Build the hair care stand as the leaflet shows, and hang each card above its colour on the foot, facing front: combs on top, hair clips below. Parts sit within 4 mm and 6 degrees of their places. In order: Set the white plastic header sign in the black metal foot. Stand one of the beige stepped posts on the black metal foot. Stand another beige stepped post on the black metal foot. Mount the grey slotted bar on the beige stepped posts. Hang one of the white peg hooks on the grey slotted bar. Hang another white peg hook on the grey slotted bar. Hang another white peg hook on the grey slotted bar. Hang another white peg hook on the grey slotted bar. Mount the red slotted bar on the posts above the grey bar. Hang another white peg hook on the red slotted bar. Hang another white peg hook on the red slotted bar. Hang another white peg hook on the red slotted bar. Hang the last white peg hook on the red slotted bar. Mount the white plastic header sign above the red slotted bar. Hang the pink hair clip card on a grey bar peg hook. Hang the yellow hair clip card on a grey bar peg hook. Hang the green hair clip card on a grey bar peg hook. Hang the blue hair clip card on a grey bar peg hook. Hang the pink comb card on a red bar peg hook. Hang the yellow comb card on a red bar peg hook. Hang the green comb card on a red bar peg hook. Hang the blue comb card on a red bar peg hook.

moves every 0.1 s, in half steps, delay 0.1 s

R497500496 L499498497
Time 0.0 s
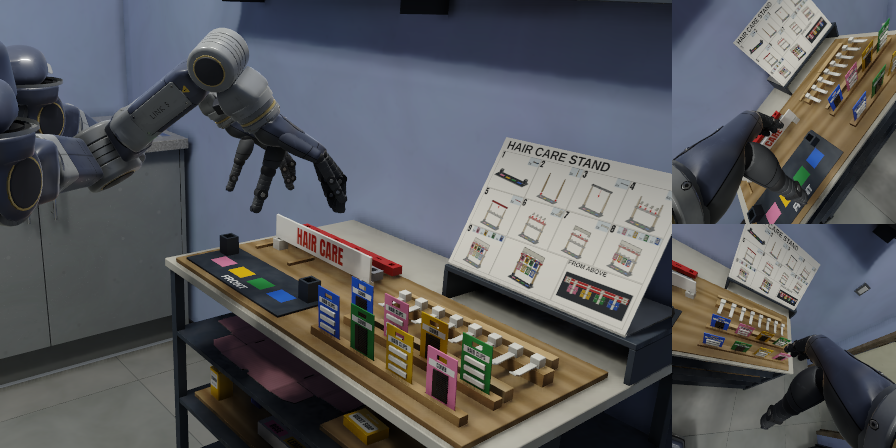C518 R487575505500600500596500528096t515488623i521606624m504606625r487607622l472604602e409565528 L465591591500600500404500472096t515512623i521394624m504394625r487393622l472396602e387582623

R497494496 L499494497
R499482497e502484501 L497482496e500484500
R499468497e500468500 L497468496e498468499
R497456496e500456500 L497454496e500456500
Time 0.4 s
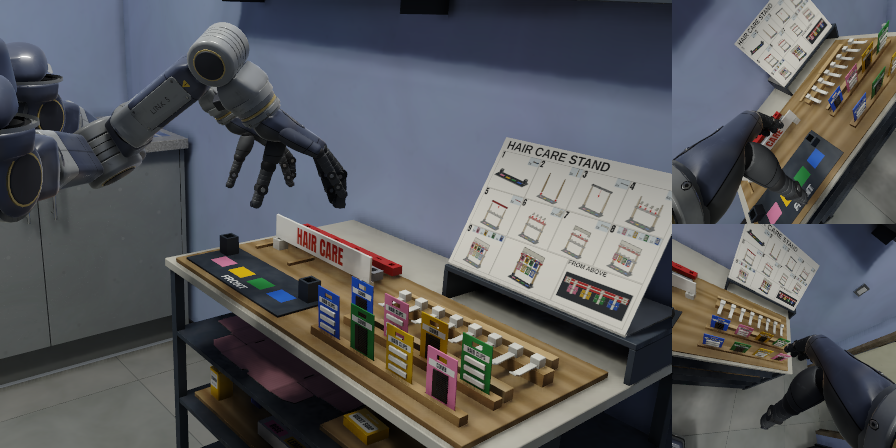C518 R487571506500600500596500528096t515488623i521606624m504606625r487607622l472604602e409561528 L465587591500600500404500472096t515512623i521394624m504394625r487393622l472396602e387578623

R497448496e504452500 L497446496e504452500
R499446497e504452500 L499444497e506452501
R499454497e503456499 L499454497e503458499
R499458497e500460500 L499460497e500460500
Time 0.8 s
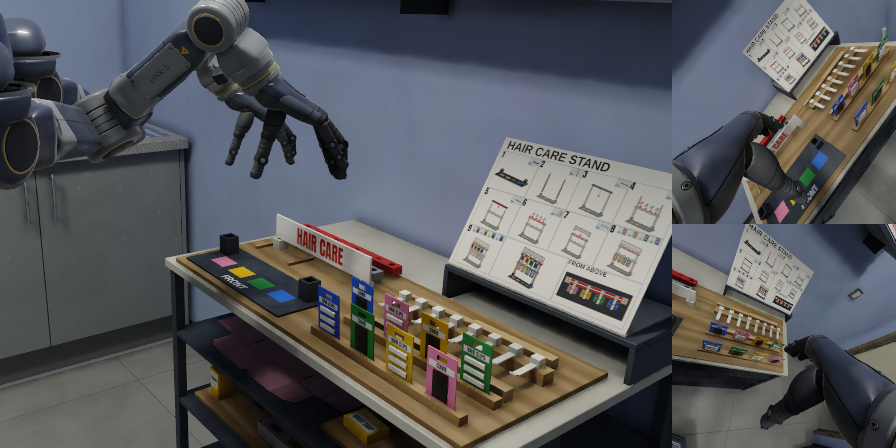C518 R487560506500600500596500528096t515488623i521606624m504606625r487607622l472604602e410551528 L465576591500600500404500472096t515512623i521394624m504394625r487393622l472396602e387568623

R497460496e500462500 L499460497e500460500
R497460496e500462500 L497458496e500460500
R497460496e500462500 L497458496e500460500
R497468496e498466499 L497466496e498466499
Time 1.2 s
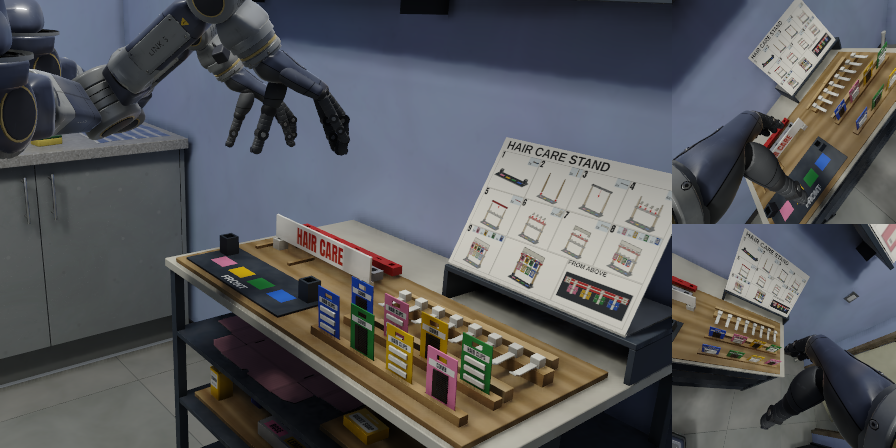C518 R487550505500600500596500528096t515488623i521606624m504606625r487607622l472604602e410542528 L465566591500600500404500472096t515512623i521394624m504394625r487393622l472396602e387559624

R497482496e498478499 L499480497e496478498
R499494497
hold
hold
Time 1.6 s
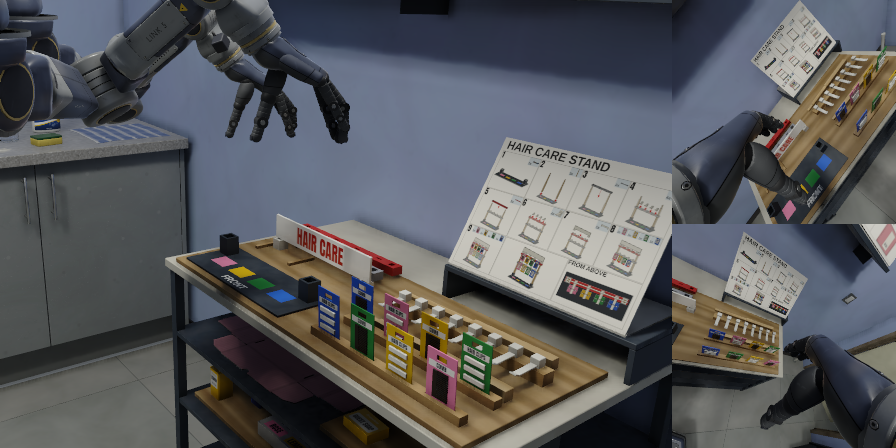C518 R487549505500600500596500528096t515488623i521606624m504606625r487607622l472604602e409539528 L465565591500600500404500472096t515512623i521394624m504394625r487393622l472396602e387556623

hold
hold
hold
R501494494502502496500 L497498496
R507486490504502493500e510504498
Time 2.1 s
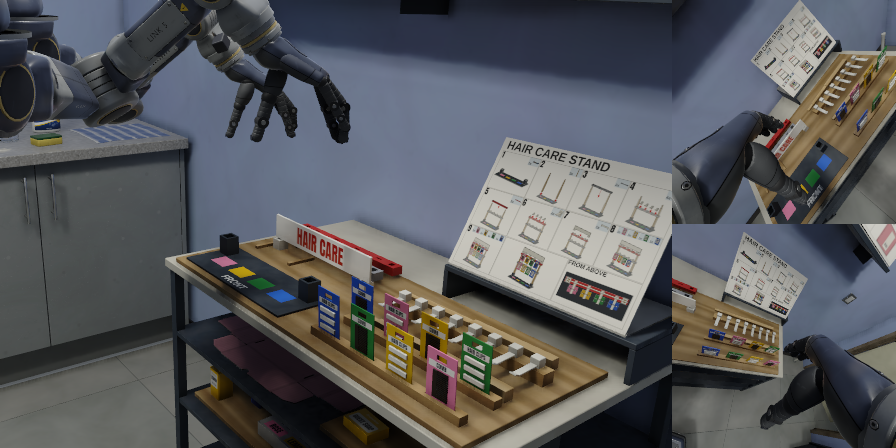C518 R488548505501600500596499528096t515488623i521606624m504606625r487607622l472604602e409539528 L465565591500600500404500472096t515512623i521394624m504394625r487393622l472396602e387556623

R516476486505504491500e525506495
R522468482505506487500e530512493
R527460478507506481500e539518489
R527452473508506475500e544520484
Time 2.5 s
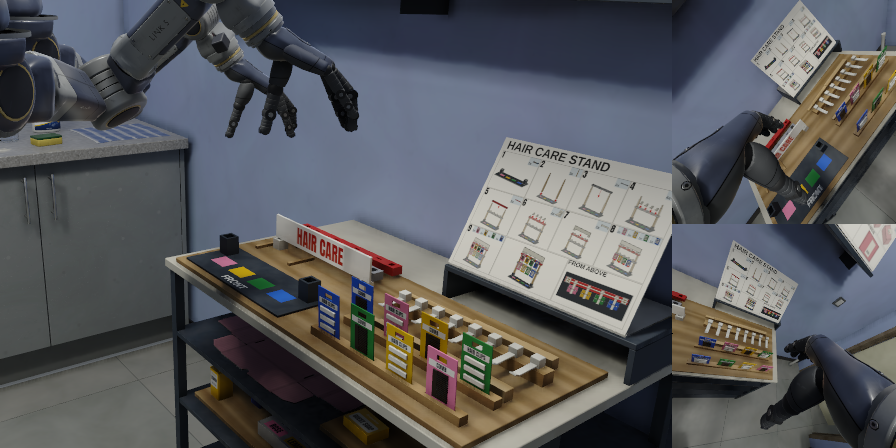C518 R493542502511599504596488524096t515488623i521606624m504606625r487607622l472604602e416542527 L465565591500600500404500472096t515512623i521394624m504394625r487393622l472396602e387556623

R529444470507508472500e547522481
R529436470506508470500e558526473
R527428469506504467500e562530471
R523426471505502464500e564526463
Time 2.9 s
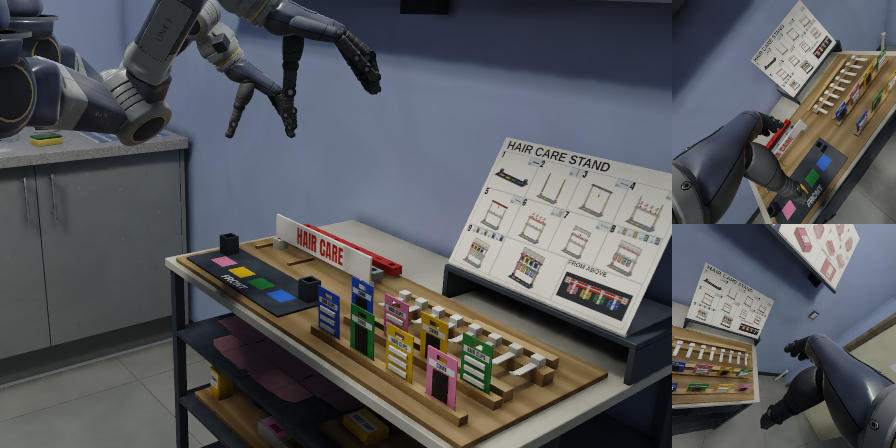C518 R500530497531595507593468518096t515488623i521606624m504606625r487607622l472604602e428547521 L465565591500600500404500472096t515512623i521394624m504394625r487393622l472396602e387556623

R518424473501500462500e569532452
R508426479498496461500e569536443
R502432487493494461500e566538437
R496440498489490465500e566538428
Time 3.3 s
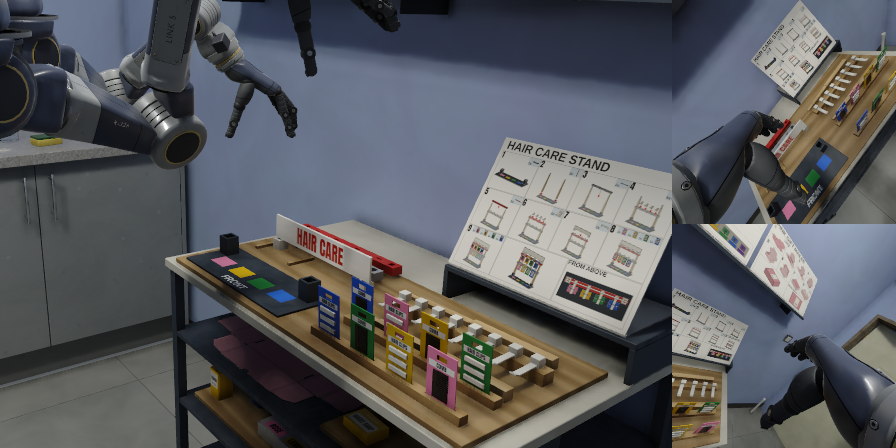C518 R504513493557582507580443520096t515488623i521606624m504606625r487607622l472604602e443554510 L465565591500600500404500472096t515512623i521394624m504394625r487393622l472396602e387556623

R489454508482486469500e565536416
R486472515480482472500e556538412
R488484519480484477500e548534405
R494488517483488480500e544526399
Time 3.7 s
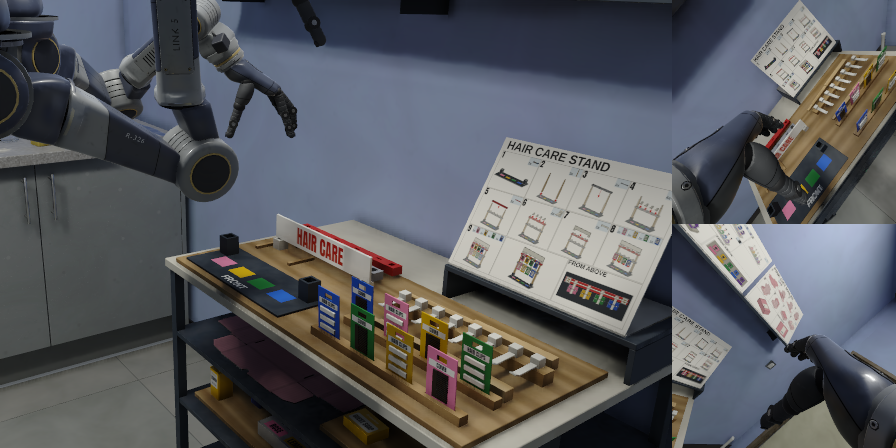C518 R503503496574568504562430536096t515488623i521606624m504606625r487607622l472604602e456561490 L465565591500600500404500472096t515512623i521394624m504394625r487393622l472396602e387556623

R498498517488492485500e539522396
R503512513490494488500e529520394
R512526504491496495500e521516392
R518540496491498500500e511514389
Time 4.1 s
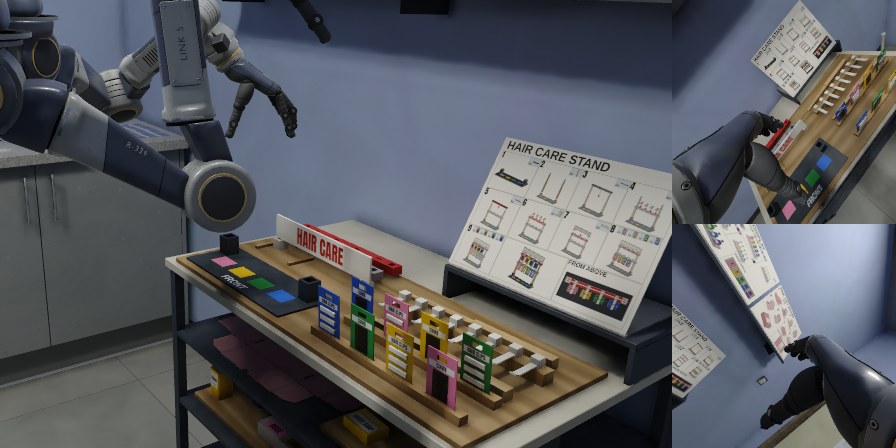C518 R504505500580560500552429548096t515488623i521606624m504606625r487607622l472604602e463565467 L465565591500600500404500472096t515512623i521394624m504394625r487393622l472396602e387556623

R522554493491500504500e502514389
R522568488493500510500e492512393
R520580483495500518500e484510400
R516588477496500521500e475510402
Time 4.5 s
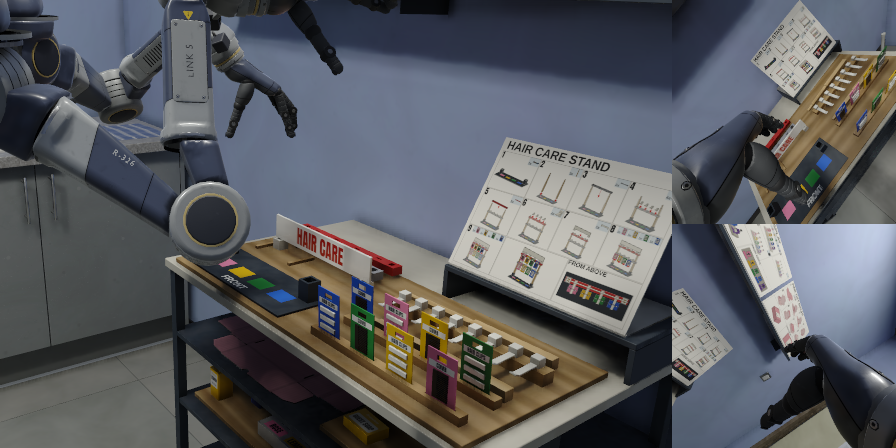C518 R509518498577564496556435551096t515488623i521606624m504606625r487607622l472604602e462568444 L465565591500600500404500472096t515512623i521394624m504394625r487393622l472396602e387556623

R513596471499502524500e467510405
R507602468500504527500e462508411
R502604465503504529500e457506420
R495604462504506531500e456506428
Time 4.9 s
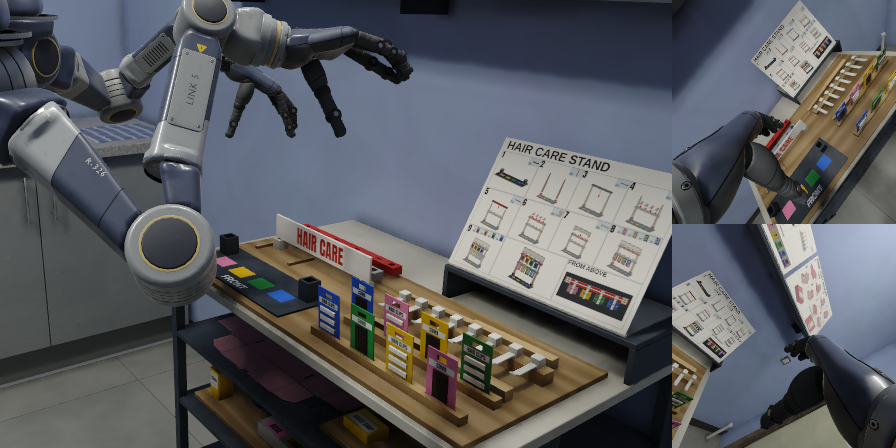C518 R511544491561579494570450550096t515488623i521606624m504606625r487607622l472604602e454570424 L465565591500600500404500472096t515512623i521394624m504394625r487393622l472396602e386556623

R489600461506508532500e456504437
R484594461509508531500e455504443
R481588463510510530500e456504451
R477580466509510527500e456502458
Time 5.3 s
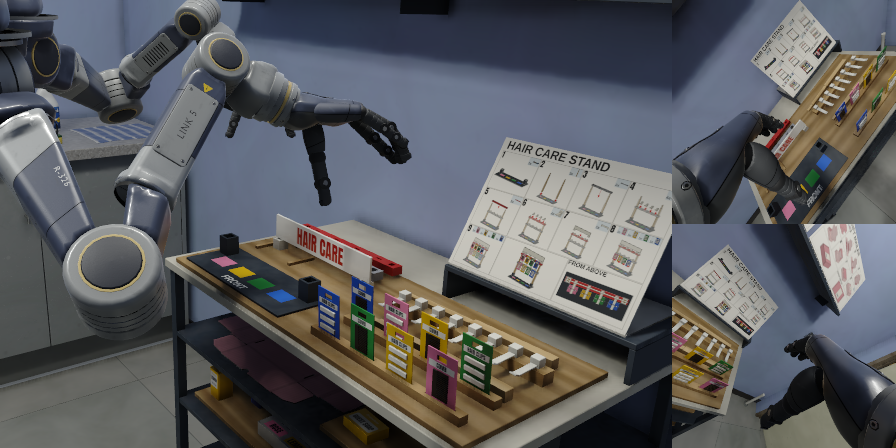C518 R508564483543590496582463544096t515488623i521606624m504606625r487607622l472604602e444571411 L465565591500600500404500472096t515512623i521394624m504394625r487393622l472396602e387556623

R473572469510510525500e458500463
R472564472510510525500e463502470
R473556478509510522500e469502477
R476546481507510517500e473502482
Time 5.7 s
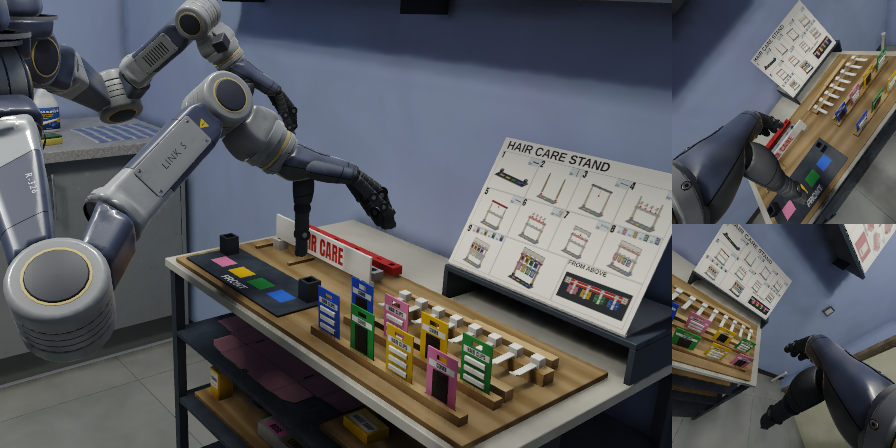C518 R502580477524597500591477535096t515488623i521606624m504606625r487607622l472604602e435572404 L465565591500600500404500472096t515512623i521394624m504394625r487393622l472396602e387556623

R479536485506508514500e479500485
R483526489505506512500e484500487
R488518492503504508500e488500492
R492510494503502504500e493500496
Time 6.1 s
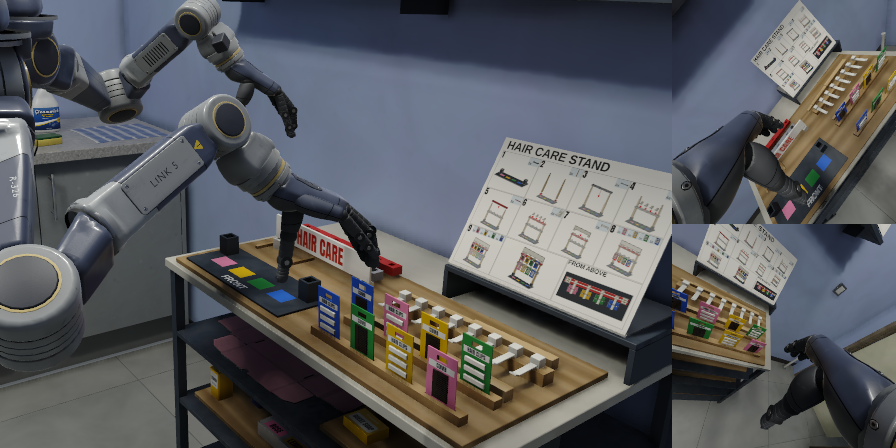C518 R498588474514599503595485528096t515488623i521606624m504606625r487607622l472604602e430572401 L465565591500600500404500472096t515512623i521394624m504394625r487393622l472396602e387556623

hold
hold
hold
hold
hold
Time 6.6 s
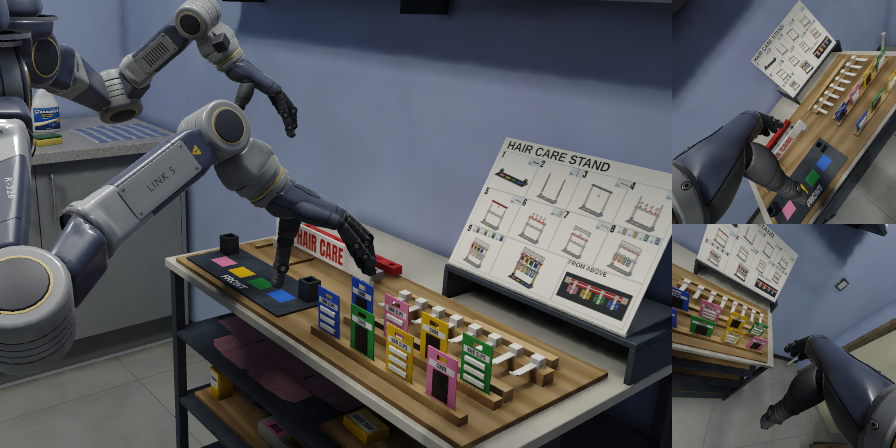C518 R498589474513599504595486528096t515488623i521606624m504606625r487607622l472604602e430572401 L465565591500600500404500472096t515512623i521394624m504394625r487393622l472396602e387556623

hold
R496498500
R494498499
R496498498
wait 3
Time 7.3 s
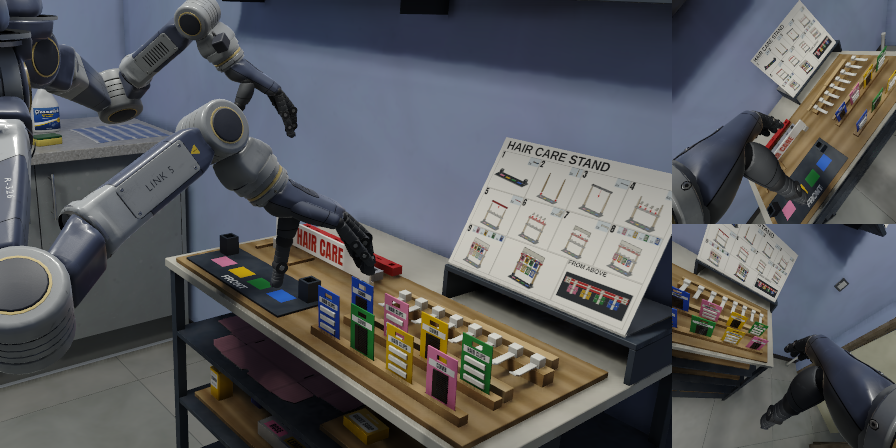C518 R497588474513599504595486528096t515488623i521606624m504606625r487607622l472604602e430572401 L465565591500600500404500472096t515512623i521394624m504394625r487393622l472396602e387556623

B506500506
B515500516
B526501528
R507504504499500502500 B535501538
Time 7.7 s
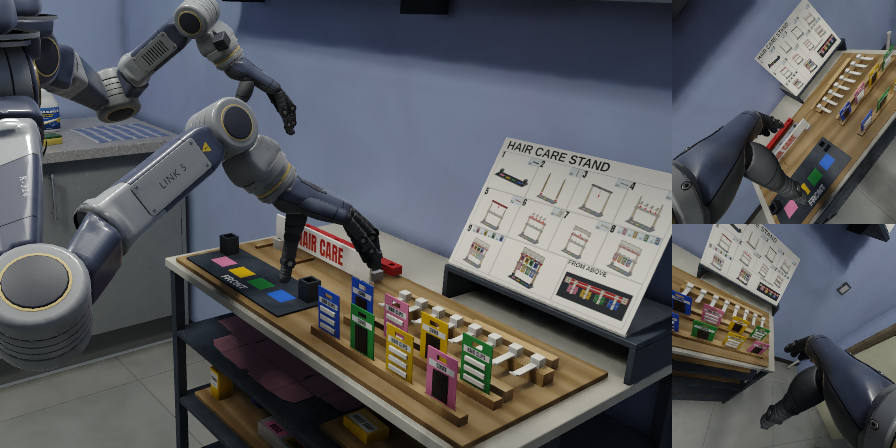C518 R503588481514599505594485532096t515488623i521606624m504606625r487607622l472604602e440572406 L466564597500600500406500467096t515512623i521394624m504394625r487393622l472396602e387556626

B543502545
B548502550
B550503554
B550503555
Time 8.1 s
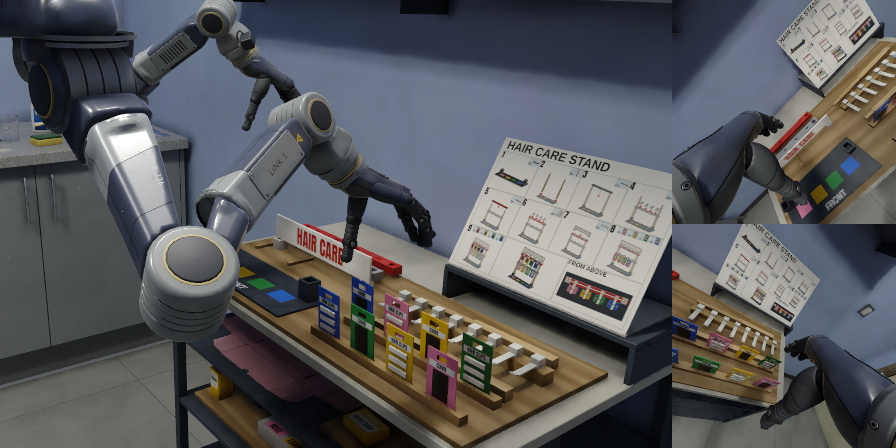C518 R528589515512599507587487548096t515488623i521606624m504606625r487607622l472604602e473572426 L471565623500600500413500451096t515512623i521394624m504394625r487393622l472396602e387556635

B548503552
B544502547
B538501540
B529501531
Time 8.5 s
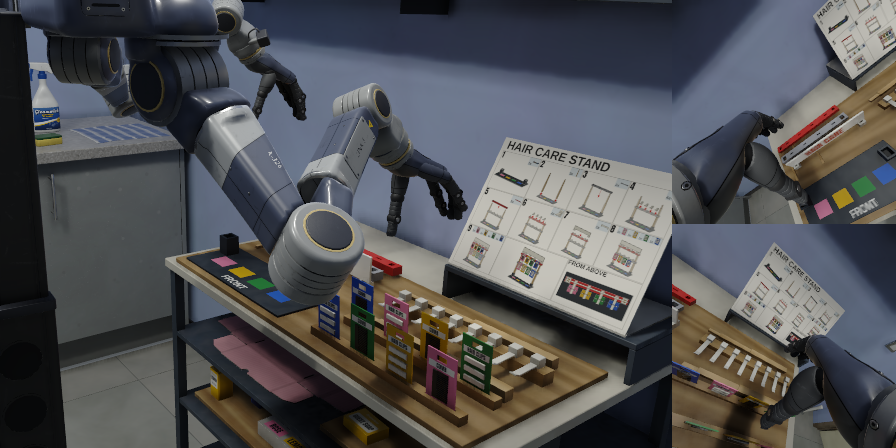C518 R540589541511599508580487559096t515488623i521606624m504606625r487607622l472604602e501572449 L470565641500600500419500441096t515512623i521394624m504394625r487393622l472396602e384556644

B519501521
B509500510
hold
hold
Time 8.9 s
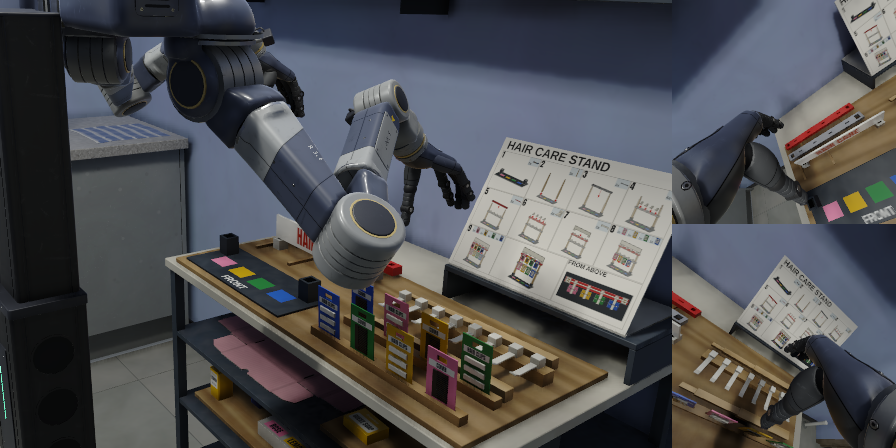C518 R542588549511599508578486562096t515488623i521606624m504606625r487607622l472604602e507572456 L468565646500600500422500438096t515512623i521394624m504394625r487393622l472396602e383556647

hold
hold
hold
hold
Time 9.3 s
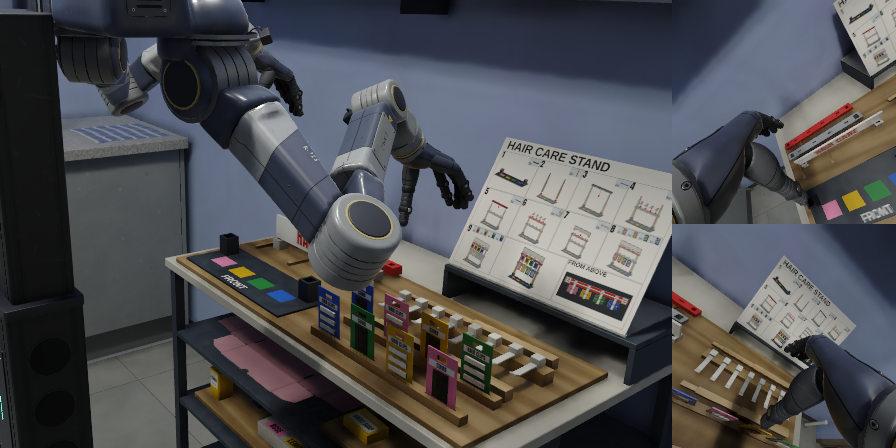C518 R543589549510599508578487562096t515488623i521606624m504606625r487607622l472604602e507572456 L469565646500600500422500438096t515512623i521394624m504394625r487393622l472396602e384556646

hold
hold
hold
hold
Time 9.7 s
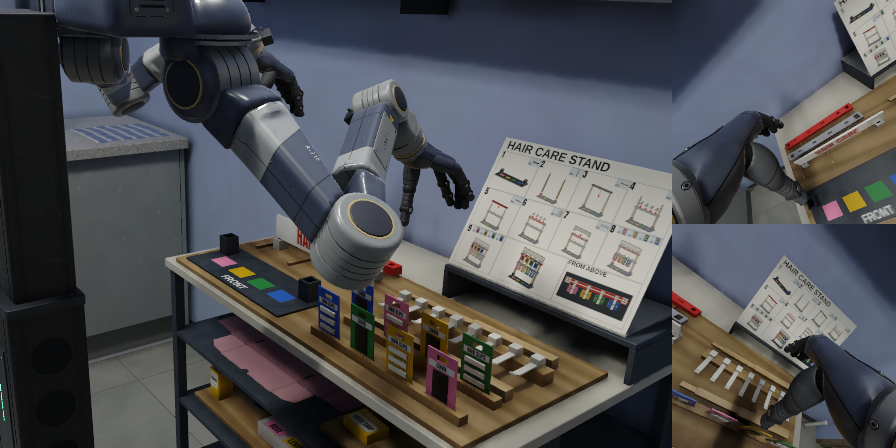C518 R542588549511599508578486562096t515488623i521606624m504606625r487607622l472604602e507572456 L469565646500600500422500438096t515512623i521394624m504394625r487393622l472396602e384556647

hold
Li501500500r500516501l500505502
Li502500500m501500500r500544493l502529507
Li502500500m502500500r502562465l506557491
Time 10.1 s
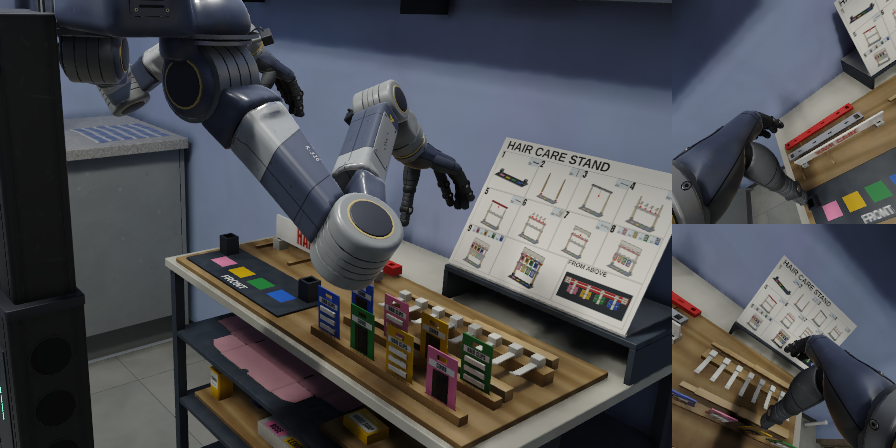C518 R543589549511599508578487562096t515488623i521606624m504606625r487607622l472604602e507572456 L469565646500600500422500438096t515512623i522395624m505394625r487427619l473416608e384556647

Lr503547448l507557463
Lr502518458l504531455
Lr501503482l501507469
Ll500500490
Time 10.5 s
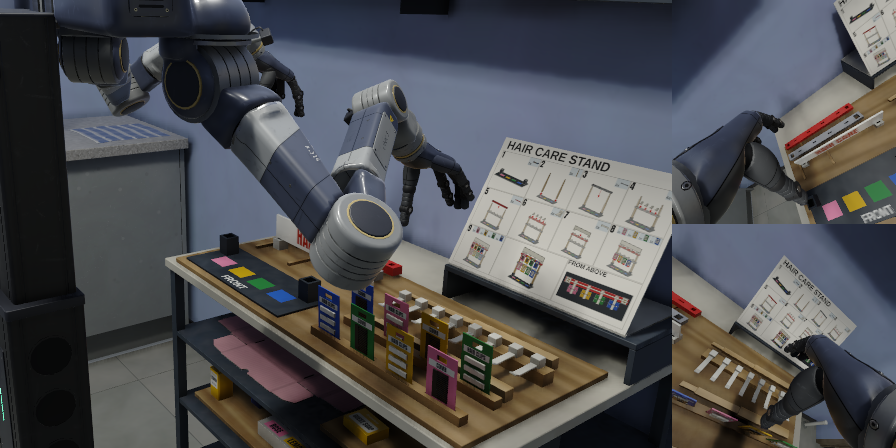C518 R542588549511599508578486562096t515488623i521606624m504606625r487607622l472604602e507572456 L469565646500600500422500438096t515512623i523394624m506394625r490460570l478461564e384556647

L499500498t500498501i501504501m500502500r500500496l501500495
L504514499t500489501i501514501m500511500
L513532497501500502500t500489501i500514501m500512500
L526556496505500503500t500487500i500511500m500512500
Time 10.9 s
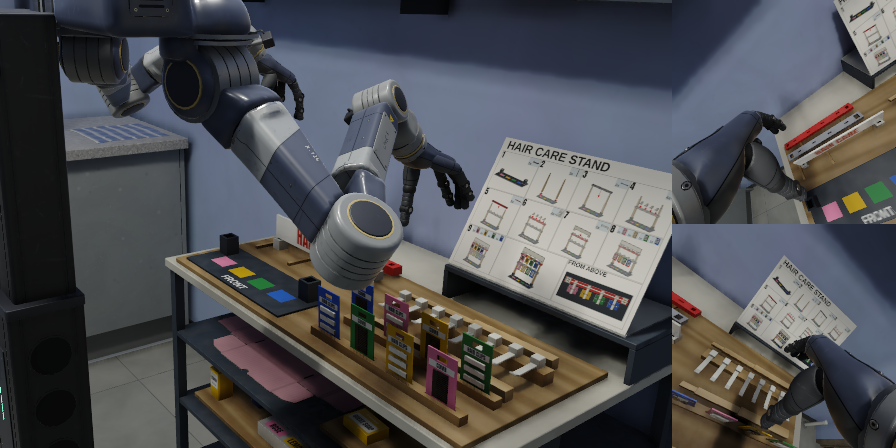C518 R542588549511599508578486562096t515488623i521606624m504606625r487607622l472604602e507572456 L470569646499600500422499438083t515503624i524407626m506403625r490460567l479461560e384558646

L537578497507500505500t500488500i500511500m500512500
L543594497512500508500t500487500i500511500m500512500e525528489
L547602496516502510500t500486500i500511500m500512500e533524490
L549606495512502508500t500488500i500512500m500512500e535530485
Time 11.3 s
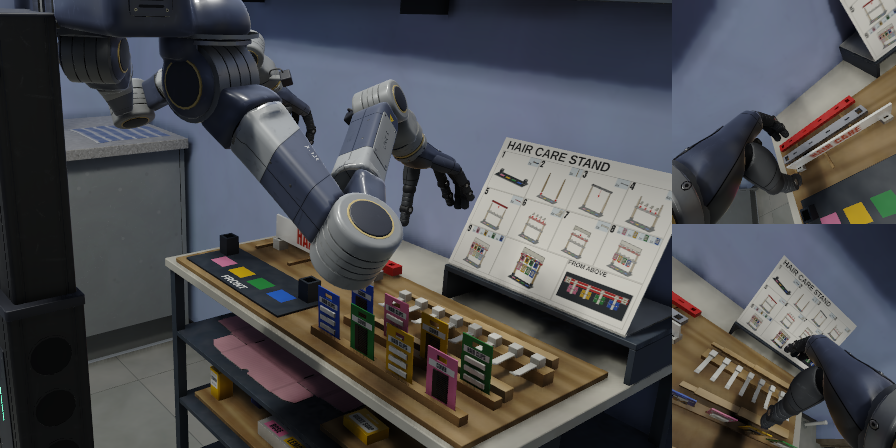C518 R543588549511599508578486562096t515488623i521606624m504606625r487607622l472604602e507572456 L480589646493599508421500438054t515488624i524420626m506418625r490460567l479461560e390564643

L549608495t500490500i500512500m500512500e530536479
L548608498503500500500t500491500i500513500m500512500e527538476
L546608497t500491500i500506500m500512500e530536477
L538598498t500490500i500506500m500505500e526532478
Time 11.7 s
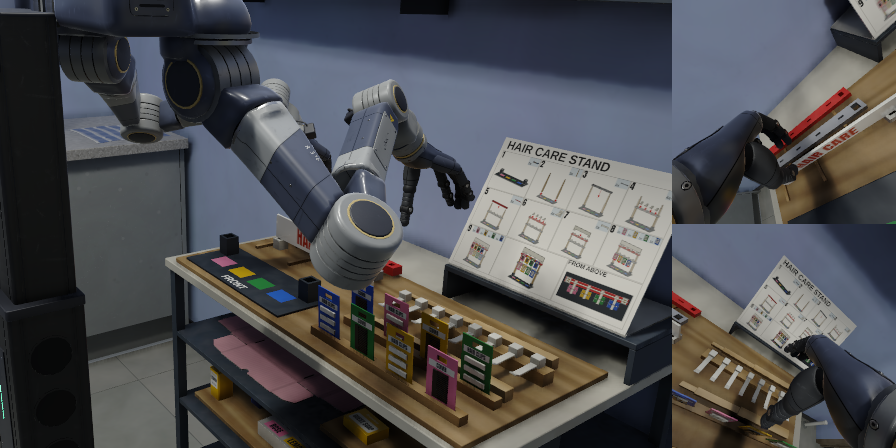C518 R543589549511599508578486562096t515488623i521606624m504606625r487607622l472604602e507572456 L491613646491599511421499439026t515475624i524435626m506433626r490460567l479461560e397572639

L528584499502500499500t500497500m500505500e521526479
L514564498t500496500e512520484
L503544500t500497499i499503499m500503499r500500499
L498522501t500499500i500501500m501501500
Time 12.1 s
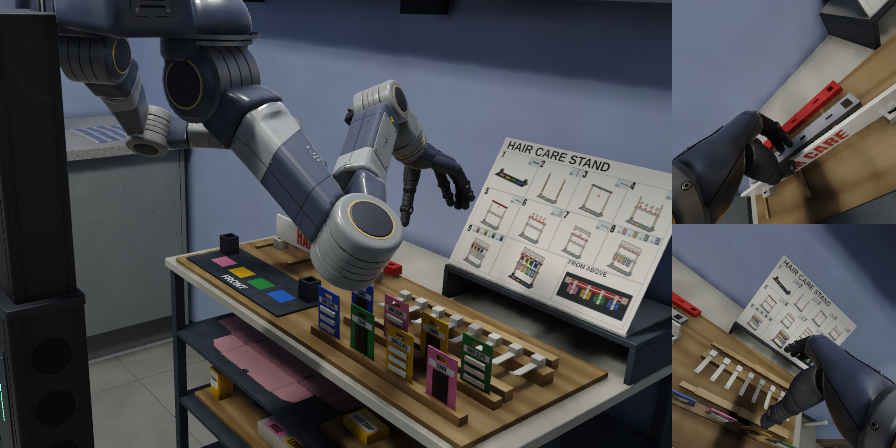C518 R543589549511599508578486562096t515488623i521606624m504606625r487607622l472604602e507572456 L495628646491599512421500439016t515469624i524439626m506438625r490460566l479461559e400576635

L497506500t500497499i500502499m500502499
Lt500492498i500504499m500504499r500500498l500499498
Lt500499500i500499500m500499500r500500501l500500501
Lm500498501r500500501l500500501
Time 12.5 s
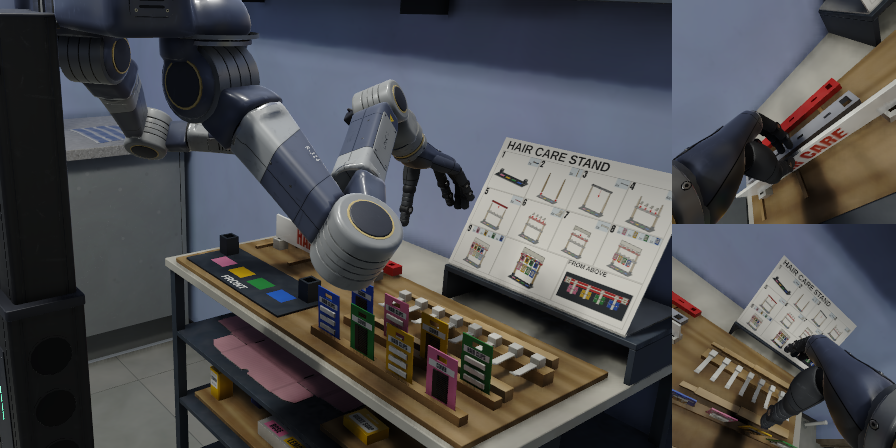C518 R543588549511599508578486562096t515488623i521606624m504606625r487607622l472604602e507572456 L495629646491599511421500439010t515465623i524440625m506440625r490460566l479461559e400577635

Lr500500501
hold
L497496500
hold
L497498500
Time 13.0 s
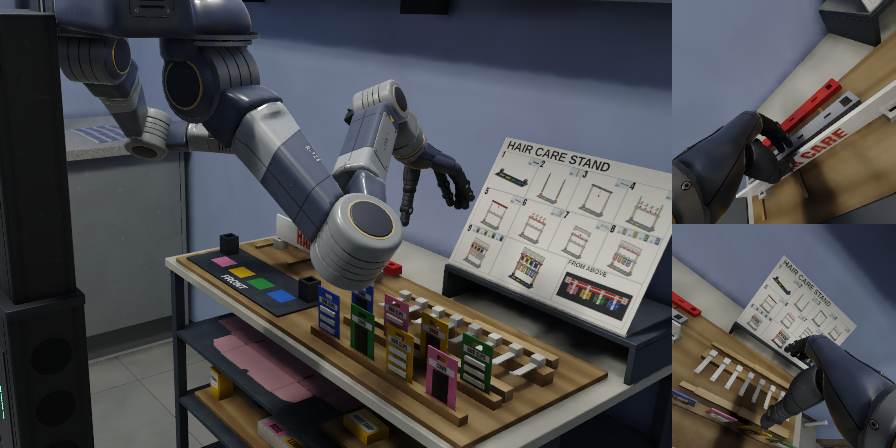C518 R543588549511599508578486562096t515488623i521606624m504606625r487607622l472604602e507572456 L495629646491599511421500439014t515467624i524439625m506438625r490460566l479461560e400577635

hold
hold
L496514498
L496530498
L497534500
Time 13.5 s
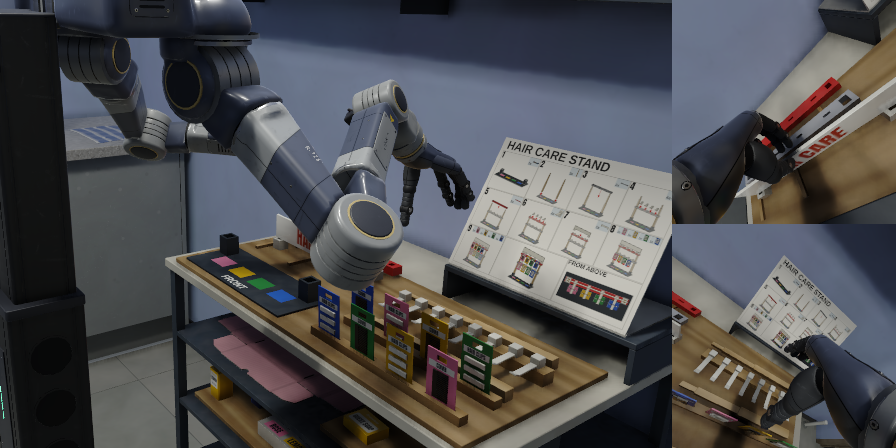C518 R543588549511599508578486562096t515488623i521606624m504606625r487607622l472604602e507572456 L495633646491599511421500438014t515467624i524439625m506438625r490460566l479461560e399578634

L500530497
L499516498
hold
L496500498
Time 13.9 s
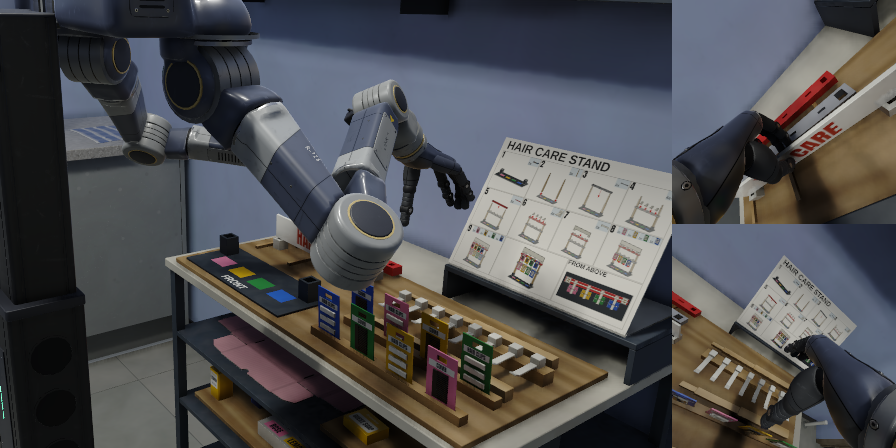C518 R543588549511599508578486562096t515488623i521606624m504606625r487607622l472604602e507572456 L495636646491599512421500439014t515467624i524439625m506438625r490460566l479461560e399580633

Lt500497500i500504500m500505500
Lt500496500i500505500
Li500505500m500506500
Lt500497501i500505500m500506500
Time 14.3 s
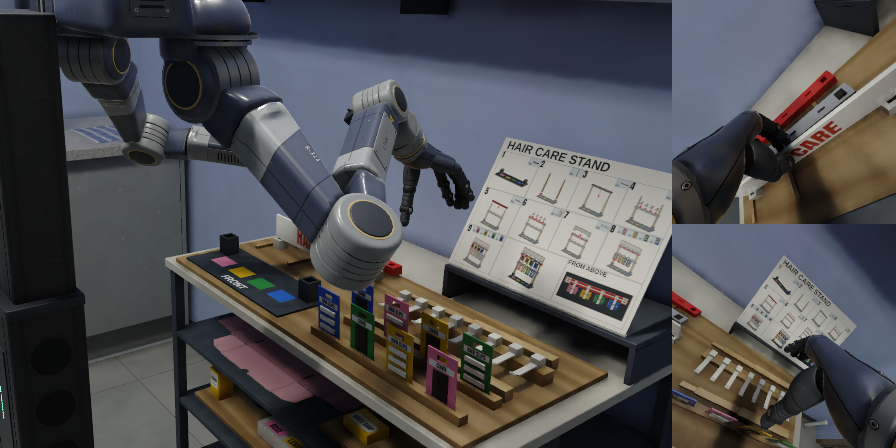C518 R543588549511599508578486562096t515488623i521606624m504606625r487607622l472604602e507572456 L495636646491599511421500439006t515464624i524443626m506443626r490460566l479461560e399580632

Lt500497501i500505500m500506500
Lt499500500m500502499
Lt500493497i499502499m500503498r500500499l500500499
Lt501485494i498504497m500505496r500500497l500500497
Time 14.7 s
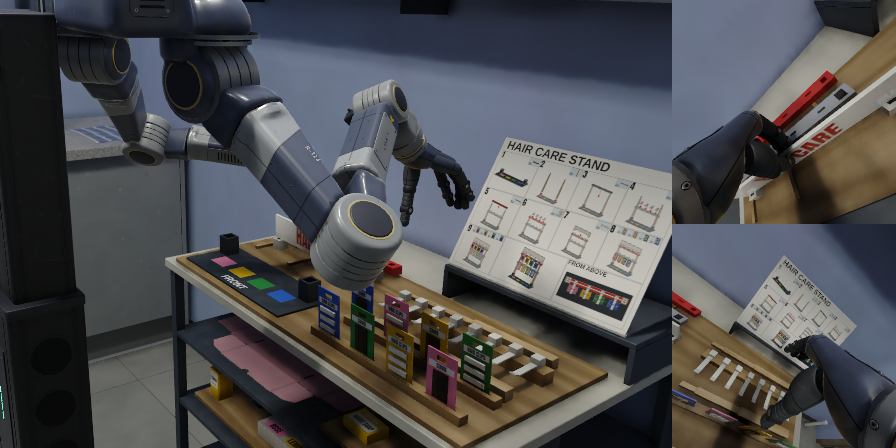C518 R543588549511599508578486562096t515488623i521606624m504606625r487607622l472604602e507572456 L495636646491599512421500439003t515464625i524446626m506446626r490460566l479461560e399580633

Lt502481493i498506497m499507496l501500497
Lt502483494i499507497m499508496r500500497
Li499508497m499509496r500500497l501499498
Lr500500497l501500498
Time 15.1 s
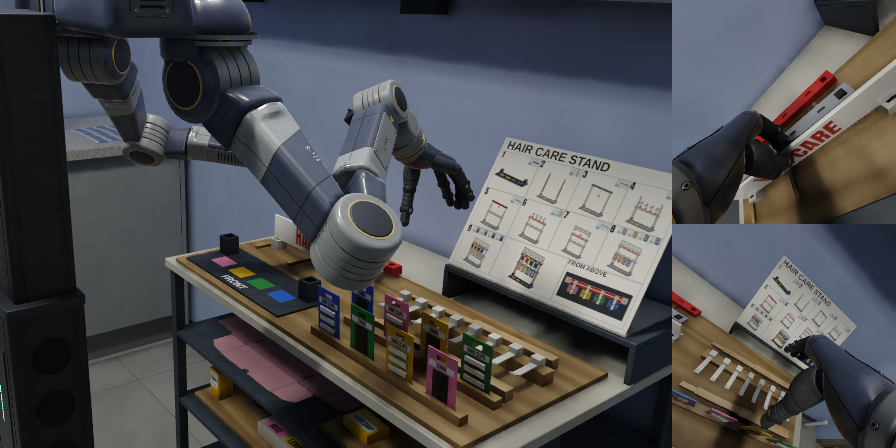C518 R543588549511599508578486562096t515488623i521606624m504606625r487607622l472604602e507572456 L495636646491599511421500439001t515462624i524446625m506446625r490460562l479460556e399580632

Lr500500497l500500498
L497494500r500500497l500500498
L497478500
L496458498r500499497l500499498e502482514
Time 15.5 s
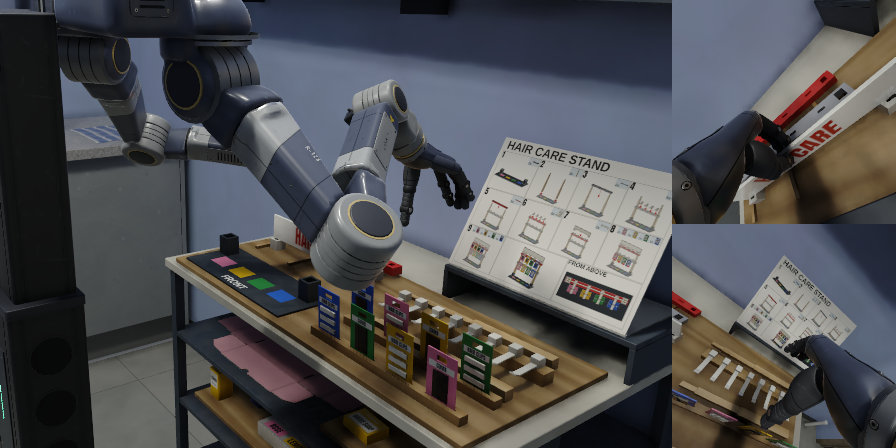C518 R543588549511599508578486562096t515488623i521606624m504606625r487607622l472604602e507572456 L494634646491599511421500438001t515462624i524446625m506446625r490460559l479460554e399579633

L478442487
L456432474
L430430460r499499499l500499499e450496506
L413432451e440498502
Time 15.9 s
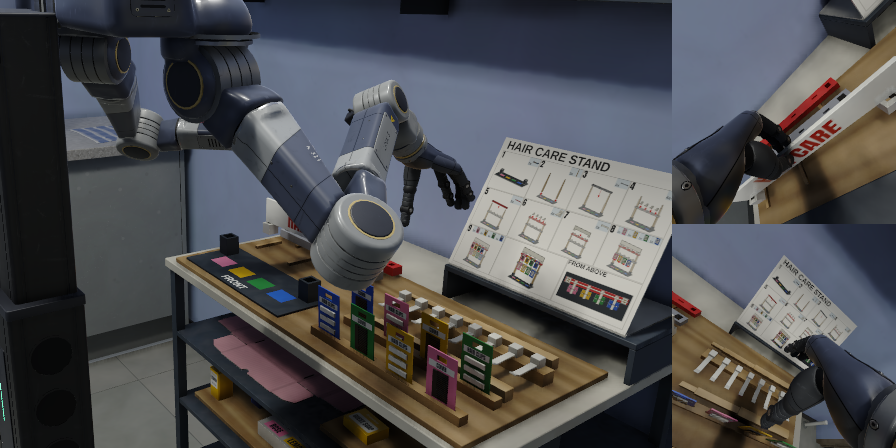C518 R543589549511599508578487562096t515488623i521606624m504606625r487607622l472604602e507572456 L486621641492599512421501439001t515462624i524446625m506446625r490459557l479459552e392577635

L405440445e435502493
L401454441498498501500r500498499e433504487
L398484438e425508475
L398514438e417506466
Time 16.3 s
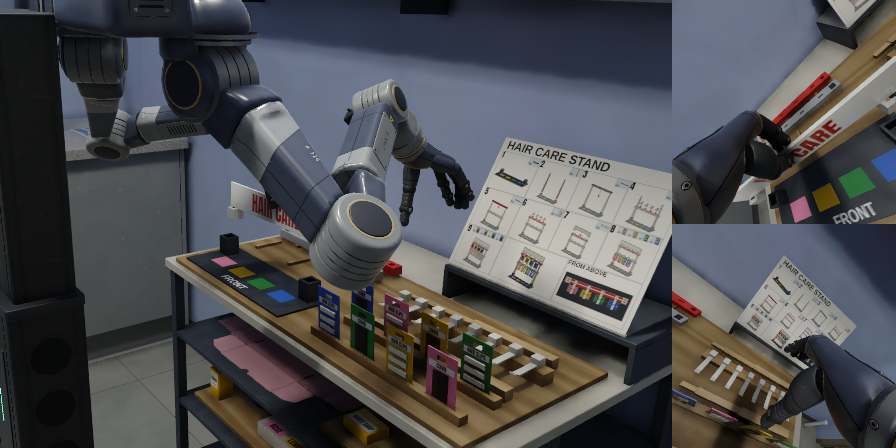C518 R543588549511599508578486562096t515488623i521606624m504606625r487607622l472604602e507572456 L462612626492599512422501438001t515462624i524446625m506446625r490457556l478459551e375579631

L408540443500500503500e416500464
L424556449e426492469
L451562465e450490480
L477562483
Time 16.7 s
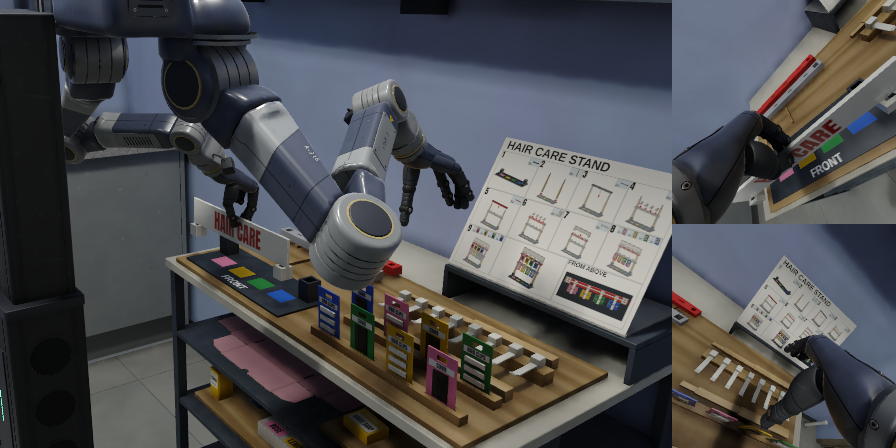C518 R542588549511599508578486562096t515488623i521606624m504606625r487607622l472604602e507572456 L449623617491599512422500438001t515462624i524446625m506446625r490457556l478459551e359577625

L492554494
L497538497
L499520498
hold
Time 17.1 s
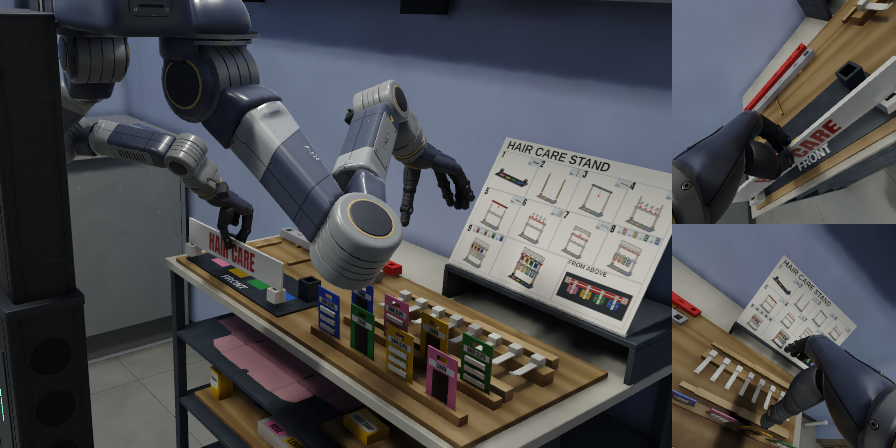C518 R543589549511599508578487562096t515488623i521606624m504606625r487607622l472604602e507572456 L448632617490599511421500438001t515462624i524446625m506446625r490457556l478459551e358578623

L496498498
hold
hold
L498504501502502499500
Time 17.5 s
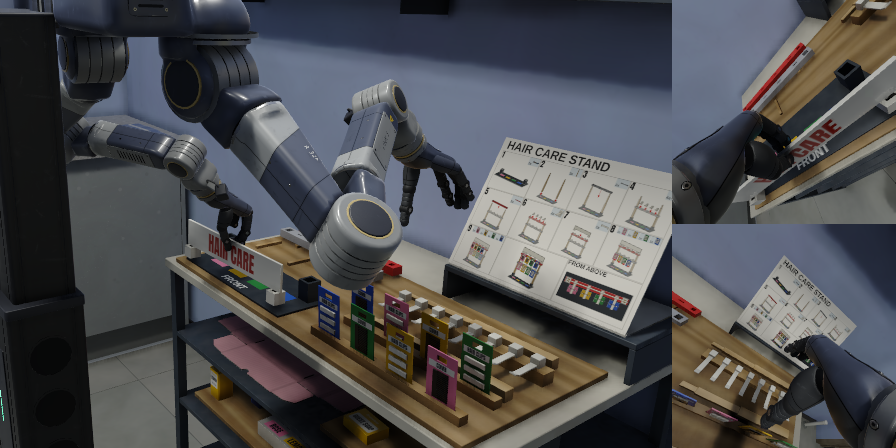C518 R542588549511599508578486562096t515488623i521606624m504606625r487607622l472604602e507572456 L448632616491599511422500438001t515462624i524446625m506446625r490457556l478459551e358577623

L498510501503504497500
L499512498505506496500
L497510497503506495500
L497506497
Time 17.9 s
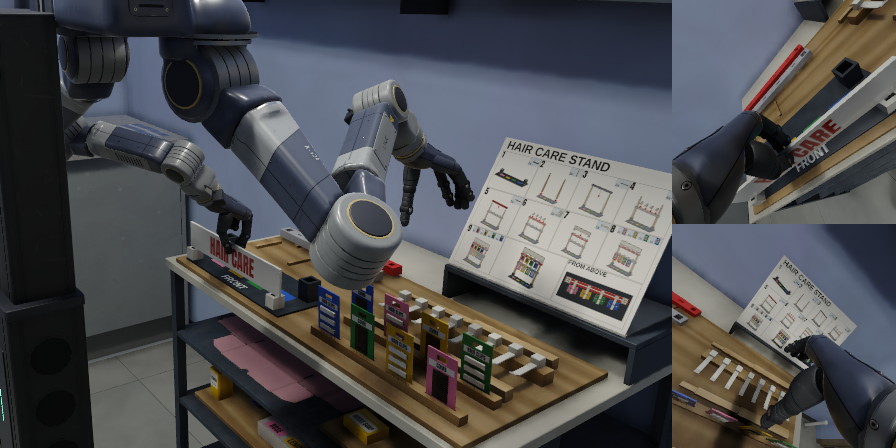C518 R543588549511599508578486562096t515488623i521606624m504606625r487607622l472604602e507572456 L448634617494599514419503441001t515462624i524446625m506446625r490457556l478459551e356576624

hold
hold
hold
Lt501492497i499504498m500504498
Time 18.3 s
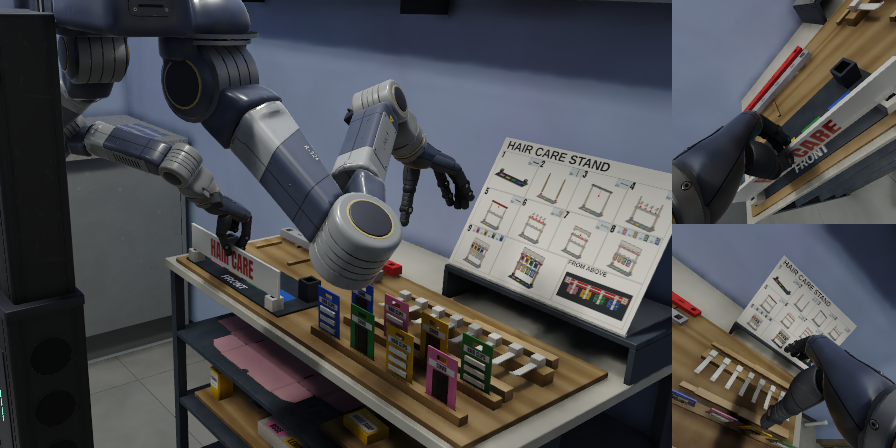C518 R543588549511599508578486562096t515488623i521606624m504606625r487607622l472604602e507572456 L448635617494599514419504441001t515462624i524446625m506446625r490457556l478459551e356576624

Lt501500500i500500501m500501500
Lt500501500i500498500m500498500
Lt500502500i500497500m500497500
Lt500503499i500496499m500496499
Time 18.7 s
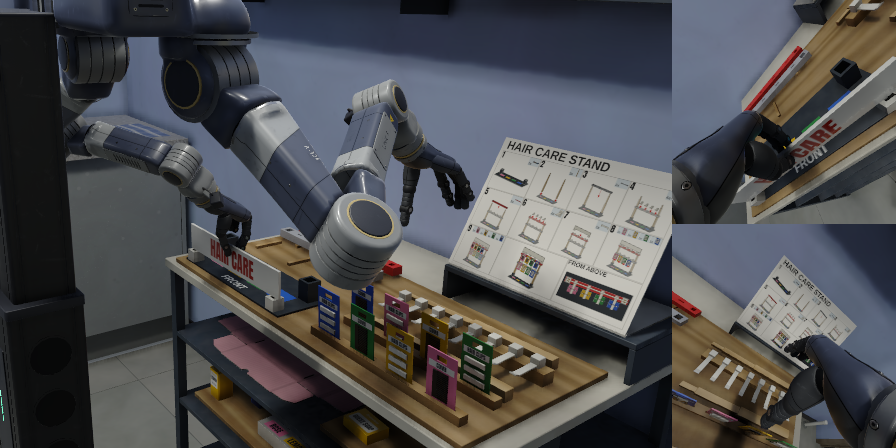C518 R543588549511599508578486562096t515488623i521606624m504606625r487607622l472604602e507572456 L448635617494599514419504441006t516464624i524444625m506444626r490457556l478459551e356576624

Lt500507500i500492500m500491500r500501502l500501502
Lr500503503l500501504
Lt499504500m500495500r500502506l500501503
Lr500501504l501501505
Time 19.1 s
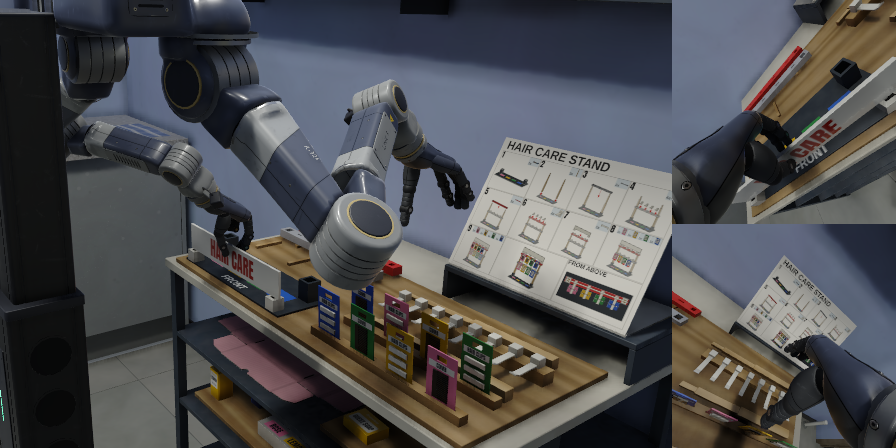C518 R543588549511599508578486562096t515488623i521606624m504606625r487607622l472604602e507572456 L448635617494599514419504441020t515471624i524436625m506436625r490460561l478460555e356576624

hold
L499490498r500500502l501501504
L499472498r500500502l500500502
L498452504501500504500r500500502
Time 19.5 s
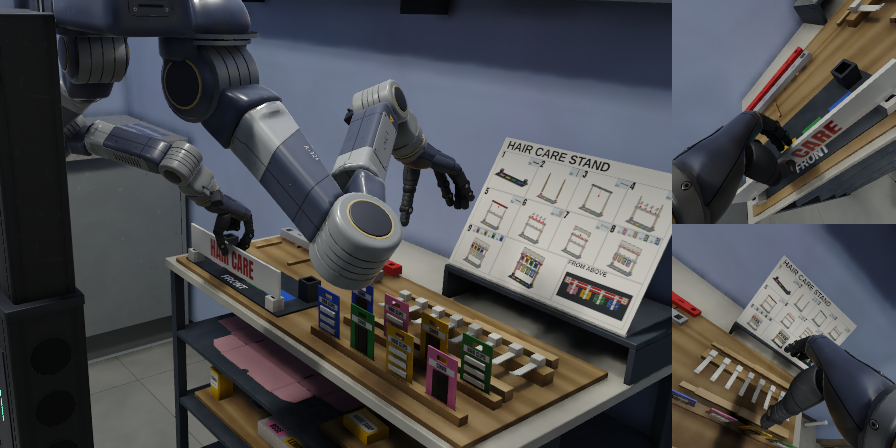C518 R543588549511599508578486562096t515488623i521606624m504606625r487607622l472604602e507572456 L448632617494599514419504441020t515471624i524436625m506436625r490460563l479461559e356576624

L498438510503502513500r500500502
L497434524501504523500r500500502
L493438543496506535500
L486442557491514535500
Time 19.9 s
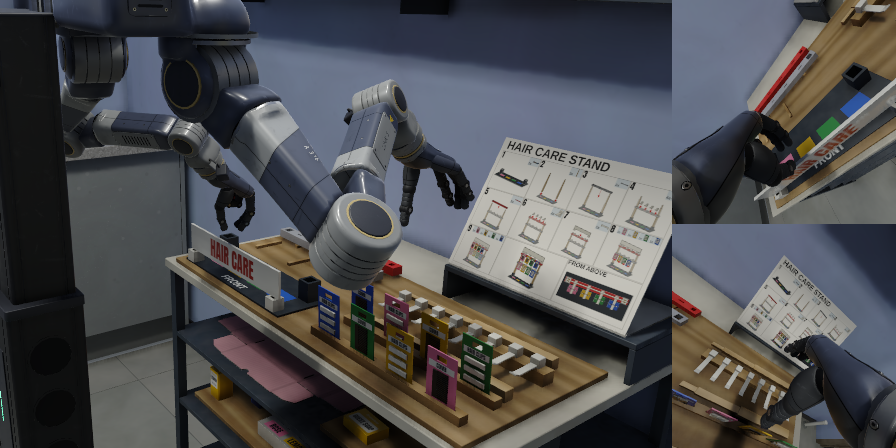C518 R542588549511599508578486562096t515488623i521606624m504606625r487607622l472604602e507572456 L446618623478596514418489443020t515471624i524436625m506436625r490460566l478461559e363574630

L480446568484522524500
L472452572478528511500
L464460568473530497500
L462468563475530487500
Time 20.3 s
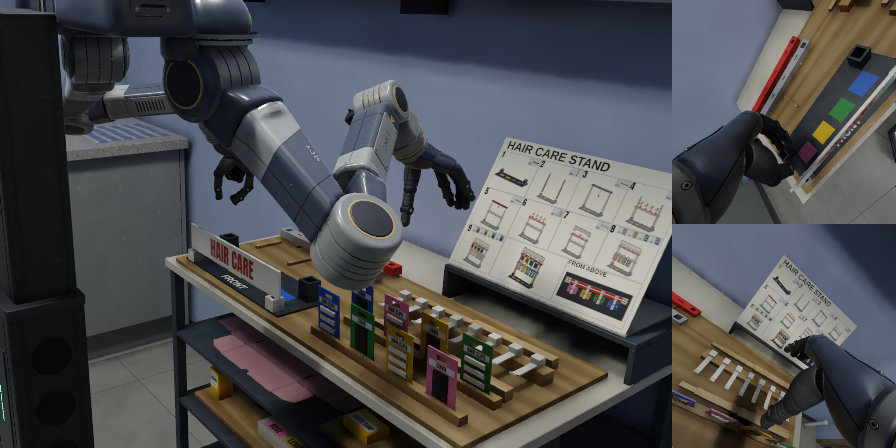C518 R543588549511599508578486562096t515488623i521606624m504606625r487607622l472604602e507572456 L441608638470595505411474464020t515471624i524436625m506436625r490460566l478461559e355563633

L462476557477530483500
L462482554479528479500
L462486551480528477500
L461488550482528476500
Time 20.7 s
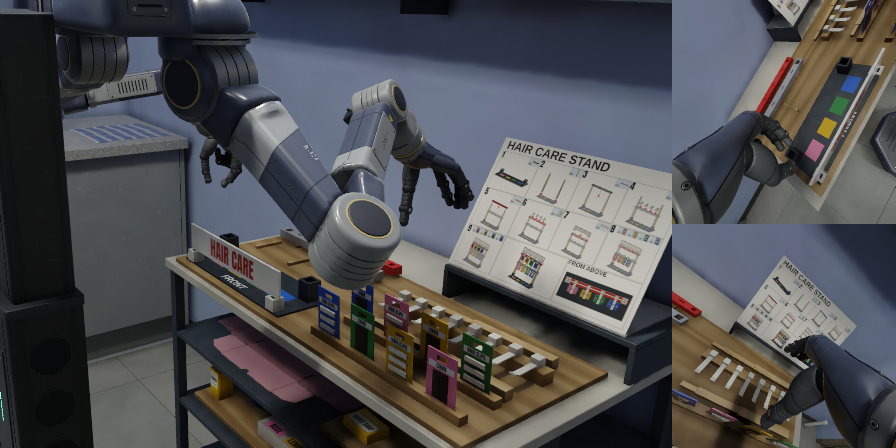C518 R542588549511599508578486562096t515488623i521606624m504606625r487607622l472604602e507572456 L433603650485599494402484488020t515471624i524436625m506436625r490460566l478461559e344561625

L457490551483530472500
L450490552485530468500
L444492554488530465500
L437494555491532463500
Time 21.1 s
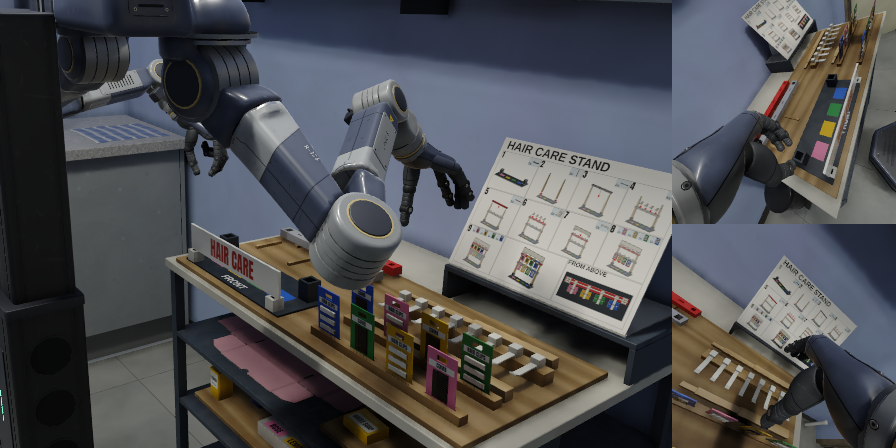C518 R542588549511599508578486562096t515488623i521606624m504606625r487607622l472604602e507572456 L423601662506599484401508511020t515471624i524436625m506436625r490460566l478461559e343566620

L431494558497532460500e513502512
L428494557503526460500e514494519
L428494555508520464500e514490522
L439494543510516472500
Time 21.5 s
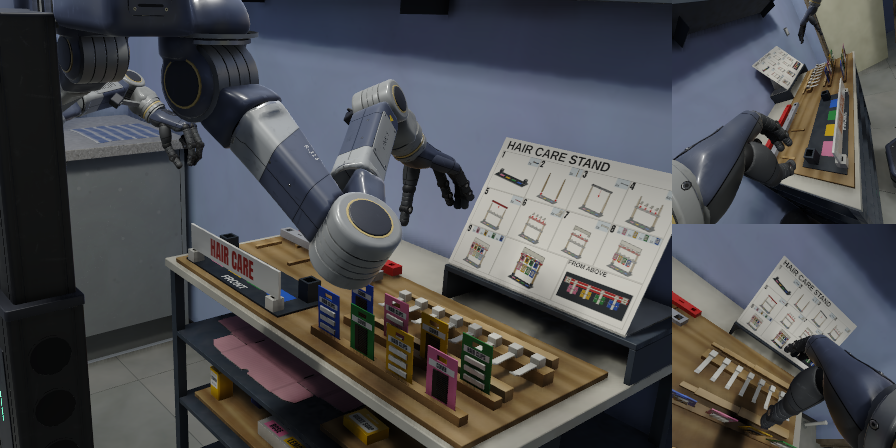C518 R542588549511599508578486562096t515488623i521606624m504606625r487607622l472604602e507572456 L407600676534592482413539532020t515471624i524436625m506436625r490460566l478461559e346565624

L457492530507510483500
L476494518505506493500
hold
L499498498
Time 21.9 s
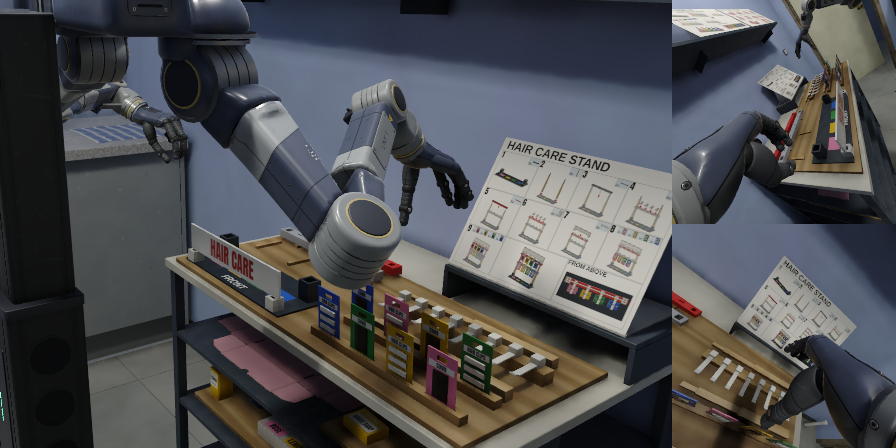C518 R542588549511599508578486562096t515488623i521606624m504606625r487607622l472604602e507572456 L402599679539591483417543536020t515471624i524436625m506436625r490460566l478461559e348563627

L500498497500500500500
hold
hold
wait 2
L500500494
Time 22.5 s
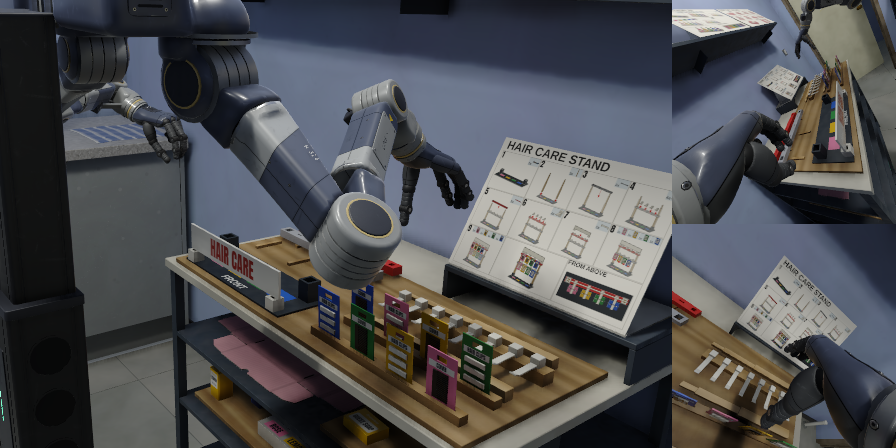C518 R542588549511599508578486562096t515488623i521606624m504606625r487607622l472604602e507572456 L403599679539590483417543536020t515471624i524436625m506436625r490460566l478461559e348563627

hold
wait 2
Lt500501501i499498501m500501500
Lt500510502i499488502m499508494
Lt500524503i496473502m499519477
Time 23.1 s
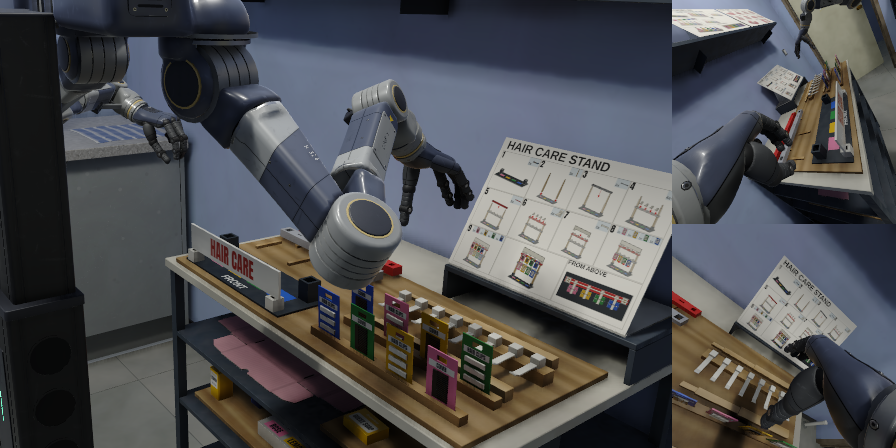C518 R542588549511599508578486562096t515488623i521606624m504606625r487607622l472604602e507572456 L403599679539591483417543536024t515474625i523432627m506438624r490460566l478461559e348564627

Lt500533500i496467499m500519461
Lt500530497i493473496m501510460
Lm501503477
Lt500509498
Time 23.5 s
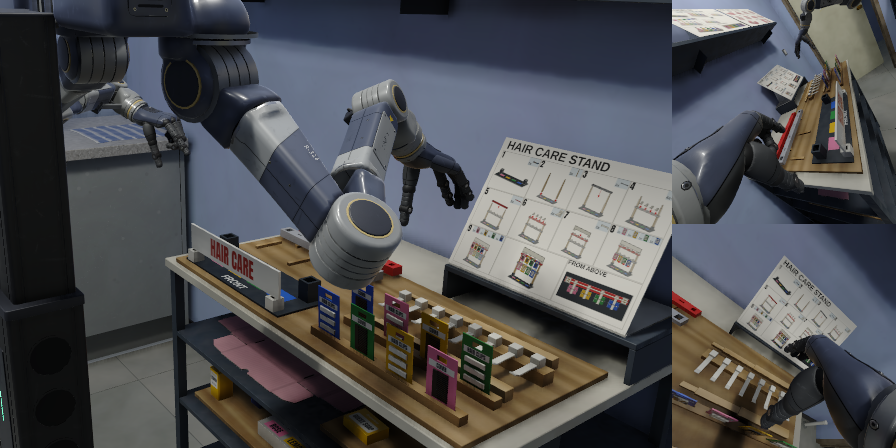C518 R542588549511599508578486562096t515488623i521606624m504606625r487607622l472604602e507572456 L403599679539590483417543536067t515509624i517396625m506457579r490460566l478461559e348564627

Li499498499m500500496
hold
hold
R499490490497506497500 L514504483500498503500t500494502i499502501
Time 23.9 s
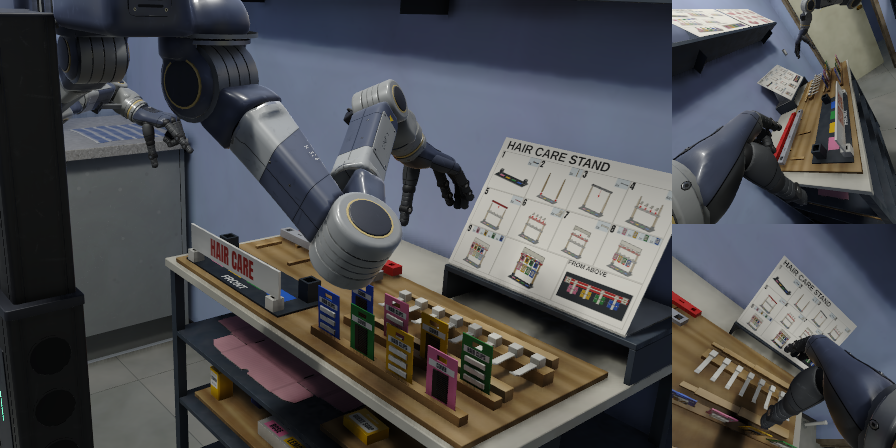C518 R542588549511599508578486562096t515488623i521606624m504606625r487607622l472604602e507572456 L403599679539591483417543536070t515512623i516397625m506457575r490460566l478461559e348564627

R499478480492514494500 L535508467501496504500t500484502i499510501
R496452474488522492500 L556510449501496507500t500485501i499512500e488528468
R495428470486528493500 L575514434501494510500t500490500i500511500e491532465
R498408462493524504500 L593516427501492510500t500493499i500510499e500536466
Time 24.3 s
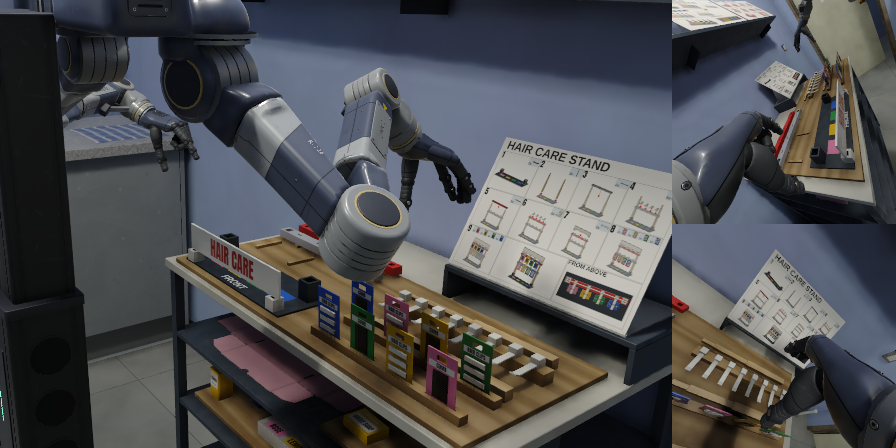C518 R542581545516599500584487552096t515488623i521606624m504606625r487607622l472604602e515565460 L412601671535592484414538534049t515497625i515409625m506457575r490460566l478461559e346570620

R502398451505514514500 L602514425501490513500t500489500i500512500e506532473
R509408434517502525500 L606514424499486514500t500489500i500512500e511526485
R517428419525490531500e462494438 L606514424498484515500t500489500i500513500e517520498
R524464405529482528500e431520424 L606512424499482517500t500491500i500511500e523512512
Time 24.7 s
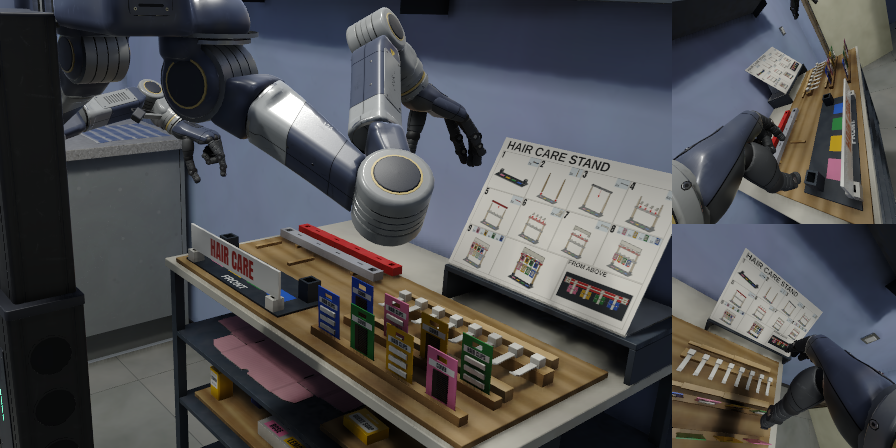C518 R544559531499600508588497547096t515488623i521606624m504606625r487607622l472604602e514559454 L438606653525596486407527525029t515484625i515425625m506457575r490460566l478461559e348576617

R528500396528482520500e416548438 L607512425499480517500t500491500i500505500e532506525
R530536397518488508500e415564463 L607514428499480517500t500501500e543504537
R529560406507494496500e420572487 L606516429499480517500t501496499i501508499m500499499r500500499e556500546
R526574417495500486500e420574503 L602518432498478515500t500497500i500502500m500499500r500500501e570500550
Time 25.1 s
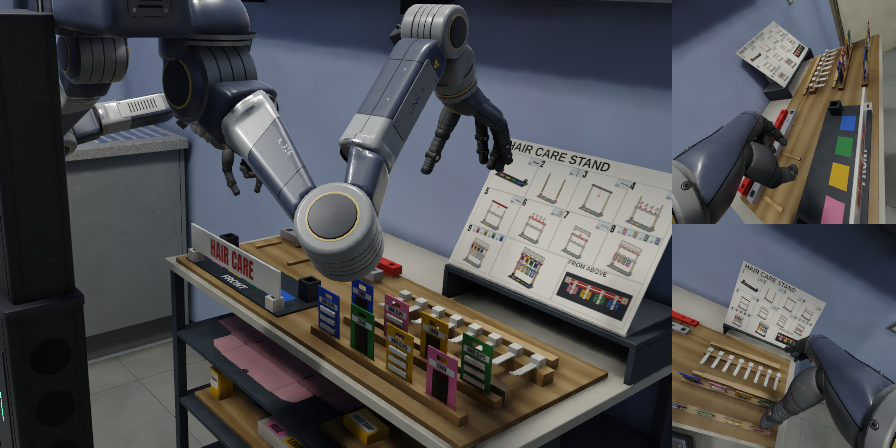C518 R549563512490597521584497555096t515488623i521606624m504606625r487607622l472604602e496572444 L458608639514598488402516512021t515479625i515430625m506457574r490460566l478461559e357576625

R521580423487508479500e421570513 L598518433498478515500t500494499i500504499r499500500
R515574432483512478500e429574538 L598518430499476517500t501488498i501509498m500500498r500500498l501500498
R513564441482512479500e443576563 L600518426499474517500t500499500i500499500m500500501r500500501l501500500
R509546455486510483500e462558563 L602520425499474517500m500500501r500500501
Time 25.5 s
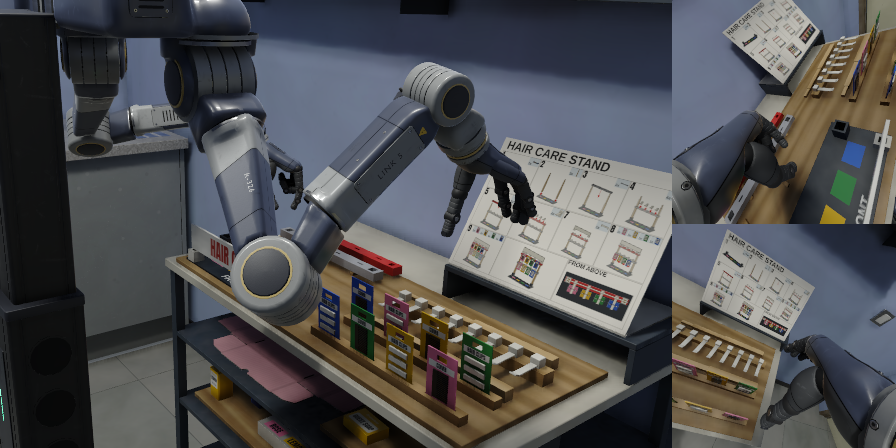C518 R555582494507599512586488549096t515488623i521606624m504606625r487607622l472604602e480588452 L483613622502599487400501493007t516469623i516438624m506456573r490460565l479461558e379576634

R505528469491508489500e477538544 L600522423499474517500
R502512485495504494500e493516522 L598524420499472517500
L595524417499472514500
L591526416501472513500
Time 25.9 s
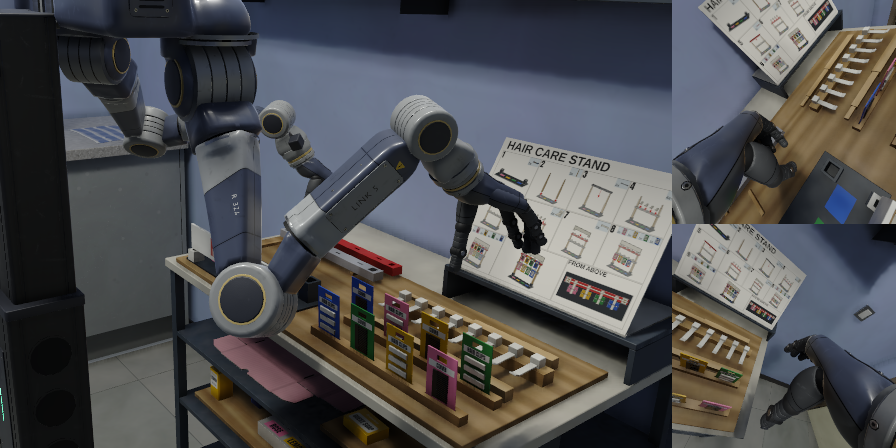C518 R557586490512599507587486547096t515488623i521606624m504606625r487607622l472604602e477594459 L502617606493599484404490476015t515474624i515433625m506456574r490460566l479461559e410576633

R496498498 L585528412502472514500e634484447
L581530408502472514500e628478434
L576534405502472511500e616478417
L565538398502474509500e600480405
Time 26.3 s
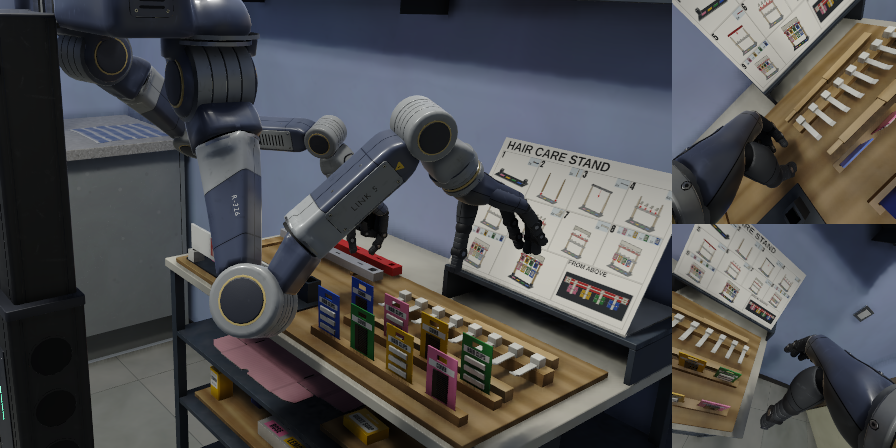C518 R557586490512599507587486547096t515488623i521606624m504606625r487607622l472604602e477594458 L523625584485597482414478454015t515474624i515433625m506456575r490460566l479461559e438572619

L551540397504474507500e584482398
L527544410505478503500e560492408
L510546430504482502500
L501544462503490500500
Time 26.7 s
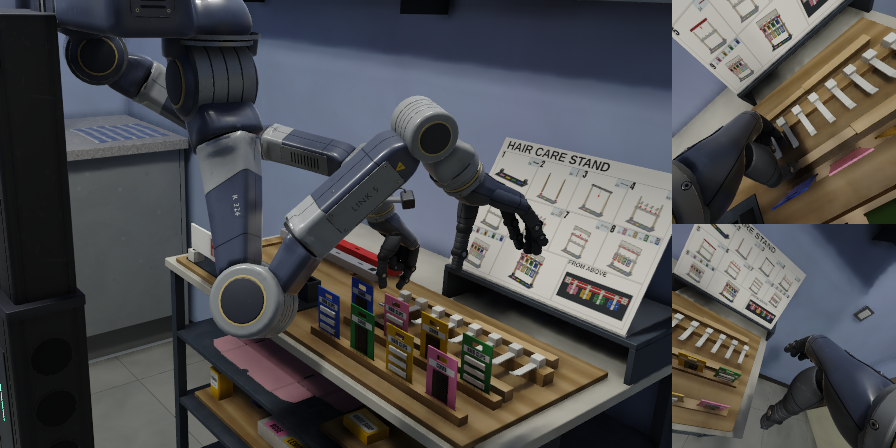C518 R557586490512599507587486547096t515488623i521606624m504606625r487607622l472604602e477594458 L531635564484597482423476441015t515474624i515433625m506456575r490460566l479461559e452570599

L496538490
L497522503
L497506503
hold
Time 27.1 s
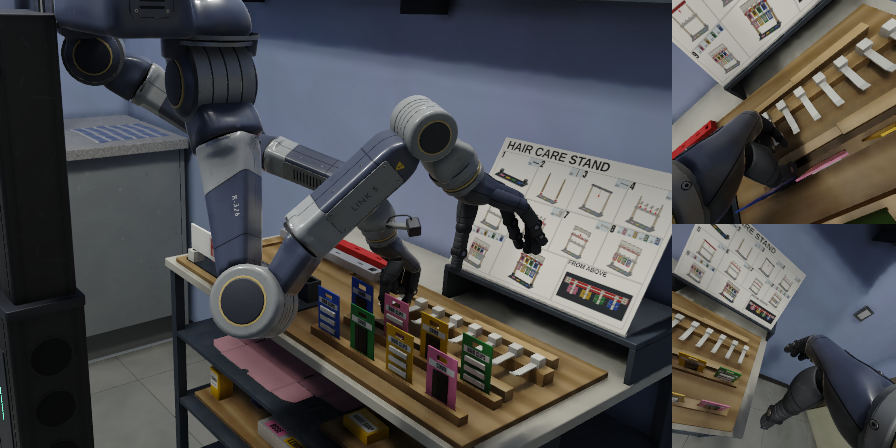C518 R557586490512599507587486547096t515488623i521606624m504606625r487607622l472604602e477594458 L532640563484597483424477439015t515474624i515433625m506456575r490460566l479461559e452571596

hold
hold
hold
R497498503 L496498501
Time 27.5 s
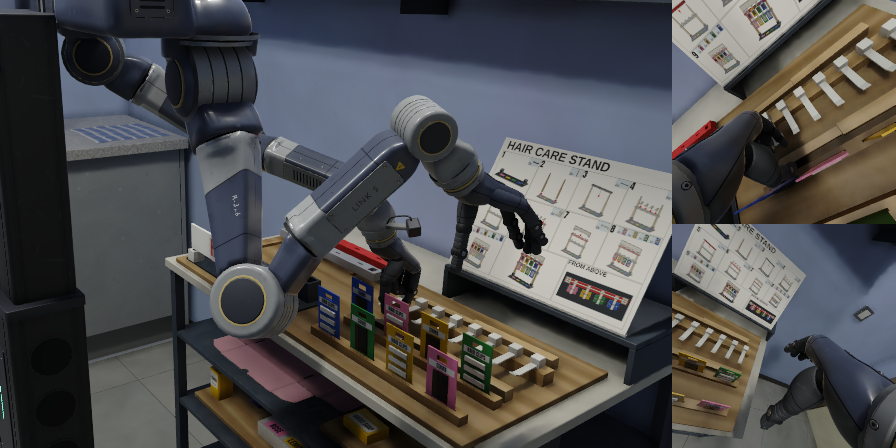C518 R557586490512599507587486547096t515488623i521606624m504606625r487607622l472604602e477594458 L532640562484597483424477439015t515474624i515433625m506456575r490460566l479461559e452571596

R495498504 L495498504
hold
L496498501
hold
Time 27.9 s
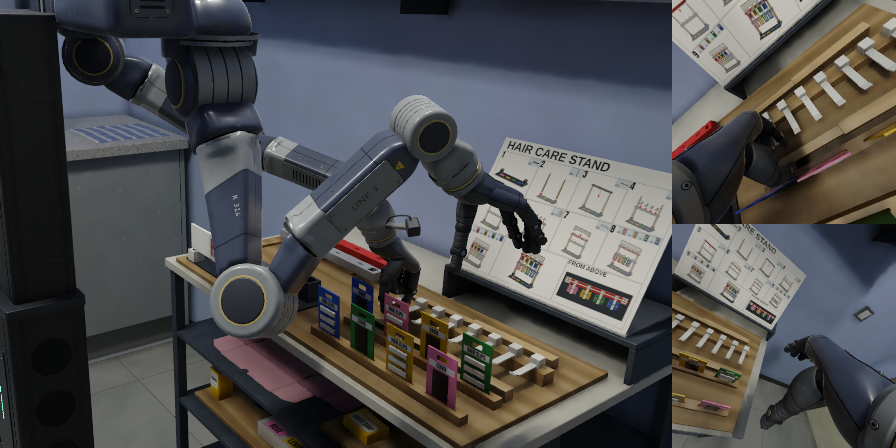C518 R557586490512599507587486547096t515488623i521606624m504606625r487607622l472604602e477594459 L531640563484597483424477439015t515474624i515433625m506456575r490460566l479461559e452572597

hold
L497510500
L497524500
L499532498
L499532498
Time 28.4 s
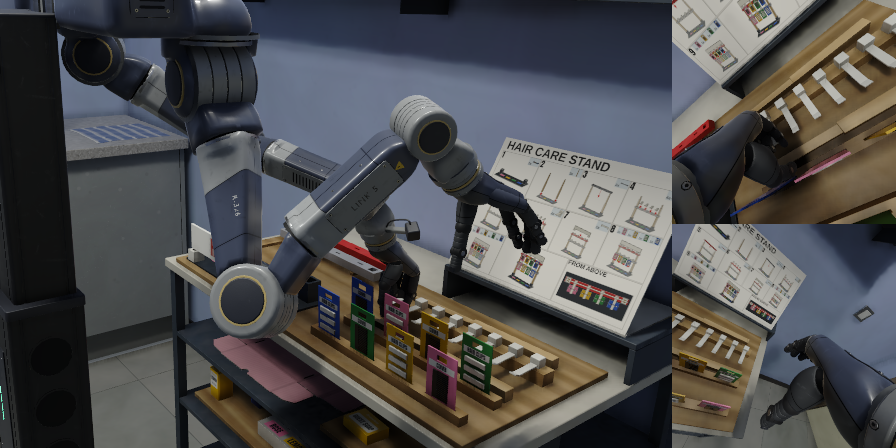C518 R557586490512599507587486547096t515488623i521606624m504606625r487607622l472604602e477594459 L531644563484597483424477439015t515474624i515433625m506456575r490460566l479461559e452573595

L497528500502500499500
L497522500
L497512500
hold
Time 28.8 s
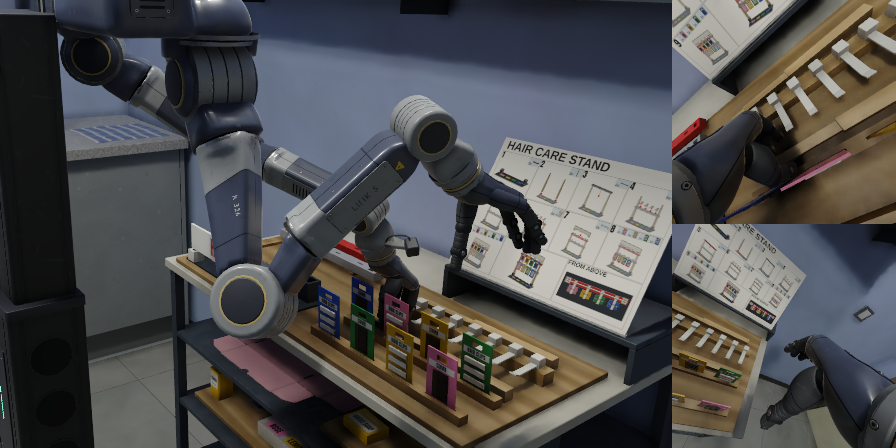C518 R557586490512599507587486547096t515488623i521606624m504606625r487607622l472604602e477594459 L532649562485597483424477439016t514475624i515433625m506456575r490460566l479461559e452573592

Lt501494500i500503500
hold
Li500503500
Lt501493500i500504501
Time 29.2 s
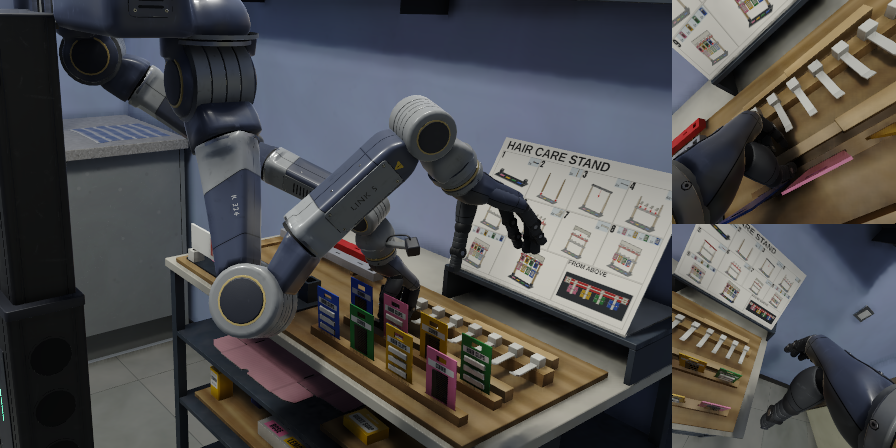C518 R556586490512599507587486547096t515488623i521606624m504606625r487607622l472604602e477594459 L532649562484597483424477440014t514474625i516435625m506456574r490460566l479461559e452573592

Li500503500
Lt501492499i500505500
Lt501491499i500506500
hold
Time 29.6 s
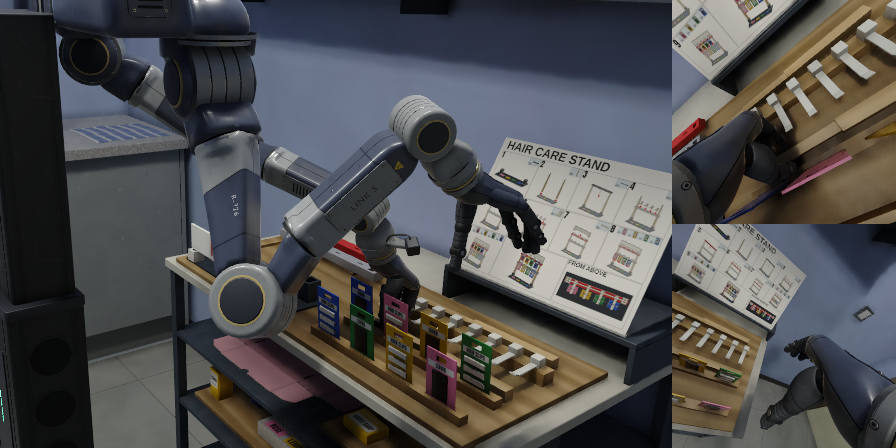C518 R556586490512599507587486547096t515488623i521606624m504606625r487607622l472604602e477594459 L532649562484597483424477440010t513473625i516440626m506456574r490460566l479461559e452573592

Lt502490499i501506500
Lt502489499i501507500
Lt501491499i500502500
Lt502487496i501507497m500500499r500500499
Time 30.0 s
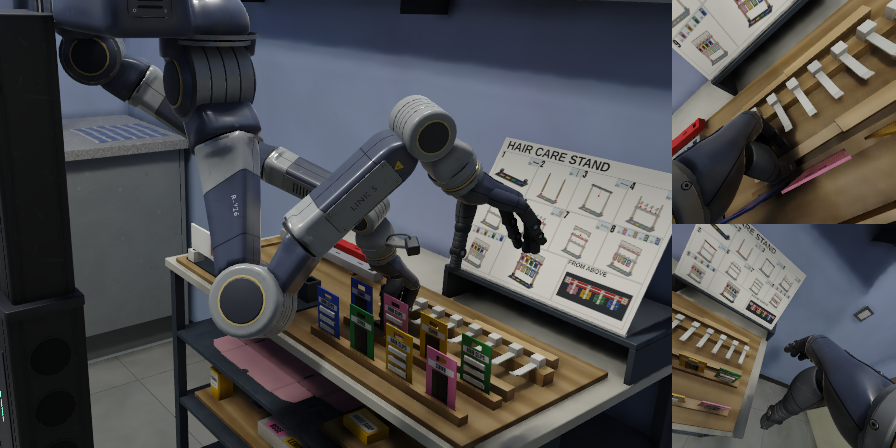C518 R556586490512599507587486547096t515488623i521606624m504606625r487607622l472604602e477594459 L532649562484597483424477440007t513472626i516445626m506456574r490460566l479461559e452573592

Lt502486496i501508497m500500497r500500497l500500498
Lt502484496i501509497
Lm500500497r500500497l500500497
Li501505499m500500497r500499498
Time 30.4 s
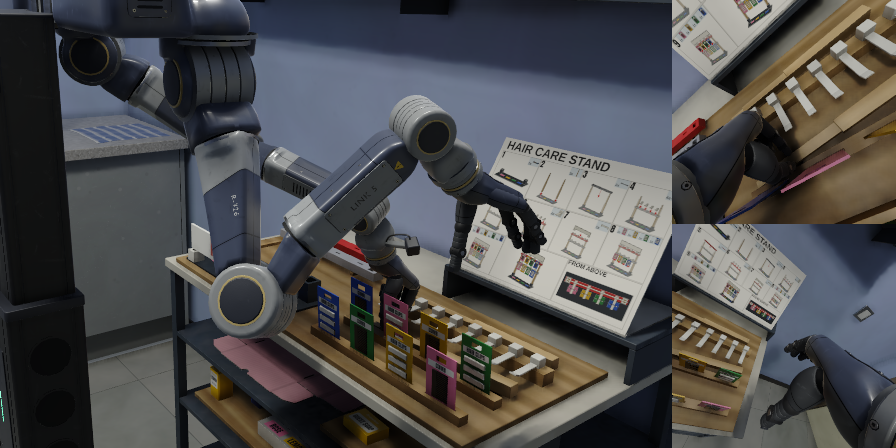C518 R556586490512599507587486547096t515488623i521606624m504606625r487607622l472604602e477594459 L531649562484597483424477440004t513471625i517450624m506456572r490460564l479460557e452573592

Lr500499498
hold
hold
L498500501500500500500
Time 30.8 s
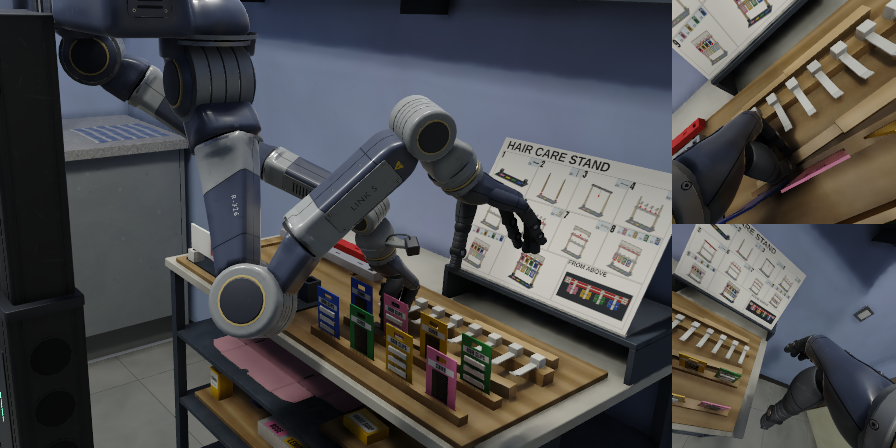C518 R556586490512599507587486547096t515488623i521606624m504606625r487607622l472604602e477594459 L532649562484597483424477440003t513472626i517451625m506456569r490459562l479460556e452573592

hold
hold
Lt503487497i501505498
Lt503486496i501506497m500500499r500500499l500499499
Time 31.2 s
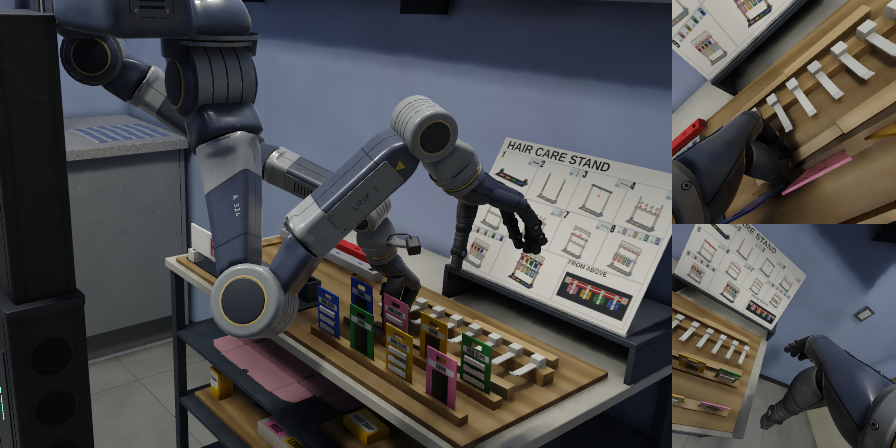C518 R557586490512599507587486547096t515488623i521606624m504606625r487607622l472604602e477594459 L532649562484597482424476440000t513468625i517451625m506456569r490459561l479460556e452573593

L497498500
Lt502485496i501507497m500500498r500499498l500499498
hold
Lt502485496i501508497m500500498r500499498
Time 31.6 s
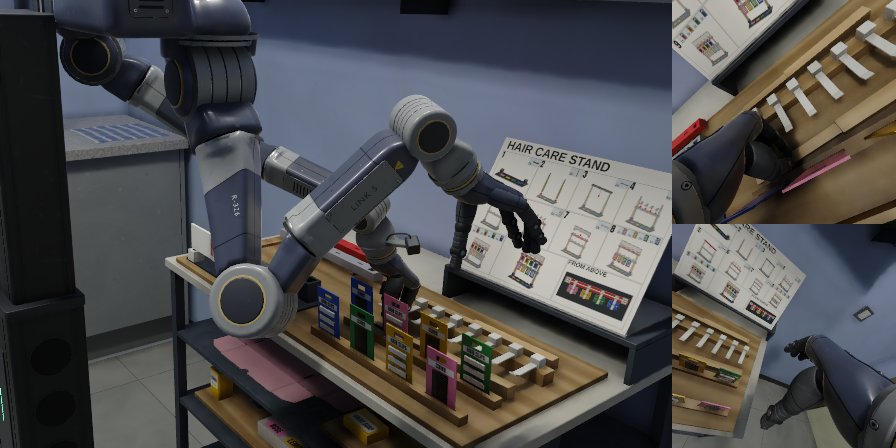C518 R557586490512599507587486547096t515488623i521606624m504606625r487607622l472604602e477594459 L532648562484597483424477440000t514466625i518452624m506456568r490459560l478459554e452573593

Lt502485495
Lt502490497i500502499m500500501r500500501l501501501
Lt502501499i499490501m500500505r500502503l501501504
Lt502508499i498481501m500501507r500501503l500500503
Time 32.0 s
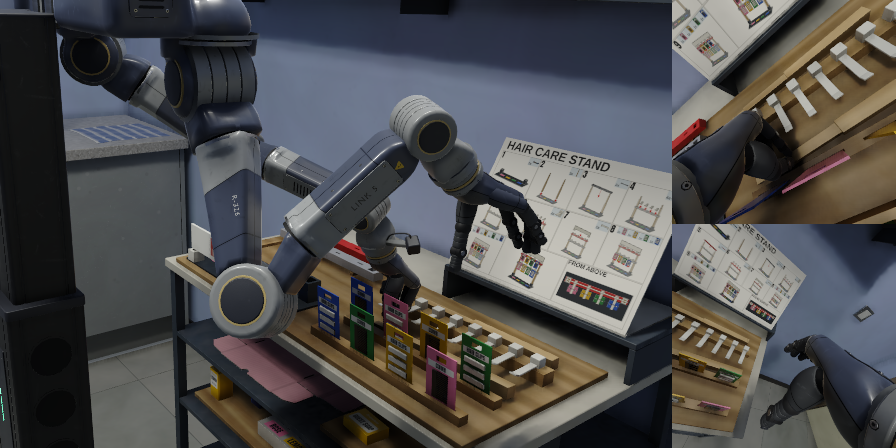C518 R557586490512599507587486547096t515488623i521606624m504606625r487607622l472604602e477594459 L532648562484597483424477440000t513465625i517451624m506456568r490459560l479460555e452573593

Lt502510500i498480501m500500506l500500503
Lt501509500i499486500m500500502r500500502
Lt500506500i499496500m500500501r500500502l500500502
Lr500500502l500500501
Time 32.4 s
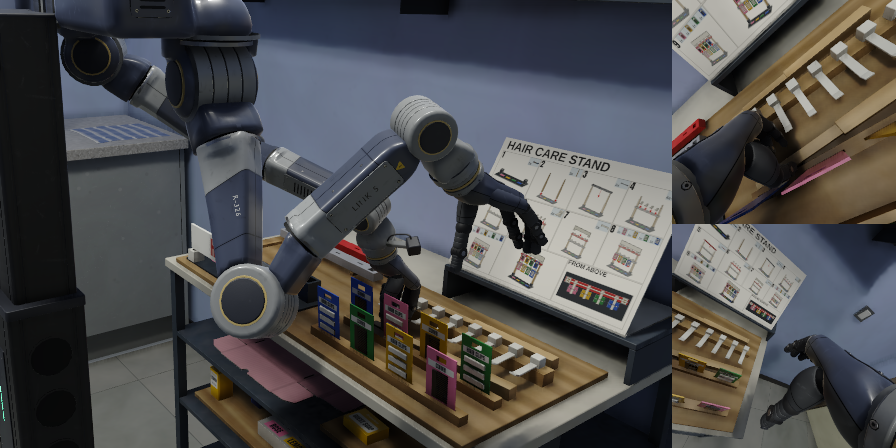C518 R557586490512599507587486547096t515488623i521606624m504606625r487607622l472604602e477594459 L532649562484597482424477440017t515475624i515431625m506457574r490459563l478460558e452573593

Lt500501500r500500502
L495496504t500498500r500500502l501501501
L494494505502500499500
L494490505
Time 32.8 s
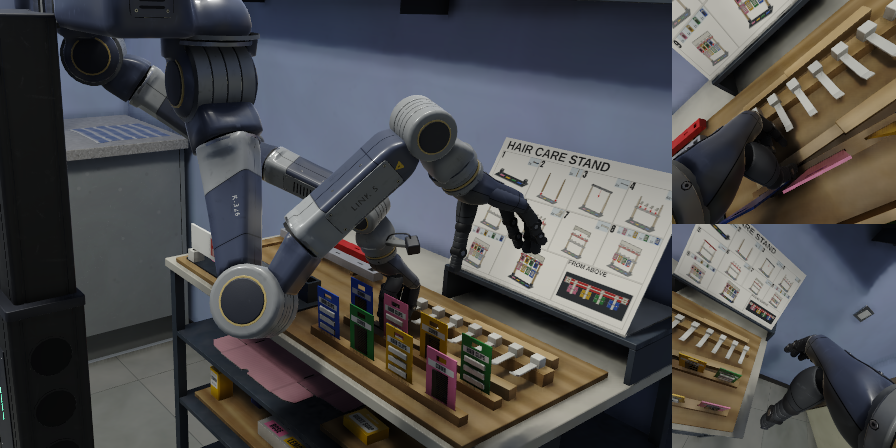C518 R557586490512599507587486547096t515488623i521606624m504606625r487607622l472604602e477594459 L531648563484597483424477440016t515475624i515431625m506457574r490459566l479461560e451574593

L495486504502498499500
hold
L497496500
hold
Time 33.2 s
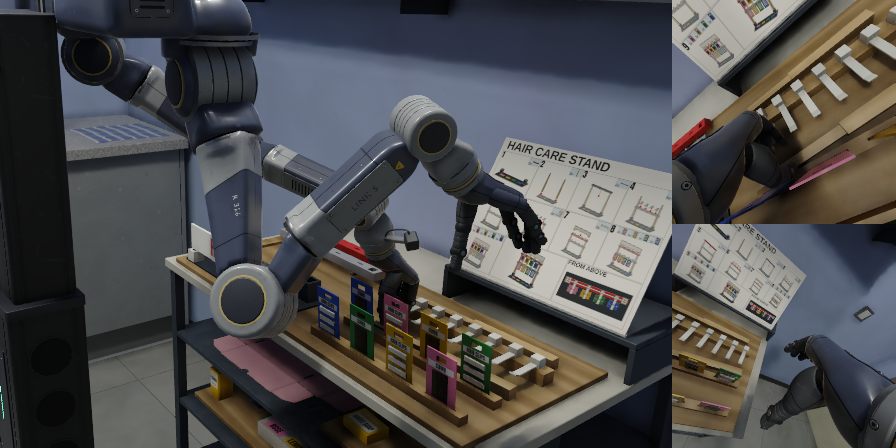C518 R557586490512599507587486547096t515488623i521606624m504606625r487607622l472604602e477594459 L531646563485597484424478439016t515475624i515431625m506457574r490459566l479461560e451573594

hold
L498484501497500503500
L500466503494498505500
L500452503
L497448500500502500500
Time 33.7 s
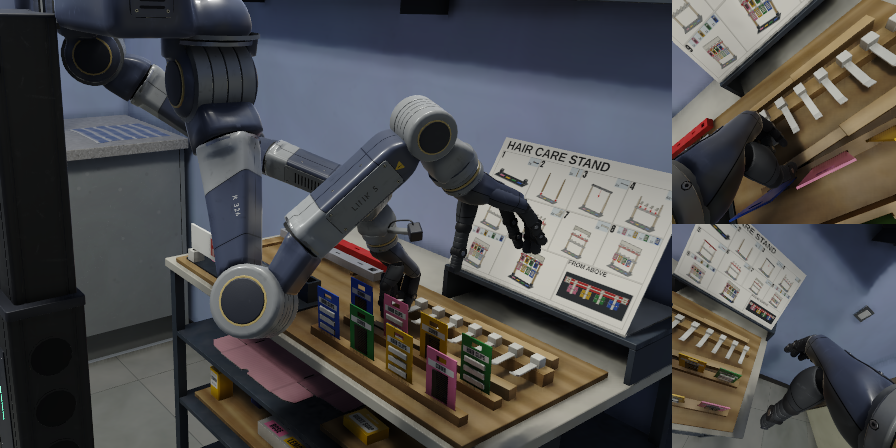C518 R557586490512599507587486547096t515488623i521606624m504606625r487607622l472604602e477594459 L532639563483597481425475439016t515475624i515431625m506457574r490459566l479461560e452572596

L493458498503504500500
L493476498503504497500
L496500498503502497500
L497520500
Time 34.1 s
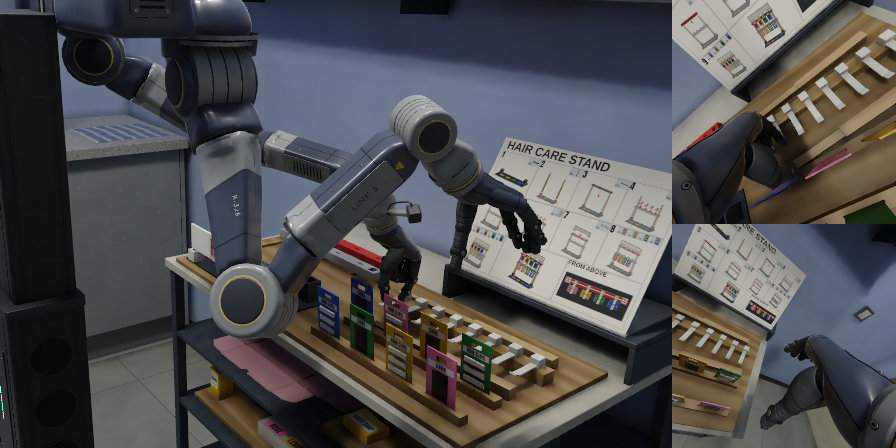C518 R557586490512599507587486547096t515488623i521606624m504606625r487607622l472604602e477594459 L531635563484597483423477440016t515475624i515431625m506457574r490459566l479461560e452571598

L497528500
L497526500
L497514500
hold
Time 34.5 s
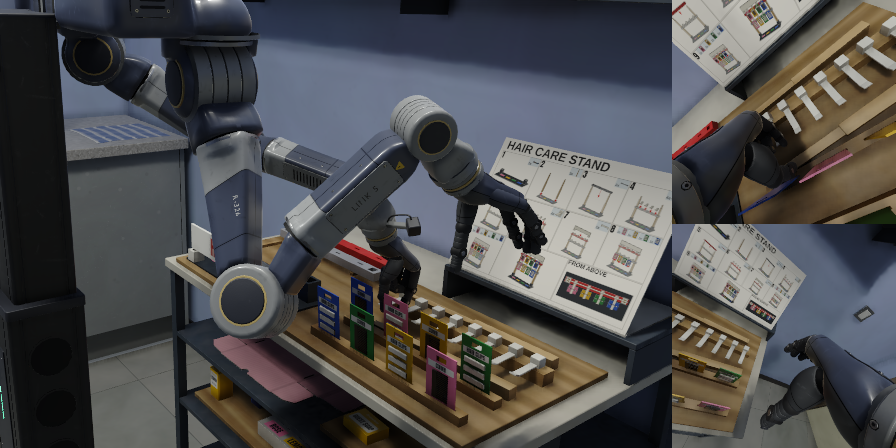C518 R557586490512599507587486547096t515488623i521606624m504606625r487607622l472604602e477594459 L531640563483597483424477440016t515475624i515431625m506457574r490459566l479461560e451572596

hold
L494480500502498499500t500502500i500499500
L492462497503496497500e505488512
L489448496503494497500i500499500e507482515
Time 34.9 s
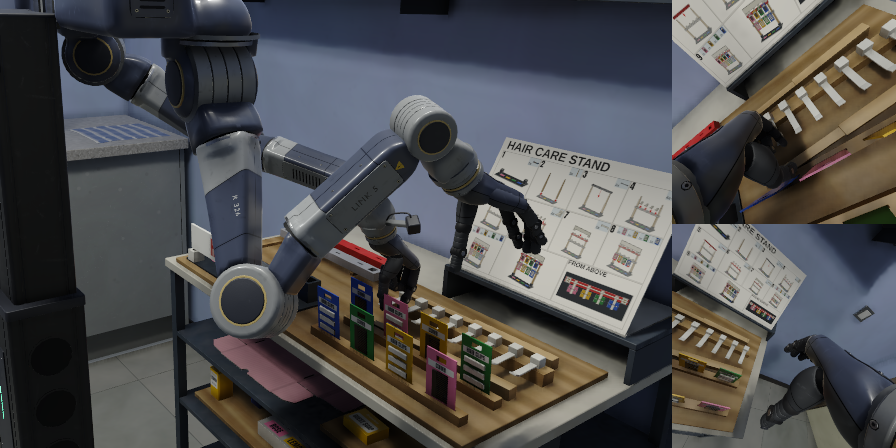C518 R557586490512599507587486547096t515488623i521606624m504606625r487607622l472604602e477594459 L531636562485598484424478439017t515476624i515431625m506457574r490459566l479461560e452571597

L486444496504494499500
L488450495504494499500
L489464496504494499500
L493480498
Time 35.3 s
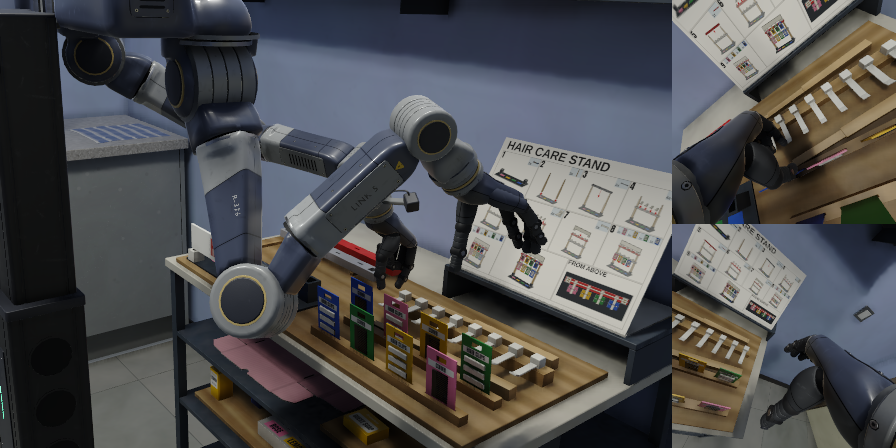C518 R557586490512599507587486547096t515488623i521606624m504606625r487607622l472604602e477594459 L529626561487598487427481434018t515476624i515430625m506457574r490459566l479461560e453569599

L496494498502498499500
hold
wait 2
Ri499500500m500493500r500499500
Ri497500500m500467494r500480501l501492504
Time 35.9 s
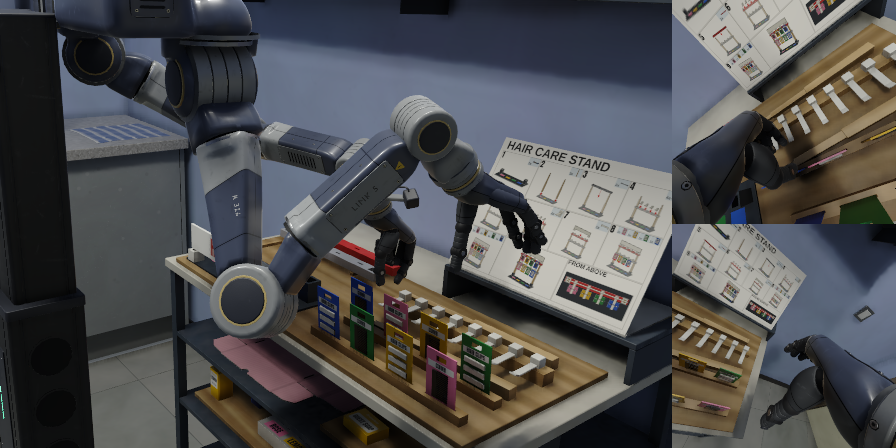C518 R557586490512599507587486547096t515488623i521606624m504606625r487607622l472604602e477594459 L529626561487598487428482433018t515476624i515430625m506457574r490459566l479461560e453569599

Ri495500500m501445473r501448487l503463506
Ri495500500m502450457r502438457l507439486
Rm502474461r502460447l506448460
Rm501492479l504475456
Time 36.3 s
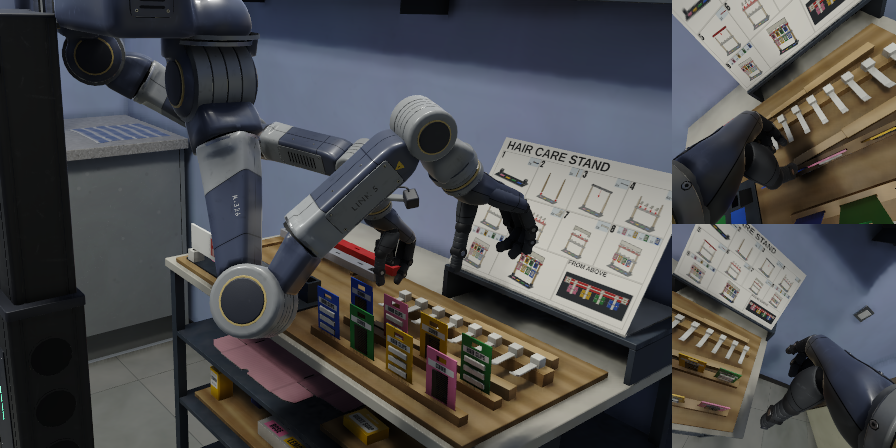C518 R557586490512599507587486547073t515488623i516605624m505547590r489544593l477551599e477594459 L529626561487598487428482433018t515476624i515430625m506457574r490459566l479461560e453569599

Rr501499488l500497475
Rm500499495r500500498l501500492
Rm500500496r500500498l501500498
Rr500500498l500500496
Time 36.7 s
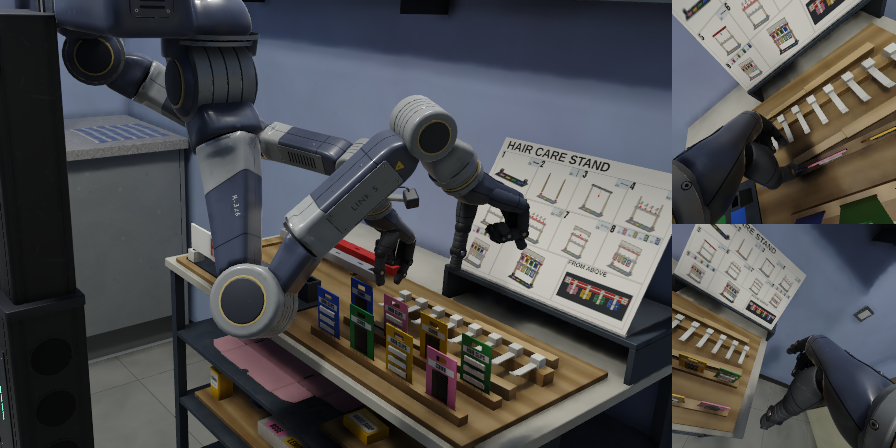C518 R557586490512599507587486547072t515488623i515605624m506543576r490540569l479539563e477594459 L529626561487598487428482433018t515476624i515430625m506457574r490459566l479461560e453569599

R498500501499500498500t500505502i500489502r500500497 L495496504500502500500
R502508506495502494500t500512502i500482502e497512521 L486484515500506497500
R508518509488506489500t500511501r500500499e491526545 L474470528499512493500
R512528514477510483500t500512500i500489500e484534564 L469446543498524489500
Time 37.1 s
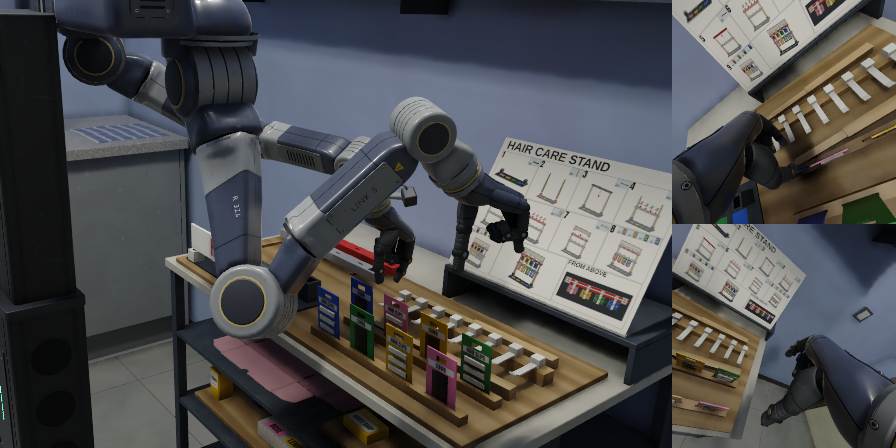C518 R558588491515599504587484546056t515496625i515591626m506543574r490540566l478539560e476596464 L527623563488599488425483436018t515476624i515430625m506457574r490459566l479461560e450570605

R516532518469514479500t500510500i500490500e474532565 L462428557498534486500
R517534520463516482500t500511500i500489500 L450422567498538483500
R520534520460518487500t500511500i500489500 L438426575498540483500e408502596
R526536520457518500500t500510500i500489500 L429438580498538483500e392504589
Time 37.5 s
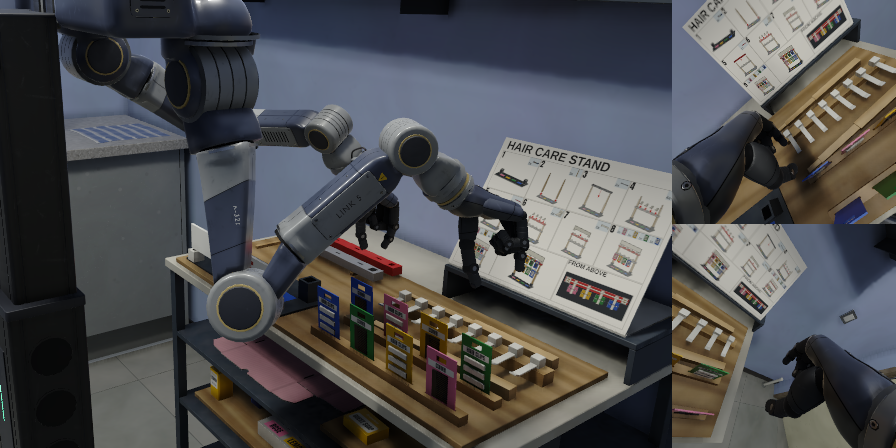C518 R563596494527593474591485539034t515511625i515576626m506543574r490540566l478539560e471601475 L516606579499599489408494461018t515477624i515430625m506457574r490459566l479461560e433571625

R528538520459516514500t500509500i500494500 L421450582498536486500e376510574
R529534518467514529500t500509500i500496500 L416464584498532486500e364512554
R527526513479512540500t500502499i500494499 L412472585499528487500e356510538
R524520509491510545500t501513497i502482495m500500498r500500498l501500498 L409480584498526489500e355508520
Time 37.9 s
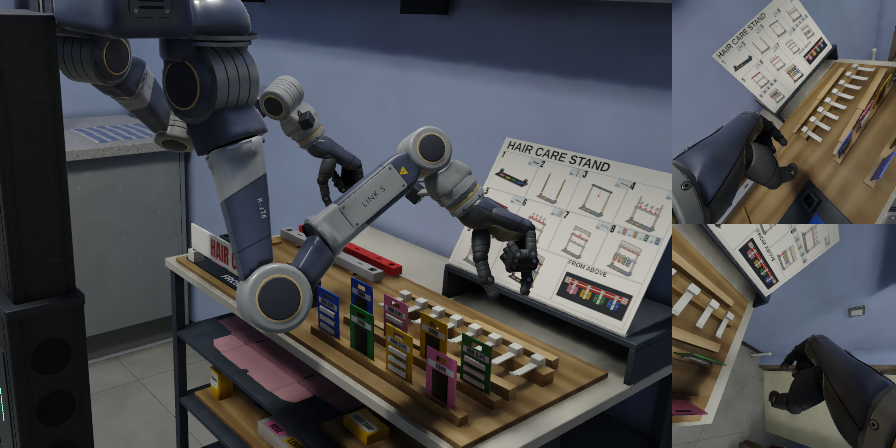C518 R569604497505586450594513530020t515521625i515569626m506543574r490540566l478539560e491594472 L498597597507599488401506484018t515477624i515430625m506457574r490459566l479461560e403573637

R519518507502506548500t500502499i500498499m500501500r500501500l501500500 L408486586498524489500e357504503
R518518505512502548500t501511498i501493498m500500499r500500499l500500499 L405490586499522490500
R518520503521498545500t499498501i498510502m500500501r500500501l500500501 L404494584499520490500
R518524503530496540500i499507502 L405498583498518491500
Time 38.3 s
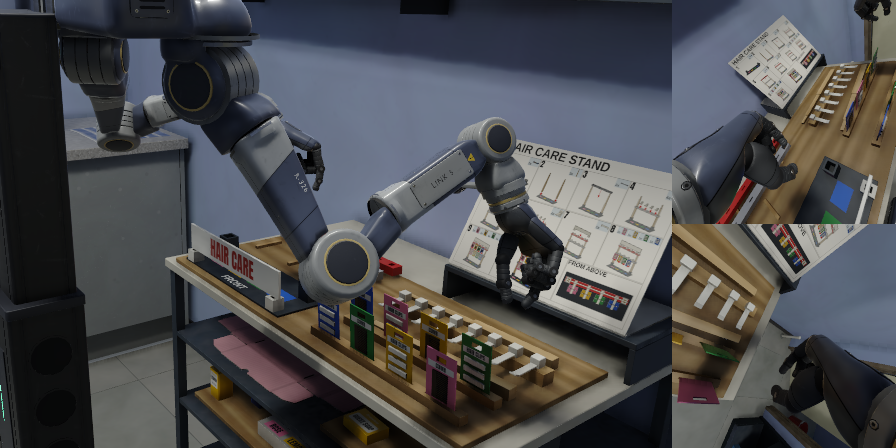C518 R573608498472585455584544531008t516529623i516561624m506544573r490540565l479539559e507584474 L478595616514598486401514501018t515477624i515430625m506457574r490459566l479461560e372575634

R518526503536496532500 L407500581499516493500
R518530503544494523500 L405504583501516492500
R518536503549492513500 L404508584501516492500e438498456
R517542501549494502500 L404508584499514493500e453496464
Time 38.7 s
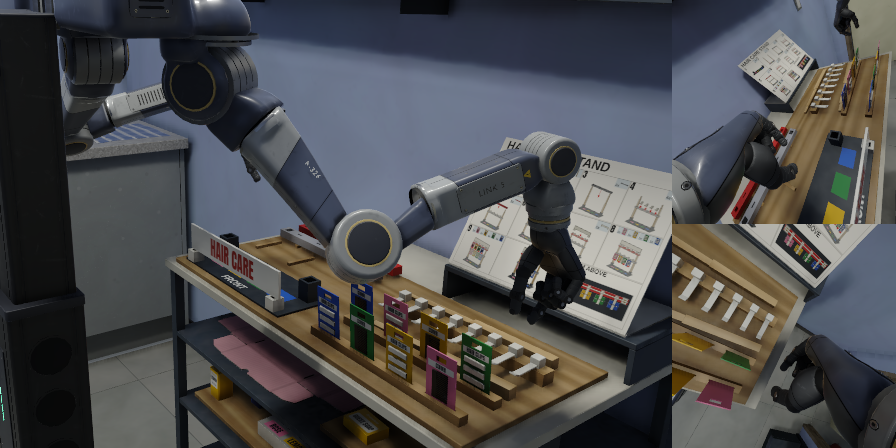C518 R576614500456587477574549547016t515525624i515568626m506544574r490540566l479539560e511580475 L460595631519597484403521512018t515477624i515430625m506457574r490459566l479461560e354575622

R515548502550494494500 L402510583499514493500e466496474
R511556506549494486500 L402512583501512492500e476496481
R505564509544496483500 L402512583501512492500e482492492
R498574513532498482500 L402514580501512492500e489486502
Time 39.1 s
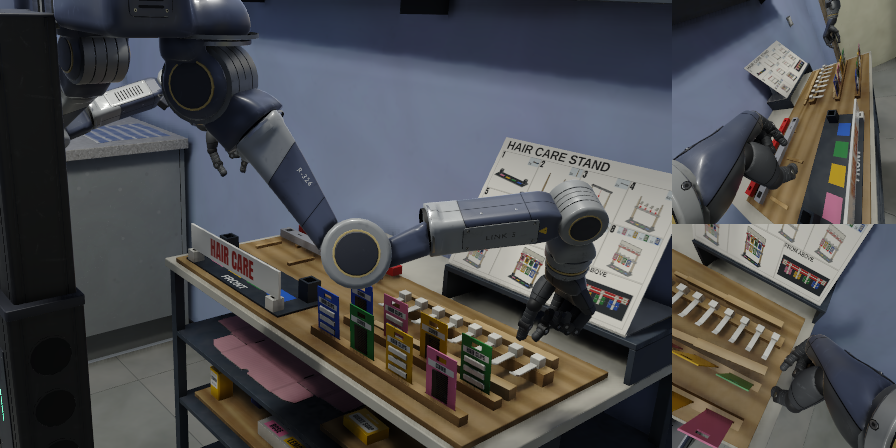C518 R580628503462592513573521566016t515525624i515568626m506544574r490540566l479539560e506585475 L436598651525595483407529523018t515477624i515430625m506457574r490459566l479461560e347575617

R490576516522500486500 L401514578502512490500e492482509
R488560513 L400512580502510487500e497478518
R489538509 L403508577502510487500e502474527
R494516505 L412502569505510488500e506470534
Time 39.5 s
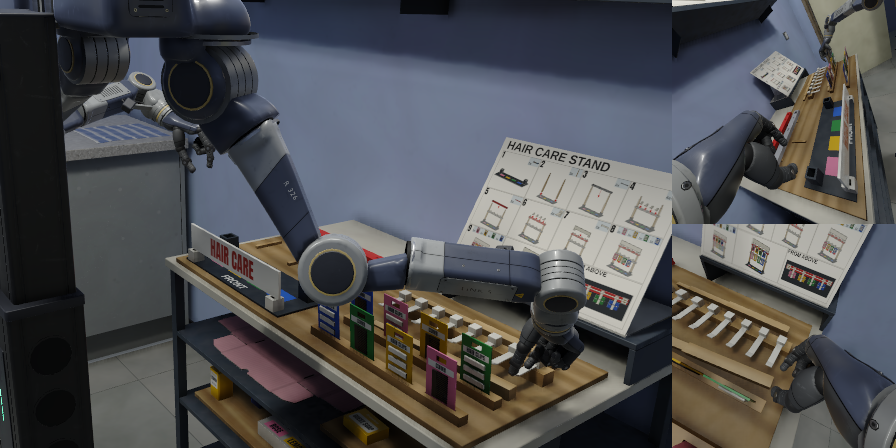C518 R578640507468592522573510567016t515525624i515568626m506544574r490540566l479539560e501589477 L417600667532593482411536529018t515477624i515430625m506457574r490459566l479461560e346570620

R497504500 L427494559505510488500e510468536
L447490543503508492500e513470534
L468490528502504496500
L486494512502502499500
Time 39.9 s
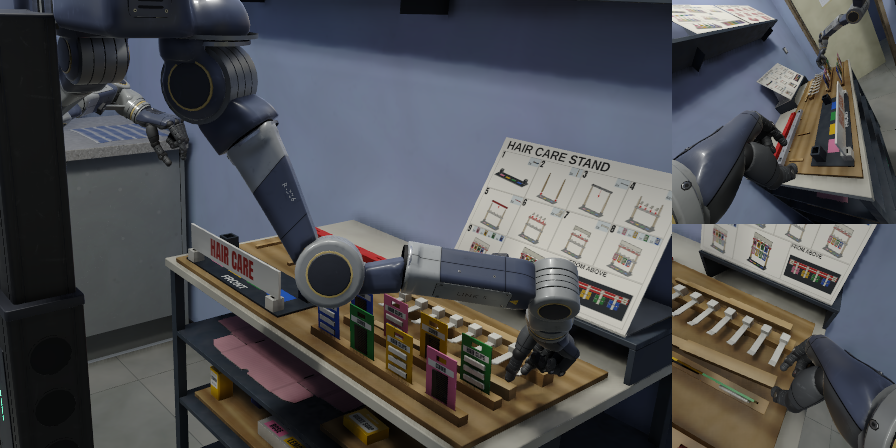C518 R578642507468592521573510567016t515525624i515568626m506544574r490540566l479539560e500590477 L403599678539590483417543536018t515477624i515430625m506457574r490459566l479461560e348564627

R499500498
hold
hold
hold
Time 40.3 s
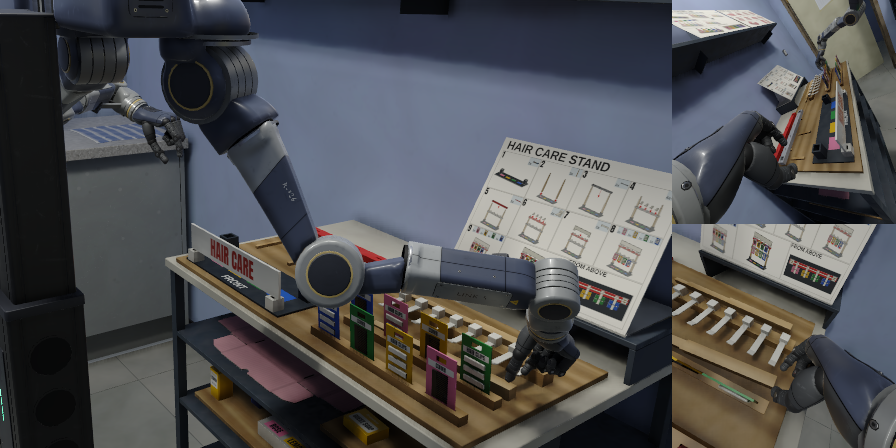C518 R578642507468592521573510567016t515525624i515568626m506544574r490540566l479539560e500590477 L402598679539591483417543537018t515477624i515430625m506457574r490459566l479461560e348564627

hold
R500500497 L500500497
L500502494
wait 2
R499500498
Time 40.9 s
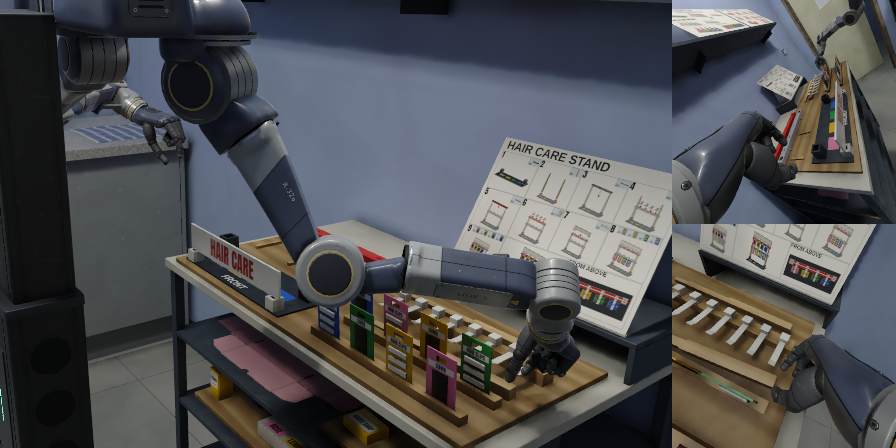C518 R578642507468592521573510567016t515525624i515568626m506544574r490540566l479539560e501590477 L403599679539591483417542537018t515477624i515430625m506457574r490459566l479461560e348564627

R497510503
R494522505497500503500
R492530507497500505500 L499498498
R492532507497500505500
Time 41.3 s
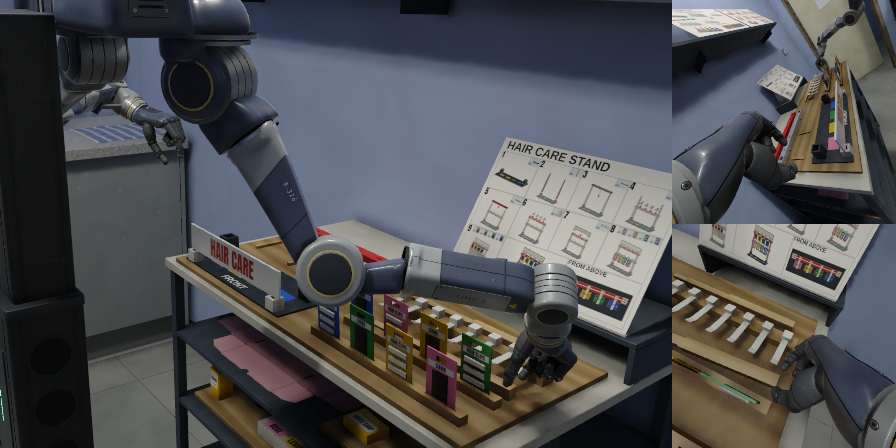C518 R577647508465592520573513567016t515525624i515568626m506544574r490540566l479539560e501590478 L403599679539591483417542537018t515477624i515430625m506457574r490459566l479461560e348564627

R492528507497500503500
R493522504497500503500
R494512502
hold
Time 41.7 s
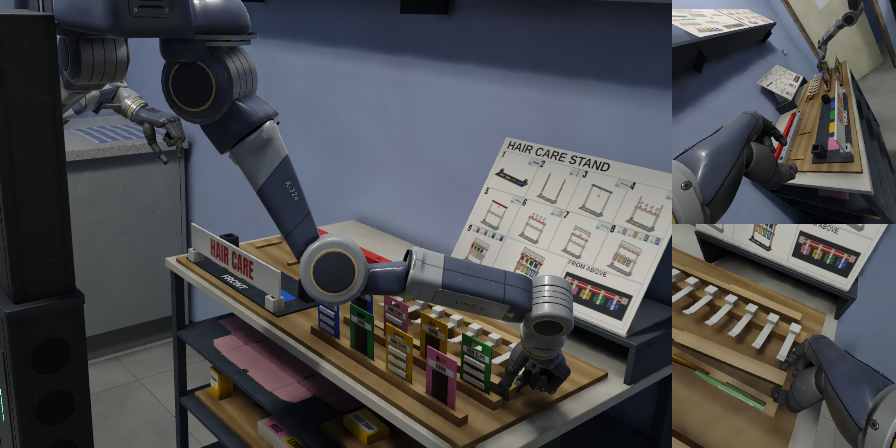C518 R576651509464591518573516567016t515525624i515568625m506544574r490540566l479539560e501590479 L403599679539591483417542537018t515477624i515430625m506457574r490459566l479461560e348564627

Ri500501500
Rt500504500i500496500
Ri500495500
Rt500504500i500495500
Rt500504500i500494500
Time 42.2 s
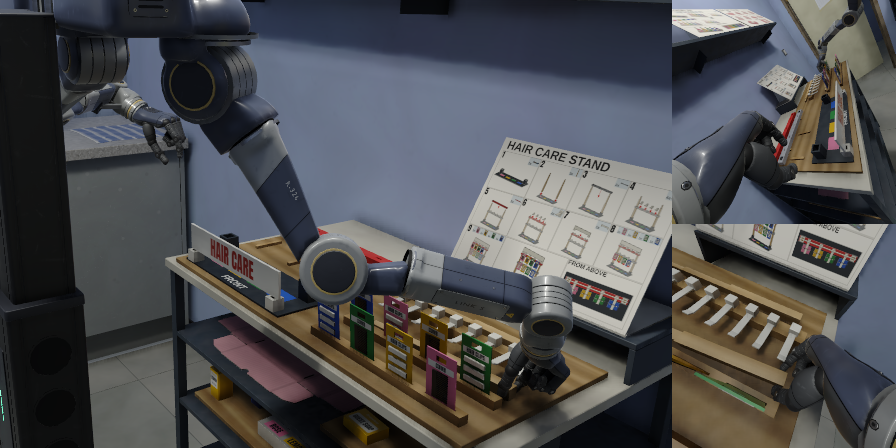C518 R576651510464591518573515567011t515528624i515564626m506543574r490540566l479539560e501590479 L403599679539591483417542537018t515477624i515430625m506457574r490459566l479461560e348564627

Rt500499500i500498499
Rt501506499i501492498m500500499r500500499l500500499
Rt501513496i502487495m500500497r500500497l501500497
Rt501512497i502489497
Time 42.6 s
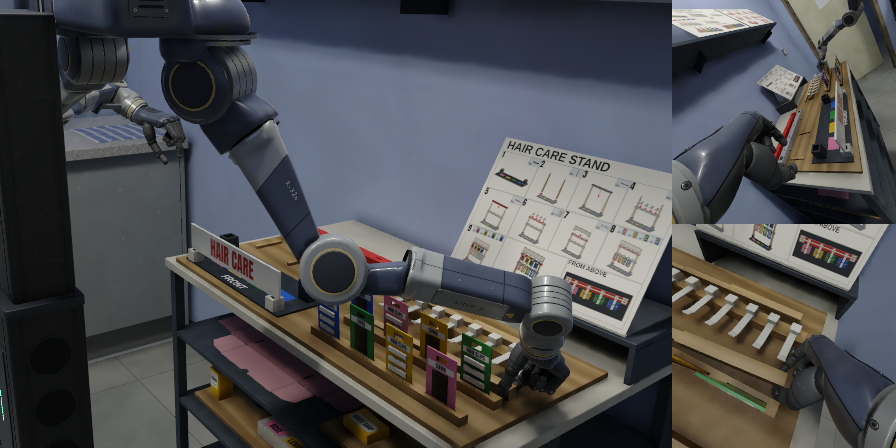C518 R576651510464591518573516567010t515528624i515562625m506544573r490540565l479539559e501590479 L403599679539591483417542537018t515477624i515430625m506457574r490459566l479461560e348564627

Rt501507498i501494498m500500497r500500497l501501497
Rm500500497r500500497l501500497
Rm500500497r500500497l500500498
Rm500500497r500500497l500500498
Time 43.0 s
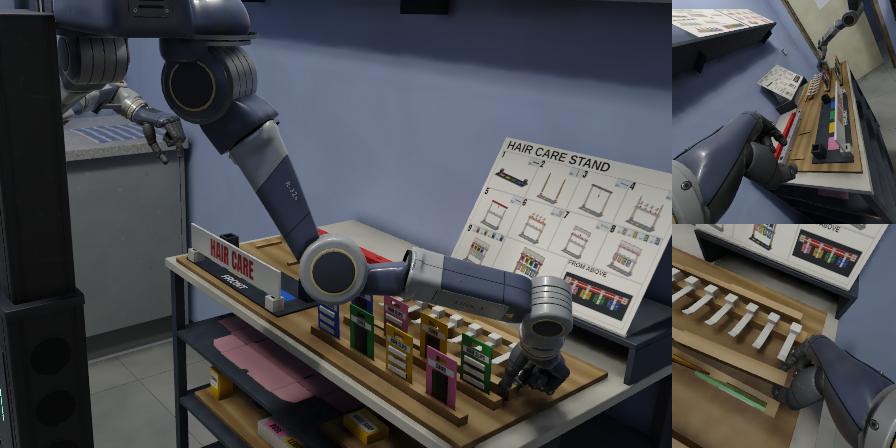C518 R576651510464591518573516567009t515529624i516562625m506544569r490540561l479539555e501590479 L403599679539591483417542537018t515477624i515430625m506457574r490459566l479461560e348564627

hold
R502498496m500500497r500501498l500501498
R512496484
R526496469
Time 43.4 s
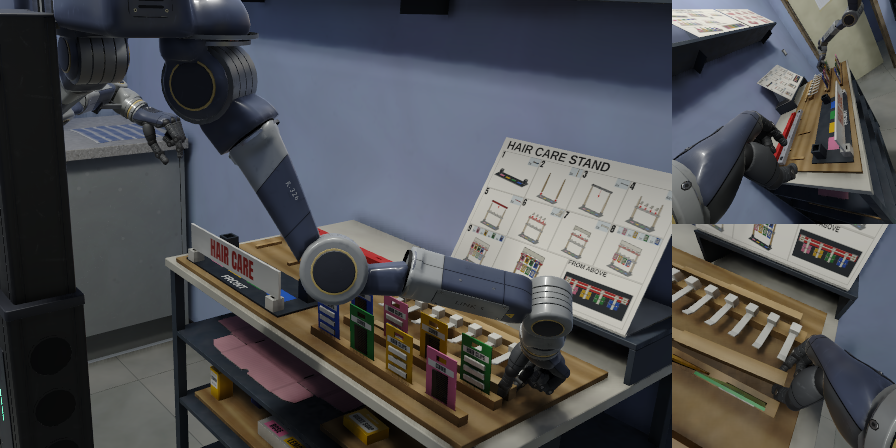C518 R576651509464591518573516567009t515529624i516562625m506544566r490540559l479540553e503589479 L403599679539591483417543537018t515477624i515430625m506457574r490459566l479461560e348564627

R539498453m500501498r499501499l500501499
R546498446t500507498i501493498
R541496453t500509498i501491498r500501499l500501499
R523496469t500511497i501489497m500500499r500501499
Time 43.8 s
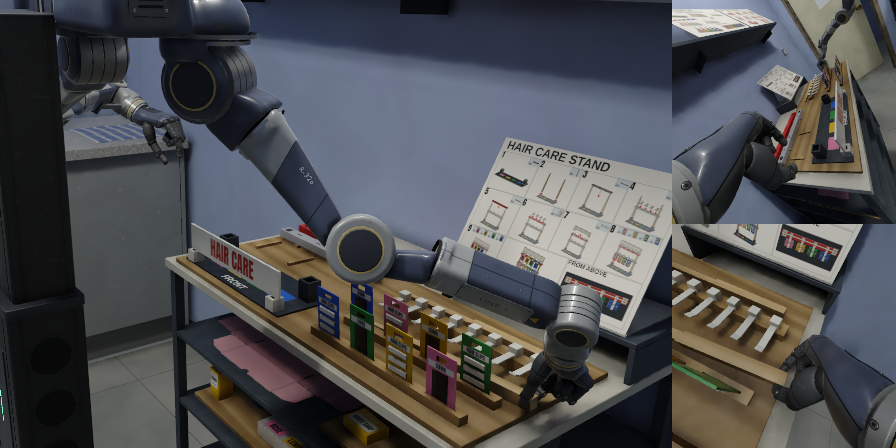C518 R586651498464591519573515567009t515529624i516562625m506545564r490541557l478541552e516574478 L403599679539591483417542537018t515477624i515430625m506457574r490459566l479461560e348564627

R507498486t501513497i502488496r500501499
Rt501510497i502489496r500501499
Rt501506499i501494498
hold
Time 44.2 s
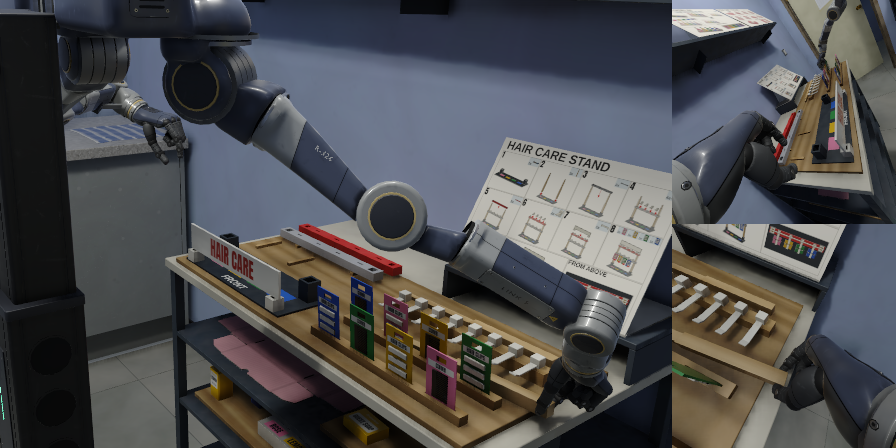C518 R587650497464591518573515567009t515529624i516562625m506545563r490543556l478542551e520570479 L403599679539591483417543537018t515477624i515430625m506457574r490459566l479461560e348564627

hold
R507500486489500491500
R516498478480500483500
R517498474476500479500t501508498i501493498
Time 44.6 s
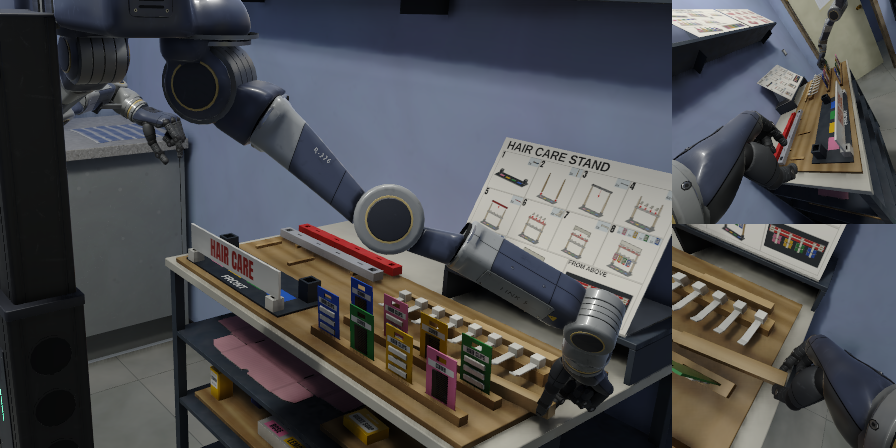C518 R590651494470595511574516566010t515529624i516562625m506545563r490543556l478542551e515576477 L403599679539591483417542537018t515477624i515430625m506457574r490459566l479461560e348564627

R522498473475500477500t501507498i501494498
R522498473476500479500
R523498472477500477500
R523500472476500476500
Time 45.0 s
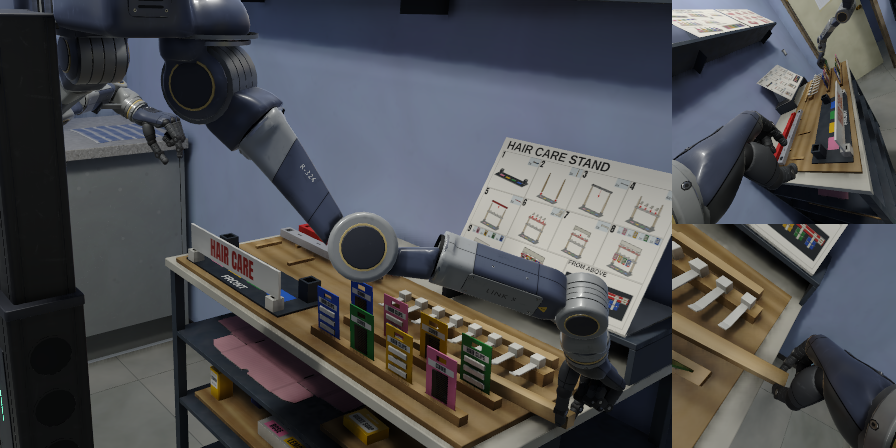C518 R595650489485599495576515563009t515529624i516562625m506545563r490543556l478542551e509582476 L402599679539591483417542537018t515477624i515430625m506457574r490459566l479461560e348564627

R520502474476500479500
R520500474479500482500e488508492
R520498477483500483500
R518500479488500489500
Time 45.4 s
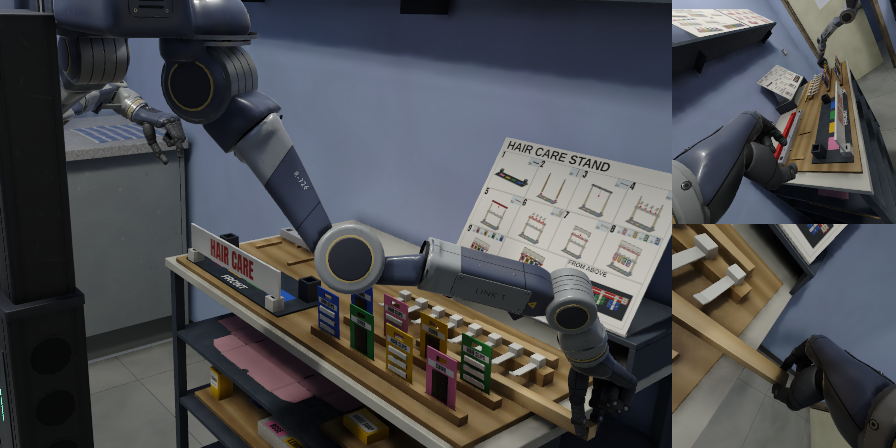C518 R601651482502597477579513561009t515529624i516562625m506545563r490543556l478542551e506585474 L403599679539591483417542537018t515477624i515430625m506457574r490459566l479461560e348564627

R515500481
hold
R502498496
hold
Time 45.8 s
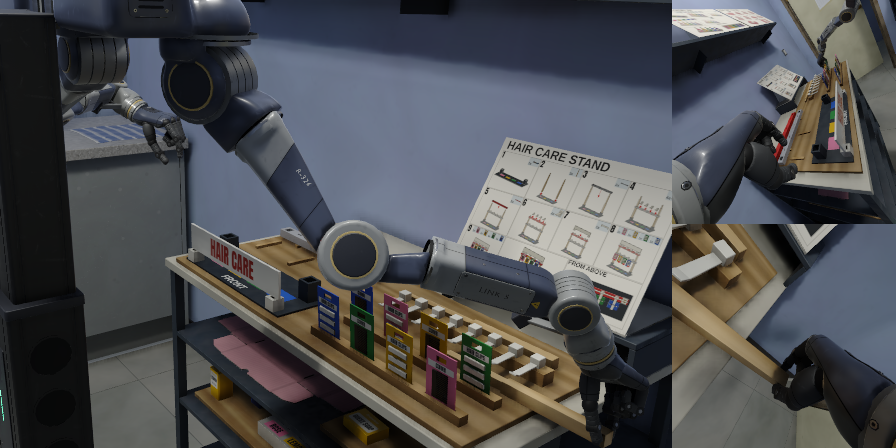C518 R603651480503597475579513560009t515529624i516562625m506545563r490543556l478542551e507583474 L403599679539591483417542537018t515477624i515430625m506457574r490459566l479461560e348564627

hold
Rt500505499i500496499
Rt500502500i500498500
Rt500499500i500501500
Rt500498500i500502500
Rt500497500i500503500
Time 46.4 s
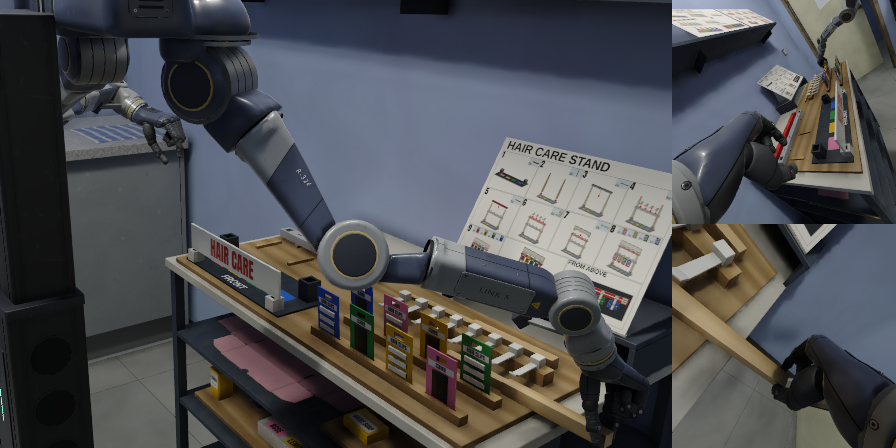C518 R603651479503597475579513560012t515527624i516564625m506545563r490543556l478542551e507583474 L403599679539591483417542537018t515477624i515430625m506457574r490459566l479461560e348564627

hold
Rt500499500i500502500m500500502r500499502l500499501
Rt500499500i500502500m500500506r500499504l500498504
R499496498t500498500i500503500r500499503l500499503
R499482498m500500503r500499506l501499506
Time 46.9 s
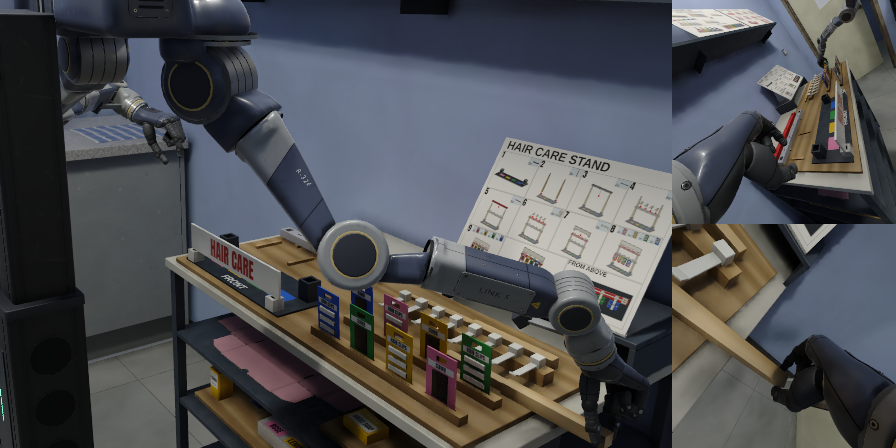C518 R603651479503597475579513560015t515526624i516567625m507544567r490541559l478540554e507583474 L403599679539591483417542537018t515477624i515430625m506457574r490459566l479461560e348564627

R497462500501500502500m500500502
R497444508497504508500m500500502r500499505l501499504
R493432522491508514500r500500502
R481434551478510517500m500500502
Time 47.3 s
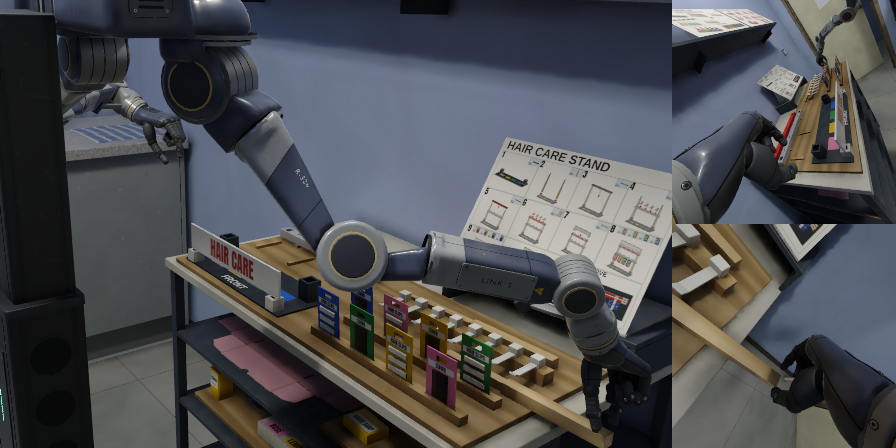C518 R603641481499596473579517558018t515524624i516569625m507544570r490540565l479539559e508582473 L403599679539591483417542537018t515477624i515430625m506457574r490459566l479461560e348564627

R464444574466512513500m500500502r500500501
R443464584464506495500m500500502
R426482586466496476500m500500502e440556513
R413496583481484466500
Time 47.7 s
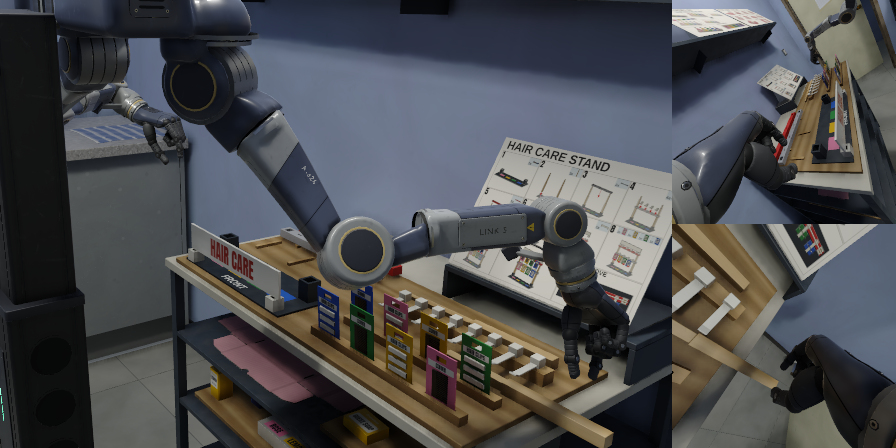C518 R593631496496587452582530548018t515524624i516569625m507544572r490540566l479539559e502589477 L403599679539591483417542537018t515477624i515430625m506457574r490459566l479461560e348564627

R411504578498476464500
R428512557509478474500m500499501
R454518535514482485500
R481528511510488494500
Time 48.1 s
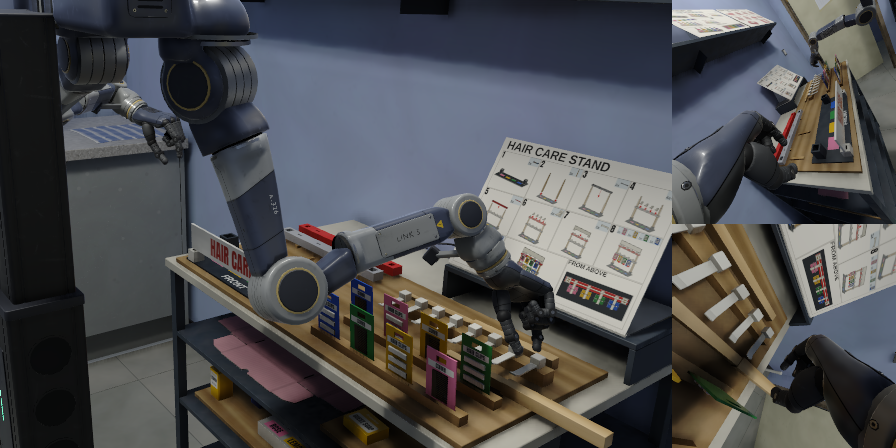C518 R577632511523585453579511560018t515524624i516569625m507544574r490540566l479539559e480601480 L402599679539590483417543537018t515477624i515430625m506457574r490459566l479461560e348564627

R500532494
R505522490
L500498497
hold
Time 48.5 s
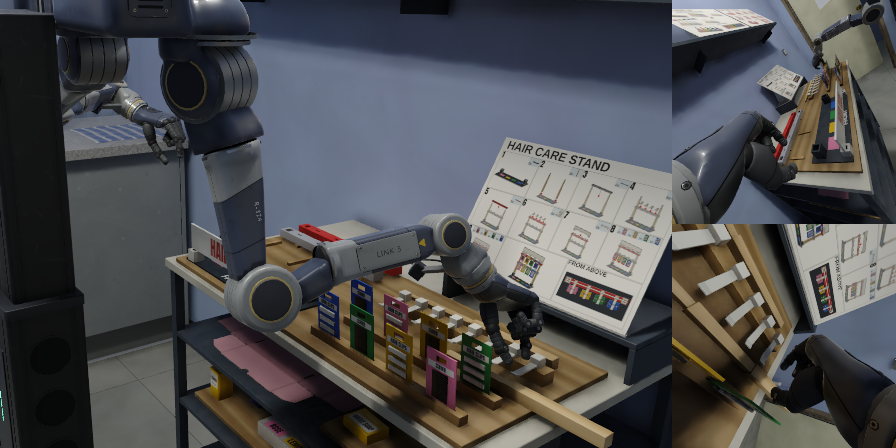C518 R577637511526586456577508563017t515524624i516569625m507543574r490540566l479539559e477602480 L403599679539591483417542537018t515477624i515430625m506457574r490459566l479461560e348564627

hold
R502516493
R508534488
R513546481
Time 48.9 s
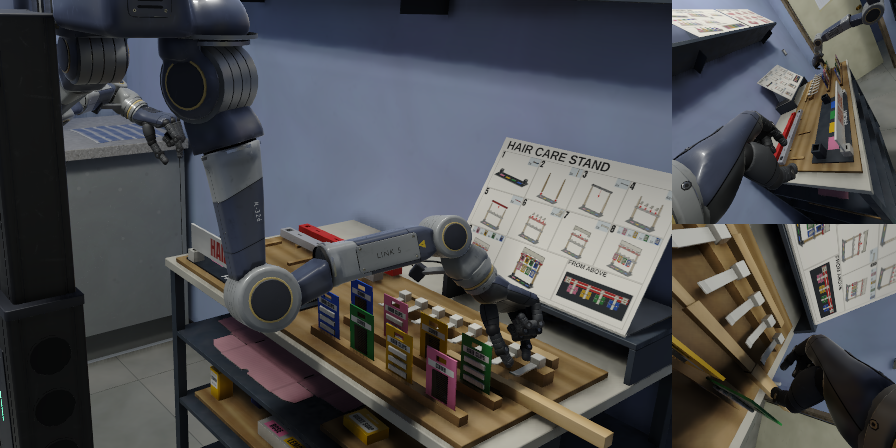C518 R578640510526586456577509563017t515524624i516569625m507543574r490540566l479539559e477602480 L402599679539590483417543537018t515477624i515430625m506457574r490459566l479461560e348564627

R514552480
R511544482
R508532488502500499500
R503516492
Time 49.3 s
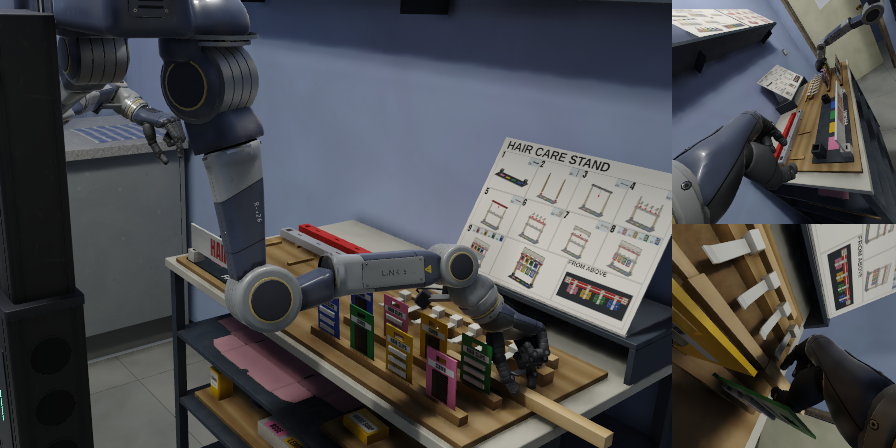C518 R580649507526586456577509563017t515524624i516569625m507543574r490540566l479539559e477602480 L403599679539591483417542537018t515477624i515430625m506457574r490459566l479461560e348564627

hold
hold
Rt500504500i499497500
Ri499496500
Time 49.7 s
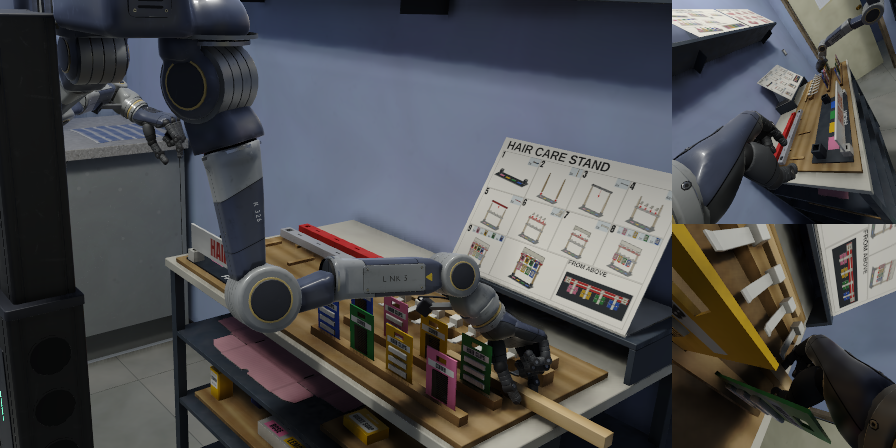C518 R581651507526586457577508563015t515526624i515568625m507543574r490540566l479539559e477602480 L403599679539591483417543537018t515477624i515430625m506457574r490459566l479461560e348564627

Rt500504500i500496500
Rt500504500i500495500
Ri500495500
Rt500503500i500500499
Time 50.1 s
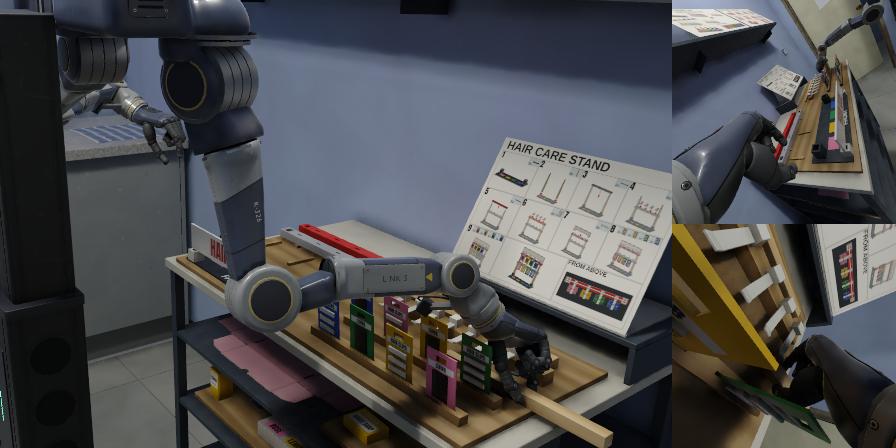C518 R581651507526586457577508563009t515529624i515564626m507543574r490540566l479539559e477602480 L403599679539591483417543537018t515477624i515430625m506457574r490459566l479461560e348564627

Rt500505499i501493498
Rt502520493i504479492m500500498r500500497l500501498
Rt504532486i507467485m500500497l500500497
Rt505536483i507465482m500500497r500500497
Rt504535483i507465482m500500497r500500497l501500498
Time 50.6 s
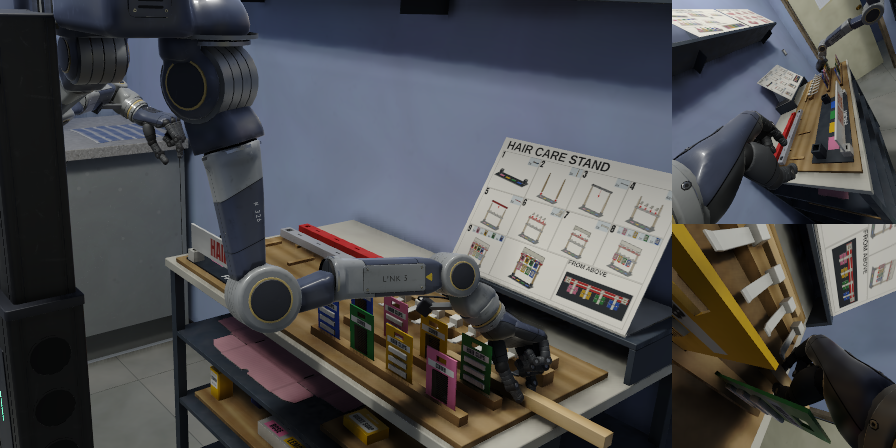C518 R581651507526586457577508563006t515532624i515562625m507543571r490540563l479539557e477602480 L403599679539591483417543537018t515477624i515430625m506457574r490459566l479461560e348564627

Rm500500497r500500497l501501498
Rm500500497r500500497l501501498
Rm500500497r500500497l500500498
hold
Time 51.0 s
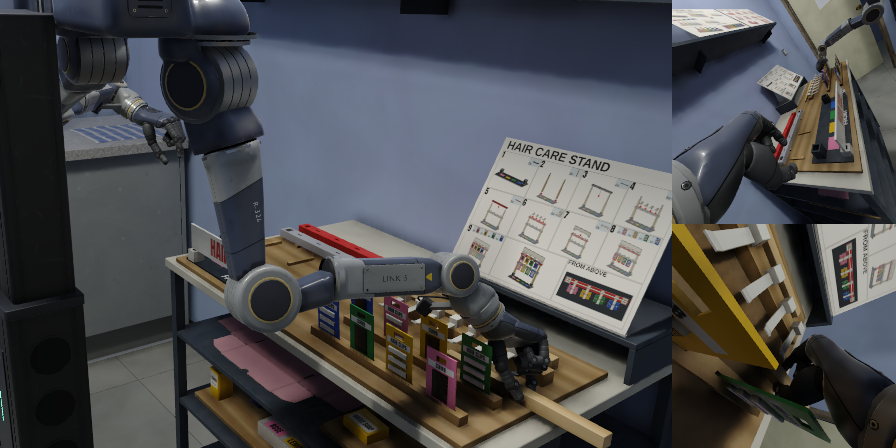C518 R581650506526586457577508563006t515532624i515562625m507543567r491540559l479540554e477602480 L403599679539591483417543537018t515477624i515430625m506457574r490459566l479461560e348564627

R500498500m500500497r500501497l500500498
R495482504e505496493
R491460511m500500497l500501498
R483440517
R477426523501500502500m500501498r499501499l500501499
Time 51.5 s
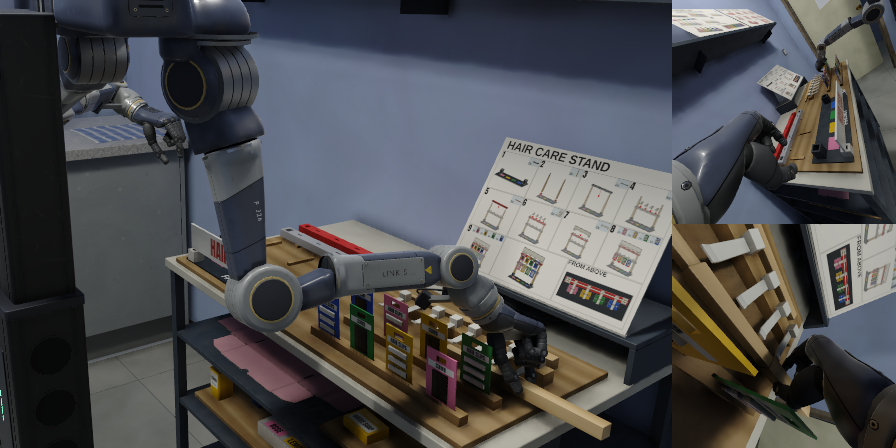C518 R579643509526586457577508563006t515532624i515563625m507544564r491541557l479540552e477601480 L403599679539591483417542537018t515477624i515430625m506457574r490459566l479461560e348564627

R477420525
R474422531505500503500
R457436551519498507500r500502499l500501500
R440450571532498509500
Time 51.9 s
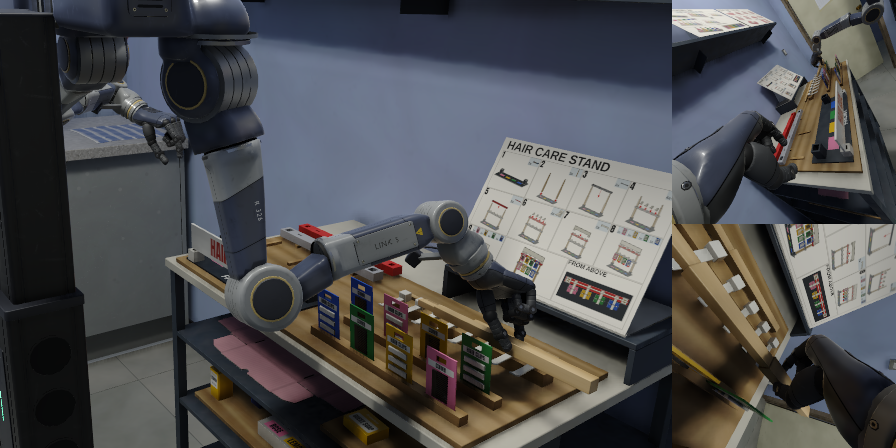C518 R571627518524590463577505564006t515532624i515563625m507545563r490542556l478541551e477602481 L403599679539591483417543537018t515477624i515430625m506457574r490459566l479461560e348564627

R431456582539498511500
R430458585540498513500e487506509
R430458585540496516500
R432456586540496518500
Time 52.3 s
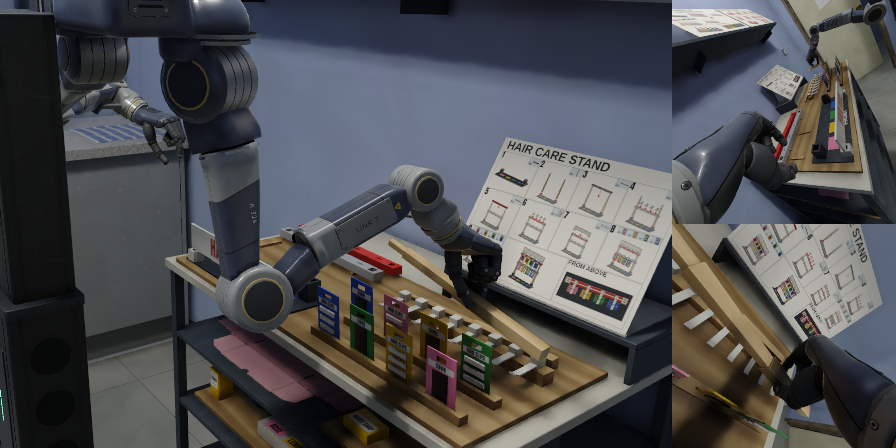C518 R558619535517598488576495565006t515532624i515563625m507545563r490543556l478542551e473603484 L402599679539591483417543536018t515477624i515430625m506457574r490459566l479461560e348564627

R435456586541498520500
R435456583540500521500
R433456585538498525500
R435458586535498528500
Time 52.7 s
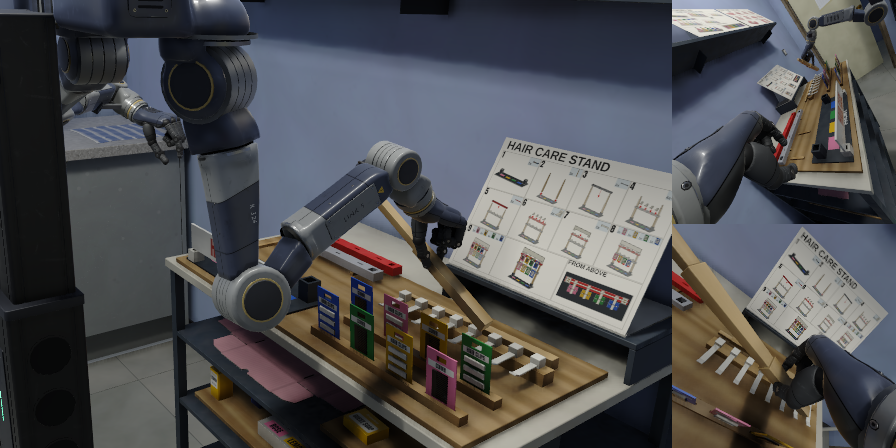C518 R542609556502598518576487563006t515532624i515563625m507545563r490543556l478542551e473603486 L403599679539591483417542537018t515477624i515430625m506457574r490459566l479461560e348564627

R437458586533500532500e531492505
R436460588530498535500e538490507
R436466588524498537500e543488516
R434470589520498538500e545486524
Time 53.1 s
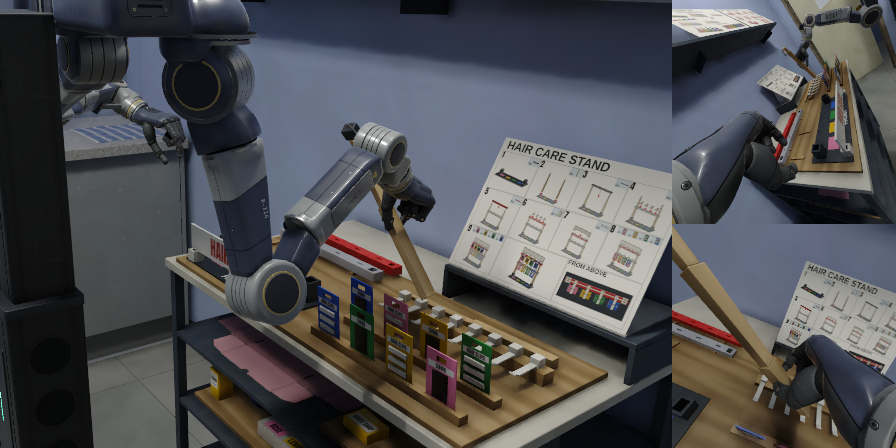C518 R527600577478589540578492562006t515532624i515563625m507545563r490543556l478542551e481601489 L403599679539591483417543537018t515477624i515430625m506457574r490459566l479461560e348564627

R431476592513498536500e546484532
R427482593508498533500e545482540
R423488591504498529500e542482548
R422492590500498524500e537480555
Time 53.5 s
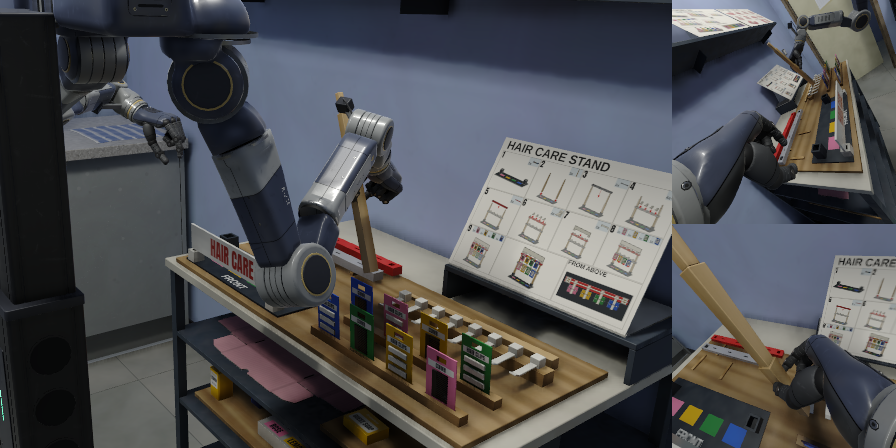C518 R510595598455577546577508563006t515532624i515563625m507545563r490543556l478542551e491597498 L403599679539591483417542537018t515477624i515430625m506457574r490459566l479461560e348564627

R422494590499498520500e531476563
R420496591499498517500e524474567
R419498589498500513500e516474573
R417500588497500508500e509472577
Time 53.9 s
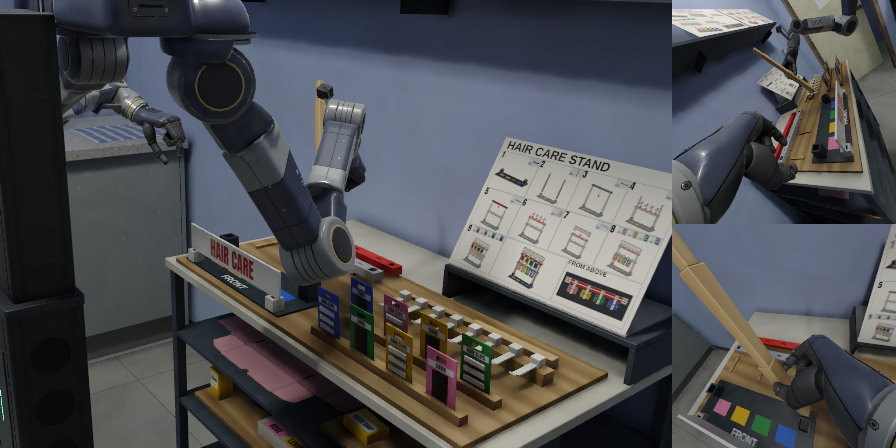C518 R491594619443570543574521564006t515532623i515563625m507545563r490543556l478542551e497592513 L403599679539591483417542537018t515477624i515430625m506457574r490459566l479461560e348564627

R417500588500500506500e502468581
R417500588498500504500
R417500588498500504500
R417500588
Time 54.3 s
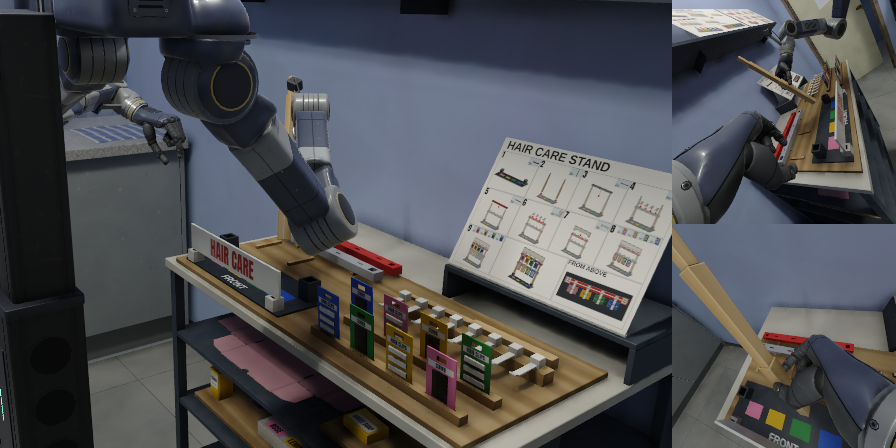C518 R472594639439568541572527564006t515533623i515563625m507545563r490543556l478542551e495584531 L403599679539591483417542537018t515477624i515430625m506457574r490459566l479461560e348565627

R417500588
R417500588502502499500e456448583
R419500587e448442580
R425504578e438446572
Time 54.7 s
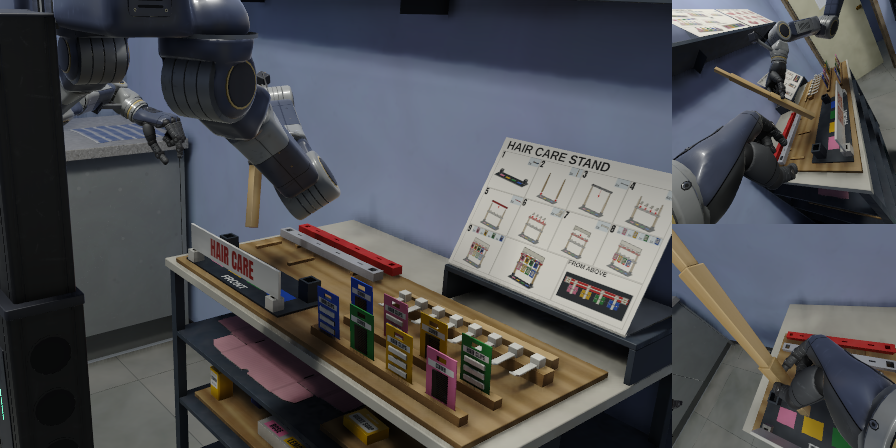C518 R450595662438567541572528564006t515533623i515563625m507545563r490543556l478542551e485573550 L402599679539591483417542537018t515477624i515430625m506457574r490459566l479461560e348564627

R445514559504502499500e444464549
R466526535506504500500e459484526
R488534513e475496511
R501534502
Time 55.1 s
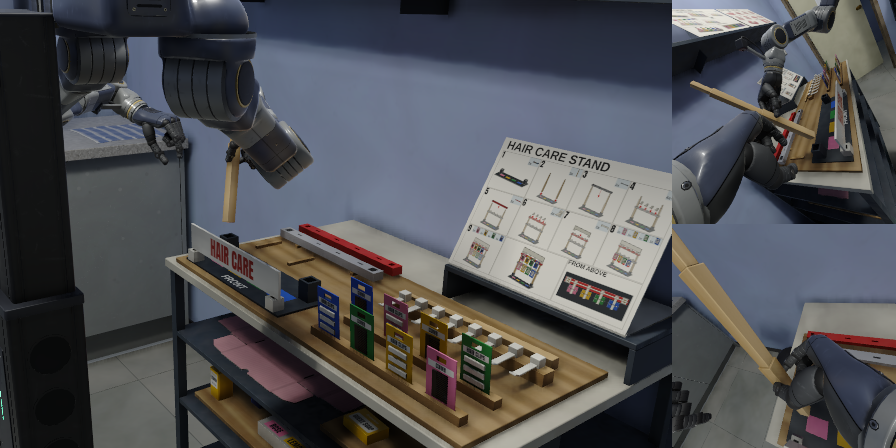C518 R441600671438566543573527563006t515533623i515563625m507545563r490543556l478542551e476568556 L402599679539590483417543537018t515477624i515430625m506457574r490459566l479461560e348564627

R505522496
Rt506534484
hold
hold
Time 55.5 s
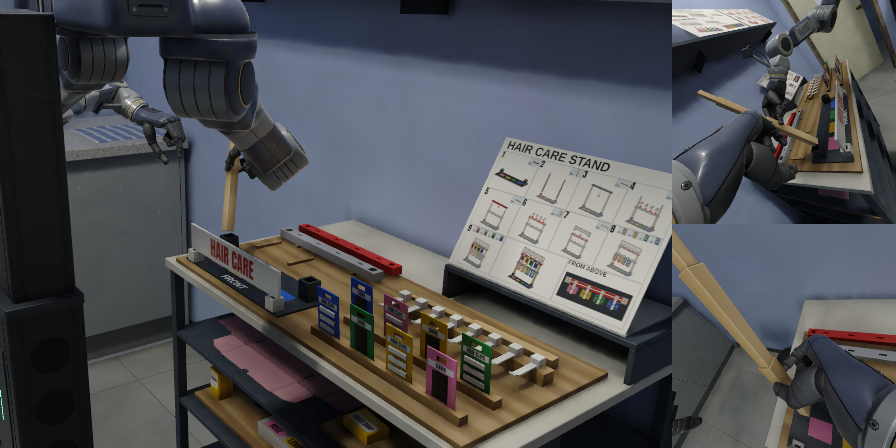C518 R441603671439566543573526563006t516532624i515563625m507545563r490543556l478542551e475569556 L403599679539591483417543537018t515477624i515430625m506457574r490459566l479461560e348564627

hold
hold
R502496493
hold
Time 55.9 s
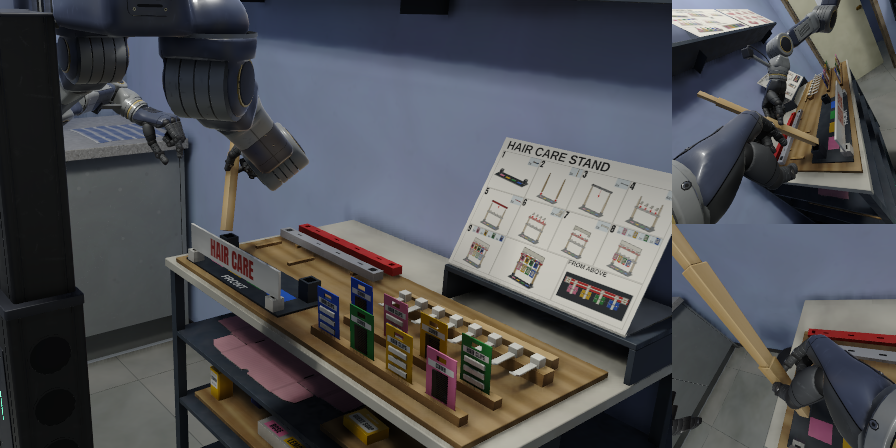C518 R441603671439566543573526563006t516532624i515563625m507545563r490543556l478542551e475569556 L402599679539590483417543537018t515477624i515430625m506457574r490459566l479461560e348564627

hold
hold
R500502494502502499500
R500504494503504497500
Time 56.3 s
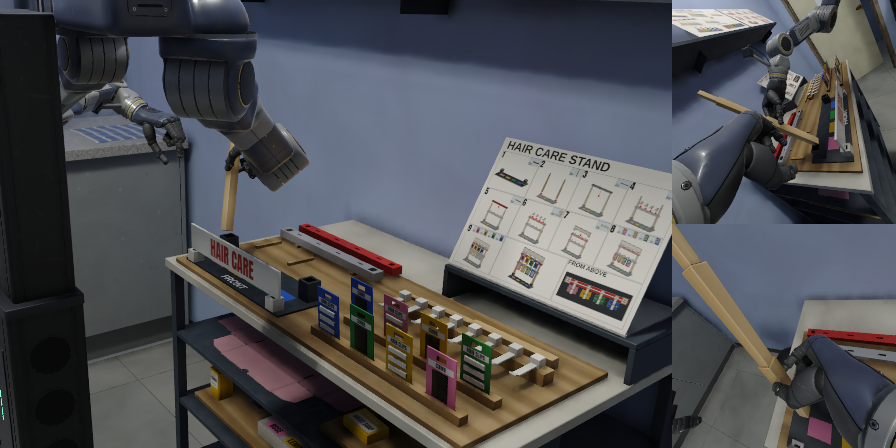C518 R442603671439566544573526563006t516532624i515563625m507545563r490543556l478542551e475570556 L402599679539590483417543537018t515477624i515430625m506457574r490459566l479461560e348564627

R500504494503504497500
R500502497503504497500
R500506500
R501510504
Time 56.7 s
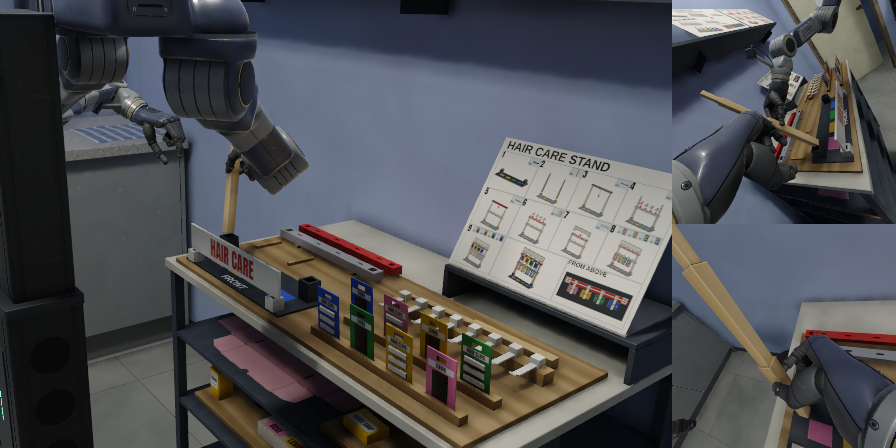C518 R442605671442567547576523561006t516532624i515563625m507545563r490543556l478542551e475571555 L403599679539591483417543537018t515477624i515430625m506457574r490459566l479461560e348564627

R502508506
R501502507
R501500507
R501502504502502499500
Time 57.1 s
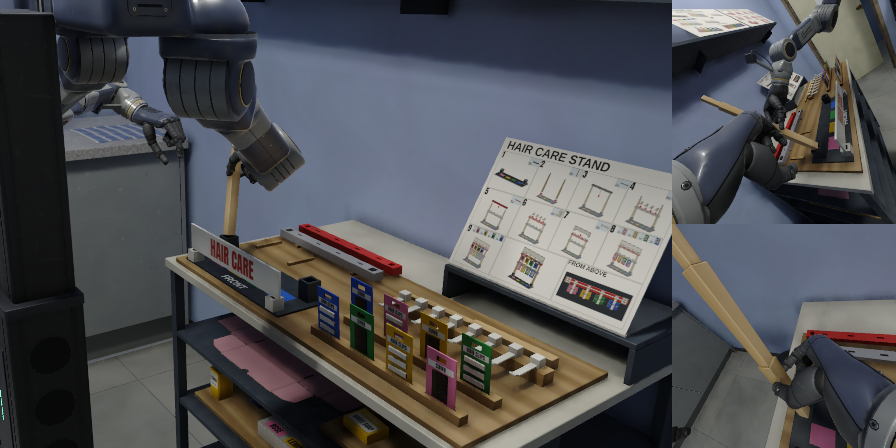C518 R442607674442567547576523561006t516532624i515563625m507545563r490543556l478542551e473569557 L402599679539591483417543537018t515477624i515430625m506457574r490459566l479461560e348564627

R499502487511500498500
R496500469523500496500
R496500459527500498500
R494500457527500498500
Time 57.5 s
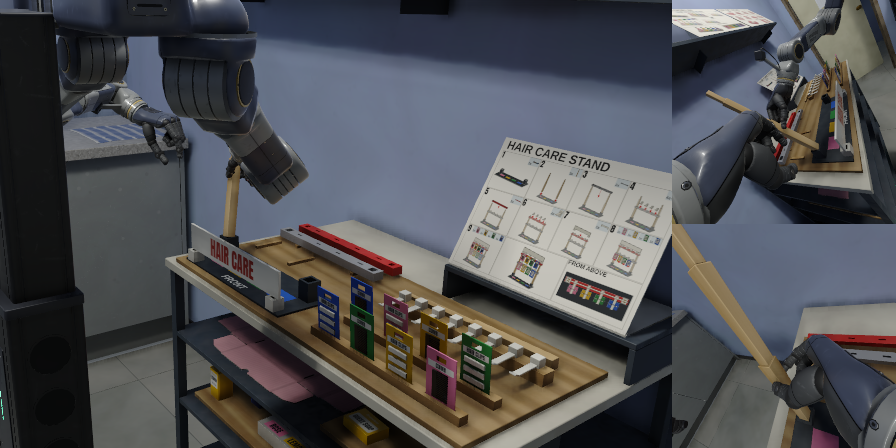C518 R442607668443559557576512564006t516532624i515562625m507545563r490543556l478542551e477578549 L403599679539590483417543537018t515477624i515430625m506457574r490459566l479461560e348564627

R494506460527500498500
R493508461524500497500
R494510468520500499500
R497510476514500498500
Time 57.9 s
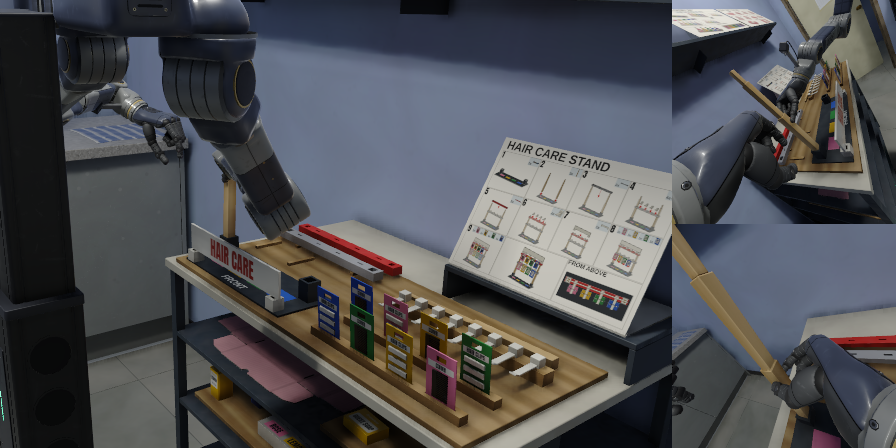C518 R441609662444550566576499565006t517532624i515562625m507544562r490543556l478542551e476589538 L402599679539590483417543537018t515477624i515430625m506457574r490459566l479461560e348564627

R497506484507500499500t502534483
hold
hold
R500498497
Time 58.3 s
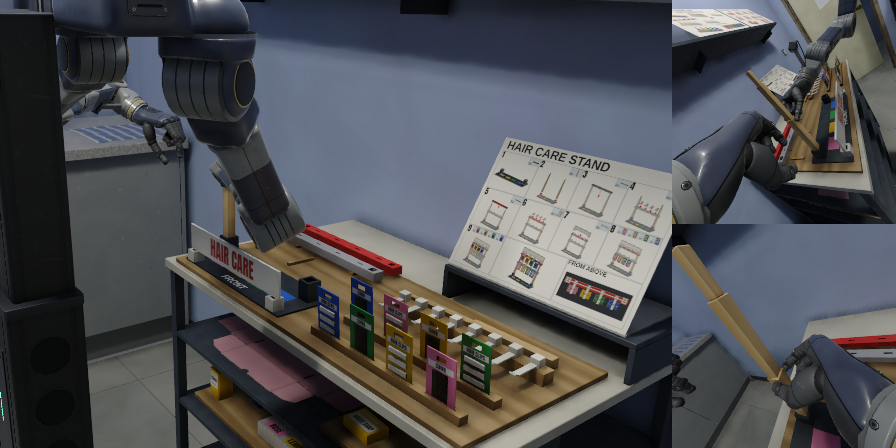C518 R441609661445549567576498565006t516532624i515562625m507544562r490543556l478542551e476591535 L403599679539591483417543537018t515477624i515430625m506457574r490459566l479461560e348564627

R500500497
R500512497500502500500e500498503
R499524496500506500500
R499526496500506500500
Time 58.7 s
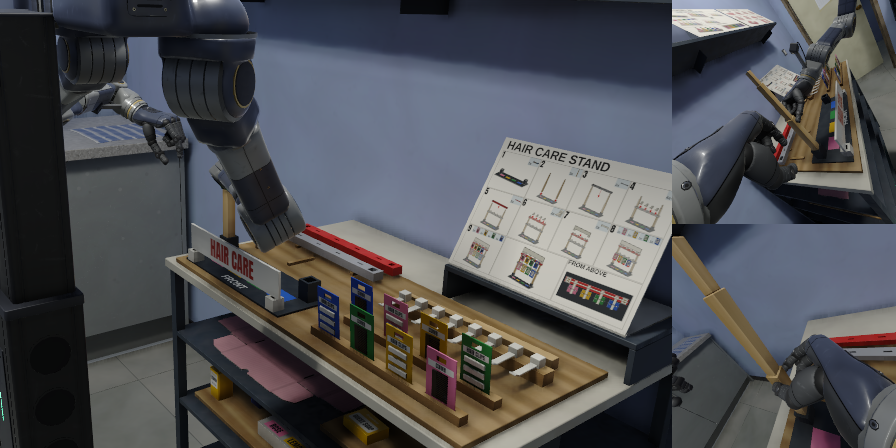C518 R441613661446549568578498563006t515532624i515562625m507544562r490543556l478542551e475591535 L403599679539591483417543537018t515477624i515430625m506457574r490459566l479461560e348564627

R499524496500506500500
R500514497
hold
hold
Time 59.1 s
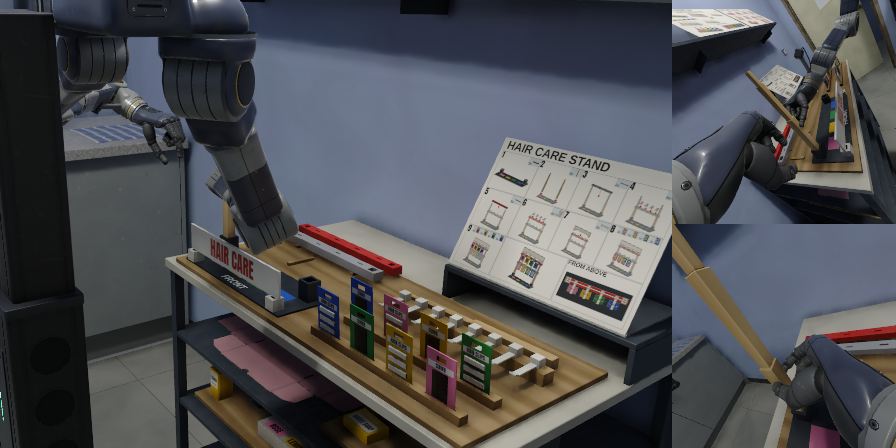C518 R441615661448549570579498561006t515532624i515562625m507544562r490543556l478542551e473592535 L402599679539591483417543537018t515477624i515430625m506457574r490459566l479461560e348564627

Rt503526489i505472488
Rt501509497i502490497
Rt500499500i500501500
Rt499498500i499502500
Rt499498500i499503500
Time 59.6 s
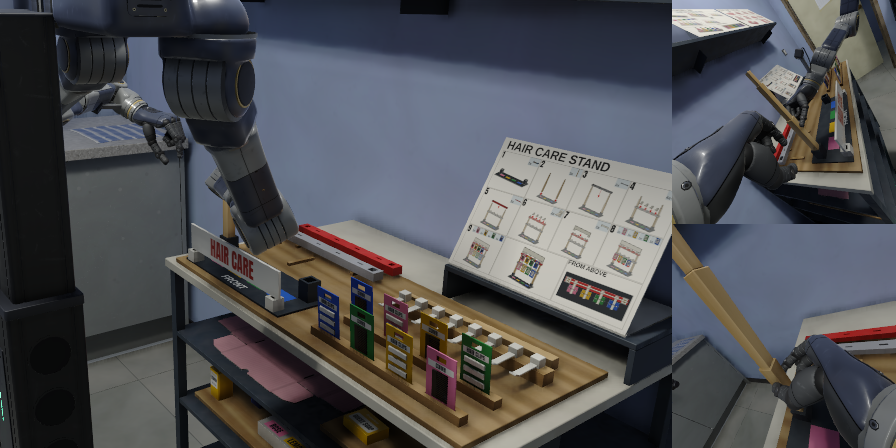C518 R441615661448549569579498561010t516530624i516565625m507544562r490543556l478542551e473592535 L403599679539590483417543537018t515477624i515430625m506457574r490459566l479461560e348564627

Rt500497500i500504500
Rt500493500i500506500m500499505r500498504l501498502
Rt500494500i500504500m500498507l500499502
Rm499498507r500498507l501498505
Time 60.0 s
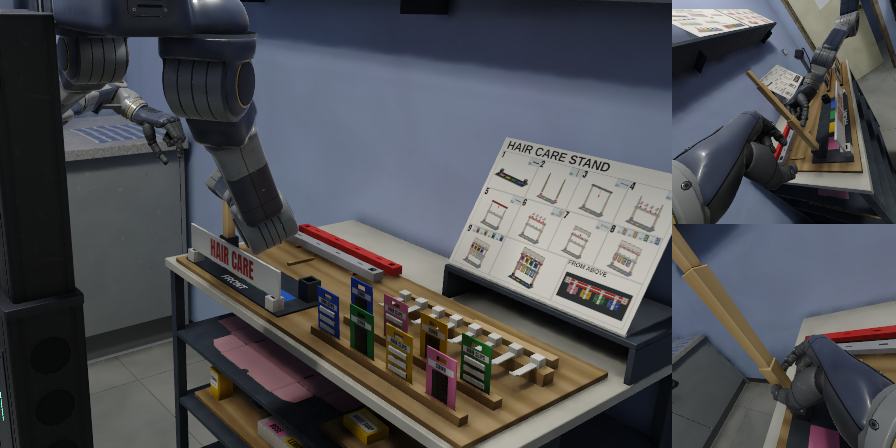C518 R441616661448550569579498561017t516525624i515570625m507544565r490542558l478541552e473592535 L403599679539591483417543537018t515477624i515430625m506457574r490459566l479461560e348564627

Rt500499500m499500506r500500504l500499504
R500496494m499501505r500500504
R510488484t500500501m500501503l500500502
R521480469t500502500i500498500m500501502r500499503l501500503
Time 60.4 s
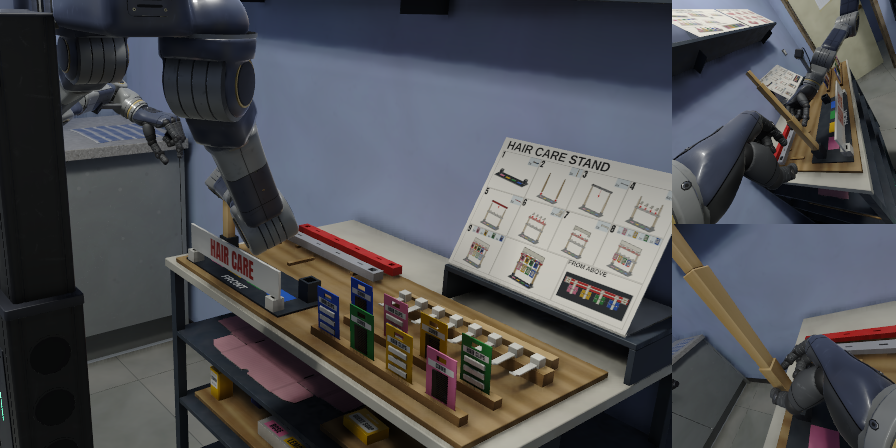C518 R441615660448550569579498561019t515523624i515571625m506543573r490541563l478539557e473592534 L402599679539590483417543537018t515477624i515430625m506457574r490459566l479461560e348564627

R539474453499500498500t500505499i500495499m500501500r500499502
R556476443498498494500t500501500i500499500m500500501
R578490437498494489500t500506499i500495499m500500499e544514441
R595506436497492484500t500498501i500502501m500500501
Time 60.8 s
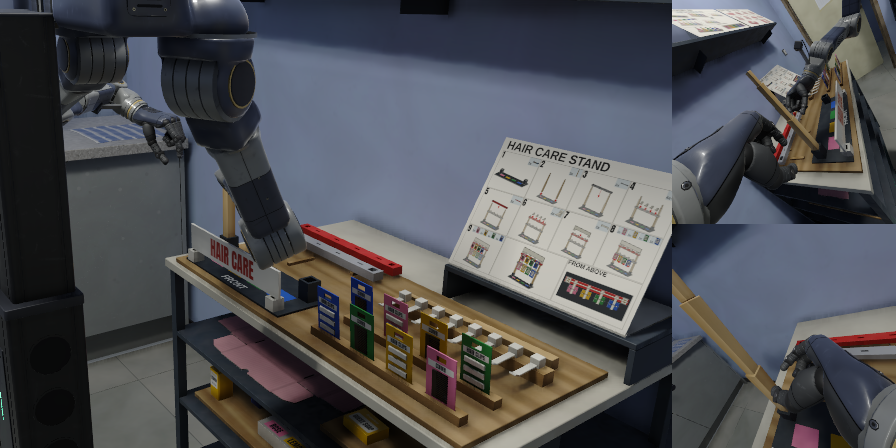C518 R454611648449553568578495562015t515526624i515568625m506543574r490540566l479539559e481596522 L402599679539590483417543537018t515477624i515430625m506457574r490459566l479461560e348564627

R602514438497492484500t500504499i500496499m500500499r500500499l500500499
R602516438497494484500t500497501i500502501m500500501r500500501l500499500
R604516436497494484500e551492437
R605514438495492486500r500500501l500500501
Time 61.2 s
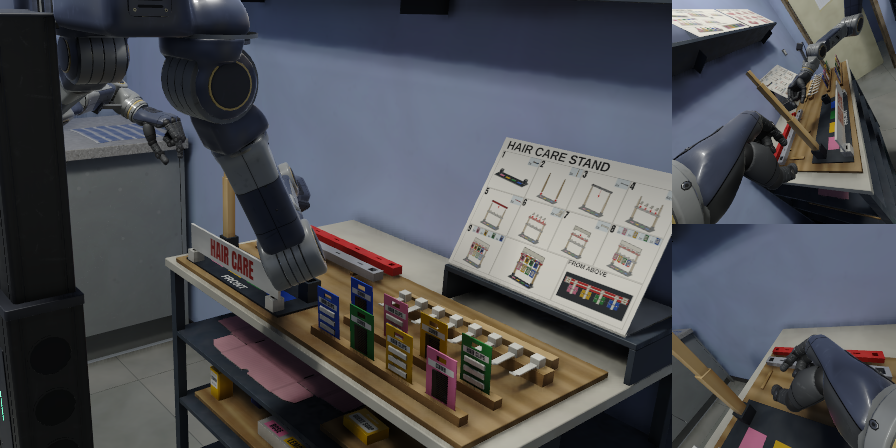C518 R474614636452560565575489566014t515526624i516568625m506543574r490540566l479539559e490597506 L403599679539590483417543536018t515477624i515430625m506457574r490459566l479461560e348564627

R606516439494494487500
R606518439494494487500
R606518439494494487500e590434451
R606518439492496488500e596414458
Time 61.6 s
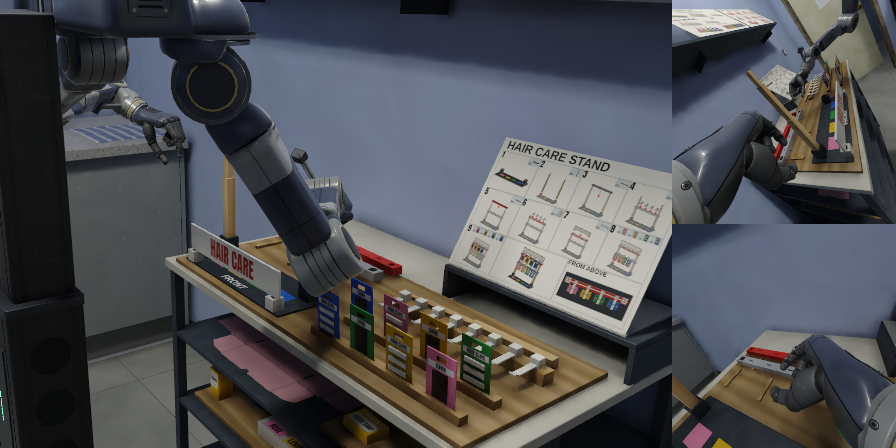C518 R501619622457568560569483570016t515525625i516569626m506543574r490540566l479539560e506588494 L403599679539590483417543536018t515477624i515430625m506457574r490459566l479461560e348564627

R605518441488496489500e593400470
R605518441484498490500e589386483
R603518442478502490500e578376498
R601516439472504490500e564372513
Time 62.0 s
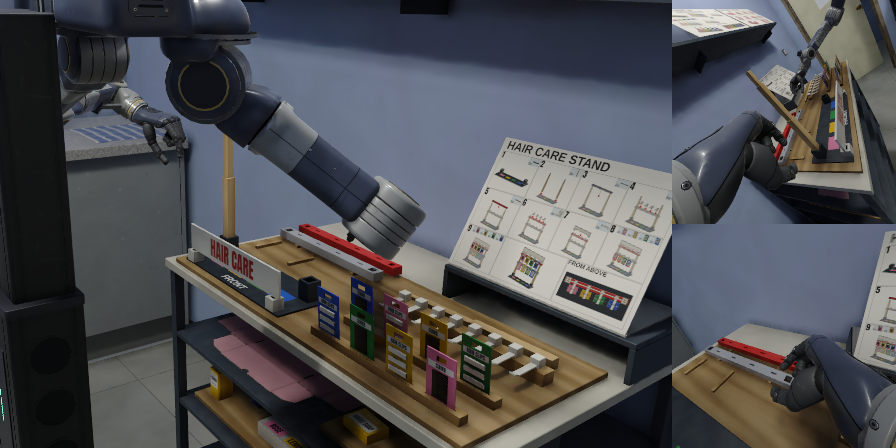C518 R521623611461576552567485572016t515525625i516569626m506543574r490540566l479539560e524564489 L403599679539591483417543536018t515477624i515430625m506457574r490459566l479461560e348564627

R596512437465506488500e543392513
R591512434457510484500e526418515
R581512432455510481500e516438515
R577512427453510477500e511446519
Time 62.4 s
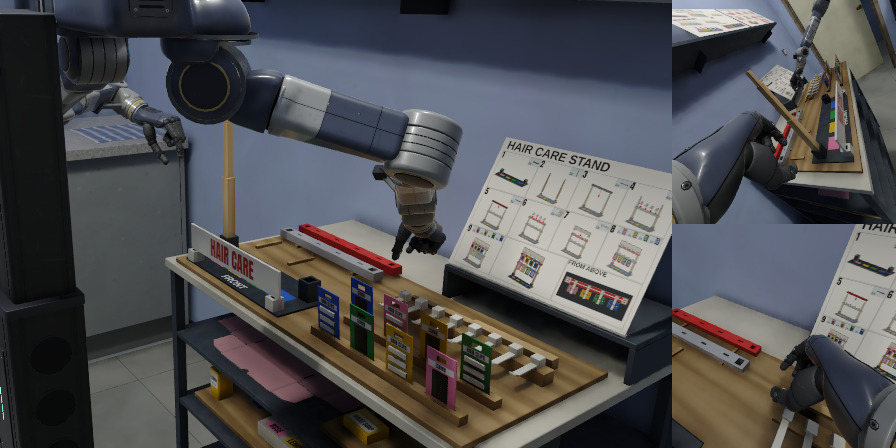C518 R543627596473591530571498571016t515525625i516569626m506543574r490540566l479539560e531545492 L403599679539590483417543537018t515477624i515430625m506457574r490459566l479461560e348564627

R578514422455508476500e508456522
R579516420456506474500e504466517
R578518419458502473500e503480519
R576522420461500473500e500490516
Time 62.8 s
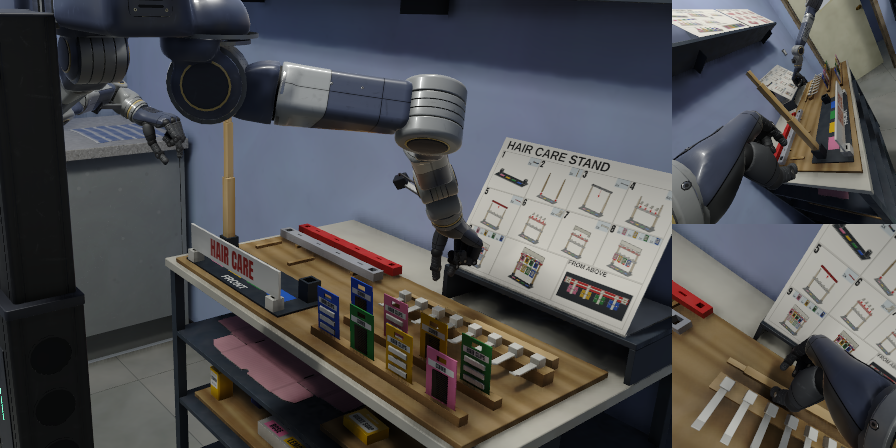C518 R562631578492600499575507566016t515525625i516569626m506543574r490540566l479539560e533537495 L403599679539591483417543536018t515477624i515430625m506457574r490459566l479461560e348565627

R563532435469500477500e498518513
R544542453477498480500e495536510
R523542475487500488500
R505536490
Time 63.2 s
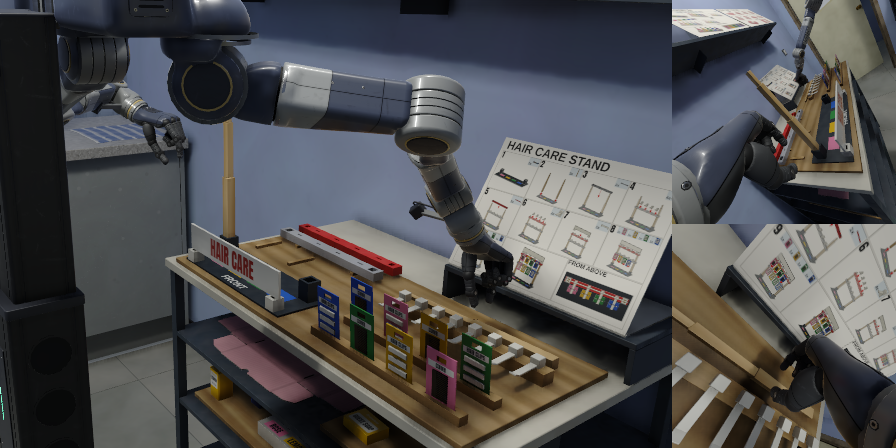C518 R576640565509597477576508564016t515525625i516569626m506543574r490540566l479539560e532542497 L403599679539591483417543537018t515477624i515430625m506457574r490459566l479461560e348565627

R497522497
hold
hold
hold
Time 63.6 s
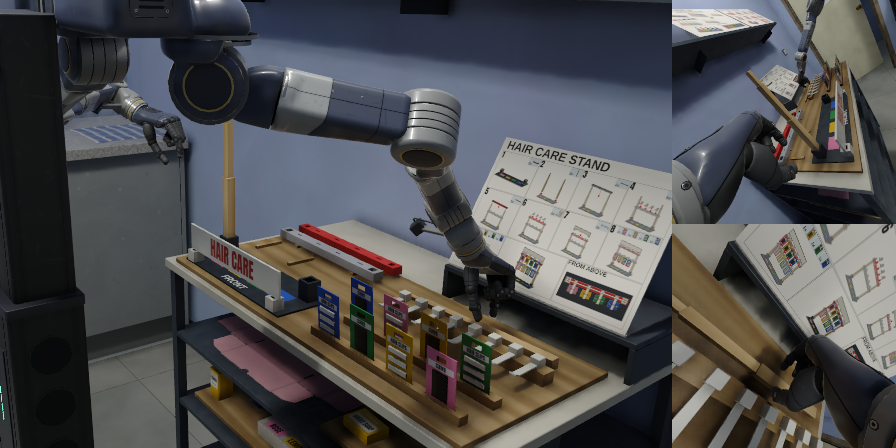C518 R575643565509597476576508564016t515525625i516569626m506543574r490540566l479539560e531545498 L402599679539591483417543537018t515477624i515430625m506457574r490459566l479461560e348565627

hold
hold
R500500500
hold
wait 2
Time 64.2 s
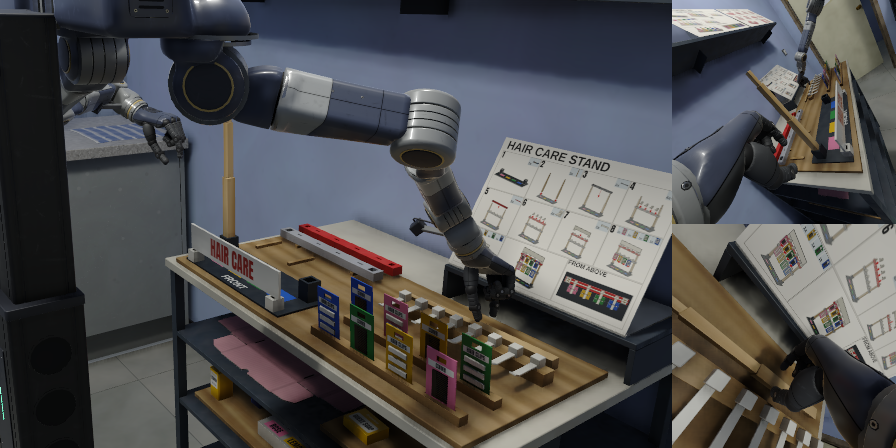C518 R576643565509597476576508564016t515525625i516569626m506543574r490540566l479539560e531545498 L403599679539591483417543537018t515477624i515430625m506457574r490459566l479461560e348565627

R499514496
R499530496
R500536497502500499500
R500530497e489538499
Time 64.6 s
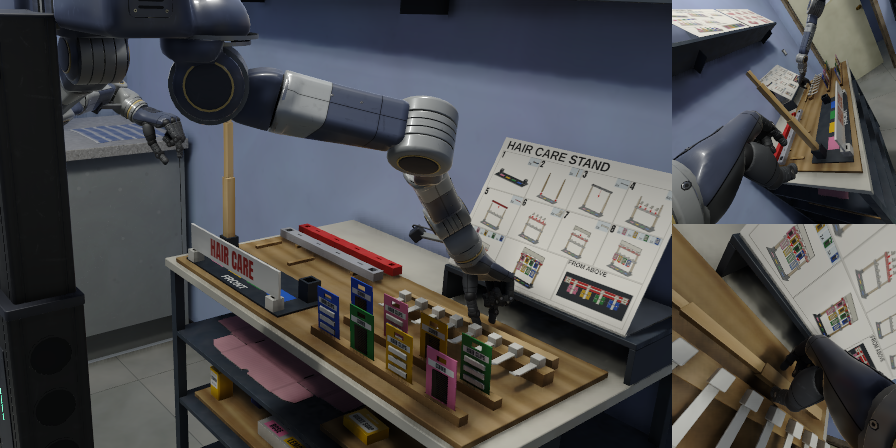C518 R576648565509597477576508564016t515525625i516569626m506543574r490540566l479539560e530549499 L403599679539591483417543537018t515477624i515430625m506457574r490459566l479461560e348565627

R500516497
hold
hold
Rt500505500i500494500
Rt500506500
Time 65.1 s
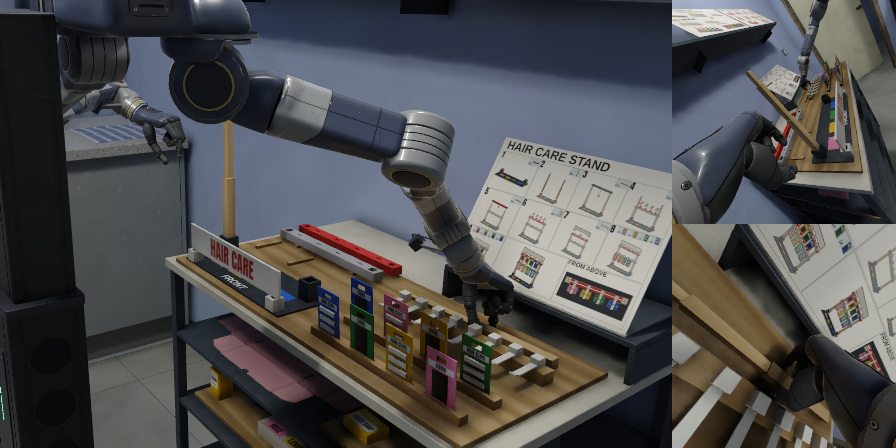C518 R576650565510597477576508564015t515526625i516568626m506543574r490540566l479539560e529552499 L402599679539590483417543537018t515477624i515430625m506457574r490459566l479461560e348564627

Rt500506500i500493500
Rt499505500i500493500
Rt500507498i501492498r500500499
Rt502521492i504478491m500500497r500500497l500500498
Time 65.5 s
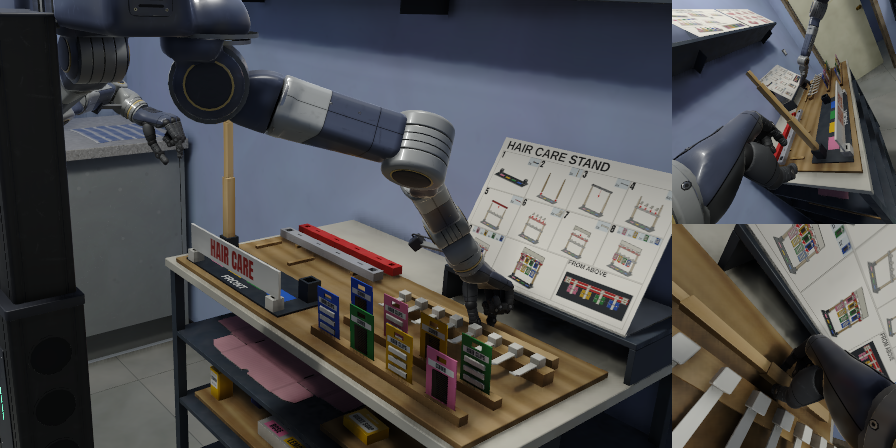C518 R576650565510597477576508564009t515529625i515563627m506543574r490540566l479539560e529552499 L403599679539590483417543537018t515477624i515430625m506457574r490459566l479461560e348564627

R499500496t504534484i506466482l501500497
Rt505538482i507464480m500500497r500500497
Ri506463480m500500497r500500497l501501497
Rm500500497r500500497
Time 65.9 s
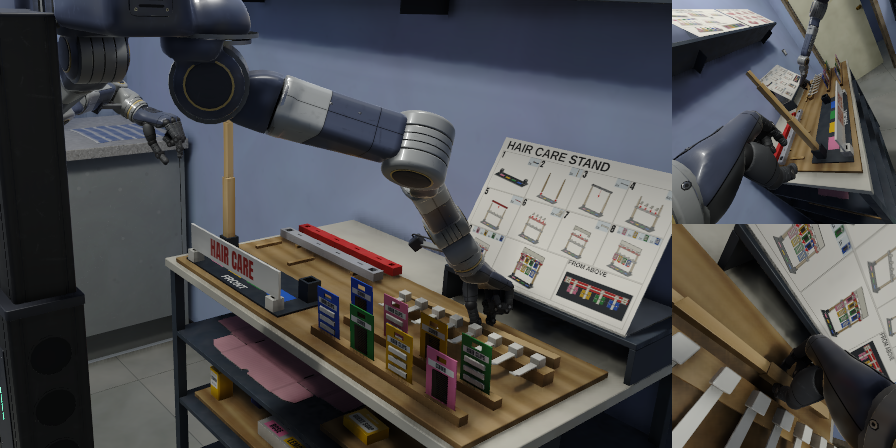C518 R576650565510597477576508564006t515531624i516561626m506543571r490540563l479539557e529552499 L403599679539591483417543537018t515477624i515430625m506457574r490459566l479461560e348564627

Rt505538482m500500497r500500497l500500498
Rm500500497r500500497l500500498
hold
R499496498m500500497r500501497l500501498
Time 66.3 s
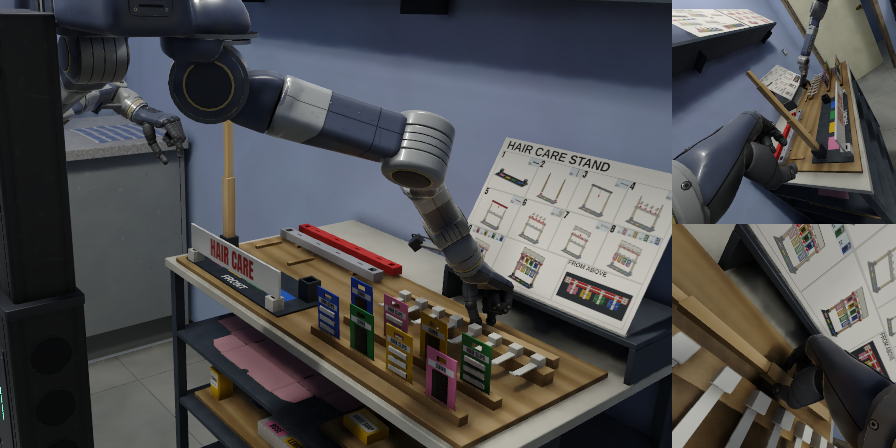C518 R576650565510597477576508564006t515531624i515561626m506544567r491540559l479540554e529552499 L403599679539591483417543537018t515477624i515430625m506457574r490459566l479461560e348564627

R499480498
R500460497m500500497l500501498
R499438496m500501498r499501499
R494422500503500503500e512450477
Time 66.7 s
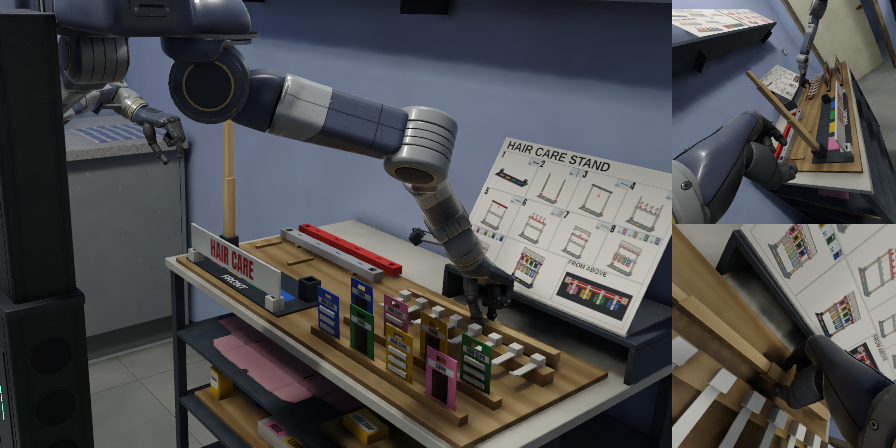C518 R576645565510597477576507564006t515531624i515561626m506544564r491541557l479541552e531547496 L403599679539591483417543537018t515477624i515430625m506457574r490459566l479461560e348564627

R478412511512498511500e510446472
R456412525520494520500m500501499r500502499l500501499e505452464
R439418537525492526500e501466462
R427426545528490529500e499482469
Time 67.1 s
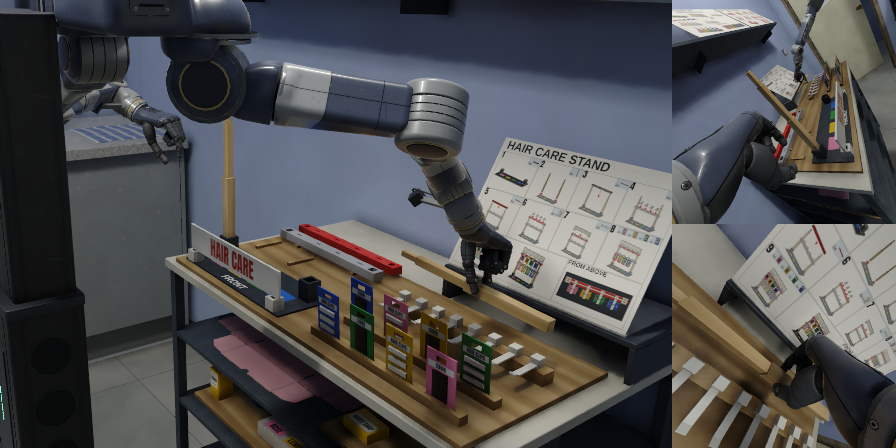C518 R569626569500599488574508567007t515531624i515561626m506545563r490542556l478542551e532537487 L403599679539590483417543537018t515477624i515430625m506457574r490459566l479461560e348564627

R423432549529490530500e498492473
R421436550529492530500
R418440553530494532500
R417444554530496535500e496524493
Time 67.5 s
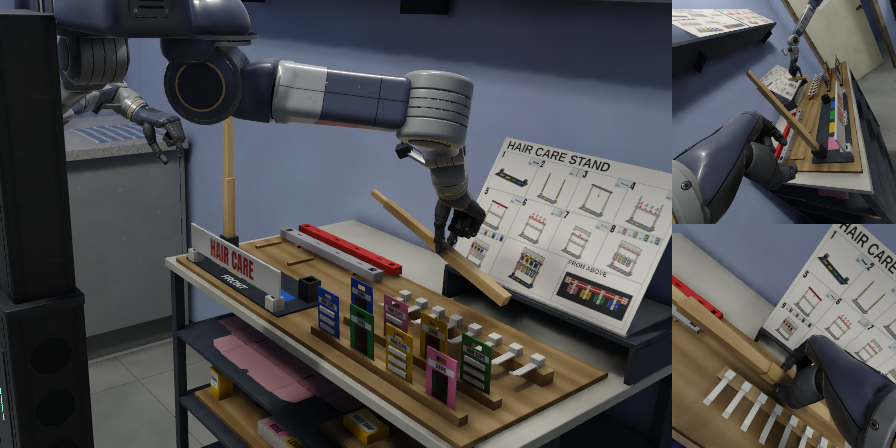C518 R548609583475596511567509574007t514531624i515561626m506545562r490543556l478542551e532537482 L403599679539591483417543537018t515477624i515430625m506457574r490459566l479461560e348564627

R416450552529502536500e496526495
R410458549529508536500e496530498
R403468544526514539500e496530501
R399474540523520541500e495528504
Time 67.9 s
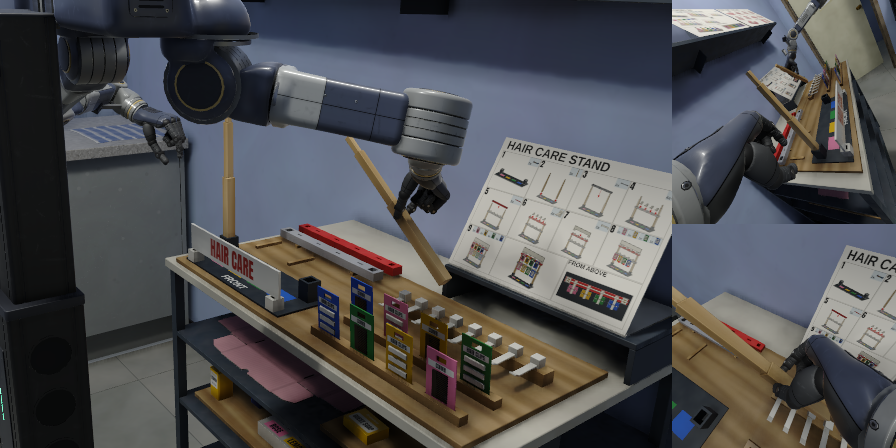C518 R530600594454584530567511573007t514531624i515561626m506545562r490543556l478542551e531543481 L403599679539591483417543536018t515477624i515430625m506457574r490459566l479461560e348564627

R395480538521520540500e495532507
R394486534520518538500e492544509
R394486531522516537500e484564509
R403490529522514534500t507537482e474582507
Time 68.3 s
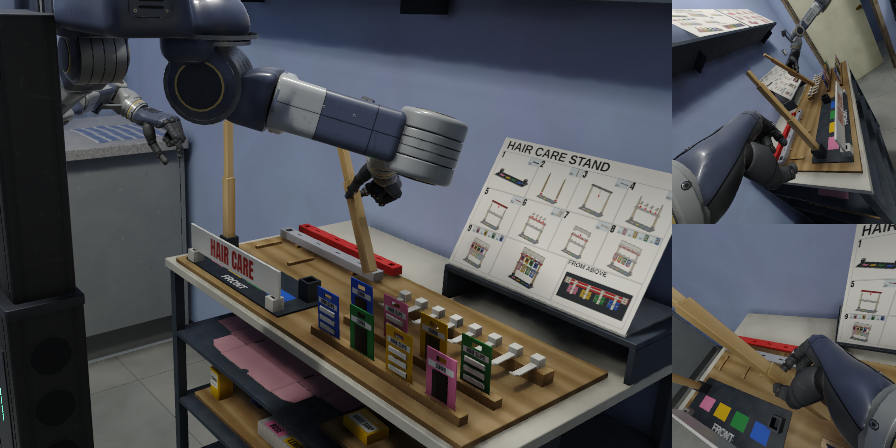C518 R504595604436558551573522565007t514531624i515561626m506545562r490543556l478542551e529553483 L402599679539590483417543537018t515477624i515430625m506457574r490459566l479461560e348564627

R432506519517508525500
R463524509512504516500
R486532502
R496532498
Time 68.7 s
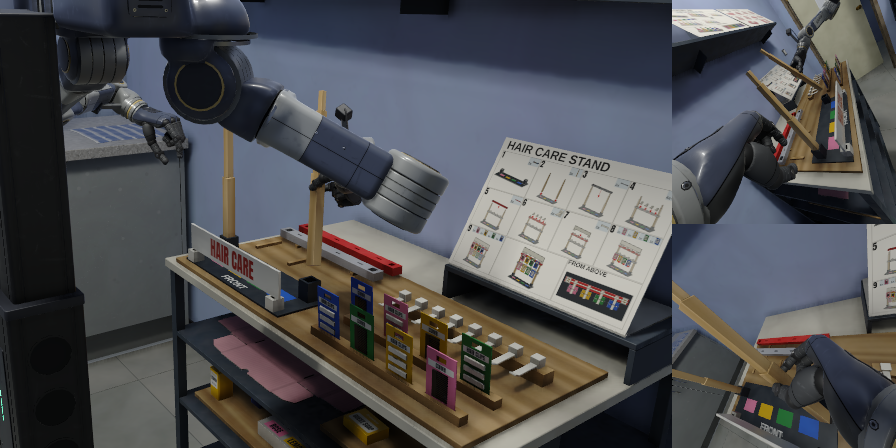C518 R493599608432544559572526564007t515531624i515561626m506545562r490543556l478542551e523566483 L402599679539591483417543537018t515477624i515430625m506457574r490459566l479461560e348564627

R502520496
hold
R499498496
hold
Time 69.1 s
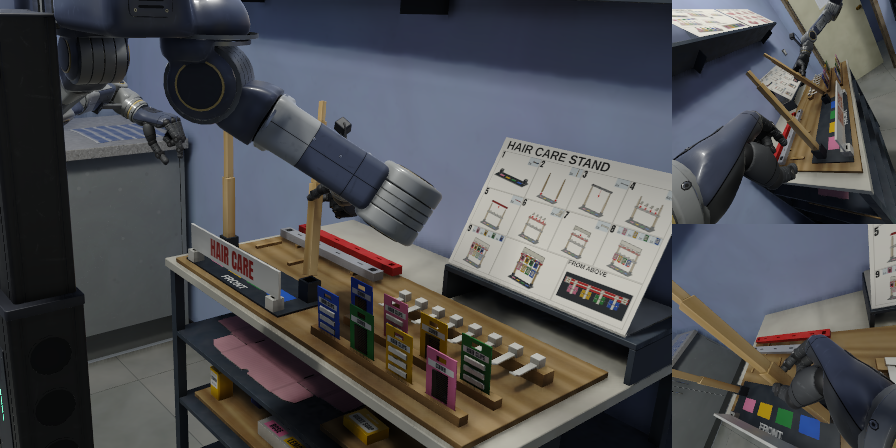C518 R493601608432544558572526564007t515531624i515561626m506545562r490543556l478542551e522567483 L403599679539591483417543537018t515477624i515430625m506457574r490459566l479461560e348564627

hold
R499502496502504499500
R498504494503508497500
R498502494504508499500
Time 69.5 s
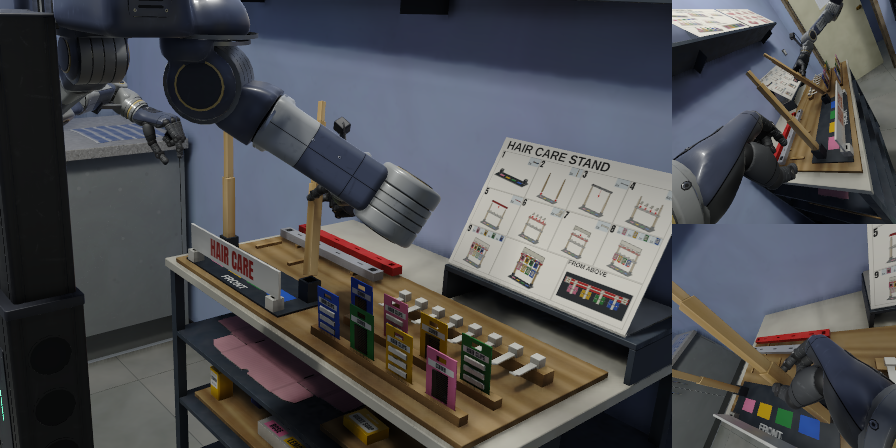C518 R493602607434544561574525562007t515531624i515561626m506545562r490543556l478542551e519571482 L403599679539591483417543536018t515477624i515430625m506457574r490459566l479461560e348564627

R499502496503506500500
R500506500502504499500
R501510504
R502508509e505498514
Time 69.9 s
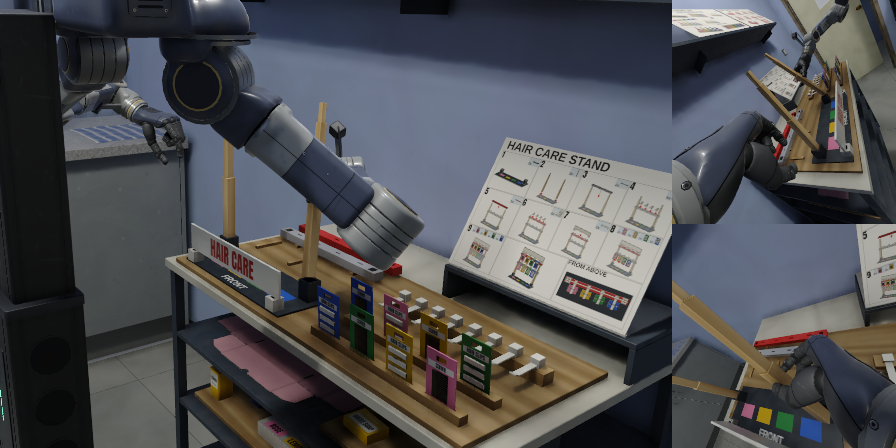C518 R493603608436544563576524560007t515531624i515561626m506545562r490543556l478542551e516576482 L402599679539590483417543537018t515477624i515430625m506457574r490459566l479461560e348564627

R501504510e506496516
R499502508
R501502504
R499502487511500498500
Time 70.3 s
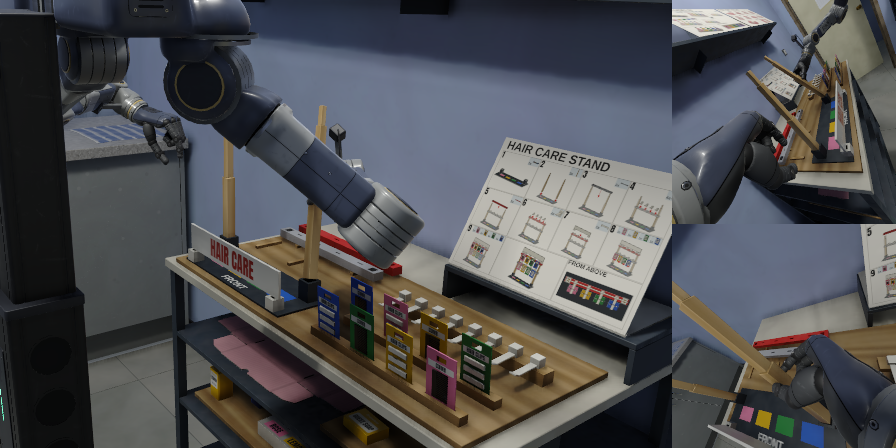C518 R494605610436544563576524560007t516531624i515561626m506545562r490543556l478542551e517575484 L403599679539591483417543537018t515477624i515430625m506457574r490459566l479461560e348564627

R495500467523500499500
R494500457527500498500
R494502457529500496500
R493504458526500496500
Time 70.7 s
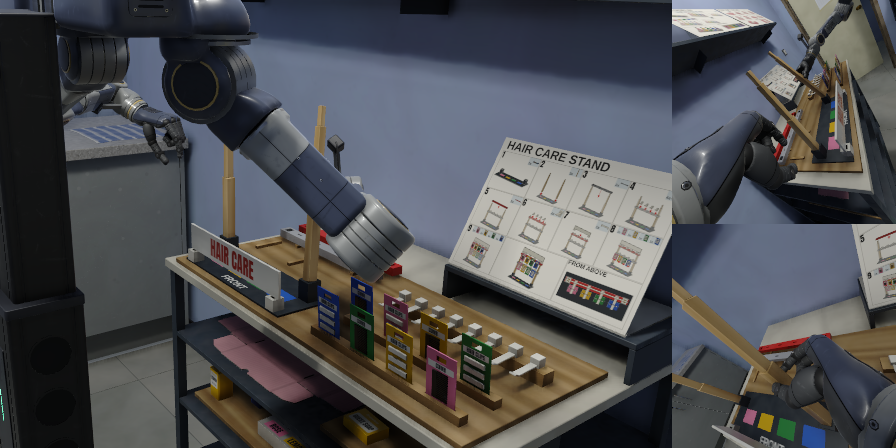C518 R493605604437534570577512563007t516531624i515561626m506545562r490543556l478542551e511579473 L403599679539590483417543537018t515477624i515430625m506457574r490459566l479461560e348564627

R494508463521500497500
R495510470518500500500
R496510474514500498500
R498506483507500499500
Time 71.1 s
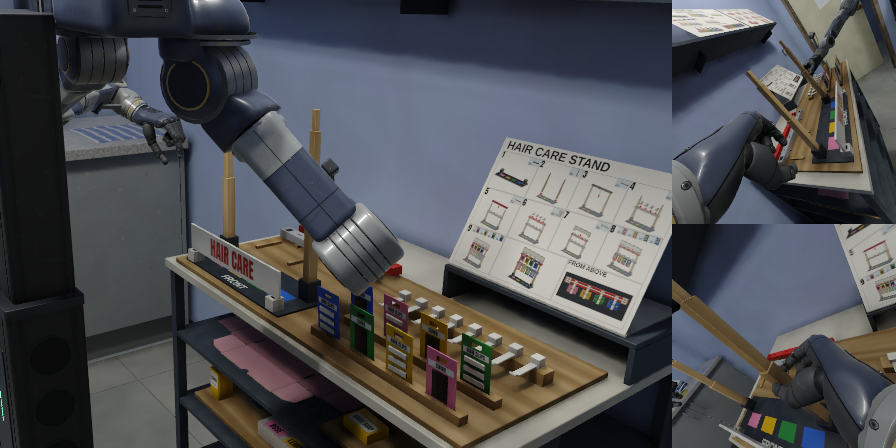C518 R492606598438524575577501564007t516531624i515561626m506545562r490543556l478542551e508578467 L402599679539590483417543536018t515477624i515430625m506457574r490459566l479461560e348564627

hold
hold
hold
R499514496
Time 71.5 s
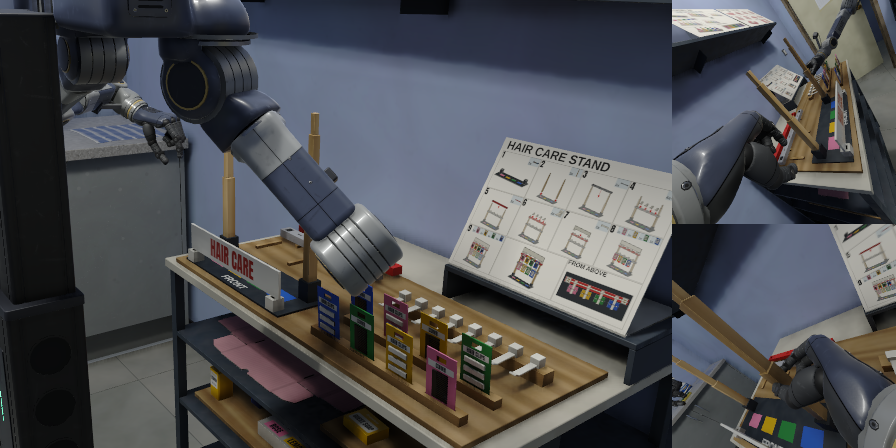C518 R492607596438522575577499564007t516531624i515561626m506545562r490543556l478542551e509578466 L403599679539591483417543537018t515477624i515430625m506457574r490459566l479461560e348564627

R499528496
R499532496503498500500
R499528496
R500516497500500500500
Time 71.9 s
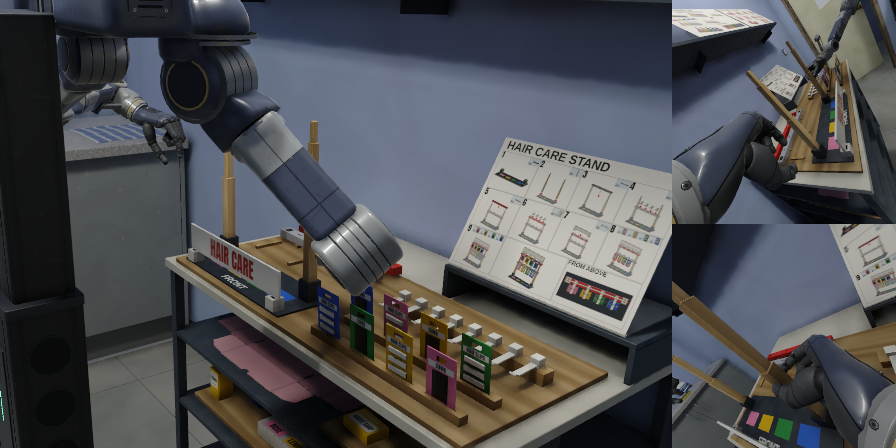C518 R492613596437522575576499565007t516531624i515561626m506545562r490543556l478542551e509579468 L402599679539591483417543537018t515477624i515430625m506457574r490459566l479461560e348564627

hold
R500500497t504537482i508463479
hold
hold
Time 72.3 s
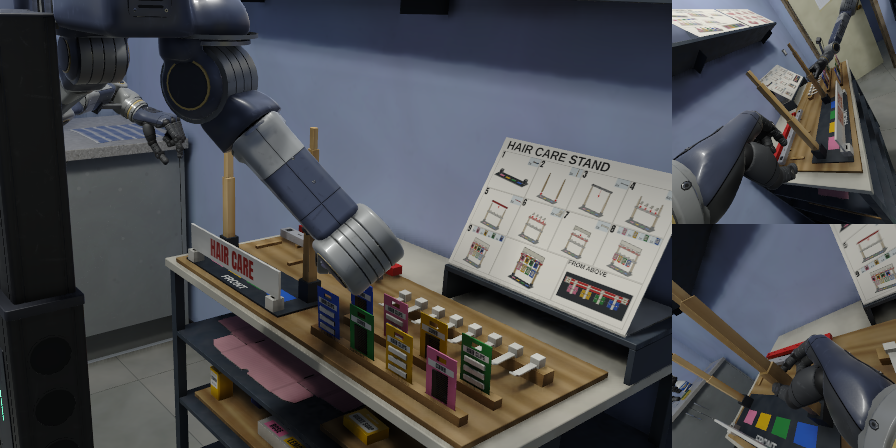C518 R492614596437522575576499564007t515531624i515561626m506545562r490543556l478542551e509579469 L402599679539590483417543537018t515477624i515430625m506457574r490459566l479461560e348564627

hold
Lt500501501i500498501m500500501
Lt500508502i500489502m499499510
Lt500521502i503478502m498485535
Lt500529499i506472499m499463547
Lt500527497i505478497m499443537
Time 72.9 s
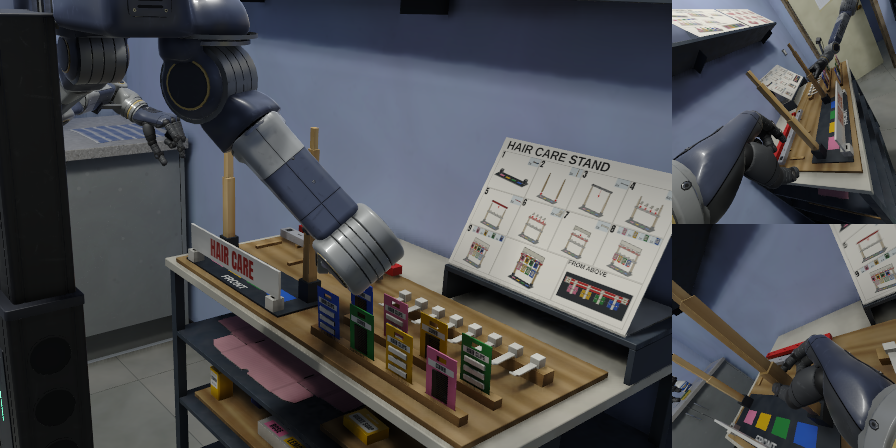C518 R492614596437522575576499564007t515531624i515561626m506545562r490543556l478542551e509579469 L402599679539590483417543537045t515491627i517412628m505451600r490459566l479461560e348564627

Li506487497m502454516
Lm502472501
hold
Lm500496499
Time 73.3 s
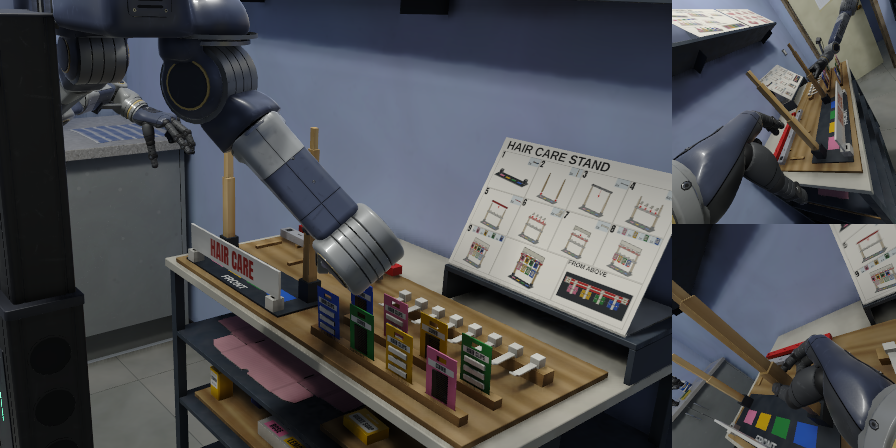C518 R492614596437522575576499564007t515531624i515561626m506545562r490543556l478542551e509579469 L402599679539590483417543537096t515512623i523395625m506396626r490459566l479461560e348564627

hold
Rt503532487i506467484
Rt501514496i502485495
Rt500499500i500501500
Rt500498500i500502500
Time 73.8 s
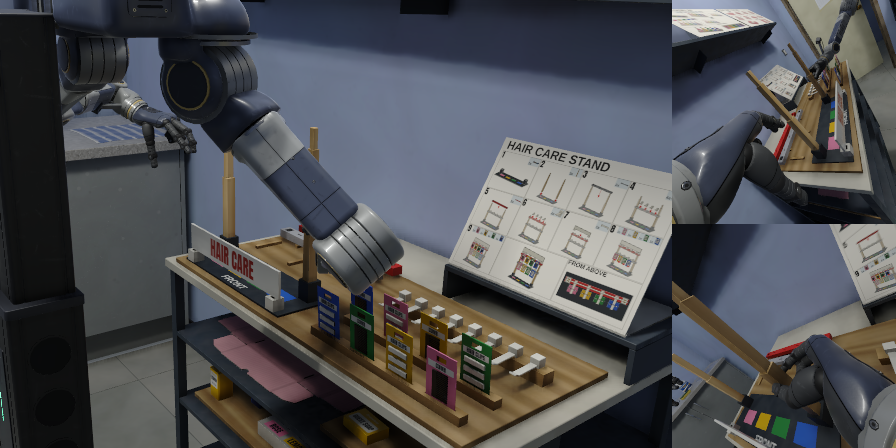C518 R492614596437522575576499564010t516529624i515563626m506545562r490543556l478542551e509579469 L402599679539591483417543537096t515512623i524395624m506394625r490459566l479461560e348564627

Rt500498500i500503500
Rt500497500i500503500
Rt499493500i499507500m500499504r500498504l500498503
Rt500495500m500500505r500499504l500499503
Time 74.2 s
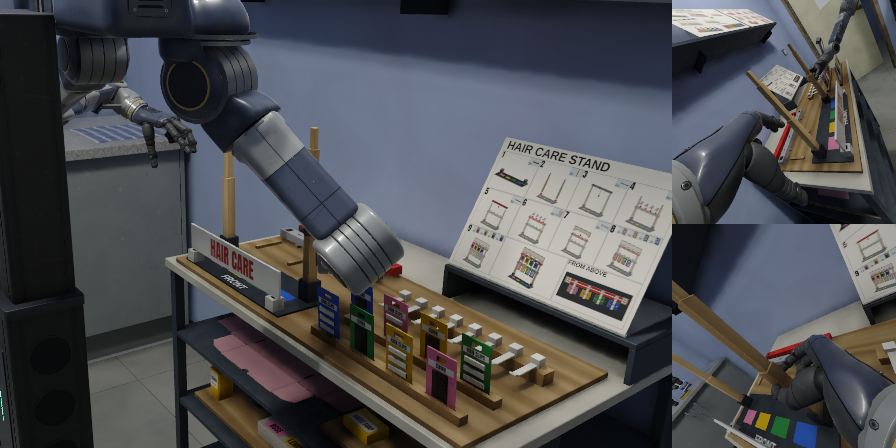C518 R492614596437522575576499564015t515526624i515567626m506545563r490542557l478542551e509579469 L403599679539591483417543537096t515512623i524395624m506394625r490459566l479461560e348564627

Rt500497500i500503500m500499504r500498507l501498506
Rm500498505l501499503
Rm500498505r500500503 L500498497t500493502i500502501m500503501
R508496485m500500502r500500502l500500502 L514498498498496504500t500484501i500511501m500512500
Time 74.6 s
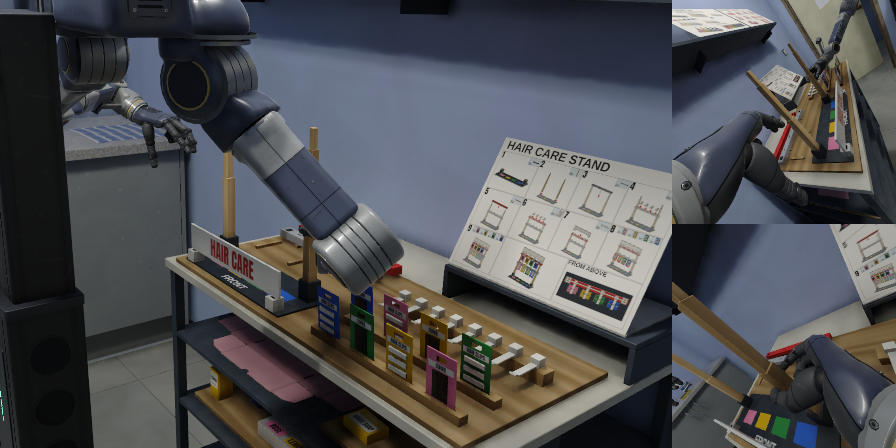C518 R492614596437522575576499564019t515523624i515571626m507543570r490541563l479540556e509579469 L403599679539590483417543537096t515511623i524395625m506394625r490459566l479461560e348564627

R522492470t500503500i500496499m500501504r500500503l500499504 L534498500498492510500t500484501i500511501m500512500
R535490461496502495500t500505500i500494499l500499503 L562494501497484518500t500489500i500511500m500511500
R545490458491502492500t500502500i500497500 L586486507498478525500t500489500i500510500m500512500e510488515
R561502473478502484500t500504499i500496499 L603478509499472533500t500486500i500511500m500512500e516476528
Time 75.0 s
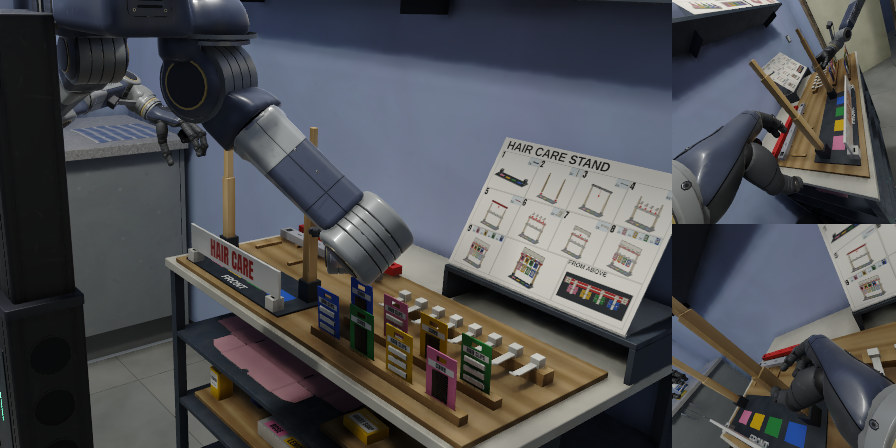C518 R499613589439526575577499563014t515526624i515566625m507544574r490541566l478539559e513571463 L415598681528595484409532526068t515493625i524410626m506410625r490459566l479461560e350564629

R574514497468504475500t500501500i500501500 L614474506500470537500t500487500i500510500m500512500e527464540
R579522508459504475500 L620474501503468537500t500496500i500510500m500512500e535456546
R577524510453502480500 L621476496507470536500t500498500i500504500m500505500e546450550
R562518510453500477500 L619480484512472532500t500498500i500505500m500504500e553446549
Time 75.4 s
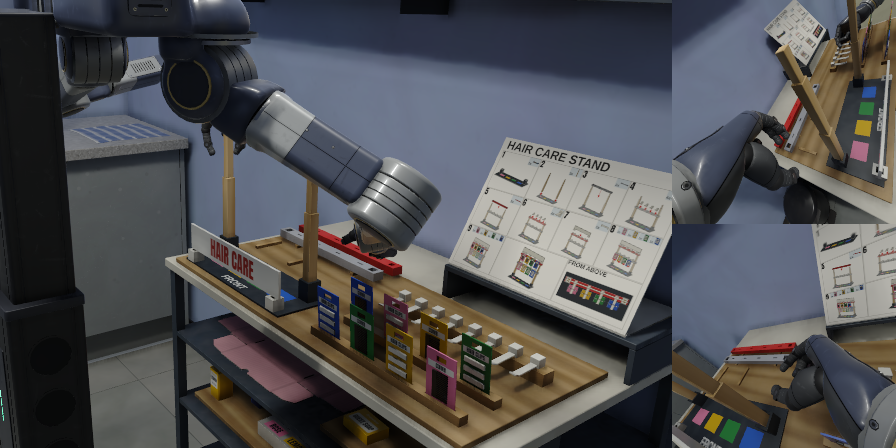C518 R517618590447557563579504562013t515527624i516567625m507544574r490541566l478539559e523557470 L440593682503599490400504504045t515483625i524422626m506424625r490459566l479461560e358554639

R545510509455500473500 L617484473516472528500i500504500e565446547
R532504506458498470500e530448559 L612492458520474523500t500497499i500504499m500504499e570452540
R525504505461496468500e525452566 L607502449523476517500t500499500i500502500m500501500e577458534
R524506506461498465500e519462568 L602520443526478509500e575474525
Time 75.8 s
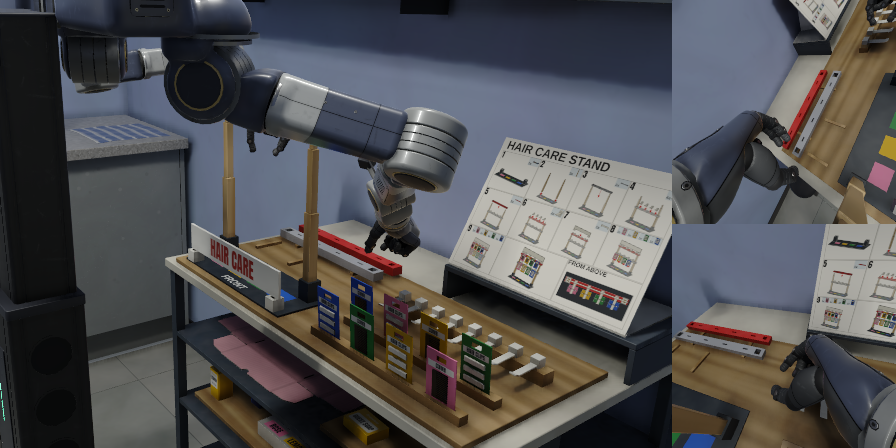C518 R526621591463584539579506561013t515527624i516567625m507544574r490541566l478539559e530545483 L465592675485599502402486484038t515480624i524427625m506427625r490459566l479461560e373544648

R525508507463498463500e513468573 L593536440528480502500
R525510507463498463500e509468580 L582554442526480493500
R525510507463498463500e502472588 L573570444522480486500
R524512509464498462500e497476588 L563586456516478478500
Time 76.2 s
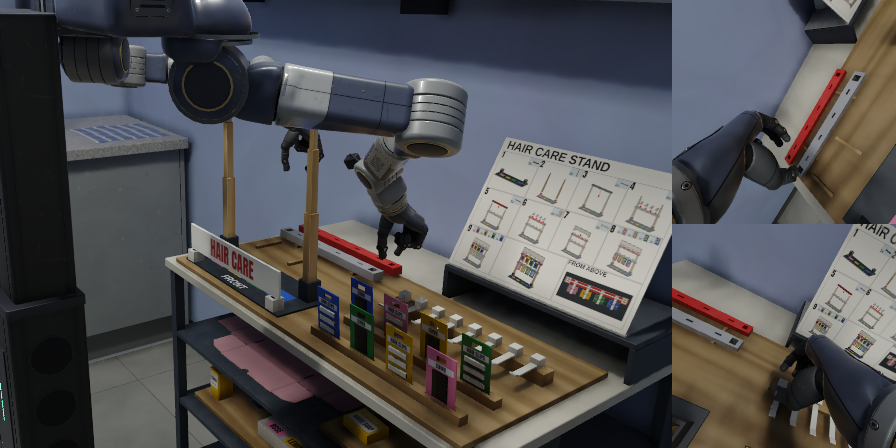C518 R533624592488599512579502561013t515527624i516567625m507544574r490541566l478539559e532538499 L484604664487597518406493467039t515480625i524427626m506427625r490459566l479461560e387546650

R522514507466498464500e490482589 L555594468510476472500
R518534503474500473500e487506567 L547602483505472469500
R514558495487500485500e487534540 L543604497499470469500
R508562491495500494500e490540516 L532598506495472476500
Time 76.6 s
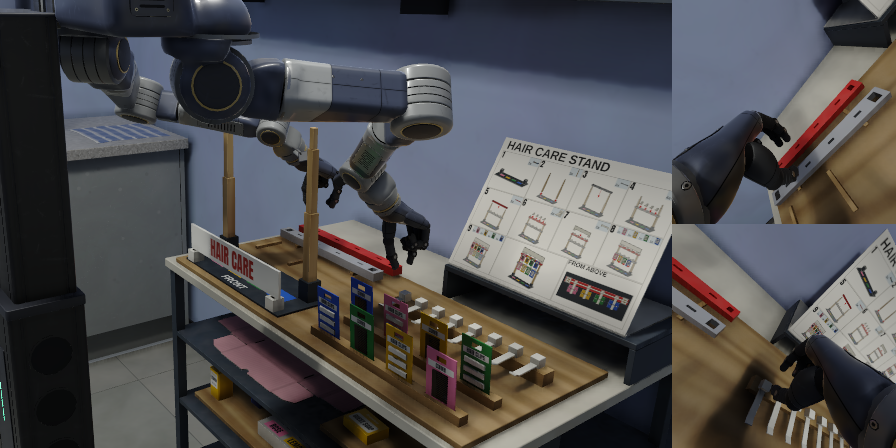C518 R538632592508599493578498562013t515527624i516567625m507544574r490541566l478539559e530540514 L496625660504598521415514449039t515480625i524427626m506427625r490459566l479461560e394566642

R506544492e492530509 L519584510496476483500
R503524495 L507564508496486490500
L497546503499494496500
L494524502
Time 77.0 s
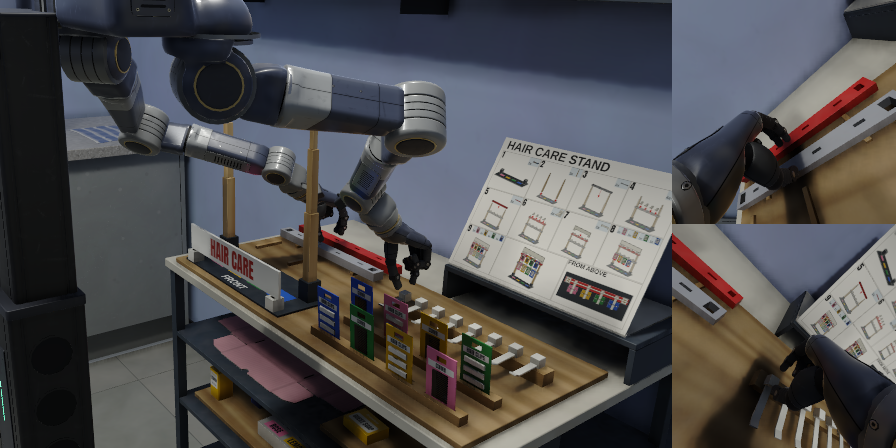C518 R539639591509599493578497562013t515527624i516567625m507544574r490541566l478539559e529544515 L500640661510598518423519439039t515480625i524427626m506427625r490459566l479461560e397576635

L496508501
hold
hold
hold
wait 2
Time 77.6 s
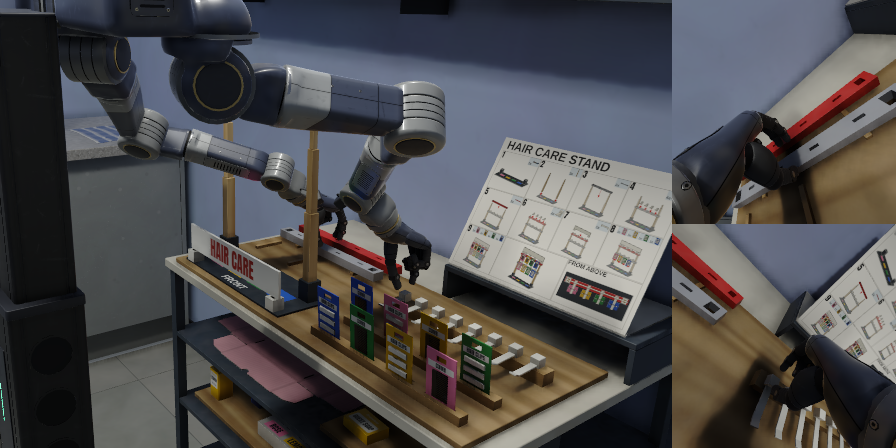C518 R539639591509599493578497562013t515527624i516567625m507544574r490541566l478539559e529544514 L499641662510598519423520439039t515480625i524427626m506427625r490459566l479461560e397577635

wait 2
L499514498
L499528498
L497532497501500502500
L497528497
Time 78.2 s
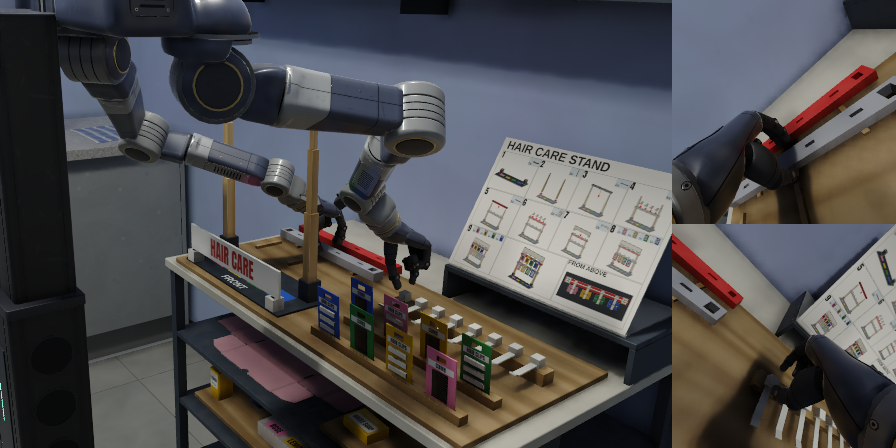C518 R539639591509599493578497562013t515527624i516567625m507544574r490541566l478539559e529544514 L499647662509598519423519439039t515480625i524427626m506427625r490459566l479461560e398579633

L497518497
hold
hold
Lt500496500i500506500m500504500
Lt500495500m500505500
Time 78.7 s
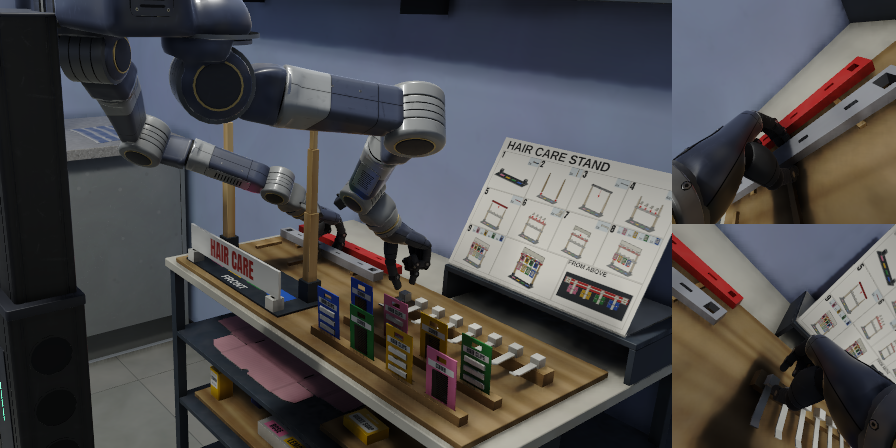C518 R539639591509599493578497562013t515527624i516567625m507544574r490541566l478539559e529544514 L499649661509598519423519439038t515480625i524427626m506427625r490459566l479461560e398580632

Lt500495500i500507500m500505500
Lt500495500i500502500m500505500
Lt500495500m500505500
Lt500496499i500505499m500502499
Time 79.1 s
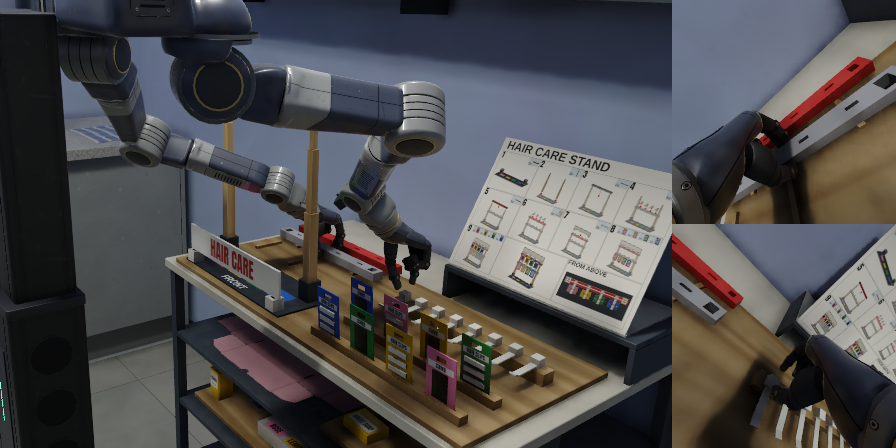C518 R539639591509599493578497562013t515527624i516567625m507544574r490541566l478539559e529544514 L499649661509598519423519439028t515475625i524432626m506432626r490459566l479461560e398580632

Lt501488497i499509498m500505498r500500498l500500498
Lt502480494i498513496m500509496r500500497
Lt502478493m500510496l501500497
Lt502477493i498513496m500511496r500500497
Lr500500497l501499497
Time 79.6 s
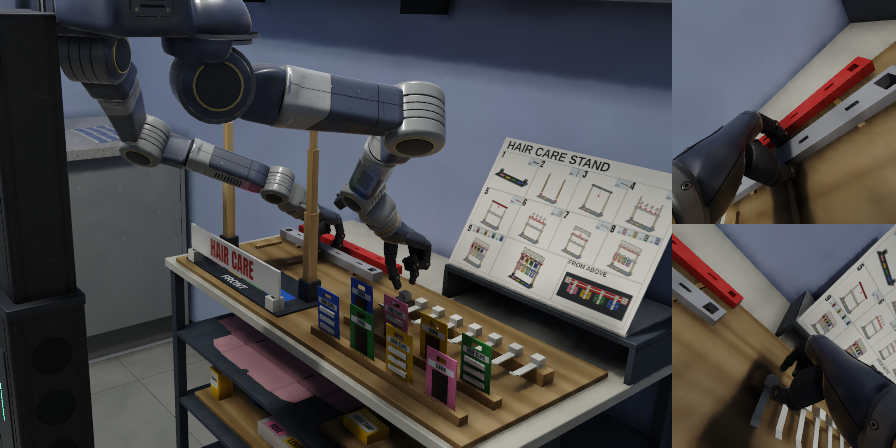C518 R539639591509599493578497562013t515527624i516567625m507544574r490541566l478539559e529544514 L499649661509598519423519439025t515474624i523434626m507433625r490460563l479461557e398580632

Lr500500497
Lr500500497l500500498
L499496498l500500498
L499480498r500499497l500500498
L499458498
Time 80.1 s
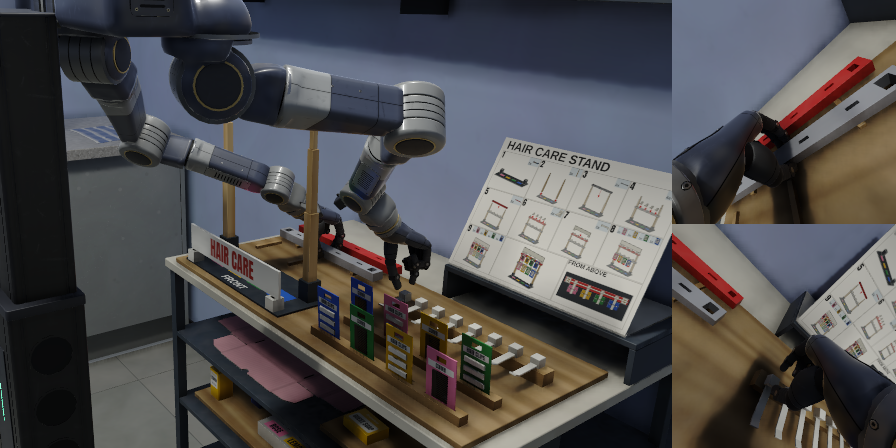C518 R539639591509599493578497562013t515527624i516567625m507544574r490541566l478539559e529544514 L499647661509598519423519439025t515474625i523434626m507434625r491459558l479460553e398580633

L495432497m499510497l500499498
L491412489e482468529
L483394483r499499499e479462531
L479386479500500500500e477462528
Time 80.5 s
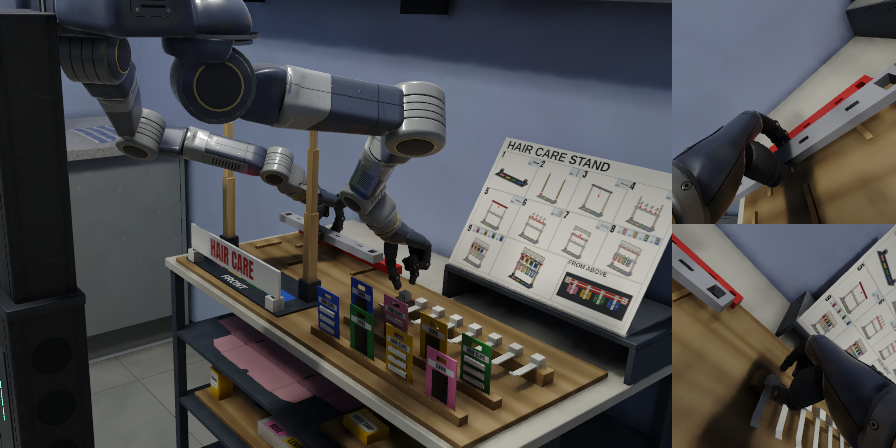C518 R539639591509599493578497562013t515527624i516567625m507544574r490541566l478539559e529544514 L498632660510598519423520439025t515474625i523434626m506434625r491459557l479459551e393574638

L476382479e480460526
L476384476502498499500e485458526
L476384476e490456525
L476384476e494454524
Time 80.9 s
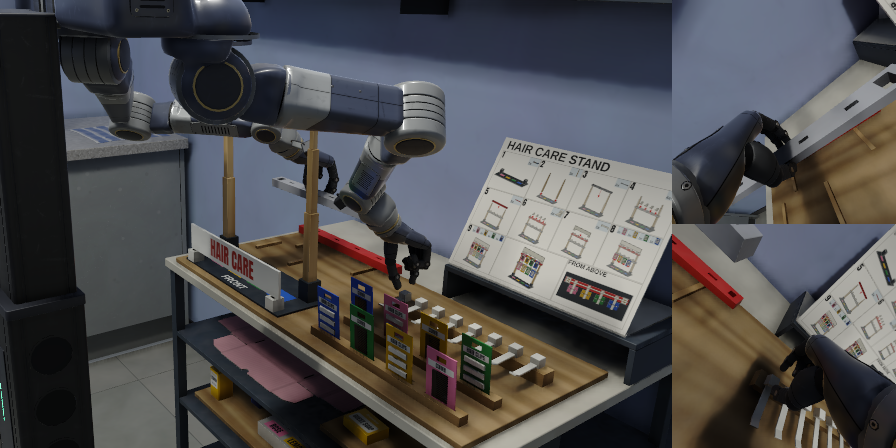C518 R539639591509599493578497562013t515527624i516567625m507544574r490541566l478539559e529544514 L492604655511597520424521438025t515474625i523434626m506434625r490458556l479459551e389565643

L473382475502500499500e497452521
L471384472503498497500e500452521
L469386471e503450521
L468386467503500497500e503448519
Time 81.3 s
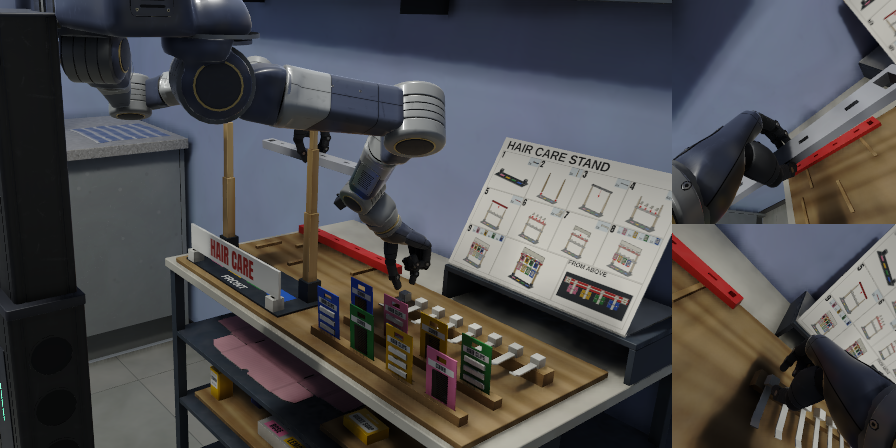C518 R539639591509599493578497562013t515527624i516567625m507544574r490541566l478539559e529544514 L487582650512597522425523438025t515474625i523434626m506434625r490458556l479459551e387555647

L463390461503500495500e502448514
L453396456503500495500e499450511
L440414443502502496500e491460508
L431436436503502495500e487472503
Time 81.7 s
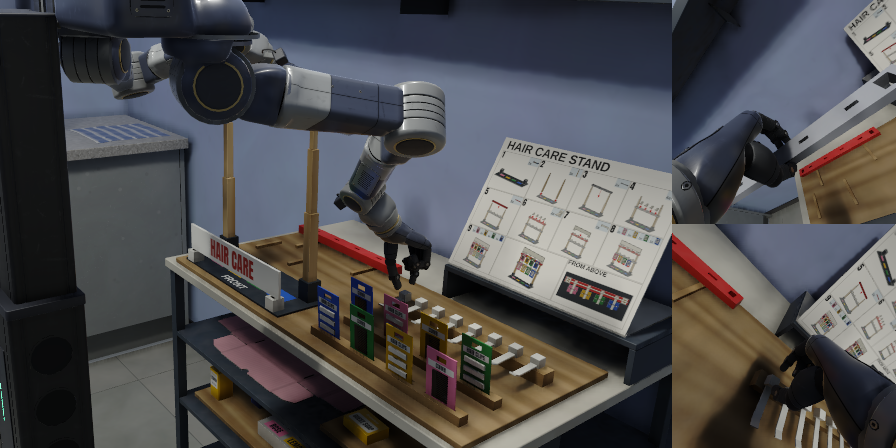C518 R539639591509599493578497562013t515527624i516567625m507544574r490541566l478539559e529544514 L476557640516596524425528439025t515474625i523434626m506434625r490458556l479459551e386545650

L433464439e484484503
L444490448502502499500
L468512469
L491526489
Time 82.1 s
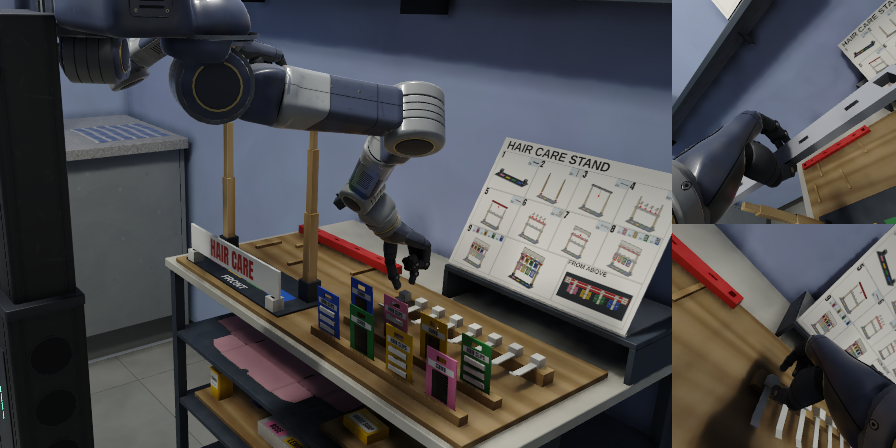C518 R539639591509599493578497562013t515527624i516567625m507544574r490541566l478539559e529544514 L465553630519595526425531441025t515474625i523434626m506434625r490458556l479459551e382544650

L500518497
R499500498 L500504497
hold
hold
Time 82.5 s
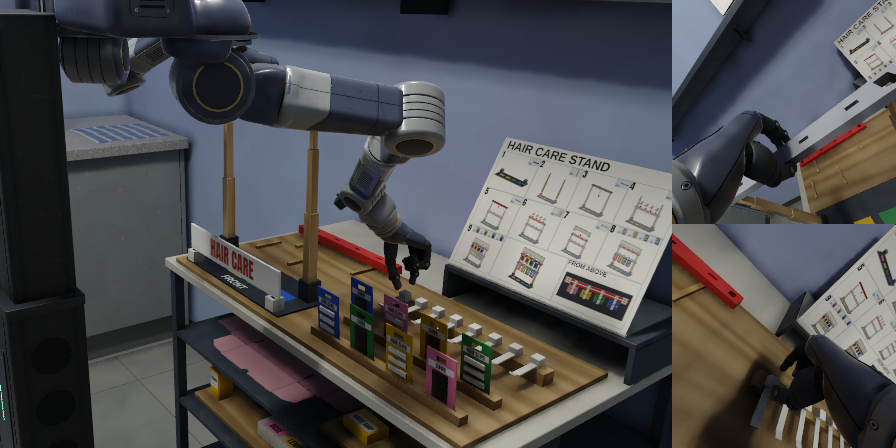C518 R539639591509599493578497562013t515527624i516567625m507544574r490541566l478539559e529544515 L465557630518595526425530441025t515474625i523434626m506434625r490458556l479459551e381546649

hold
hold
L500510500500500503500
L498522501498500507500
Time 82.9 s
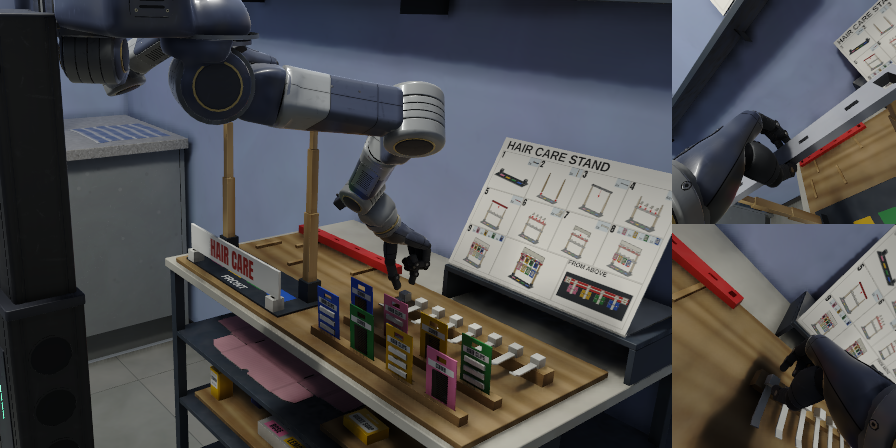C518 R539639591509599493578497562013t515527624i516567625m507544574r490541566l478539559e529544515 L465557630518595526425530441025t515474625i523434626m506434625r490458556l479459551e381546649

L499534498
L496542495e486520491
L496538495
L497528497
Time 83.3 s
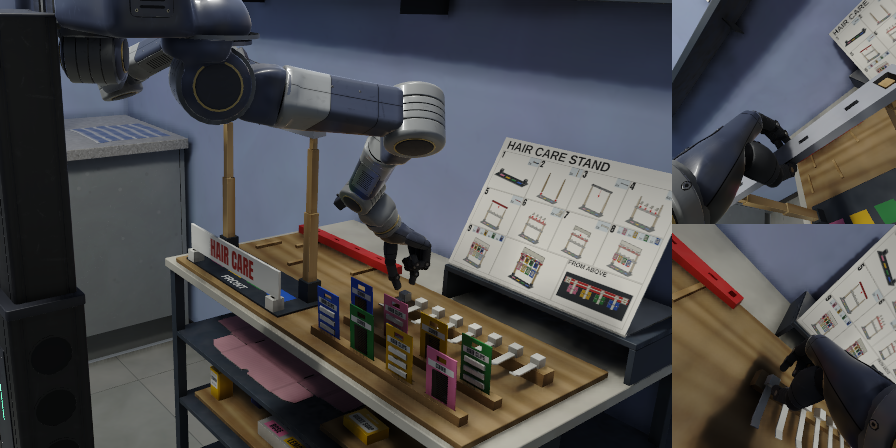C518 R539639591509599493578497562013t515527624i516567625m507544574r490541566l478539559e529544514 L465566630515596525424527440025t515474625i523434626m506434625r490458556l479459551e379550648

L499518496i499512497m499510496r500499499l500499500
L499508496
L500502497
L500500500
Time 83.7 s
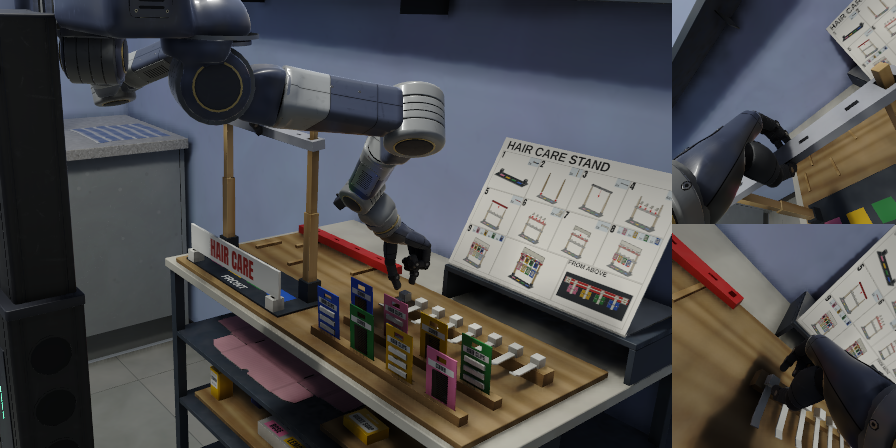C518 R539639591509599493578497562013t515527624i516567625m507544574r490541566l478539559e529544514 L465569630515596525424527441025t515474625i524435626m506434625r490457556l478458551e378552647

L501502502497500505500
L502506499492500509500
L502508499492500512500
L502508499492500512500
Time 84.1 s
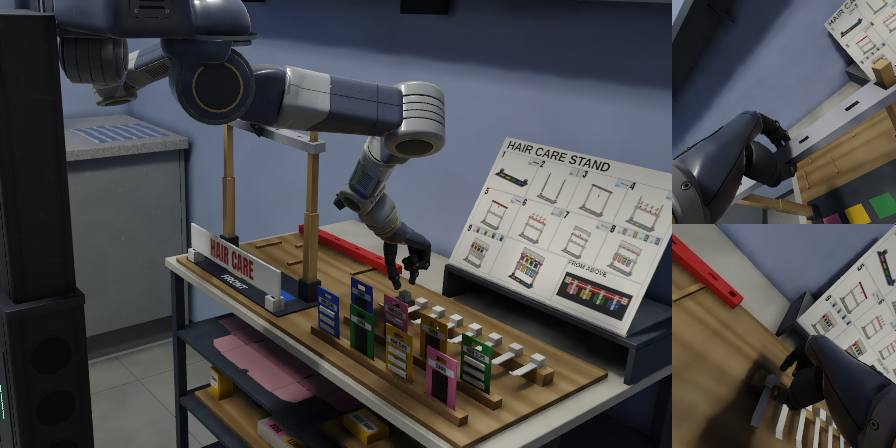C518 R539639591509599493578497562013t515527624i516567625m507544574r490541566l478539559e529544514 L465571630511597521423521440025t515474625i524435626m506434625r490457556l478458551e380552647

L502504499
hold
hold
hold
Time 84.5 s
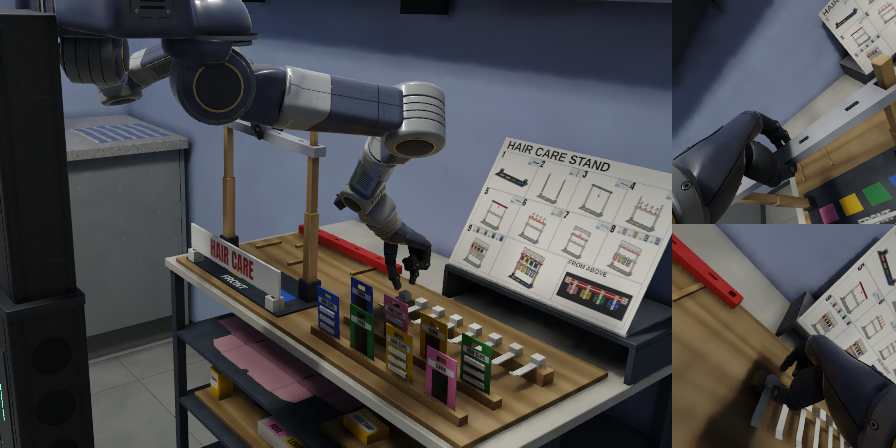C518 R539639591509599493578497562013t515527624i516567625m507544574r490541566l478539559e529544514 L465572630506598518422516439025t515474625i524435626m506434625r490457556l478458551e381552648

hold
L499516498
L499538498e484518490
L497554497499500498500e478526484
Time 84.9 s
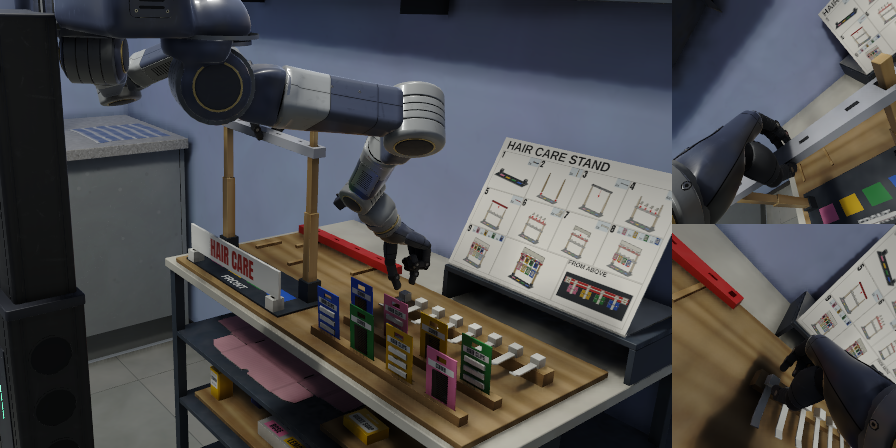C518 R539639591509599493578497562013t515527624i516567625m507544574r490541566l478539559e529544515 L465576630506598518422516439025t515474625i524435626m506434625r490457556l478458551e379554646

L497562497e474532483
L497566497e476534481
L499564498499500498500e477532480
L500564497e479530479
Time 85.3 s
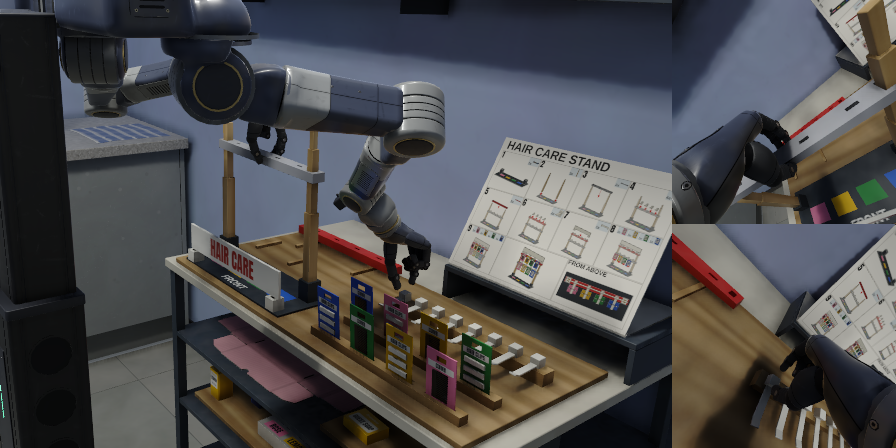C518 R539639591509599493578497562013t515527624i516567625m507544574r490541566l478539559e529544515 L465589630507598517422516439025t515474625i524435626m506434625r490457556l478458551e373561642

L499560496e481526482
L496546495e487518485
L496528495
L497512497
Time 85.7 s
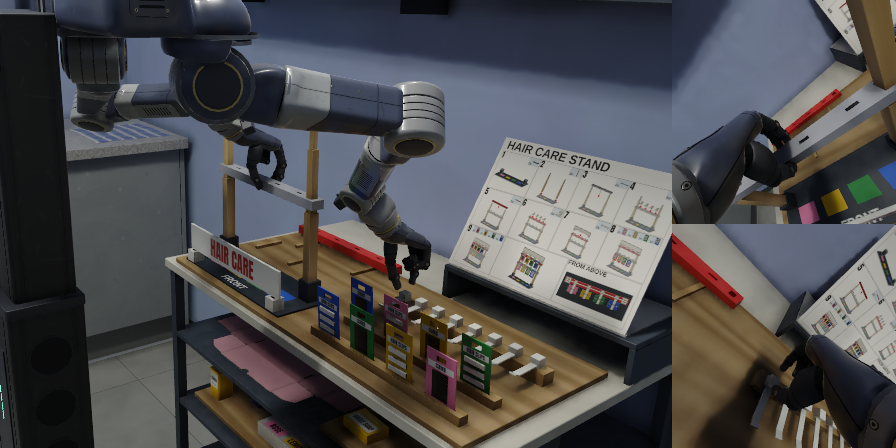C518 R539639591509599493578497562013t515527624i516567625m507544574r490541566l478539559e529544515 L465601630507598517423516439025t515474625i524435626m506434625r490457556l478458551e369565639

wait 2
Lt501482495i499509497m500507497
Lt500494499i500503499m500502499
Lt500501500i500499500m500499500
Lt500502500i500498500m500498500
Lt500503500i500497500m500497500
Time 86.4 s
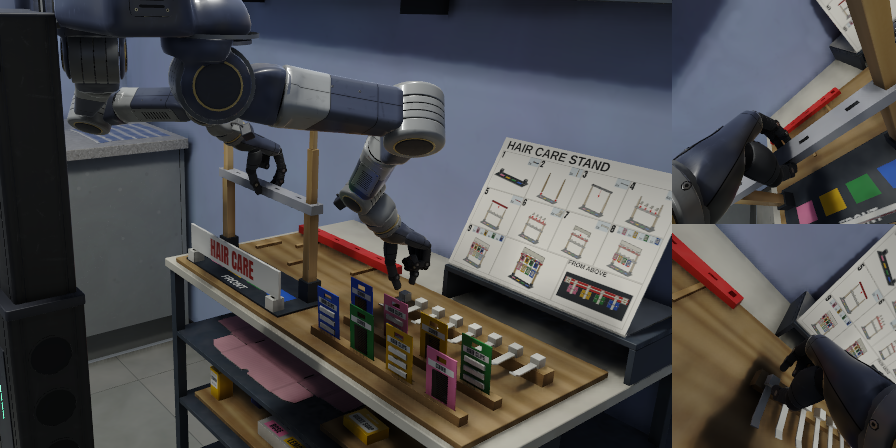C518 R539639591509599493578497562013t515527624i516567625m507544574r490541566l478539559e529544515 L465602630507598517423516439028t515476625i524433626m506433625r490457556l478458551e369566639

Lt500504500i500496500m500496500
Lt500507500i500491500m500492500r500502504l501502502
L499500498t500505500m500494500r500501504l501503503
Lr500502507l500501504
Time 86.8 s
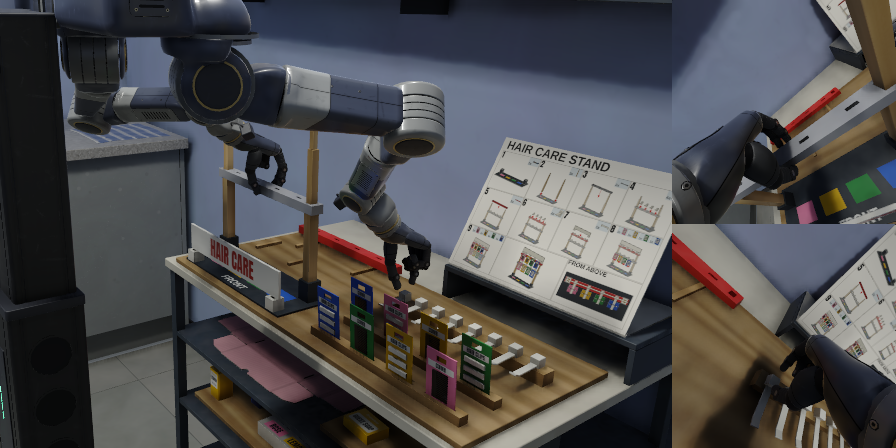C518 R539639591509599493578497562013t515527624i516567625m507544574r490541566l478539559e529544515 L465602630507598517423516439043t515482625i524424626m506425625r490459559l479460553e369565639

Li500499500l500501503
Lr500500504
Lr500500502l500500502
R499500498 Lr500500502l501500502
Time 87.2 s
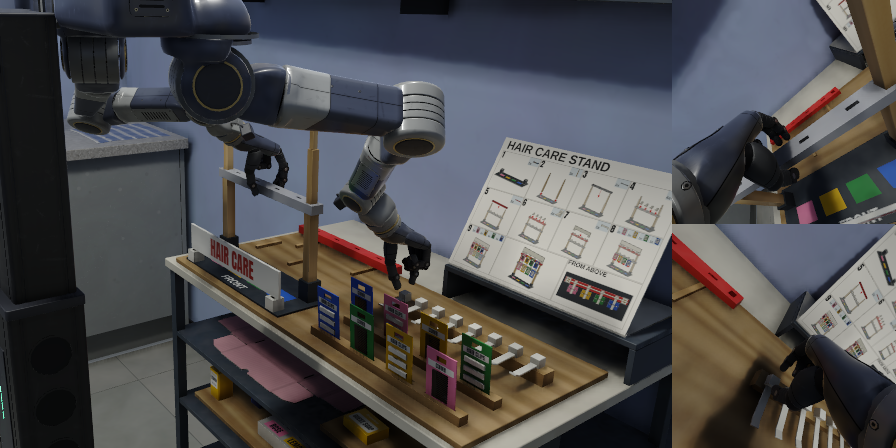C518 R539639591509599493578497562013t515527624i516567625m507544574r490541566l478539559e529544515 L465602630507598517423516439045t515483625i524423626m506424625r490459564l478461556e369566639

R500510497 Lr500500502
R499522496501500502500 Ll501500502
R499524496 Lr500500501
R502520496501498502500 Ll500500502
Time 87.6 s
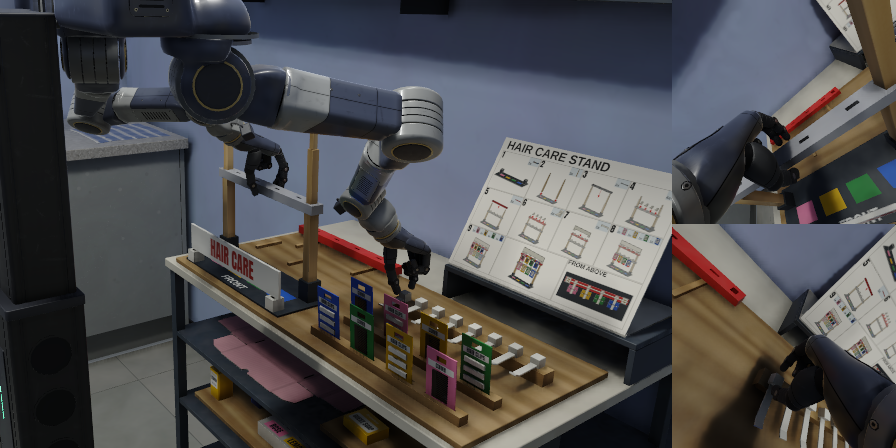C518 R539643591508599493578498562013t515527624i516567625m507544574r490541566l478539559e528547514 L465602630507598517423516439045t515483625i524423626m506424625r490460566l479461559e369566639

R500512497 Ll500500501
hold
hold
Rt500504500i500497500
Rt500505500i500496500
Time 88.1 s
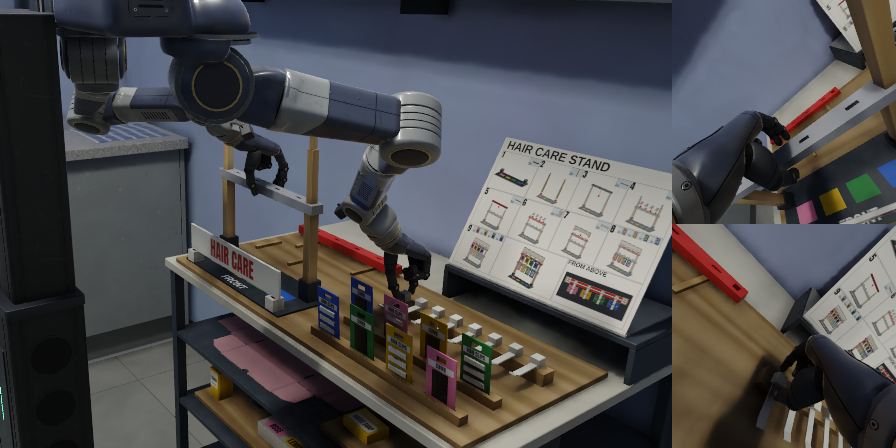C518 R539644591508599494578498563013t515527624i515567625m507544574r490541566l478539559e528548514 L465602630507598517423516439045t515483625i524423626m506424625r490460566l479461560e369566639

Ri500496500
Rt500506500i500496500
Rt500506499i500496500
Rt500507499i500495500
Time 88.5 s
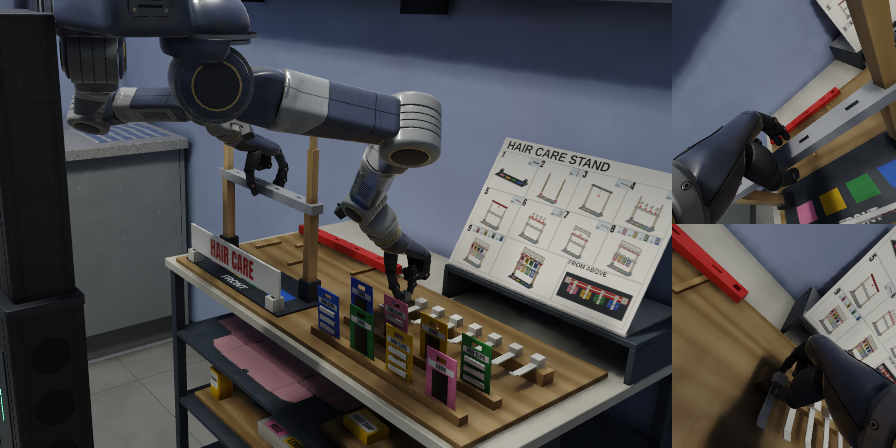C518 R539644591508600493578498563008t515530625i516562626m507544574r490541566l478539559e528548514 L465602630507598517423516439045t515483625i524423626m506424625r490460566l479461560e369566639

Rt500507499i499500500
R500502497t501515495i502487495m500500499r500500499l501500499
Rt503529488i505473487m500500497r500500497l501501497
Rt506538480i508463479
Rt505538481i507465480m500500497r500500497l501500497
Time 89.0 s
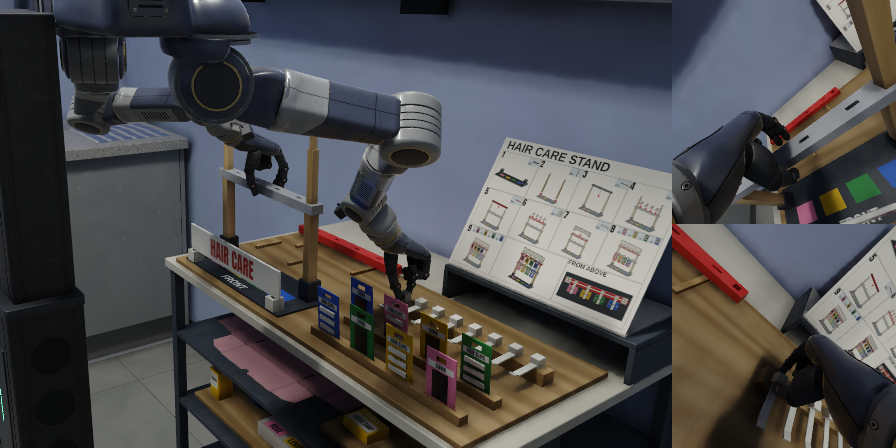C518 R539644591508599493578498563004t515533624i516560625m507544572r490541564l479540557e528548514 L465602630507598517423516439045t515483625i524423626m506424625r490460566l479461560e369566639

Ri507465480m500500497r500500497l500500498
Rm500500497l500500498
Rm500500497r500500497l500500498
hold
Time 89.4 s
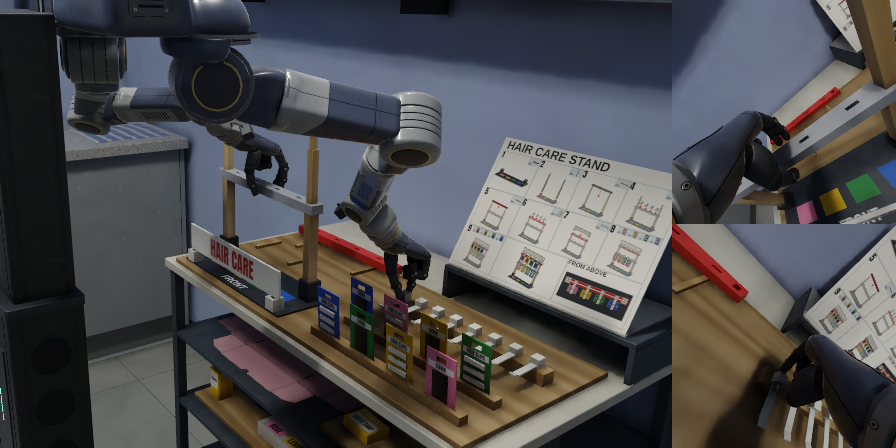C518 R539644591508599494578498563003t514534624i516560625m507544568r490540560l479539554e528548514 L465602630507598517423516439045t515483625i524423626m506424625r490460566l479461560e369566639

Rm500500497r500501497l500501498
hold
Rm500500497r500501498l500501498 L500500497
L502500499
Rm500501498r499501498l500501499
hold
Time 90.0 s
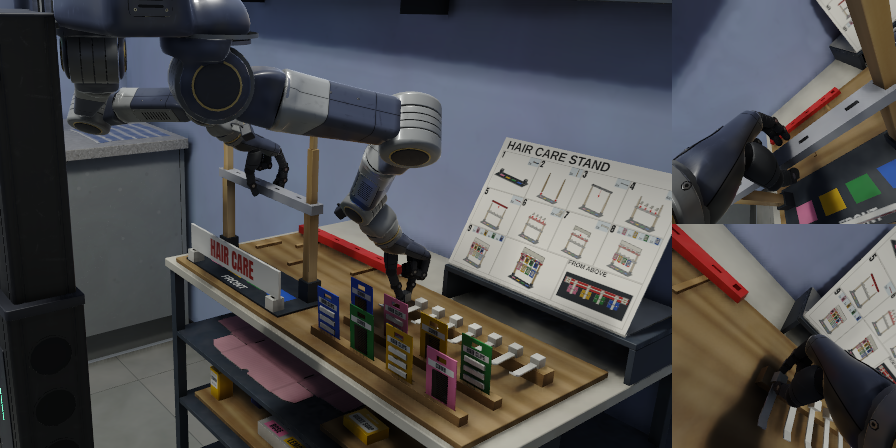C518 R539644591508599494578498563003t514534624i516560625m507544564r490542557l478541551e528548514 L465602630507598517423516439045t515483625i524423626m506424625r490460566l479461560e369566639

hold
R500480497e504484502 L500480497
R499456498e507470499 L497458497
R495428504e510450496 L492440499500508500500
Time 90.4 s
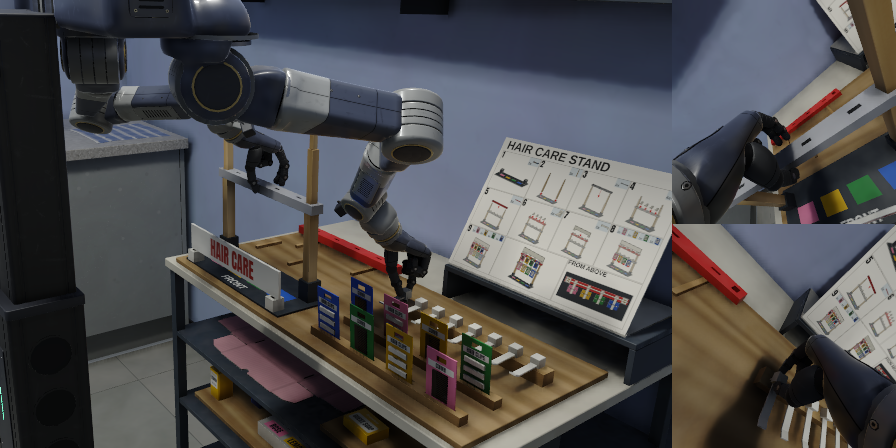C518 R539640591508599493578498563004t514534624i516560625m507545563r490542556l478541551e529544514 L465598630507598517423516439045t515483625i524423626m506424625r490460566l479461560e370564640

R488408511e508442501 L484430503500518503500
R476394521e504436510 L467432508498530507500
R471386531498502501500 L454440511497540508500
R466384535 L449448515497542508500
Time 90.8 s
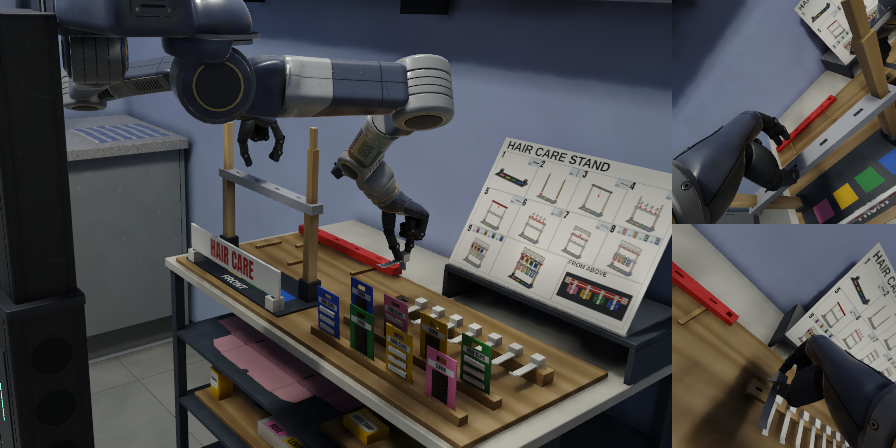C518 R535617596508599494578498562004t514534624i516560625m507545563r490542556l478541551e530530515 L459583632506599514411512457045t515483625i524423626m506424625r490460566l479461560e359551640

R465386536497500500500e490436525 L451456516495540507500e424458468
R463388537e484438533 L452460515494538505500
R456394541e479446537 L452462515491538505500
R441410548e472458551 L450464519491538505500
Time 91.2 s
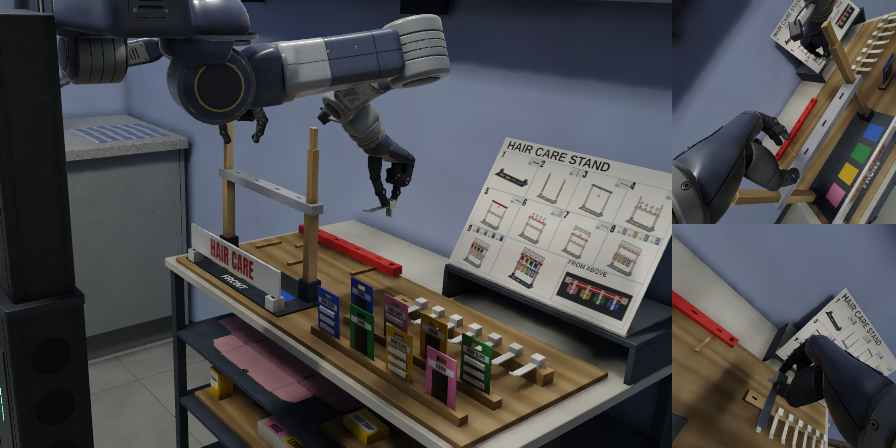C518 R525590606508599492578498562004t514534624i516560625m507545563r490542556l478541551e527517520 L447573636505600507401506488045t515483625i524423626m506424625r490460566l479461560e344543632

R425428557502500496500e464472566 L446466520490540504500
R411450562503500495500t507536482r500501500e456484578 L439470524489542502500
R399468561505502493500e449492582 L431476531486546499500
R389484546507502483500e436496588 L425490542483548496500
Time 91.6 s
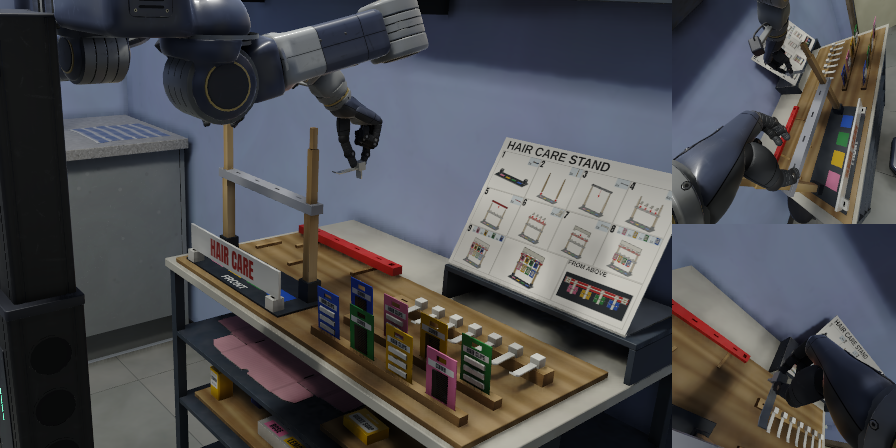C518 R507581618511599494578495562004t515534624i516560625m507545563r490543556l478541551e517512536 L435568641506600499401506516045t515483625i524423626m506424625r490460566l479461560e338545626

R385498523508502472500e426498586 L421506550482546492500
R392510483508506461500e422504578 L424536559483536483500
R407522448510508454500e421514571 L433564563486524478500
R431534436509506458500e429526559 L448586562490512477500
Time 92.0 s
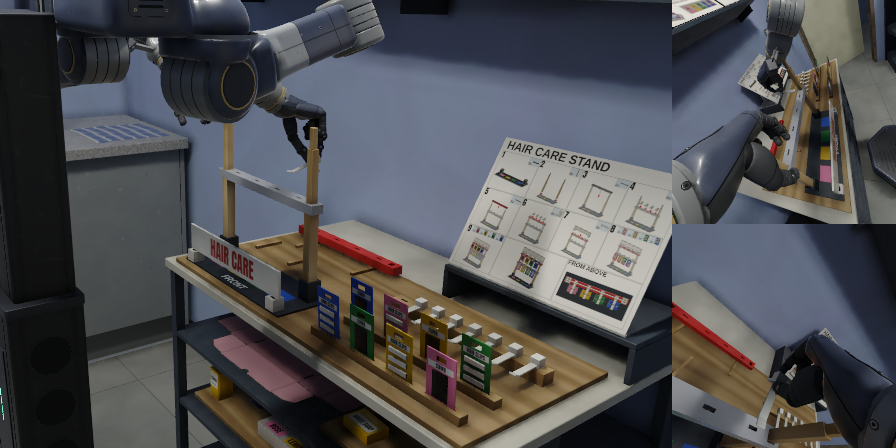C518 R485583617538592500576469558004t515534624i516560625m507545563r490543556l478542551e500513554 L419574654517597484411522540045t515483625i524423626m506424625r490460566l479461560e339555623

R455542436507504465500e442536546 L462598557495500476500
R481544450503504479500e466534527 L475596548496494477500
R496536469 L482582540500492482500
R502520485 L485558529502494487500
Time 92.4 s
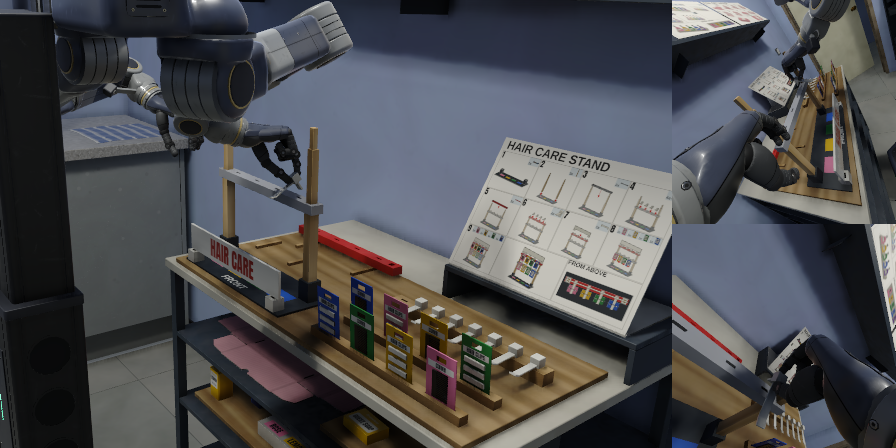C518 R479592606553585502571455554004t515534624i516560625m507545563r490543556l478542551e492520560 L412596667536592482416540536045t515483625i524423626m506424625r490460566l479461560e343567620

L487534519501498492500
L491514508
hold
hold
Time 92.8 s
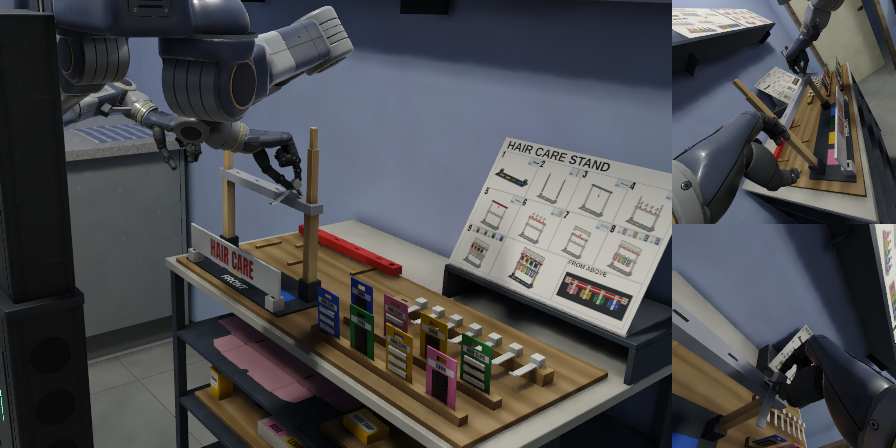C518 R480592606553585502571455555004t515534624i516560625m507545563r490543556l478542551e492520560 L411599669539590482417543536045t515483625i524423626m506424625r490460566l479461560e345569620

L500498497
hold
R499498496501496502500
R498498494503494503500
R496502495 L499498496
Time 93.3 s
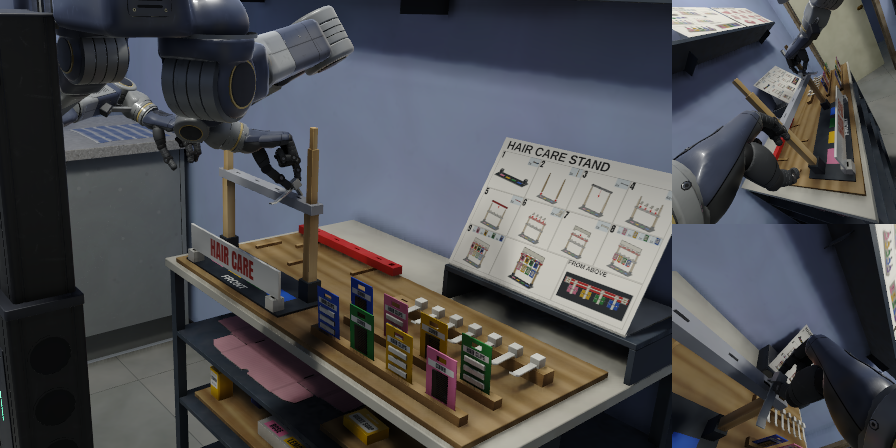C518 R479592606552585503570455556004t515534624i516560625m507545563r490543556l478542551e493520560 L411599669538591482417542536045t515483625i524423626m506424625r490460566l479461560e345569620

R496504495
R496506495
R496504498
R496502498498500501500
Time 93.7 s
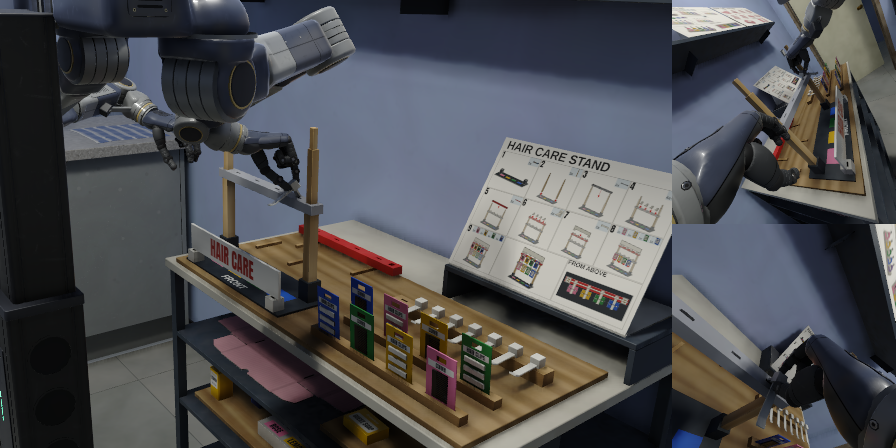C518 R479593606552586504570455556004t515534624i516560625m507545563r490543556l478542551e493521560 L411599669538591482417542536045t515483625i524423626m506424625r490460566l479461560e345569620

R497500497497500505500
R504498499492498518500
R511496501487496527500
R515496502485496532500e545480466
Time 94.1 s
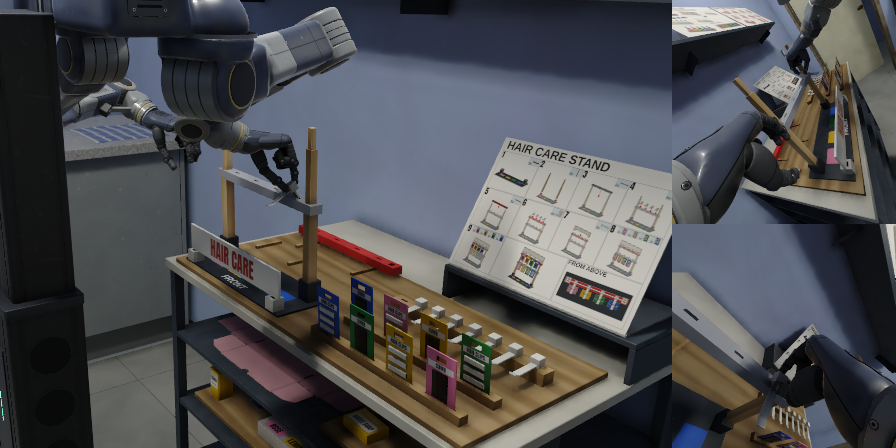C518 R479593606544590500573465559004t515534624i516560625m507545563r490543556l478542551e498519556 L411599669538591482417542536045t515483625i524423626m506424625r490460566l479461560e345569620

R514498504485498532500
R514500504485498529500
R514502504485500526500
R510504502490500522500
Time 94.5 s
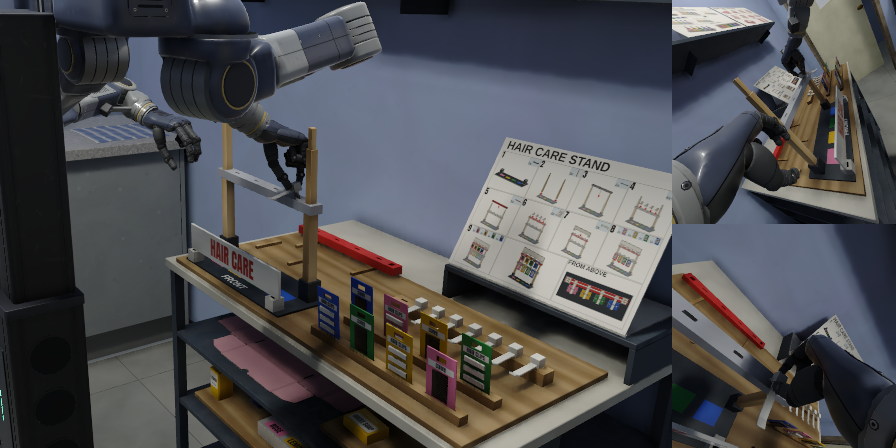C518 R481593607523597489577489563004t515533624i516560625m507545563r490543556l478542551e507518550 L411599669538591482417542536045t515483625i524423626m506424625r490460566l479461560e345569620

R507506499495498515500
R506508498499500511500
R505508496501500510500
R505506496501500507500
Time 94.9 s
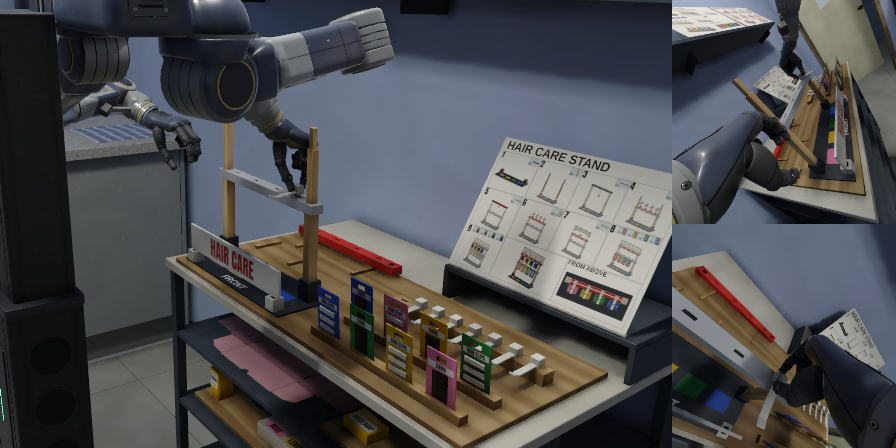C518 R482595608511598485578501563004t515533624i516560625m507545563r490543556l478542551e511520547 L411599669538591482417542536045t515483625i524423626m506424625r490460566l479461560e345569620

hold
R500500497
R497500497500500500500t505536482
hold
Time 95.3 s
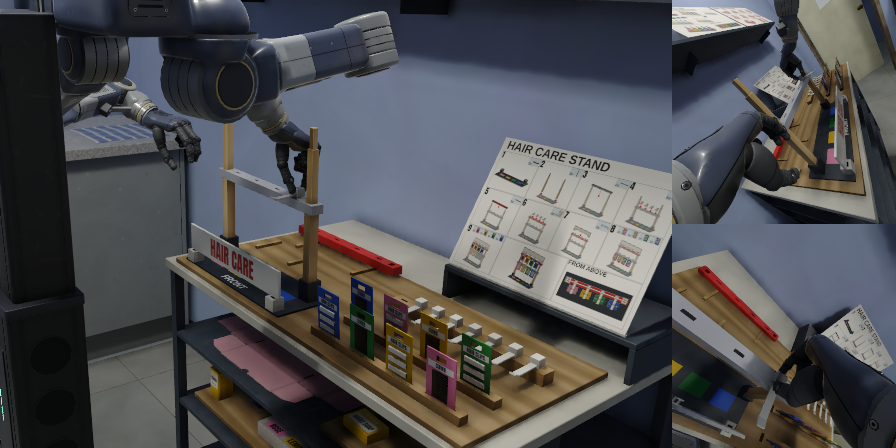C518 R483596608509599485578503563004t515533624i516560625m507545563r490543556l478542551e511520546 L411599669538591482417542536045t515483625i524423626m506424625r490460566l479461560e345569620

hold
hold
R500498494
hold
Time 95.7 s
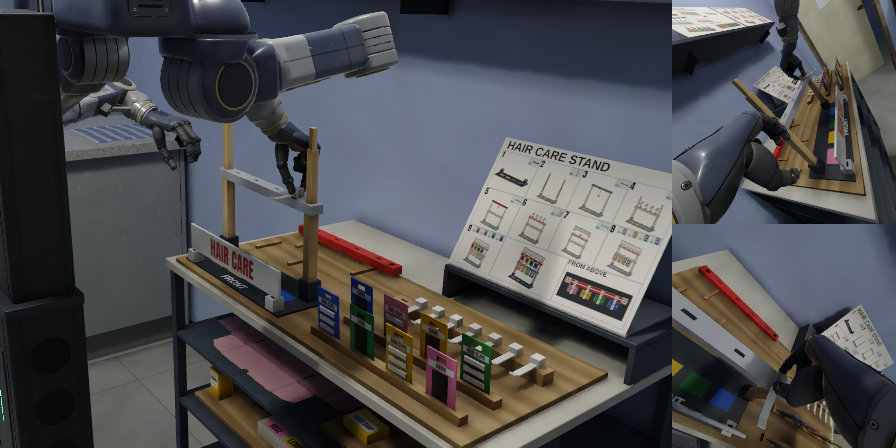C518 R483596608509598485578503563004t515533624i516560625m507545563r490543556l478542551e511520546 L411599669538591482417542536045t515483625i524423626m506424625r490460566l479461560e345569620

hold
hold
R500500497t502520493i504480492
Rt501500500i500499500
Rt500498500i499501500
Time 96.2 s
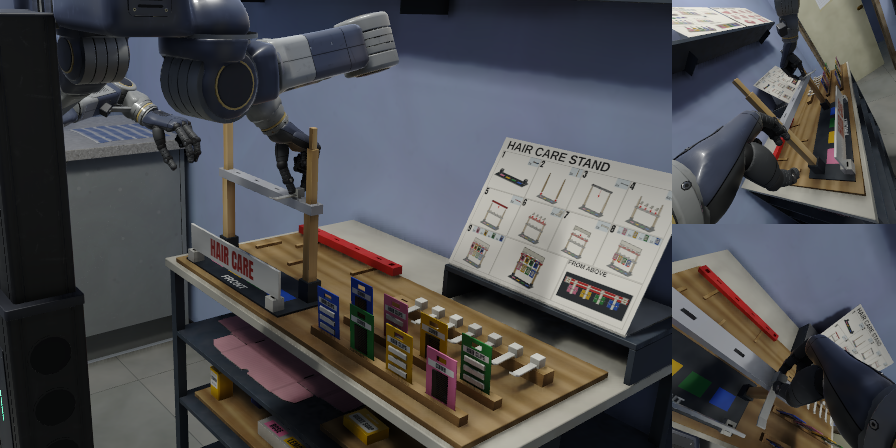C518 R483596608509598485578503563005t515533624i517560625m507545563r490543556l478542551e511520546 L411599669538591482417542536045t515483625i524423626m506424625r490460566l479461560e345569620

Rt500498500i498502500
Rt500497499i499503499
hold
Ri500502500
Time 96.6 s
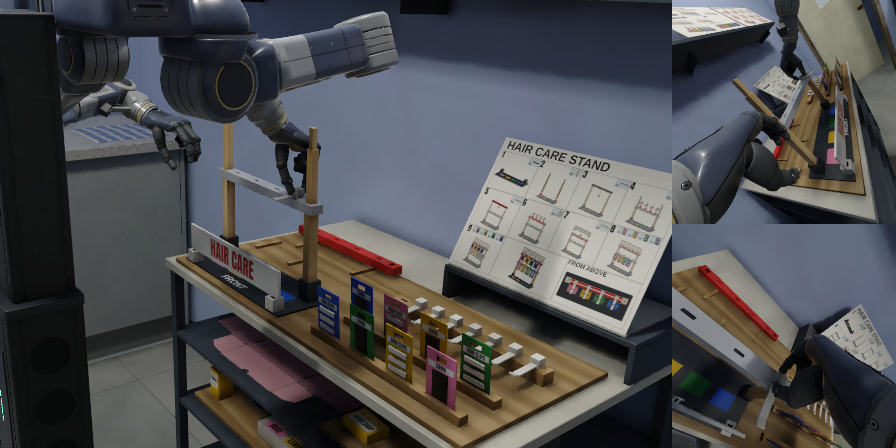C518 R483596608509598485578503563010t515530624i515563625m507545563r490543556l478542551e511520546 L411599669538591482417542536045t515483625i524423626m506424625r490460566l479461560e345569620

Rt500499500i500500501
R499488498t500497501i500502501m500498503r500499502l500499501
R495472504t500498501m500499503r500498506l501498505e493482504
R506458519m499499507r500499504l500499504e490474504
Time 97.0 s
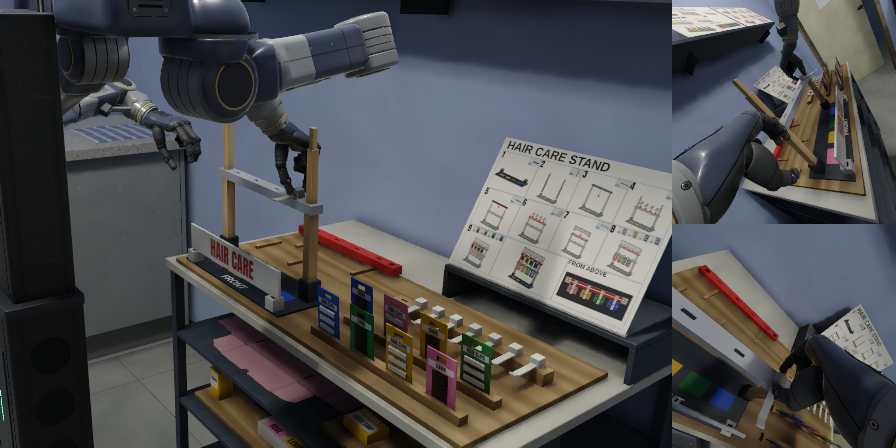C518 R483594608509598485578503563013t515527624i515565626m507544565r490542557l478541552e511518546 L411599669538591482417542536045t515483625i524423626m506424625r490460566l479461560e345569620

R527448537502500499500l500499503
R554450546m500500503r500500502l500500502
R580462547504502499500m500500502
R600480524507502502500m500500502r500500502l501500502e529496467
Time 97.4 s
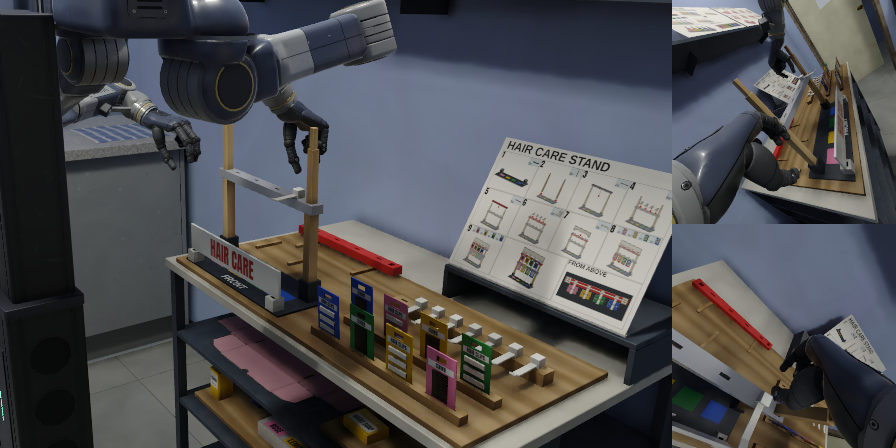C518 R491584617509599486578502563014t515526625i515567626m506543570r490541562l478540556e512515544 L411599669538591482417542536045t515483625i524423626m506424625r490460566l479461560e345569620

R607496483511502506500m500500502r500500502e551494434
R607510449514500507500m500500502r500500502l500500502e563502411
R599522435515500508500m500500502r500500502l500500502e561512399
R590536430514500509500m500500502e551522400
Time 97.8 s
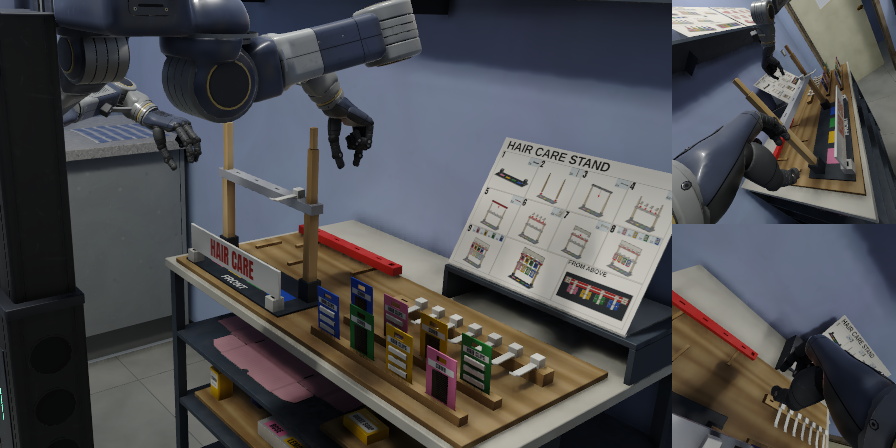C518 R514585613505600494578500562014t515526625i515567626m506543573r490541564l478539558e524515526 L411599669538591482417542536045t515483625i524423626m506424625r490460566l479461560e345569620

R581552432511500506500r500499501e539528408
R568568435510500505500
R555580439
R549588441504500502500e514550446
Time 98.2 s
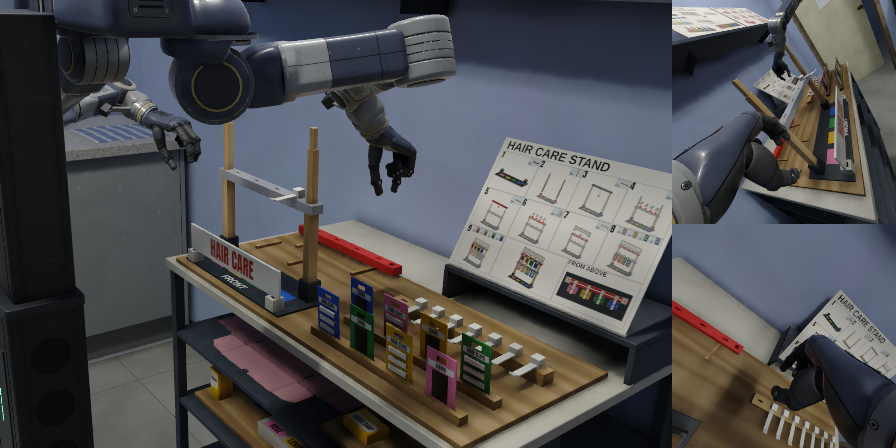C518 R532600598500600501578499562014t515526625i515567626m506543574r490540566l478539559e531524508 L411599669538591482417542536045t515483625i524423626m506424625r490460566l479461560e345569620

R547592441506500500500e509550450
R544594441506500500500e505554451 Le501500502
R541596443e500560455
R536592453503500500500e496558469
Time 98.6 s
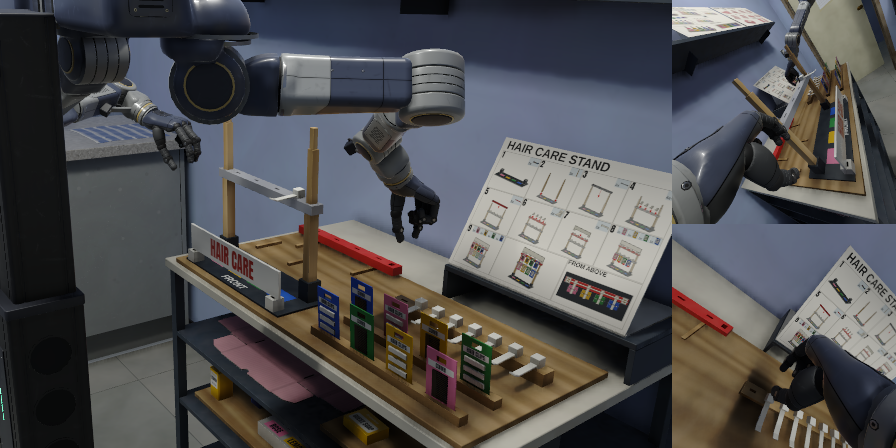C518 R542621586499600504578498562014t515526625i515567626m506543574r490540566l478539559e533536496 L411599669538591482417542536045t515483625i524423626m506424625r490460566l479461560e345569620

R526586466e493560482
R517572480e492552494
R509550489e493536501
R503528495e496520501
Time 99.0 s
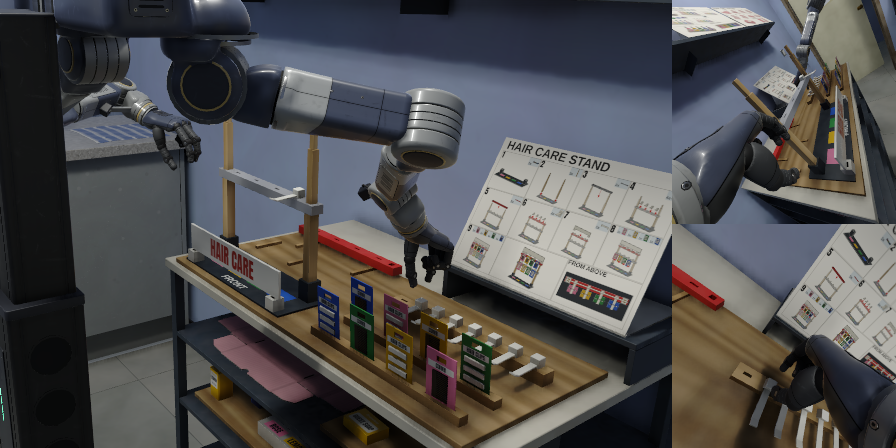C518 R547637581498600505578498562014t515526625i515567626m506543574r490540566l478539560e531546494 L411599669538591482417542536045t515483625i524423626m506424625r490460566l479461560e345569620

R500510497e498508501
Re500502503
hold
R500498497
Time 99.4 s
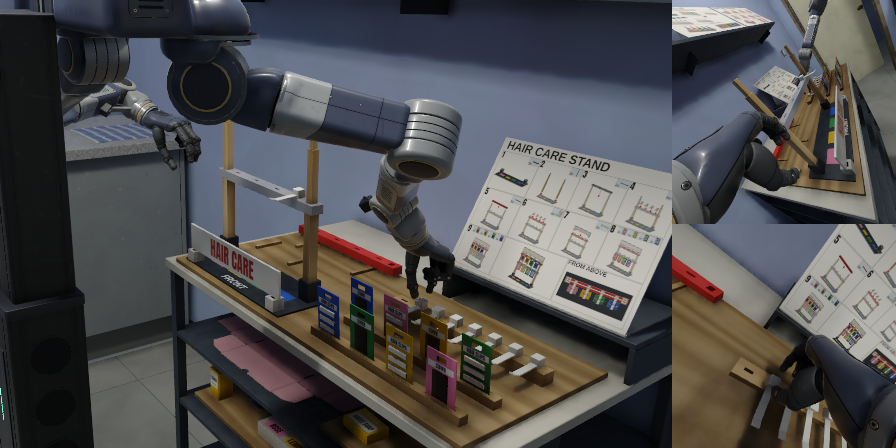C518 R547639581499600505578498562014t515526625i515567626m506543574r490540566l478539559e531547494 L411599669538591482417542536045t515483625i524423626m506424625r490460566l479461560e345569620

hold
R499500496
R499510496503500500500
R499522496
R502524496
R500520497
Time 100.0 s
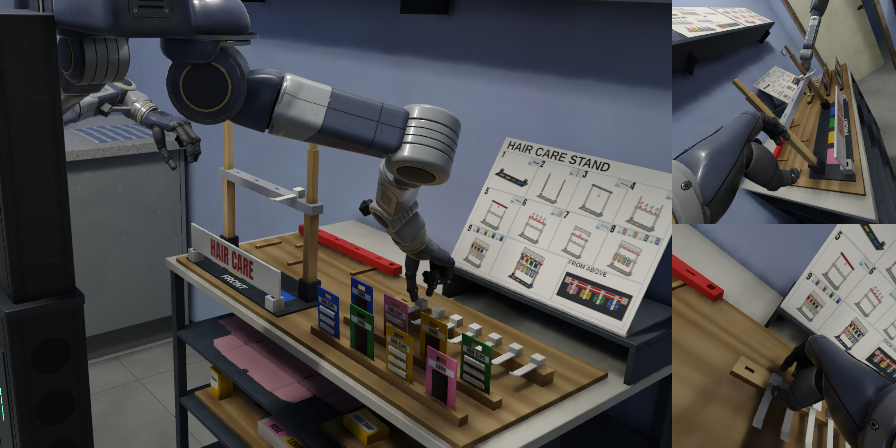C518 R547643581499600506578497562014t515526625i515567626m506543574r490540566l478539560e530551494 L411599669538591482417542536045t515483625i524423626m506424625r490460566l479461560e345569620

R500512497
hold
hold
Rt500505500i500494500
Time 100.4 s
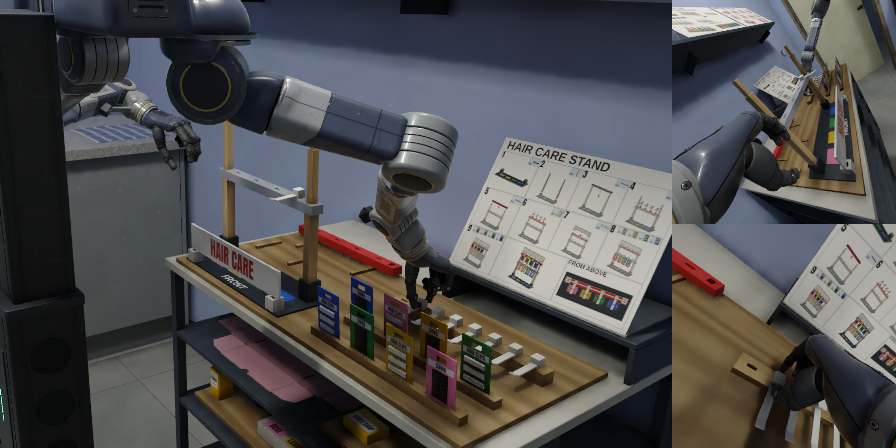C518 R547644581499600506578497562014t515526625i515567626m506543574r490540566l478539560e530552494 L411599669538591482417542536045t515483625i524423626m506424625r490460566l479461560e345569620

Rt500506500
Rt500506500i500493500
R500502497t500507499i501493499
Rt500507499i500498499
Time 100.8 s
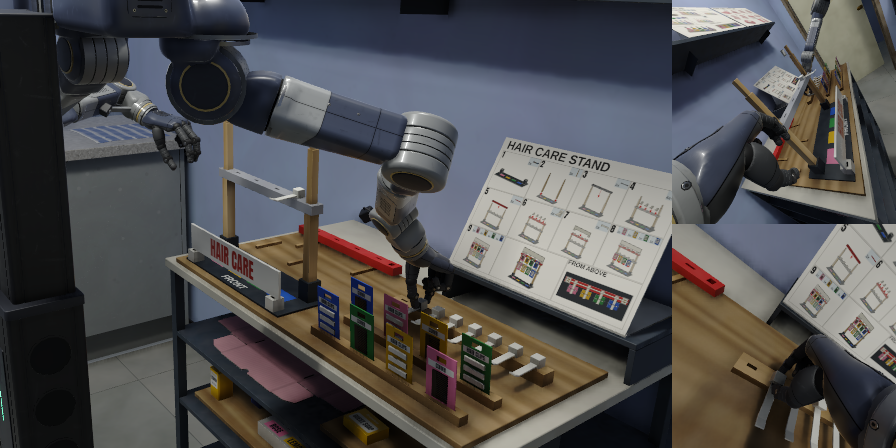C518 R547644581499600506578497562007t515530625i515561626m506543574r490540566l478539560e530552494 L411599669538591482417542536045t515483625i524423626m506424625r490460566l479461560e345569620

Rt500505499
Rt502516495i503483494m500500499r500500499l501500499
Rt503529488i506469486m500500497r500500497l501500497
Rt505538481i509460478
Ri508462478m500500497r500500497l501500497
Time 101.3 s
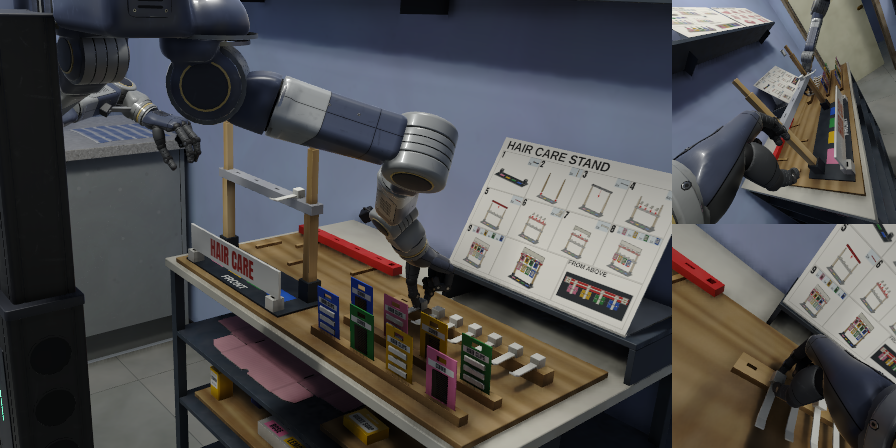C518 R547644581498600506578497562004t515532624i516559626m506543572r490540563l479539557e530552494 L411599669538591482417542536045t515483625i524423626m506424625r490460566l479461560e345569620

Rm500500497r500500497l501500498
Rm500500497l500500498
Ri508462478m500500497r500500497l500500498
R500498497
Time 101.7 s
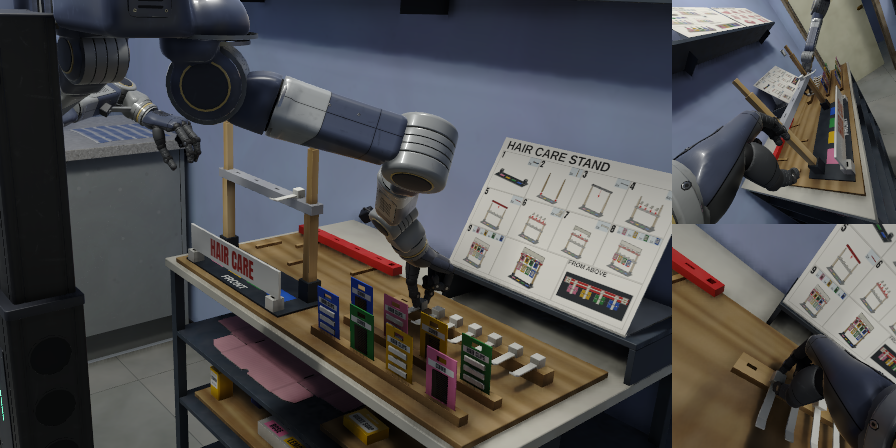C518 R547644581499600506578497562003t515533624i516559626m507544568r490540560l479540554e530552494 L411599669538591482417542536045t515483625i524423626m506424625r490460566l479461560e345569620

R500482497m500500497r500501497l500501498e504484499
R499460498e509466498
R493434504m500500497l500501498e511450498
R485414513e512438505
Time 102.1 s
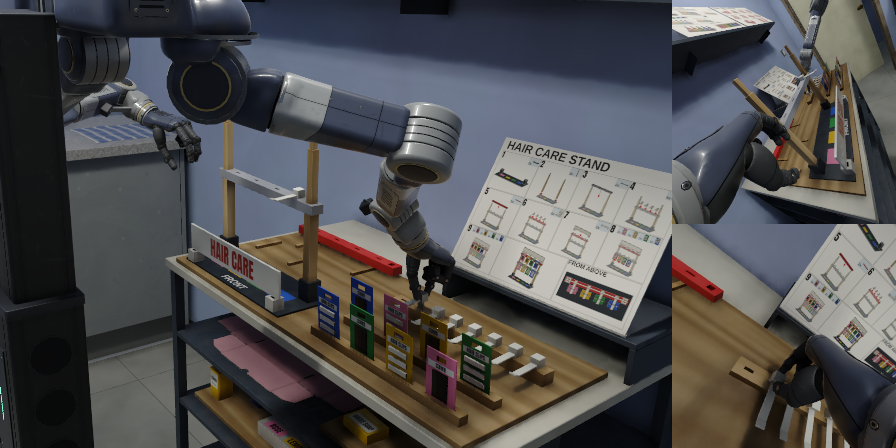C518 R547636581499600506578497562003t515533624i516559626m507544565r490541557l478541552e531546493 L411599669538591482417542536045t515483625i524423626m506424625r490460566l479461560e345569620

R471404531m500501498r500501499l500501499e510436521
R460400545498500501500e506438534
R457400551e503438543
R457402551498500501500r499501499e498442544 Le503502503
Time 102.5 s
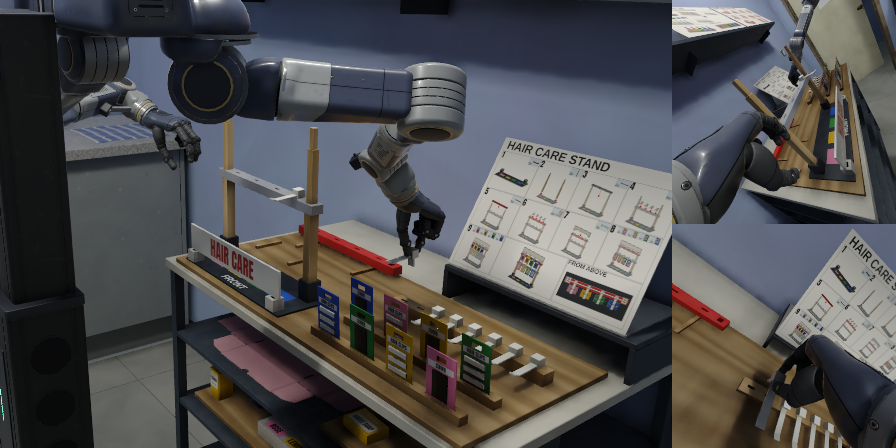C518 R539614590499600506578497562004t515533624i516559626m507545563r490542557l478542551e533532499 L411599669538591482417542536045t515483625i524423626m506424625r490460566l479461560e345569620

R457400548e494446542
R454402548498500501500e491448542 L499498496502500499500
R447408552e486454554
R438418557e482460561 L500498497
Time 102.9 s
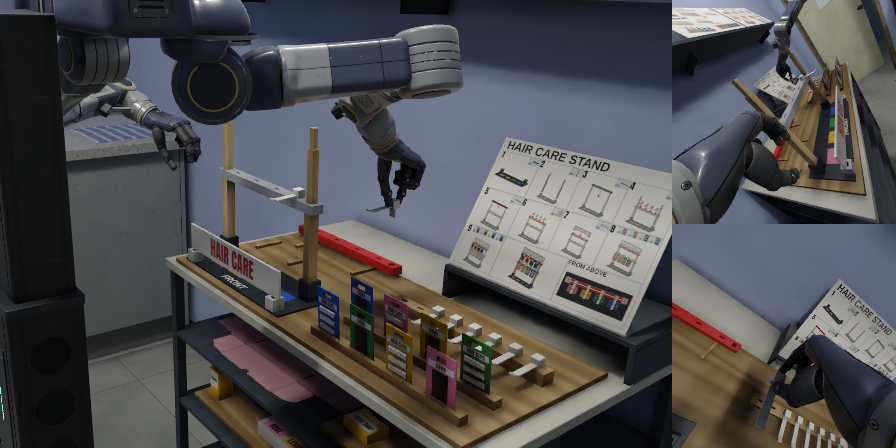C518 R527591604498600505578499562004t515533624i516559626m507545563r490542556l478542551e531520510 L411599669539591483417542536045t515483625i524423626m506424625r490460566l479461560e345569620

R426434562502500499500e475468572
R415450564505500496500e470482579
R406464563506500495500e463490585
R401478557508500493500e457496585
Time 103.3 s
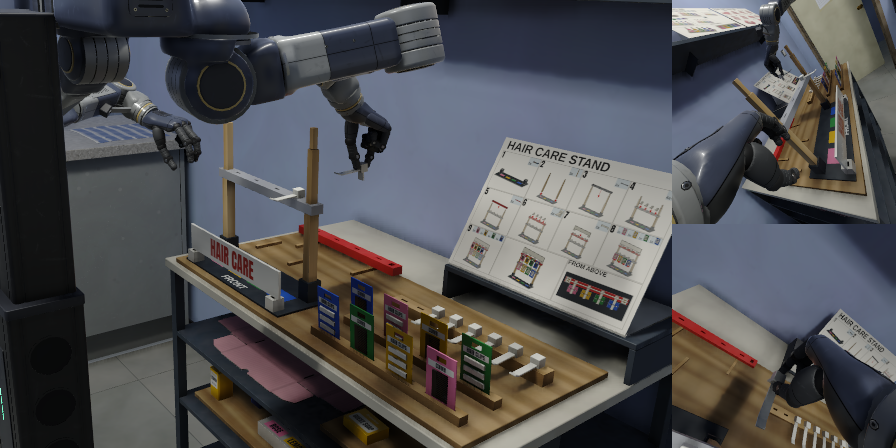C518 R507581618501600508578494562004t515533624i516559626m507545563r490542556l478542551e524515526 L411599669539591483417542536045t515483625i524423626m506424625r490460566l479461560e345569620

R394492542515498490500e458500574
R388500523527496485500
R388512497535494480500
R394522476541494480500e462526554
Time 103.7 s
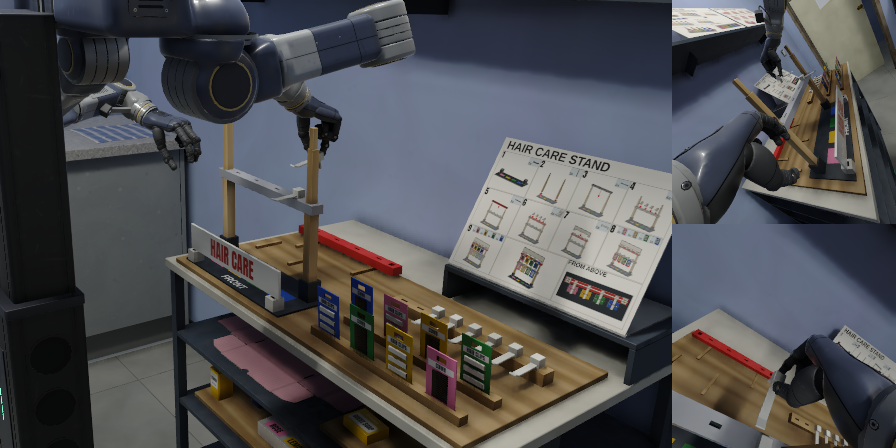C518 R486581623511596525575475561004t515533624i516559626m507545563r490542556l478542551e515516541 L411599669539591483417543536045t515483625i524423626m506424625r490460566l479461560e345569620

R408532471539494484500e459536554
R427542474529494488500e457546551
R453542483518496493500e468542536
R479534491e480530520
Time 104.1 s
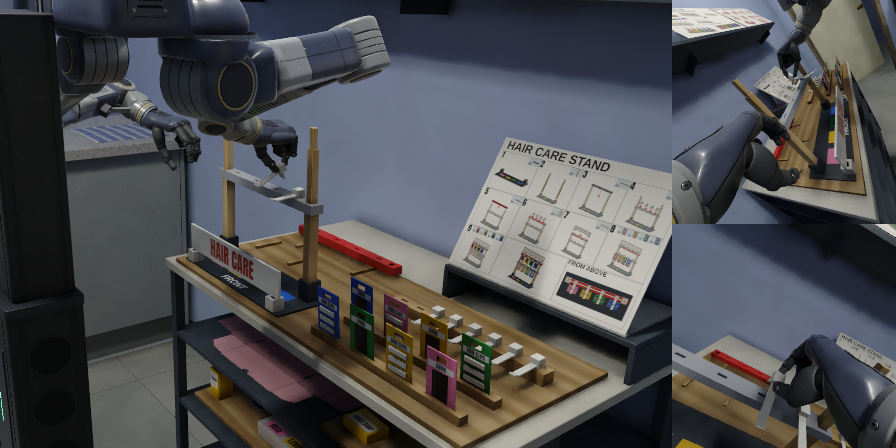C518 R470590619518586547569455556004t515533624i516559626m507545563r490542556l478542551e507525551 L411599669539591483417543536045t515483625i524423626m506424625r490460566l479461560e345569620

R495518494
hold
hold
R500498497
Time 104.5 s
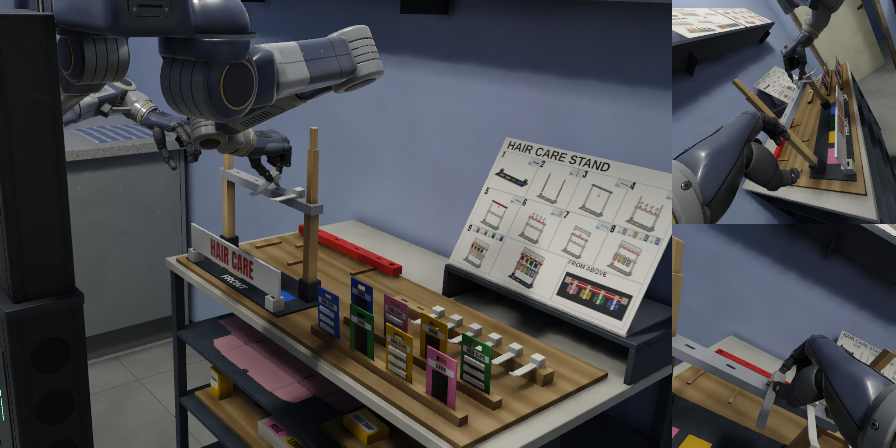C518 R470592619518586547569455556004t515533624i516559626m507545563r490542556l478542551e506526552 L411599669539591483417542536045t515483625i524423626m506424625r490460566l479461560e345569620

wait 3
R500498497
hold
hold
R500500497503500500500
R500500497504500502500
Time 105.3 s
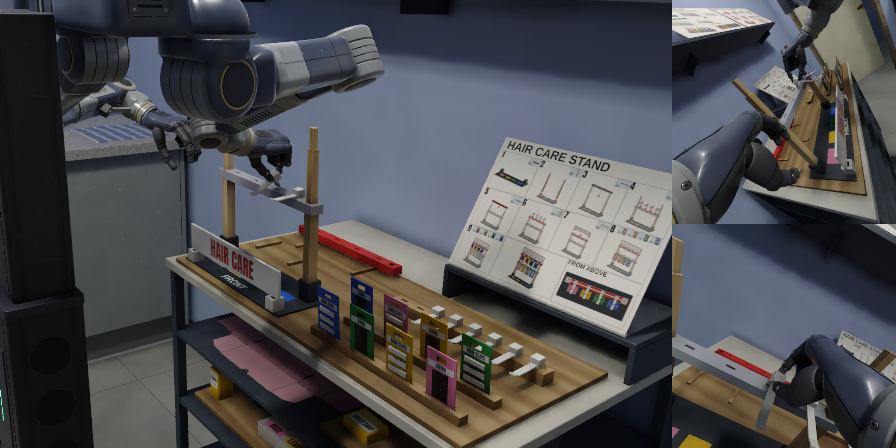C518 R470591619518586547569455556004t515533624i516559626m507545563r490542556l478542551e506527552 L411599669539591483417542536045t515483625i524423626m506424625r490460566l479461560e345569620

R499502496505500503500
R498504494
R498506491
R498504491
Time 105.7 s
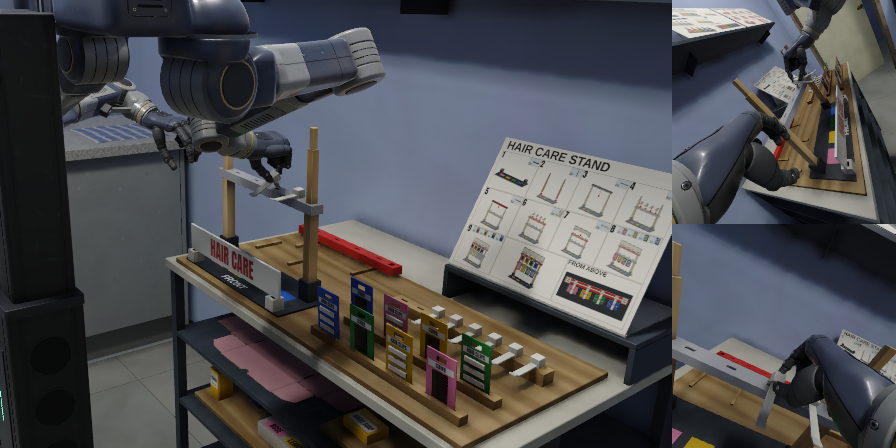C518 R469593618517585550570454555004t515533624i516559626m507545563r490542556l478542551e506528552 L411599669539591483417542536045t515483625i524423626m506424625r490460566l479461560e345569620

R499502493
R499502493498500501500
R502500499490500506500
R505498506478504514500e514486488
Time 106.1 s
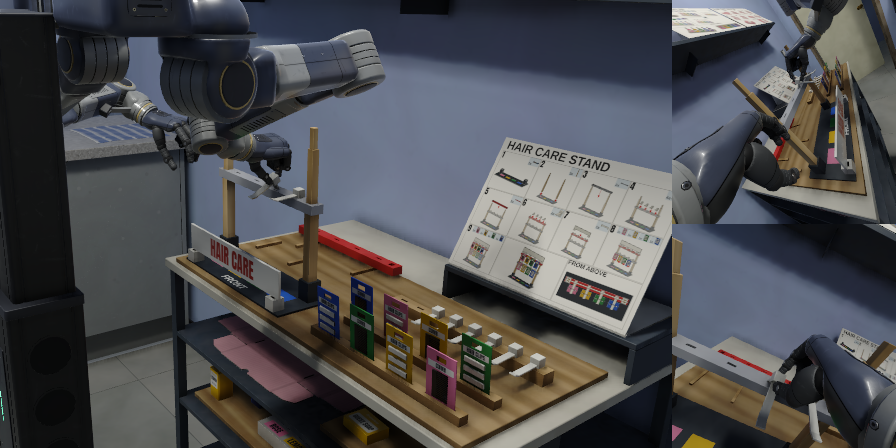C518 R469593618515587547571458556004t515533624i516559626m507545563r490542556l478542551e507528551 L411599669539591483417543536045t515483625i524423626m506424625r490460566l479461560e345569620

R508496509473506518500e509480489
R508498509470504518500
R508500512469504516500
R508500512471504515500
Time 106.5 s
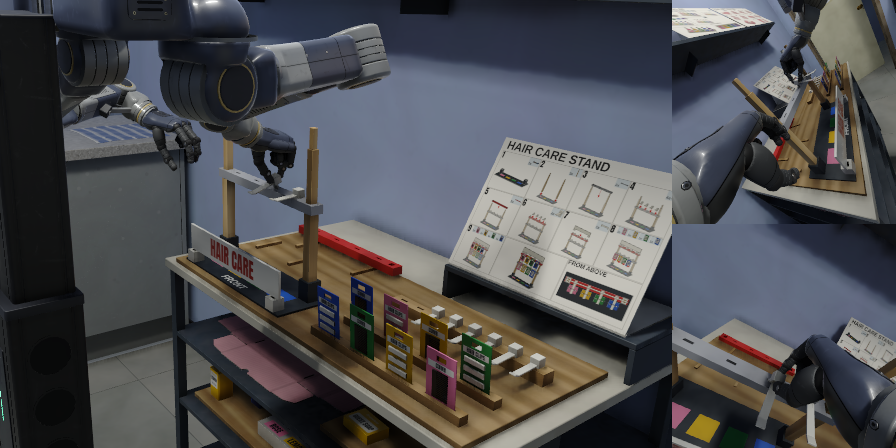C518 R471593620506596528577477560004t515533624i516559626m507545563r490542556l478542551e509525549 L411599669539591483417543536045t515483625i524423626m506424625r490460566l479461560e345570620

R505502509475502514500
R504504507481500511500
R504506505488500508500e497498503
R501508502491500505500
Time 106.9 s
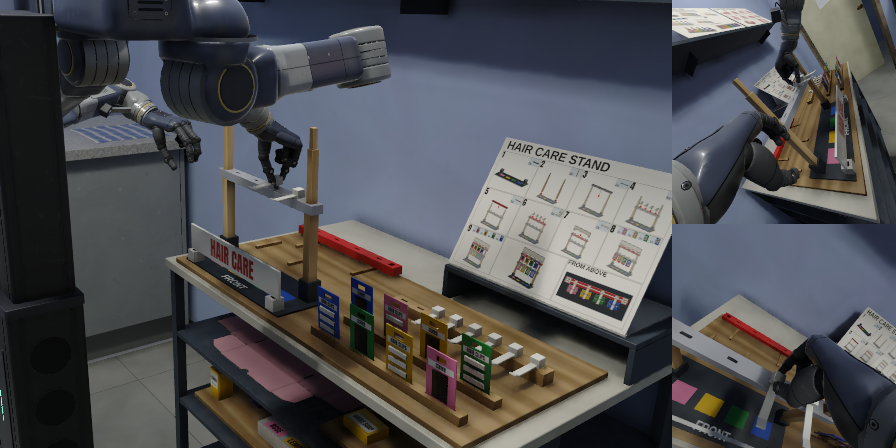C518 R471594622497599511579496561004t515533624i516559626m507545563r490542556l478542551e509525549 L411599669539591483417542536045t515483625i524423626m506424625r490460566l479461560e345570620

R501508502491500505500
R501508502492500507500
hold
hold
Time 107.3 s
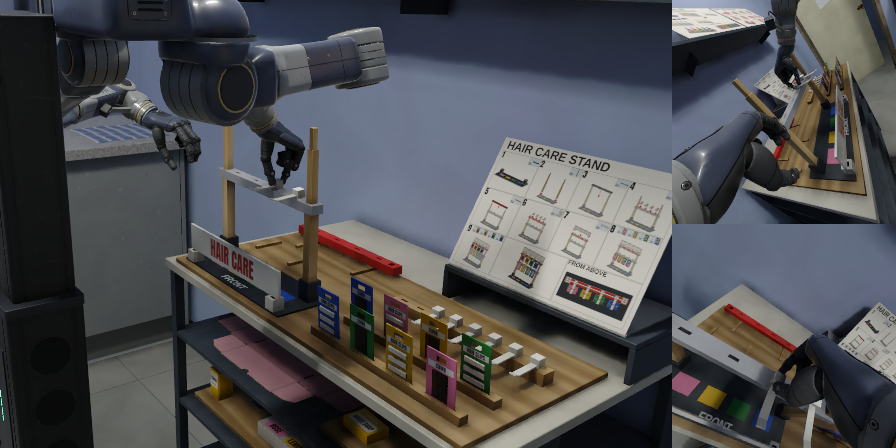C518 R472596622493600505579503561004t515533624i516559626m507545563r490542556l478542551e509526549 L411599669539591483417543536045t515483625i524423626m506424625r490460566l479461560e345570620

hold
Rt503523491i504475489
Rt501504499i501496499
Rt500499500i499501500
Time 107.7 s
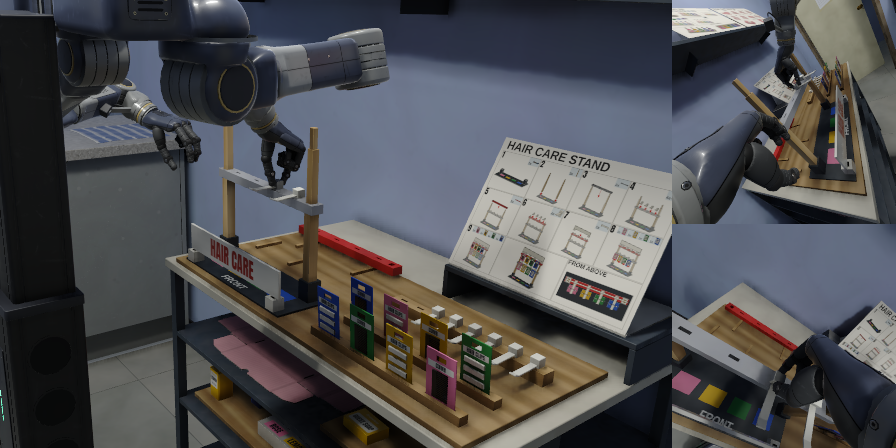C518 R472596622493600505579503561005t515532624i517559626m507545563r490542556l478542551e509526549 L411599669539591483417543536045t515483625i524423626m506424625r490460566l479461560e345570620

Rt500498500i499503500
Rt500497500i499503500
Rt500496500i499504500m500500502r500499501l500499501
Rm500499505r501497503l500500503
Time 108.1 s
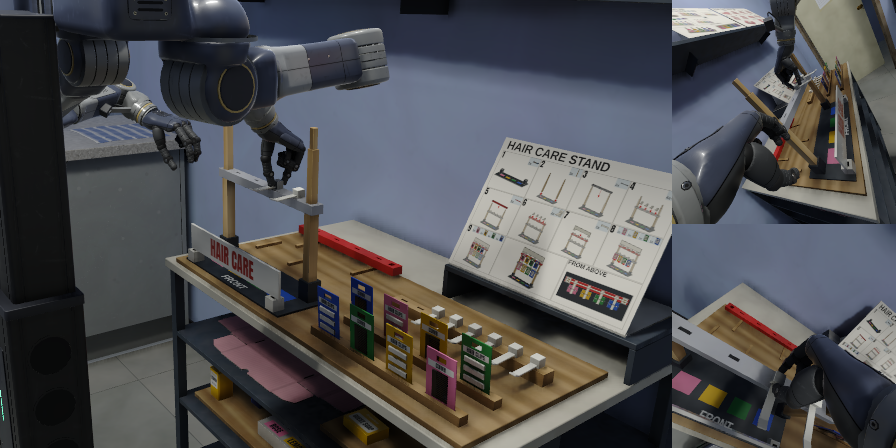C518 R472596622493600505579503561010t515529624i516563626m507545563r490542556l478542551e509526549 L411599669539591483417543536045t515483625i524423626m506424625r490460566l479461560e345570620

Rt500499500i499502499m500499504r500499506l500499504
Rm500498505r500499505l501497504
Rt500501500m500498504l501498504
R500492497t500499500i500501500m500499504r500500502l501499504
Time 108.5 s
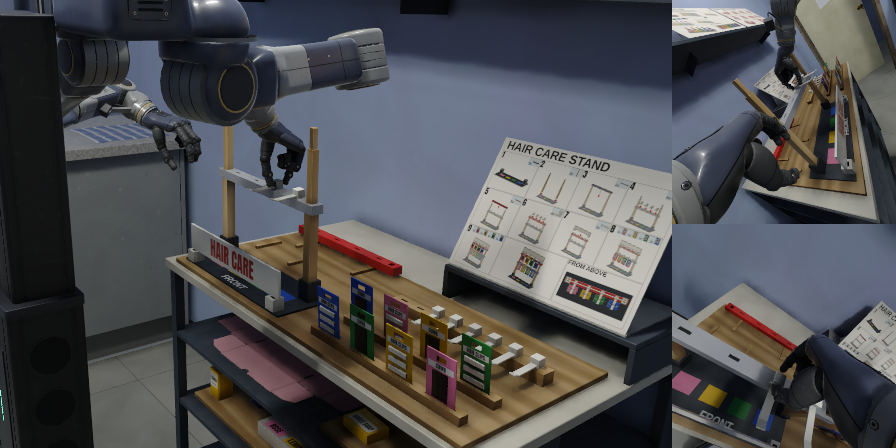C518 R472596622493600505579503561012t515527624i515565625m507543569r490540562l478539556e509526549 L411599669539591483417543536045t515483625i524423626m506424625r490460566l479461560e345570620

R503474497499500498500t500499500i500501500r500500502
R516458500r500500502
R544450504499500496500m499501502r500500502
R572450506498500494500r500500502e520466474
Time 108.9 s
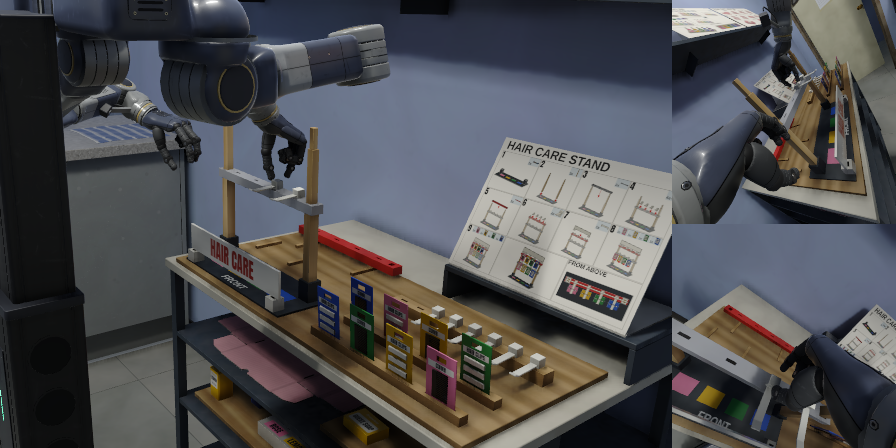C518 R474590623494600504579503561013t515527624i515567625m507542572r490540564l479539559e510522547 L411599669539590483417543536045t515483625i524423626m506424625r490460566l479461560e345570620

R595460502495500491500
R610474492495500491500m500501501
R612490474496498495500e541494446
R608500456e546492431
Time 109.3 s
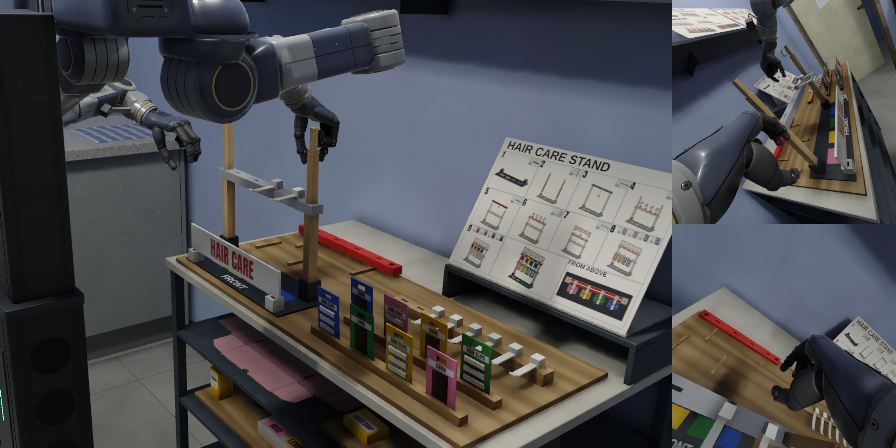C518 R496583623499600501579500561013t515527624i515567625m506543574r490540566l479539559e518518537 L411599669539591483417543536045t515483625i524423626m506424625r490460566l479461560e345569620

R602510440500500497500e546502422
R596520430e542508418
R589532428e537514417
R581544429501500502500e531520417
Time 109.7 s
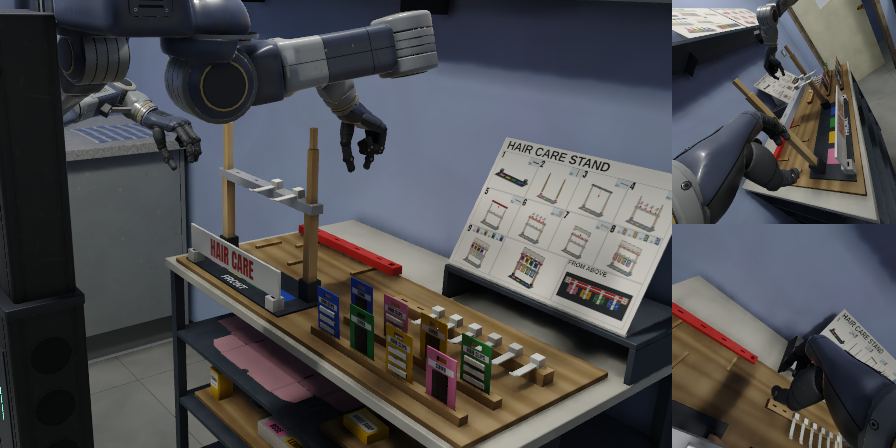C518 R521587608501600500579499562013t515527624i515567625m506543574r490540566l479539559e528519519 L411599669539591483417543536045t515483625i524423626m506424625r490460566l479461560e345569620

R573558428503500500500e525528420
R566568427503500500500e520532422
R559574427503500500500e514536427
R555578429503500500500e507542432 Le503502503
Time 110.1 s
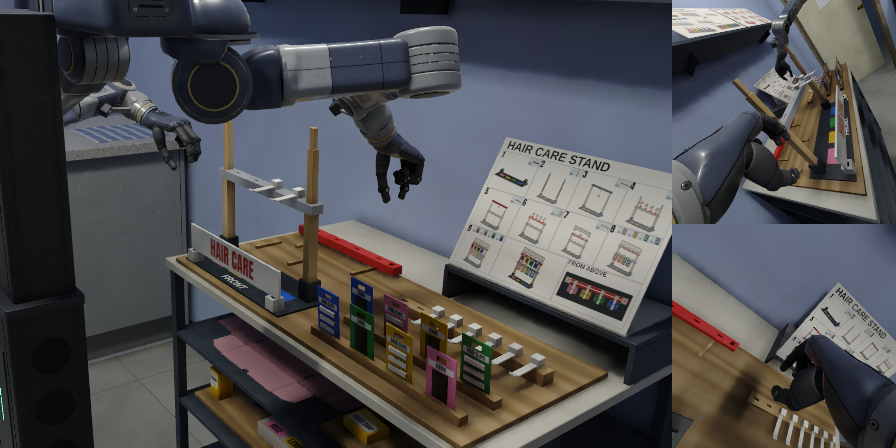C518 R535600595500600502578499562014t515527624i515567625m506543574r490540566l479539559e532526502 L411599669539591483417543536045t515483625i524423626m506424625r490460566l479461560e345569620

R553580430504500502500e503544436 Le503500503
R553582430e498548440
R551586434504500499500e495550449
R545586442504500499500e493550461
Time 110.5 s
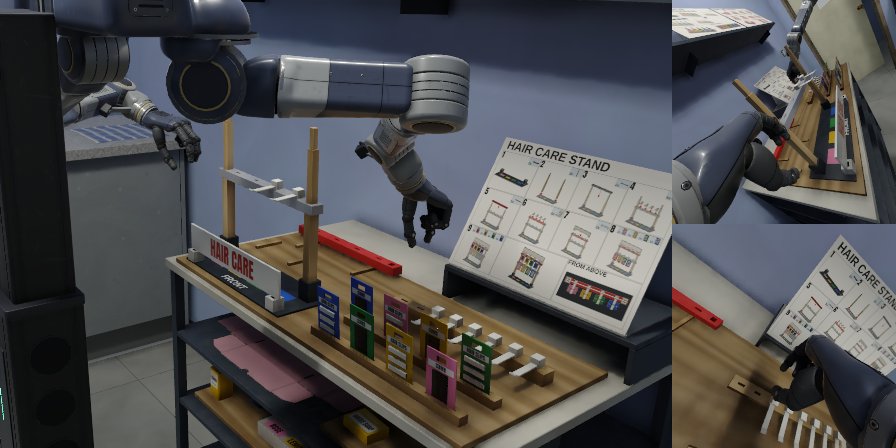C518 R548621579499600505578498562014t515527624i515567625m506543574r490540566l479539559e532536488 L411599669539591483417542536045t515483625i524423626m506424625r490460566l479461560e345569620

R534584457e490554474
R523572472e491550489
R511554485e493538501
R503534492
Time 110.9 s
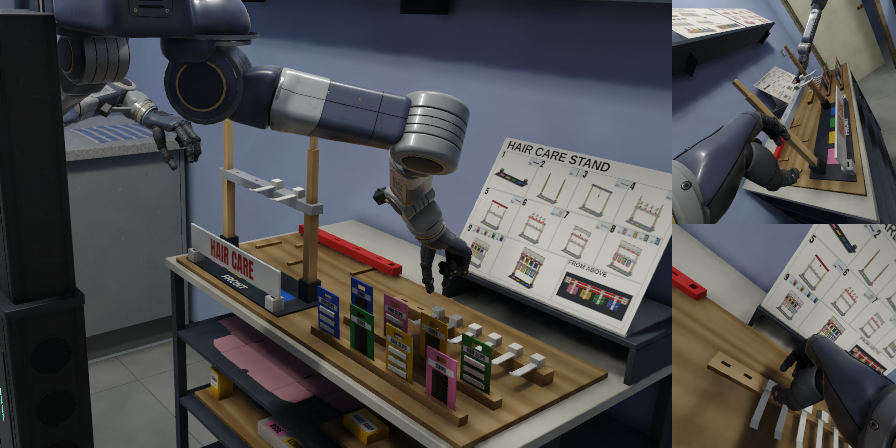C518 R554636573499600506578497562014t515527624i515567625m506543574r490540566l479539559e531546485 L411599669539591483417542536045t515483625i524423626m506424625r490460566l479461560e345569620

R502514496
hold
hold
R497510497503500500500
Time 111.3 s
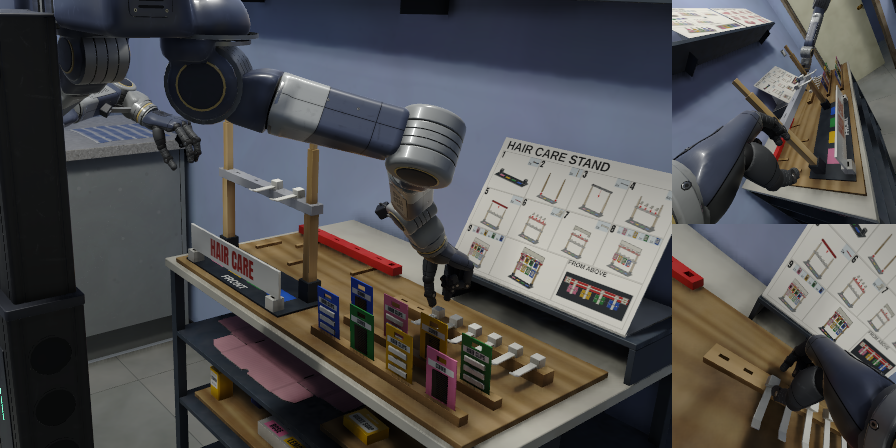C518 R554639572499600505578497562014t515527624i515567625m506543574r490540566l479539559e530548485 L411599669539591483417542536045t515483625i524423626m506424625r490460566l479461560e345569620

R499522496
R499524496
R500520497
R497512497
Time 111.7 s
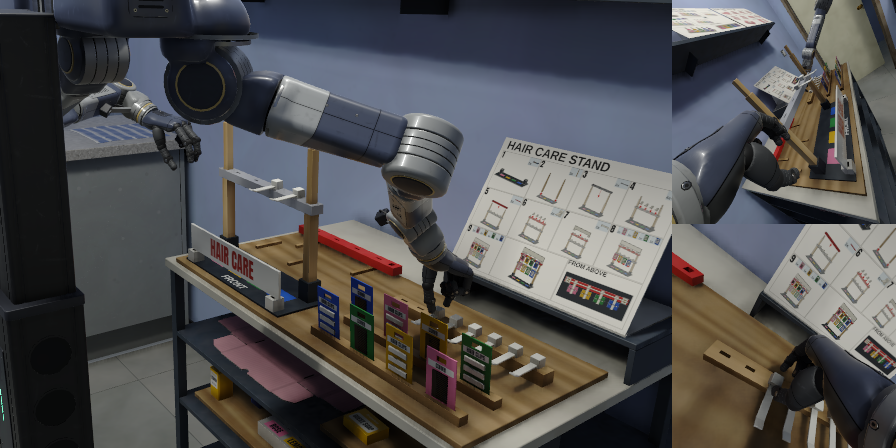C518 R554644572499600507578497562014t515527624i515567625m506543574r490540566l479539559e529552485 L411599669539591483417542536045t515483625i524423626m506424625r490460566l479461560e345569620

hold
hold
R500500497t500504500i500496500
Rt500505500
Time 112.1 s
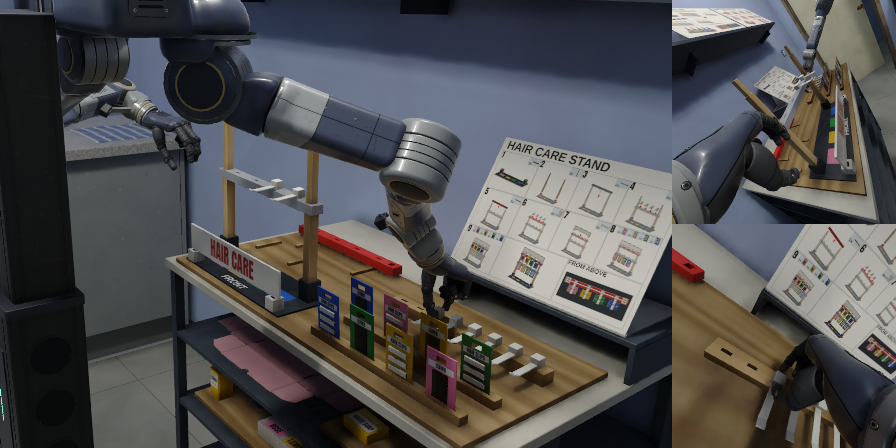C518 R554644572499600507578497562012t515528625i515565625m506543574r490540566l479539559e529553485 L411599669539591483417543536045t515483625i524423626m506424625r490460566l479461560e345569620

Ri500495500
Rt500505500i500495500
Rt500505500i500495500
Rt500506500i500499500
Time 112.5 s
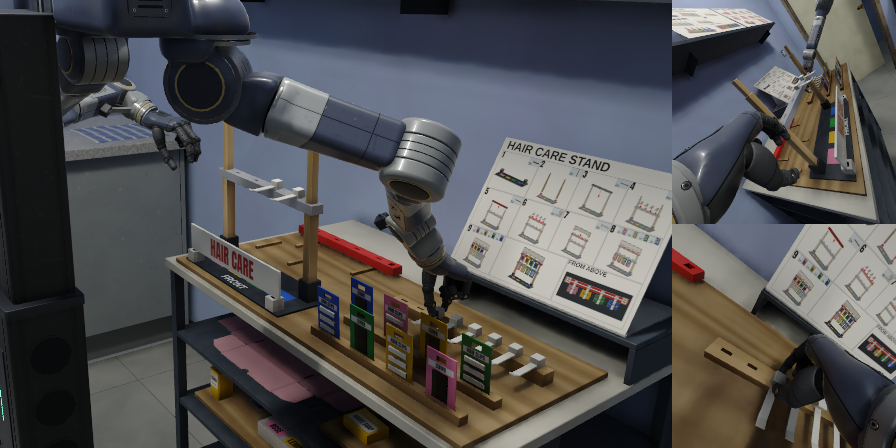C518 R554644572499600507578497562007t515531625i515561626m506543574r490540566l479539559e529552485 L411599669539591483417543536045t515483625i524423626m506424625r490460566l479461560e345569620

Rt501509497i501492497
Rt502523491i504478491m500500497r500501498l500501498
Rt504535483i507466482r500500497l501500497
Rt505537481i508464480m500500497r500500497l501500497
Rt505537481m500500497r500500497l501500498
Rm500500497r500500497l500500498
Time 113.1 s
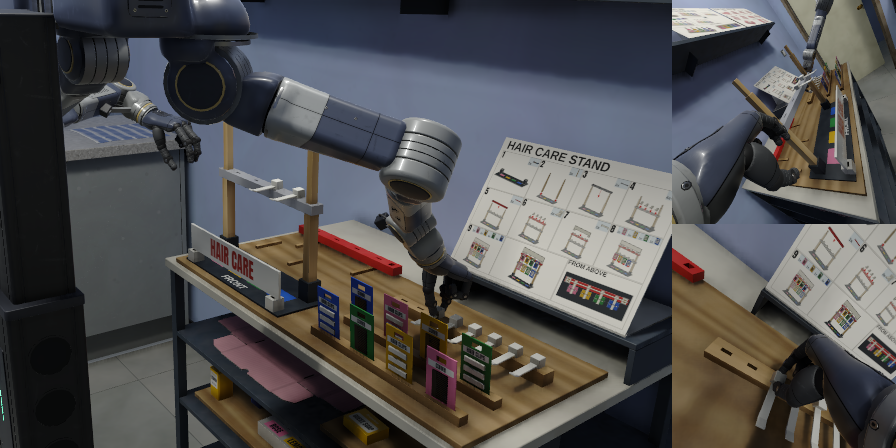C518 R554644572499600507578497562003t515533624i516560625m506544571r490540562l479539556e529553485 L411599669539591483417542536045t515483625i524423626m506424625r490460566l479461560e345569620

Rm500500497r500500497l500500498
Rm500500497r500500497l500500498
hold
R500496497m500500497r500501497l500501498
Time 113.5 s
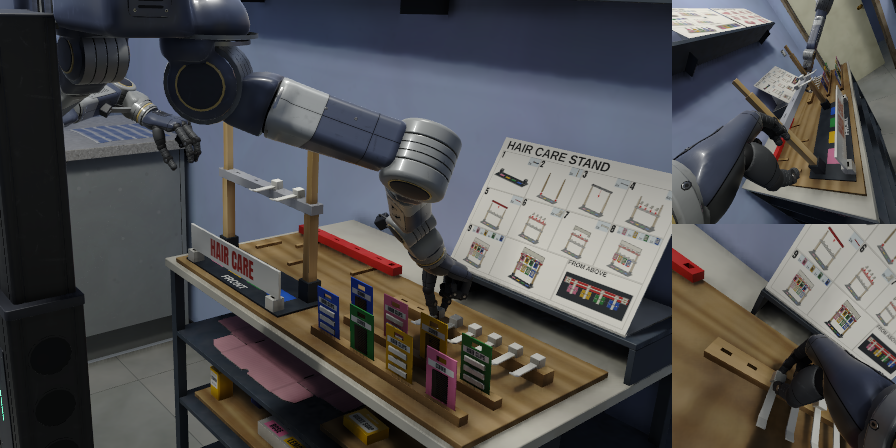C518 R554644572499600507578497562003t515534624i516560625m506544567r490540559l479539554e529553485 L411599669539591483417542536045t515483625i524423626m506424625r490460566l479461560e345569620

R500480497
R498458501m500500497l500501498e509466498
R489430512e514446504
R479412524m500501498r500501499l500501499e515436511
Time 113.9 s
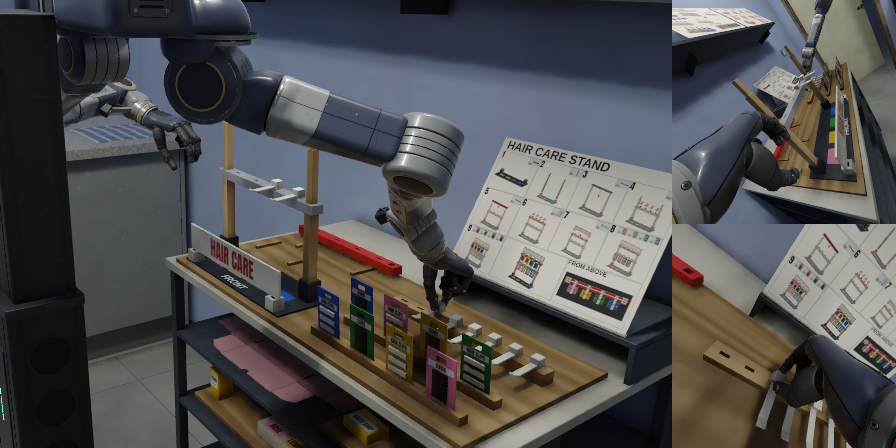C518 R554638572499600507578496562003t515534624i516560625m506544564r490541557l478541552e531546484 L411599669539591483417542536045t515483625i524423626m506424625r490460566l479461560e345569620

R462406541e513440524
R451406556498500501500e510448542
R445408564r499502499e508450554
R446408566498500501500e506448559
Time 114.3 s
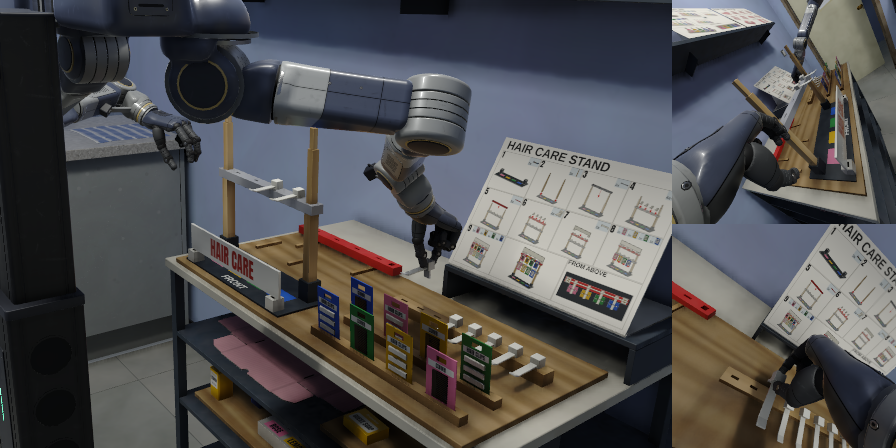C518 R545617583499600506578497562004t515534624i516560625m507545563r490542556l478541551e533534492 L411599669539591483417542536045t515483625i524423626m506424625r490460566l479461560e345568620

R446408563500500503500e500450561 Le500506503
R445408561500500503500e494452563
R440412565498500501500e490458570
R434420568e485464574
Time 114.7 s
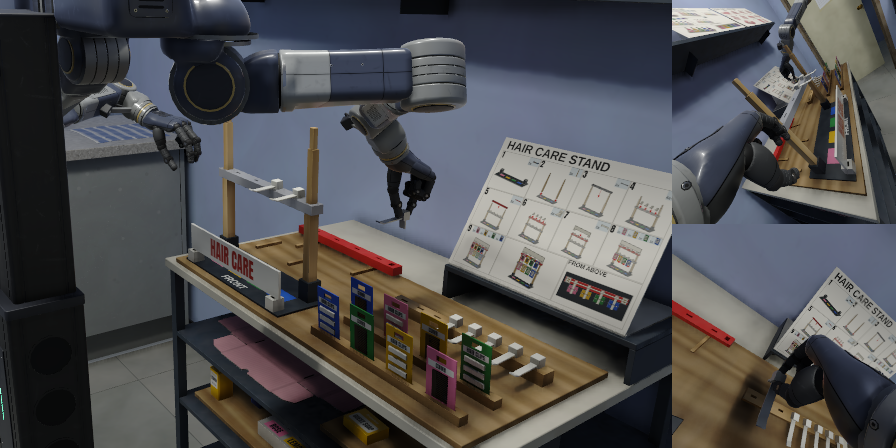C518 R531595599498600505579498562004t515534624i516560625m507545563r490543556l478541551e532523506 L411599669539591483417542536045t515483625i524423626m506424625r490460566l479461560e345569620

R426434570502500499500e479472582
R417446572e471478589
R411460572503500497500e464486592
R406470571505500493500e457494593
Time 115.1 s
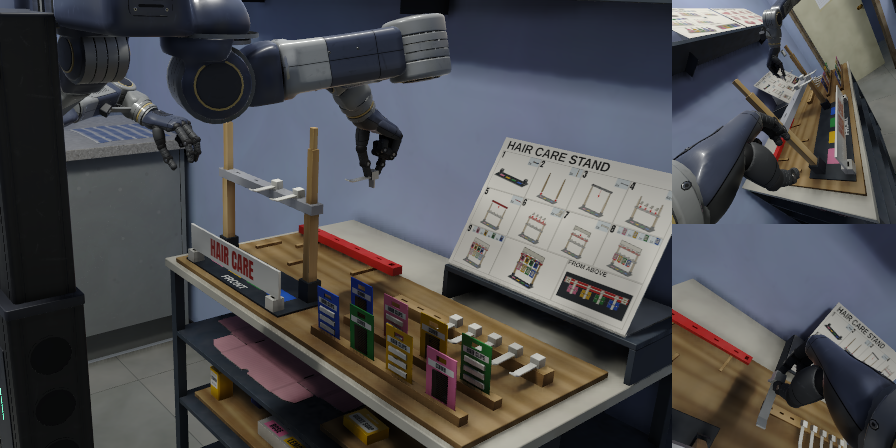C518 R513583616499600506579497562004t515534624i516560625m507545563r490543556l478541551e525517525 L411599669539591483417542536045t515483625i524423626m506424625r490460566l479461560e345569620

R400482568508498493500e450500592
R396488564510498494500e445504585
R390496551518498490500e442506577
R383504536525496486500e440512571
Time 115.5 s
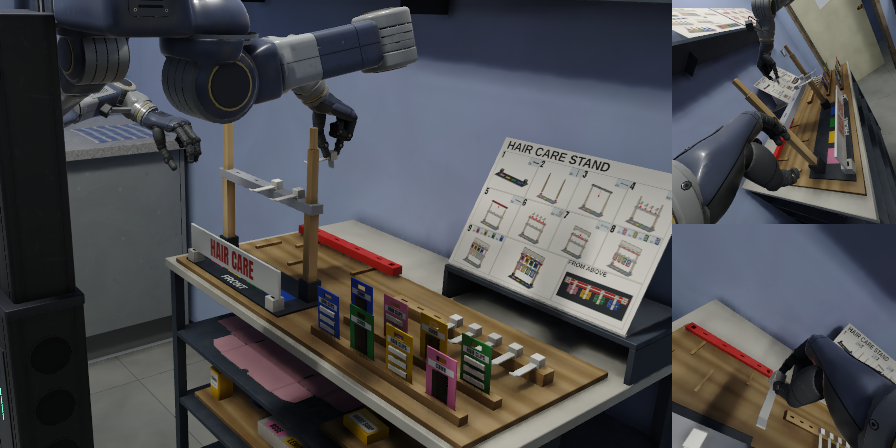C518 R490580630505599515577487562004t515534624i516560625m507545563r490543556l478541551e513518543 L411599669539591483417542536045t515483625i524423626m506424625r490460566l479461560e345569620

R378514519534496484500e436518566
R379522507540494481500
R392530501537494484500
R412538500529496488500
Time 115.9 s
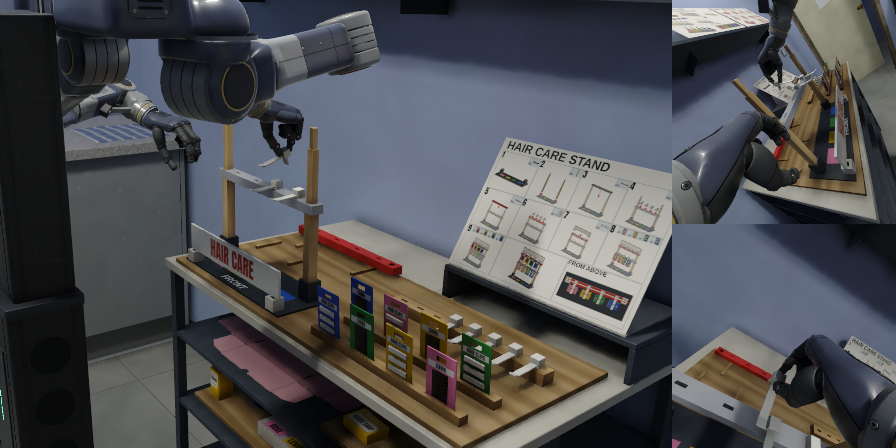C518 R467583634515591537572464559004t515534624i516560625m507545563r490543556l478541551e499524557 L411599669539591483417543536045t515483625i524423626m506424625r490460566l479461560e345570620

R445540498518498493500e450536533
R475536495507498496500e470524518
R493520495e491514505
Re500506500
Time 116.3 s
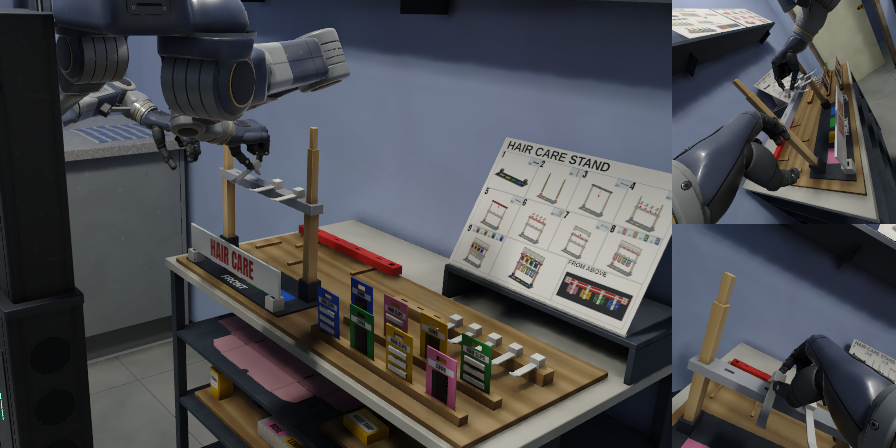C518 R457592635519586548569454556004t515534624i516560625m507545563r490543556l478541551e492530561 L411599669539591483417542536045t515483625i524423626m506424625r490460566l479461560e345569620

hold
hold
hold
hold
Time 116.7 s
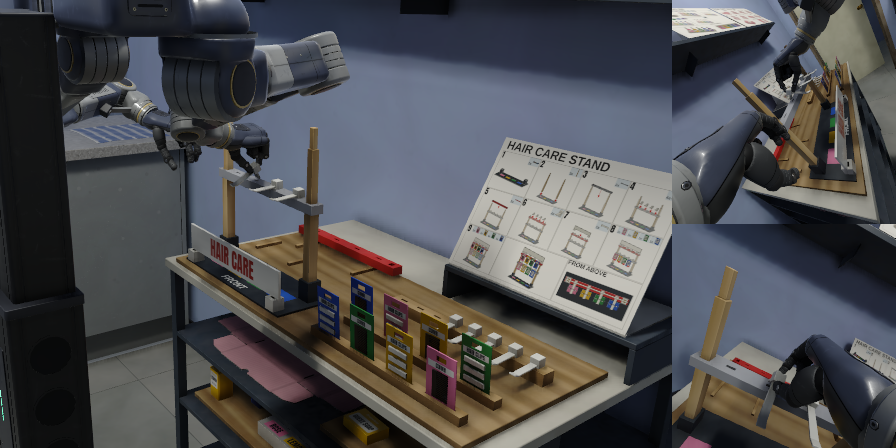C518 R457592635519586548569454556004t515534624i516560625m507545563r490543556l478541551e492530561 L411599669539591483417543536045t515483625i524423626m506424625r490460566l479461560e345569620

R499500496
R499502496506498500500
R498504494
R499504493
R498504491
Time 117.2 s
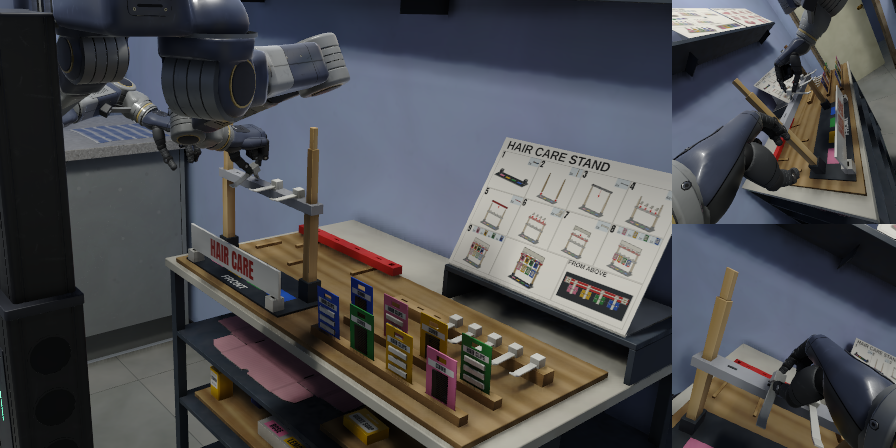C518 R457592634518585550569453555004t515534624i516560625m507545563r490543556l478541551e492531561 L411599669539591483417542536045t515483625i524423626m506424625r490460566l479461560e345569620

R498504491
R499504493
R499502493498500501500
R503498497491502508500
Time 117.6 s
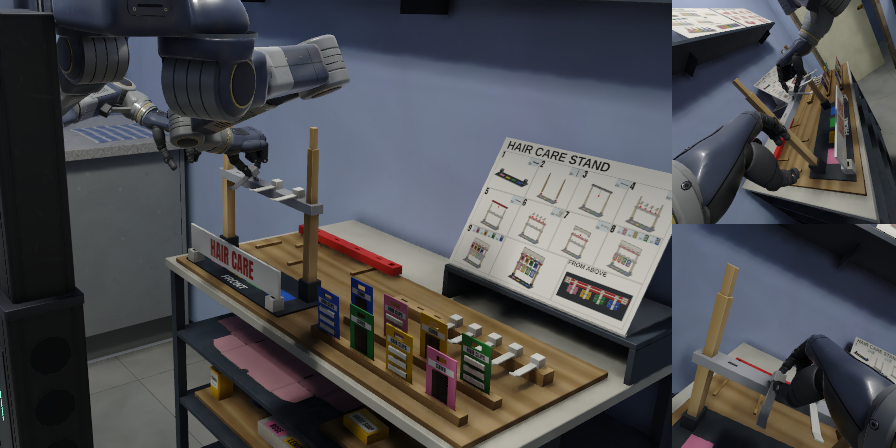C518 R456593634518585550569453555004t515534624i516560625m507545563r490543556l478541551e492531561 L411599669539591483417543536045t515483625i524423626m506424625r490460566l479461560e345569620

R507496505479504516500e512488495
R508496509470504518500e507484496 Le501498504
R506498510469504516500e502490499
R506498510471504515500e498496501 Le500498503
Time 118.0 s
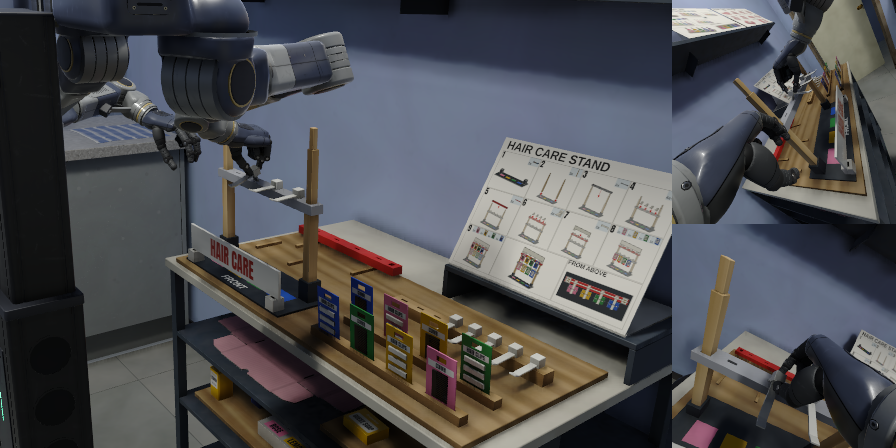C518 R457593635510593534575470560004t515534624i516560625m507545563r490543556l478541551e494529560 L411599669539591483417542536045t515483625i524423626m506424625r490460566l479461560e345569620

R506500510473504515500e497500503 Le500498503
R506502510475502514500e495506504
R505504509481502511500e495506504
R503508503487500509500e495506504
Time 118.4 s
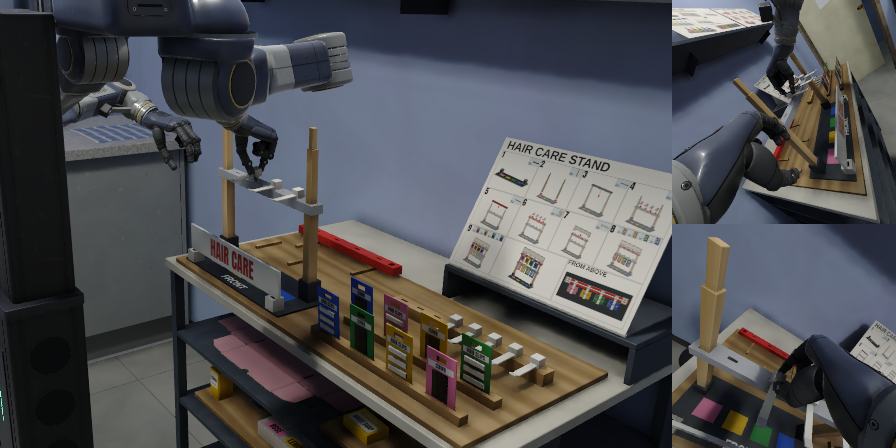C518 R459594637499599513578493562004t515534624i516560625m507545563r490543556l478541551e494529560 L411599669539591483417542536045t515483625i524423626m506424625r490460566l479461560e345568620

R501508502490500506500e495508504
R503506503491500505500e494506505
R501504502494500505500
hold
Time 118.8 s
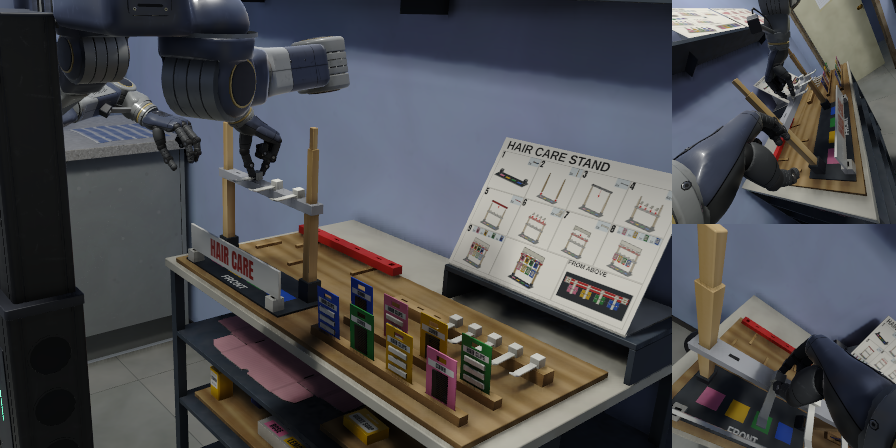C518 R459596638494600505578501562004t515534624i516560625m507545563r490543556l478541551e493530561 L411599669539591483417543536045t515483625i524423626m506424625r490460566l479461560e345569620

R502500496
hold
hold
hold
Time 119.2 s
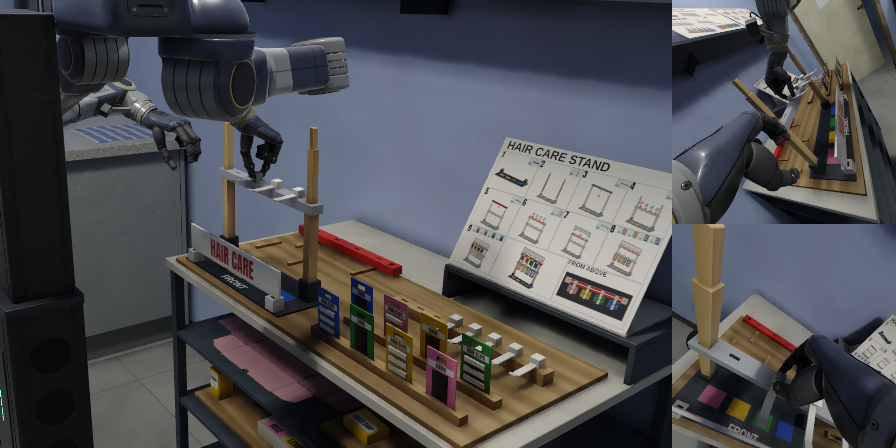C518 R459596638494600505578501562004t515534624i516560625m507545563r490543556l478541551e493530560 L411599669539591483417543536045t515483625i524423626m506424625r490460566l479461560e345569620

Rt503529487i506470485
Rt501512496i502488496
Rt500499500i500501500
Rt500498500i500502500
Rt500497500i499503500
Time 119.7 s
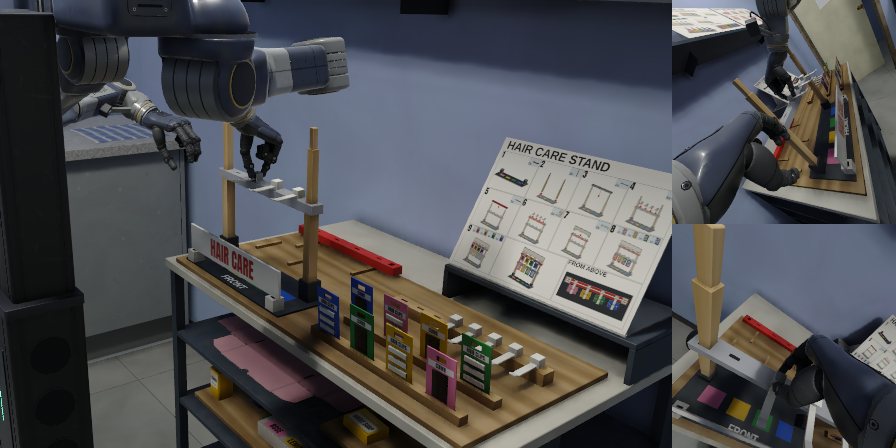C518 R459596638494600505578501562008t515531624i516562625m507545563r490543556l478541551e493530560 L411599669539591483417543536045t515483625i524423626m506424625r490460566l479461560e345569620

Rt500497500i499503500
Ri500502500
Ri500500499
R500496497t500497500i500502500m500499504r500498504l500500502
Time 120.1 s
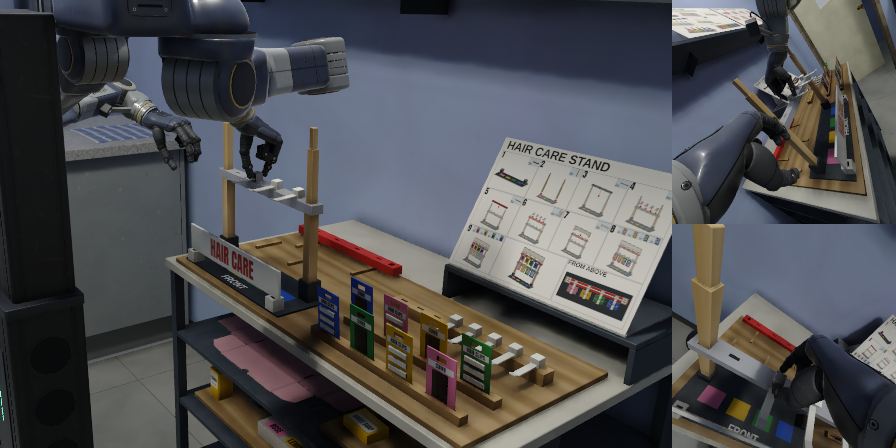C518 R459596638494600505578501562011t515529624i515564625m507545563r490543556l478541551e493530560 L411599669539591483417543536045t515483625i524423626m506424625r490460566l479461560e345569620

R500482497t500498500r500499504l500499503
R506464500499500498500m500499508r500498507l501498506
R531452502497500497500m500500505r500500504
R561448506496500495500m500501504r500500503l500500503
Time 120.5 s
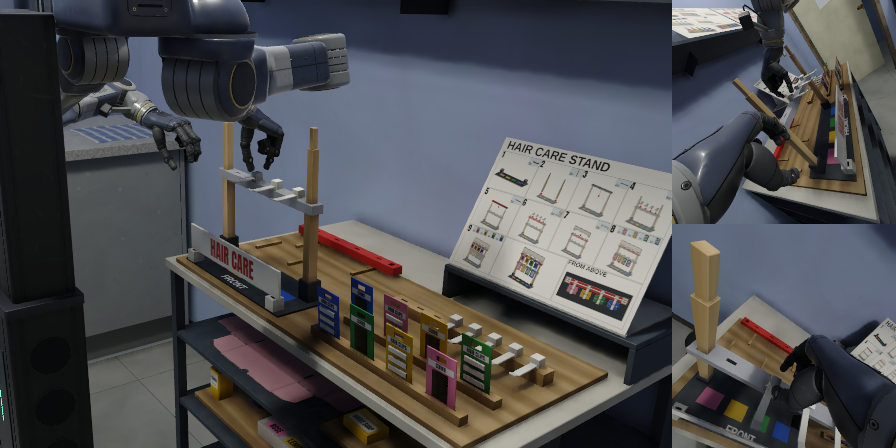C518 R462590639495600504578501562013t515527624i515567625m507544570r490541562l478539557e494527560 L411599669539590483417543536045t515483625i524423626m506424625r490460566l479461560e345569620

R590454503495500494500m500500502r500500502l500500502e533472477
R606466497495500494500m500500502r500500502e539474471
R611480478496500495500m500500502e552484460
R607492455497500497500m500500502r500500501l501500501e565494446
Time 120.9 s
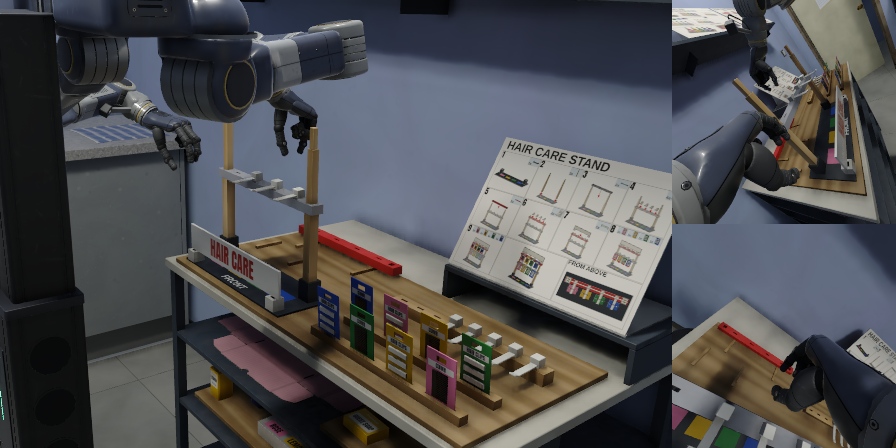C518 R487582637500600500579500562013t515527624i515567625m507544573r490541565l478539558e504522553 L411599669539591483417543536045t515483625i524423626m506424625r490460566l479461560e345569620

R599502435r500499501e570496434
R593508421e571494420
R591510418r500499501e564498415
R589512420e555504415
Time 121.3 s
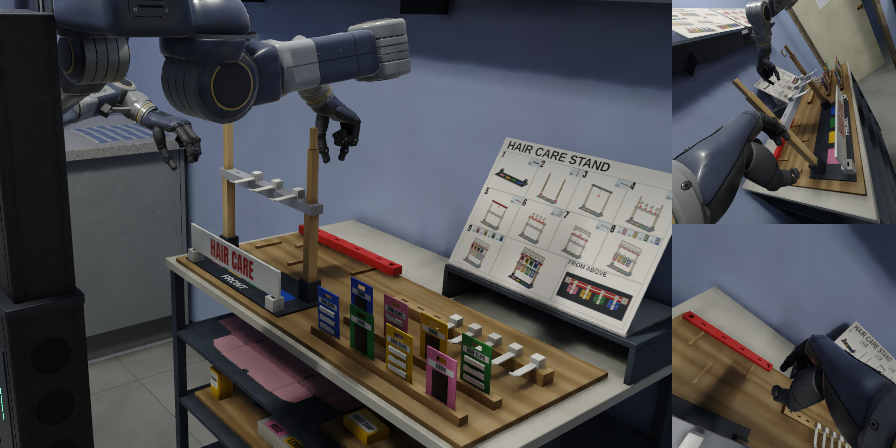C518 R506584623500600500578500562013t515527624i515567625m507544574r490540566l479539559e520521535 L411599669539590483417543536045t515483625i524423626m506424625r490460566l479461560e345569620

R586520419e549506410
R584528419e540506409
R579536418501500502500e533514407
R575544416e528524404
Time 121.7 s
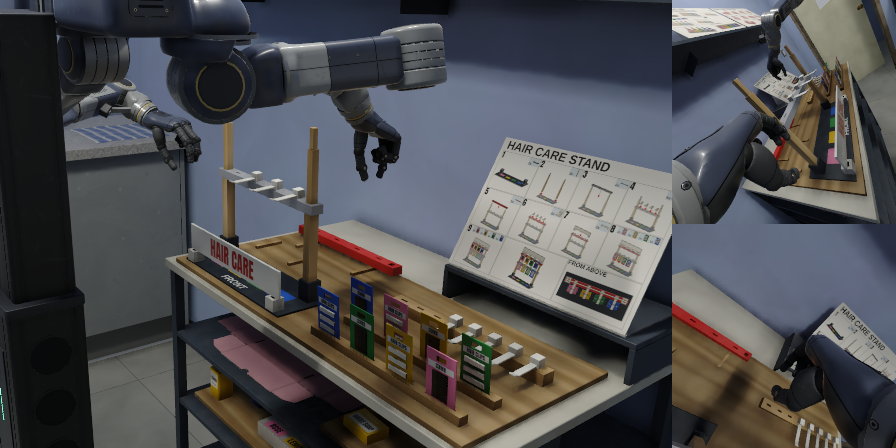C518 R525590606500600501578500562013t515527624i515567625m507544574r490540566l479539559e530523514 L411599669539590483417543536045t515483625i524423626m506424625r490460566l479461560e345569620

R571552417503500500500e519528412
R568560420506500500500e511530416
R564566421505500503500e506534415
R561568421505500503500e500538421 Le503500500
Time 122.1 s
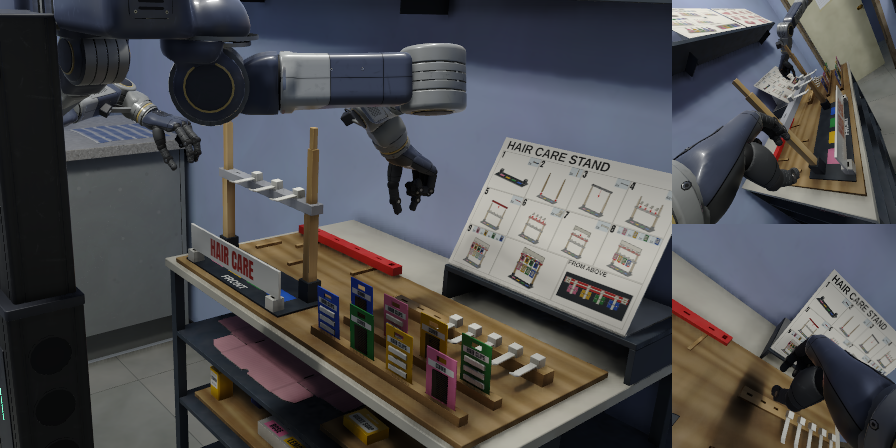C518 R542605586498600504578499562013t515527624i515567625m507544574r490540566l479539559e533529494 L411599669539591483417543536045t515483625i524423626m506424625r490460566l479461560e345569620

R559570422504500502500e494538423
R559570422504500502500e489538430
R558574423504500502500e487538442
R555578429506500500500e486536454
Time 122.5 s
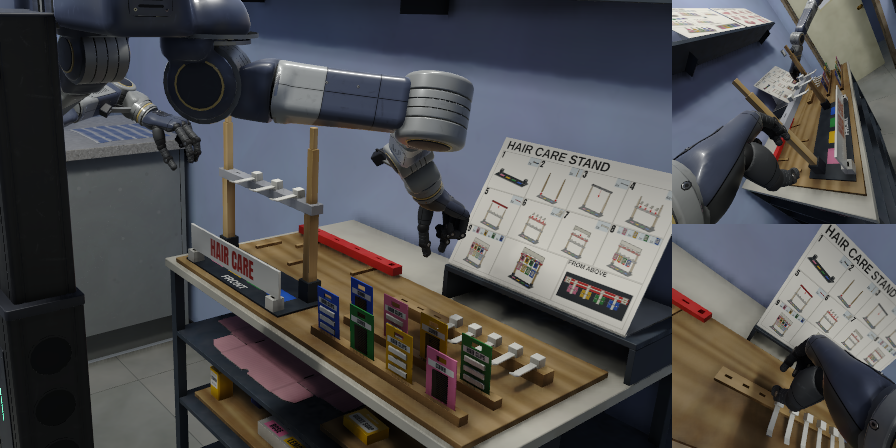C518 R554620572496600507578498562013t515527624i515567625m507544574r490540566l479539559e531538479 L411599669539591483417542536045t515483625i524423626m506424625r490460566l479461560e345569620

R544580443
R530578461
R517562477
R508542491
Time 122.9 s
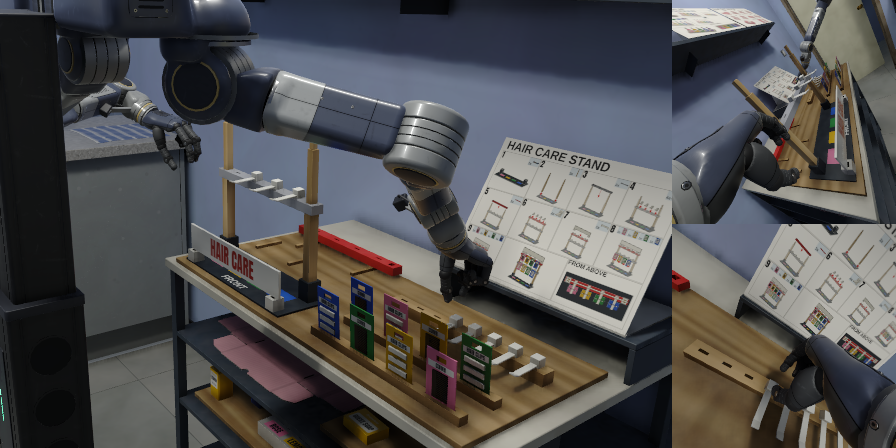C518 R561636563496600509578497562013t515527624i515567625m507544574r490540566l479539559e528547475 L411599669539591483417542536045t515483625i524423626m506424625r490460566l479461560e345569620

R502520496
hold
hold
R499498498
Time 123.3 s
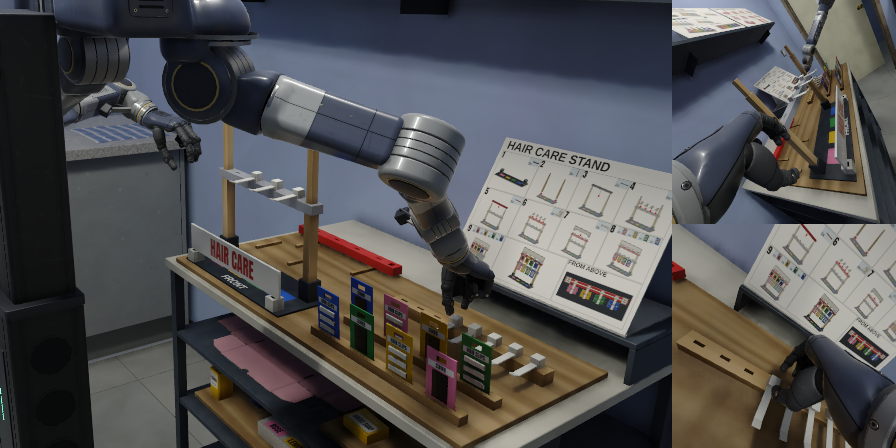C518 R562639563497600509578497562013t515527624i515567625m507544574r490540566l479539559e528549475 L411599669539591483417542536045t515483625i524423626m506424625r490460566l479461560e345569620

R500500497
R500510497503500500500
R500522497
R500524497
R499522496
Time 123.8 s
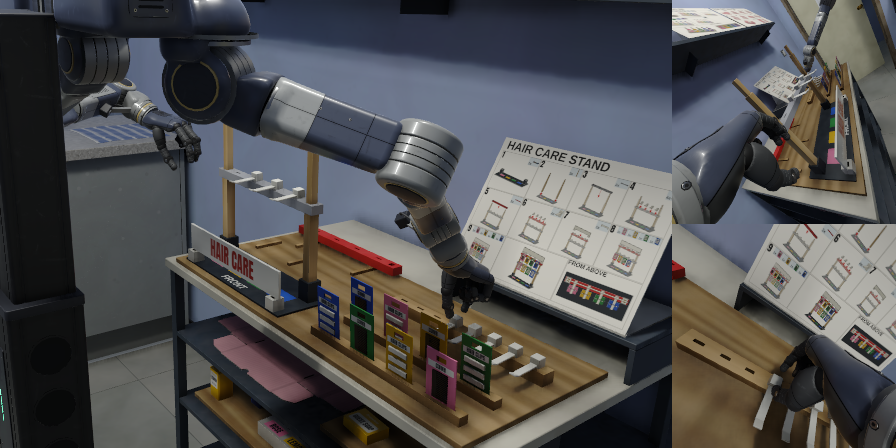C518 R562642563496599510578497562013t515527624i515567625m507544574r490540566l479539559e527553475 L411599669539591483417542536045t515483625i524423626m506424625r490460566l479461560e345569620

R497512497502500499500
hold
hold
Rt501502500i500497500
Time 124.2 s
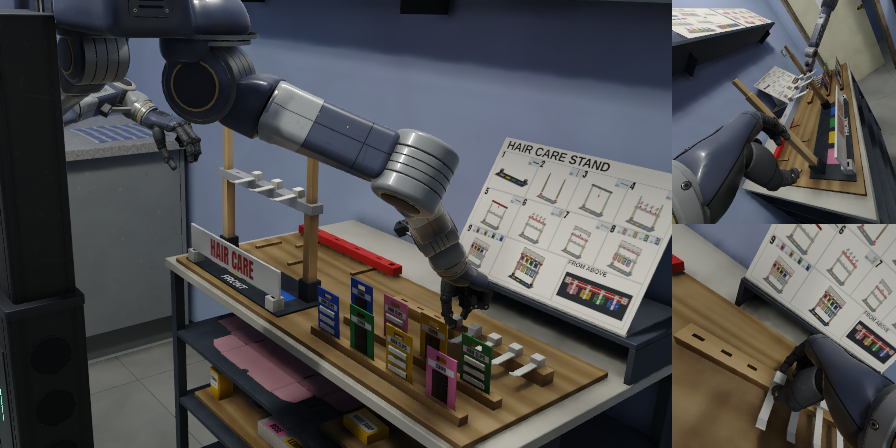C518 R562644562497599510578496562013t514527624i515567625m507544574r490540566l479539559e526555475 L411599669539591483417542536045t515483625i524423626m506424625r490460566l479461560e345569620

Rt500504500i500495500
Ri500495500
Rt500504500i500495500
Rt501504500i501495500
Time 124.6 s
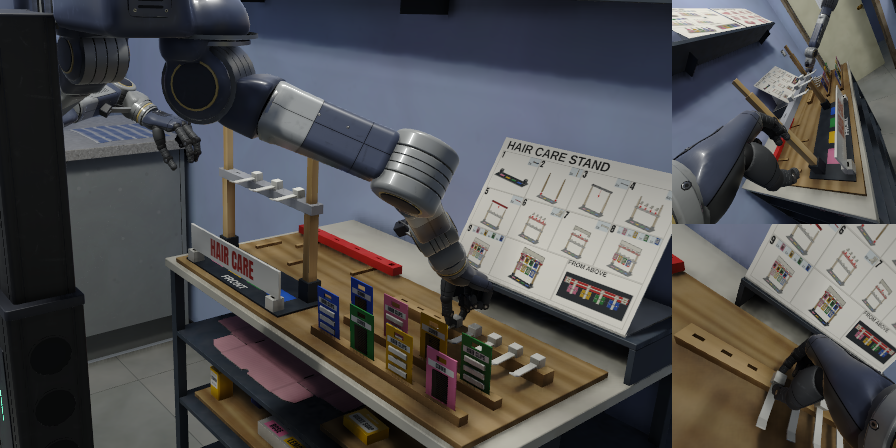C518 R562644563497599510578496562008t515530624i515562626m507544574r490540566l479539559e526554475 L411599669539591483417542536045t515483625i524423626m506424625r490460566l479461560e345569620

Rt500504500i500499500
Rt501500500i500498499
Rt501513496i502485495m500500499r500500499l500500499
Rt503527489i505472487m500500497r500500497l500500497
Rt505538482i508463479
Rm500500497r500500497
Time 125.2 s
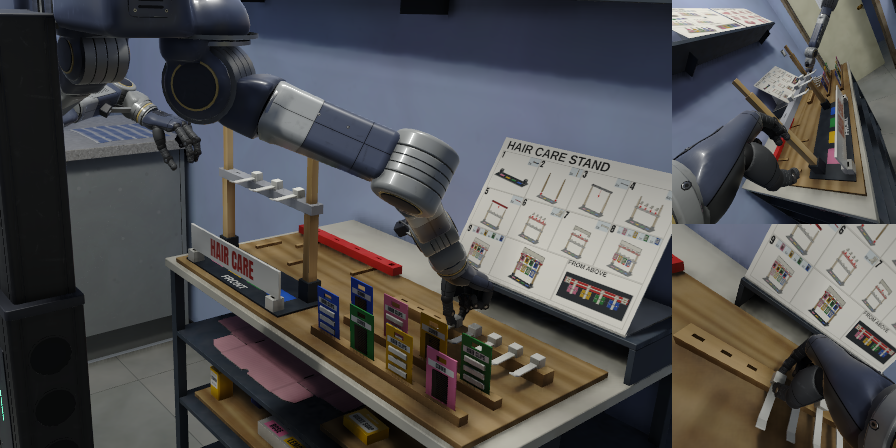C518 R562644562497599510578496562004t515532624i516559625m507544571r490540564l479539557e526554475 L411599669539591483417542536045t515483625i524423626m506424625r490460566l479461560e345569620

Rm500500497r500500497l501501498
Rt505536482m500500497l501501498
Rm500500497r500500497l501501498
Rm500500497l500500498
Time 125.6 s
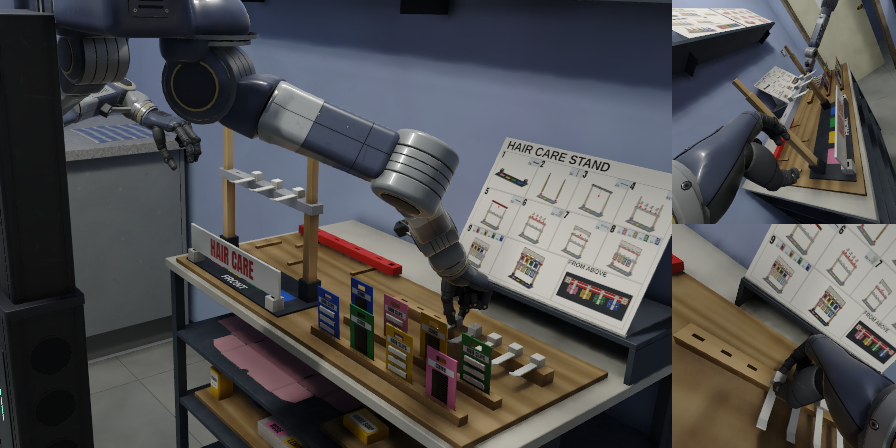C518 R562644563497599510578496562004t515533624i516559625m507544567r490540560l479541554e526555475 L411599669539591483417542536045t515483625i524423626m506424625r490460566l479461560e345569620

R500498497m500500497r500501497l500500498
R500482497e508478503
R497460500m500500497r500501498l500501498
R489434512
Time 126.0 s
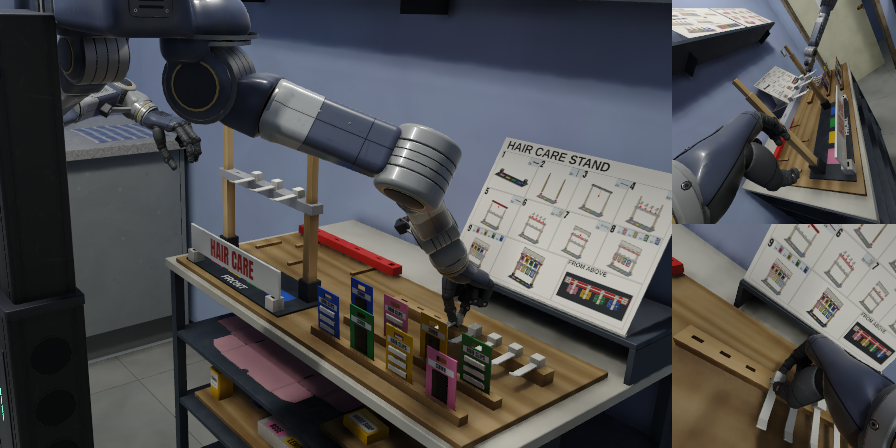C518 R562640563497599510578496562004t515533624i516559625m507544565r490541558l479541552e527551474 L411599669539591483417542536045t515483625i524423626m506424625r490460566l479461560e345569620

R477416525
R460412545498500501500m500501499r500501499e516454521
R446416563e520452544
R441418573498500501500
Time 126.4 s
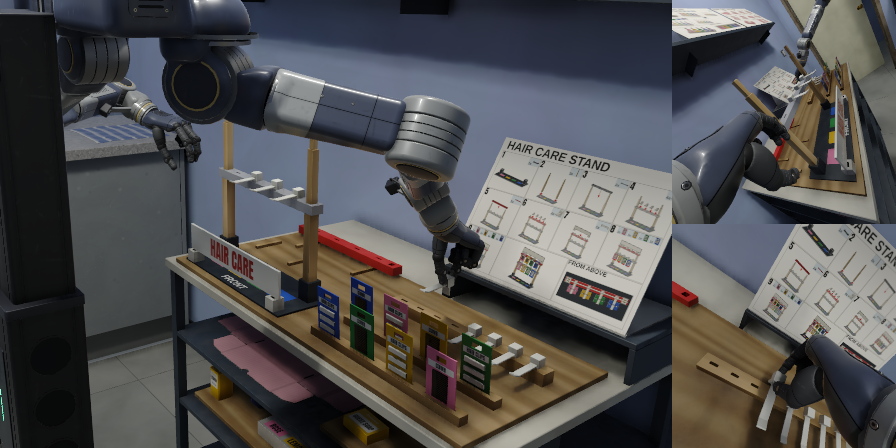C518 R552619574497599510578497562004t515533624i516559625m507545563r490542556l478541551e530541478 L411599669539591483417542536045t515483625i524423626m506424625r490460566l479461560e345569620

R440418574500500503500r499502499
R440418571500500503500e511462565
R440418571498500501500e509454572
R440418571498500501500e503460577 Le501502502
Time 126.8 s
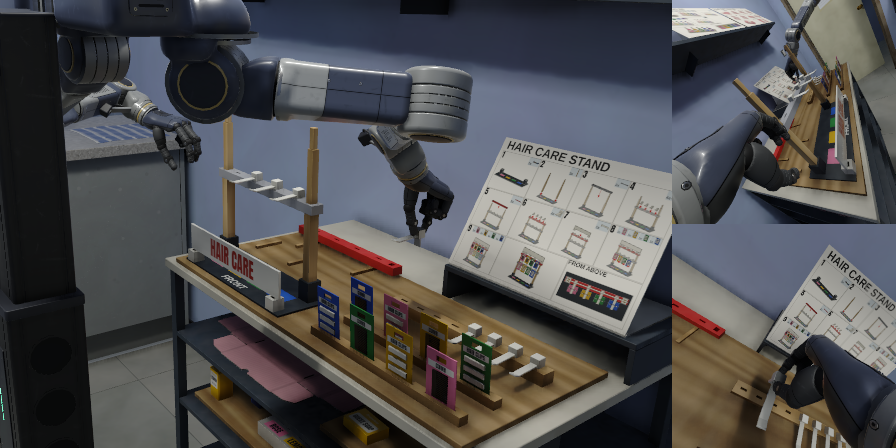C518 R540604589495599509579498562004t515533624i516559625m507545562r490543556l478542551e533532492 L411599669539591483417542536045t515483625i524423626m506424625r490460566l479461560e345569620

R436422572e497464582
R431430576e491466587
R427440577e485474590
R420450578499500498500e476480598
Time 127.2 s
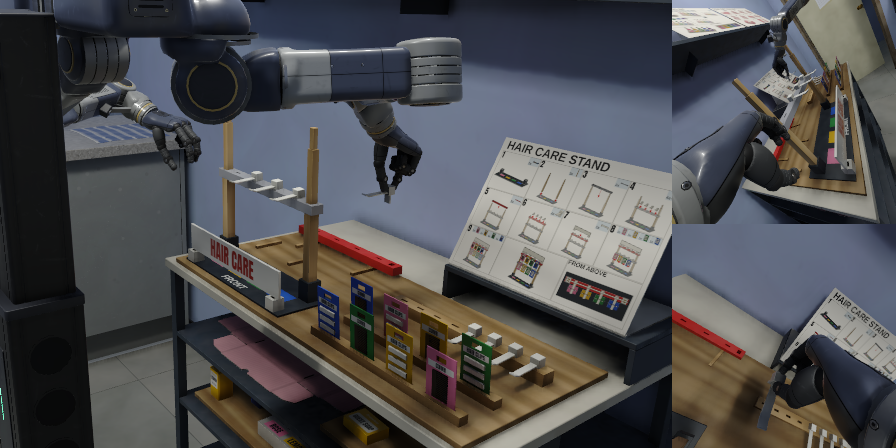C518 R523587608495600508579499562004t515533624i516559625m507545562r489543556l478542551e531524510 L411599669539591483417542536045t515483625i524423626m506424625r490460566l479461560e345569620

R415460579500500497500e467484603
R412472579502500496500e459492602
R410480579503500495500e449498603
R408486580e439500601
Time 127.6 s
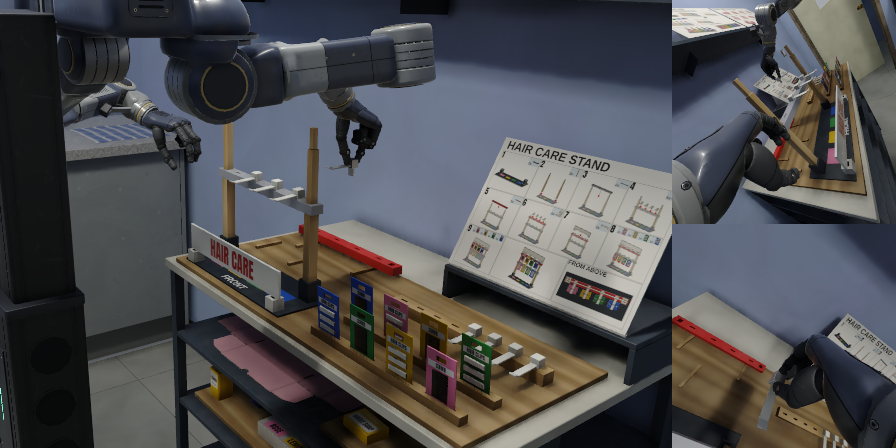C518 R503581627498600509579496562004t515533624i516559625m507545562r489543556l478542551e522522533 L411599669539591483417542536045t515483625i524423626m506424625r490460566l479461560e345569620

R408488580503500495500e431502594
R404492576505500493500e423506588
R400494571508498493500e418506579
R394498558516498491500e420510567
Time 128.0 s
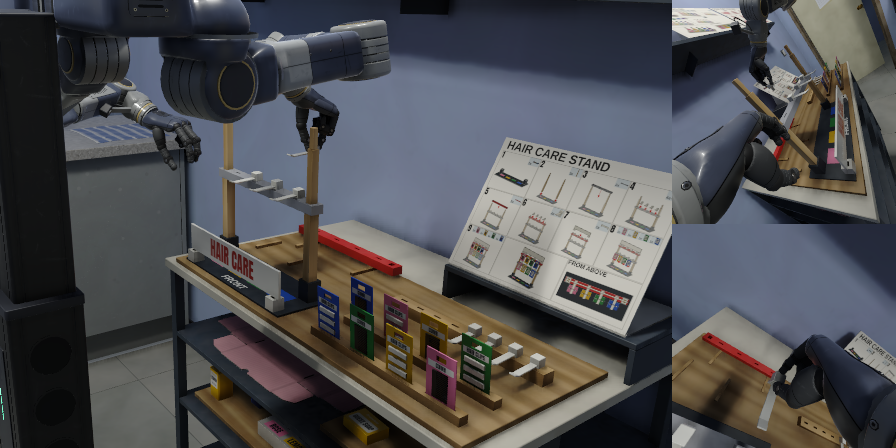C518 R484580642502599512578491562004t515533624i516559625m507545562r489543556l478542551e505523552 L411599669539591483417542536045t515483625i524423626m506424625r490460566l479461560e345569620

R388504542525496489500e427512553
R382514523535494485500e432516544
R379520510541492483500
R391530502539492484500
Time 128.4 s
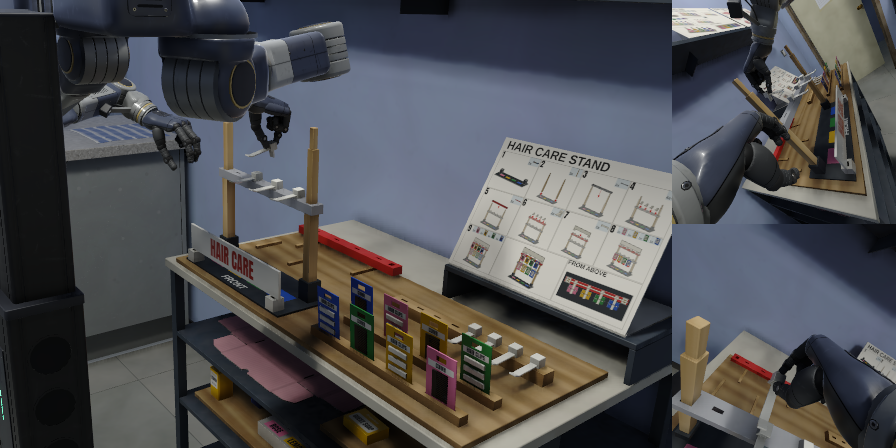C518 R455583650512591539572465560004t515533624i516559625m507545562r489543556l478542551e489526562 L411599669539591483417542536045t515483625i524423626m506424625r490460566l479461560e345569620

R409538499532494488500
R442540497520498493500e449534518
R473536497e468522509 Le500496503
R493520495503500500500
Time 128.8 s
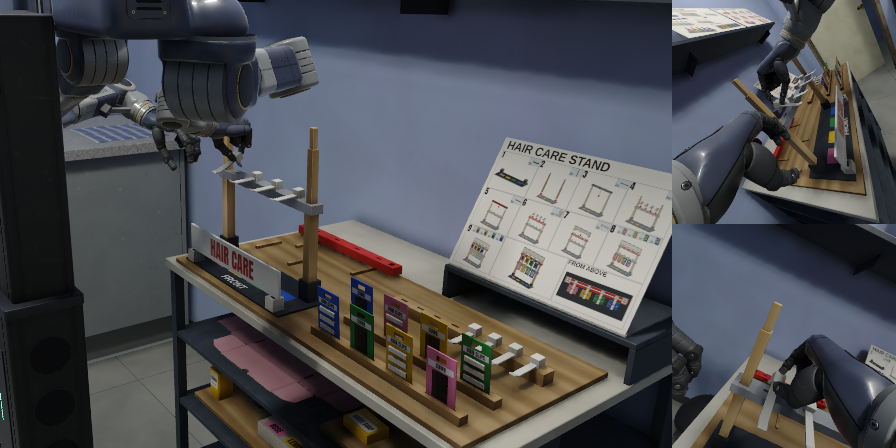C518 R445591651516585550570455556004t515533624i516559625m507545562r489543556l478542551e478533566 L411599669539590483417543536045t515483625i524423626m506424625r490460566l479461560e345569620

hold
hold
hold
R497498497
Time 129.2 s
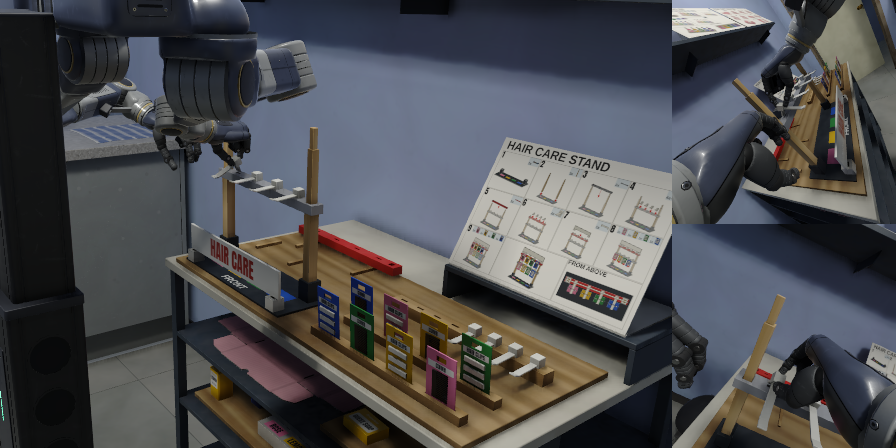C518 R445592650515585551570455556004t515533624i516559625m507545562r489543556l478542551e478534566 L411599669539591483417542536045t515483625i524423626m506424625r490460566l479461560e345569620

hold
R499500496502500499500
R498500494509502495500
R496502493510504494500
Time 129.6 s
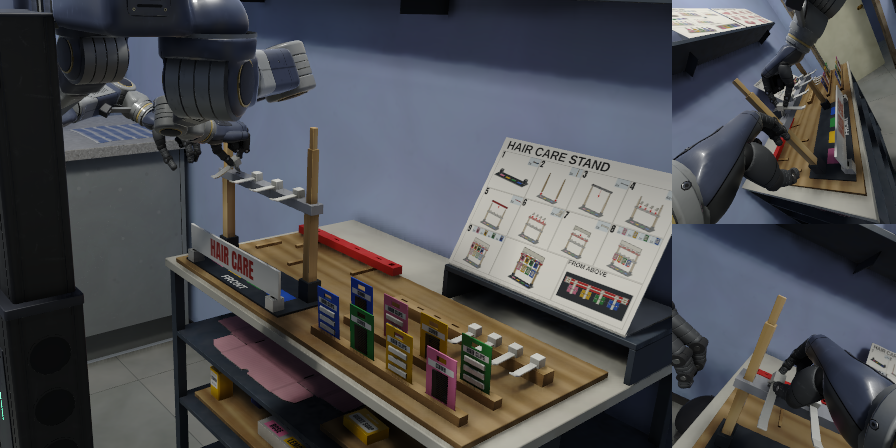C518 R444592650518583554569451553004t515533624i516559625m507545562r489543556l478542551e477535567 L411599669539591483417542536045t515483625i524423626m506424625r490460566l479461560e345569620

R498504494
R499504493
R499504493
R501502492
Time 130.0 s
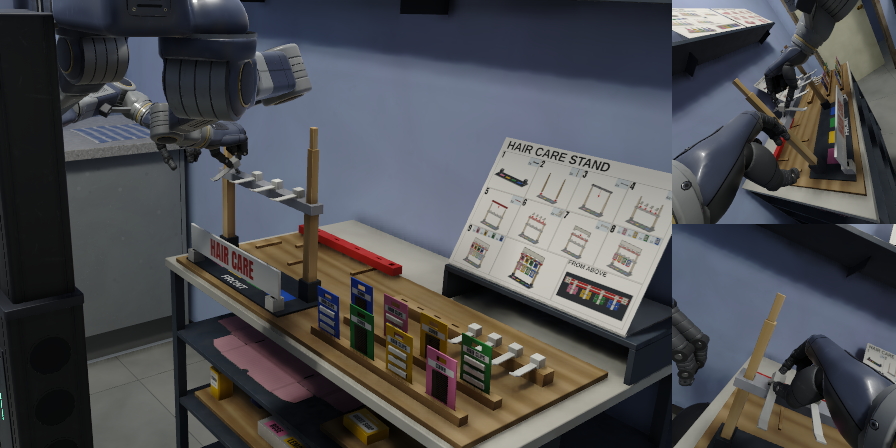C518 R444593650519582554569450552004t515533624i516559625m507545562r489543556l478542551e476536567 L411599669539591483417543536045t515483625i524423626m506424625r490460566l479461560e345569620

R501500492498500501500
R502500496492500507500
R504496505481502514500
R508496509470506518500e504488499
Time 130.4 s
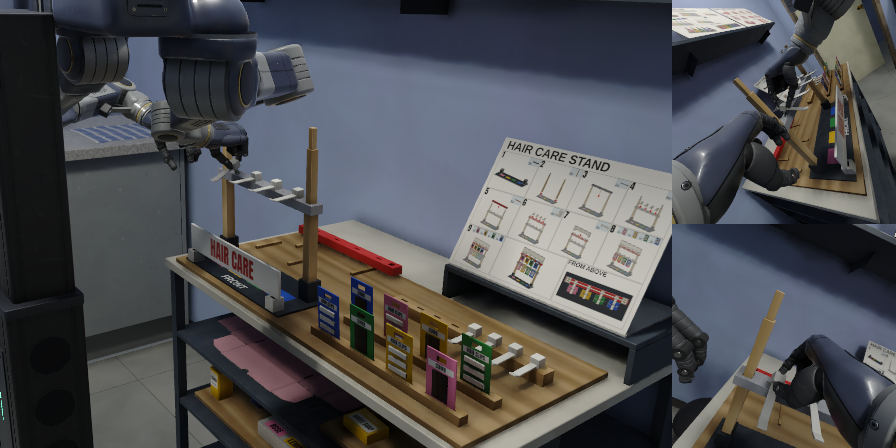C518 R445593650515587548572457555004t515533624i516559625m507545562r489543556l478542551e478535566 L411599669539591483417542536045t515483625i524423626m506424625r490460566l479461560e345569620

R506498510469506519500e494486502
R505498512469504516500e493494501
R506500510472502514500e487498503
R508502509476502513500e487502503 Le501502502
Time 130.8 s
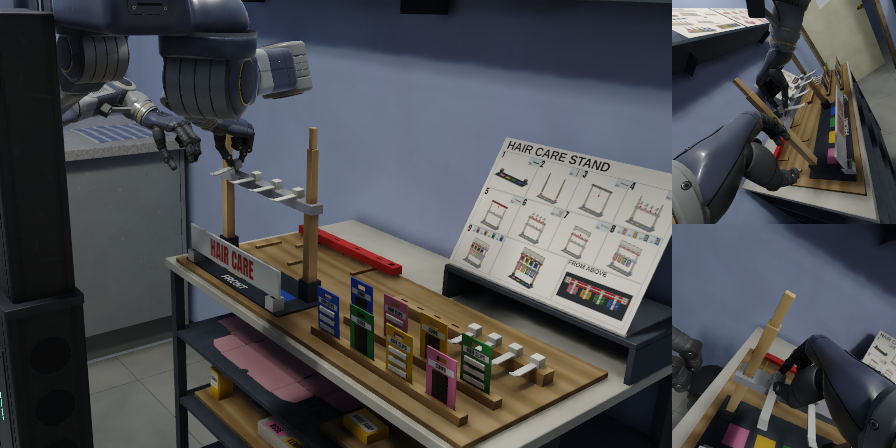C518 R446593652503597524578483560004t515533624i516559625m507545562r489543556l478542551e477533567 L411599669539591483417542536045t515483625i524423626m506424625r490460566l479461560e345568620

R507504508478502514500
R505504506479500516500
R507500508480500517500
R510506505480500520500
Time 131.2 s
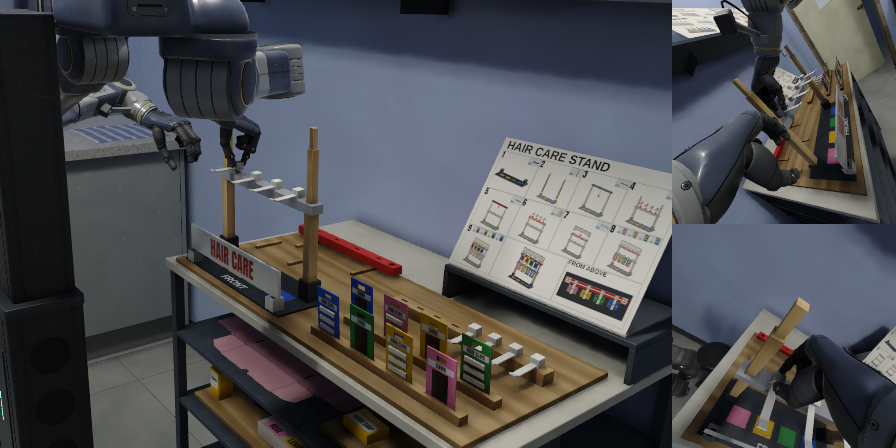C518 R447595654491599507580503561004t515533624i516559625m507545562r489543556l478542551e474534567 L411599669539591483417542536045t515483625i524423626m506424625r490460566l479461560e345569620

R510506505482500521500
R508504503486500517500
R504502499494500511500
R499500496503500497500
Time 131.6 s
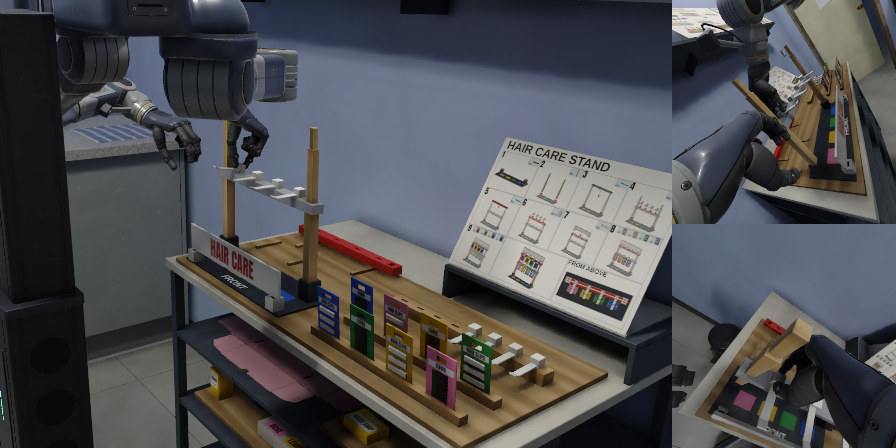C518 R448596655480598498578517560004t515533624i516559625m507545562r489543556l478542551e472536568 L411599669539591483417542536045t515483625i524423626m506424625r490460566l479461560e345569620

R492500491514500483500
R489500488516500478500
R495500491
R499500496503500497500
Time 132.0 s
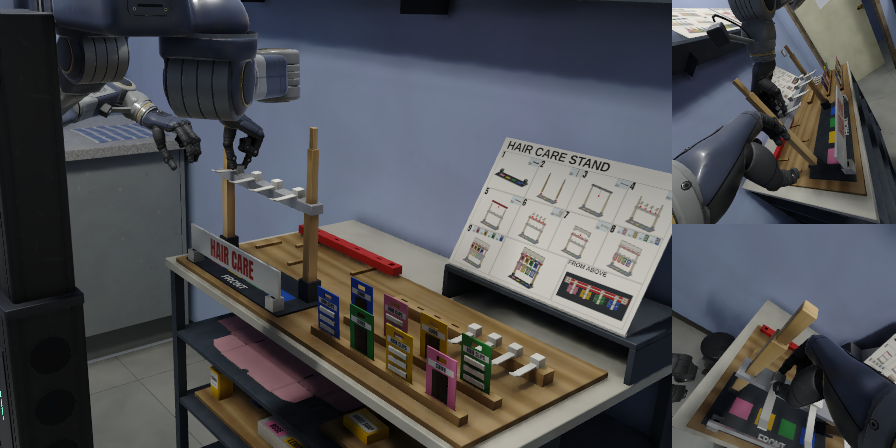C518 R447596654492599506579503561004t515533624i516559625m507545562r489543556l478542551e473536568 L411599669539590483417543536045t515483625i524423626m506424625r490460566l479461560e345569620

hold
hold
Rt502521492i504479491
Rt500502500i500498500
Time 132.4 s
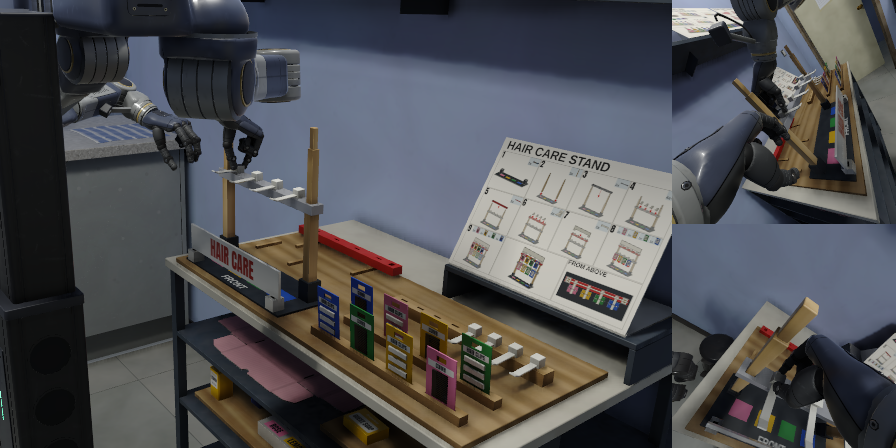C518 R447596654492599507579503561005t515533624i518559626m507545562r489543556l478542551e473536568 L411599669539591483417542536045t515483625i524423626m506424625r490460566l479461560e345569620

Rt500499500i499501500
Rt500498500i499502500
Rt500497499i499503499
Ri499503499
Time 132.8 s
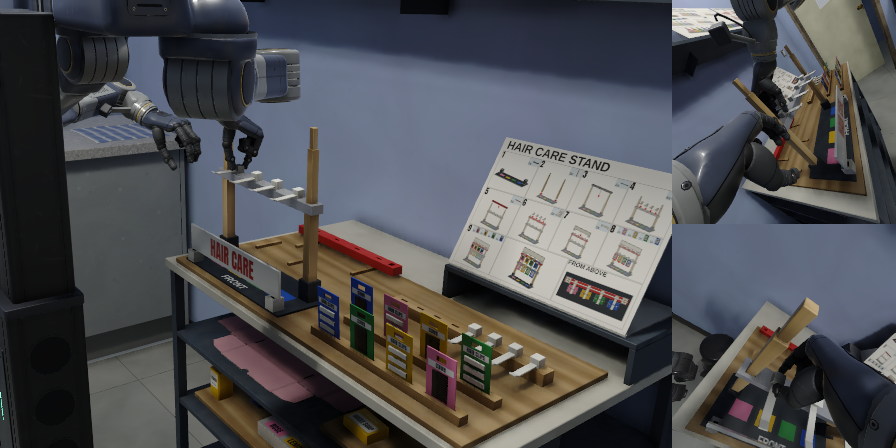C518 R447596654492599507579503561009t514530624i516562625m507545562r489543556l478542551e473536568 L411599669539591483417543536045t515483625i524423626m506424625r490460566l479461560e345569620

Rt501498500
Rm500500502r500499501l500499501
R500488497t501498501i500503501l500499504
R503470497m499499507r500498506l500499503e497480503
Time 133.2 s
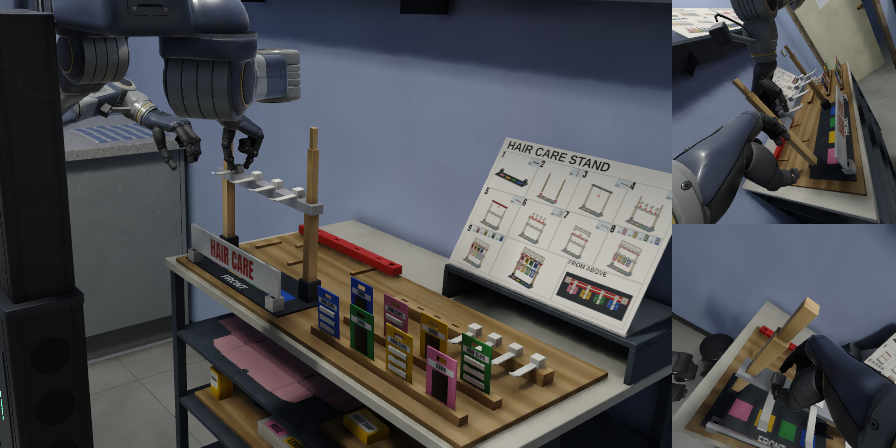C518 R447596654491599507579503561013t515527624i515565625m507545564r490542557l478541552e473536568 L411599669539591483417542536045t515483625i524423626m506424625r490460566l479461560e345569620

R518456500499500498500m499499504r500499504l501499506 L507496499500498503500t500496499i499503499m500501499
R548448503496500495500m500499507r500499506l501499504 L524492509497494505500t500492499i499505499m500503499r500500498l500500499
R578452504493498492500t500501500m500500505r500499505l501499504 L544480523493488514500t500497500i500502500m500501500r500500499l501500500
R601462500492498491500m500500505 L564464537490480522500t500495499i500503500m500503500r500500499l500500499
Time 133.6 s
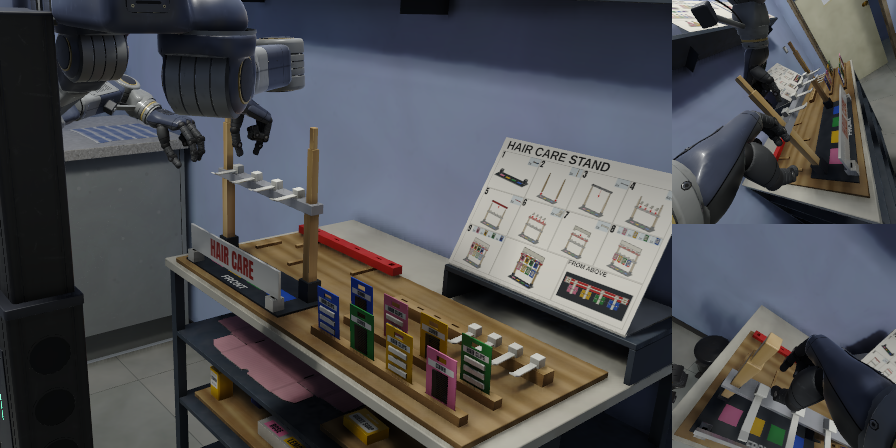C518 R460585655496600503579501561014t515526625i515567626m506543572r490540564l479539559e477530567 L417596673533593481412537529037t515478624i524427625m506426625r490460565l479461559e347566623

R612474485493498492500e555482481 L585458543492472528500t500503500i500499500m501500500r500500501l500500501e527456559
R609486458495498494500r500500501e583484467 L601458540499466533500i500499500m501500500e530446559
R601494433e598490451 L613466526506464534500e540444555
R592500420e601494439 L621480511515464535500e547444551
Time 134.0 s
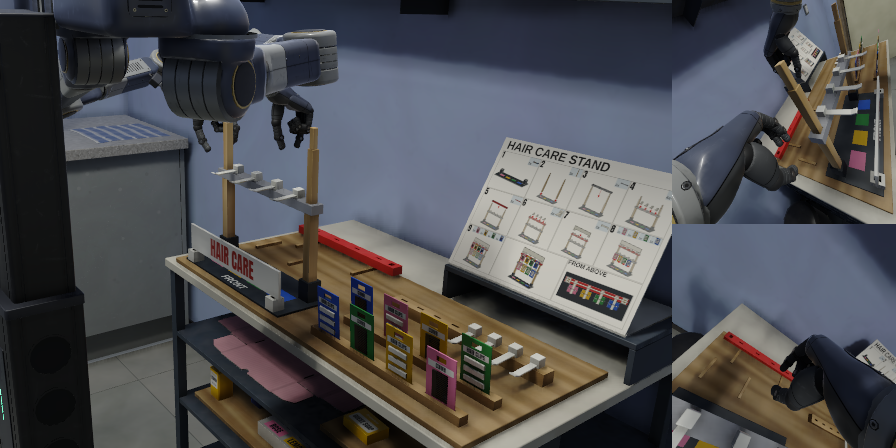C518 R484582646499600500578500562013t515527624i515567626m506543574r490540566l479539559e495526559 L440589682512598487401513505039t515480624i524426625m507426625r490460566l478461560e354555636

R588506413e596498430 L622496500520464533500e556448549
R585506412e586498425 L620508491522466528500e569452546
R585506415499500498500e576498420 L616520484524470524500e583448544
R585508415e567500415 L613530478524472521500e597454538
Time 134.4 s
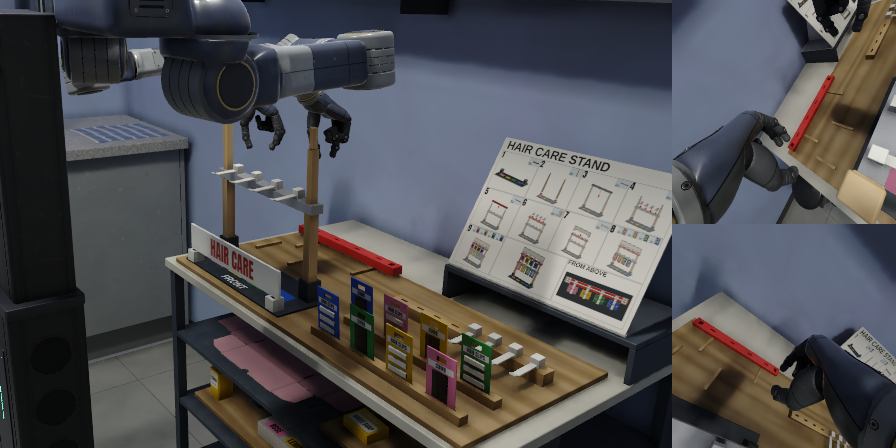C518 R501584630500600500578500562013t515527624i515567626m506543574r490540566l479539559e516526542 L462591682494600501402494483039t515480624i524426625m507426625r490460566l478461560e369543647

R584512414e560504411 L610538473524472519500
R585514412e552504407 L610546468524472519500
R583520412e543506404 L607556465523474514500
R580528412501500502500e535512403 L602564464522476510500
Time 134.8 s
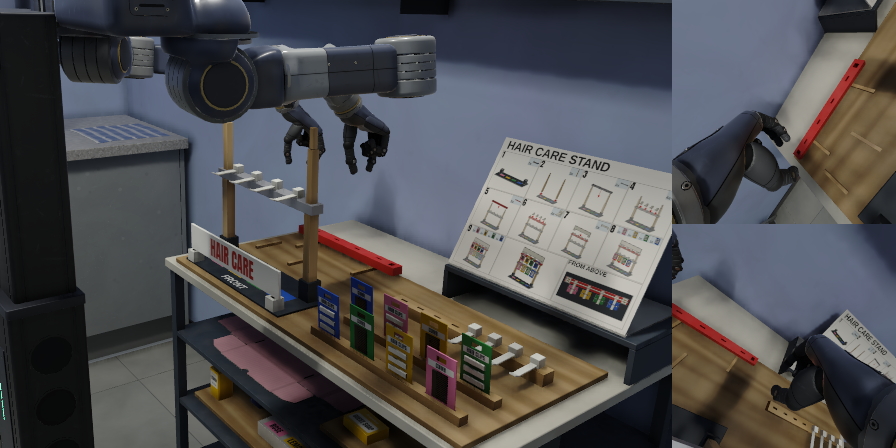C518 R520587611500600500578500562013t515527624i515567626m506543574r490540566l479539559e528526521 L486602677478597514409485462039t515480624i524426625m507426625r490460566l478461560e396538651

R577536412e528518398 L594570468519478507500
R573544413e519522404 L587578469516478500500
R568550414503500500500 L574588472508480491500
R565556417 L558596481500482479500
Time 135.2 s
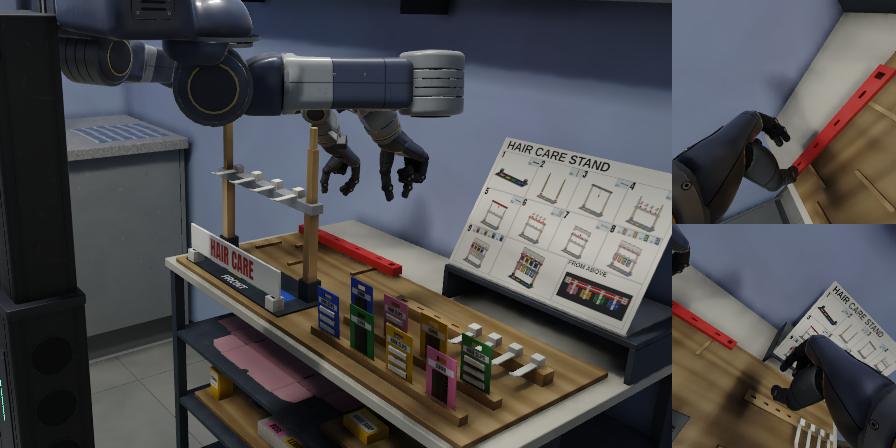C518 R539599590499600502578499562013t515527624i515567626m506543574r490540566l479539559e533531498 L508621670477595519417491445039t515480624i524426625m507426625r490460566l478461560e420546645

R562560419503500500500e497526418 L533596492493484474500
R561560418e491522423 L507586502489486475500e500556479
R561560418503500500500e487526427 L492568509490490479500e491540484
R562562419e483528435 L490552506
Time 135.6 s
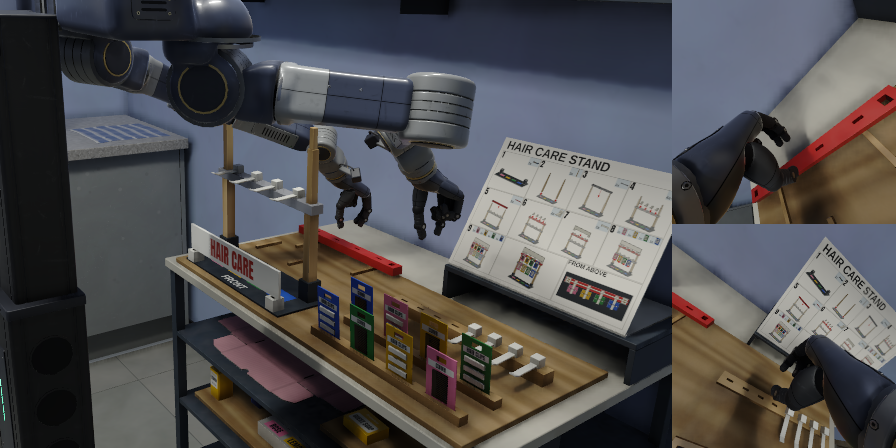C518 R552611574499600504578499562013t515527624i515567626m506543574r490540566l479539559e531537479 L512637670491599511422500438039t515480624i524426625m507426625r490460566l478461560e422558640

R562564419503502500500e481530442 L493536501
R561568421e482526452
R553572430503500500500e485530471
R539574450e488534486
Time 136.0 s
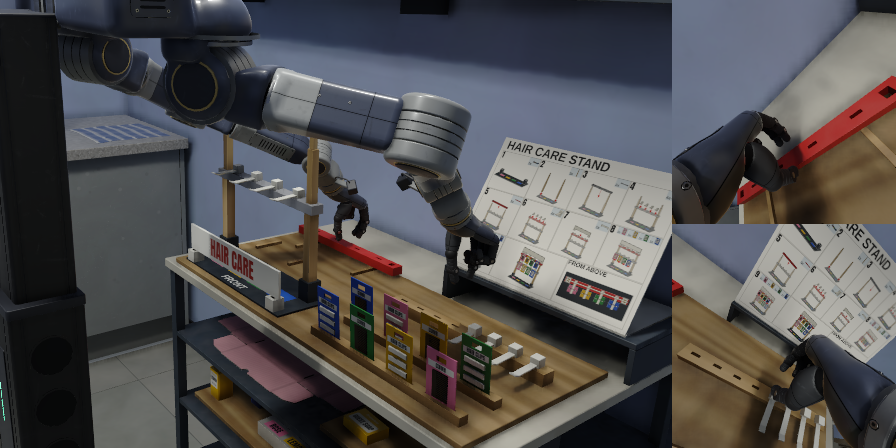C518 R565626558498600505578498562013t515527624i515567626m506543574r490540566l479539559e527543468 L512641671492599511422500438039t515480624i524426625m507426625r490460566l478461560e422560639

R522568470e493538504
R511552485e496532511 L496500501
R503532495e499522511
R499512498e500510506
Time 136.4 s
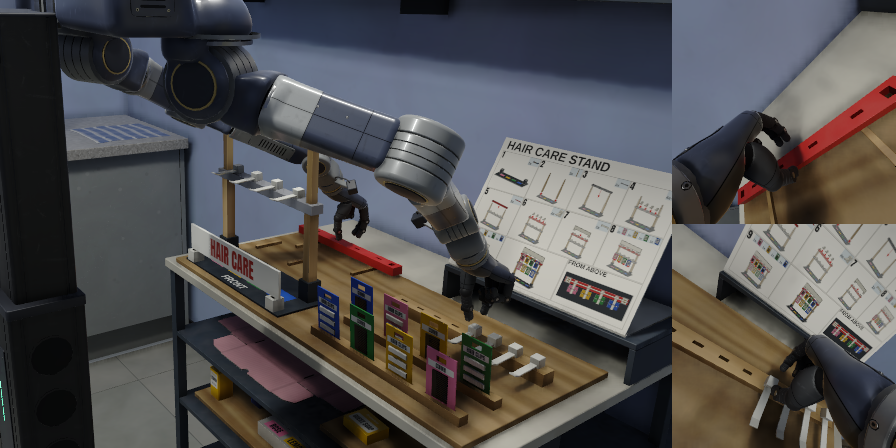C518 R569639553498600506578498562013t515527624i515567626m506543574r490540566l479539559e526550469 L511642671492599511422500438039t515480624i524426625m507426625r490460566l478461560e422560639

Re501502504
hold
R497498500
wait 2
R497498503 L496498498
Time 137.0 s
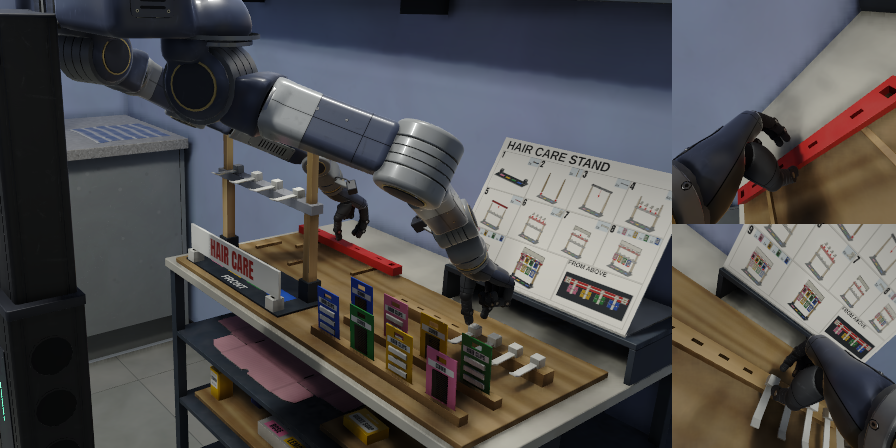C518 R569639553498600506578498562013t515527624i515567626m506543574r490540566l479539559e526550469 L511641671492599511422500438039t515480624i524426625m507426625r490460566l478461560e422560639

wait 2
L497498500
hold
L497500500
L496512498
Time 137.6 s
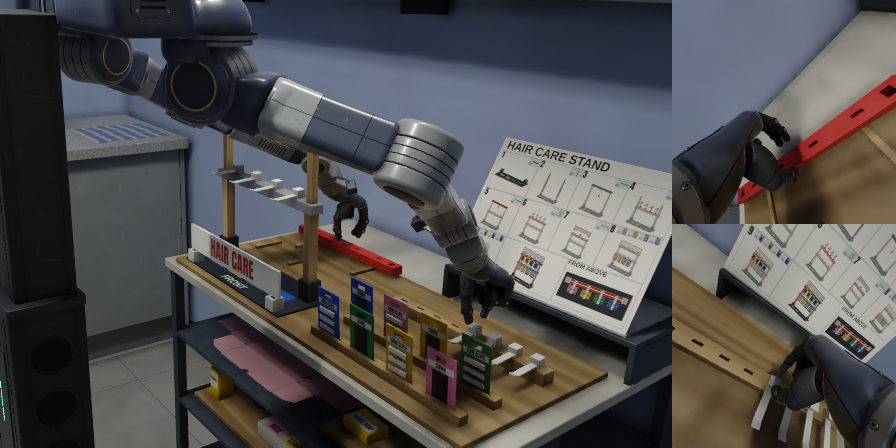C518 R569639554498600506579498562013t515527624i515567626m506543574r490540566l479539559e526550469 L511641671492599511422500438039t515480624i524426625m507426625r490460566l478461560e422560639

L497528497
L497534497
L496530498
L497516500
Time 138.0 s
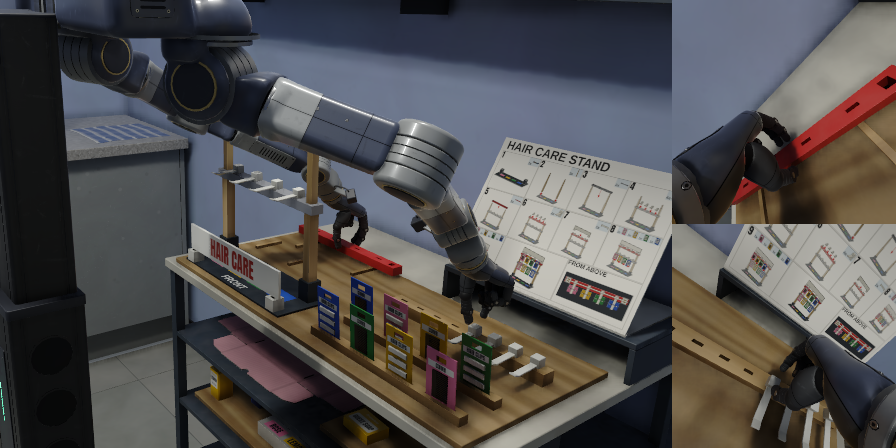C518 R569639554498600506579498562013t515527624i515567626m506543574r490540566l479539559e526550469 L511649671491599511422500438039t515480624i524426625m507426625r490460566l478461560e424564636

hold
hold
L496498498t500497500i500503500m500502500
Lt500495500i500505500m500504500
hold
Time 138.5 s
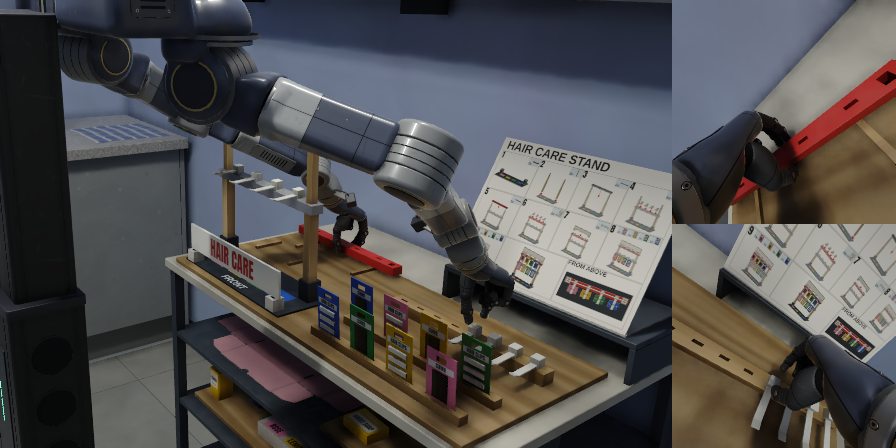C518 R569639554498600506579498562013t515527624i515567626m506543574r490540566l479539559e526550469 L511649671492599511422500438035t515478624i524429625m507428625r490460566l478461560e424564636

Lt500496500i500505500m500504500
Lt500497500i500505500m500504500
Lt500497500i500505500m500504500
Lt500501500i500501500m500499500
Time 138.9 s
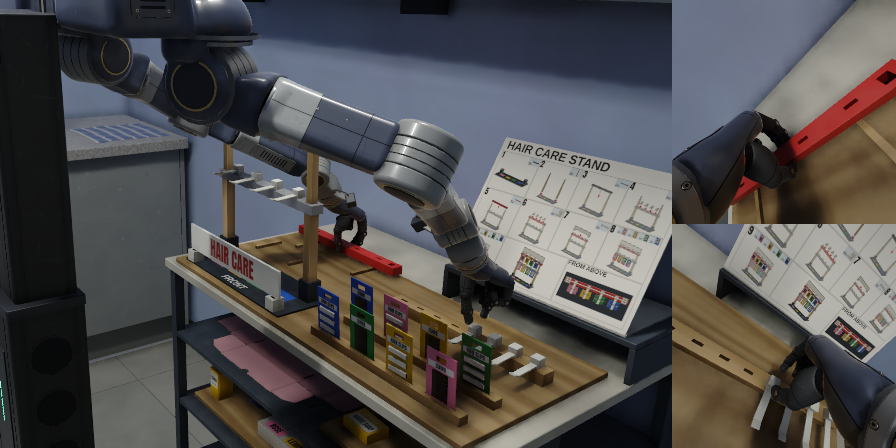C518 R569639554498600506579498562013t515527624i515567626m506543574r490540566l479539559e526550469 L511649671492599511422500438028t515475624i524433626m507433625r490460566l478461560e424564636

Lt501493499i499504499m499502500r500500499l500500499
Lt501484496i499507498m499506498r500500497l501500497
Lt502478494i499511497m499509497
Lt502480494r500500497l501499497
Lt502479494i499512497m500510497r500500497l501499497
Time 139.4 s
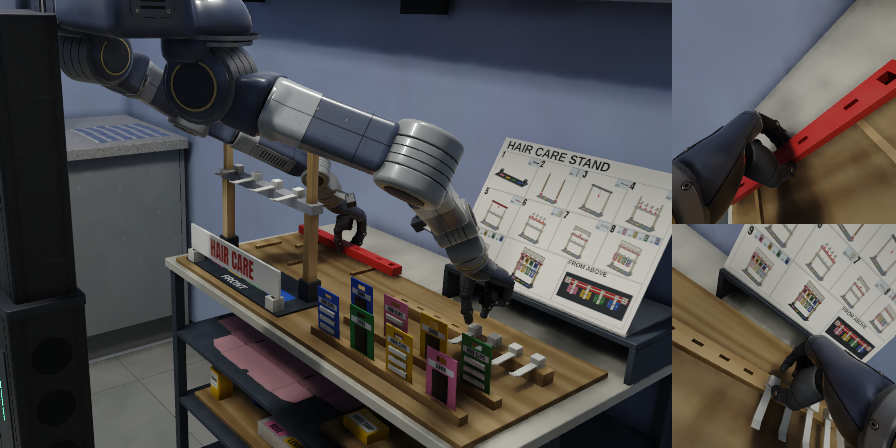C518 R569639554498600506579498562013t515527624i515567626m506543574r490540566l479539559e526550469 L511649671492599511422500438025t515473624i524434626m506433625r490460563l479460556e424564636

Lr500500497
Lr500500497l500500498
Lr500500497l500500498
L497496500
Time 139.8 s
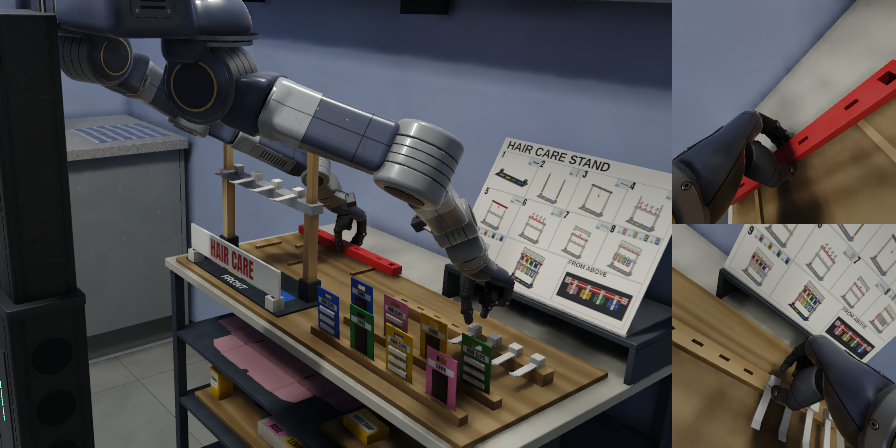C518 R569639554498600506579498562013t515527624i515567626m506543574r490540566l479539559e526550469 L511649671492599511422500438025t515474624i524434626m506434625r490460559l479460554e424564636

L496480498r500499498l500499498
L497458497
L496434493505494503500e496466520
L491416484511488509500r499499499l500499499e504454520
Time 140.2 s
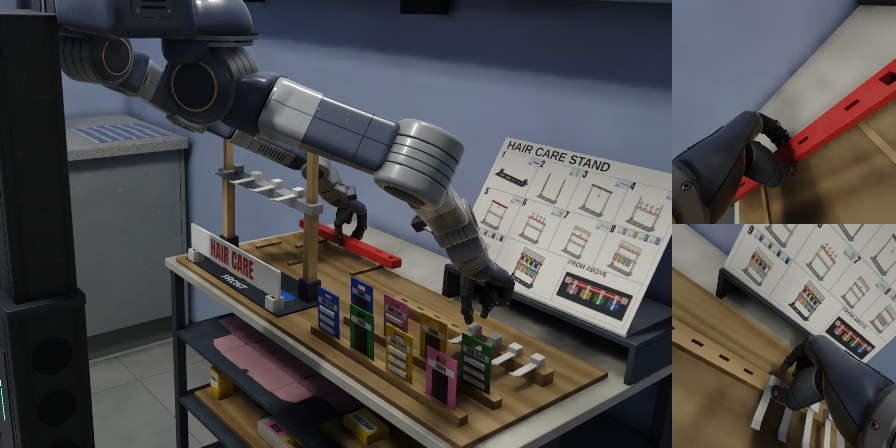C518 R569639554498600506578498562013t515527624i515567626m506543574r490540566l479539559e526550469 L511641670490599513423501436025t515474624i524434626m507434625r490459557l479459552e422560639

L485398473514488509500e498448523
L480384467511492506500e485444526
L471380467507494502500r500499499e474442528
L467380465506498498500e467448526
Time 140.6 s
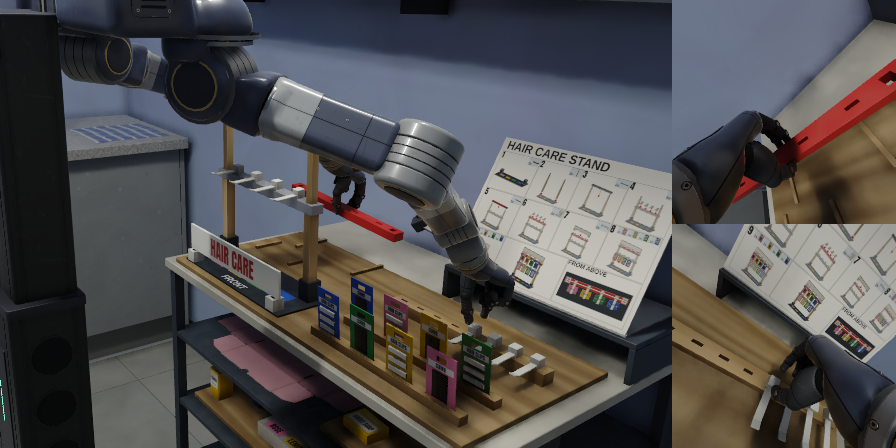C518 R569639554498600506579498562013t515527624i515567626m506543574r490540566l479539559e526550469 L506614663486597520428504431025t515474624i524434626m507434625r490458556l478458551e418548645

L464382465503502495500e460448524
L462384462502504493500e457448521
L456386459501504492500e455448518
L452388457499504490500e449450515
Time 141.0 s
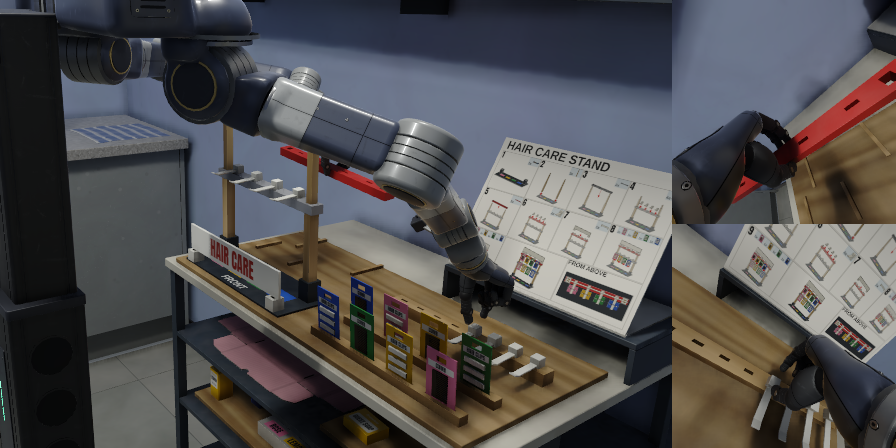C518 R569639554498600506578498562013t515527624i515567626m506543574r490540566l479539559e526550469 L498589655493597523426510433025t515474624i524434626m507434625r490458556l478458551e407537650

L448390455499506490500e451452511
L442394452499508490500e447456506
L436400447499508490500e444464503
L429406445499506490500e442464500
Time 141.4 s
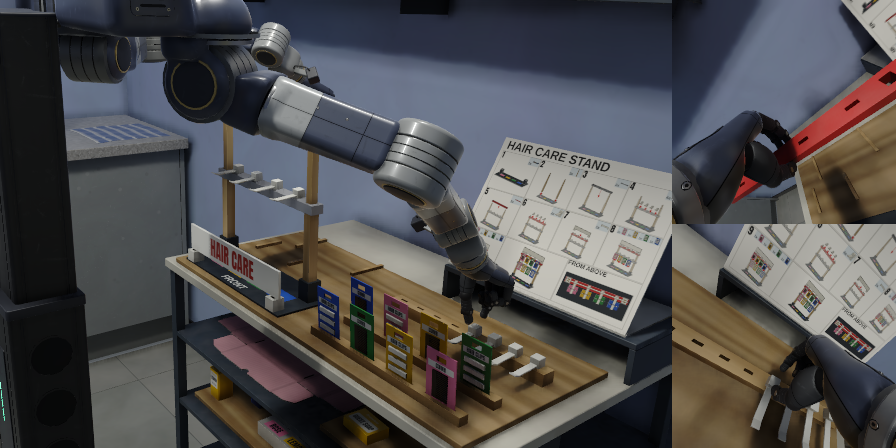C518 R569639554498600506578498562013t515527624i515567626m506543574r490540566l479539559e526550469 L485566644502597523424517438025t515474624i524434626m507434625r490458556l478458551e394527651

L422418441499504490500e438468499
L415428439499504490500e438472493
L418452442500502494500e449484494
L428478451503500497500e464490495
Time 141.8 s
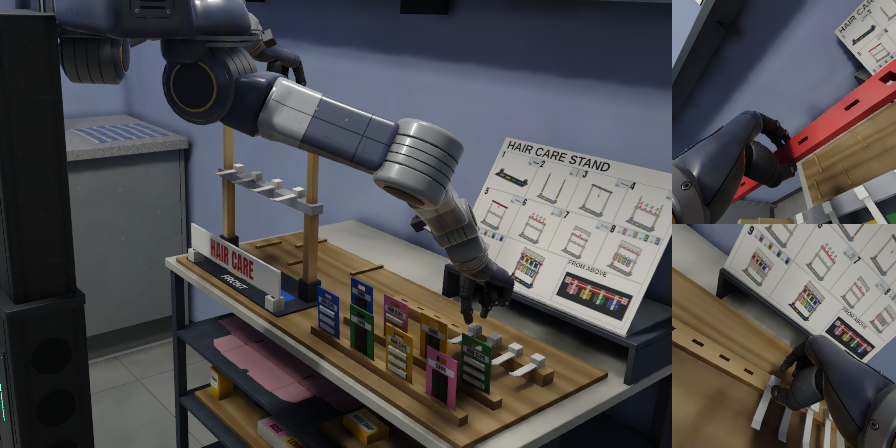C518 R569639554498600506579498562013t515527624i515567626m506543574r490540566l479539559e526550469 L470554633509597524424522439025t515474624i524434626m507434625r490458556l478458551e381521650

L455504470e479500497
L484524488e493510501
L499522498
hold
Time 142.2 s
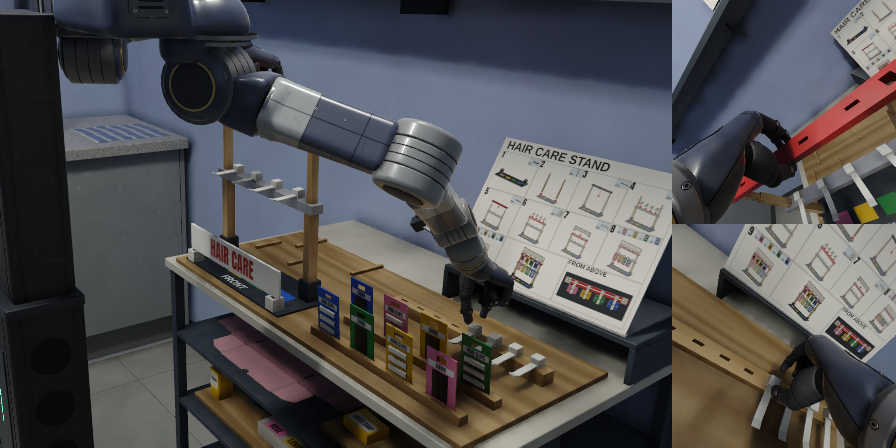C518 R569639554498600506579498562013t515527624i515567626m506543574r490540566l479539559e526550469 L464557629509596525424523439025t515474624i524434626m507434625r490458556l478458551e378522650

hold
L496498495
hold
L496502498500498500500
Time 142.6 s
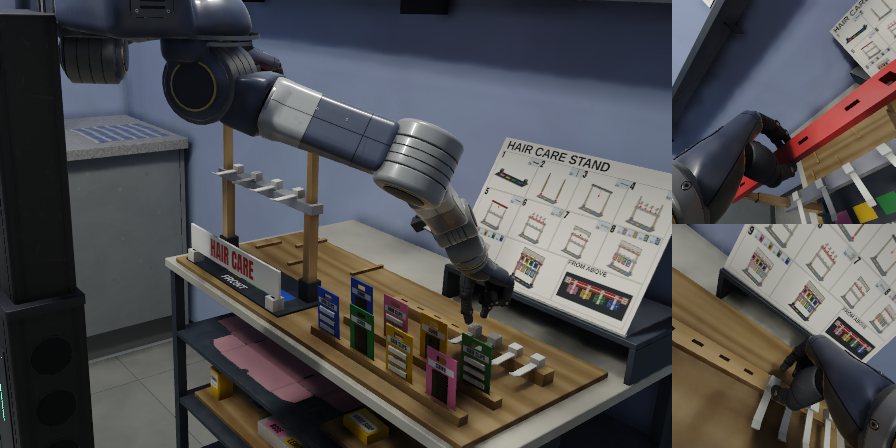C518 R569639554498600506579498562013t515527624i515567626m506543574r490540566l479539559e526550469 L464557629509596525424523439025t515474624i524434626m507434625r490458556l478458551e378522650

L497506500502496499500
L497508500
L496508498
L497504500
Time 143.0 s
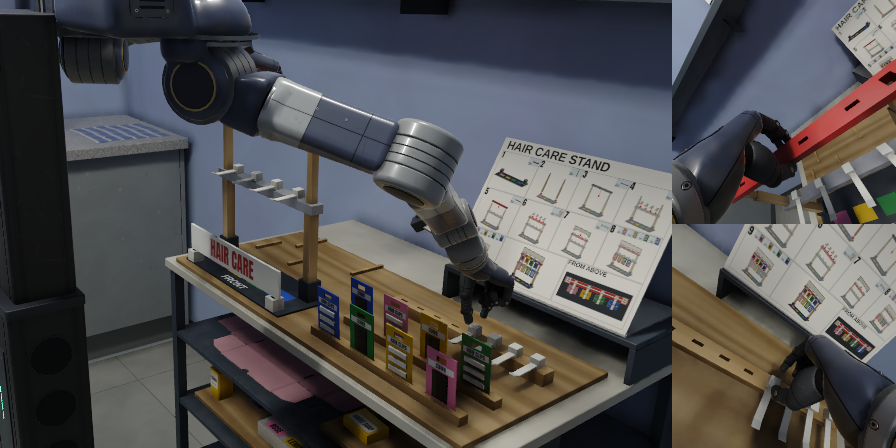C518 R569639554498600506579498562013t515527624i515567626m506543574r490540566l479539559e526550469 L464559629509596526425524438025t515474624i524434626m507434625r490458556l478458551e379523650

L500500500
L503500503494500508500
L503504503486500517500
L505508503483500523500
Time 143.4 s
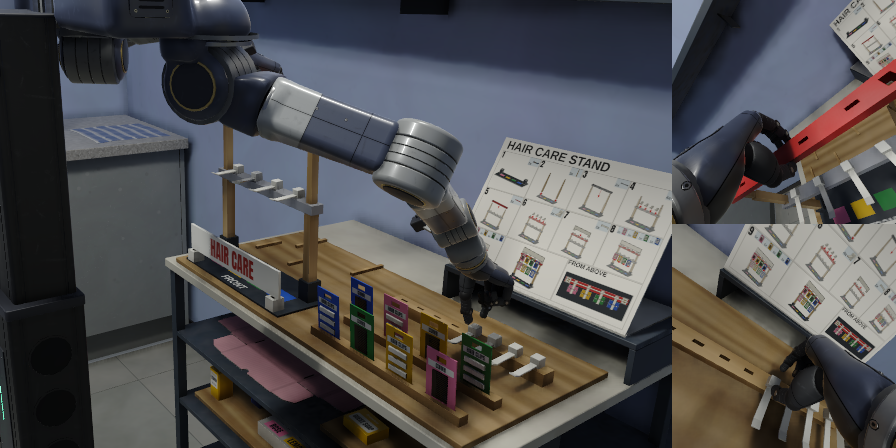C518 R569639554498600506579498562013t515527624i515567626m506543574r490540566l479539559e526550469 L465560630501598519423513437025t515474624i524434626m507434625r490458556l478458551e380523650

L505508503483500523500
L503504500489500515500e517490501
hold
L496498498
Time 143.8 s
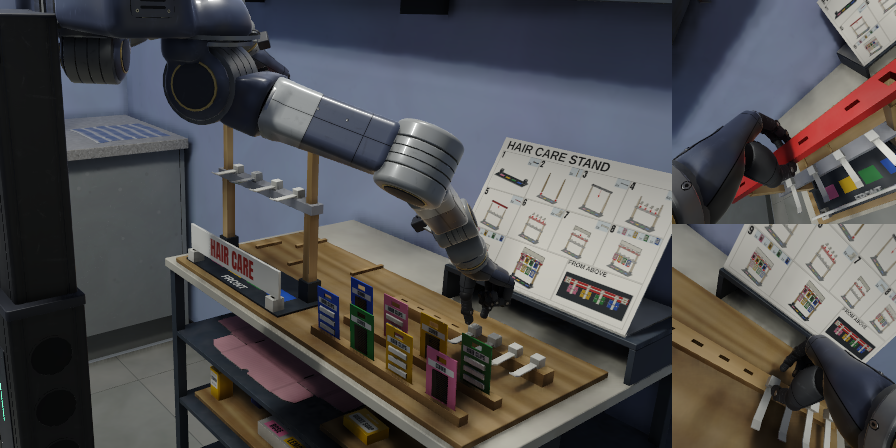C518 R569639554498600506578498562013t515527624i515567626m506543574r490540566l479539559e526550469 L465561630491599512423501436025t515474624i524434626m507434625r490458556l478458551e384521651

hold
L497500500
L499516498
L499534498t503479494i497512496
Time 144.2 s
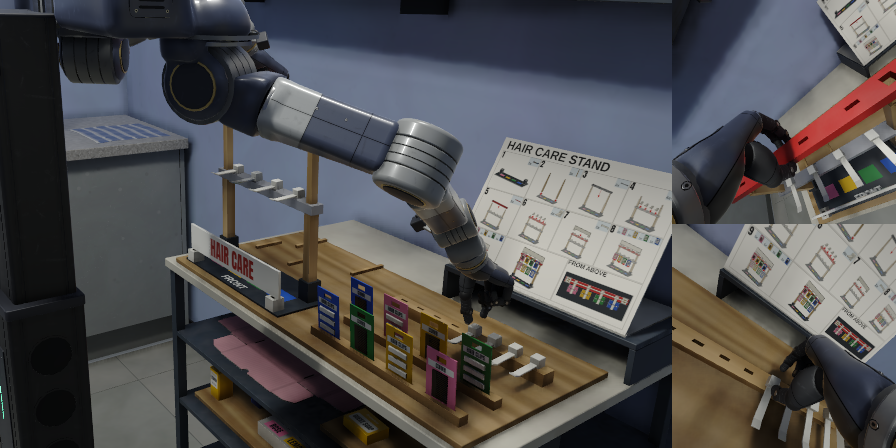C518 R569639554498600506579498562013t515527624i515567626m506543574r490540566l479539559e526550469 L465563630492599512423502436025t515474624i524434626m507434625r490458556l478458551e384522651

L497536497
L496528498
L496516498
L497504497500500500500
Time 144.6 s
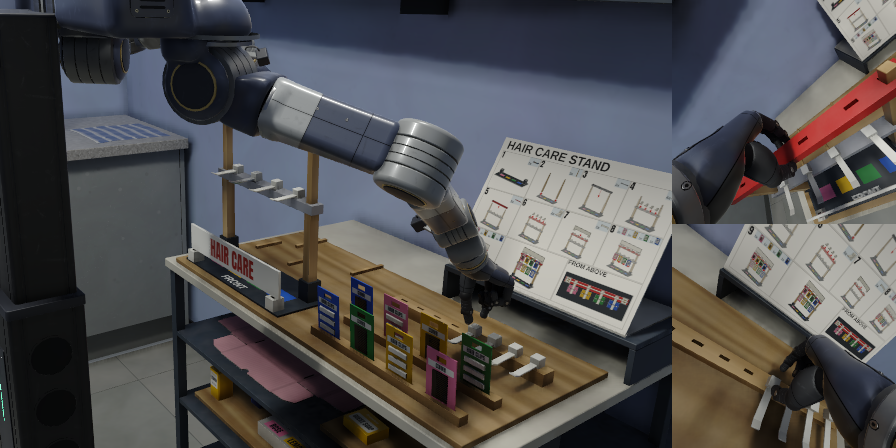C518 R569639554498600506579498562013t515527624i515567626m506543574r490540566l479539559e526550469 L465569630492599512423501437025t515474624i523434625m506434625r490458556l478458551e383526651

L497498497
hold
Lt503483495i499509497m500507497
Lt501493499i500504499m500503499
Lt500501500i500499500m500499500
Lt500502500i500498500m500498500
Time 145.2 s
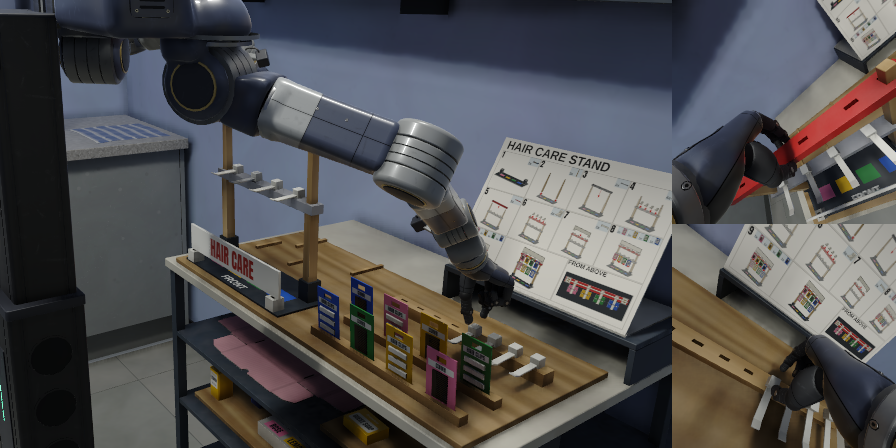C518 R569639554498600506579498562013t515527624i515567626m506543574r490540566l479539559e526550469 L465569630492599512423501436027t515475625i523433626m507433625r490458556l478458551e383526651

Lt500503500i499497500m500497500
Lt500504500i500496500m500496500
Lt500507500i500492500m500492500r500502503l500501501
Lt500505500i501493500r500502506l501502505
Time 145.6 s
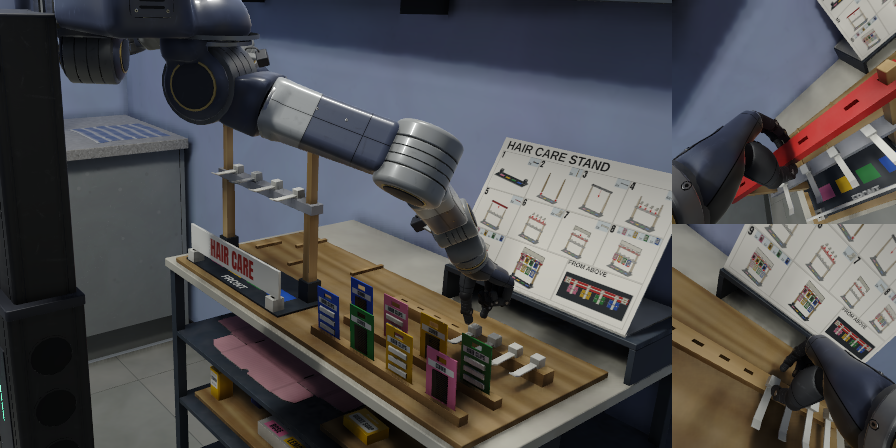C518 R569639554498600506579498562013t515527624i515567626m506543574r490540566l479539559e526550469 L465569630492599512423501436037t515480624i523428626m507428625r490458557l478459551e383526651

Lr500502506l500501504
Lr500500503l500501503
R497500500 Lr500500502l500500502
R496508498502500499500 Lr500500502
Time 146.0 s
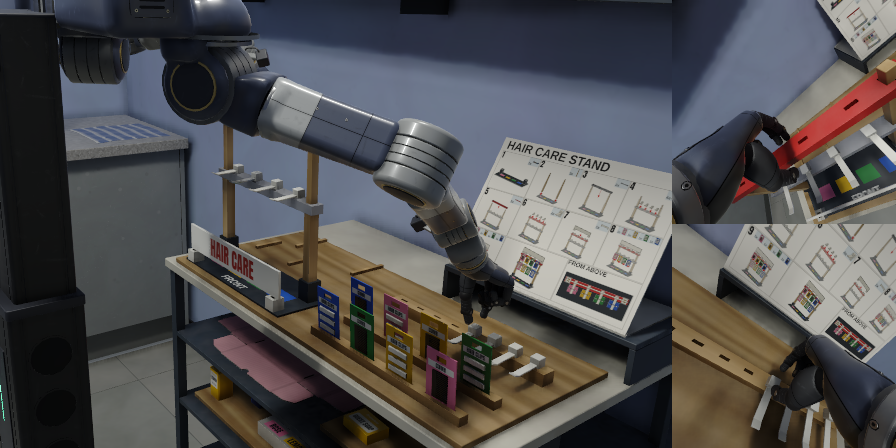C518 R569639554498600506578498562013t515527624i515567626m506543574r490540566l479539559e526550469 L465569630492599512423501436044t515483624i524423626m507423625r490460562l478460556e383526651

R497520497 Lr500500502l500500502
R499524496502500499500 Lr500500502
R497522497502498499500 Lr500500502l500500502
R497512497
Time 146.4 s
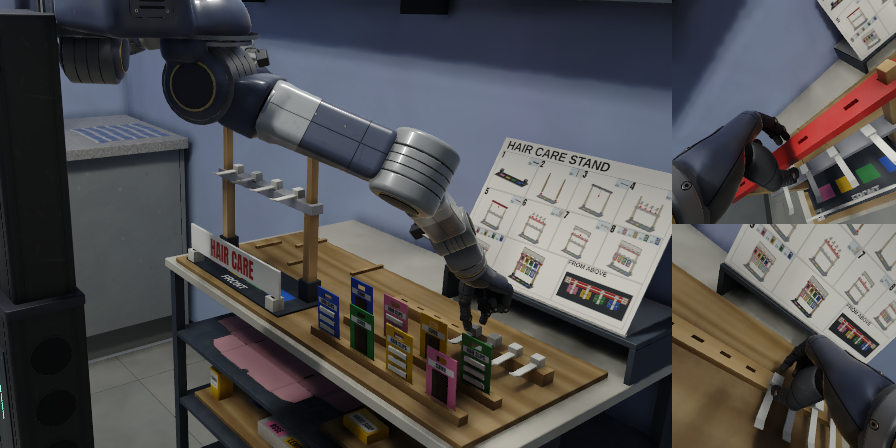C518 R569643553499600507578497562013t515527624i515567626m506543574r490540566l479539559e524554469 L465569630492599512423501436045t515483624i524423626m507423625r490460565l478460558e383526651

Ll501500501
hold
Rt499505500i500494500 Ll501501501
L499500498
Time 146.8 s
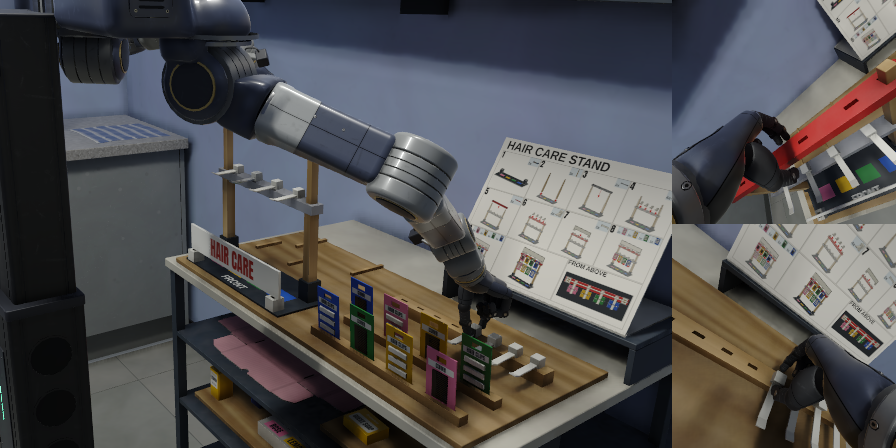C518 R569644553499600507578496562012t515527625i515566626m506543574r490540566l479539559e524555469 L465569630492599512423501436045t515483624i524423626m507423625r490460566l479461559e383526651

Rt499505500i500493500
Rt500506500i501493500
Ri500498499
Rt500503499i501495499
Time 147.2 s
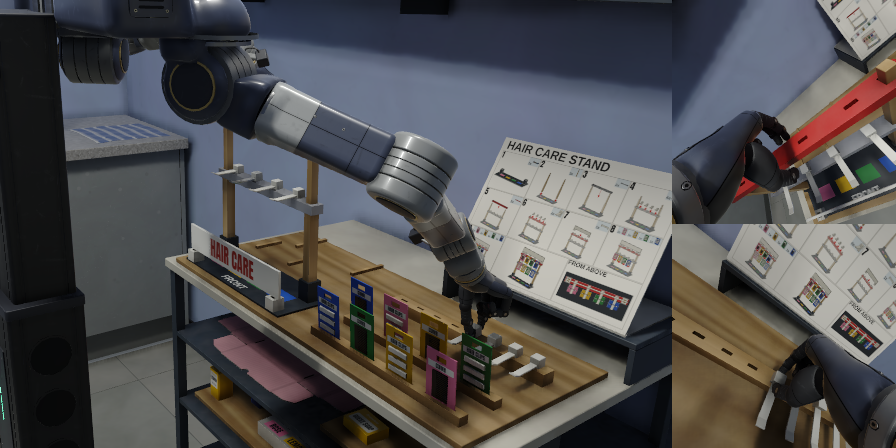C518 R569644553499600507578496562006t515531625i515561626m506544574r490540566l479539559e524554469 L465569630492599512423501436045t515483624i524423626m507423625r490460566l479461560e383526651

Rt501515495i503483494m500500499r500500499l500500499
Rt503529488i506469486m500500497r500500497l501500498
Rt505539480i508460477l501500497
Rm500500497r500500497
Rm500500497r500500497l501500497
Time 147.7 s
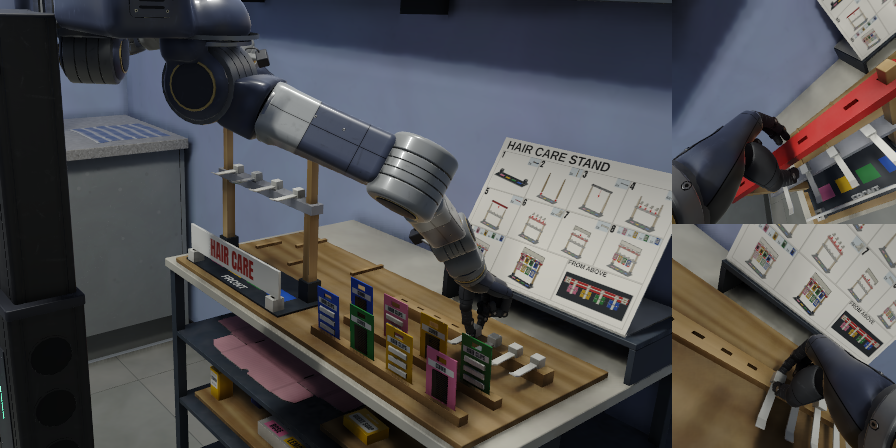C518 R569644553499600507578496563003t515533624i516559626m506544571r490540563l479539557e524554469 L465569630492599512423501436045t515483624i524423626m507423625r490460566l479461560e383526651

Rm500500497
Rt504537481m500500497r500500497l500501498
Rm500500497r500501497l500500498
hold
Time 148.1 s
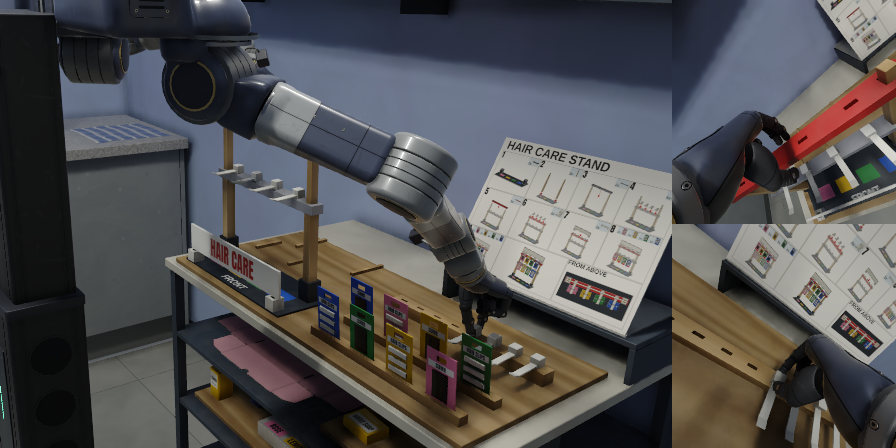C518 R569644553499600507578496562003t515534624i516560626m507544567r490540559l479540554e524555469 L465569630492599512423501436045t515483624i524423626m507423625r490460566l479461560e383526651

R499492498m500500497r500501498l500501498 L499490498
R499474498 L499470498e502478499
R494448505 L493454504502504499500
R483426514502500499500t505537481m500501498r500501499l500501499e509458492 L481448511503512495500
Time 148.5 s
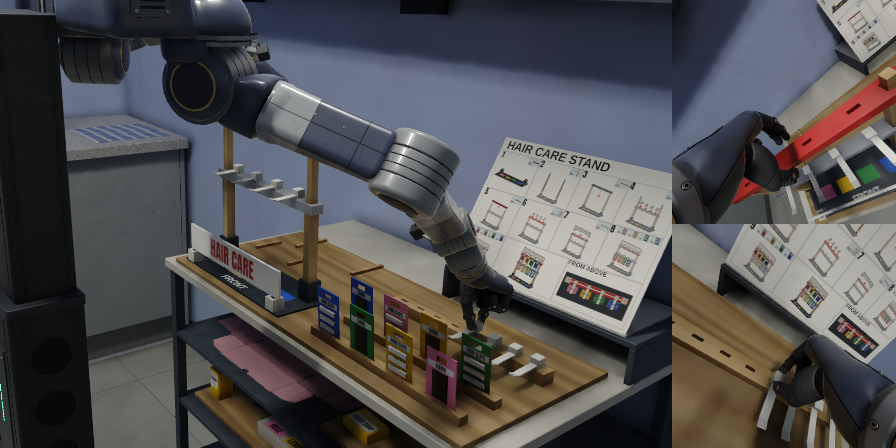C518 R569639554499600507578496562003t515534624i516560626m507544564r490541557l478541552e525551468 L465564630492599513422502437045t515483624i524423626m507423625r490460566l479461560e382523650

R468414528e510456496 L466454525506524489500
R450412546502500499500e511470509 L448468540508534485500
R439414561503500497500r499501499e511480519 L437478550508536482500
R436416566502500496500e515480529 L436480551508534485500
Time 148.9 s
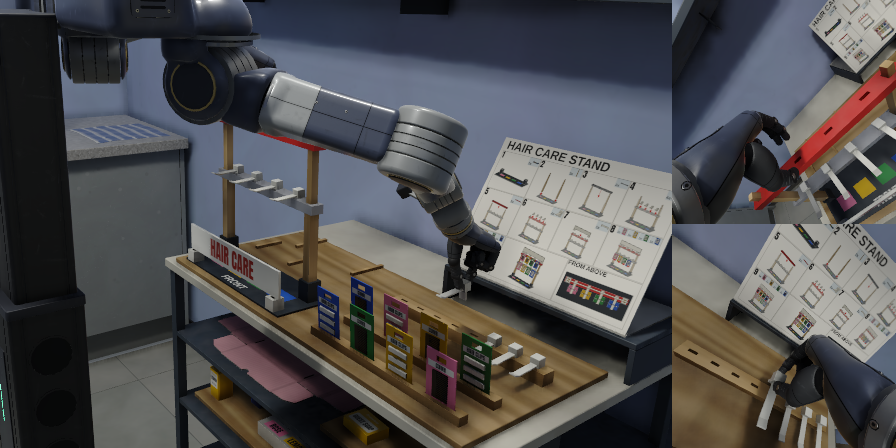C518 R558617565501600509578493562004t515534624i516560626m507545563r490542556l478541551e527544468 L454555640508598519410515460045t515483624i524423626m507423625r490460566l479461560e358532643

R436418564502500496500e519474540 L440480550506532489500
R439418561e519470547 L443482550504532489500
R442418561503500497500e518472554 L441482551501532492500
R440418563503500497500e517466559 L435484554499532493500
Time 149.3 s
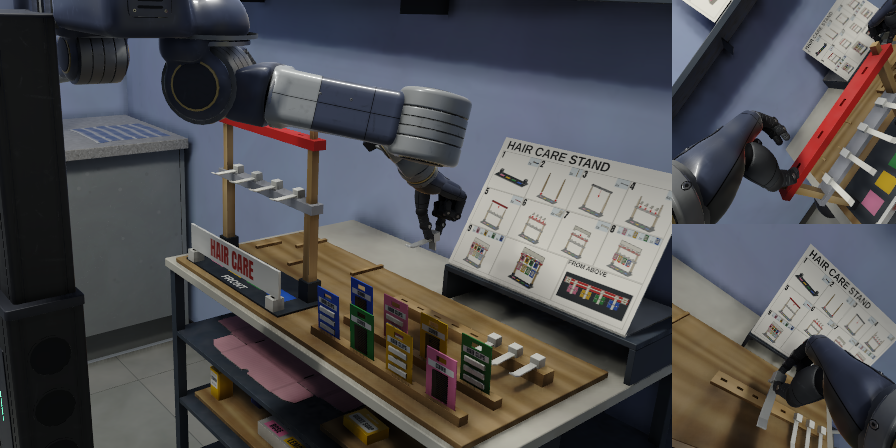C518 R544599579504599511578490562004t515534624i516560626m507545563r490542556l478541551e531538478 L441551651520597517404523483045t515483624i524423626m507423625r490460566l479461560e341547629

R438418562502500496500e515462566 L425492557496534495500
R435418562502500496500e510466576 L415502564490538498500
R435420565502500496500e506466580 L414520562486544496500e503508497
R433426566505500496500e500466588 L418552553484548490500e521540503
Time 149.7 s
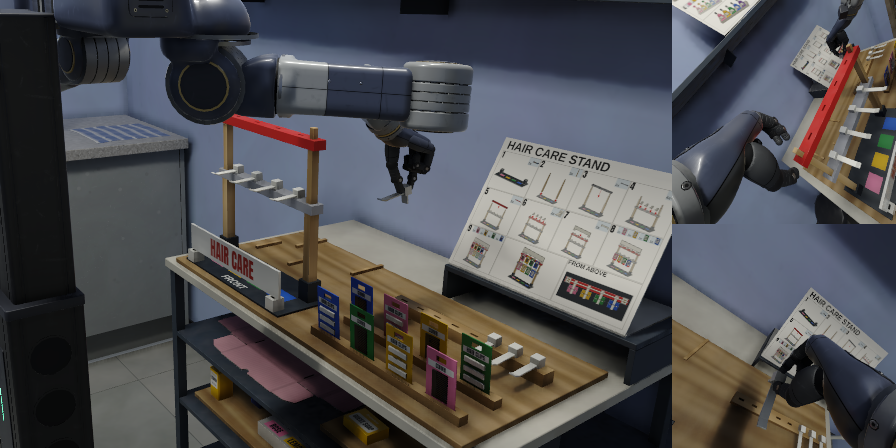C518 R532583592507599512578487562004t515534624i516560626m507545563r490542556l478541551e533530494 L425553663526596505404526506045t515483624i524423626m507423625r490460566l479461560e339553624

R430432569505500496500e492466592 L429576538484546488500e532554504
R427438572503500495500e485468598 L446588520487542485500e528548499
R424442571505500493500e476470600 L461578510493532485500e521532500
R421448571506500492500e469474599 L471554507497522487500
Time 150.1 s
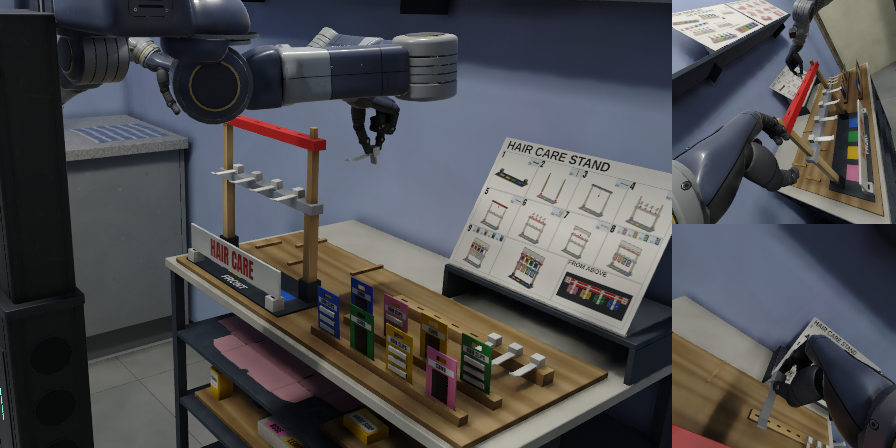C518 R513568610512598516577481561004t515534624i516560626m507545563r490542556l478541551e529523515 L412571669538591485415541533045t515483624i524423626m507423625r490460566l479461560e345564624

R421452571506500492500e459476599 L481528503499514493500
R420454572506500492500e448480601 L492510499
R420456575508500493500e440478595
R420456575508500493500
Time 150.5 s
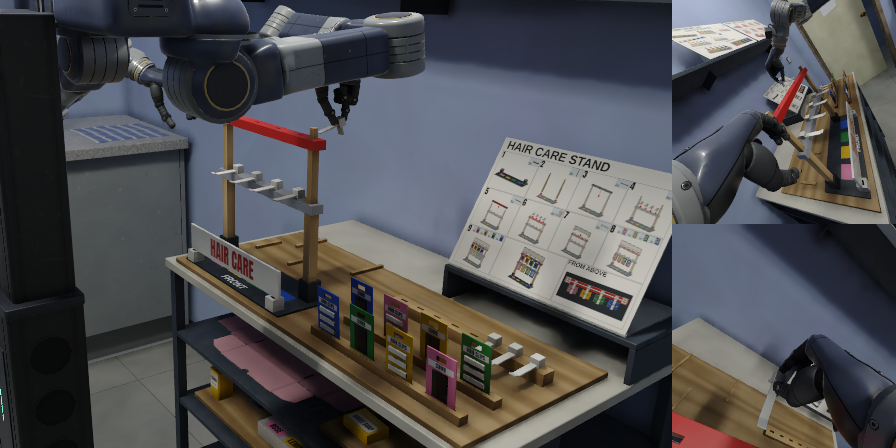C518 R498559626516597520576475560004t515534624i516560626m507545563r490542556l478541551e518517537 L411574669539590483417543536045t515483624i524423626m507423625r490460566l479461560e346565624

R418458574506500492500
R414460572509498492500e420488578
R409466566512498492500e417488567
R400476553514496495500e420496557
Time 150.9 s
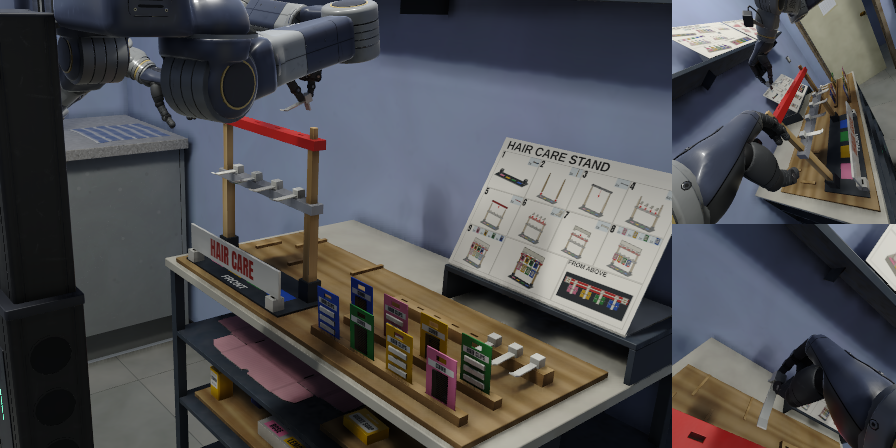C518 R476550644522594527574466558004t515534624i516560626m507545563r490542556l478541551e500514554 L411574670539591483417542536045t515483624i524423626m507423625r490460566l479461560e346565624

R392490538519494497500e429510546
R388504523524490500500e438516538
R393518514523490502500e444518530
R407530506520492501500e449524526
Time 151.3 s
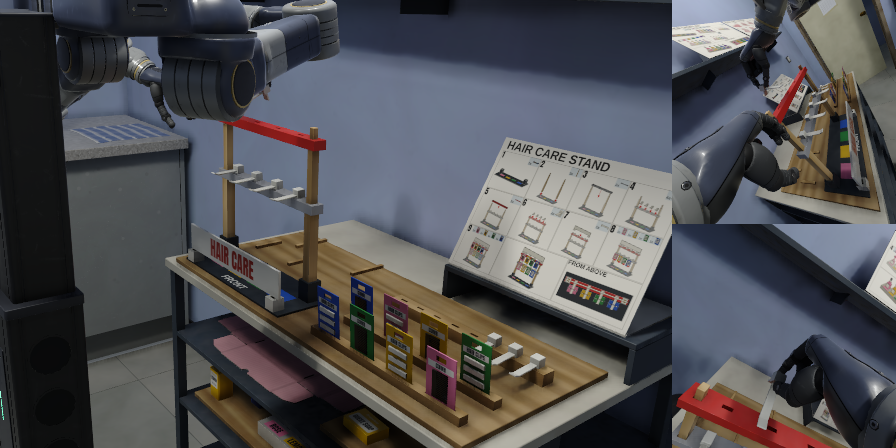C518 R452552650520588542570457557004t515534624i516560626m507545563r490542556l478541551e486517562 L411574669539591483417542536045t515483624i524423626m507423625r490460566l479461560e346565624

R433538502514494501500
R462536499508496501500
R486526496
R496512495
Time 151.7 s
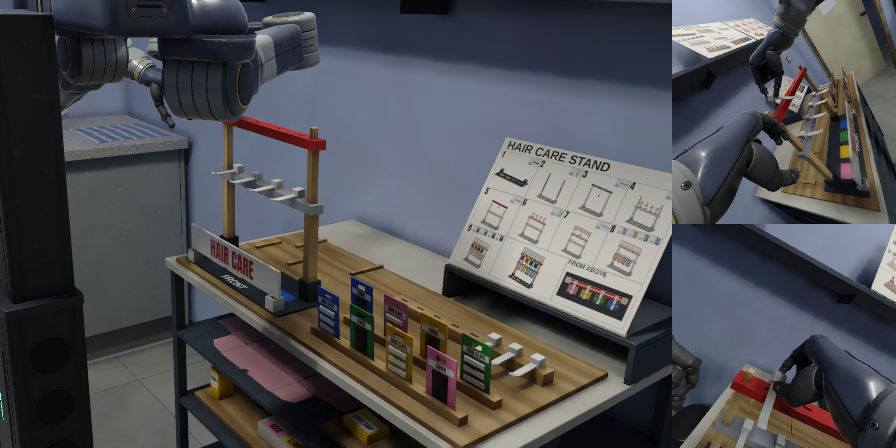C518 R445559651519586547569454556004t515534624i516560626m507545563r490542556l478541551e481522565 L411574669539591483417542536045t515483624i524423626m507423625r490460566l479461560e346565624

hold
hold
Rt506537481r500501500
hold
R500498494
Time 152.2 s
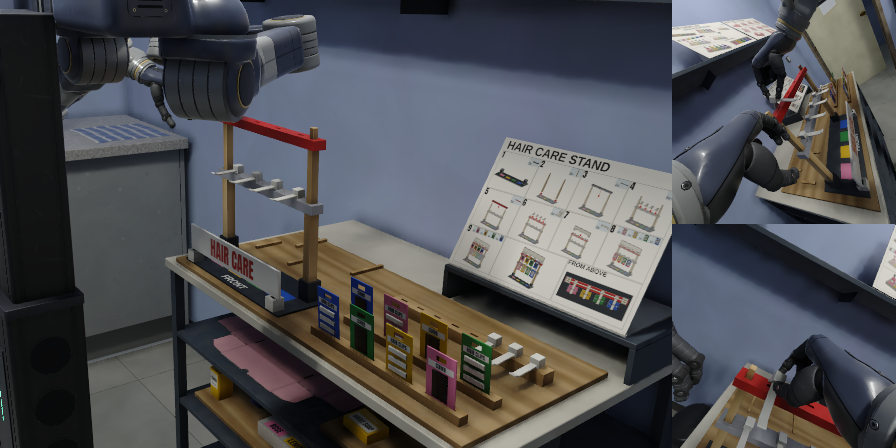C518 R444559651518586547569454556004t515534624i516560626m507545563r490543556l478541551e480522565 L411574669539591483417542536045t515483624i524423626m507423625r490460566l479461560e346565624

R502498493 L500500494
R502498493
L500498494
R500498494
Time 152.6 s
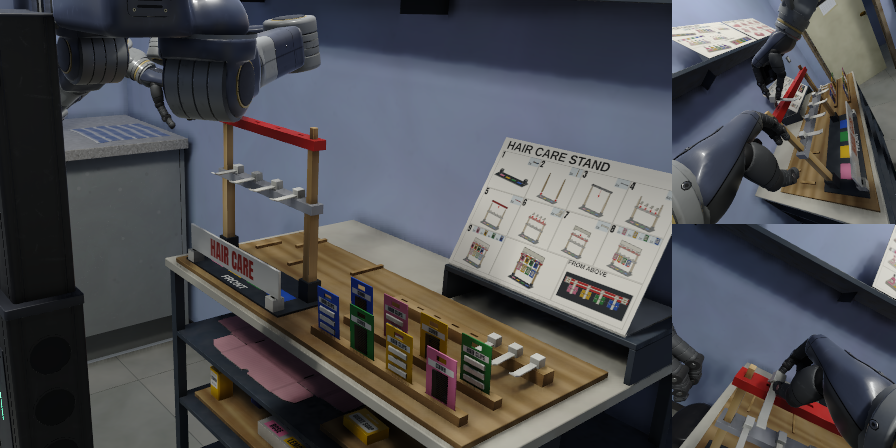C518 R445559650518586547569454556004t515534624i516560626m507545563r490543556l478541551e481522565 L411574669539591483417542536045t515483624i524423626m507423625r490460566l479461560e346565624

L500498497
L500498497
R499500496503500500500
R498500494506498500500
R498504494506498500500
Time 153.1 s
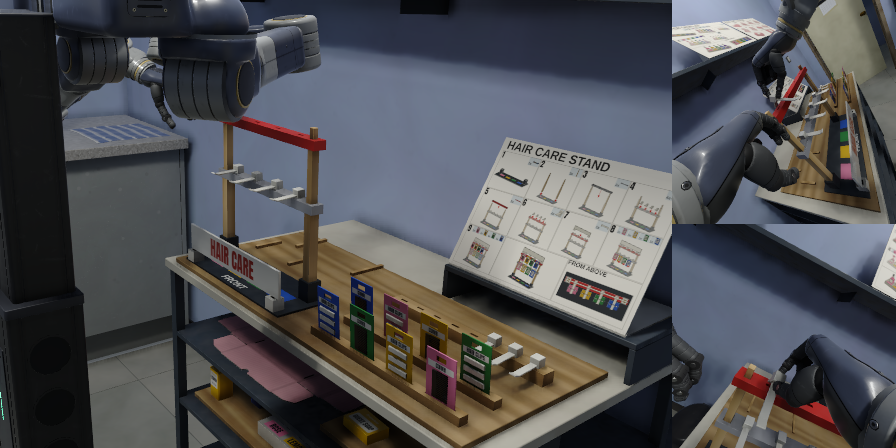C518 R444559650518585549569453556004t515534624i516560626m507545563r490543556l478541551e482522565 L411574669539591483417542536045t515483624i524423626m507423625r490460566l479461560e346565624

R499506493
R501506492
R501504492
R499502493
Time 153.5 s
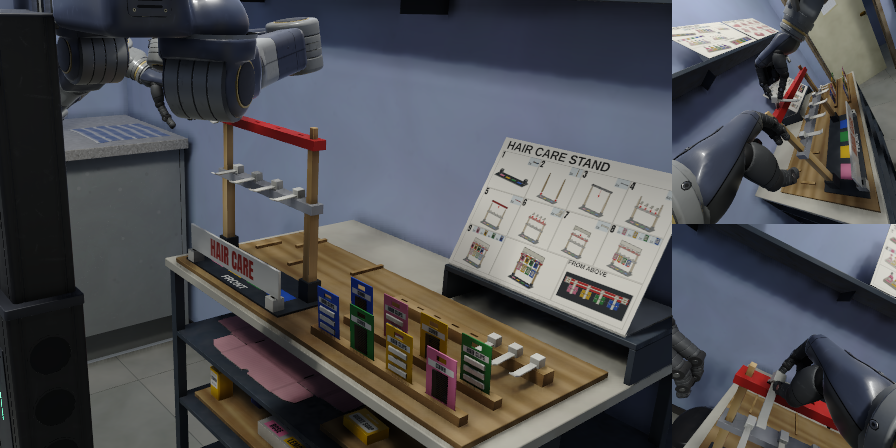C518 R444560649518585550569453555004t515534624i516560626m507545563r490543556l478541551e482523565 L411574669539591483417542536045t515483624i524423626m507423625r490460566l479461560e346565624

R499500493497500503500
R500498497489502509500
R505496506478504517500e490490504
R506496510470504518500
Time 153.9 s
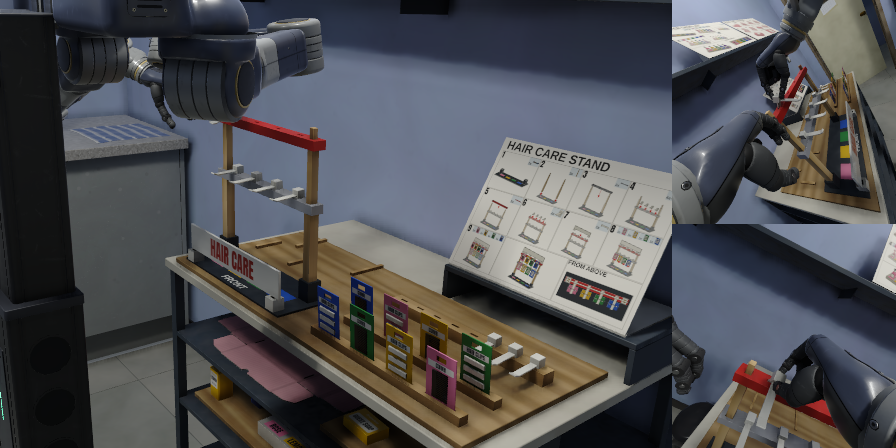C518 R445561649513590542572463558004t515534624i516560626m507545563r490543556l478541551e482522565 L411574669539591483417542536045t515483624i524423626m507423625r490460566l479461560e346565624

R506498510469504516500
R506498510471504515500
R506500510473504515500
R508502509476502513500
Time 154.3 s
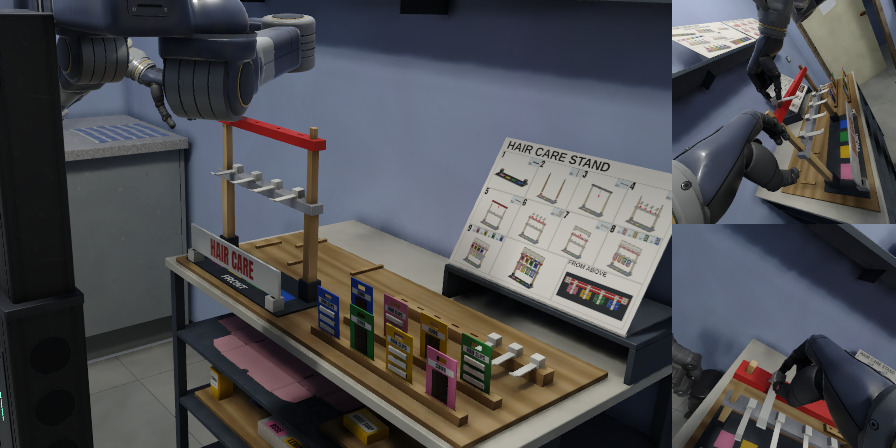C518 R446561652504597523577483561004t515534624i516560626m507545563r490543556l478541551e477522566 L411574669539591483417542536045t515483624i524423626m507423625r490460566l479461560e346565624

R505504506482502510500
R503506503488500508500
R503508500491500505500
R503508500491500505500
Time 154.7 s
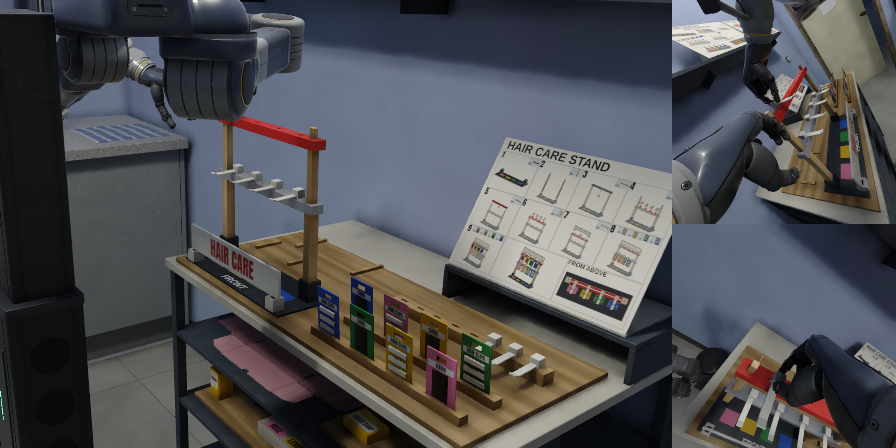C518 R447563653496600508578498562004t515534624i516560626m507545563r490543556l478541551e473522567 L411574669539591483417542536045t515483624i524423626m507423625r490460566l479461560e346565624

R502506499494500505500
R502502499
hold
hold
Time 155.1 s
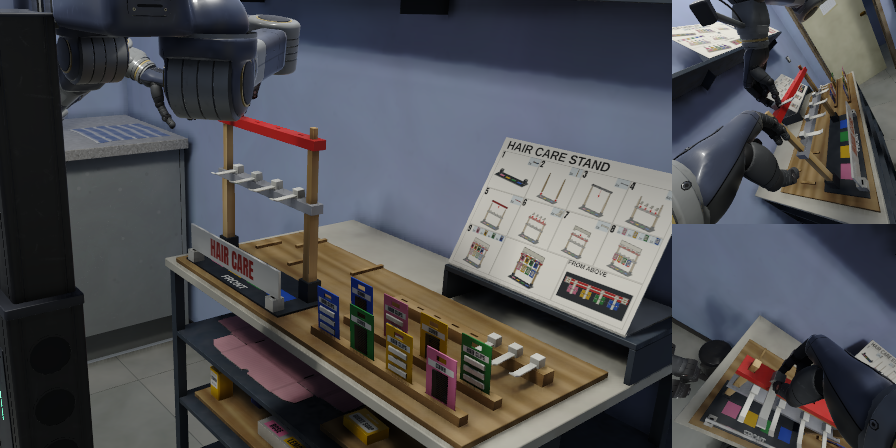C518 R447564654494600505578501562004t515534624i516560626m507545563r490543556l478541551e472523568 L411574669539591483417542536045t515483624i524423626m507423625r490460566l479461560e346565624

Rt505528488i506469485
Rt501510497i501489496
Rt500499500i500501500
Rt499498500i500502500
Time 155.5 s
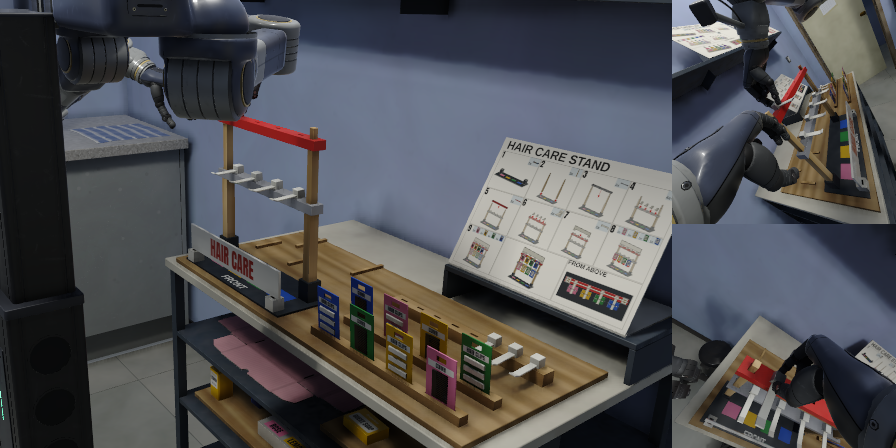C518 R447564654494600506578501562005t516532624i515560626m507545563r490543556l478541551e472523568 L411574669539591483417542536045t515483624i524423626m507423625r490460566l479461560e346565624

Rt500497500i500503500
Rt500497500i500504500
Rt500496500i500504500m500499505r500498503l500500503
Rm500499504r500499503l500499503
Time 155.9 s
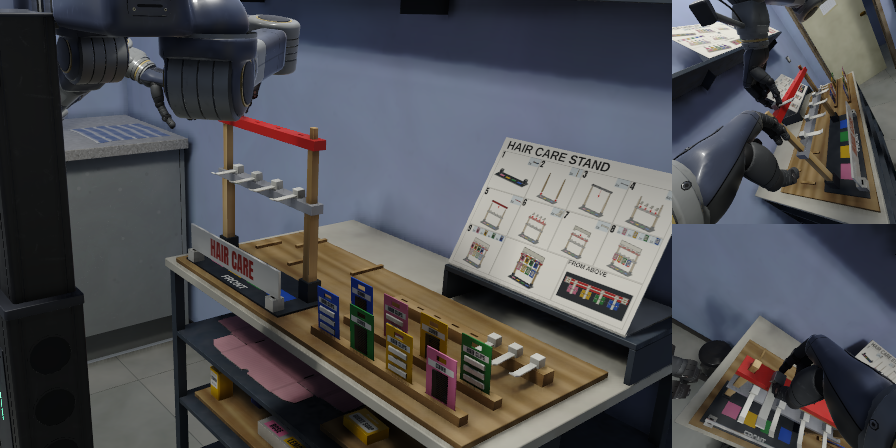C518 R447564654494600506578501562011t515529624i515564626m507545563r490543556l478541551e472523568 L411574669539591483417542536045t515483624i524423626m507423625r490460566l479461560e346565624

Rt500499500i500500499m500499507r500498507l501498506
Rt500501500r500500504
R499496496t499500500i500501500m500501504r500500504l500500503
R502478496m500500502r500500502l500500502
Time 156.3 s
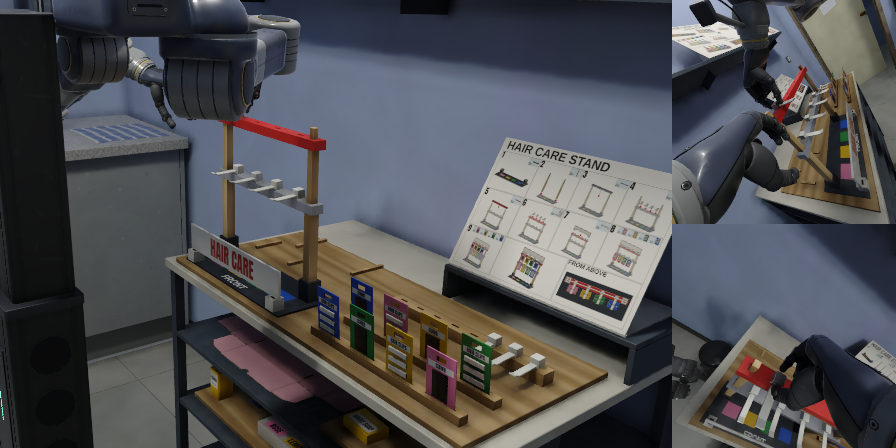C518 R447564654494600506578501562012t515527624i516566625m507544571r490541563l478539557e472523568 L411574669539591483417542536045t515483624i524423626m507423625r490460566l479461560e346565624

R509460498500500497500t500499500m499500502r500500502
R537454494502500490500m499500502
R569460491504502483500m500500502r500499501l501500501e532476488
R598474481506502479500m500500502r500499501e561478479
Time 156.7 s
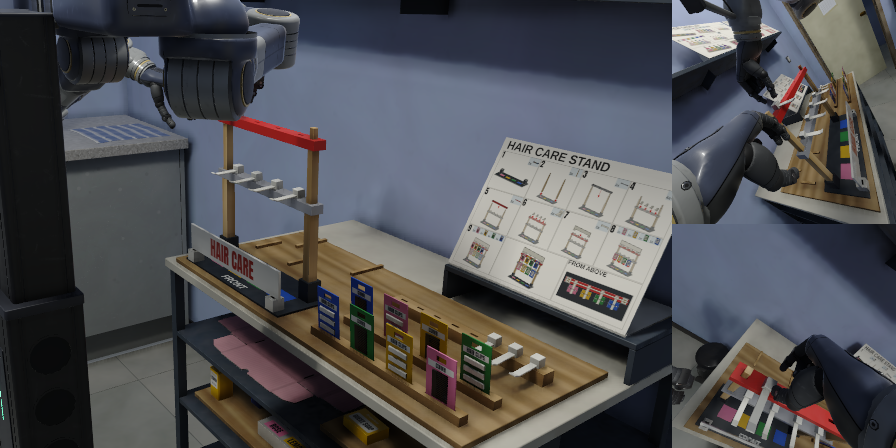C518 R453556654499600507578497562014t515527624i516567626m506544573r490541565l478539559e476518566 L411574669539591483417542536045t515483624i524423626m507423625r490460566l479461560e346565624

R610490468506500476500i499500499
R606508448504500483500
R596524430
R588530418e599512440
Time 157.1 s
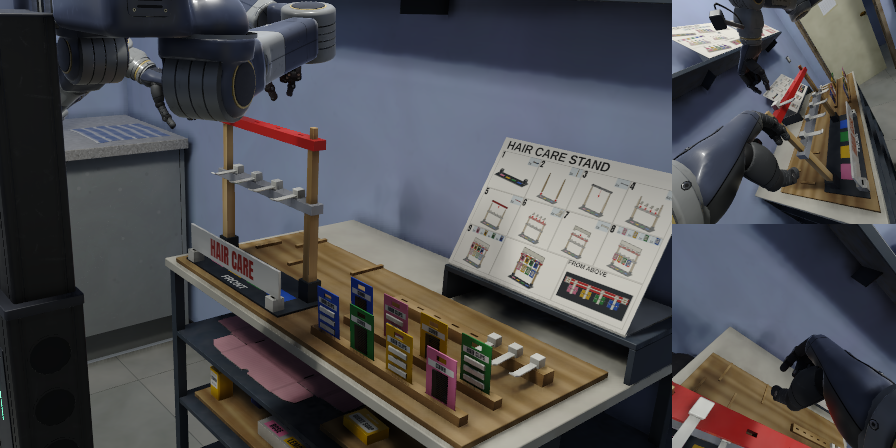C518 R476556646513599510577484561014t515527624i515567625m506544574r490540566l479539559e497518557 L411574669539591483417542536045t515483624i524423626m507423625r490460566l479461560e346565624

R582532415497500503500e590512432
R581536413e582518426
R582536415497500503500e575518419
R582534415497500503500e567516412
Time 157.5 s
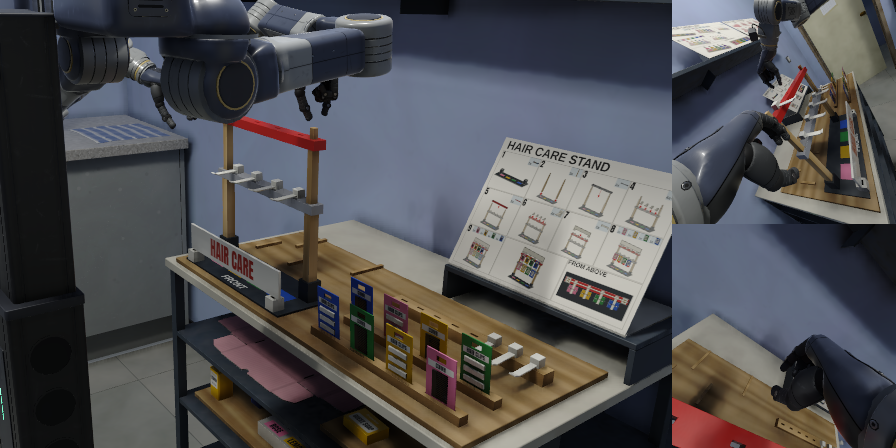C518 R495563628511599510577485561014t515527624i515567625m506544574r490540566l479539560e517521539 L411574669539591483417542536045t515483624i524423626m507423625r490460566l479461560e346565624

R582534415497500503500e557520410
R582536415497500503500e551522403
R581538416497500503500e542524399
R578544416e533524397
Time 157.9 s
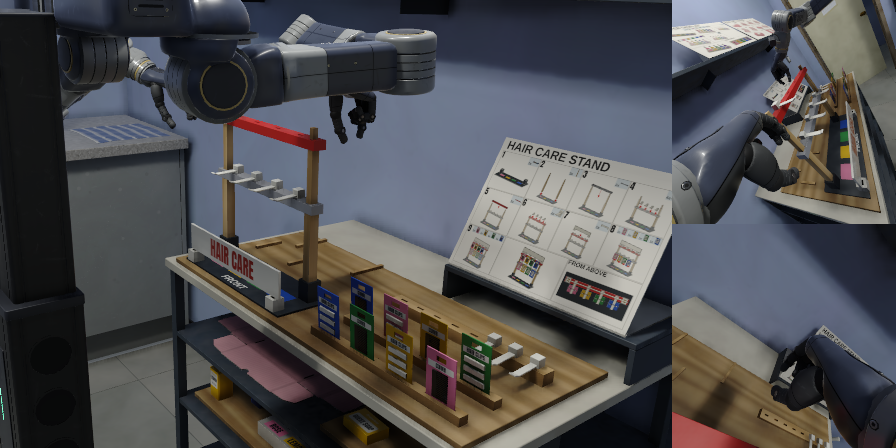C518 R516573607509599507578488562014t515527624i515567625m506544574r490540566l479539560e529526517 L411574669539591483417542536045t515483624i524423626m507423625r490460566l479461560e346565624

R577548417498500504500e524526394
R577552417e514532397 Le503498503
R575556419500500503500e506532397
R571564420498500504500e497536405
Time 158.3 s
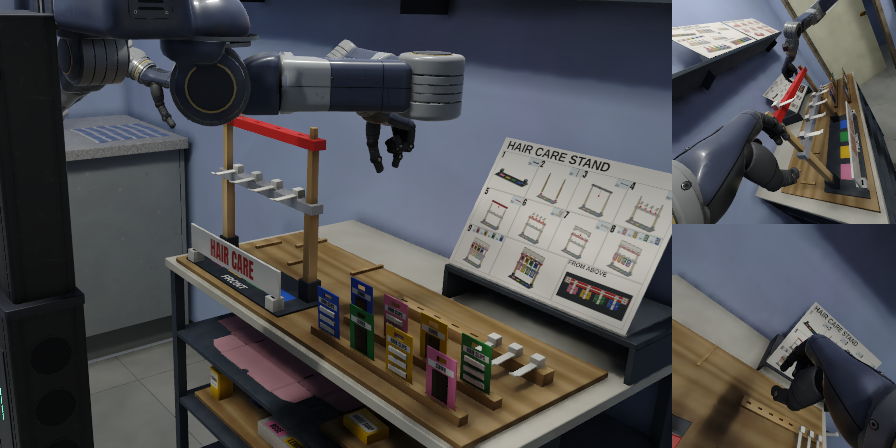C518 R533584590507600507578490562014t515527624i515567625m506544574r490540566l479539560e533533494 L411574669539591483417542536045t515483624i524423626m507423625r490460566l479461560e346565624

R569566421e491532410
R568568422500500503500e484530418
R568568425501500504500e480530422
R568568425501500504500e476528430
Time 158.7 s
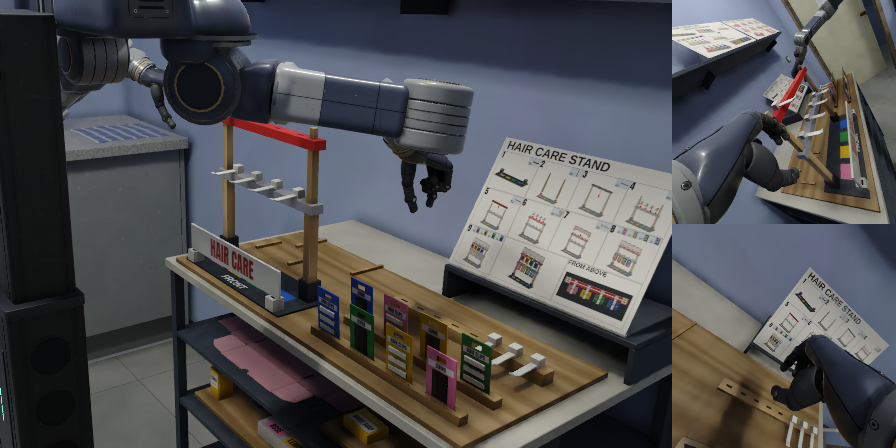C518 R547598575504600506578493562014t515527624i515567625m506544574r490540566l479539560e530540475 L411574669539591483417542536045t515483624i524423626m507423625r490460566l479461560e346565624

R568570422500500503500e476526442
R568570422500500503500e478522453
R566570424500502503500e480518462
R565572425500502503500
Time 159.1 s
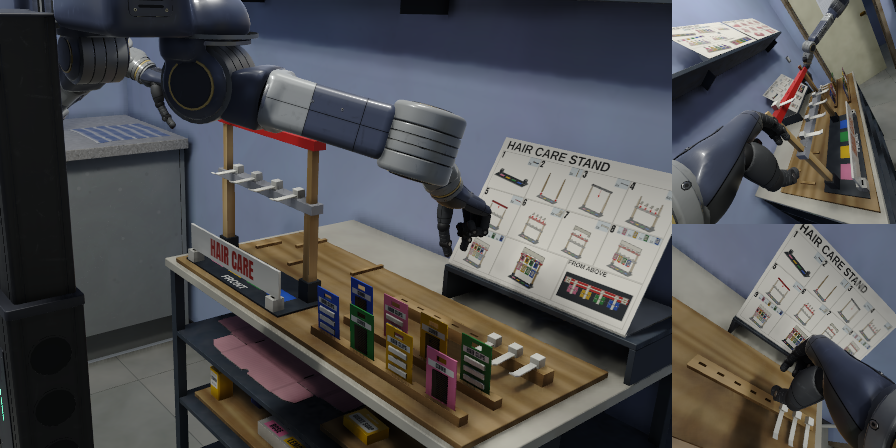C518 R564616557501600506578496562014t515527624i515567625m506544574r490540566l479539560e525544463 L411574669539591483417542536045t515483624i524423626m507423625r490460566l479461560e346565624

R561574431500500503500
R548578445500500503500
R532578464e498530513
R518562481
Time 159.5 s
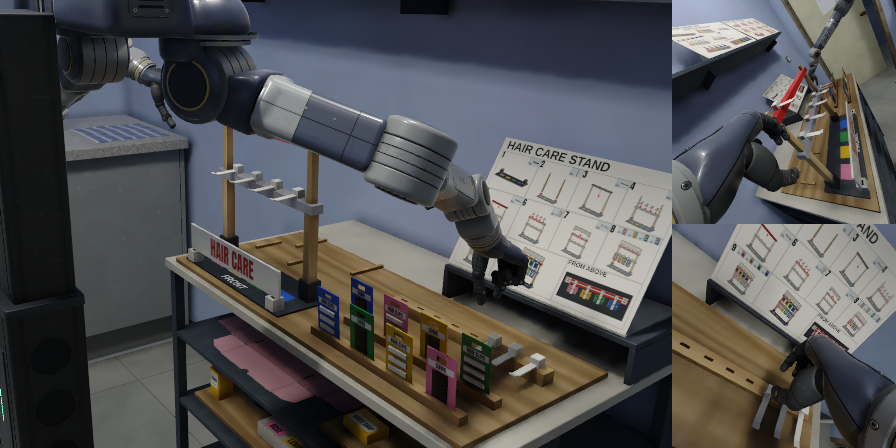C518 R575633545499600505579497562014t515527624i515567625m506544574r490540566l479539560e523550462 L411574669539591483417542536045t515483624i524423626m507423625r490460566l479461560e346565624

R508540491
R500520494500500500500
hold
R500498497
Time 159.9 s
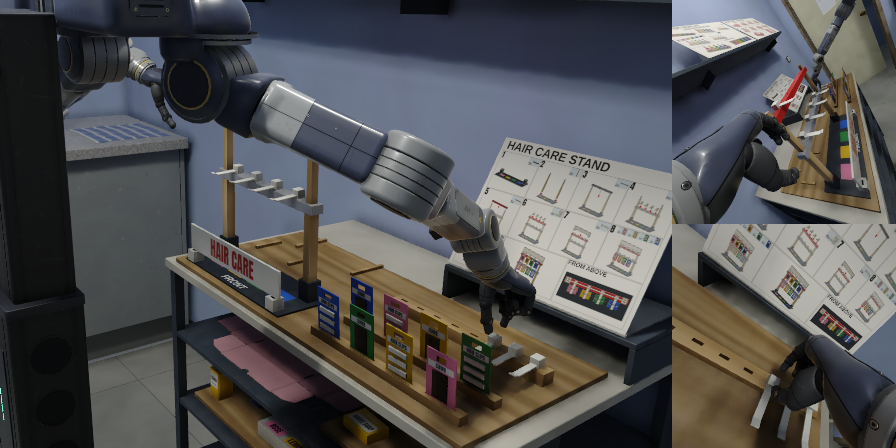C518 R576639544499600506578497562014t515527624i515567625m506544574r490540566l479539560e522553463 L411574669539591483417542536045t515483624i524423626m507423625r490460566l479461560e346565624

hold
hold
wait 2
R497498500
hold
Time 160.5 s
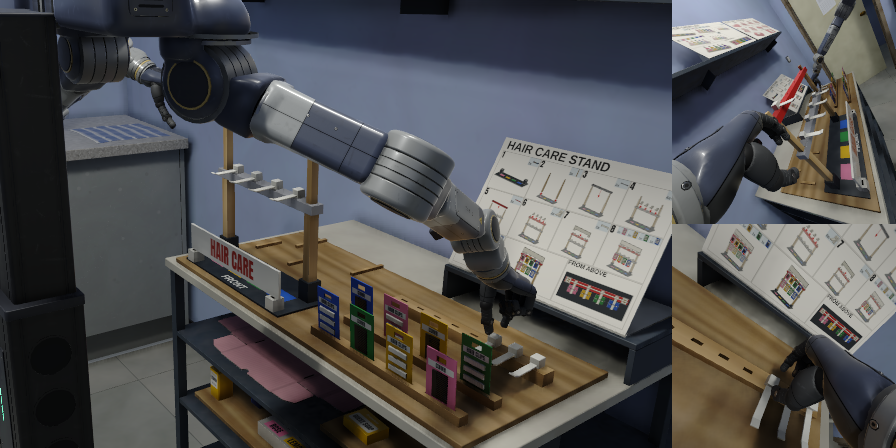C518 R576639544499600506579497562014t515527624i515567625m506544574r490540566l479539560e522553463 L411574669539591483417542536045t515483624i524423626m507423625r490460566l479461560e346565624

R498500501
hold
R499500498
hold
R499504496
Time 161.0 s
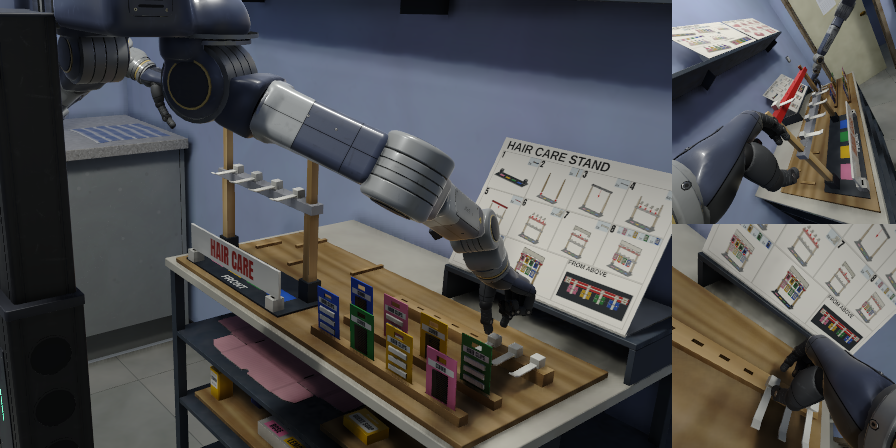C518 R576639545499600506579497562014t515527624i515567625m506544574r490540566l479539560e522553464 L411574669539591483417542536045t515483624i524423626m507423625r490460566l479461560e346565624

R499516496502500499500
R499524496
R497524497503498500500
R499516498
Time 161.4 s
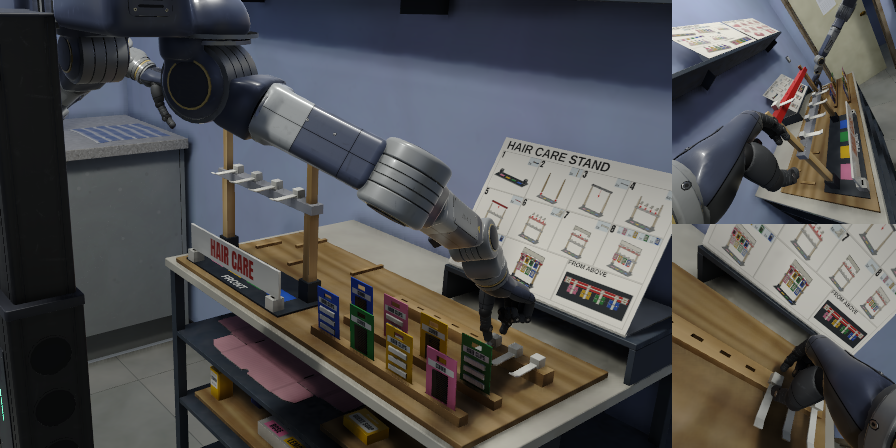C518 R576643544499600507578497562014t515527624i515567625m506544574r490540566l479539560e522556464 L411574669539591483417542536045t515483624i524423626m507423625r490460566l479461560e346565624

R499506498502500499500
hold
Rt500501500
Rt500505500i500496500
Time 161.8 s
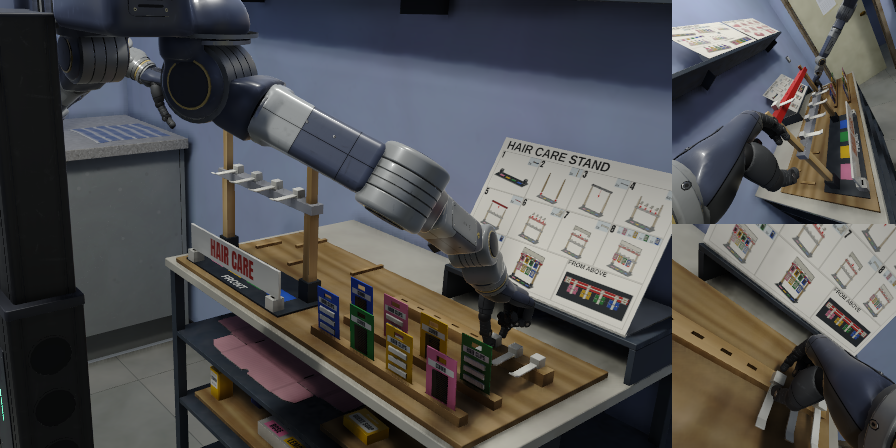C518 R576644544499600507578496562014t515527624i515567625m506544574r490540566l479539560e521557464 L411574669539591483417542536045t515483624i524423626m507423625r490460566l479461560e346565624

hold
Rt500506500
Rt500506500i500496501
Rt500506500
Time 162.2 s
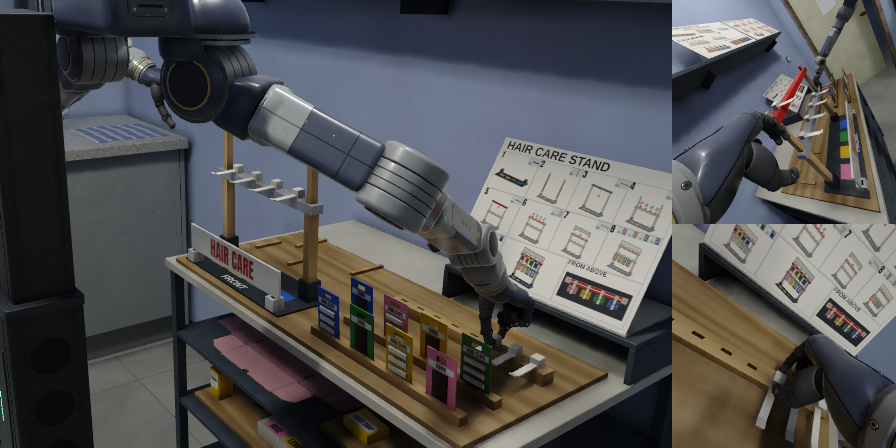C518 R576644544499600507578496562008t515531625i515563626m506544574r490540566l479539560e521556464 L411574669539591483417542536045t515483624i524423626m507423625r490460566l479461560e346565624

Rt500502499i501495500
Rt501509497i502491497
Rt502524491i504478491m500500497r500500498l500500498
Rt504537483i506467482r500500497
Rt505540480i507464480m500500497l501500497
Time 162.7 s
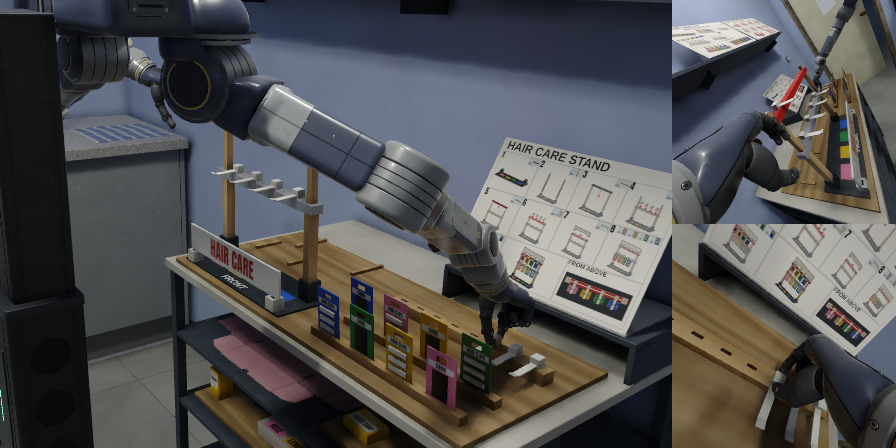C518 R576644544499600507578496562004t515532624i516560625m506544573r490540565l479539558e521556464 L411574669539591483417542536045t515483624i524423626m507423625r490460566l479461560e346565624

Rm500500497r500500497
Rm500500497r500500497l501501498
Rt505538481m500500497l500500498
Rm500500497r500500497l500500498
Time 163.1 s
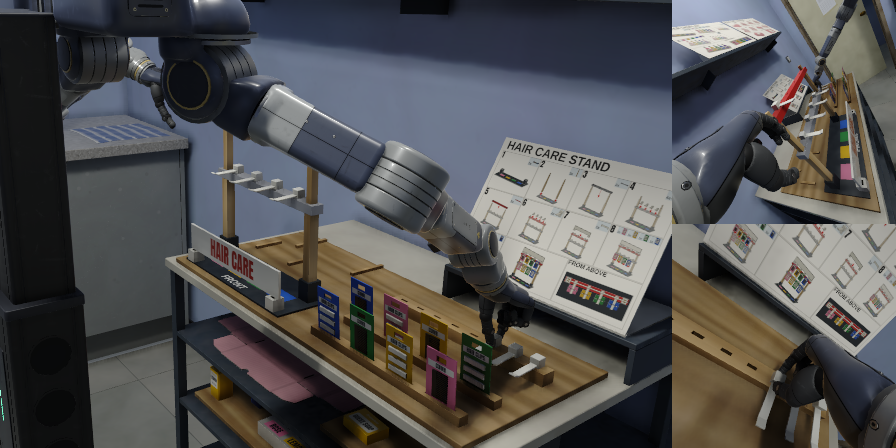C518 R576644544499600507578496562003t515533624i516559625m506544568r490540560l479540555e521557464 L411574669539591483417542536045t515483624i524423626m507423625r490460566l479461560e346565624

hold
R499490498m500500497r500501497l500501498
R499472498
R494446505m500500497l500501498e505470488
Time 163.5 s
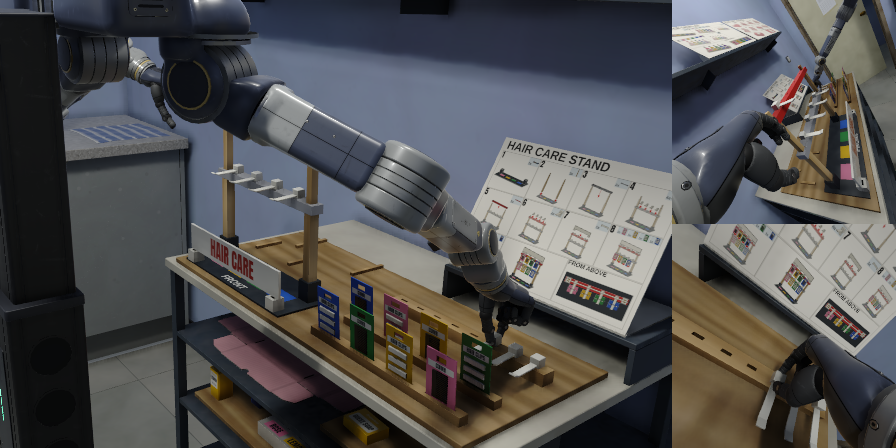C518 R576640544499600507578496562003t515533624i516559625m506544565r490541557l478541553e521555463 L411574669539591483417542536045t515483624i524423626m507423625r490460566l479461560e346565624

R482424516e507464486
R464416534502500499500m500501498r500501499l500501499e505472490
R447418554503500497500e506484500
R436422566e510490515
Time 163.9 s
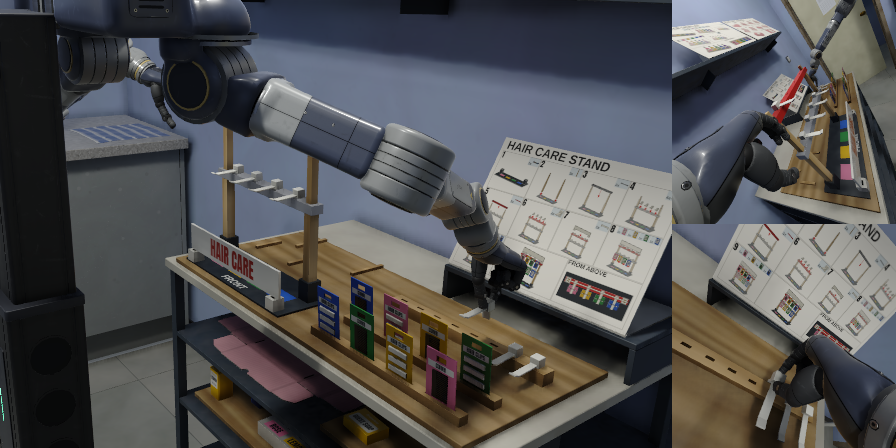C518 R567622554501600509578494562004t515533624i516559625m506545563r490542556l478542551e522549461 L411574669539591483417542536045t515483624i524423626m507423625r490460566l479461560e346565624

R431424570500500497500r499501499e516490528
R433422569502500496500e520486535
R434422568503500497500e523482541
R434424568503500497500e525480553
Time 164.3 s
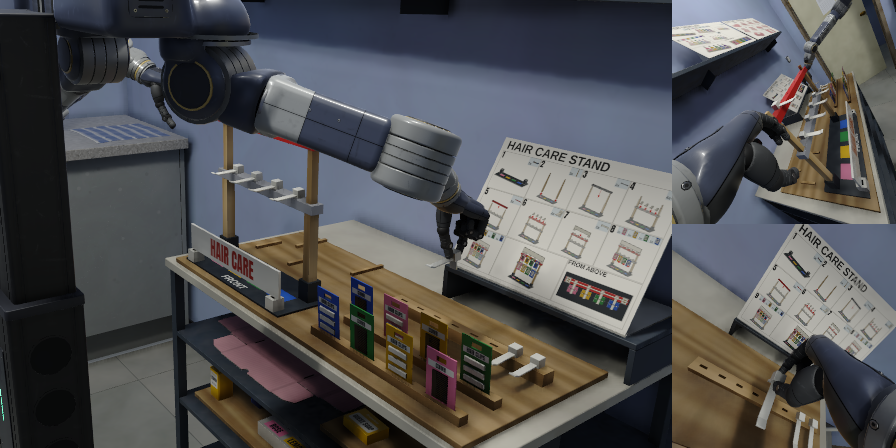C518 R554607567503599510578491562004t515533624i516559625m506545563r489542556l478542551e526546467 L411574669539591483417542536045t515483624i524423626m507423625r490460566l479461560e346565624

R433424569e527476564
R433424569502500499500e526470573
R433422569503500497500e521470579
R433424569502500496500e518466582
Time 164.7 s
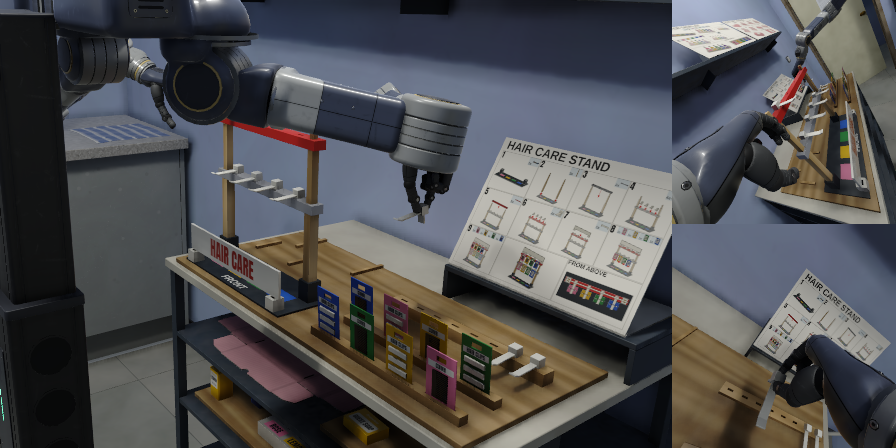C518 R538588585506599512578488561004t515533624i516559625m506545563r489542556l478542551e531540483 L411574669539591483417542536045t515483624i524423626m507423625r490460566l479461560e346565624

R432426568502500496500e512464590
R429428567505500496500e505464591
R427430569505500493500e498462598
R424434569506500492500e489466600
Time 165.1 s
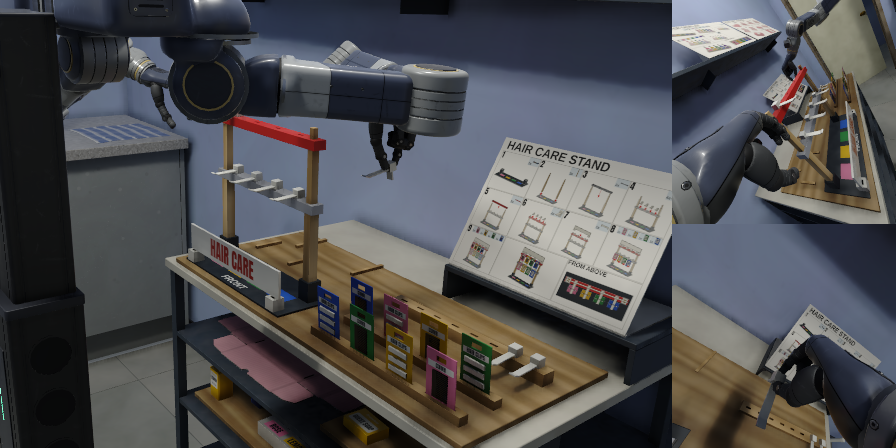C518 R524574599510599514578484561004t515533624i516559625m506545563r489542556l478542551e532532504 L411574669539591483417542536045t515483624i524423626m507423625r490460566l479461560e346565624

R422436568506500492500e480466599
R422438568506500492500e470462600
R419440568508500491500e459466602
R417442567509498489500e452468595
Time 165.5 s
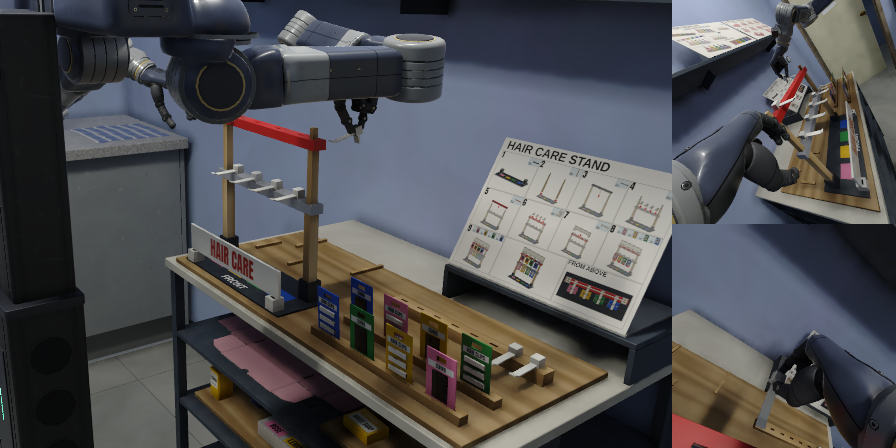C518 R504559617517597520576474560004t515533624i516559625m506545563r489542556l478542551e525524526 L411574669539591483417542536045t515483624i524423626m507423625r490460566l479461560e346565624

R415444566509498489500e444470591
R408452559513498491500e437478586
R397466550518496493500e438486575
R391486536520494496500e440500565
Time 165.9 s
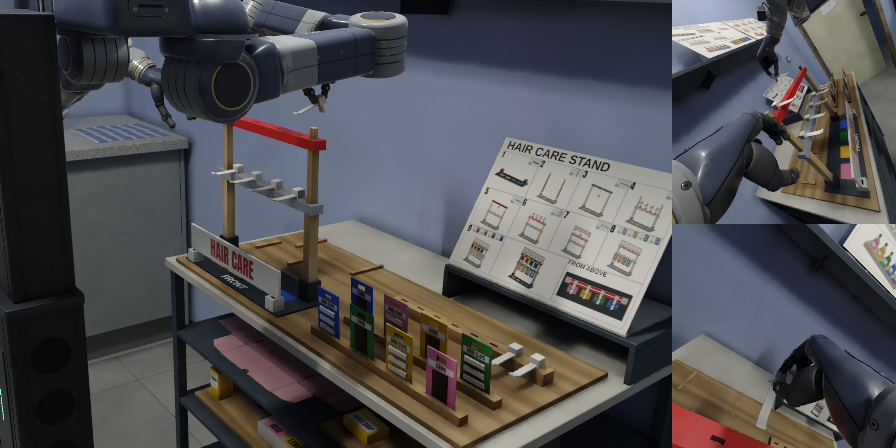C518 R486550629522593528573465559004t515533624i516559625m506545563r489542556l478542551e512519545 L411574669539591483417542536045t515483624i524423626m507423625r490460566l479461560e346565624

R385502523523492499500e447510554
R391518512523490502500e450518546
R406530508520490501500e456526538
R433536502514494501500e462526530
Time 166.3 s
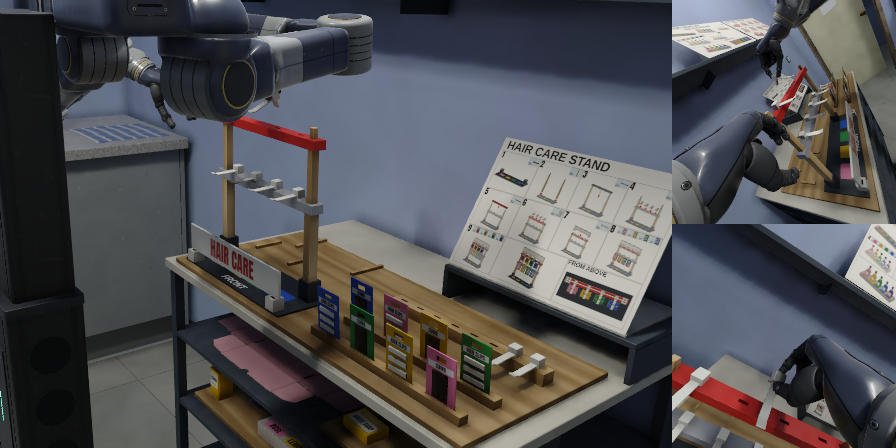C518 R462553634520587544569456557004t515533624i516559625m506545563r489542556l478542551e501522555 L411574669539591483417542536045t515483624i524423626m507423625r490460566l479461560e346565624

R463536497e476520518
R485528495501498502500
hold
hold
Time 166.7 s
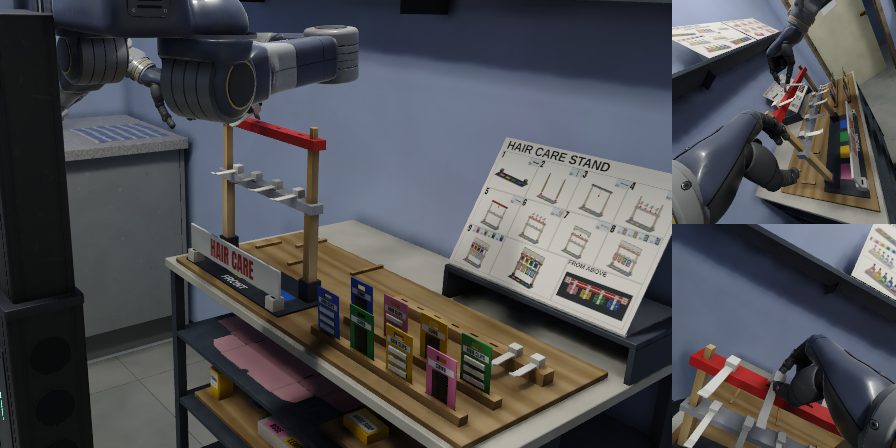C518 R457559635518586547569455556004t515533624i516559625m506545563r489542556l478542551e498525557 L411574669539591483417542536045t515483624i524423626m507423625r490460566l479461560e346565624

hold
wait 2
Rt506538481r500501500
hold
hold
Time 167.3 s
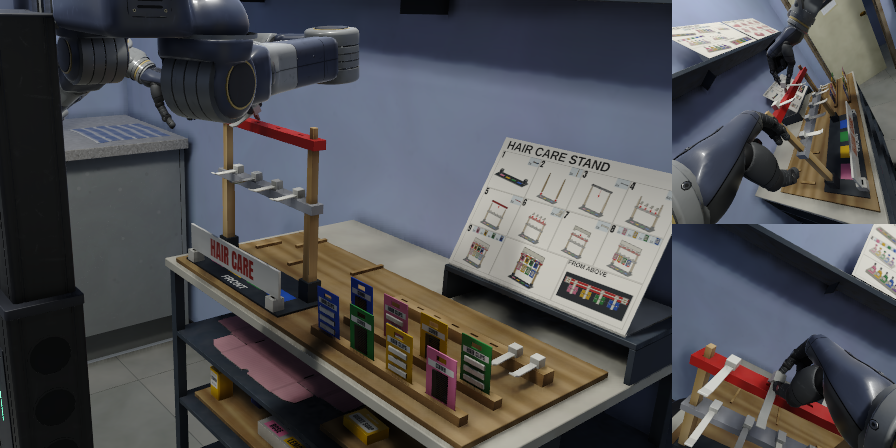C518 R457559635518586547569455557004t515533624i516559625m506545563r490543556l478542551e498525557 L411574669539591483417542536045t515483624i524423626m507423625r490460566l479461560e346565624

R500500494503500500500
R498500494507500502500
R498502494
R500506494
R499506493
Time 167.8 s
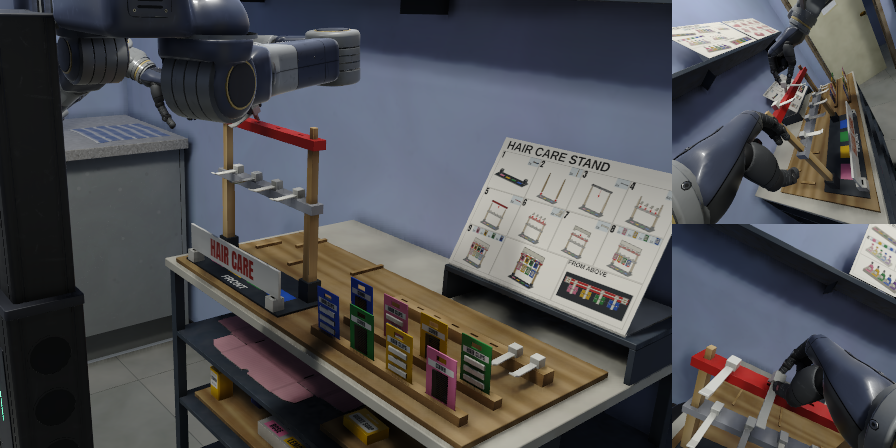C518 R457560634517585550569454555004t515533624i516559625m506545563r490543556l478542551e499526557 L411574669539591483417542536045t515483624i524423626m507423625r490460566l479461560e346565624

R499504493
R499502493
R501502492500500503500
R502498496491500508500
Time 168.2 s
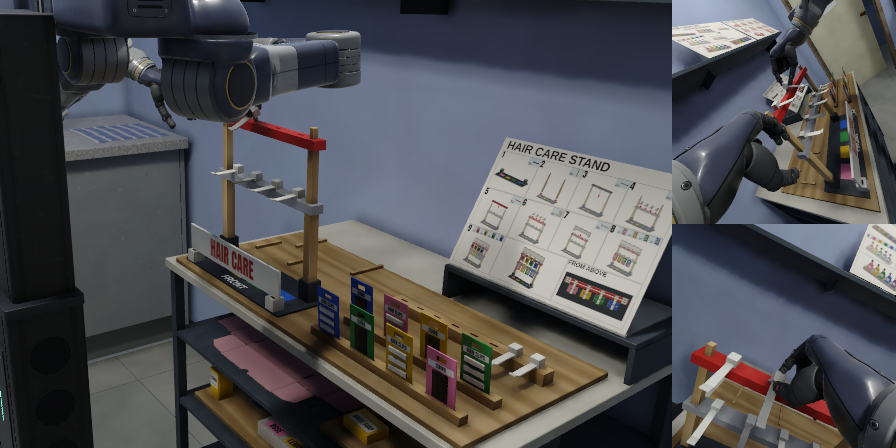C518 R457561633517585550569454555004t515533624i516559625m506545563r490543556l478542551e499527557 L411574669539591483417542536045t515483624i524423626m507423625r490460566l479461560e346565624

R505496503479502516500
R508496509473504518500
R506498510471504515500e488492508
R505500512471504515500e481486511
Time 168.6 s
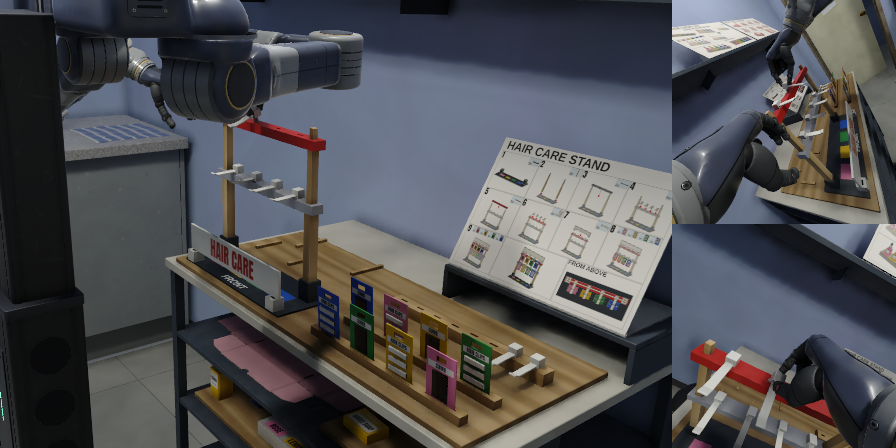C518 R458561634508593535575471560004t515533624i516560625m506545563r490543556l478542551e498526557 L411574669539591483417542536045t515483624i524423626m507423625r490460566l479461560e346565624

R506502510472504514500
R505502509475502514500
R507504508481502511500
R504506505487502509500
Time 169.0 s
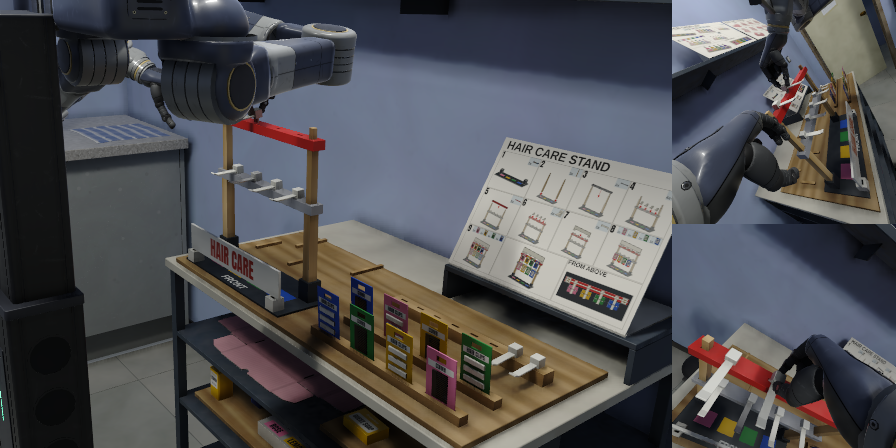C518 R459562637498599513578494562004t515533624i516559625m506545563r490543556l478542551e495525559 L411574669539591483417542536045t515483624i524423626m507423625r490460566l479461560e346566624

R503508500490500506500
R503508500491500505500
R501506502493500504500
hold
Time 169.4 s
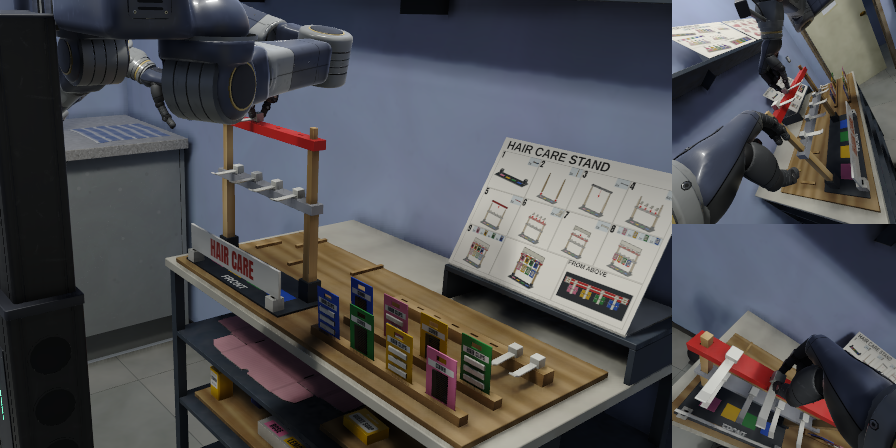C518 R459564638494600506579501562004t515533624i516559625m506545563r490543556l478542551e493526560 L411574669539591483417542536045t515483624i524423626m507423625r490460566l479461560e346566624

hold
hold
Rt504526490i504475489
Rt501506498i501494498
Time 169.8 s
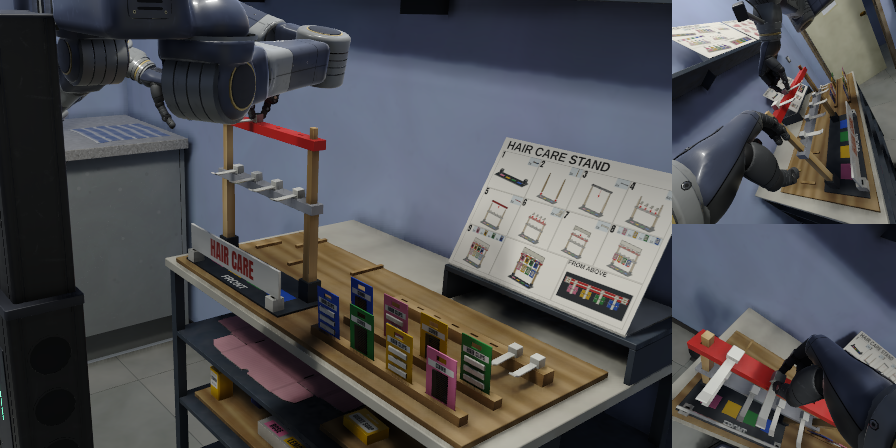C518 R459564638494600505579502562004t515533624i516560625m506545563r490543556l478542551e493526560 L411574669539591483417542536045t515483624i524423626m507423625r490460566l479461560e346566624

Rt500499500i499501500
Rt500498500i498502500
Rt500497500i499503500
Rt500496500i499504500m500500501r500499501l500500501
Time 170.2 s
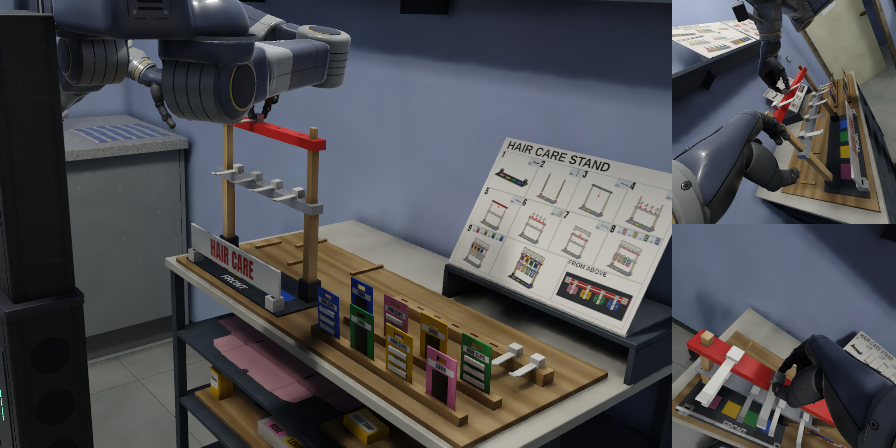C518 R459564638494600505579502562008t515531624i516562626m506545563r490543556l478542551e493526560 L411574669539591483417542536045t515483624i524423626m507423625r490460566l479461560e346566624

Rm500498504r500498503l501498503
Rt500499500i500501500m500497505r500499503l500499503
R502494496t500499500i500501500m500500505r500499506l501498505
R503474497m500500503l500500503
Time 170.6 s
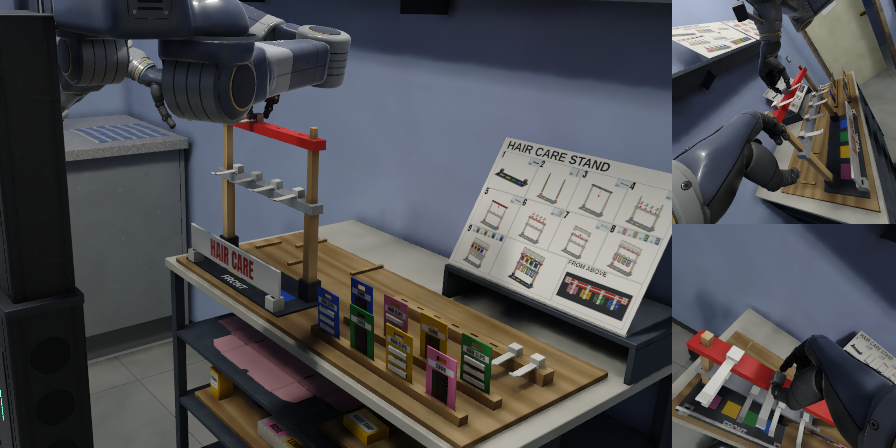C518 R459564638494600505579502562011t515528624i515566626m506543567r490541559l478540554e493526560 L411574669539591483417542536045t515483624i524423626m507423625r490460566l479461560e346566624

R514458498500500497500m500500502r500500504l500500503
R546454495504500489500m500500502r500500502l500500502
R579462487507500481500m500500502r500500502e537474476
R602480477506500476500m500500502l501500501e554482464
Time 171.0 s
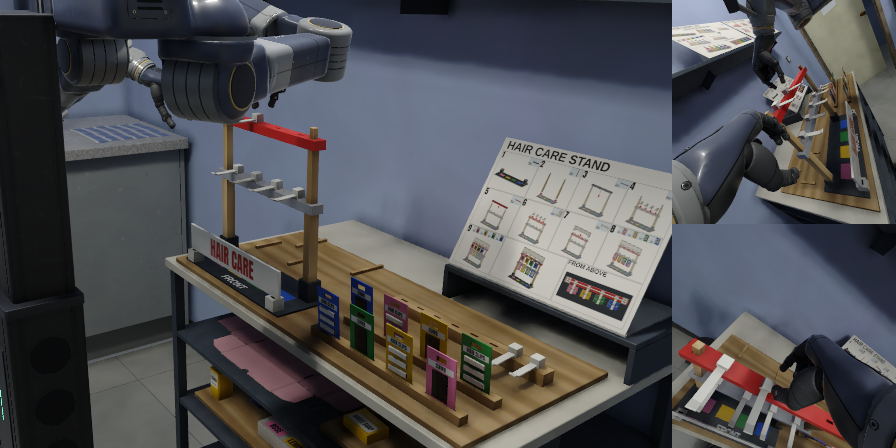C518 R469555638502600508578494562013t515527624i515567626m507543570r490541564l478540558e498521557 L411574669539591483417542536045t515483624i524423626m507423625r490460566l479461560e346565624

R612500464506500479500m500500502l501500501e566494451
R606522445504502489500m500500502r500499501e575514437
R596536430m500500502e577522425
R588542421497500500500m500500502
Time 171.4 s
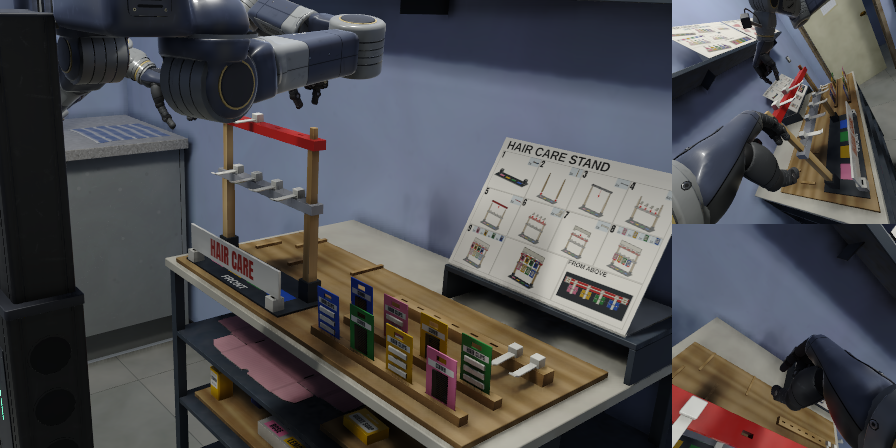C518 R491557629512599510578485561013t515527624i515567626m507543572r490540566l479540559e514523543 L411574669539591483417542536045t515483624i524423626m507423625r490460566l479461560e346565624

R585544418m500501502
R584546419497500503500e558532405
R584548419498500504500e550528399
R584548419498500504500e540530394
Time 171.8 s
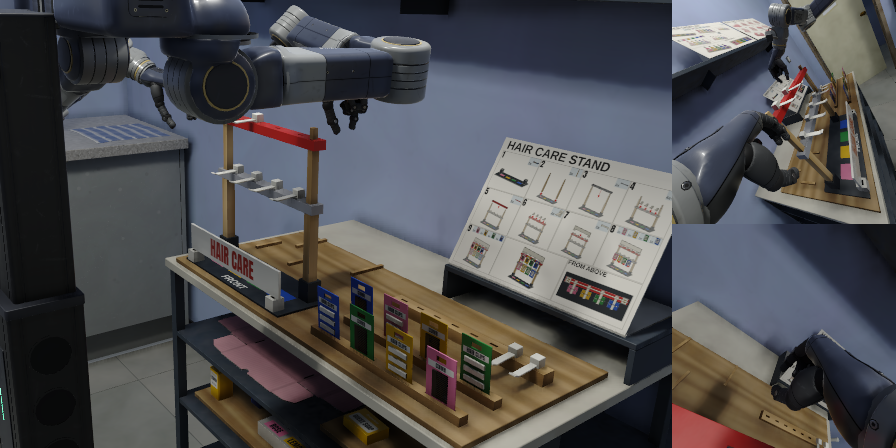C518 R510568612510599509578487561013t515527624i515567626m507544575r490540566l479540559e528530522 L411574669539591483417542536045t515483624i524423626m507423625r490460566l479461560e346565624

R582550418497500503500e528532396
R579554418497500503500e519536394
R578556419498500504500e509536394
R575558419e499536398
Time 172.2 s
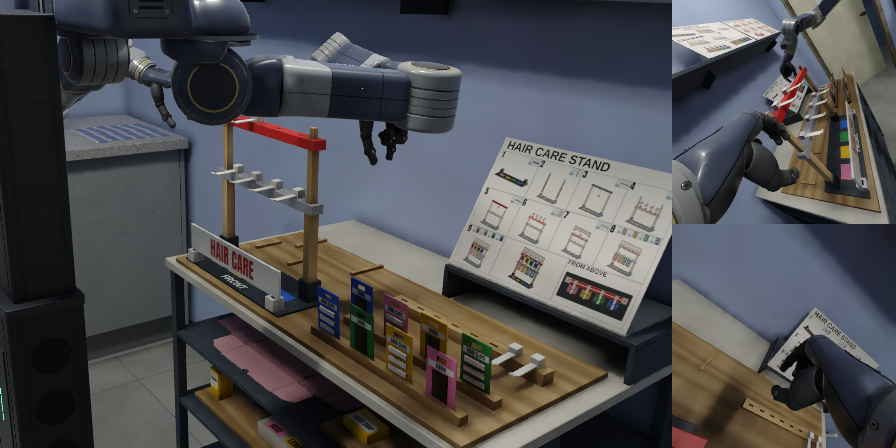C518 R528580595508599507578490562013t515527624i515567626m507544575r490540566l479540559e532537497 L411574669539591483417542536045t515483624i524423626m507423625r490460566l479461560e346565624

R574560417500500503500e490536397
R572562416500500503500e483532404
R572562416498500504500e478526411
R571562417e473526420
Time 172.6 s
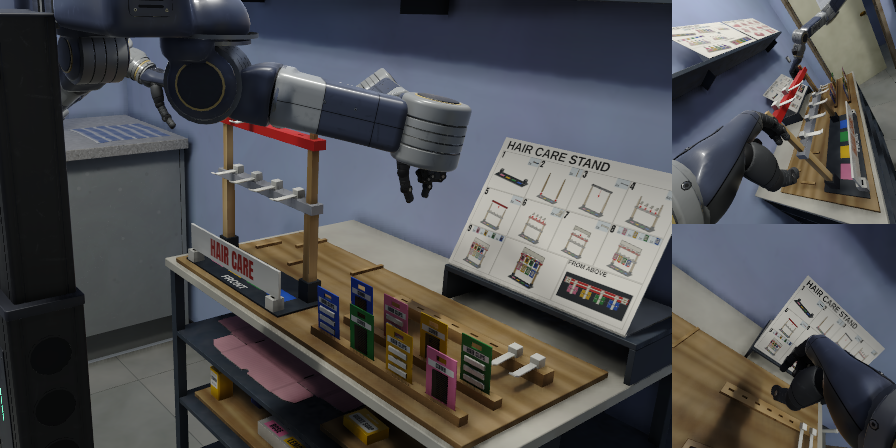C518 R545593577505600506578492562013t515527624i515567626m507544575r490540566l479540559e529544475 L411574669539591483417542536045t515483624i524423626m507423625r490460566l479461560e346565624

R572564418501500504500e469524428
R572564418e469520437
R571562417500500503500e471516448
R569562418500500503500e476512460
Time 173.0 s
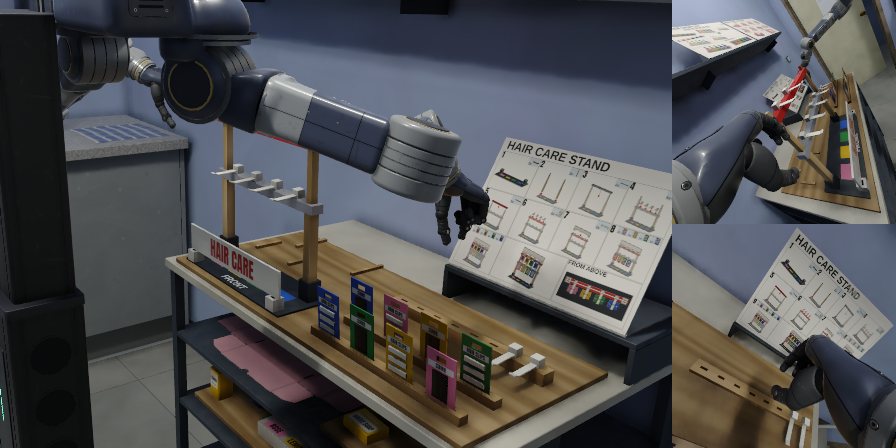C518 R561608559502600506578494562013t515527624i515567626m507544575r490540566l479540559e522549461 L411574669539591483417542536045t515483624i524423626m507423625r490460566l479461560e346565624

R571564420500500503500e481510472
R569566421500500503500e486510481
R563570426500500503500
R549578444
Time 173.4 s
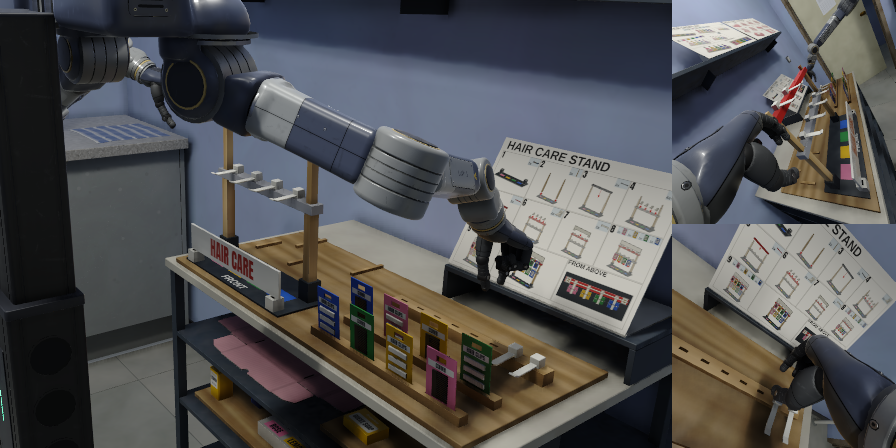C518 R577623542499600506578497562013t515527624i515567626m507544575r490540566l479540559e519552456 L411574669539591483417542536045t515483624i524423626m507423625r490460566l479461560e346565624

R534576463
R517560480500500500500
R506538489e501516513
R502516496
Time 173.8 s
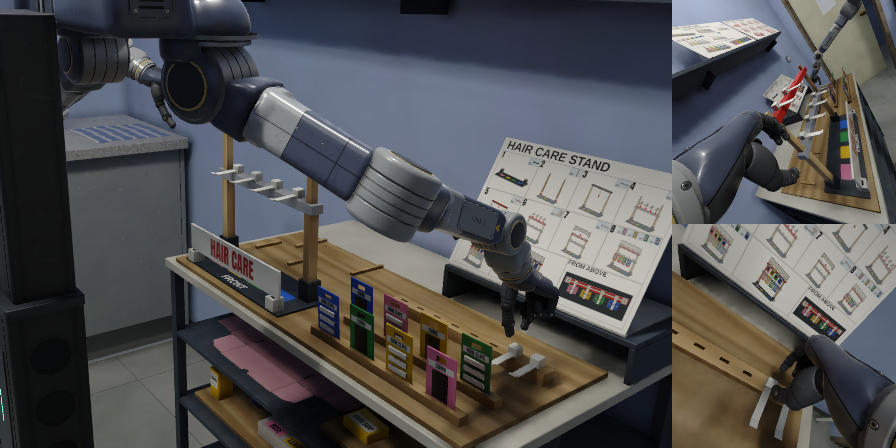C518 R583638535498600506578498562013t515527624i515567626m507544575r490540566l479540559e518558459 L411574669539591483417542536045t515483624i524423626m507423625r490460566l479461560e346565624

R499502498
hold
hold
hold
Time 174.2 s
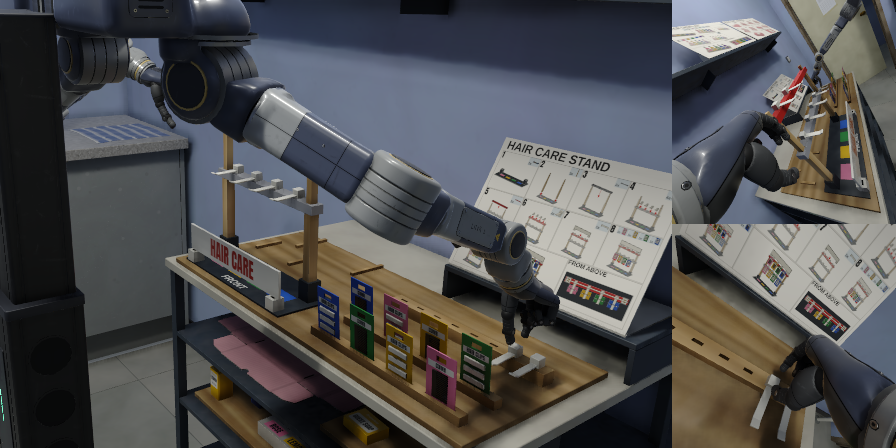C518 R584639535499600506578497562013t515527624i515567626m507544575r490540566l479540559e518558459 L411574669539591483417542536045t515483624i524423626m507423625r490460566l479461560e346565624

hold
hold
R498498501
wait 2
R499512496502500499500
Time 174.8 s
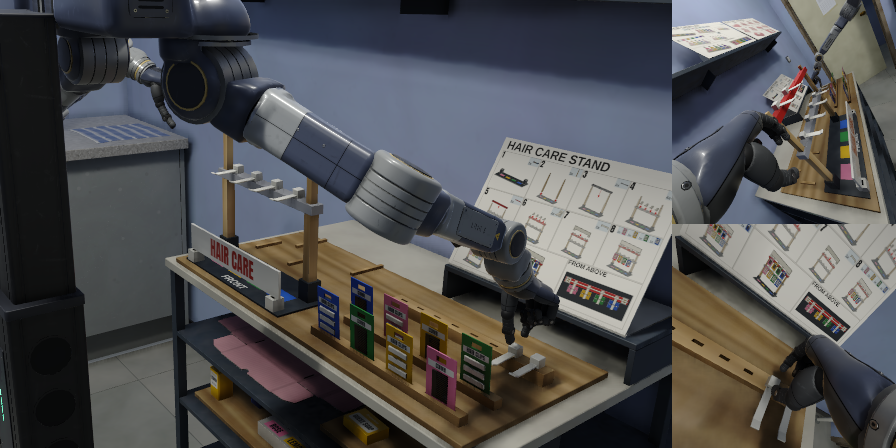C518 R584639535499600506578497562013t515527624i515567626m507544575r490540566l479540559e518558460 L411574669539591483417542536045t515483624i524423626m507423625r490460566l479461560e346565624

R499524496
R496526495503500500500
R499520496
R499512496502500499500
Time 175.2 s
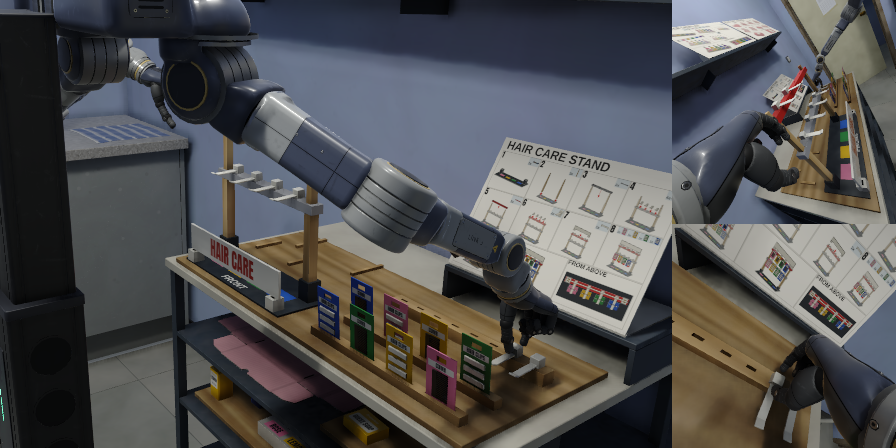C518 R584644535499600507578496562013t515527624i515567626m507544575r490540566l479540559e517562460 L411574669539591483417542536045t515483624i524423626m507423625r490460566l479461560e346565624

hold
hold
Rt500504500i500494500
Rt500505500i500493500
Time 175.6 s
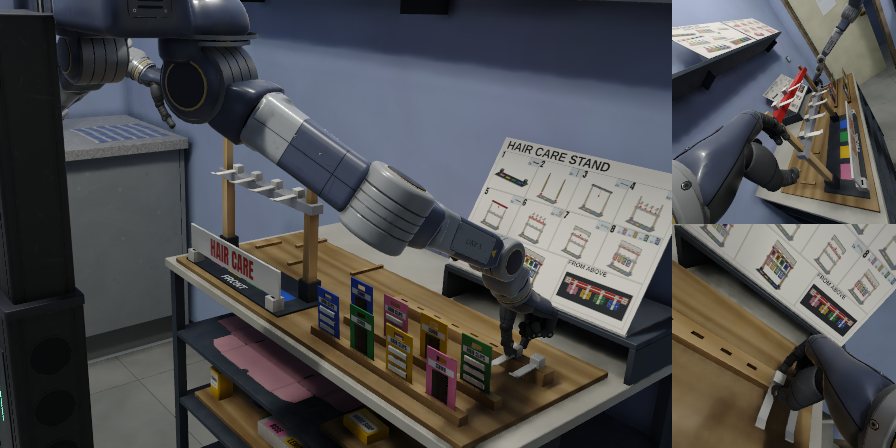C518 R583644535499600508578496562012t515527624i515565626m507544575r490540566l479540559e517562460 L411574669539591483417542536045t515483624i524423626m507423625r490460566l479461560e346565624

Ri501493500
Rt500506500i501494500
Rt500506500i500498499
Rt500507500
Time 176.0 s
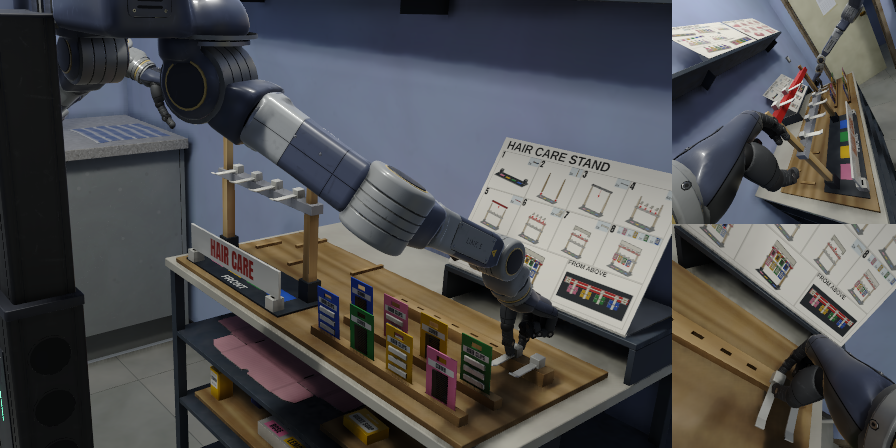C518 R584644535499600508578496562007t515530625i515561627m507544575r490540566l479540559e517562460 L411574669539591483417542536045t515483624i524423626m507423625r490460566l479461560e346565624

Rt501515495i503482494m500500498r500500499l500500499
Rt503529488i506468486m500500497r500500497l500500497
Rt505538480i509458477m500500497
Ri508460477m500500497r500500497l501501497
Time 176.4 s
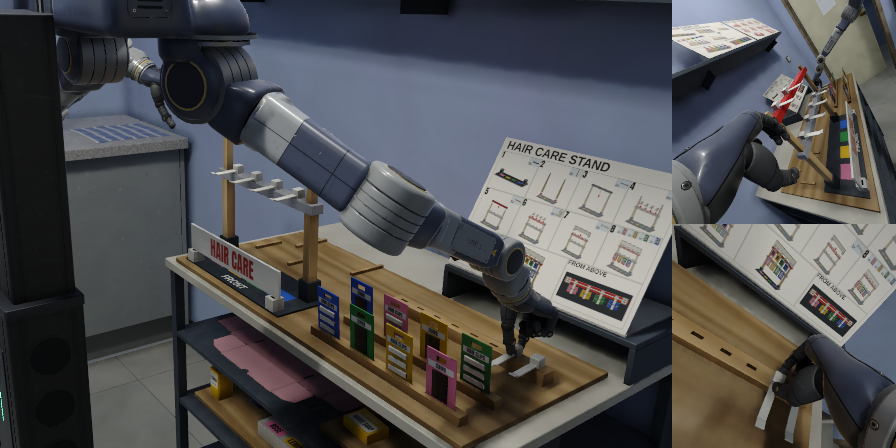C518 R584644535499600508578496562004t515532625i516558626m507544572r490540563l478540557e517562460 L411574669539591483417542536045t515483624i524423626m507423625r490460566l479461560e346565624

Rt505539480m500500497r500500497
Rm500500497l501501498
Rm500500497r500500497l500500498
R499498498
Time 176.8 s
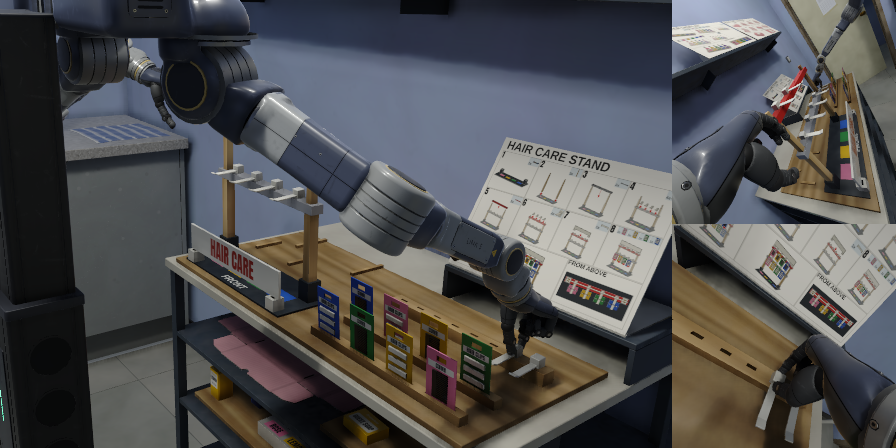C518 R584644535500600508578496562004t515533624i516559626m507544568r490540560l479541554e517562460 L411574669539591483417542536045t515483624i524423626m507423625r490460566l479461560e346565624

R499482498m500500497r500501497l500500498
R496458501
R485432513m500500497r500501498l500501498e505464482
R468416530502500499500e508458482
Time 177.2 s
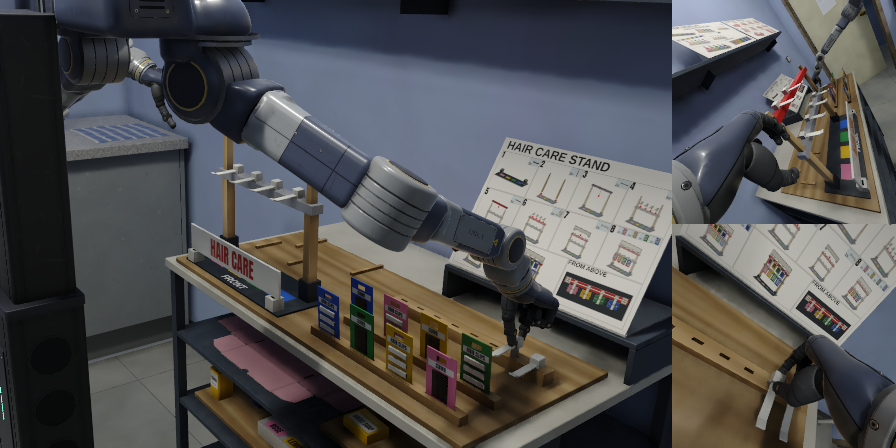C518 R582636536500600508578496562004t515533624i516559626m507544565r490541557l478541552e517558458 L411574669539591483417542536045t515483624i524423626m507423625r490460566l479461560e346565624

R450418552m500501498r500501499e508468491
R434424571502500499500e508484503
R429428577503500497500e512492514
R429428577502500496500m500500499r500501499e515496524
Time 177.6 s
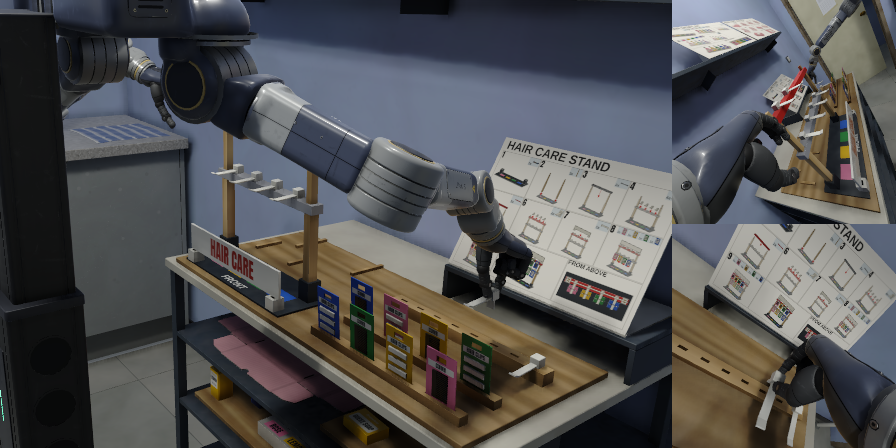C518 R568617552502600509578493562004t515533624i516559626m507545563r490542557l478541551e519553457 L411574669539591483417542536045t515483624i524423626m507423625r490460566l479461560e346565624

R428428576e522492534
R428428576502500499500e528488544
R428428576503500497500e532484555
R428428576503500497500e532480565
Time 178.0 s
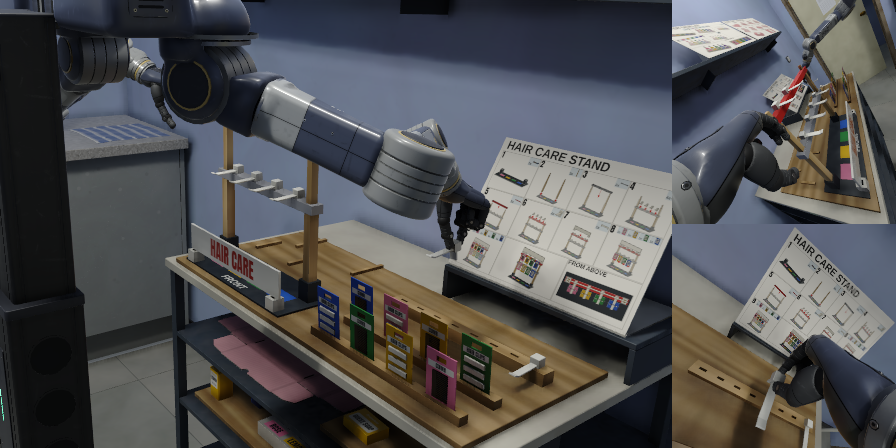C518 R552600570505599511578490562004t515533624i516559626m507545563r490542556l478541551e524551466 L411574669539591483417542536045t515483624i524423626m507423625r490460566l479461560e346565624

R428428576e532478576
R430428575502500499500e530474583
R430428575503500497500e526464591
R428428573502500496500
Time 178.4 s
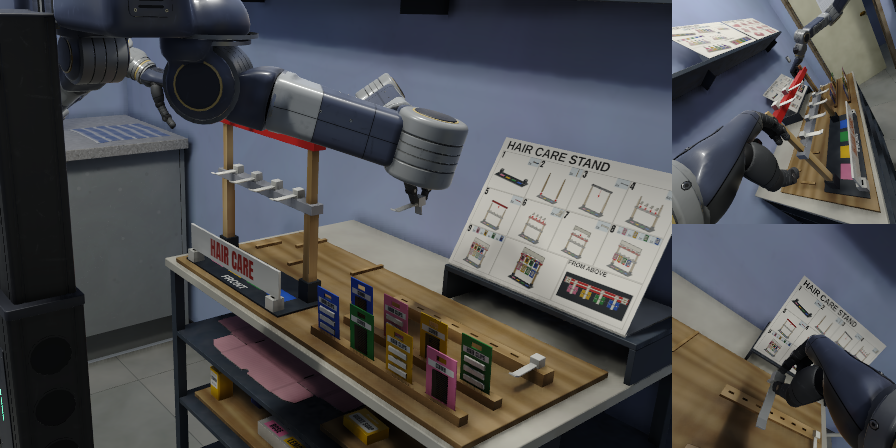C518 R536584587506599512578487561004t515533624i516559626m507545563r490542556l478541551e531545484 L411574669539591483417542536045t515483624i524423626m507423625r490460566l479461560e346565624

R426426570503500495500
R426422567505500493500e505460597
R425420563508500491500e495454600
R421420558509500489500e488452596
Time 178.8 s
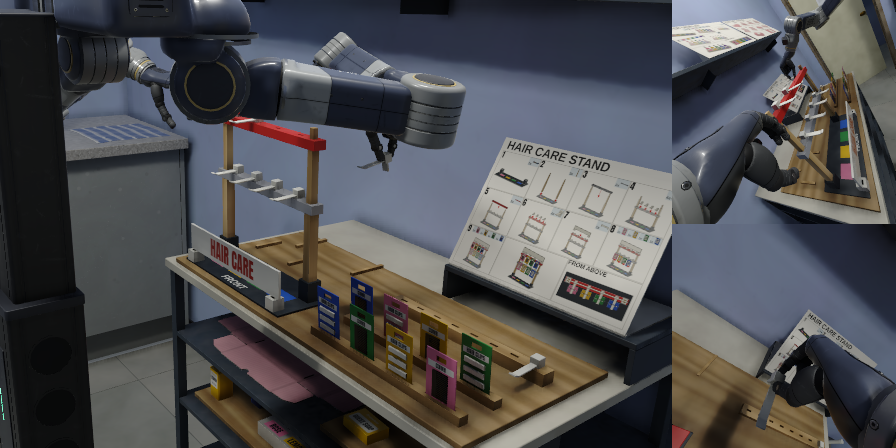C518 R522569600511598515577481561004t515533624i516559626m507545563r490542556l478541551e532536506 L411574669539591483417542536045t515483624i524423626m507423625r490460566l479461560e346565624

R420420554511500488500e481454594
R419422550512500487500e471454592
R406436545516498488500e464462587
R392452538521494490500e461474580
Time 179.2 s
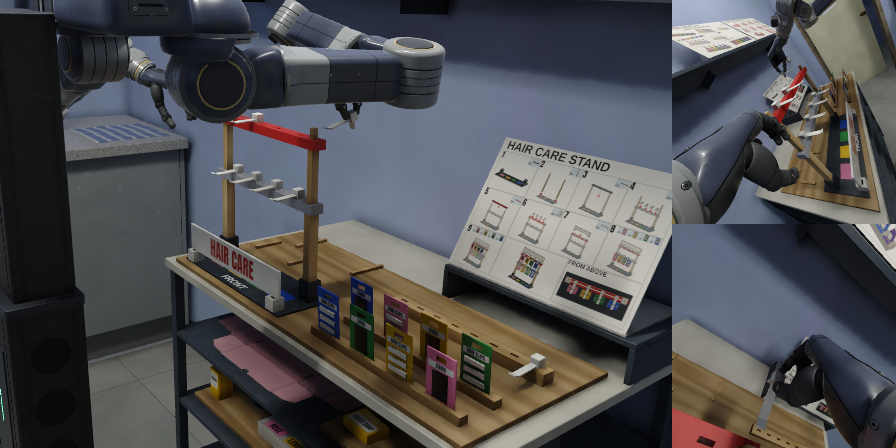C518 R503553613520595525575469558004t515533624i516559626m507545563r490542556l478541551e525526527 L411574669539591483417542536045t515483624i524423626m507423625r490460566l479461560e346565624

R385478526522492494500e458492574
R383502517526490499500e457508567
R393522511523490502500
R412534505518492503500
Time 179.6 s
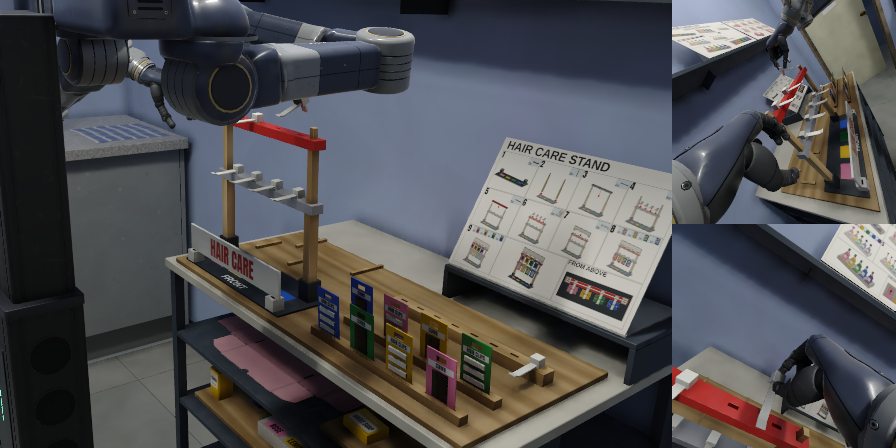C518 R478552618520588543570457557004t515533624i516559626m507545563r490542556l478541551e516526542 L411574669539591483417542536045t515483624i524423626m507423625r490460566l479461560e346566624

R445538500511494501500
R473536497
R490520495501500502500
R499506496
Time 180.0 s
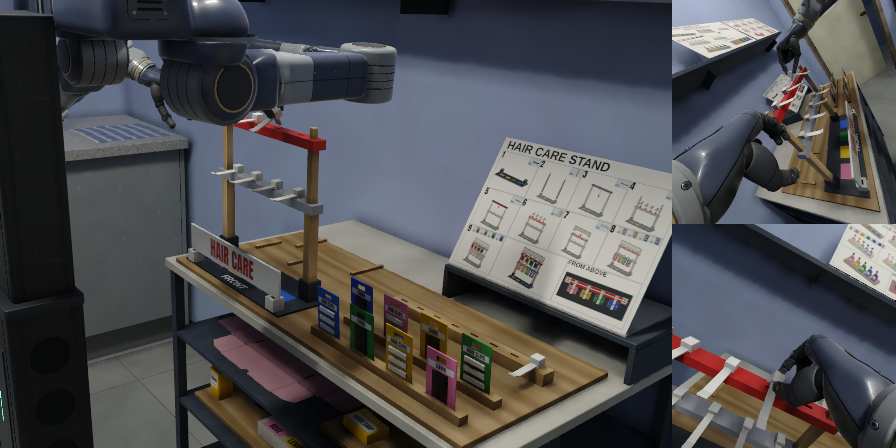C518 R469559619518586548569454556004t515533624i516559626m507545563r490542556l478541551e512531546 L411574669539591483417542536045t515483624i524423626m507423625r490460566l479461560e346566624

hold
hold
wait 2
R500498494
hold
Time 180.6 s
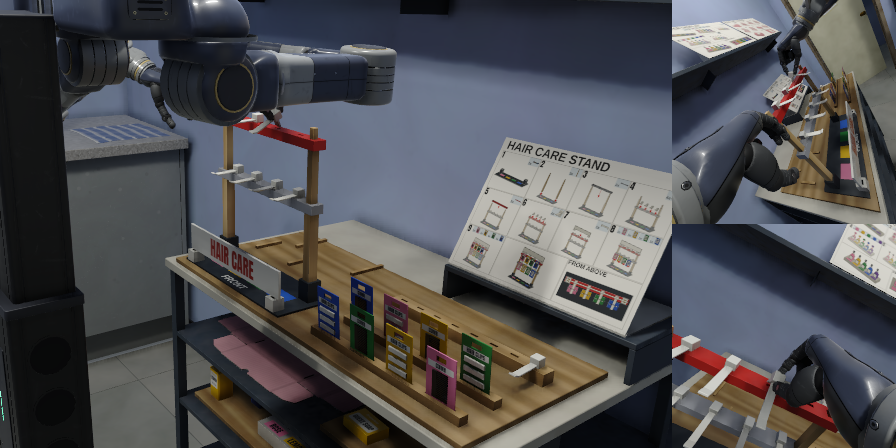C518 R470559619518586548569455556004t515533624i516559626m507545563r490542556l478541551e512532546 L411574669539591483417542536045t515483624i524423626m507423625r490460566l479461560e346566624

hold
hold
hold
R499500496504500499500
R498502494507500499500
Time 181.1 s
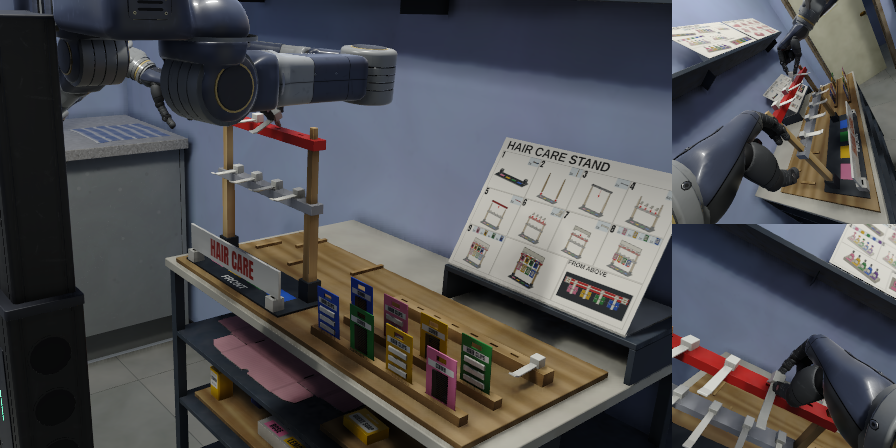C518 R470559619518586548569454556004t515533624i516559626m507545563r490542556l478541551e512532546 L411574669539591483417542536045t515483624i524423626m507423625r490460566l479461560e346566624

R499504493507500499500
R499504493
R499504493
R499504493e502498499
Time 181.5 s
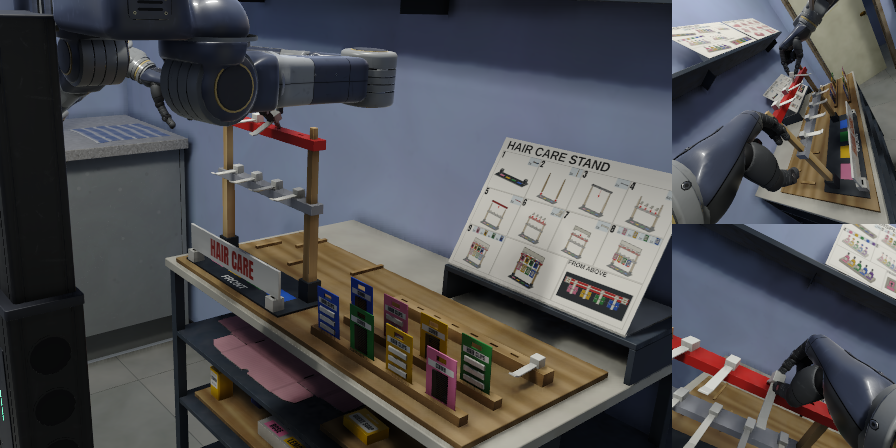C518 R469560618519584551569452554004t515533624i516559626m507545563r490542556l478541551e513533545 L411574669539591483417542536045t515483624i524423626m507423625r490460566l479461560e346566624

R501502492498500501500e503494497
R500502494495500504500
R503498500484504512500
R507496508473506518500
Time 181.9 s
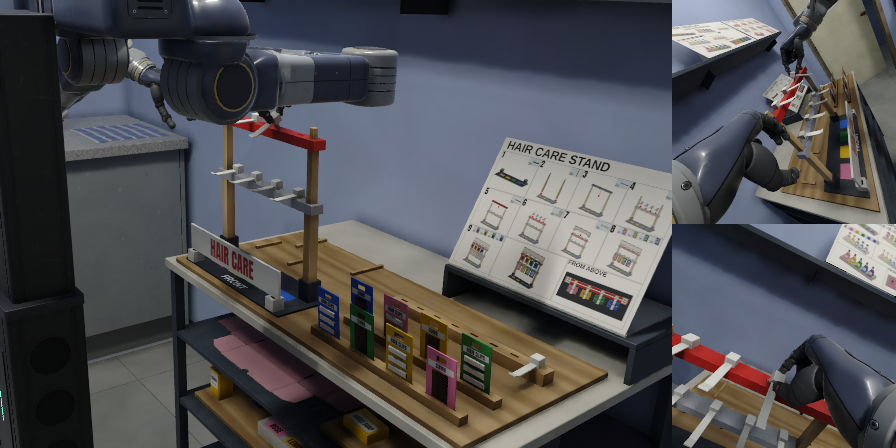C518 R470560618516587546572458556004t515533624i516559626m507545563r490542556l478541551e513532545 L411574669539591483417542536045t515483624i524423626m507423625r490460566l479461560e346566624

R508498512470504518500
R508498512469504516500
R506500510471504515500e489490512
R505502509475502514500e491488511
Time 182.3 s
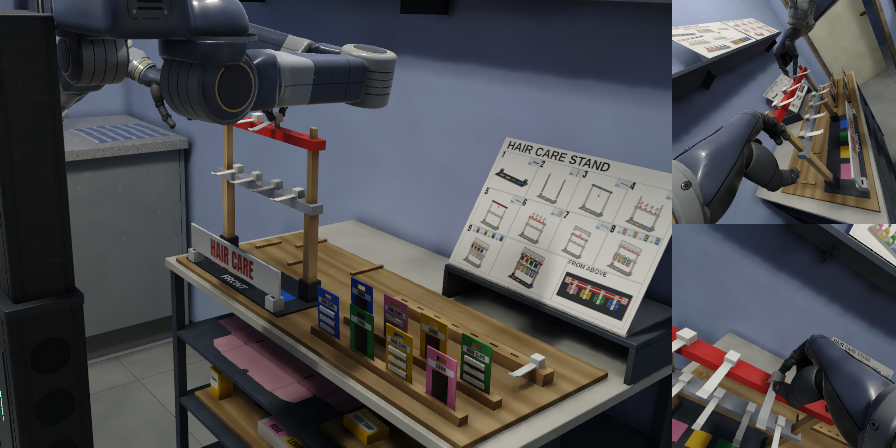C518 R471561620506596527577479560004t515533624i516559626m507545563r490542556l478541551e511531547 L411574669539591483417542536045t515483624i524423626m507423625r490460566l479461560e346565624

R505504509478502511500
R504506505484500509500
R504506502490500506500
R503508500491500505500
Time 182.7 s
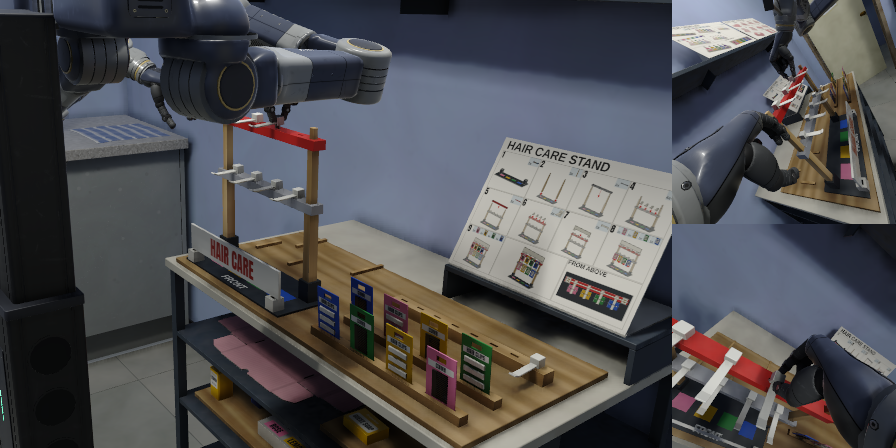C518 R472562622498599511579495561004t515533624i516559626m507545563r490542556l478541551e509531549 L411574669539591483417542536045t515483624i524423626m507423625r490460566l479461560e346565624

R501508502492500507500
R501504502494500505500
hold
R499500496
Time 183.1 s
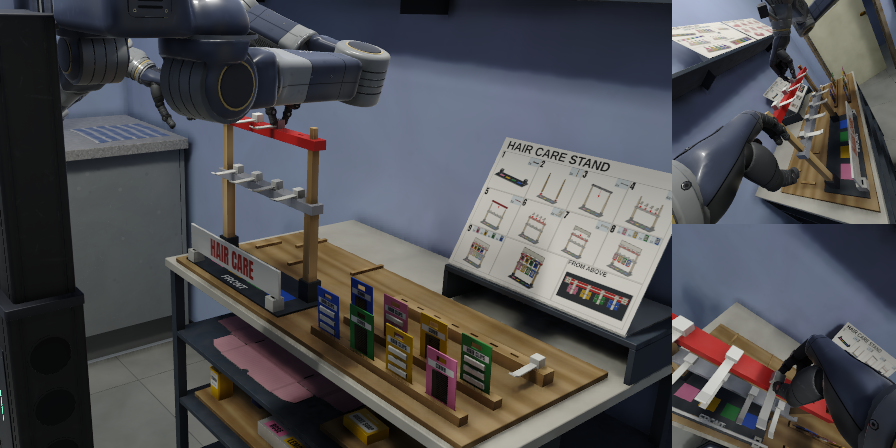C518 R472564622495600506579501561004t515533624i516559626m507545563r490542556l478541551e509532550 L411574669539591483417542536045t515483624i524423626m507423625r490460566l479461560e346565624

hold
hold
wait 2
R502502496
hold
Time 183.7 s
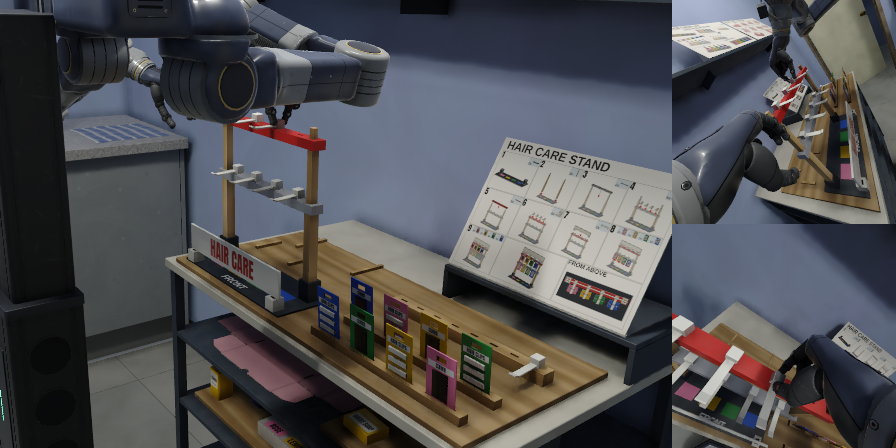C518 R472564622495600506579501561004t515533624i516559626m507545563r490542556l478541551e509532549 L411574669539591483417542536045t515483624i524423626m507423625r490460566l479461560e346565624

hold
Rt505534485i507463481
Rt502517495i503482494
Rt500499500i500500499
Rt500498500i500502500
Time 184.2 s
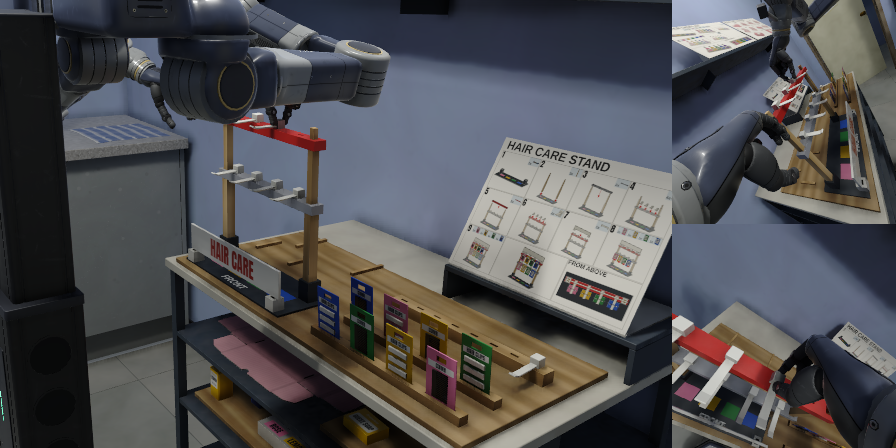C518 R472564622495600506579501561006t516532625i517560627m507545563r490542556l478541551e509532549 L411574669539591483417542536045t515483624i524423626m507423625r490460566l479461560e346565624

Rt500498499i499503499
Rt500497500i499503500
Rt500495500i499506500m500500502r500498502l500499502
Ri499504500m500499507r500498506l500499503
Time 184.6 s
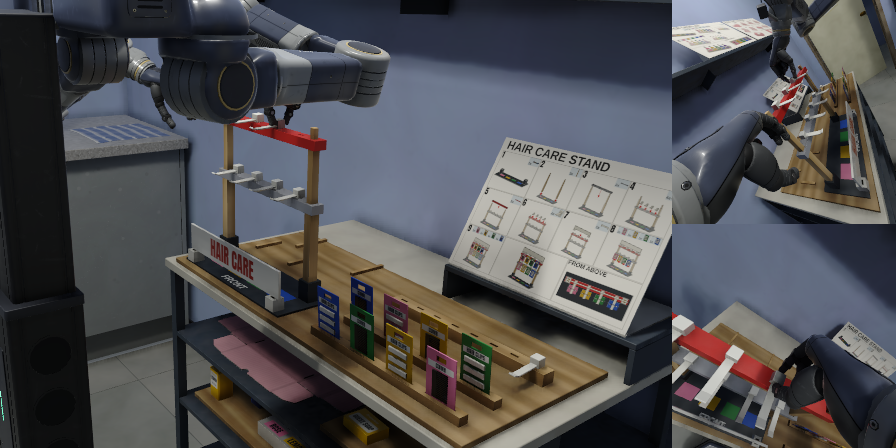C518 R472564622495600506579501561010t516529624i515563626m507545563r490542556l478541551e509532549 L411574669539591483417542536045t515483624i524423626m507423625r490460566l479461560e346565624

Ri500501499m500499505l501497504
Rt499499500m500497505l501499505
Rt499498500i500501500m499498504r500500502
R500486497i500501500r500500502l500500503
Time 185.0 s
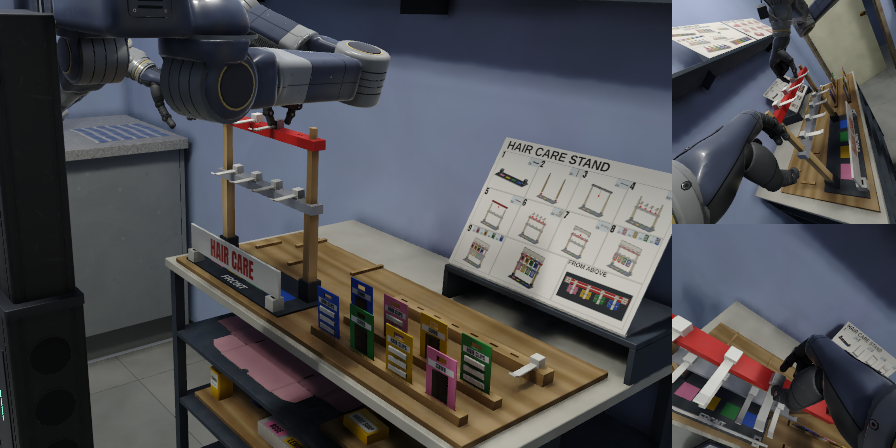C518 R472564622495600506579501561012t515526624i515566625m507542570r490540562l479539557e509532549 L411574669539591483417542536045t515483624i524423626m507423625r490460566l479461560e346565624

R503466497m500500502r500500502
R526456496502500493500t500501500m500501502r500500502l500500502
R559456494505500485500r500500502
R586470486506500479500e537474460
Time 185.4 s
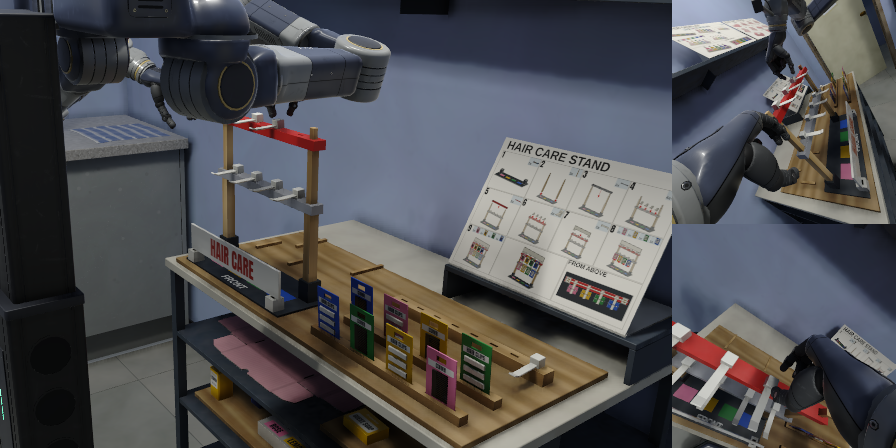C518 R479556622500600507579495561014t515526624i515567625m506542573r490540565l478539560e511528547 L411574669539591483417542536045t515483624i524423626m507423625r490460566l479461560e346565624

R605490477504500478500t500501500m500501501
R609514464504500483500m500501501r500500501
R599538449502500493500m500501501e555530420
R589554441499500498500e551532413
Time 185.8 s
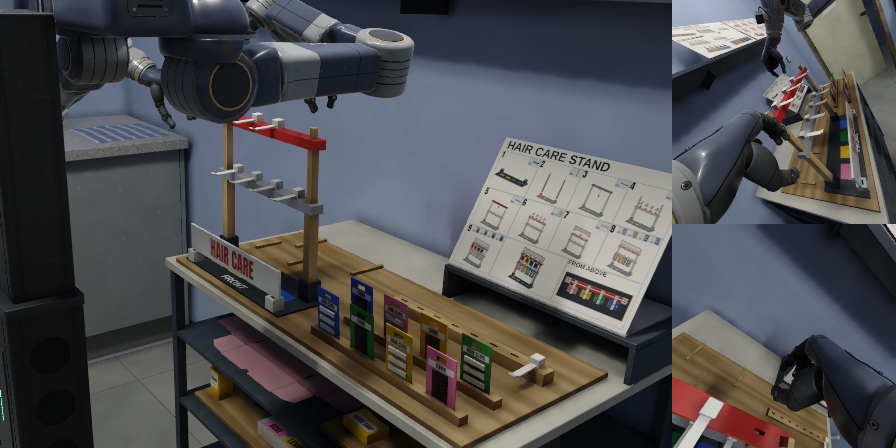C518 R499557617512599510578485561013t515527624i515567625m506543574r490540566l478539560e522529532 L411574669539591483417542536045t515483624i524423626m507423625r490460566l479461560e346565624

R582558436497500503500
R580560433
R578560432498500504500e525540404
R577560427497500505500e517536401
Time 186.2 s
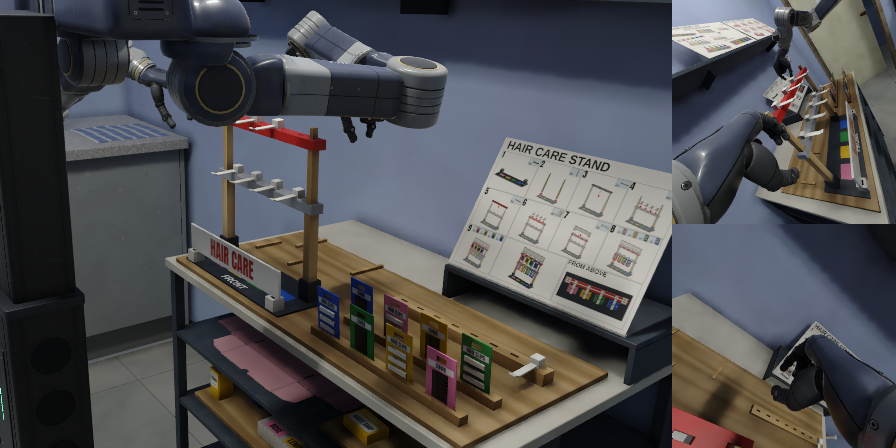C518 R520572601509599508578488562014t515527624i515567625m506544574r490540566l479539560e531538511 L411574669539591483417542536045t515483624i524423626m507423625r490460566l479461560e346565624

R576560426e508538400
R573558423500500503500e500538397
R574556420500500503500e491534399
R572554418500500503500e483532404
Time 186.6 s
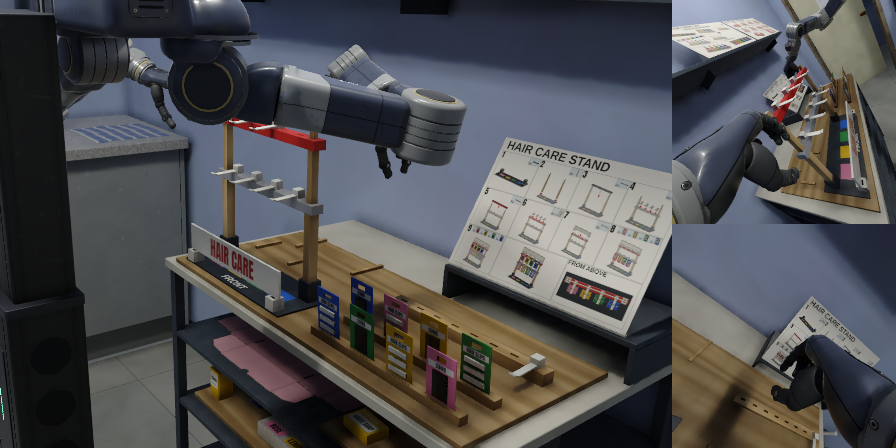C518 R535584587507600507578490562014t515527624i515567625m506544574r490540566l479539560e531546488 L411574669539591483417542536045t515483624i524423626m507423625r490460566l479461560e346565624

R569556418500500503500e476530409
R571556417500500503500e470526414
R571556417500500503500e467524423
R571554417500500503500e468518433
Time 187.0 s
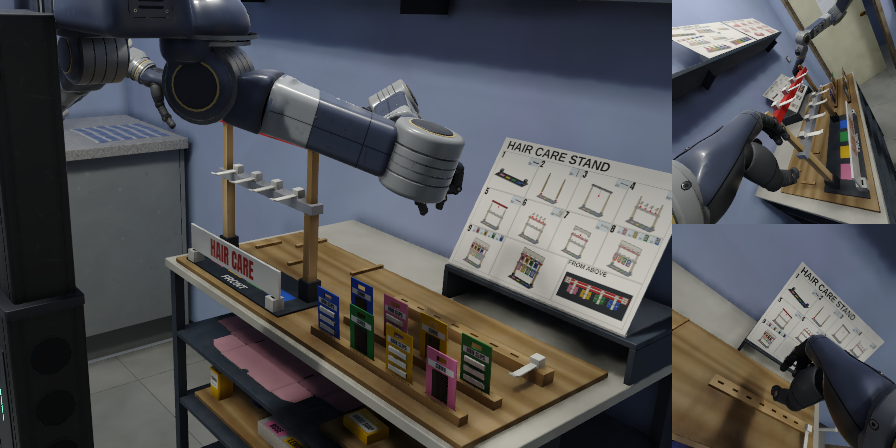C518 R553598568505600506578493562014t515527624i515567625m506544574r490540566l479539560e525552468 L411574669539591483417542536045t515483624i524423626m507423625r490460566l479461560e346565624

R568554417500500503500e469514443
R569554418500502503500e471510451
R569556418500502503500e474508461
R571556417500500503500
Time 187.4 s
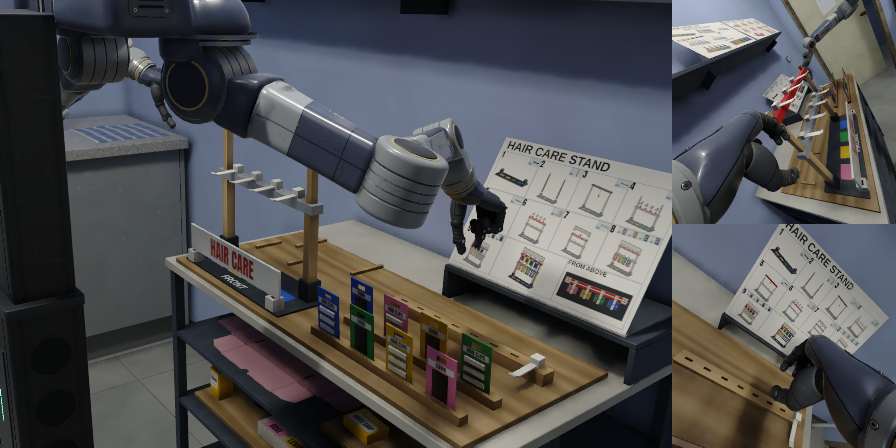C518 R567609552502600506579495562014t515527624i515567625m506544574r490540566l479539560e518554457 L411574669539591483417542536045t515483624i524423626m507423625r490460566l479461560e346565624

R571554417500500503500
R568558420500500503500
R565562422e493518501
R554568437500500500500e496522511
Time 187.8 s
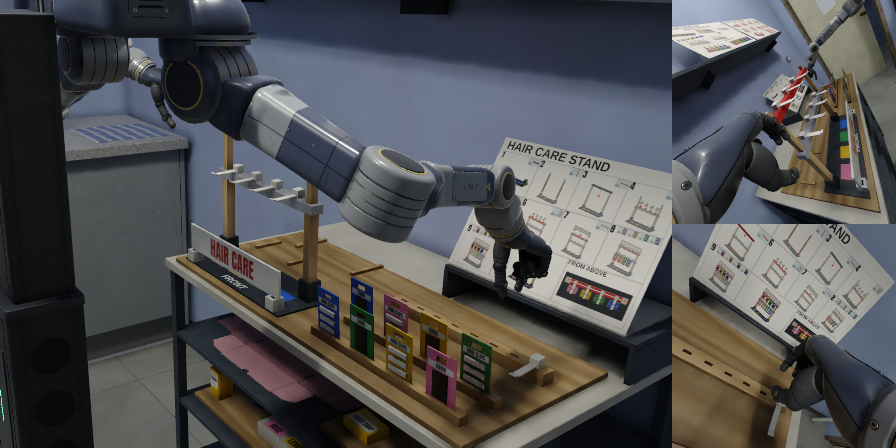C518 R583622534499600506579497562014t515527624i515567625m506544574r490540566l479539560e515557454 L411574669539591483417542536045t515483624i524423626m507423625r490460566l479461560e346565624

R538574456500500500500e497532521
R523564475e498534523
R511546488e499526520
R502524496
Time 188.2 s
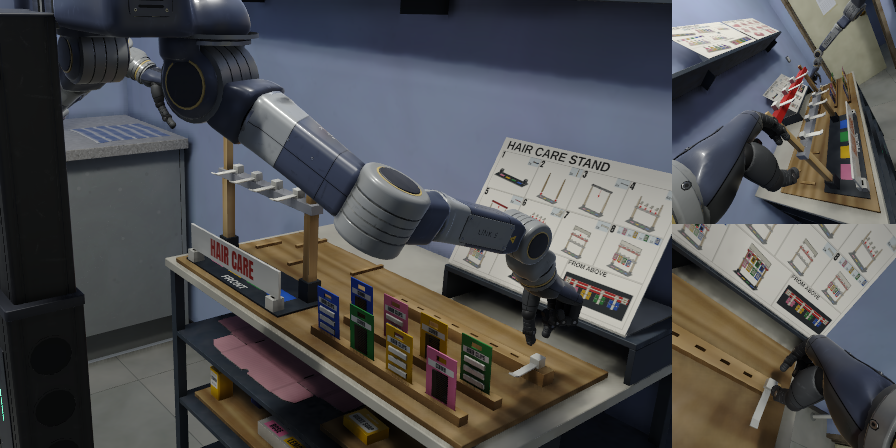C518 R591638526499600506579497562014t515527624i515567625m506544574r490540566l479539560e514564458 L411574669539591483417542536045t515483624i524423626m507423625r490460566l479461560e346565624

R499506498
R497500497
hold
hold
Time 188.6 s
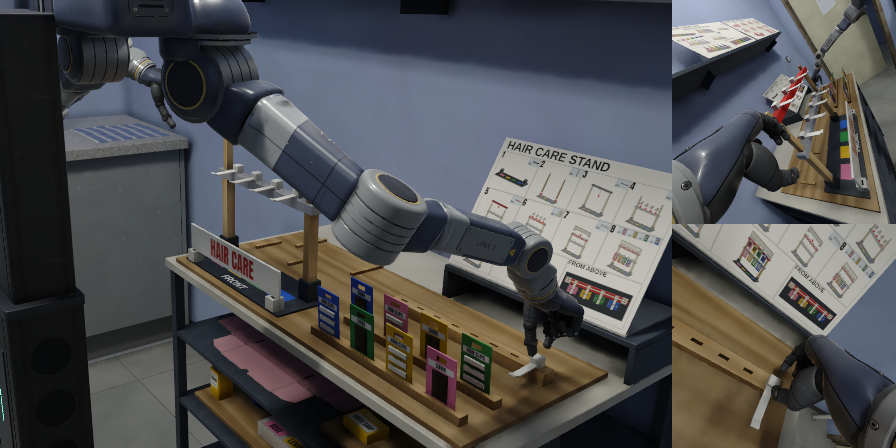C518 R591639526499600506579497562014t515527624i515567625m506544574r490540566l479539560e514565459 L411574669539591483417542536045t515483624i524423626m507423625r490460566l479461560e346565624

hold
R498498501
R498496501
hold
R497498500
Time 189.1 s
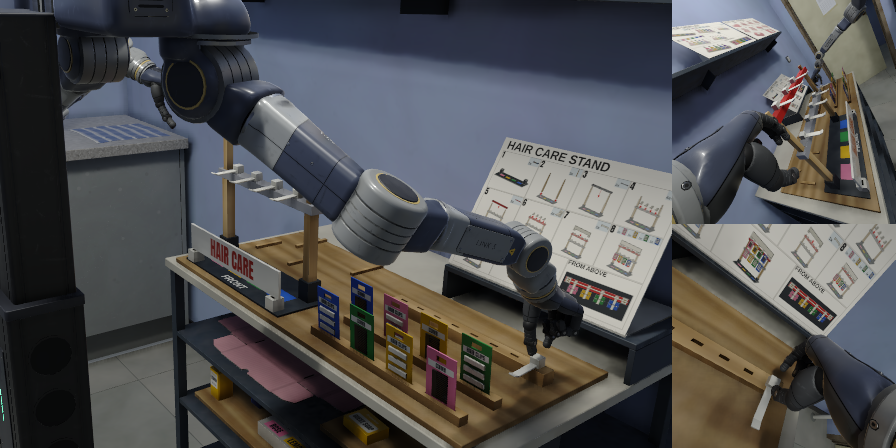C518 R591639526499600506579497562014t515527624i515567625m506544574r490540566l479539560e514564459 L411574669539591483417542536045t515483624i524423626m507423625r490460566l479461560e346565624

hold
hold
R499512496503500500500
R499522496
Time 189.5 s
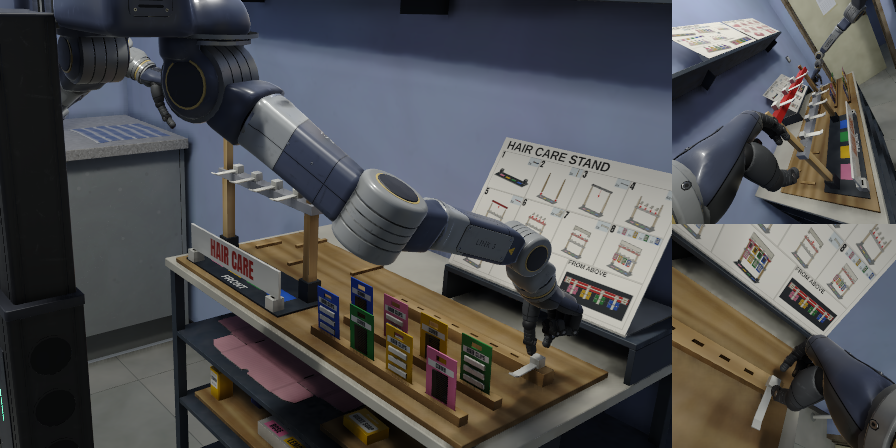C518 R591641526499600507579497562014t515527624i515567625m506544574r490540566l479539560e514565459 L411574669539591483417542536045t515483624i524423626m507423625r490460566l479461560e346565624

R499524496502498499500
R499522496503498497500
hold
hold
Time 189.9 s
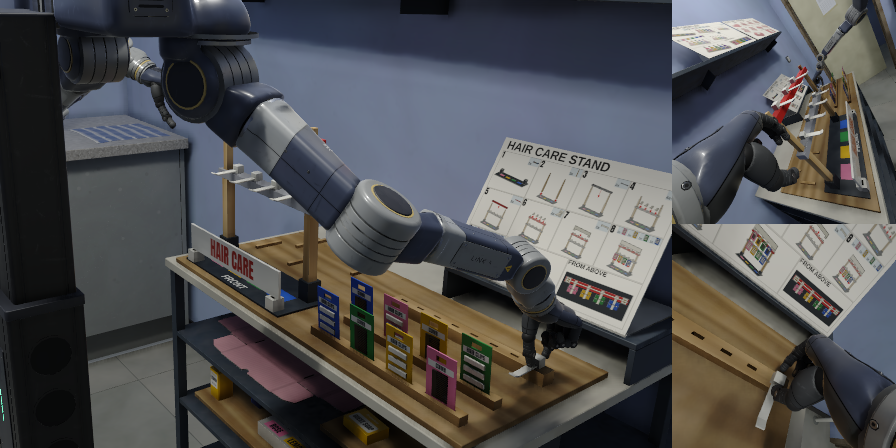C518 R591644526500600508578495562013t515527624i515567625m506544574r490540566l479539560e513569460 L411574669539591483417542536045t515483624i524423626m507423625r490460566l479461560e346565624

R499502498
R499502498t500504500i500495500
hold
Rt500505500i500495500
Rt500505500i500495500
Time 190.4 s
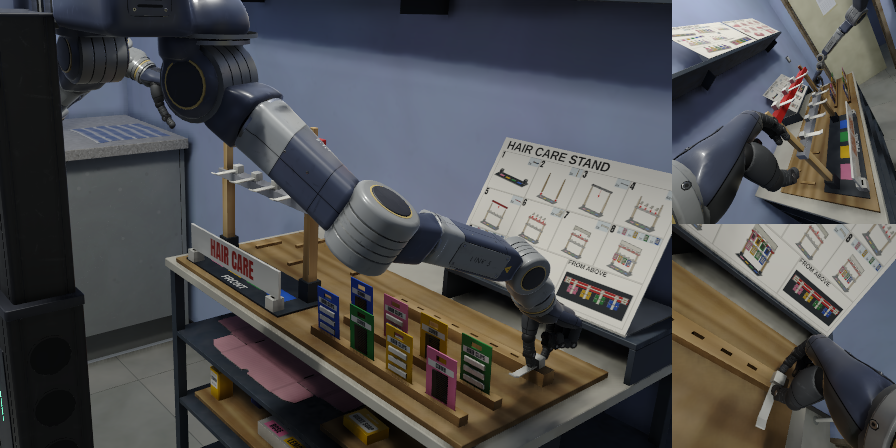C518 R591644526500600508578495562010t515528625i515563626m506544574r490540566l479539560e513569460 L411574669539591483417542536045t515483624i524423626m507423625r490460566l479461560e346565624

Rt500505500i501495500
Rt500506500i500499500
Rt500507499i500500499
Rt501516495i502484495m500500499r500500499l500500499
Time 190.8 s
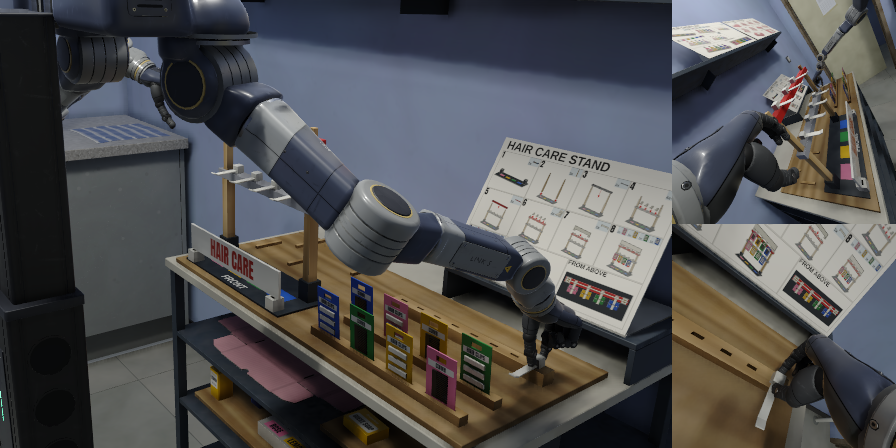C518 R591644526500600508578495562007t515531625i515562626m506544574r490540566l479539560e513569460 L411574669539591483417542536045t515483624i524423626m507423625r490460566l479461560e346565624

Rt503529488i506470487m500500497r500500497l501500497
Rt504538480i508461478
Rm500500497r500500497l501500497
Rm500500497r500500497l500500497
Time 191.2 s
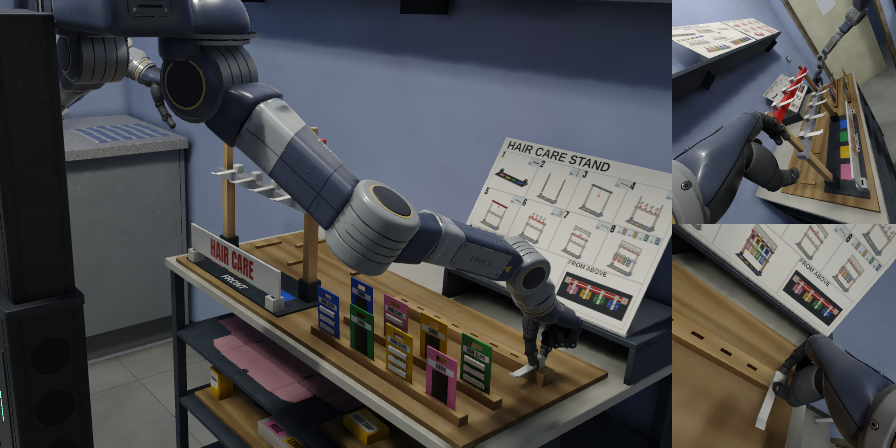C518 R591644526500600508578495562004t515533624i516559626m506544571r490540563l479539557e513569460 L411574669539591483417542536045t515483624i524423626m507423625r490460566l479461560e346565624

Ri508462478m500500497
Rm500500497r500500497l500500498
Rt505537481m500500497r500500497l500501498
R499490498
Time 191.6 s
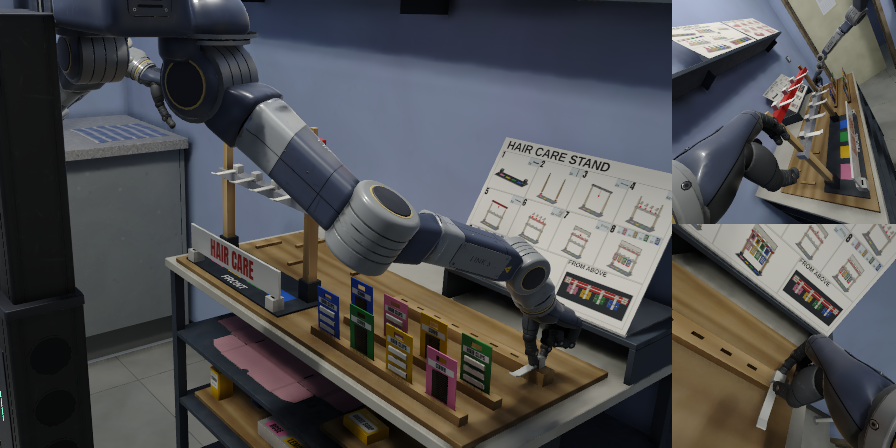C518 R591644526500600508578495562003t515533624i516559626m507544567r491540559l479540553e513569460 L411574669539591483417542536045t515483624i524423626m507423625r490460566l479461560e346565624

R499472498m500500497r499501498l500501498
R492446507e507468478
R477426523m500500497r500501498e510456472
R457420542502500499500m500501498r500501499l500501499e507458475
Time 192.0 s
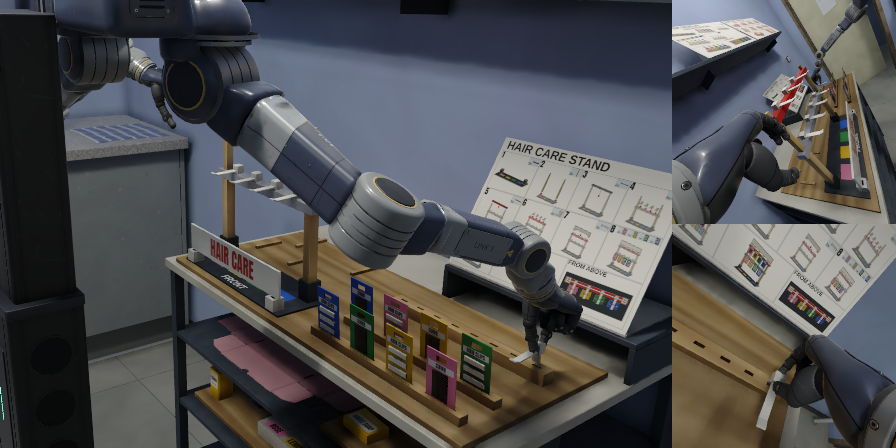C518 R589634528500600508578495562003t515533624i516559626m507544564r490541557l478541552e514563456 L411574669539591483417542536045t515483624i524423626m507423625r490460566l479461560e346565624

R439426564
R431432576502500499500
R429434580r500502499
R428434579502500499500e516492518
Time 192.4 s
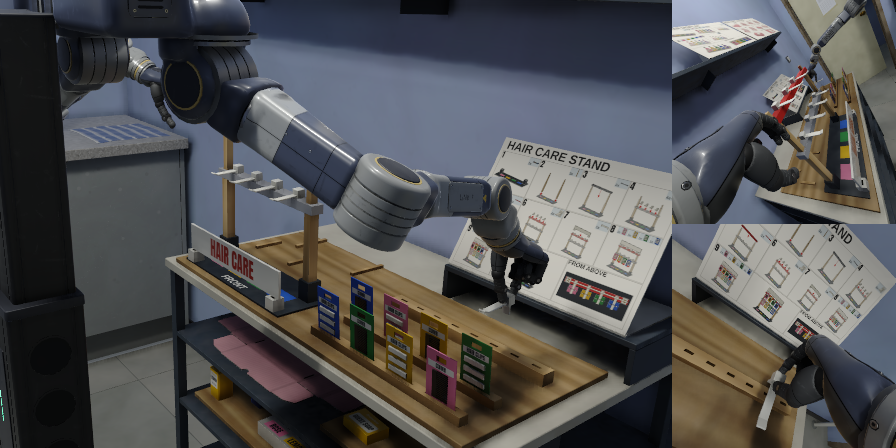C518 R574618544502600509578493562004t515533624i516559626m507545563r490542556l478542551e515558454 L411574669539591483417542536045t515483624i524423626m507423625r490460566l479461560e346565624

R428436579503500497500e521492527
R428436579e526492536
R427436577502500499500e531490547
R428434579e536486559
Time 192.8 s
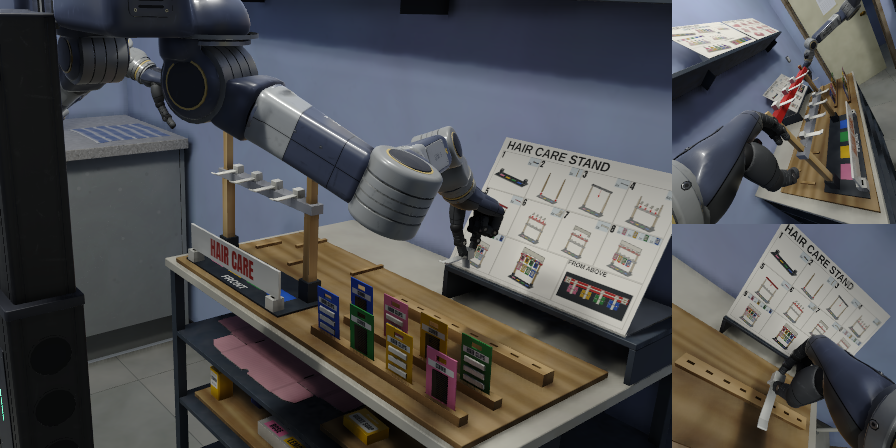C518 R559604561504599510578490562004t515533624i516559626m507545563r490543556l478542551e520556462 L411574669539591483417542536045t515483624i524423626m507423625r490460566l479461560e346565624

R428434579502500499500e538482568
R428436579503500497500e536478578
R428434579e534474587
R427434577500500497500e530470596
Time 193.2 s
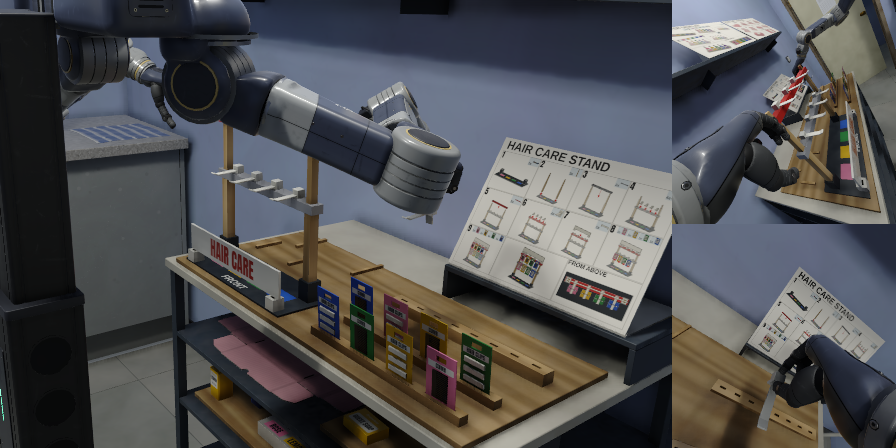C518 R543589579506599512578488562004t515533624i516559626m507545563r490543556l478542551e528551478 L411574669539591483417542536045t515483624i524423626m507423625r490460566l479461560e346565624

R427434574502500496500e523468602
R428430573505500496500e516462600
R426426567506500495500e507458600
R427420559508500491500e499454596
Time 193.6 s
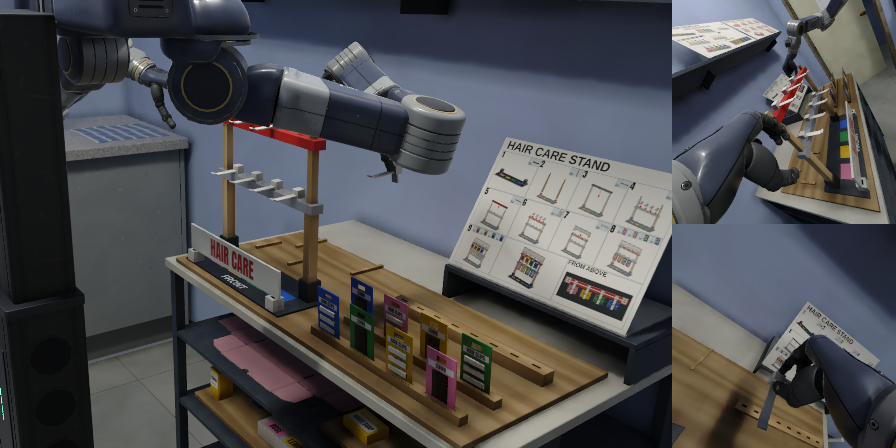C518 R526574596509599514578484561004t515533624i516559626m507545563r490543556l478542551e532543501 L411574669539591483417542536045t515483624i524423626m507423625r490460566l479461560e346565624

R426416552508500488500e492454592
R422414541512500487500e484452588
R417416535515498484500e479450582
R408434519521496487500e480464565
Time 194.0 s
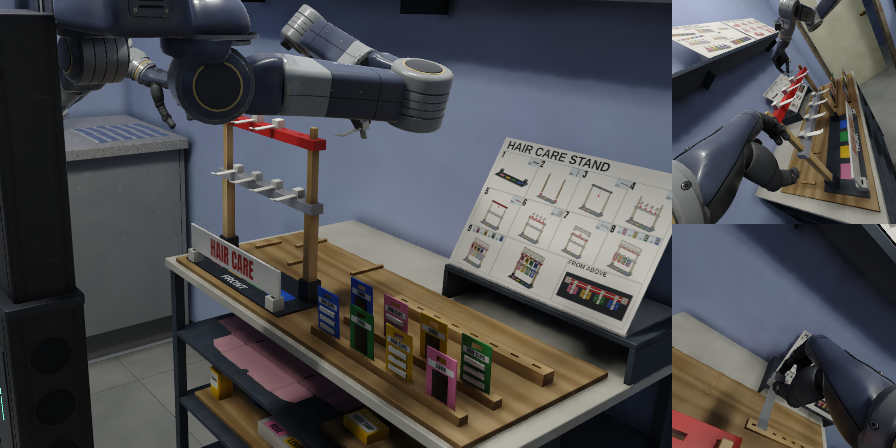C518 R509555607519595523575471559004t515533624i516559626m507545563r490543556l478542551e528532520 L411574669539591483417542536045t515483624i524423626m507423625r490460566l479461560e346566624

R394464494529492493500e484490546
R394498476530488498500e485516532 Le503500500
R407528470525488502500e485532526
R434540476518492503500e490530519
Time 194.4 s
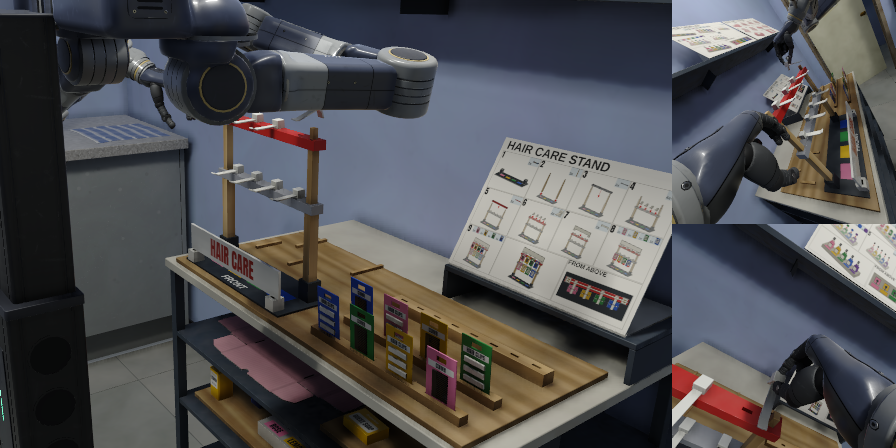C518 R485554604519587545569456557004t515533624i516559626m507545563r490543556l478542551e525534528 L411574669539591483417542536045t515483624i524423626m507423625r490460566l479461560e346565624

R464540486508496501500
R485528492
R495512497
hold
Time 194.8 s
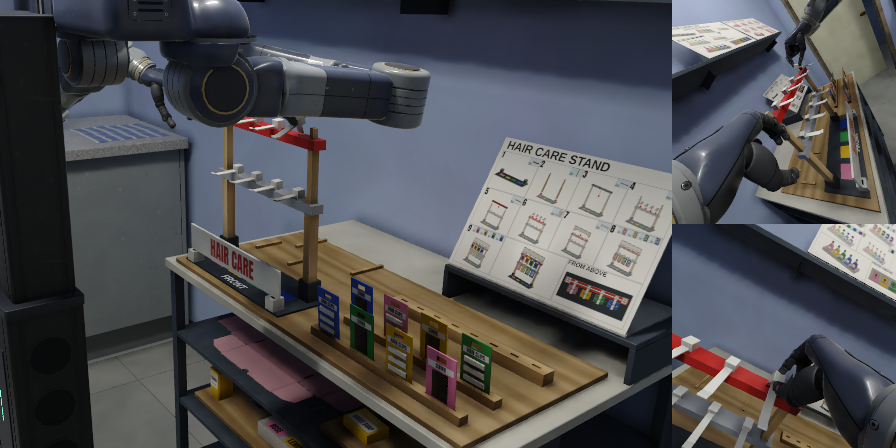C518 R482559604518586547569454556004t515533624i516559626m507545563r490543556l478542551e524537530 L411574669539591483417542536045t515483624i524423626m507423625r490460566l479461560e346566625

hold
R500498494
R500500494503500500500
R499500496504500499500
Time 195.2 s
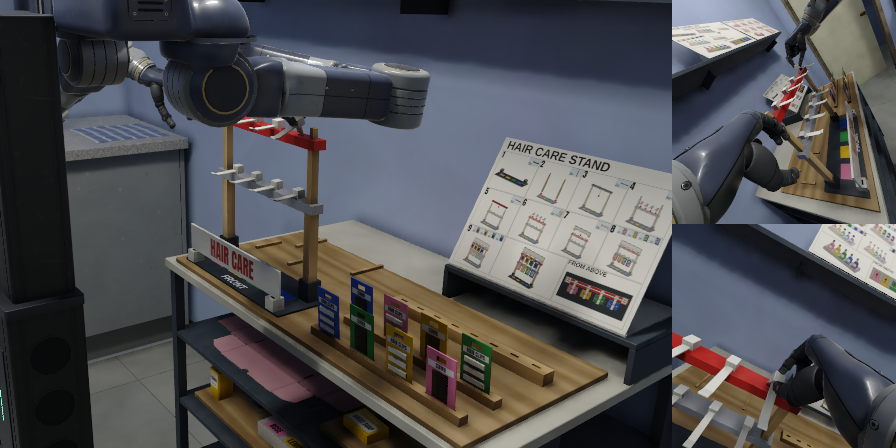C518 R482559603518586548569454556004t515533624i516559626m507545563r490543556l478542551e524538530 L411574669539591483417542536045t515483624i524423626m507423625r490460566l479461560e346566624

R499500496506500498500
R499500496507500499500
R500498494507500499500
R499498493507500496500
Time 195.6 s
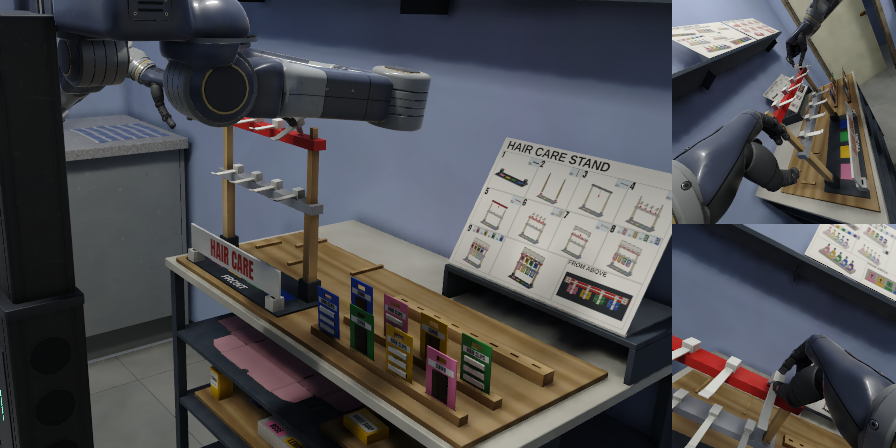C518 R482559603519583552569451554004t515533624i516559626m507545563r490543556l478542551e524538529 L411574669539591483417542536045t515483624i524423626m507423625r490460566l479461560e346566624

R498500494507500496500
R499500496507500499500
R499502496
R498506494502502499500
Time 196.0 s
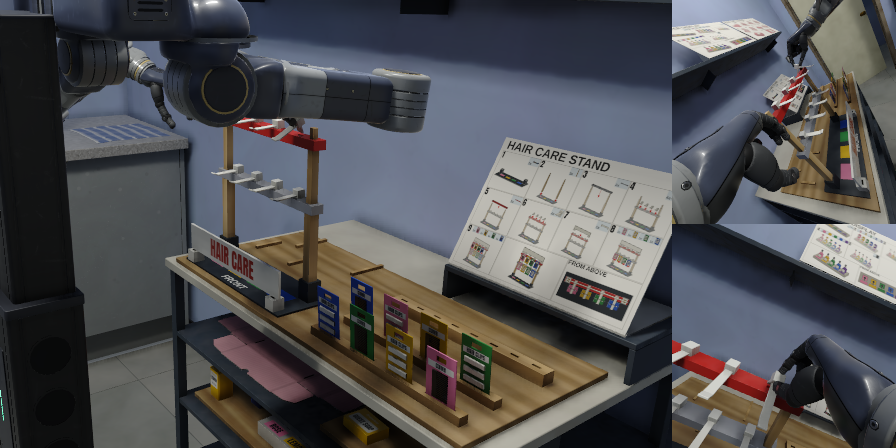C518 R482559603521581556568447551004t515533624i516559626m507545563r490543556l478542551e524539529 L411574669539591483417542536045t515483624i524423626m507423625r490460566l479461560e346566624

R498506491
R499502493
R499502493
R499502493498500504500
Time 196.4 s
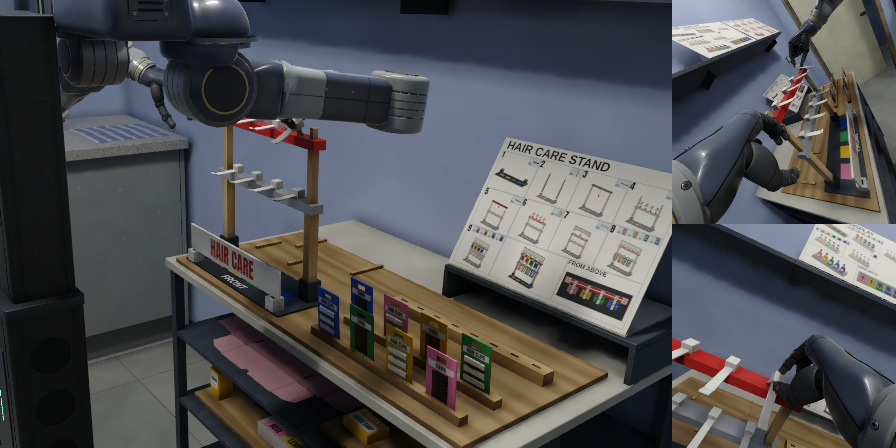C518 R482560602521580556568447551004t515533624i516559626m507545563r490543556l478542551e524540529 L411574669539591483417542536045t515483624i524423626m507423625r490460566l479461560e346566624

R502500496491500508500
R505498503479504513500e501492504
R508496509472506516500
R508498512469504516500
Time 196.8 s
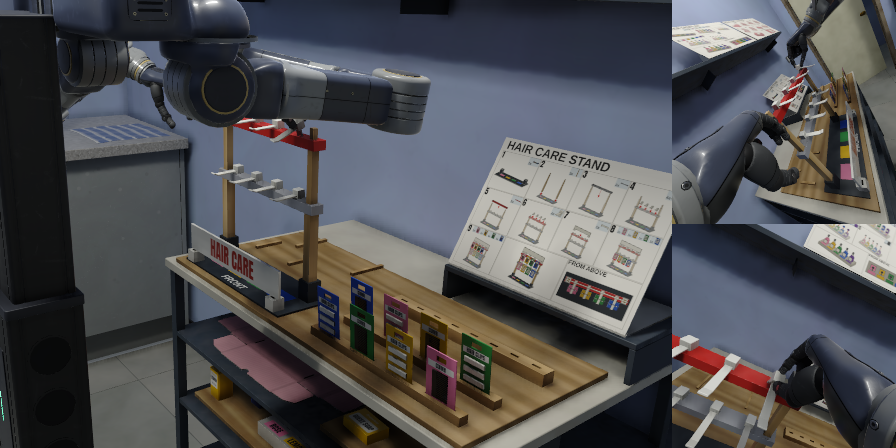C518 R483560603514590541574463556004t515533624i516559626m507545563r490543556l478542551e523539530 L411574669539591483417542536045t515483624i524423626m507423625r490460566l479461560e346566624

R508500512469504516500
R506500510473504515500
R505502509475502514500e495480512
R505504506481500511500e497472505
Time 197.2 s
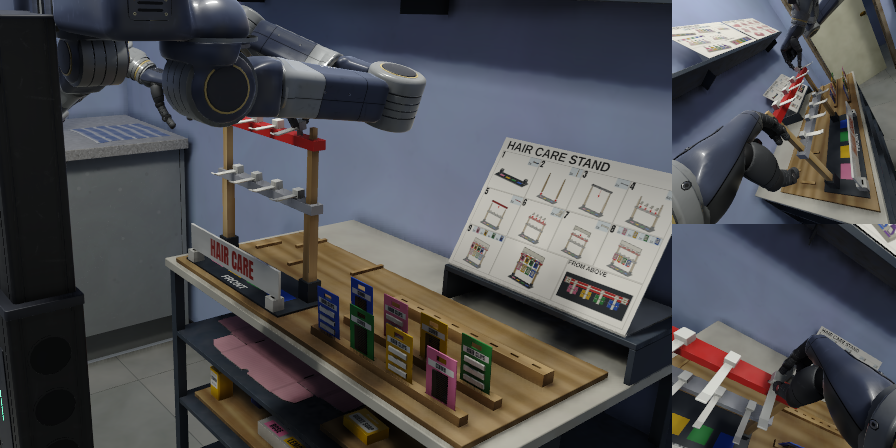C518 R483561605505597523578482560004t515533624i516559626m507545563r490543556l478542551e522537533 L411574669539591483417542536045t515483624i524423626m507423625r490460566l479461560e346566624

R503506503488500508500e500480503 Le501500502
R501508502490500506500
R503508503491500505500
R503504503493500504500
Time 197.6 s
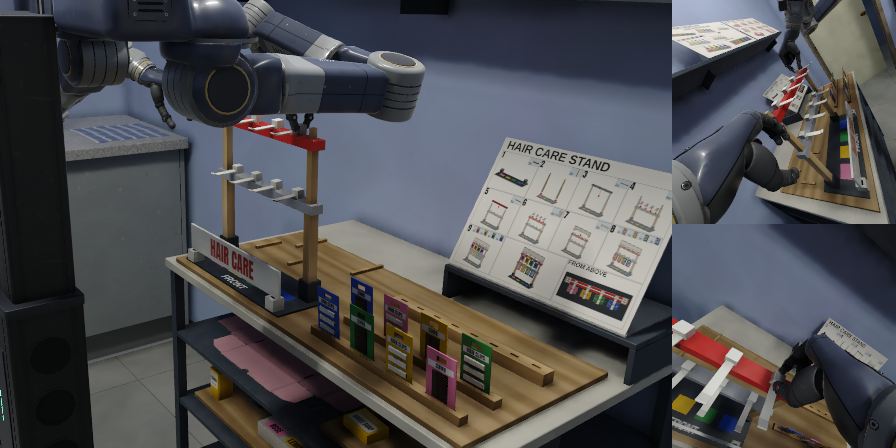C518 R484563606500599514579492561004t515533624i516559626m507545563r490543556l478542551e521534534 L411574669539591483417542536045t515483624i524423626m507423625r490460566l479461560e346566624

R502504499
hold
hold
hold
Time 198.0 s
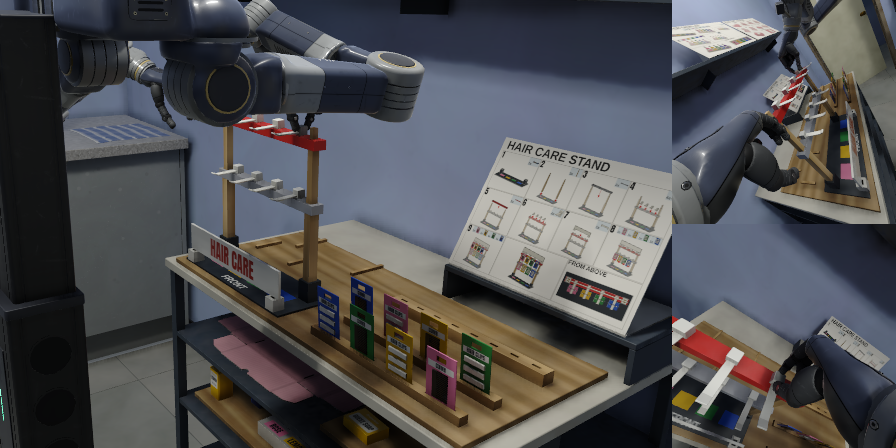C518 R484563607499599512579494561004t515533624i516559626m507545563r490543556l478542551e521535534 L411574669539591483417542536045t515483624i524423626m507423625r490460566l479461560e346566624

hold
R499500496
R500500494
hold
hold
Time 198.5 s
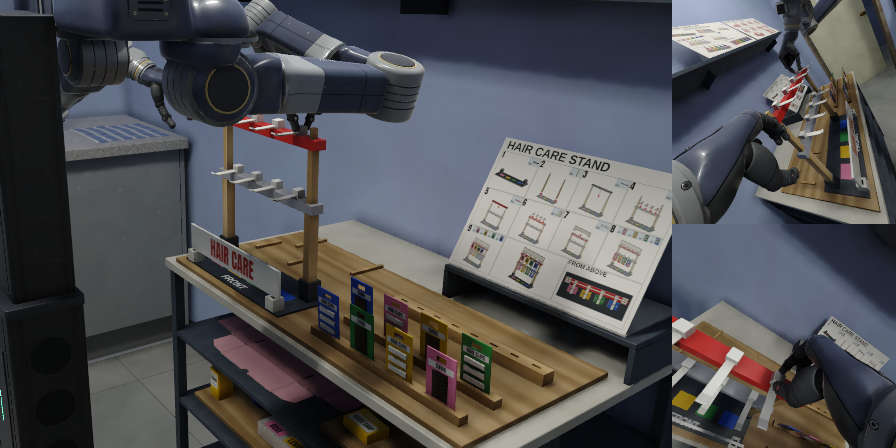C518 R484563606499599512579494561004t515533624i516559626m507545563r490543556l478542551e521535534 L411574669539591483417542536045t515483624i524423626m507423625r490460566l479461560e346566624

Rt505535484i508463479
Rt502518494i503481493
Rt500499500i500501500
Rt500499500i500502500
Rt500498500i500503500
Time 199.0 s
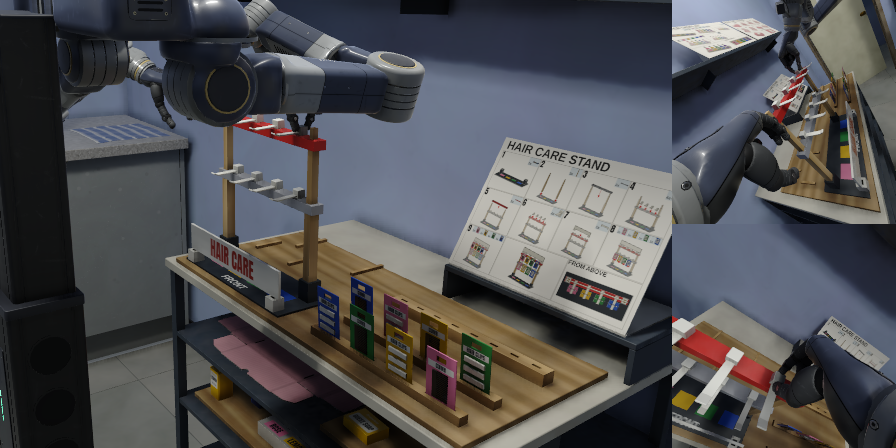C518 R484563606499599512579494561006t515532624i515561626m507545563r490543556l478542551e521535534 L411574669539591483417542536045t515483624i524423626m507423625r490460566l479461560e346566624

Rt500497500i500503500
Rt500496500i500504500m500499503r500498502l500499502
Ri500502500m500498504r500499504l501497503
Rm500499507r500497504l501498505
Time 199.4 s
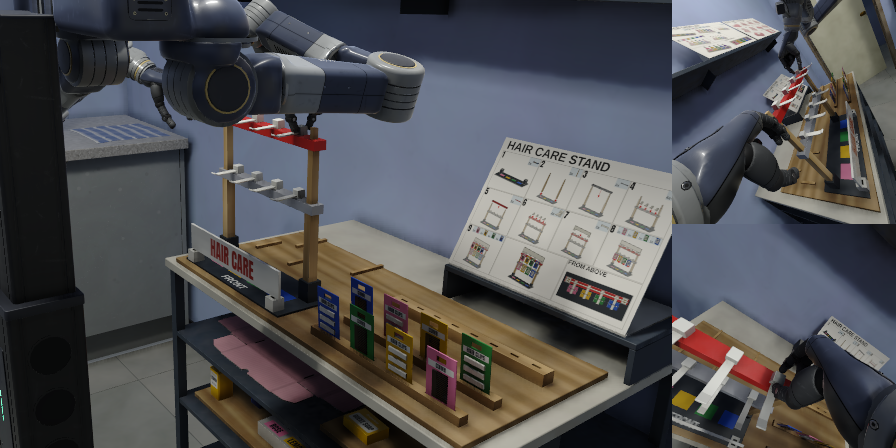C518 R484564606499599512579494561011t515528624i516565626m507544566r490542558l478540553e521535534 L411574669539591483417542536045t515483624i524423626m507423625r490460566l479461560e346566624

R500490497t499498500m500500506r500499505l500499503e503478497
R503472497t499499500l500500502e502454496
R516454494501498502500r500500504l500500502e507458486
R534448487503496503500t500501500m499500502r500500502e518472466
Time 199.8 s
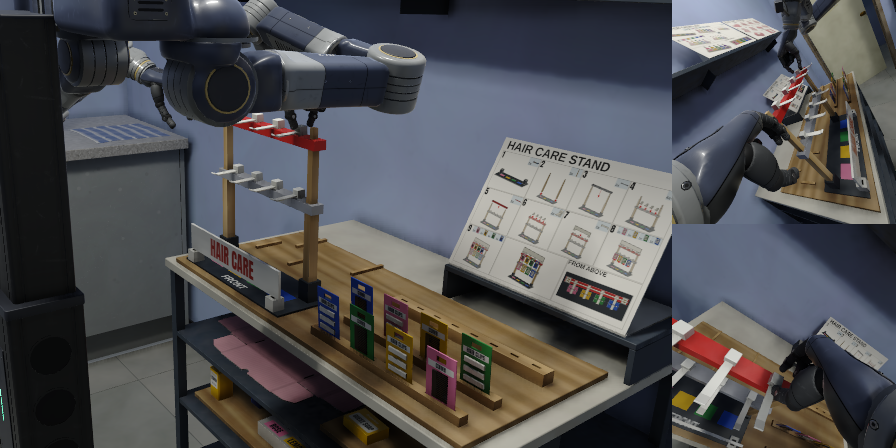C518 R486558606498599512579494561012t515527624i516565626m507544571r490540563l478539557e522528532 L411574669539591483417542536045t515483624i524423626m507423625r490460566l479461560e346566624

R561456473503494503500r500500502l500500502e531492438
R588468458504492505500m500500502r500500502e539508411
R597494447501494504500t500501500m500500502l501500502
R593524440497500503500
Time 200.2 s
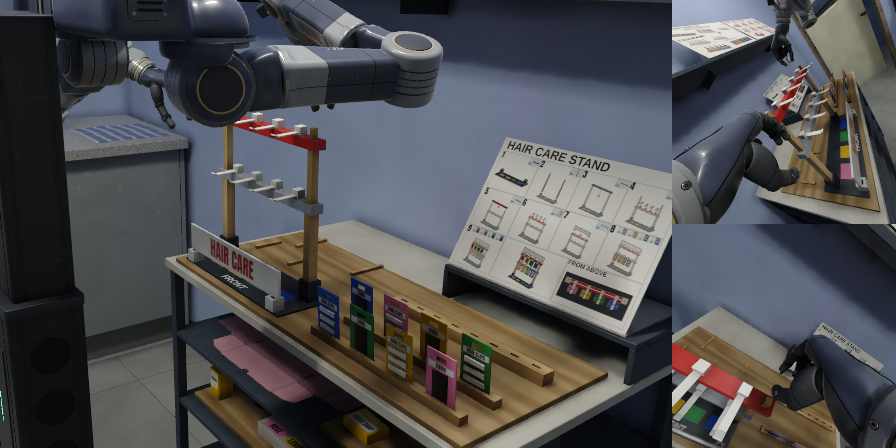C518 R500551600495599514576495565011t515528624i516565626m506544573r490540565l478539558e530529515 L411574669539591483417542536045t515483624i524423626m507423625r490460566l479461560e346566624

R582546439496504498500
R575560443495504494500e510540414
R572566443495504491500e503548415
R571568441496504490500e494558420
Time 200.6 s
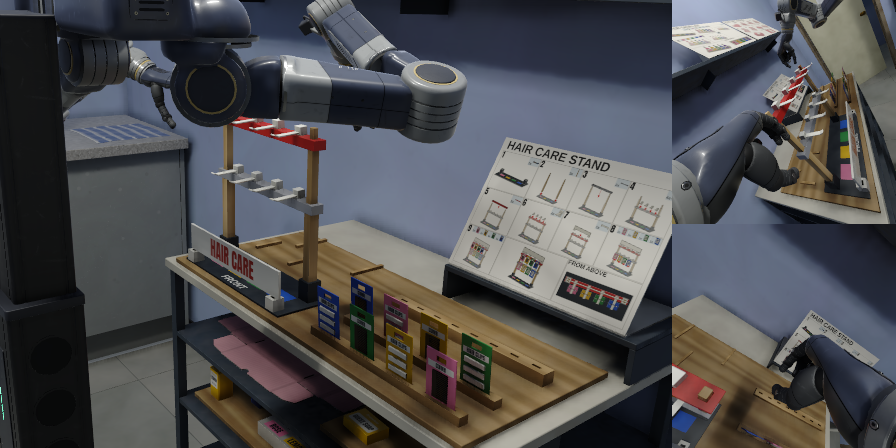C518 R521565586498600510577495563011t515529624i516565626m506544574r490540566l479539560e532539496 L411574669539591483417542536045t515483624i524423626m507423625r490460566l479461560e346566624

R571570441499504490500e485554422
R572570443498504489500e481548421
R567562447498502489500e480536425
R560554453499500490500e478530435
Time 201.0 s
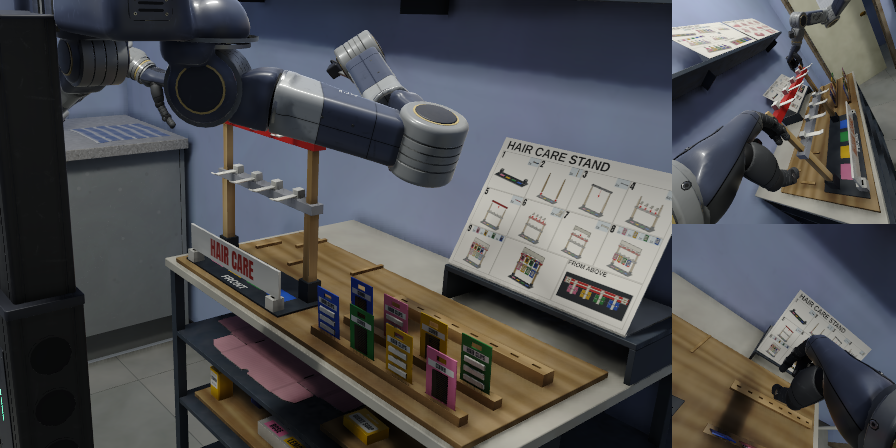C518 R535578576506600508578491561011t515529624i516565626m506544574r490540566l479539560e529550478 L411574669539591483417542536045t515483624i524423626m507423625r490460566l479461560e346566624

R547540462501500492500e479524452
R533526474
R518514484
hold
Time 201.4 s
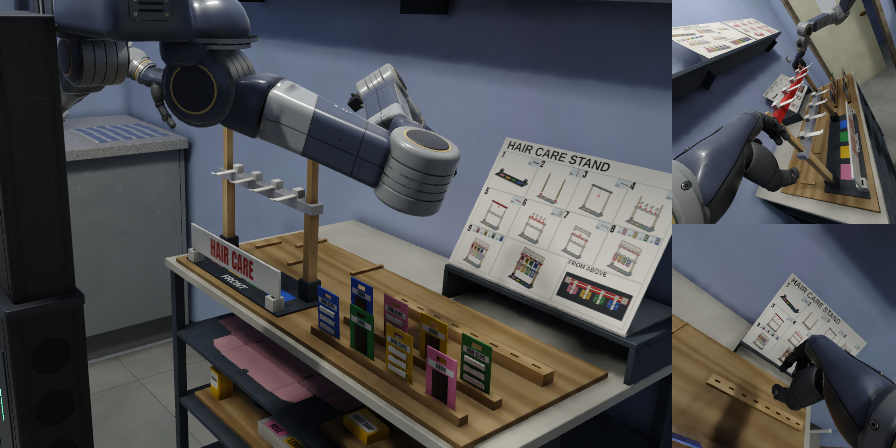C518 R545586569510599508578487561011t515529624i516565626m506544574r490540566l479539560e525554470 L411574669539591483417542536045t515483624i524423626m507423625r490460566l479461560e346566625

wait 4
R499498498
hold
hold
hold
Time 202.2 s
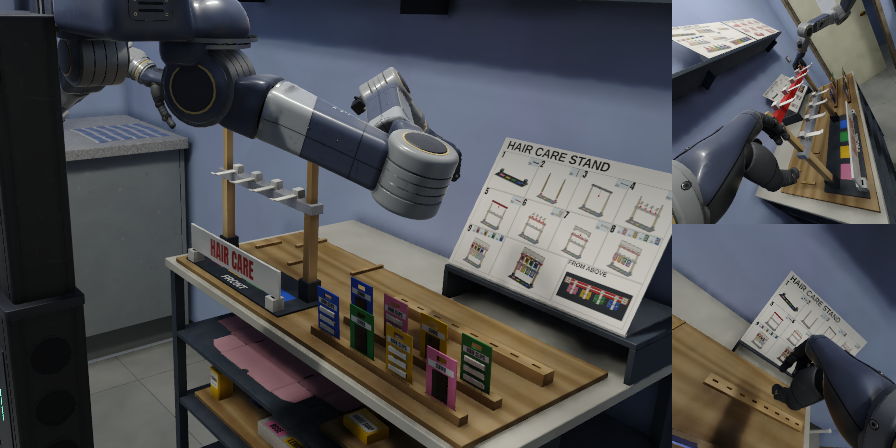C518 R545586569510599508578487561011t515529624i516565626m506544574r490540566l479539560e525554470 L411574669539591483417542536045t515483624i524423626m507423625r490460566l479461560e346566625

B496502500
B486508500
B472515500
R486492496500500497500 B461521500
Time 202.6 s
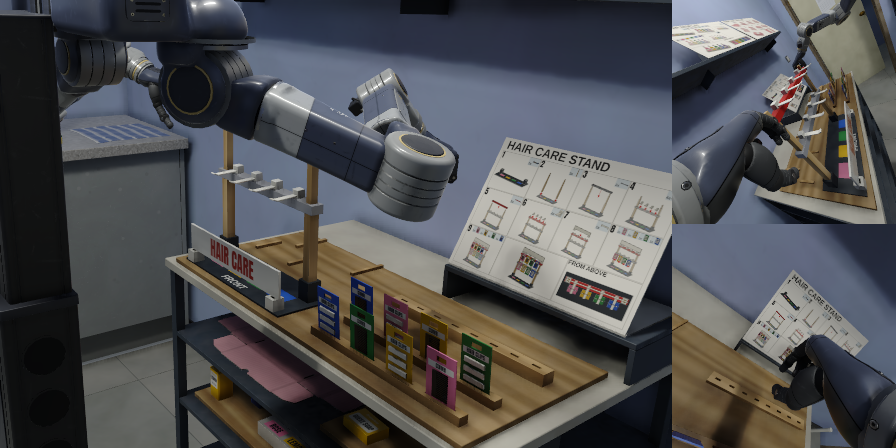C518 R541587568509599508578488561011t515529624i516565626m506544574r490540566l479539560e518554469 L406574668538591483417542536045t515483624i524423626m507423625r490460566l479461560e339566623

B454525500
B451527499
B453525499
B461521500
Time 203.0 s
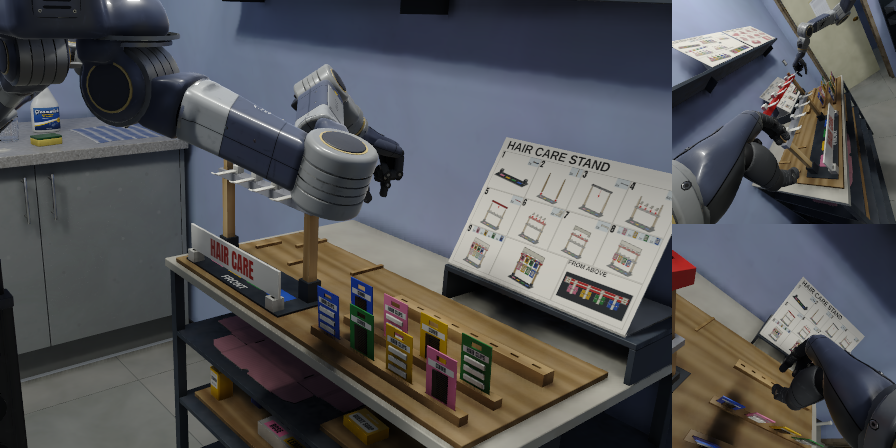C518 R511585563511599508578486561011t515529624i516565626m506544574r490540566l479539560e495554465 L377574663539590483417543536045t515483624i524423626m507423625r490460566l479461560e316566619

B472515500
B485508500
R511504498
hold
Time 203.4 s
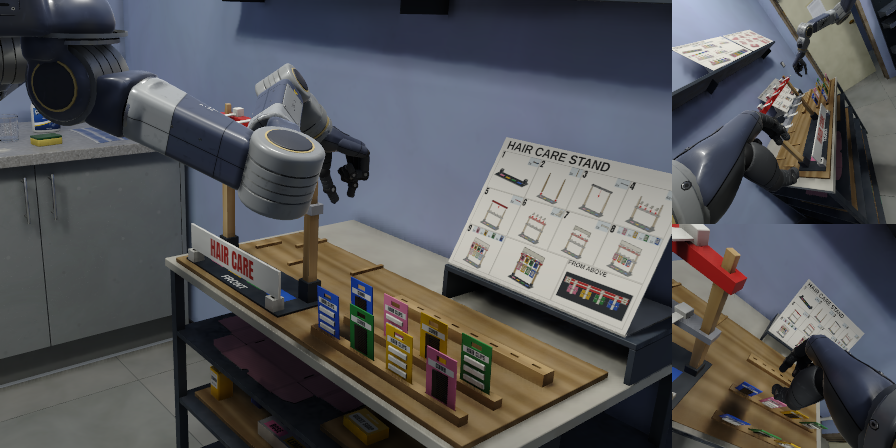C518 R505586561511599508578486561011t515529624i516565626m506544574r490540566l479539560e486554463 L371574662539591483417542536045t515483624i524423626m507423625r490460566l479461560e307566618

hold
hold
hold
hold
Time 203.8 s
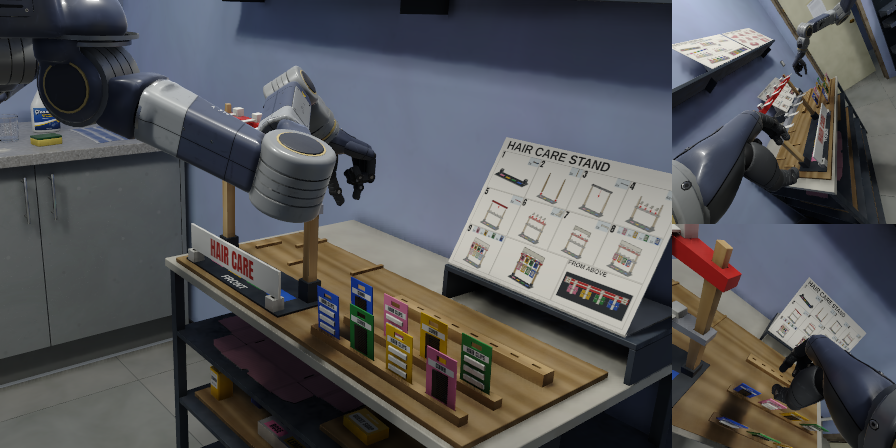C518 R506586562511599508578486561011t515529624i516565626m506544574r490540566l479539560e486554463 L372574662539591483417542536045t515483624i524423626m507423625r490460566l479461560e307566618

hold
hold
hold
L514506485498496504500t500491500i500509500m500509500
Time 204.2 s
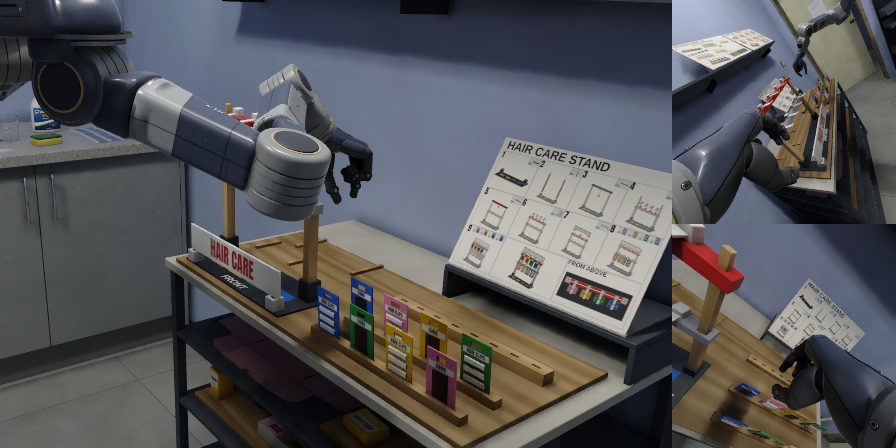C518 R507586562511599508578487561011t515529624i516565626m506544574r490540566l479539560e486554463 L373574662538591483417542536044t515482624i524424626m507424625r490460566l479461560e307566618

L527516471494490511500t500488500i500512500m500512500
L546524455490482519500t500488500i500513500m500512500
L562530443488476529500t500495499i500503499m500503499l500500499e495516483
L571534435485472534500t501483495i499509497m499508497r500499498l500500498e496508490
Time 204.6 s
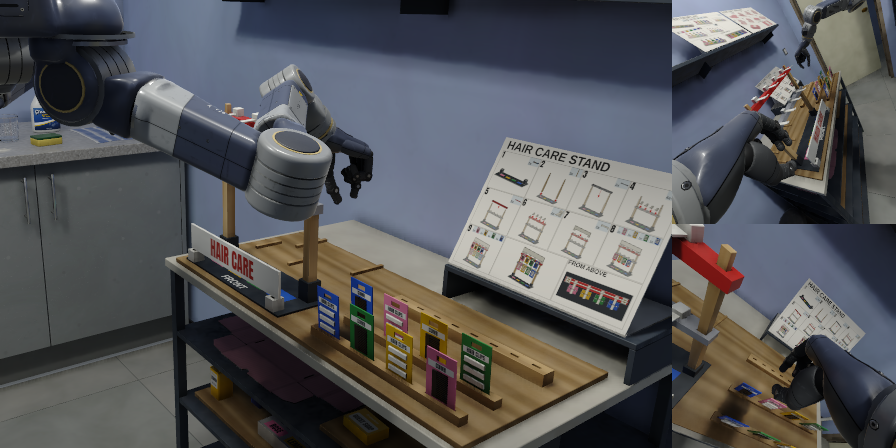C518 R506586562511599508578486561011t515529624i516565626m506544574r490540566l479539560e486554463 L384581652524595480406528519019t515470624i524436625m507436625r490460566l479461559e307570614

L575536431485468534500t500500499i500502500m500501500r500499500l500499500e503506497
L575538431486466536500t501491497i499507499m500506498r500500499l500500499e508502506
L571540432489466536500t499506502i501498501m500499501r500500501l500500501e514494519
L568538435492466533500t500497500i500501500m500502500r500501500l501500500e522490528
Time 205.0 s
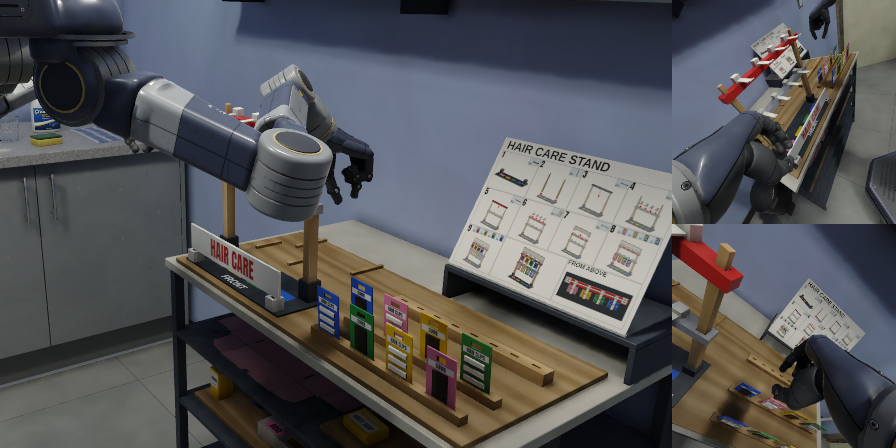C518 R507586562511599508578486561011t515529624i516565626m506544574r490540566l479539560e486554463 L398589639505596474400505496007t516463622i523442624m506440624r490460565l479461559e308570616

R497498497 L568538438495466531500t499506503i501496501m500498502r500500501l500500501e533488538
L565540441498466528500e544488544
L563542442500466527500t500504501e556492546
L563544442504466523500m500499500e569496546
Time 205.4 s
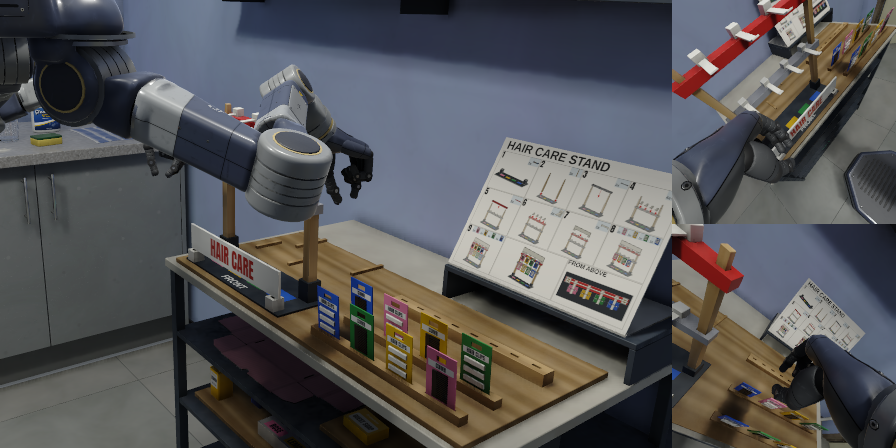C518 R506586562511599508578486561011t515529624i516565626m506544574r490540566l479539560e486554463 L412598626490595471406482471015t515468625i524438625m506439625r490460566l479461560e318568625

L566548445509466519500
L570558449516466512500
L573570452523468502500
L575576464524474485500
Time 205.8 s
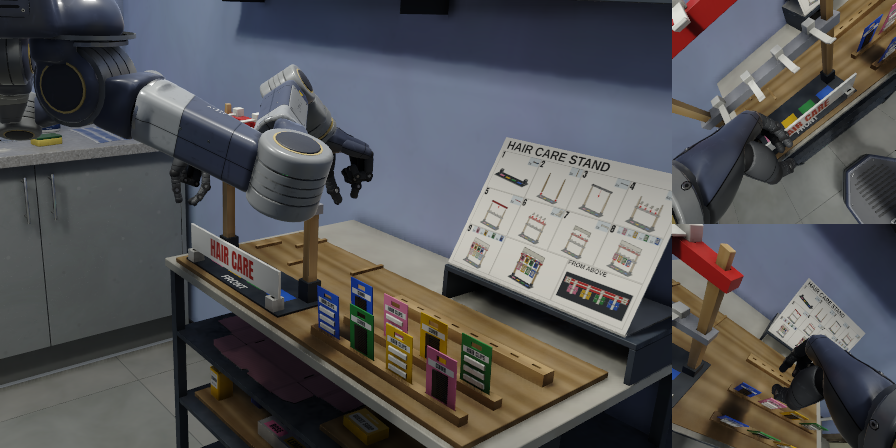C518 R507586562511599508578486561011t515529624i516565626m506544574r490540566l479539560e486554463 L430613614490598481419480445016t515468624i524438625m506438625r490460566l478461560e337571631

L574578478520482472500e534558465
L566568493512490471500e514548464
L556552507502494475500
L544530517500496484500
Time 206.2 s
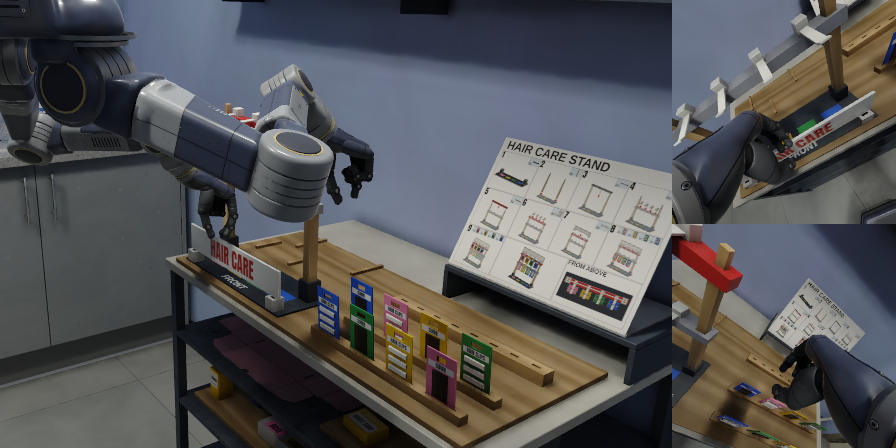C518 R507586561511599508578486561011t515529624i516565626m506544574r490540566l479539560e486553463 L444626613508599487421498438016t515468624i524438625m506438625r490460566l478461560e342582624

L530514522
L514504517
hold
hold
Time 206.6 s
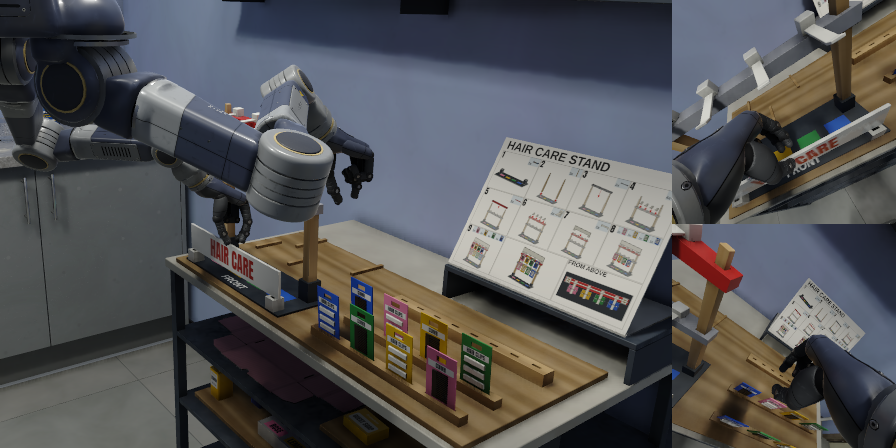C518 R507586562511599508578487561011t515529624i516565626m506544574r490540566l479539560e486553463 L449628616510599487422500438016t515468624i524438625m506438625r490460566l478461560e345582624

L497498500
L497500500
L496514501
L494530502499500498500
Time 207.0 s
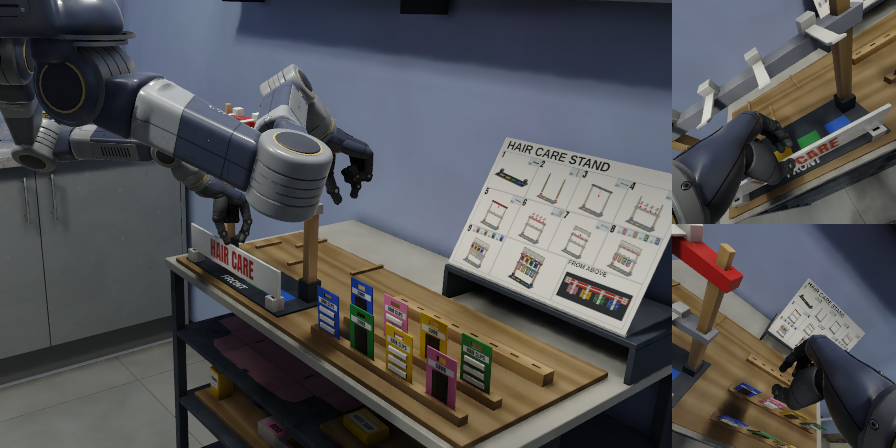C518 R507586561511599508578486561011t515529624i516565626m506544574r490540566l479539560e486553463 L448630617511599487422500438016t515468624i524438625m506438625r490460566l478461560e344583623

L494534502
L493528501e495506494
L493516501e497500500
hold
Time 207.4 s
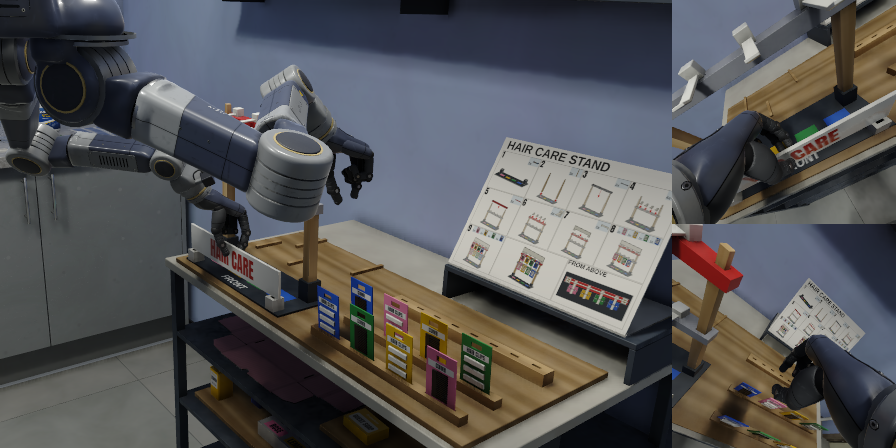C518 R507586562511599508578486561011t515529624i516565626m506544574r490540566l479539560e486554463 L447635617511599487422500438016t515468624i524438625m506438625r490460566l478461560e342585622

hold
Lt500496500i500504500m500504500
Lt500495500i500505500m500505500
Li500505500m500505500
Lt500496500i500505500m500505500
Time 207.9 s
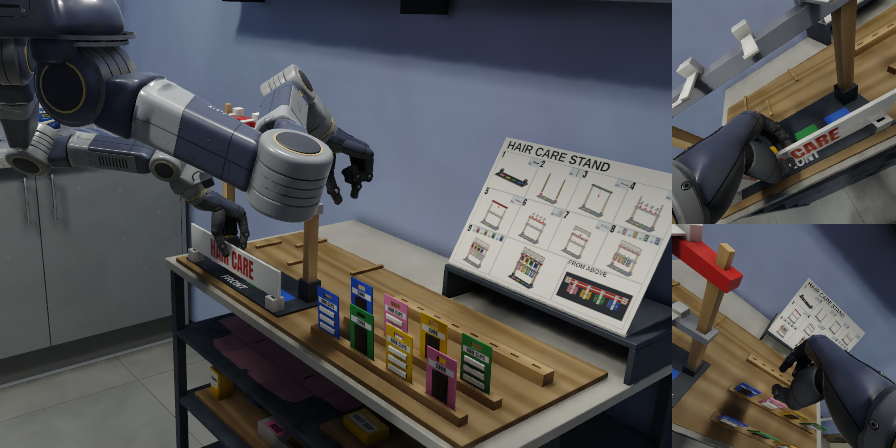C518 R507586562511599508578486561011t515529624i516565626m506544574r490540566l479539560e486554463 L447635617511599487422500438008t515465624i524442625m506442625r490460566l478461560e342584622

Lt500496500i500505500m500505500
Lt500496500i500506500m500503500
L499500498t500497499i499502499m500502499
Lt501490496i498504498m499504497r500500498l500500498
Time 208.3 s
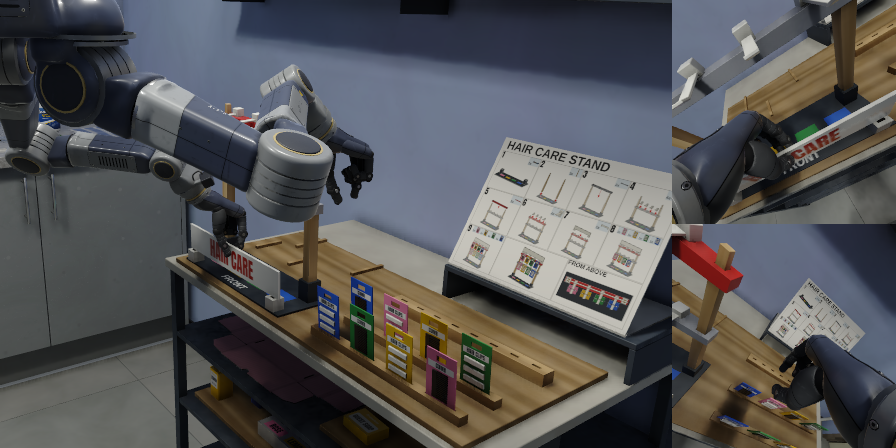C518 R507586562511599508578486561011t515529624i516565626m506544574r490540566l479539560e486554463 L447635617511599487422500438003t515463625i525446626m506445626r490460566l478461560e343584622

Lt502483494i498506497m499507496r500500497l501500497
Lt502483494i498508497m499508496
Lr500500497l501499497
Lt502484494i498509497m500509496r500500497
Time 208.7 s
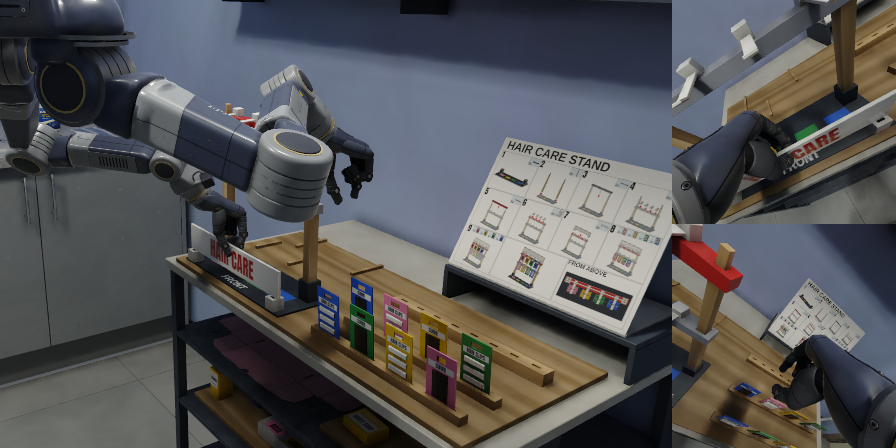C518 R507586562511599508578486561011t515529624i516565626m506544574r490540566l479539560e486554463 L447635617511599487422500438001t515461624i524445626m506445625r490460563l479461557e343584622

Lr500500497l500500498
Lr500500497l500500498
hold
Lm499508496r500499497l500499498
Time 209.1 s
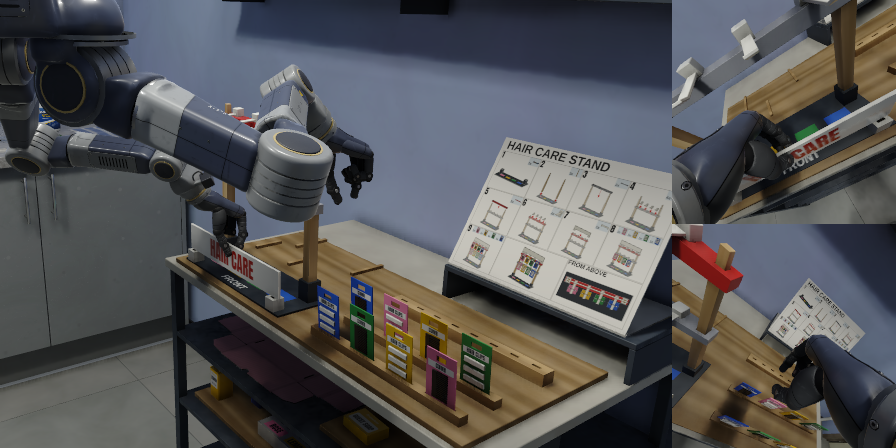C518 R507586562511599508578486561011t515529624i516565626m506544574r490540566l479539560e486554463 L447635617511599487422500438001t515462624i524446626m507446625r490460559l479460553e343584622

hold
hold
L497500500r499499499l500499499
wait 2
L492480497r500499499l500500499
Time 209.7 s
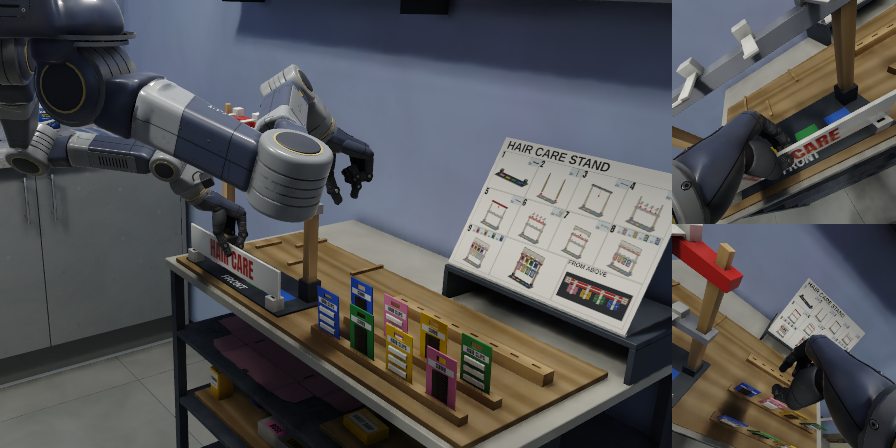C518 R507586561511599508578486561011t515529624i516565626m506544574r490540566l479539560e486554463 L447635617511598487422500438001t515462624i524446626m506446625r490458557l478458552e342584622

L484458490
L468436475503498497500
L451420463505500496500e466488503
L447402464506502495500e467480511
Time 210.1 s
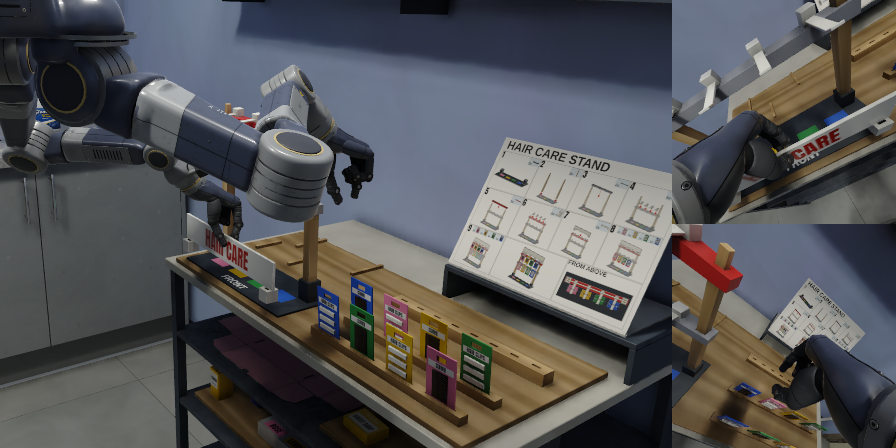C518 R507586562511599508578487561011t515529624i516565626m506544574r490540566l479539560e486554463 L441622612513599489422503438001t515462624i524446626m506446625r490457556l478458551e337583622

L451388474508504491500e472474514
L460380485508504491500e483468523
L466376495505504493500e499460533
L474374501500506497500e516452542
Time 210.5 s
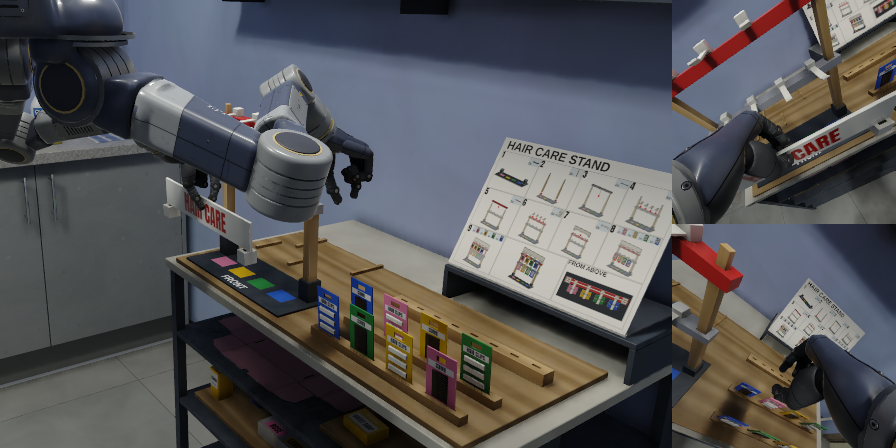C518 R506586561511599508578486561011t515529624i516565626m506544574r490540566l479539560e486553463 L433600609519598493421511439001t515462624i524446626m506446625r490457556l478458551e333576626

L482374507499506498500e527442549
L491374514496506498500e533430550
L500374518e542422551
L511374525494504500500e548416546
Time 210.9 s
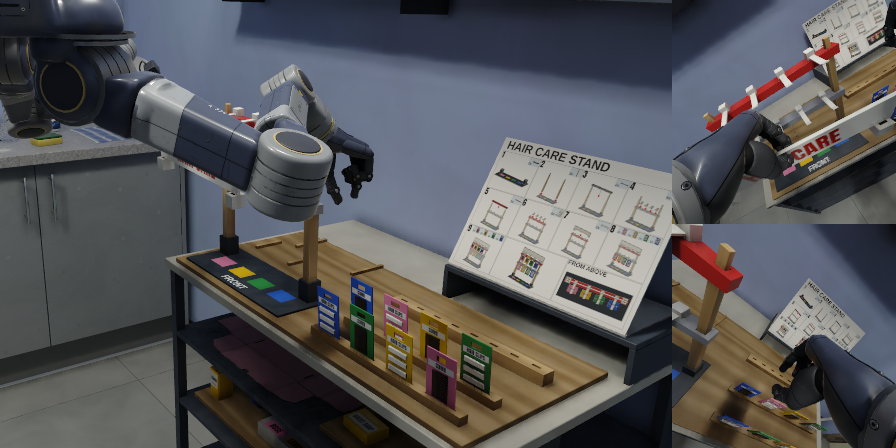C518 R507586562511599508578486561011t515529624i516565626m506544574r490540566l479539560e486554463 L430573612520598491419511442001t515462624i524446626m506446625r490457556l478458551e339561637

L526378530494504500500e551414537
L544386536496502498500e559416528
L563398538499498498500e568422520
L582422540503496497500e573432511
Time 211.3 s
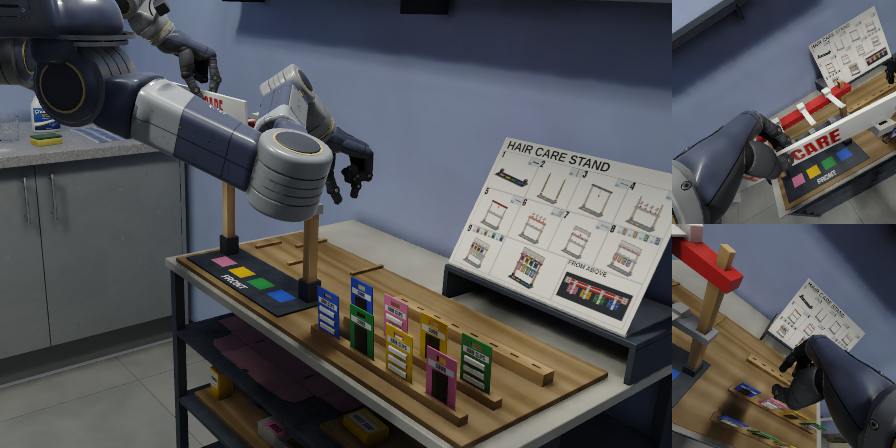C518 R506586562511599508578486561011t515529624i516565626m506544574r490540566l479539560e486553463 L440545620520597488418510443001t515462624i524446626m506446625r490457556l478458551e352543644

L595446539508494493500e571448502
L591474532512492492500e561468497
L579500521513492491500
L546520510509494492500
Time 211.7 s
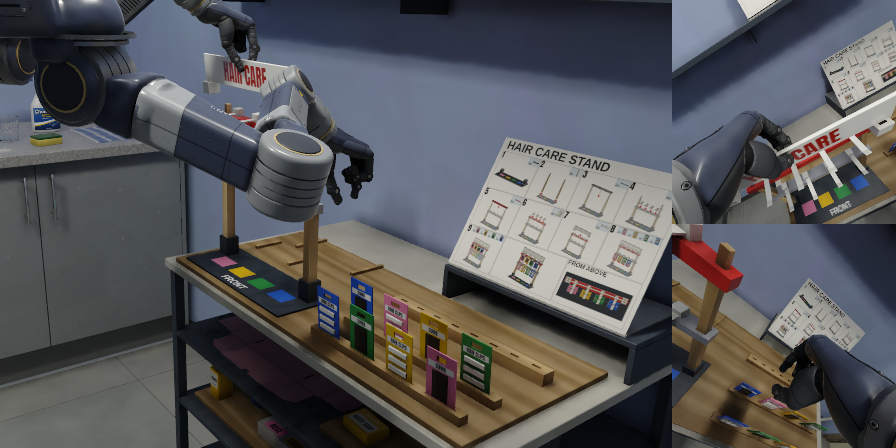C518 R507586562511599508578486561011t515529624i516565626m506544574r490540566l479539560e486553463 L458538627523597494421516440001t515462624i524446626m506446625r490457556l478458551e366535643

L511530504
L494522500
L494508500502500499500
hold
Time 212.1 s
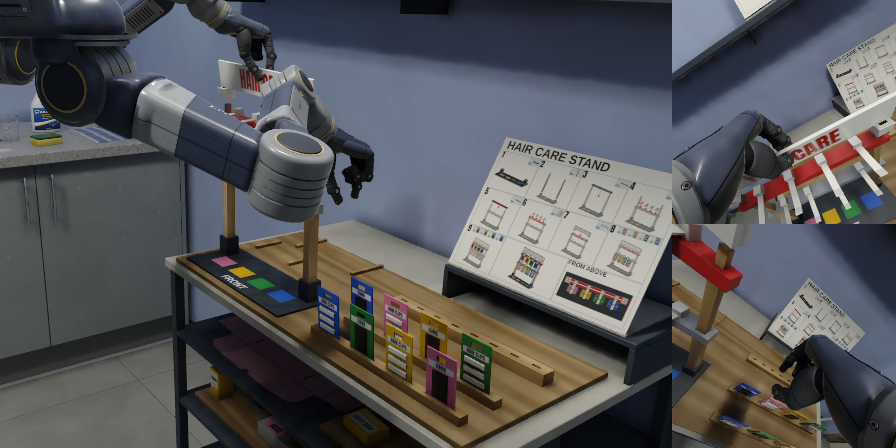C518 R506586562511599508578486561011t515529624i516565626m506544574r490540566l479539560e486553463 L462543628526597498423519439001t515462624i524446626m506446625r490457556l478458551e366538643

hold
L497502497502498496500
L496504498503498495500
L496506498503500495500
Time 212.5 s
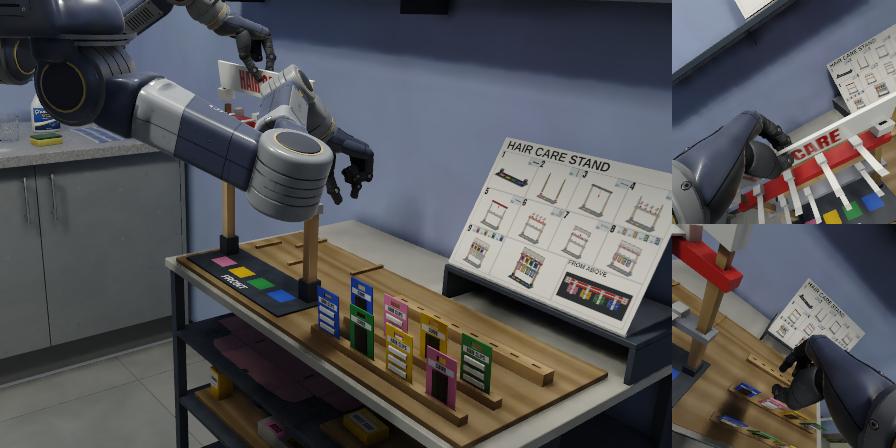C518 R507586562511599508578486561011t515529624i516565626m506544574r490540566l479539560e486553463 L462543628528596499424522439001t515462624i524446626m506446625r490457556l478458551e365539643

L496504498503500495500
L496504498502498496500
L497506500
L500504500
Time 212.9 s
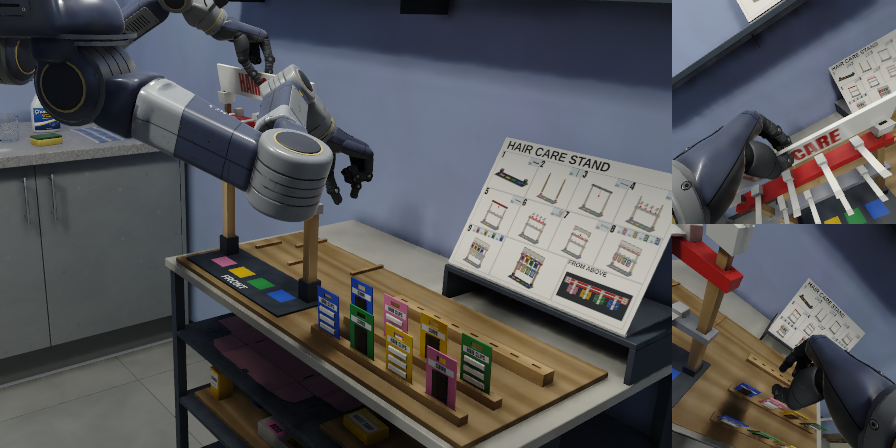C518 R507586562511599508578486561011t515529624i516565626m506544574r490540566l479539560e486553463 L462545629531595501425525439001t515462624i524446626m506446625r490457556l478458551e364541643

L501502502
L505500503495502507500
L508502506489500515500
L512506511485500519500e527476498
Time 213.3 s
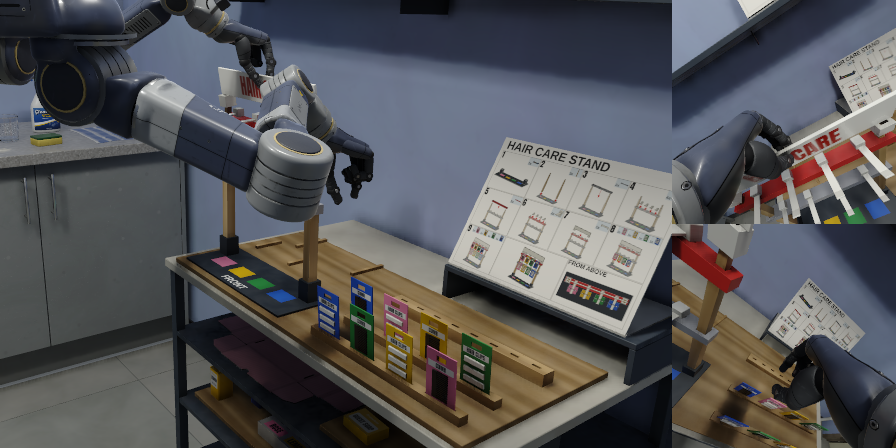C518 R507586562511599508578486561011t515529624i516565626m506544574r490540566l479539560e486553463 L463545629527596498424520439001t515462624i524446626m506446625r490457556l478458551e367540643

L514508509485500519500
L505504506492500512500
hold
L496498498500500500500
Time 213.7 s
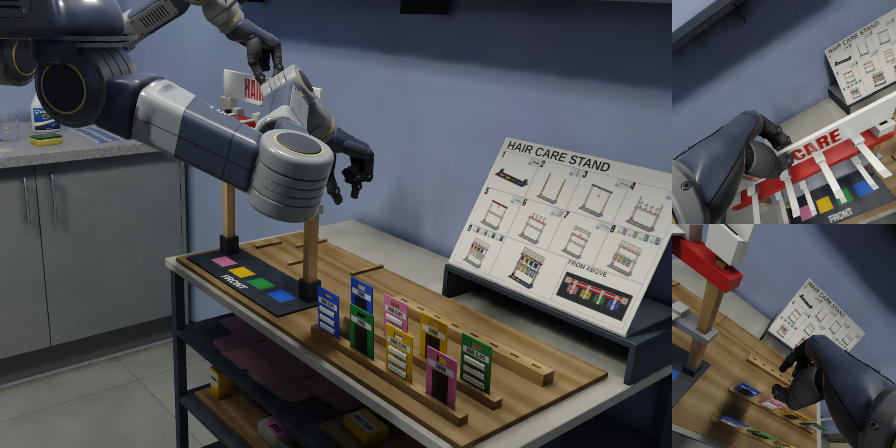C518 R507586562511599508578487561011t515529624i516565626m506544574r490540566l479539560e486554463 L465547631516598489422506437001t515462624i524446626m506446625r490457556l478458551e370537643

hold
hold
L499504498
L497510497500500497500
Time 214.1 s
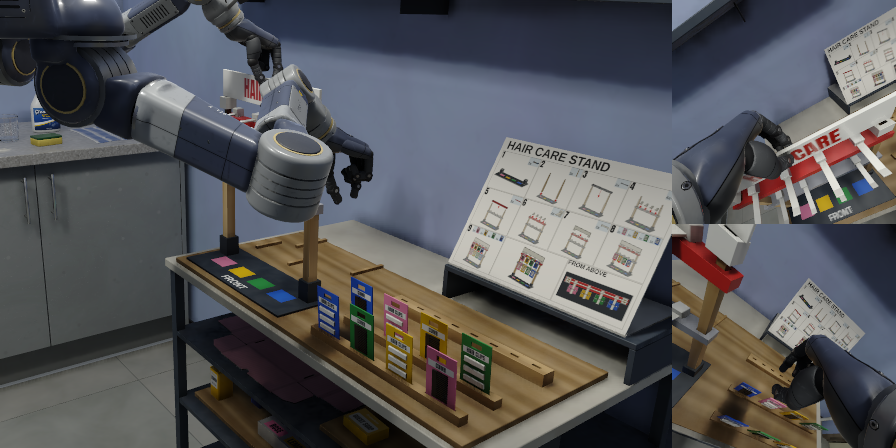C518 R507586562511599508578486561011t515529624i516565626m506544574r490540566l479539560e486554463 L465548631516598489422506437001t515462624i524446626m506446625r490457556l478458551e370537643

L496512498
L496510498502500499500
hold
hold
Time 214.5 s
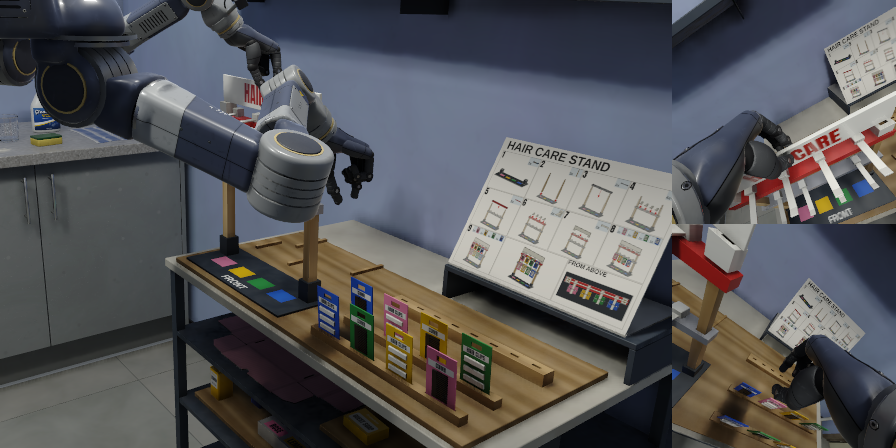C518 R507586562511599508578486561011t515529624i516565626m506544574r490540566l479539560e486554463 L465550631517598490422507437001t515462624i524446626m506446625r490457556l478458551e369539643

hold
Lt500492497i499504498m500504498
Lt501500500i500501500m500501500
Lt500501500i500498500m500498500
Lt500502500i500497500m500497500
Lt500503500i500496500m500496500
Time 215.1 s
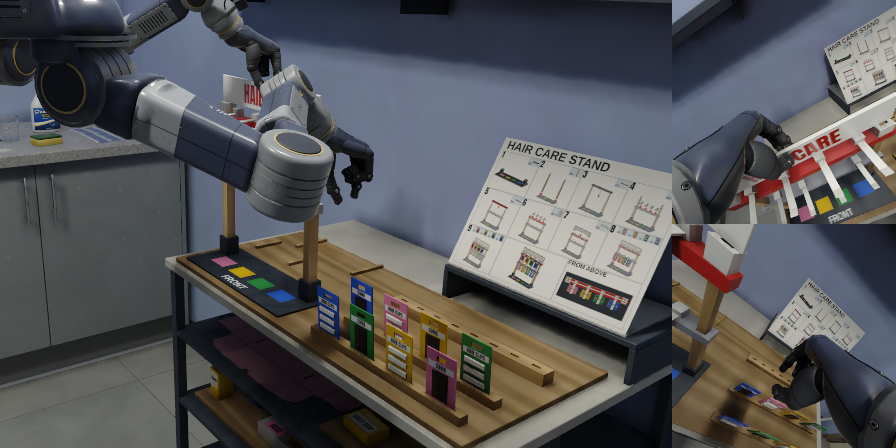C518 R507586562511599508578486561011t515529624i516565626m506544574r490540566l479539560e486554463 L465550631517598490422507437005t515464624i524444626m507444626r490457556l478458551e369539643

L497500500t500508500i500491500m500492500r500501502l500501501
Lt500506500i500493500r500503503l501502505
Lr500502506l501501504
Lr500501504l501502504
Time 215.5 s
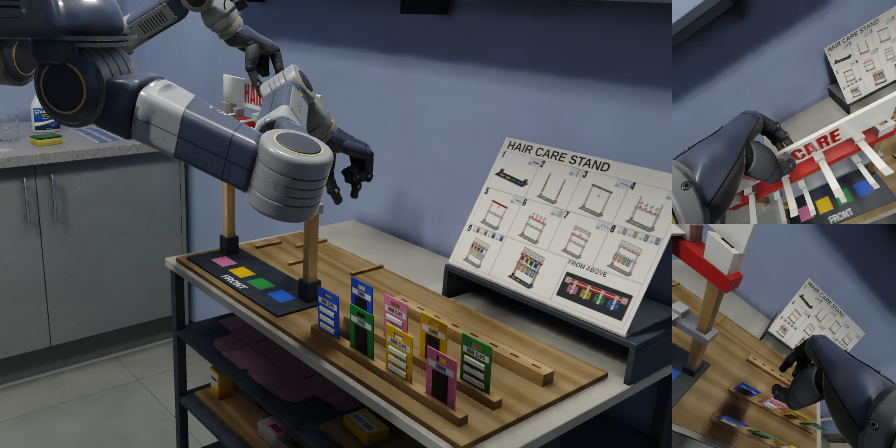C518 R507586562511599508578486561011t515529624i516565626m506544574r490540566l479539560e486554463 L465550631517598490422507437020t515470624i524436626m507436626r490460560l478460554e369539643

Lr500500503l500501504
R503504495t500501500i500496499 L497488497r500500502l500500504
R514516488498502501500t501509498i501489497m500500498r500500498l500500499 L497466497r500500502
R527530476495500504500t500502500i500496499m501500500r499500500l499500500 L487450501503504497500r500500502
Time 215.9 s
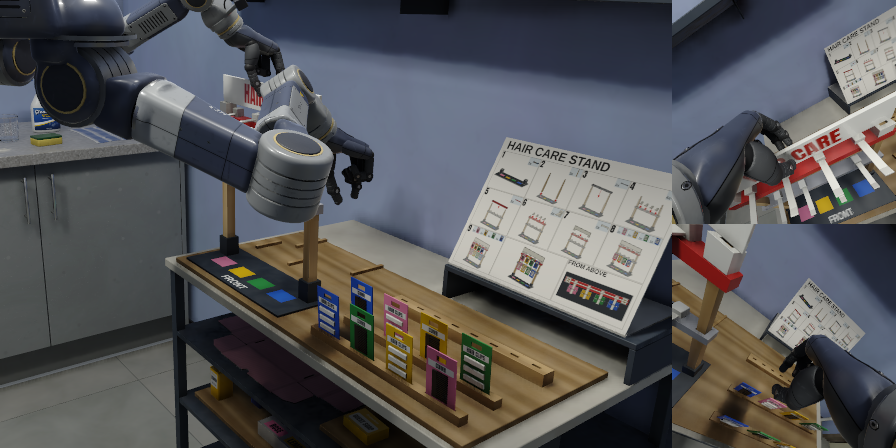C518 R508587561511599508578487561009t515529624i516563625m506544574r490540566l479539560e486554462 L464548631517598490422507437020t515471624i524435626m507436626r490460563l478461558e370537643

R543544465494498508500t501508498i501492498m500500498r500500499l500500499 L470442505510512494500r500500502
R554558455492498509500t499498501i499504501m500500501r500500501l500500501e483510472 L438450511519520489500r500500502e438498511
R560566450495498507500t500503499i500498499m499500500r500500499l501500500e479512470 L401468520525526483500e391530513
R562568449498500504500t499496501i499505501m500500501r500500501e478520472 L379494532527530482500e367568497
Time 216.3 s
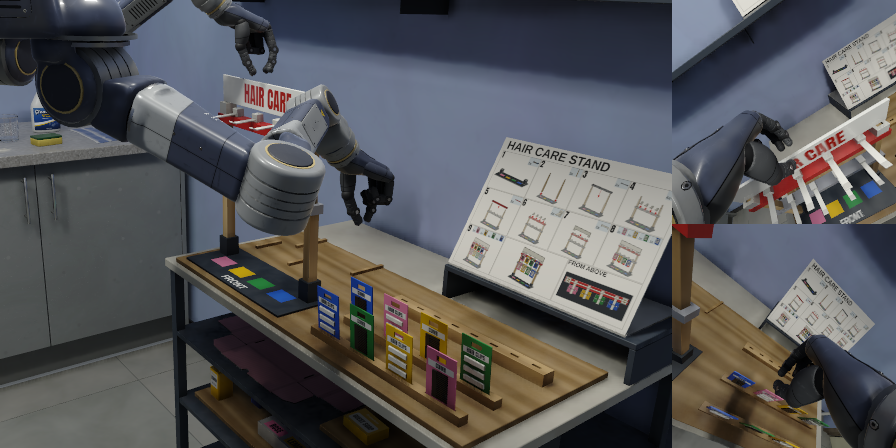C518 R520601551504600503578495563002t515534623i516558624m506544574r490540566l479539559e482557456 L452537634524597500416521451020t515471624i524435626m507436626r490460566l478460559e356538644

R562568449i499504501e479522479 L377520541525530483500e366596474
R555570460500502500500e485524492 L388546545519530486500e379612449
R540574479e490528506 L405566546515530490500e402616434
R525566492e495526512 L422580547510528494500e430606426
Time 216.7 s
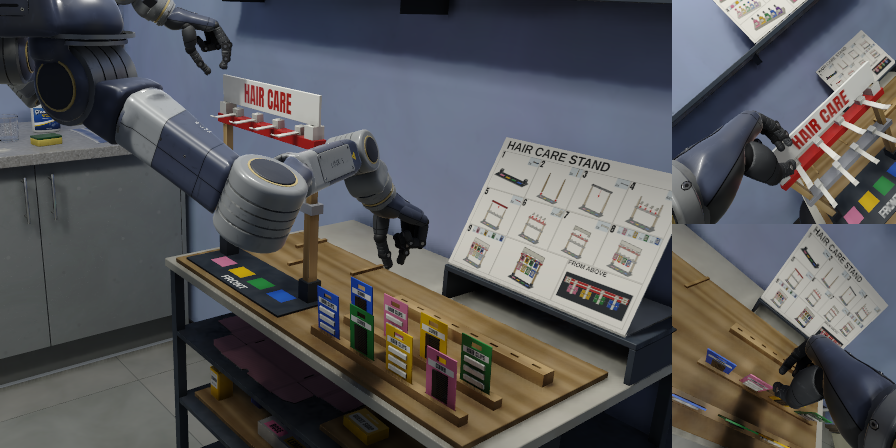C518 R531614543503600503578496562006t515532624i515561625m506544574r490540566l479539559e478562453 L430544642535593509411536472020t515471624i524435626m507436626r490460566l478460559e329561634

R514546495 L436588548505528496500
R506524498 L447596549503530497500
R502508499 L457604548502534499500
L467610550500538500500
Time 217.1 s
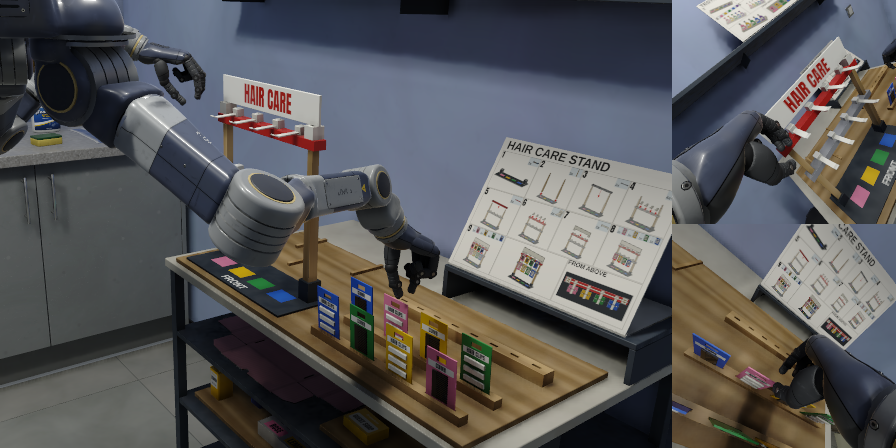C518 R534623543503600503578496562006t515531624i515562625m506544574r490540566l479539559e477565454 L417564653540592504409540494020t515471624i524435626m507436626r490460566l478460559e324579620

L477612552498540501500e516512497
L484608551500542500500e524494519
R497500500 L488598547499544498500e535482534
L489578539499536498500e536476538
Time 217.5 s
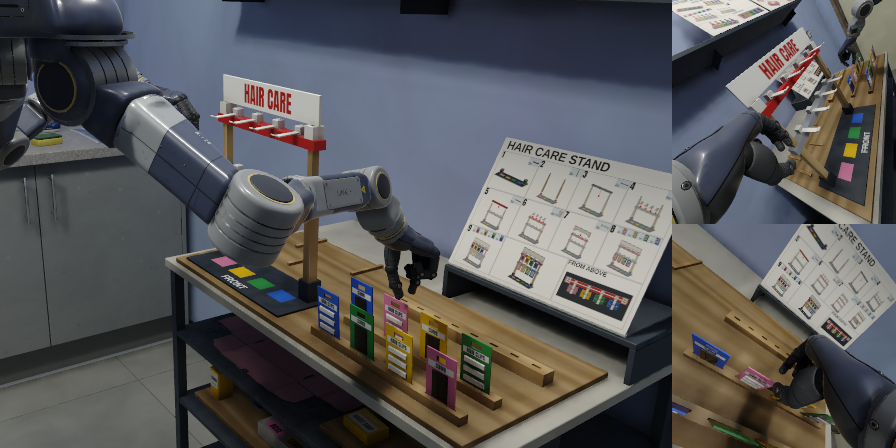C518 R534623543503600503578496562006t515531624i515562625m506544574r490540566l479539559e477565454 L413588664540591489412541522020t515471624i524435626m507436626r490460566l478460559e329579622

L487552527502524499500
L489528515502514499500
hold
hold
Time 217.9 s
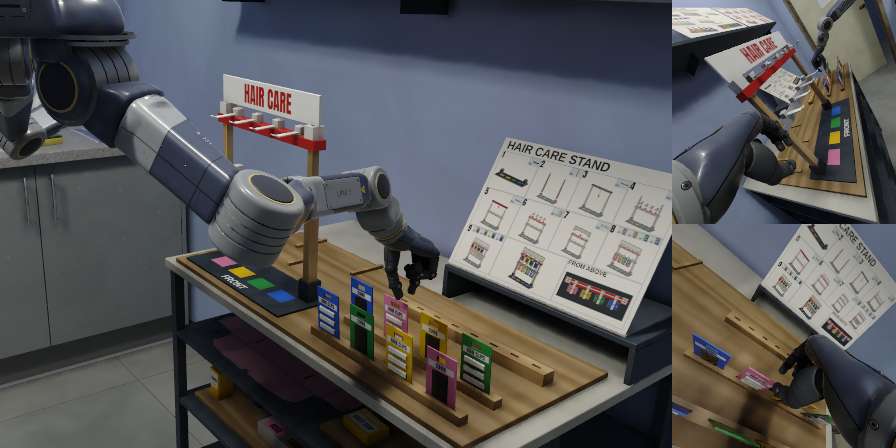C518 R534623543503600503578496562006t515531624i515562625m506544574r490540566l479539559e477565454 L411599669539590482417543536020t515471624i524435626m507436626r490460566l478460559e333576626

L499498498
hold
R499506498
R500520497502500499500
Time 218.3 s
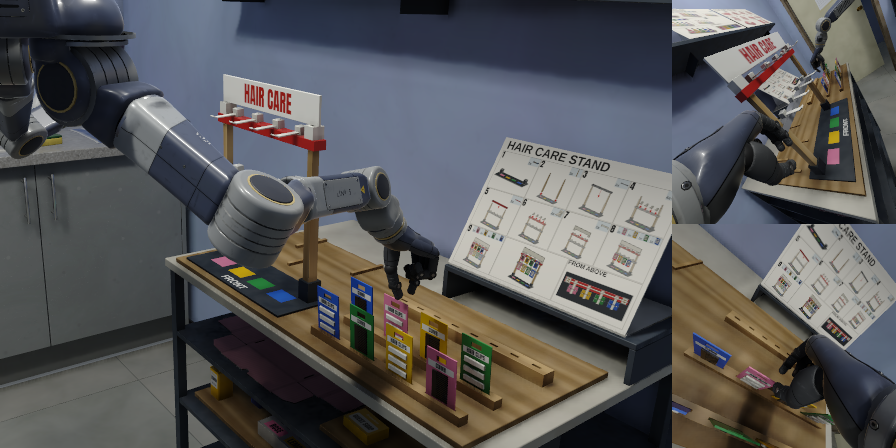C518 R534624543503600503578496562006t515531624i515562625m506544574r490540566l479539559e477565454 L411598669539590482417543536020t515471624i524435626m507436626r490460566l478460559e333576626

R499530496502500496500
R498530494503500495500
R499522496
hold
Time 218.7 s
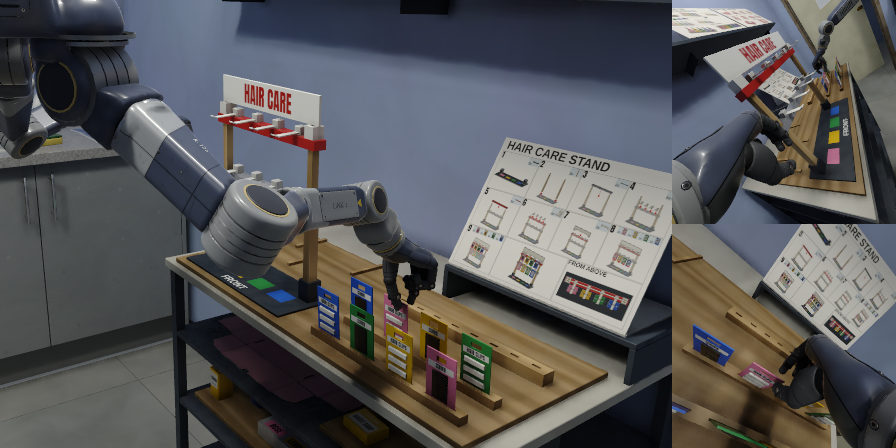C518 R534630542506600504578493562006t515531624i515562625m506544574r490540566l479539559e474570454 L411598669539591482417542536020t515471624i524435626m507436626r490460566l478460559e333576626

R499500498
hold
Rt500504500i500496500
hold
Rt500504500
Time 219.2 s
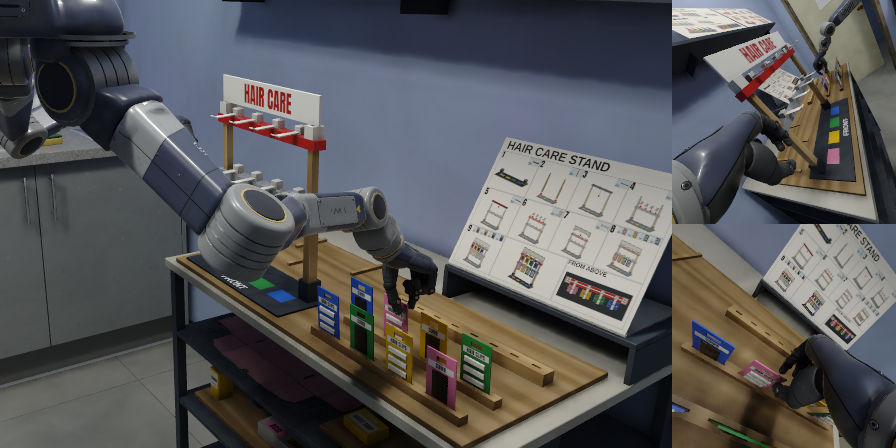C518 R534630542506600504578493562003t515533624i516560625m506544574r490540566l479539559e474570454 L411599669539591482417543536020t515471624i524435626m507436626r490460566l478460559e333576626

Rt500504500i500496500
Ri500496500
Rt500504500i500496500
Rt500504500i501495500
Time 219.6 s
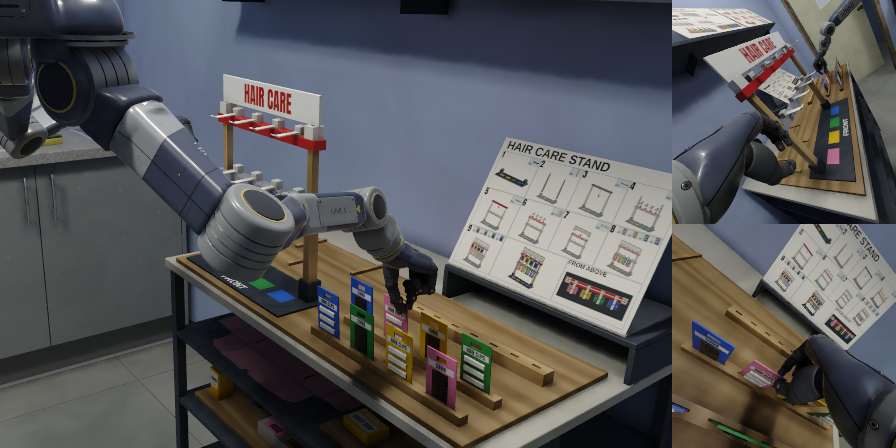C518 R534630542506600504578493562000t515538624i516555625m506544574r490540566l479539559e474570454 L411598669539591482417543536020t515471624i524435626m507436626r490460566l478460559e333576626

Rt500504500
Rt500501499i500498499
Rt501505498i501494497m500500499r500500499l500500499
Rt501510496i501490496m500500497r500500497l500500497
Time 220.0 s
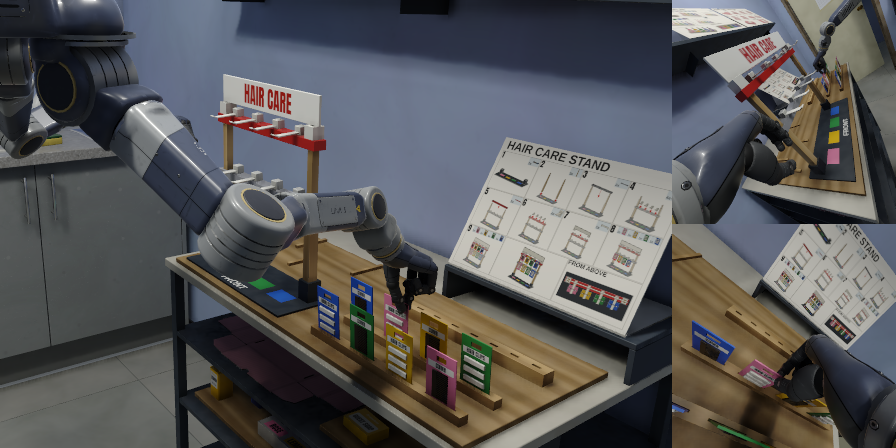C518 R534630542506600504578493562000t515539624i516553626m506544574r490540566l479539559e474570454 L411598669539591482417543536020t515471624i524435626m507436626r490460566l478460559e333576626

Rt501511496i502490496
Rm500500497r500500497l501500497
R497488497m500500497r500500497l501501498
R497468497m500500497r500500497l501501498
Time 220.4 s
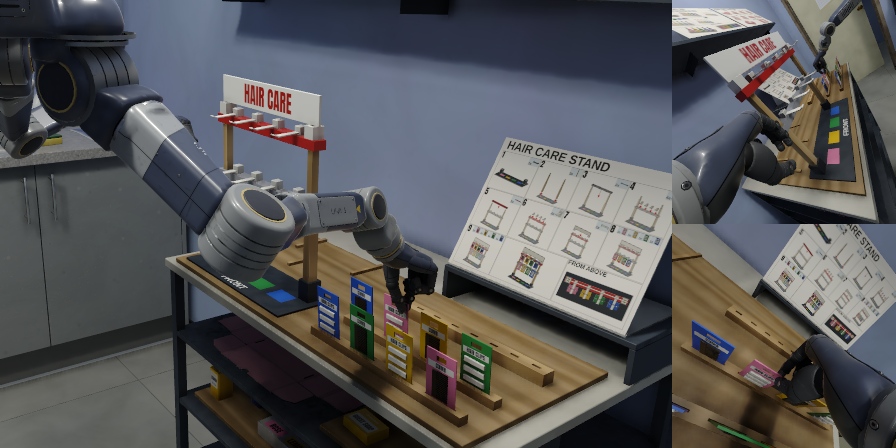C518 R534629542506600504578493562000t515540624i517552625m506544570r490540562l479539555e474569454 L411599669539591482417542536020t515471624i524435626m507436626r490460566l478460559e333576626

R495438497502500499500m500500497r500500497l500500498e509472486
R490410495503500497500e511462479
R482392497503500495500m500500497r500501497l500500498e509460476
R472384501505500493500e507460478
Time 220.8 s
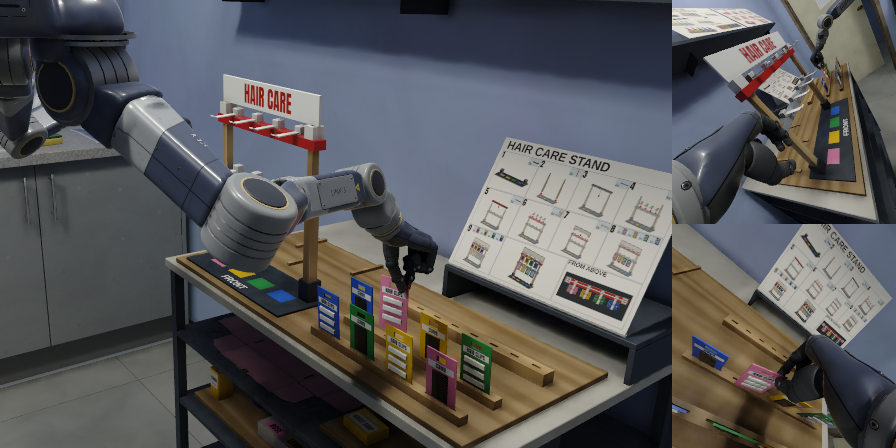C518 R533615542507600506578491562000t515541624i517552625m506544567r491540559l479540553e476562450 L411599669539591482417543536020t515471624i524435626m507436626r490460566l478460559e333576626

R448402514506500492500i501490496m500500497e502474485
R413442531506500492500t502509497m500501498r499501499l500501499e497502500
R391474545506500495500e498526515
R382492550505500496500e502536530
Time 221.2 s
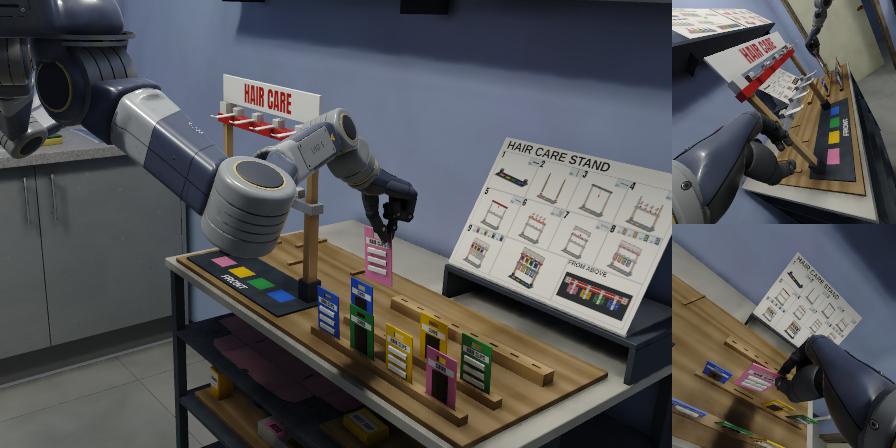C518 R515597548514598511577482561000t515540624i517552625m506545564r490541557l479541552e475562449 L411598669539591482417543536020t515471624i524435626m507436626r490460566l478460559e333576626

R380498551503500495500m500500499r500501499l500501499e507540544
R382498553505500493500e510540560
R386498557506500495500e516538579
R391498564505500496500e520534602
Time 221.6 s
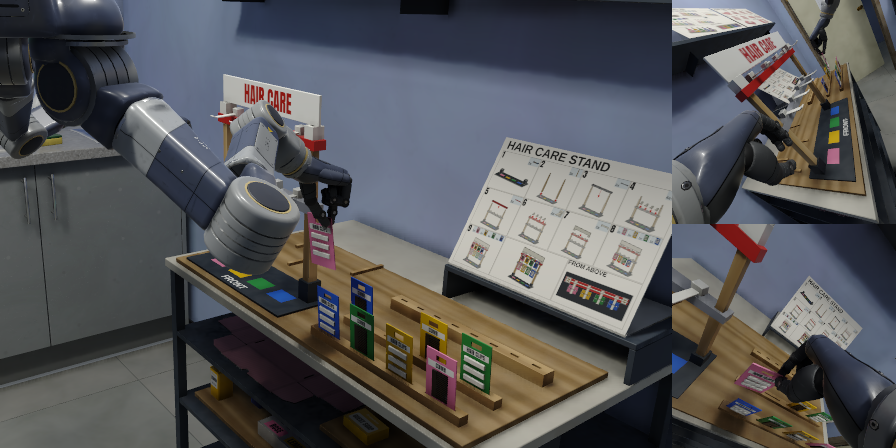C518 R493596559518597514577477560000t515540624i517552625m507545563r490542556l478542551e477571461 L411598669539591482417542536020t515471624i524435626m507436626r490460566l478460559e333576626

R396500572503502497500e517530626
R404500581503502497500e509524641
R410500589502502499500e496516647
R414500593503504500500e483508648
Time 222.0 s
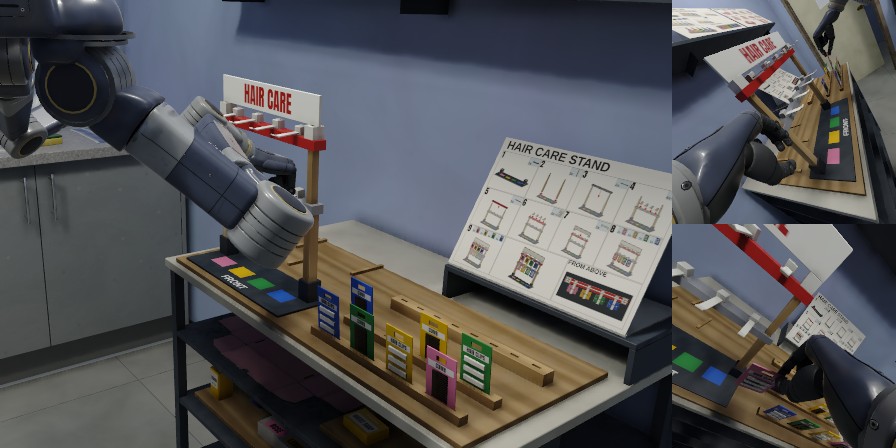C518 R468596578521596517577474558000t515540624i517552625m507545563r490542556l478542551e479576491 L411599669539591482417542536020t515471624i524435626m507436626r490460566l478460559e333576626

R417500596503504500500e471498643
R420500599503504500500e460490633
R420500599e449484624
R420500597503502500500e440480614
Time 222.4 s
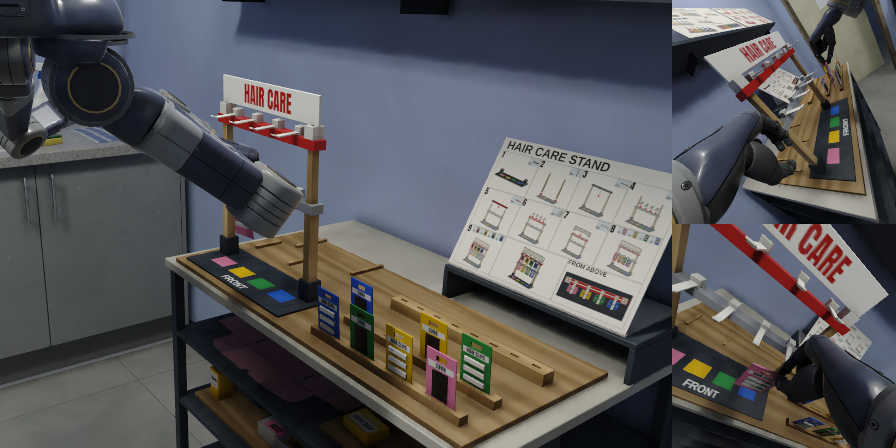C518 R453596598521596517579473555000t515540624i517552625m507545563r490542556l478542551e470574521 L411599669539591482417542536020t515471624i524435626m507436626r490460566l478460559e333576626

R421498598506504500500e434476603
R424498598506504500500e427470596
R440500595e431468579
R464502593503500500500e441466563
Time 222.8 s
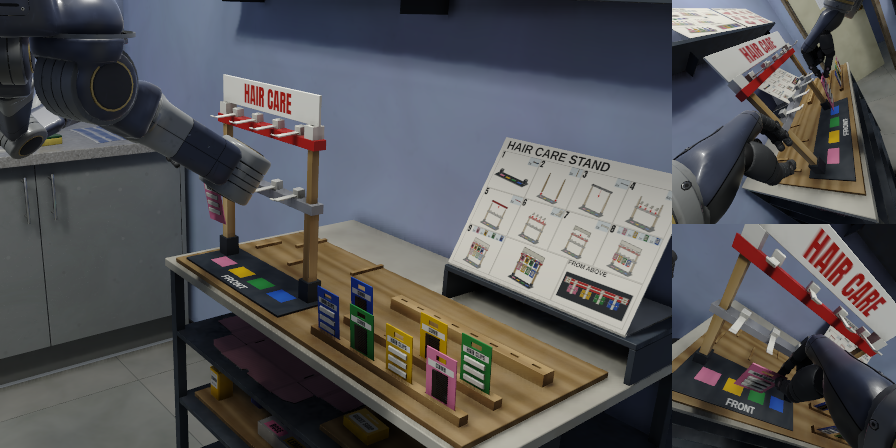C518 R436597620522596518581472551000t515540624i517552625m507545563r490542556l478542551e454568542 L410599669539591482417543536020t515471624i524435626m507436626r490460566l478460559e333576626

R485502577
R501500555
R506498532
hold
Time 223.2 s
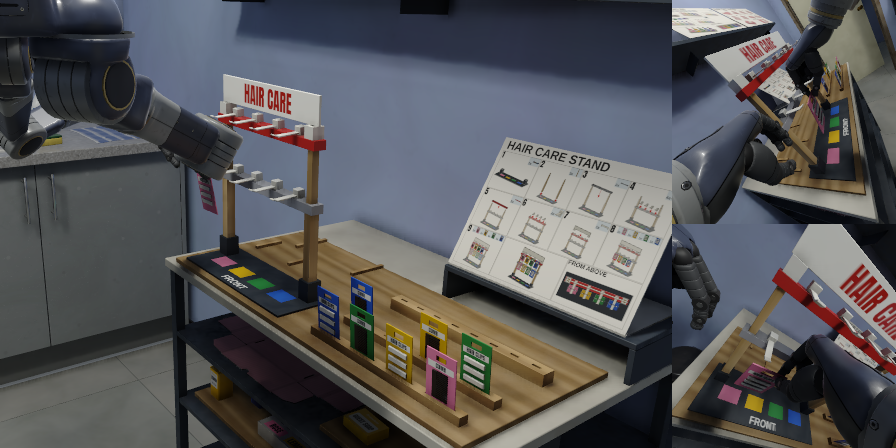C518 R433597636522596518581472551000t515540624i517552625m507545563r490542556l478542551e446563549 L410599669539590482417543536020t515471624i524435626m507436626r490460566l478460559e333576626

hold
hold
R500500497
R503500497503502500500
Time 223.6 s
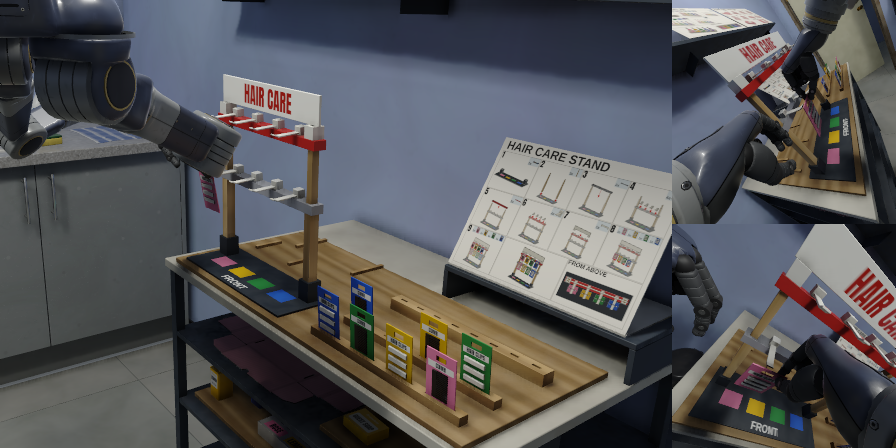C518 R433597636521596519581472551000t515540624i517552625m507545563r490542556l478542551e447563549 L411599669539590482417543536020t515471624i524435626m507436626r490460566l478460559e333576626

R506498498507506499500
R509498498507506496500
R510500502
R512500505
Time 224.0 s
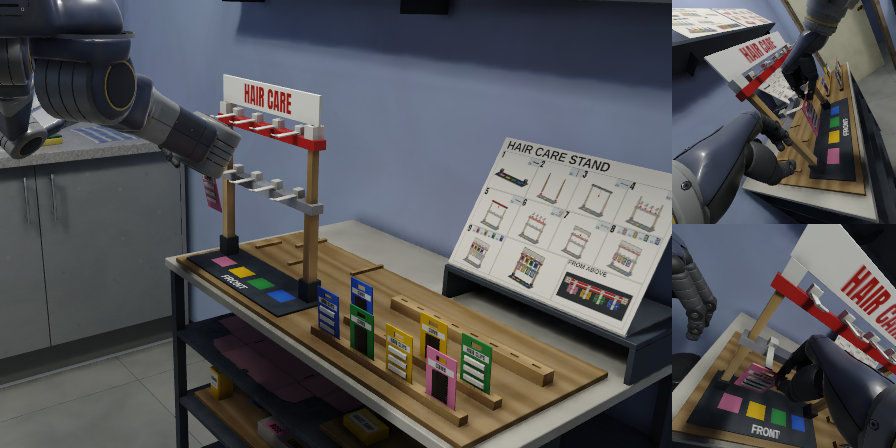C518 R435598637524595522582469547000t515540624i517552625m507545563r490542556l478542551e447564549 L411599669539590482417543536020t515471624i524435626m507436626r490460566l478460559e333576626

R512500508
R515502508
R516504510
R518502511
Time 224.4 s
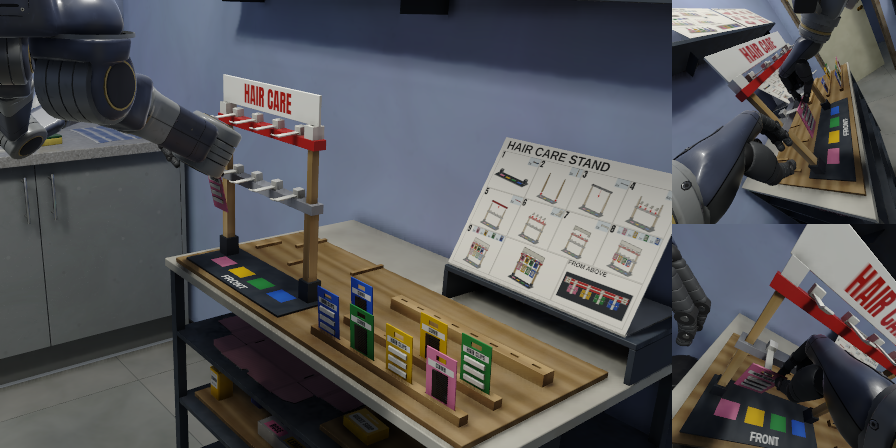C518 R438598640524595522582469547000t515540624i517552625m507545563r490542556l478542551e447563549 L411599669539590482417543536020t515471624i524435626m507436626r490460566l478460559e333576626

R518500511
R514500509
R512502508
R508502503
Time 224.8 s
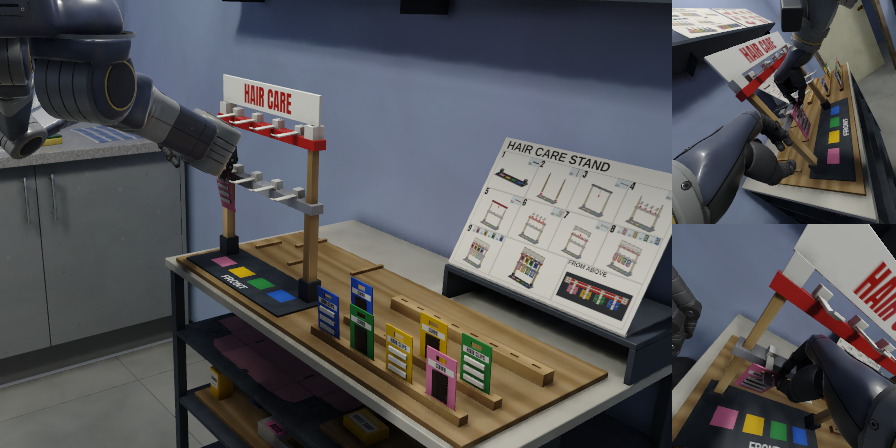C518 R442599643524595522582469547000t515540624i517552625m507545563r490542556l478542551e446562550 L411599669539590482417543536020t515471624i524435626m507436626r490460566l478460559e333576626

hold
R500498497
hold
hold
Rt502508497i501492497r500501500
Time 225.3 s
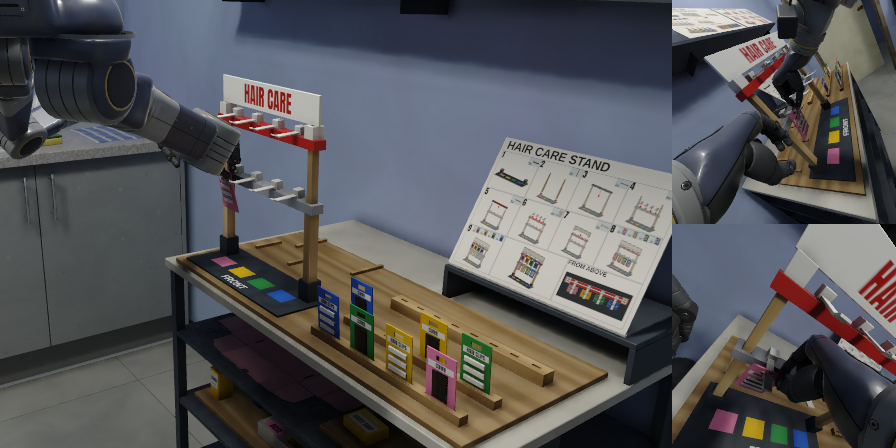C518 R442599643524595522582469547000t515540624i517552625m507545563r490542556l478542551e446562550 L411599669539590482417543536020t515471624i524435626m507436626r490460566l478460559e333576626

Rt501503499i501497499
Rt500499500i500501500r500499500
Rt500498500i500502500r500499500
Rt500497500i499503500
Rt500496500i499504500
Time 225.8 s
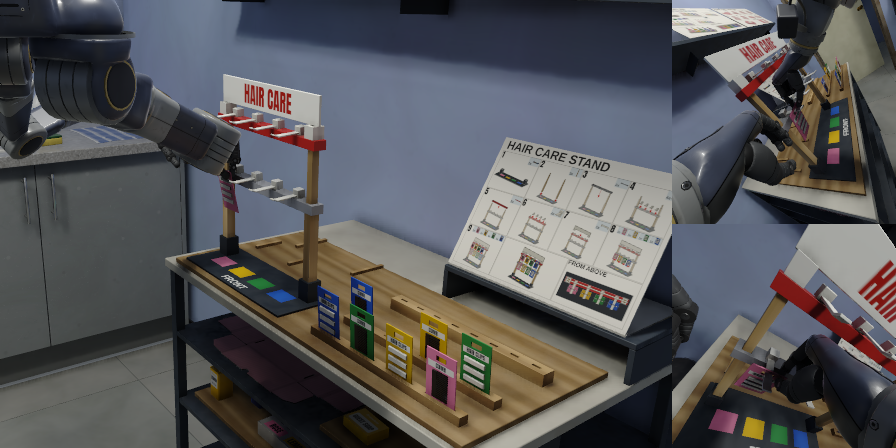C518 R442599643524595522582469547000t515538624i517554625m507545563r490542556l478542551e446562550 L411599669539590482417543536020t515471624i524435626m507436626r490460566l478460559e333576626

Rt500495500i499506500m500500502r500498502l500499501
Rm500499507r500499506l500498505
Rm500499505r500499506l500499504
Ri500502500m500498505l500500504
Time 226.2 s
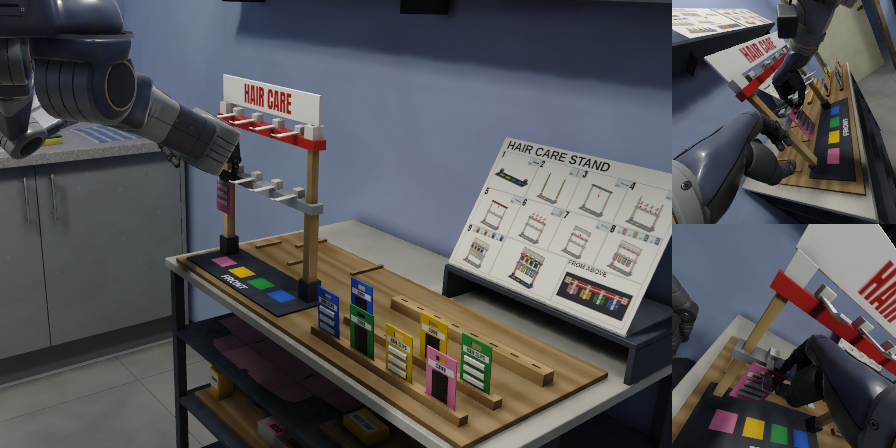C518 R442599643524595522582469547004t515533624i516560625m507544568r490540561l478540555e446562550 L411599669539590482417543536020t515471624i524435626m507436626r490460566l478460559e333576626

R500498494t501499500m500499504r500500502l501499504
R505490482t500499501r500500502l501499504
R507484465500498500500m500500502r500500502
R487486442494490500500m500500502r500500502e536512474
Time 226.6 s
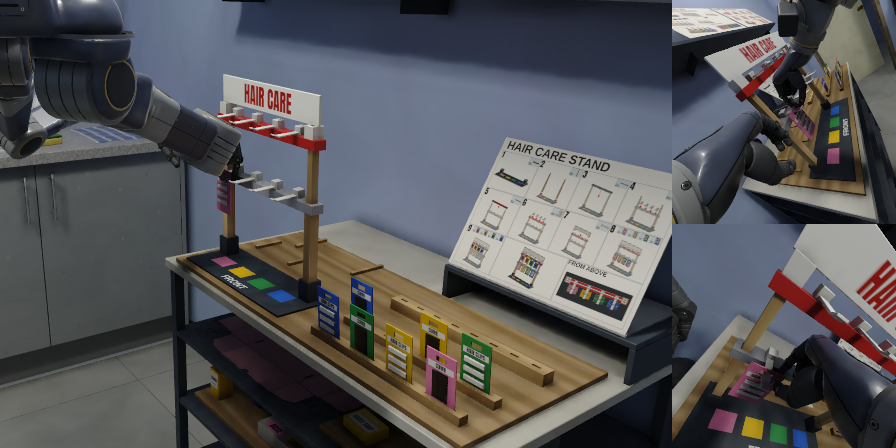C518 R443597640523595522582469548005t515532624i516562625m507542572r490540564l479539559e450564548 L410599669539590482417543536020t515471624i524435626m507436626r490460566l478460559e333576626

R466492421490484498500m500501502r500500502e537516470
R480498404490484498500e546526455
R511506394492488499500e555534436
R543510394493494501500e559534419
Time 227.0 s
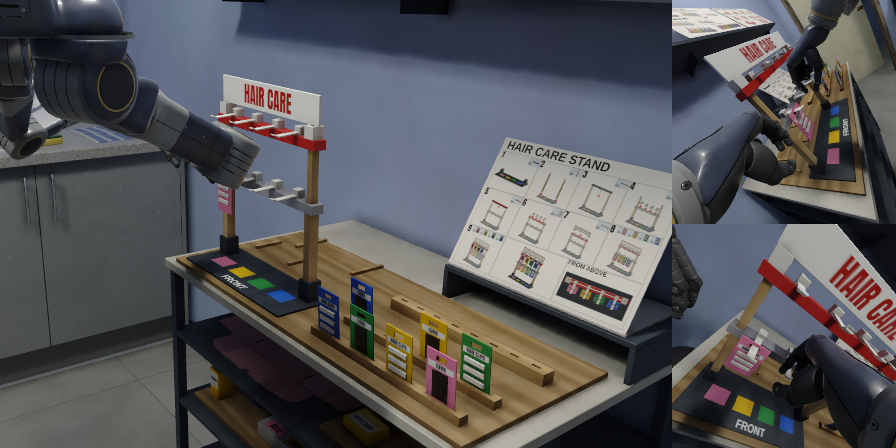C518 R440597621522596519576471559005t515532625i516562625m507543574r490540566l479539559e460569537 L410599669539590482417543536020t515471624i524435626m507436626r490460566l478460559e333577626

R564514397495500504500e557534407
R571516398e554530397
R572516400497500503500e546526391
R570514401495500504500e536522383
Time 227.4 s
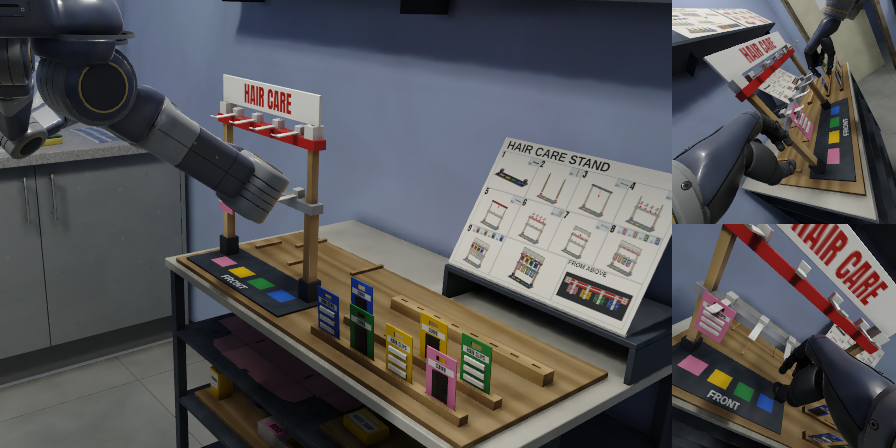C518 R453600601520596517576473559005t515532625i516562625m507543574r490540566l479539559e473576514 L411599669539590482417543536020t515471624i524435626m507436626r490460566l478460559e333576626

R569514400495500504500e527516378
R569514400497500503500e519510372
R570514401497500503500e509502370
R573514404495500504500e499492368
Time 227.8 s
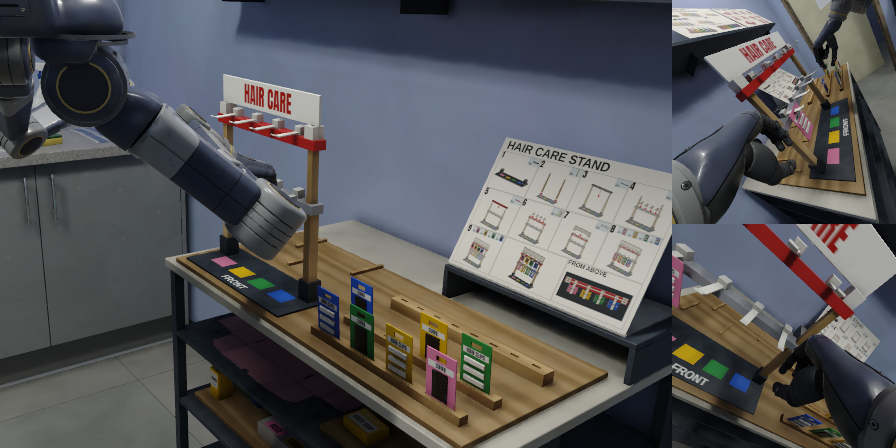C518 R469603580518597515576477560005t515532625i516562625m507543574r490540566l479539559e477579485 L410599669539590482417543536020t515471624i524435626m507436626r490460566l478460559e333577626

R576514404495500504500e490480370
R577512403495502504500e483472374
R579510405495502504500e477464382
R580510409495500507500e474456395
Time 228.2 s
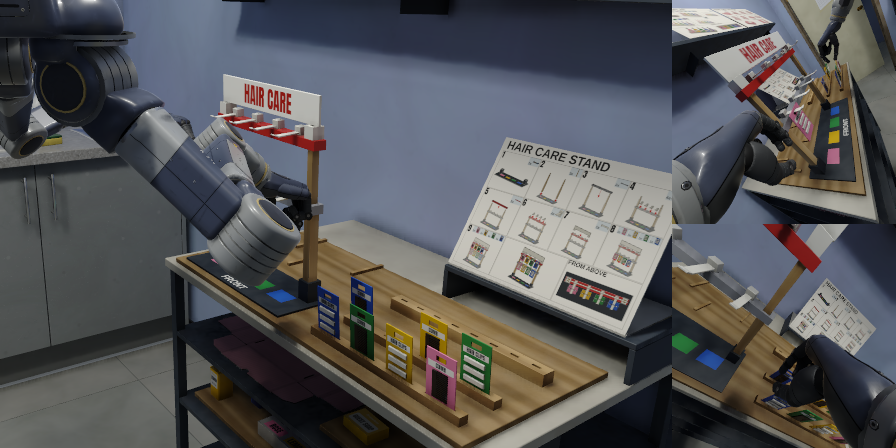C518 R488607557514598512577481561005t515532625i516562625m507543574r490540566l479539559e473573457 L411598669539590482417543536020t515471624i524435626m507436626r490460566l478460559e333576626

R581510410495500507500e472450407
R581510410495500507500e473446420
R583510409495500507500e476442433
R583508409495500507500e481440445
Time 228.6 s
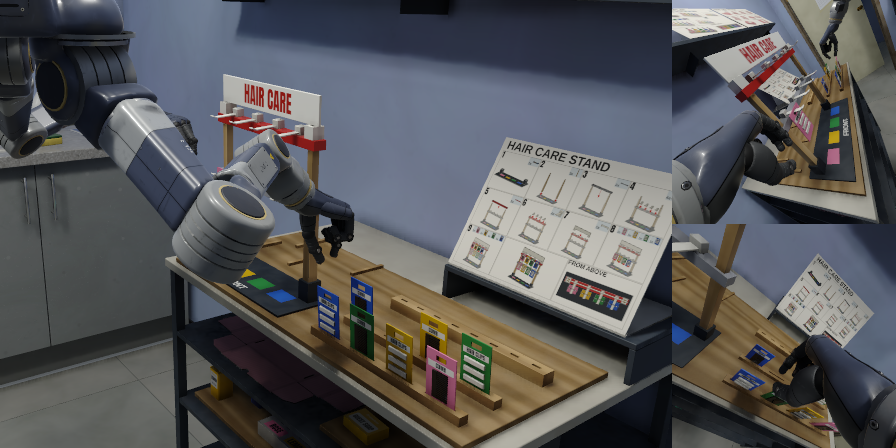C518 R506609537509599508578488562005t515532625i516562625m507543574r490540566l479539559e467561438 L411599669539590482417543536020t515471624i524435626m507436626r490460566l478460559e333576626

R581508410495502507500e486442457
R581512413497502505500e492444470
R579516417495500504500e498454483
R568532432495500504500e503476495
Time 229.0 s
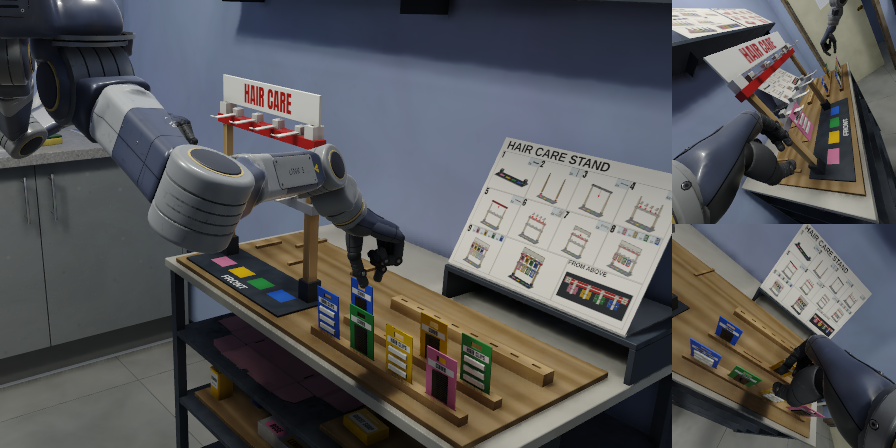C518 R522612520505600505579493562005t515532625i516562625m507543574r490540566l479539559e465549431 L411598669539591482417543536020t515471624i524435626m507436626r490460566l478460559e333576626

R553552454e509500508
R534552475498500501500e508516512
R518538490e506516510
R505520496e504512507
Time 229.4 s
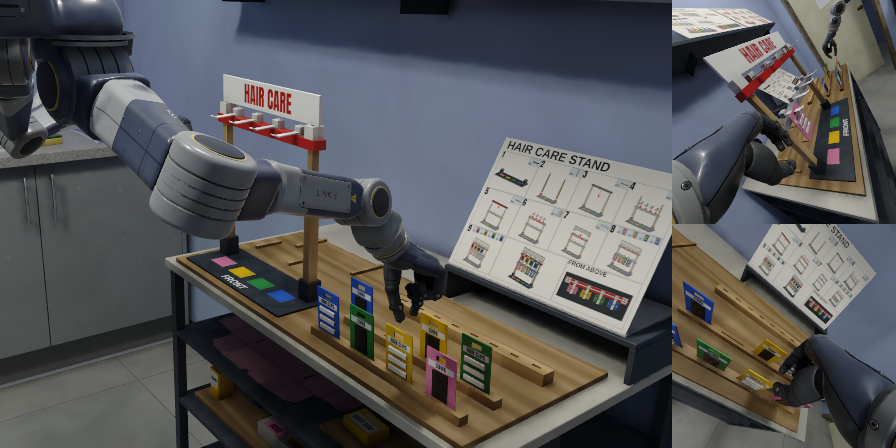C518 R533623512503600503579496562005t515532625i516562625m507543574r490540566l479539559e467550433 L411598669539591482417542536020t515471624i524435626m507436626r490460566l478460559e333576626

hold
hold
hold
R499514498502500499500
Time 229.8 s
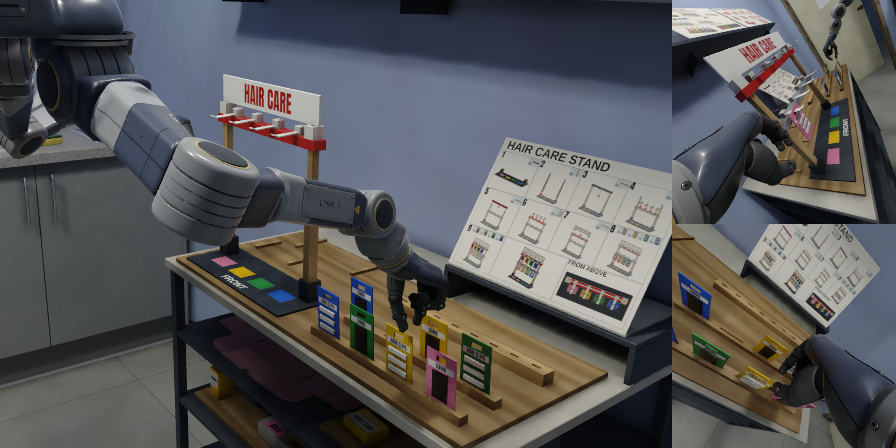C518 R533623512503600503579496562005t515532625i516562625m507543574r490540566l479539559e467551433 L411598669539591482417542536020t515471624i524435626m507436626r490460566l478460559e333576626

R499528498503500497500
R499532496503498497500
R497526497503498497500
R497514497
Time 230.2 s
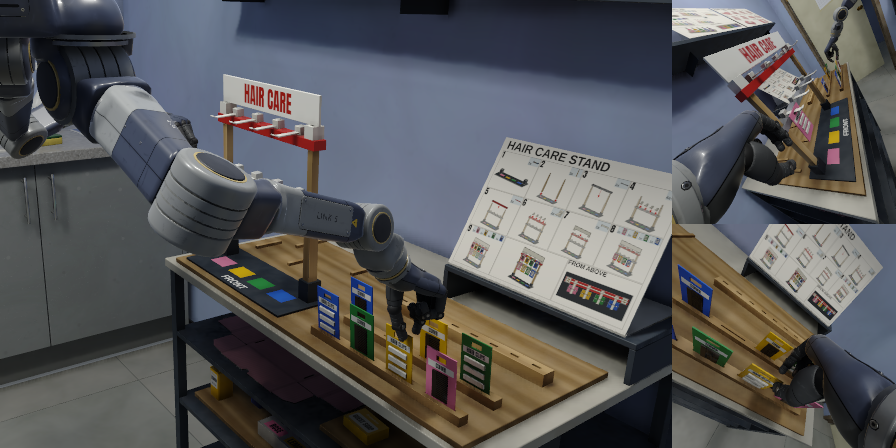C518 R533629511504600505578494562005t515532625i516562625m507543574r490540566l479539559e465556433 L411598669539591482417542536020t515471624i524435626m507436626r490460566l478460559e333576626

hold
hold
Rt500505500i500497501
Rt500506500
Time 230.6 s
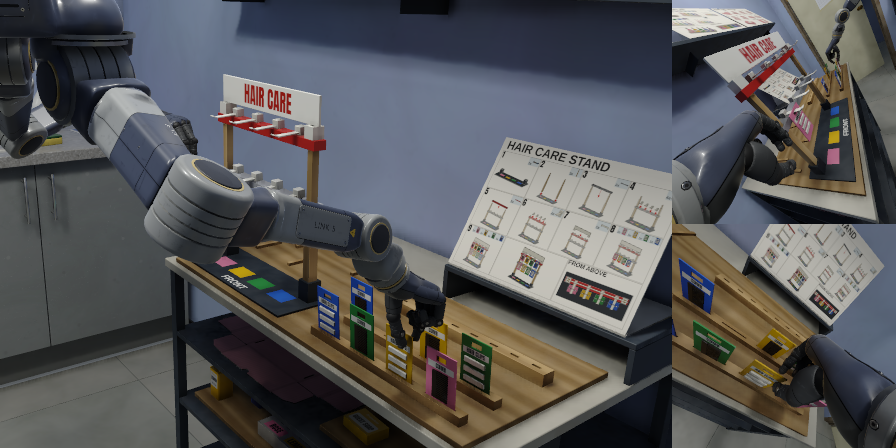C518 R533630511505600505578493562003t515534625i516561626m507543574r490540566l479539559e465556433 L411598669539591482417542536020t515471624i524435626m507436626r490460566l478460559e333576626

Rt500506500i500495500
Rt500506500i501493500
Rt500505500i501493500
Rt500502499
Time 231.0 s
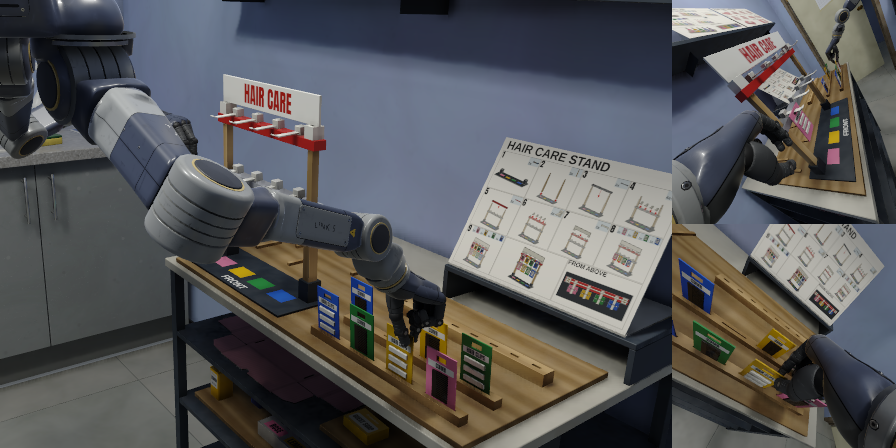C518 R533630511505600505578493562000t515540625i516555626m507543574r490540566l479539559e465556433 L411598669539591482417542536020t515471624i524435626m507436626r490460566l478460559e333576626

Rt501507498i501493498r500500499
Rt501512496i502490496m500500497r500500497l500500498
Rt501514495i502488495l501500497
Ri502488495m500500497r500500497
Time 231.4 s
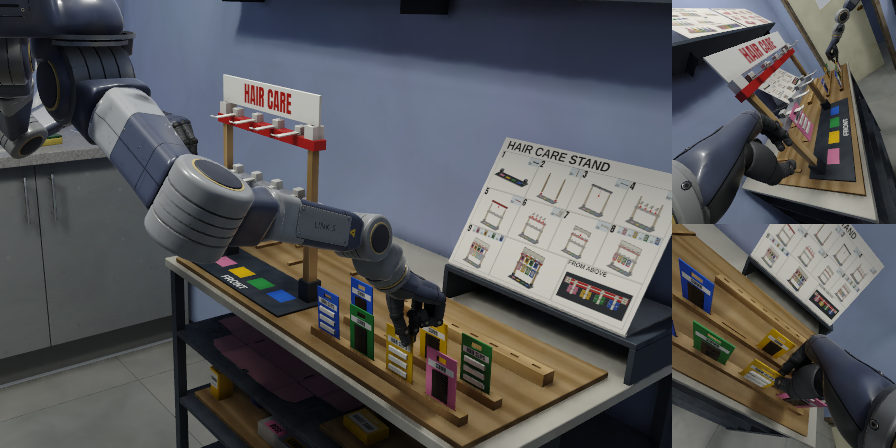C518 R533630511505600505578493562000t515542624i517554626m507543571r490540563l479539557e465556433 L411598669539591482417542536020t515471624i524435626m507436626r490460566l478460559e333576626

Rm500500497r500500497l501501497
Rt501511496m500500497r500500497
Rm500500497r500500497l500500498
R499496498m500500497r500500497l500500498
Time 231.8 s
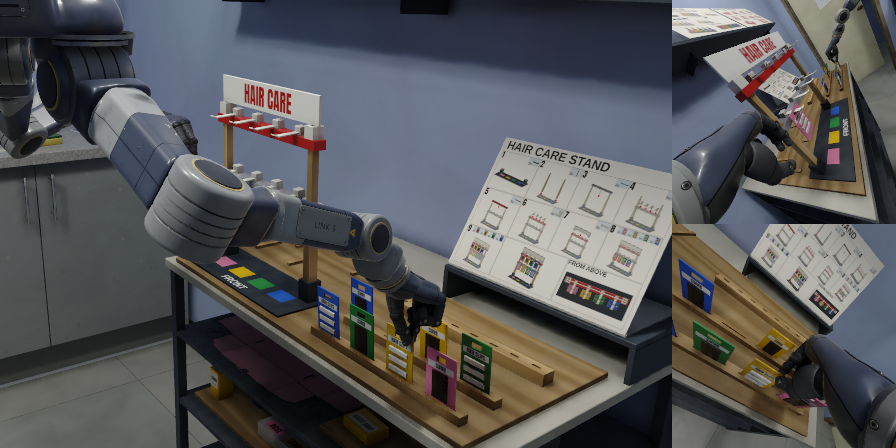C518 R533630511505600505578493562000t515542624i517554626m507544567r491540560l479540554e465556433 L411598669539591482417542536020t515471624i524435626m507436626r490460566l478460559e333576626

R497478497
R496454495m500500497r500501498l500501498
R492426497502500496500e497458481
R487402498503500495500
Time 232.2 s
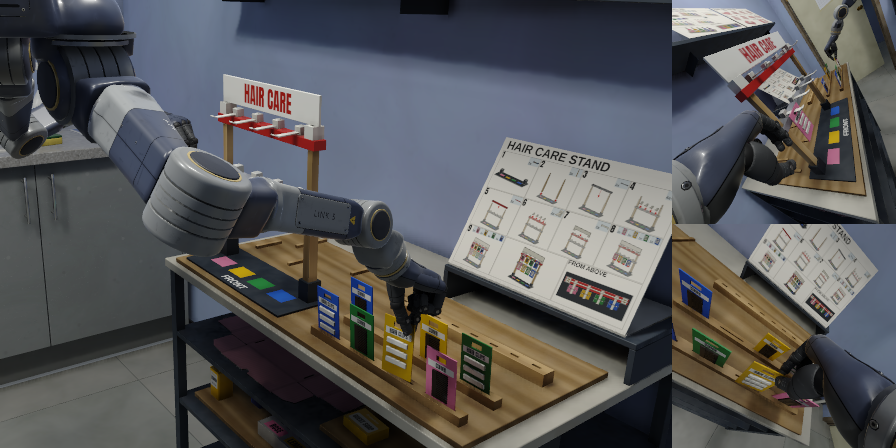C518 R532618511507600506578491562000t515542624i517554626m507544564r491541558l479541552e464551430 L411598669539591482417542536020t515471624i524435626m507436626r490460566l478460559e333576626

R480388501503502495500m500501498r499501499l500501499
R468388515505500493500
R445422543505500493500e495480491
R424460571506500495500t502511496r500501499
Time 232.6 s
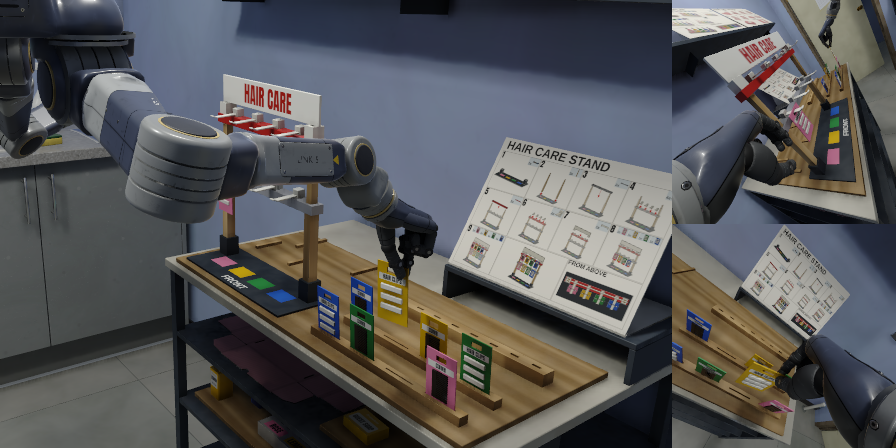C518 R525599515512599509578485561000t515542624i517554626m507545563r490542557l478542551e461543426 L411598669539591482417542536020t515471624i524435626m507436626r490460566l478460559e333576626

R415482588505500496500
R415494591503500495500
R413498592503500495500e540560555
R412498590505500496500e546556571
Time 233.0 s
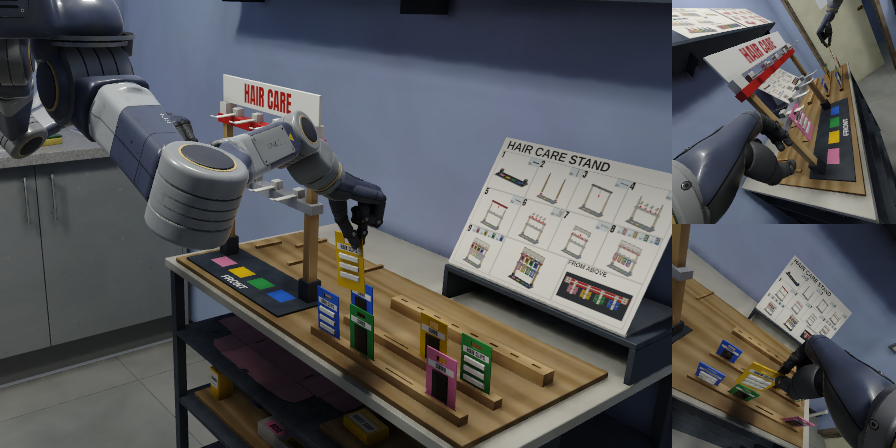C518 R507596535516598512577480561000t515542624i517554626m507545563r490542556l478542551e467555434 L411598669539591482417542536020t515471624i524435626m507436626r490460566l478460559e333576626

R412498590505500496500e551554586
R412498590505500496500e553552603
R413498592503500495500e550548621
R414498593503500497500e542544636
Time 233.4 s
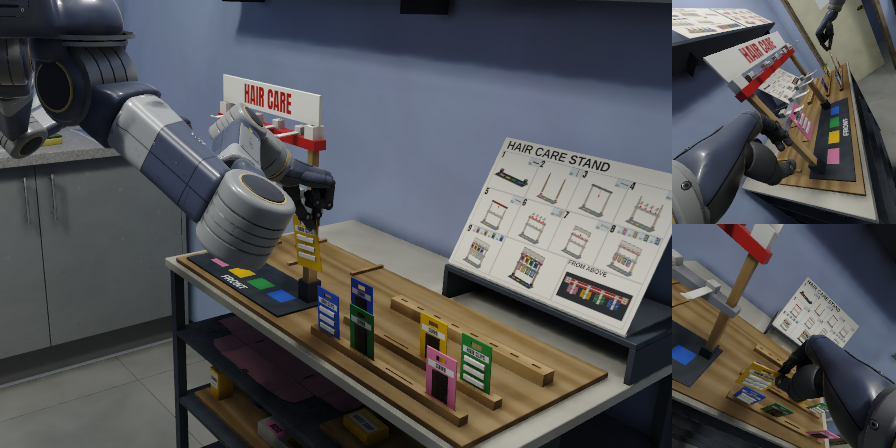C518 R485596559519597515576475560000t515542624i517554626m507545563r490542556l478542551e478567457 L411598669539591482417542536020t515471624i524435626m507436626r490460566l478460559e333576626

R416500592503502497500e530538647
R417500594503504497500e517530653
R418500595504504499500e500520652
R420500597504504499500e484512646
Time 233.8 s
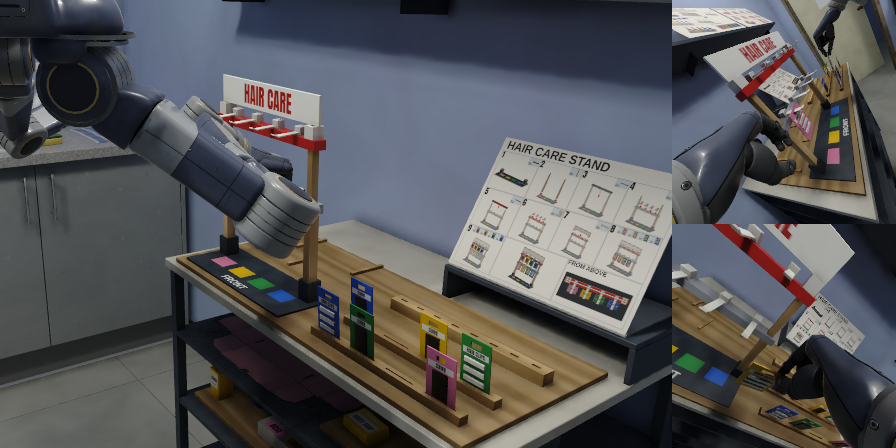C518 R467596580521596517578473557000t515542624i517554626m507545563r490542556l478542551e481573490 L411599669539591482417542536020t515471624i524435626m507436626r490460566l478460559e333576626

R420500597503504500500e471506643
R421500598504504502500e460498633
R424502598506504500500e452490622
R431502597506504500500e447484607
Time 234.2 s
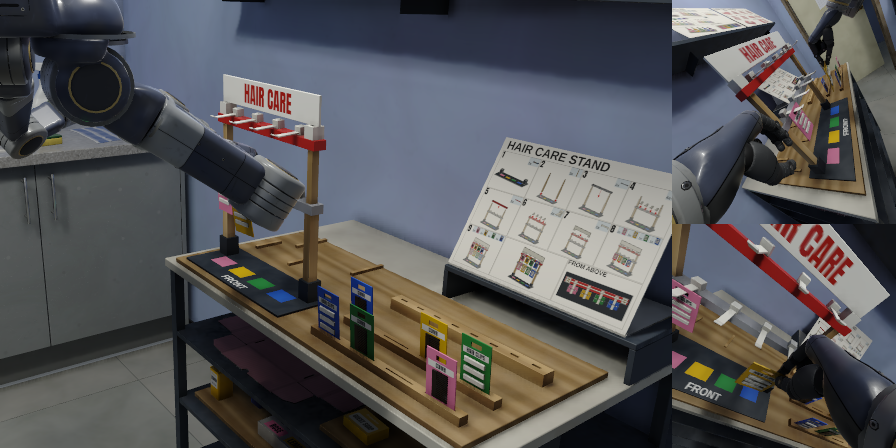C518 R452597600521596518580472553000t515542624i517554626m507545563r490542556l478542551e472573520 L410599669539591482417542536020t515471624i524435626m507436626r490460566l478460559e333576626

R453500592e453480586
R475500583503500500500e462478565
R493500565
R504500541
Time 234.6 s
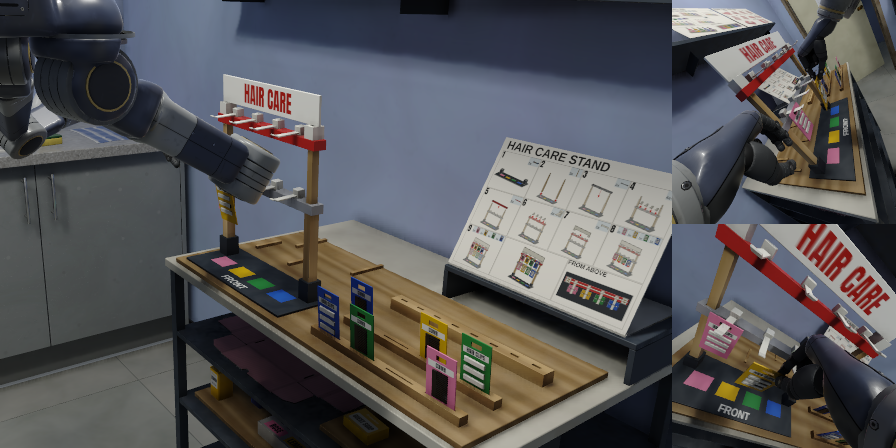C518 R445597618521596519581472551000t515542624i517554626m507545563r490542556l478542551e463569535 L410599669539590482417543536020t515471624i524435626m507436626r490460566l478460559e333576626

R506500519t503512496r500501499
hold
R500498497
hold
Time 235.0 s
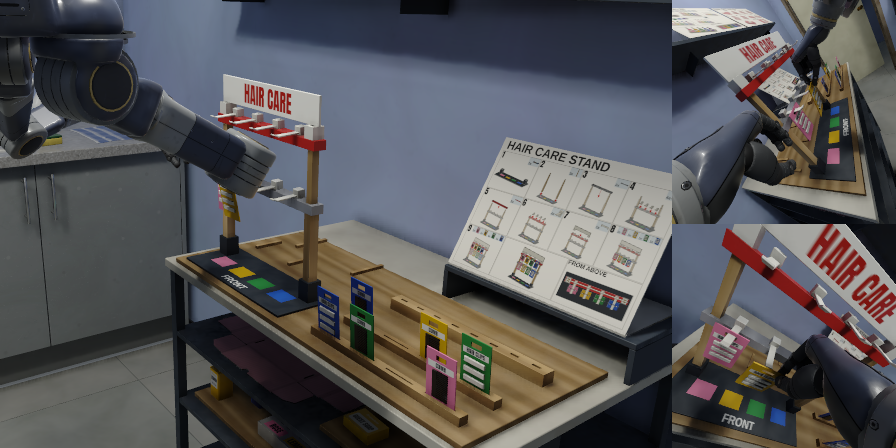C518 R446597621521596520581472552000t515542624i517554626m507545563r490543556l478542551e462568536 L411599669539590482417543536020t515471624i524435626m507436626r490460566l478460559e333576626

hold
R499500496504504499500
R499502496506506498500
R503500500
R510500505500502500500
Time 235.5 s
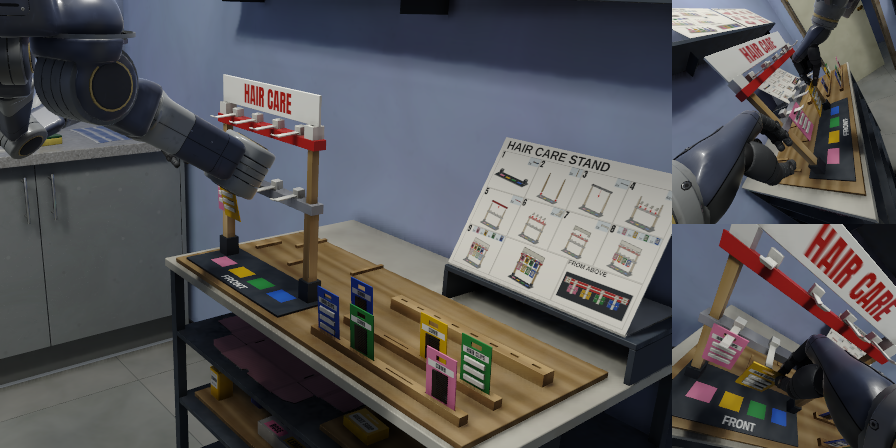C518 R446598621522595521582470549000t515542624i517554626m507545563r490543556l478542551e462569536 L411599669539590482417543536020t515471624i524435626m507436626r490460566l478460559e333576626

R514500507
R514502507
R516502510
R516502510
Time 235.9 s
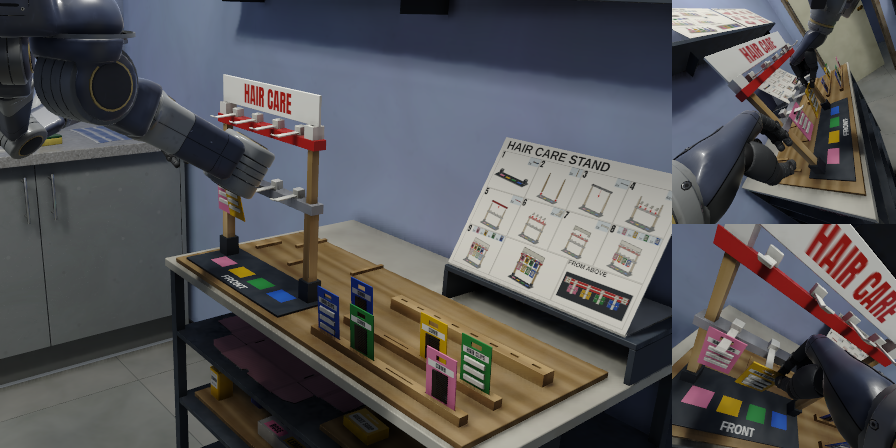C518 R449598623522595521582470548000t515542624i517554626m507545563r490543556l478542551e462568536 L411599669539590482417543536020t515471624i524435626m507436626r490460566l478460559e333576626

R516502510
R518500511
R514500509
R511500506
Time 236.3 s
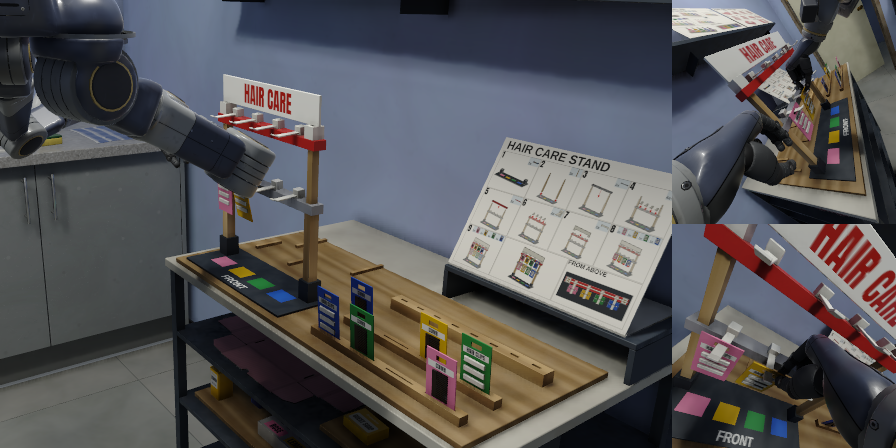C518 R453599627522595521582470548000t515542624i517554626m507545563r490543556l478542551e462568537 L411599669539590482417543536020t515471624i524435626m507436626r490460566l478460559e333576626

hold
hold
hold
hold
hold
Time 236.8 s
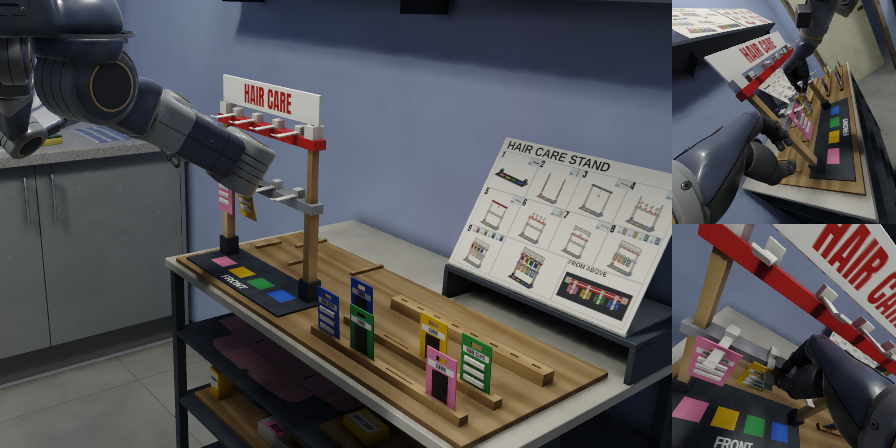C518 R454599627522595521582470548000t515542624i517554626m507545563r490543556l478542551e462567537 L411599669539590482417543536020t515471624i524435626m507436626r490460566l478460559e333576626

R500500494
hold
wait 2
Rt502506498i501494498
Rt500501500i500499500
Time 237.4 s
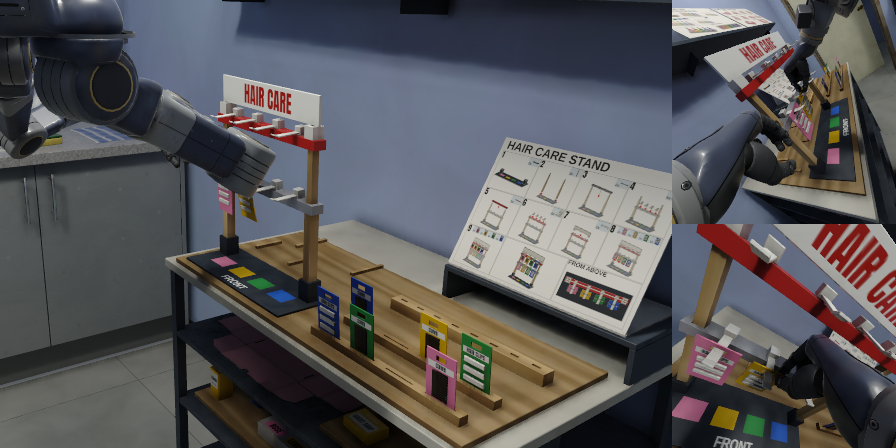C518 R454599627522595521582470548000t515542624i517554626m507545563r490543556l478542551e462568536 L411599669539590482417543536020t515471624i524435626m507436626r490460566l478460559e333576626

Rt500498500i500501500
Rt500497500i500502500
Rt500496500i499503500
Rt500492500i499507499m500500502r500499502l500499501
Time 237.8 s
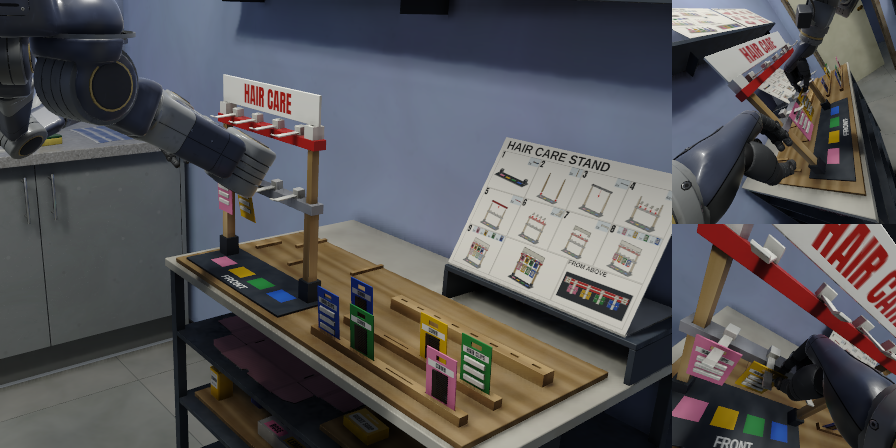C518 R454599627522595521582470548000t515539624i517557626m507545563r490543556l478542551e462568536 L411599669539590482417543536020t515471624i524435626m507436626r490460566l478460559e333576626

Ri499505499m500497504r500498506l501497503
Rm500499507r500499504l500498505
Rm500500504r500497504
Rm500500503r500499505l500500502
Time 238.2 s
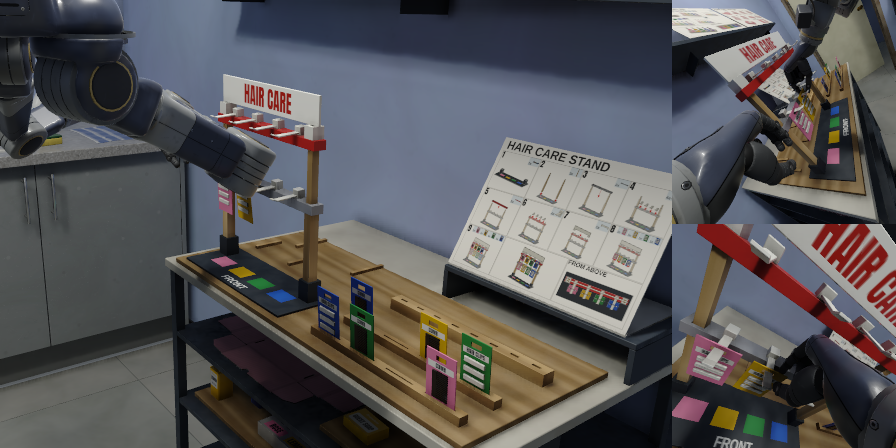C518 R454599627522595521582470548005t515532624i516562625m507543569r490540561l478539556e462568536 L411599669539590482417543536020t515471624i524435626m507436626r490460566l478460559e333576626

R502494487m499500502l501500502e509494498
R508486472r500501503
R496484450496494498500m500500502r500500502l500500502
R471490424492484497500m500500502l500500502
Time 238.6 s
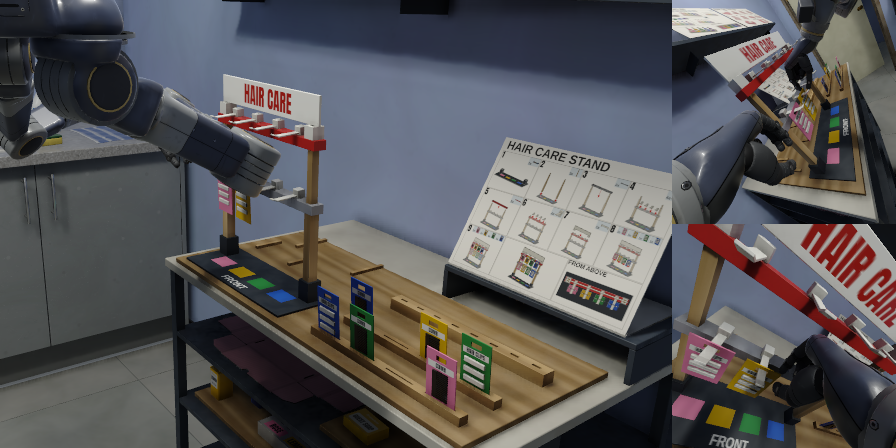C518 R454597622523595520581470550005t515532624i516562625m506543571r490540565l479539558e466568533 L411599669539590482417543536020t515471624i524435626m507436626r490460566l478460559e333576626

R475498405492484497500m500500502e532518445
R507508393492488499500m500500502e541520422
R540516391494494502500e544524398
R561520394495498504500m500501502e541524382
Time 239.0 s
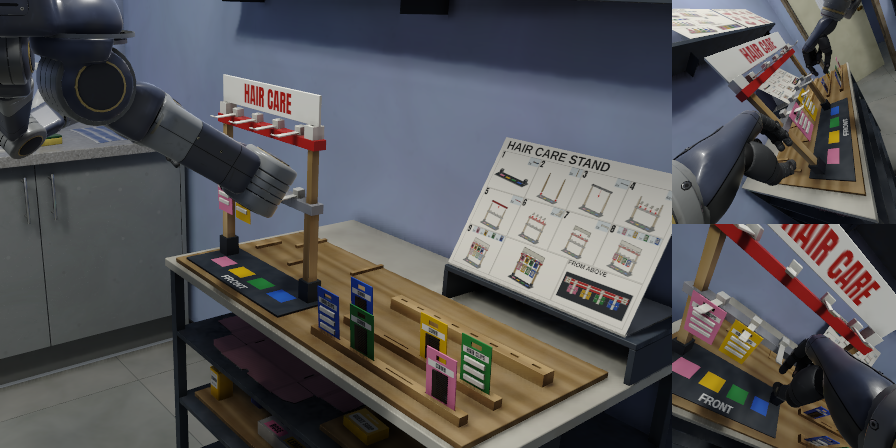C518 R457599597521596518576472559005t515532624i516562625m506543573r490540566l479539559e474573516 L410599669539590482417543536020t515471624i524435626m507436626r490460566l478460559e333576626

R571520396494500505500e533516373
R572520397494500505500e522510367
R572518400495500504500e513500363
R575518403495500504500e502490363
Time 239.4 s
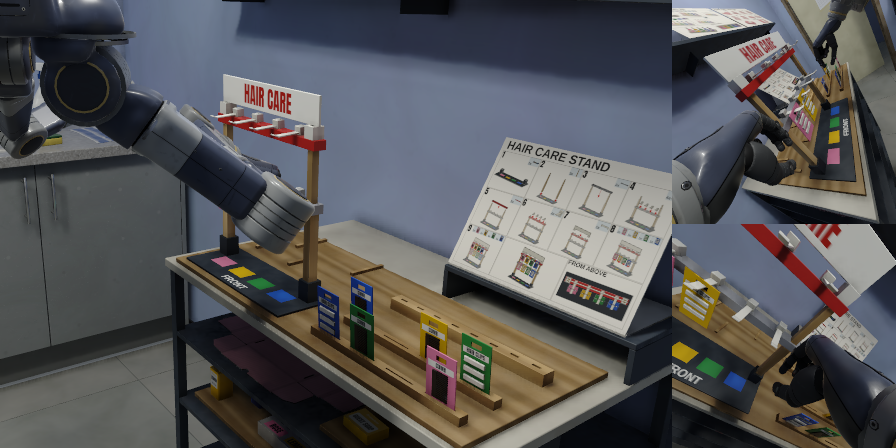C518 R471603578518597515576477560006t515532624i516562625m506544574r490540566l479539559e480575486 L411599669539590482417543536020t515471624i524435626m507436626r490460566l478460559e333576626

R582516405495500504500e494478365
R587514408497500505500e485468370
R591510413497502505500e479460385
R595508417495502504500e480454404
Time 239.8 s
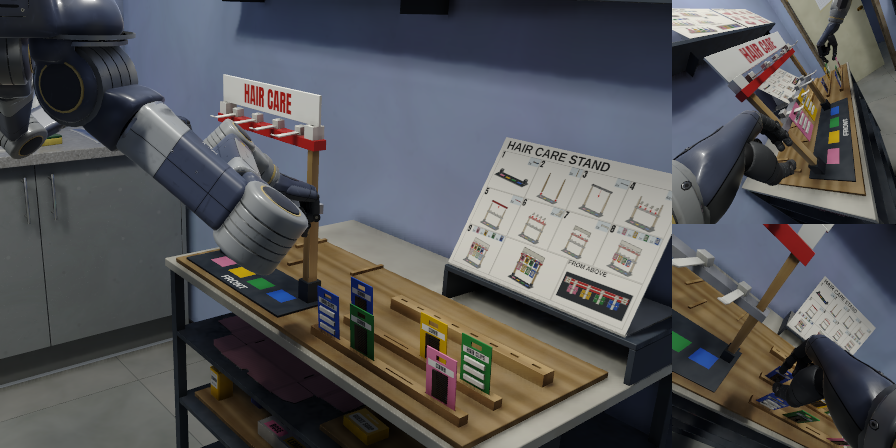C518 R493607556514598512577482561006t515532624i516562625m506544574r490540566l479539559e477569458 L411598669539590482417543536020t515471624i524435626m507436626r490460566l478460559e333576626

R599508422495500504500e480450419
R599508424497500505500e482448434
R599506424497500505500e487446445
R597506423497500503500e493442458
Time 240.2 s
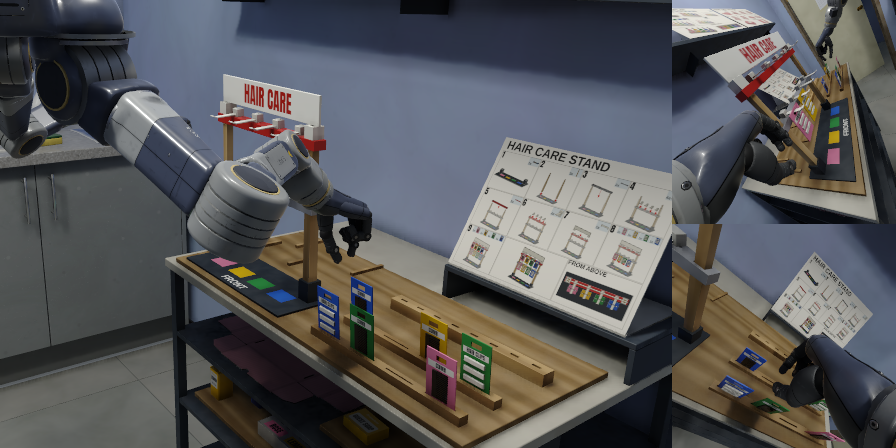C518 R512609541511599509577486562006t515532624i516562625m506544574r490540566l479539559e473557442 L411599669539590482417543536020t515471624i524435626m507436626r490460566l478460559e333576626

R599506424497500503500e498444470
R599506424497500505500e503448482
R599506424497502505500e509454495
R596506424497502503500e511458501
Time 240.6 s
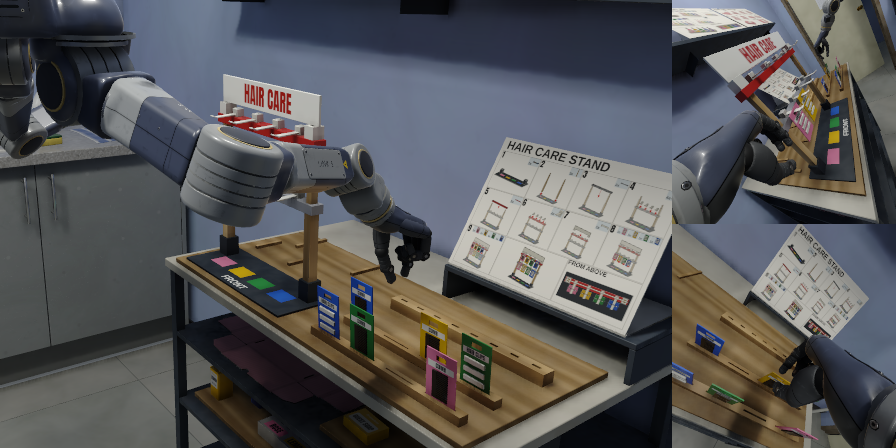C518 R535610525507600506578490562006t515532624i516562625m506544574r490540566l479539559e473545437 L411598669539591482417542536020t515471624i524435626m507436626r490460566l478460559e333576626

R596508424497500503500e514478509
R597510426497500505500
R588522436
R571544454498498501500
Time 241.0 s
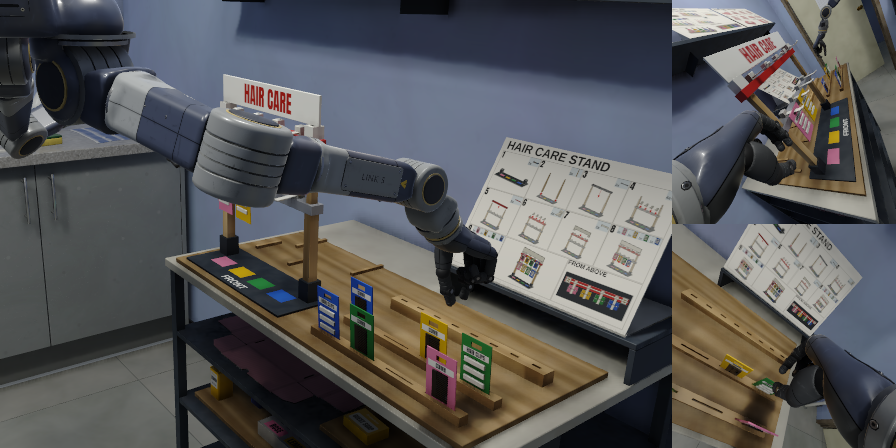C518 R556613509504600504579494561006t515532624i516562625m506544574r490540566l479539559e476546441 L411598669539591482417542536020t515471624i524435626m507436626r490460566l478460559e333576626

R549554471
R527546485
R509528495
R500510497
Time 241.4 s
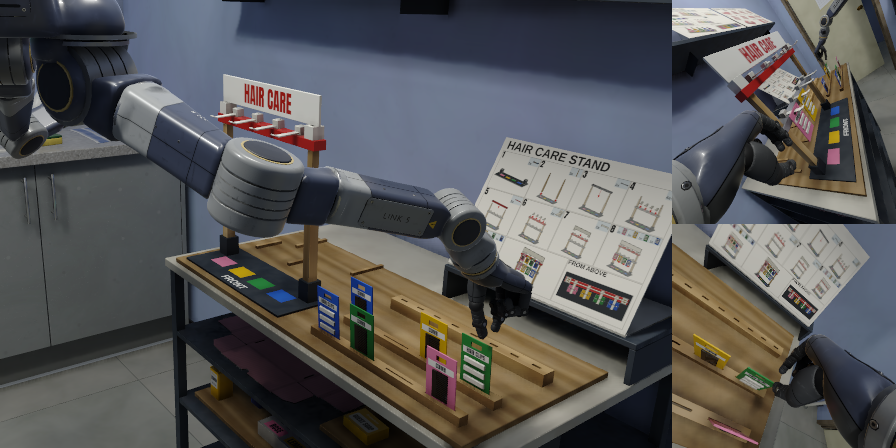C518 R564623505504600504578495562006t515532624i516562625m506544574r490540566l479539559e478554447 L411598669539591482417542536020t515471624i524435626m507436626r490460566l478460559e333576626

hold
hold
hold
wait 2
R497498503
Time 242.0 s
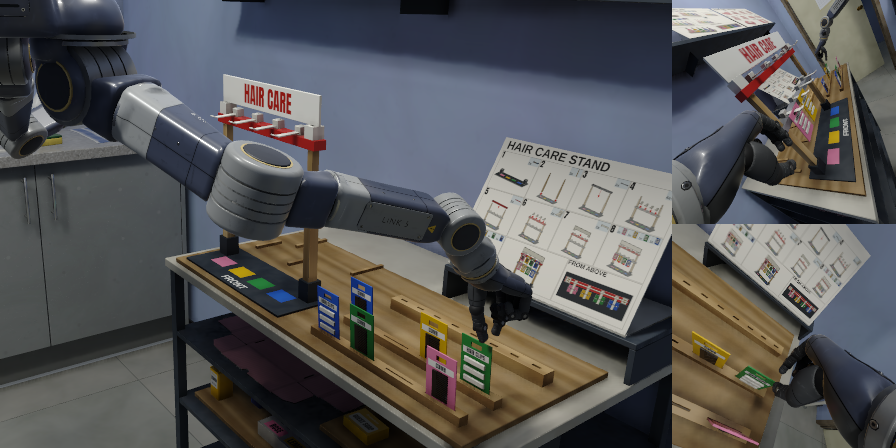C518 R564624505504600504578495562006t515532624i516562625m506544574r490540566l479539559e478554447 L411598669539591482417542536020t515471624i524435626m507436626r490460566l478460559e333576626

hold
R498498501
hold
hold
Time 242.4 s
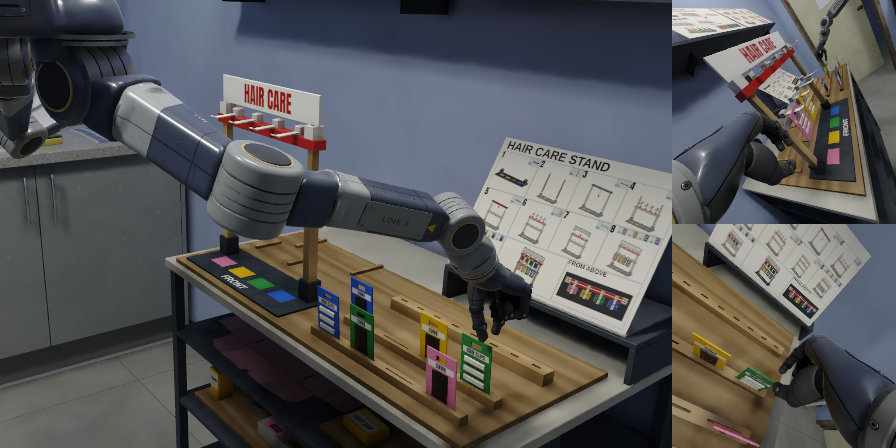C518 R564623506504600504578495562006t515532624i516562625m506544574r490540566l479539559e478554447 L411598669539591482417542536020t515471624i524435626m507436626r490460566l478460559e333576626

R496514498e501502504
R497528497502500499500
R497530497
R499526498502500499500
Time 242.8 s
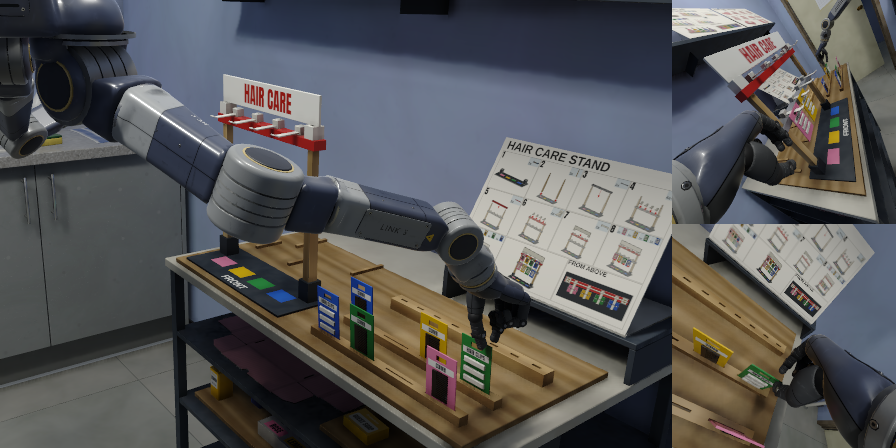C518 R564628505504600504578494562006t515532624i516562625m506544574r490540566l479539559e478557448 L411598669539591482417542536020t515471624i524435626m507436626r490460566l478460559e333576626

R499514498
hold
R497498497
Rt500505500i500496500
hold
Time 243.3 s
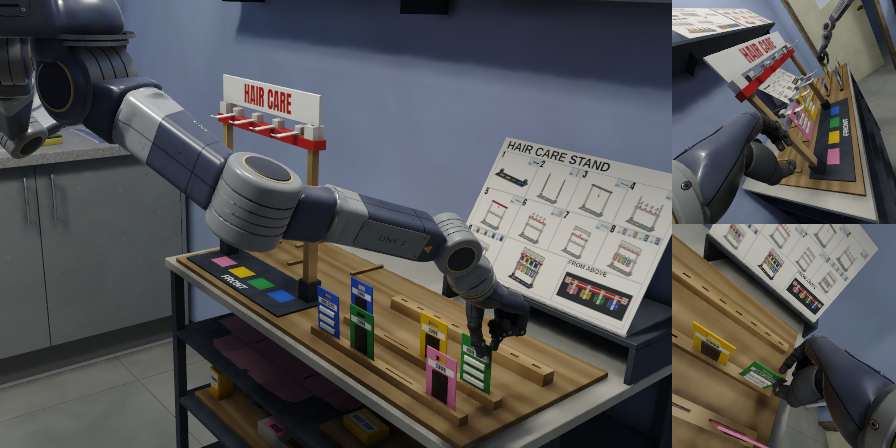C518 R564630505505600505578493562004t515533625i516561625m506544574r490540566l479539559e477558449 L411598669539591482417542536020t515471624i524435626m507436626r490460566l478460559e333576626

Rt500505500i500496500
Rt500505500i501496500
Rt500505500i501496500
Rt500505500i501495500
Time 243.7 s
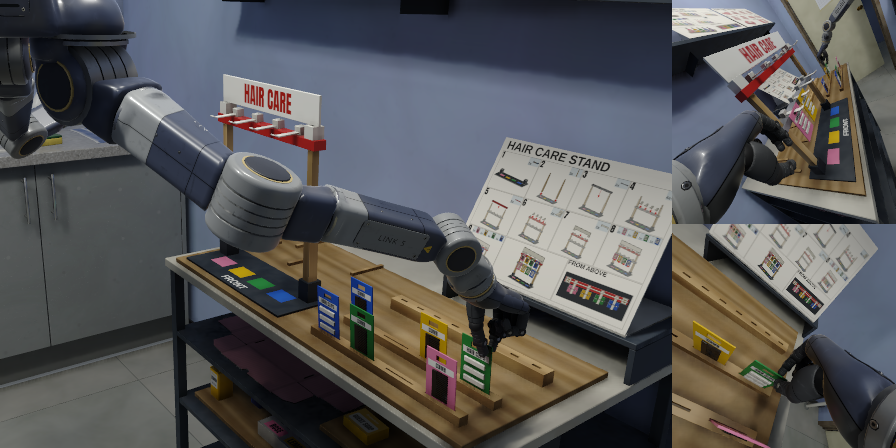C518 R564630505505600505578493562000t515539625i516556625m506544574r490540566l479539559e477558449 L411598669539591482417542536020t515471624i524435626m507436626r490460566l478460559e333576626

Ri500495500
Rt500504499i500497499
Rt501508497i501493497m500500498r500501498l500500499
Rt501512495i502490495m500500497r500500497l501500497
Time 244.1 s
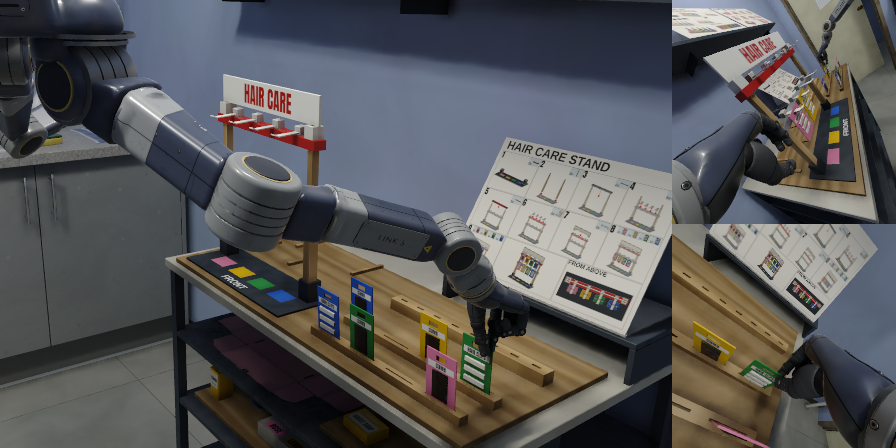C518 R564630505505600505578493562000t515540625i516553626m506544574r490540566l479539559e477558449 L411598669539591482417542536020t515471624i524435626m507436626r490460566l478460559e333576626

Rt502514495m500500497
Rt501513495m500500497r500500497l501501497
Ri502490496m500500497r500500497
Rt501510496i502489496m500500497r500500497l500500498
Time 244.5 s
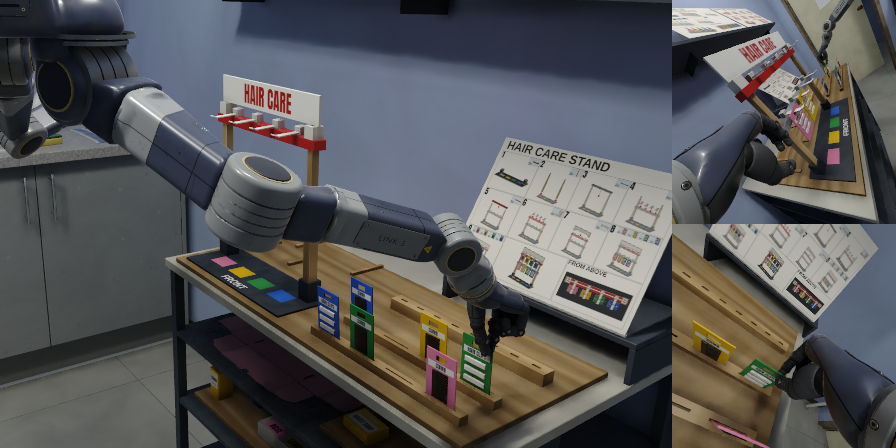C518 R564630505505600505578493562000t515543624i516555625m506544570r491540562l479540556e477558449 L411598669539591482417542536020t515471624i524435626m507436626r490460566l478460559e333576626

Rm500500497r500500497l500500498
R499488498
R496470498m500500497r500501497l500501498
R495442497502500499500
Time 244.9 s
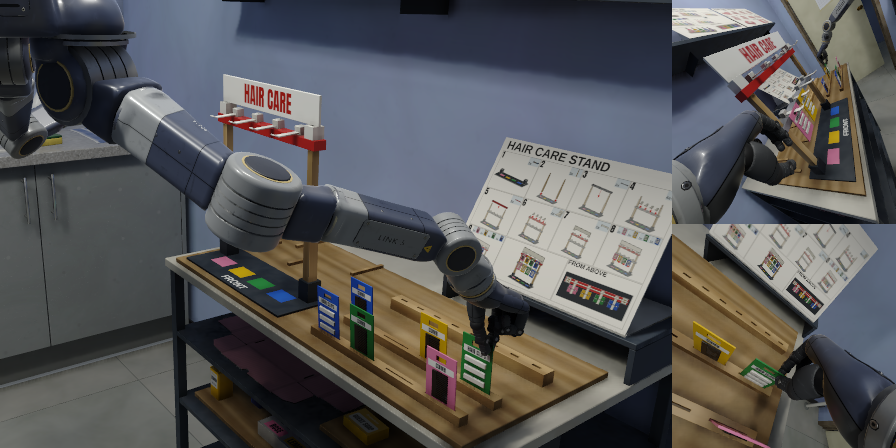C518 R564628505505600505578493562000t515543624i517555625m506544567r491540559l479540553e477557447 L411598669539591482417542536020t515471624i524435626m507436626r490460566l478460559e333576626

R492416497502500496500m500500497r499501498l500501498e498450470
R485396498503500495500e494436463
R477386501505500493500e483440459
R456402517506500492500m500501499r500502499l500501500e481444463
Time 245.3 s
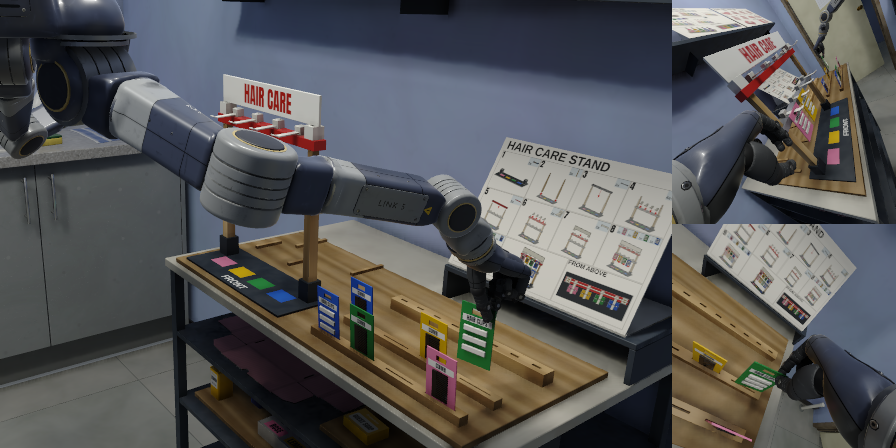C518 R561606505509599507578489562000t515543624i517554625m506544564r490541557l478541551e475544439 L411598669539591482417542536020t515471624i524435626m507436626r490460566l478460559e333576626

R431434542506500495500
R411466562505500496500
R403486571
R399496573503500497500
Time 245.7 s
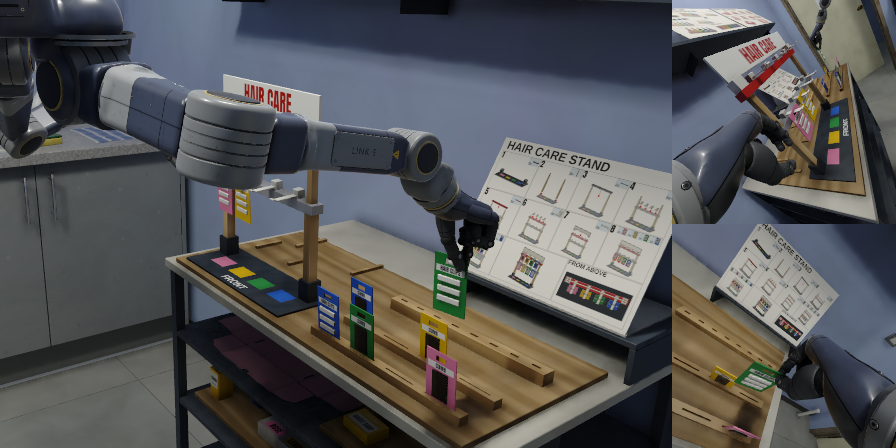C518 R546597515513599510577484561000t515543624i517554625m506545563r490543556l478542551e471536433 L411598669539591482417542536020t515471624i524435626m507436626r490460566l478460559e333576626

R400500571503500497500
R400498571503500497500
R402498573503500497500e511548519
R403498571503500497500e518550530
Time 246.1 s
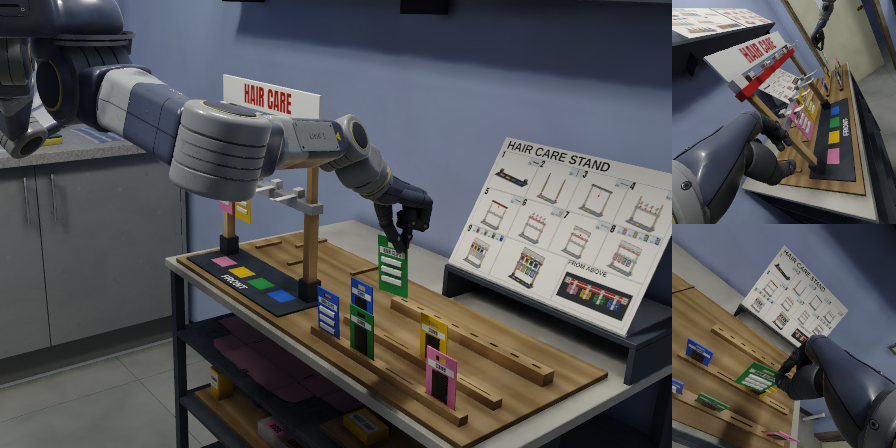C518 R524597531515598512577481561000t515543624i517554625m506545563r490543556l478542551e471544435 L411598669539591482417542536020t515471624i524435626m507436626r490460566l478460559e333576626

R402498573503500497500e525552544
R402498573503500497500e530552556
R400498571503500497500e535550570
R400498571503500497500e539546588
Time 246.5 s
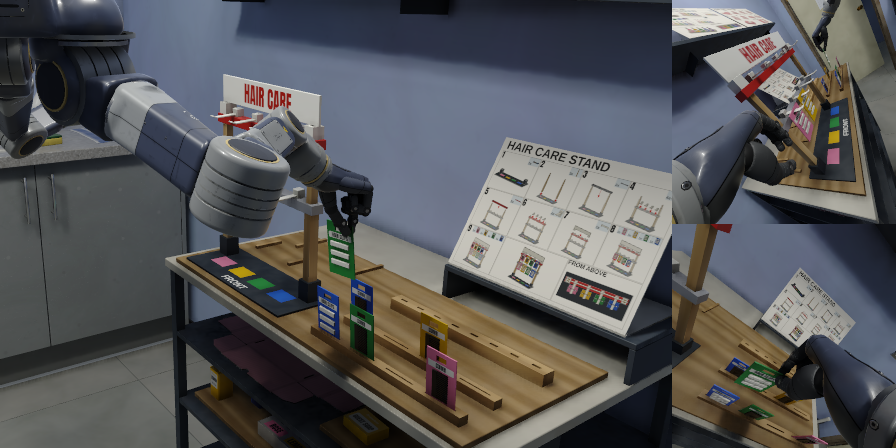C518 R502596548518597514576477560000t515543624i517554625m506545563r490543556l478542551e477556447 L411598669539591482417542536020t515471624i524435626m507436626r490460566l478460559e333576626

R404500573503500497500e538544605
R407500576503502497500e534542624
R411500580503504497500e525540641
R415500585504504499500e510536648
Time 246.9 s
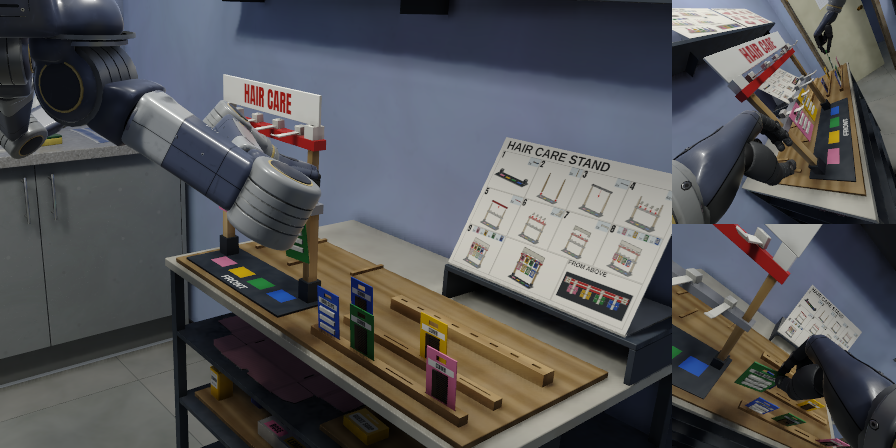C518 R479596567520596517577474558000t515543624i517554625m506545563r490543556l478542551e484566473 L411598669539591482417542536020t515471624i524435626m507436626r490460566l478460559e333576626

R419502590504506502500e496528650
R424502593504508502500e481518649
R428500594506506500500t502509497i501488495e469510638
R444502591503504500500e467502617
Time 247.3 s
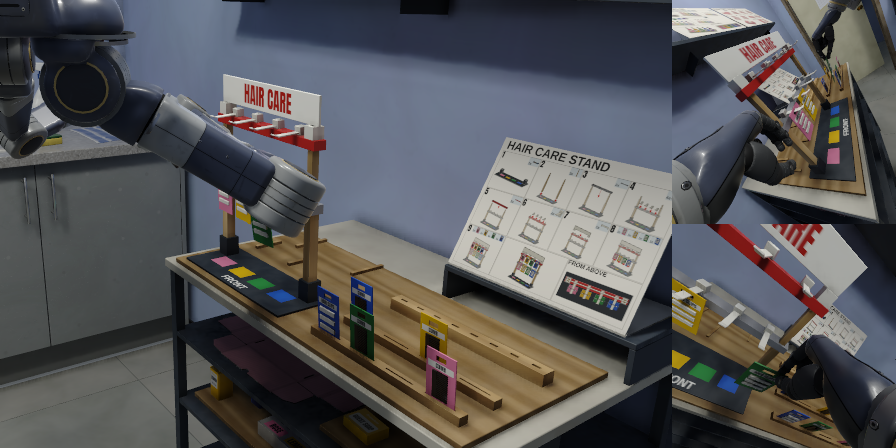C518 R464596585520596518580473554000t515543624i517554625m506545563r490543556l478542551e480570505 L411599669539591482417542536020t515471624i524435626m507436626r490460566l478460559e333576626

R469502586503504500500e470494590
R488502571e476490561
R501502550e486490536
R505500527
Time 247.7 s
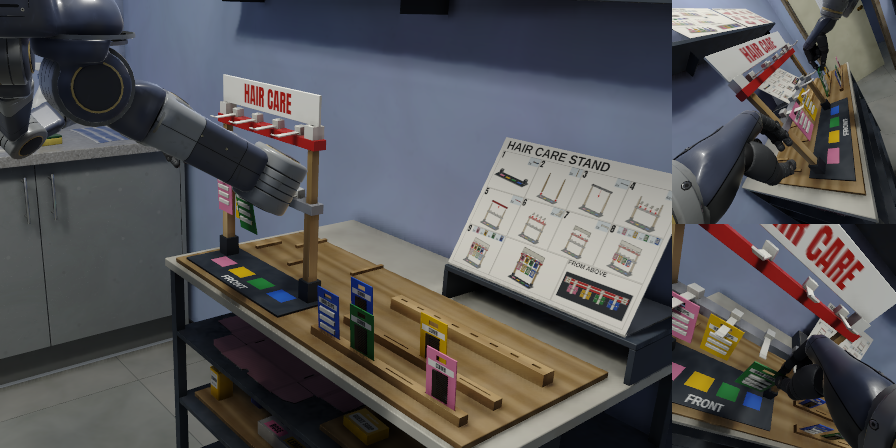C518 R458597603521596519581473551000t515542624i516554625m507545563r490543556l478542551e475568521 L410599670539590482417543536020t515471624i524435626m507436626r490460566l478460559e333576626

R502498509
hold
hold
hold
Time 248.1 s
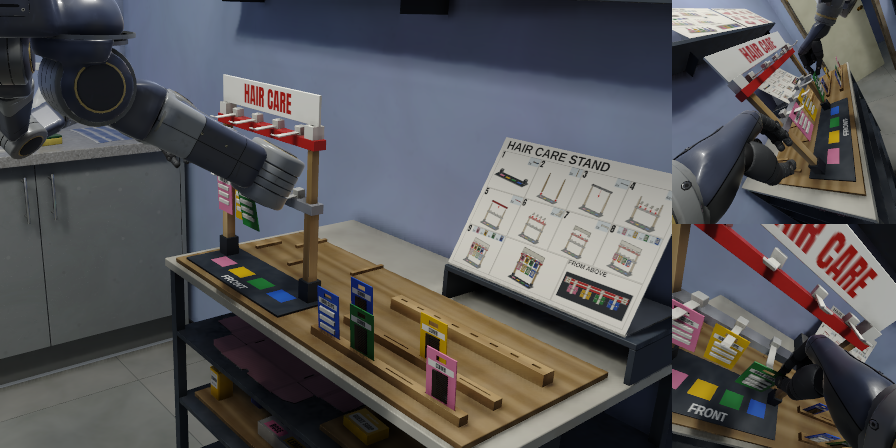C518 R458597606521596519581472551000t515542624i516554625m507545563r490543556l478542551e475568521 L410599669539590482417543536020t515471624i524435626m507436626r490460566l478460559e333576626

hold
hold
R502500493
hold
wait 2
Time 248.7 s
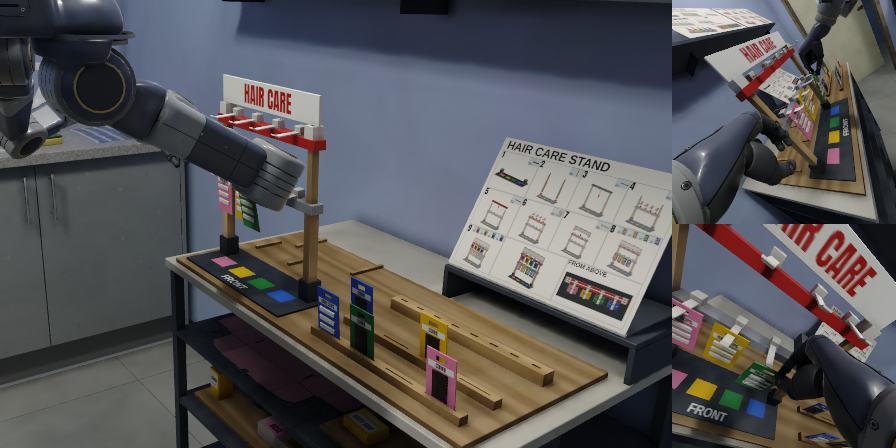C518 R459598605521596519581472551000t515542624i516554625m507545563r490543556l478542551e475568521 L411599669539590482417543536020t515471624i524435626m507436626r490460566l478460559e333576626

R497500497503502497500
R496500498503504495500
R500500500502504496500
R508500503
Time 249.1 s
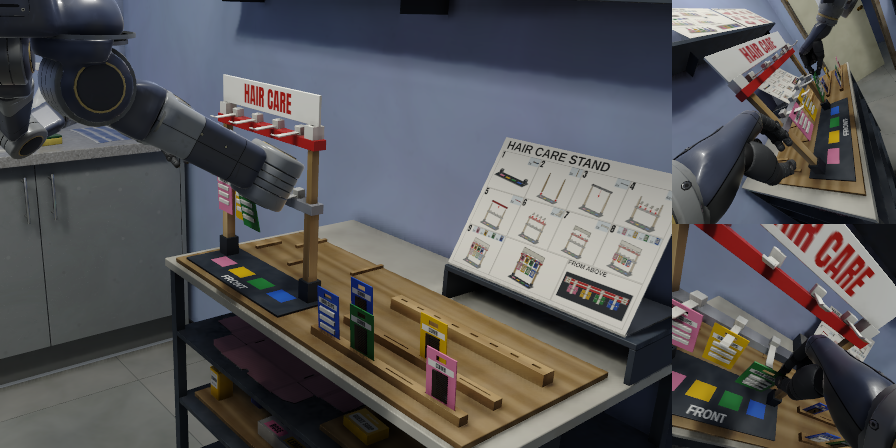C518 R458598606524595520582469549000t515542624i516554625m507545563r490543556l478542551e474569522 L410599669539590482417543536020t515471624i524435626m507436626r490460566l478460559e333576626

R514502507
R515502508
R516502510
R516502510
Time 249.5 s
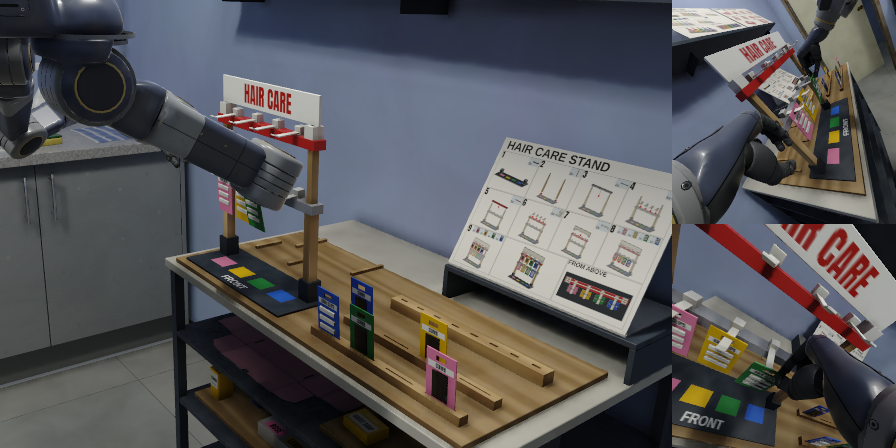C518 R461598608524595520582469549000t515542624i516554625m507545563r490543556l478542551e474568522 L411599669539591482417543536020t515471624i524435626m507436626r490460566l478460559e333576626

R516502510
R518502511e504490502
R515500508
R511500506
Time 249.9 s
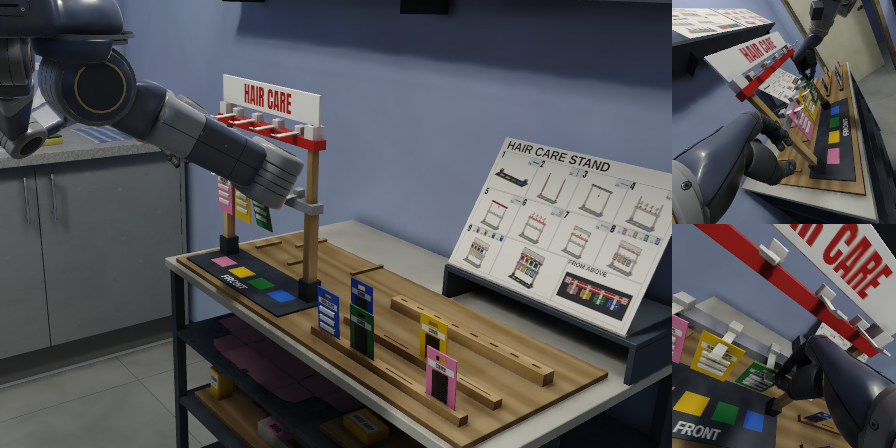C518 R465599611524595520582470549000t515542624i516554625m507545563r490543556l478542551e475567522 L411598669539590482417543536020t515471624i524435626m507436626r490460566l478460559e333576626

R505500503
hold
hold
hold
hold
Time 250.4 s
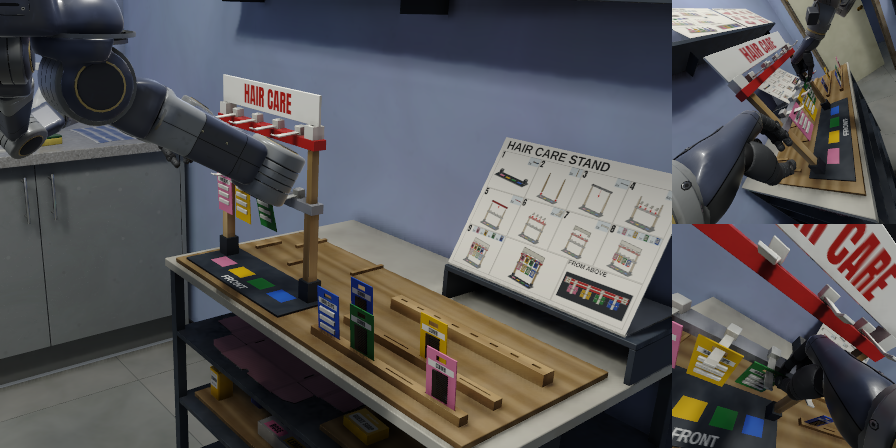C518 R466599612524595520582469549000t515542624i516554625m506545563r490543556l478542551e475567522 L411599669539590482417543536020t515471624i524435626m507436626r490460566l478460559e333576626

Rt501505498i501494498
Rt501500500i500499500
Rt500499500i500502500
Rt500497500i500503500
Rt500496500i500504500
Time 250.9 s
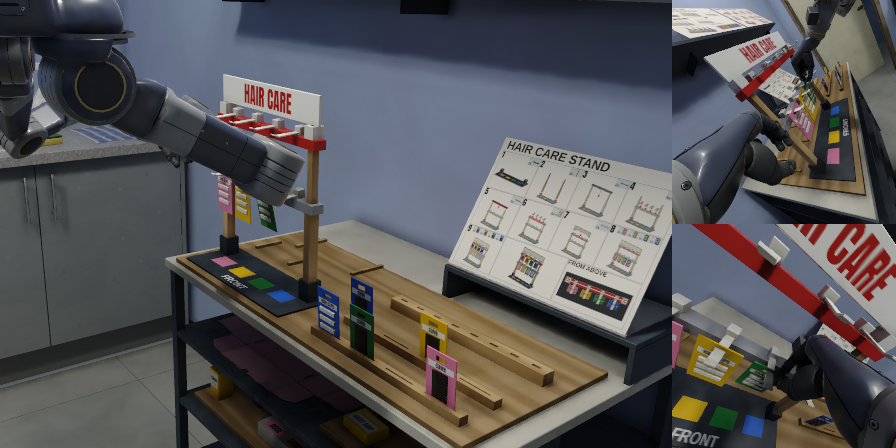C518 R466599612524595520582469549000t515540624i516556625m507545563r490543556l478542551e475567522 L411599669539590482417543536020t515471624i524435626m507436626r490460566l478460559e333576626

Rt500493500i499506500m500500502r500499502l500499501
Ri499504500m500501504r500498504l501498505
Rt500496500m500500505r500499503l500499503
Rm500497505r500499506l501498503
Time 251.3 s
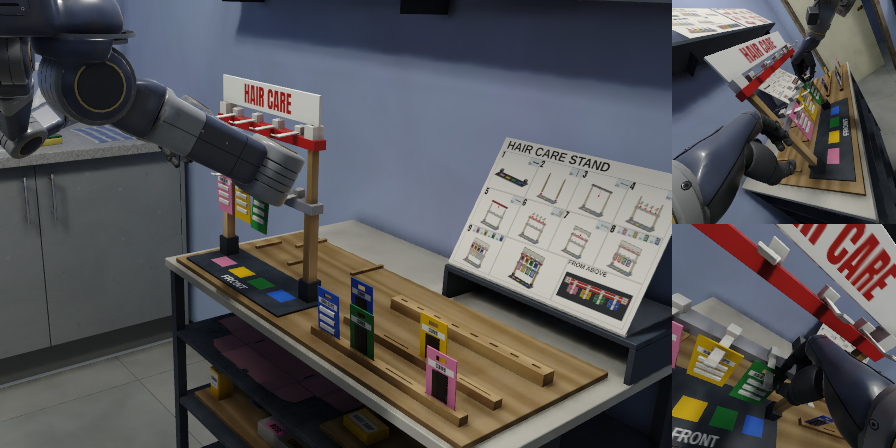C518 R466599612524595520582469549004t515534624i516561625m507545566r490541559l479540554e475567522 L411599669539590482417543536020t515471624i524435626m507436626r490460566l478460559e333576626

Rm500497505l501498503
R502494487t500499500m500499504r500499505
R509488474500498500500m500501504r500500502l500500502
R497486454499494498500m500500502r500500502
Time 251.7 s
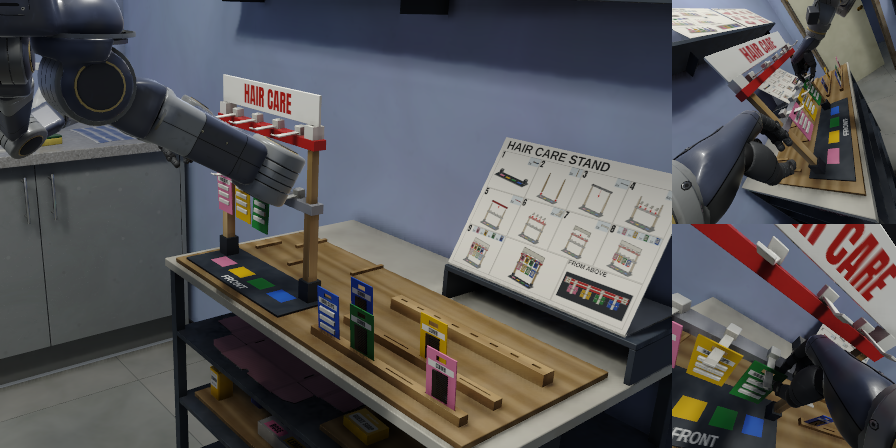C518 R467598610524595520581469550005t515532624i515561625m507543573r490540565l479538558e476567520 L410599669539590482417543536020t515471624i524435626m507436626r490460566l478460559e333576626

R475488435496488498500m499501502l500500501e518504463
R472498416493486498500l500500501e521506448
R494508402491488502500l500500501e522512419
R521518397493492504500e521512394
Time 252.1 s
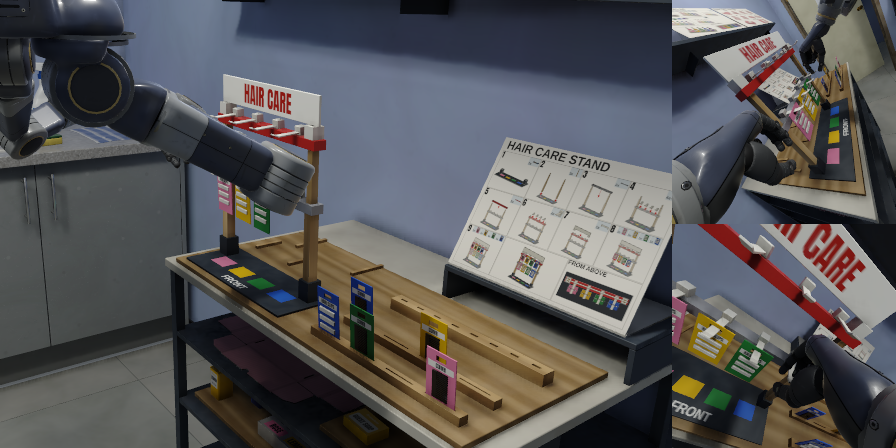C518 R463597595523595519576470557005t515532624i515561625m506544574r490540566l479539559e481569507 L410599669539590482417543536020t515471624i524435626m507436626r490460566l478460559e333576626

R548526400494496505500e518506378
R562528404492500507500e510498372
R567528407494500508500e499488371
R570528413492500509500e493478376
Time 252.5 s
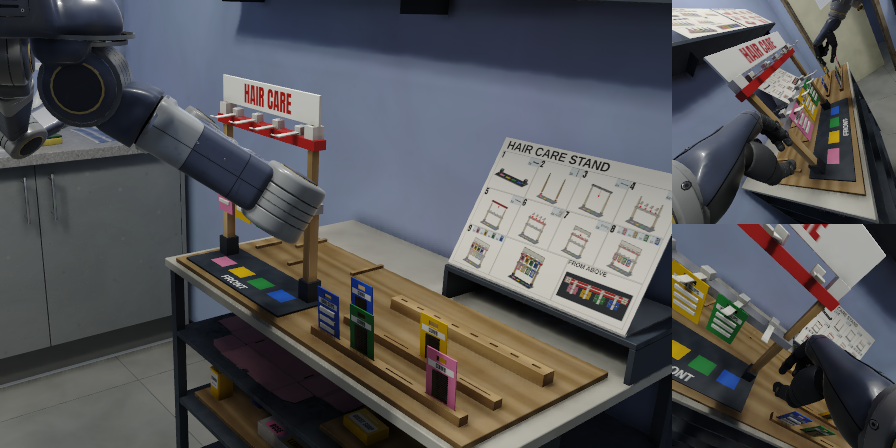C518 R474603574518597515576476560005t515532624i515561625m506544574r490540566l478539559e483569478 L411598669539590482417543536020t515471624i524435626m507436626r490460566l478460559e333576626

R575528416489500512500e488470389
R580530422489502515500e485464404
R585532431489502515500e487460424
R578542443489500512500e489470448
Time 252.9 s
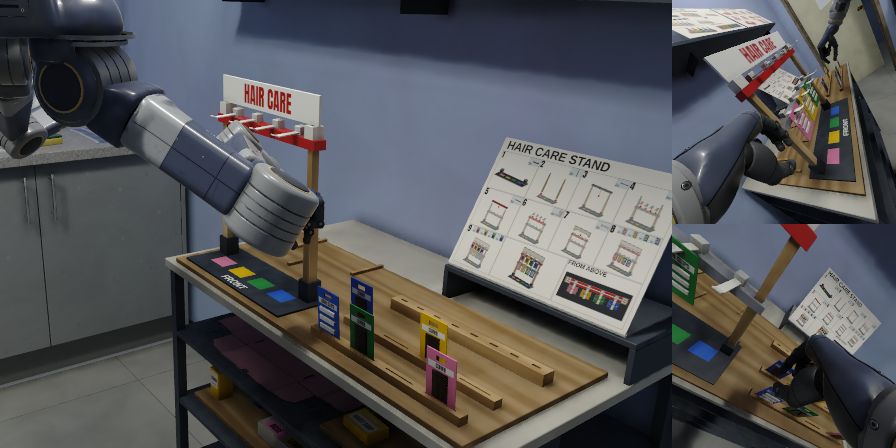C518 R494611555508600506578490561005t515532624i515561625m506544574r490540566l478539559e480561456 L410598669539590482417543536020t515471624i524435626m507436626r490460566l478460559e333576626

R561554460494500508500e489490472
R540554479498500504500
R521542490498500501500
R509524495
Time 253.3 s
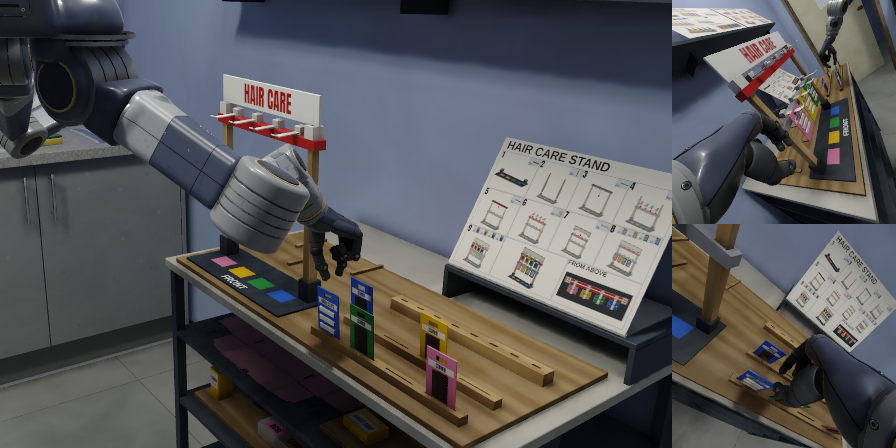C518 R503622549503600503578496562005t515532624i515561625m506544574r490540566l478539559e478561452 L411598669539591482417542536020t515471624i524435626m507436626r490460566l478460559e333576626

R502508499
hold
hold
hold
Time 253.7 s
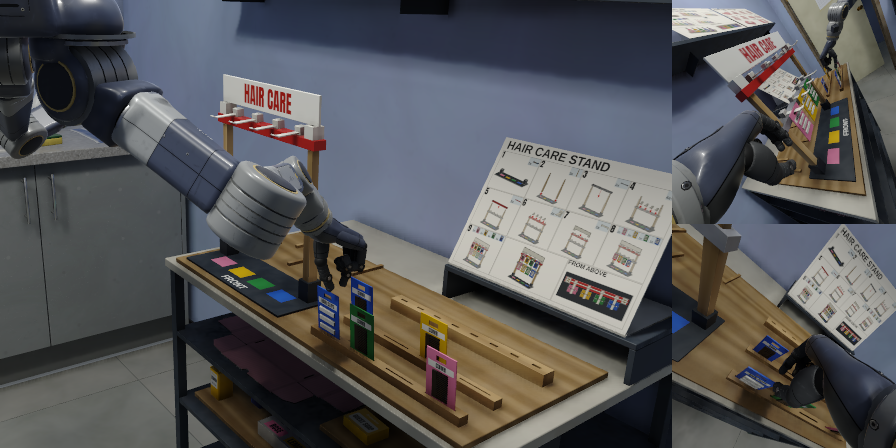C518 R504623549503600503578496562005t515532624i515561625m506544574r490540566l478539559e478562452 L411599669539591482417543536020t515471624i524435626m507436626r490460566l478460559e333576626

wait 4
R497514497502500499500
R497528497503500497500
R499530496503500497500
R499526496503500497500
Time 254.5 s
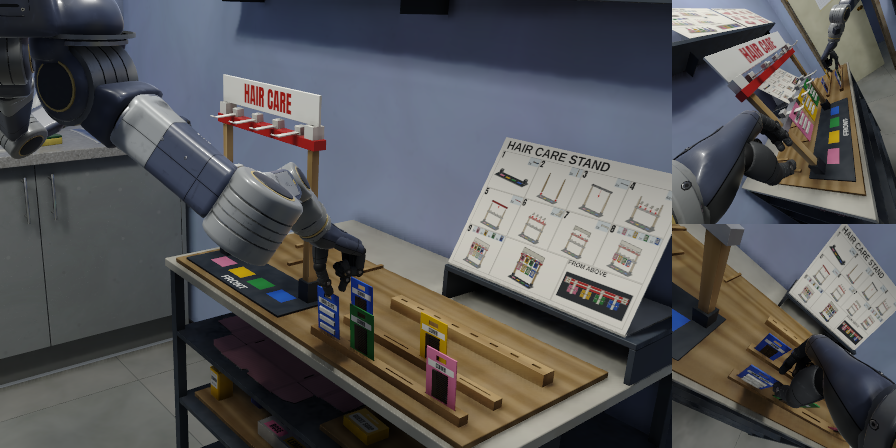C518 R504628549505600504578494562005t515532624i515561625m506544574r490540566l478539559e476566452 L411598669539591482417543536020t515471624i524435626m507436626r490460566l478460559e333576626

R499516496
hold
hold
Rt500504500i500496500
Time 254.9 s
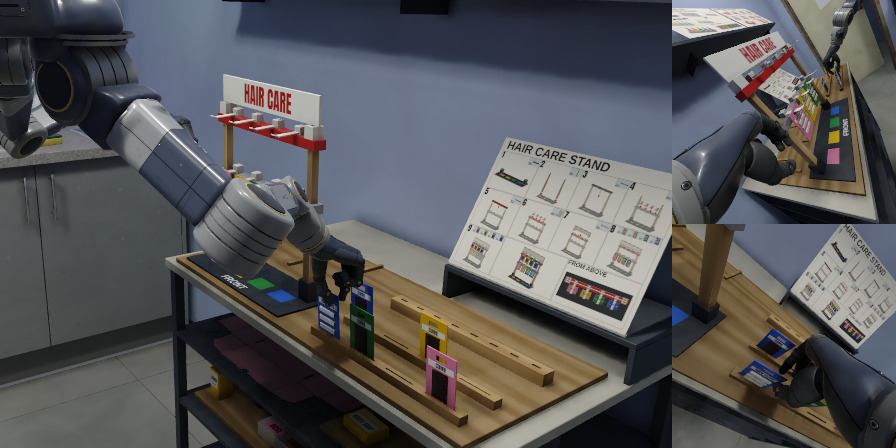C518 R504630549505600505578493562005t515532624i515561625m506544574r490540566l478539559e474567452 L411598669539591482417543536020t515471624i524435626m507436626r490460566l478460559e333576626

hold
Rt500504500i500495500
Rt500504500i500495500
Rt500504500i500495500
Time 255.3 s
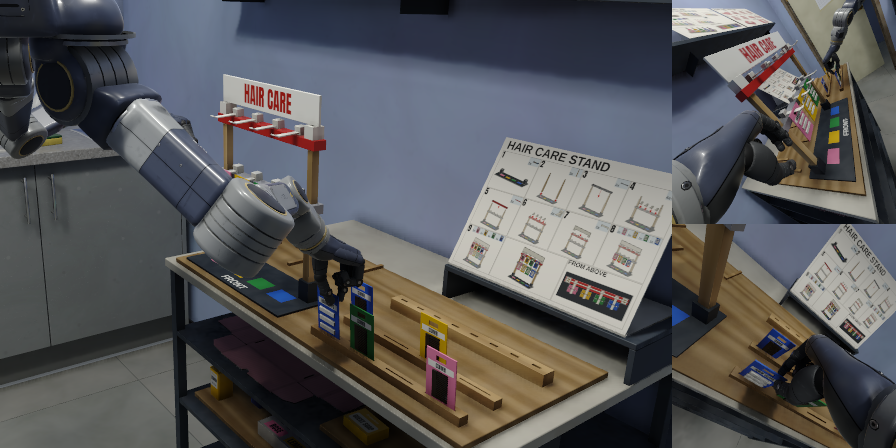C518 R504630549505600505578493562000t515537624i516556626m506544574r490540566l478539559e474567452 L411598669539591482417543536020t515471624i524435626m507436626r490460566l478460559e333576626

Rt500504500i501495499
Rt500504500
Rt501502499i501496499
Rt501506497i501493497m501500498r500500498l500501499
Rt501510496i502488496m501500497r500500497l501500497
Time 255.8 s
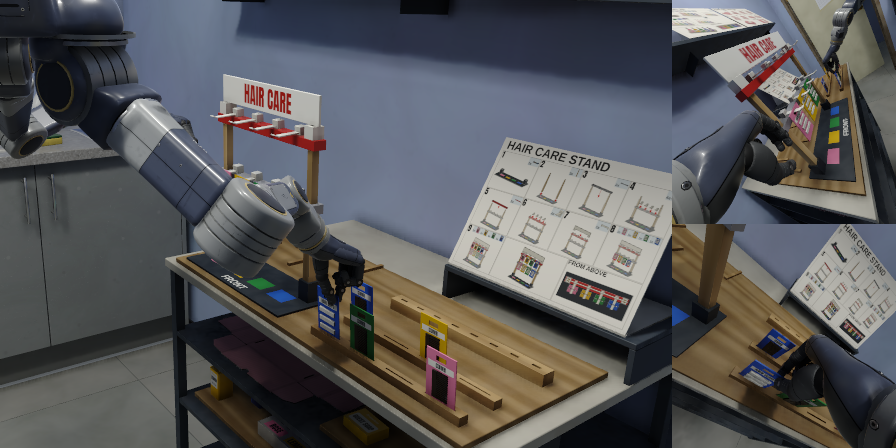C518 R504630549505600505578493562000t515539624i517553625m506544574r490540566l478539559e474567452 L411598669539591482417543536020t515471624i524435626m507436626r490460566l478460559e333576626

Rt501511496m500500497l501501497
R499496498m500500497r500500497
R497480497m500500497r500500497l501501498e510484499
R496456495m500500497r500500497l500500498e514472495
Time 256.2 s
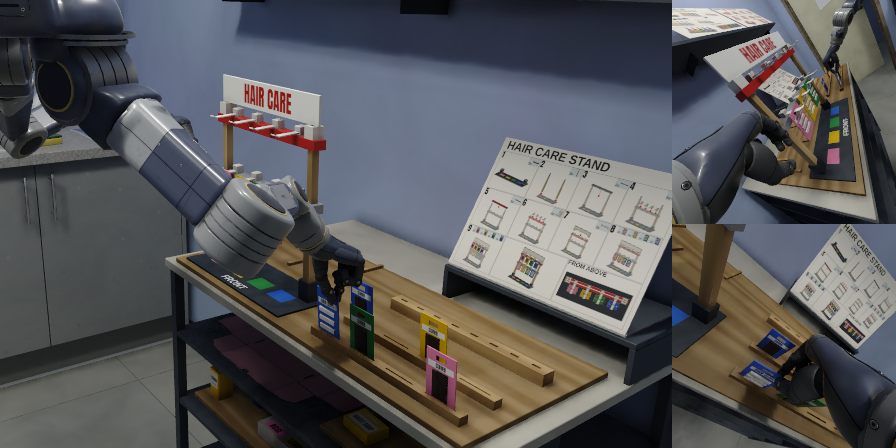C518 R503629549505600505578493562000t515540624i517552625m506544570r490540562l479540556e475566451 L411599669539591482417543536020t515471624i524435626m507436626r490460566l478460559e333576626

R493428495503500497500m500500497r500500497l500500498e513466491
R489406496503500495500e514460488
R480392499505500493500m500500497r500501497l500501498e515456492
R470390508506500492500e517462501
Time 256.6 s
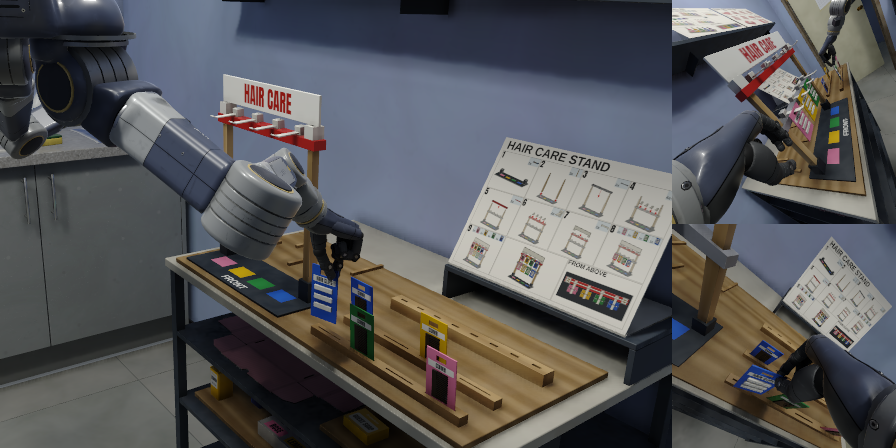C518 R502612548508599507578489561000t515540624i517552625m506544567r490540559l479540554e478557449 L411598669539591482417543536020t515471624i524435626m507436626r490460566l478460559e333576626

R444418530508500491500m500500497l500501498e523490530
R420452554508500488500r499501499e531520569
R409478572508500488500e533540601
R408492580511504491500m500501499r499501499l500501499e527546625
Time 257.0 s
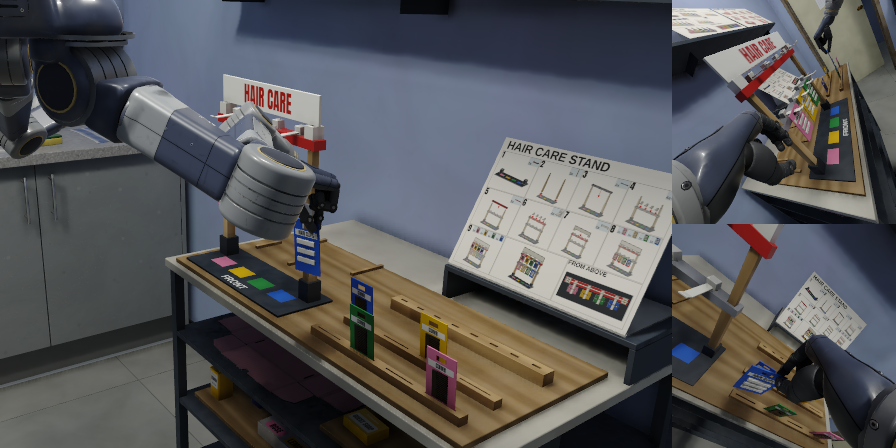C518 R486596559517598514577478560000t515540624i517552625m506544564r490542557l478541551e484560462 L411598669539591482417542536020t515471624i524435626m507436626r490460566l478460559e333576626

R413500586510508494500e514548644
R427502590510512496500e500540649
R454504588508512501500e491524627
R479504579
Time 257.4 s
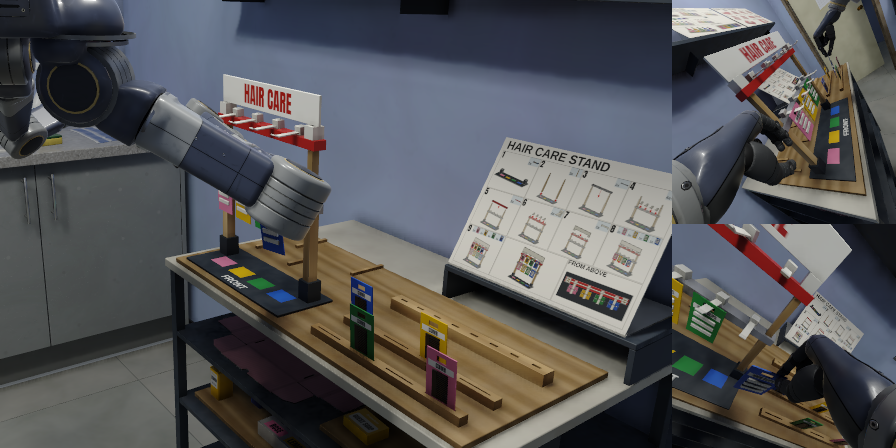C518 R471597579521596519581472552000t515540624i517552625m506545563r490542556l478542551e484568492 L411599669539591482417542536020t515471624i524435626m507436626r490460566l478460559e333576626

R495502561503502500500
R503500540
R505500517
hold
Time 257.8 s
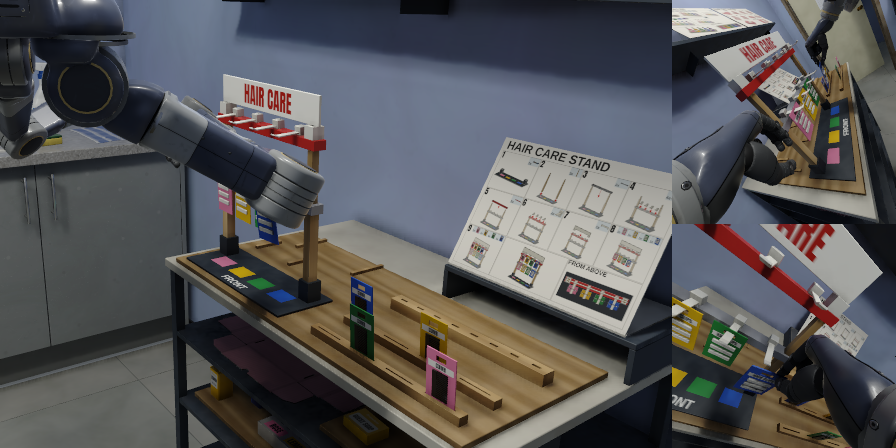C518 R471597590521596520581472551000t515540624i517552625m506545563r490542556l478542551e483568502 L411599669539591482417543536020t515471624i524435626m507436626r490460566l478460559e333576626

R500498497t503510497r500501499
hold
R500500497502502499500
R500500497507510496500
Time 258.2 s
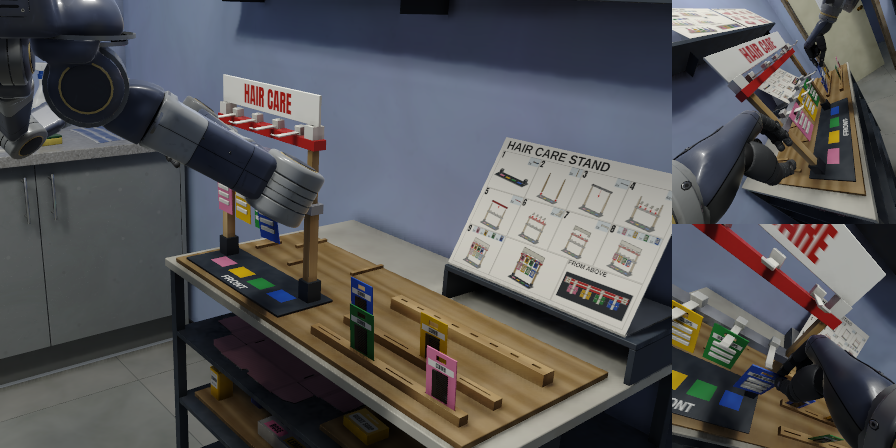C518 R471597590521596520581471551000t515540624i517552626m506545563r490543556l478542551e482568502 L410599669539590482417543536020t515471624i524435626m507436626r490460566l478460559e333576626

R499500498512516495500
R503500500507512496500
R510500505
R514500507
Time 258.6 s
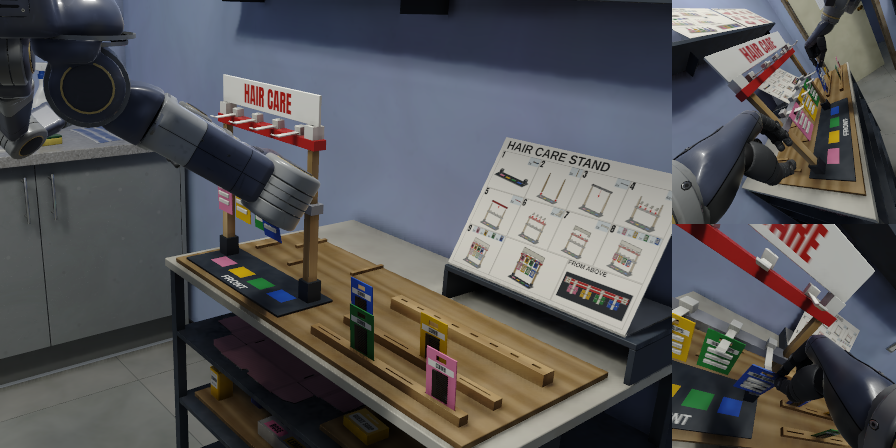C518 R472597591526594523584467542000t515540624i517552626m506545563r490543556l478542551e481570504 L410599669539590482417543536020t515471624i524435626m507436626r490460566l478460559e333576626

R515502508e504492499
R516504510e504492499
R516504510e503494500
R516502510e503498500
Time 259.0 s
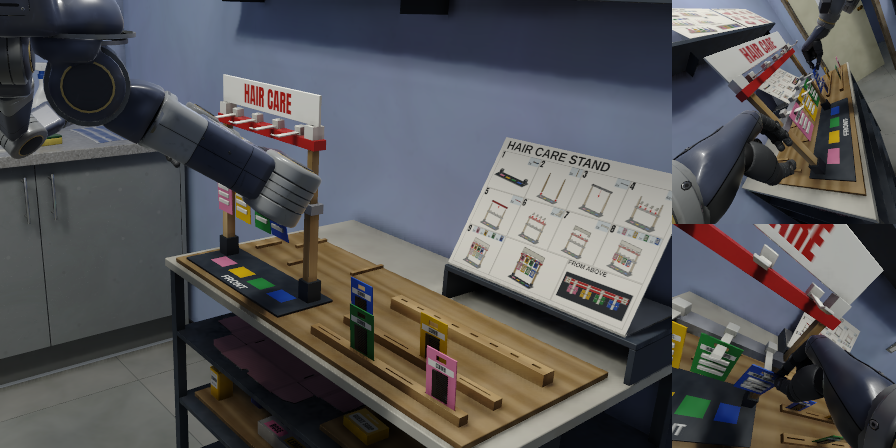C518 R475598593526594523584467542000t515540624i517552626m506545563r490543556l478542551e481569504 L411599669539590482417543536020t515471624i524435626m507436626r490460566l478460559e333576626

R518500511503500500500e503496503
R515500508
R511500506
R507500502
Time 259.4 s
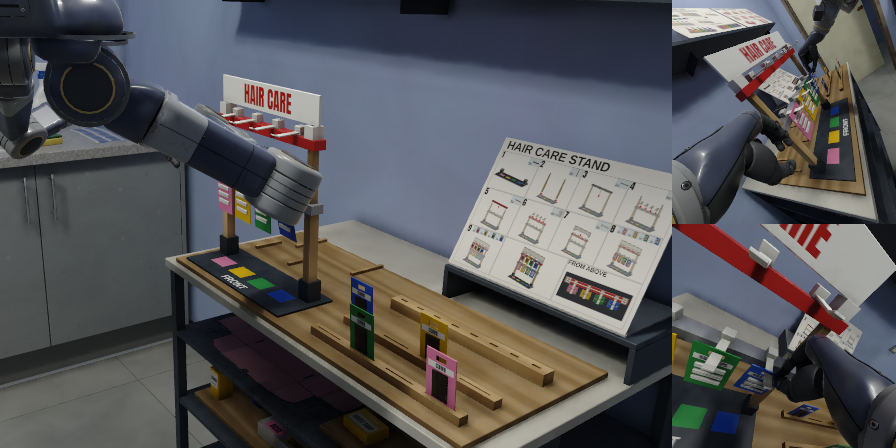C518 R479599596526594524584466542000t515540624i517552626m506545563r490543556l478542551e482568504 L411599669539590482417543536020t515471624i524435626m507436626r490460566l478460559e333576626

hold
hold
hold
hold
R499500496
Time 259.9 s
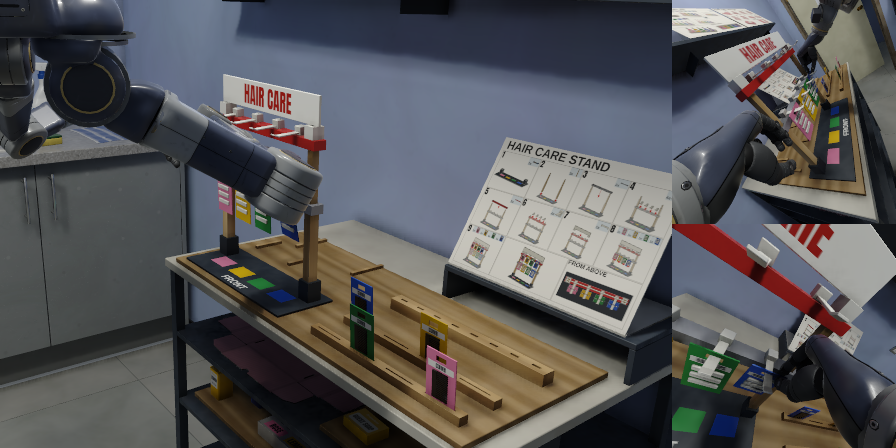C518 R479599596526594524584466542000t515540624i517552626m506545563r490543556l478542551e482568504 L411599669539590482417543536020t515471624i524435626m507436626r490460566l478460559e333576626

hold
hold
R499498496
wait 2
Rt501505498i500495498
Rt499500500i500499500
Rt500498500i500501500
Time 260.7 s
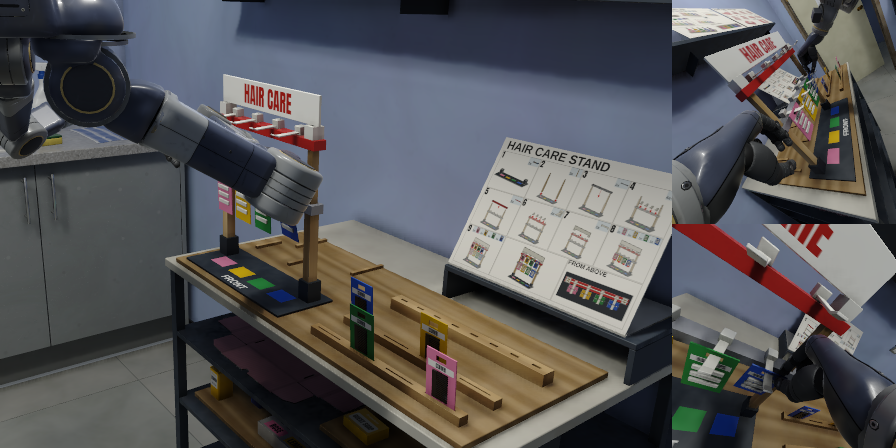C518 R479599596526594524584466542000t515539624i517553626m506545563r490543556l478542551e482568504 L411599669539590482417543536020t515471624i524435626m507436626r490460566l478460559e333576626

Rt500497500i500502500
Rt501497500i500504500
Rt500494500i499508500m500500502r500499502l500499501
Rt500496500m500501504r500498506l501497503
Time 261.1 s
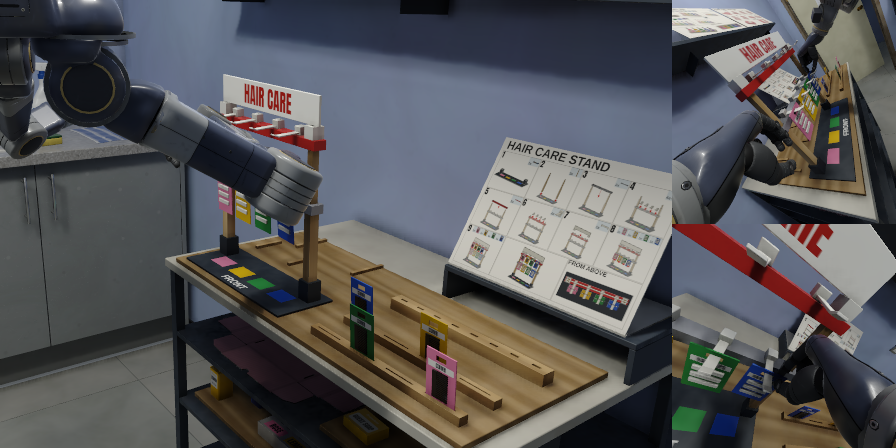C518 R479599596526594524584466542001t515535624i517557626m506545563r490542556l478542551e482568504 L411599669539590482417543536020t515471624i524435626m507436626r490460566l478460559e333576626

Rm500499504r500499504l500499504
Rm500498507r500499503l501498504
Rm500499506r500499505l501499505
R504496489m500501503l501499504
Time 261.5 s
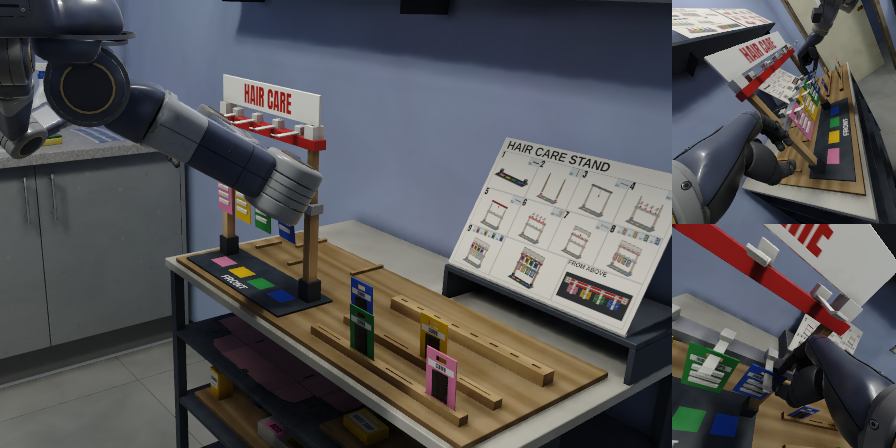C518 R479599596526594524584466542005t515533624i516561626m506544572r490540563l479539557e482568504 L411599669539590482417543536020t515471624i524435626m507436626r490460566l478460559e333576626

R511488477t500499501m500500502r500500504
R523488459498498501500t500499500m500500502l500500502
R535494440495496504500e515492432
R546504422492494507500m500500501e515486407
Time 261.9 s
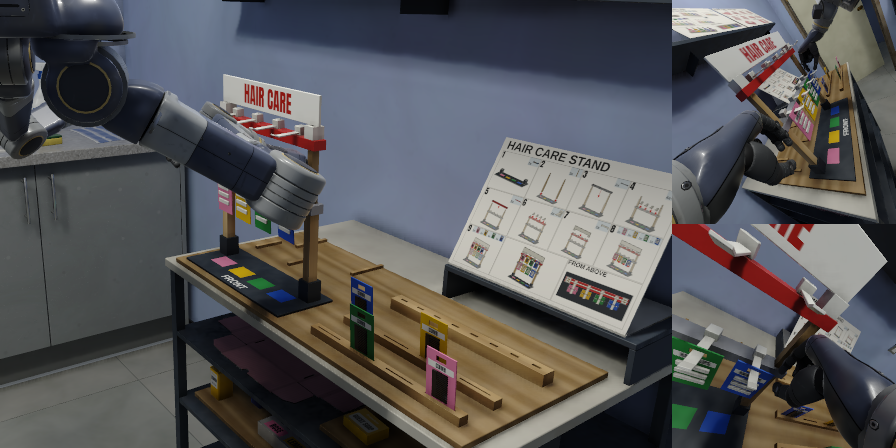C518 R484597588524594523584468544006t515532624i516561626m506544574r490540566l479539559e484568494 L410599669539590482417543536020t515471624i524435626m507436626r490460566l478460559e333576626

R557510407489492509500e506486386
R563512399488490511500e496482376
R564512397488488511500e487472376
R562512398488488511500e481464387
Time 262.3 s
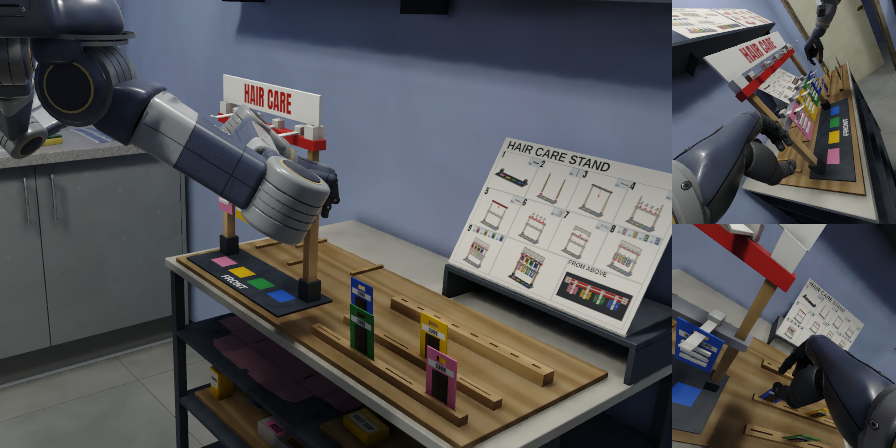C518 R499601564515598515582480554006t515532624i516561626m506544574r490540566l479539560e484563467 L411599669539590482417543536020t515471624i524435626m507436626r490460566l478460559e333576626

R563514399485490513500e478456399
R565514398486490512500e472454410
R565514398489492509500e467458420
R562514398492496507500e464462428
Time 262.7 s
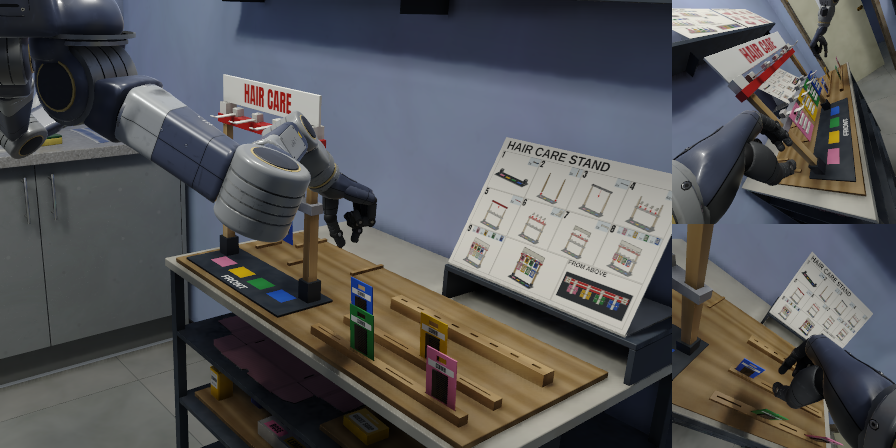C518 R513604542506600506579491560006t515532624i516561626m506544574r490540566l479539560e478554446 L411599669539590482417543536020t515471624i524435626m507436626r490460566l478460559e333576626

R562514398e459468435
R562514398
R562516398
R562516398
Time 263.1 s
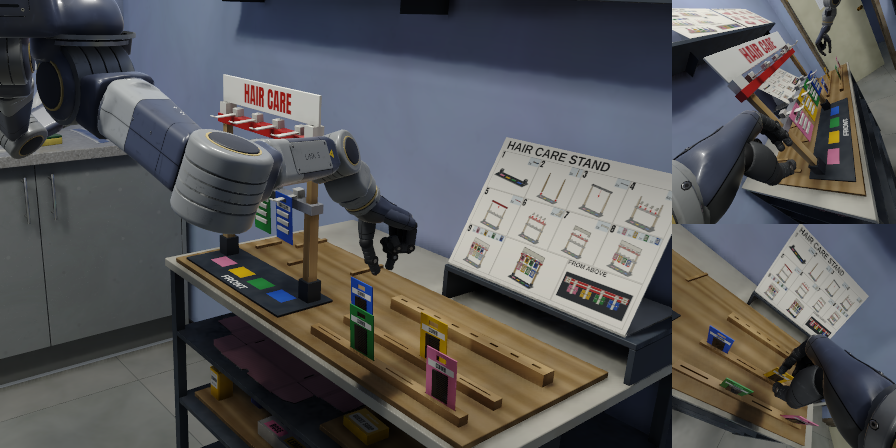C518 R526607522505600506579492560006t515532624i516561626m506544574r490540566l479539560e468548433 L411598669539590482417543536020t515471624i524435626m507436626r490460566l478460559e333576626

R562516398497498500500e476472473
R562516398
R562516398498498501500
R552528417498498501500
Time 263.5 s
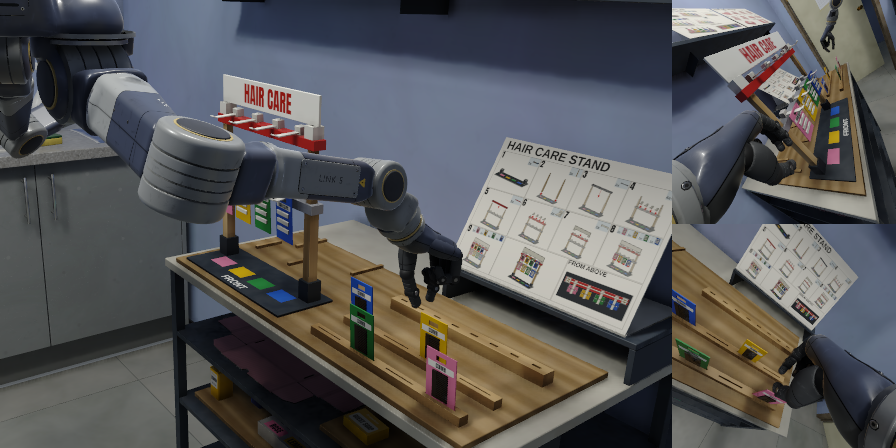C518 R540611500504600504579494561006t515532624i516561626m506544574r490540566l479539560e463545428 L411598669539591482417542536020t515471624i524435626m507436626r490460566l478460559e333576626

R540548449498498501500
R528556478
R518548493e513524518
R507528499499500498500e509510511
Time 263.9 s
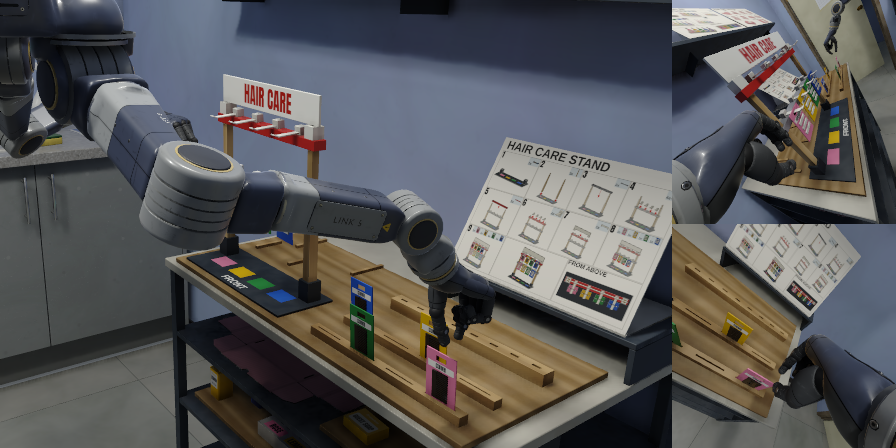C518 R548622493503600504578495562006t515532624i516561626m506544574r490540566l479539560e464552431 L411598669539591482417542536020t515471624i524435626m507436626r490460566l478460559e333576626

R499510498
hold
hold
hold
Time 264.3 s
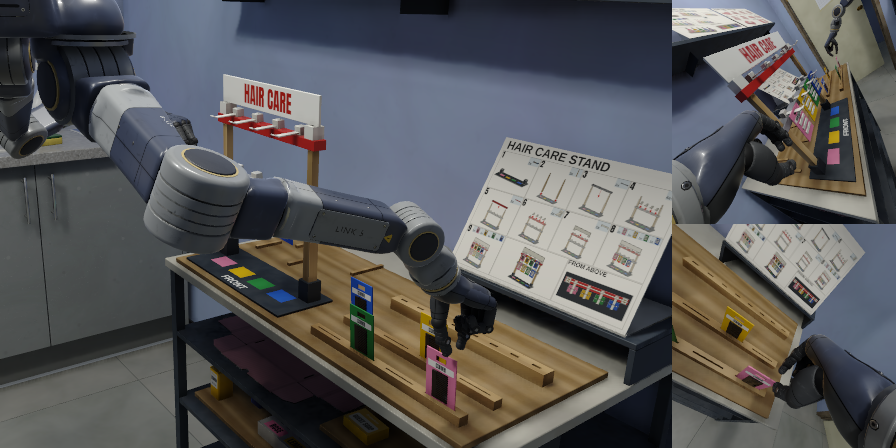C518 R548624493504600503578495562006t515532624i516561626m506544574r490540566l479539560e464553432 L411598669539591482417542536020t515471624i524435626m507436626r490460566l478460559e333576626

hold
hold
R500498503
hold
hold
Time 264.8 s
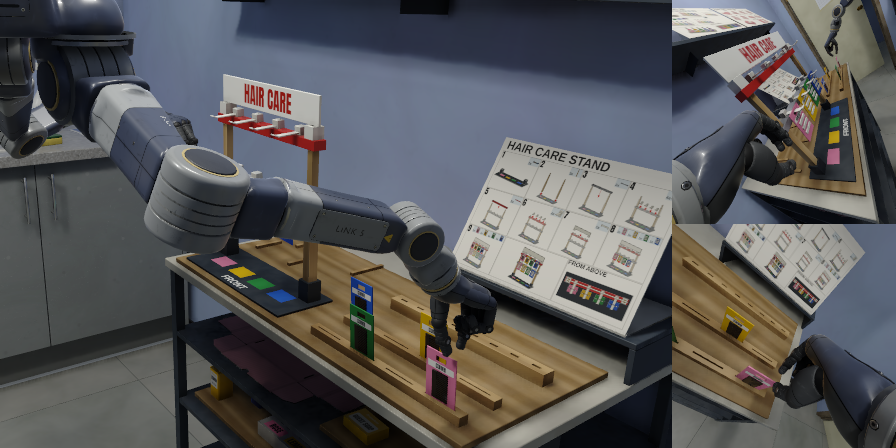C518 R548623493504600503578495562006t515532624i516561626m506544574r490540566l479539560e465553432 L411598669539591482417542536020t515471624i524435626m507436626r490460566l478460559e333576626

hold
R499512498
R497526497502500499500
R497532497503500497500
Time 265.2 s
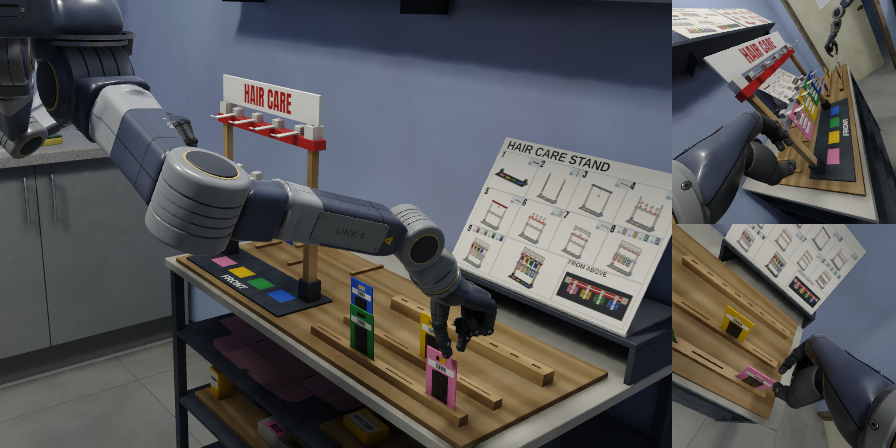C518 R548627493504600504578494562006t515532624i516561626m506544574r490540566l479539560e464555432 L411598669539591482417542536020t515471624i524435626m507436626r490460566l478460559e333576626

R497526497
R497514497
hold
hold
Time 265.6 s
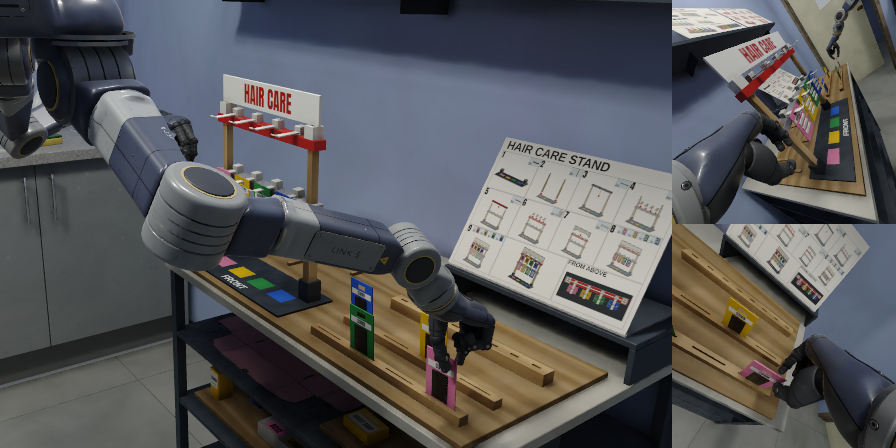C518 R548630493505600505578493562006t515532624i516561626m506544574r490540566l479539560e463558433 L411598669539591482417542536020t515471624i524435626m507436626r490460566l478460559e333576626

Rt500503501i500495500
Rt500504501i500494500
Rt500505500i500493500
Rt500506499i501493499
Rt500506499
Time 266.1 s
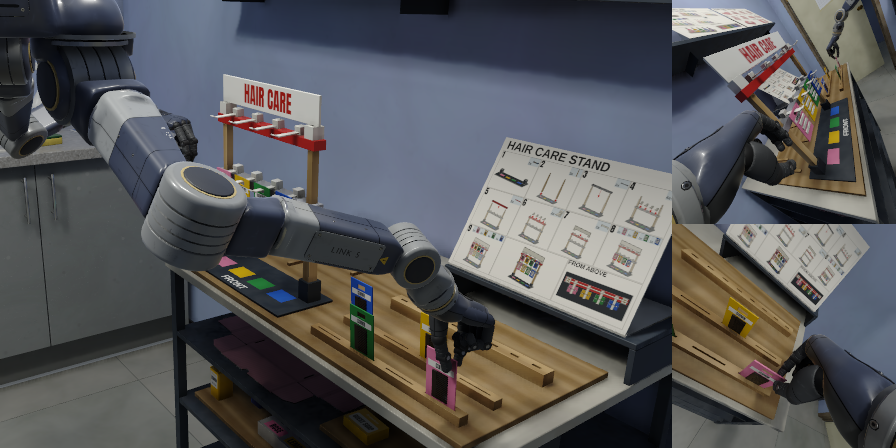C518 R548630493505600505578493562000t515537624i516554626m506544574r490540566l479539560e463558433 L411598669539591482417542536020t515471624i524435626m507436626r490460566l478460559e333576626

Rt500505500
Rt500502499i500497499
Rt500505497i501492497m500500498r500500498l500501498
Rt501509496i502488495m500500497r500500497l501500497
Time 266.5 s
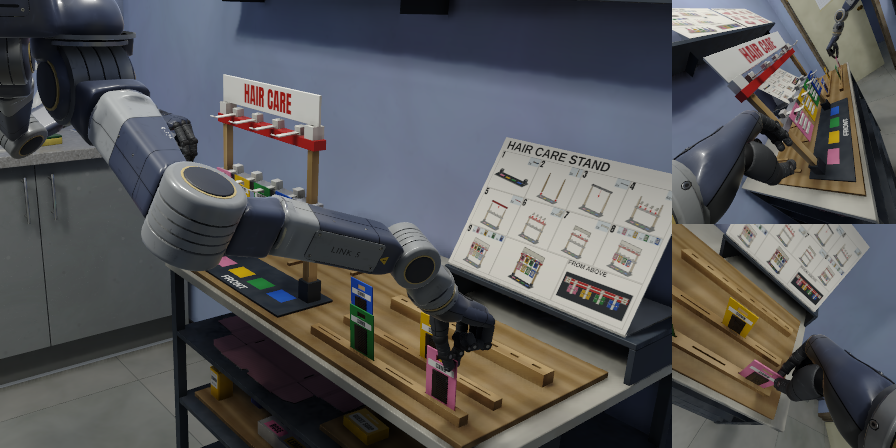C518 R548630493505600505578493562000t515539624i516552625m507544573r490540565l478539559e463558433 L411598669539591482417542536020t515471624i524435626m507436626r490460566l478460559e333576626

R497496500t501510497m500500497r500500497l501501497
R497480500t501510497m500500497r500500497l501501497
R497458497i502490497m500500497r500500497
R493428495502500496500m500500497r500500497l500500498e496460480
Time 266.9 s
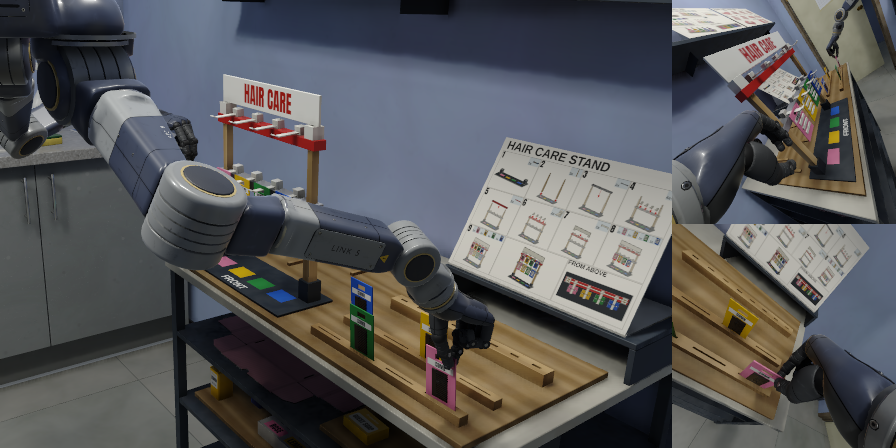C518 R548626493505600505578493562000t515539624i517551625m507544569r490540561l479540555e463556432 L411598669539591482417542536020t515471624i524435626m507436626r490460566l478460559e333576626

R488406495503500495500i502490496m500500497r500500497l500500498e489448472
R480392499503500495500e482446470
R474388510505500493500m500500497r500501497l500501498e478446472
R455406534505500493500e480448477
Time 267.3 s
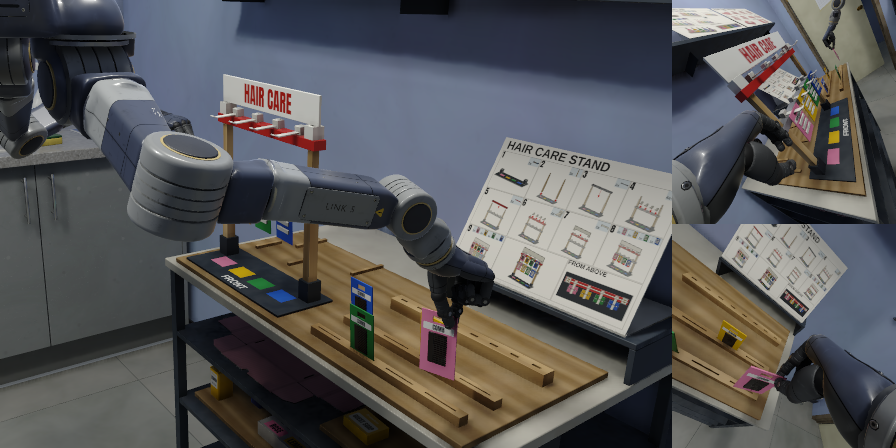C518 R544603493510599507578487561000t515539624i517551625m507544566r490541558l479540553e459544425 L411598669539591482417542536020t515471624i524435626m507436626r490460566l478460559e333576626

R436432561505498496500m500500497l500501498e491452487
R425454579505498496500e499470496
R421466585503500497500t502510496m500501498r500501499e507486502
R420470588503500497500e518502511
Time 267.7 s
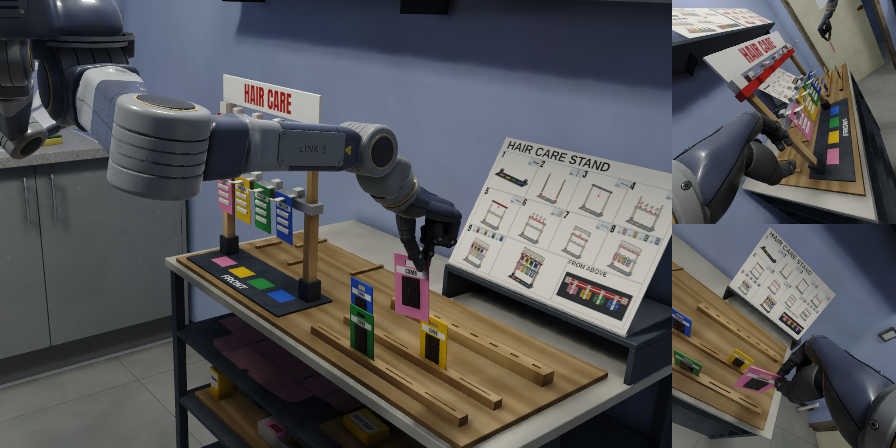C518 R529591509514599510577483562000t515539624i517551625m507544563r490541557l478541551e458537423 L411598669539591482417542536020t515471624i524435626m507436626r490460566l478460559e333576626

R420474588503500497500e527516519
R419472587503500497500e536522527
R419472587504500499500e548522540
R419472587503500497500e560522554
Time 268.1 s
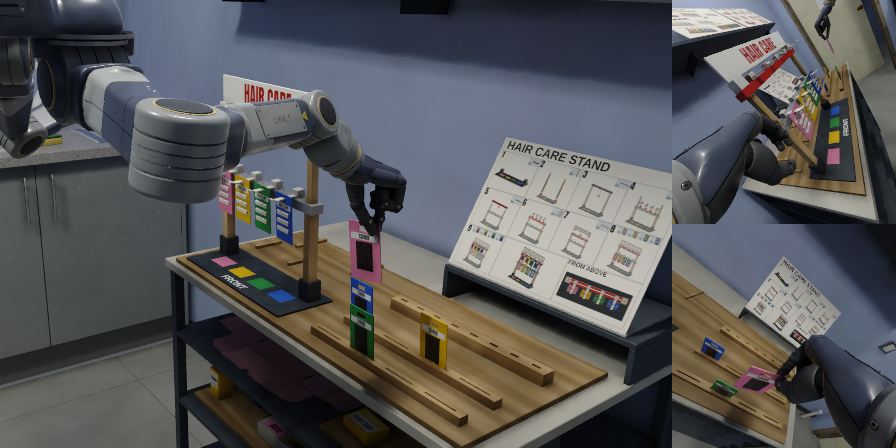C518 R511585529516598512576480561000t515539623i517551625m507545562r490542556l478541551e465541429 L411598669539591482417542536020t515471624i524435626m507436626r490460566l478460559e333576626

R420472588503500497500e571516569
R420474588503500497500e578510586
R419472587503500497500e581502607
R419472587503500497500e578494626
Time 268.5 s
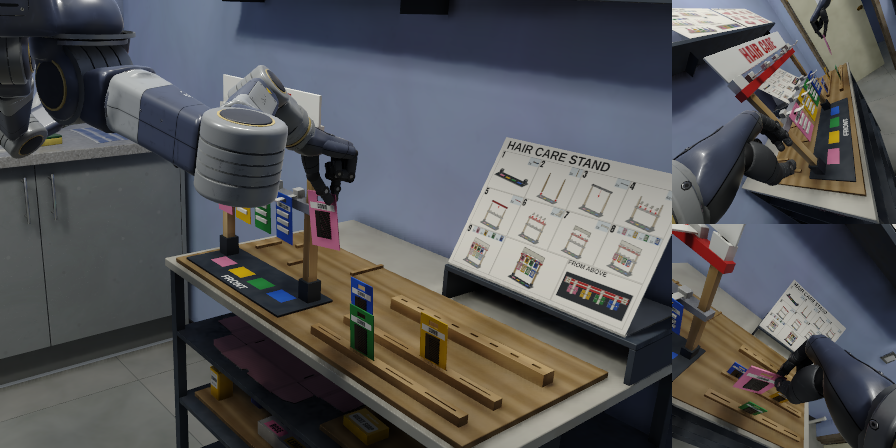C518 R496580546518597514576477561000t515539623i517551625m507545562r490542556l478541551e482543448 L411599669539591482417542536020t515471624i524435626m507436626r490460566l478460559e333576626

R420474588503502497500e570492644
R420476588503502497500t503509497r499501499e551488662
R422478590e533488665
R420478591502502499500e514490665
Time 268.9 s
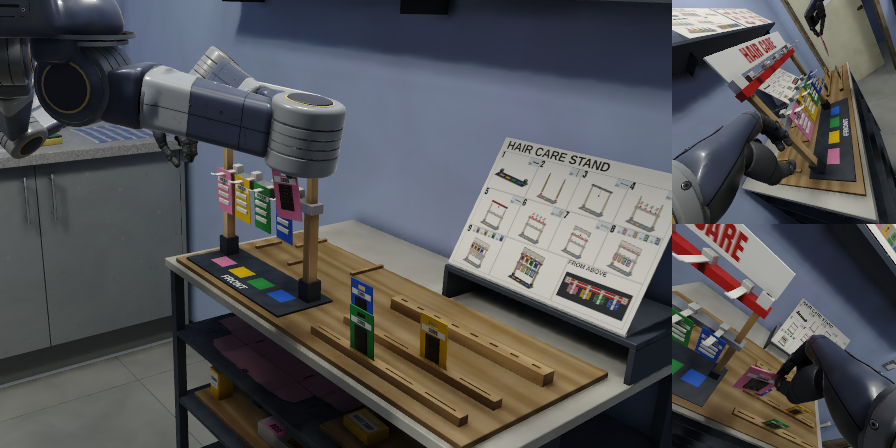C518 R477574569520597516576474559000t516539623i517551625m507545562r490543556l478542551e493541482 L411599669539591482417542536020t515471624i524435626m507436626r490460566l478460559e333576626

R420480591503504500500e492486664
R421482593503504500500e477488650
R424484593503502500500e458486640
R424482593503502500500e449488627
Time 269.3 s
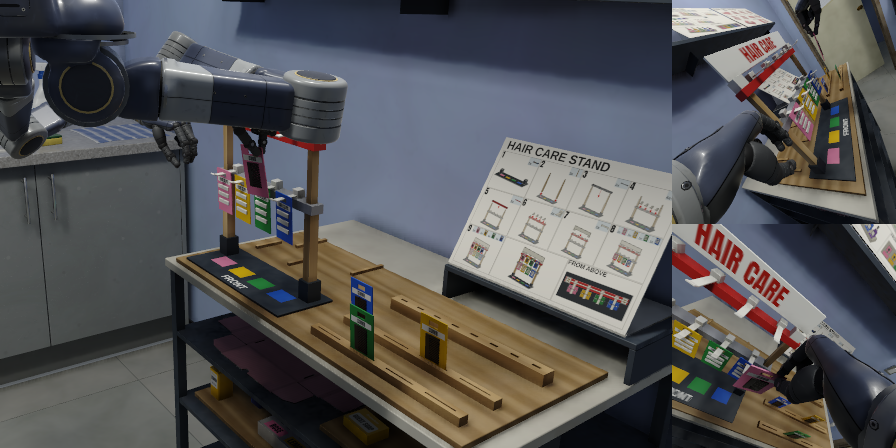C518 R461570587520596517578474557000t516539623i517551625m507545562r489543556l478542551e488538516 L411599669539591482417542536020t515471624i524435626m507436626r490460566l478460559e333576626

R425482590503504500500e437490616
R425482590503504500500e428488606
R426484591504502499500e423484594
R430486590506502500500e422482581
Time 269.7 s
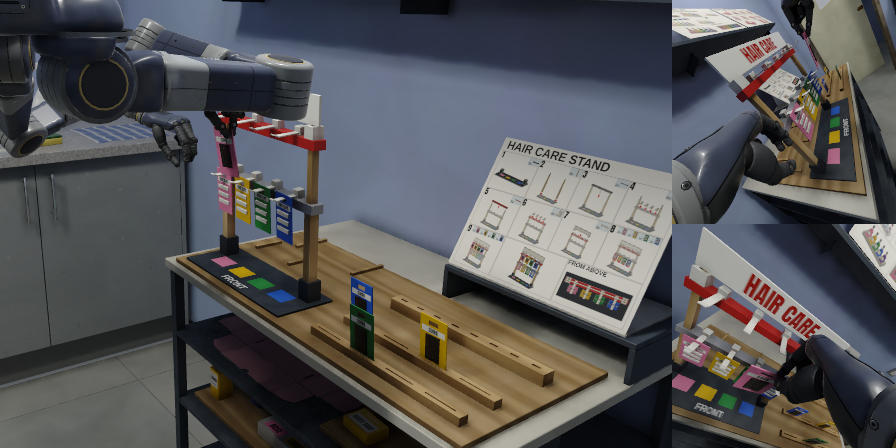C518 R445567608521596517580473554000t516539623i517551625m507545562r489543556l478542551e472535540 L410599669539590482417543536020t515471624i524435626m507436626r490460566l478460559e333576626

R437484589504504502500
R457490588503502500500
R480494581
R499498559
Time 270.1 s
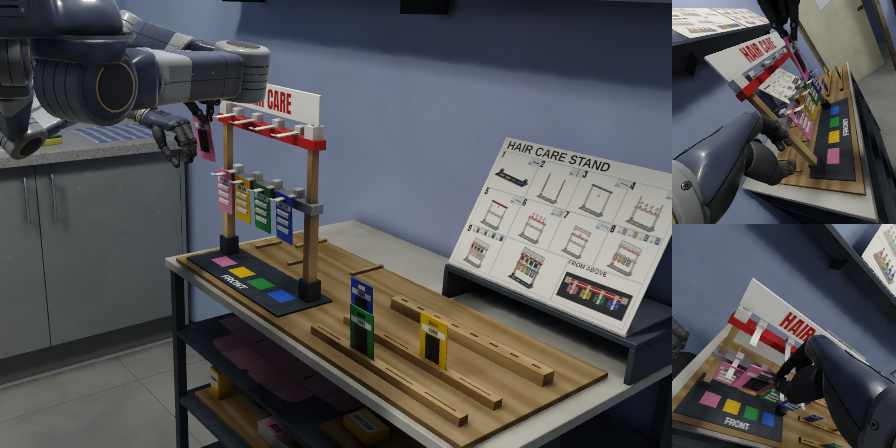C518 R433565629521596518581472552000t516539623i517551625m507545562r489543556l478542551e456532553 L410599669539590482417543536020t515471624i524435626m507436626r490460566l478460559e333577626

R506500537503500500500
R506500516
R503500503
hold
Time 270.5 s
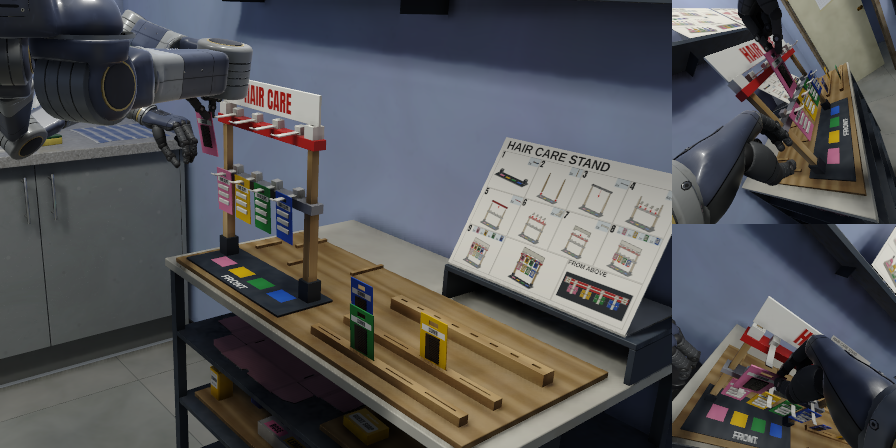C518 R433565636521596519581472551000t516539623i517551625m507545562r489543556l478542551e453532554 L411599669539591482417543536020t515471624i524435626m507436626r490460566l478460559e333577626

hold
hold
hold
R500498494
R501498492
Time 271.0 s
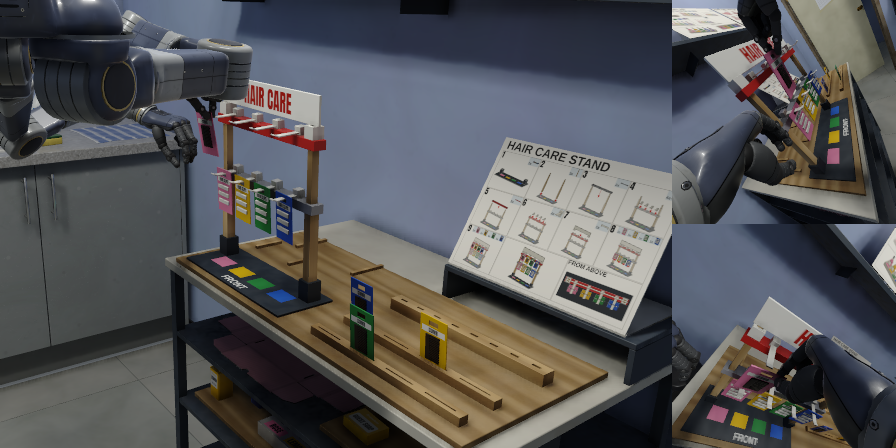C518 R433565636521596519581472551000t516539623i517551625m507545562r489543556l478542551e453532554 L411599669539590482417543536020t515471624i524435626m507436626r490460566l478460559e333577626

hold
hold
hold
R500498497502502499500
R502500499504506499500
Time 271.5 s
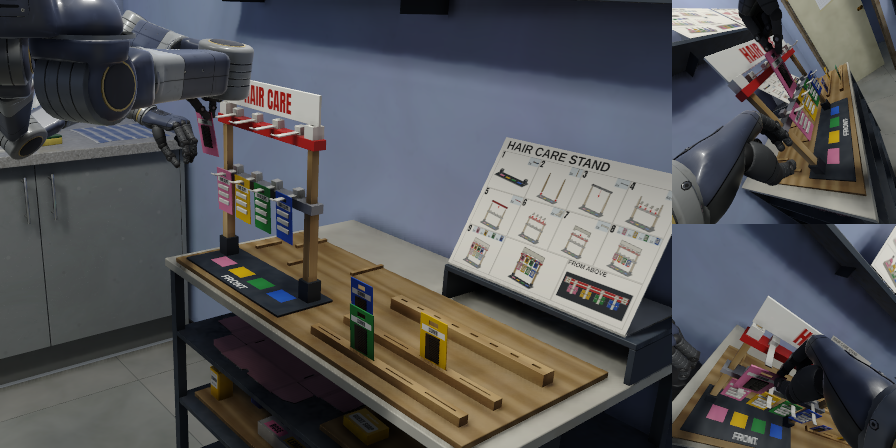C518 R433565636521596519581472551000t516539623i517551625m507545562r489543556l478542551e453533554 L411599669539590482417543536020t515471624i524435626m507436626r490460566l478460559e333577626

R503500497506508498500
R502500496506506498500t504510497e495492504
R500498497504506499500
R503498497504506499500
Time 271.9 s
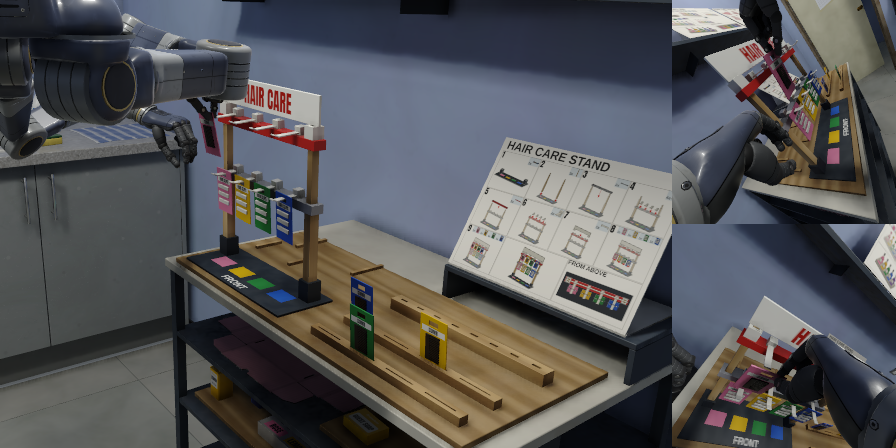C518 R434565636524595522584469545000t516539624i517551625m507545562r489543556l478542551e452532555 L411599669539590482417543536020t515471624i524435626m507436626r490460566l478460559e333577626

R506500500
R511500504
R514500507
R515502508
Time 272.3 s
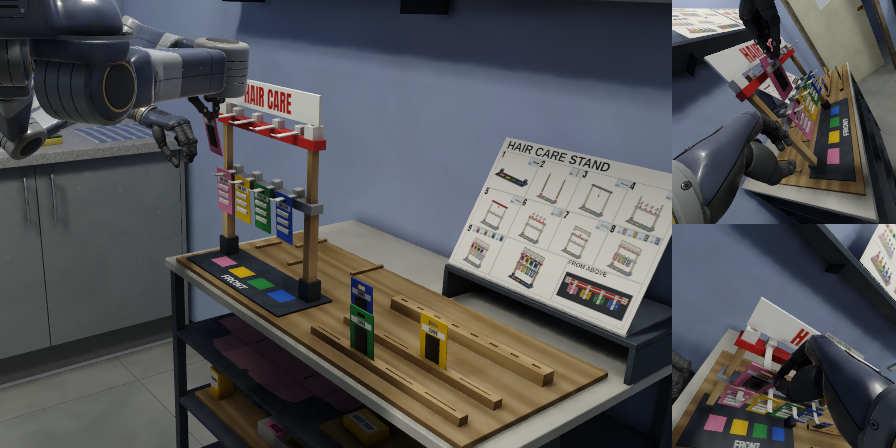C518 R436565638524594522584468544000t517539624i517551625m507545562r489543556l478542551e452532555 L410599669539590482417543536020t515471624i524435626m507436626r490460566l478460559e333577626

R515504508
R516504510
R516502510
R515500511
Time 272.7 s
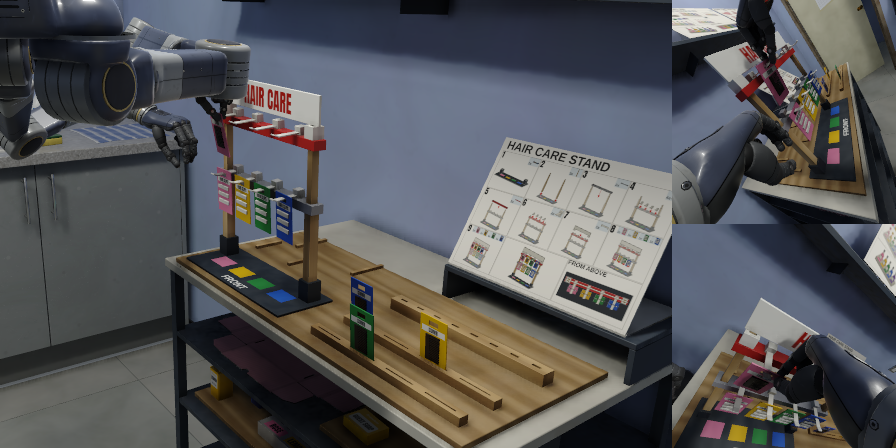C518 R439566641524594522584468544000t517539624i517551625m507545562r489543556l478542551e452533554 L411599669539590482417543536020t515471624i524435626m507436626r490460566l478460559e333577626

R514500509
R511500506
hold
R502498496
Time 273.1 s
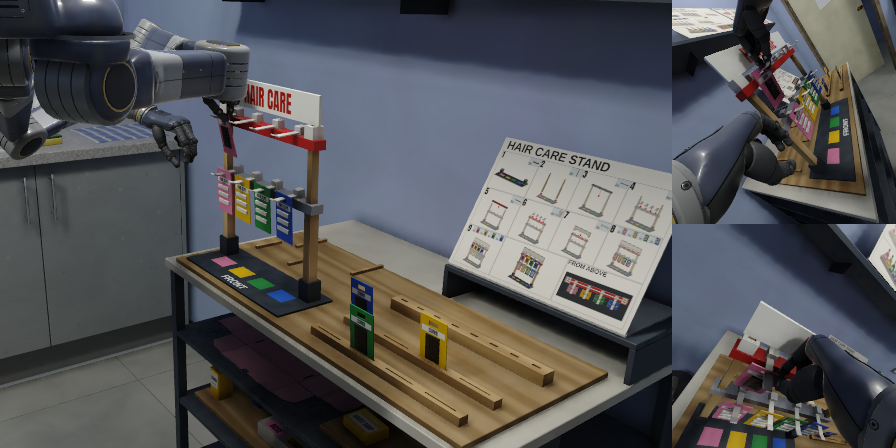C518 R442567643524594522584468544000t517539624i517551625m507545562r489543556l478542551e452533555 L411599669539590482417543536020t515471624i524435626m507436626r490460566l478460559e333577626

hold
hold
R500498497500498500500
R500498497499496498500
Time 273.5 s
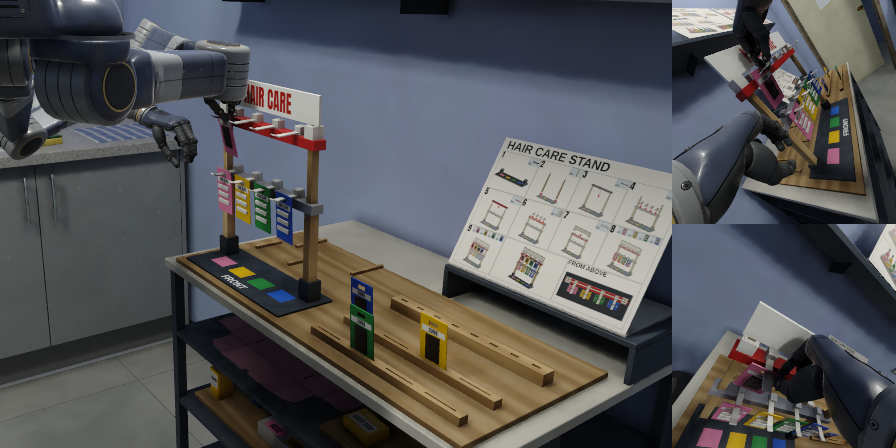C518 R442567643524594522584468544000t517539624i517551625m507545562r489543556l478542551e452533554 L411599669539590482417543536020t515471624i524435626m507436626r490460566l478460559e333577626

R500498494499494498500
R499498496497494500500
R499498496497494500500
hold
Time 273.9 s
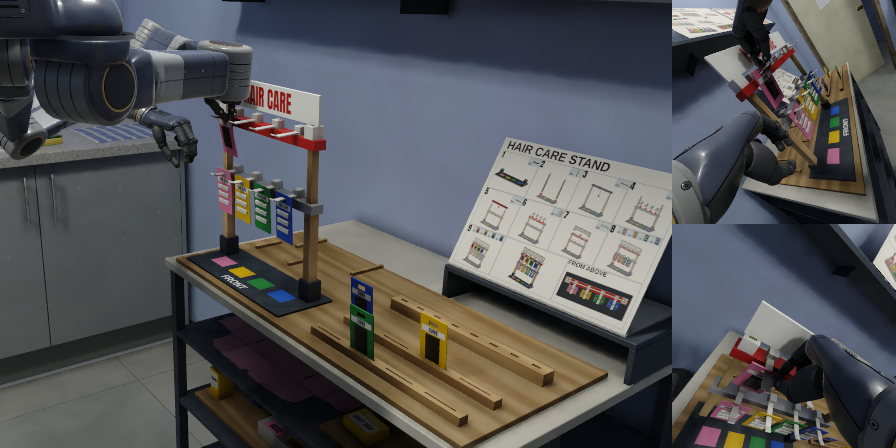C518 R442567643524595522581468549000t517539624i517551625m507545562r489543556l478542551e453533554 L411599669539590482417543536020t515471624i524435626m507436626r490460566l478460559e333577626

R502498496500498500500
R500498497500498500500
Rt502510497
hold
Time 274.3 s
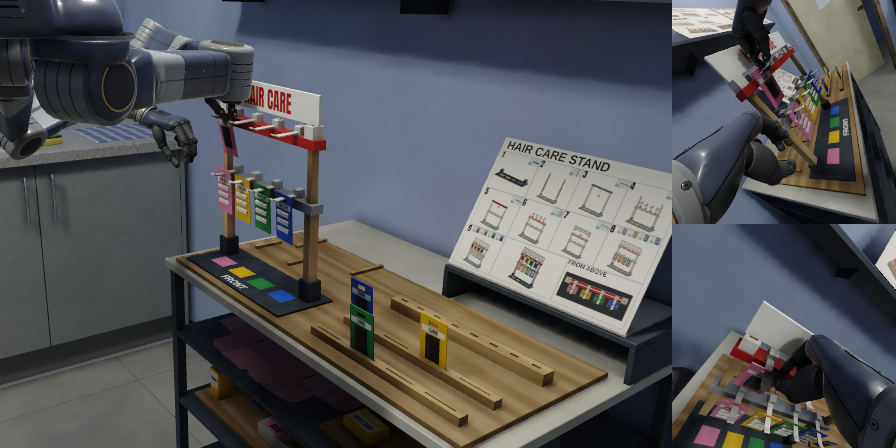C518 R442567643524595522581468550000t516539624i517551625m507545562r489543556l478542551e454533554 L411599669539590482417543536020t515471624i524435626m507436626r490460566l478460559e333577626

Rt501507498i500493497
Rt501502499i500497499
Rt500499500i500501500
Rt501498500i501502500
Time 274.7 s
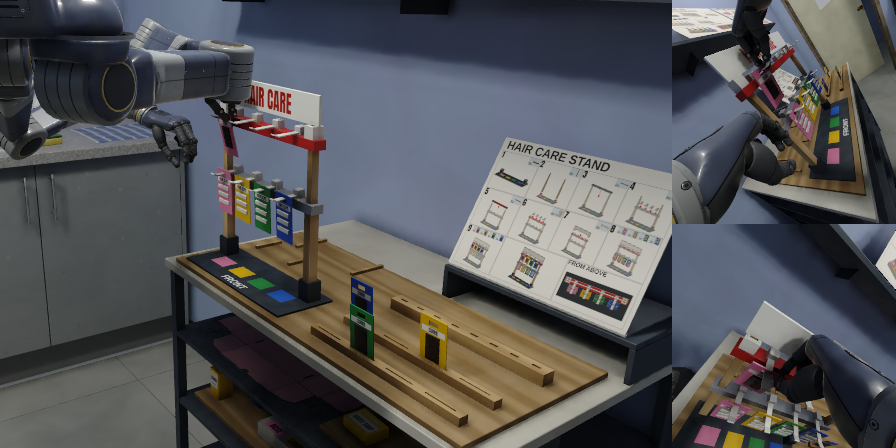C518 R442567643524595522581468550000t516538624i517552625m507545562r489543556l478542551e454533554 L411599669539590482417543536020t515471624i524435626m507436626r490460566l478460559e333577626

Rt501497500i500503500
Rt501496500i500504500
Rt500495500i499507500m500499505r500499504l500499504
Rt499498500i499506500m500499504r500499503l500499503
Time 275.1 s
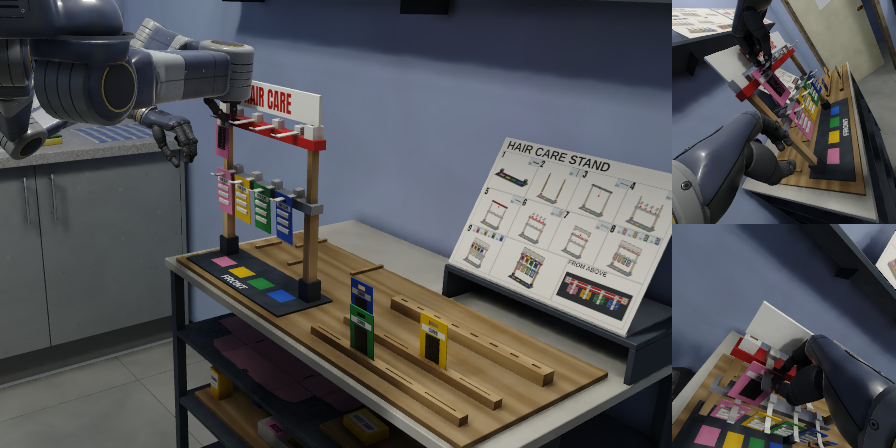C518 R442567643524595522581468550002t517534624i517557625m507545563r490542557l478541552e454533554 L411599669539590482417543536020t515471624i524435626m507436626r490460566l478460559e333577626

Rt499499500m500499508r500498506l501498506
Rt499500500i499502500m500500505r500499504l501499503
R501498492t499499500m500501504l500500503
R504490478i499501500m500500502r500500502l500500502
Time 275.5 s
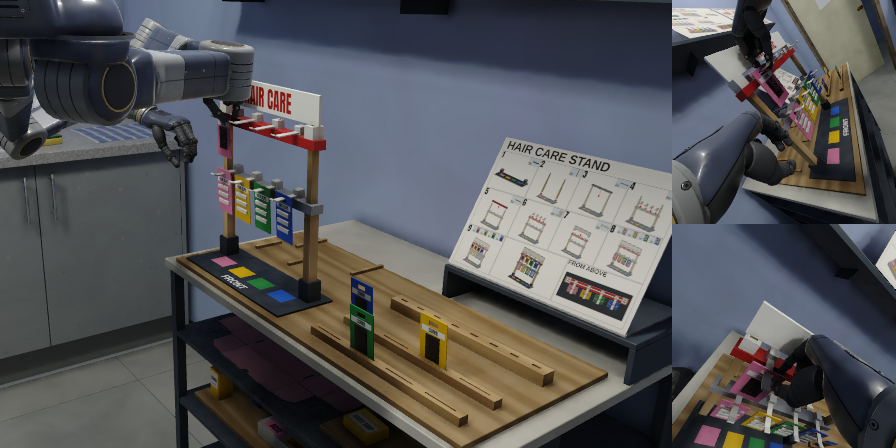C518 R443566642524595522581468550005t515532624i516561625m507544571r490541563l478540557e454533553 L410599669539590482417543536020t515471624i524435626m507436626r490460566l478460559e333577626

R504484459499498498500m500500502r500500502
R482486434494490500500r500500502e537488478
R465494411492486499500m499500502r500500502l501500501
R489504396492488499500
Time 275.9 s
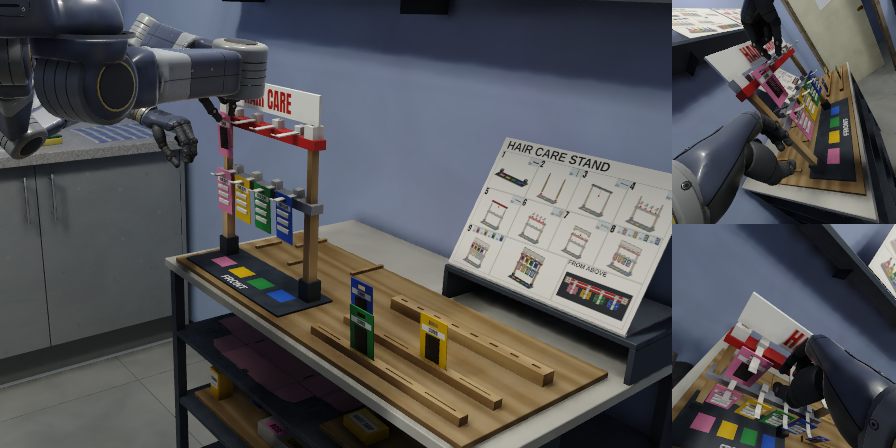C518 R439564627523595520576470557006t515532624i515562625m506544573r490541565l478539559e462531548 L411599669539590482417543536020t515471624i524435626m507436626r490460566l478460559e333576626

R526514390491492502500
R556522390493496504500m500500501e579520420
R571526393e579516407 Le503498503
R575526395495500504500e572518397
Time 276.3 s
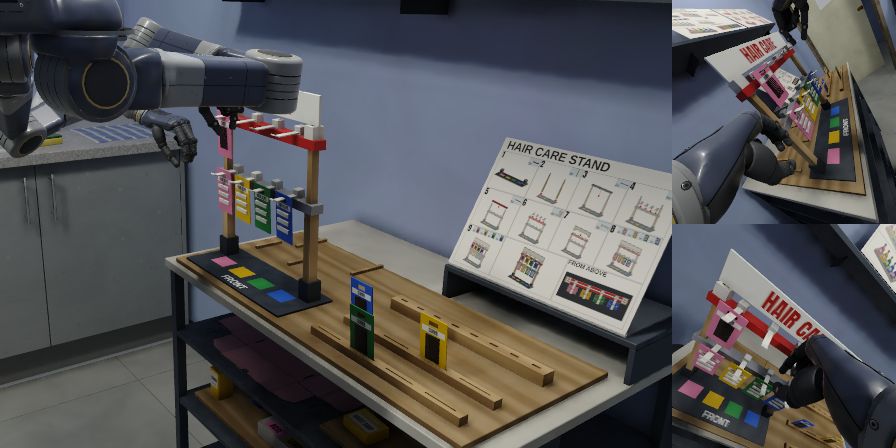C518 R450568606521596518575472560006t515532624i515562625m506544574r490541565l479539559e479535532 L411599669539590482417543536020t515471624i524435626m507436626r490460566l478460559e333576626

R575526395e563522387
R574524396495500504500e554520373
R572526397495500504500e542520365
R575526397497502503500e528518356
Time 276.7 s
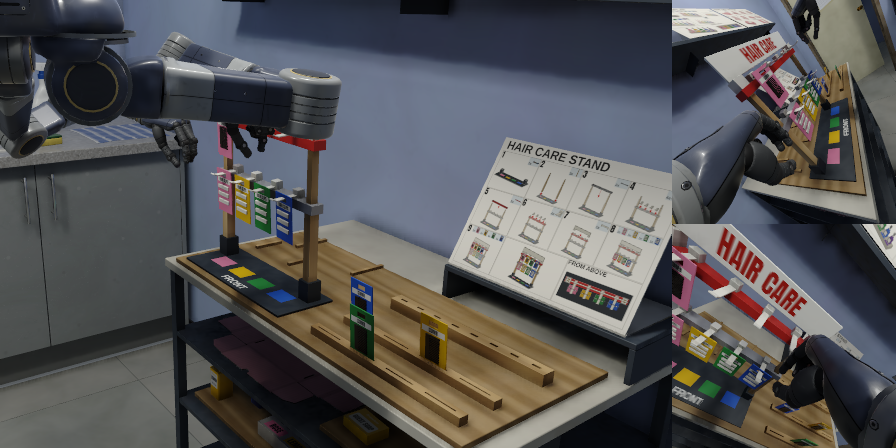C518 R466574584518597515576476561006t515532624i515562625m506544574r490541565l479539559e491540504 L411599669539590482417543536020t515471624i524435626m507436626r490460566l478460559e333576626

R578528400497502503500e513520345
R581532408495500504500e495520342
R587538414494500505500e478518350
R592542420495500507500e462512363
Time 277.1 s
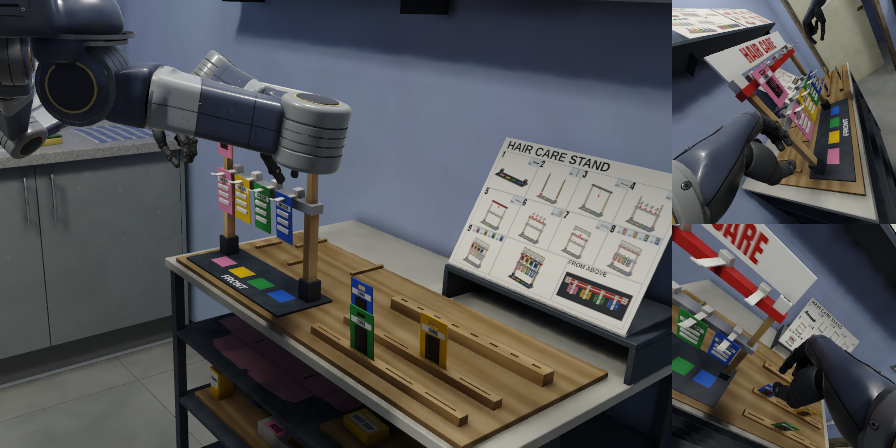C518 R487583562515598511577481561006t515532624i515562625m506544574r490541565l479539559e491544470 L411598669539590482417543536020t515471624i524435626m507436626r490460566l478460559e333576626

R596544427497500505500e455508382
R597546431497500505500e455506406
R599548434497500505500e459504429
R599548437497502505500e467498444
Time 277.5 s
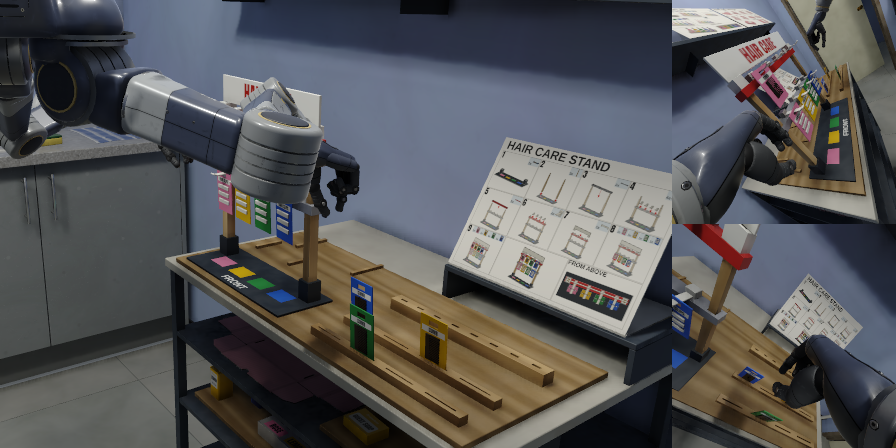C518 R506592549511599509577486562006t515532624i515562625m506544574r490541565l479539559e481546448 L411599669539590482417543536020t515471624i524435626m507436626r490460566l478460559e333576626

R598548436495502504500e476494463
R598548436495500504500e483494475
R598548436497500505500e492494488
R598550436497500505500e500498500
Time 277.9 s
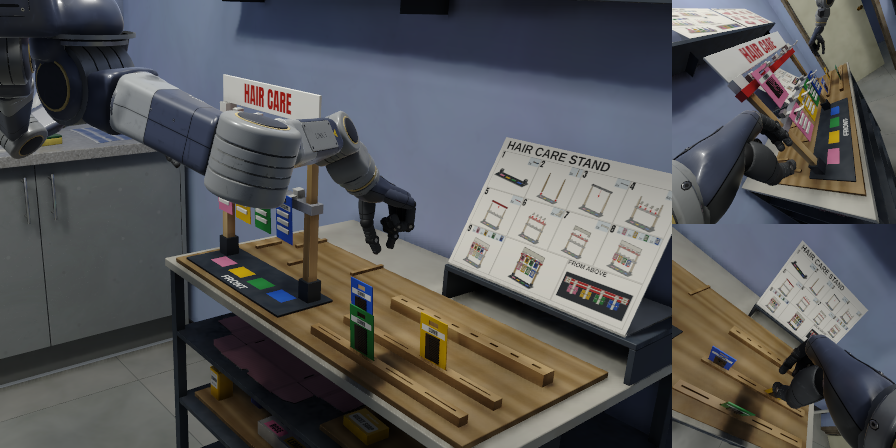C518 R528604535506600506578492562006t515532624i515562625m506544574r490541565l479539559e477544442 L411599669539591482417543536020t515471624i524435626m507436626r490460566l478460559e333576626

R593552440495500504500e506506510
R578562453497500503500e510522521
R560570469498500501500e511530525
R537558484
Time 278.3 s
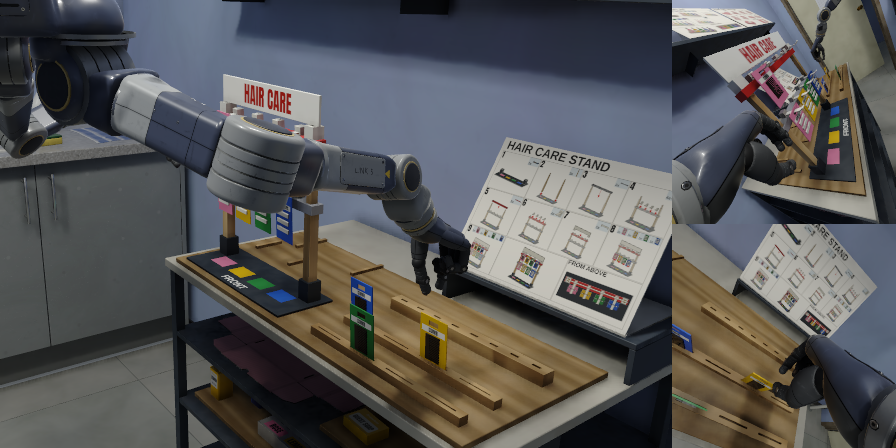C518 R547618525503600503578495562006t515532624i515562625m506544574r490541565l479539559e479548445 L411599669539591482417542536020t515471624i524435626m507436626r490460566l478460559e333576626

R516540494
R503520497
hold
hold
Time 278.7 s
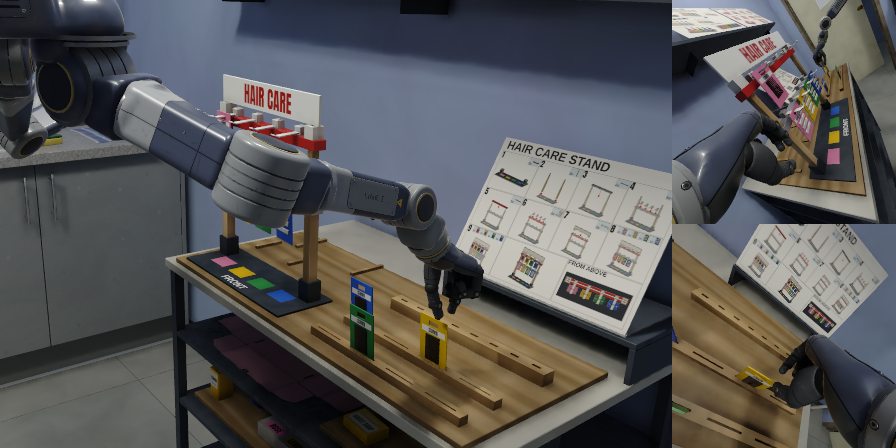C518 R549623524503600503578495562006t515532624i515562625m506544574r490541565l479539559e479551447 L411598669539591482417542536020t515471624i524435626m507436626r490460566l478460559e333576626

R499498498
hold
R500502500
R499514498
R497526497502500499500
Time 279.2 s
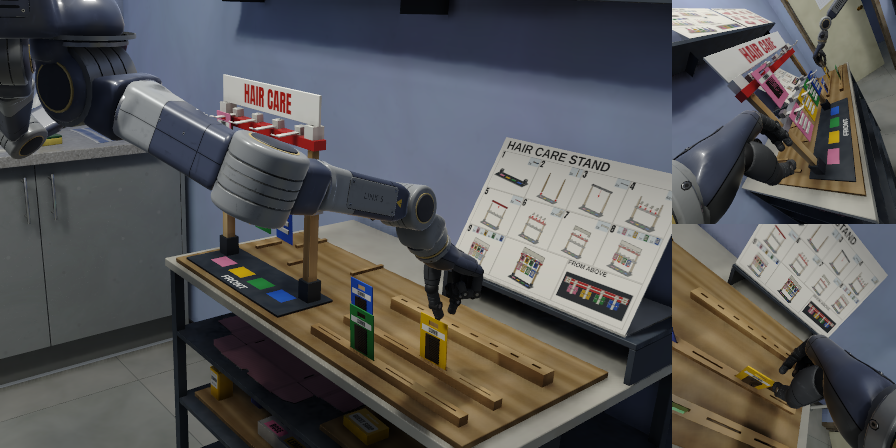C518 R549624524504600503578495562006t515532624i515562625m506544574r490541565l479539559e479552448 L411598669539591482417542536020t515471624i524435626m507436626r490460566l478460559e333576626

R497530497502500496500
R499526496502500496500
R499514498
hold
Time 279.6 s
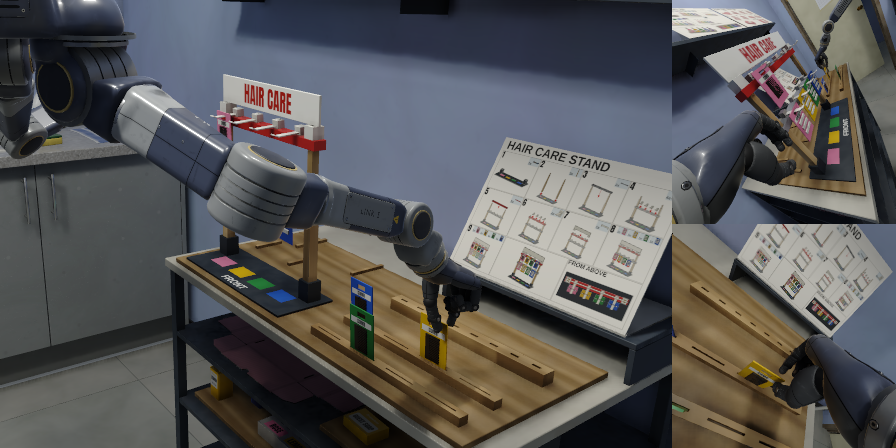C518 R549630524505600504578493562006t515532624i515562625m506544574r490541565l479539559e478556448 L411598669539591482417542536020t515471624i524435626m507436626r490460566l478460559e333576626

R497500500
Rt500503500i501497500
Rt500504500i501496500
Ri500496500
Rt500503500i500496500
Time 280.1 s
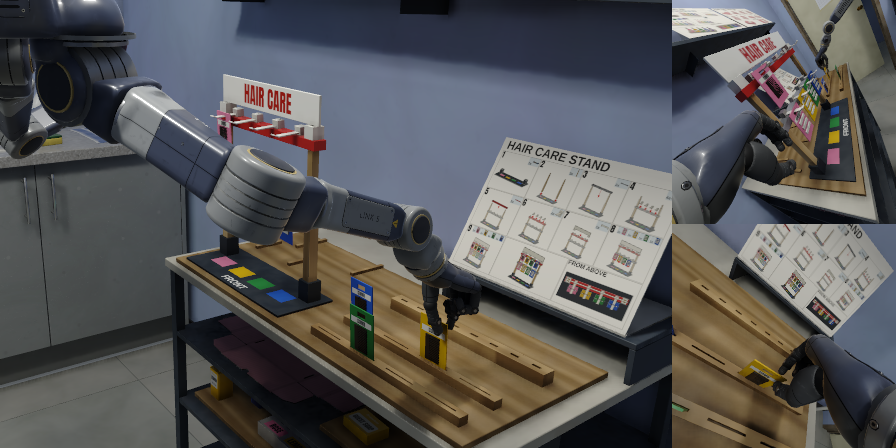C518 R549630524506600504578493562001t515535624i516559625m506544574r490541565l479539559e478556448 L411598669539591482417542536020t515471624i524435626m507436626r490460566l478460559e333576626

Rt500503500i500496500
Rt500503500i501496500
Rt500503500i501495500
Rt500503500
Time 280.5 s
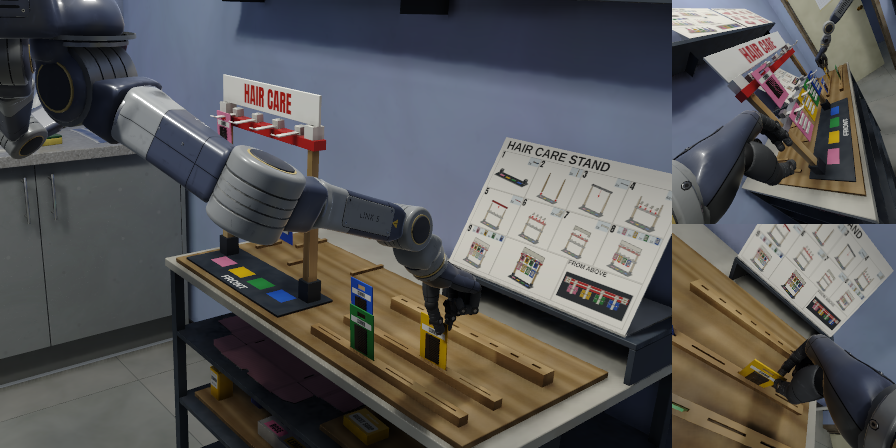C518 R549630524505600504578493562000t515538624i517554626m506544574r490541565l479539559e478556448 L411598669539591482417542536020t515471624i524435626m507436626r490460566l478460559e333576626

Rt500501500i500498500
Rt500504498i500496498m500500499
Rt500508497i501491496m500500497r500500498l500500498
Rt501511496i502489495r500500497
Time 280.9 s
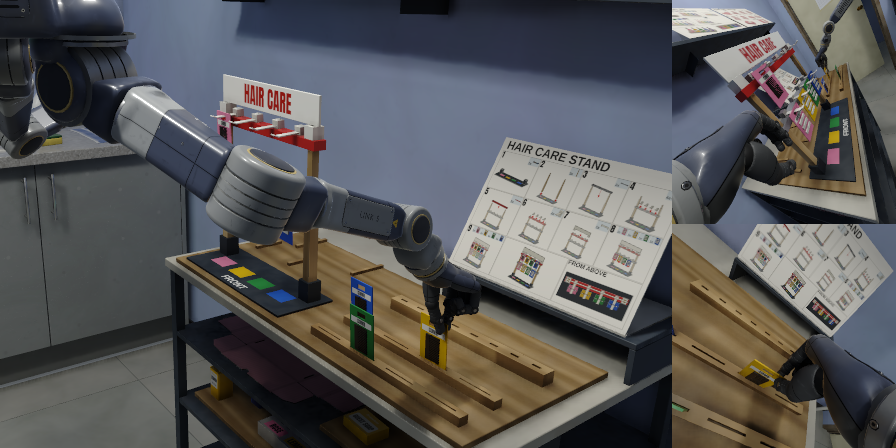C518 R549630524506600504578493562000t515539624i516552626m506544574r490541565l479539559e478556448 L411598669539591482417542536020t515471624i524435626m507436626r490460566l478460559e333576626

Ri502490496m500500497l501500497
Rm500500497r500500497
Rm500500497r500500497l501501498
Rm500500497l500500498
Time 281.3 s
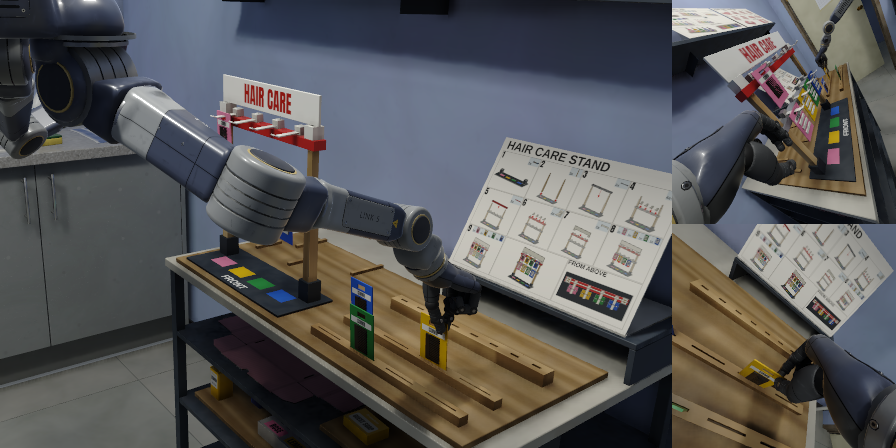C518 R549630524506600504578493562000t515539624i517552625m506544569r490540561l479540556e478556448 L411598669539591482417542536020t515471624i524435626m507436626r490460566l478460559e333576626

Rm500500497r500501497l500500498
hold
Rm500500497r500501497l500501498
R497498500
Rm500500497r500501498l500501498
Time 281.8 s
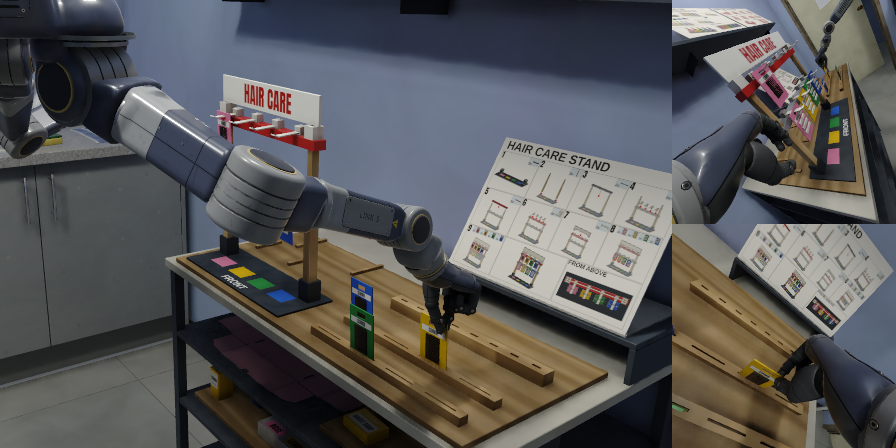C518 R549630524506600504578493562000t515539624i517552625m506544565r490541557l478541553e478556448 L411598669539591482417542536020t515471624i524435626m507436626r490460566l478460559e333576626

R497498500
hold
Rm500501499r500501499l500501499
hold
R497488500
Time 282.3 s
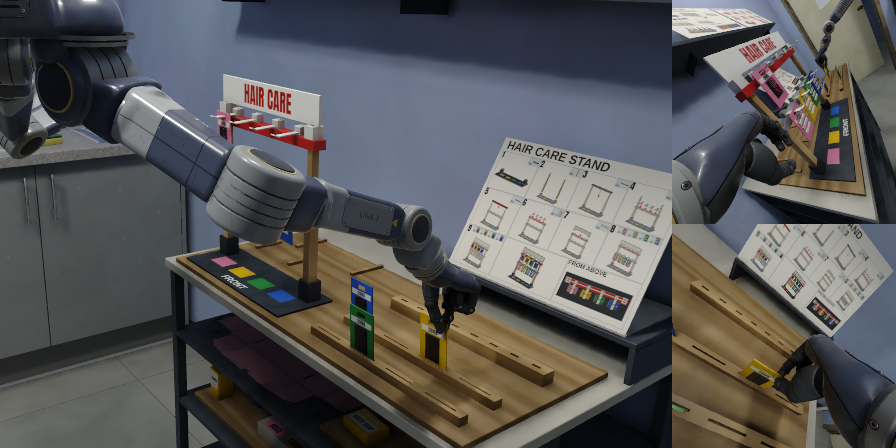C518 R549630524506600504578493562000t515539624i517552625m506545563r490543556l478542551e478556448 L411598669539591482417542536020t515471624i524435626m507436626r490460566l478460559e333576626

R496468498e503480495
R495442497502500499500e502464485
R490416495503500497500e497458476
R485396498503500495500e492450470
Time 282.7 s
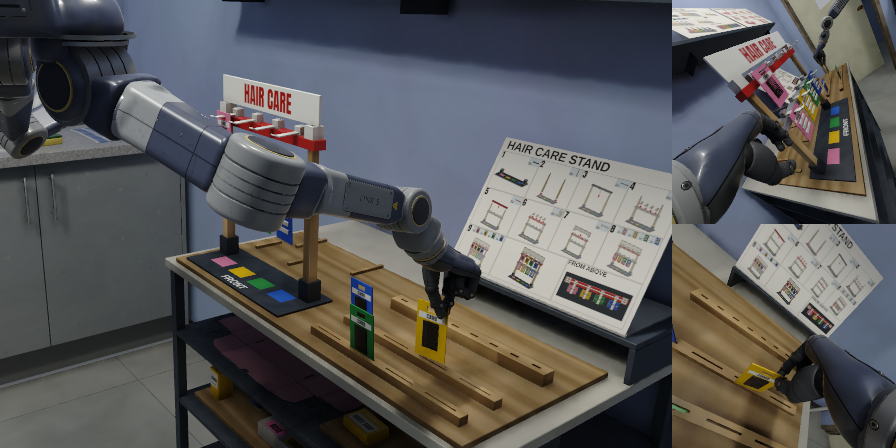C518 R548619524507600506578491562000t515540624i517552625m506545563r490543556l478542551e478549444 L411599669539591482417542536020t515471624i524435626m507436626r490460566l478460559e333576626

R479384500505500493500e488446468
R461394513506500495500e486456472
R433418532506500495500e489470481
R412440551503500495500e495486491
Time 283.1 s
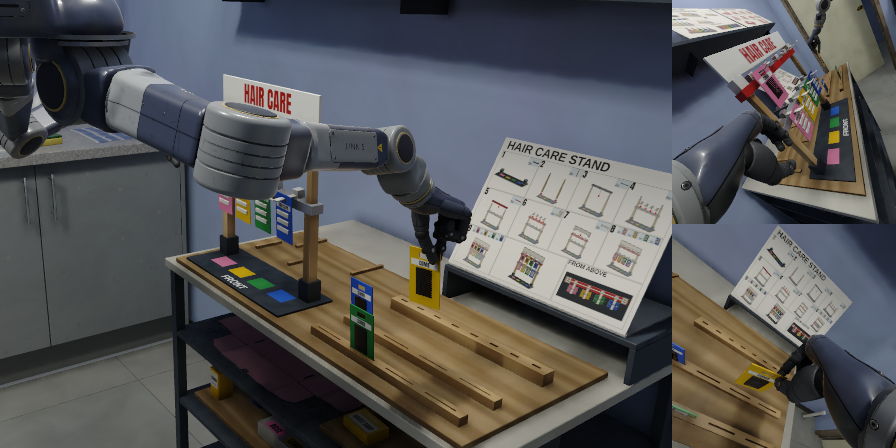C518 R537595529513599510577484561000t515540624i517552625m506545563r490543556l478542551e475540438 L411598669539591482417542536020t515471624i524435626m507436626r490460566l478460559e333576626

R401456560502500496500e504502505
R399464561503500497500e512506514
R398466563505500496500e520510525
R398466563e530508537
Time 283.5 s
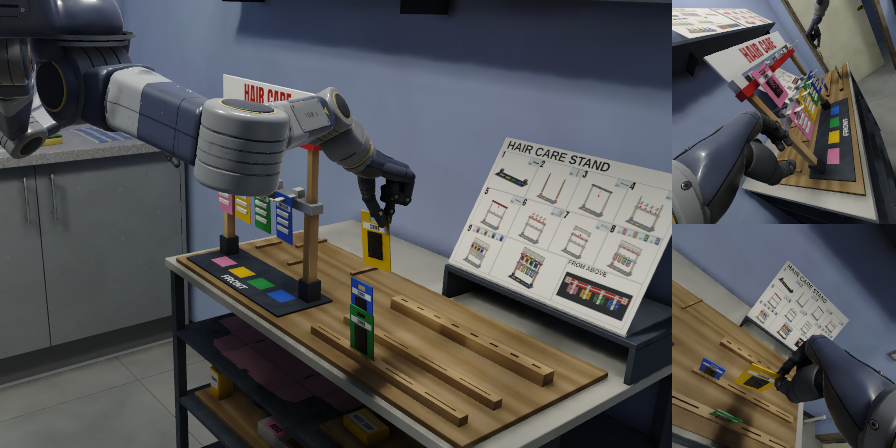C518 R514586543516598512577480561000t515540624i517552625m506545563r490543556l478542551e476541440 L411598669539591482417542536020t515471624i524435626m507436626r490460566l478460559e333576626

R399466561503500497500e539502554
R399468561505500496500e544502565
R399466564e551498588
R401466566503500497500e552494611
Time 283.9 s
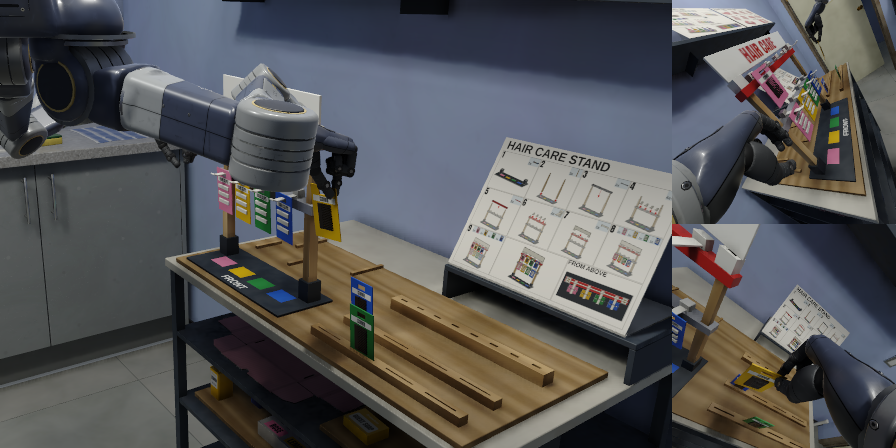C518 R492579557518597515576477560000t515540624i517552625m506545563r490543556l478542551e486541455 L411598669539591482417542536020t515471624i524435626m507436626r490460566l478460559e333576626

R405468570503500497500e548490631
R407470576503502497500t503510497e538486653
R411472580e520484666
R418474585503504500500e500482664
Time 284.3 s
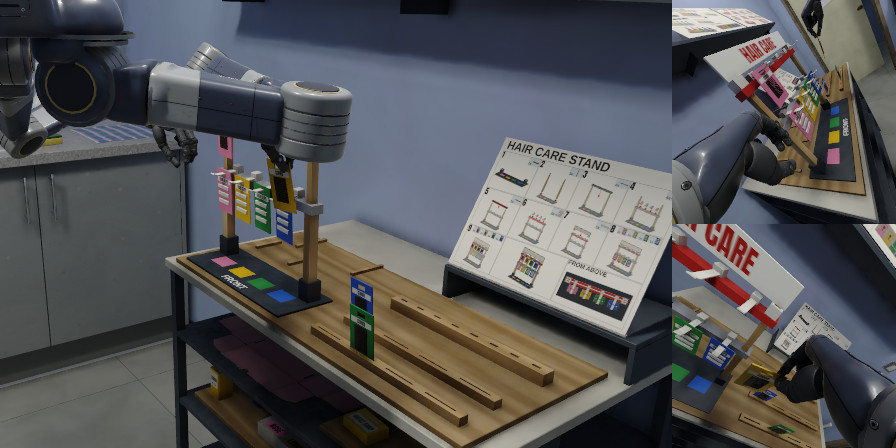C518 R473572574520597516577474558000t516540624i517552625m506545563r490543556l478542551e494538487 L411599669539591482417542536020t515471624i524435626m507436626r490460566l478460559e333576626

R420476588503504500500e482486656
R421476593503504500500e466490647
R424478593503504500500e451488636
R426480591503504500500e442484622
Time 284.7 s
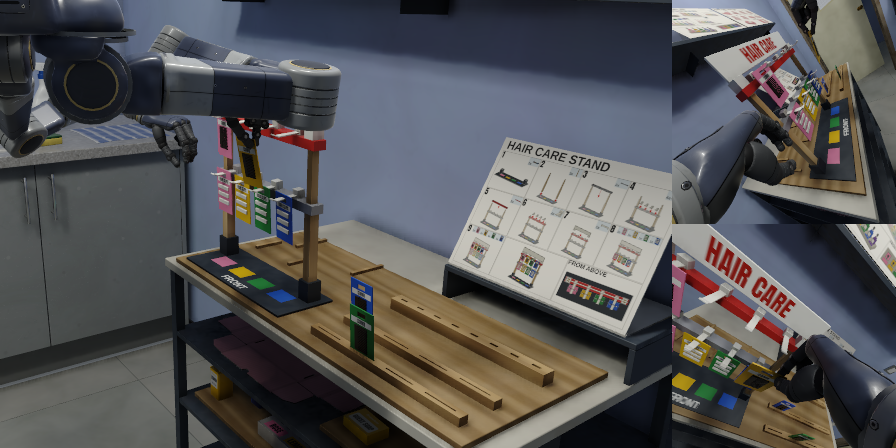C518 R458568593521596517579473555000t516540624i517552625m506545563r490543556l478542551e486535520 L410599669539590482417543536020t515471624i524435626m507436626r490460566l478460559e333575626

R430480593504504499500e437482608
R446482590506504500500e437486587 Le503500503
R469488586e449494560
R490496570503500500500e462494541
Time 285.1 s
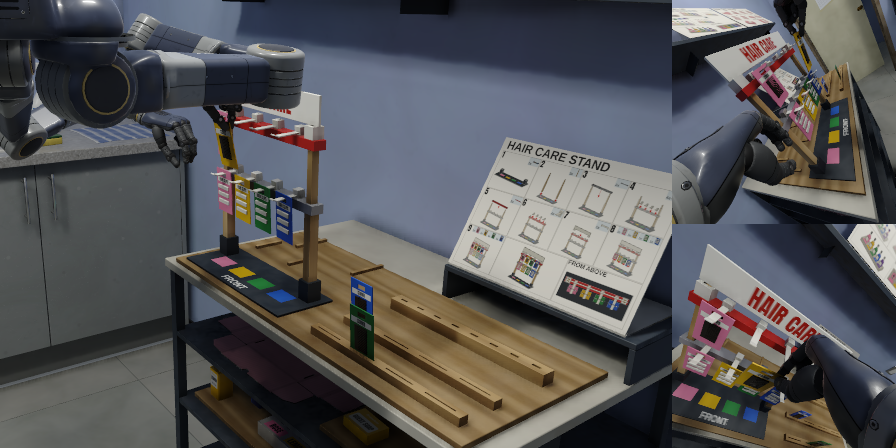C518 R446564614521596519581472552000t516540624i517552625m506545563r490543556l478542551e473532539 L410598670539590482417543536020t515471624i524435626m507436626r490460566l478460559e333576626

R502502548
R505500527
R505498509
hold
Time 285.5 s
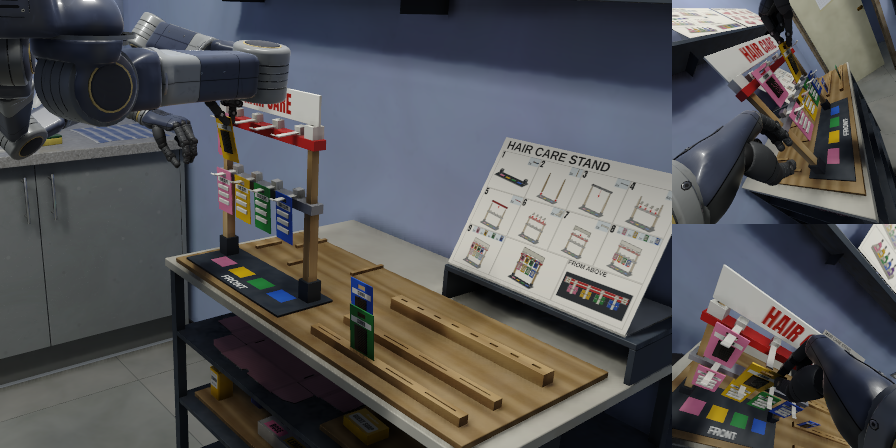C518 R446565621521596519581472552000t516540624i517552625m506545563r490543556l478542551e469532543 L411599669539591482417543536020t515471624i524435626m507436626r490460566l478460559e333577626

hold
R499500496
hold
hold
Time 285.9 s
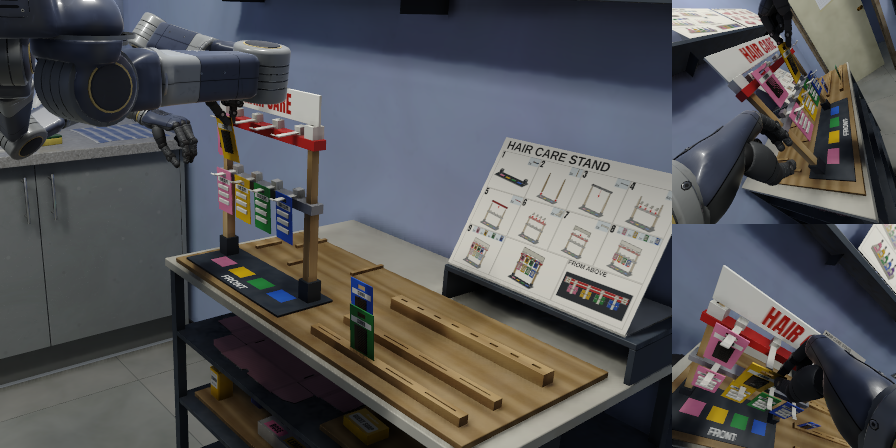C518 R446565621521596519581472552000t516540624i517552625m506545563r490543556l478542551e469532543 L410599669539590482417543536020t515471624i524435626m507436626r490460566l478460559e333577626

R500500494
hold
hold
hold
R500500494502504499500
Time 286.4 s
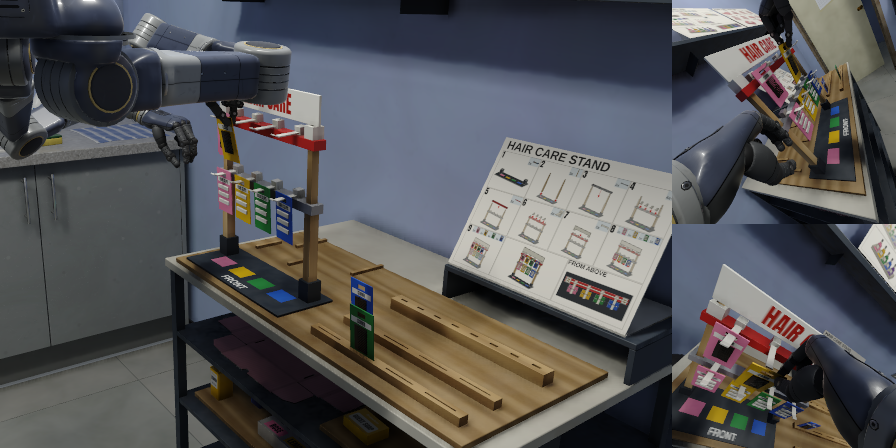C518 R446565621521596519581472552000t516540624i517552625m506545563r490543556l478542551e470532542 L411599669539590482417543536020t515471624i524435626m507436626r490460566l478460559e333577626

R503500495503506500500
R507500499503504500500
R513500502
R514502507
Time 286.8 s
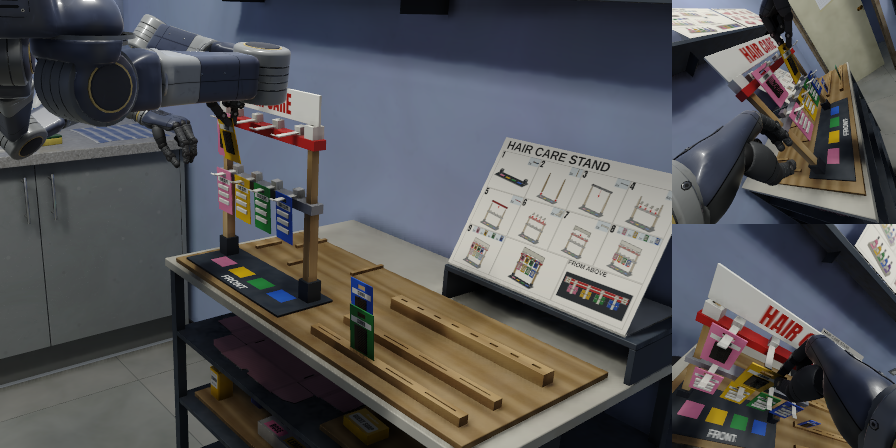C518 R447565621522595520582471549000t516540624i517552625m506545563r490543556l478542551e470532542 L410599669539590482417543536020t515471624i524435626m507436626r490460566l478460559e333577626

R515502508
R514502509
R514502509
R515502511500500500500
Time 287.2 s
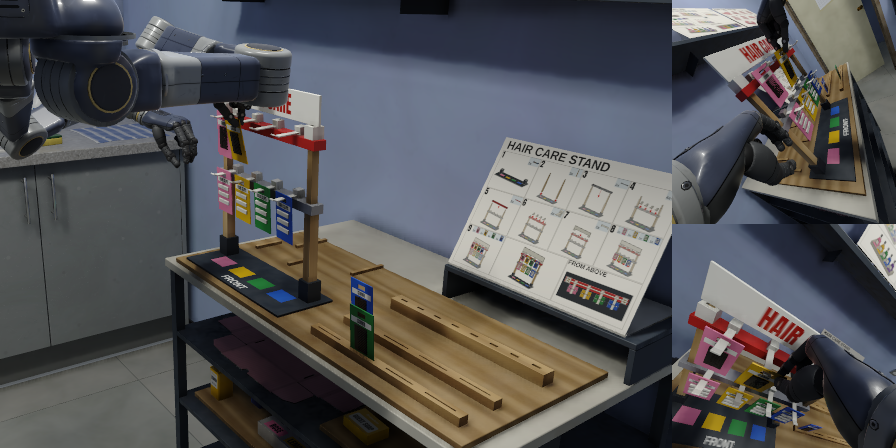C518 R451566625522596520582471549000t516540624i517552625m506545563r490543556l478542551e470533542 L411599669539590482417543536020t515471624i524435626m507436626r490460566l478460559e333577626

R518500511
R515500508
R511500504
R506500500
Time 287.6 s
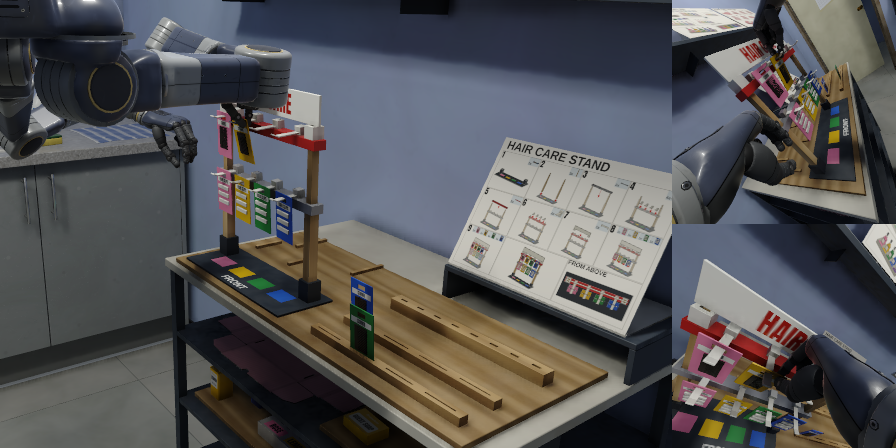C518 R454567627522596520582471549000t516540624i517552625m506545563r490543556l478542551e470534542 L411599669539590482417543536020t515471624i524435626m507436626r490460566l478460559e333577626

hold
hold
hold
R500498497
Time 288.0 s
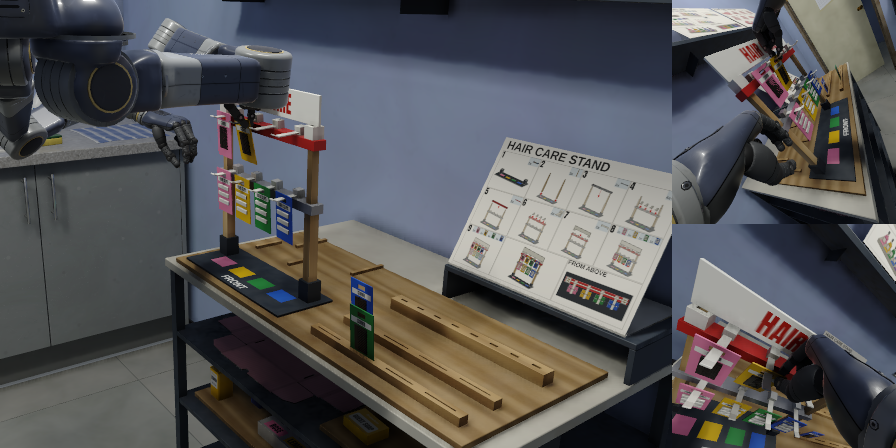C518 R455567627522596520582471549000t516540624i517552625m506545563r490543556l478542551e470534542 L411599669539590482417543536020t515471624i524435626m507436626r490460566l478460559e333577626

Rt501505498i500496498
Rt500501500i500499500
Rt500498500i500501500
Rt500497500i500502500
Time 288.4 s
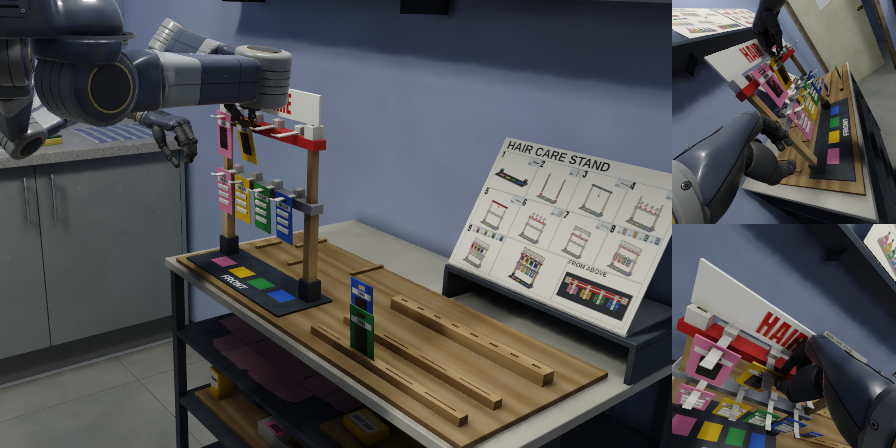C518 R455567627522596520582471549000t515539624i517553626m506545563r490543556l478542551e470534542 L411599669539590482417543536020t515471624i524435626m507436626r490460566l478460559e333577626

Rt500496500i500503500
Rt500495500i499507500m500500502r500499502l500499501
Rm500497504r500497503l501497503
Rm500500505r500498506l500499504
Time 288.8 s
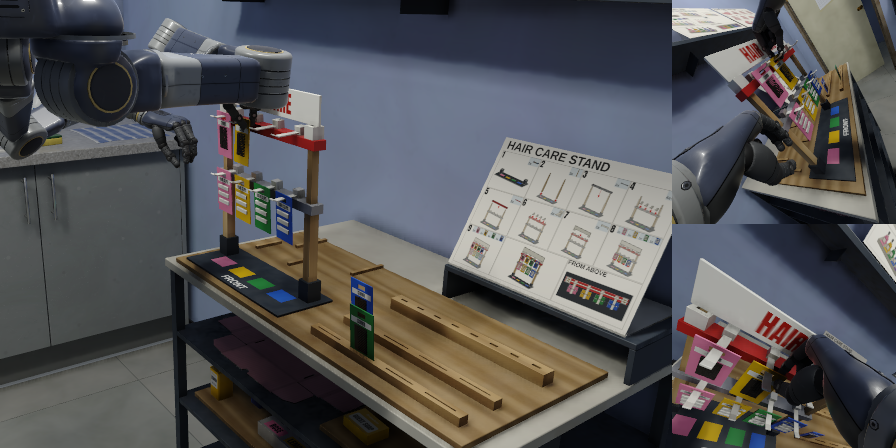C518 R455567627522596520582471549002t515534624i516558625m506545564r490542557l478541551e470534542 L411599669539590482417543536020t515471624i524435626m507436626r490460566l478460559e333577626

Rm500498505r500499504l501499503
Rm500500507l501499505
R501494486t500499500i500501500r500501504e505492496
R506486471m500501504l500500504e518486484
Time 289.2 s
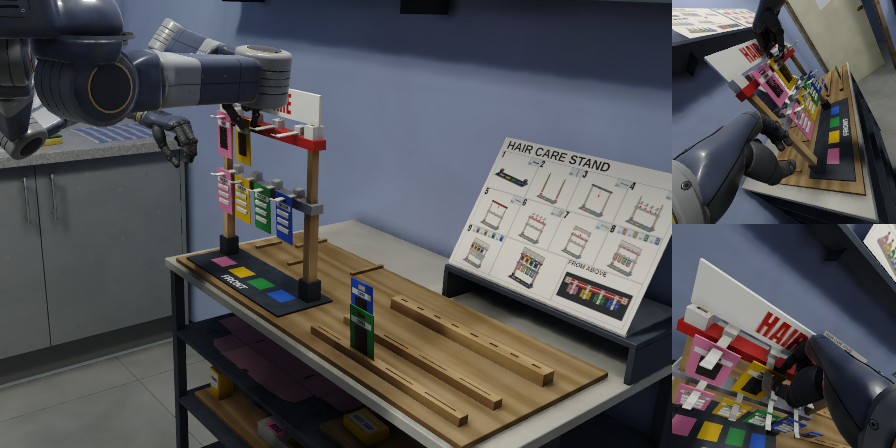C518 R455567627522596520582471549004t515533624i516561625m506543572r490541562l479539558e471533542 L411599669539590482417543536020t515471624i524435626m507436626r490460566l478460559e333576626

R496484447497494497500r500500502
R468490421493484495500r500500502
R471500403493484498500r500499501
R507516393493488501500e548508434
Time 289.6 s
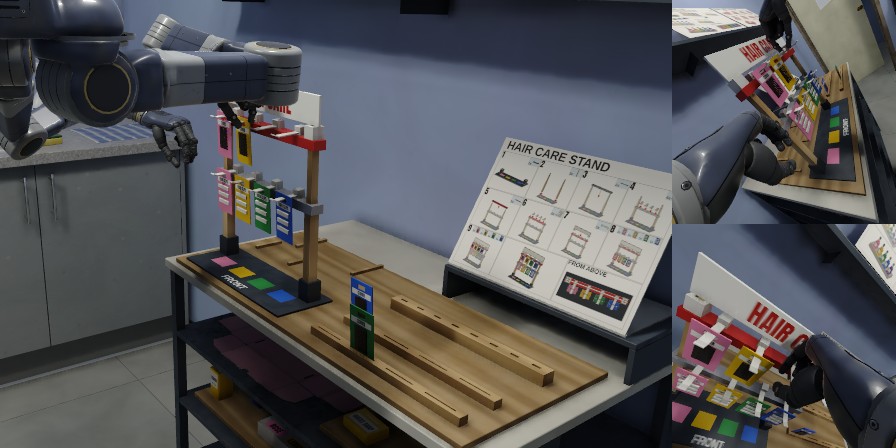C518 R451564614523595519577470556005t515532624i516562625m506543574r490541565l478539560e477532534 L411599669539590482417543536020t515471624i524435626m507436626r490460566l478460559e333577626

R541528389494494502500e560514405
R563532392495498504500i499500500e557522389 Le501494502
R571534396495500504500e549524377
R572536397494500505500e537526366
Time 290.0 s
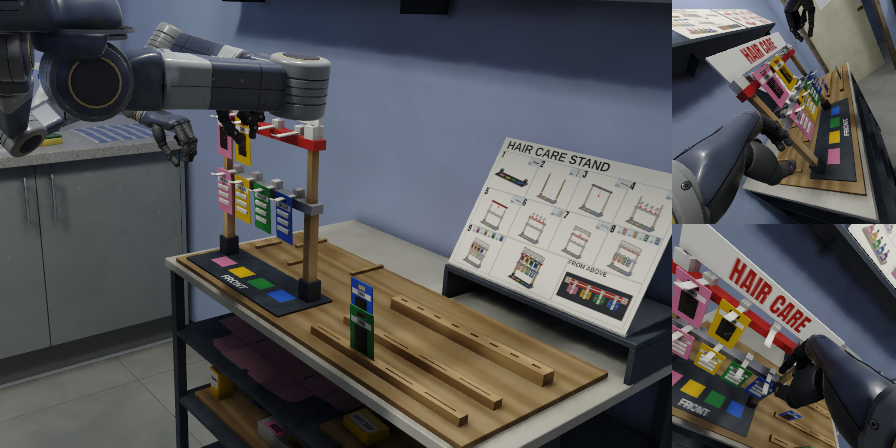C518 R464572588520597516576474560005t515532624i515562625m506544574r490540566l478539560e490537510 L411599669539590482417543536020t515471624i524435626m507436626r490460566l478460559e333576626

R569534400494500505500e525522356
R569540403494500505500e509522352
R572544406494500505500e490522352
R574550409495500507500e473520351
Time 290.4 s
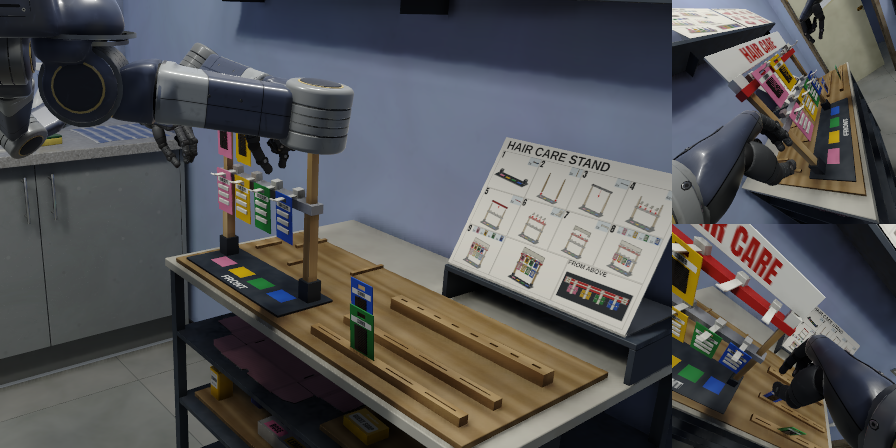C518 R479581567516598512577480561005t515532624i515562625m506544574r490540566l478539560e493541477 L410598669539590482417543536020t515471624i524435626m507436626r490460566l478460559e333576626

R575558413495500507500e458522364
R575564419495502507500e453514379
R575566421494502508500
R575568424494500508500
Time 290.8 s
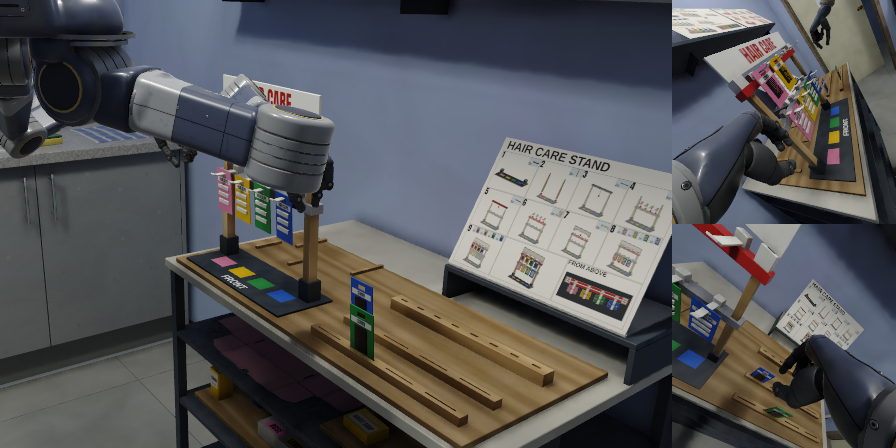C518 R494593551511599509578486561005t515532624i515562625m506544574r490540566l478539560e483545450 L411598669539590482417543536020t515471624i524435626m507436626r490460566l478460559e333576626

R574568427495500507500e457500439
R573570426495500507500
R567574436495500507500
R556578454497500505500
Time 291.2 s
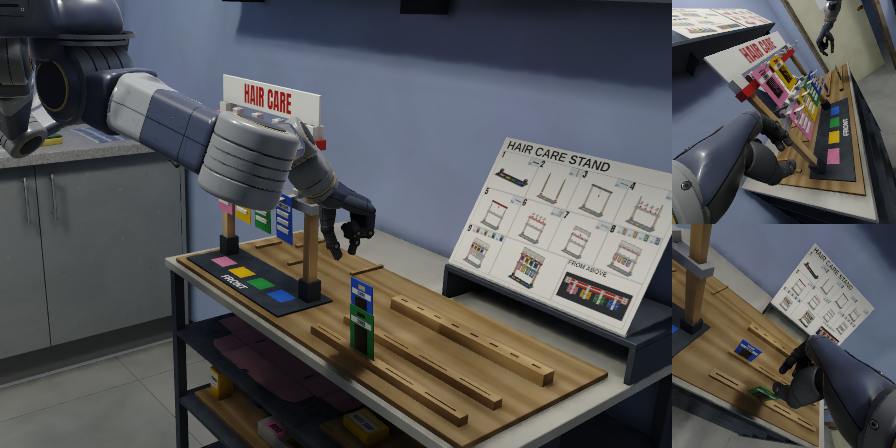C518 R511609535505600504578493562005t515532624i515562625m506544574r490540566l478539560e475545439 L411598669539591482417543536020t515471624i524435626m507436626r490460566l478460559e333576626

R539570471e497520503
R522552486
R510530496
hold
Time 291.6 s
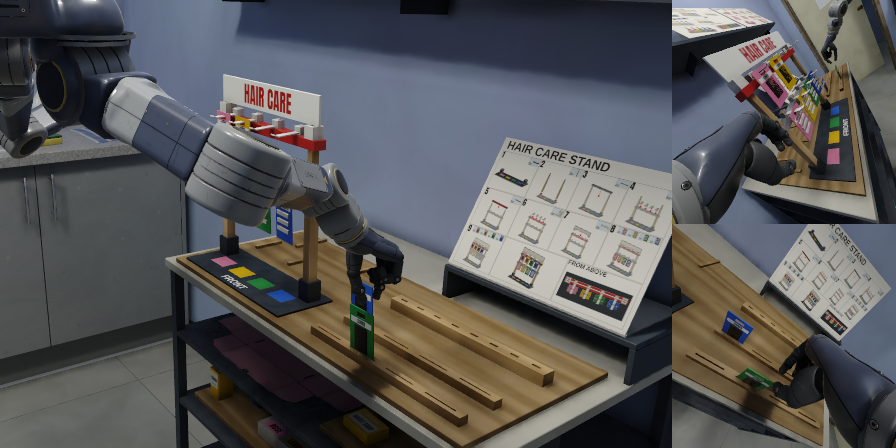C518 R518623530503600503578496562005t515532624i515562625m506544574r490540566l478539560e474550440 L411599669539591482417542536020t515471624i524435626m507436626r490460566l478460559e333576626

R499500498
hold
hold
hold
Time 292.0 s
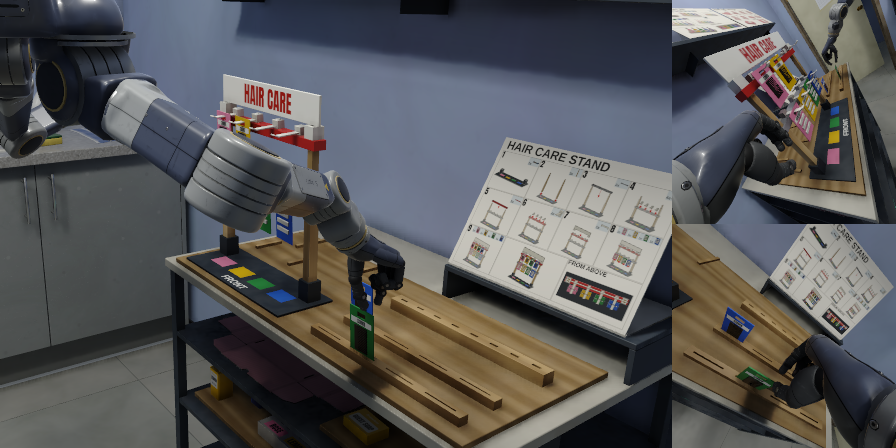C518 R519623530503600503578495562005t515532624i515562625m506544574r490540566l478539560e474550440 L411598669539591482417542536020t515471624i524435626m507436626r490460566l478460559e333576626

hold
R498498501
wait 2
R499498498
hold
R499500498
R497514497
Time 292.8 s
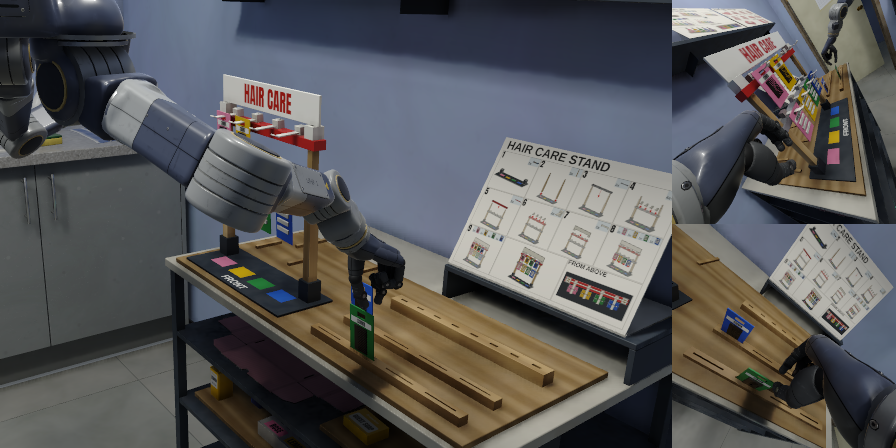C518 R519624531504600503578495562005t515532624i515562625m506544574r490540566l478539560e474550440 L411598669539591482417542536020t515471624i524435626m507436626r490460566l478460559e333576626

R498526494500500497500
R498530494502500496500
R499526496503500497500
R497516497
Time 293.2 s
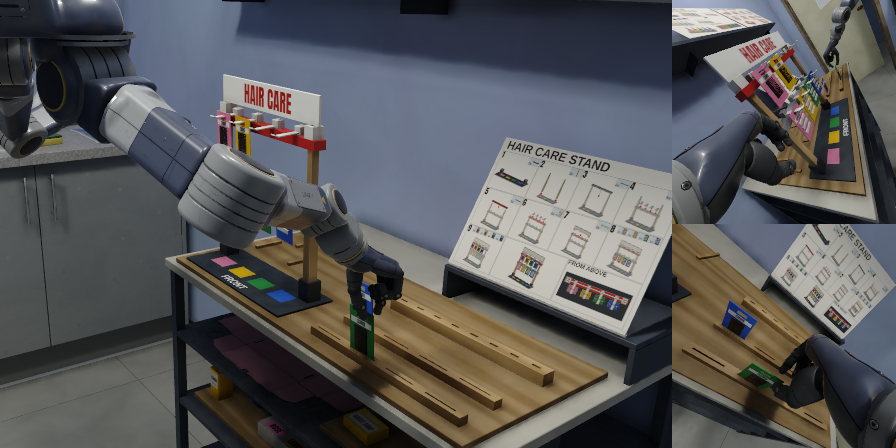C518 R519630530505600504578493562005t515532624i515562625m506544574r490540566l478539560e472556440 L411598669539591482417542536020t515471624i524435626m507436626r490460566l478460559e333576626

hold
hold
Rt500503500i501496500
Ri501495500
Rt500503500i501495500
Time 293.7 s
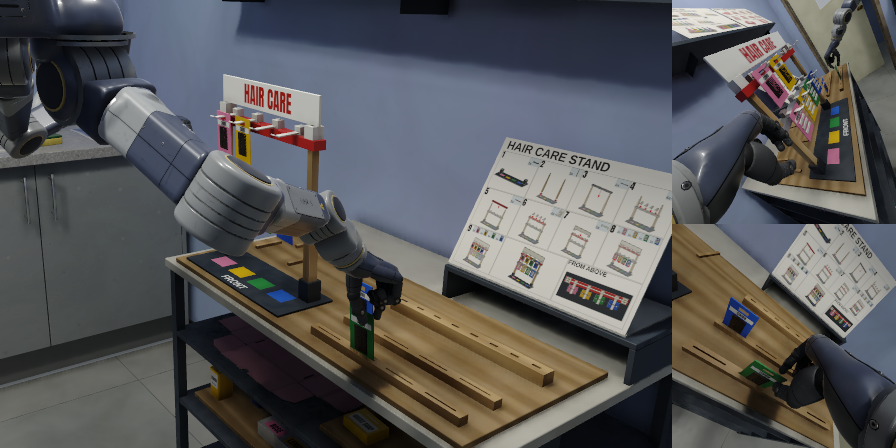C518 R518630530505600504578493562002t515534624i516559626m506544574r490540566l478539560e471556440 L411598669539591482417543536020t515471624i524435626m507436626r490460566l478460559e333576626

Rt499503500i500495500
Ri500495500
Rt500503501i501495500
Rt500503501
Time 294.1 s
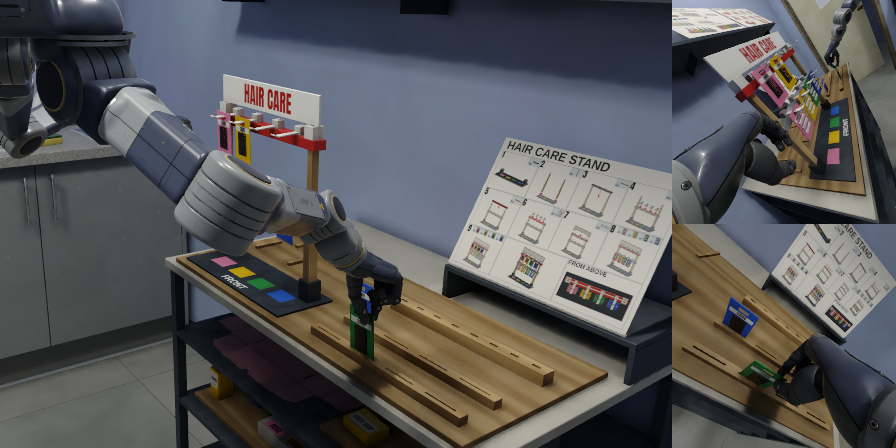C518 R518630530505600504578493562000t515537624i516554626m506544574r490540566l478539560e471556440 L411598669539591482417542536020t515471624i524435626m507436626r490460566l478460559e333576626

Rt500504500i500497499
Rt500502499i500497499
Rt501506498i501492498m500500499l501500499
Rt501510496i502488496m500500497r500500497l501500497
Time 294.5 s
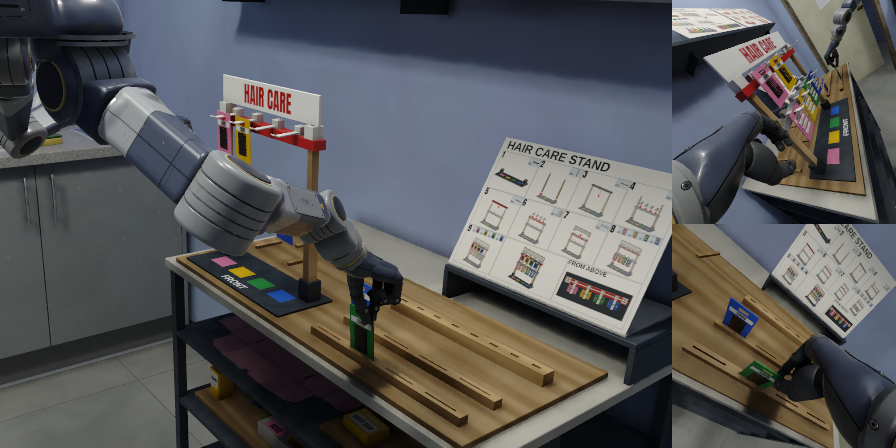C518 R518630530505600504578493562000t515539625i516552626m506544574r490540566l479539559e471556440 L411598669539591482417542536020t515471624i524435626m507436626r490460566l478460559e333576626

Rt501512496i502487495
R499500498m500500497r500500497l501500497
Rm500500497r500500497l500500498
Ri502490497m500500497l500500498
Rm500500497r500500497l500500498
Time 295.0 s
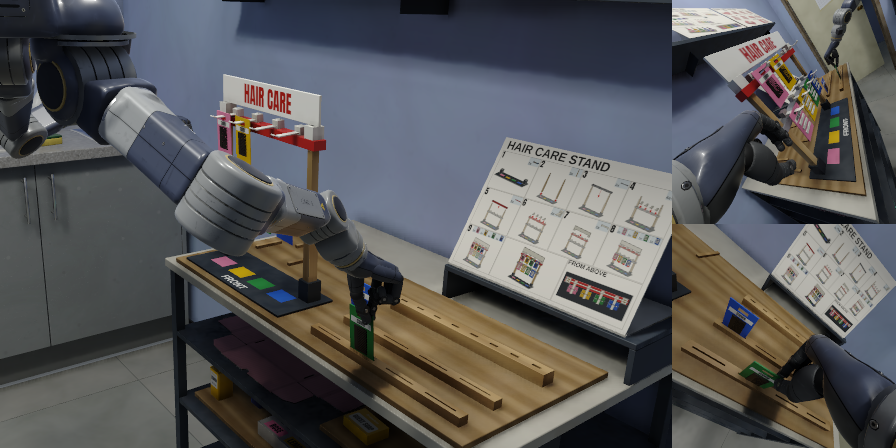C518 R519630530505600504578493562000t515538625i517550625m506544569r490540561l479539555e471556440 L411598669539591482417542536020t515471624i524435626m507436626r490460566l478460559e333576626

hold
Rm500500497r500501497l500501498
hold
R499488498m500500497l500501498
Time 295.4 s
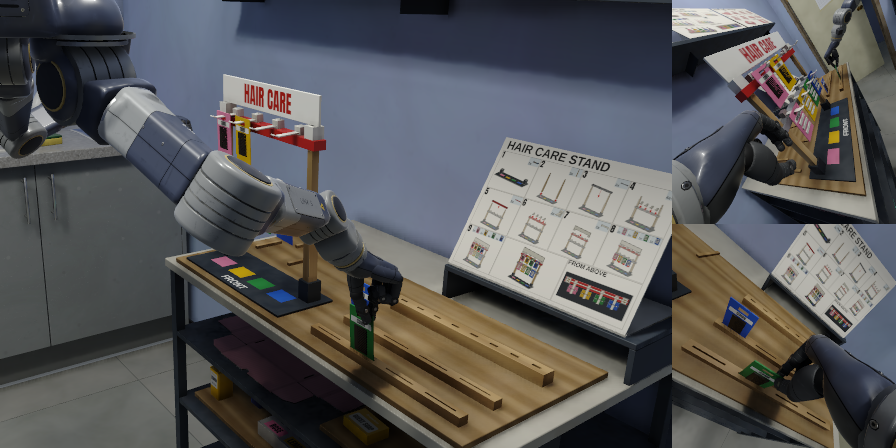C518 R518630530505600504578493562000t515539624i518551626m506544565r491541558l479540553e471556440 L411598669539591482417543536020t515471624i524435626m507436626r490460566l478460559e333576626

R497470497m500501498r499501499
R496444495502500499500e506462489
R490420495503500497500e504448483
R486400496503500495500t502512496m500501499r500501499l500501499e500442482
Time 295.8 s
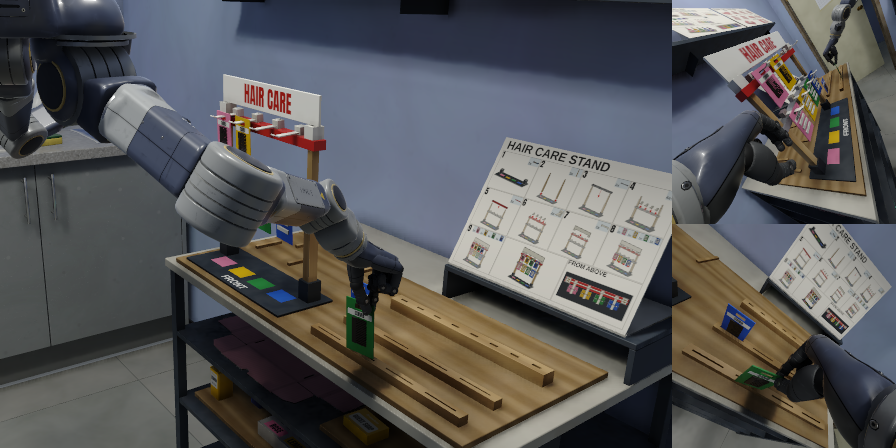C518 R518621530506600505578492562000t514539624i518551626m506545563r490541557l478541552e472549437 L411599669539591482417542536020t515471624i524435626m507436626r490460566l478460559e333576626

R482388500505500493500e497438481
R469392514505500493500e501452492
R449408536505500493500e512472508
R434426558505500493500e531488529
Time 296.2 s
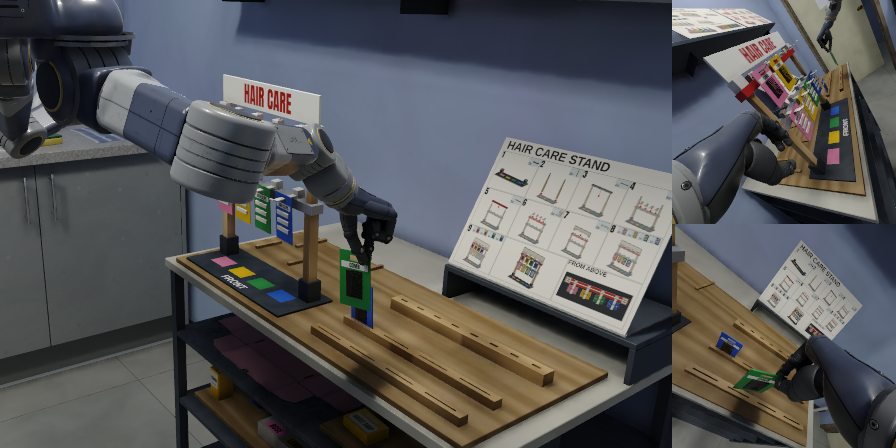C518 R511596533512599509578485561000t514540624i518551626m506545563r490542556l478542551e472539435 L411598669539591482417543536020t515471624i524435626m507436626r490460566l478460559e333576626

R426442570505500493500e546504553
R423450576506500495500e555508569
R421450577505500496500e562502589
R420452575503500495500t503511496r500501500e564496609
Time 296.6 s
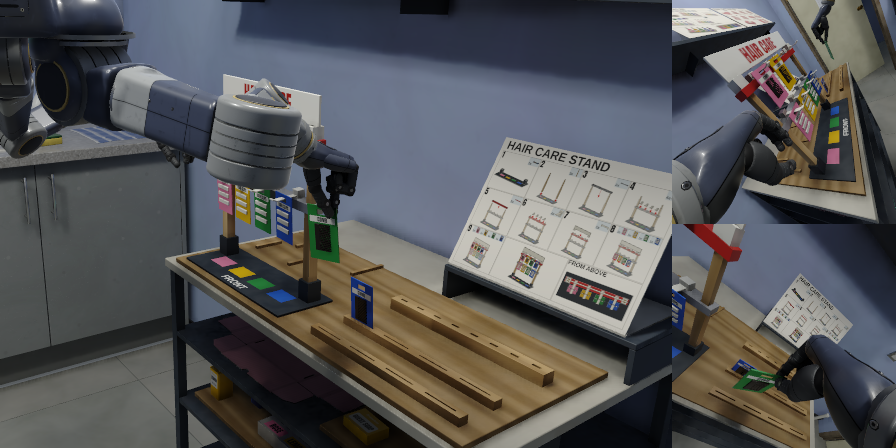C518 R494584550516598513577479561000t514540624i518551626m506545563r490542556l478542551e483539450 L411598669539591482417542536020t515471624i524435626m507436626r490460566l478460559e333576626

R421454577505500493500e558488627
R422456578505502496500e547486645
R425458581504504499500e532480655
R425460584504506499500e515480663
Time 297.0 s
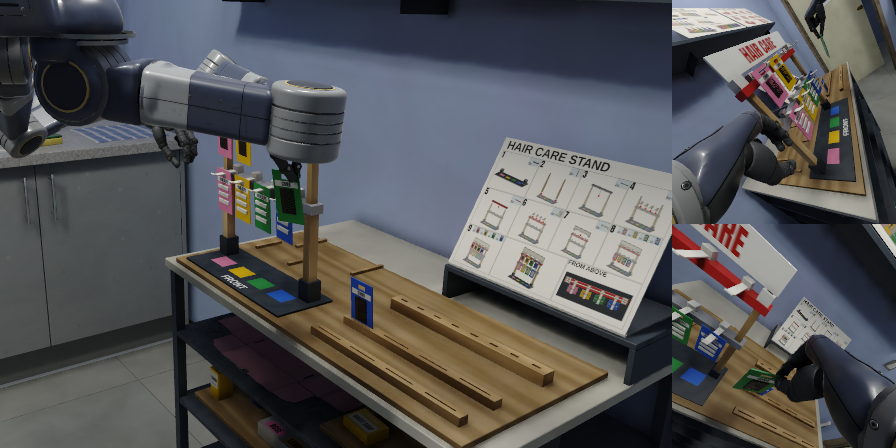C518 R479575566519597516577475559000t515540624i518551626m506545563r490543556l478542551e493536480 L411599669539591482417542536020t515471624i524435626m507436626r490460566l478460559e333576626

R425464587504506499500e495482661
R429466589504506499500e480484647
R434470589504506499500e467482635
R449476587506506500500e461486611
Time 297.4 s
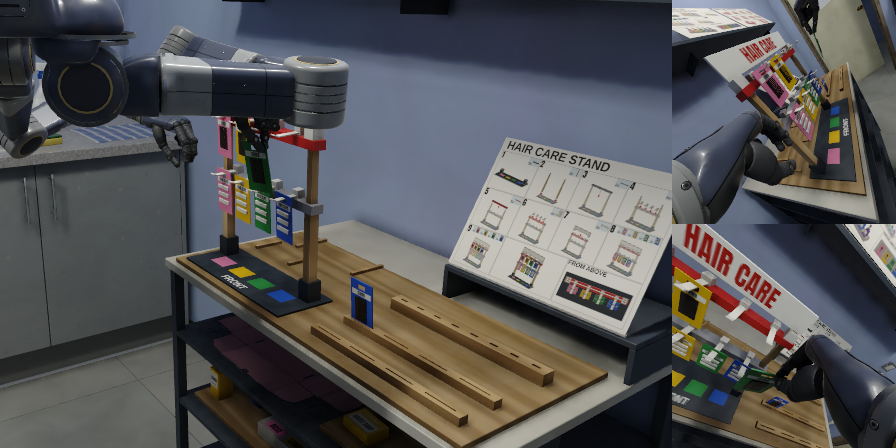C518 R464567586521596518580473554000t515540624i518551626m506545563r490543556l478542551e489532514 L411599669539591482417542536020t515471624i524435626m507436626r490460566l478460559e333576626

R472484583e463494580
R491494566e473496551
R503500546t504511496e484498527
R505500527
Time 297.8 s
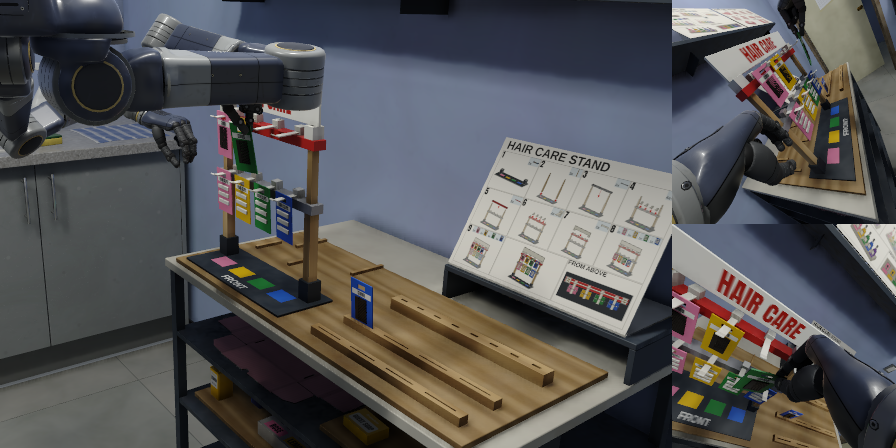C518 R458565604521596519581472552000t515540624i518551626m506545563r490543556l478542551e483531527 L410599669539591482417543536020t515471624i524435626m507436626r490460566l478460559e333576626

hold
hold
hold
hold
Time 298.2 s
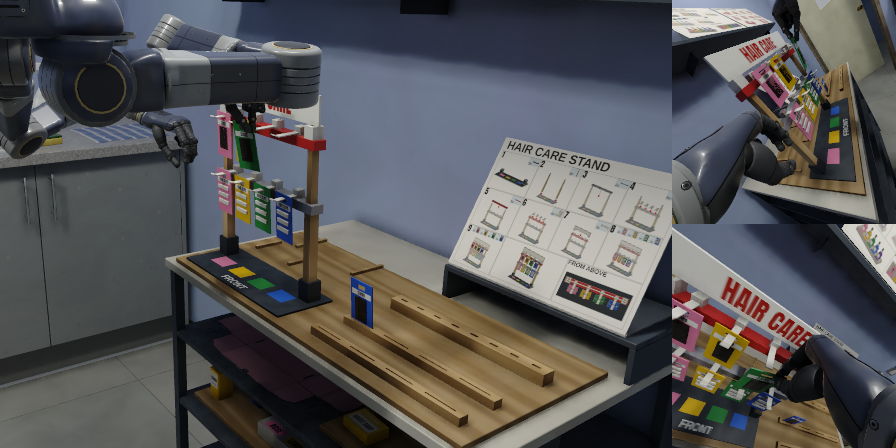C518 R459565606521596519581472552000t515539624i518551626m506545563r490543556l478542551e482531527 L411599669539590482417543536020t515471624i524435626m507436626r490460566l478460559e333576626

R500500497500502500500
hold
R500498497503504500500
R499498496503508500500
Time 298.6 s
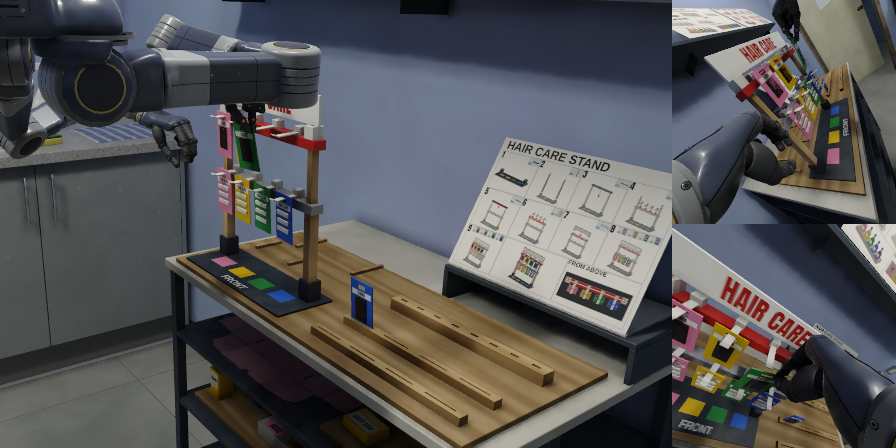C518 R459565606521596519581472551000t515539624i518551626m506545563r490543556l478542551e482531528 L411599669539590482417543536020t515471624i524435626m507436626r490460566l478460559e333576626

R499498496503510500500
R500498494504510499500
R500500494504512499500
R500500497503512500500
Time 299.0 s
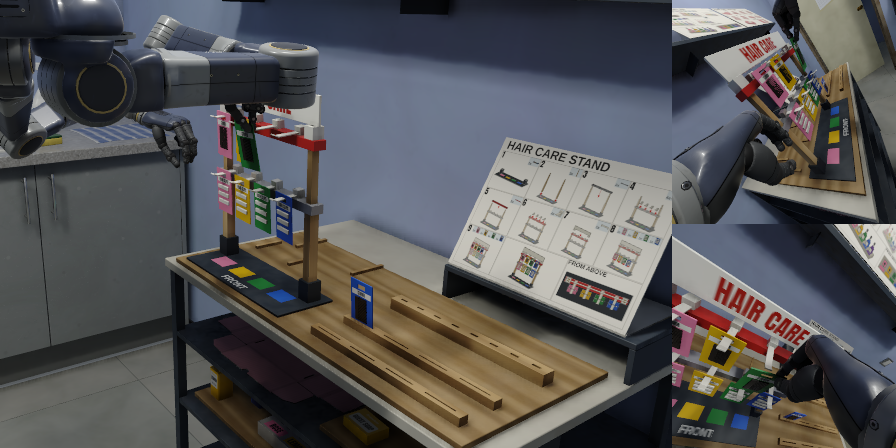C518 R459565605523595520585470542000t515539624i518551626m506545563r490543556l478542551e481531530 L410599669539590482417543536020t515471624i524435626m507436626r490460566l478460559e333576626

R500500497503510500500
R502498496502508499500
R506500500502504499500
R510500505
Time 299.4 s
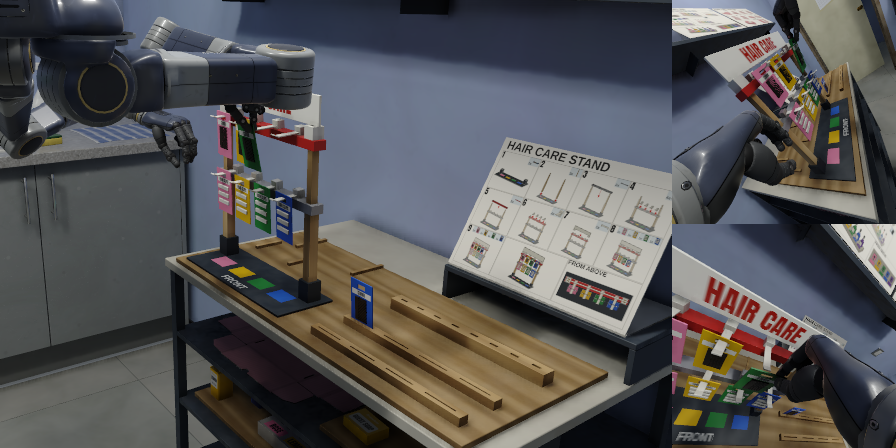C518 R459565606525595520588469537000t515539624i518551626m506545563r490543556l478542551e479532531 L411599669539590482417543536020t515471624i524435626m507436626r490460566l478460559e333576626

R512500505
R514502507
R514504509e502496499
R516504510
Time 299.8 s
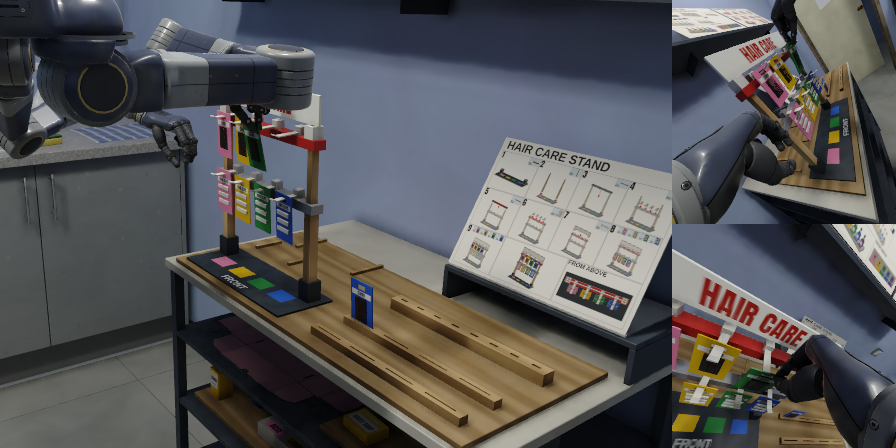C518 R462566608525595520588469537000t515539624i518551626m506545563r490543556l478542551e480532531 L411599669539590482417543536020t515471624i524435626m507436626r490460566l478460559e333576626

R518500511
R516500510
R514500509
R511500506
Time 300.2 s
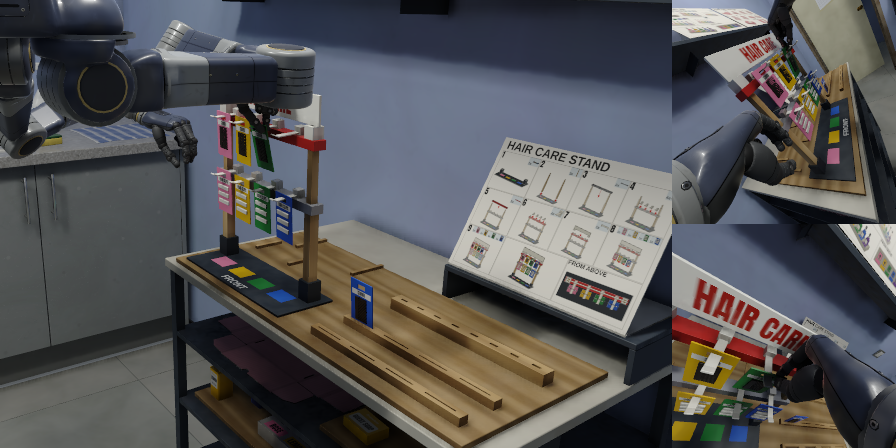C518 R466566611525595520588469537000t515539624i518551626m506545563r490543556l478542551e480532531 L411599669539590482417543536020t515471624i524435626m507436626r490460566l478460559e333576626

hold
R500500497
hold
hold
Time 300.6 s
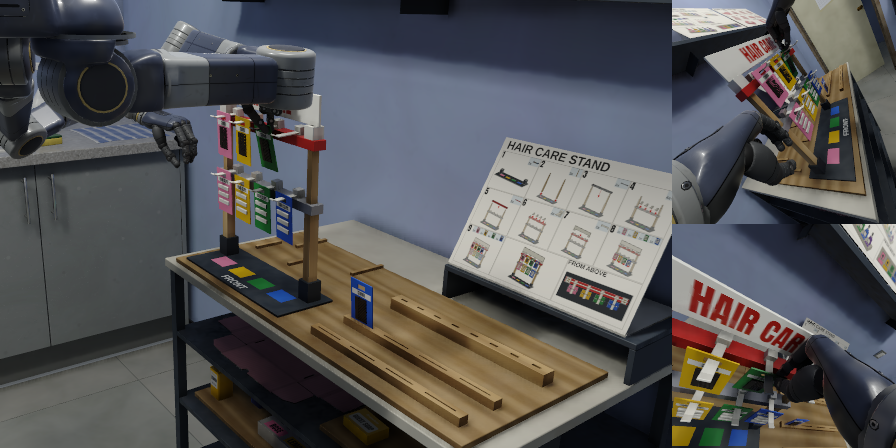C518 R467566612525595520588469537000t515539624i518551626m506545563r490543556l478542551e480532531 L411599669539590482417543536020t515471624i524435626m507436626r490460566l478460559e333576626

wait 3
R500498494
hold
hold
Rt505512496
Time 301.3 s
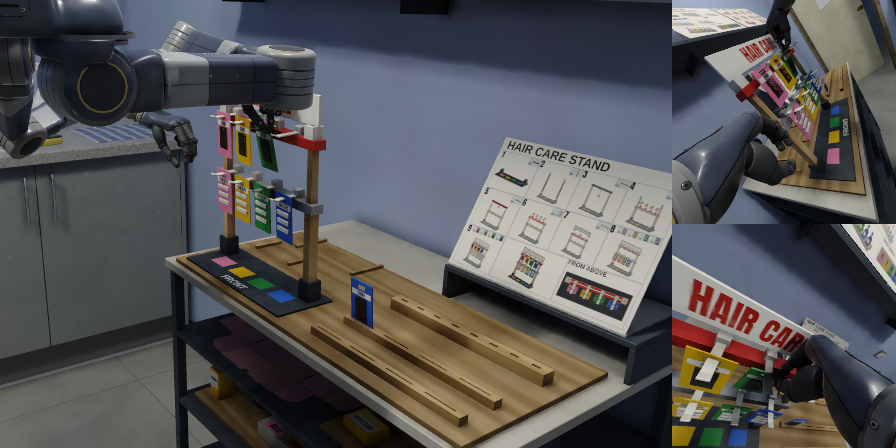C518 R467566612525595520588469537000t515539624i518551626m506545563r490543556l478542551e480532530 L411599669539590482417543536020t515471624i524435626m507436626r490460566l478460559e333576626

hold
Rt502506498i500494498
Rt499500500i500499500
Rt499498500i500501500
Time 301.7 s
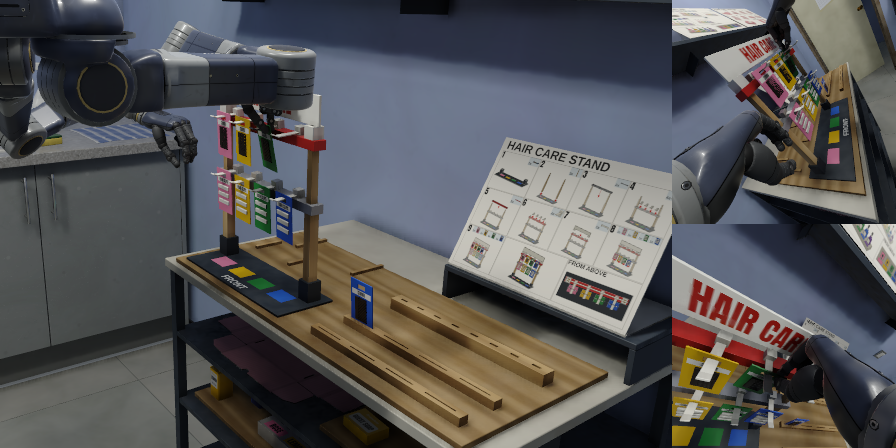C518 R467566612525595520588469537000t515539624i517552626m506545563r490543556l478542551e480532530 L411599669539590482417543536020t515471624i524435626m507436626r490460566l478460559e333576626

Rt500498500i500503500
Rt500497499i500505500
Rt501494500i499512500m500499503r500499502l500499501
Rt500493500i498514499m500499506r500498504l501497503
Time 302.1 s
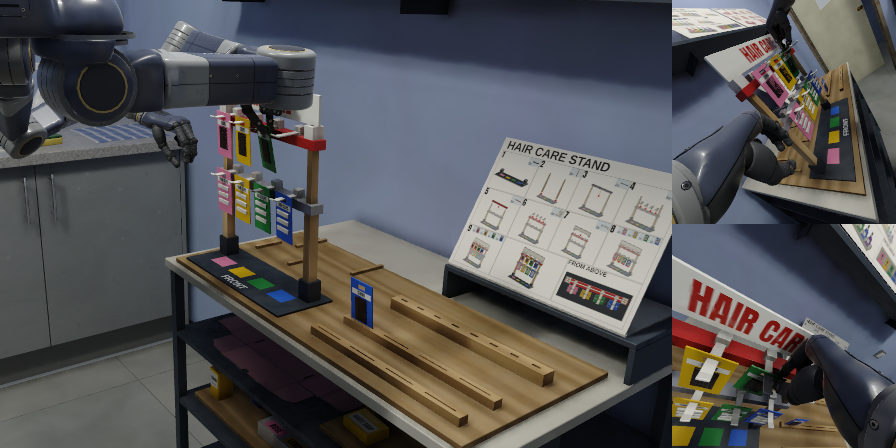C518 R467566612525595520588469537001t515534624i517555627m506545563r490543557l478541551e480532530 L411599669539590482417543536020t515471624i524435626m507436626r490460566l478460559e333576626

Rt500497500i498508499r500499503l501498505
Rt500501500i499502500r500499506
Rm500498504l500500502
Rm500499505r500499505l500500502
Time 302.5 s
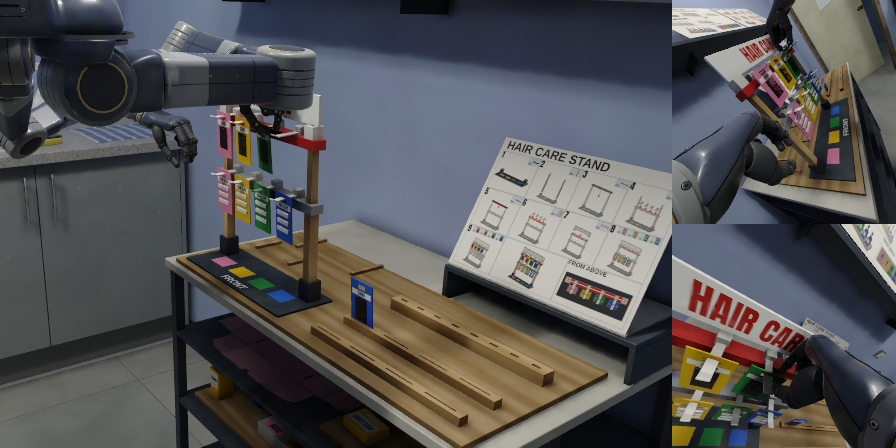C518 R467566612525595520588469537006t515532624i516562626m506544569r490541563l479539556e480532530 L411599669539590482417543536020t515471624i524435626m507436626r490460566l478460559e333576626

Rm500500505r500500502
R501494486m500500502r500500502l500500502
R506486471500498500500m500500501
R496484447496486498500m500500501l500500502e525490462
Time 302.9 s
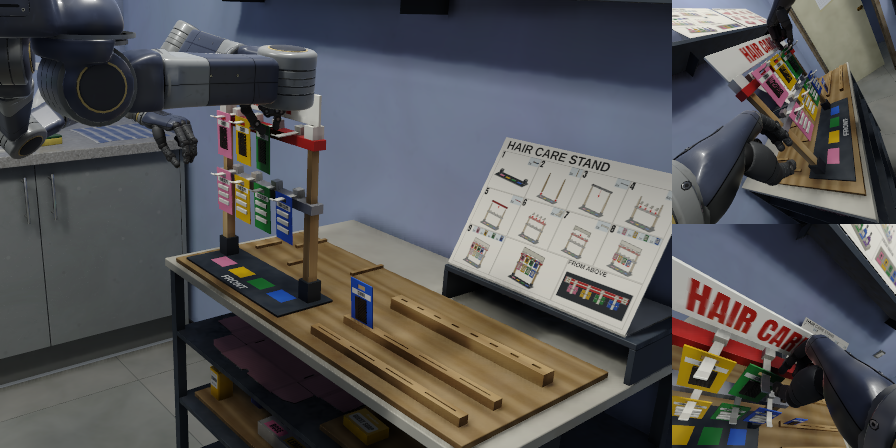C518 R468565609525595520587469538005t515532624i516561626m506543574r490540566l478539558e482532528 L410599669539590482417543536020t515471624i524435626m507436626r490460566l478460559e333576626

R471490424489470496500e531486447 Le504496502
R472504407487468498500e536494429
R501522395490476501500e541510404
R533538394491486505500e539522378
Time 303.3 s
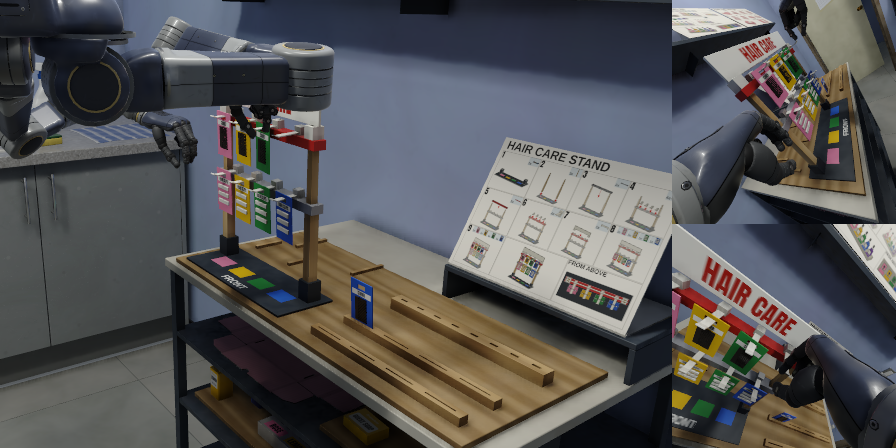C518 R466567587522596517576472558005t515532624i516561626m506543574r490540566l478539559e490531512 L410599669539590482417543536020t515471624i524435626m507436626r490460566l478460559e333576626

R555548399492494507500e527530367
R569556408492498507500e514534361
R575560421494500508500l501500500e499534362
R581566437492500509500e487532379
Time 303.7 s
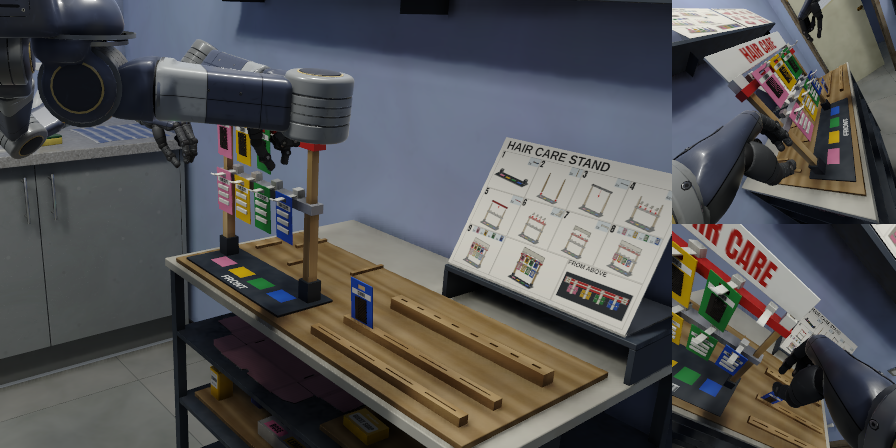C518 R479578571517598513577479560005t515532624i516561626m506543574r490540566l478539559e493538482 L411598669539590482417543536020t515471624i524435626m507436626r490460566l478460559e333576626

R587574453492500509500e480532404
R590578469494500508500e480526432
R592582481494500508500e484524458
R593584488492500509500e490524482
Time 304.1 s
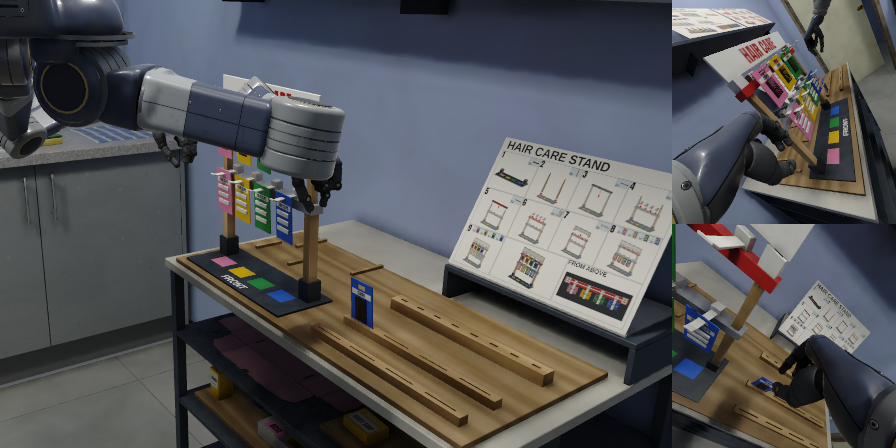C518 R499596563510599508578488562005t515532624i516561626m506543574r490540566l479539559e489544465 L411598669539590482417543536020t515471624i524435626m507436626r490460566l478460559e333576626

R590586490492500509500e495522497
R579586490495500507500e497524505
R562584491498502504500e496530511
R541572496
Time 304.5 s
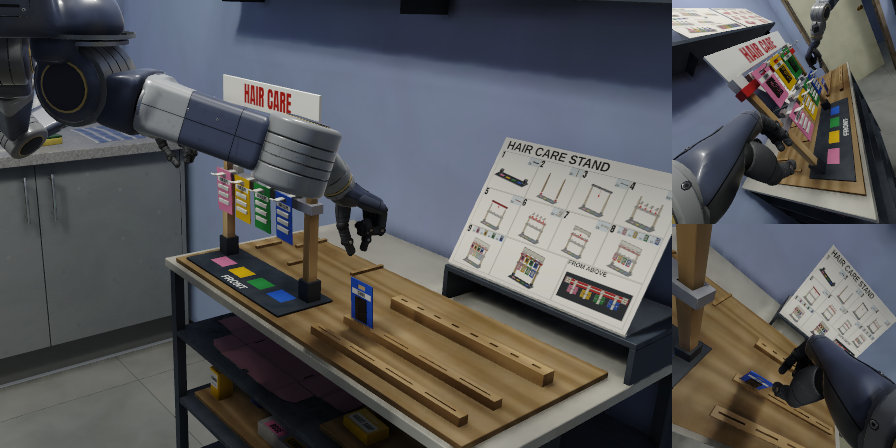C518 R516616561504600503579495562005t515532624i516561626m506543574r490540566l479539559e488550465 L411599669539591482417542536020t515471624i524435626m507436626r490460566l478460559e333576626

R523552499500500500500
R509530498
R503512497
hold
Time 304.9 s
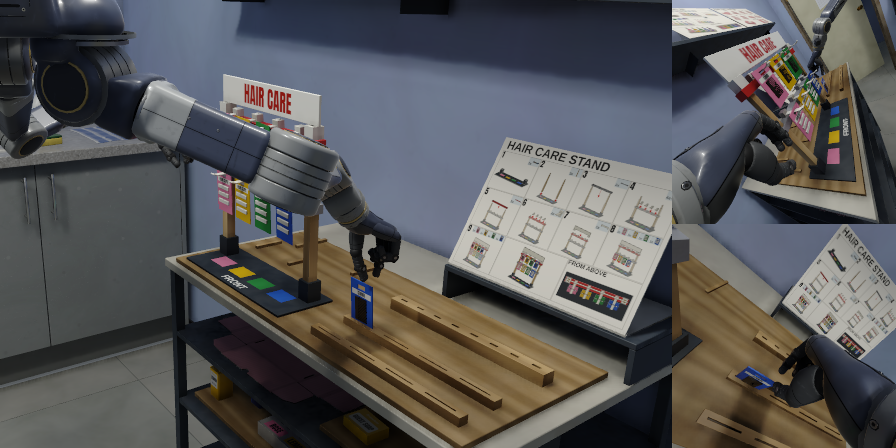C518 R519624561503600503578496562005t515532624i516561626m506543574r490540566l479539559e487554467 L411599669539591482417543536020t515471624i524435626m507436626r490460566l478460559e333576626

hold
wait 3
R498498501
hold
hold
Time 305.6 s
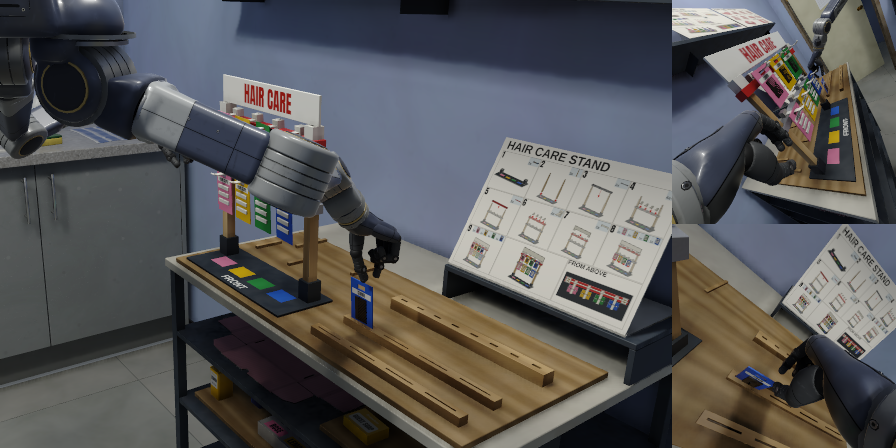C518 R519623562504600503579495562005t515532624i516561626m506543574r490540566l479539559e487554467 L411599669539591482417543536020t515471624i524435626m507436626r490460566l478460559e333576626

hold
R487484503t500499500i500501500
R475466508502502499500
R462446514505504496500e507484505
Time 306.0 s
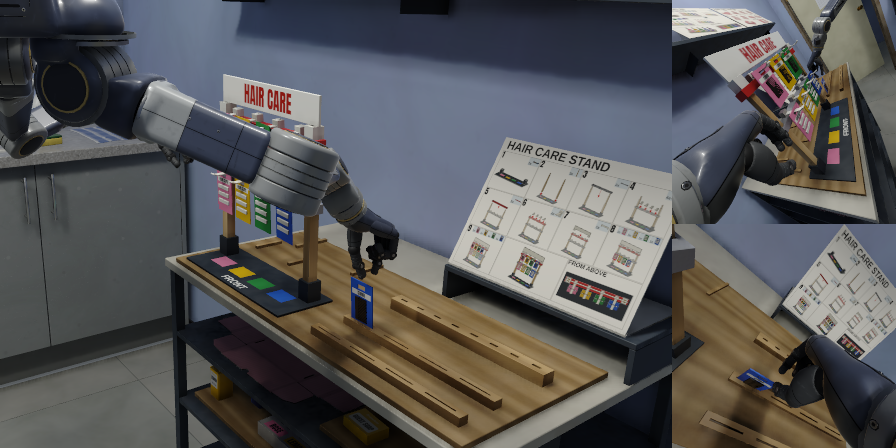C518 R517620563504600503579495561006t515532624i516562626m506543574r490540566l479539559e488553467 L411598669539591482417542536020t515471624i524435626m507436626r490460566l478460559e333576626

R449430518505506493500e509478508
R439414519505506493500i499500500e510478515
R436406518506506495500e511474519
R436404518506506495500e514470528
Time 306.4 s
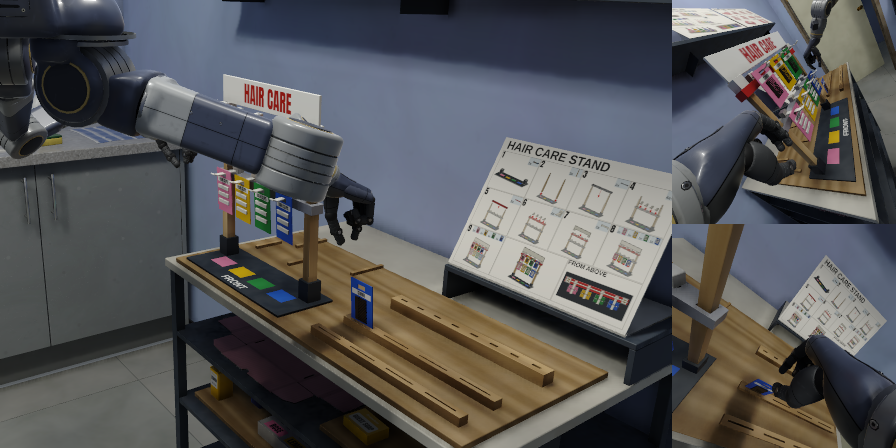C518 R505602567509599508581488557006t515531624i515562626m506543574r490540566l479539559e490548469 L411598669539590482417543536020t515471624i524435626m507436626r490460566l478460559e333576626

R436402518505506493500e516464542
R438402520505506493500e516458552
R438402523505504493500e514458559
R439404527503504495500e512456569
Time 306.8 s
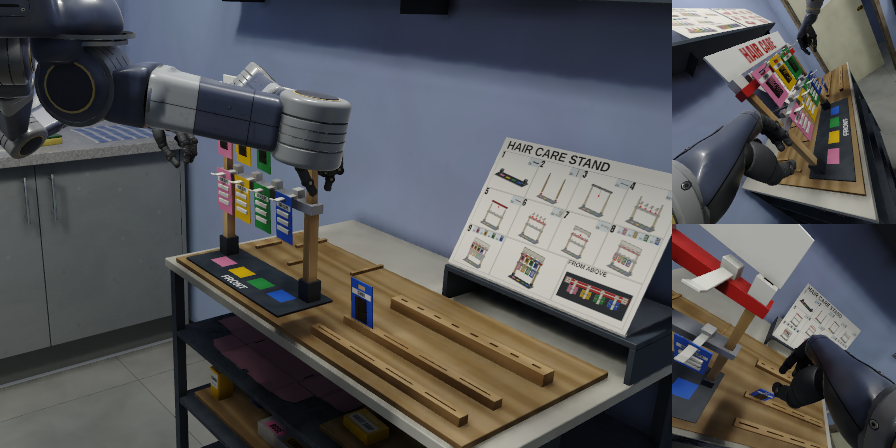C518 R490577573516598512583480553006t515531624i515562626m506543574r490540566l479539559e493540479 L411598669539591482417543536020t515471624i524435626m507436626r490460566l478460559e333576626

R438406530503504495500e506450583
R436410540502502496500e500446591 Le503498500
R438418551502500496500e492448597
R441438570e480456608
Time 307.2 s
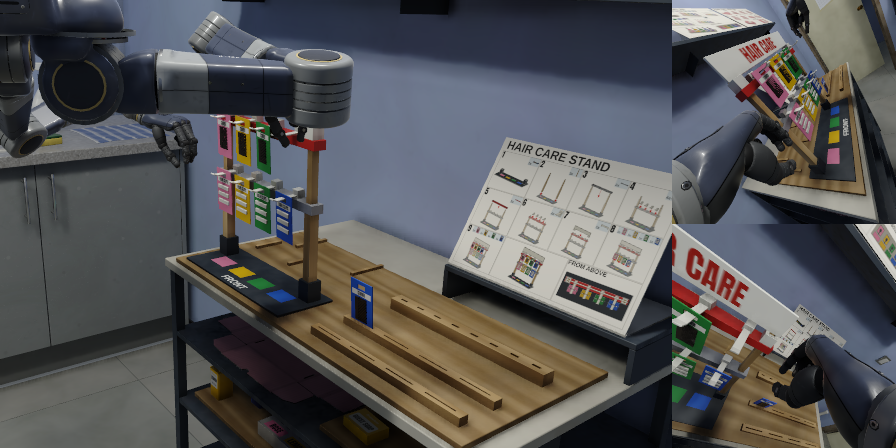C518 R478560581519597513583477551006t515531624i515562626m506543574r490540566l479539559e493528499 L411599669539591482417542536020t515471624i524435626m507436626r490460566l478460559e333576626

R443460584500500497500
R453486586
R465506578
R482518558e475506554
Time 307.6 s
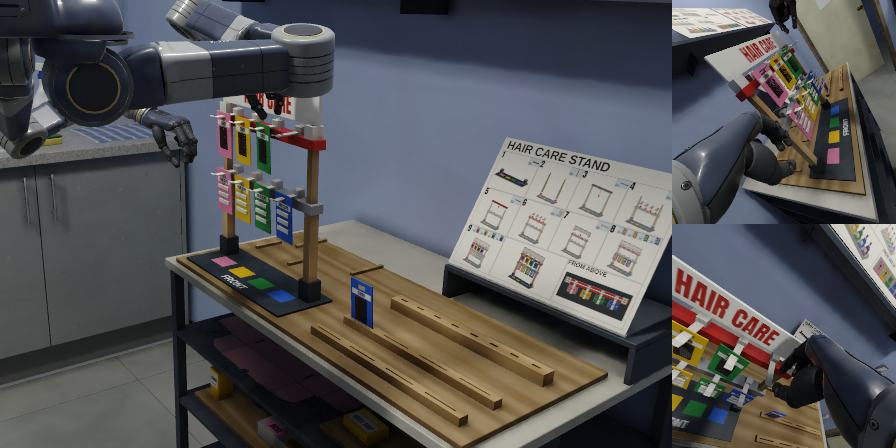C518 R467556601520597513583476551006t515531624i515562626m506543574r490540566l479539559e486525521 L410599670539590482417543536020t515471624i524435626m507436626r490460566l478460559e333576626

R497522540502502499500e484508533
R505520527e490506519
R504518520503500500500
R501510510
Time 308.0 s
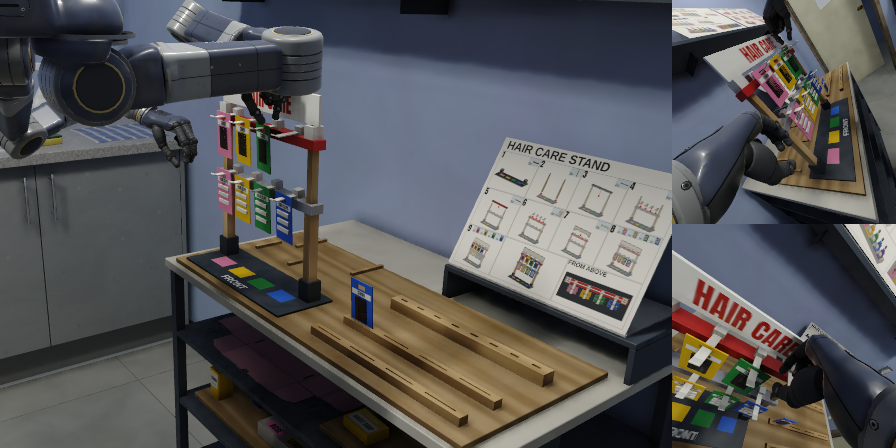C518 R467561609520597513583476550006t515531624i515562626m506543574r490540566l479539559e483526526 L411599669539591482417542536020t515471624i524435626m507436626r490460566l478460559e333576626

hold
R500498497
hold
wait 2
R500498494
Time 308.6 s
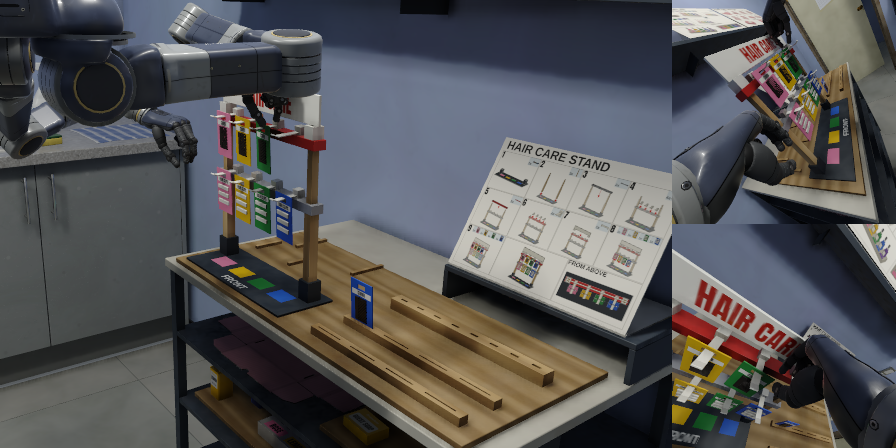C518 R468561609520597514583475550006t515531624i515562626m506543574r490540566l479539559e483526526 L411599669539590482417543536020t515471624i524435626m507436626r490460566l478460559e333576626

hold
hold
hold
R499506498
R497512503
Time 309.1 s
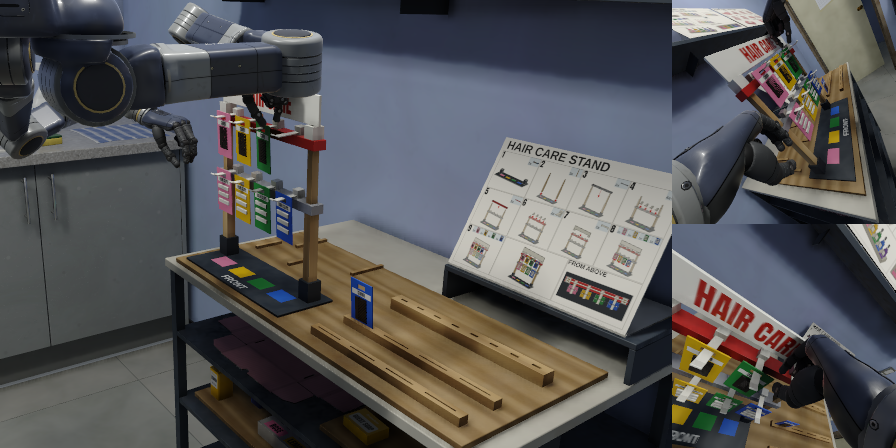C518 R468562609520597514583475550006t515531624i515562626m506543574r490540566l479539559e483526526 L411599669539590482417543536020t515471624i524435626m507436626r490460566l478460559e333576626

R495516507
R495516507
R497514505
R497512503
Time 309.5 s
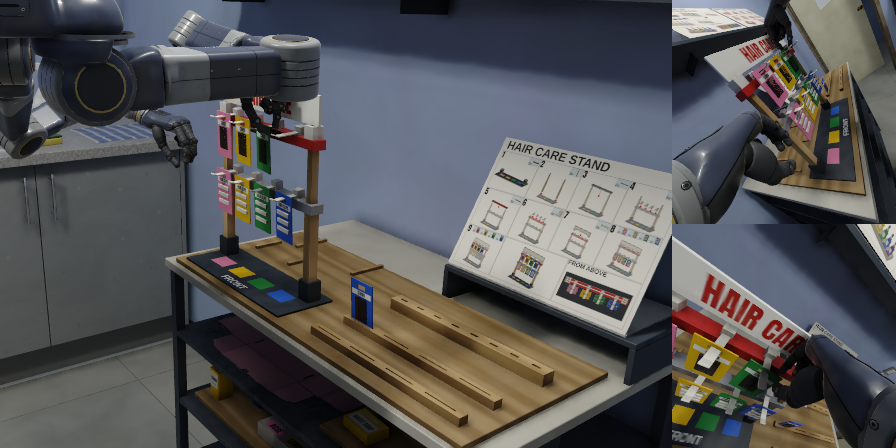C518 R467566611520597513583476550006t515531624i515562626m506543574r490540566l479539559e482529528 L411599669539590482417543536020t515471624i524435626m507436626r490460566l478460559e333576626

R497506500
hold
hold
Rt500504500i501495500
Rt500505500i501494500
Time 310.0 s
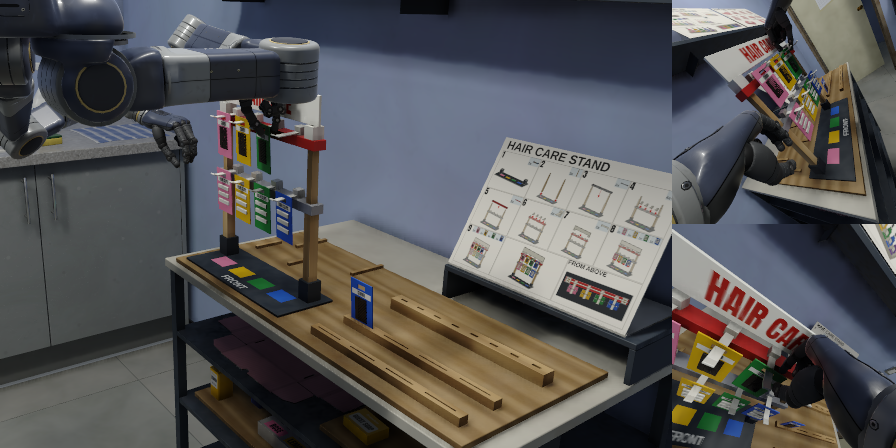C518 R466567612521597514583475550005t515532624i515561626m506543574r490540566l479539559e482529528 L411599669539590482417543536020t515471624i524435626m507436626r490460566l478460559e333576626

Rt500505500i501494500
Rt500504500i501494500
Rt500504500i501494500
Rt499504500
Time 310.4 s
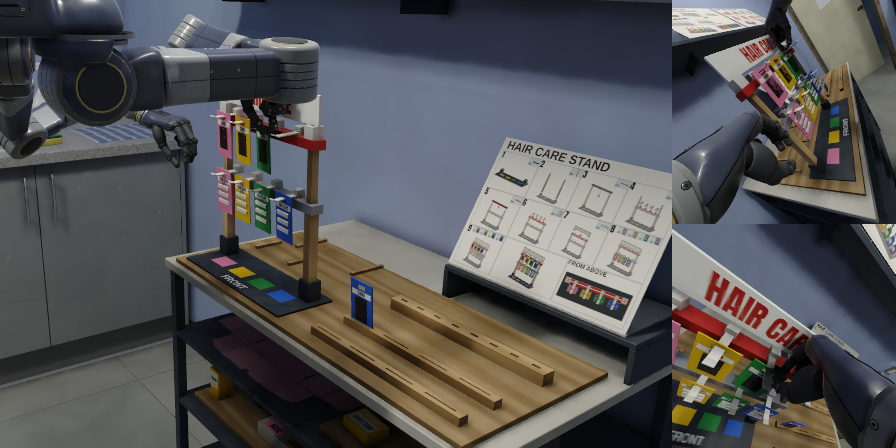C518 R467566612520597514583475550000t515538624i517554626m506543574r490540566l479539559e482529528 L411599669539590482417543536020t515471624i524435626m507436626r490460566l478460559e333576626

Rt500505500
Rt500504498i500495498m500500499
Rt501507497i501490497m500500497r500500498l500500498
Rt501510496i502487495r500500497
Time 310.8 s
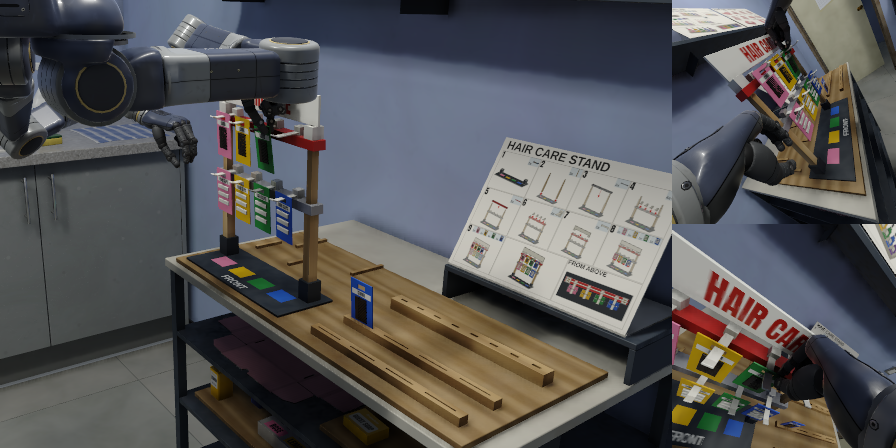C518 R466566612520597514583475550000t515539624i517552626m506543572r490540565l479539558e482529528 L411599669539590482417543536020t515471624i524435626m507436626r490460566l478460559e333576626

Rm500500497l501500497
Rt502512496m500500497r500500497
Rm500500497r500500497l501501498
Rm500500497l500500498
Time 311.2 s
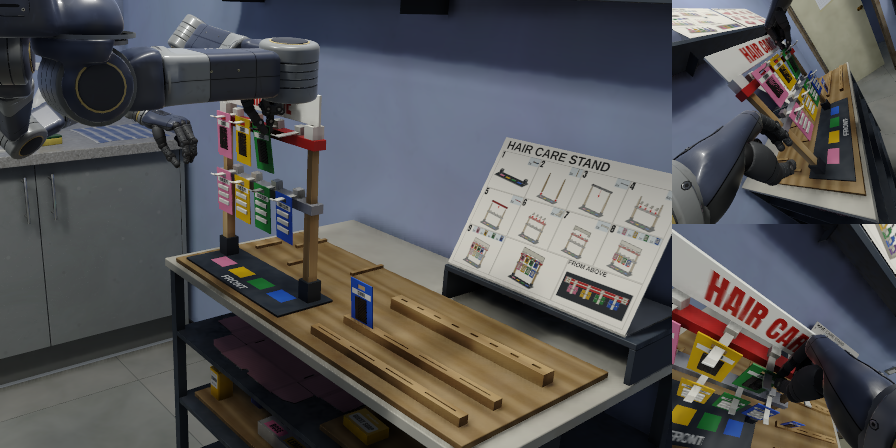C518 R466566612520597514583475550000t515539624i517551625m506543569r490540562l479540555e482529528 L411599669539590482417543536020t515471624i524435626m507436626r490460566l478460559e333576626

Rm500500497r500500497l500500498
R500500497503500497500
R500500497506500495500m500500497r500500497l500501498
R500498497506500495500
R502498496505500493500
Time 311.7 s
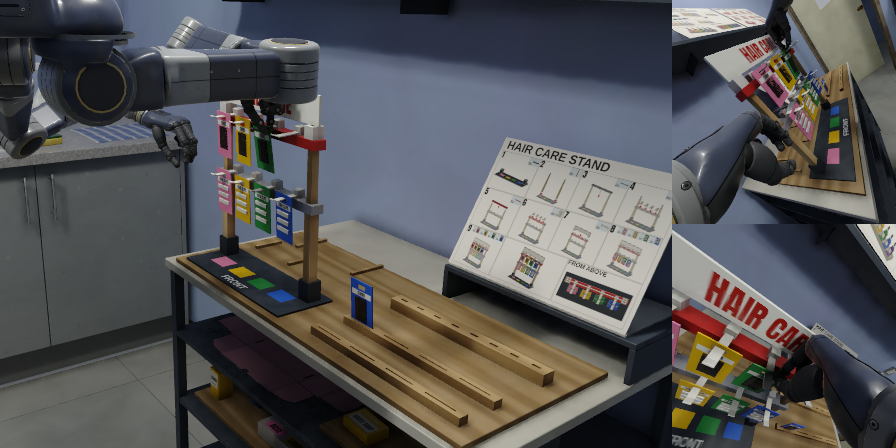C518 R467566612523596517582471549000t515539624i517551625m506544565r491540558l479540553e482529528 L411599669539590482417543536020t515471624i524435626m507436626r490460566l478460559e333576626

R502500496503500495500m500501498r499501498l500501499
R499500496505500496500
hold
R500498497m500501499r500502499l500501499
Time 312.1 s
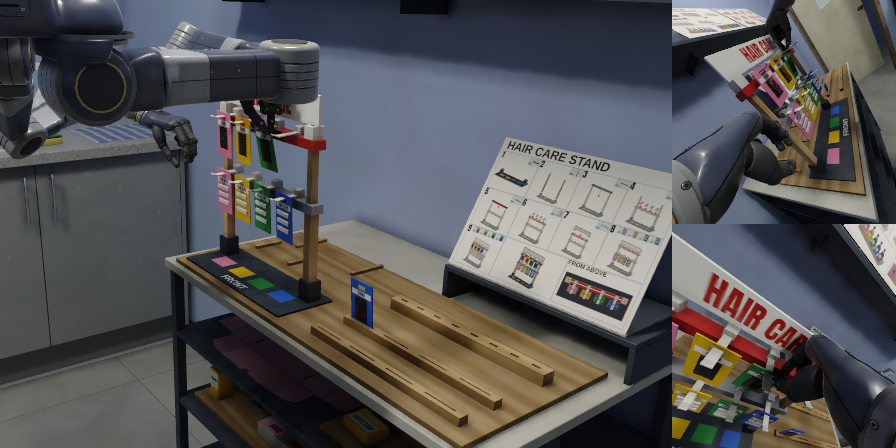C518 R467567612526595519581468549000t515539624i517551625m506545563r490541557l478541552e482530528 L411599669539590482417543536020t515471624i524435626m507436626r490460566l478460559e333576626

hold
hold
Rt502511496i502490496
Rt501505498i501495498
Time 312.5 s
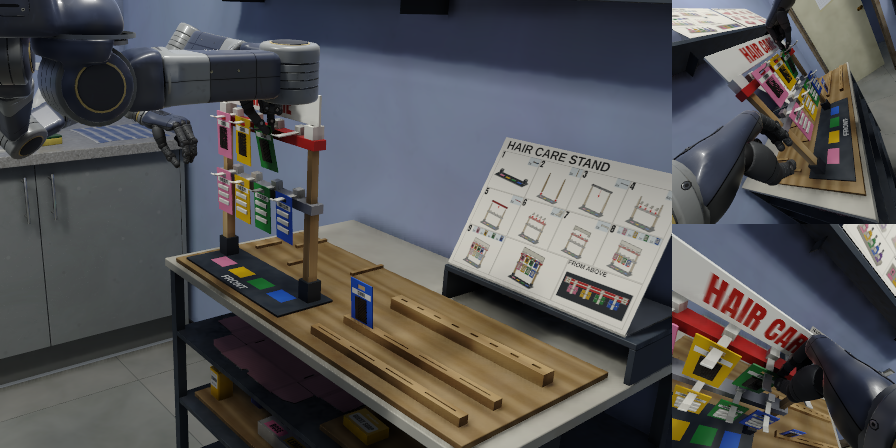C518 R467566612526595519581468549000t515539624i517551625m506545562r490543556l478542551e482530528 L411599669539590482417543536020t515471624i524435626m507436626r490460566l478460559e333576626

R499498496t500499500i499500500
Rt500498500i499501500
Rt500497500i500502500
Rt500496500i500504500
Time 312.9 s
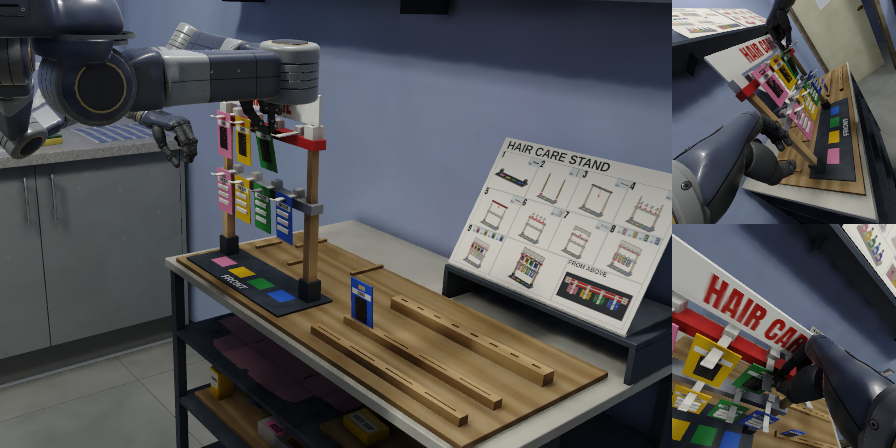C518 R467566612526595519581468549000t515537624i516553626m506545562r490543556l478542551e482530528 L411599669539590482417543536020t515471624i524435626m507436626r490460566l478460559e333576626

Rt500494500i499508500m500500502r500498502l500498502
Rt500496500m500498506r500499504l500499503
Rt500499500i499505500m500499504r500497505l501498506
Rm500499506r500499506
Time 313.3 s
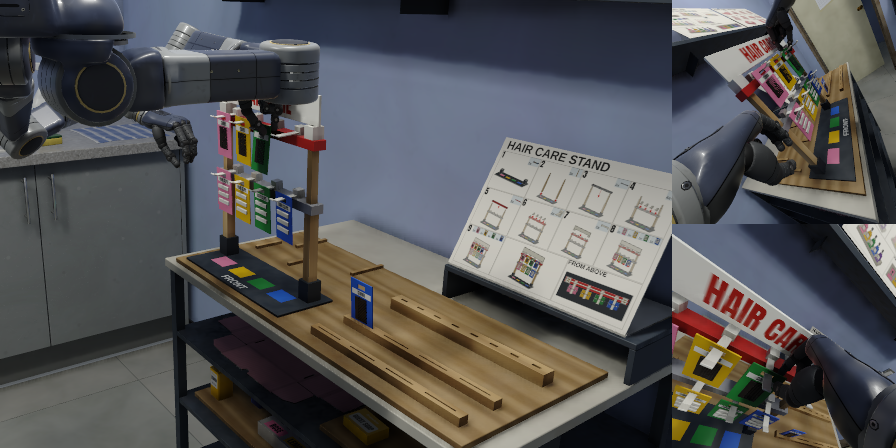C518 R467566612526595519581468549005t515532624i516560626m507544567r490541560l478540554e482530528 L411599669539590482417543536020t515471624i524435626m507436626r490460566l478460559e333576626

Rm500501504l500500503
R502494485500498500500t500499500i500501500m500501504r500501503l500500502
R508486469t500499500m500500502r500500502l500500502e515486474
R494484444498492501500m500500502r500500502 Le501498502
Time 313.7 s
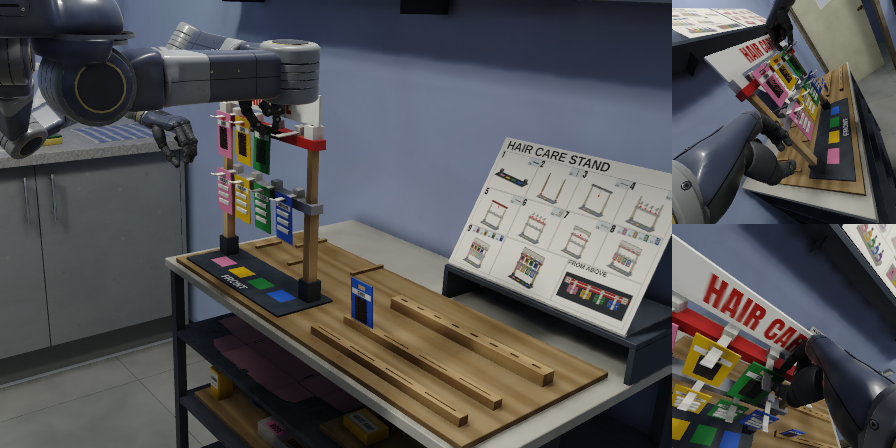C518 R467566610526595519581468549006t515532624i516561626m507545571r490540564l478540558e483528525 L410599669539590482417543536020t515471624i524435626m507436626r490460566l478460559e333577626

R466490421494484502500
R472506405493484504500m500500502l500499501
R506528394493488504500
R537540393492494507500e535526385
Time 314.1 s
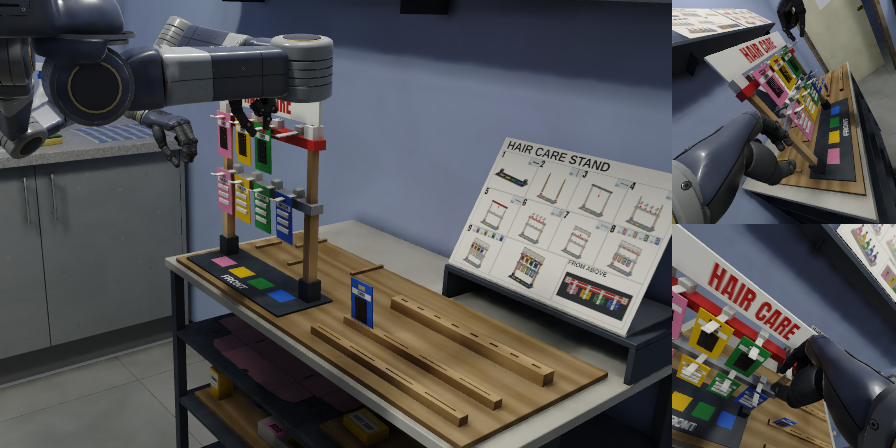C518 R464566593523596518576471558006t515532624i516562626m507544573r490540566l478539559e490529510 L410599669539590482417543536020t515471624i524435626m507436626r490460566l478460559e333576626

R558548399492498507500m500499501e524528370
R570556410494500508500e512528362
R575562421494500508500e496534368
R581568437494500508500e485532383
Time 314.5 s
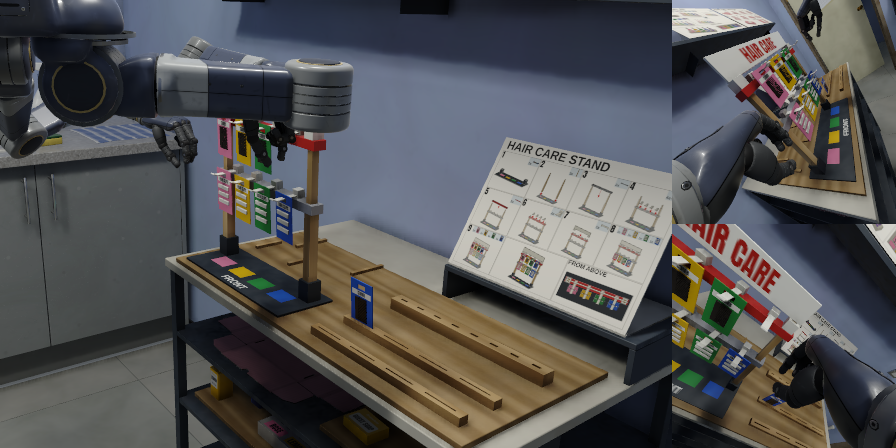C518 R479579570517598513576479561006t515532624i516562626m507543575r490540566l478539560e493536481 L411599669539590482417543536020t515471624i524435626m507436626r490460566l478460559e333576626

R587574456492500509500e482526407
R590578472492500509500e483524438
R592582484492500509500e487526464
R593584488494500508500e491524484
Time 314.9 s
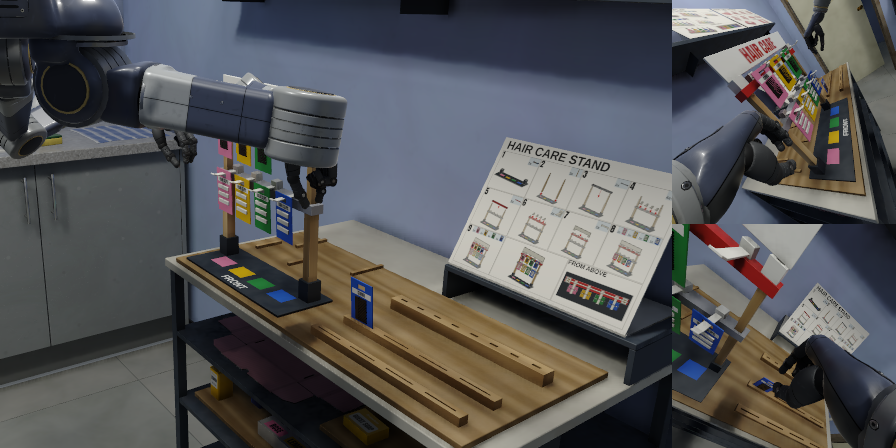C518 R499597563509599507577488562006t515532624i516562626m507543575r490540566l478539560e490542465 L411598669539590482417543536020t515471624i524435626m507436626r490460566l478460559e333576626

R591586489494500508500
R577584491495500507500
R560582493497502505500
R540570494e499528517
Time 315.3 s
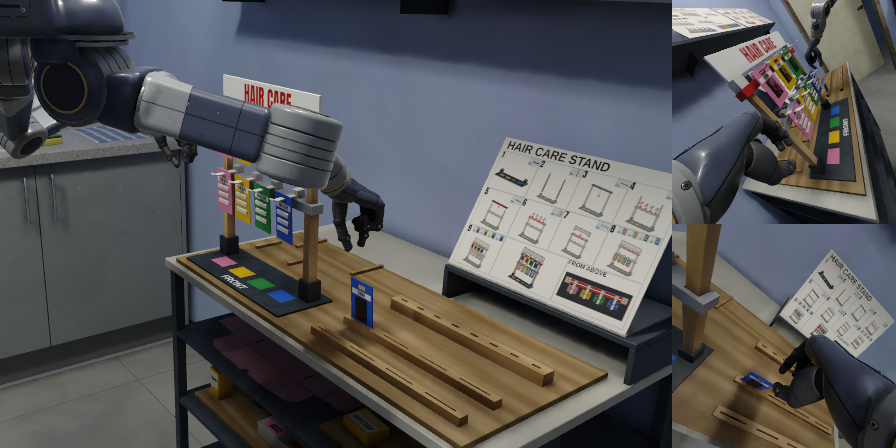C518 R515614562504600503578495562006t515532624i516562626m507543575r490540566l478539560e489548466 L411599669539591482417542536020t515471624i524435626m507436626r490460566l478460559e333576626

R521550497
R509528498
R502510499
hold
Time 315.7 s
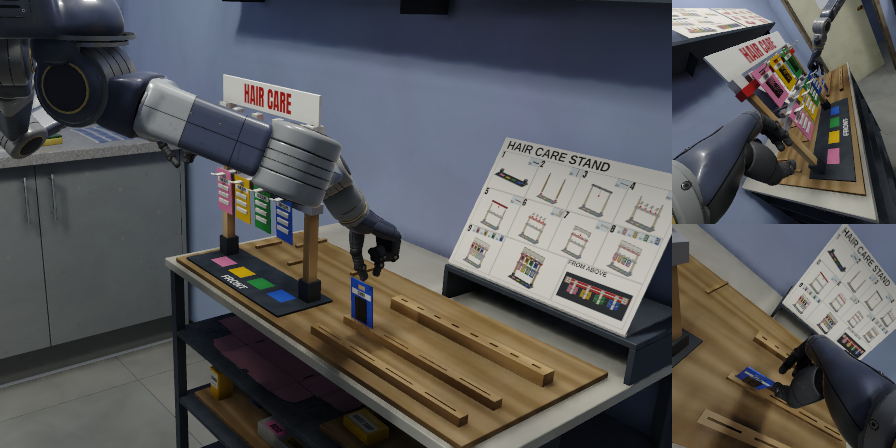C518 R520623561503600503578496562006t515532624i516562626m507543575r490540566l478539560e488551467 L411599669539591482417543536020t515471624i524435626m507436626r490460566l478460559e333576626

hold
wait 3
R497498500
hold
R497500500
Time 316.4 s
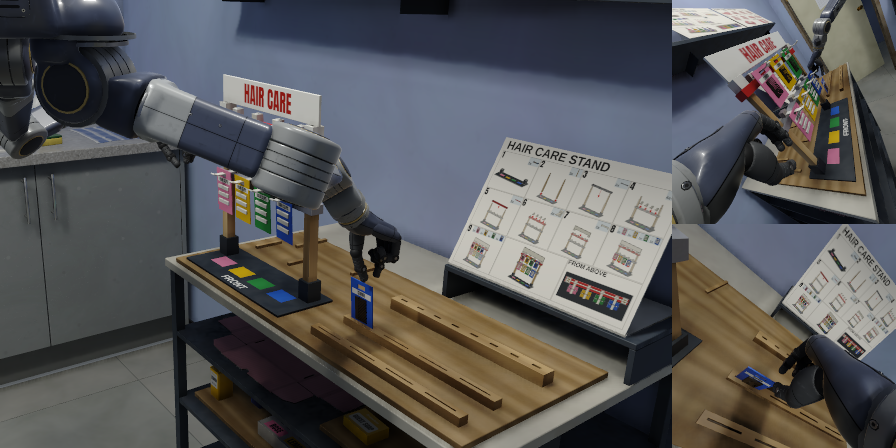C518 R519623562503600503578495562006t515532624i516562626m507543575r490540566l478539560e488552467 L411598669539591482417543536020t515471624i524435626m507436626r490460566l478460559e333576626

hold
hold
R500512497502500499500
R499528496
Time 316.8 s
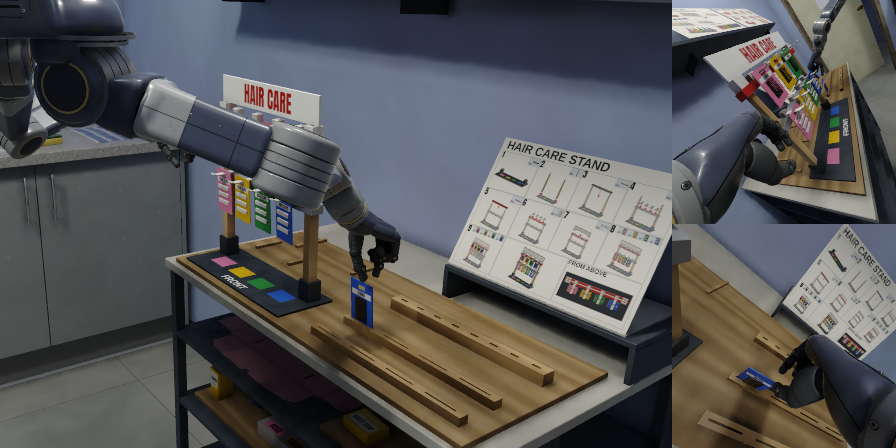C518 R519624562504600503578495562006t515532624i516562626m507543575r490540566l478539560e488553467 L411598669539591482417543536020t515471624i524435626m507436626r490460566l478460559e333576626

R499532496502500496500
R499526496
R499516496502500499500
hold
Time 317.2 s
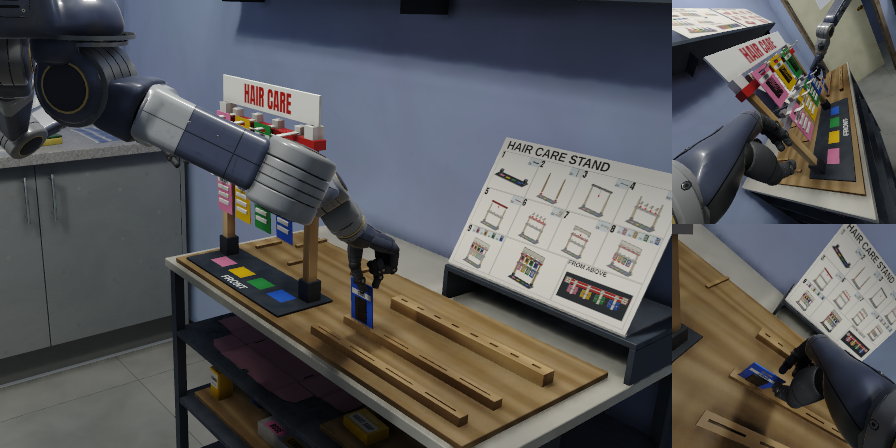C518 R519630561505600504578493562006t515532624i516562626m507543575r490540566l478539560e486557467 L411598669539591482417543536020t515471624i524435626m507436626r490460566l478460559e333576626

hold
Rt500504500i500496500
Ri500495500
Rt500504500i500494500
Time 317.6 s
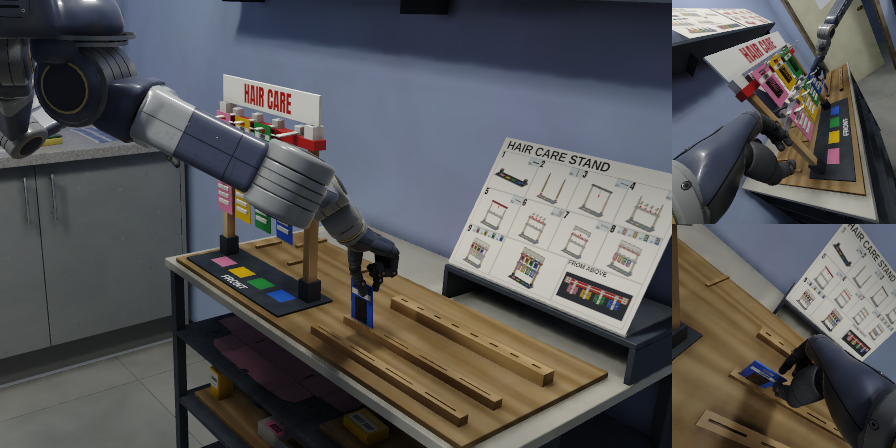C518 R519630561505600504578493562001t515535624i516558626m507543575r490540566l478539560e486557467 L411599669539591482417543536020t515471624i524435626m507436626r490460566l478460559e333576626

Rt500504500i501494500
Rt500504500i501494500
Rt500504500i501495499
Rt500504500
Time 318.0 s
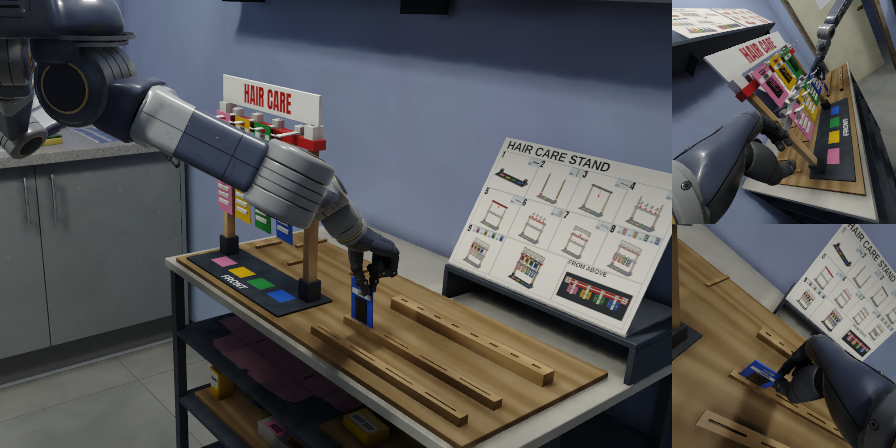C518 R519630561505600504578493562000t515538624i517553626m507543575r490540566l478539560e486557467 L411599669539591482417543536020t515471624i524435626m507436626r490460566l478460559e333576626

Rt500503499i500496499m500500499
Rt501507497i501492497m500500498r500500498l501501498
Rt501510496i502487495m500500497r500500497
Rm500500497r500500497l501501497
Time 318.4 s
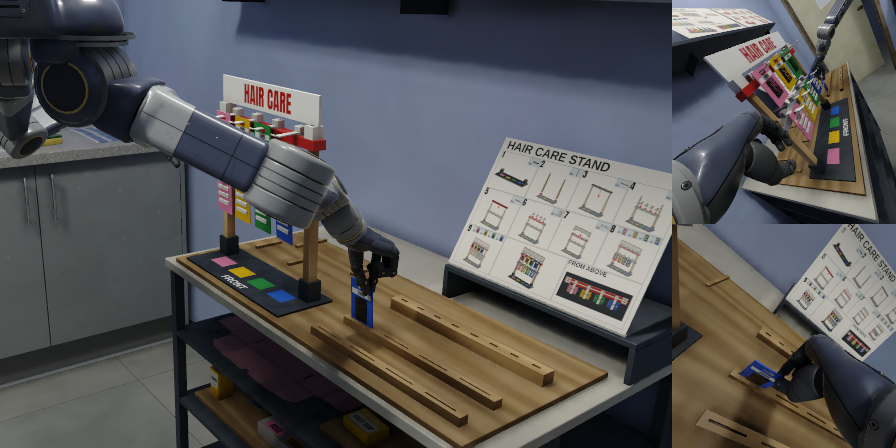C518 R519630561505600504578493562000t515539624i517551625m507543572r490540564l479540558e486557467 L411599669539591482417543536020t515471624i524435626m507436626r490460566l478460559e333576626

R497496497t501511496m500500497r500500497
R497480497i502489496m500500497r500500497l500500498
R497460497m500500497r500500497l500500498e509472498
R493434495502500499500m500500497r500500497l500500498e511458491
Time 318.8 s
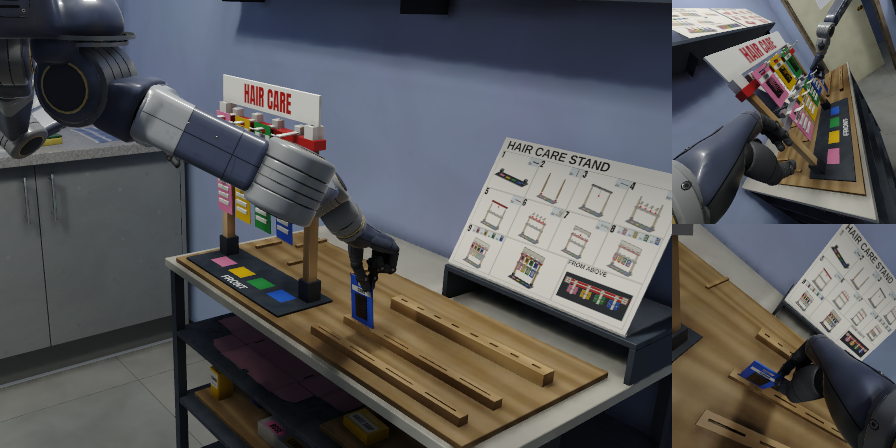C518 R519626561506600505578493562000t515540624i517551625m507543569r490540561l479540555e487555466 L411598669539591482417543536020t515471624i524435626m507436626r490460566l478460559e333576626

R490412495503500497500e508452482
R485396495503500495500m500500497r500501497l500501498e507448481
R478390496505500493500e505446482
R459398499506500492500t502510497m500500497l500501498e502454485
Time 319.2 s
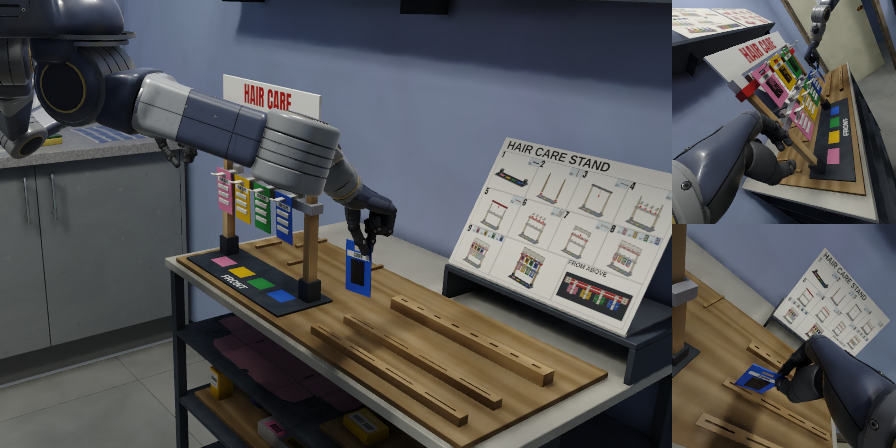C518 R516604561510599508578488562000t515540624i517551626m507544565r490541557l478541553e488544462 L411599669539591482417543536020t515471624i524435626m507436626r490460566l478460559e333576626

R436408503506498492500e502464493
R416422507505498493500m500501498r499501499l500501498e505476506
R403434510505500493500e511482519
R399440512505500493500e514484538
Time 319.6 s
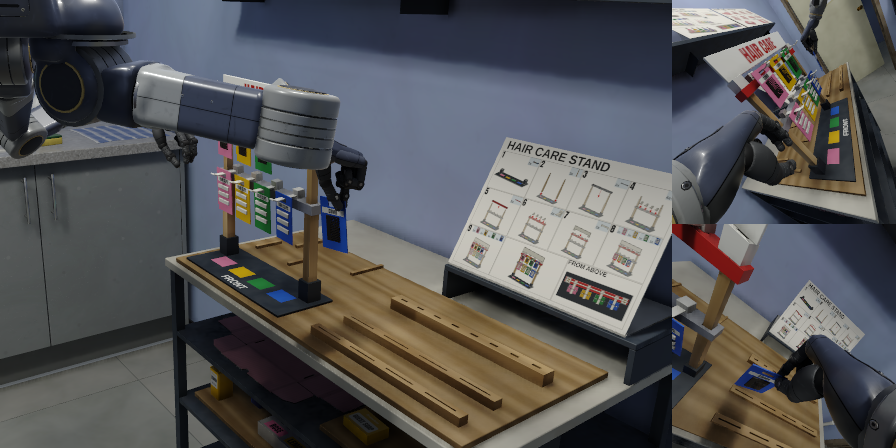C518 R499586562516598512576480561000t515540624i517551625m507544563r490542556l478542551e489537462 L411599669539591482417542536020t515471624i524435626m507436626r490460566l478460559e333576626

R400440513506500495500r500502499e516484552
R403438523506504495500e523480581
R410440536507506496500e521474612
R427442559507510499500e515474633
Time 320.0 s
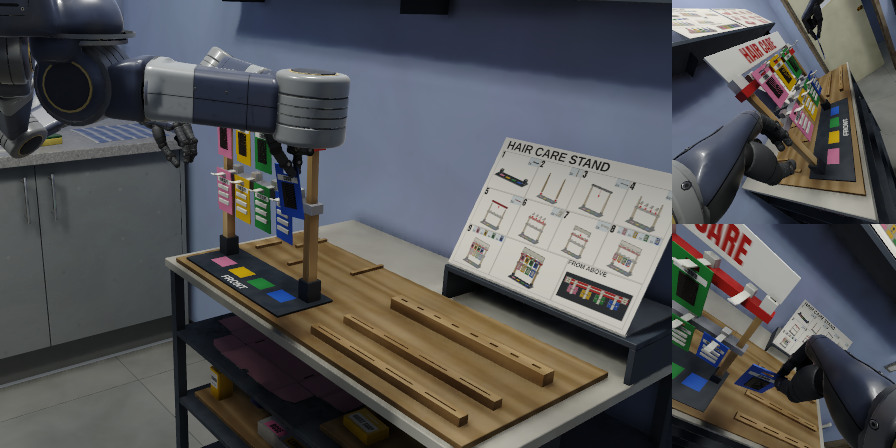C518 R479573567520596517577474558000t515540624i517551625m507545563r490543555l478542550e493533479 L411598669539591482417542536020t515471624i524435626m507436626r490460566l478460559e333576626

R444450576506512500500e501478638 Le501500502
R466464580504508502500e489482616
R485480574503506500500e489488581
R498492555
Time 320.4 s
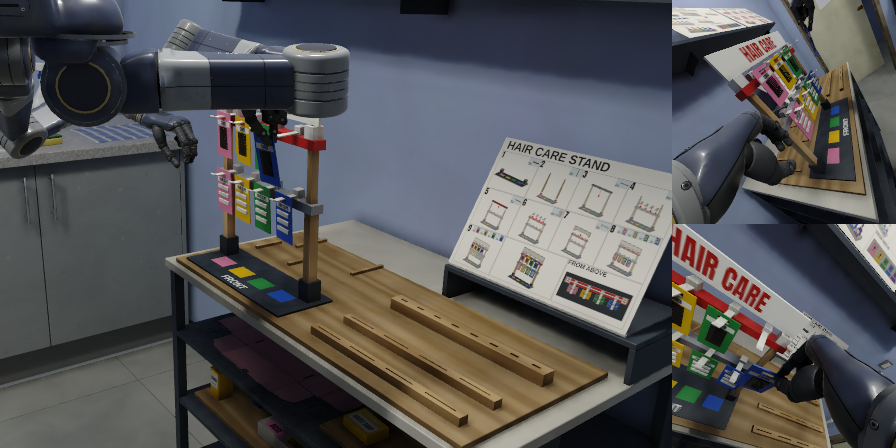C518 R470565586521596518581472552000t515540624i517551625m507545563r490543555l478542550e492528504 L410599670539590482417543536020t515471624i524435626m507436626r490460566l478460559e333576626

R503498534
R505498514
hold
hold
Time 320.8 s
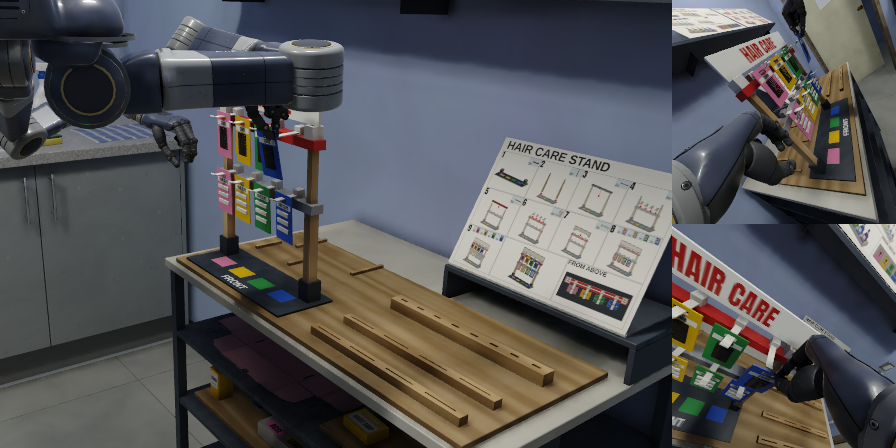C518 R471565590521596519581472552000t515540624i517551625m507545563r490543555l478542550e491528508 L411598669539591482417543536020t515471624i524435626m507436626r490460566l478460559e333577626

hold
hold
hold
R499500496
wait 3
R500500494504506499500
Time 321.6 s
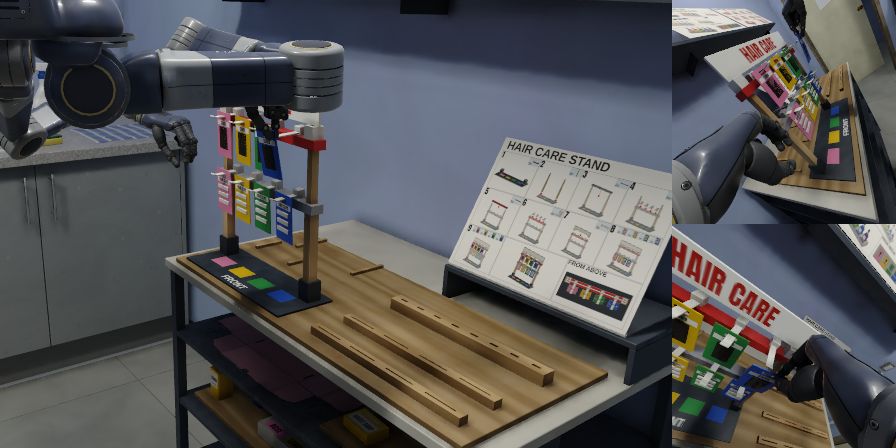C518 R471565590521596519581472552000t515540624i517551625m507545563r490543555l478542550e491529508 L411599669539590482417543536020t515471624i524435626m507436626r490460566l478460559e333577626

R502500496507510499500
R506500500504508499500
R510500505
R512502508
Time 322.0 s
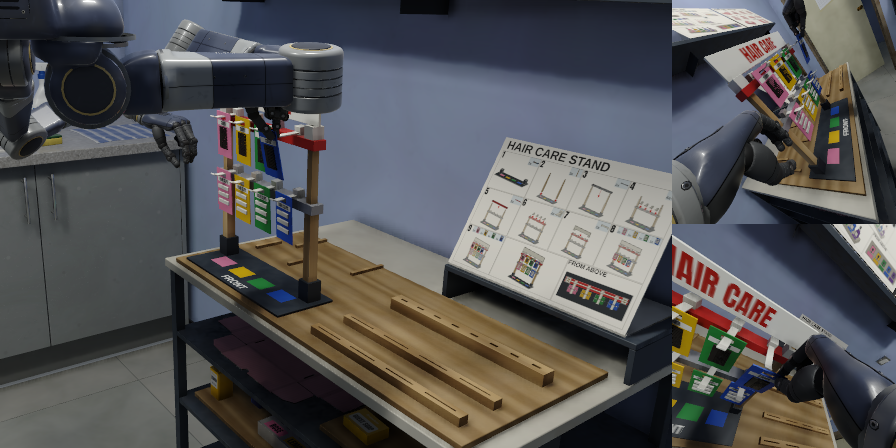C518 R472565591523595520583470546000t515540624i517551625m507545563r490543555l478542550e491529509 L410599669539590482417543536020t515471624i524435626m507436626r490460566l478460559e333577626

R515502508
R515502508
R515504508
R516502510e500498500
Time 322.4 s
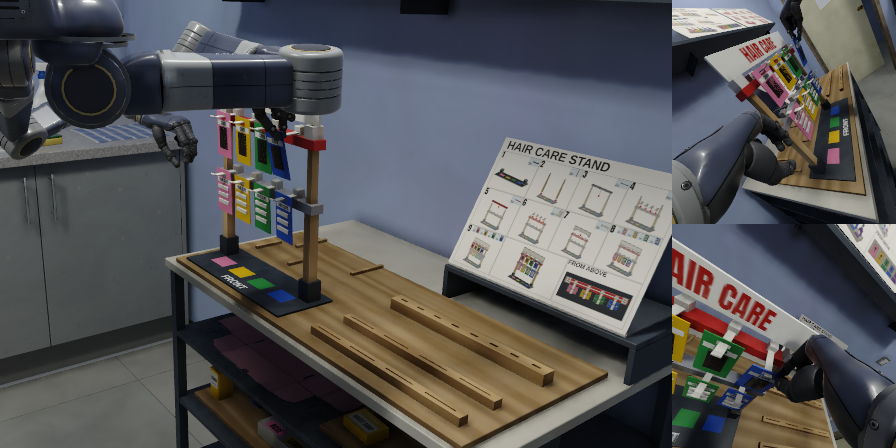C518 R475566593523595520583470546000t515540624i517551625m507545563r490543555l478542550e491530509 L411599669539590482417543536020t515471624i524435626m507436626r490460566l478460559e333577626

R516500510e500498500
R515502508t503511496
R511502506
R507500502
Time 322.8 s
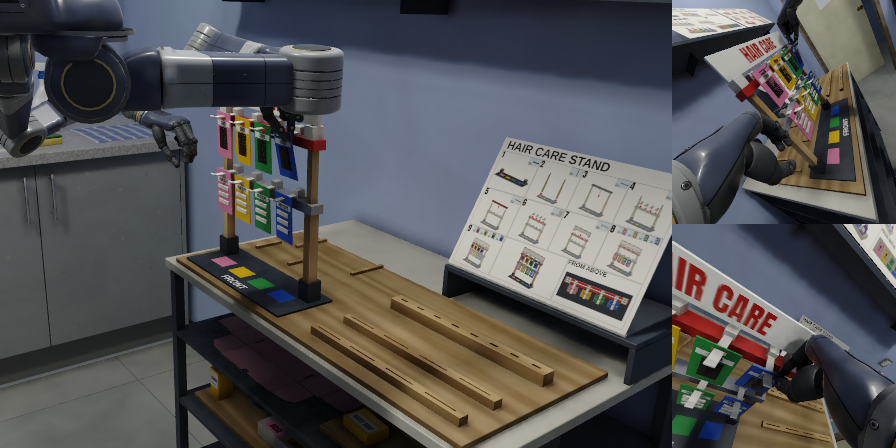C518 R479567596523595520583470546000t515540624i517551626m507545563r490543555l478542550e491530509 L411599669539590482417543536020t515471624i524435626m507436626r490460566l478460559e333576626

hold
hold
hold
Rt501505498i501494498
Rt500500501i500499500
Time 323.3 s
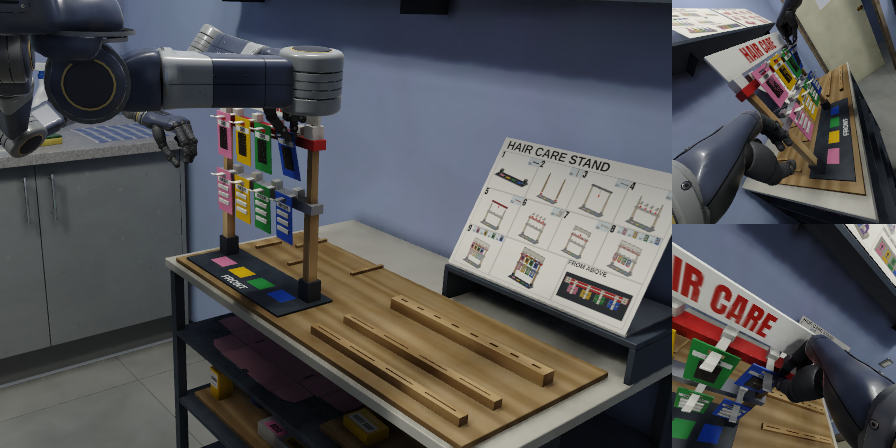C518 R479567596523595520583470546000t515539624i517552626m507545563r490543555l478542550e491530509 L411599669539590482417543536020t515471624i524435626m507436626r490460566l478460559e333576626

Rt500499500i500502500
Rt500498500i499503500
Rt500497499i499505500
Rt500494500i498514501m500499503r500499502l500499501
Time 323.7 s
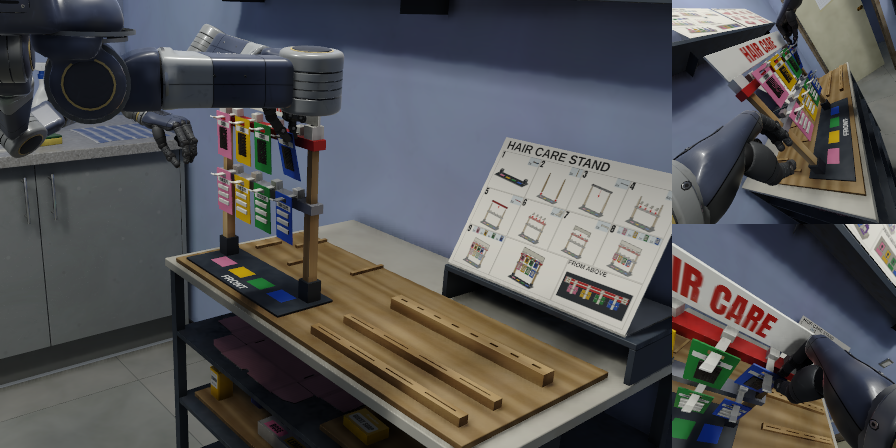C518 R479567596523595520583470546000t515536624i516553626m507544563r490543555l478542550e491530509 L411599669539590482417543536020t515471624i524435626m507436626r490460566l478460559e333576626

Rt500493500i498516500m500499506r500496504l501498505
Rt500497500i499507498m500500506r500499505l500498504
Ri500500499m500500503r500499503l501499506
Rm500500502r500501504
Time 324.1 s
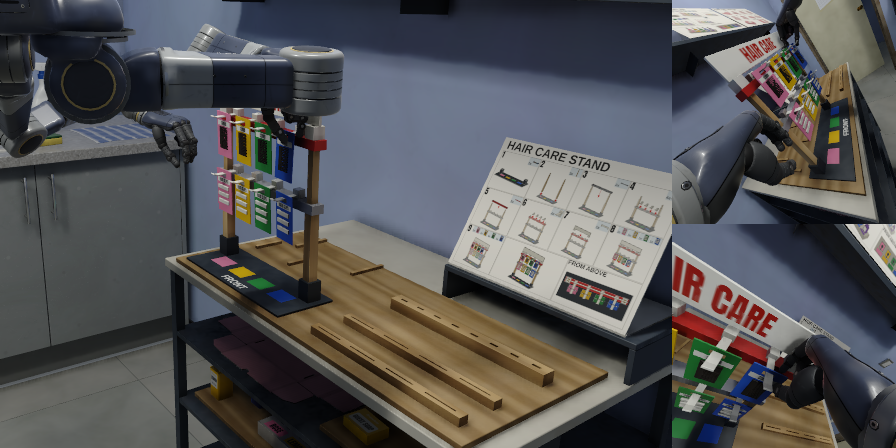C518 R479567596523595520583470546007t515531624i515563625m507544569r490541560l478540555e491530509 L411599669539590482417543536020t515471624i524435626m507436626r490460566l478460559e333576626

R501494489i500498500m499500502r500500504l501499504
R507486475l500500502
R499482453m500500502r500500502l500500501e510486462
R478484429m500500502r500500502
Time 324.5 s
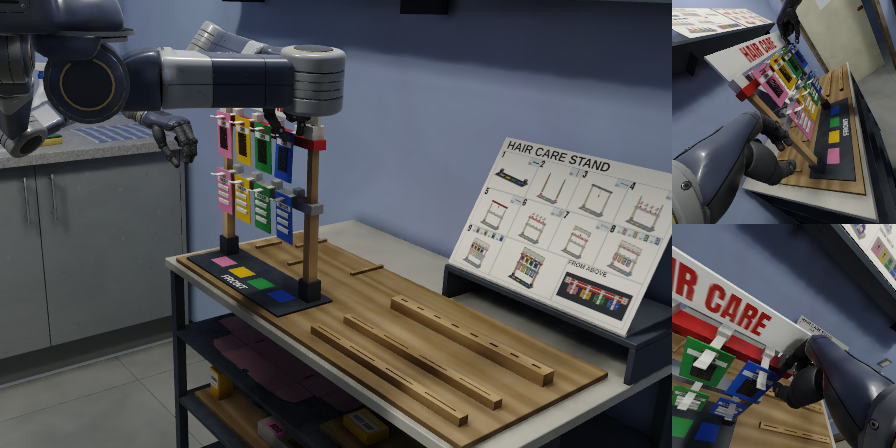C518 R479564589523595521583470546006t515532624i515562625m506543571r490541565l479539559e492529504 L411599669539590482417543536020t515471624i524435626m507436626r490460566l478460559e333576626

R464488410t500491500i499509500m500500502
R463494397t500488500i499512500m500500502r500499501e508498442
R485508391i500511500m500500502e506504418
R518522394e501518380 Le505498503
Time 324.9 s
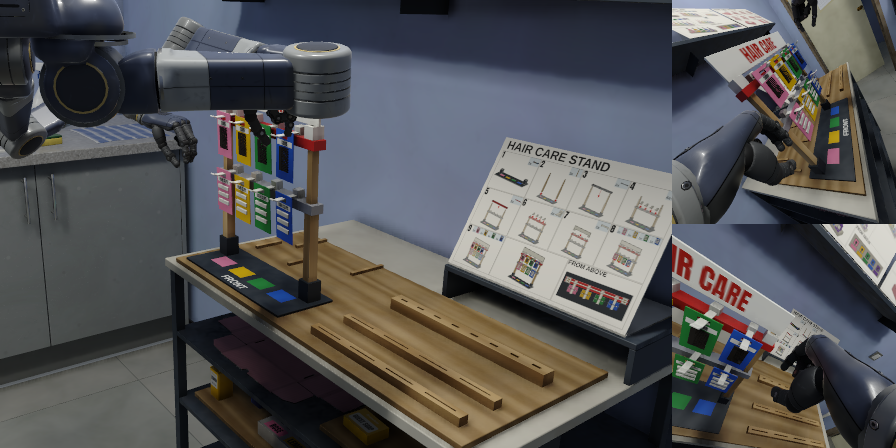C518 R474564570523595521583469546022t515521624i515573625m506543574r490540566l479539559e494529490 L410598669539590482417543536020t515471624i524435626m507436626r490460566l478460559e333576626

R539532402e490526360
R544532416e474526364
R537524436e469522392
R526518456e473512420
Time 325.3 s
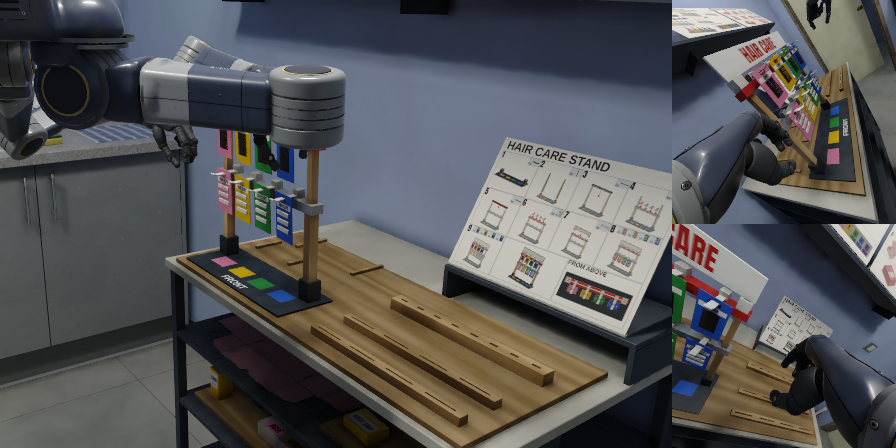C518 R484571551523595521583470546024t515520624i515574625m506544574r490540566l479539559e489534462 L411598669539591482417542536020t515471624i524435626m507436626r490460566l478460559e333577626

R513510475
hold
R500500497
hold
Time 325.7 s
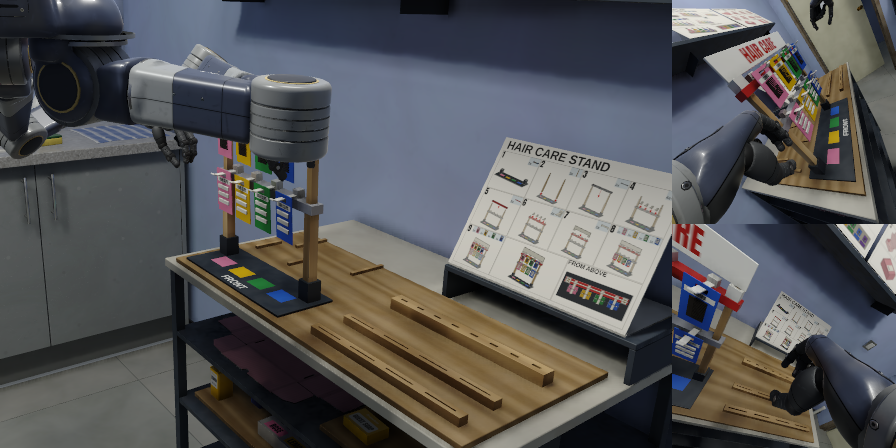C518 R485572549523595521583470546024t515520624i515574625m506544574r490540566l479539559e487535456 L411599669539590482417543536020t515471624i524435626m507436626r490460566l478460559e333576626

hold
hold
hold
hold
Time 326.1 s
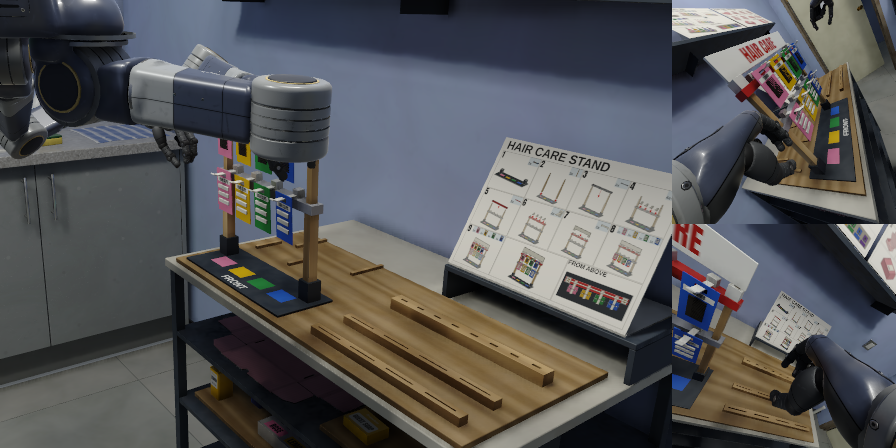C518 R485572549523595521583470546024t515520624i515574625m506544574r490540566l479539559e487535456 L411598669539591482417542536020t515471624i524435626m507436626r490460566l478460559e333576626

hold
hold
hold
hold
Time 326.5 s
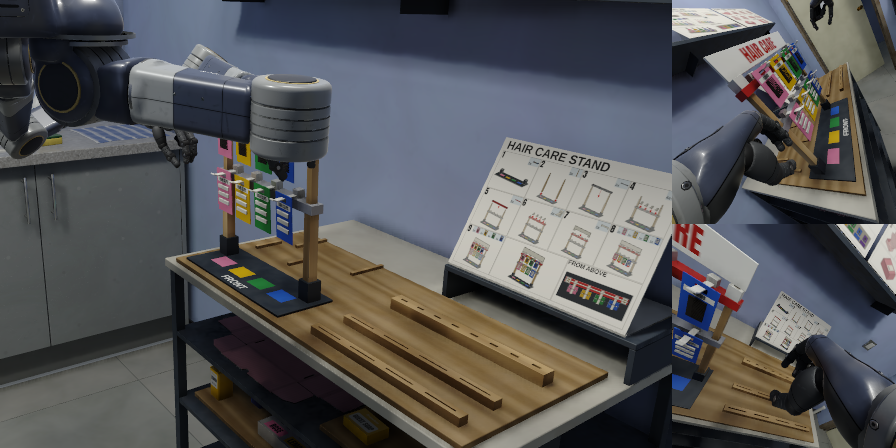C518 R485572549523595520583470546024t515520624i515574625m506544574r490540566l479539559e487535456 L411599669539591482417543536020t515471624i524435626m507436626r490460566l478460559e333576626

done
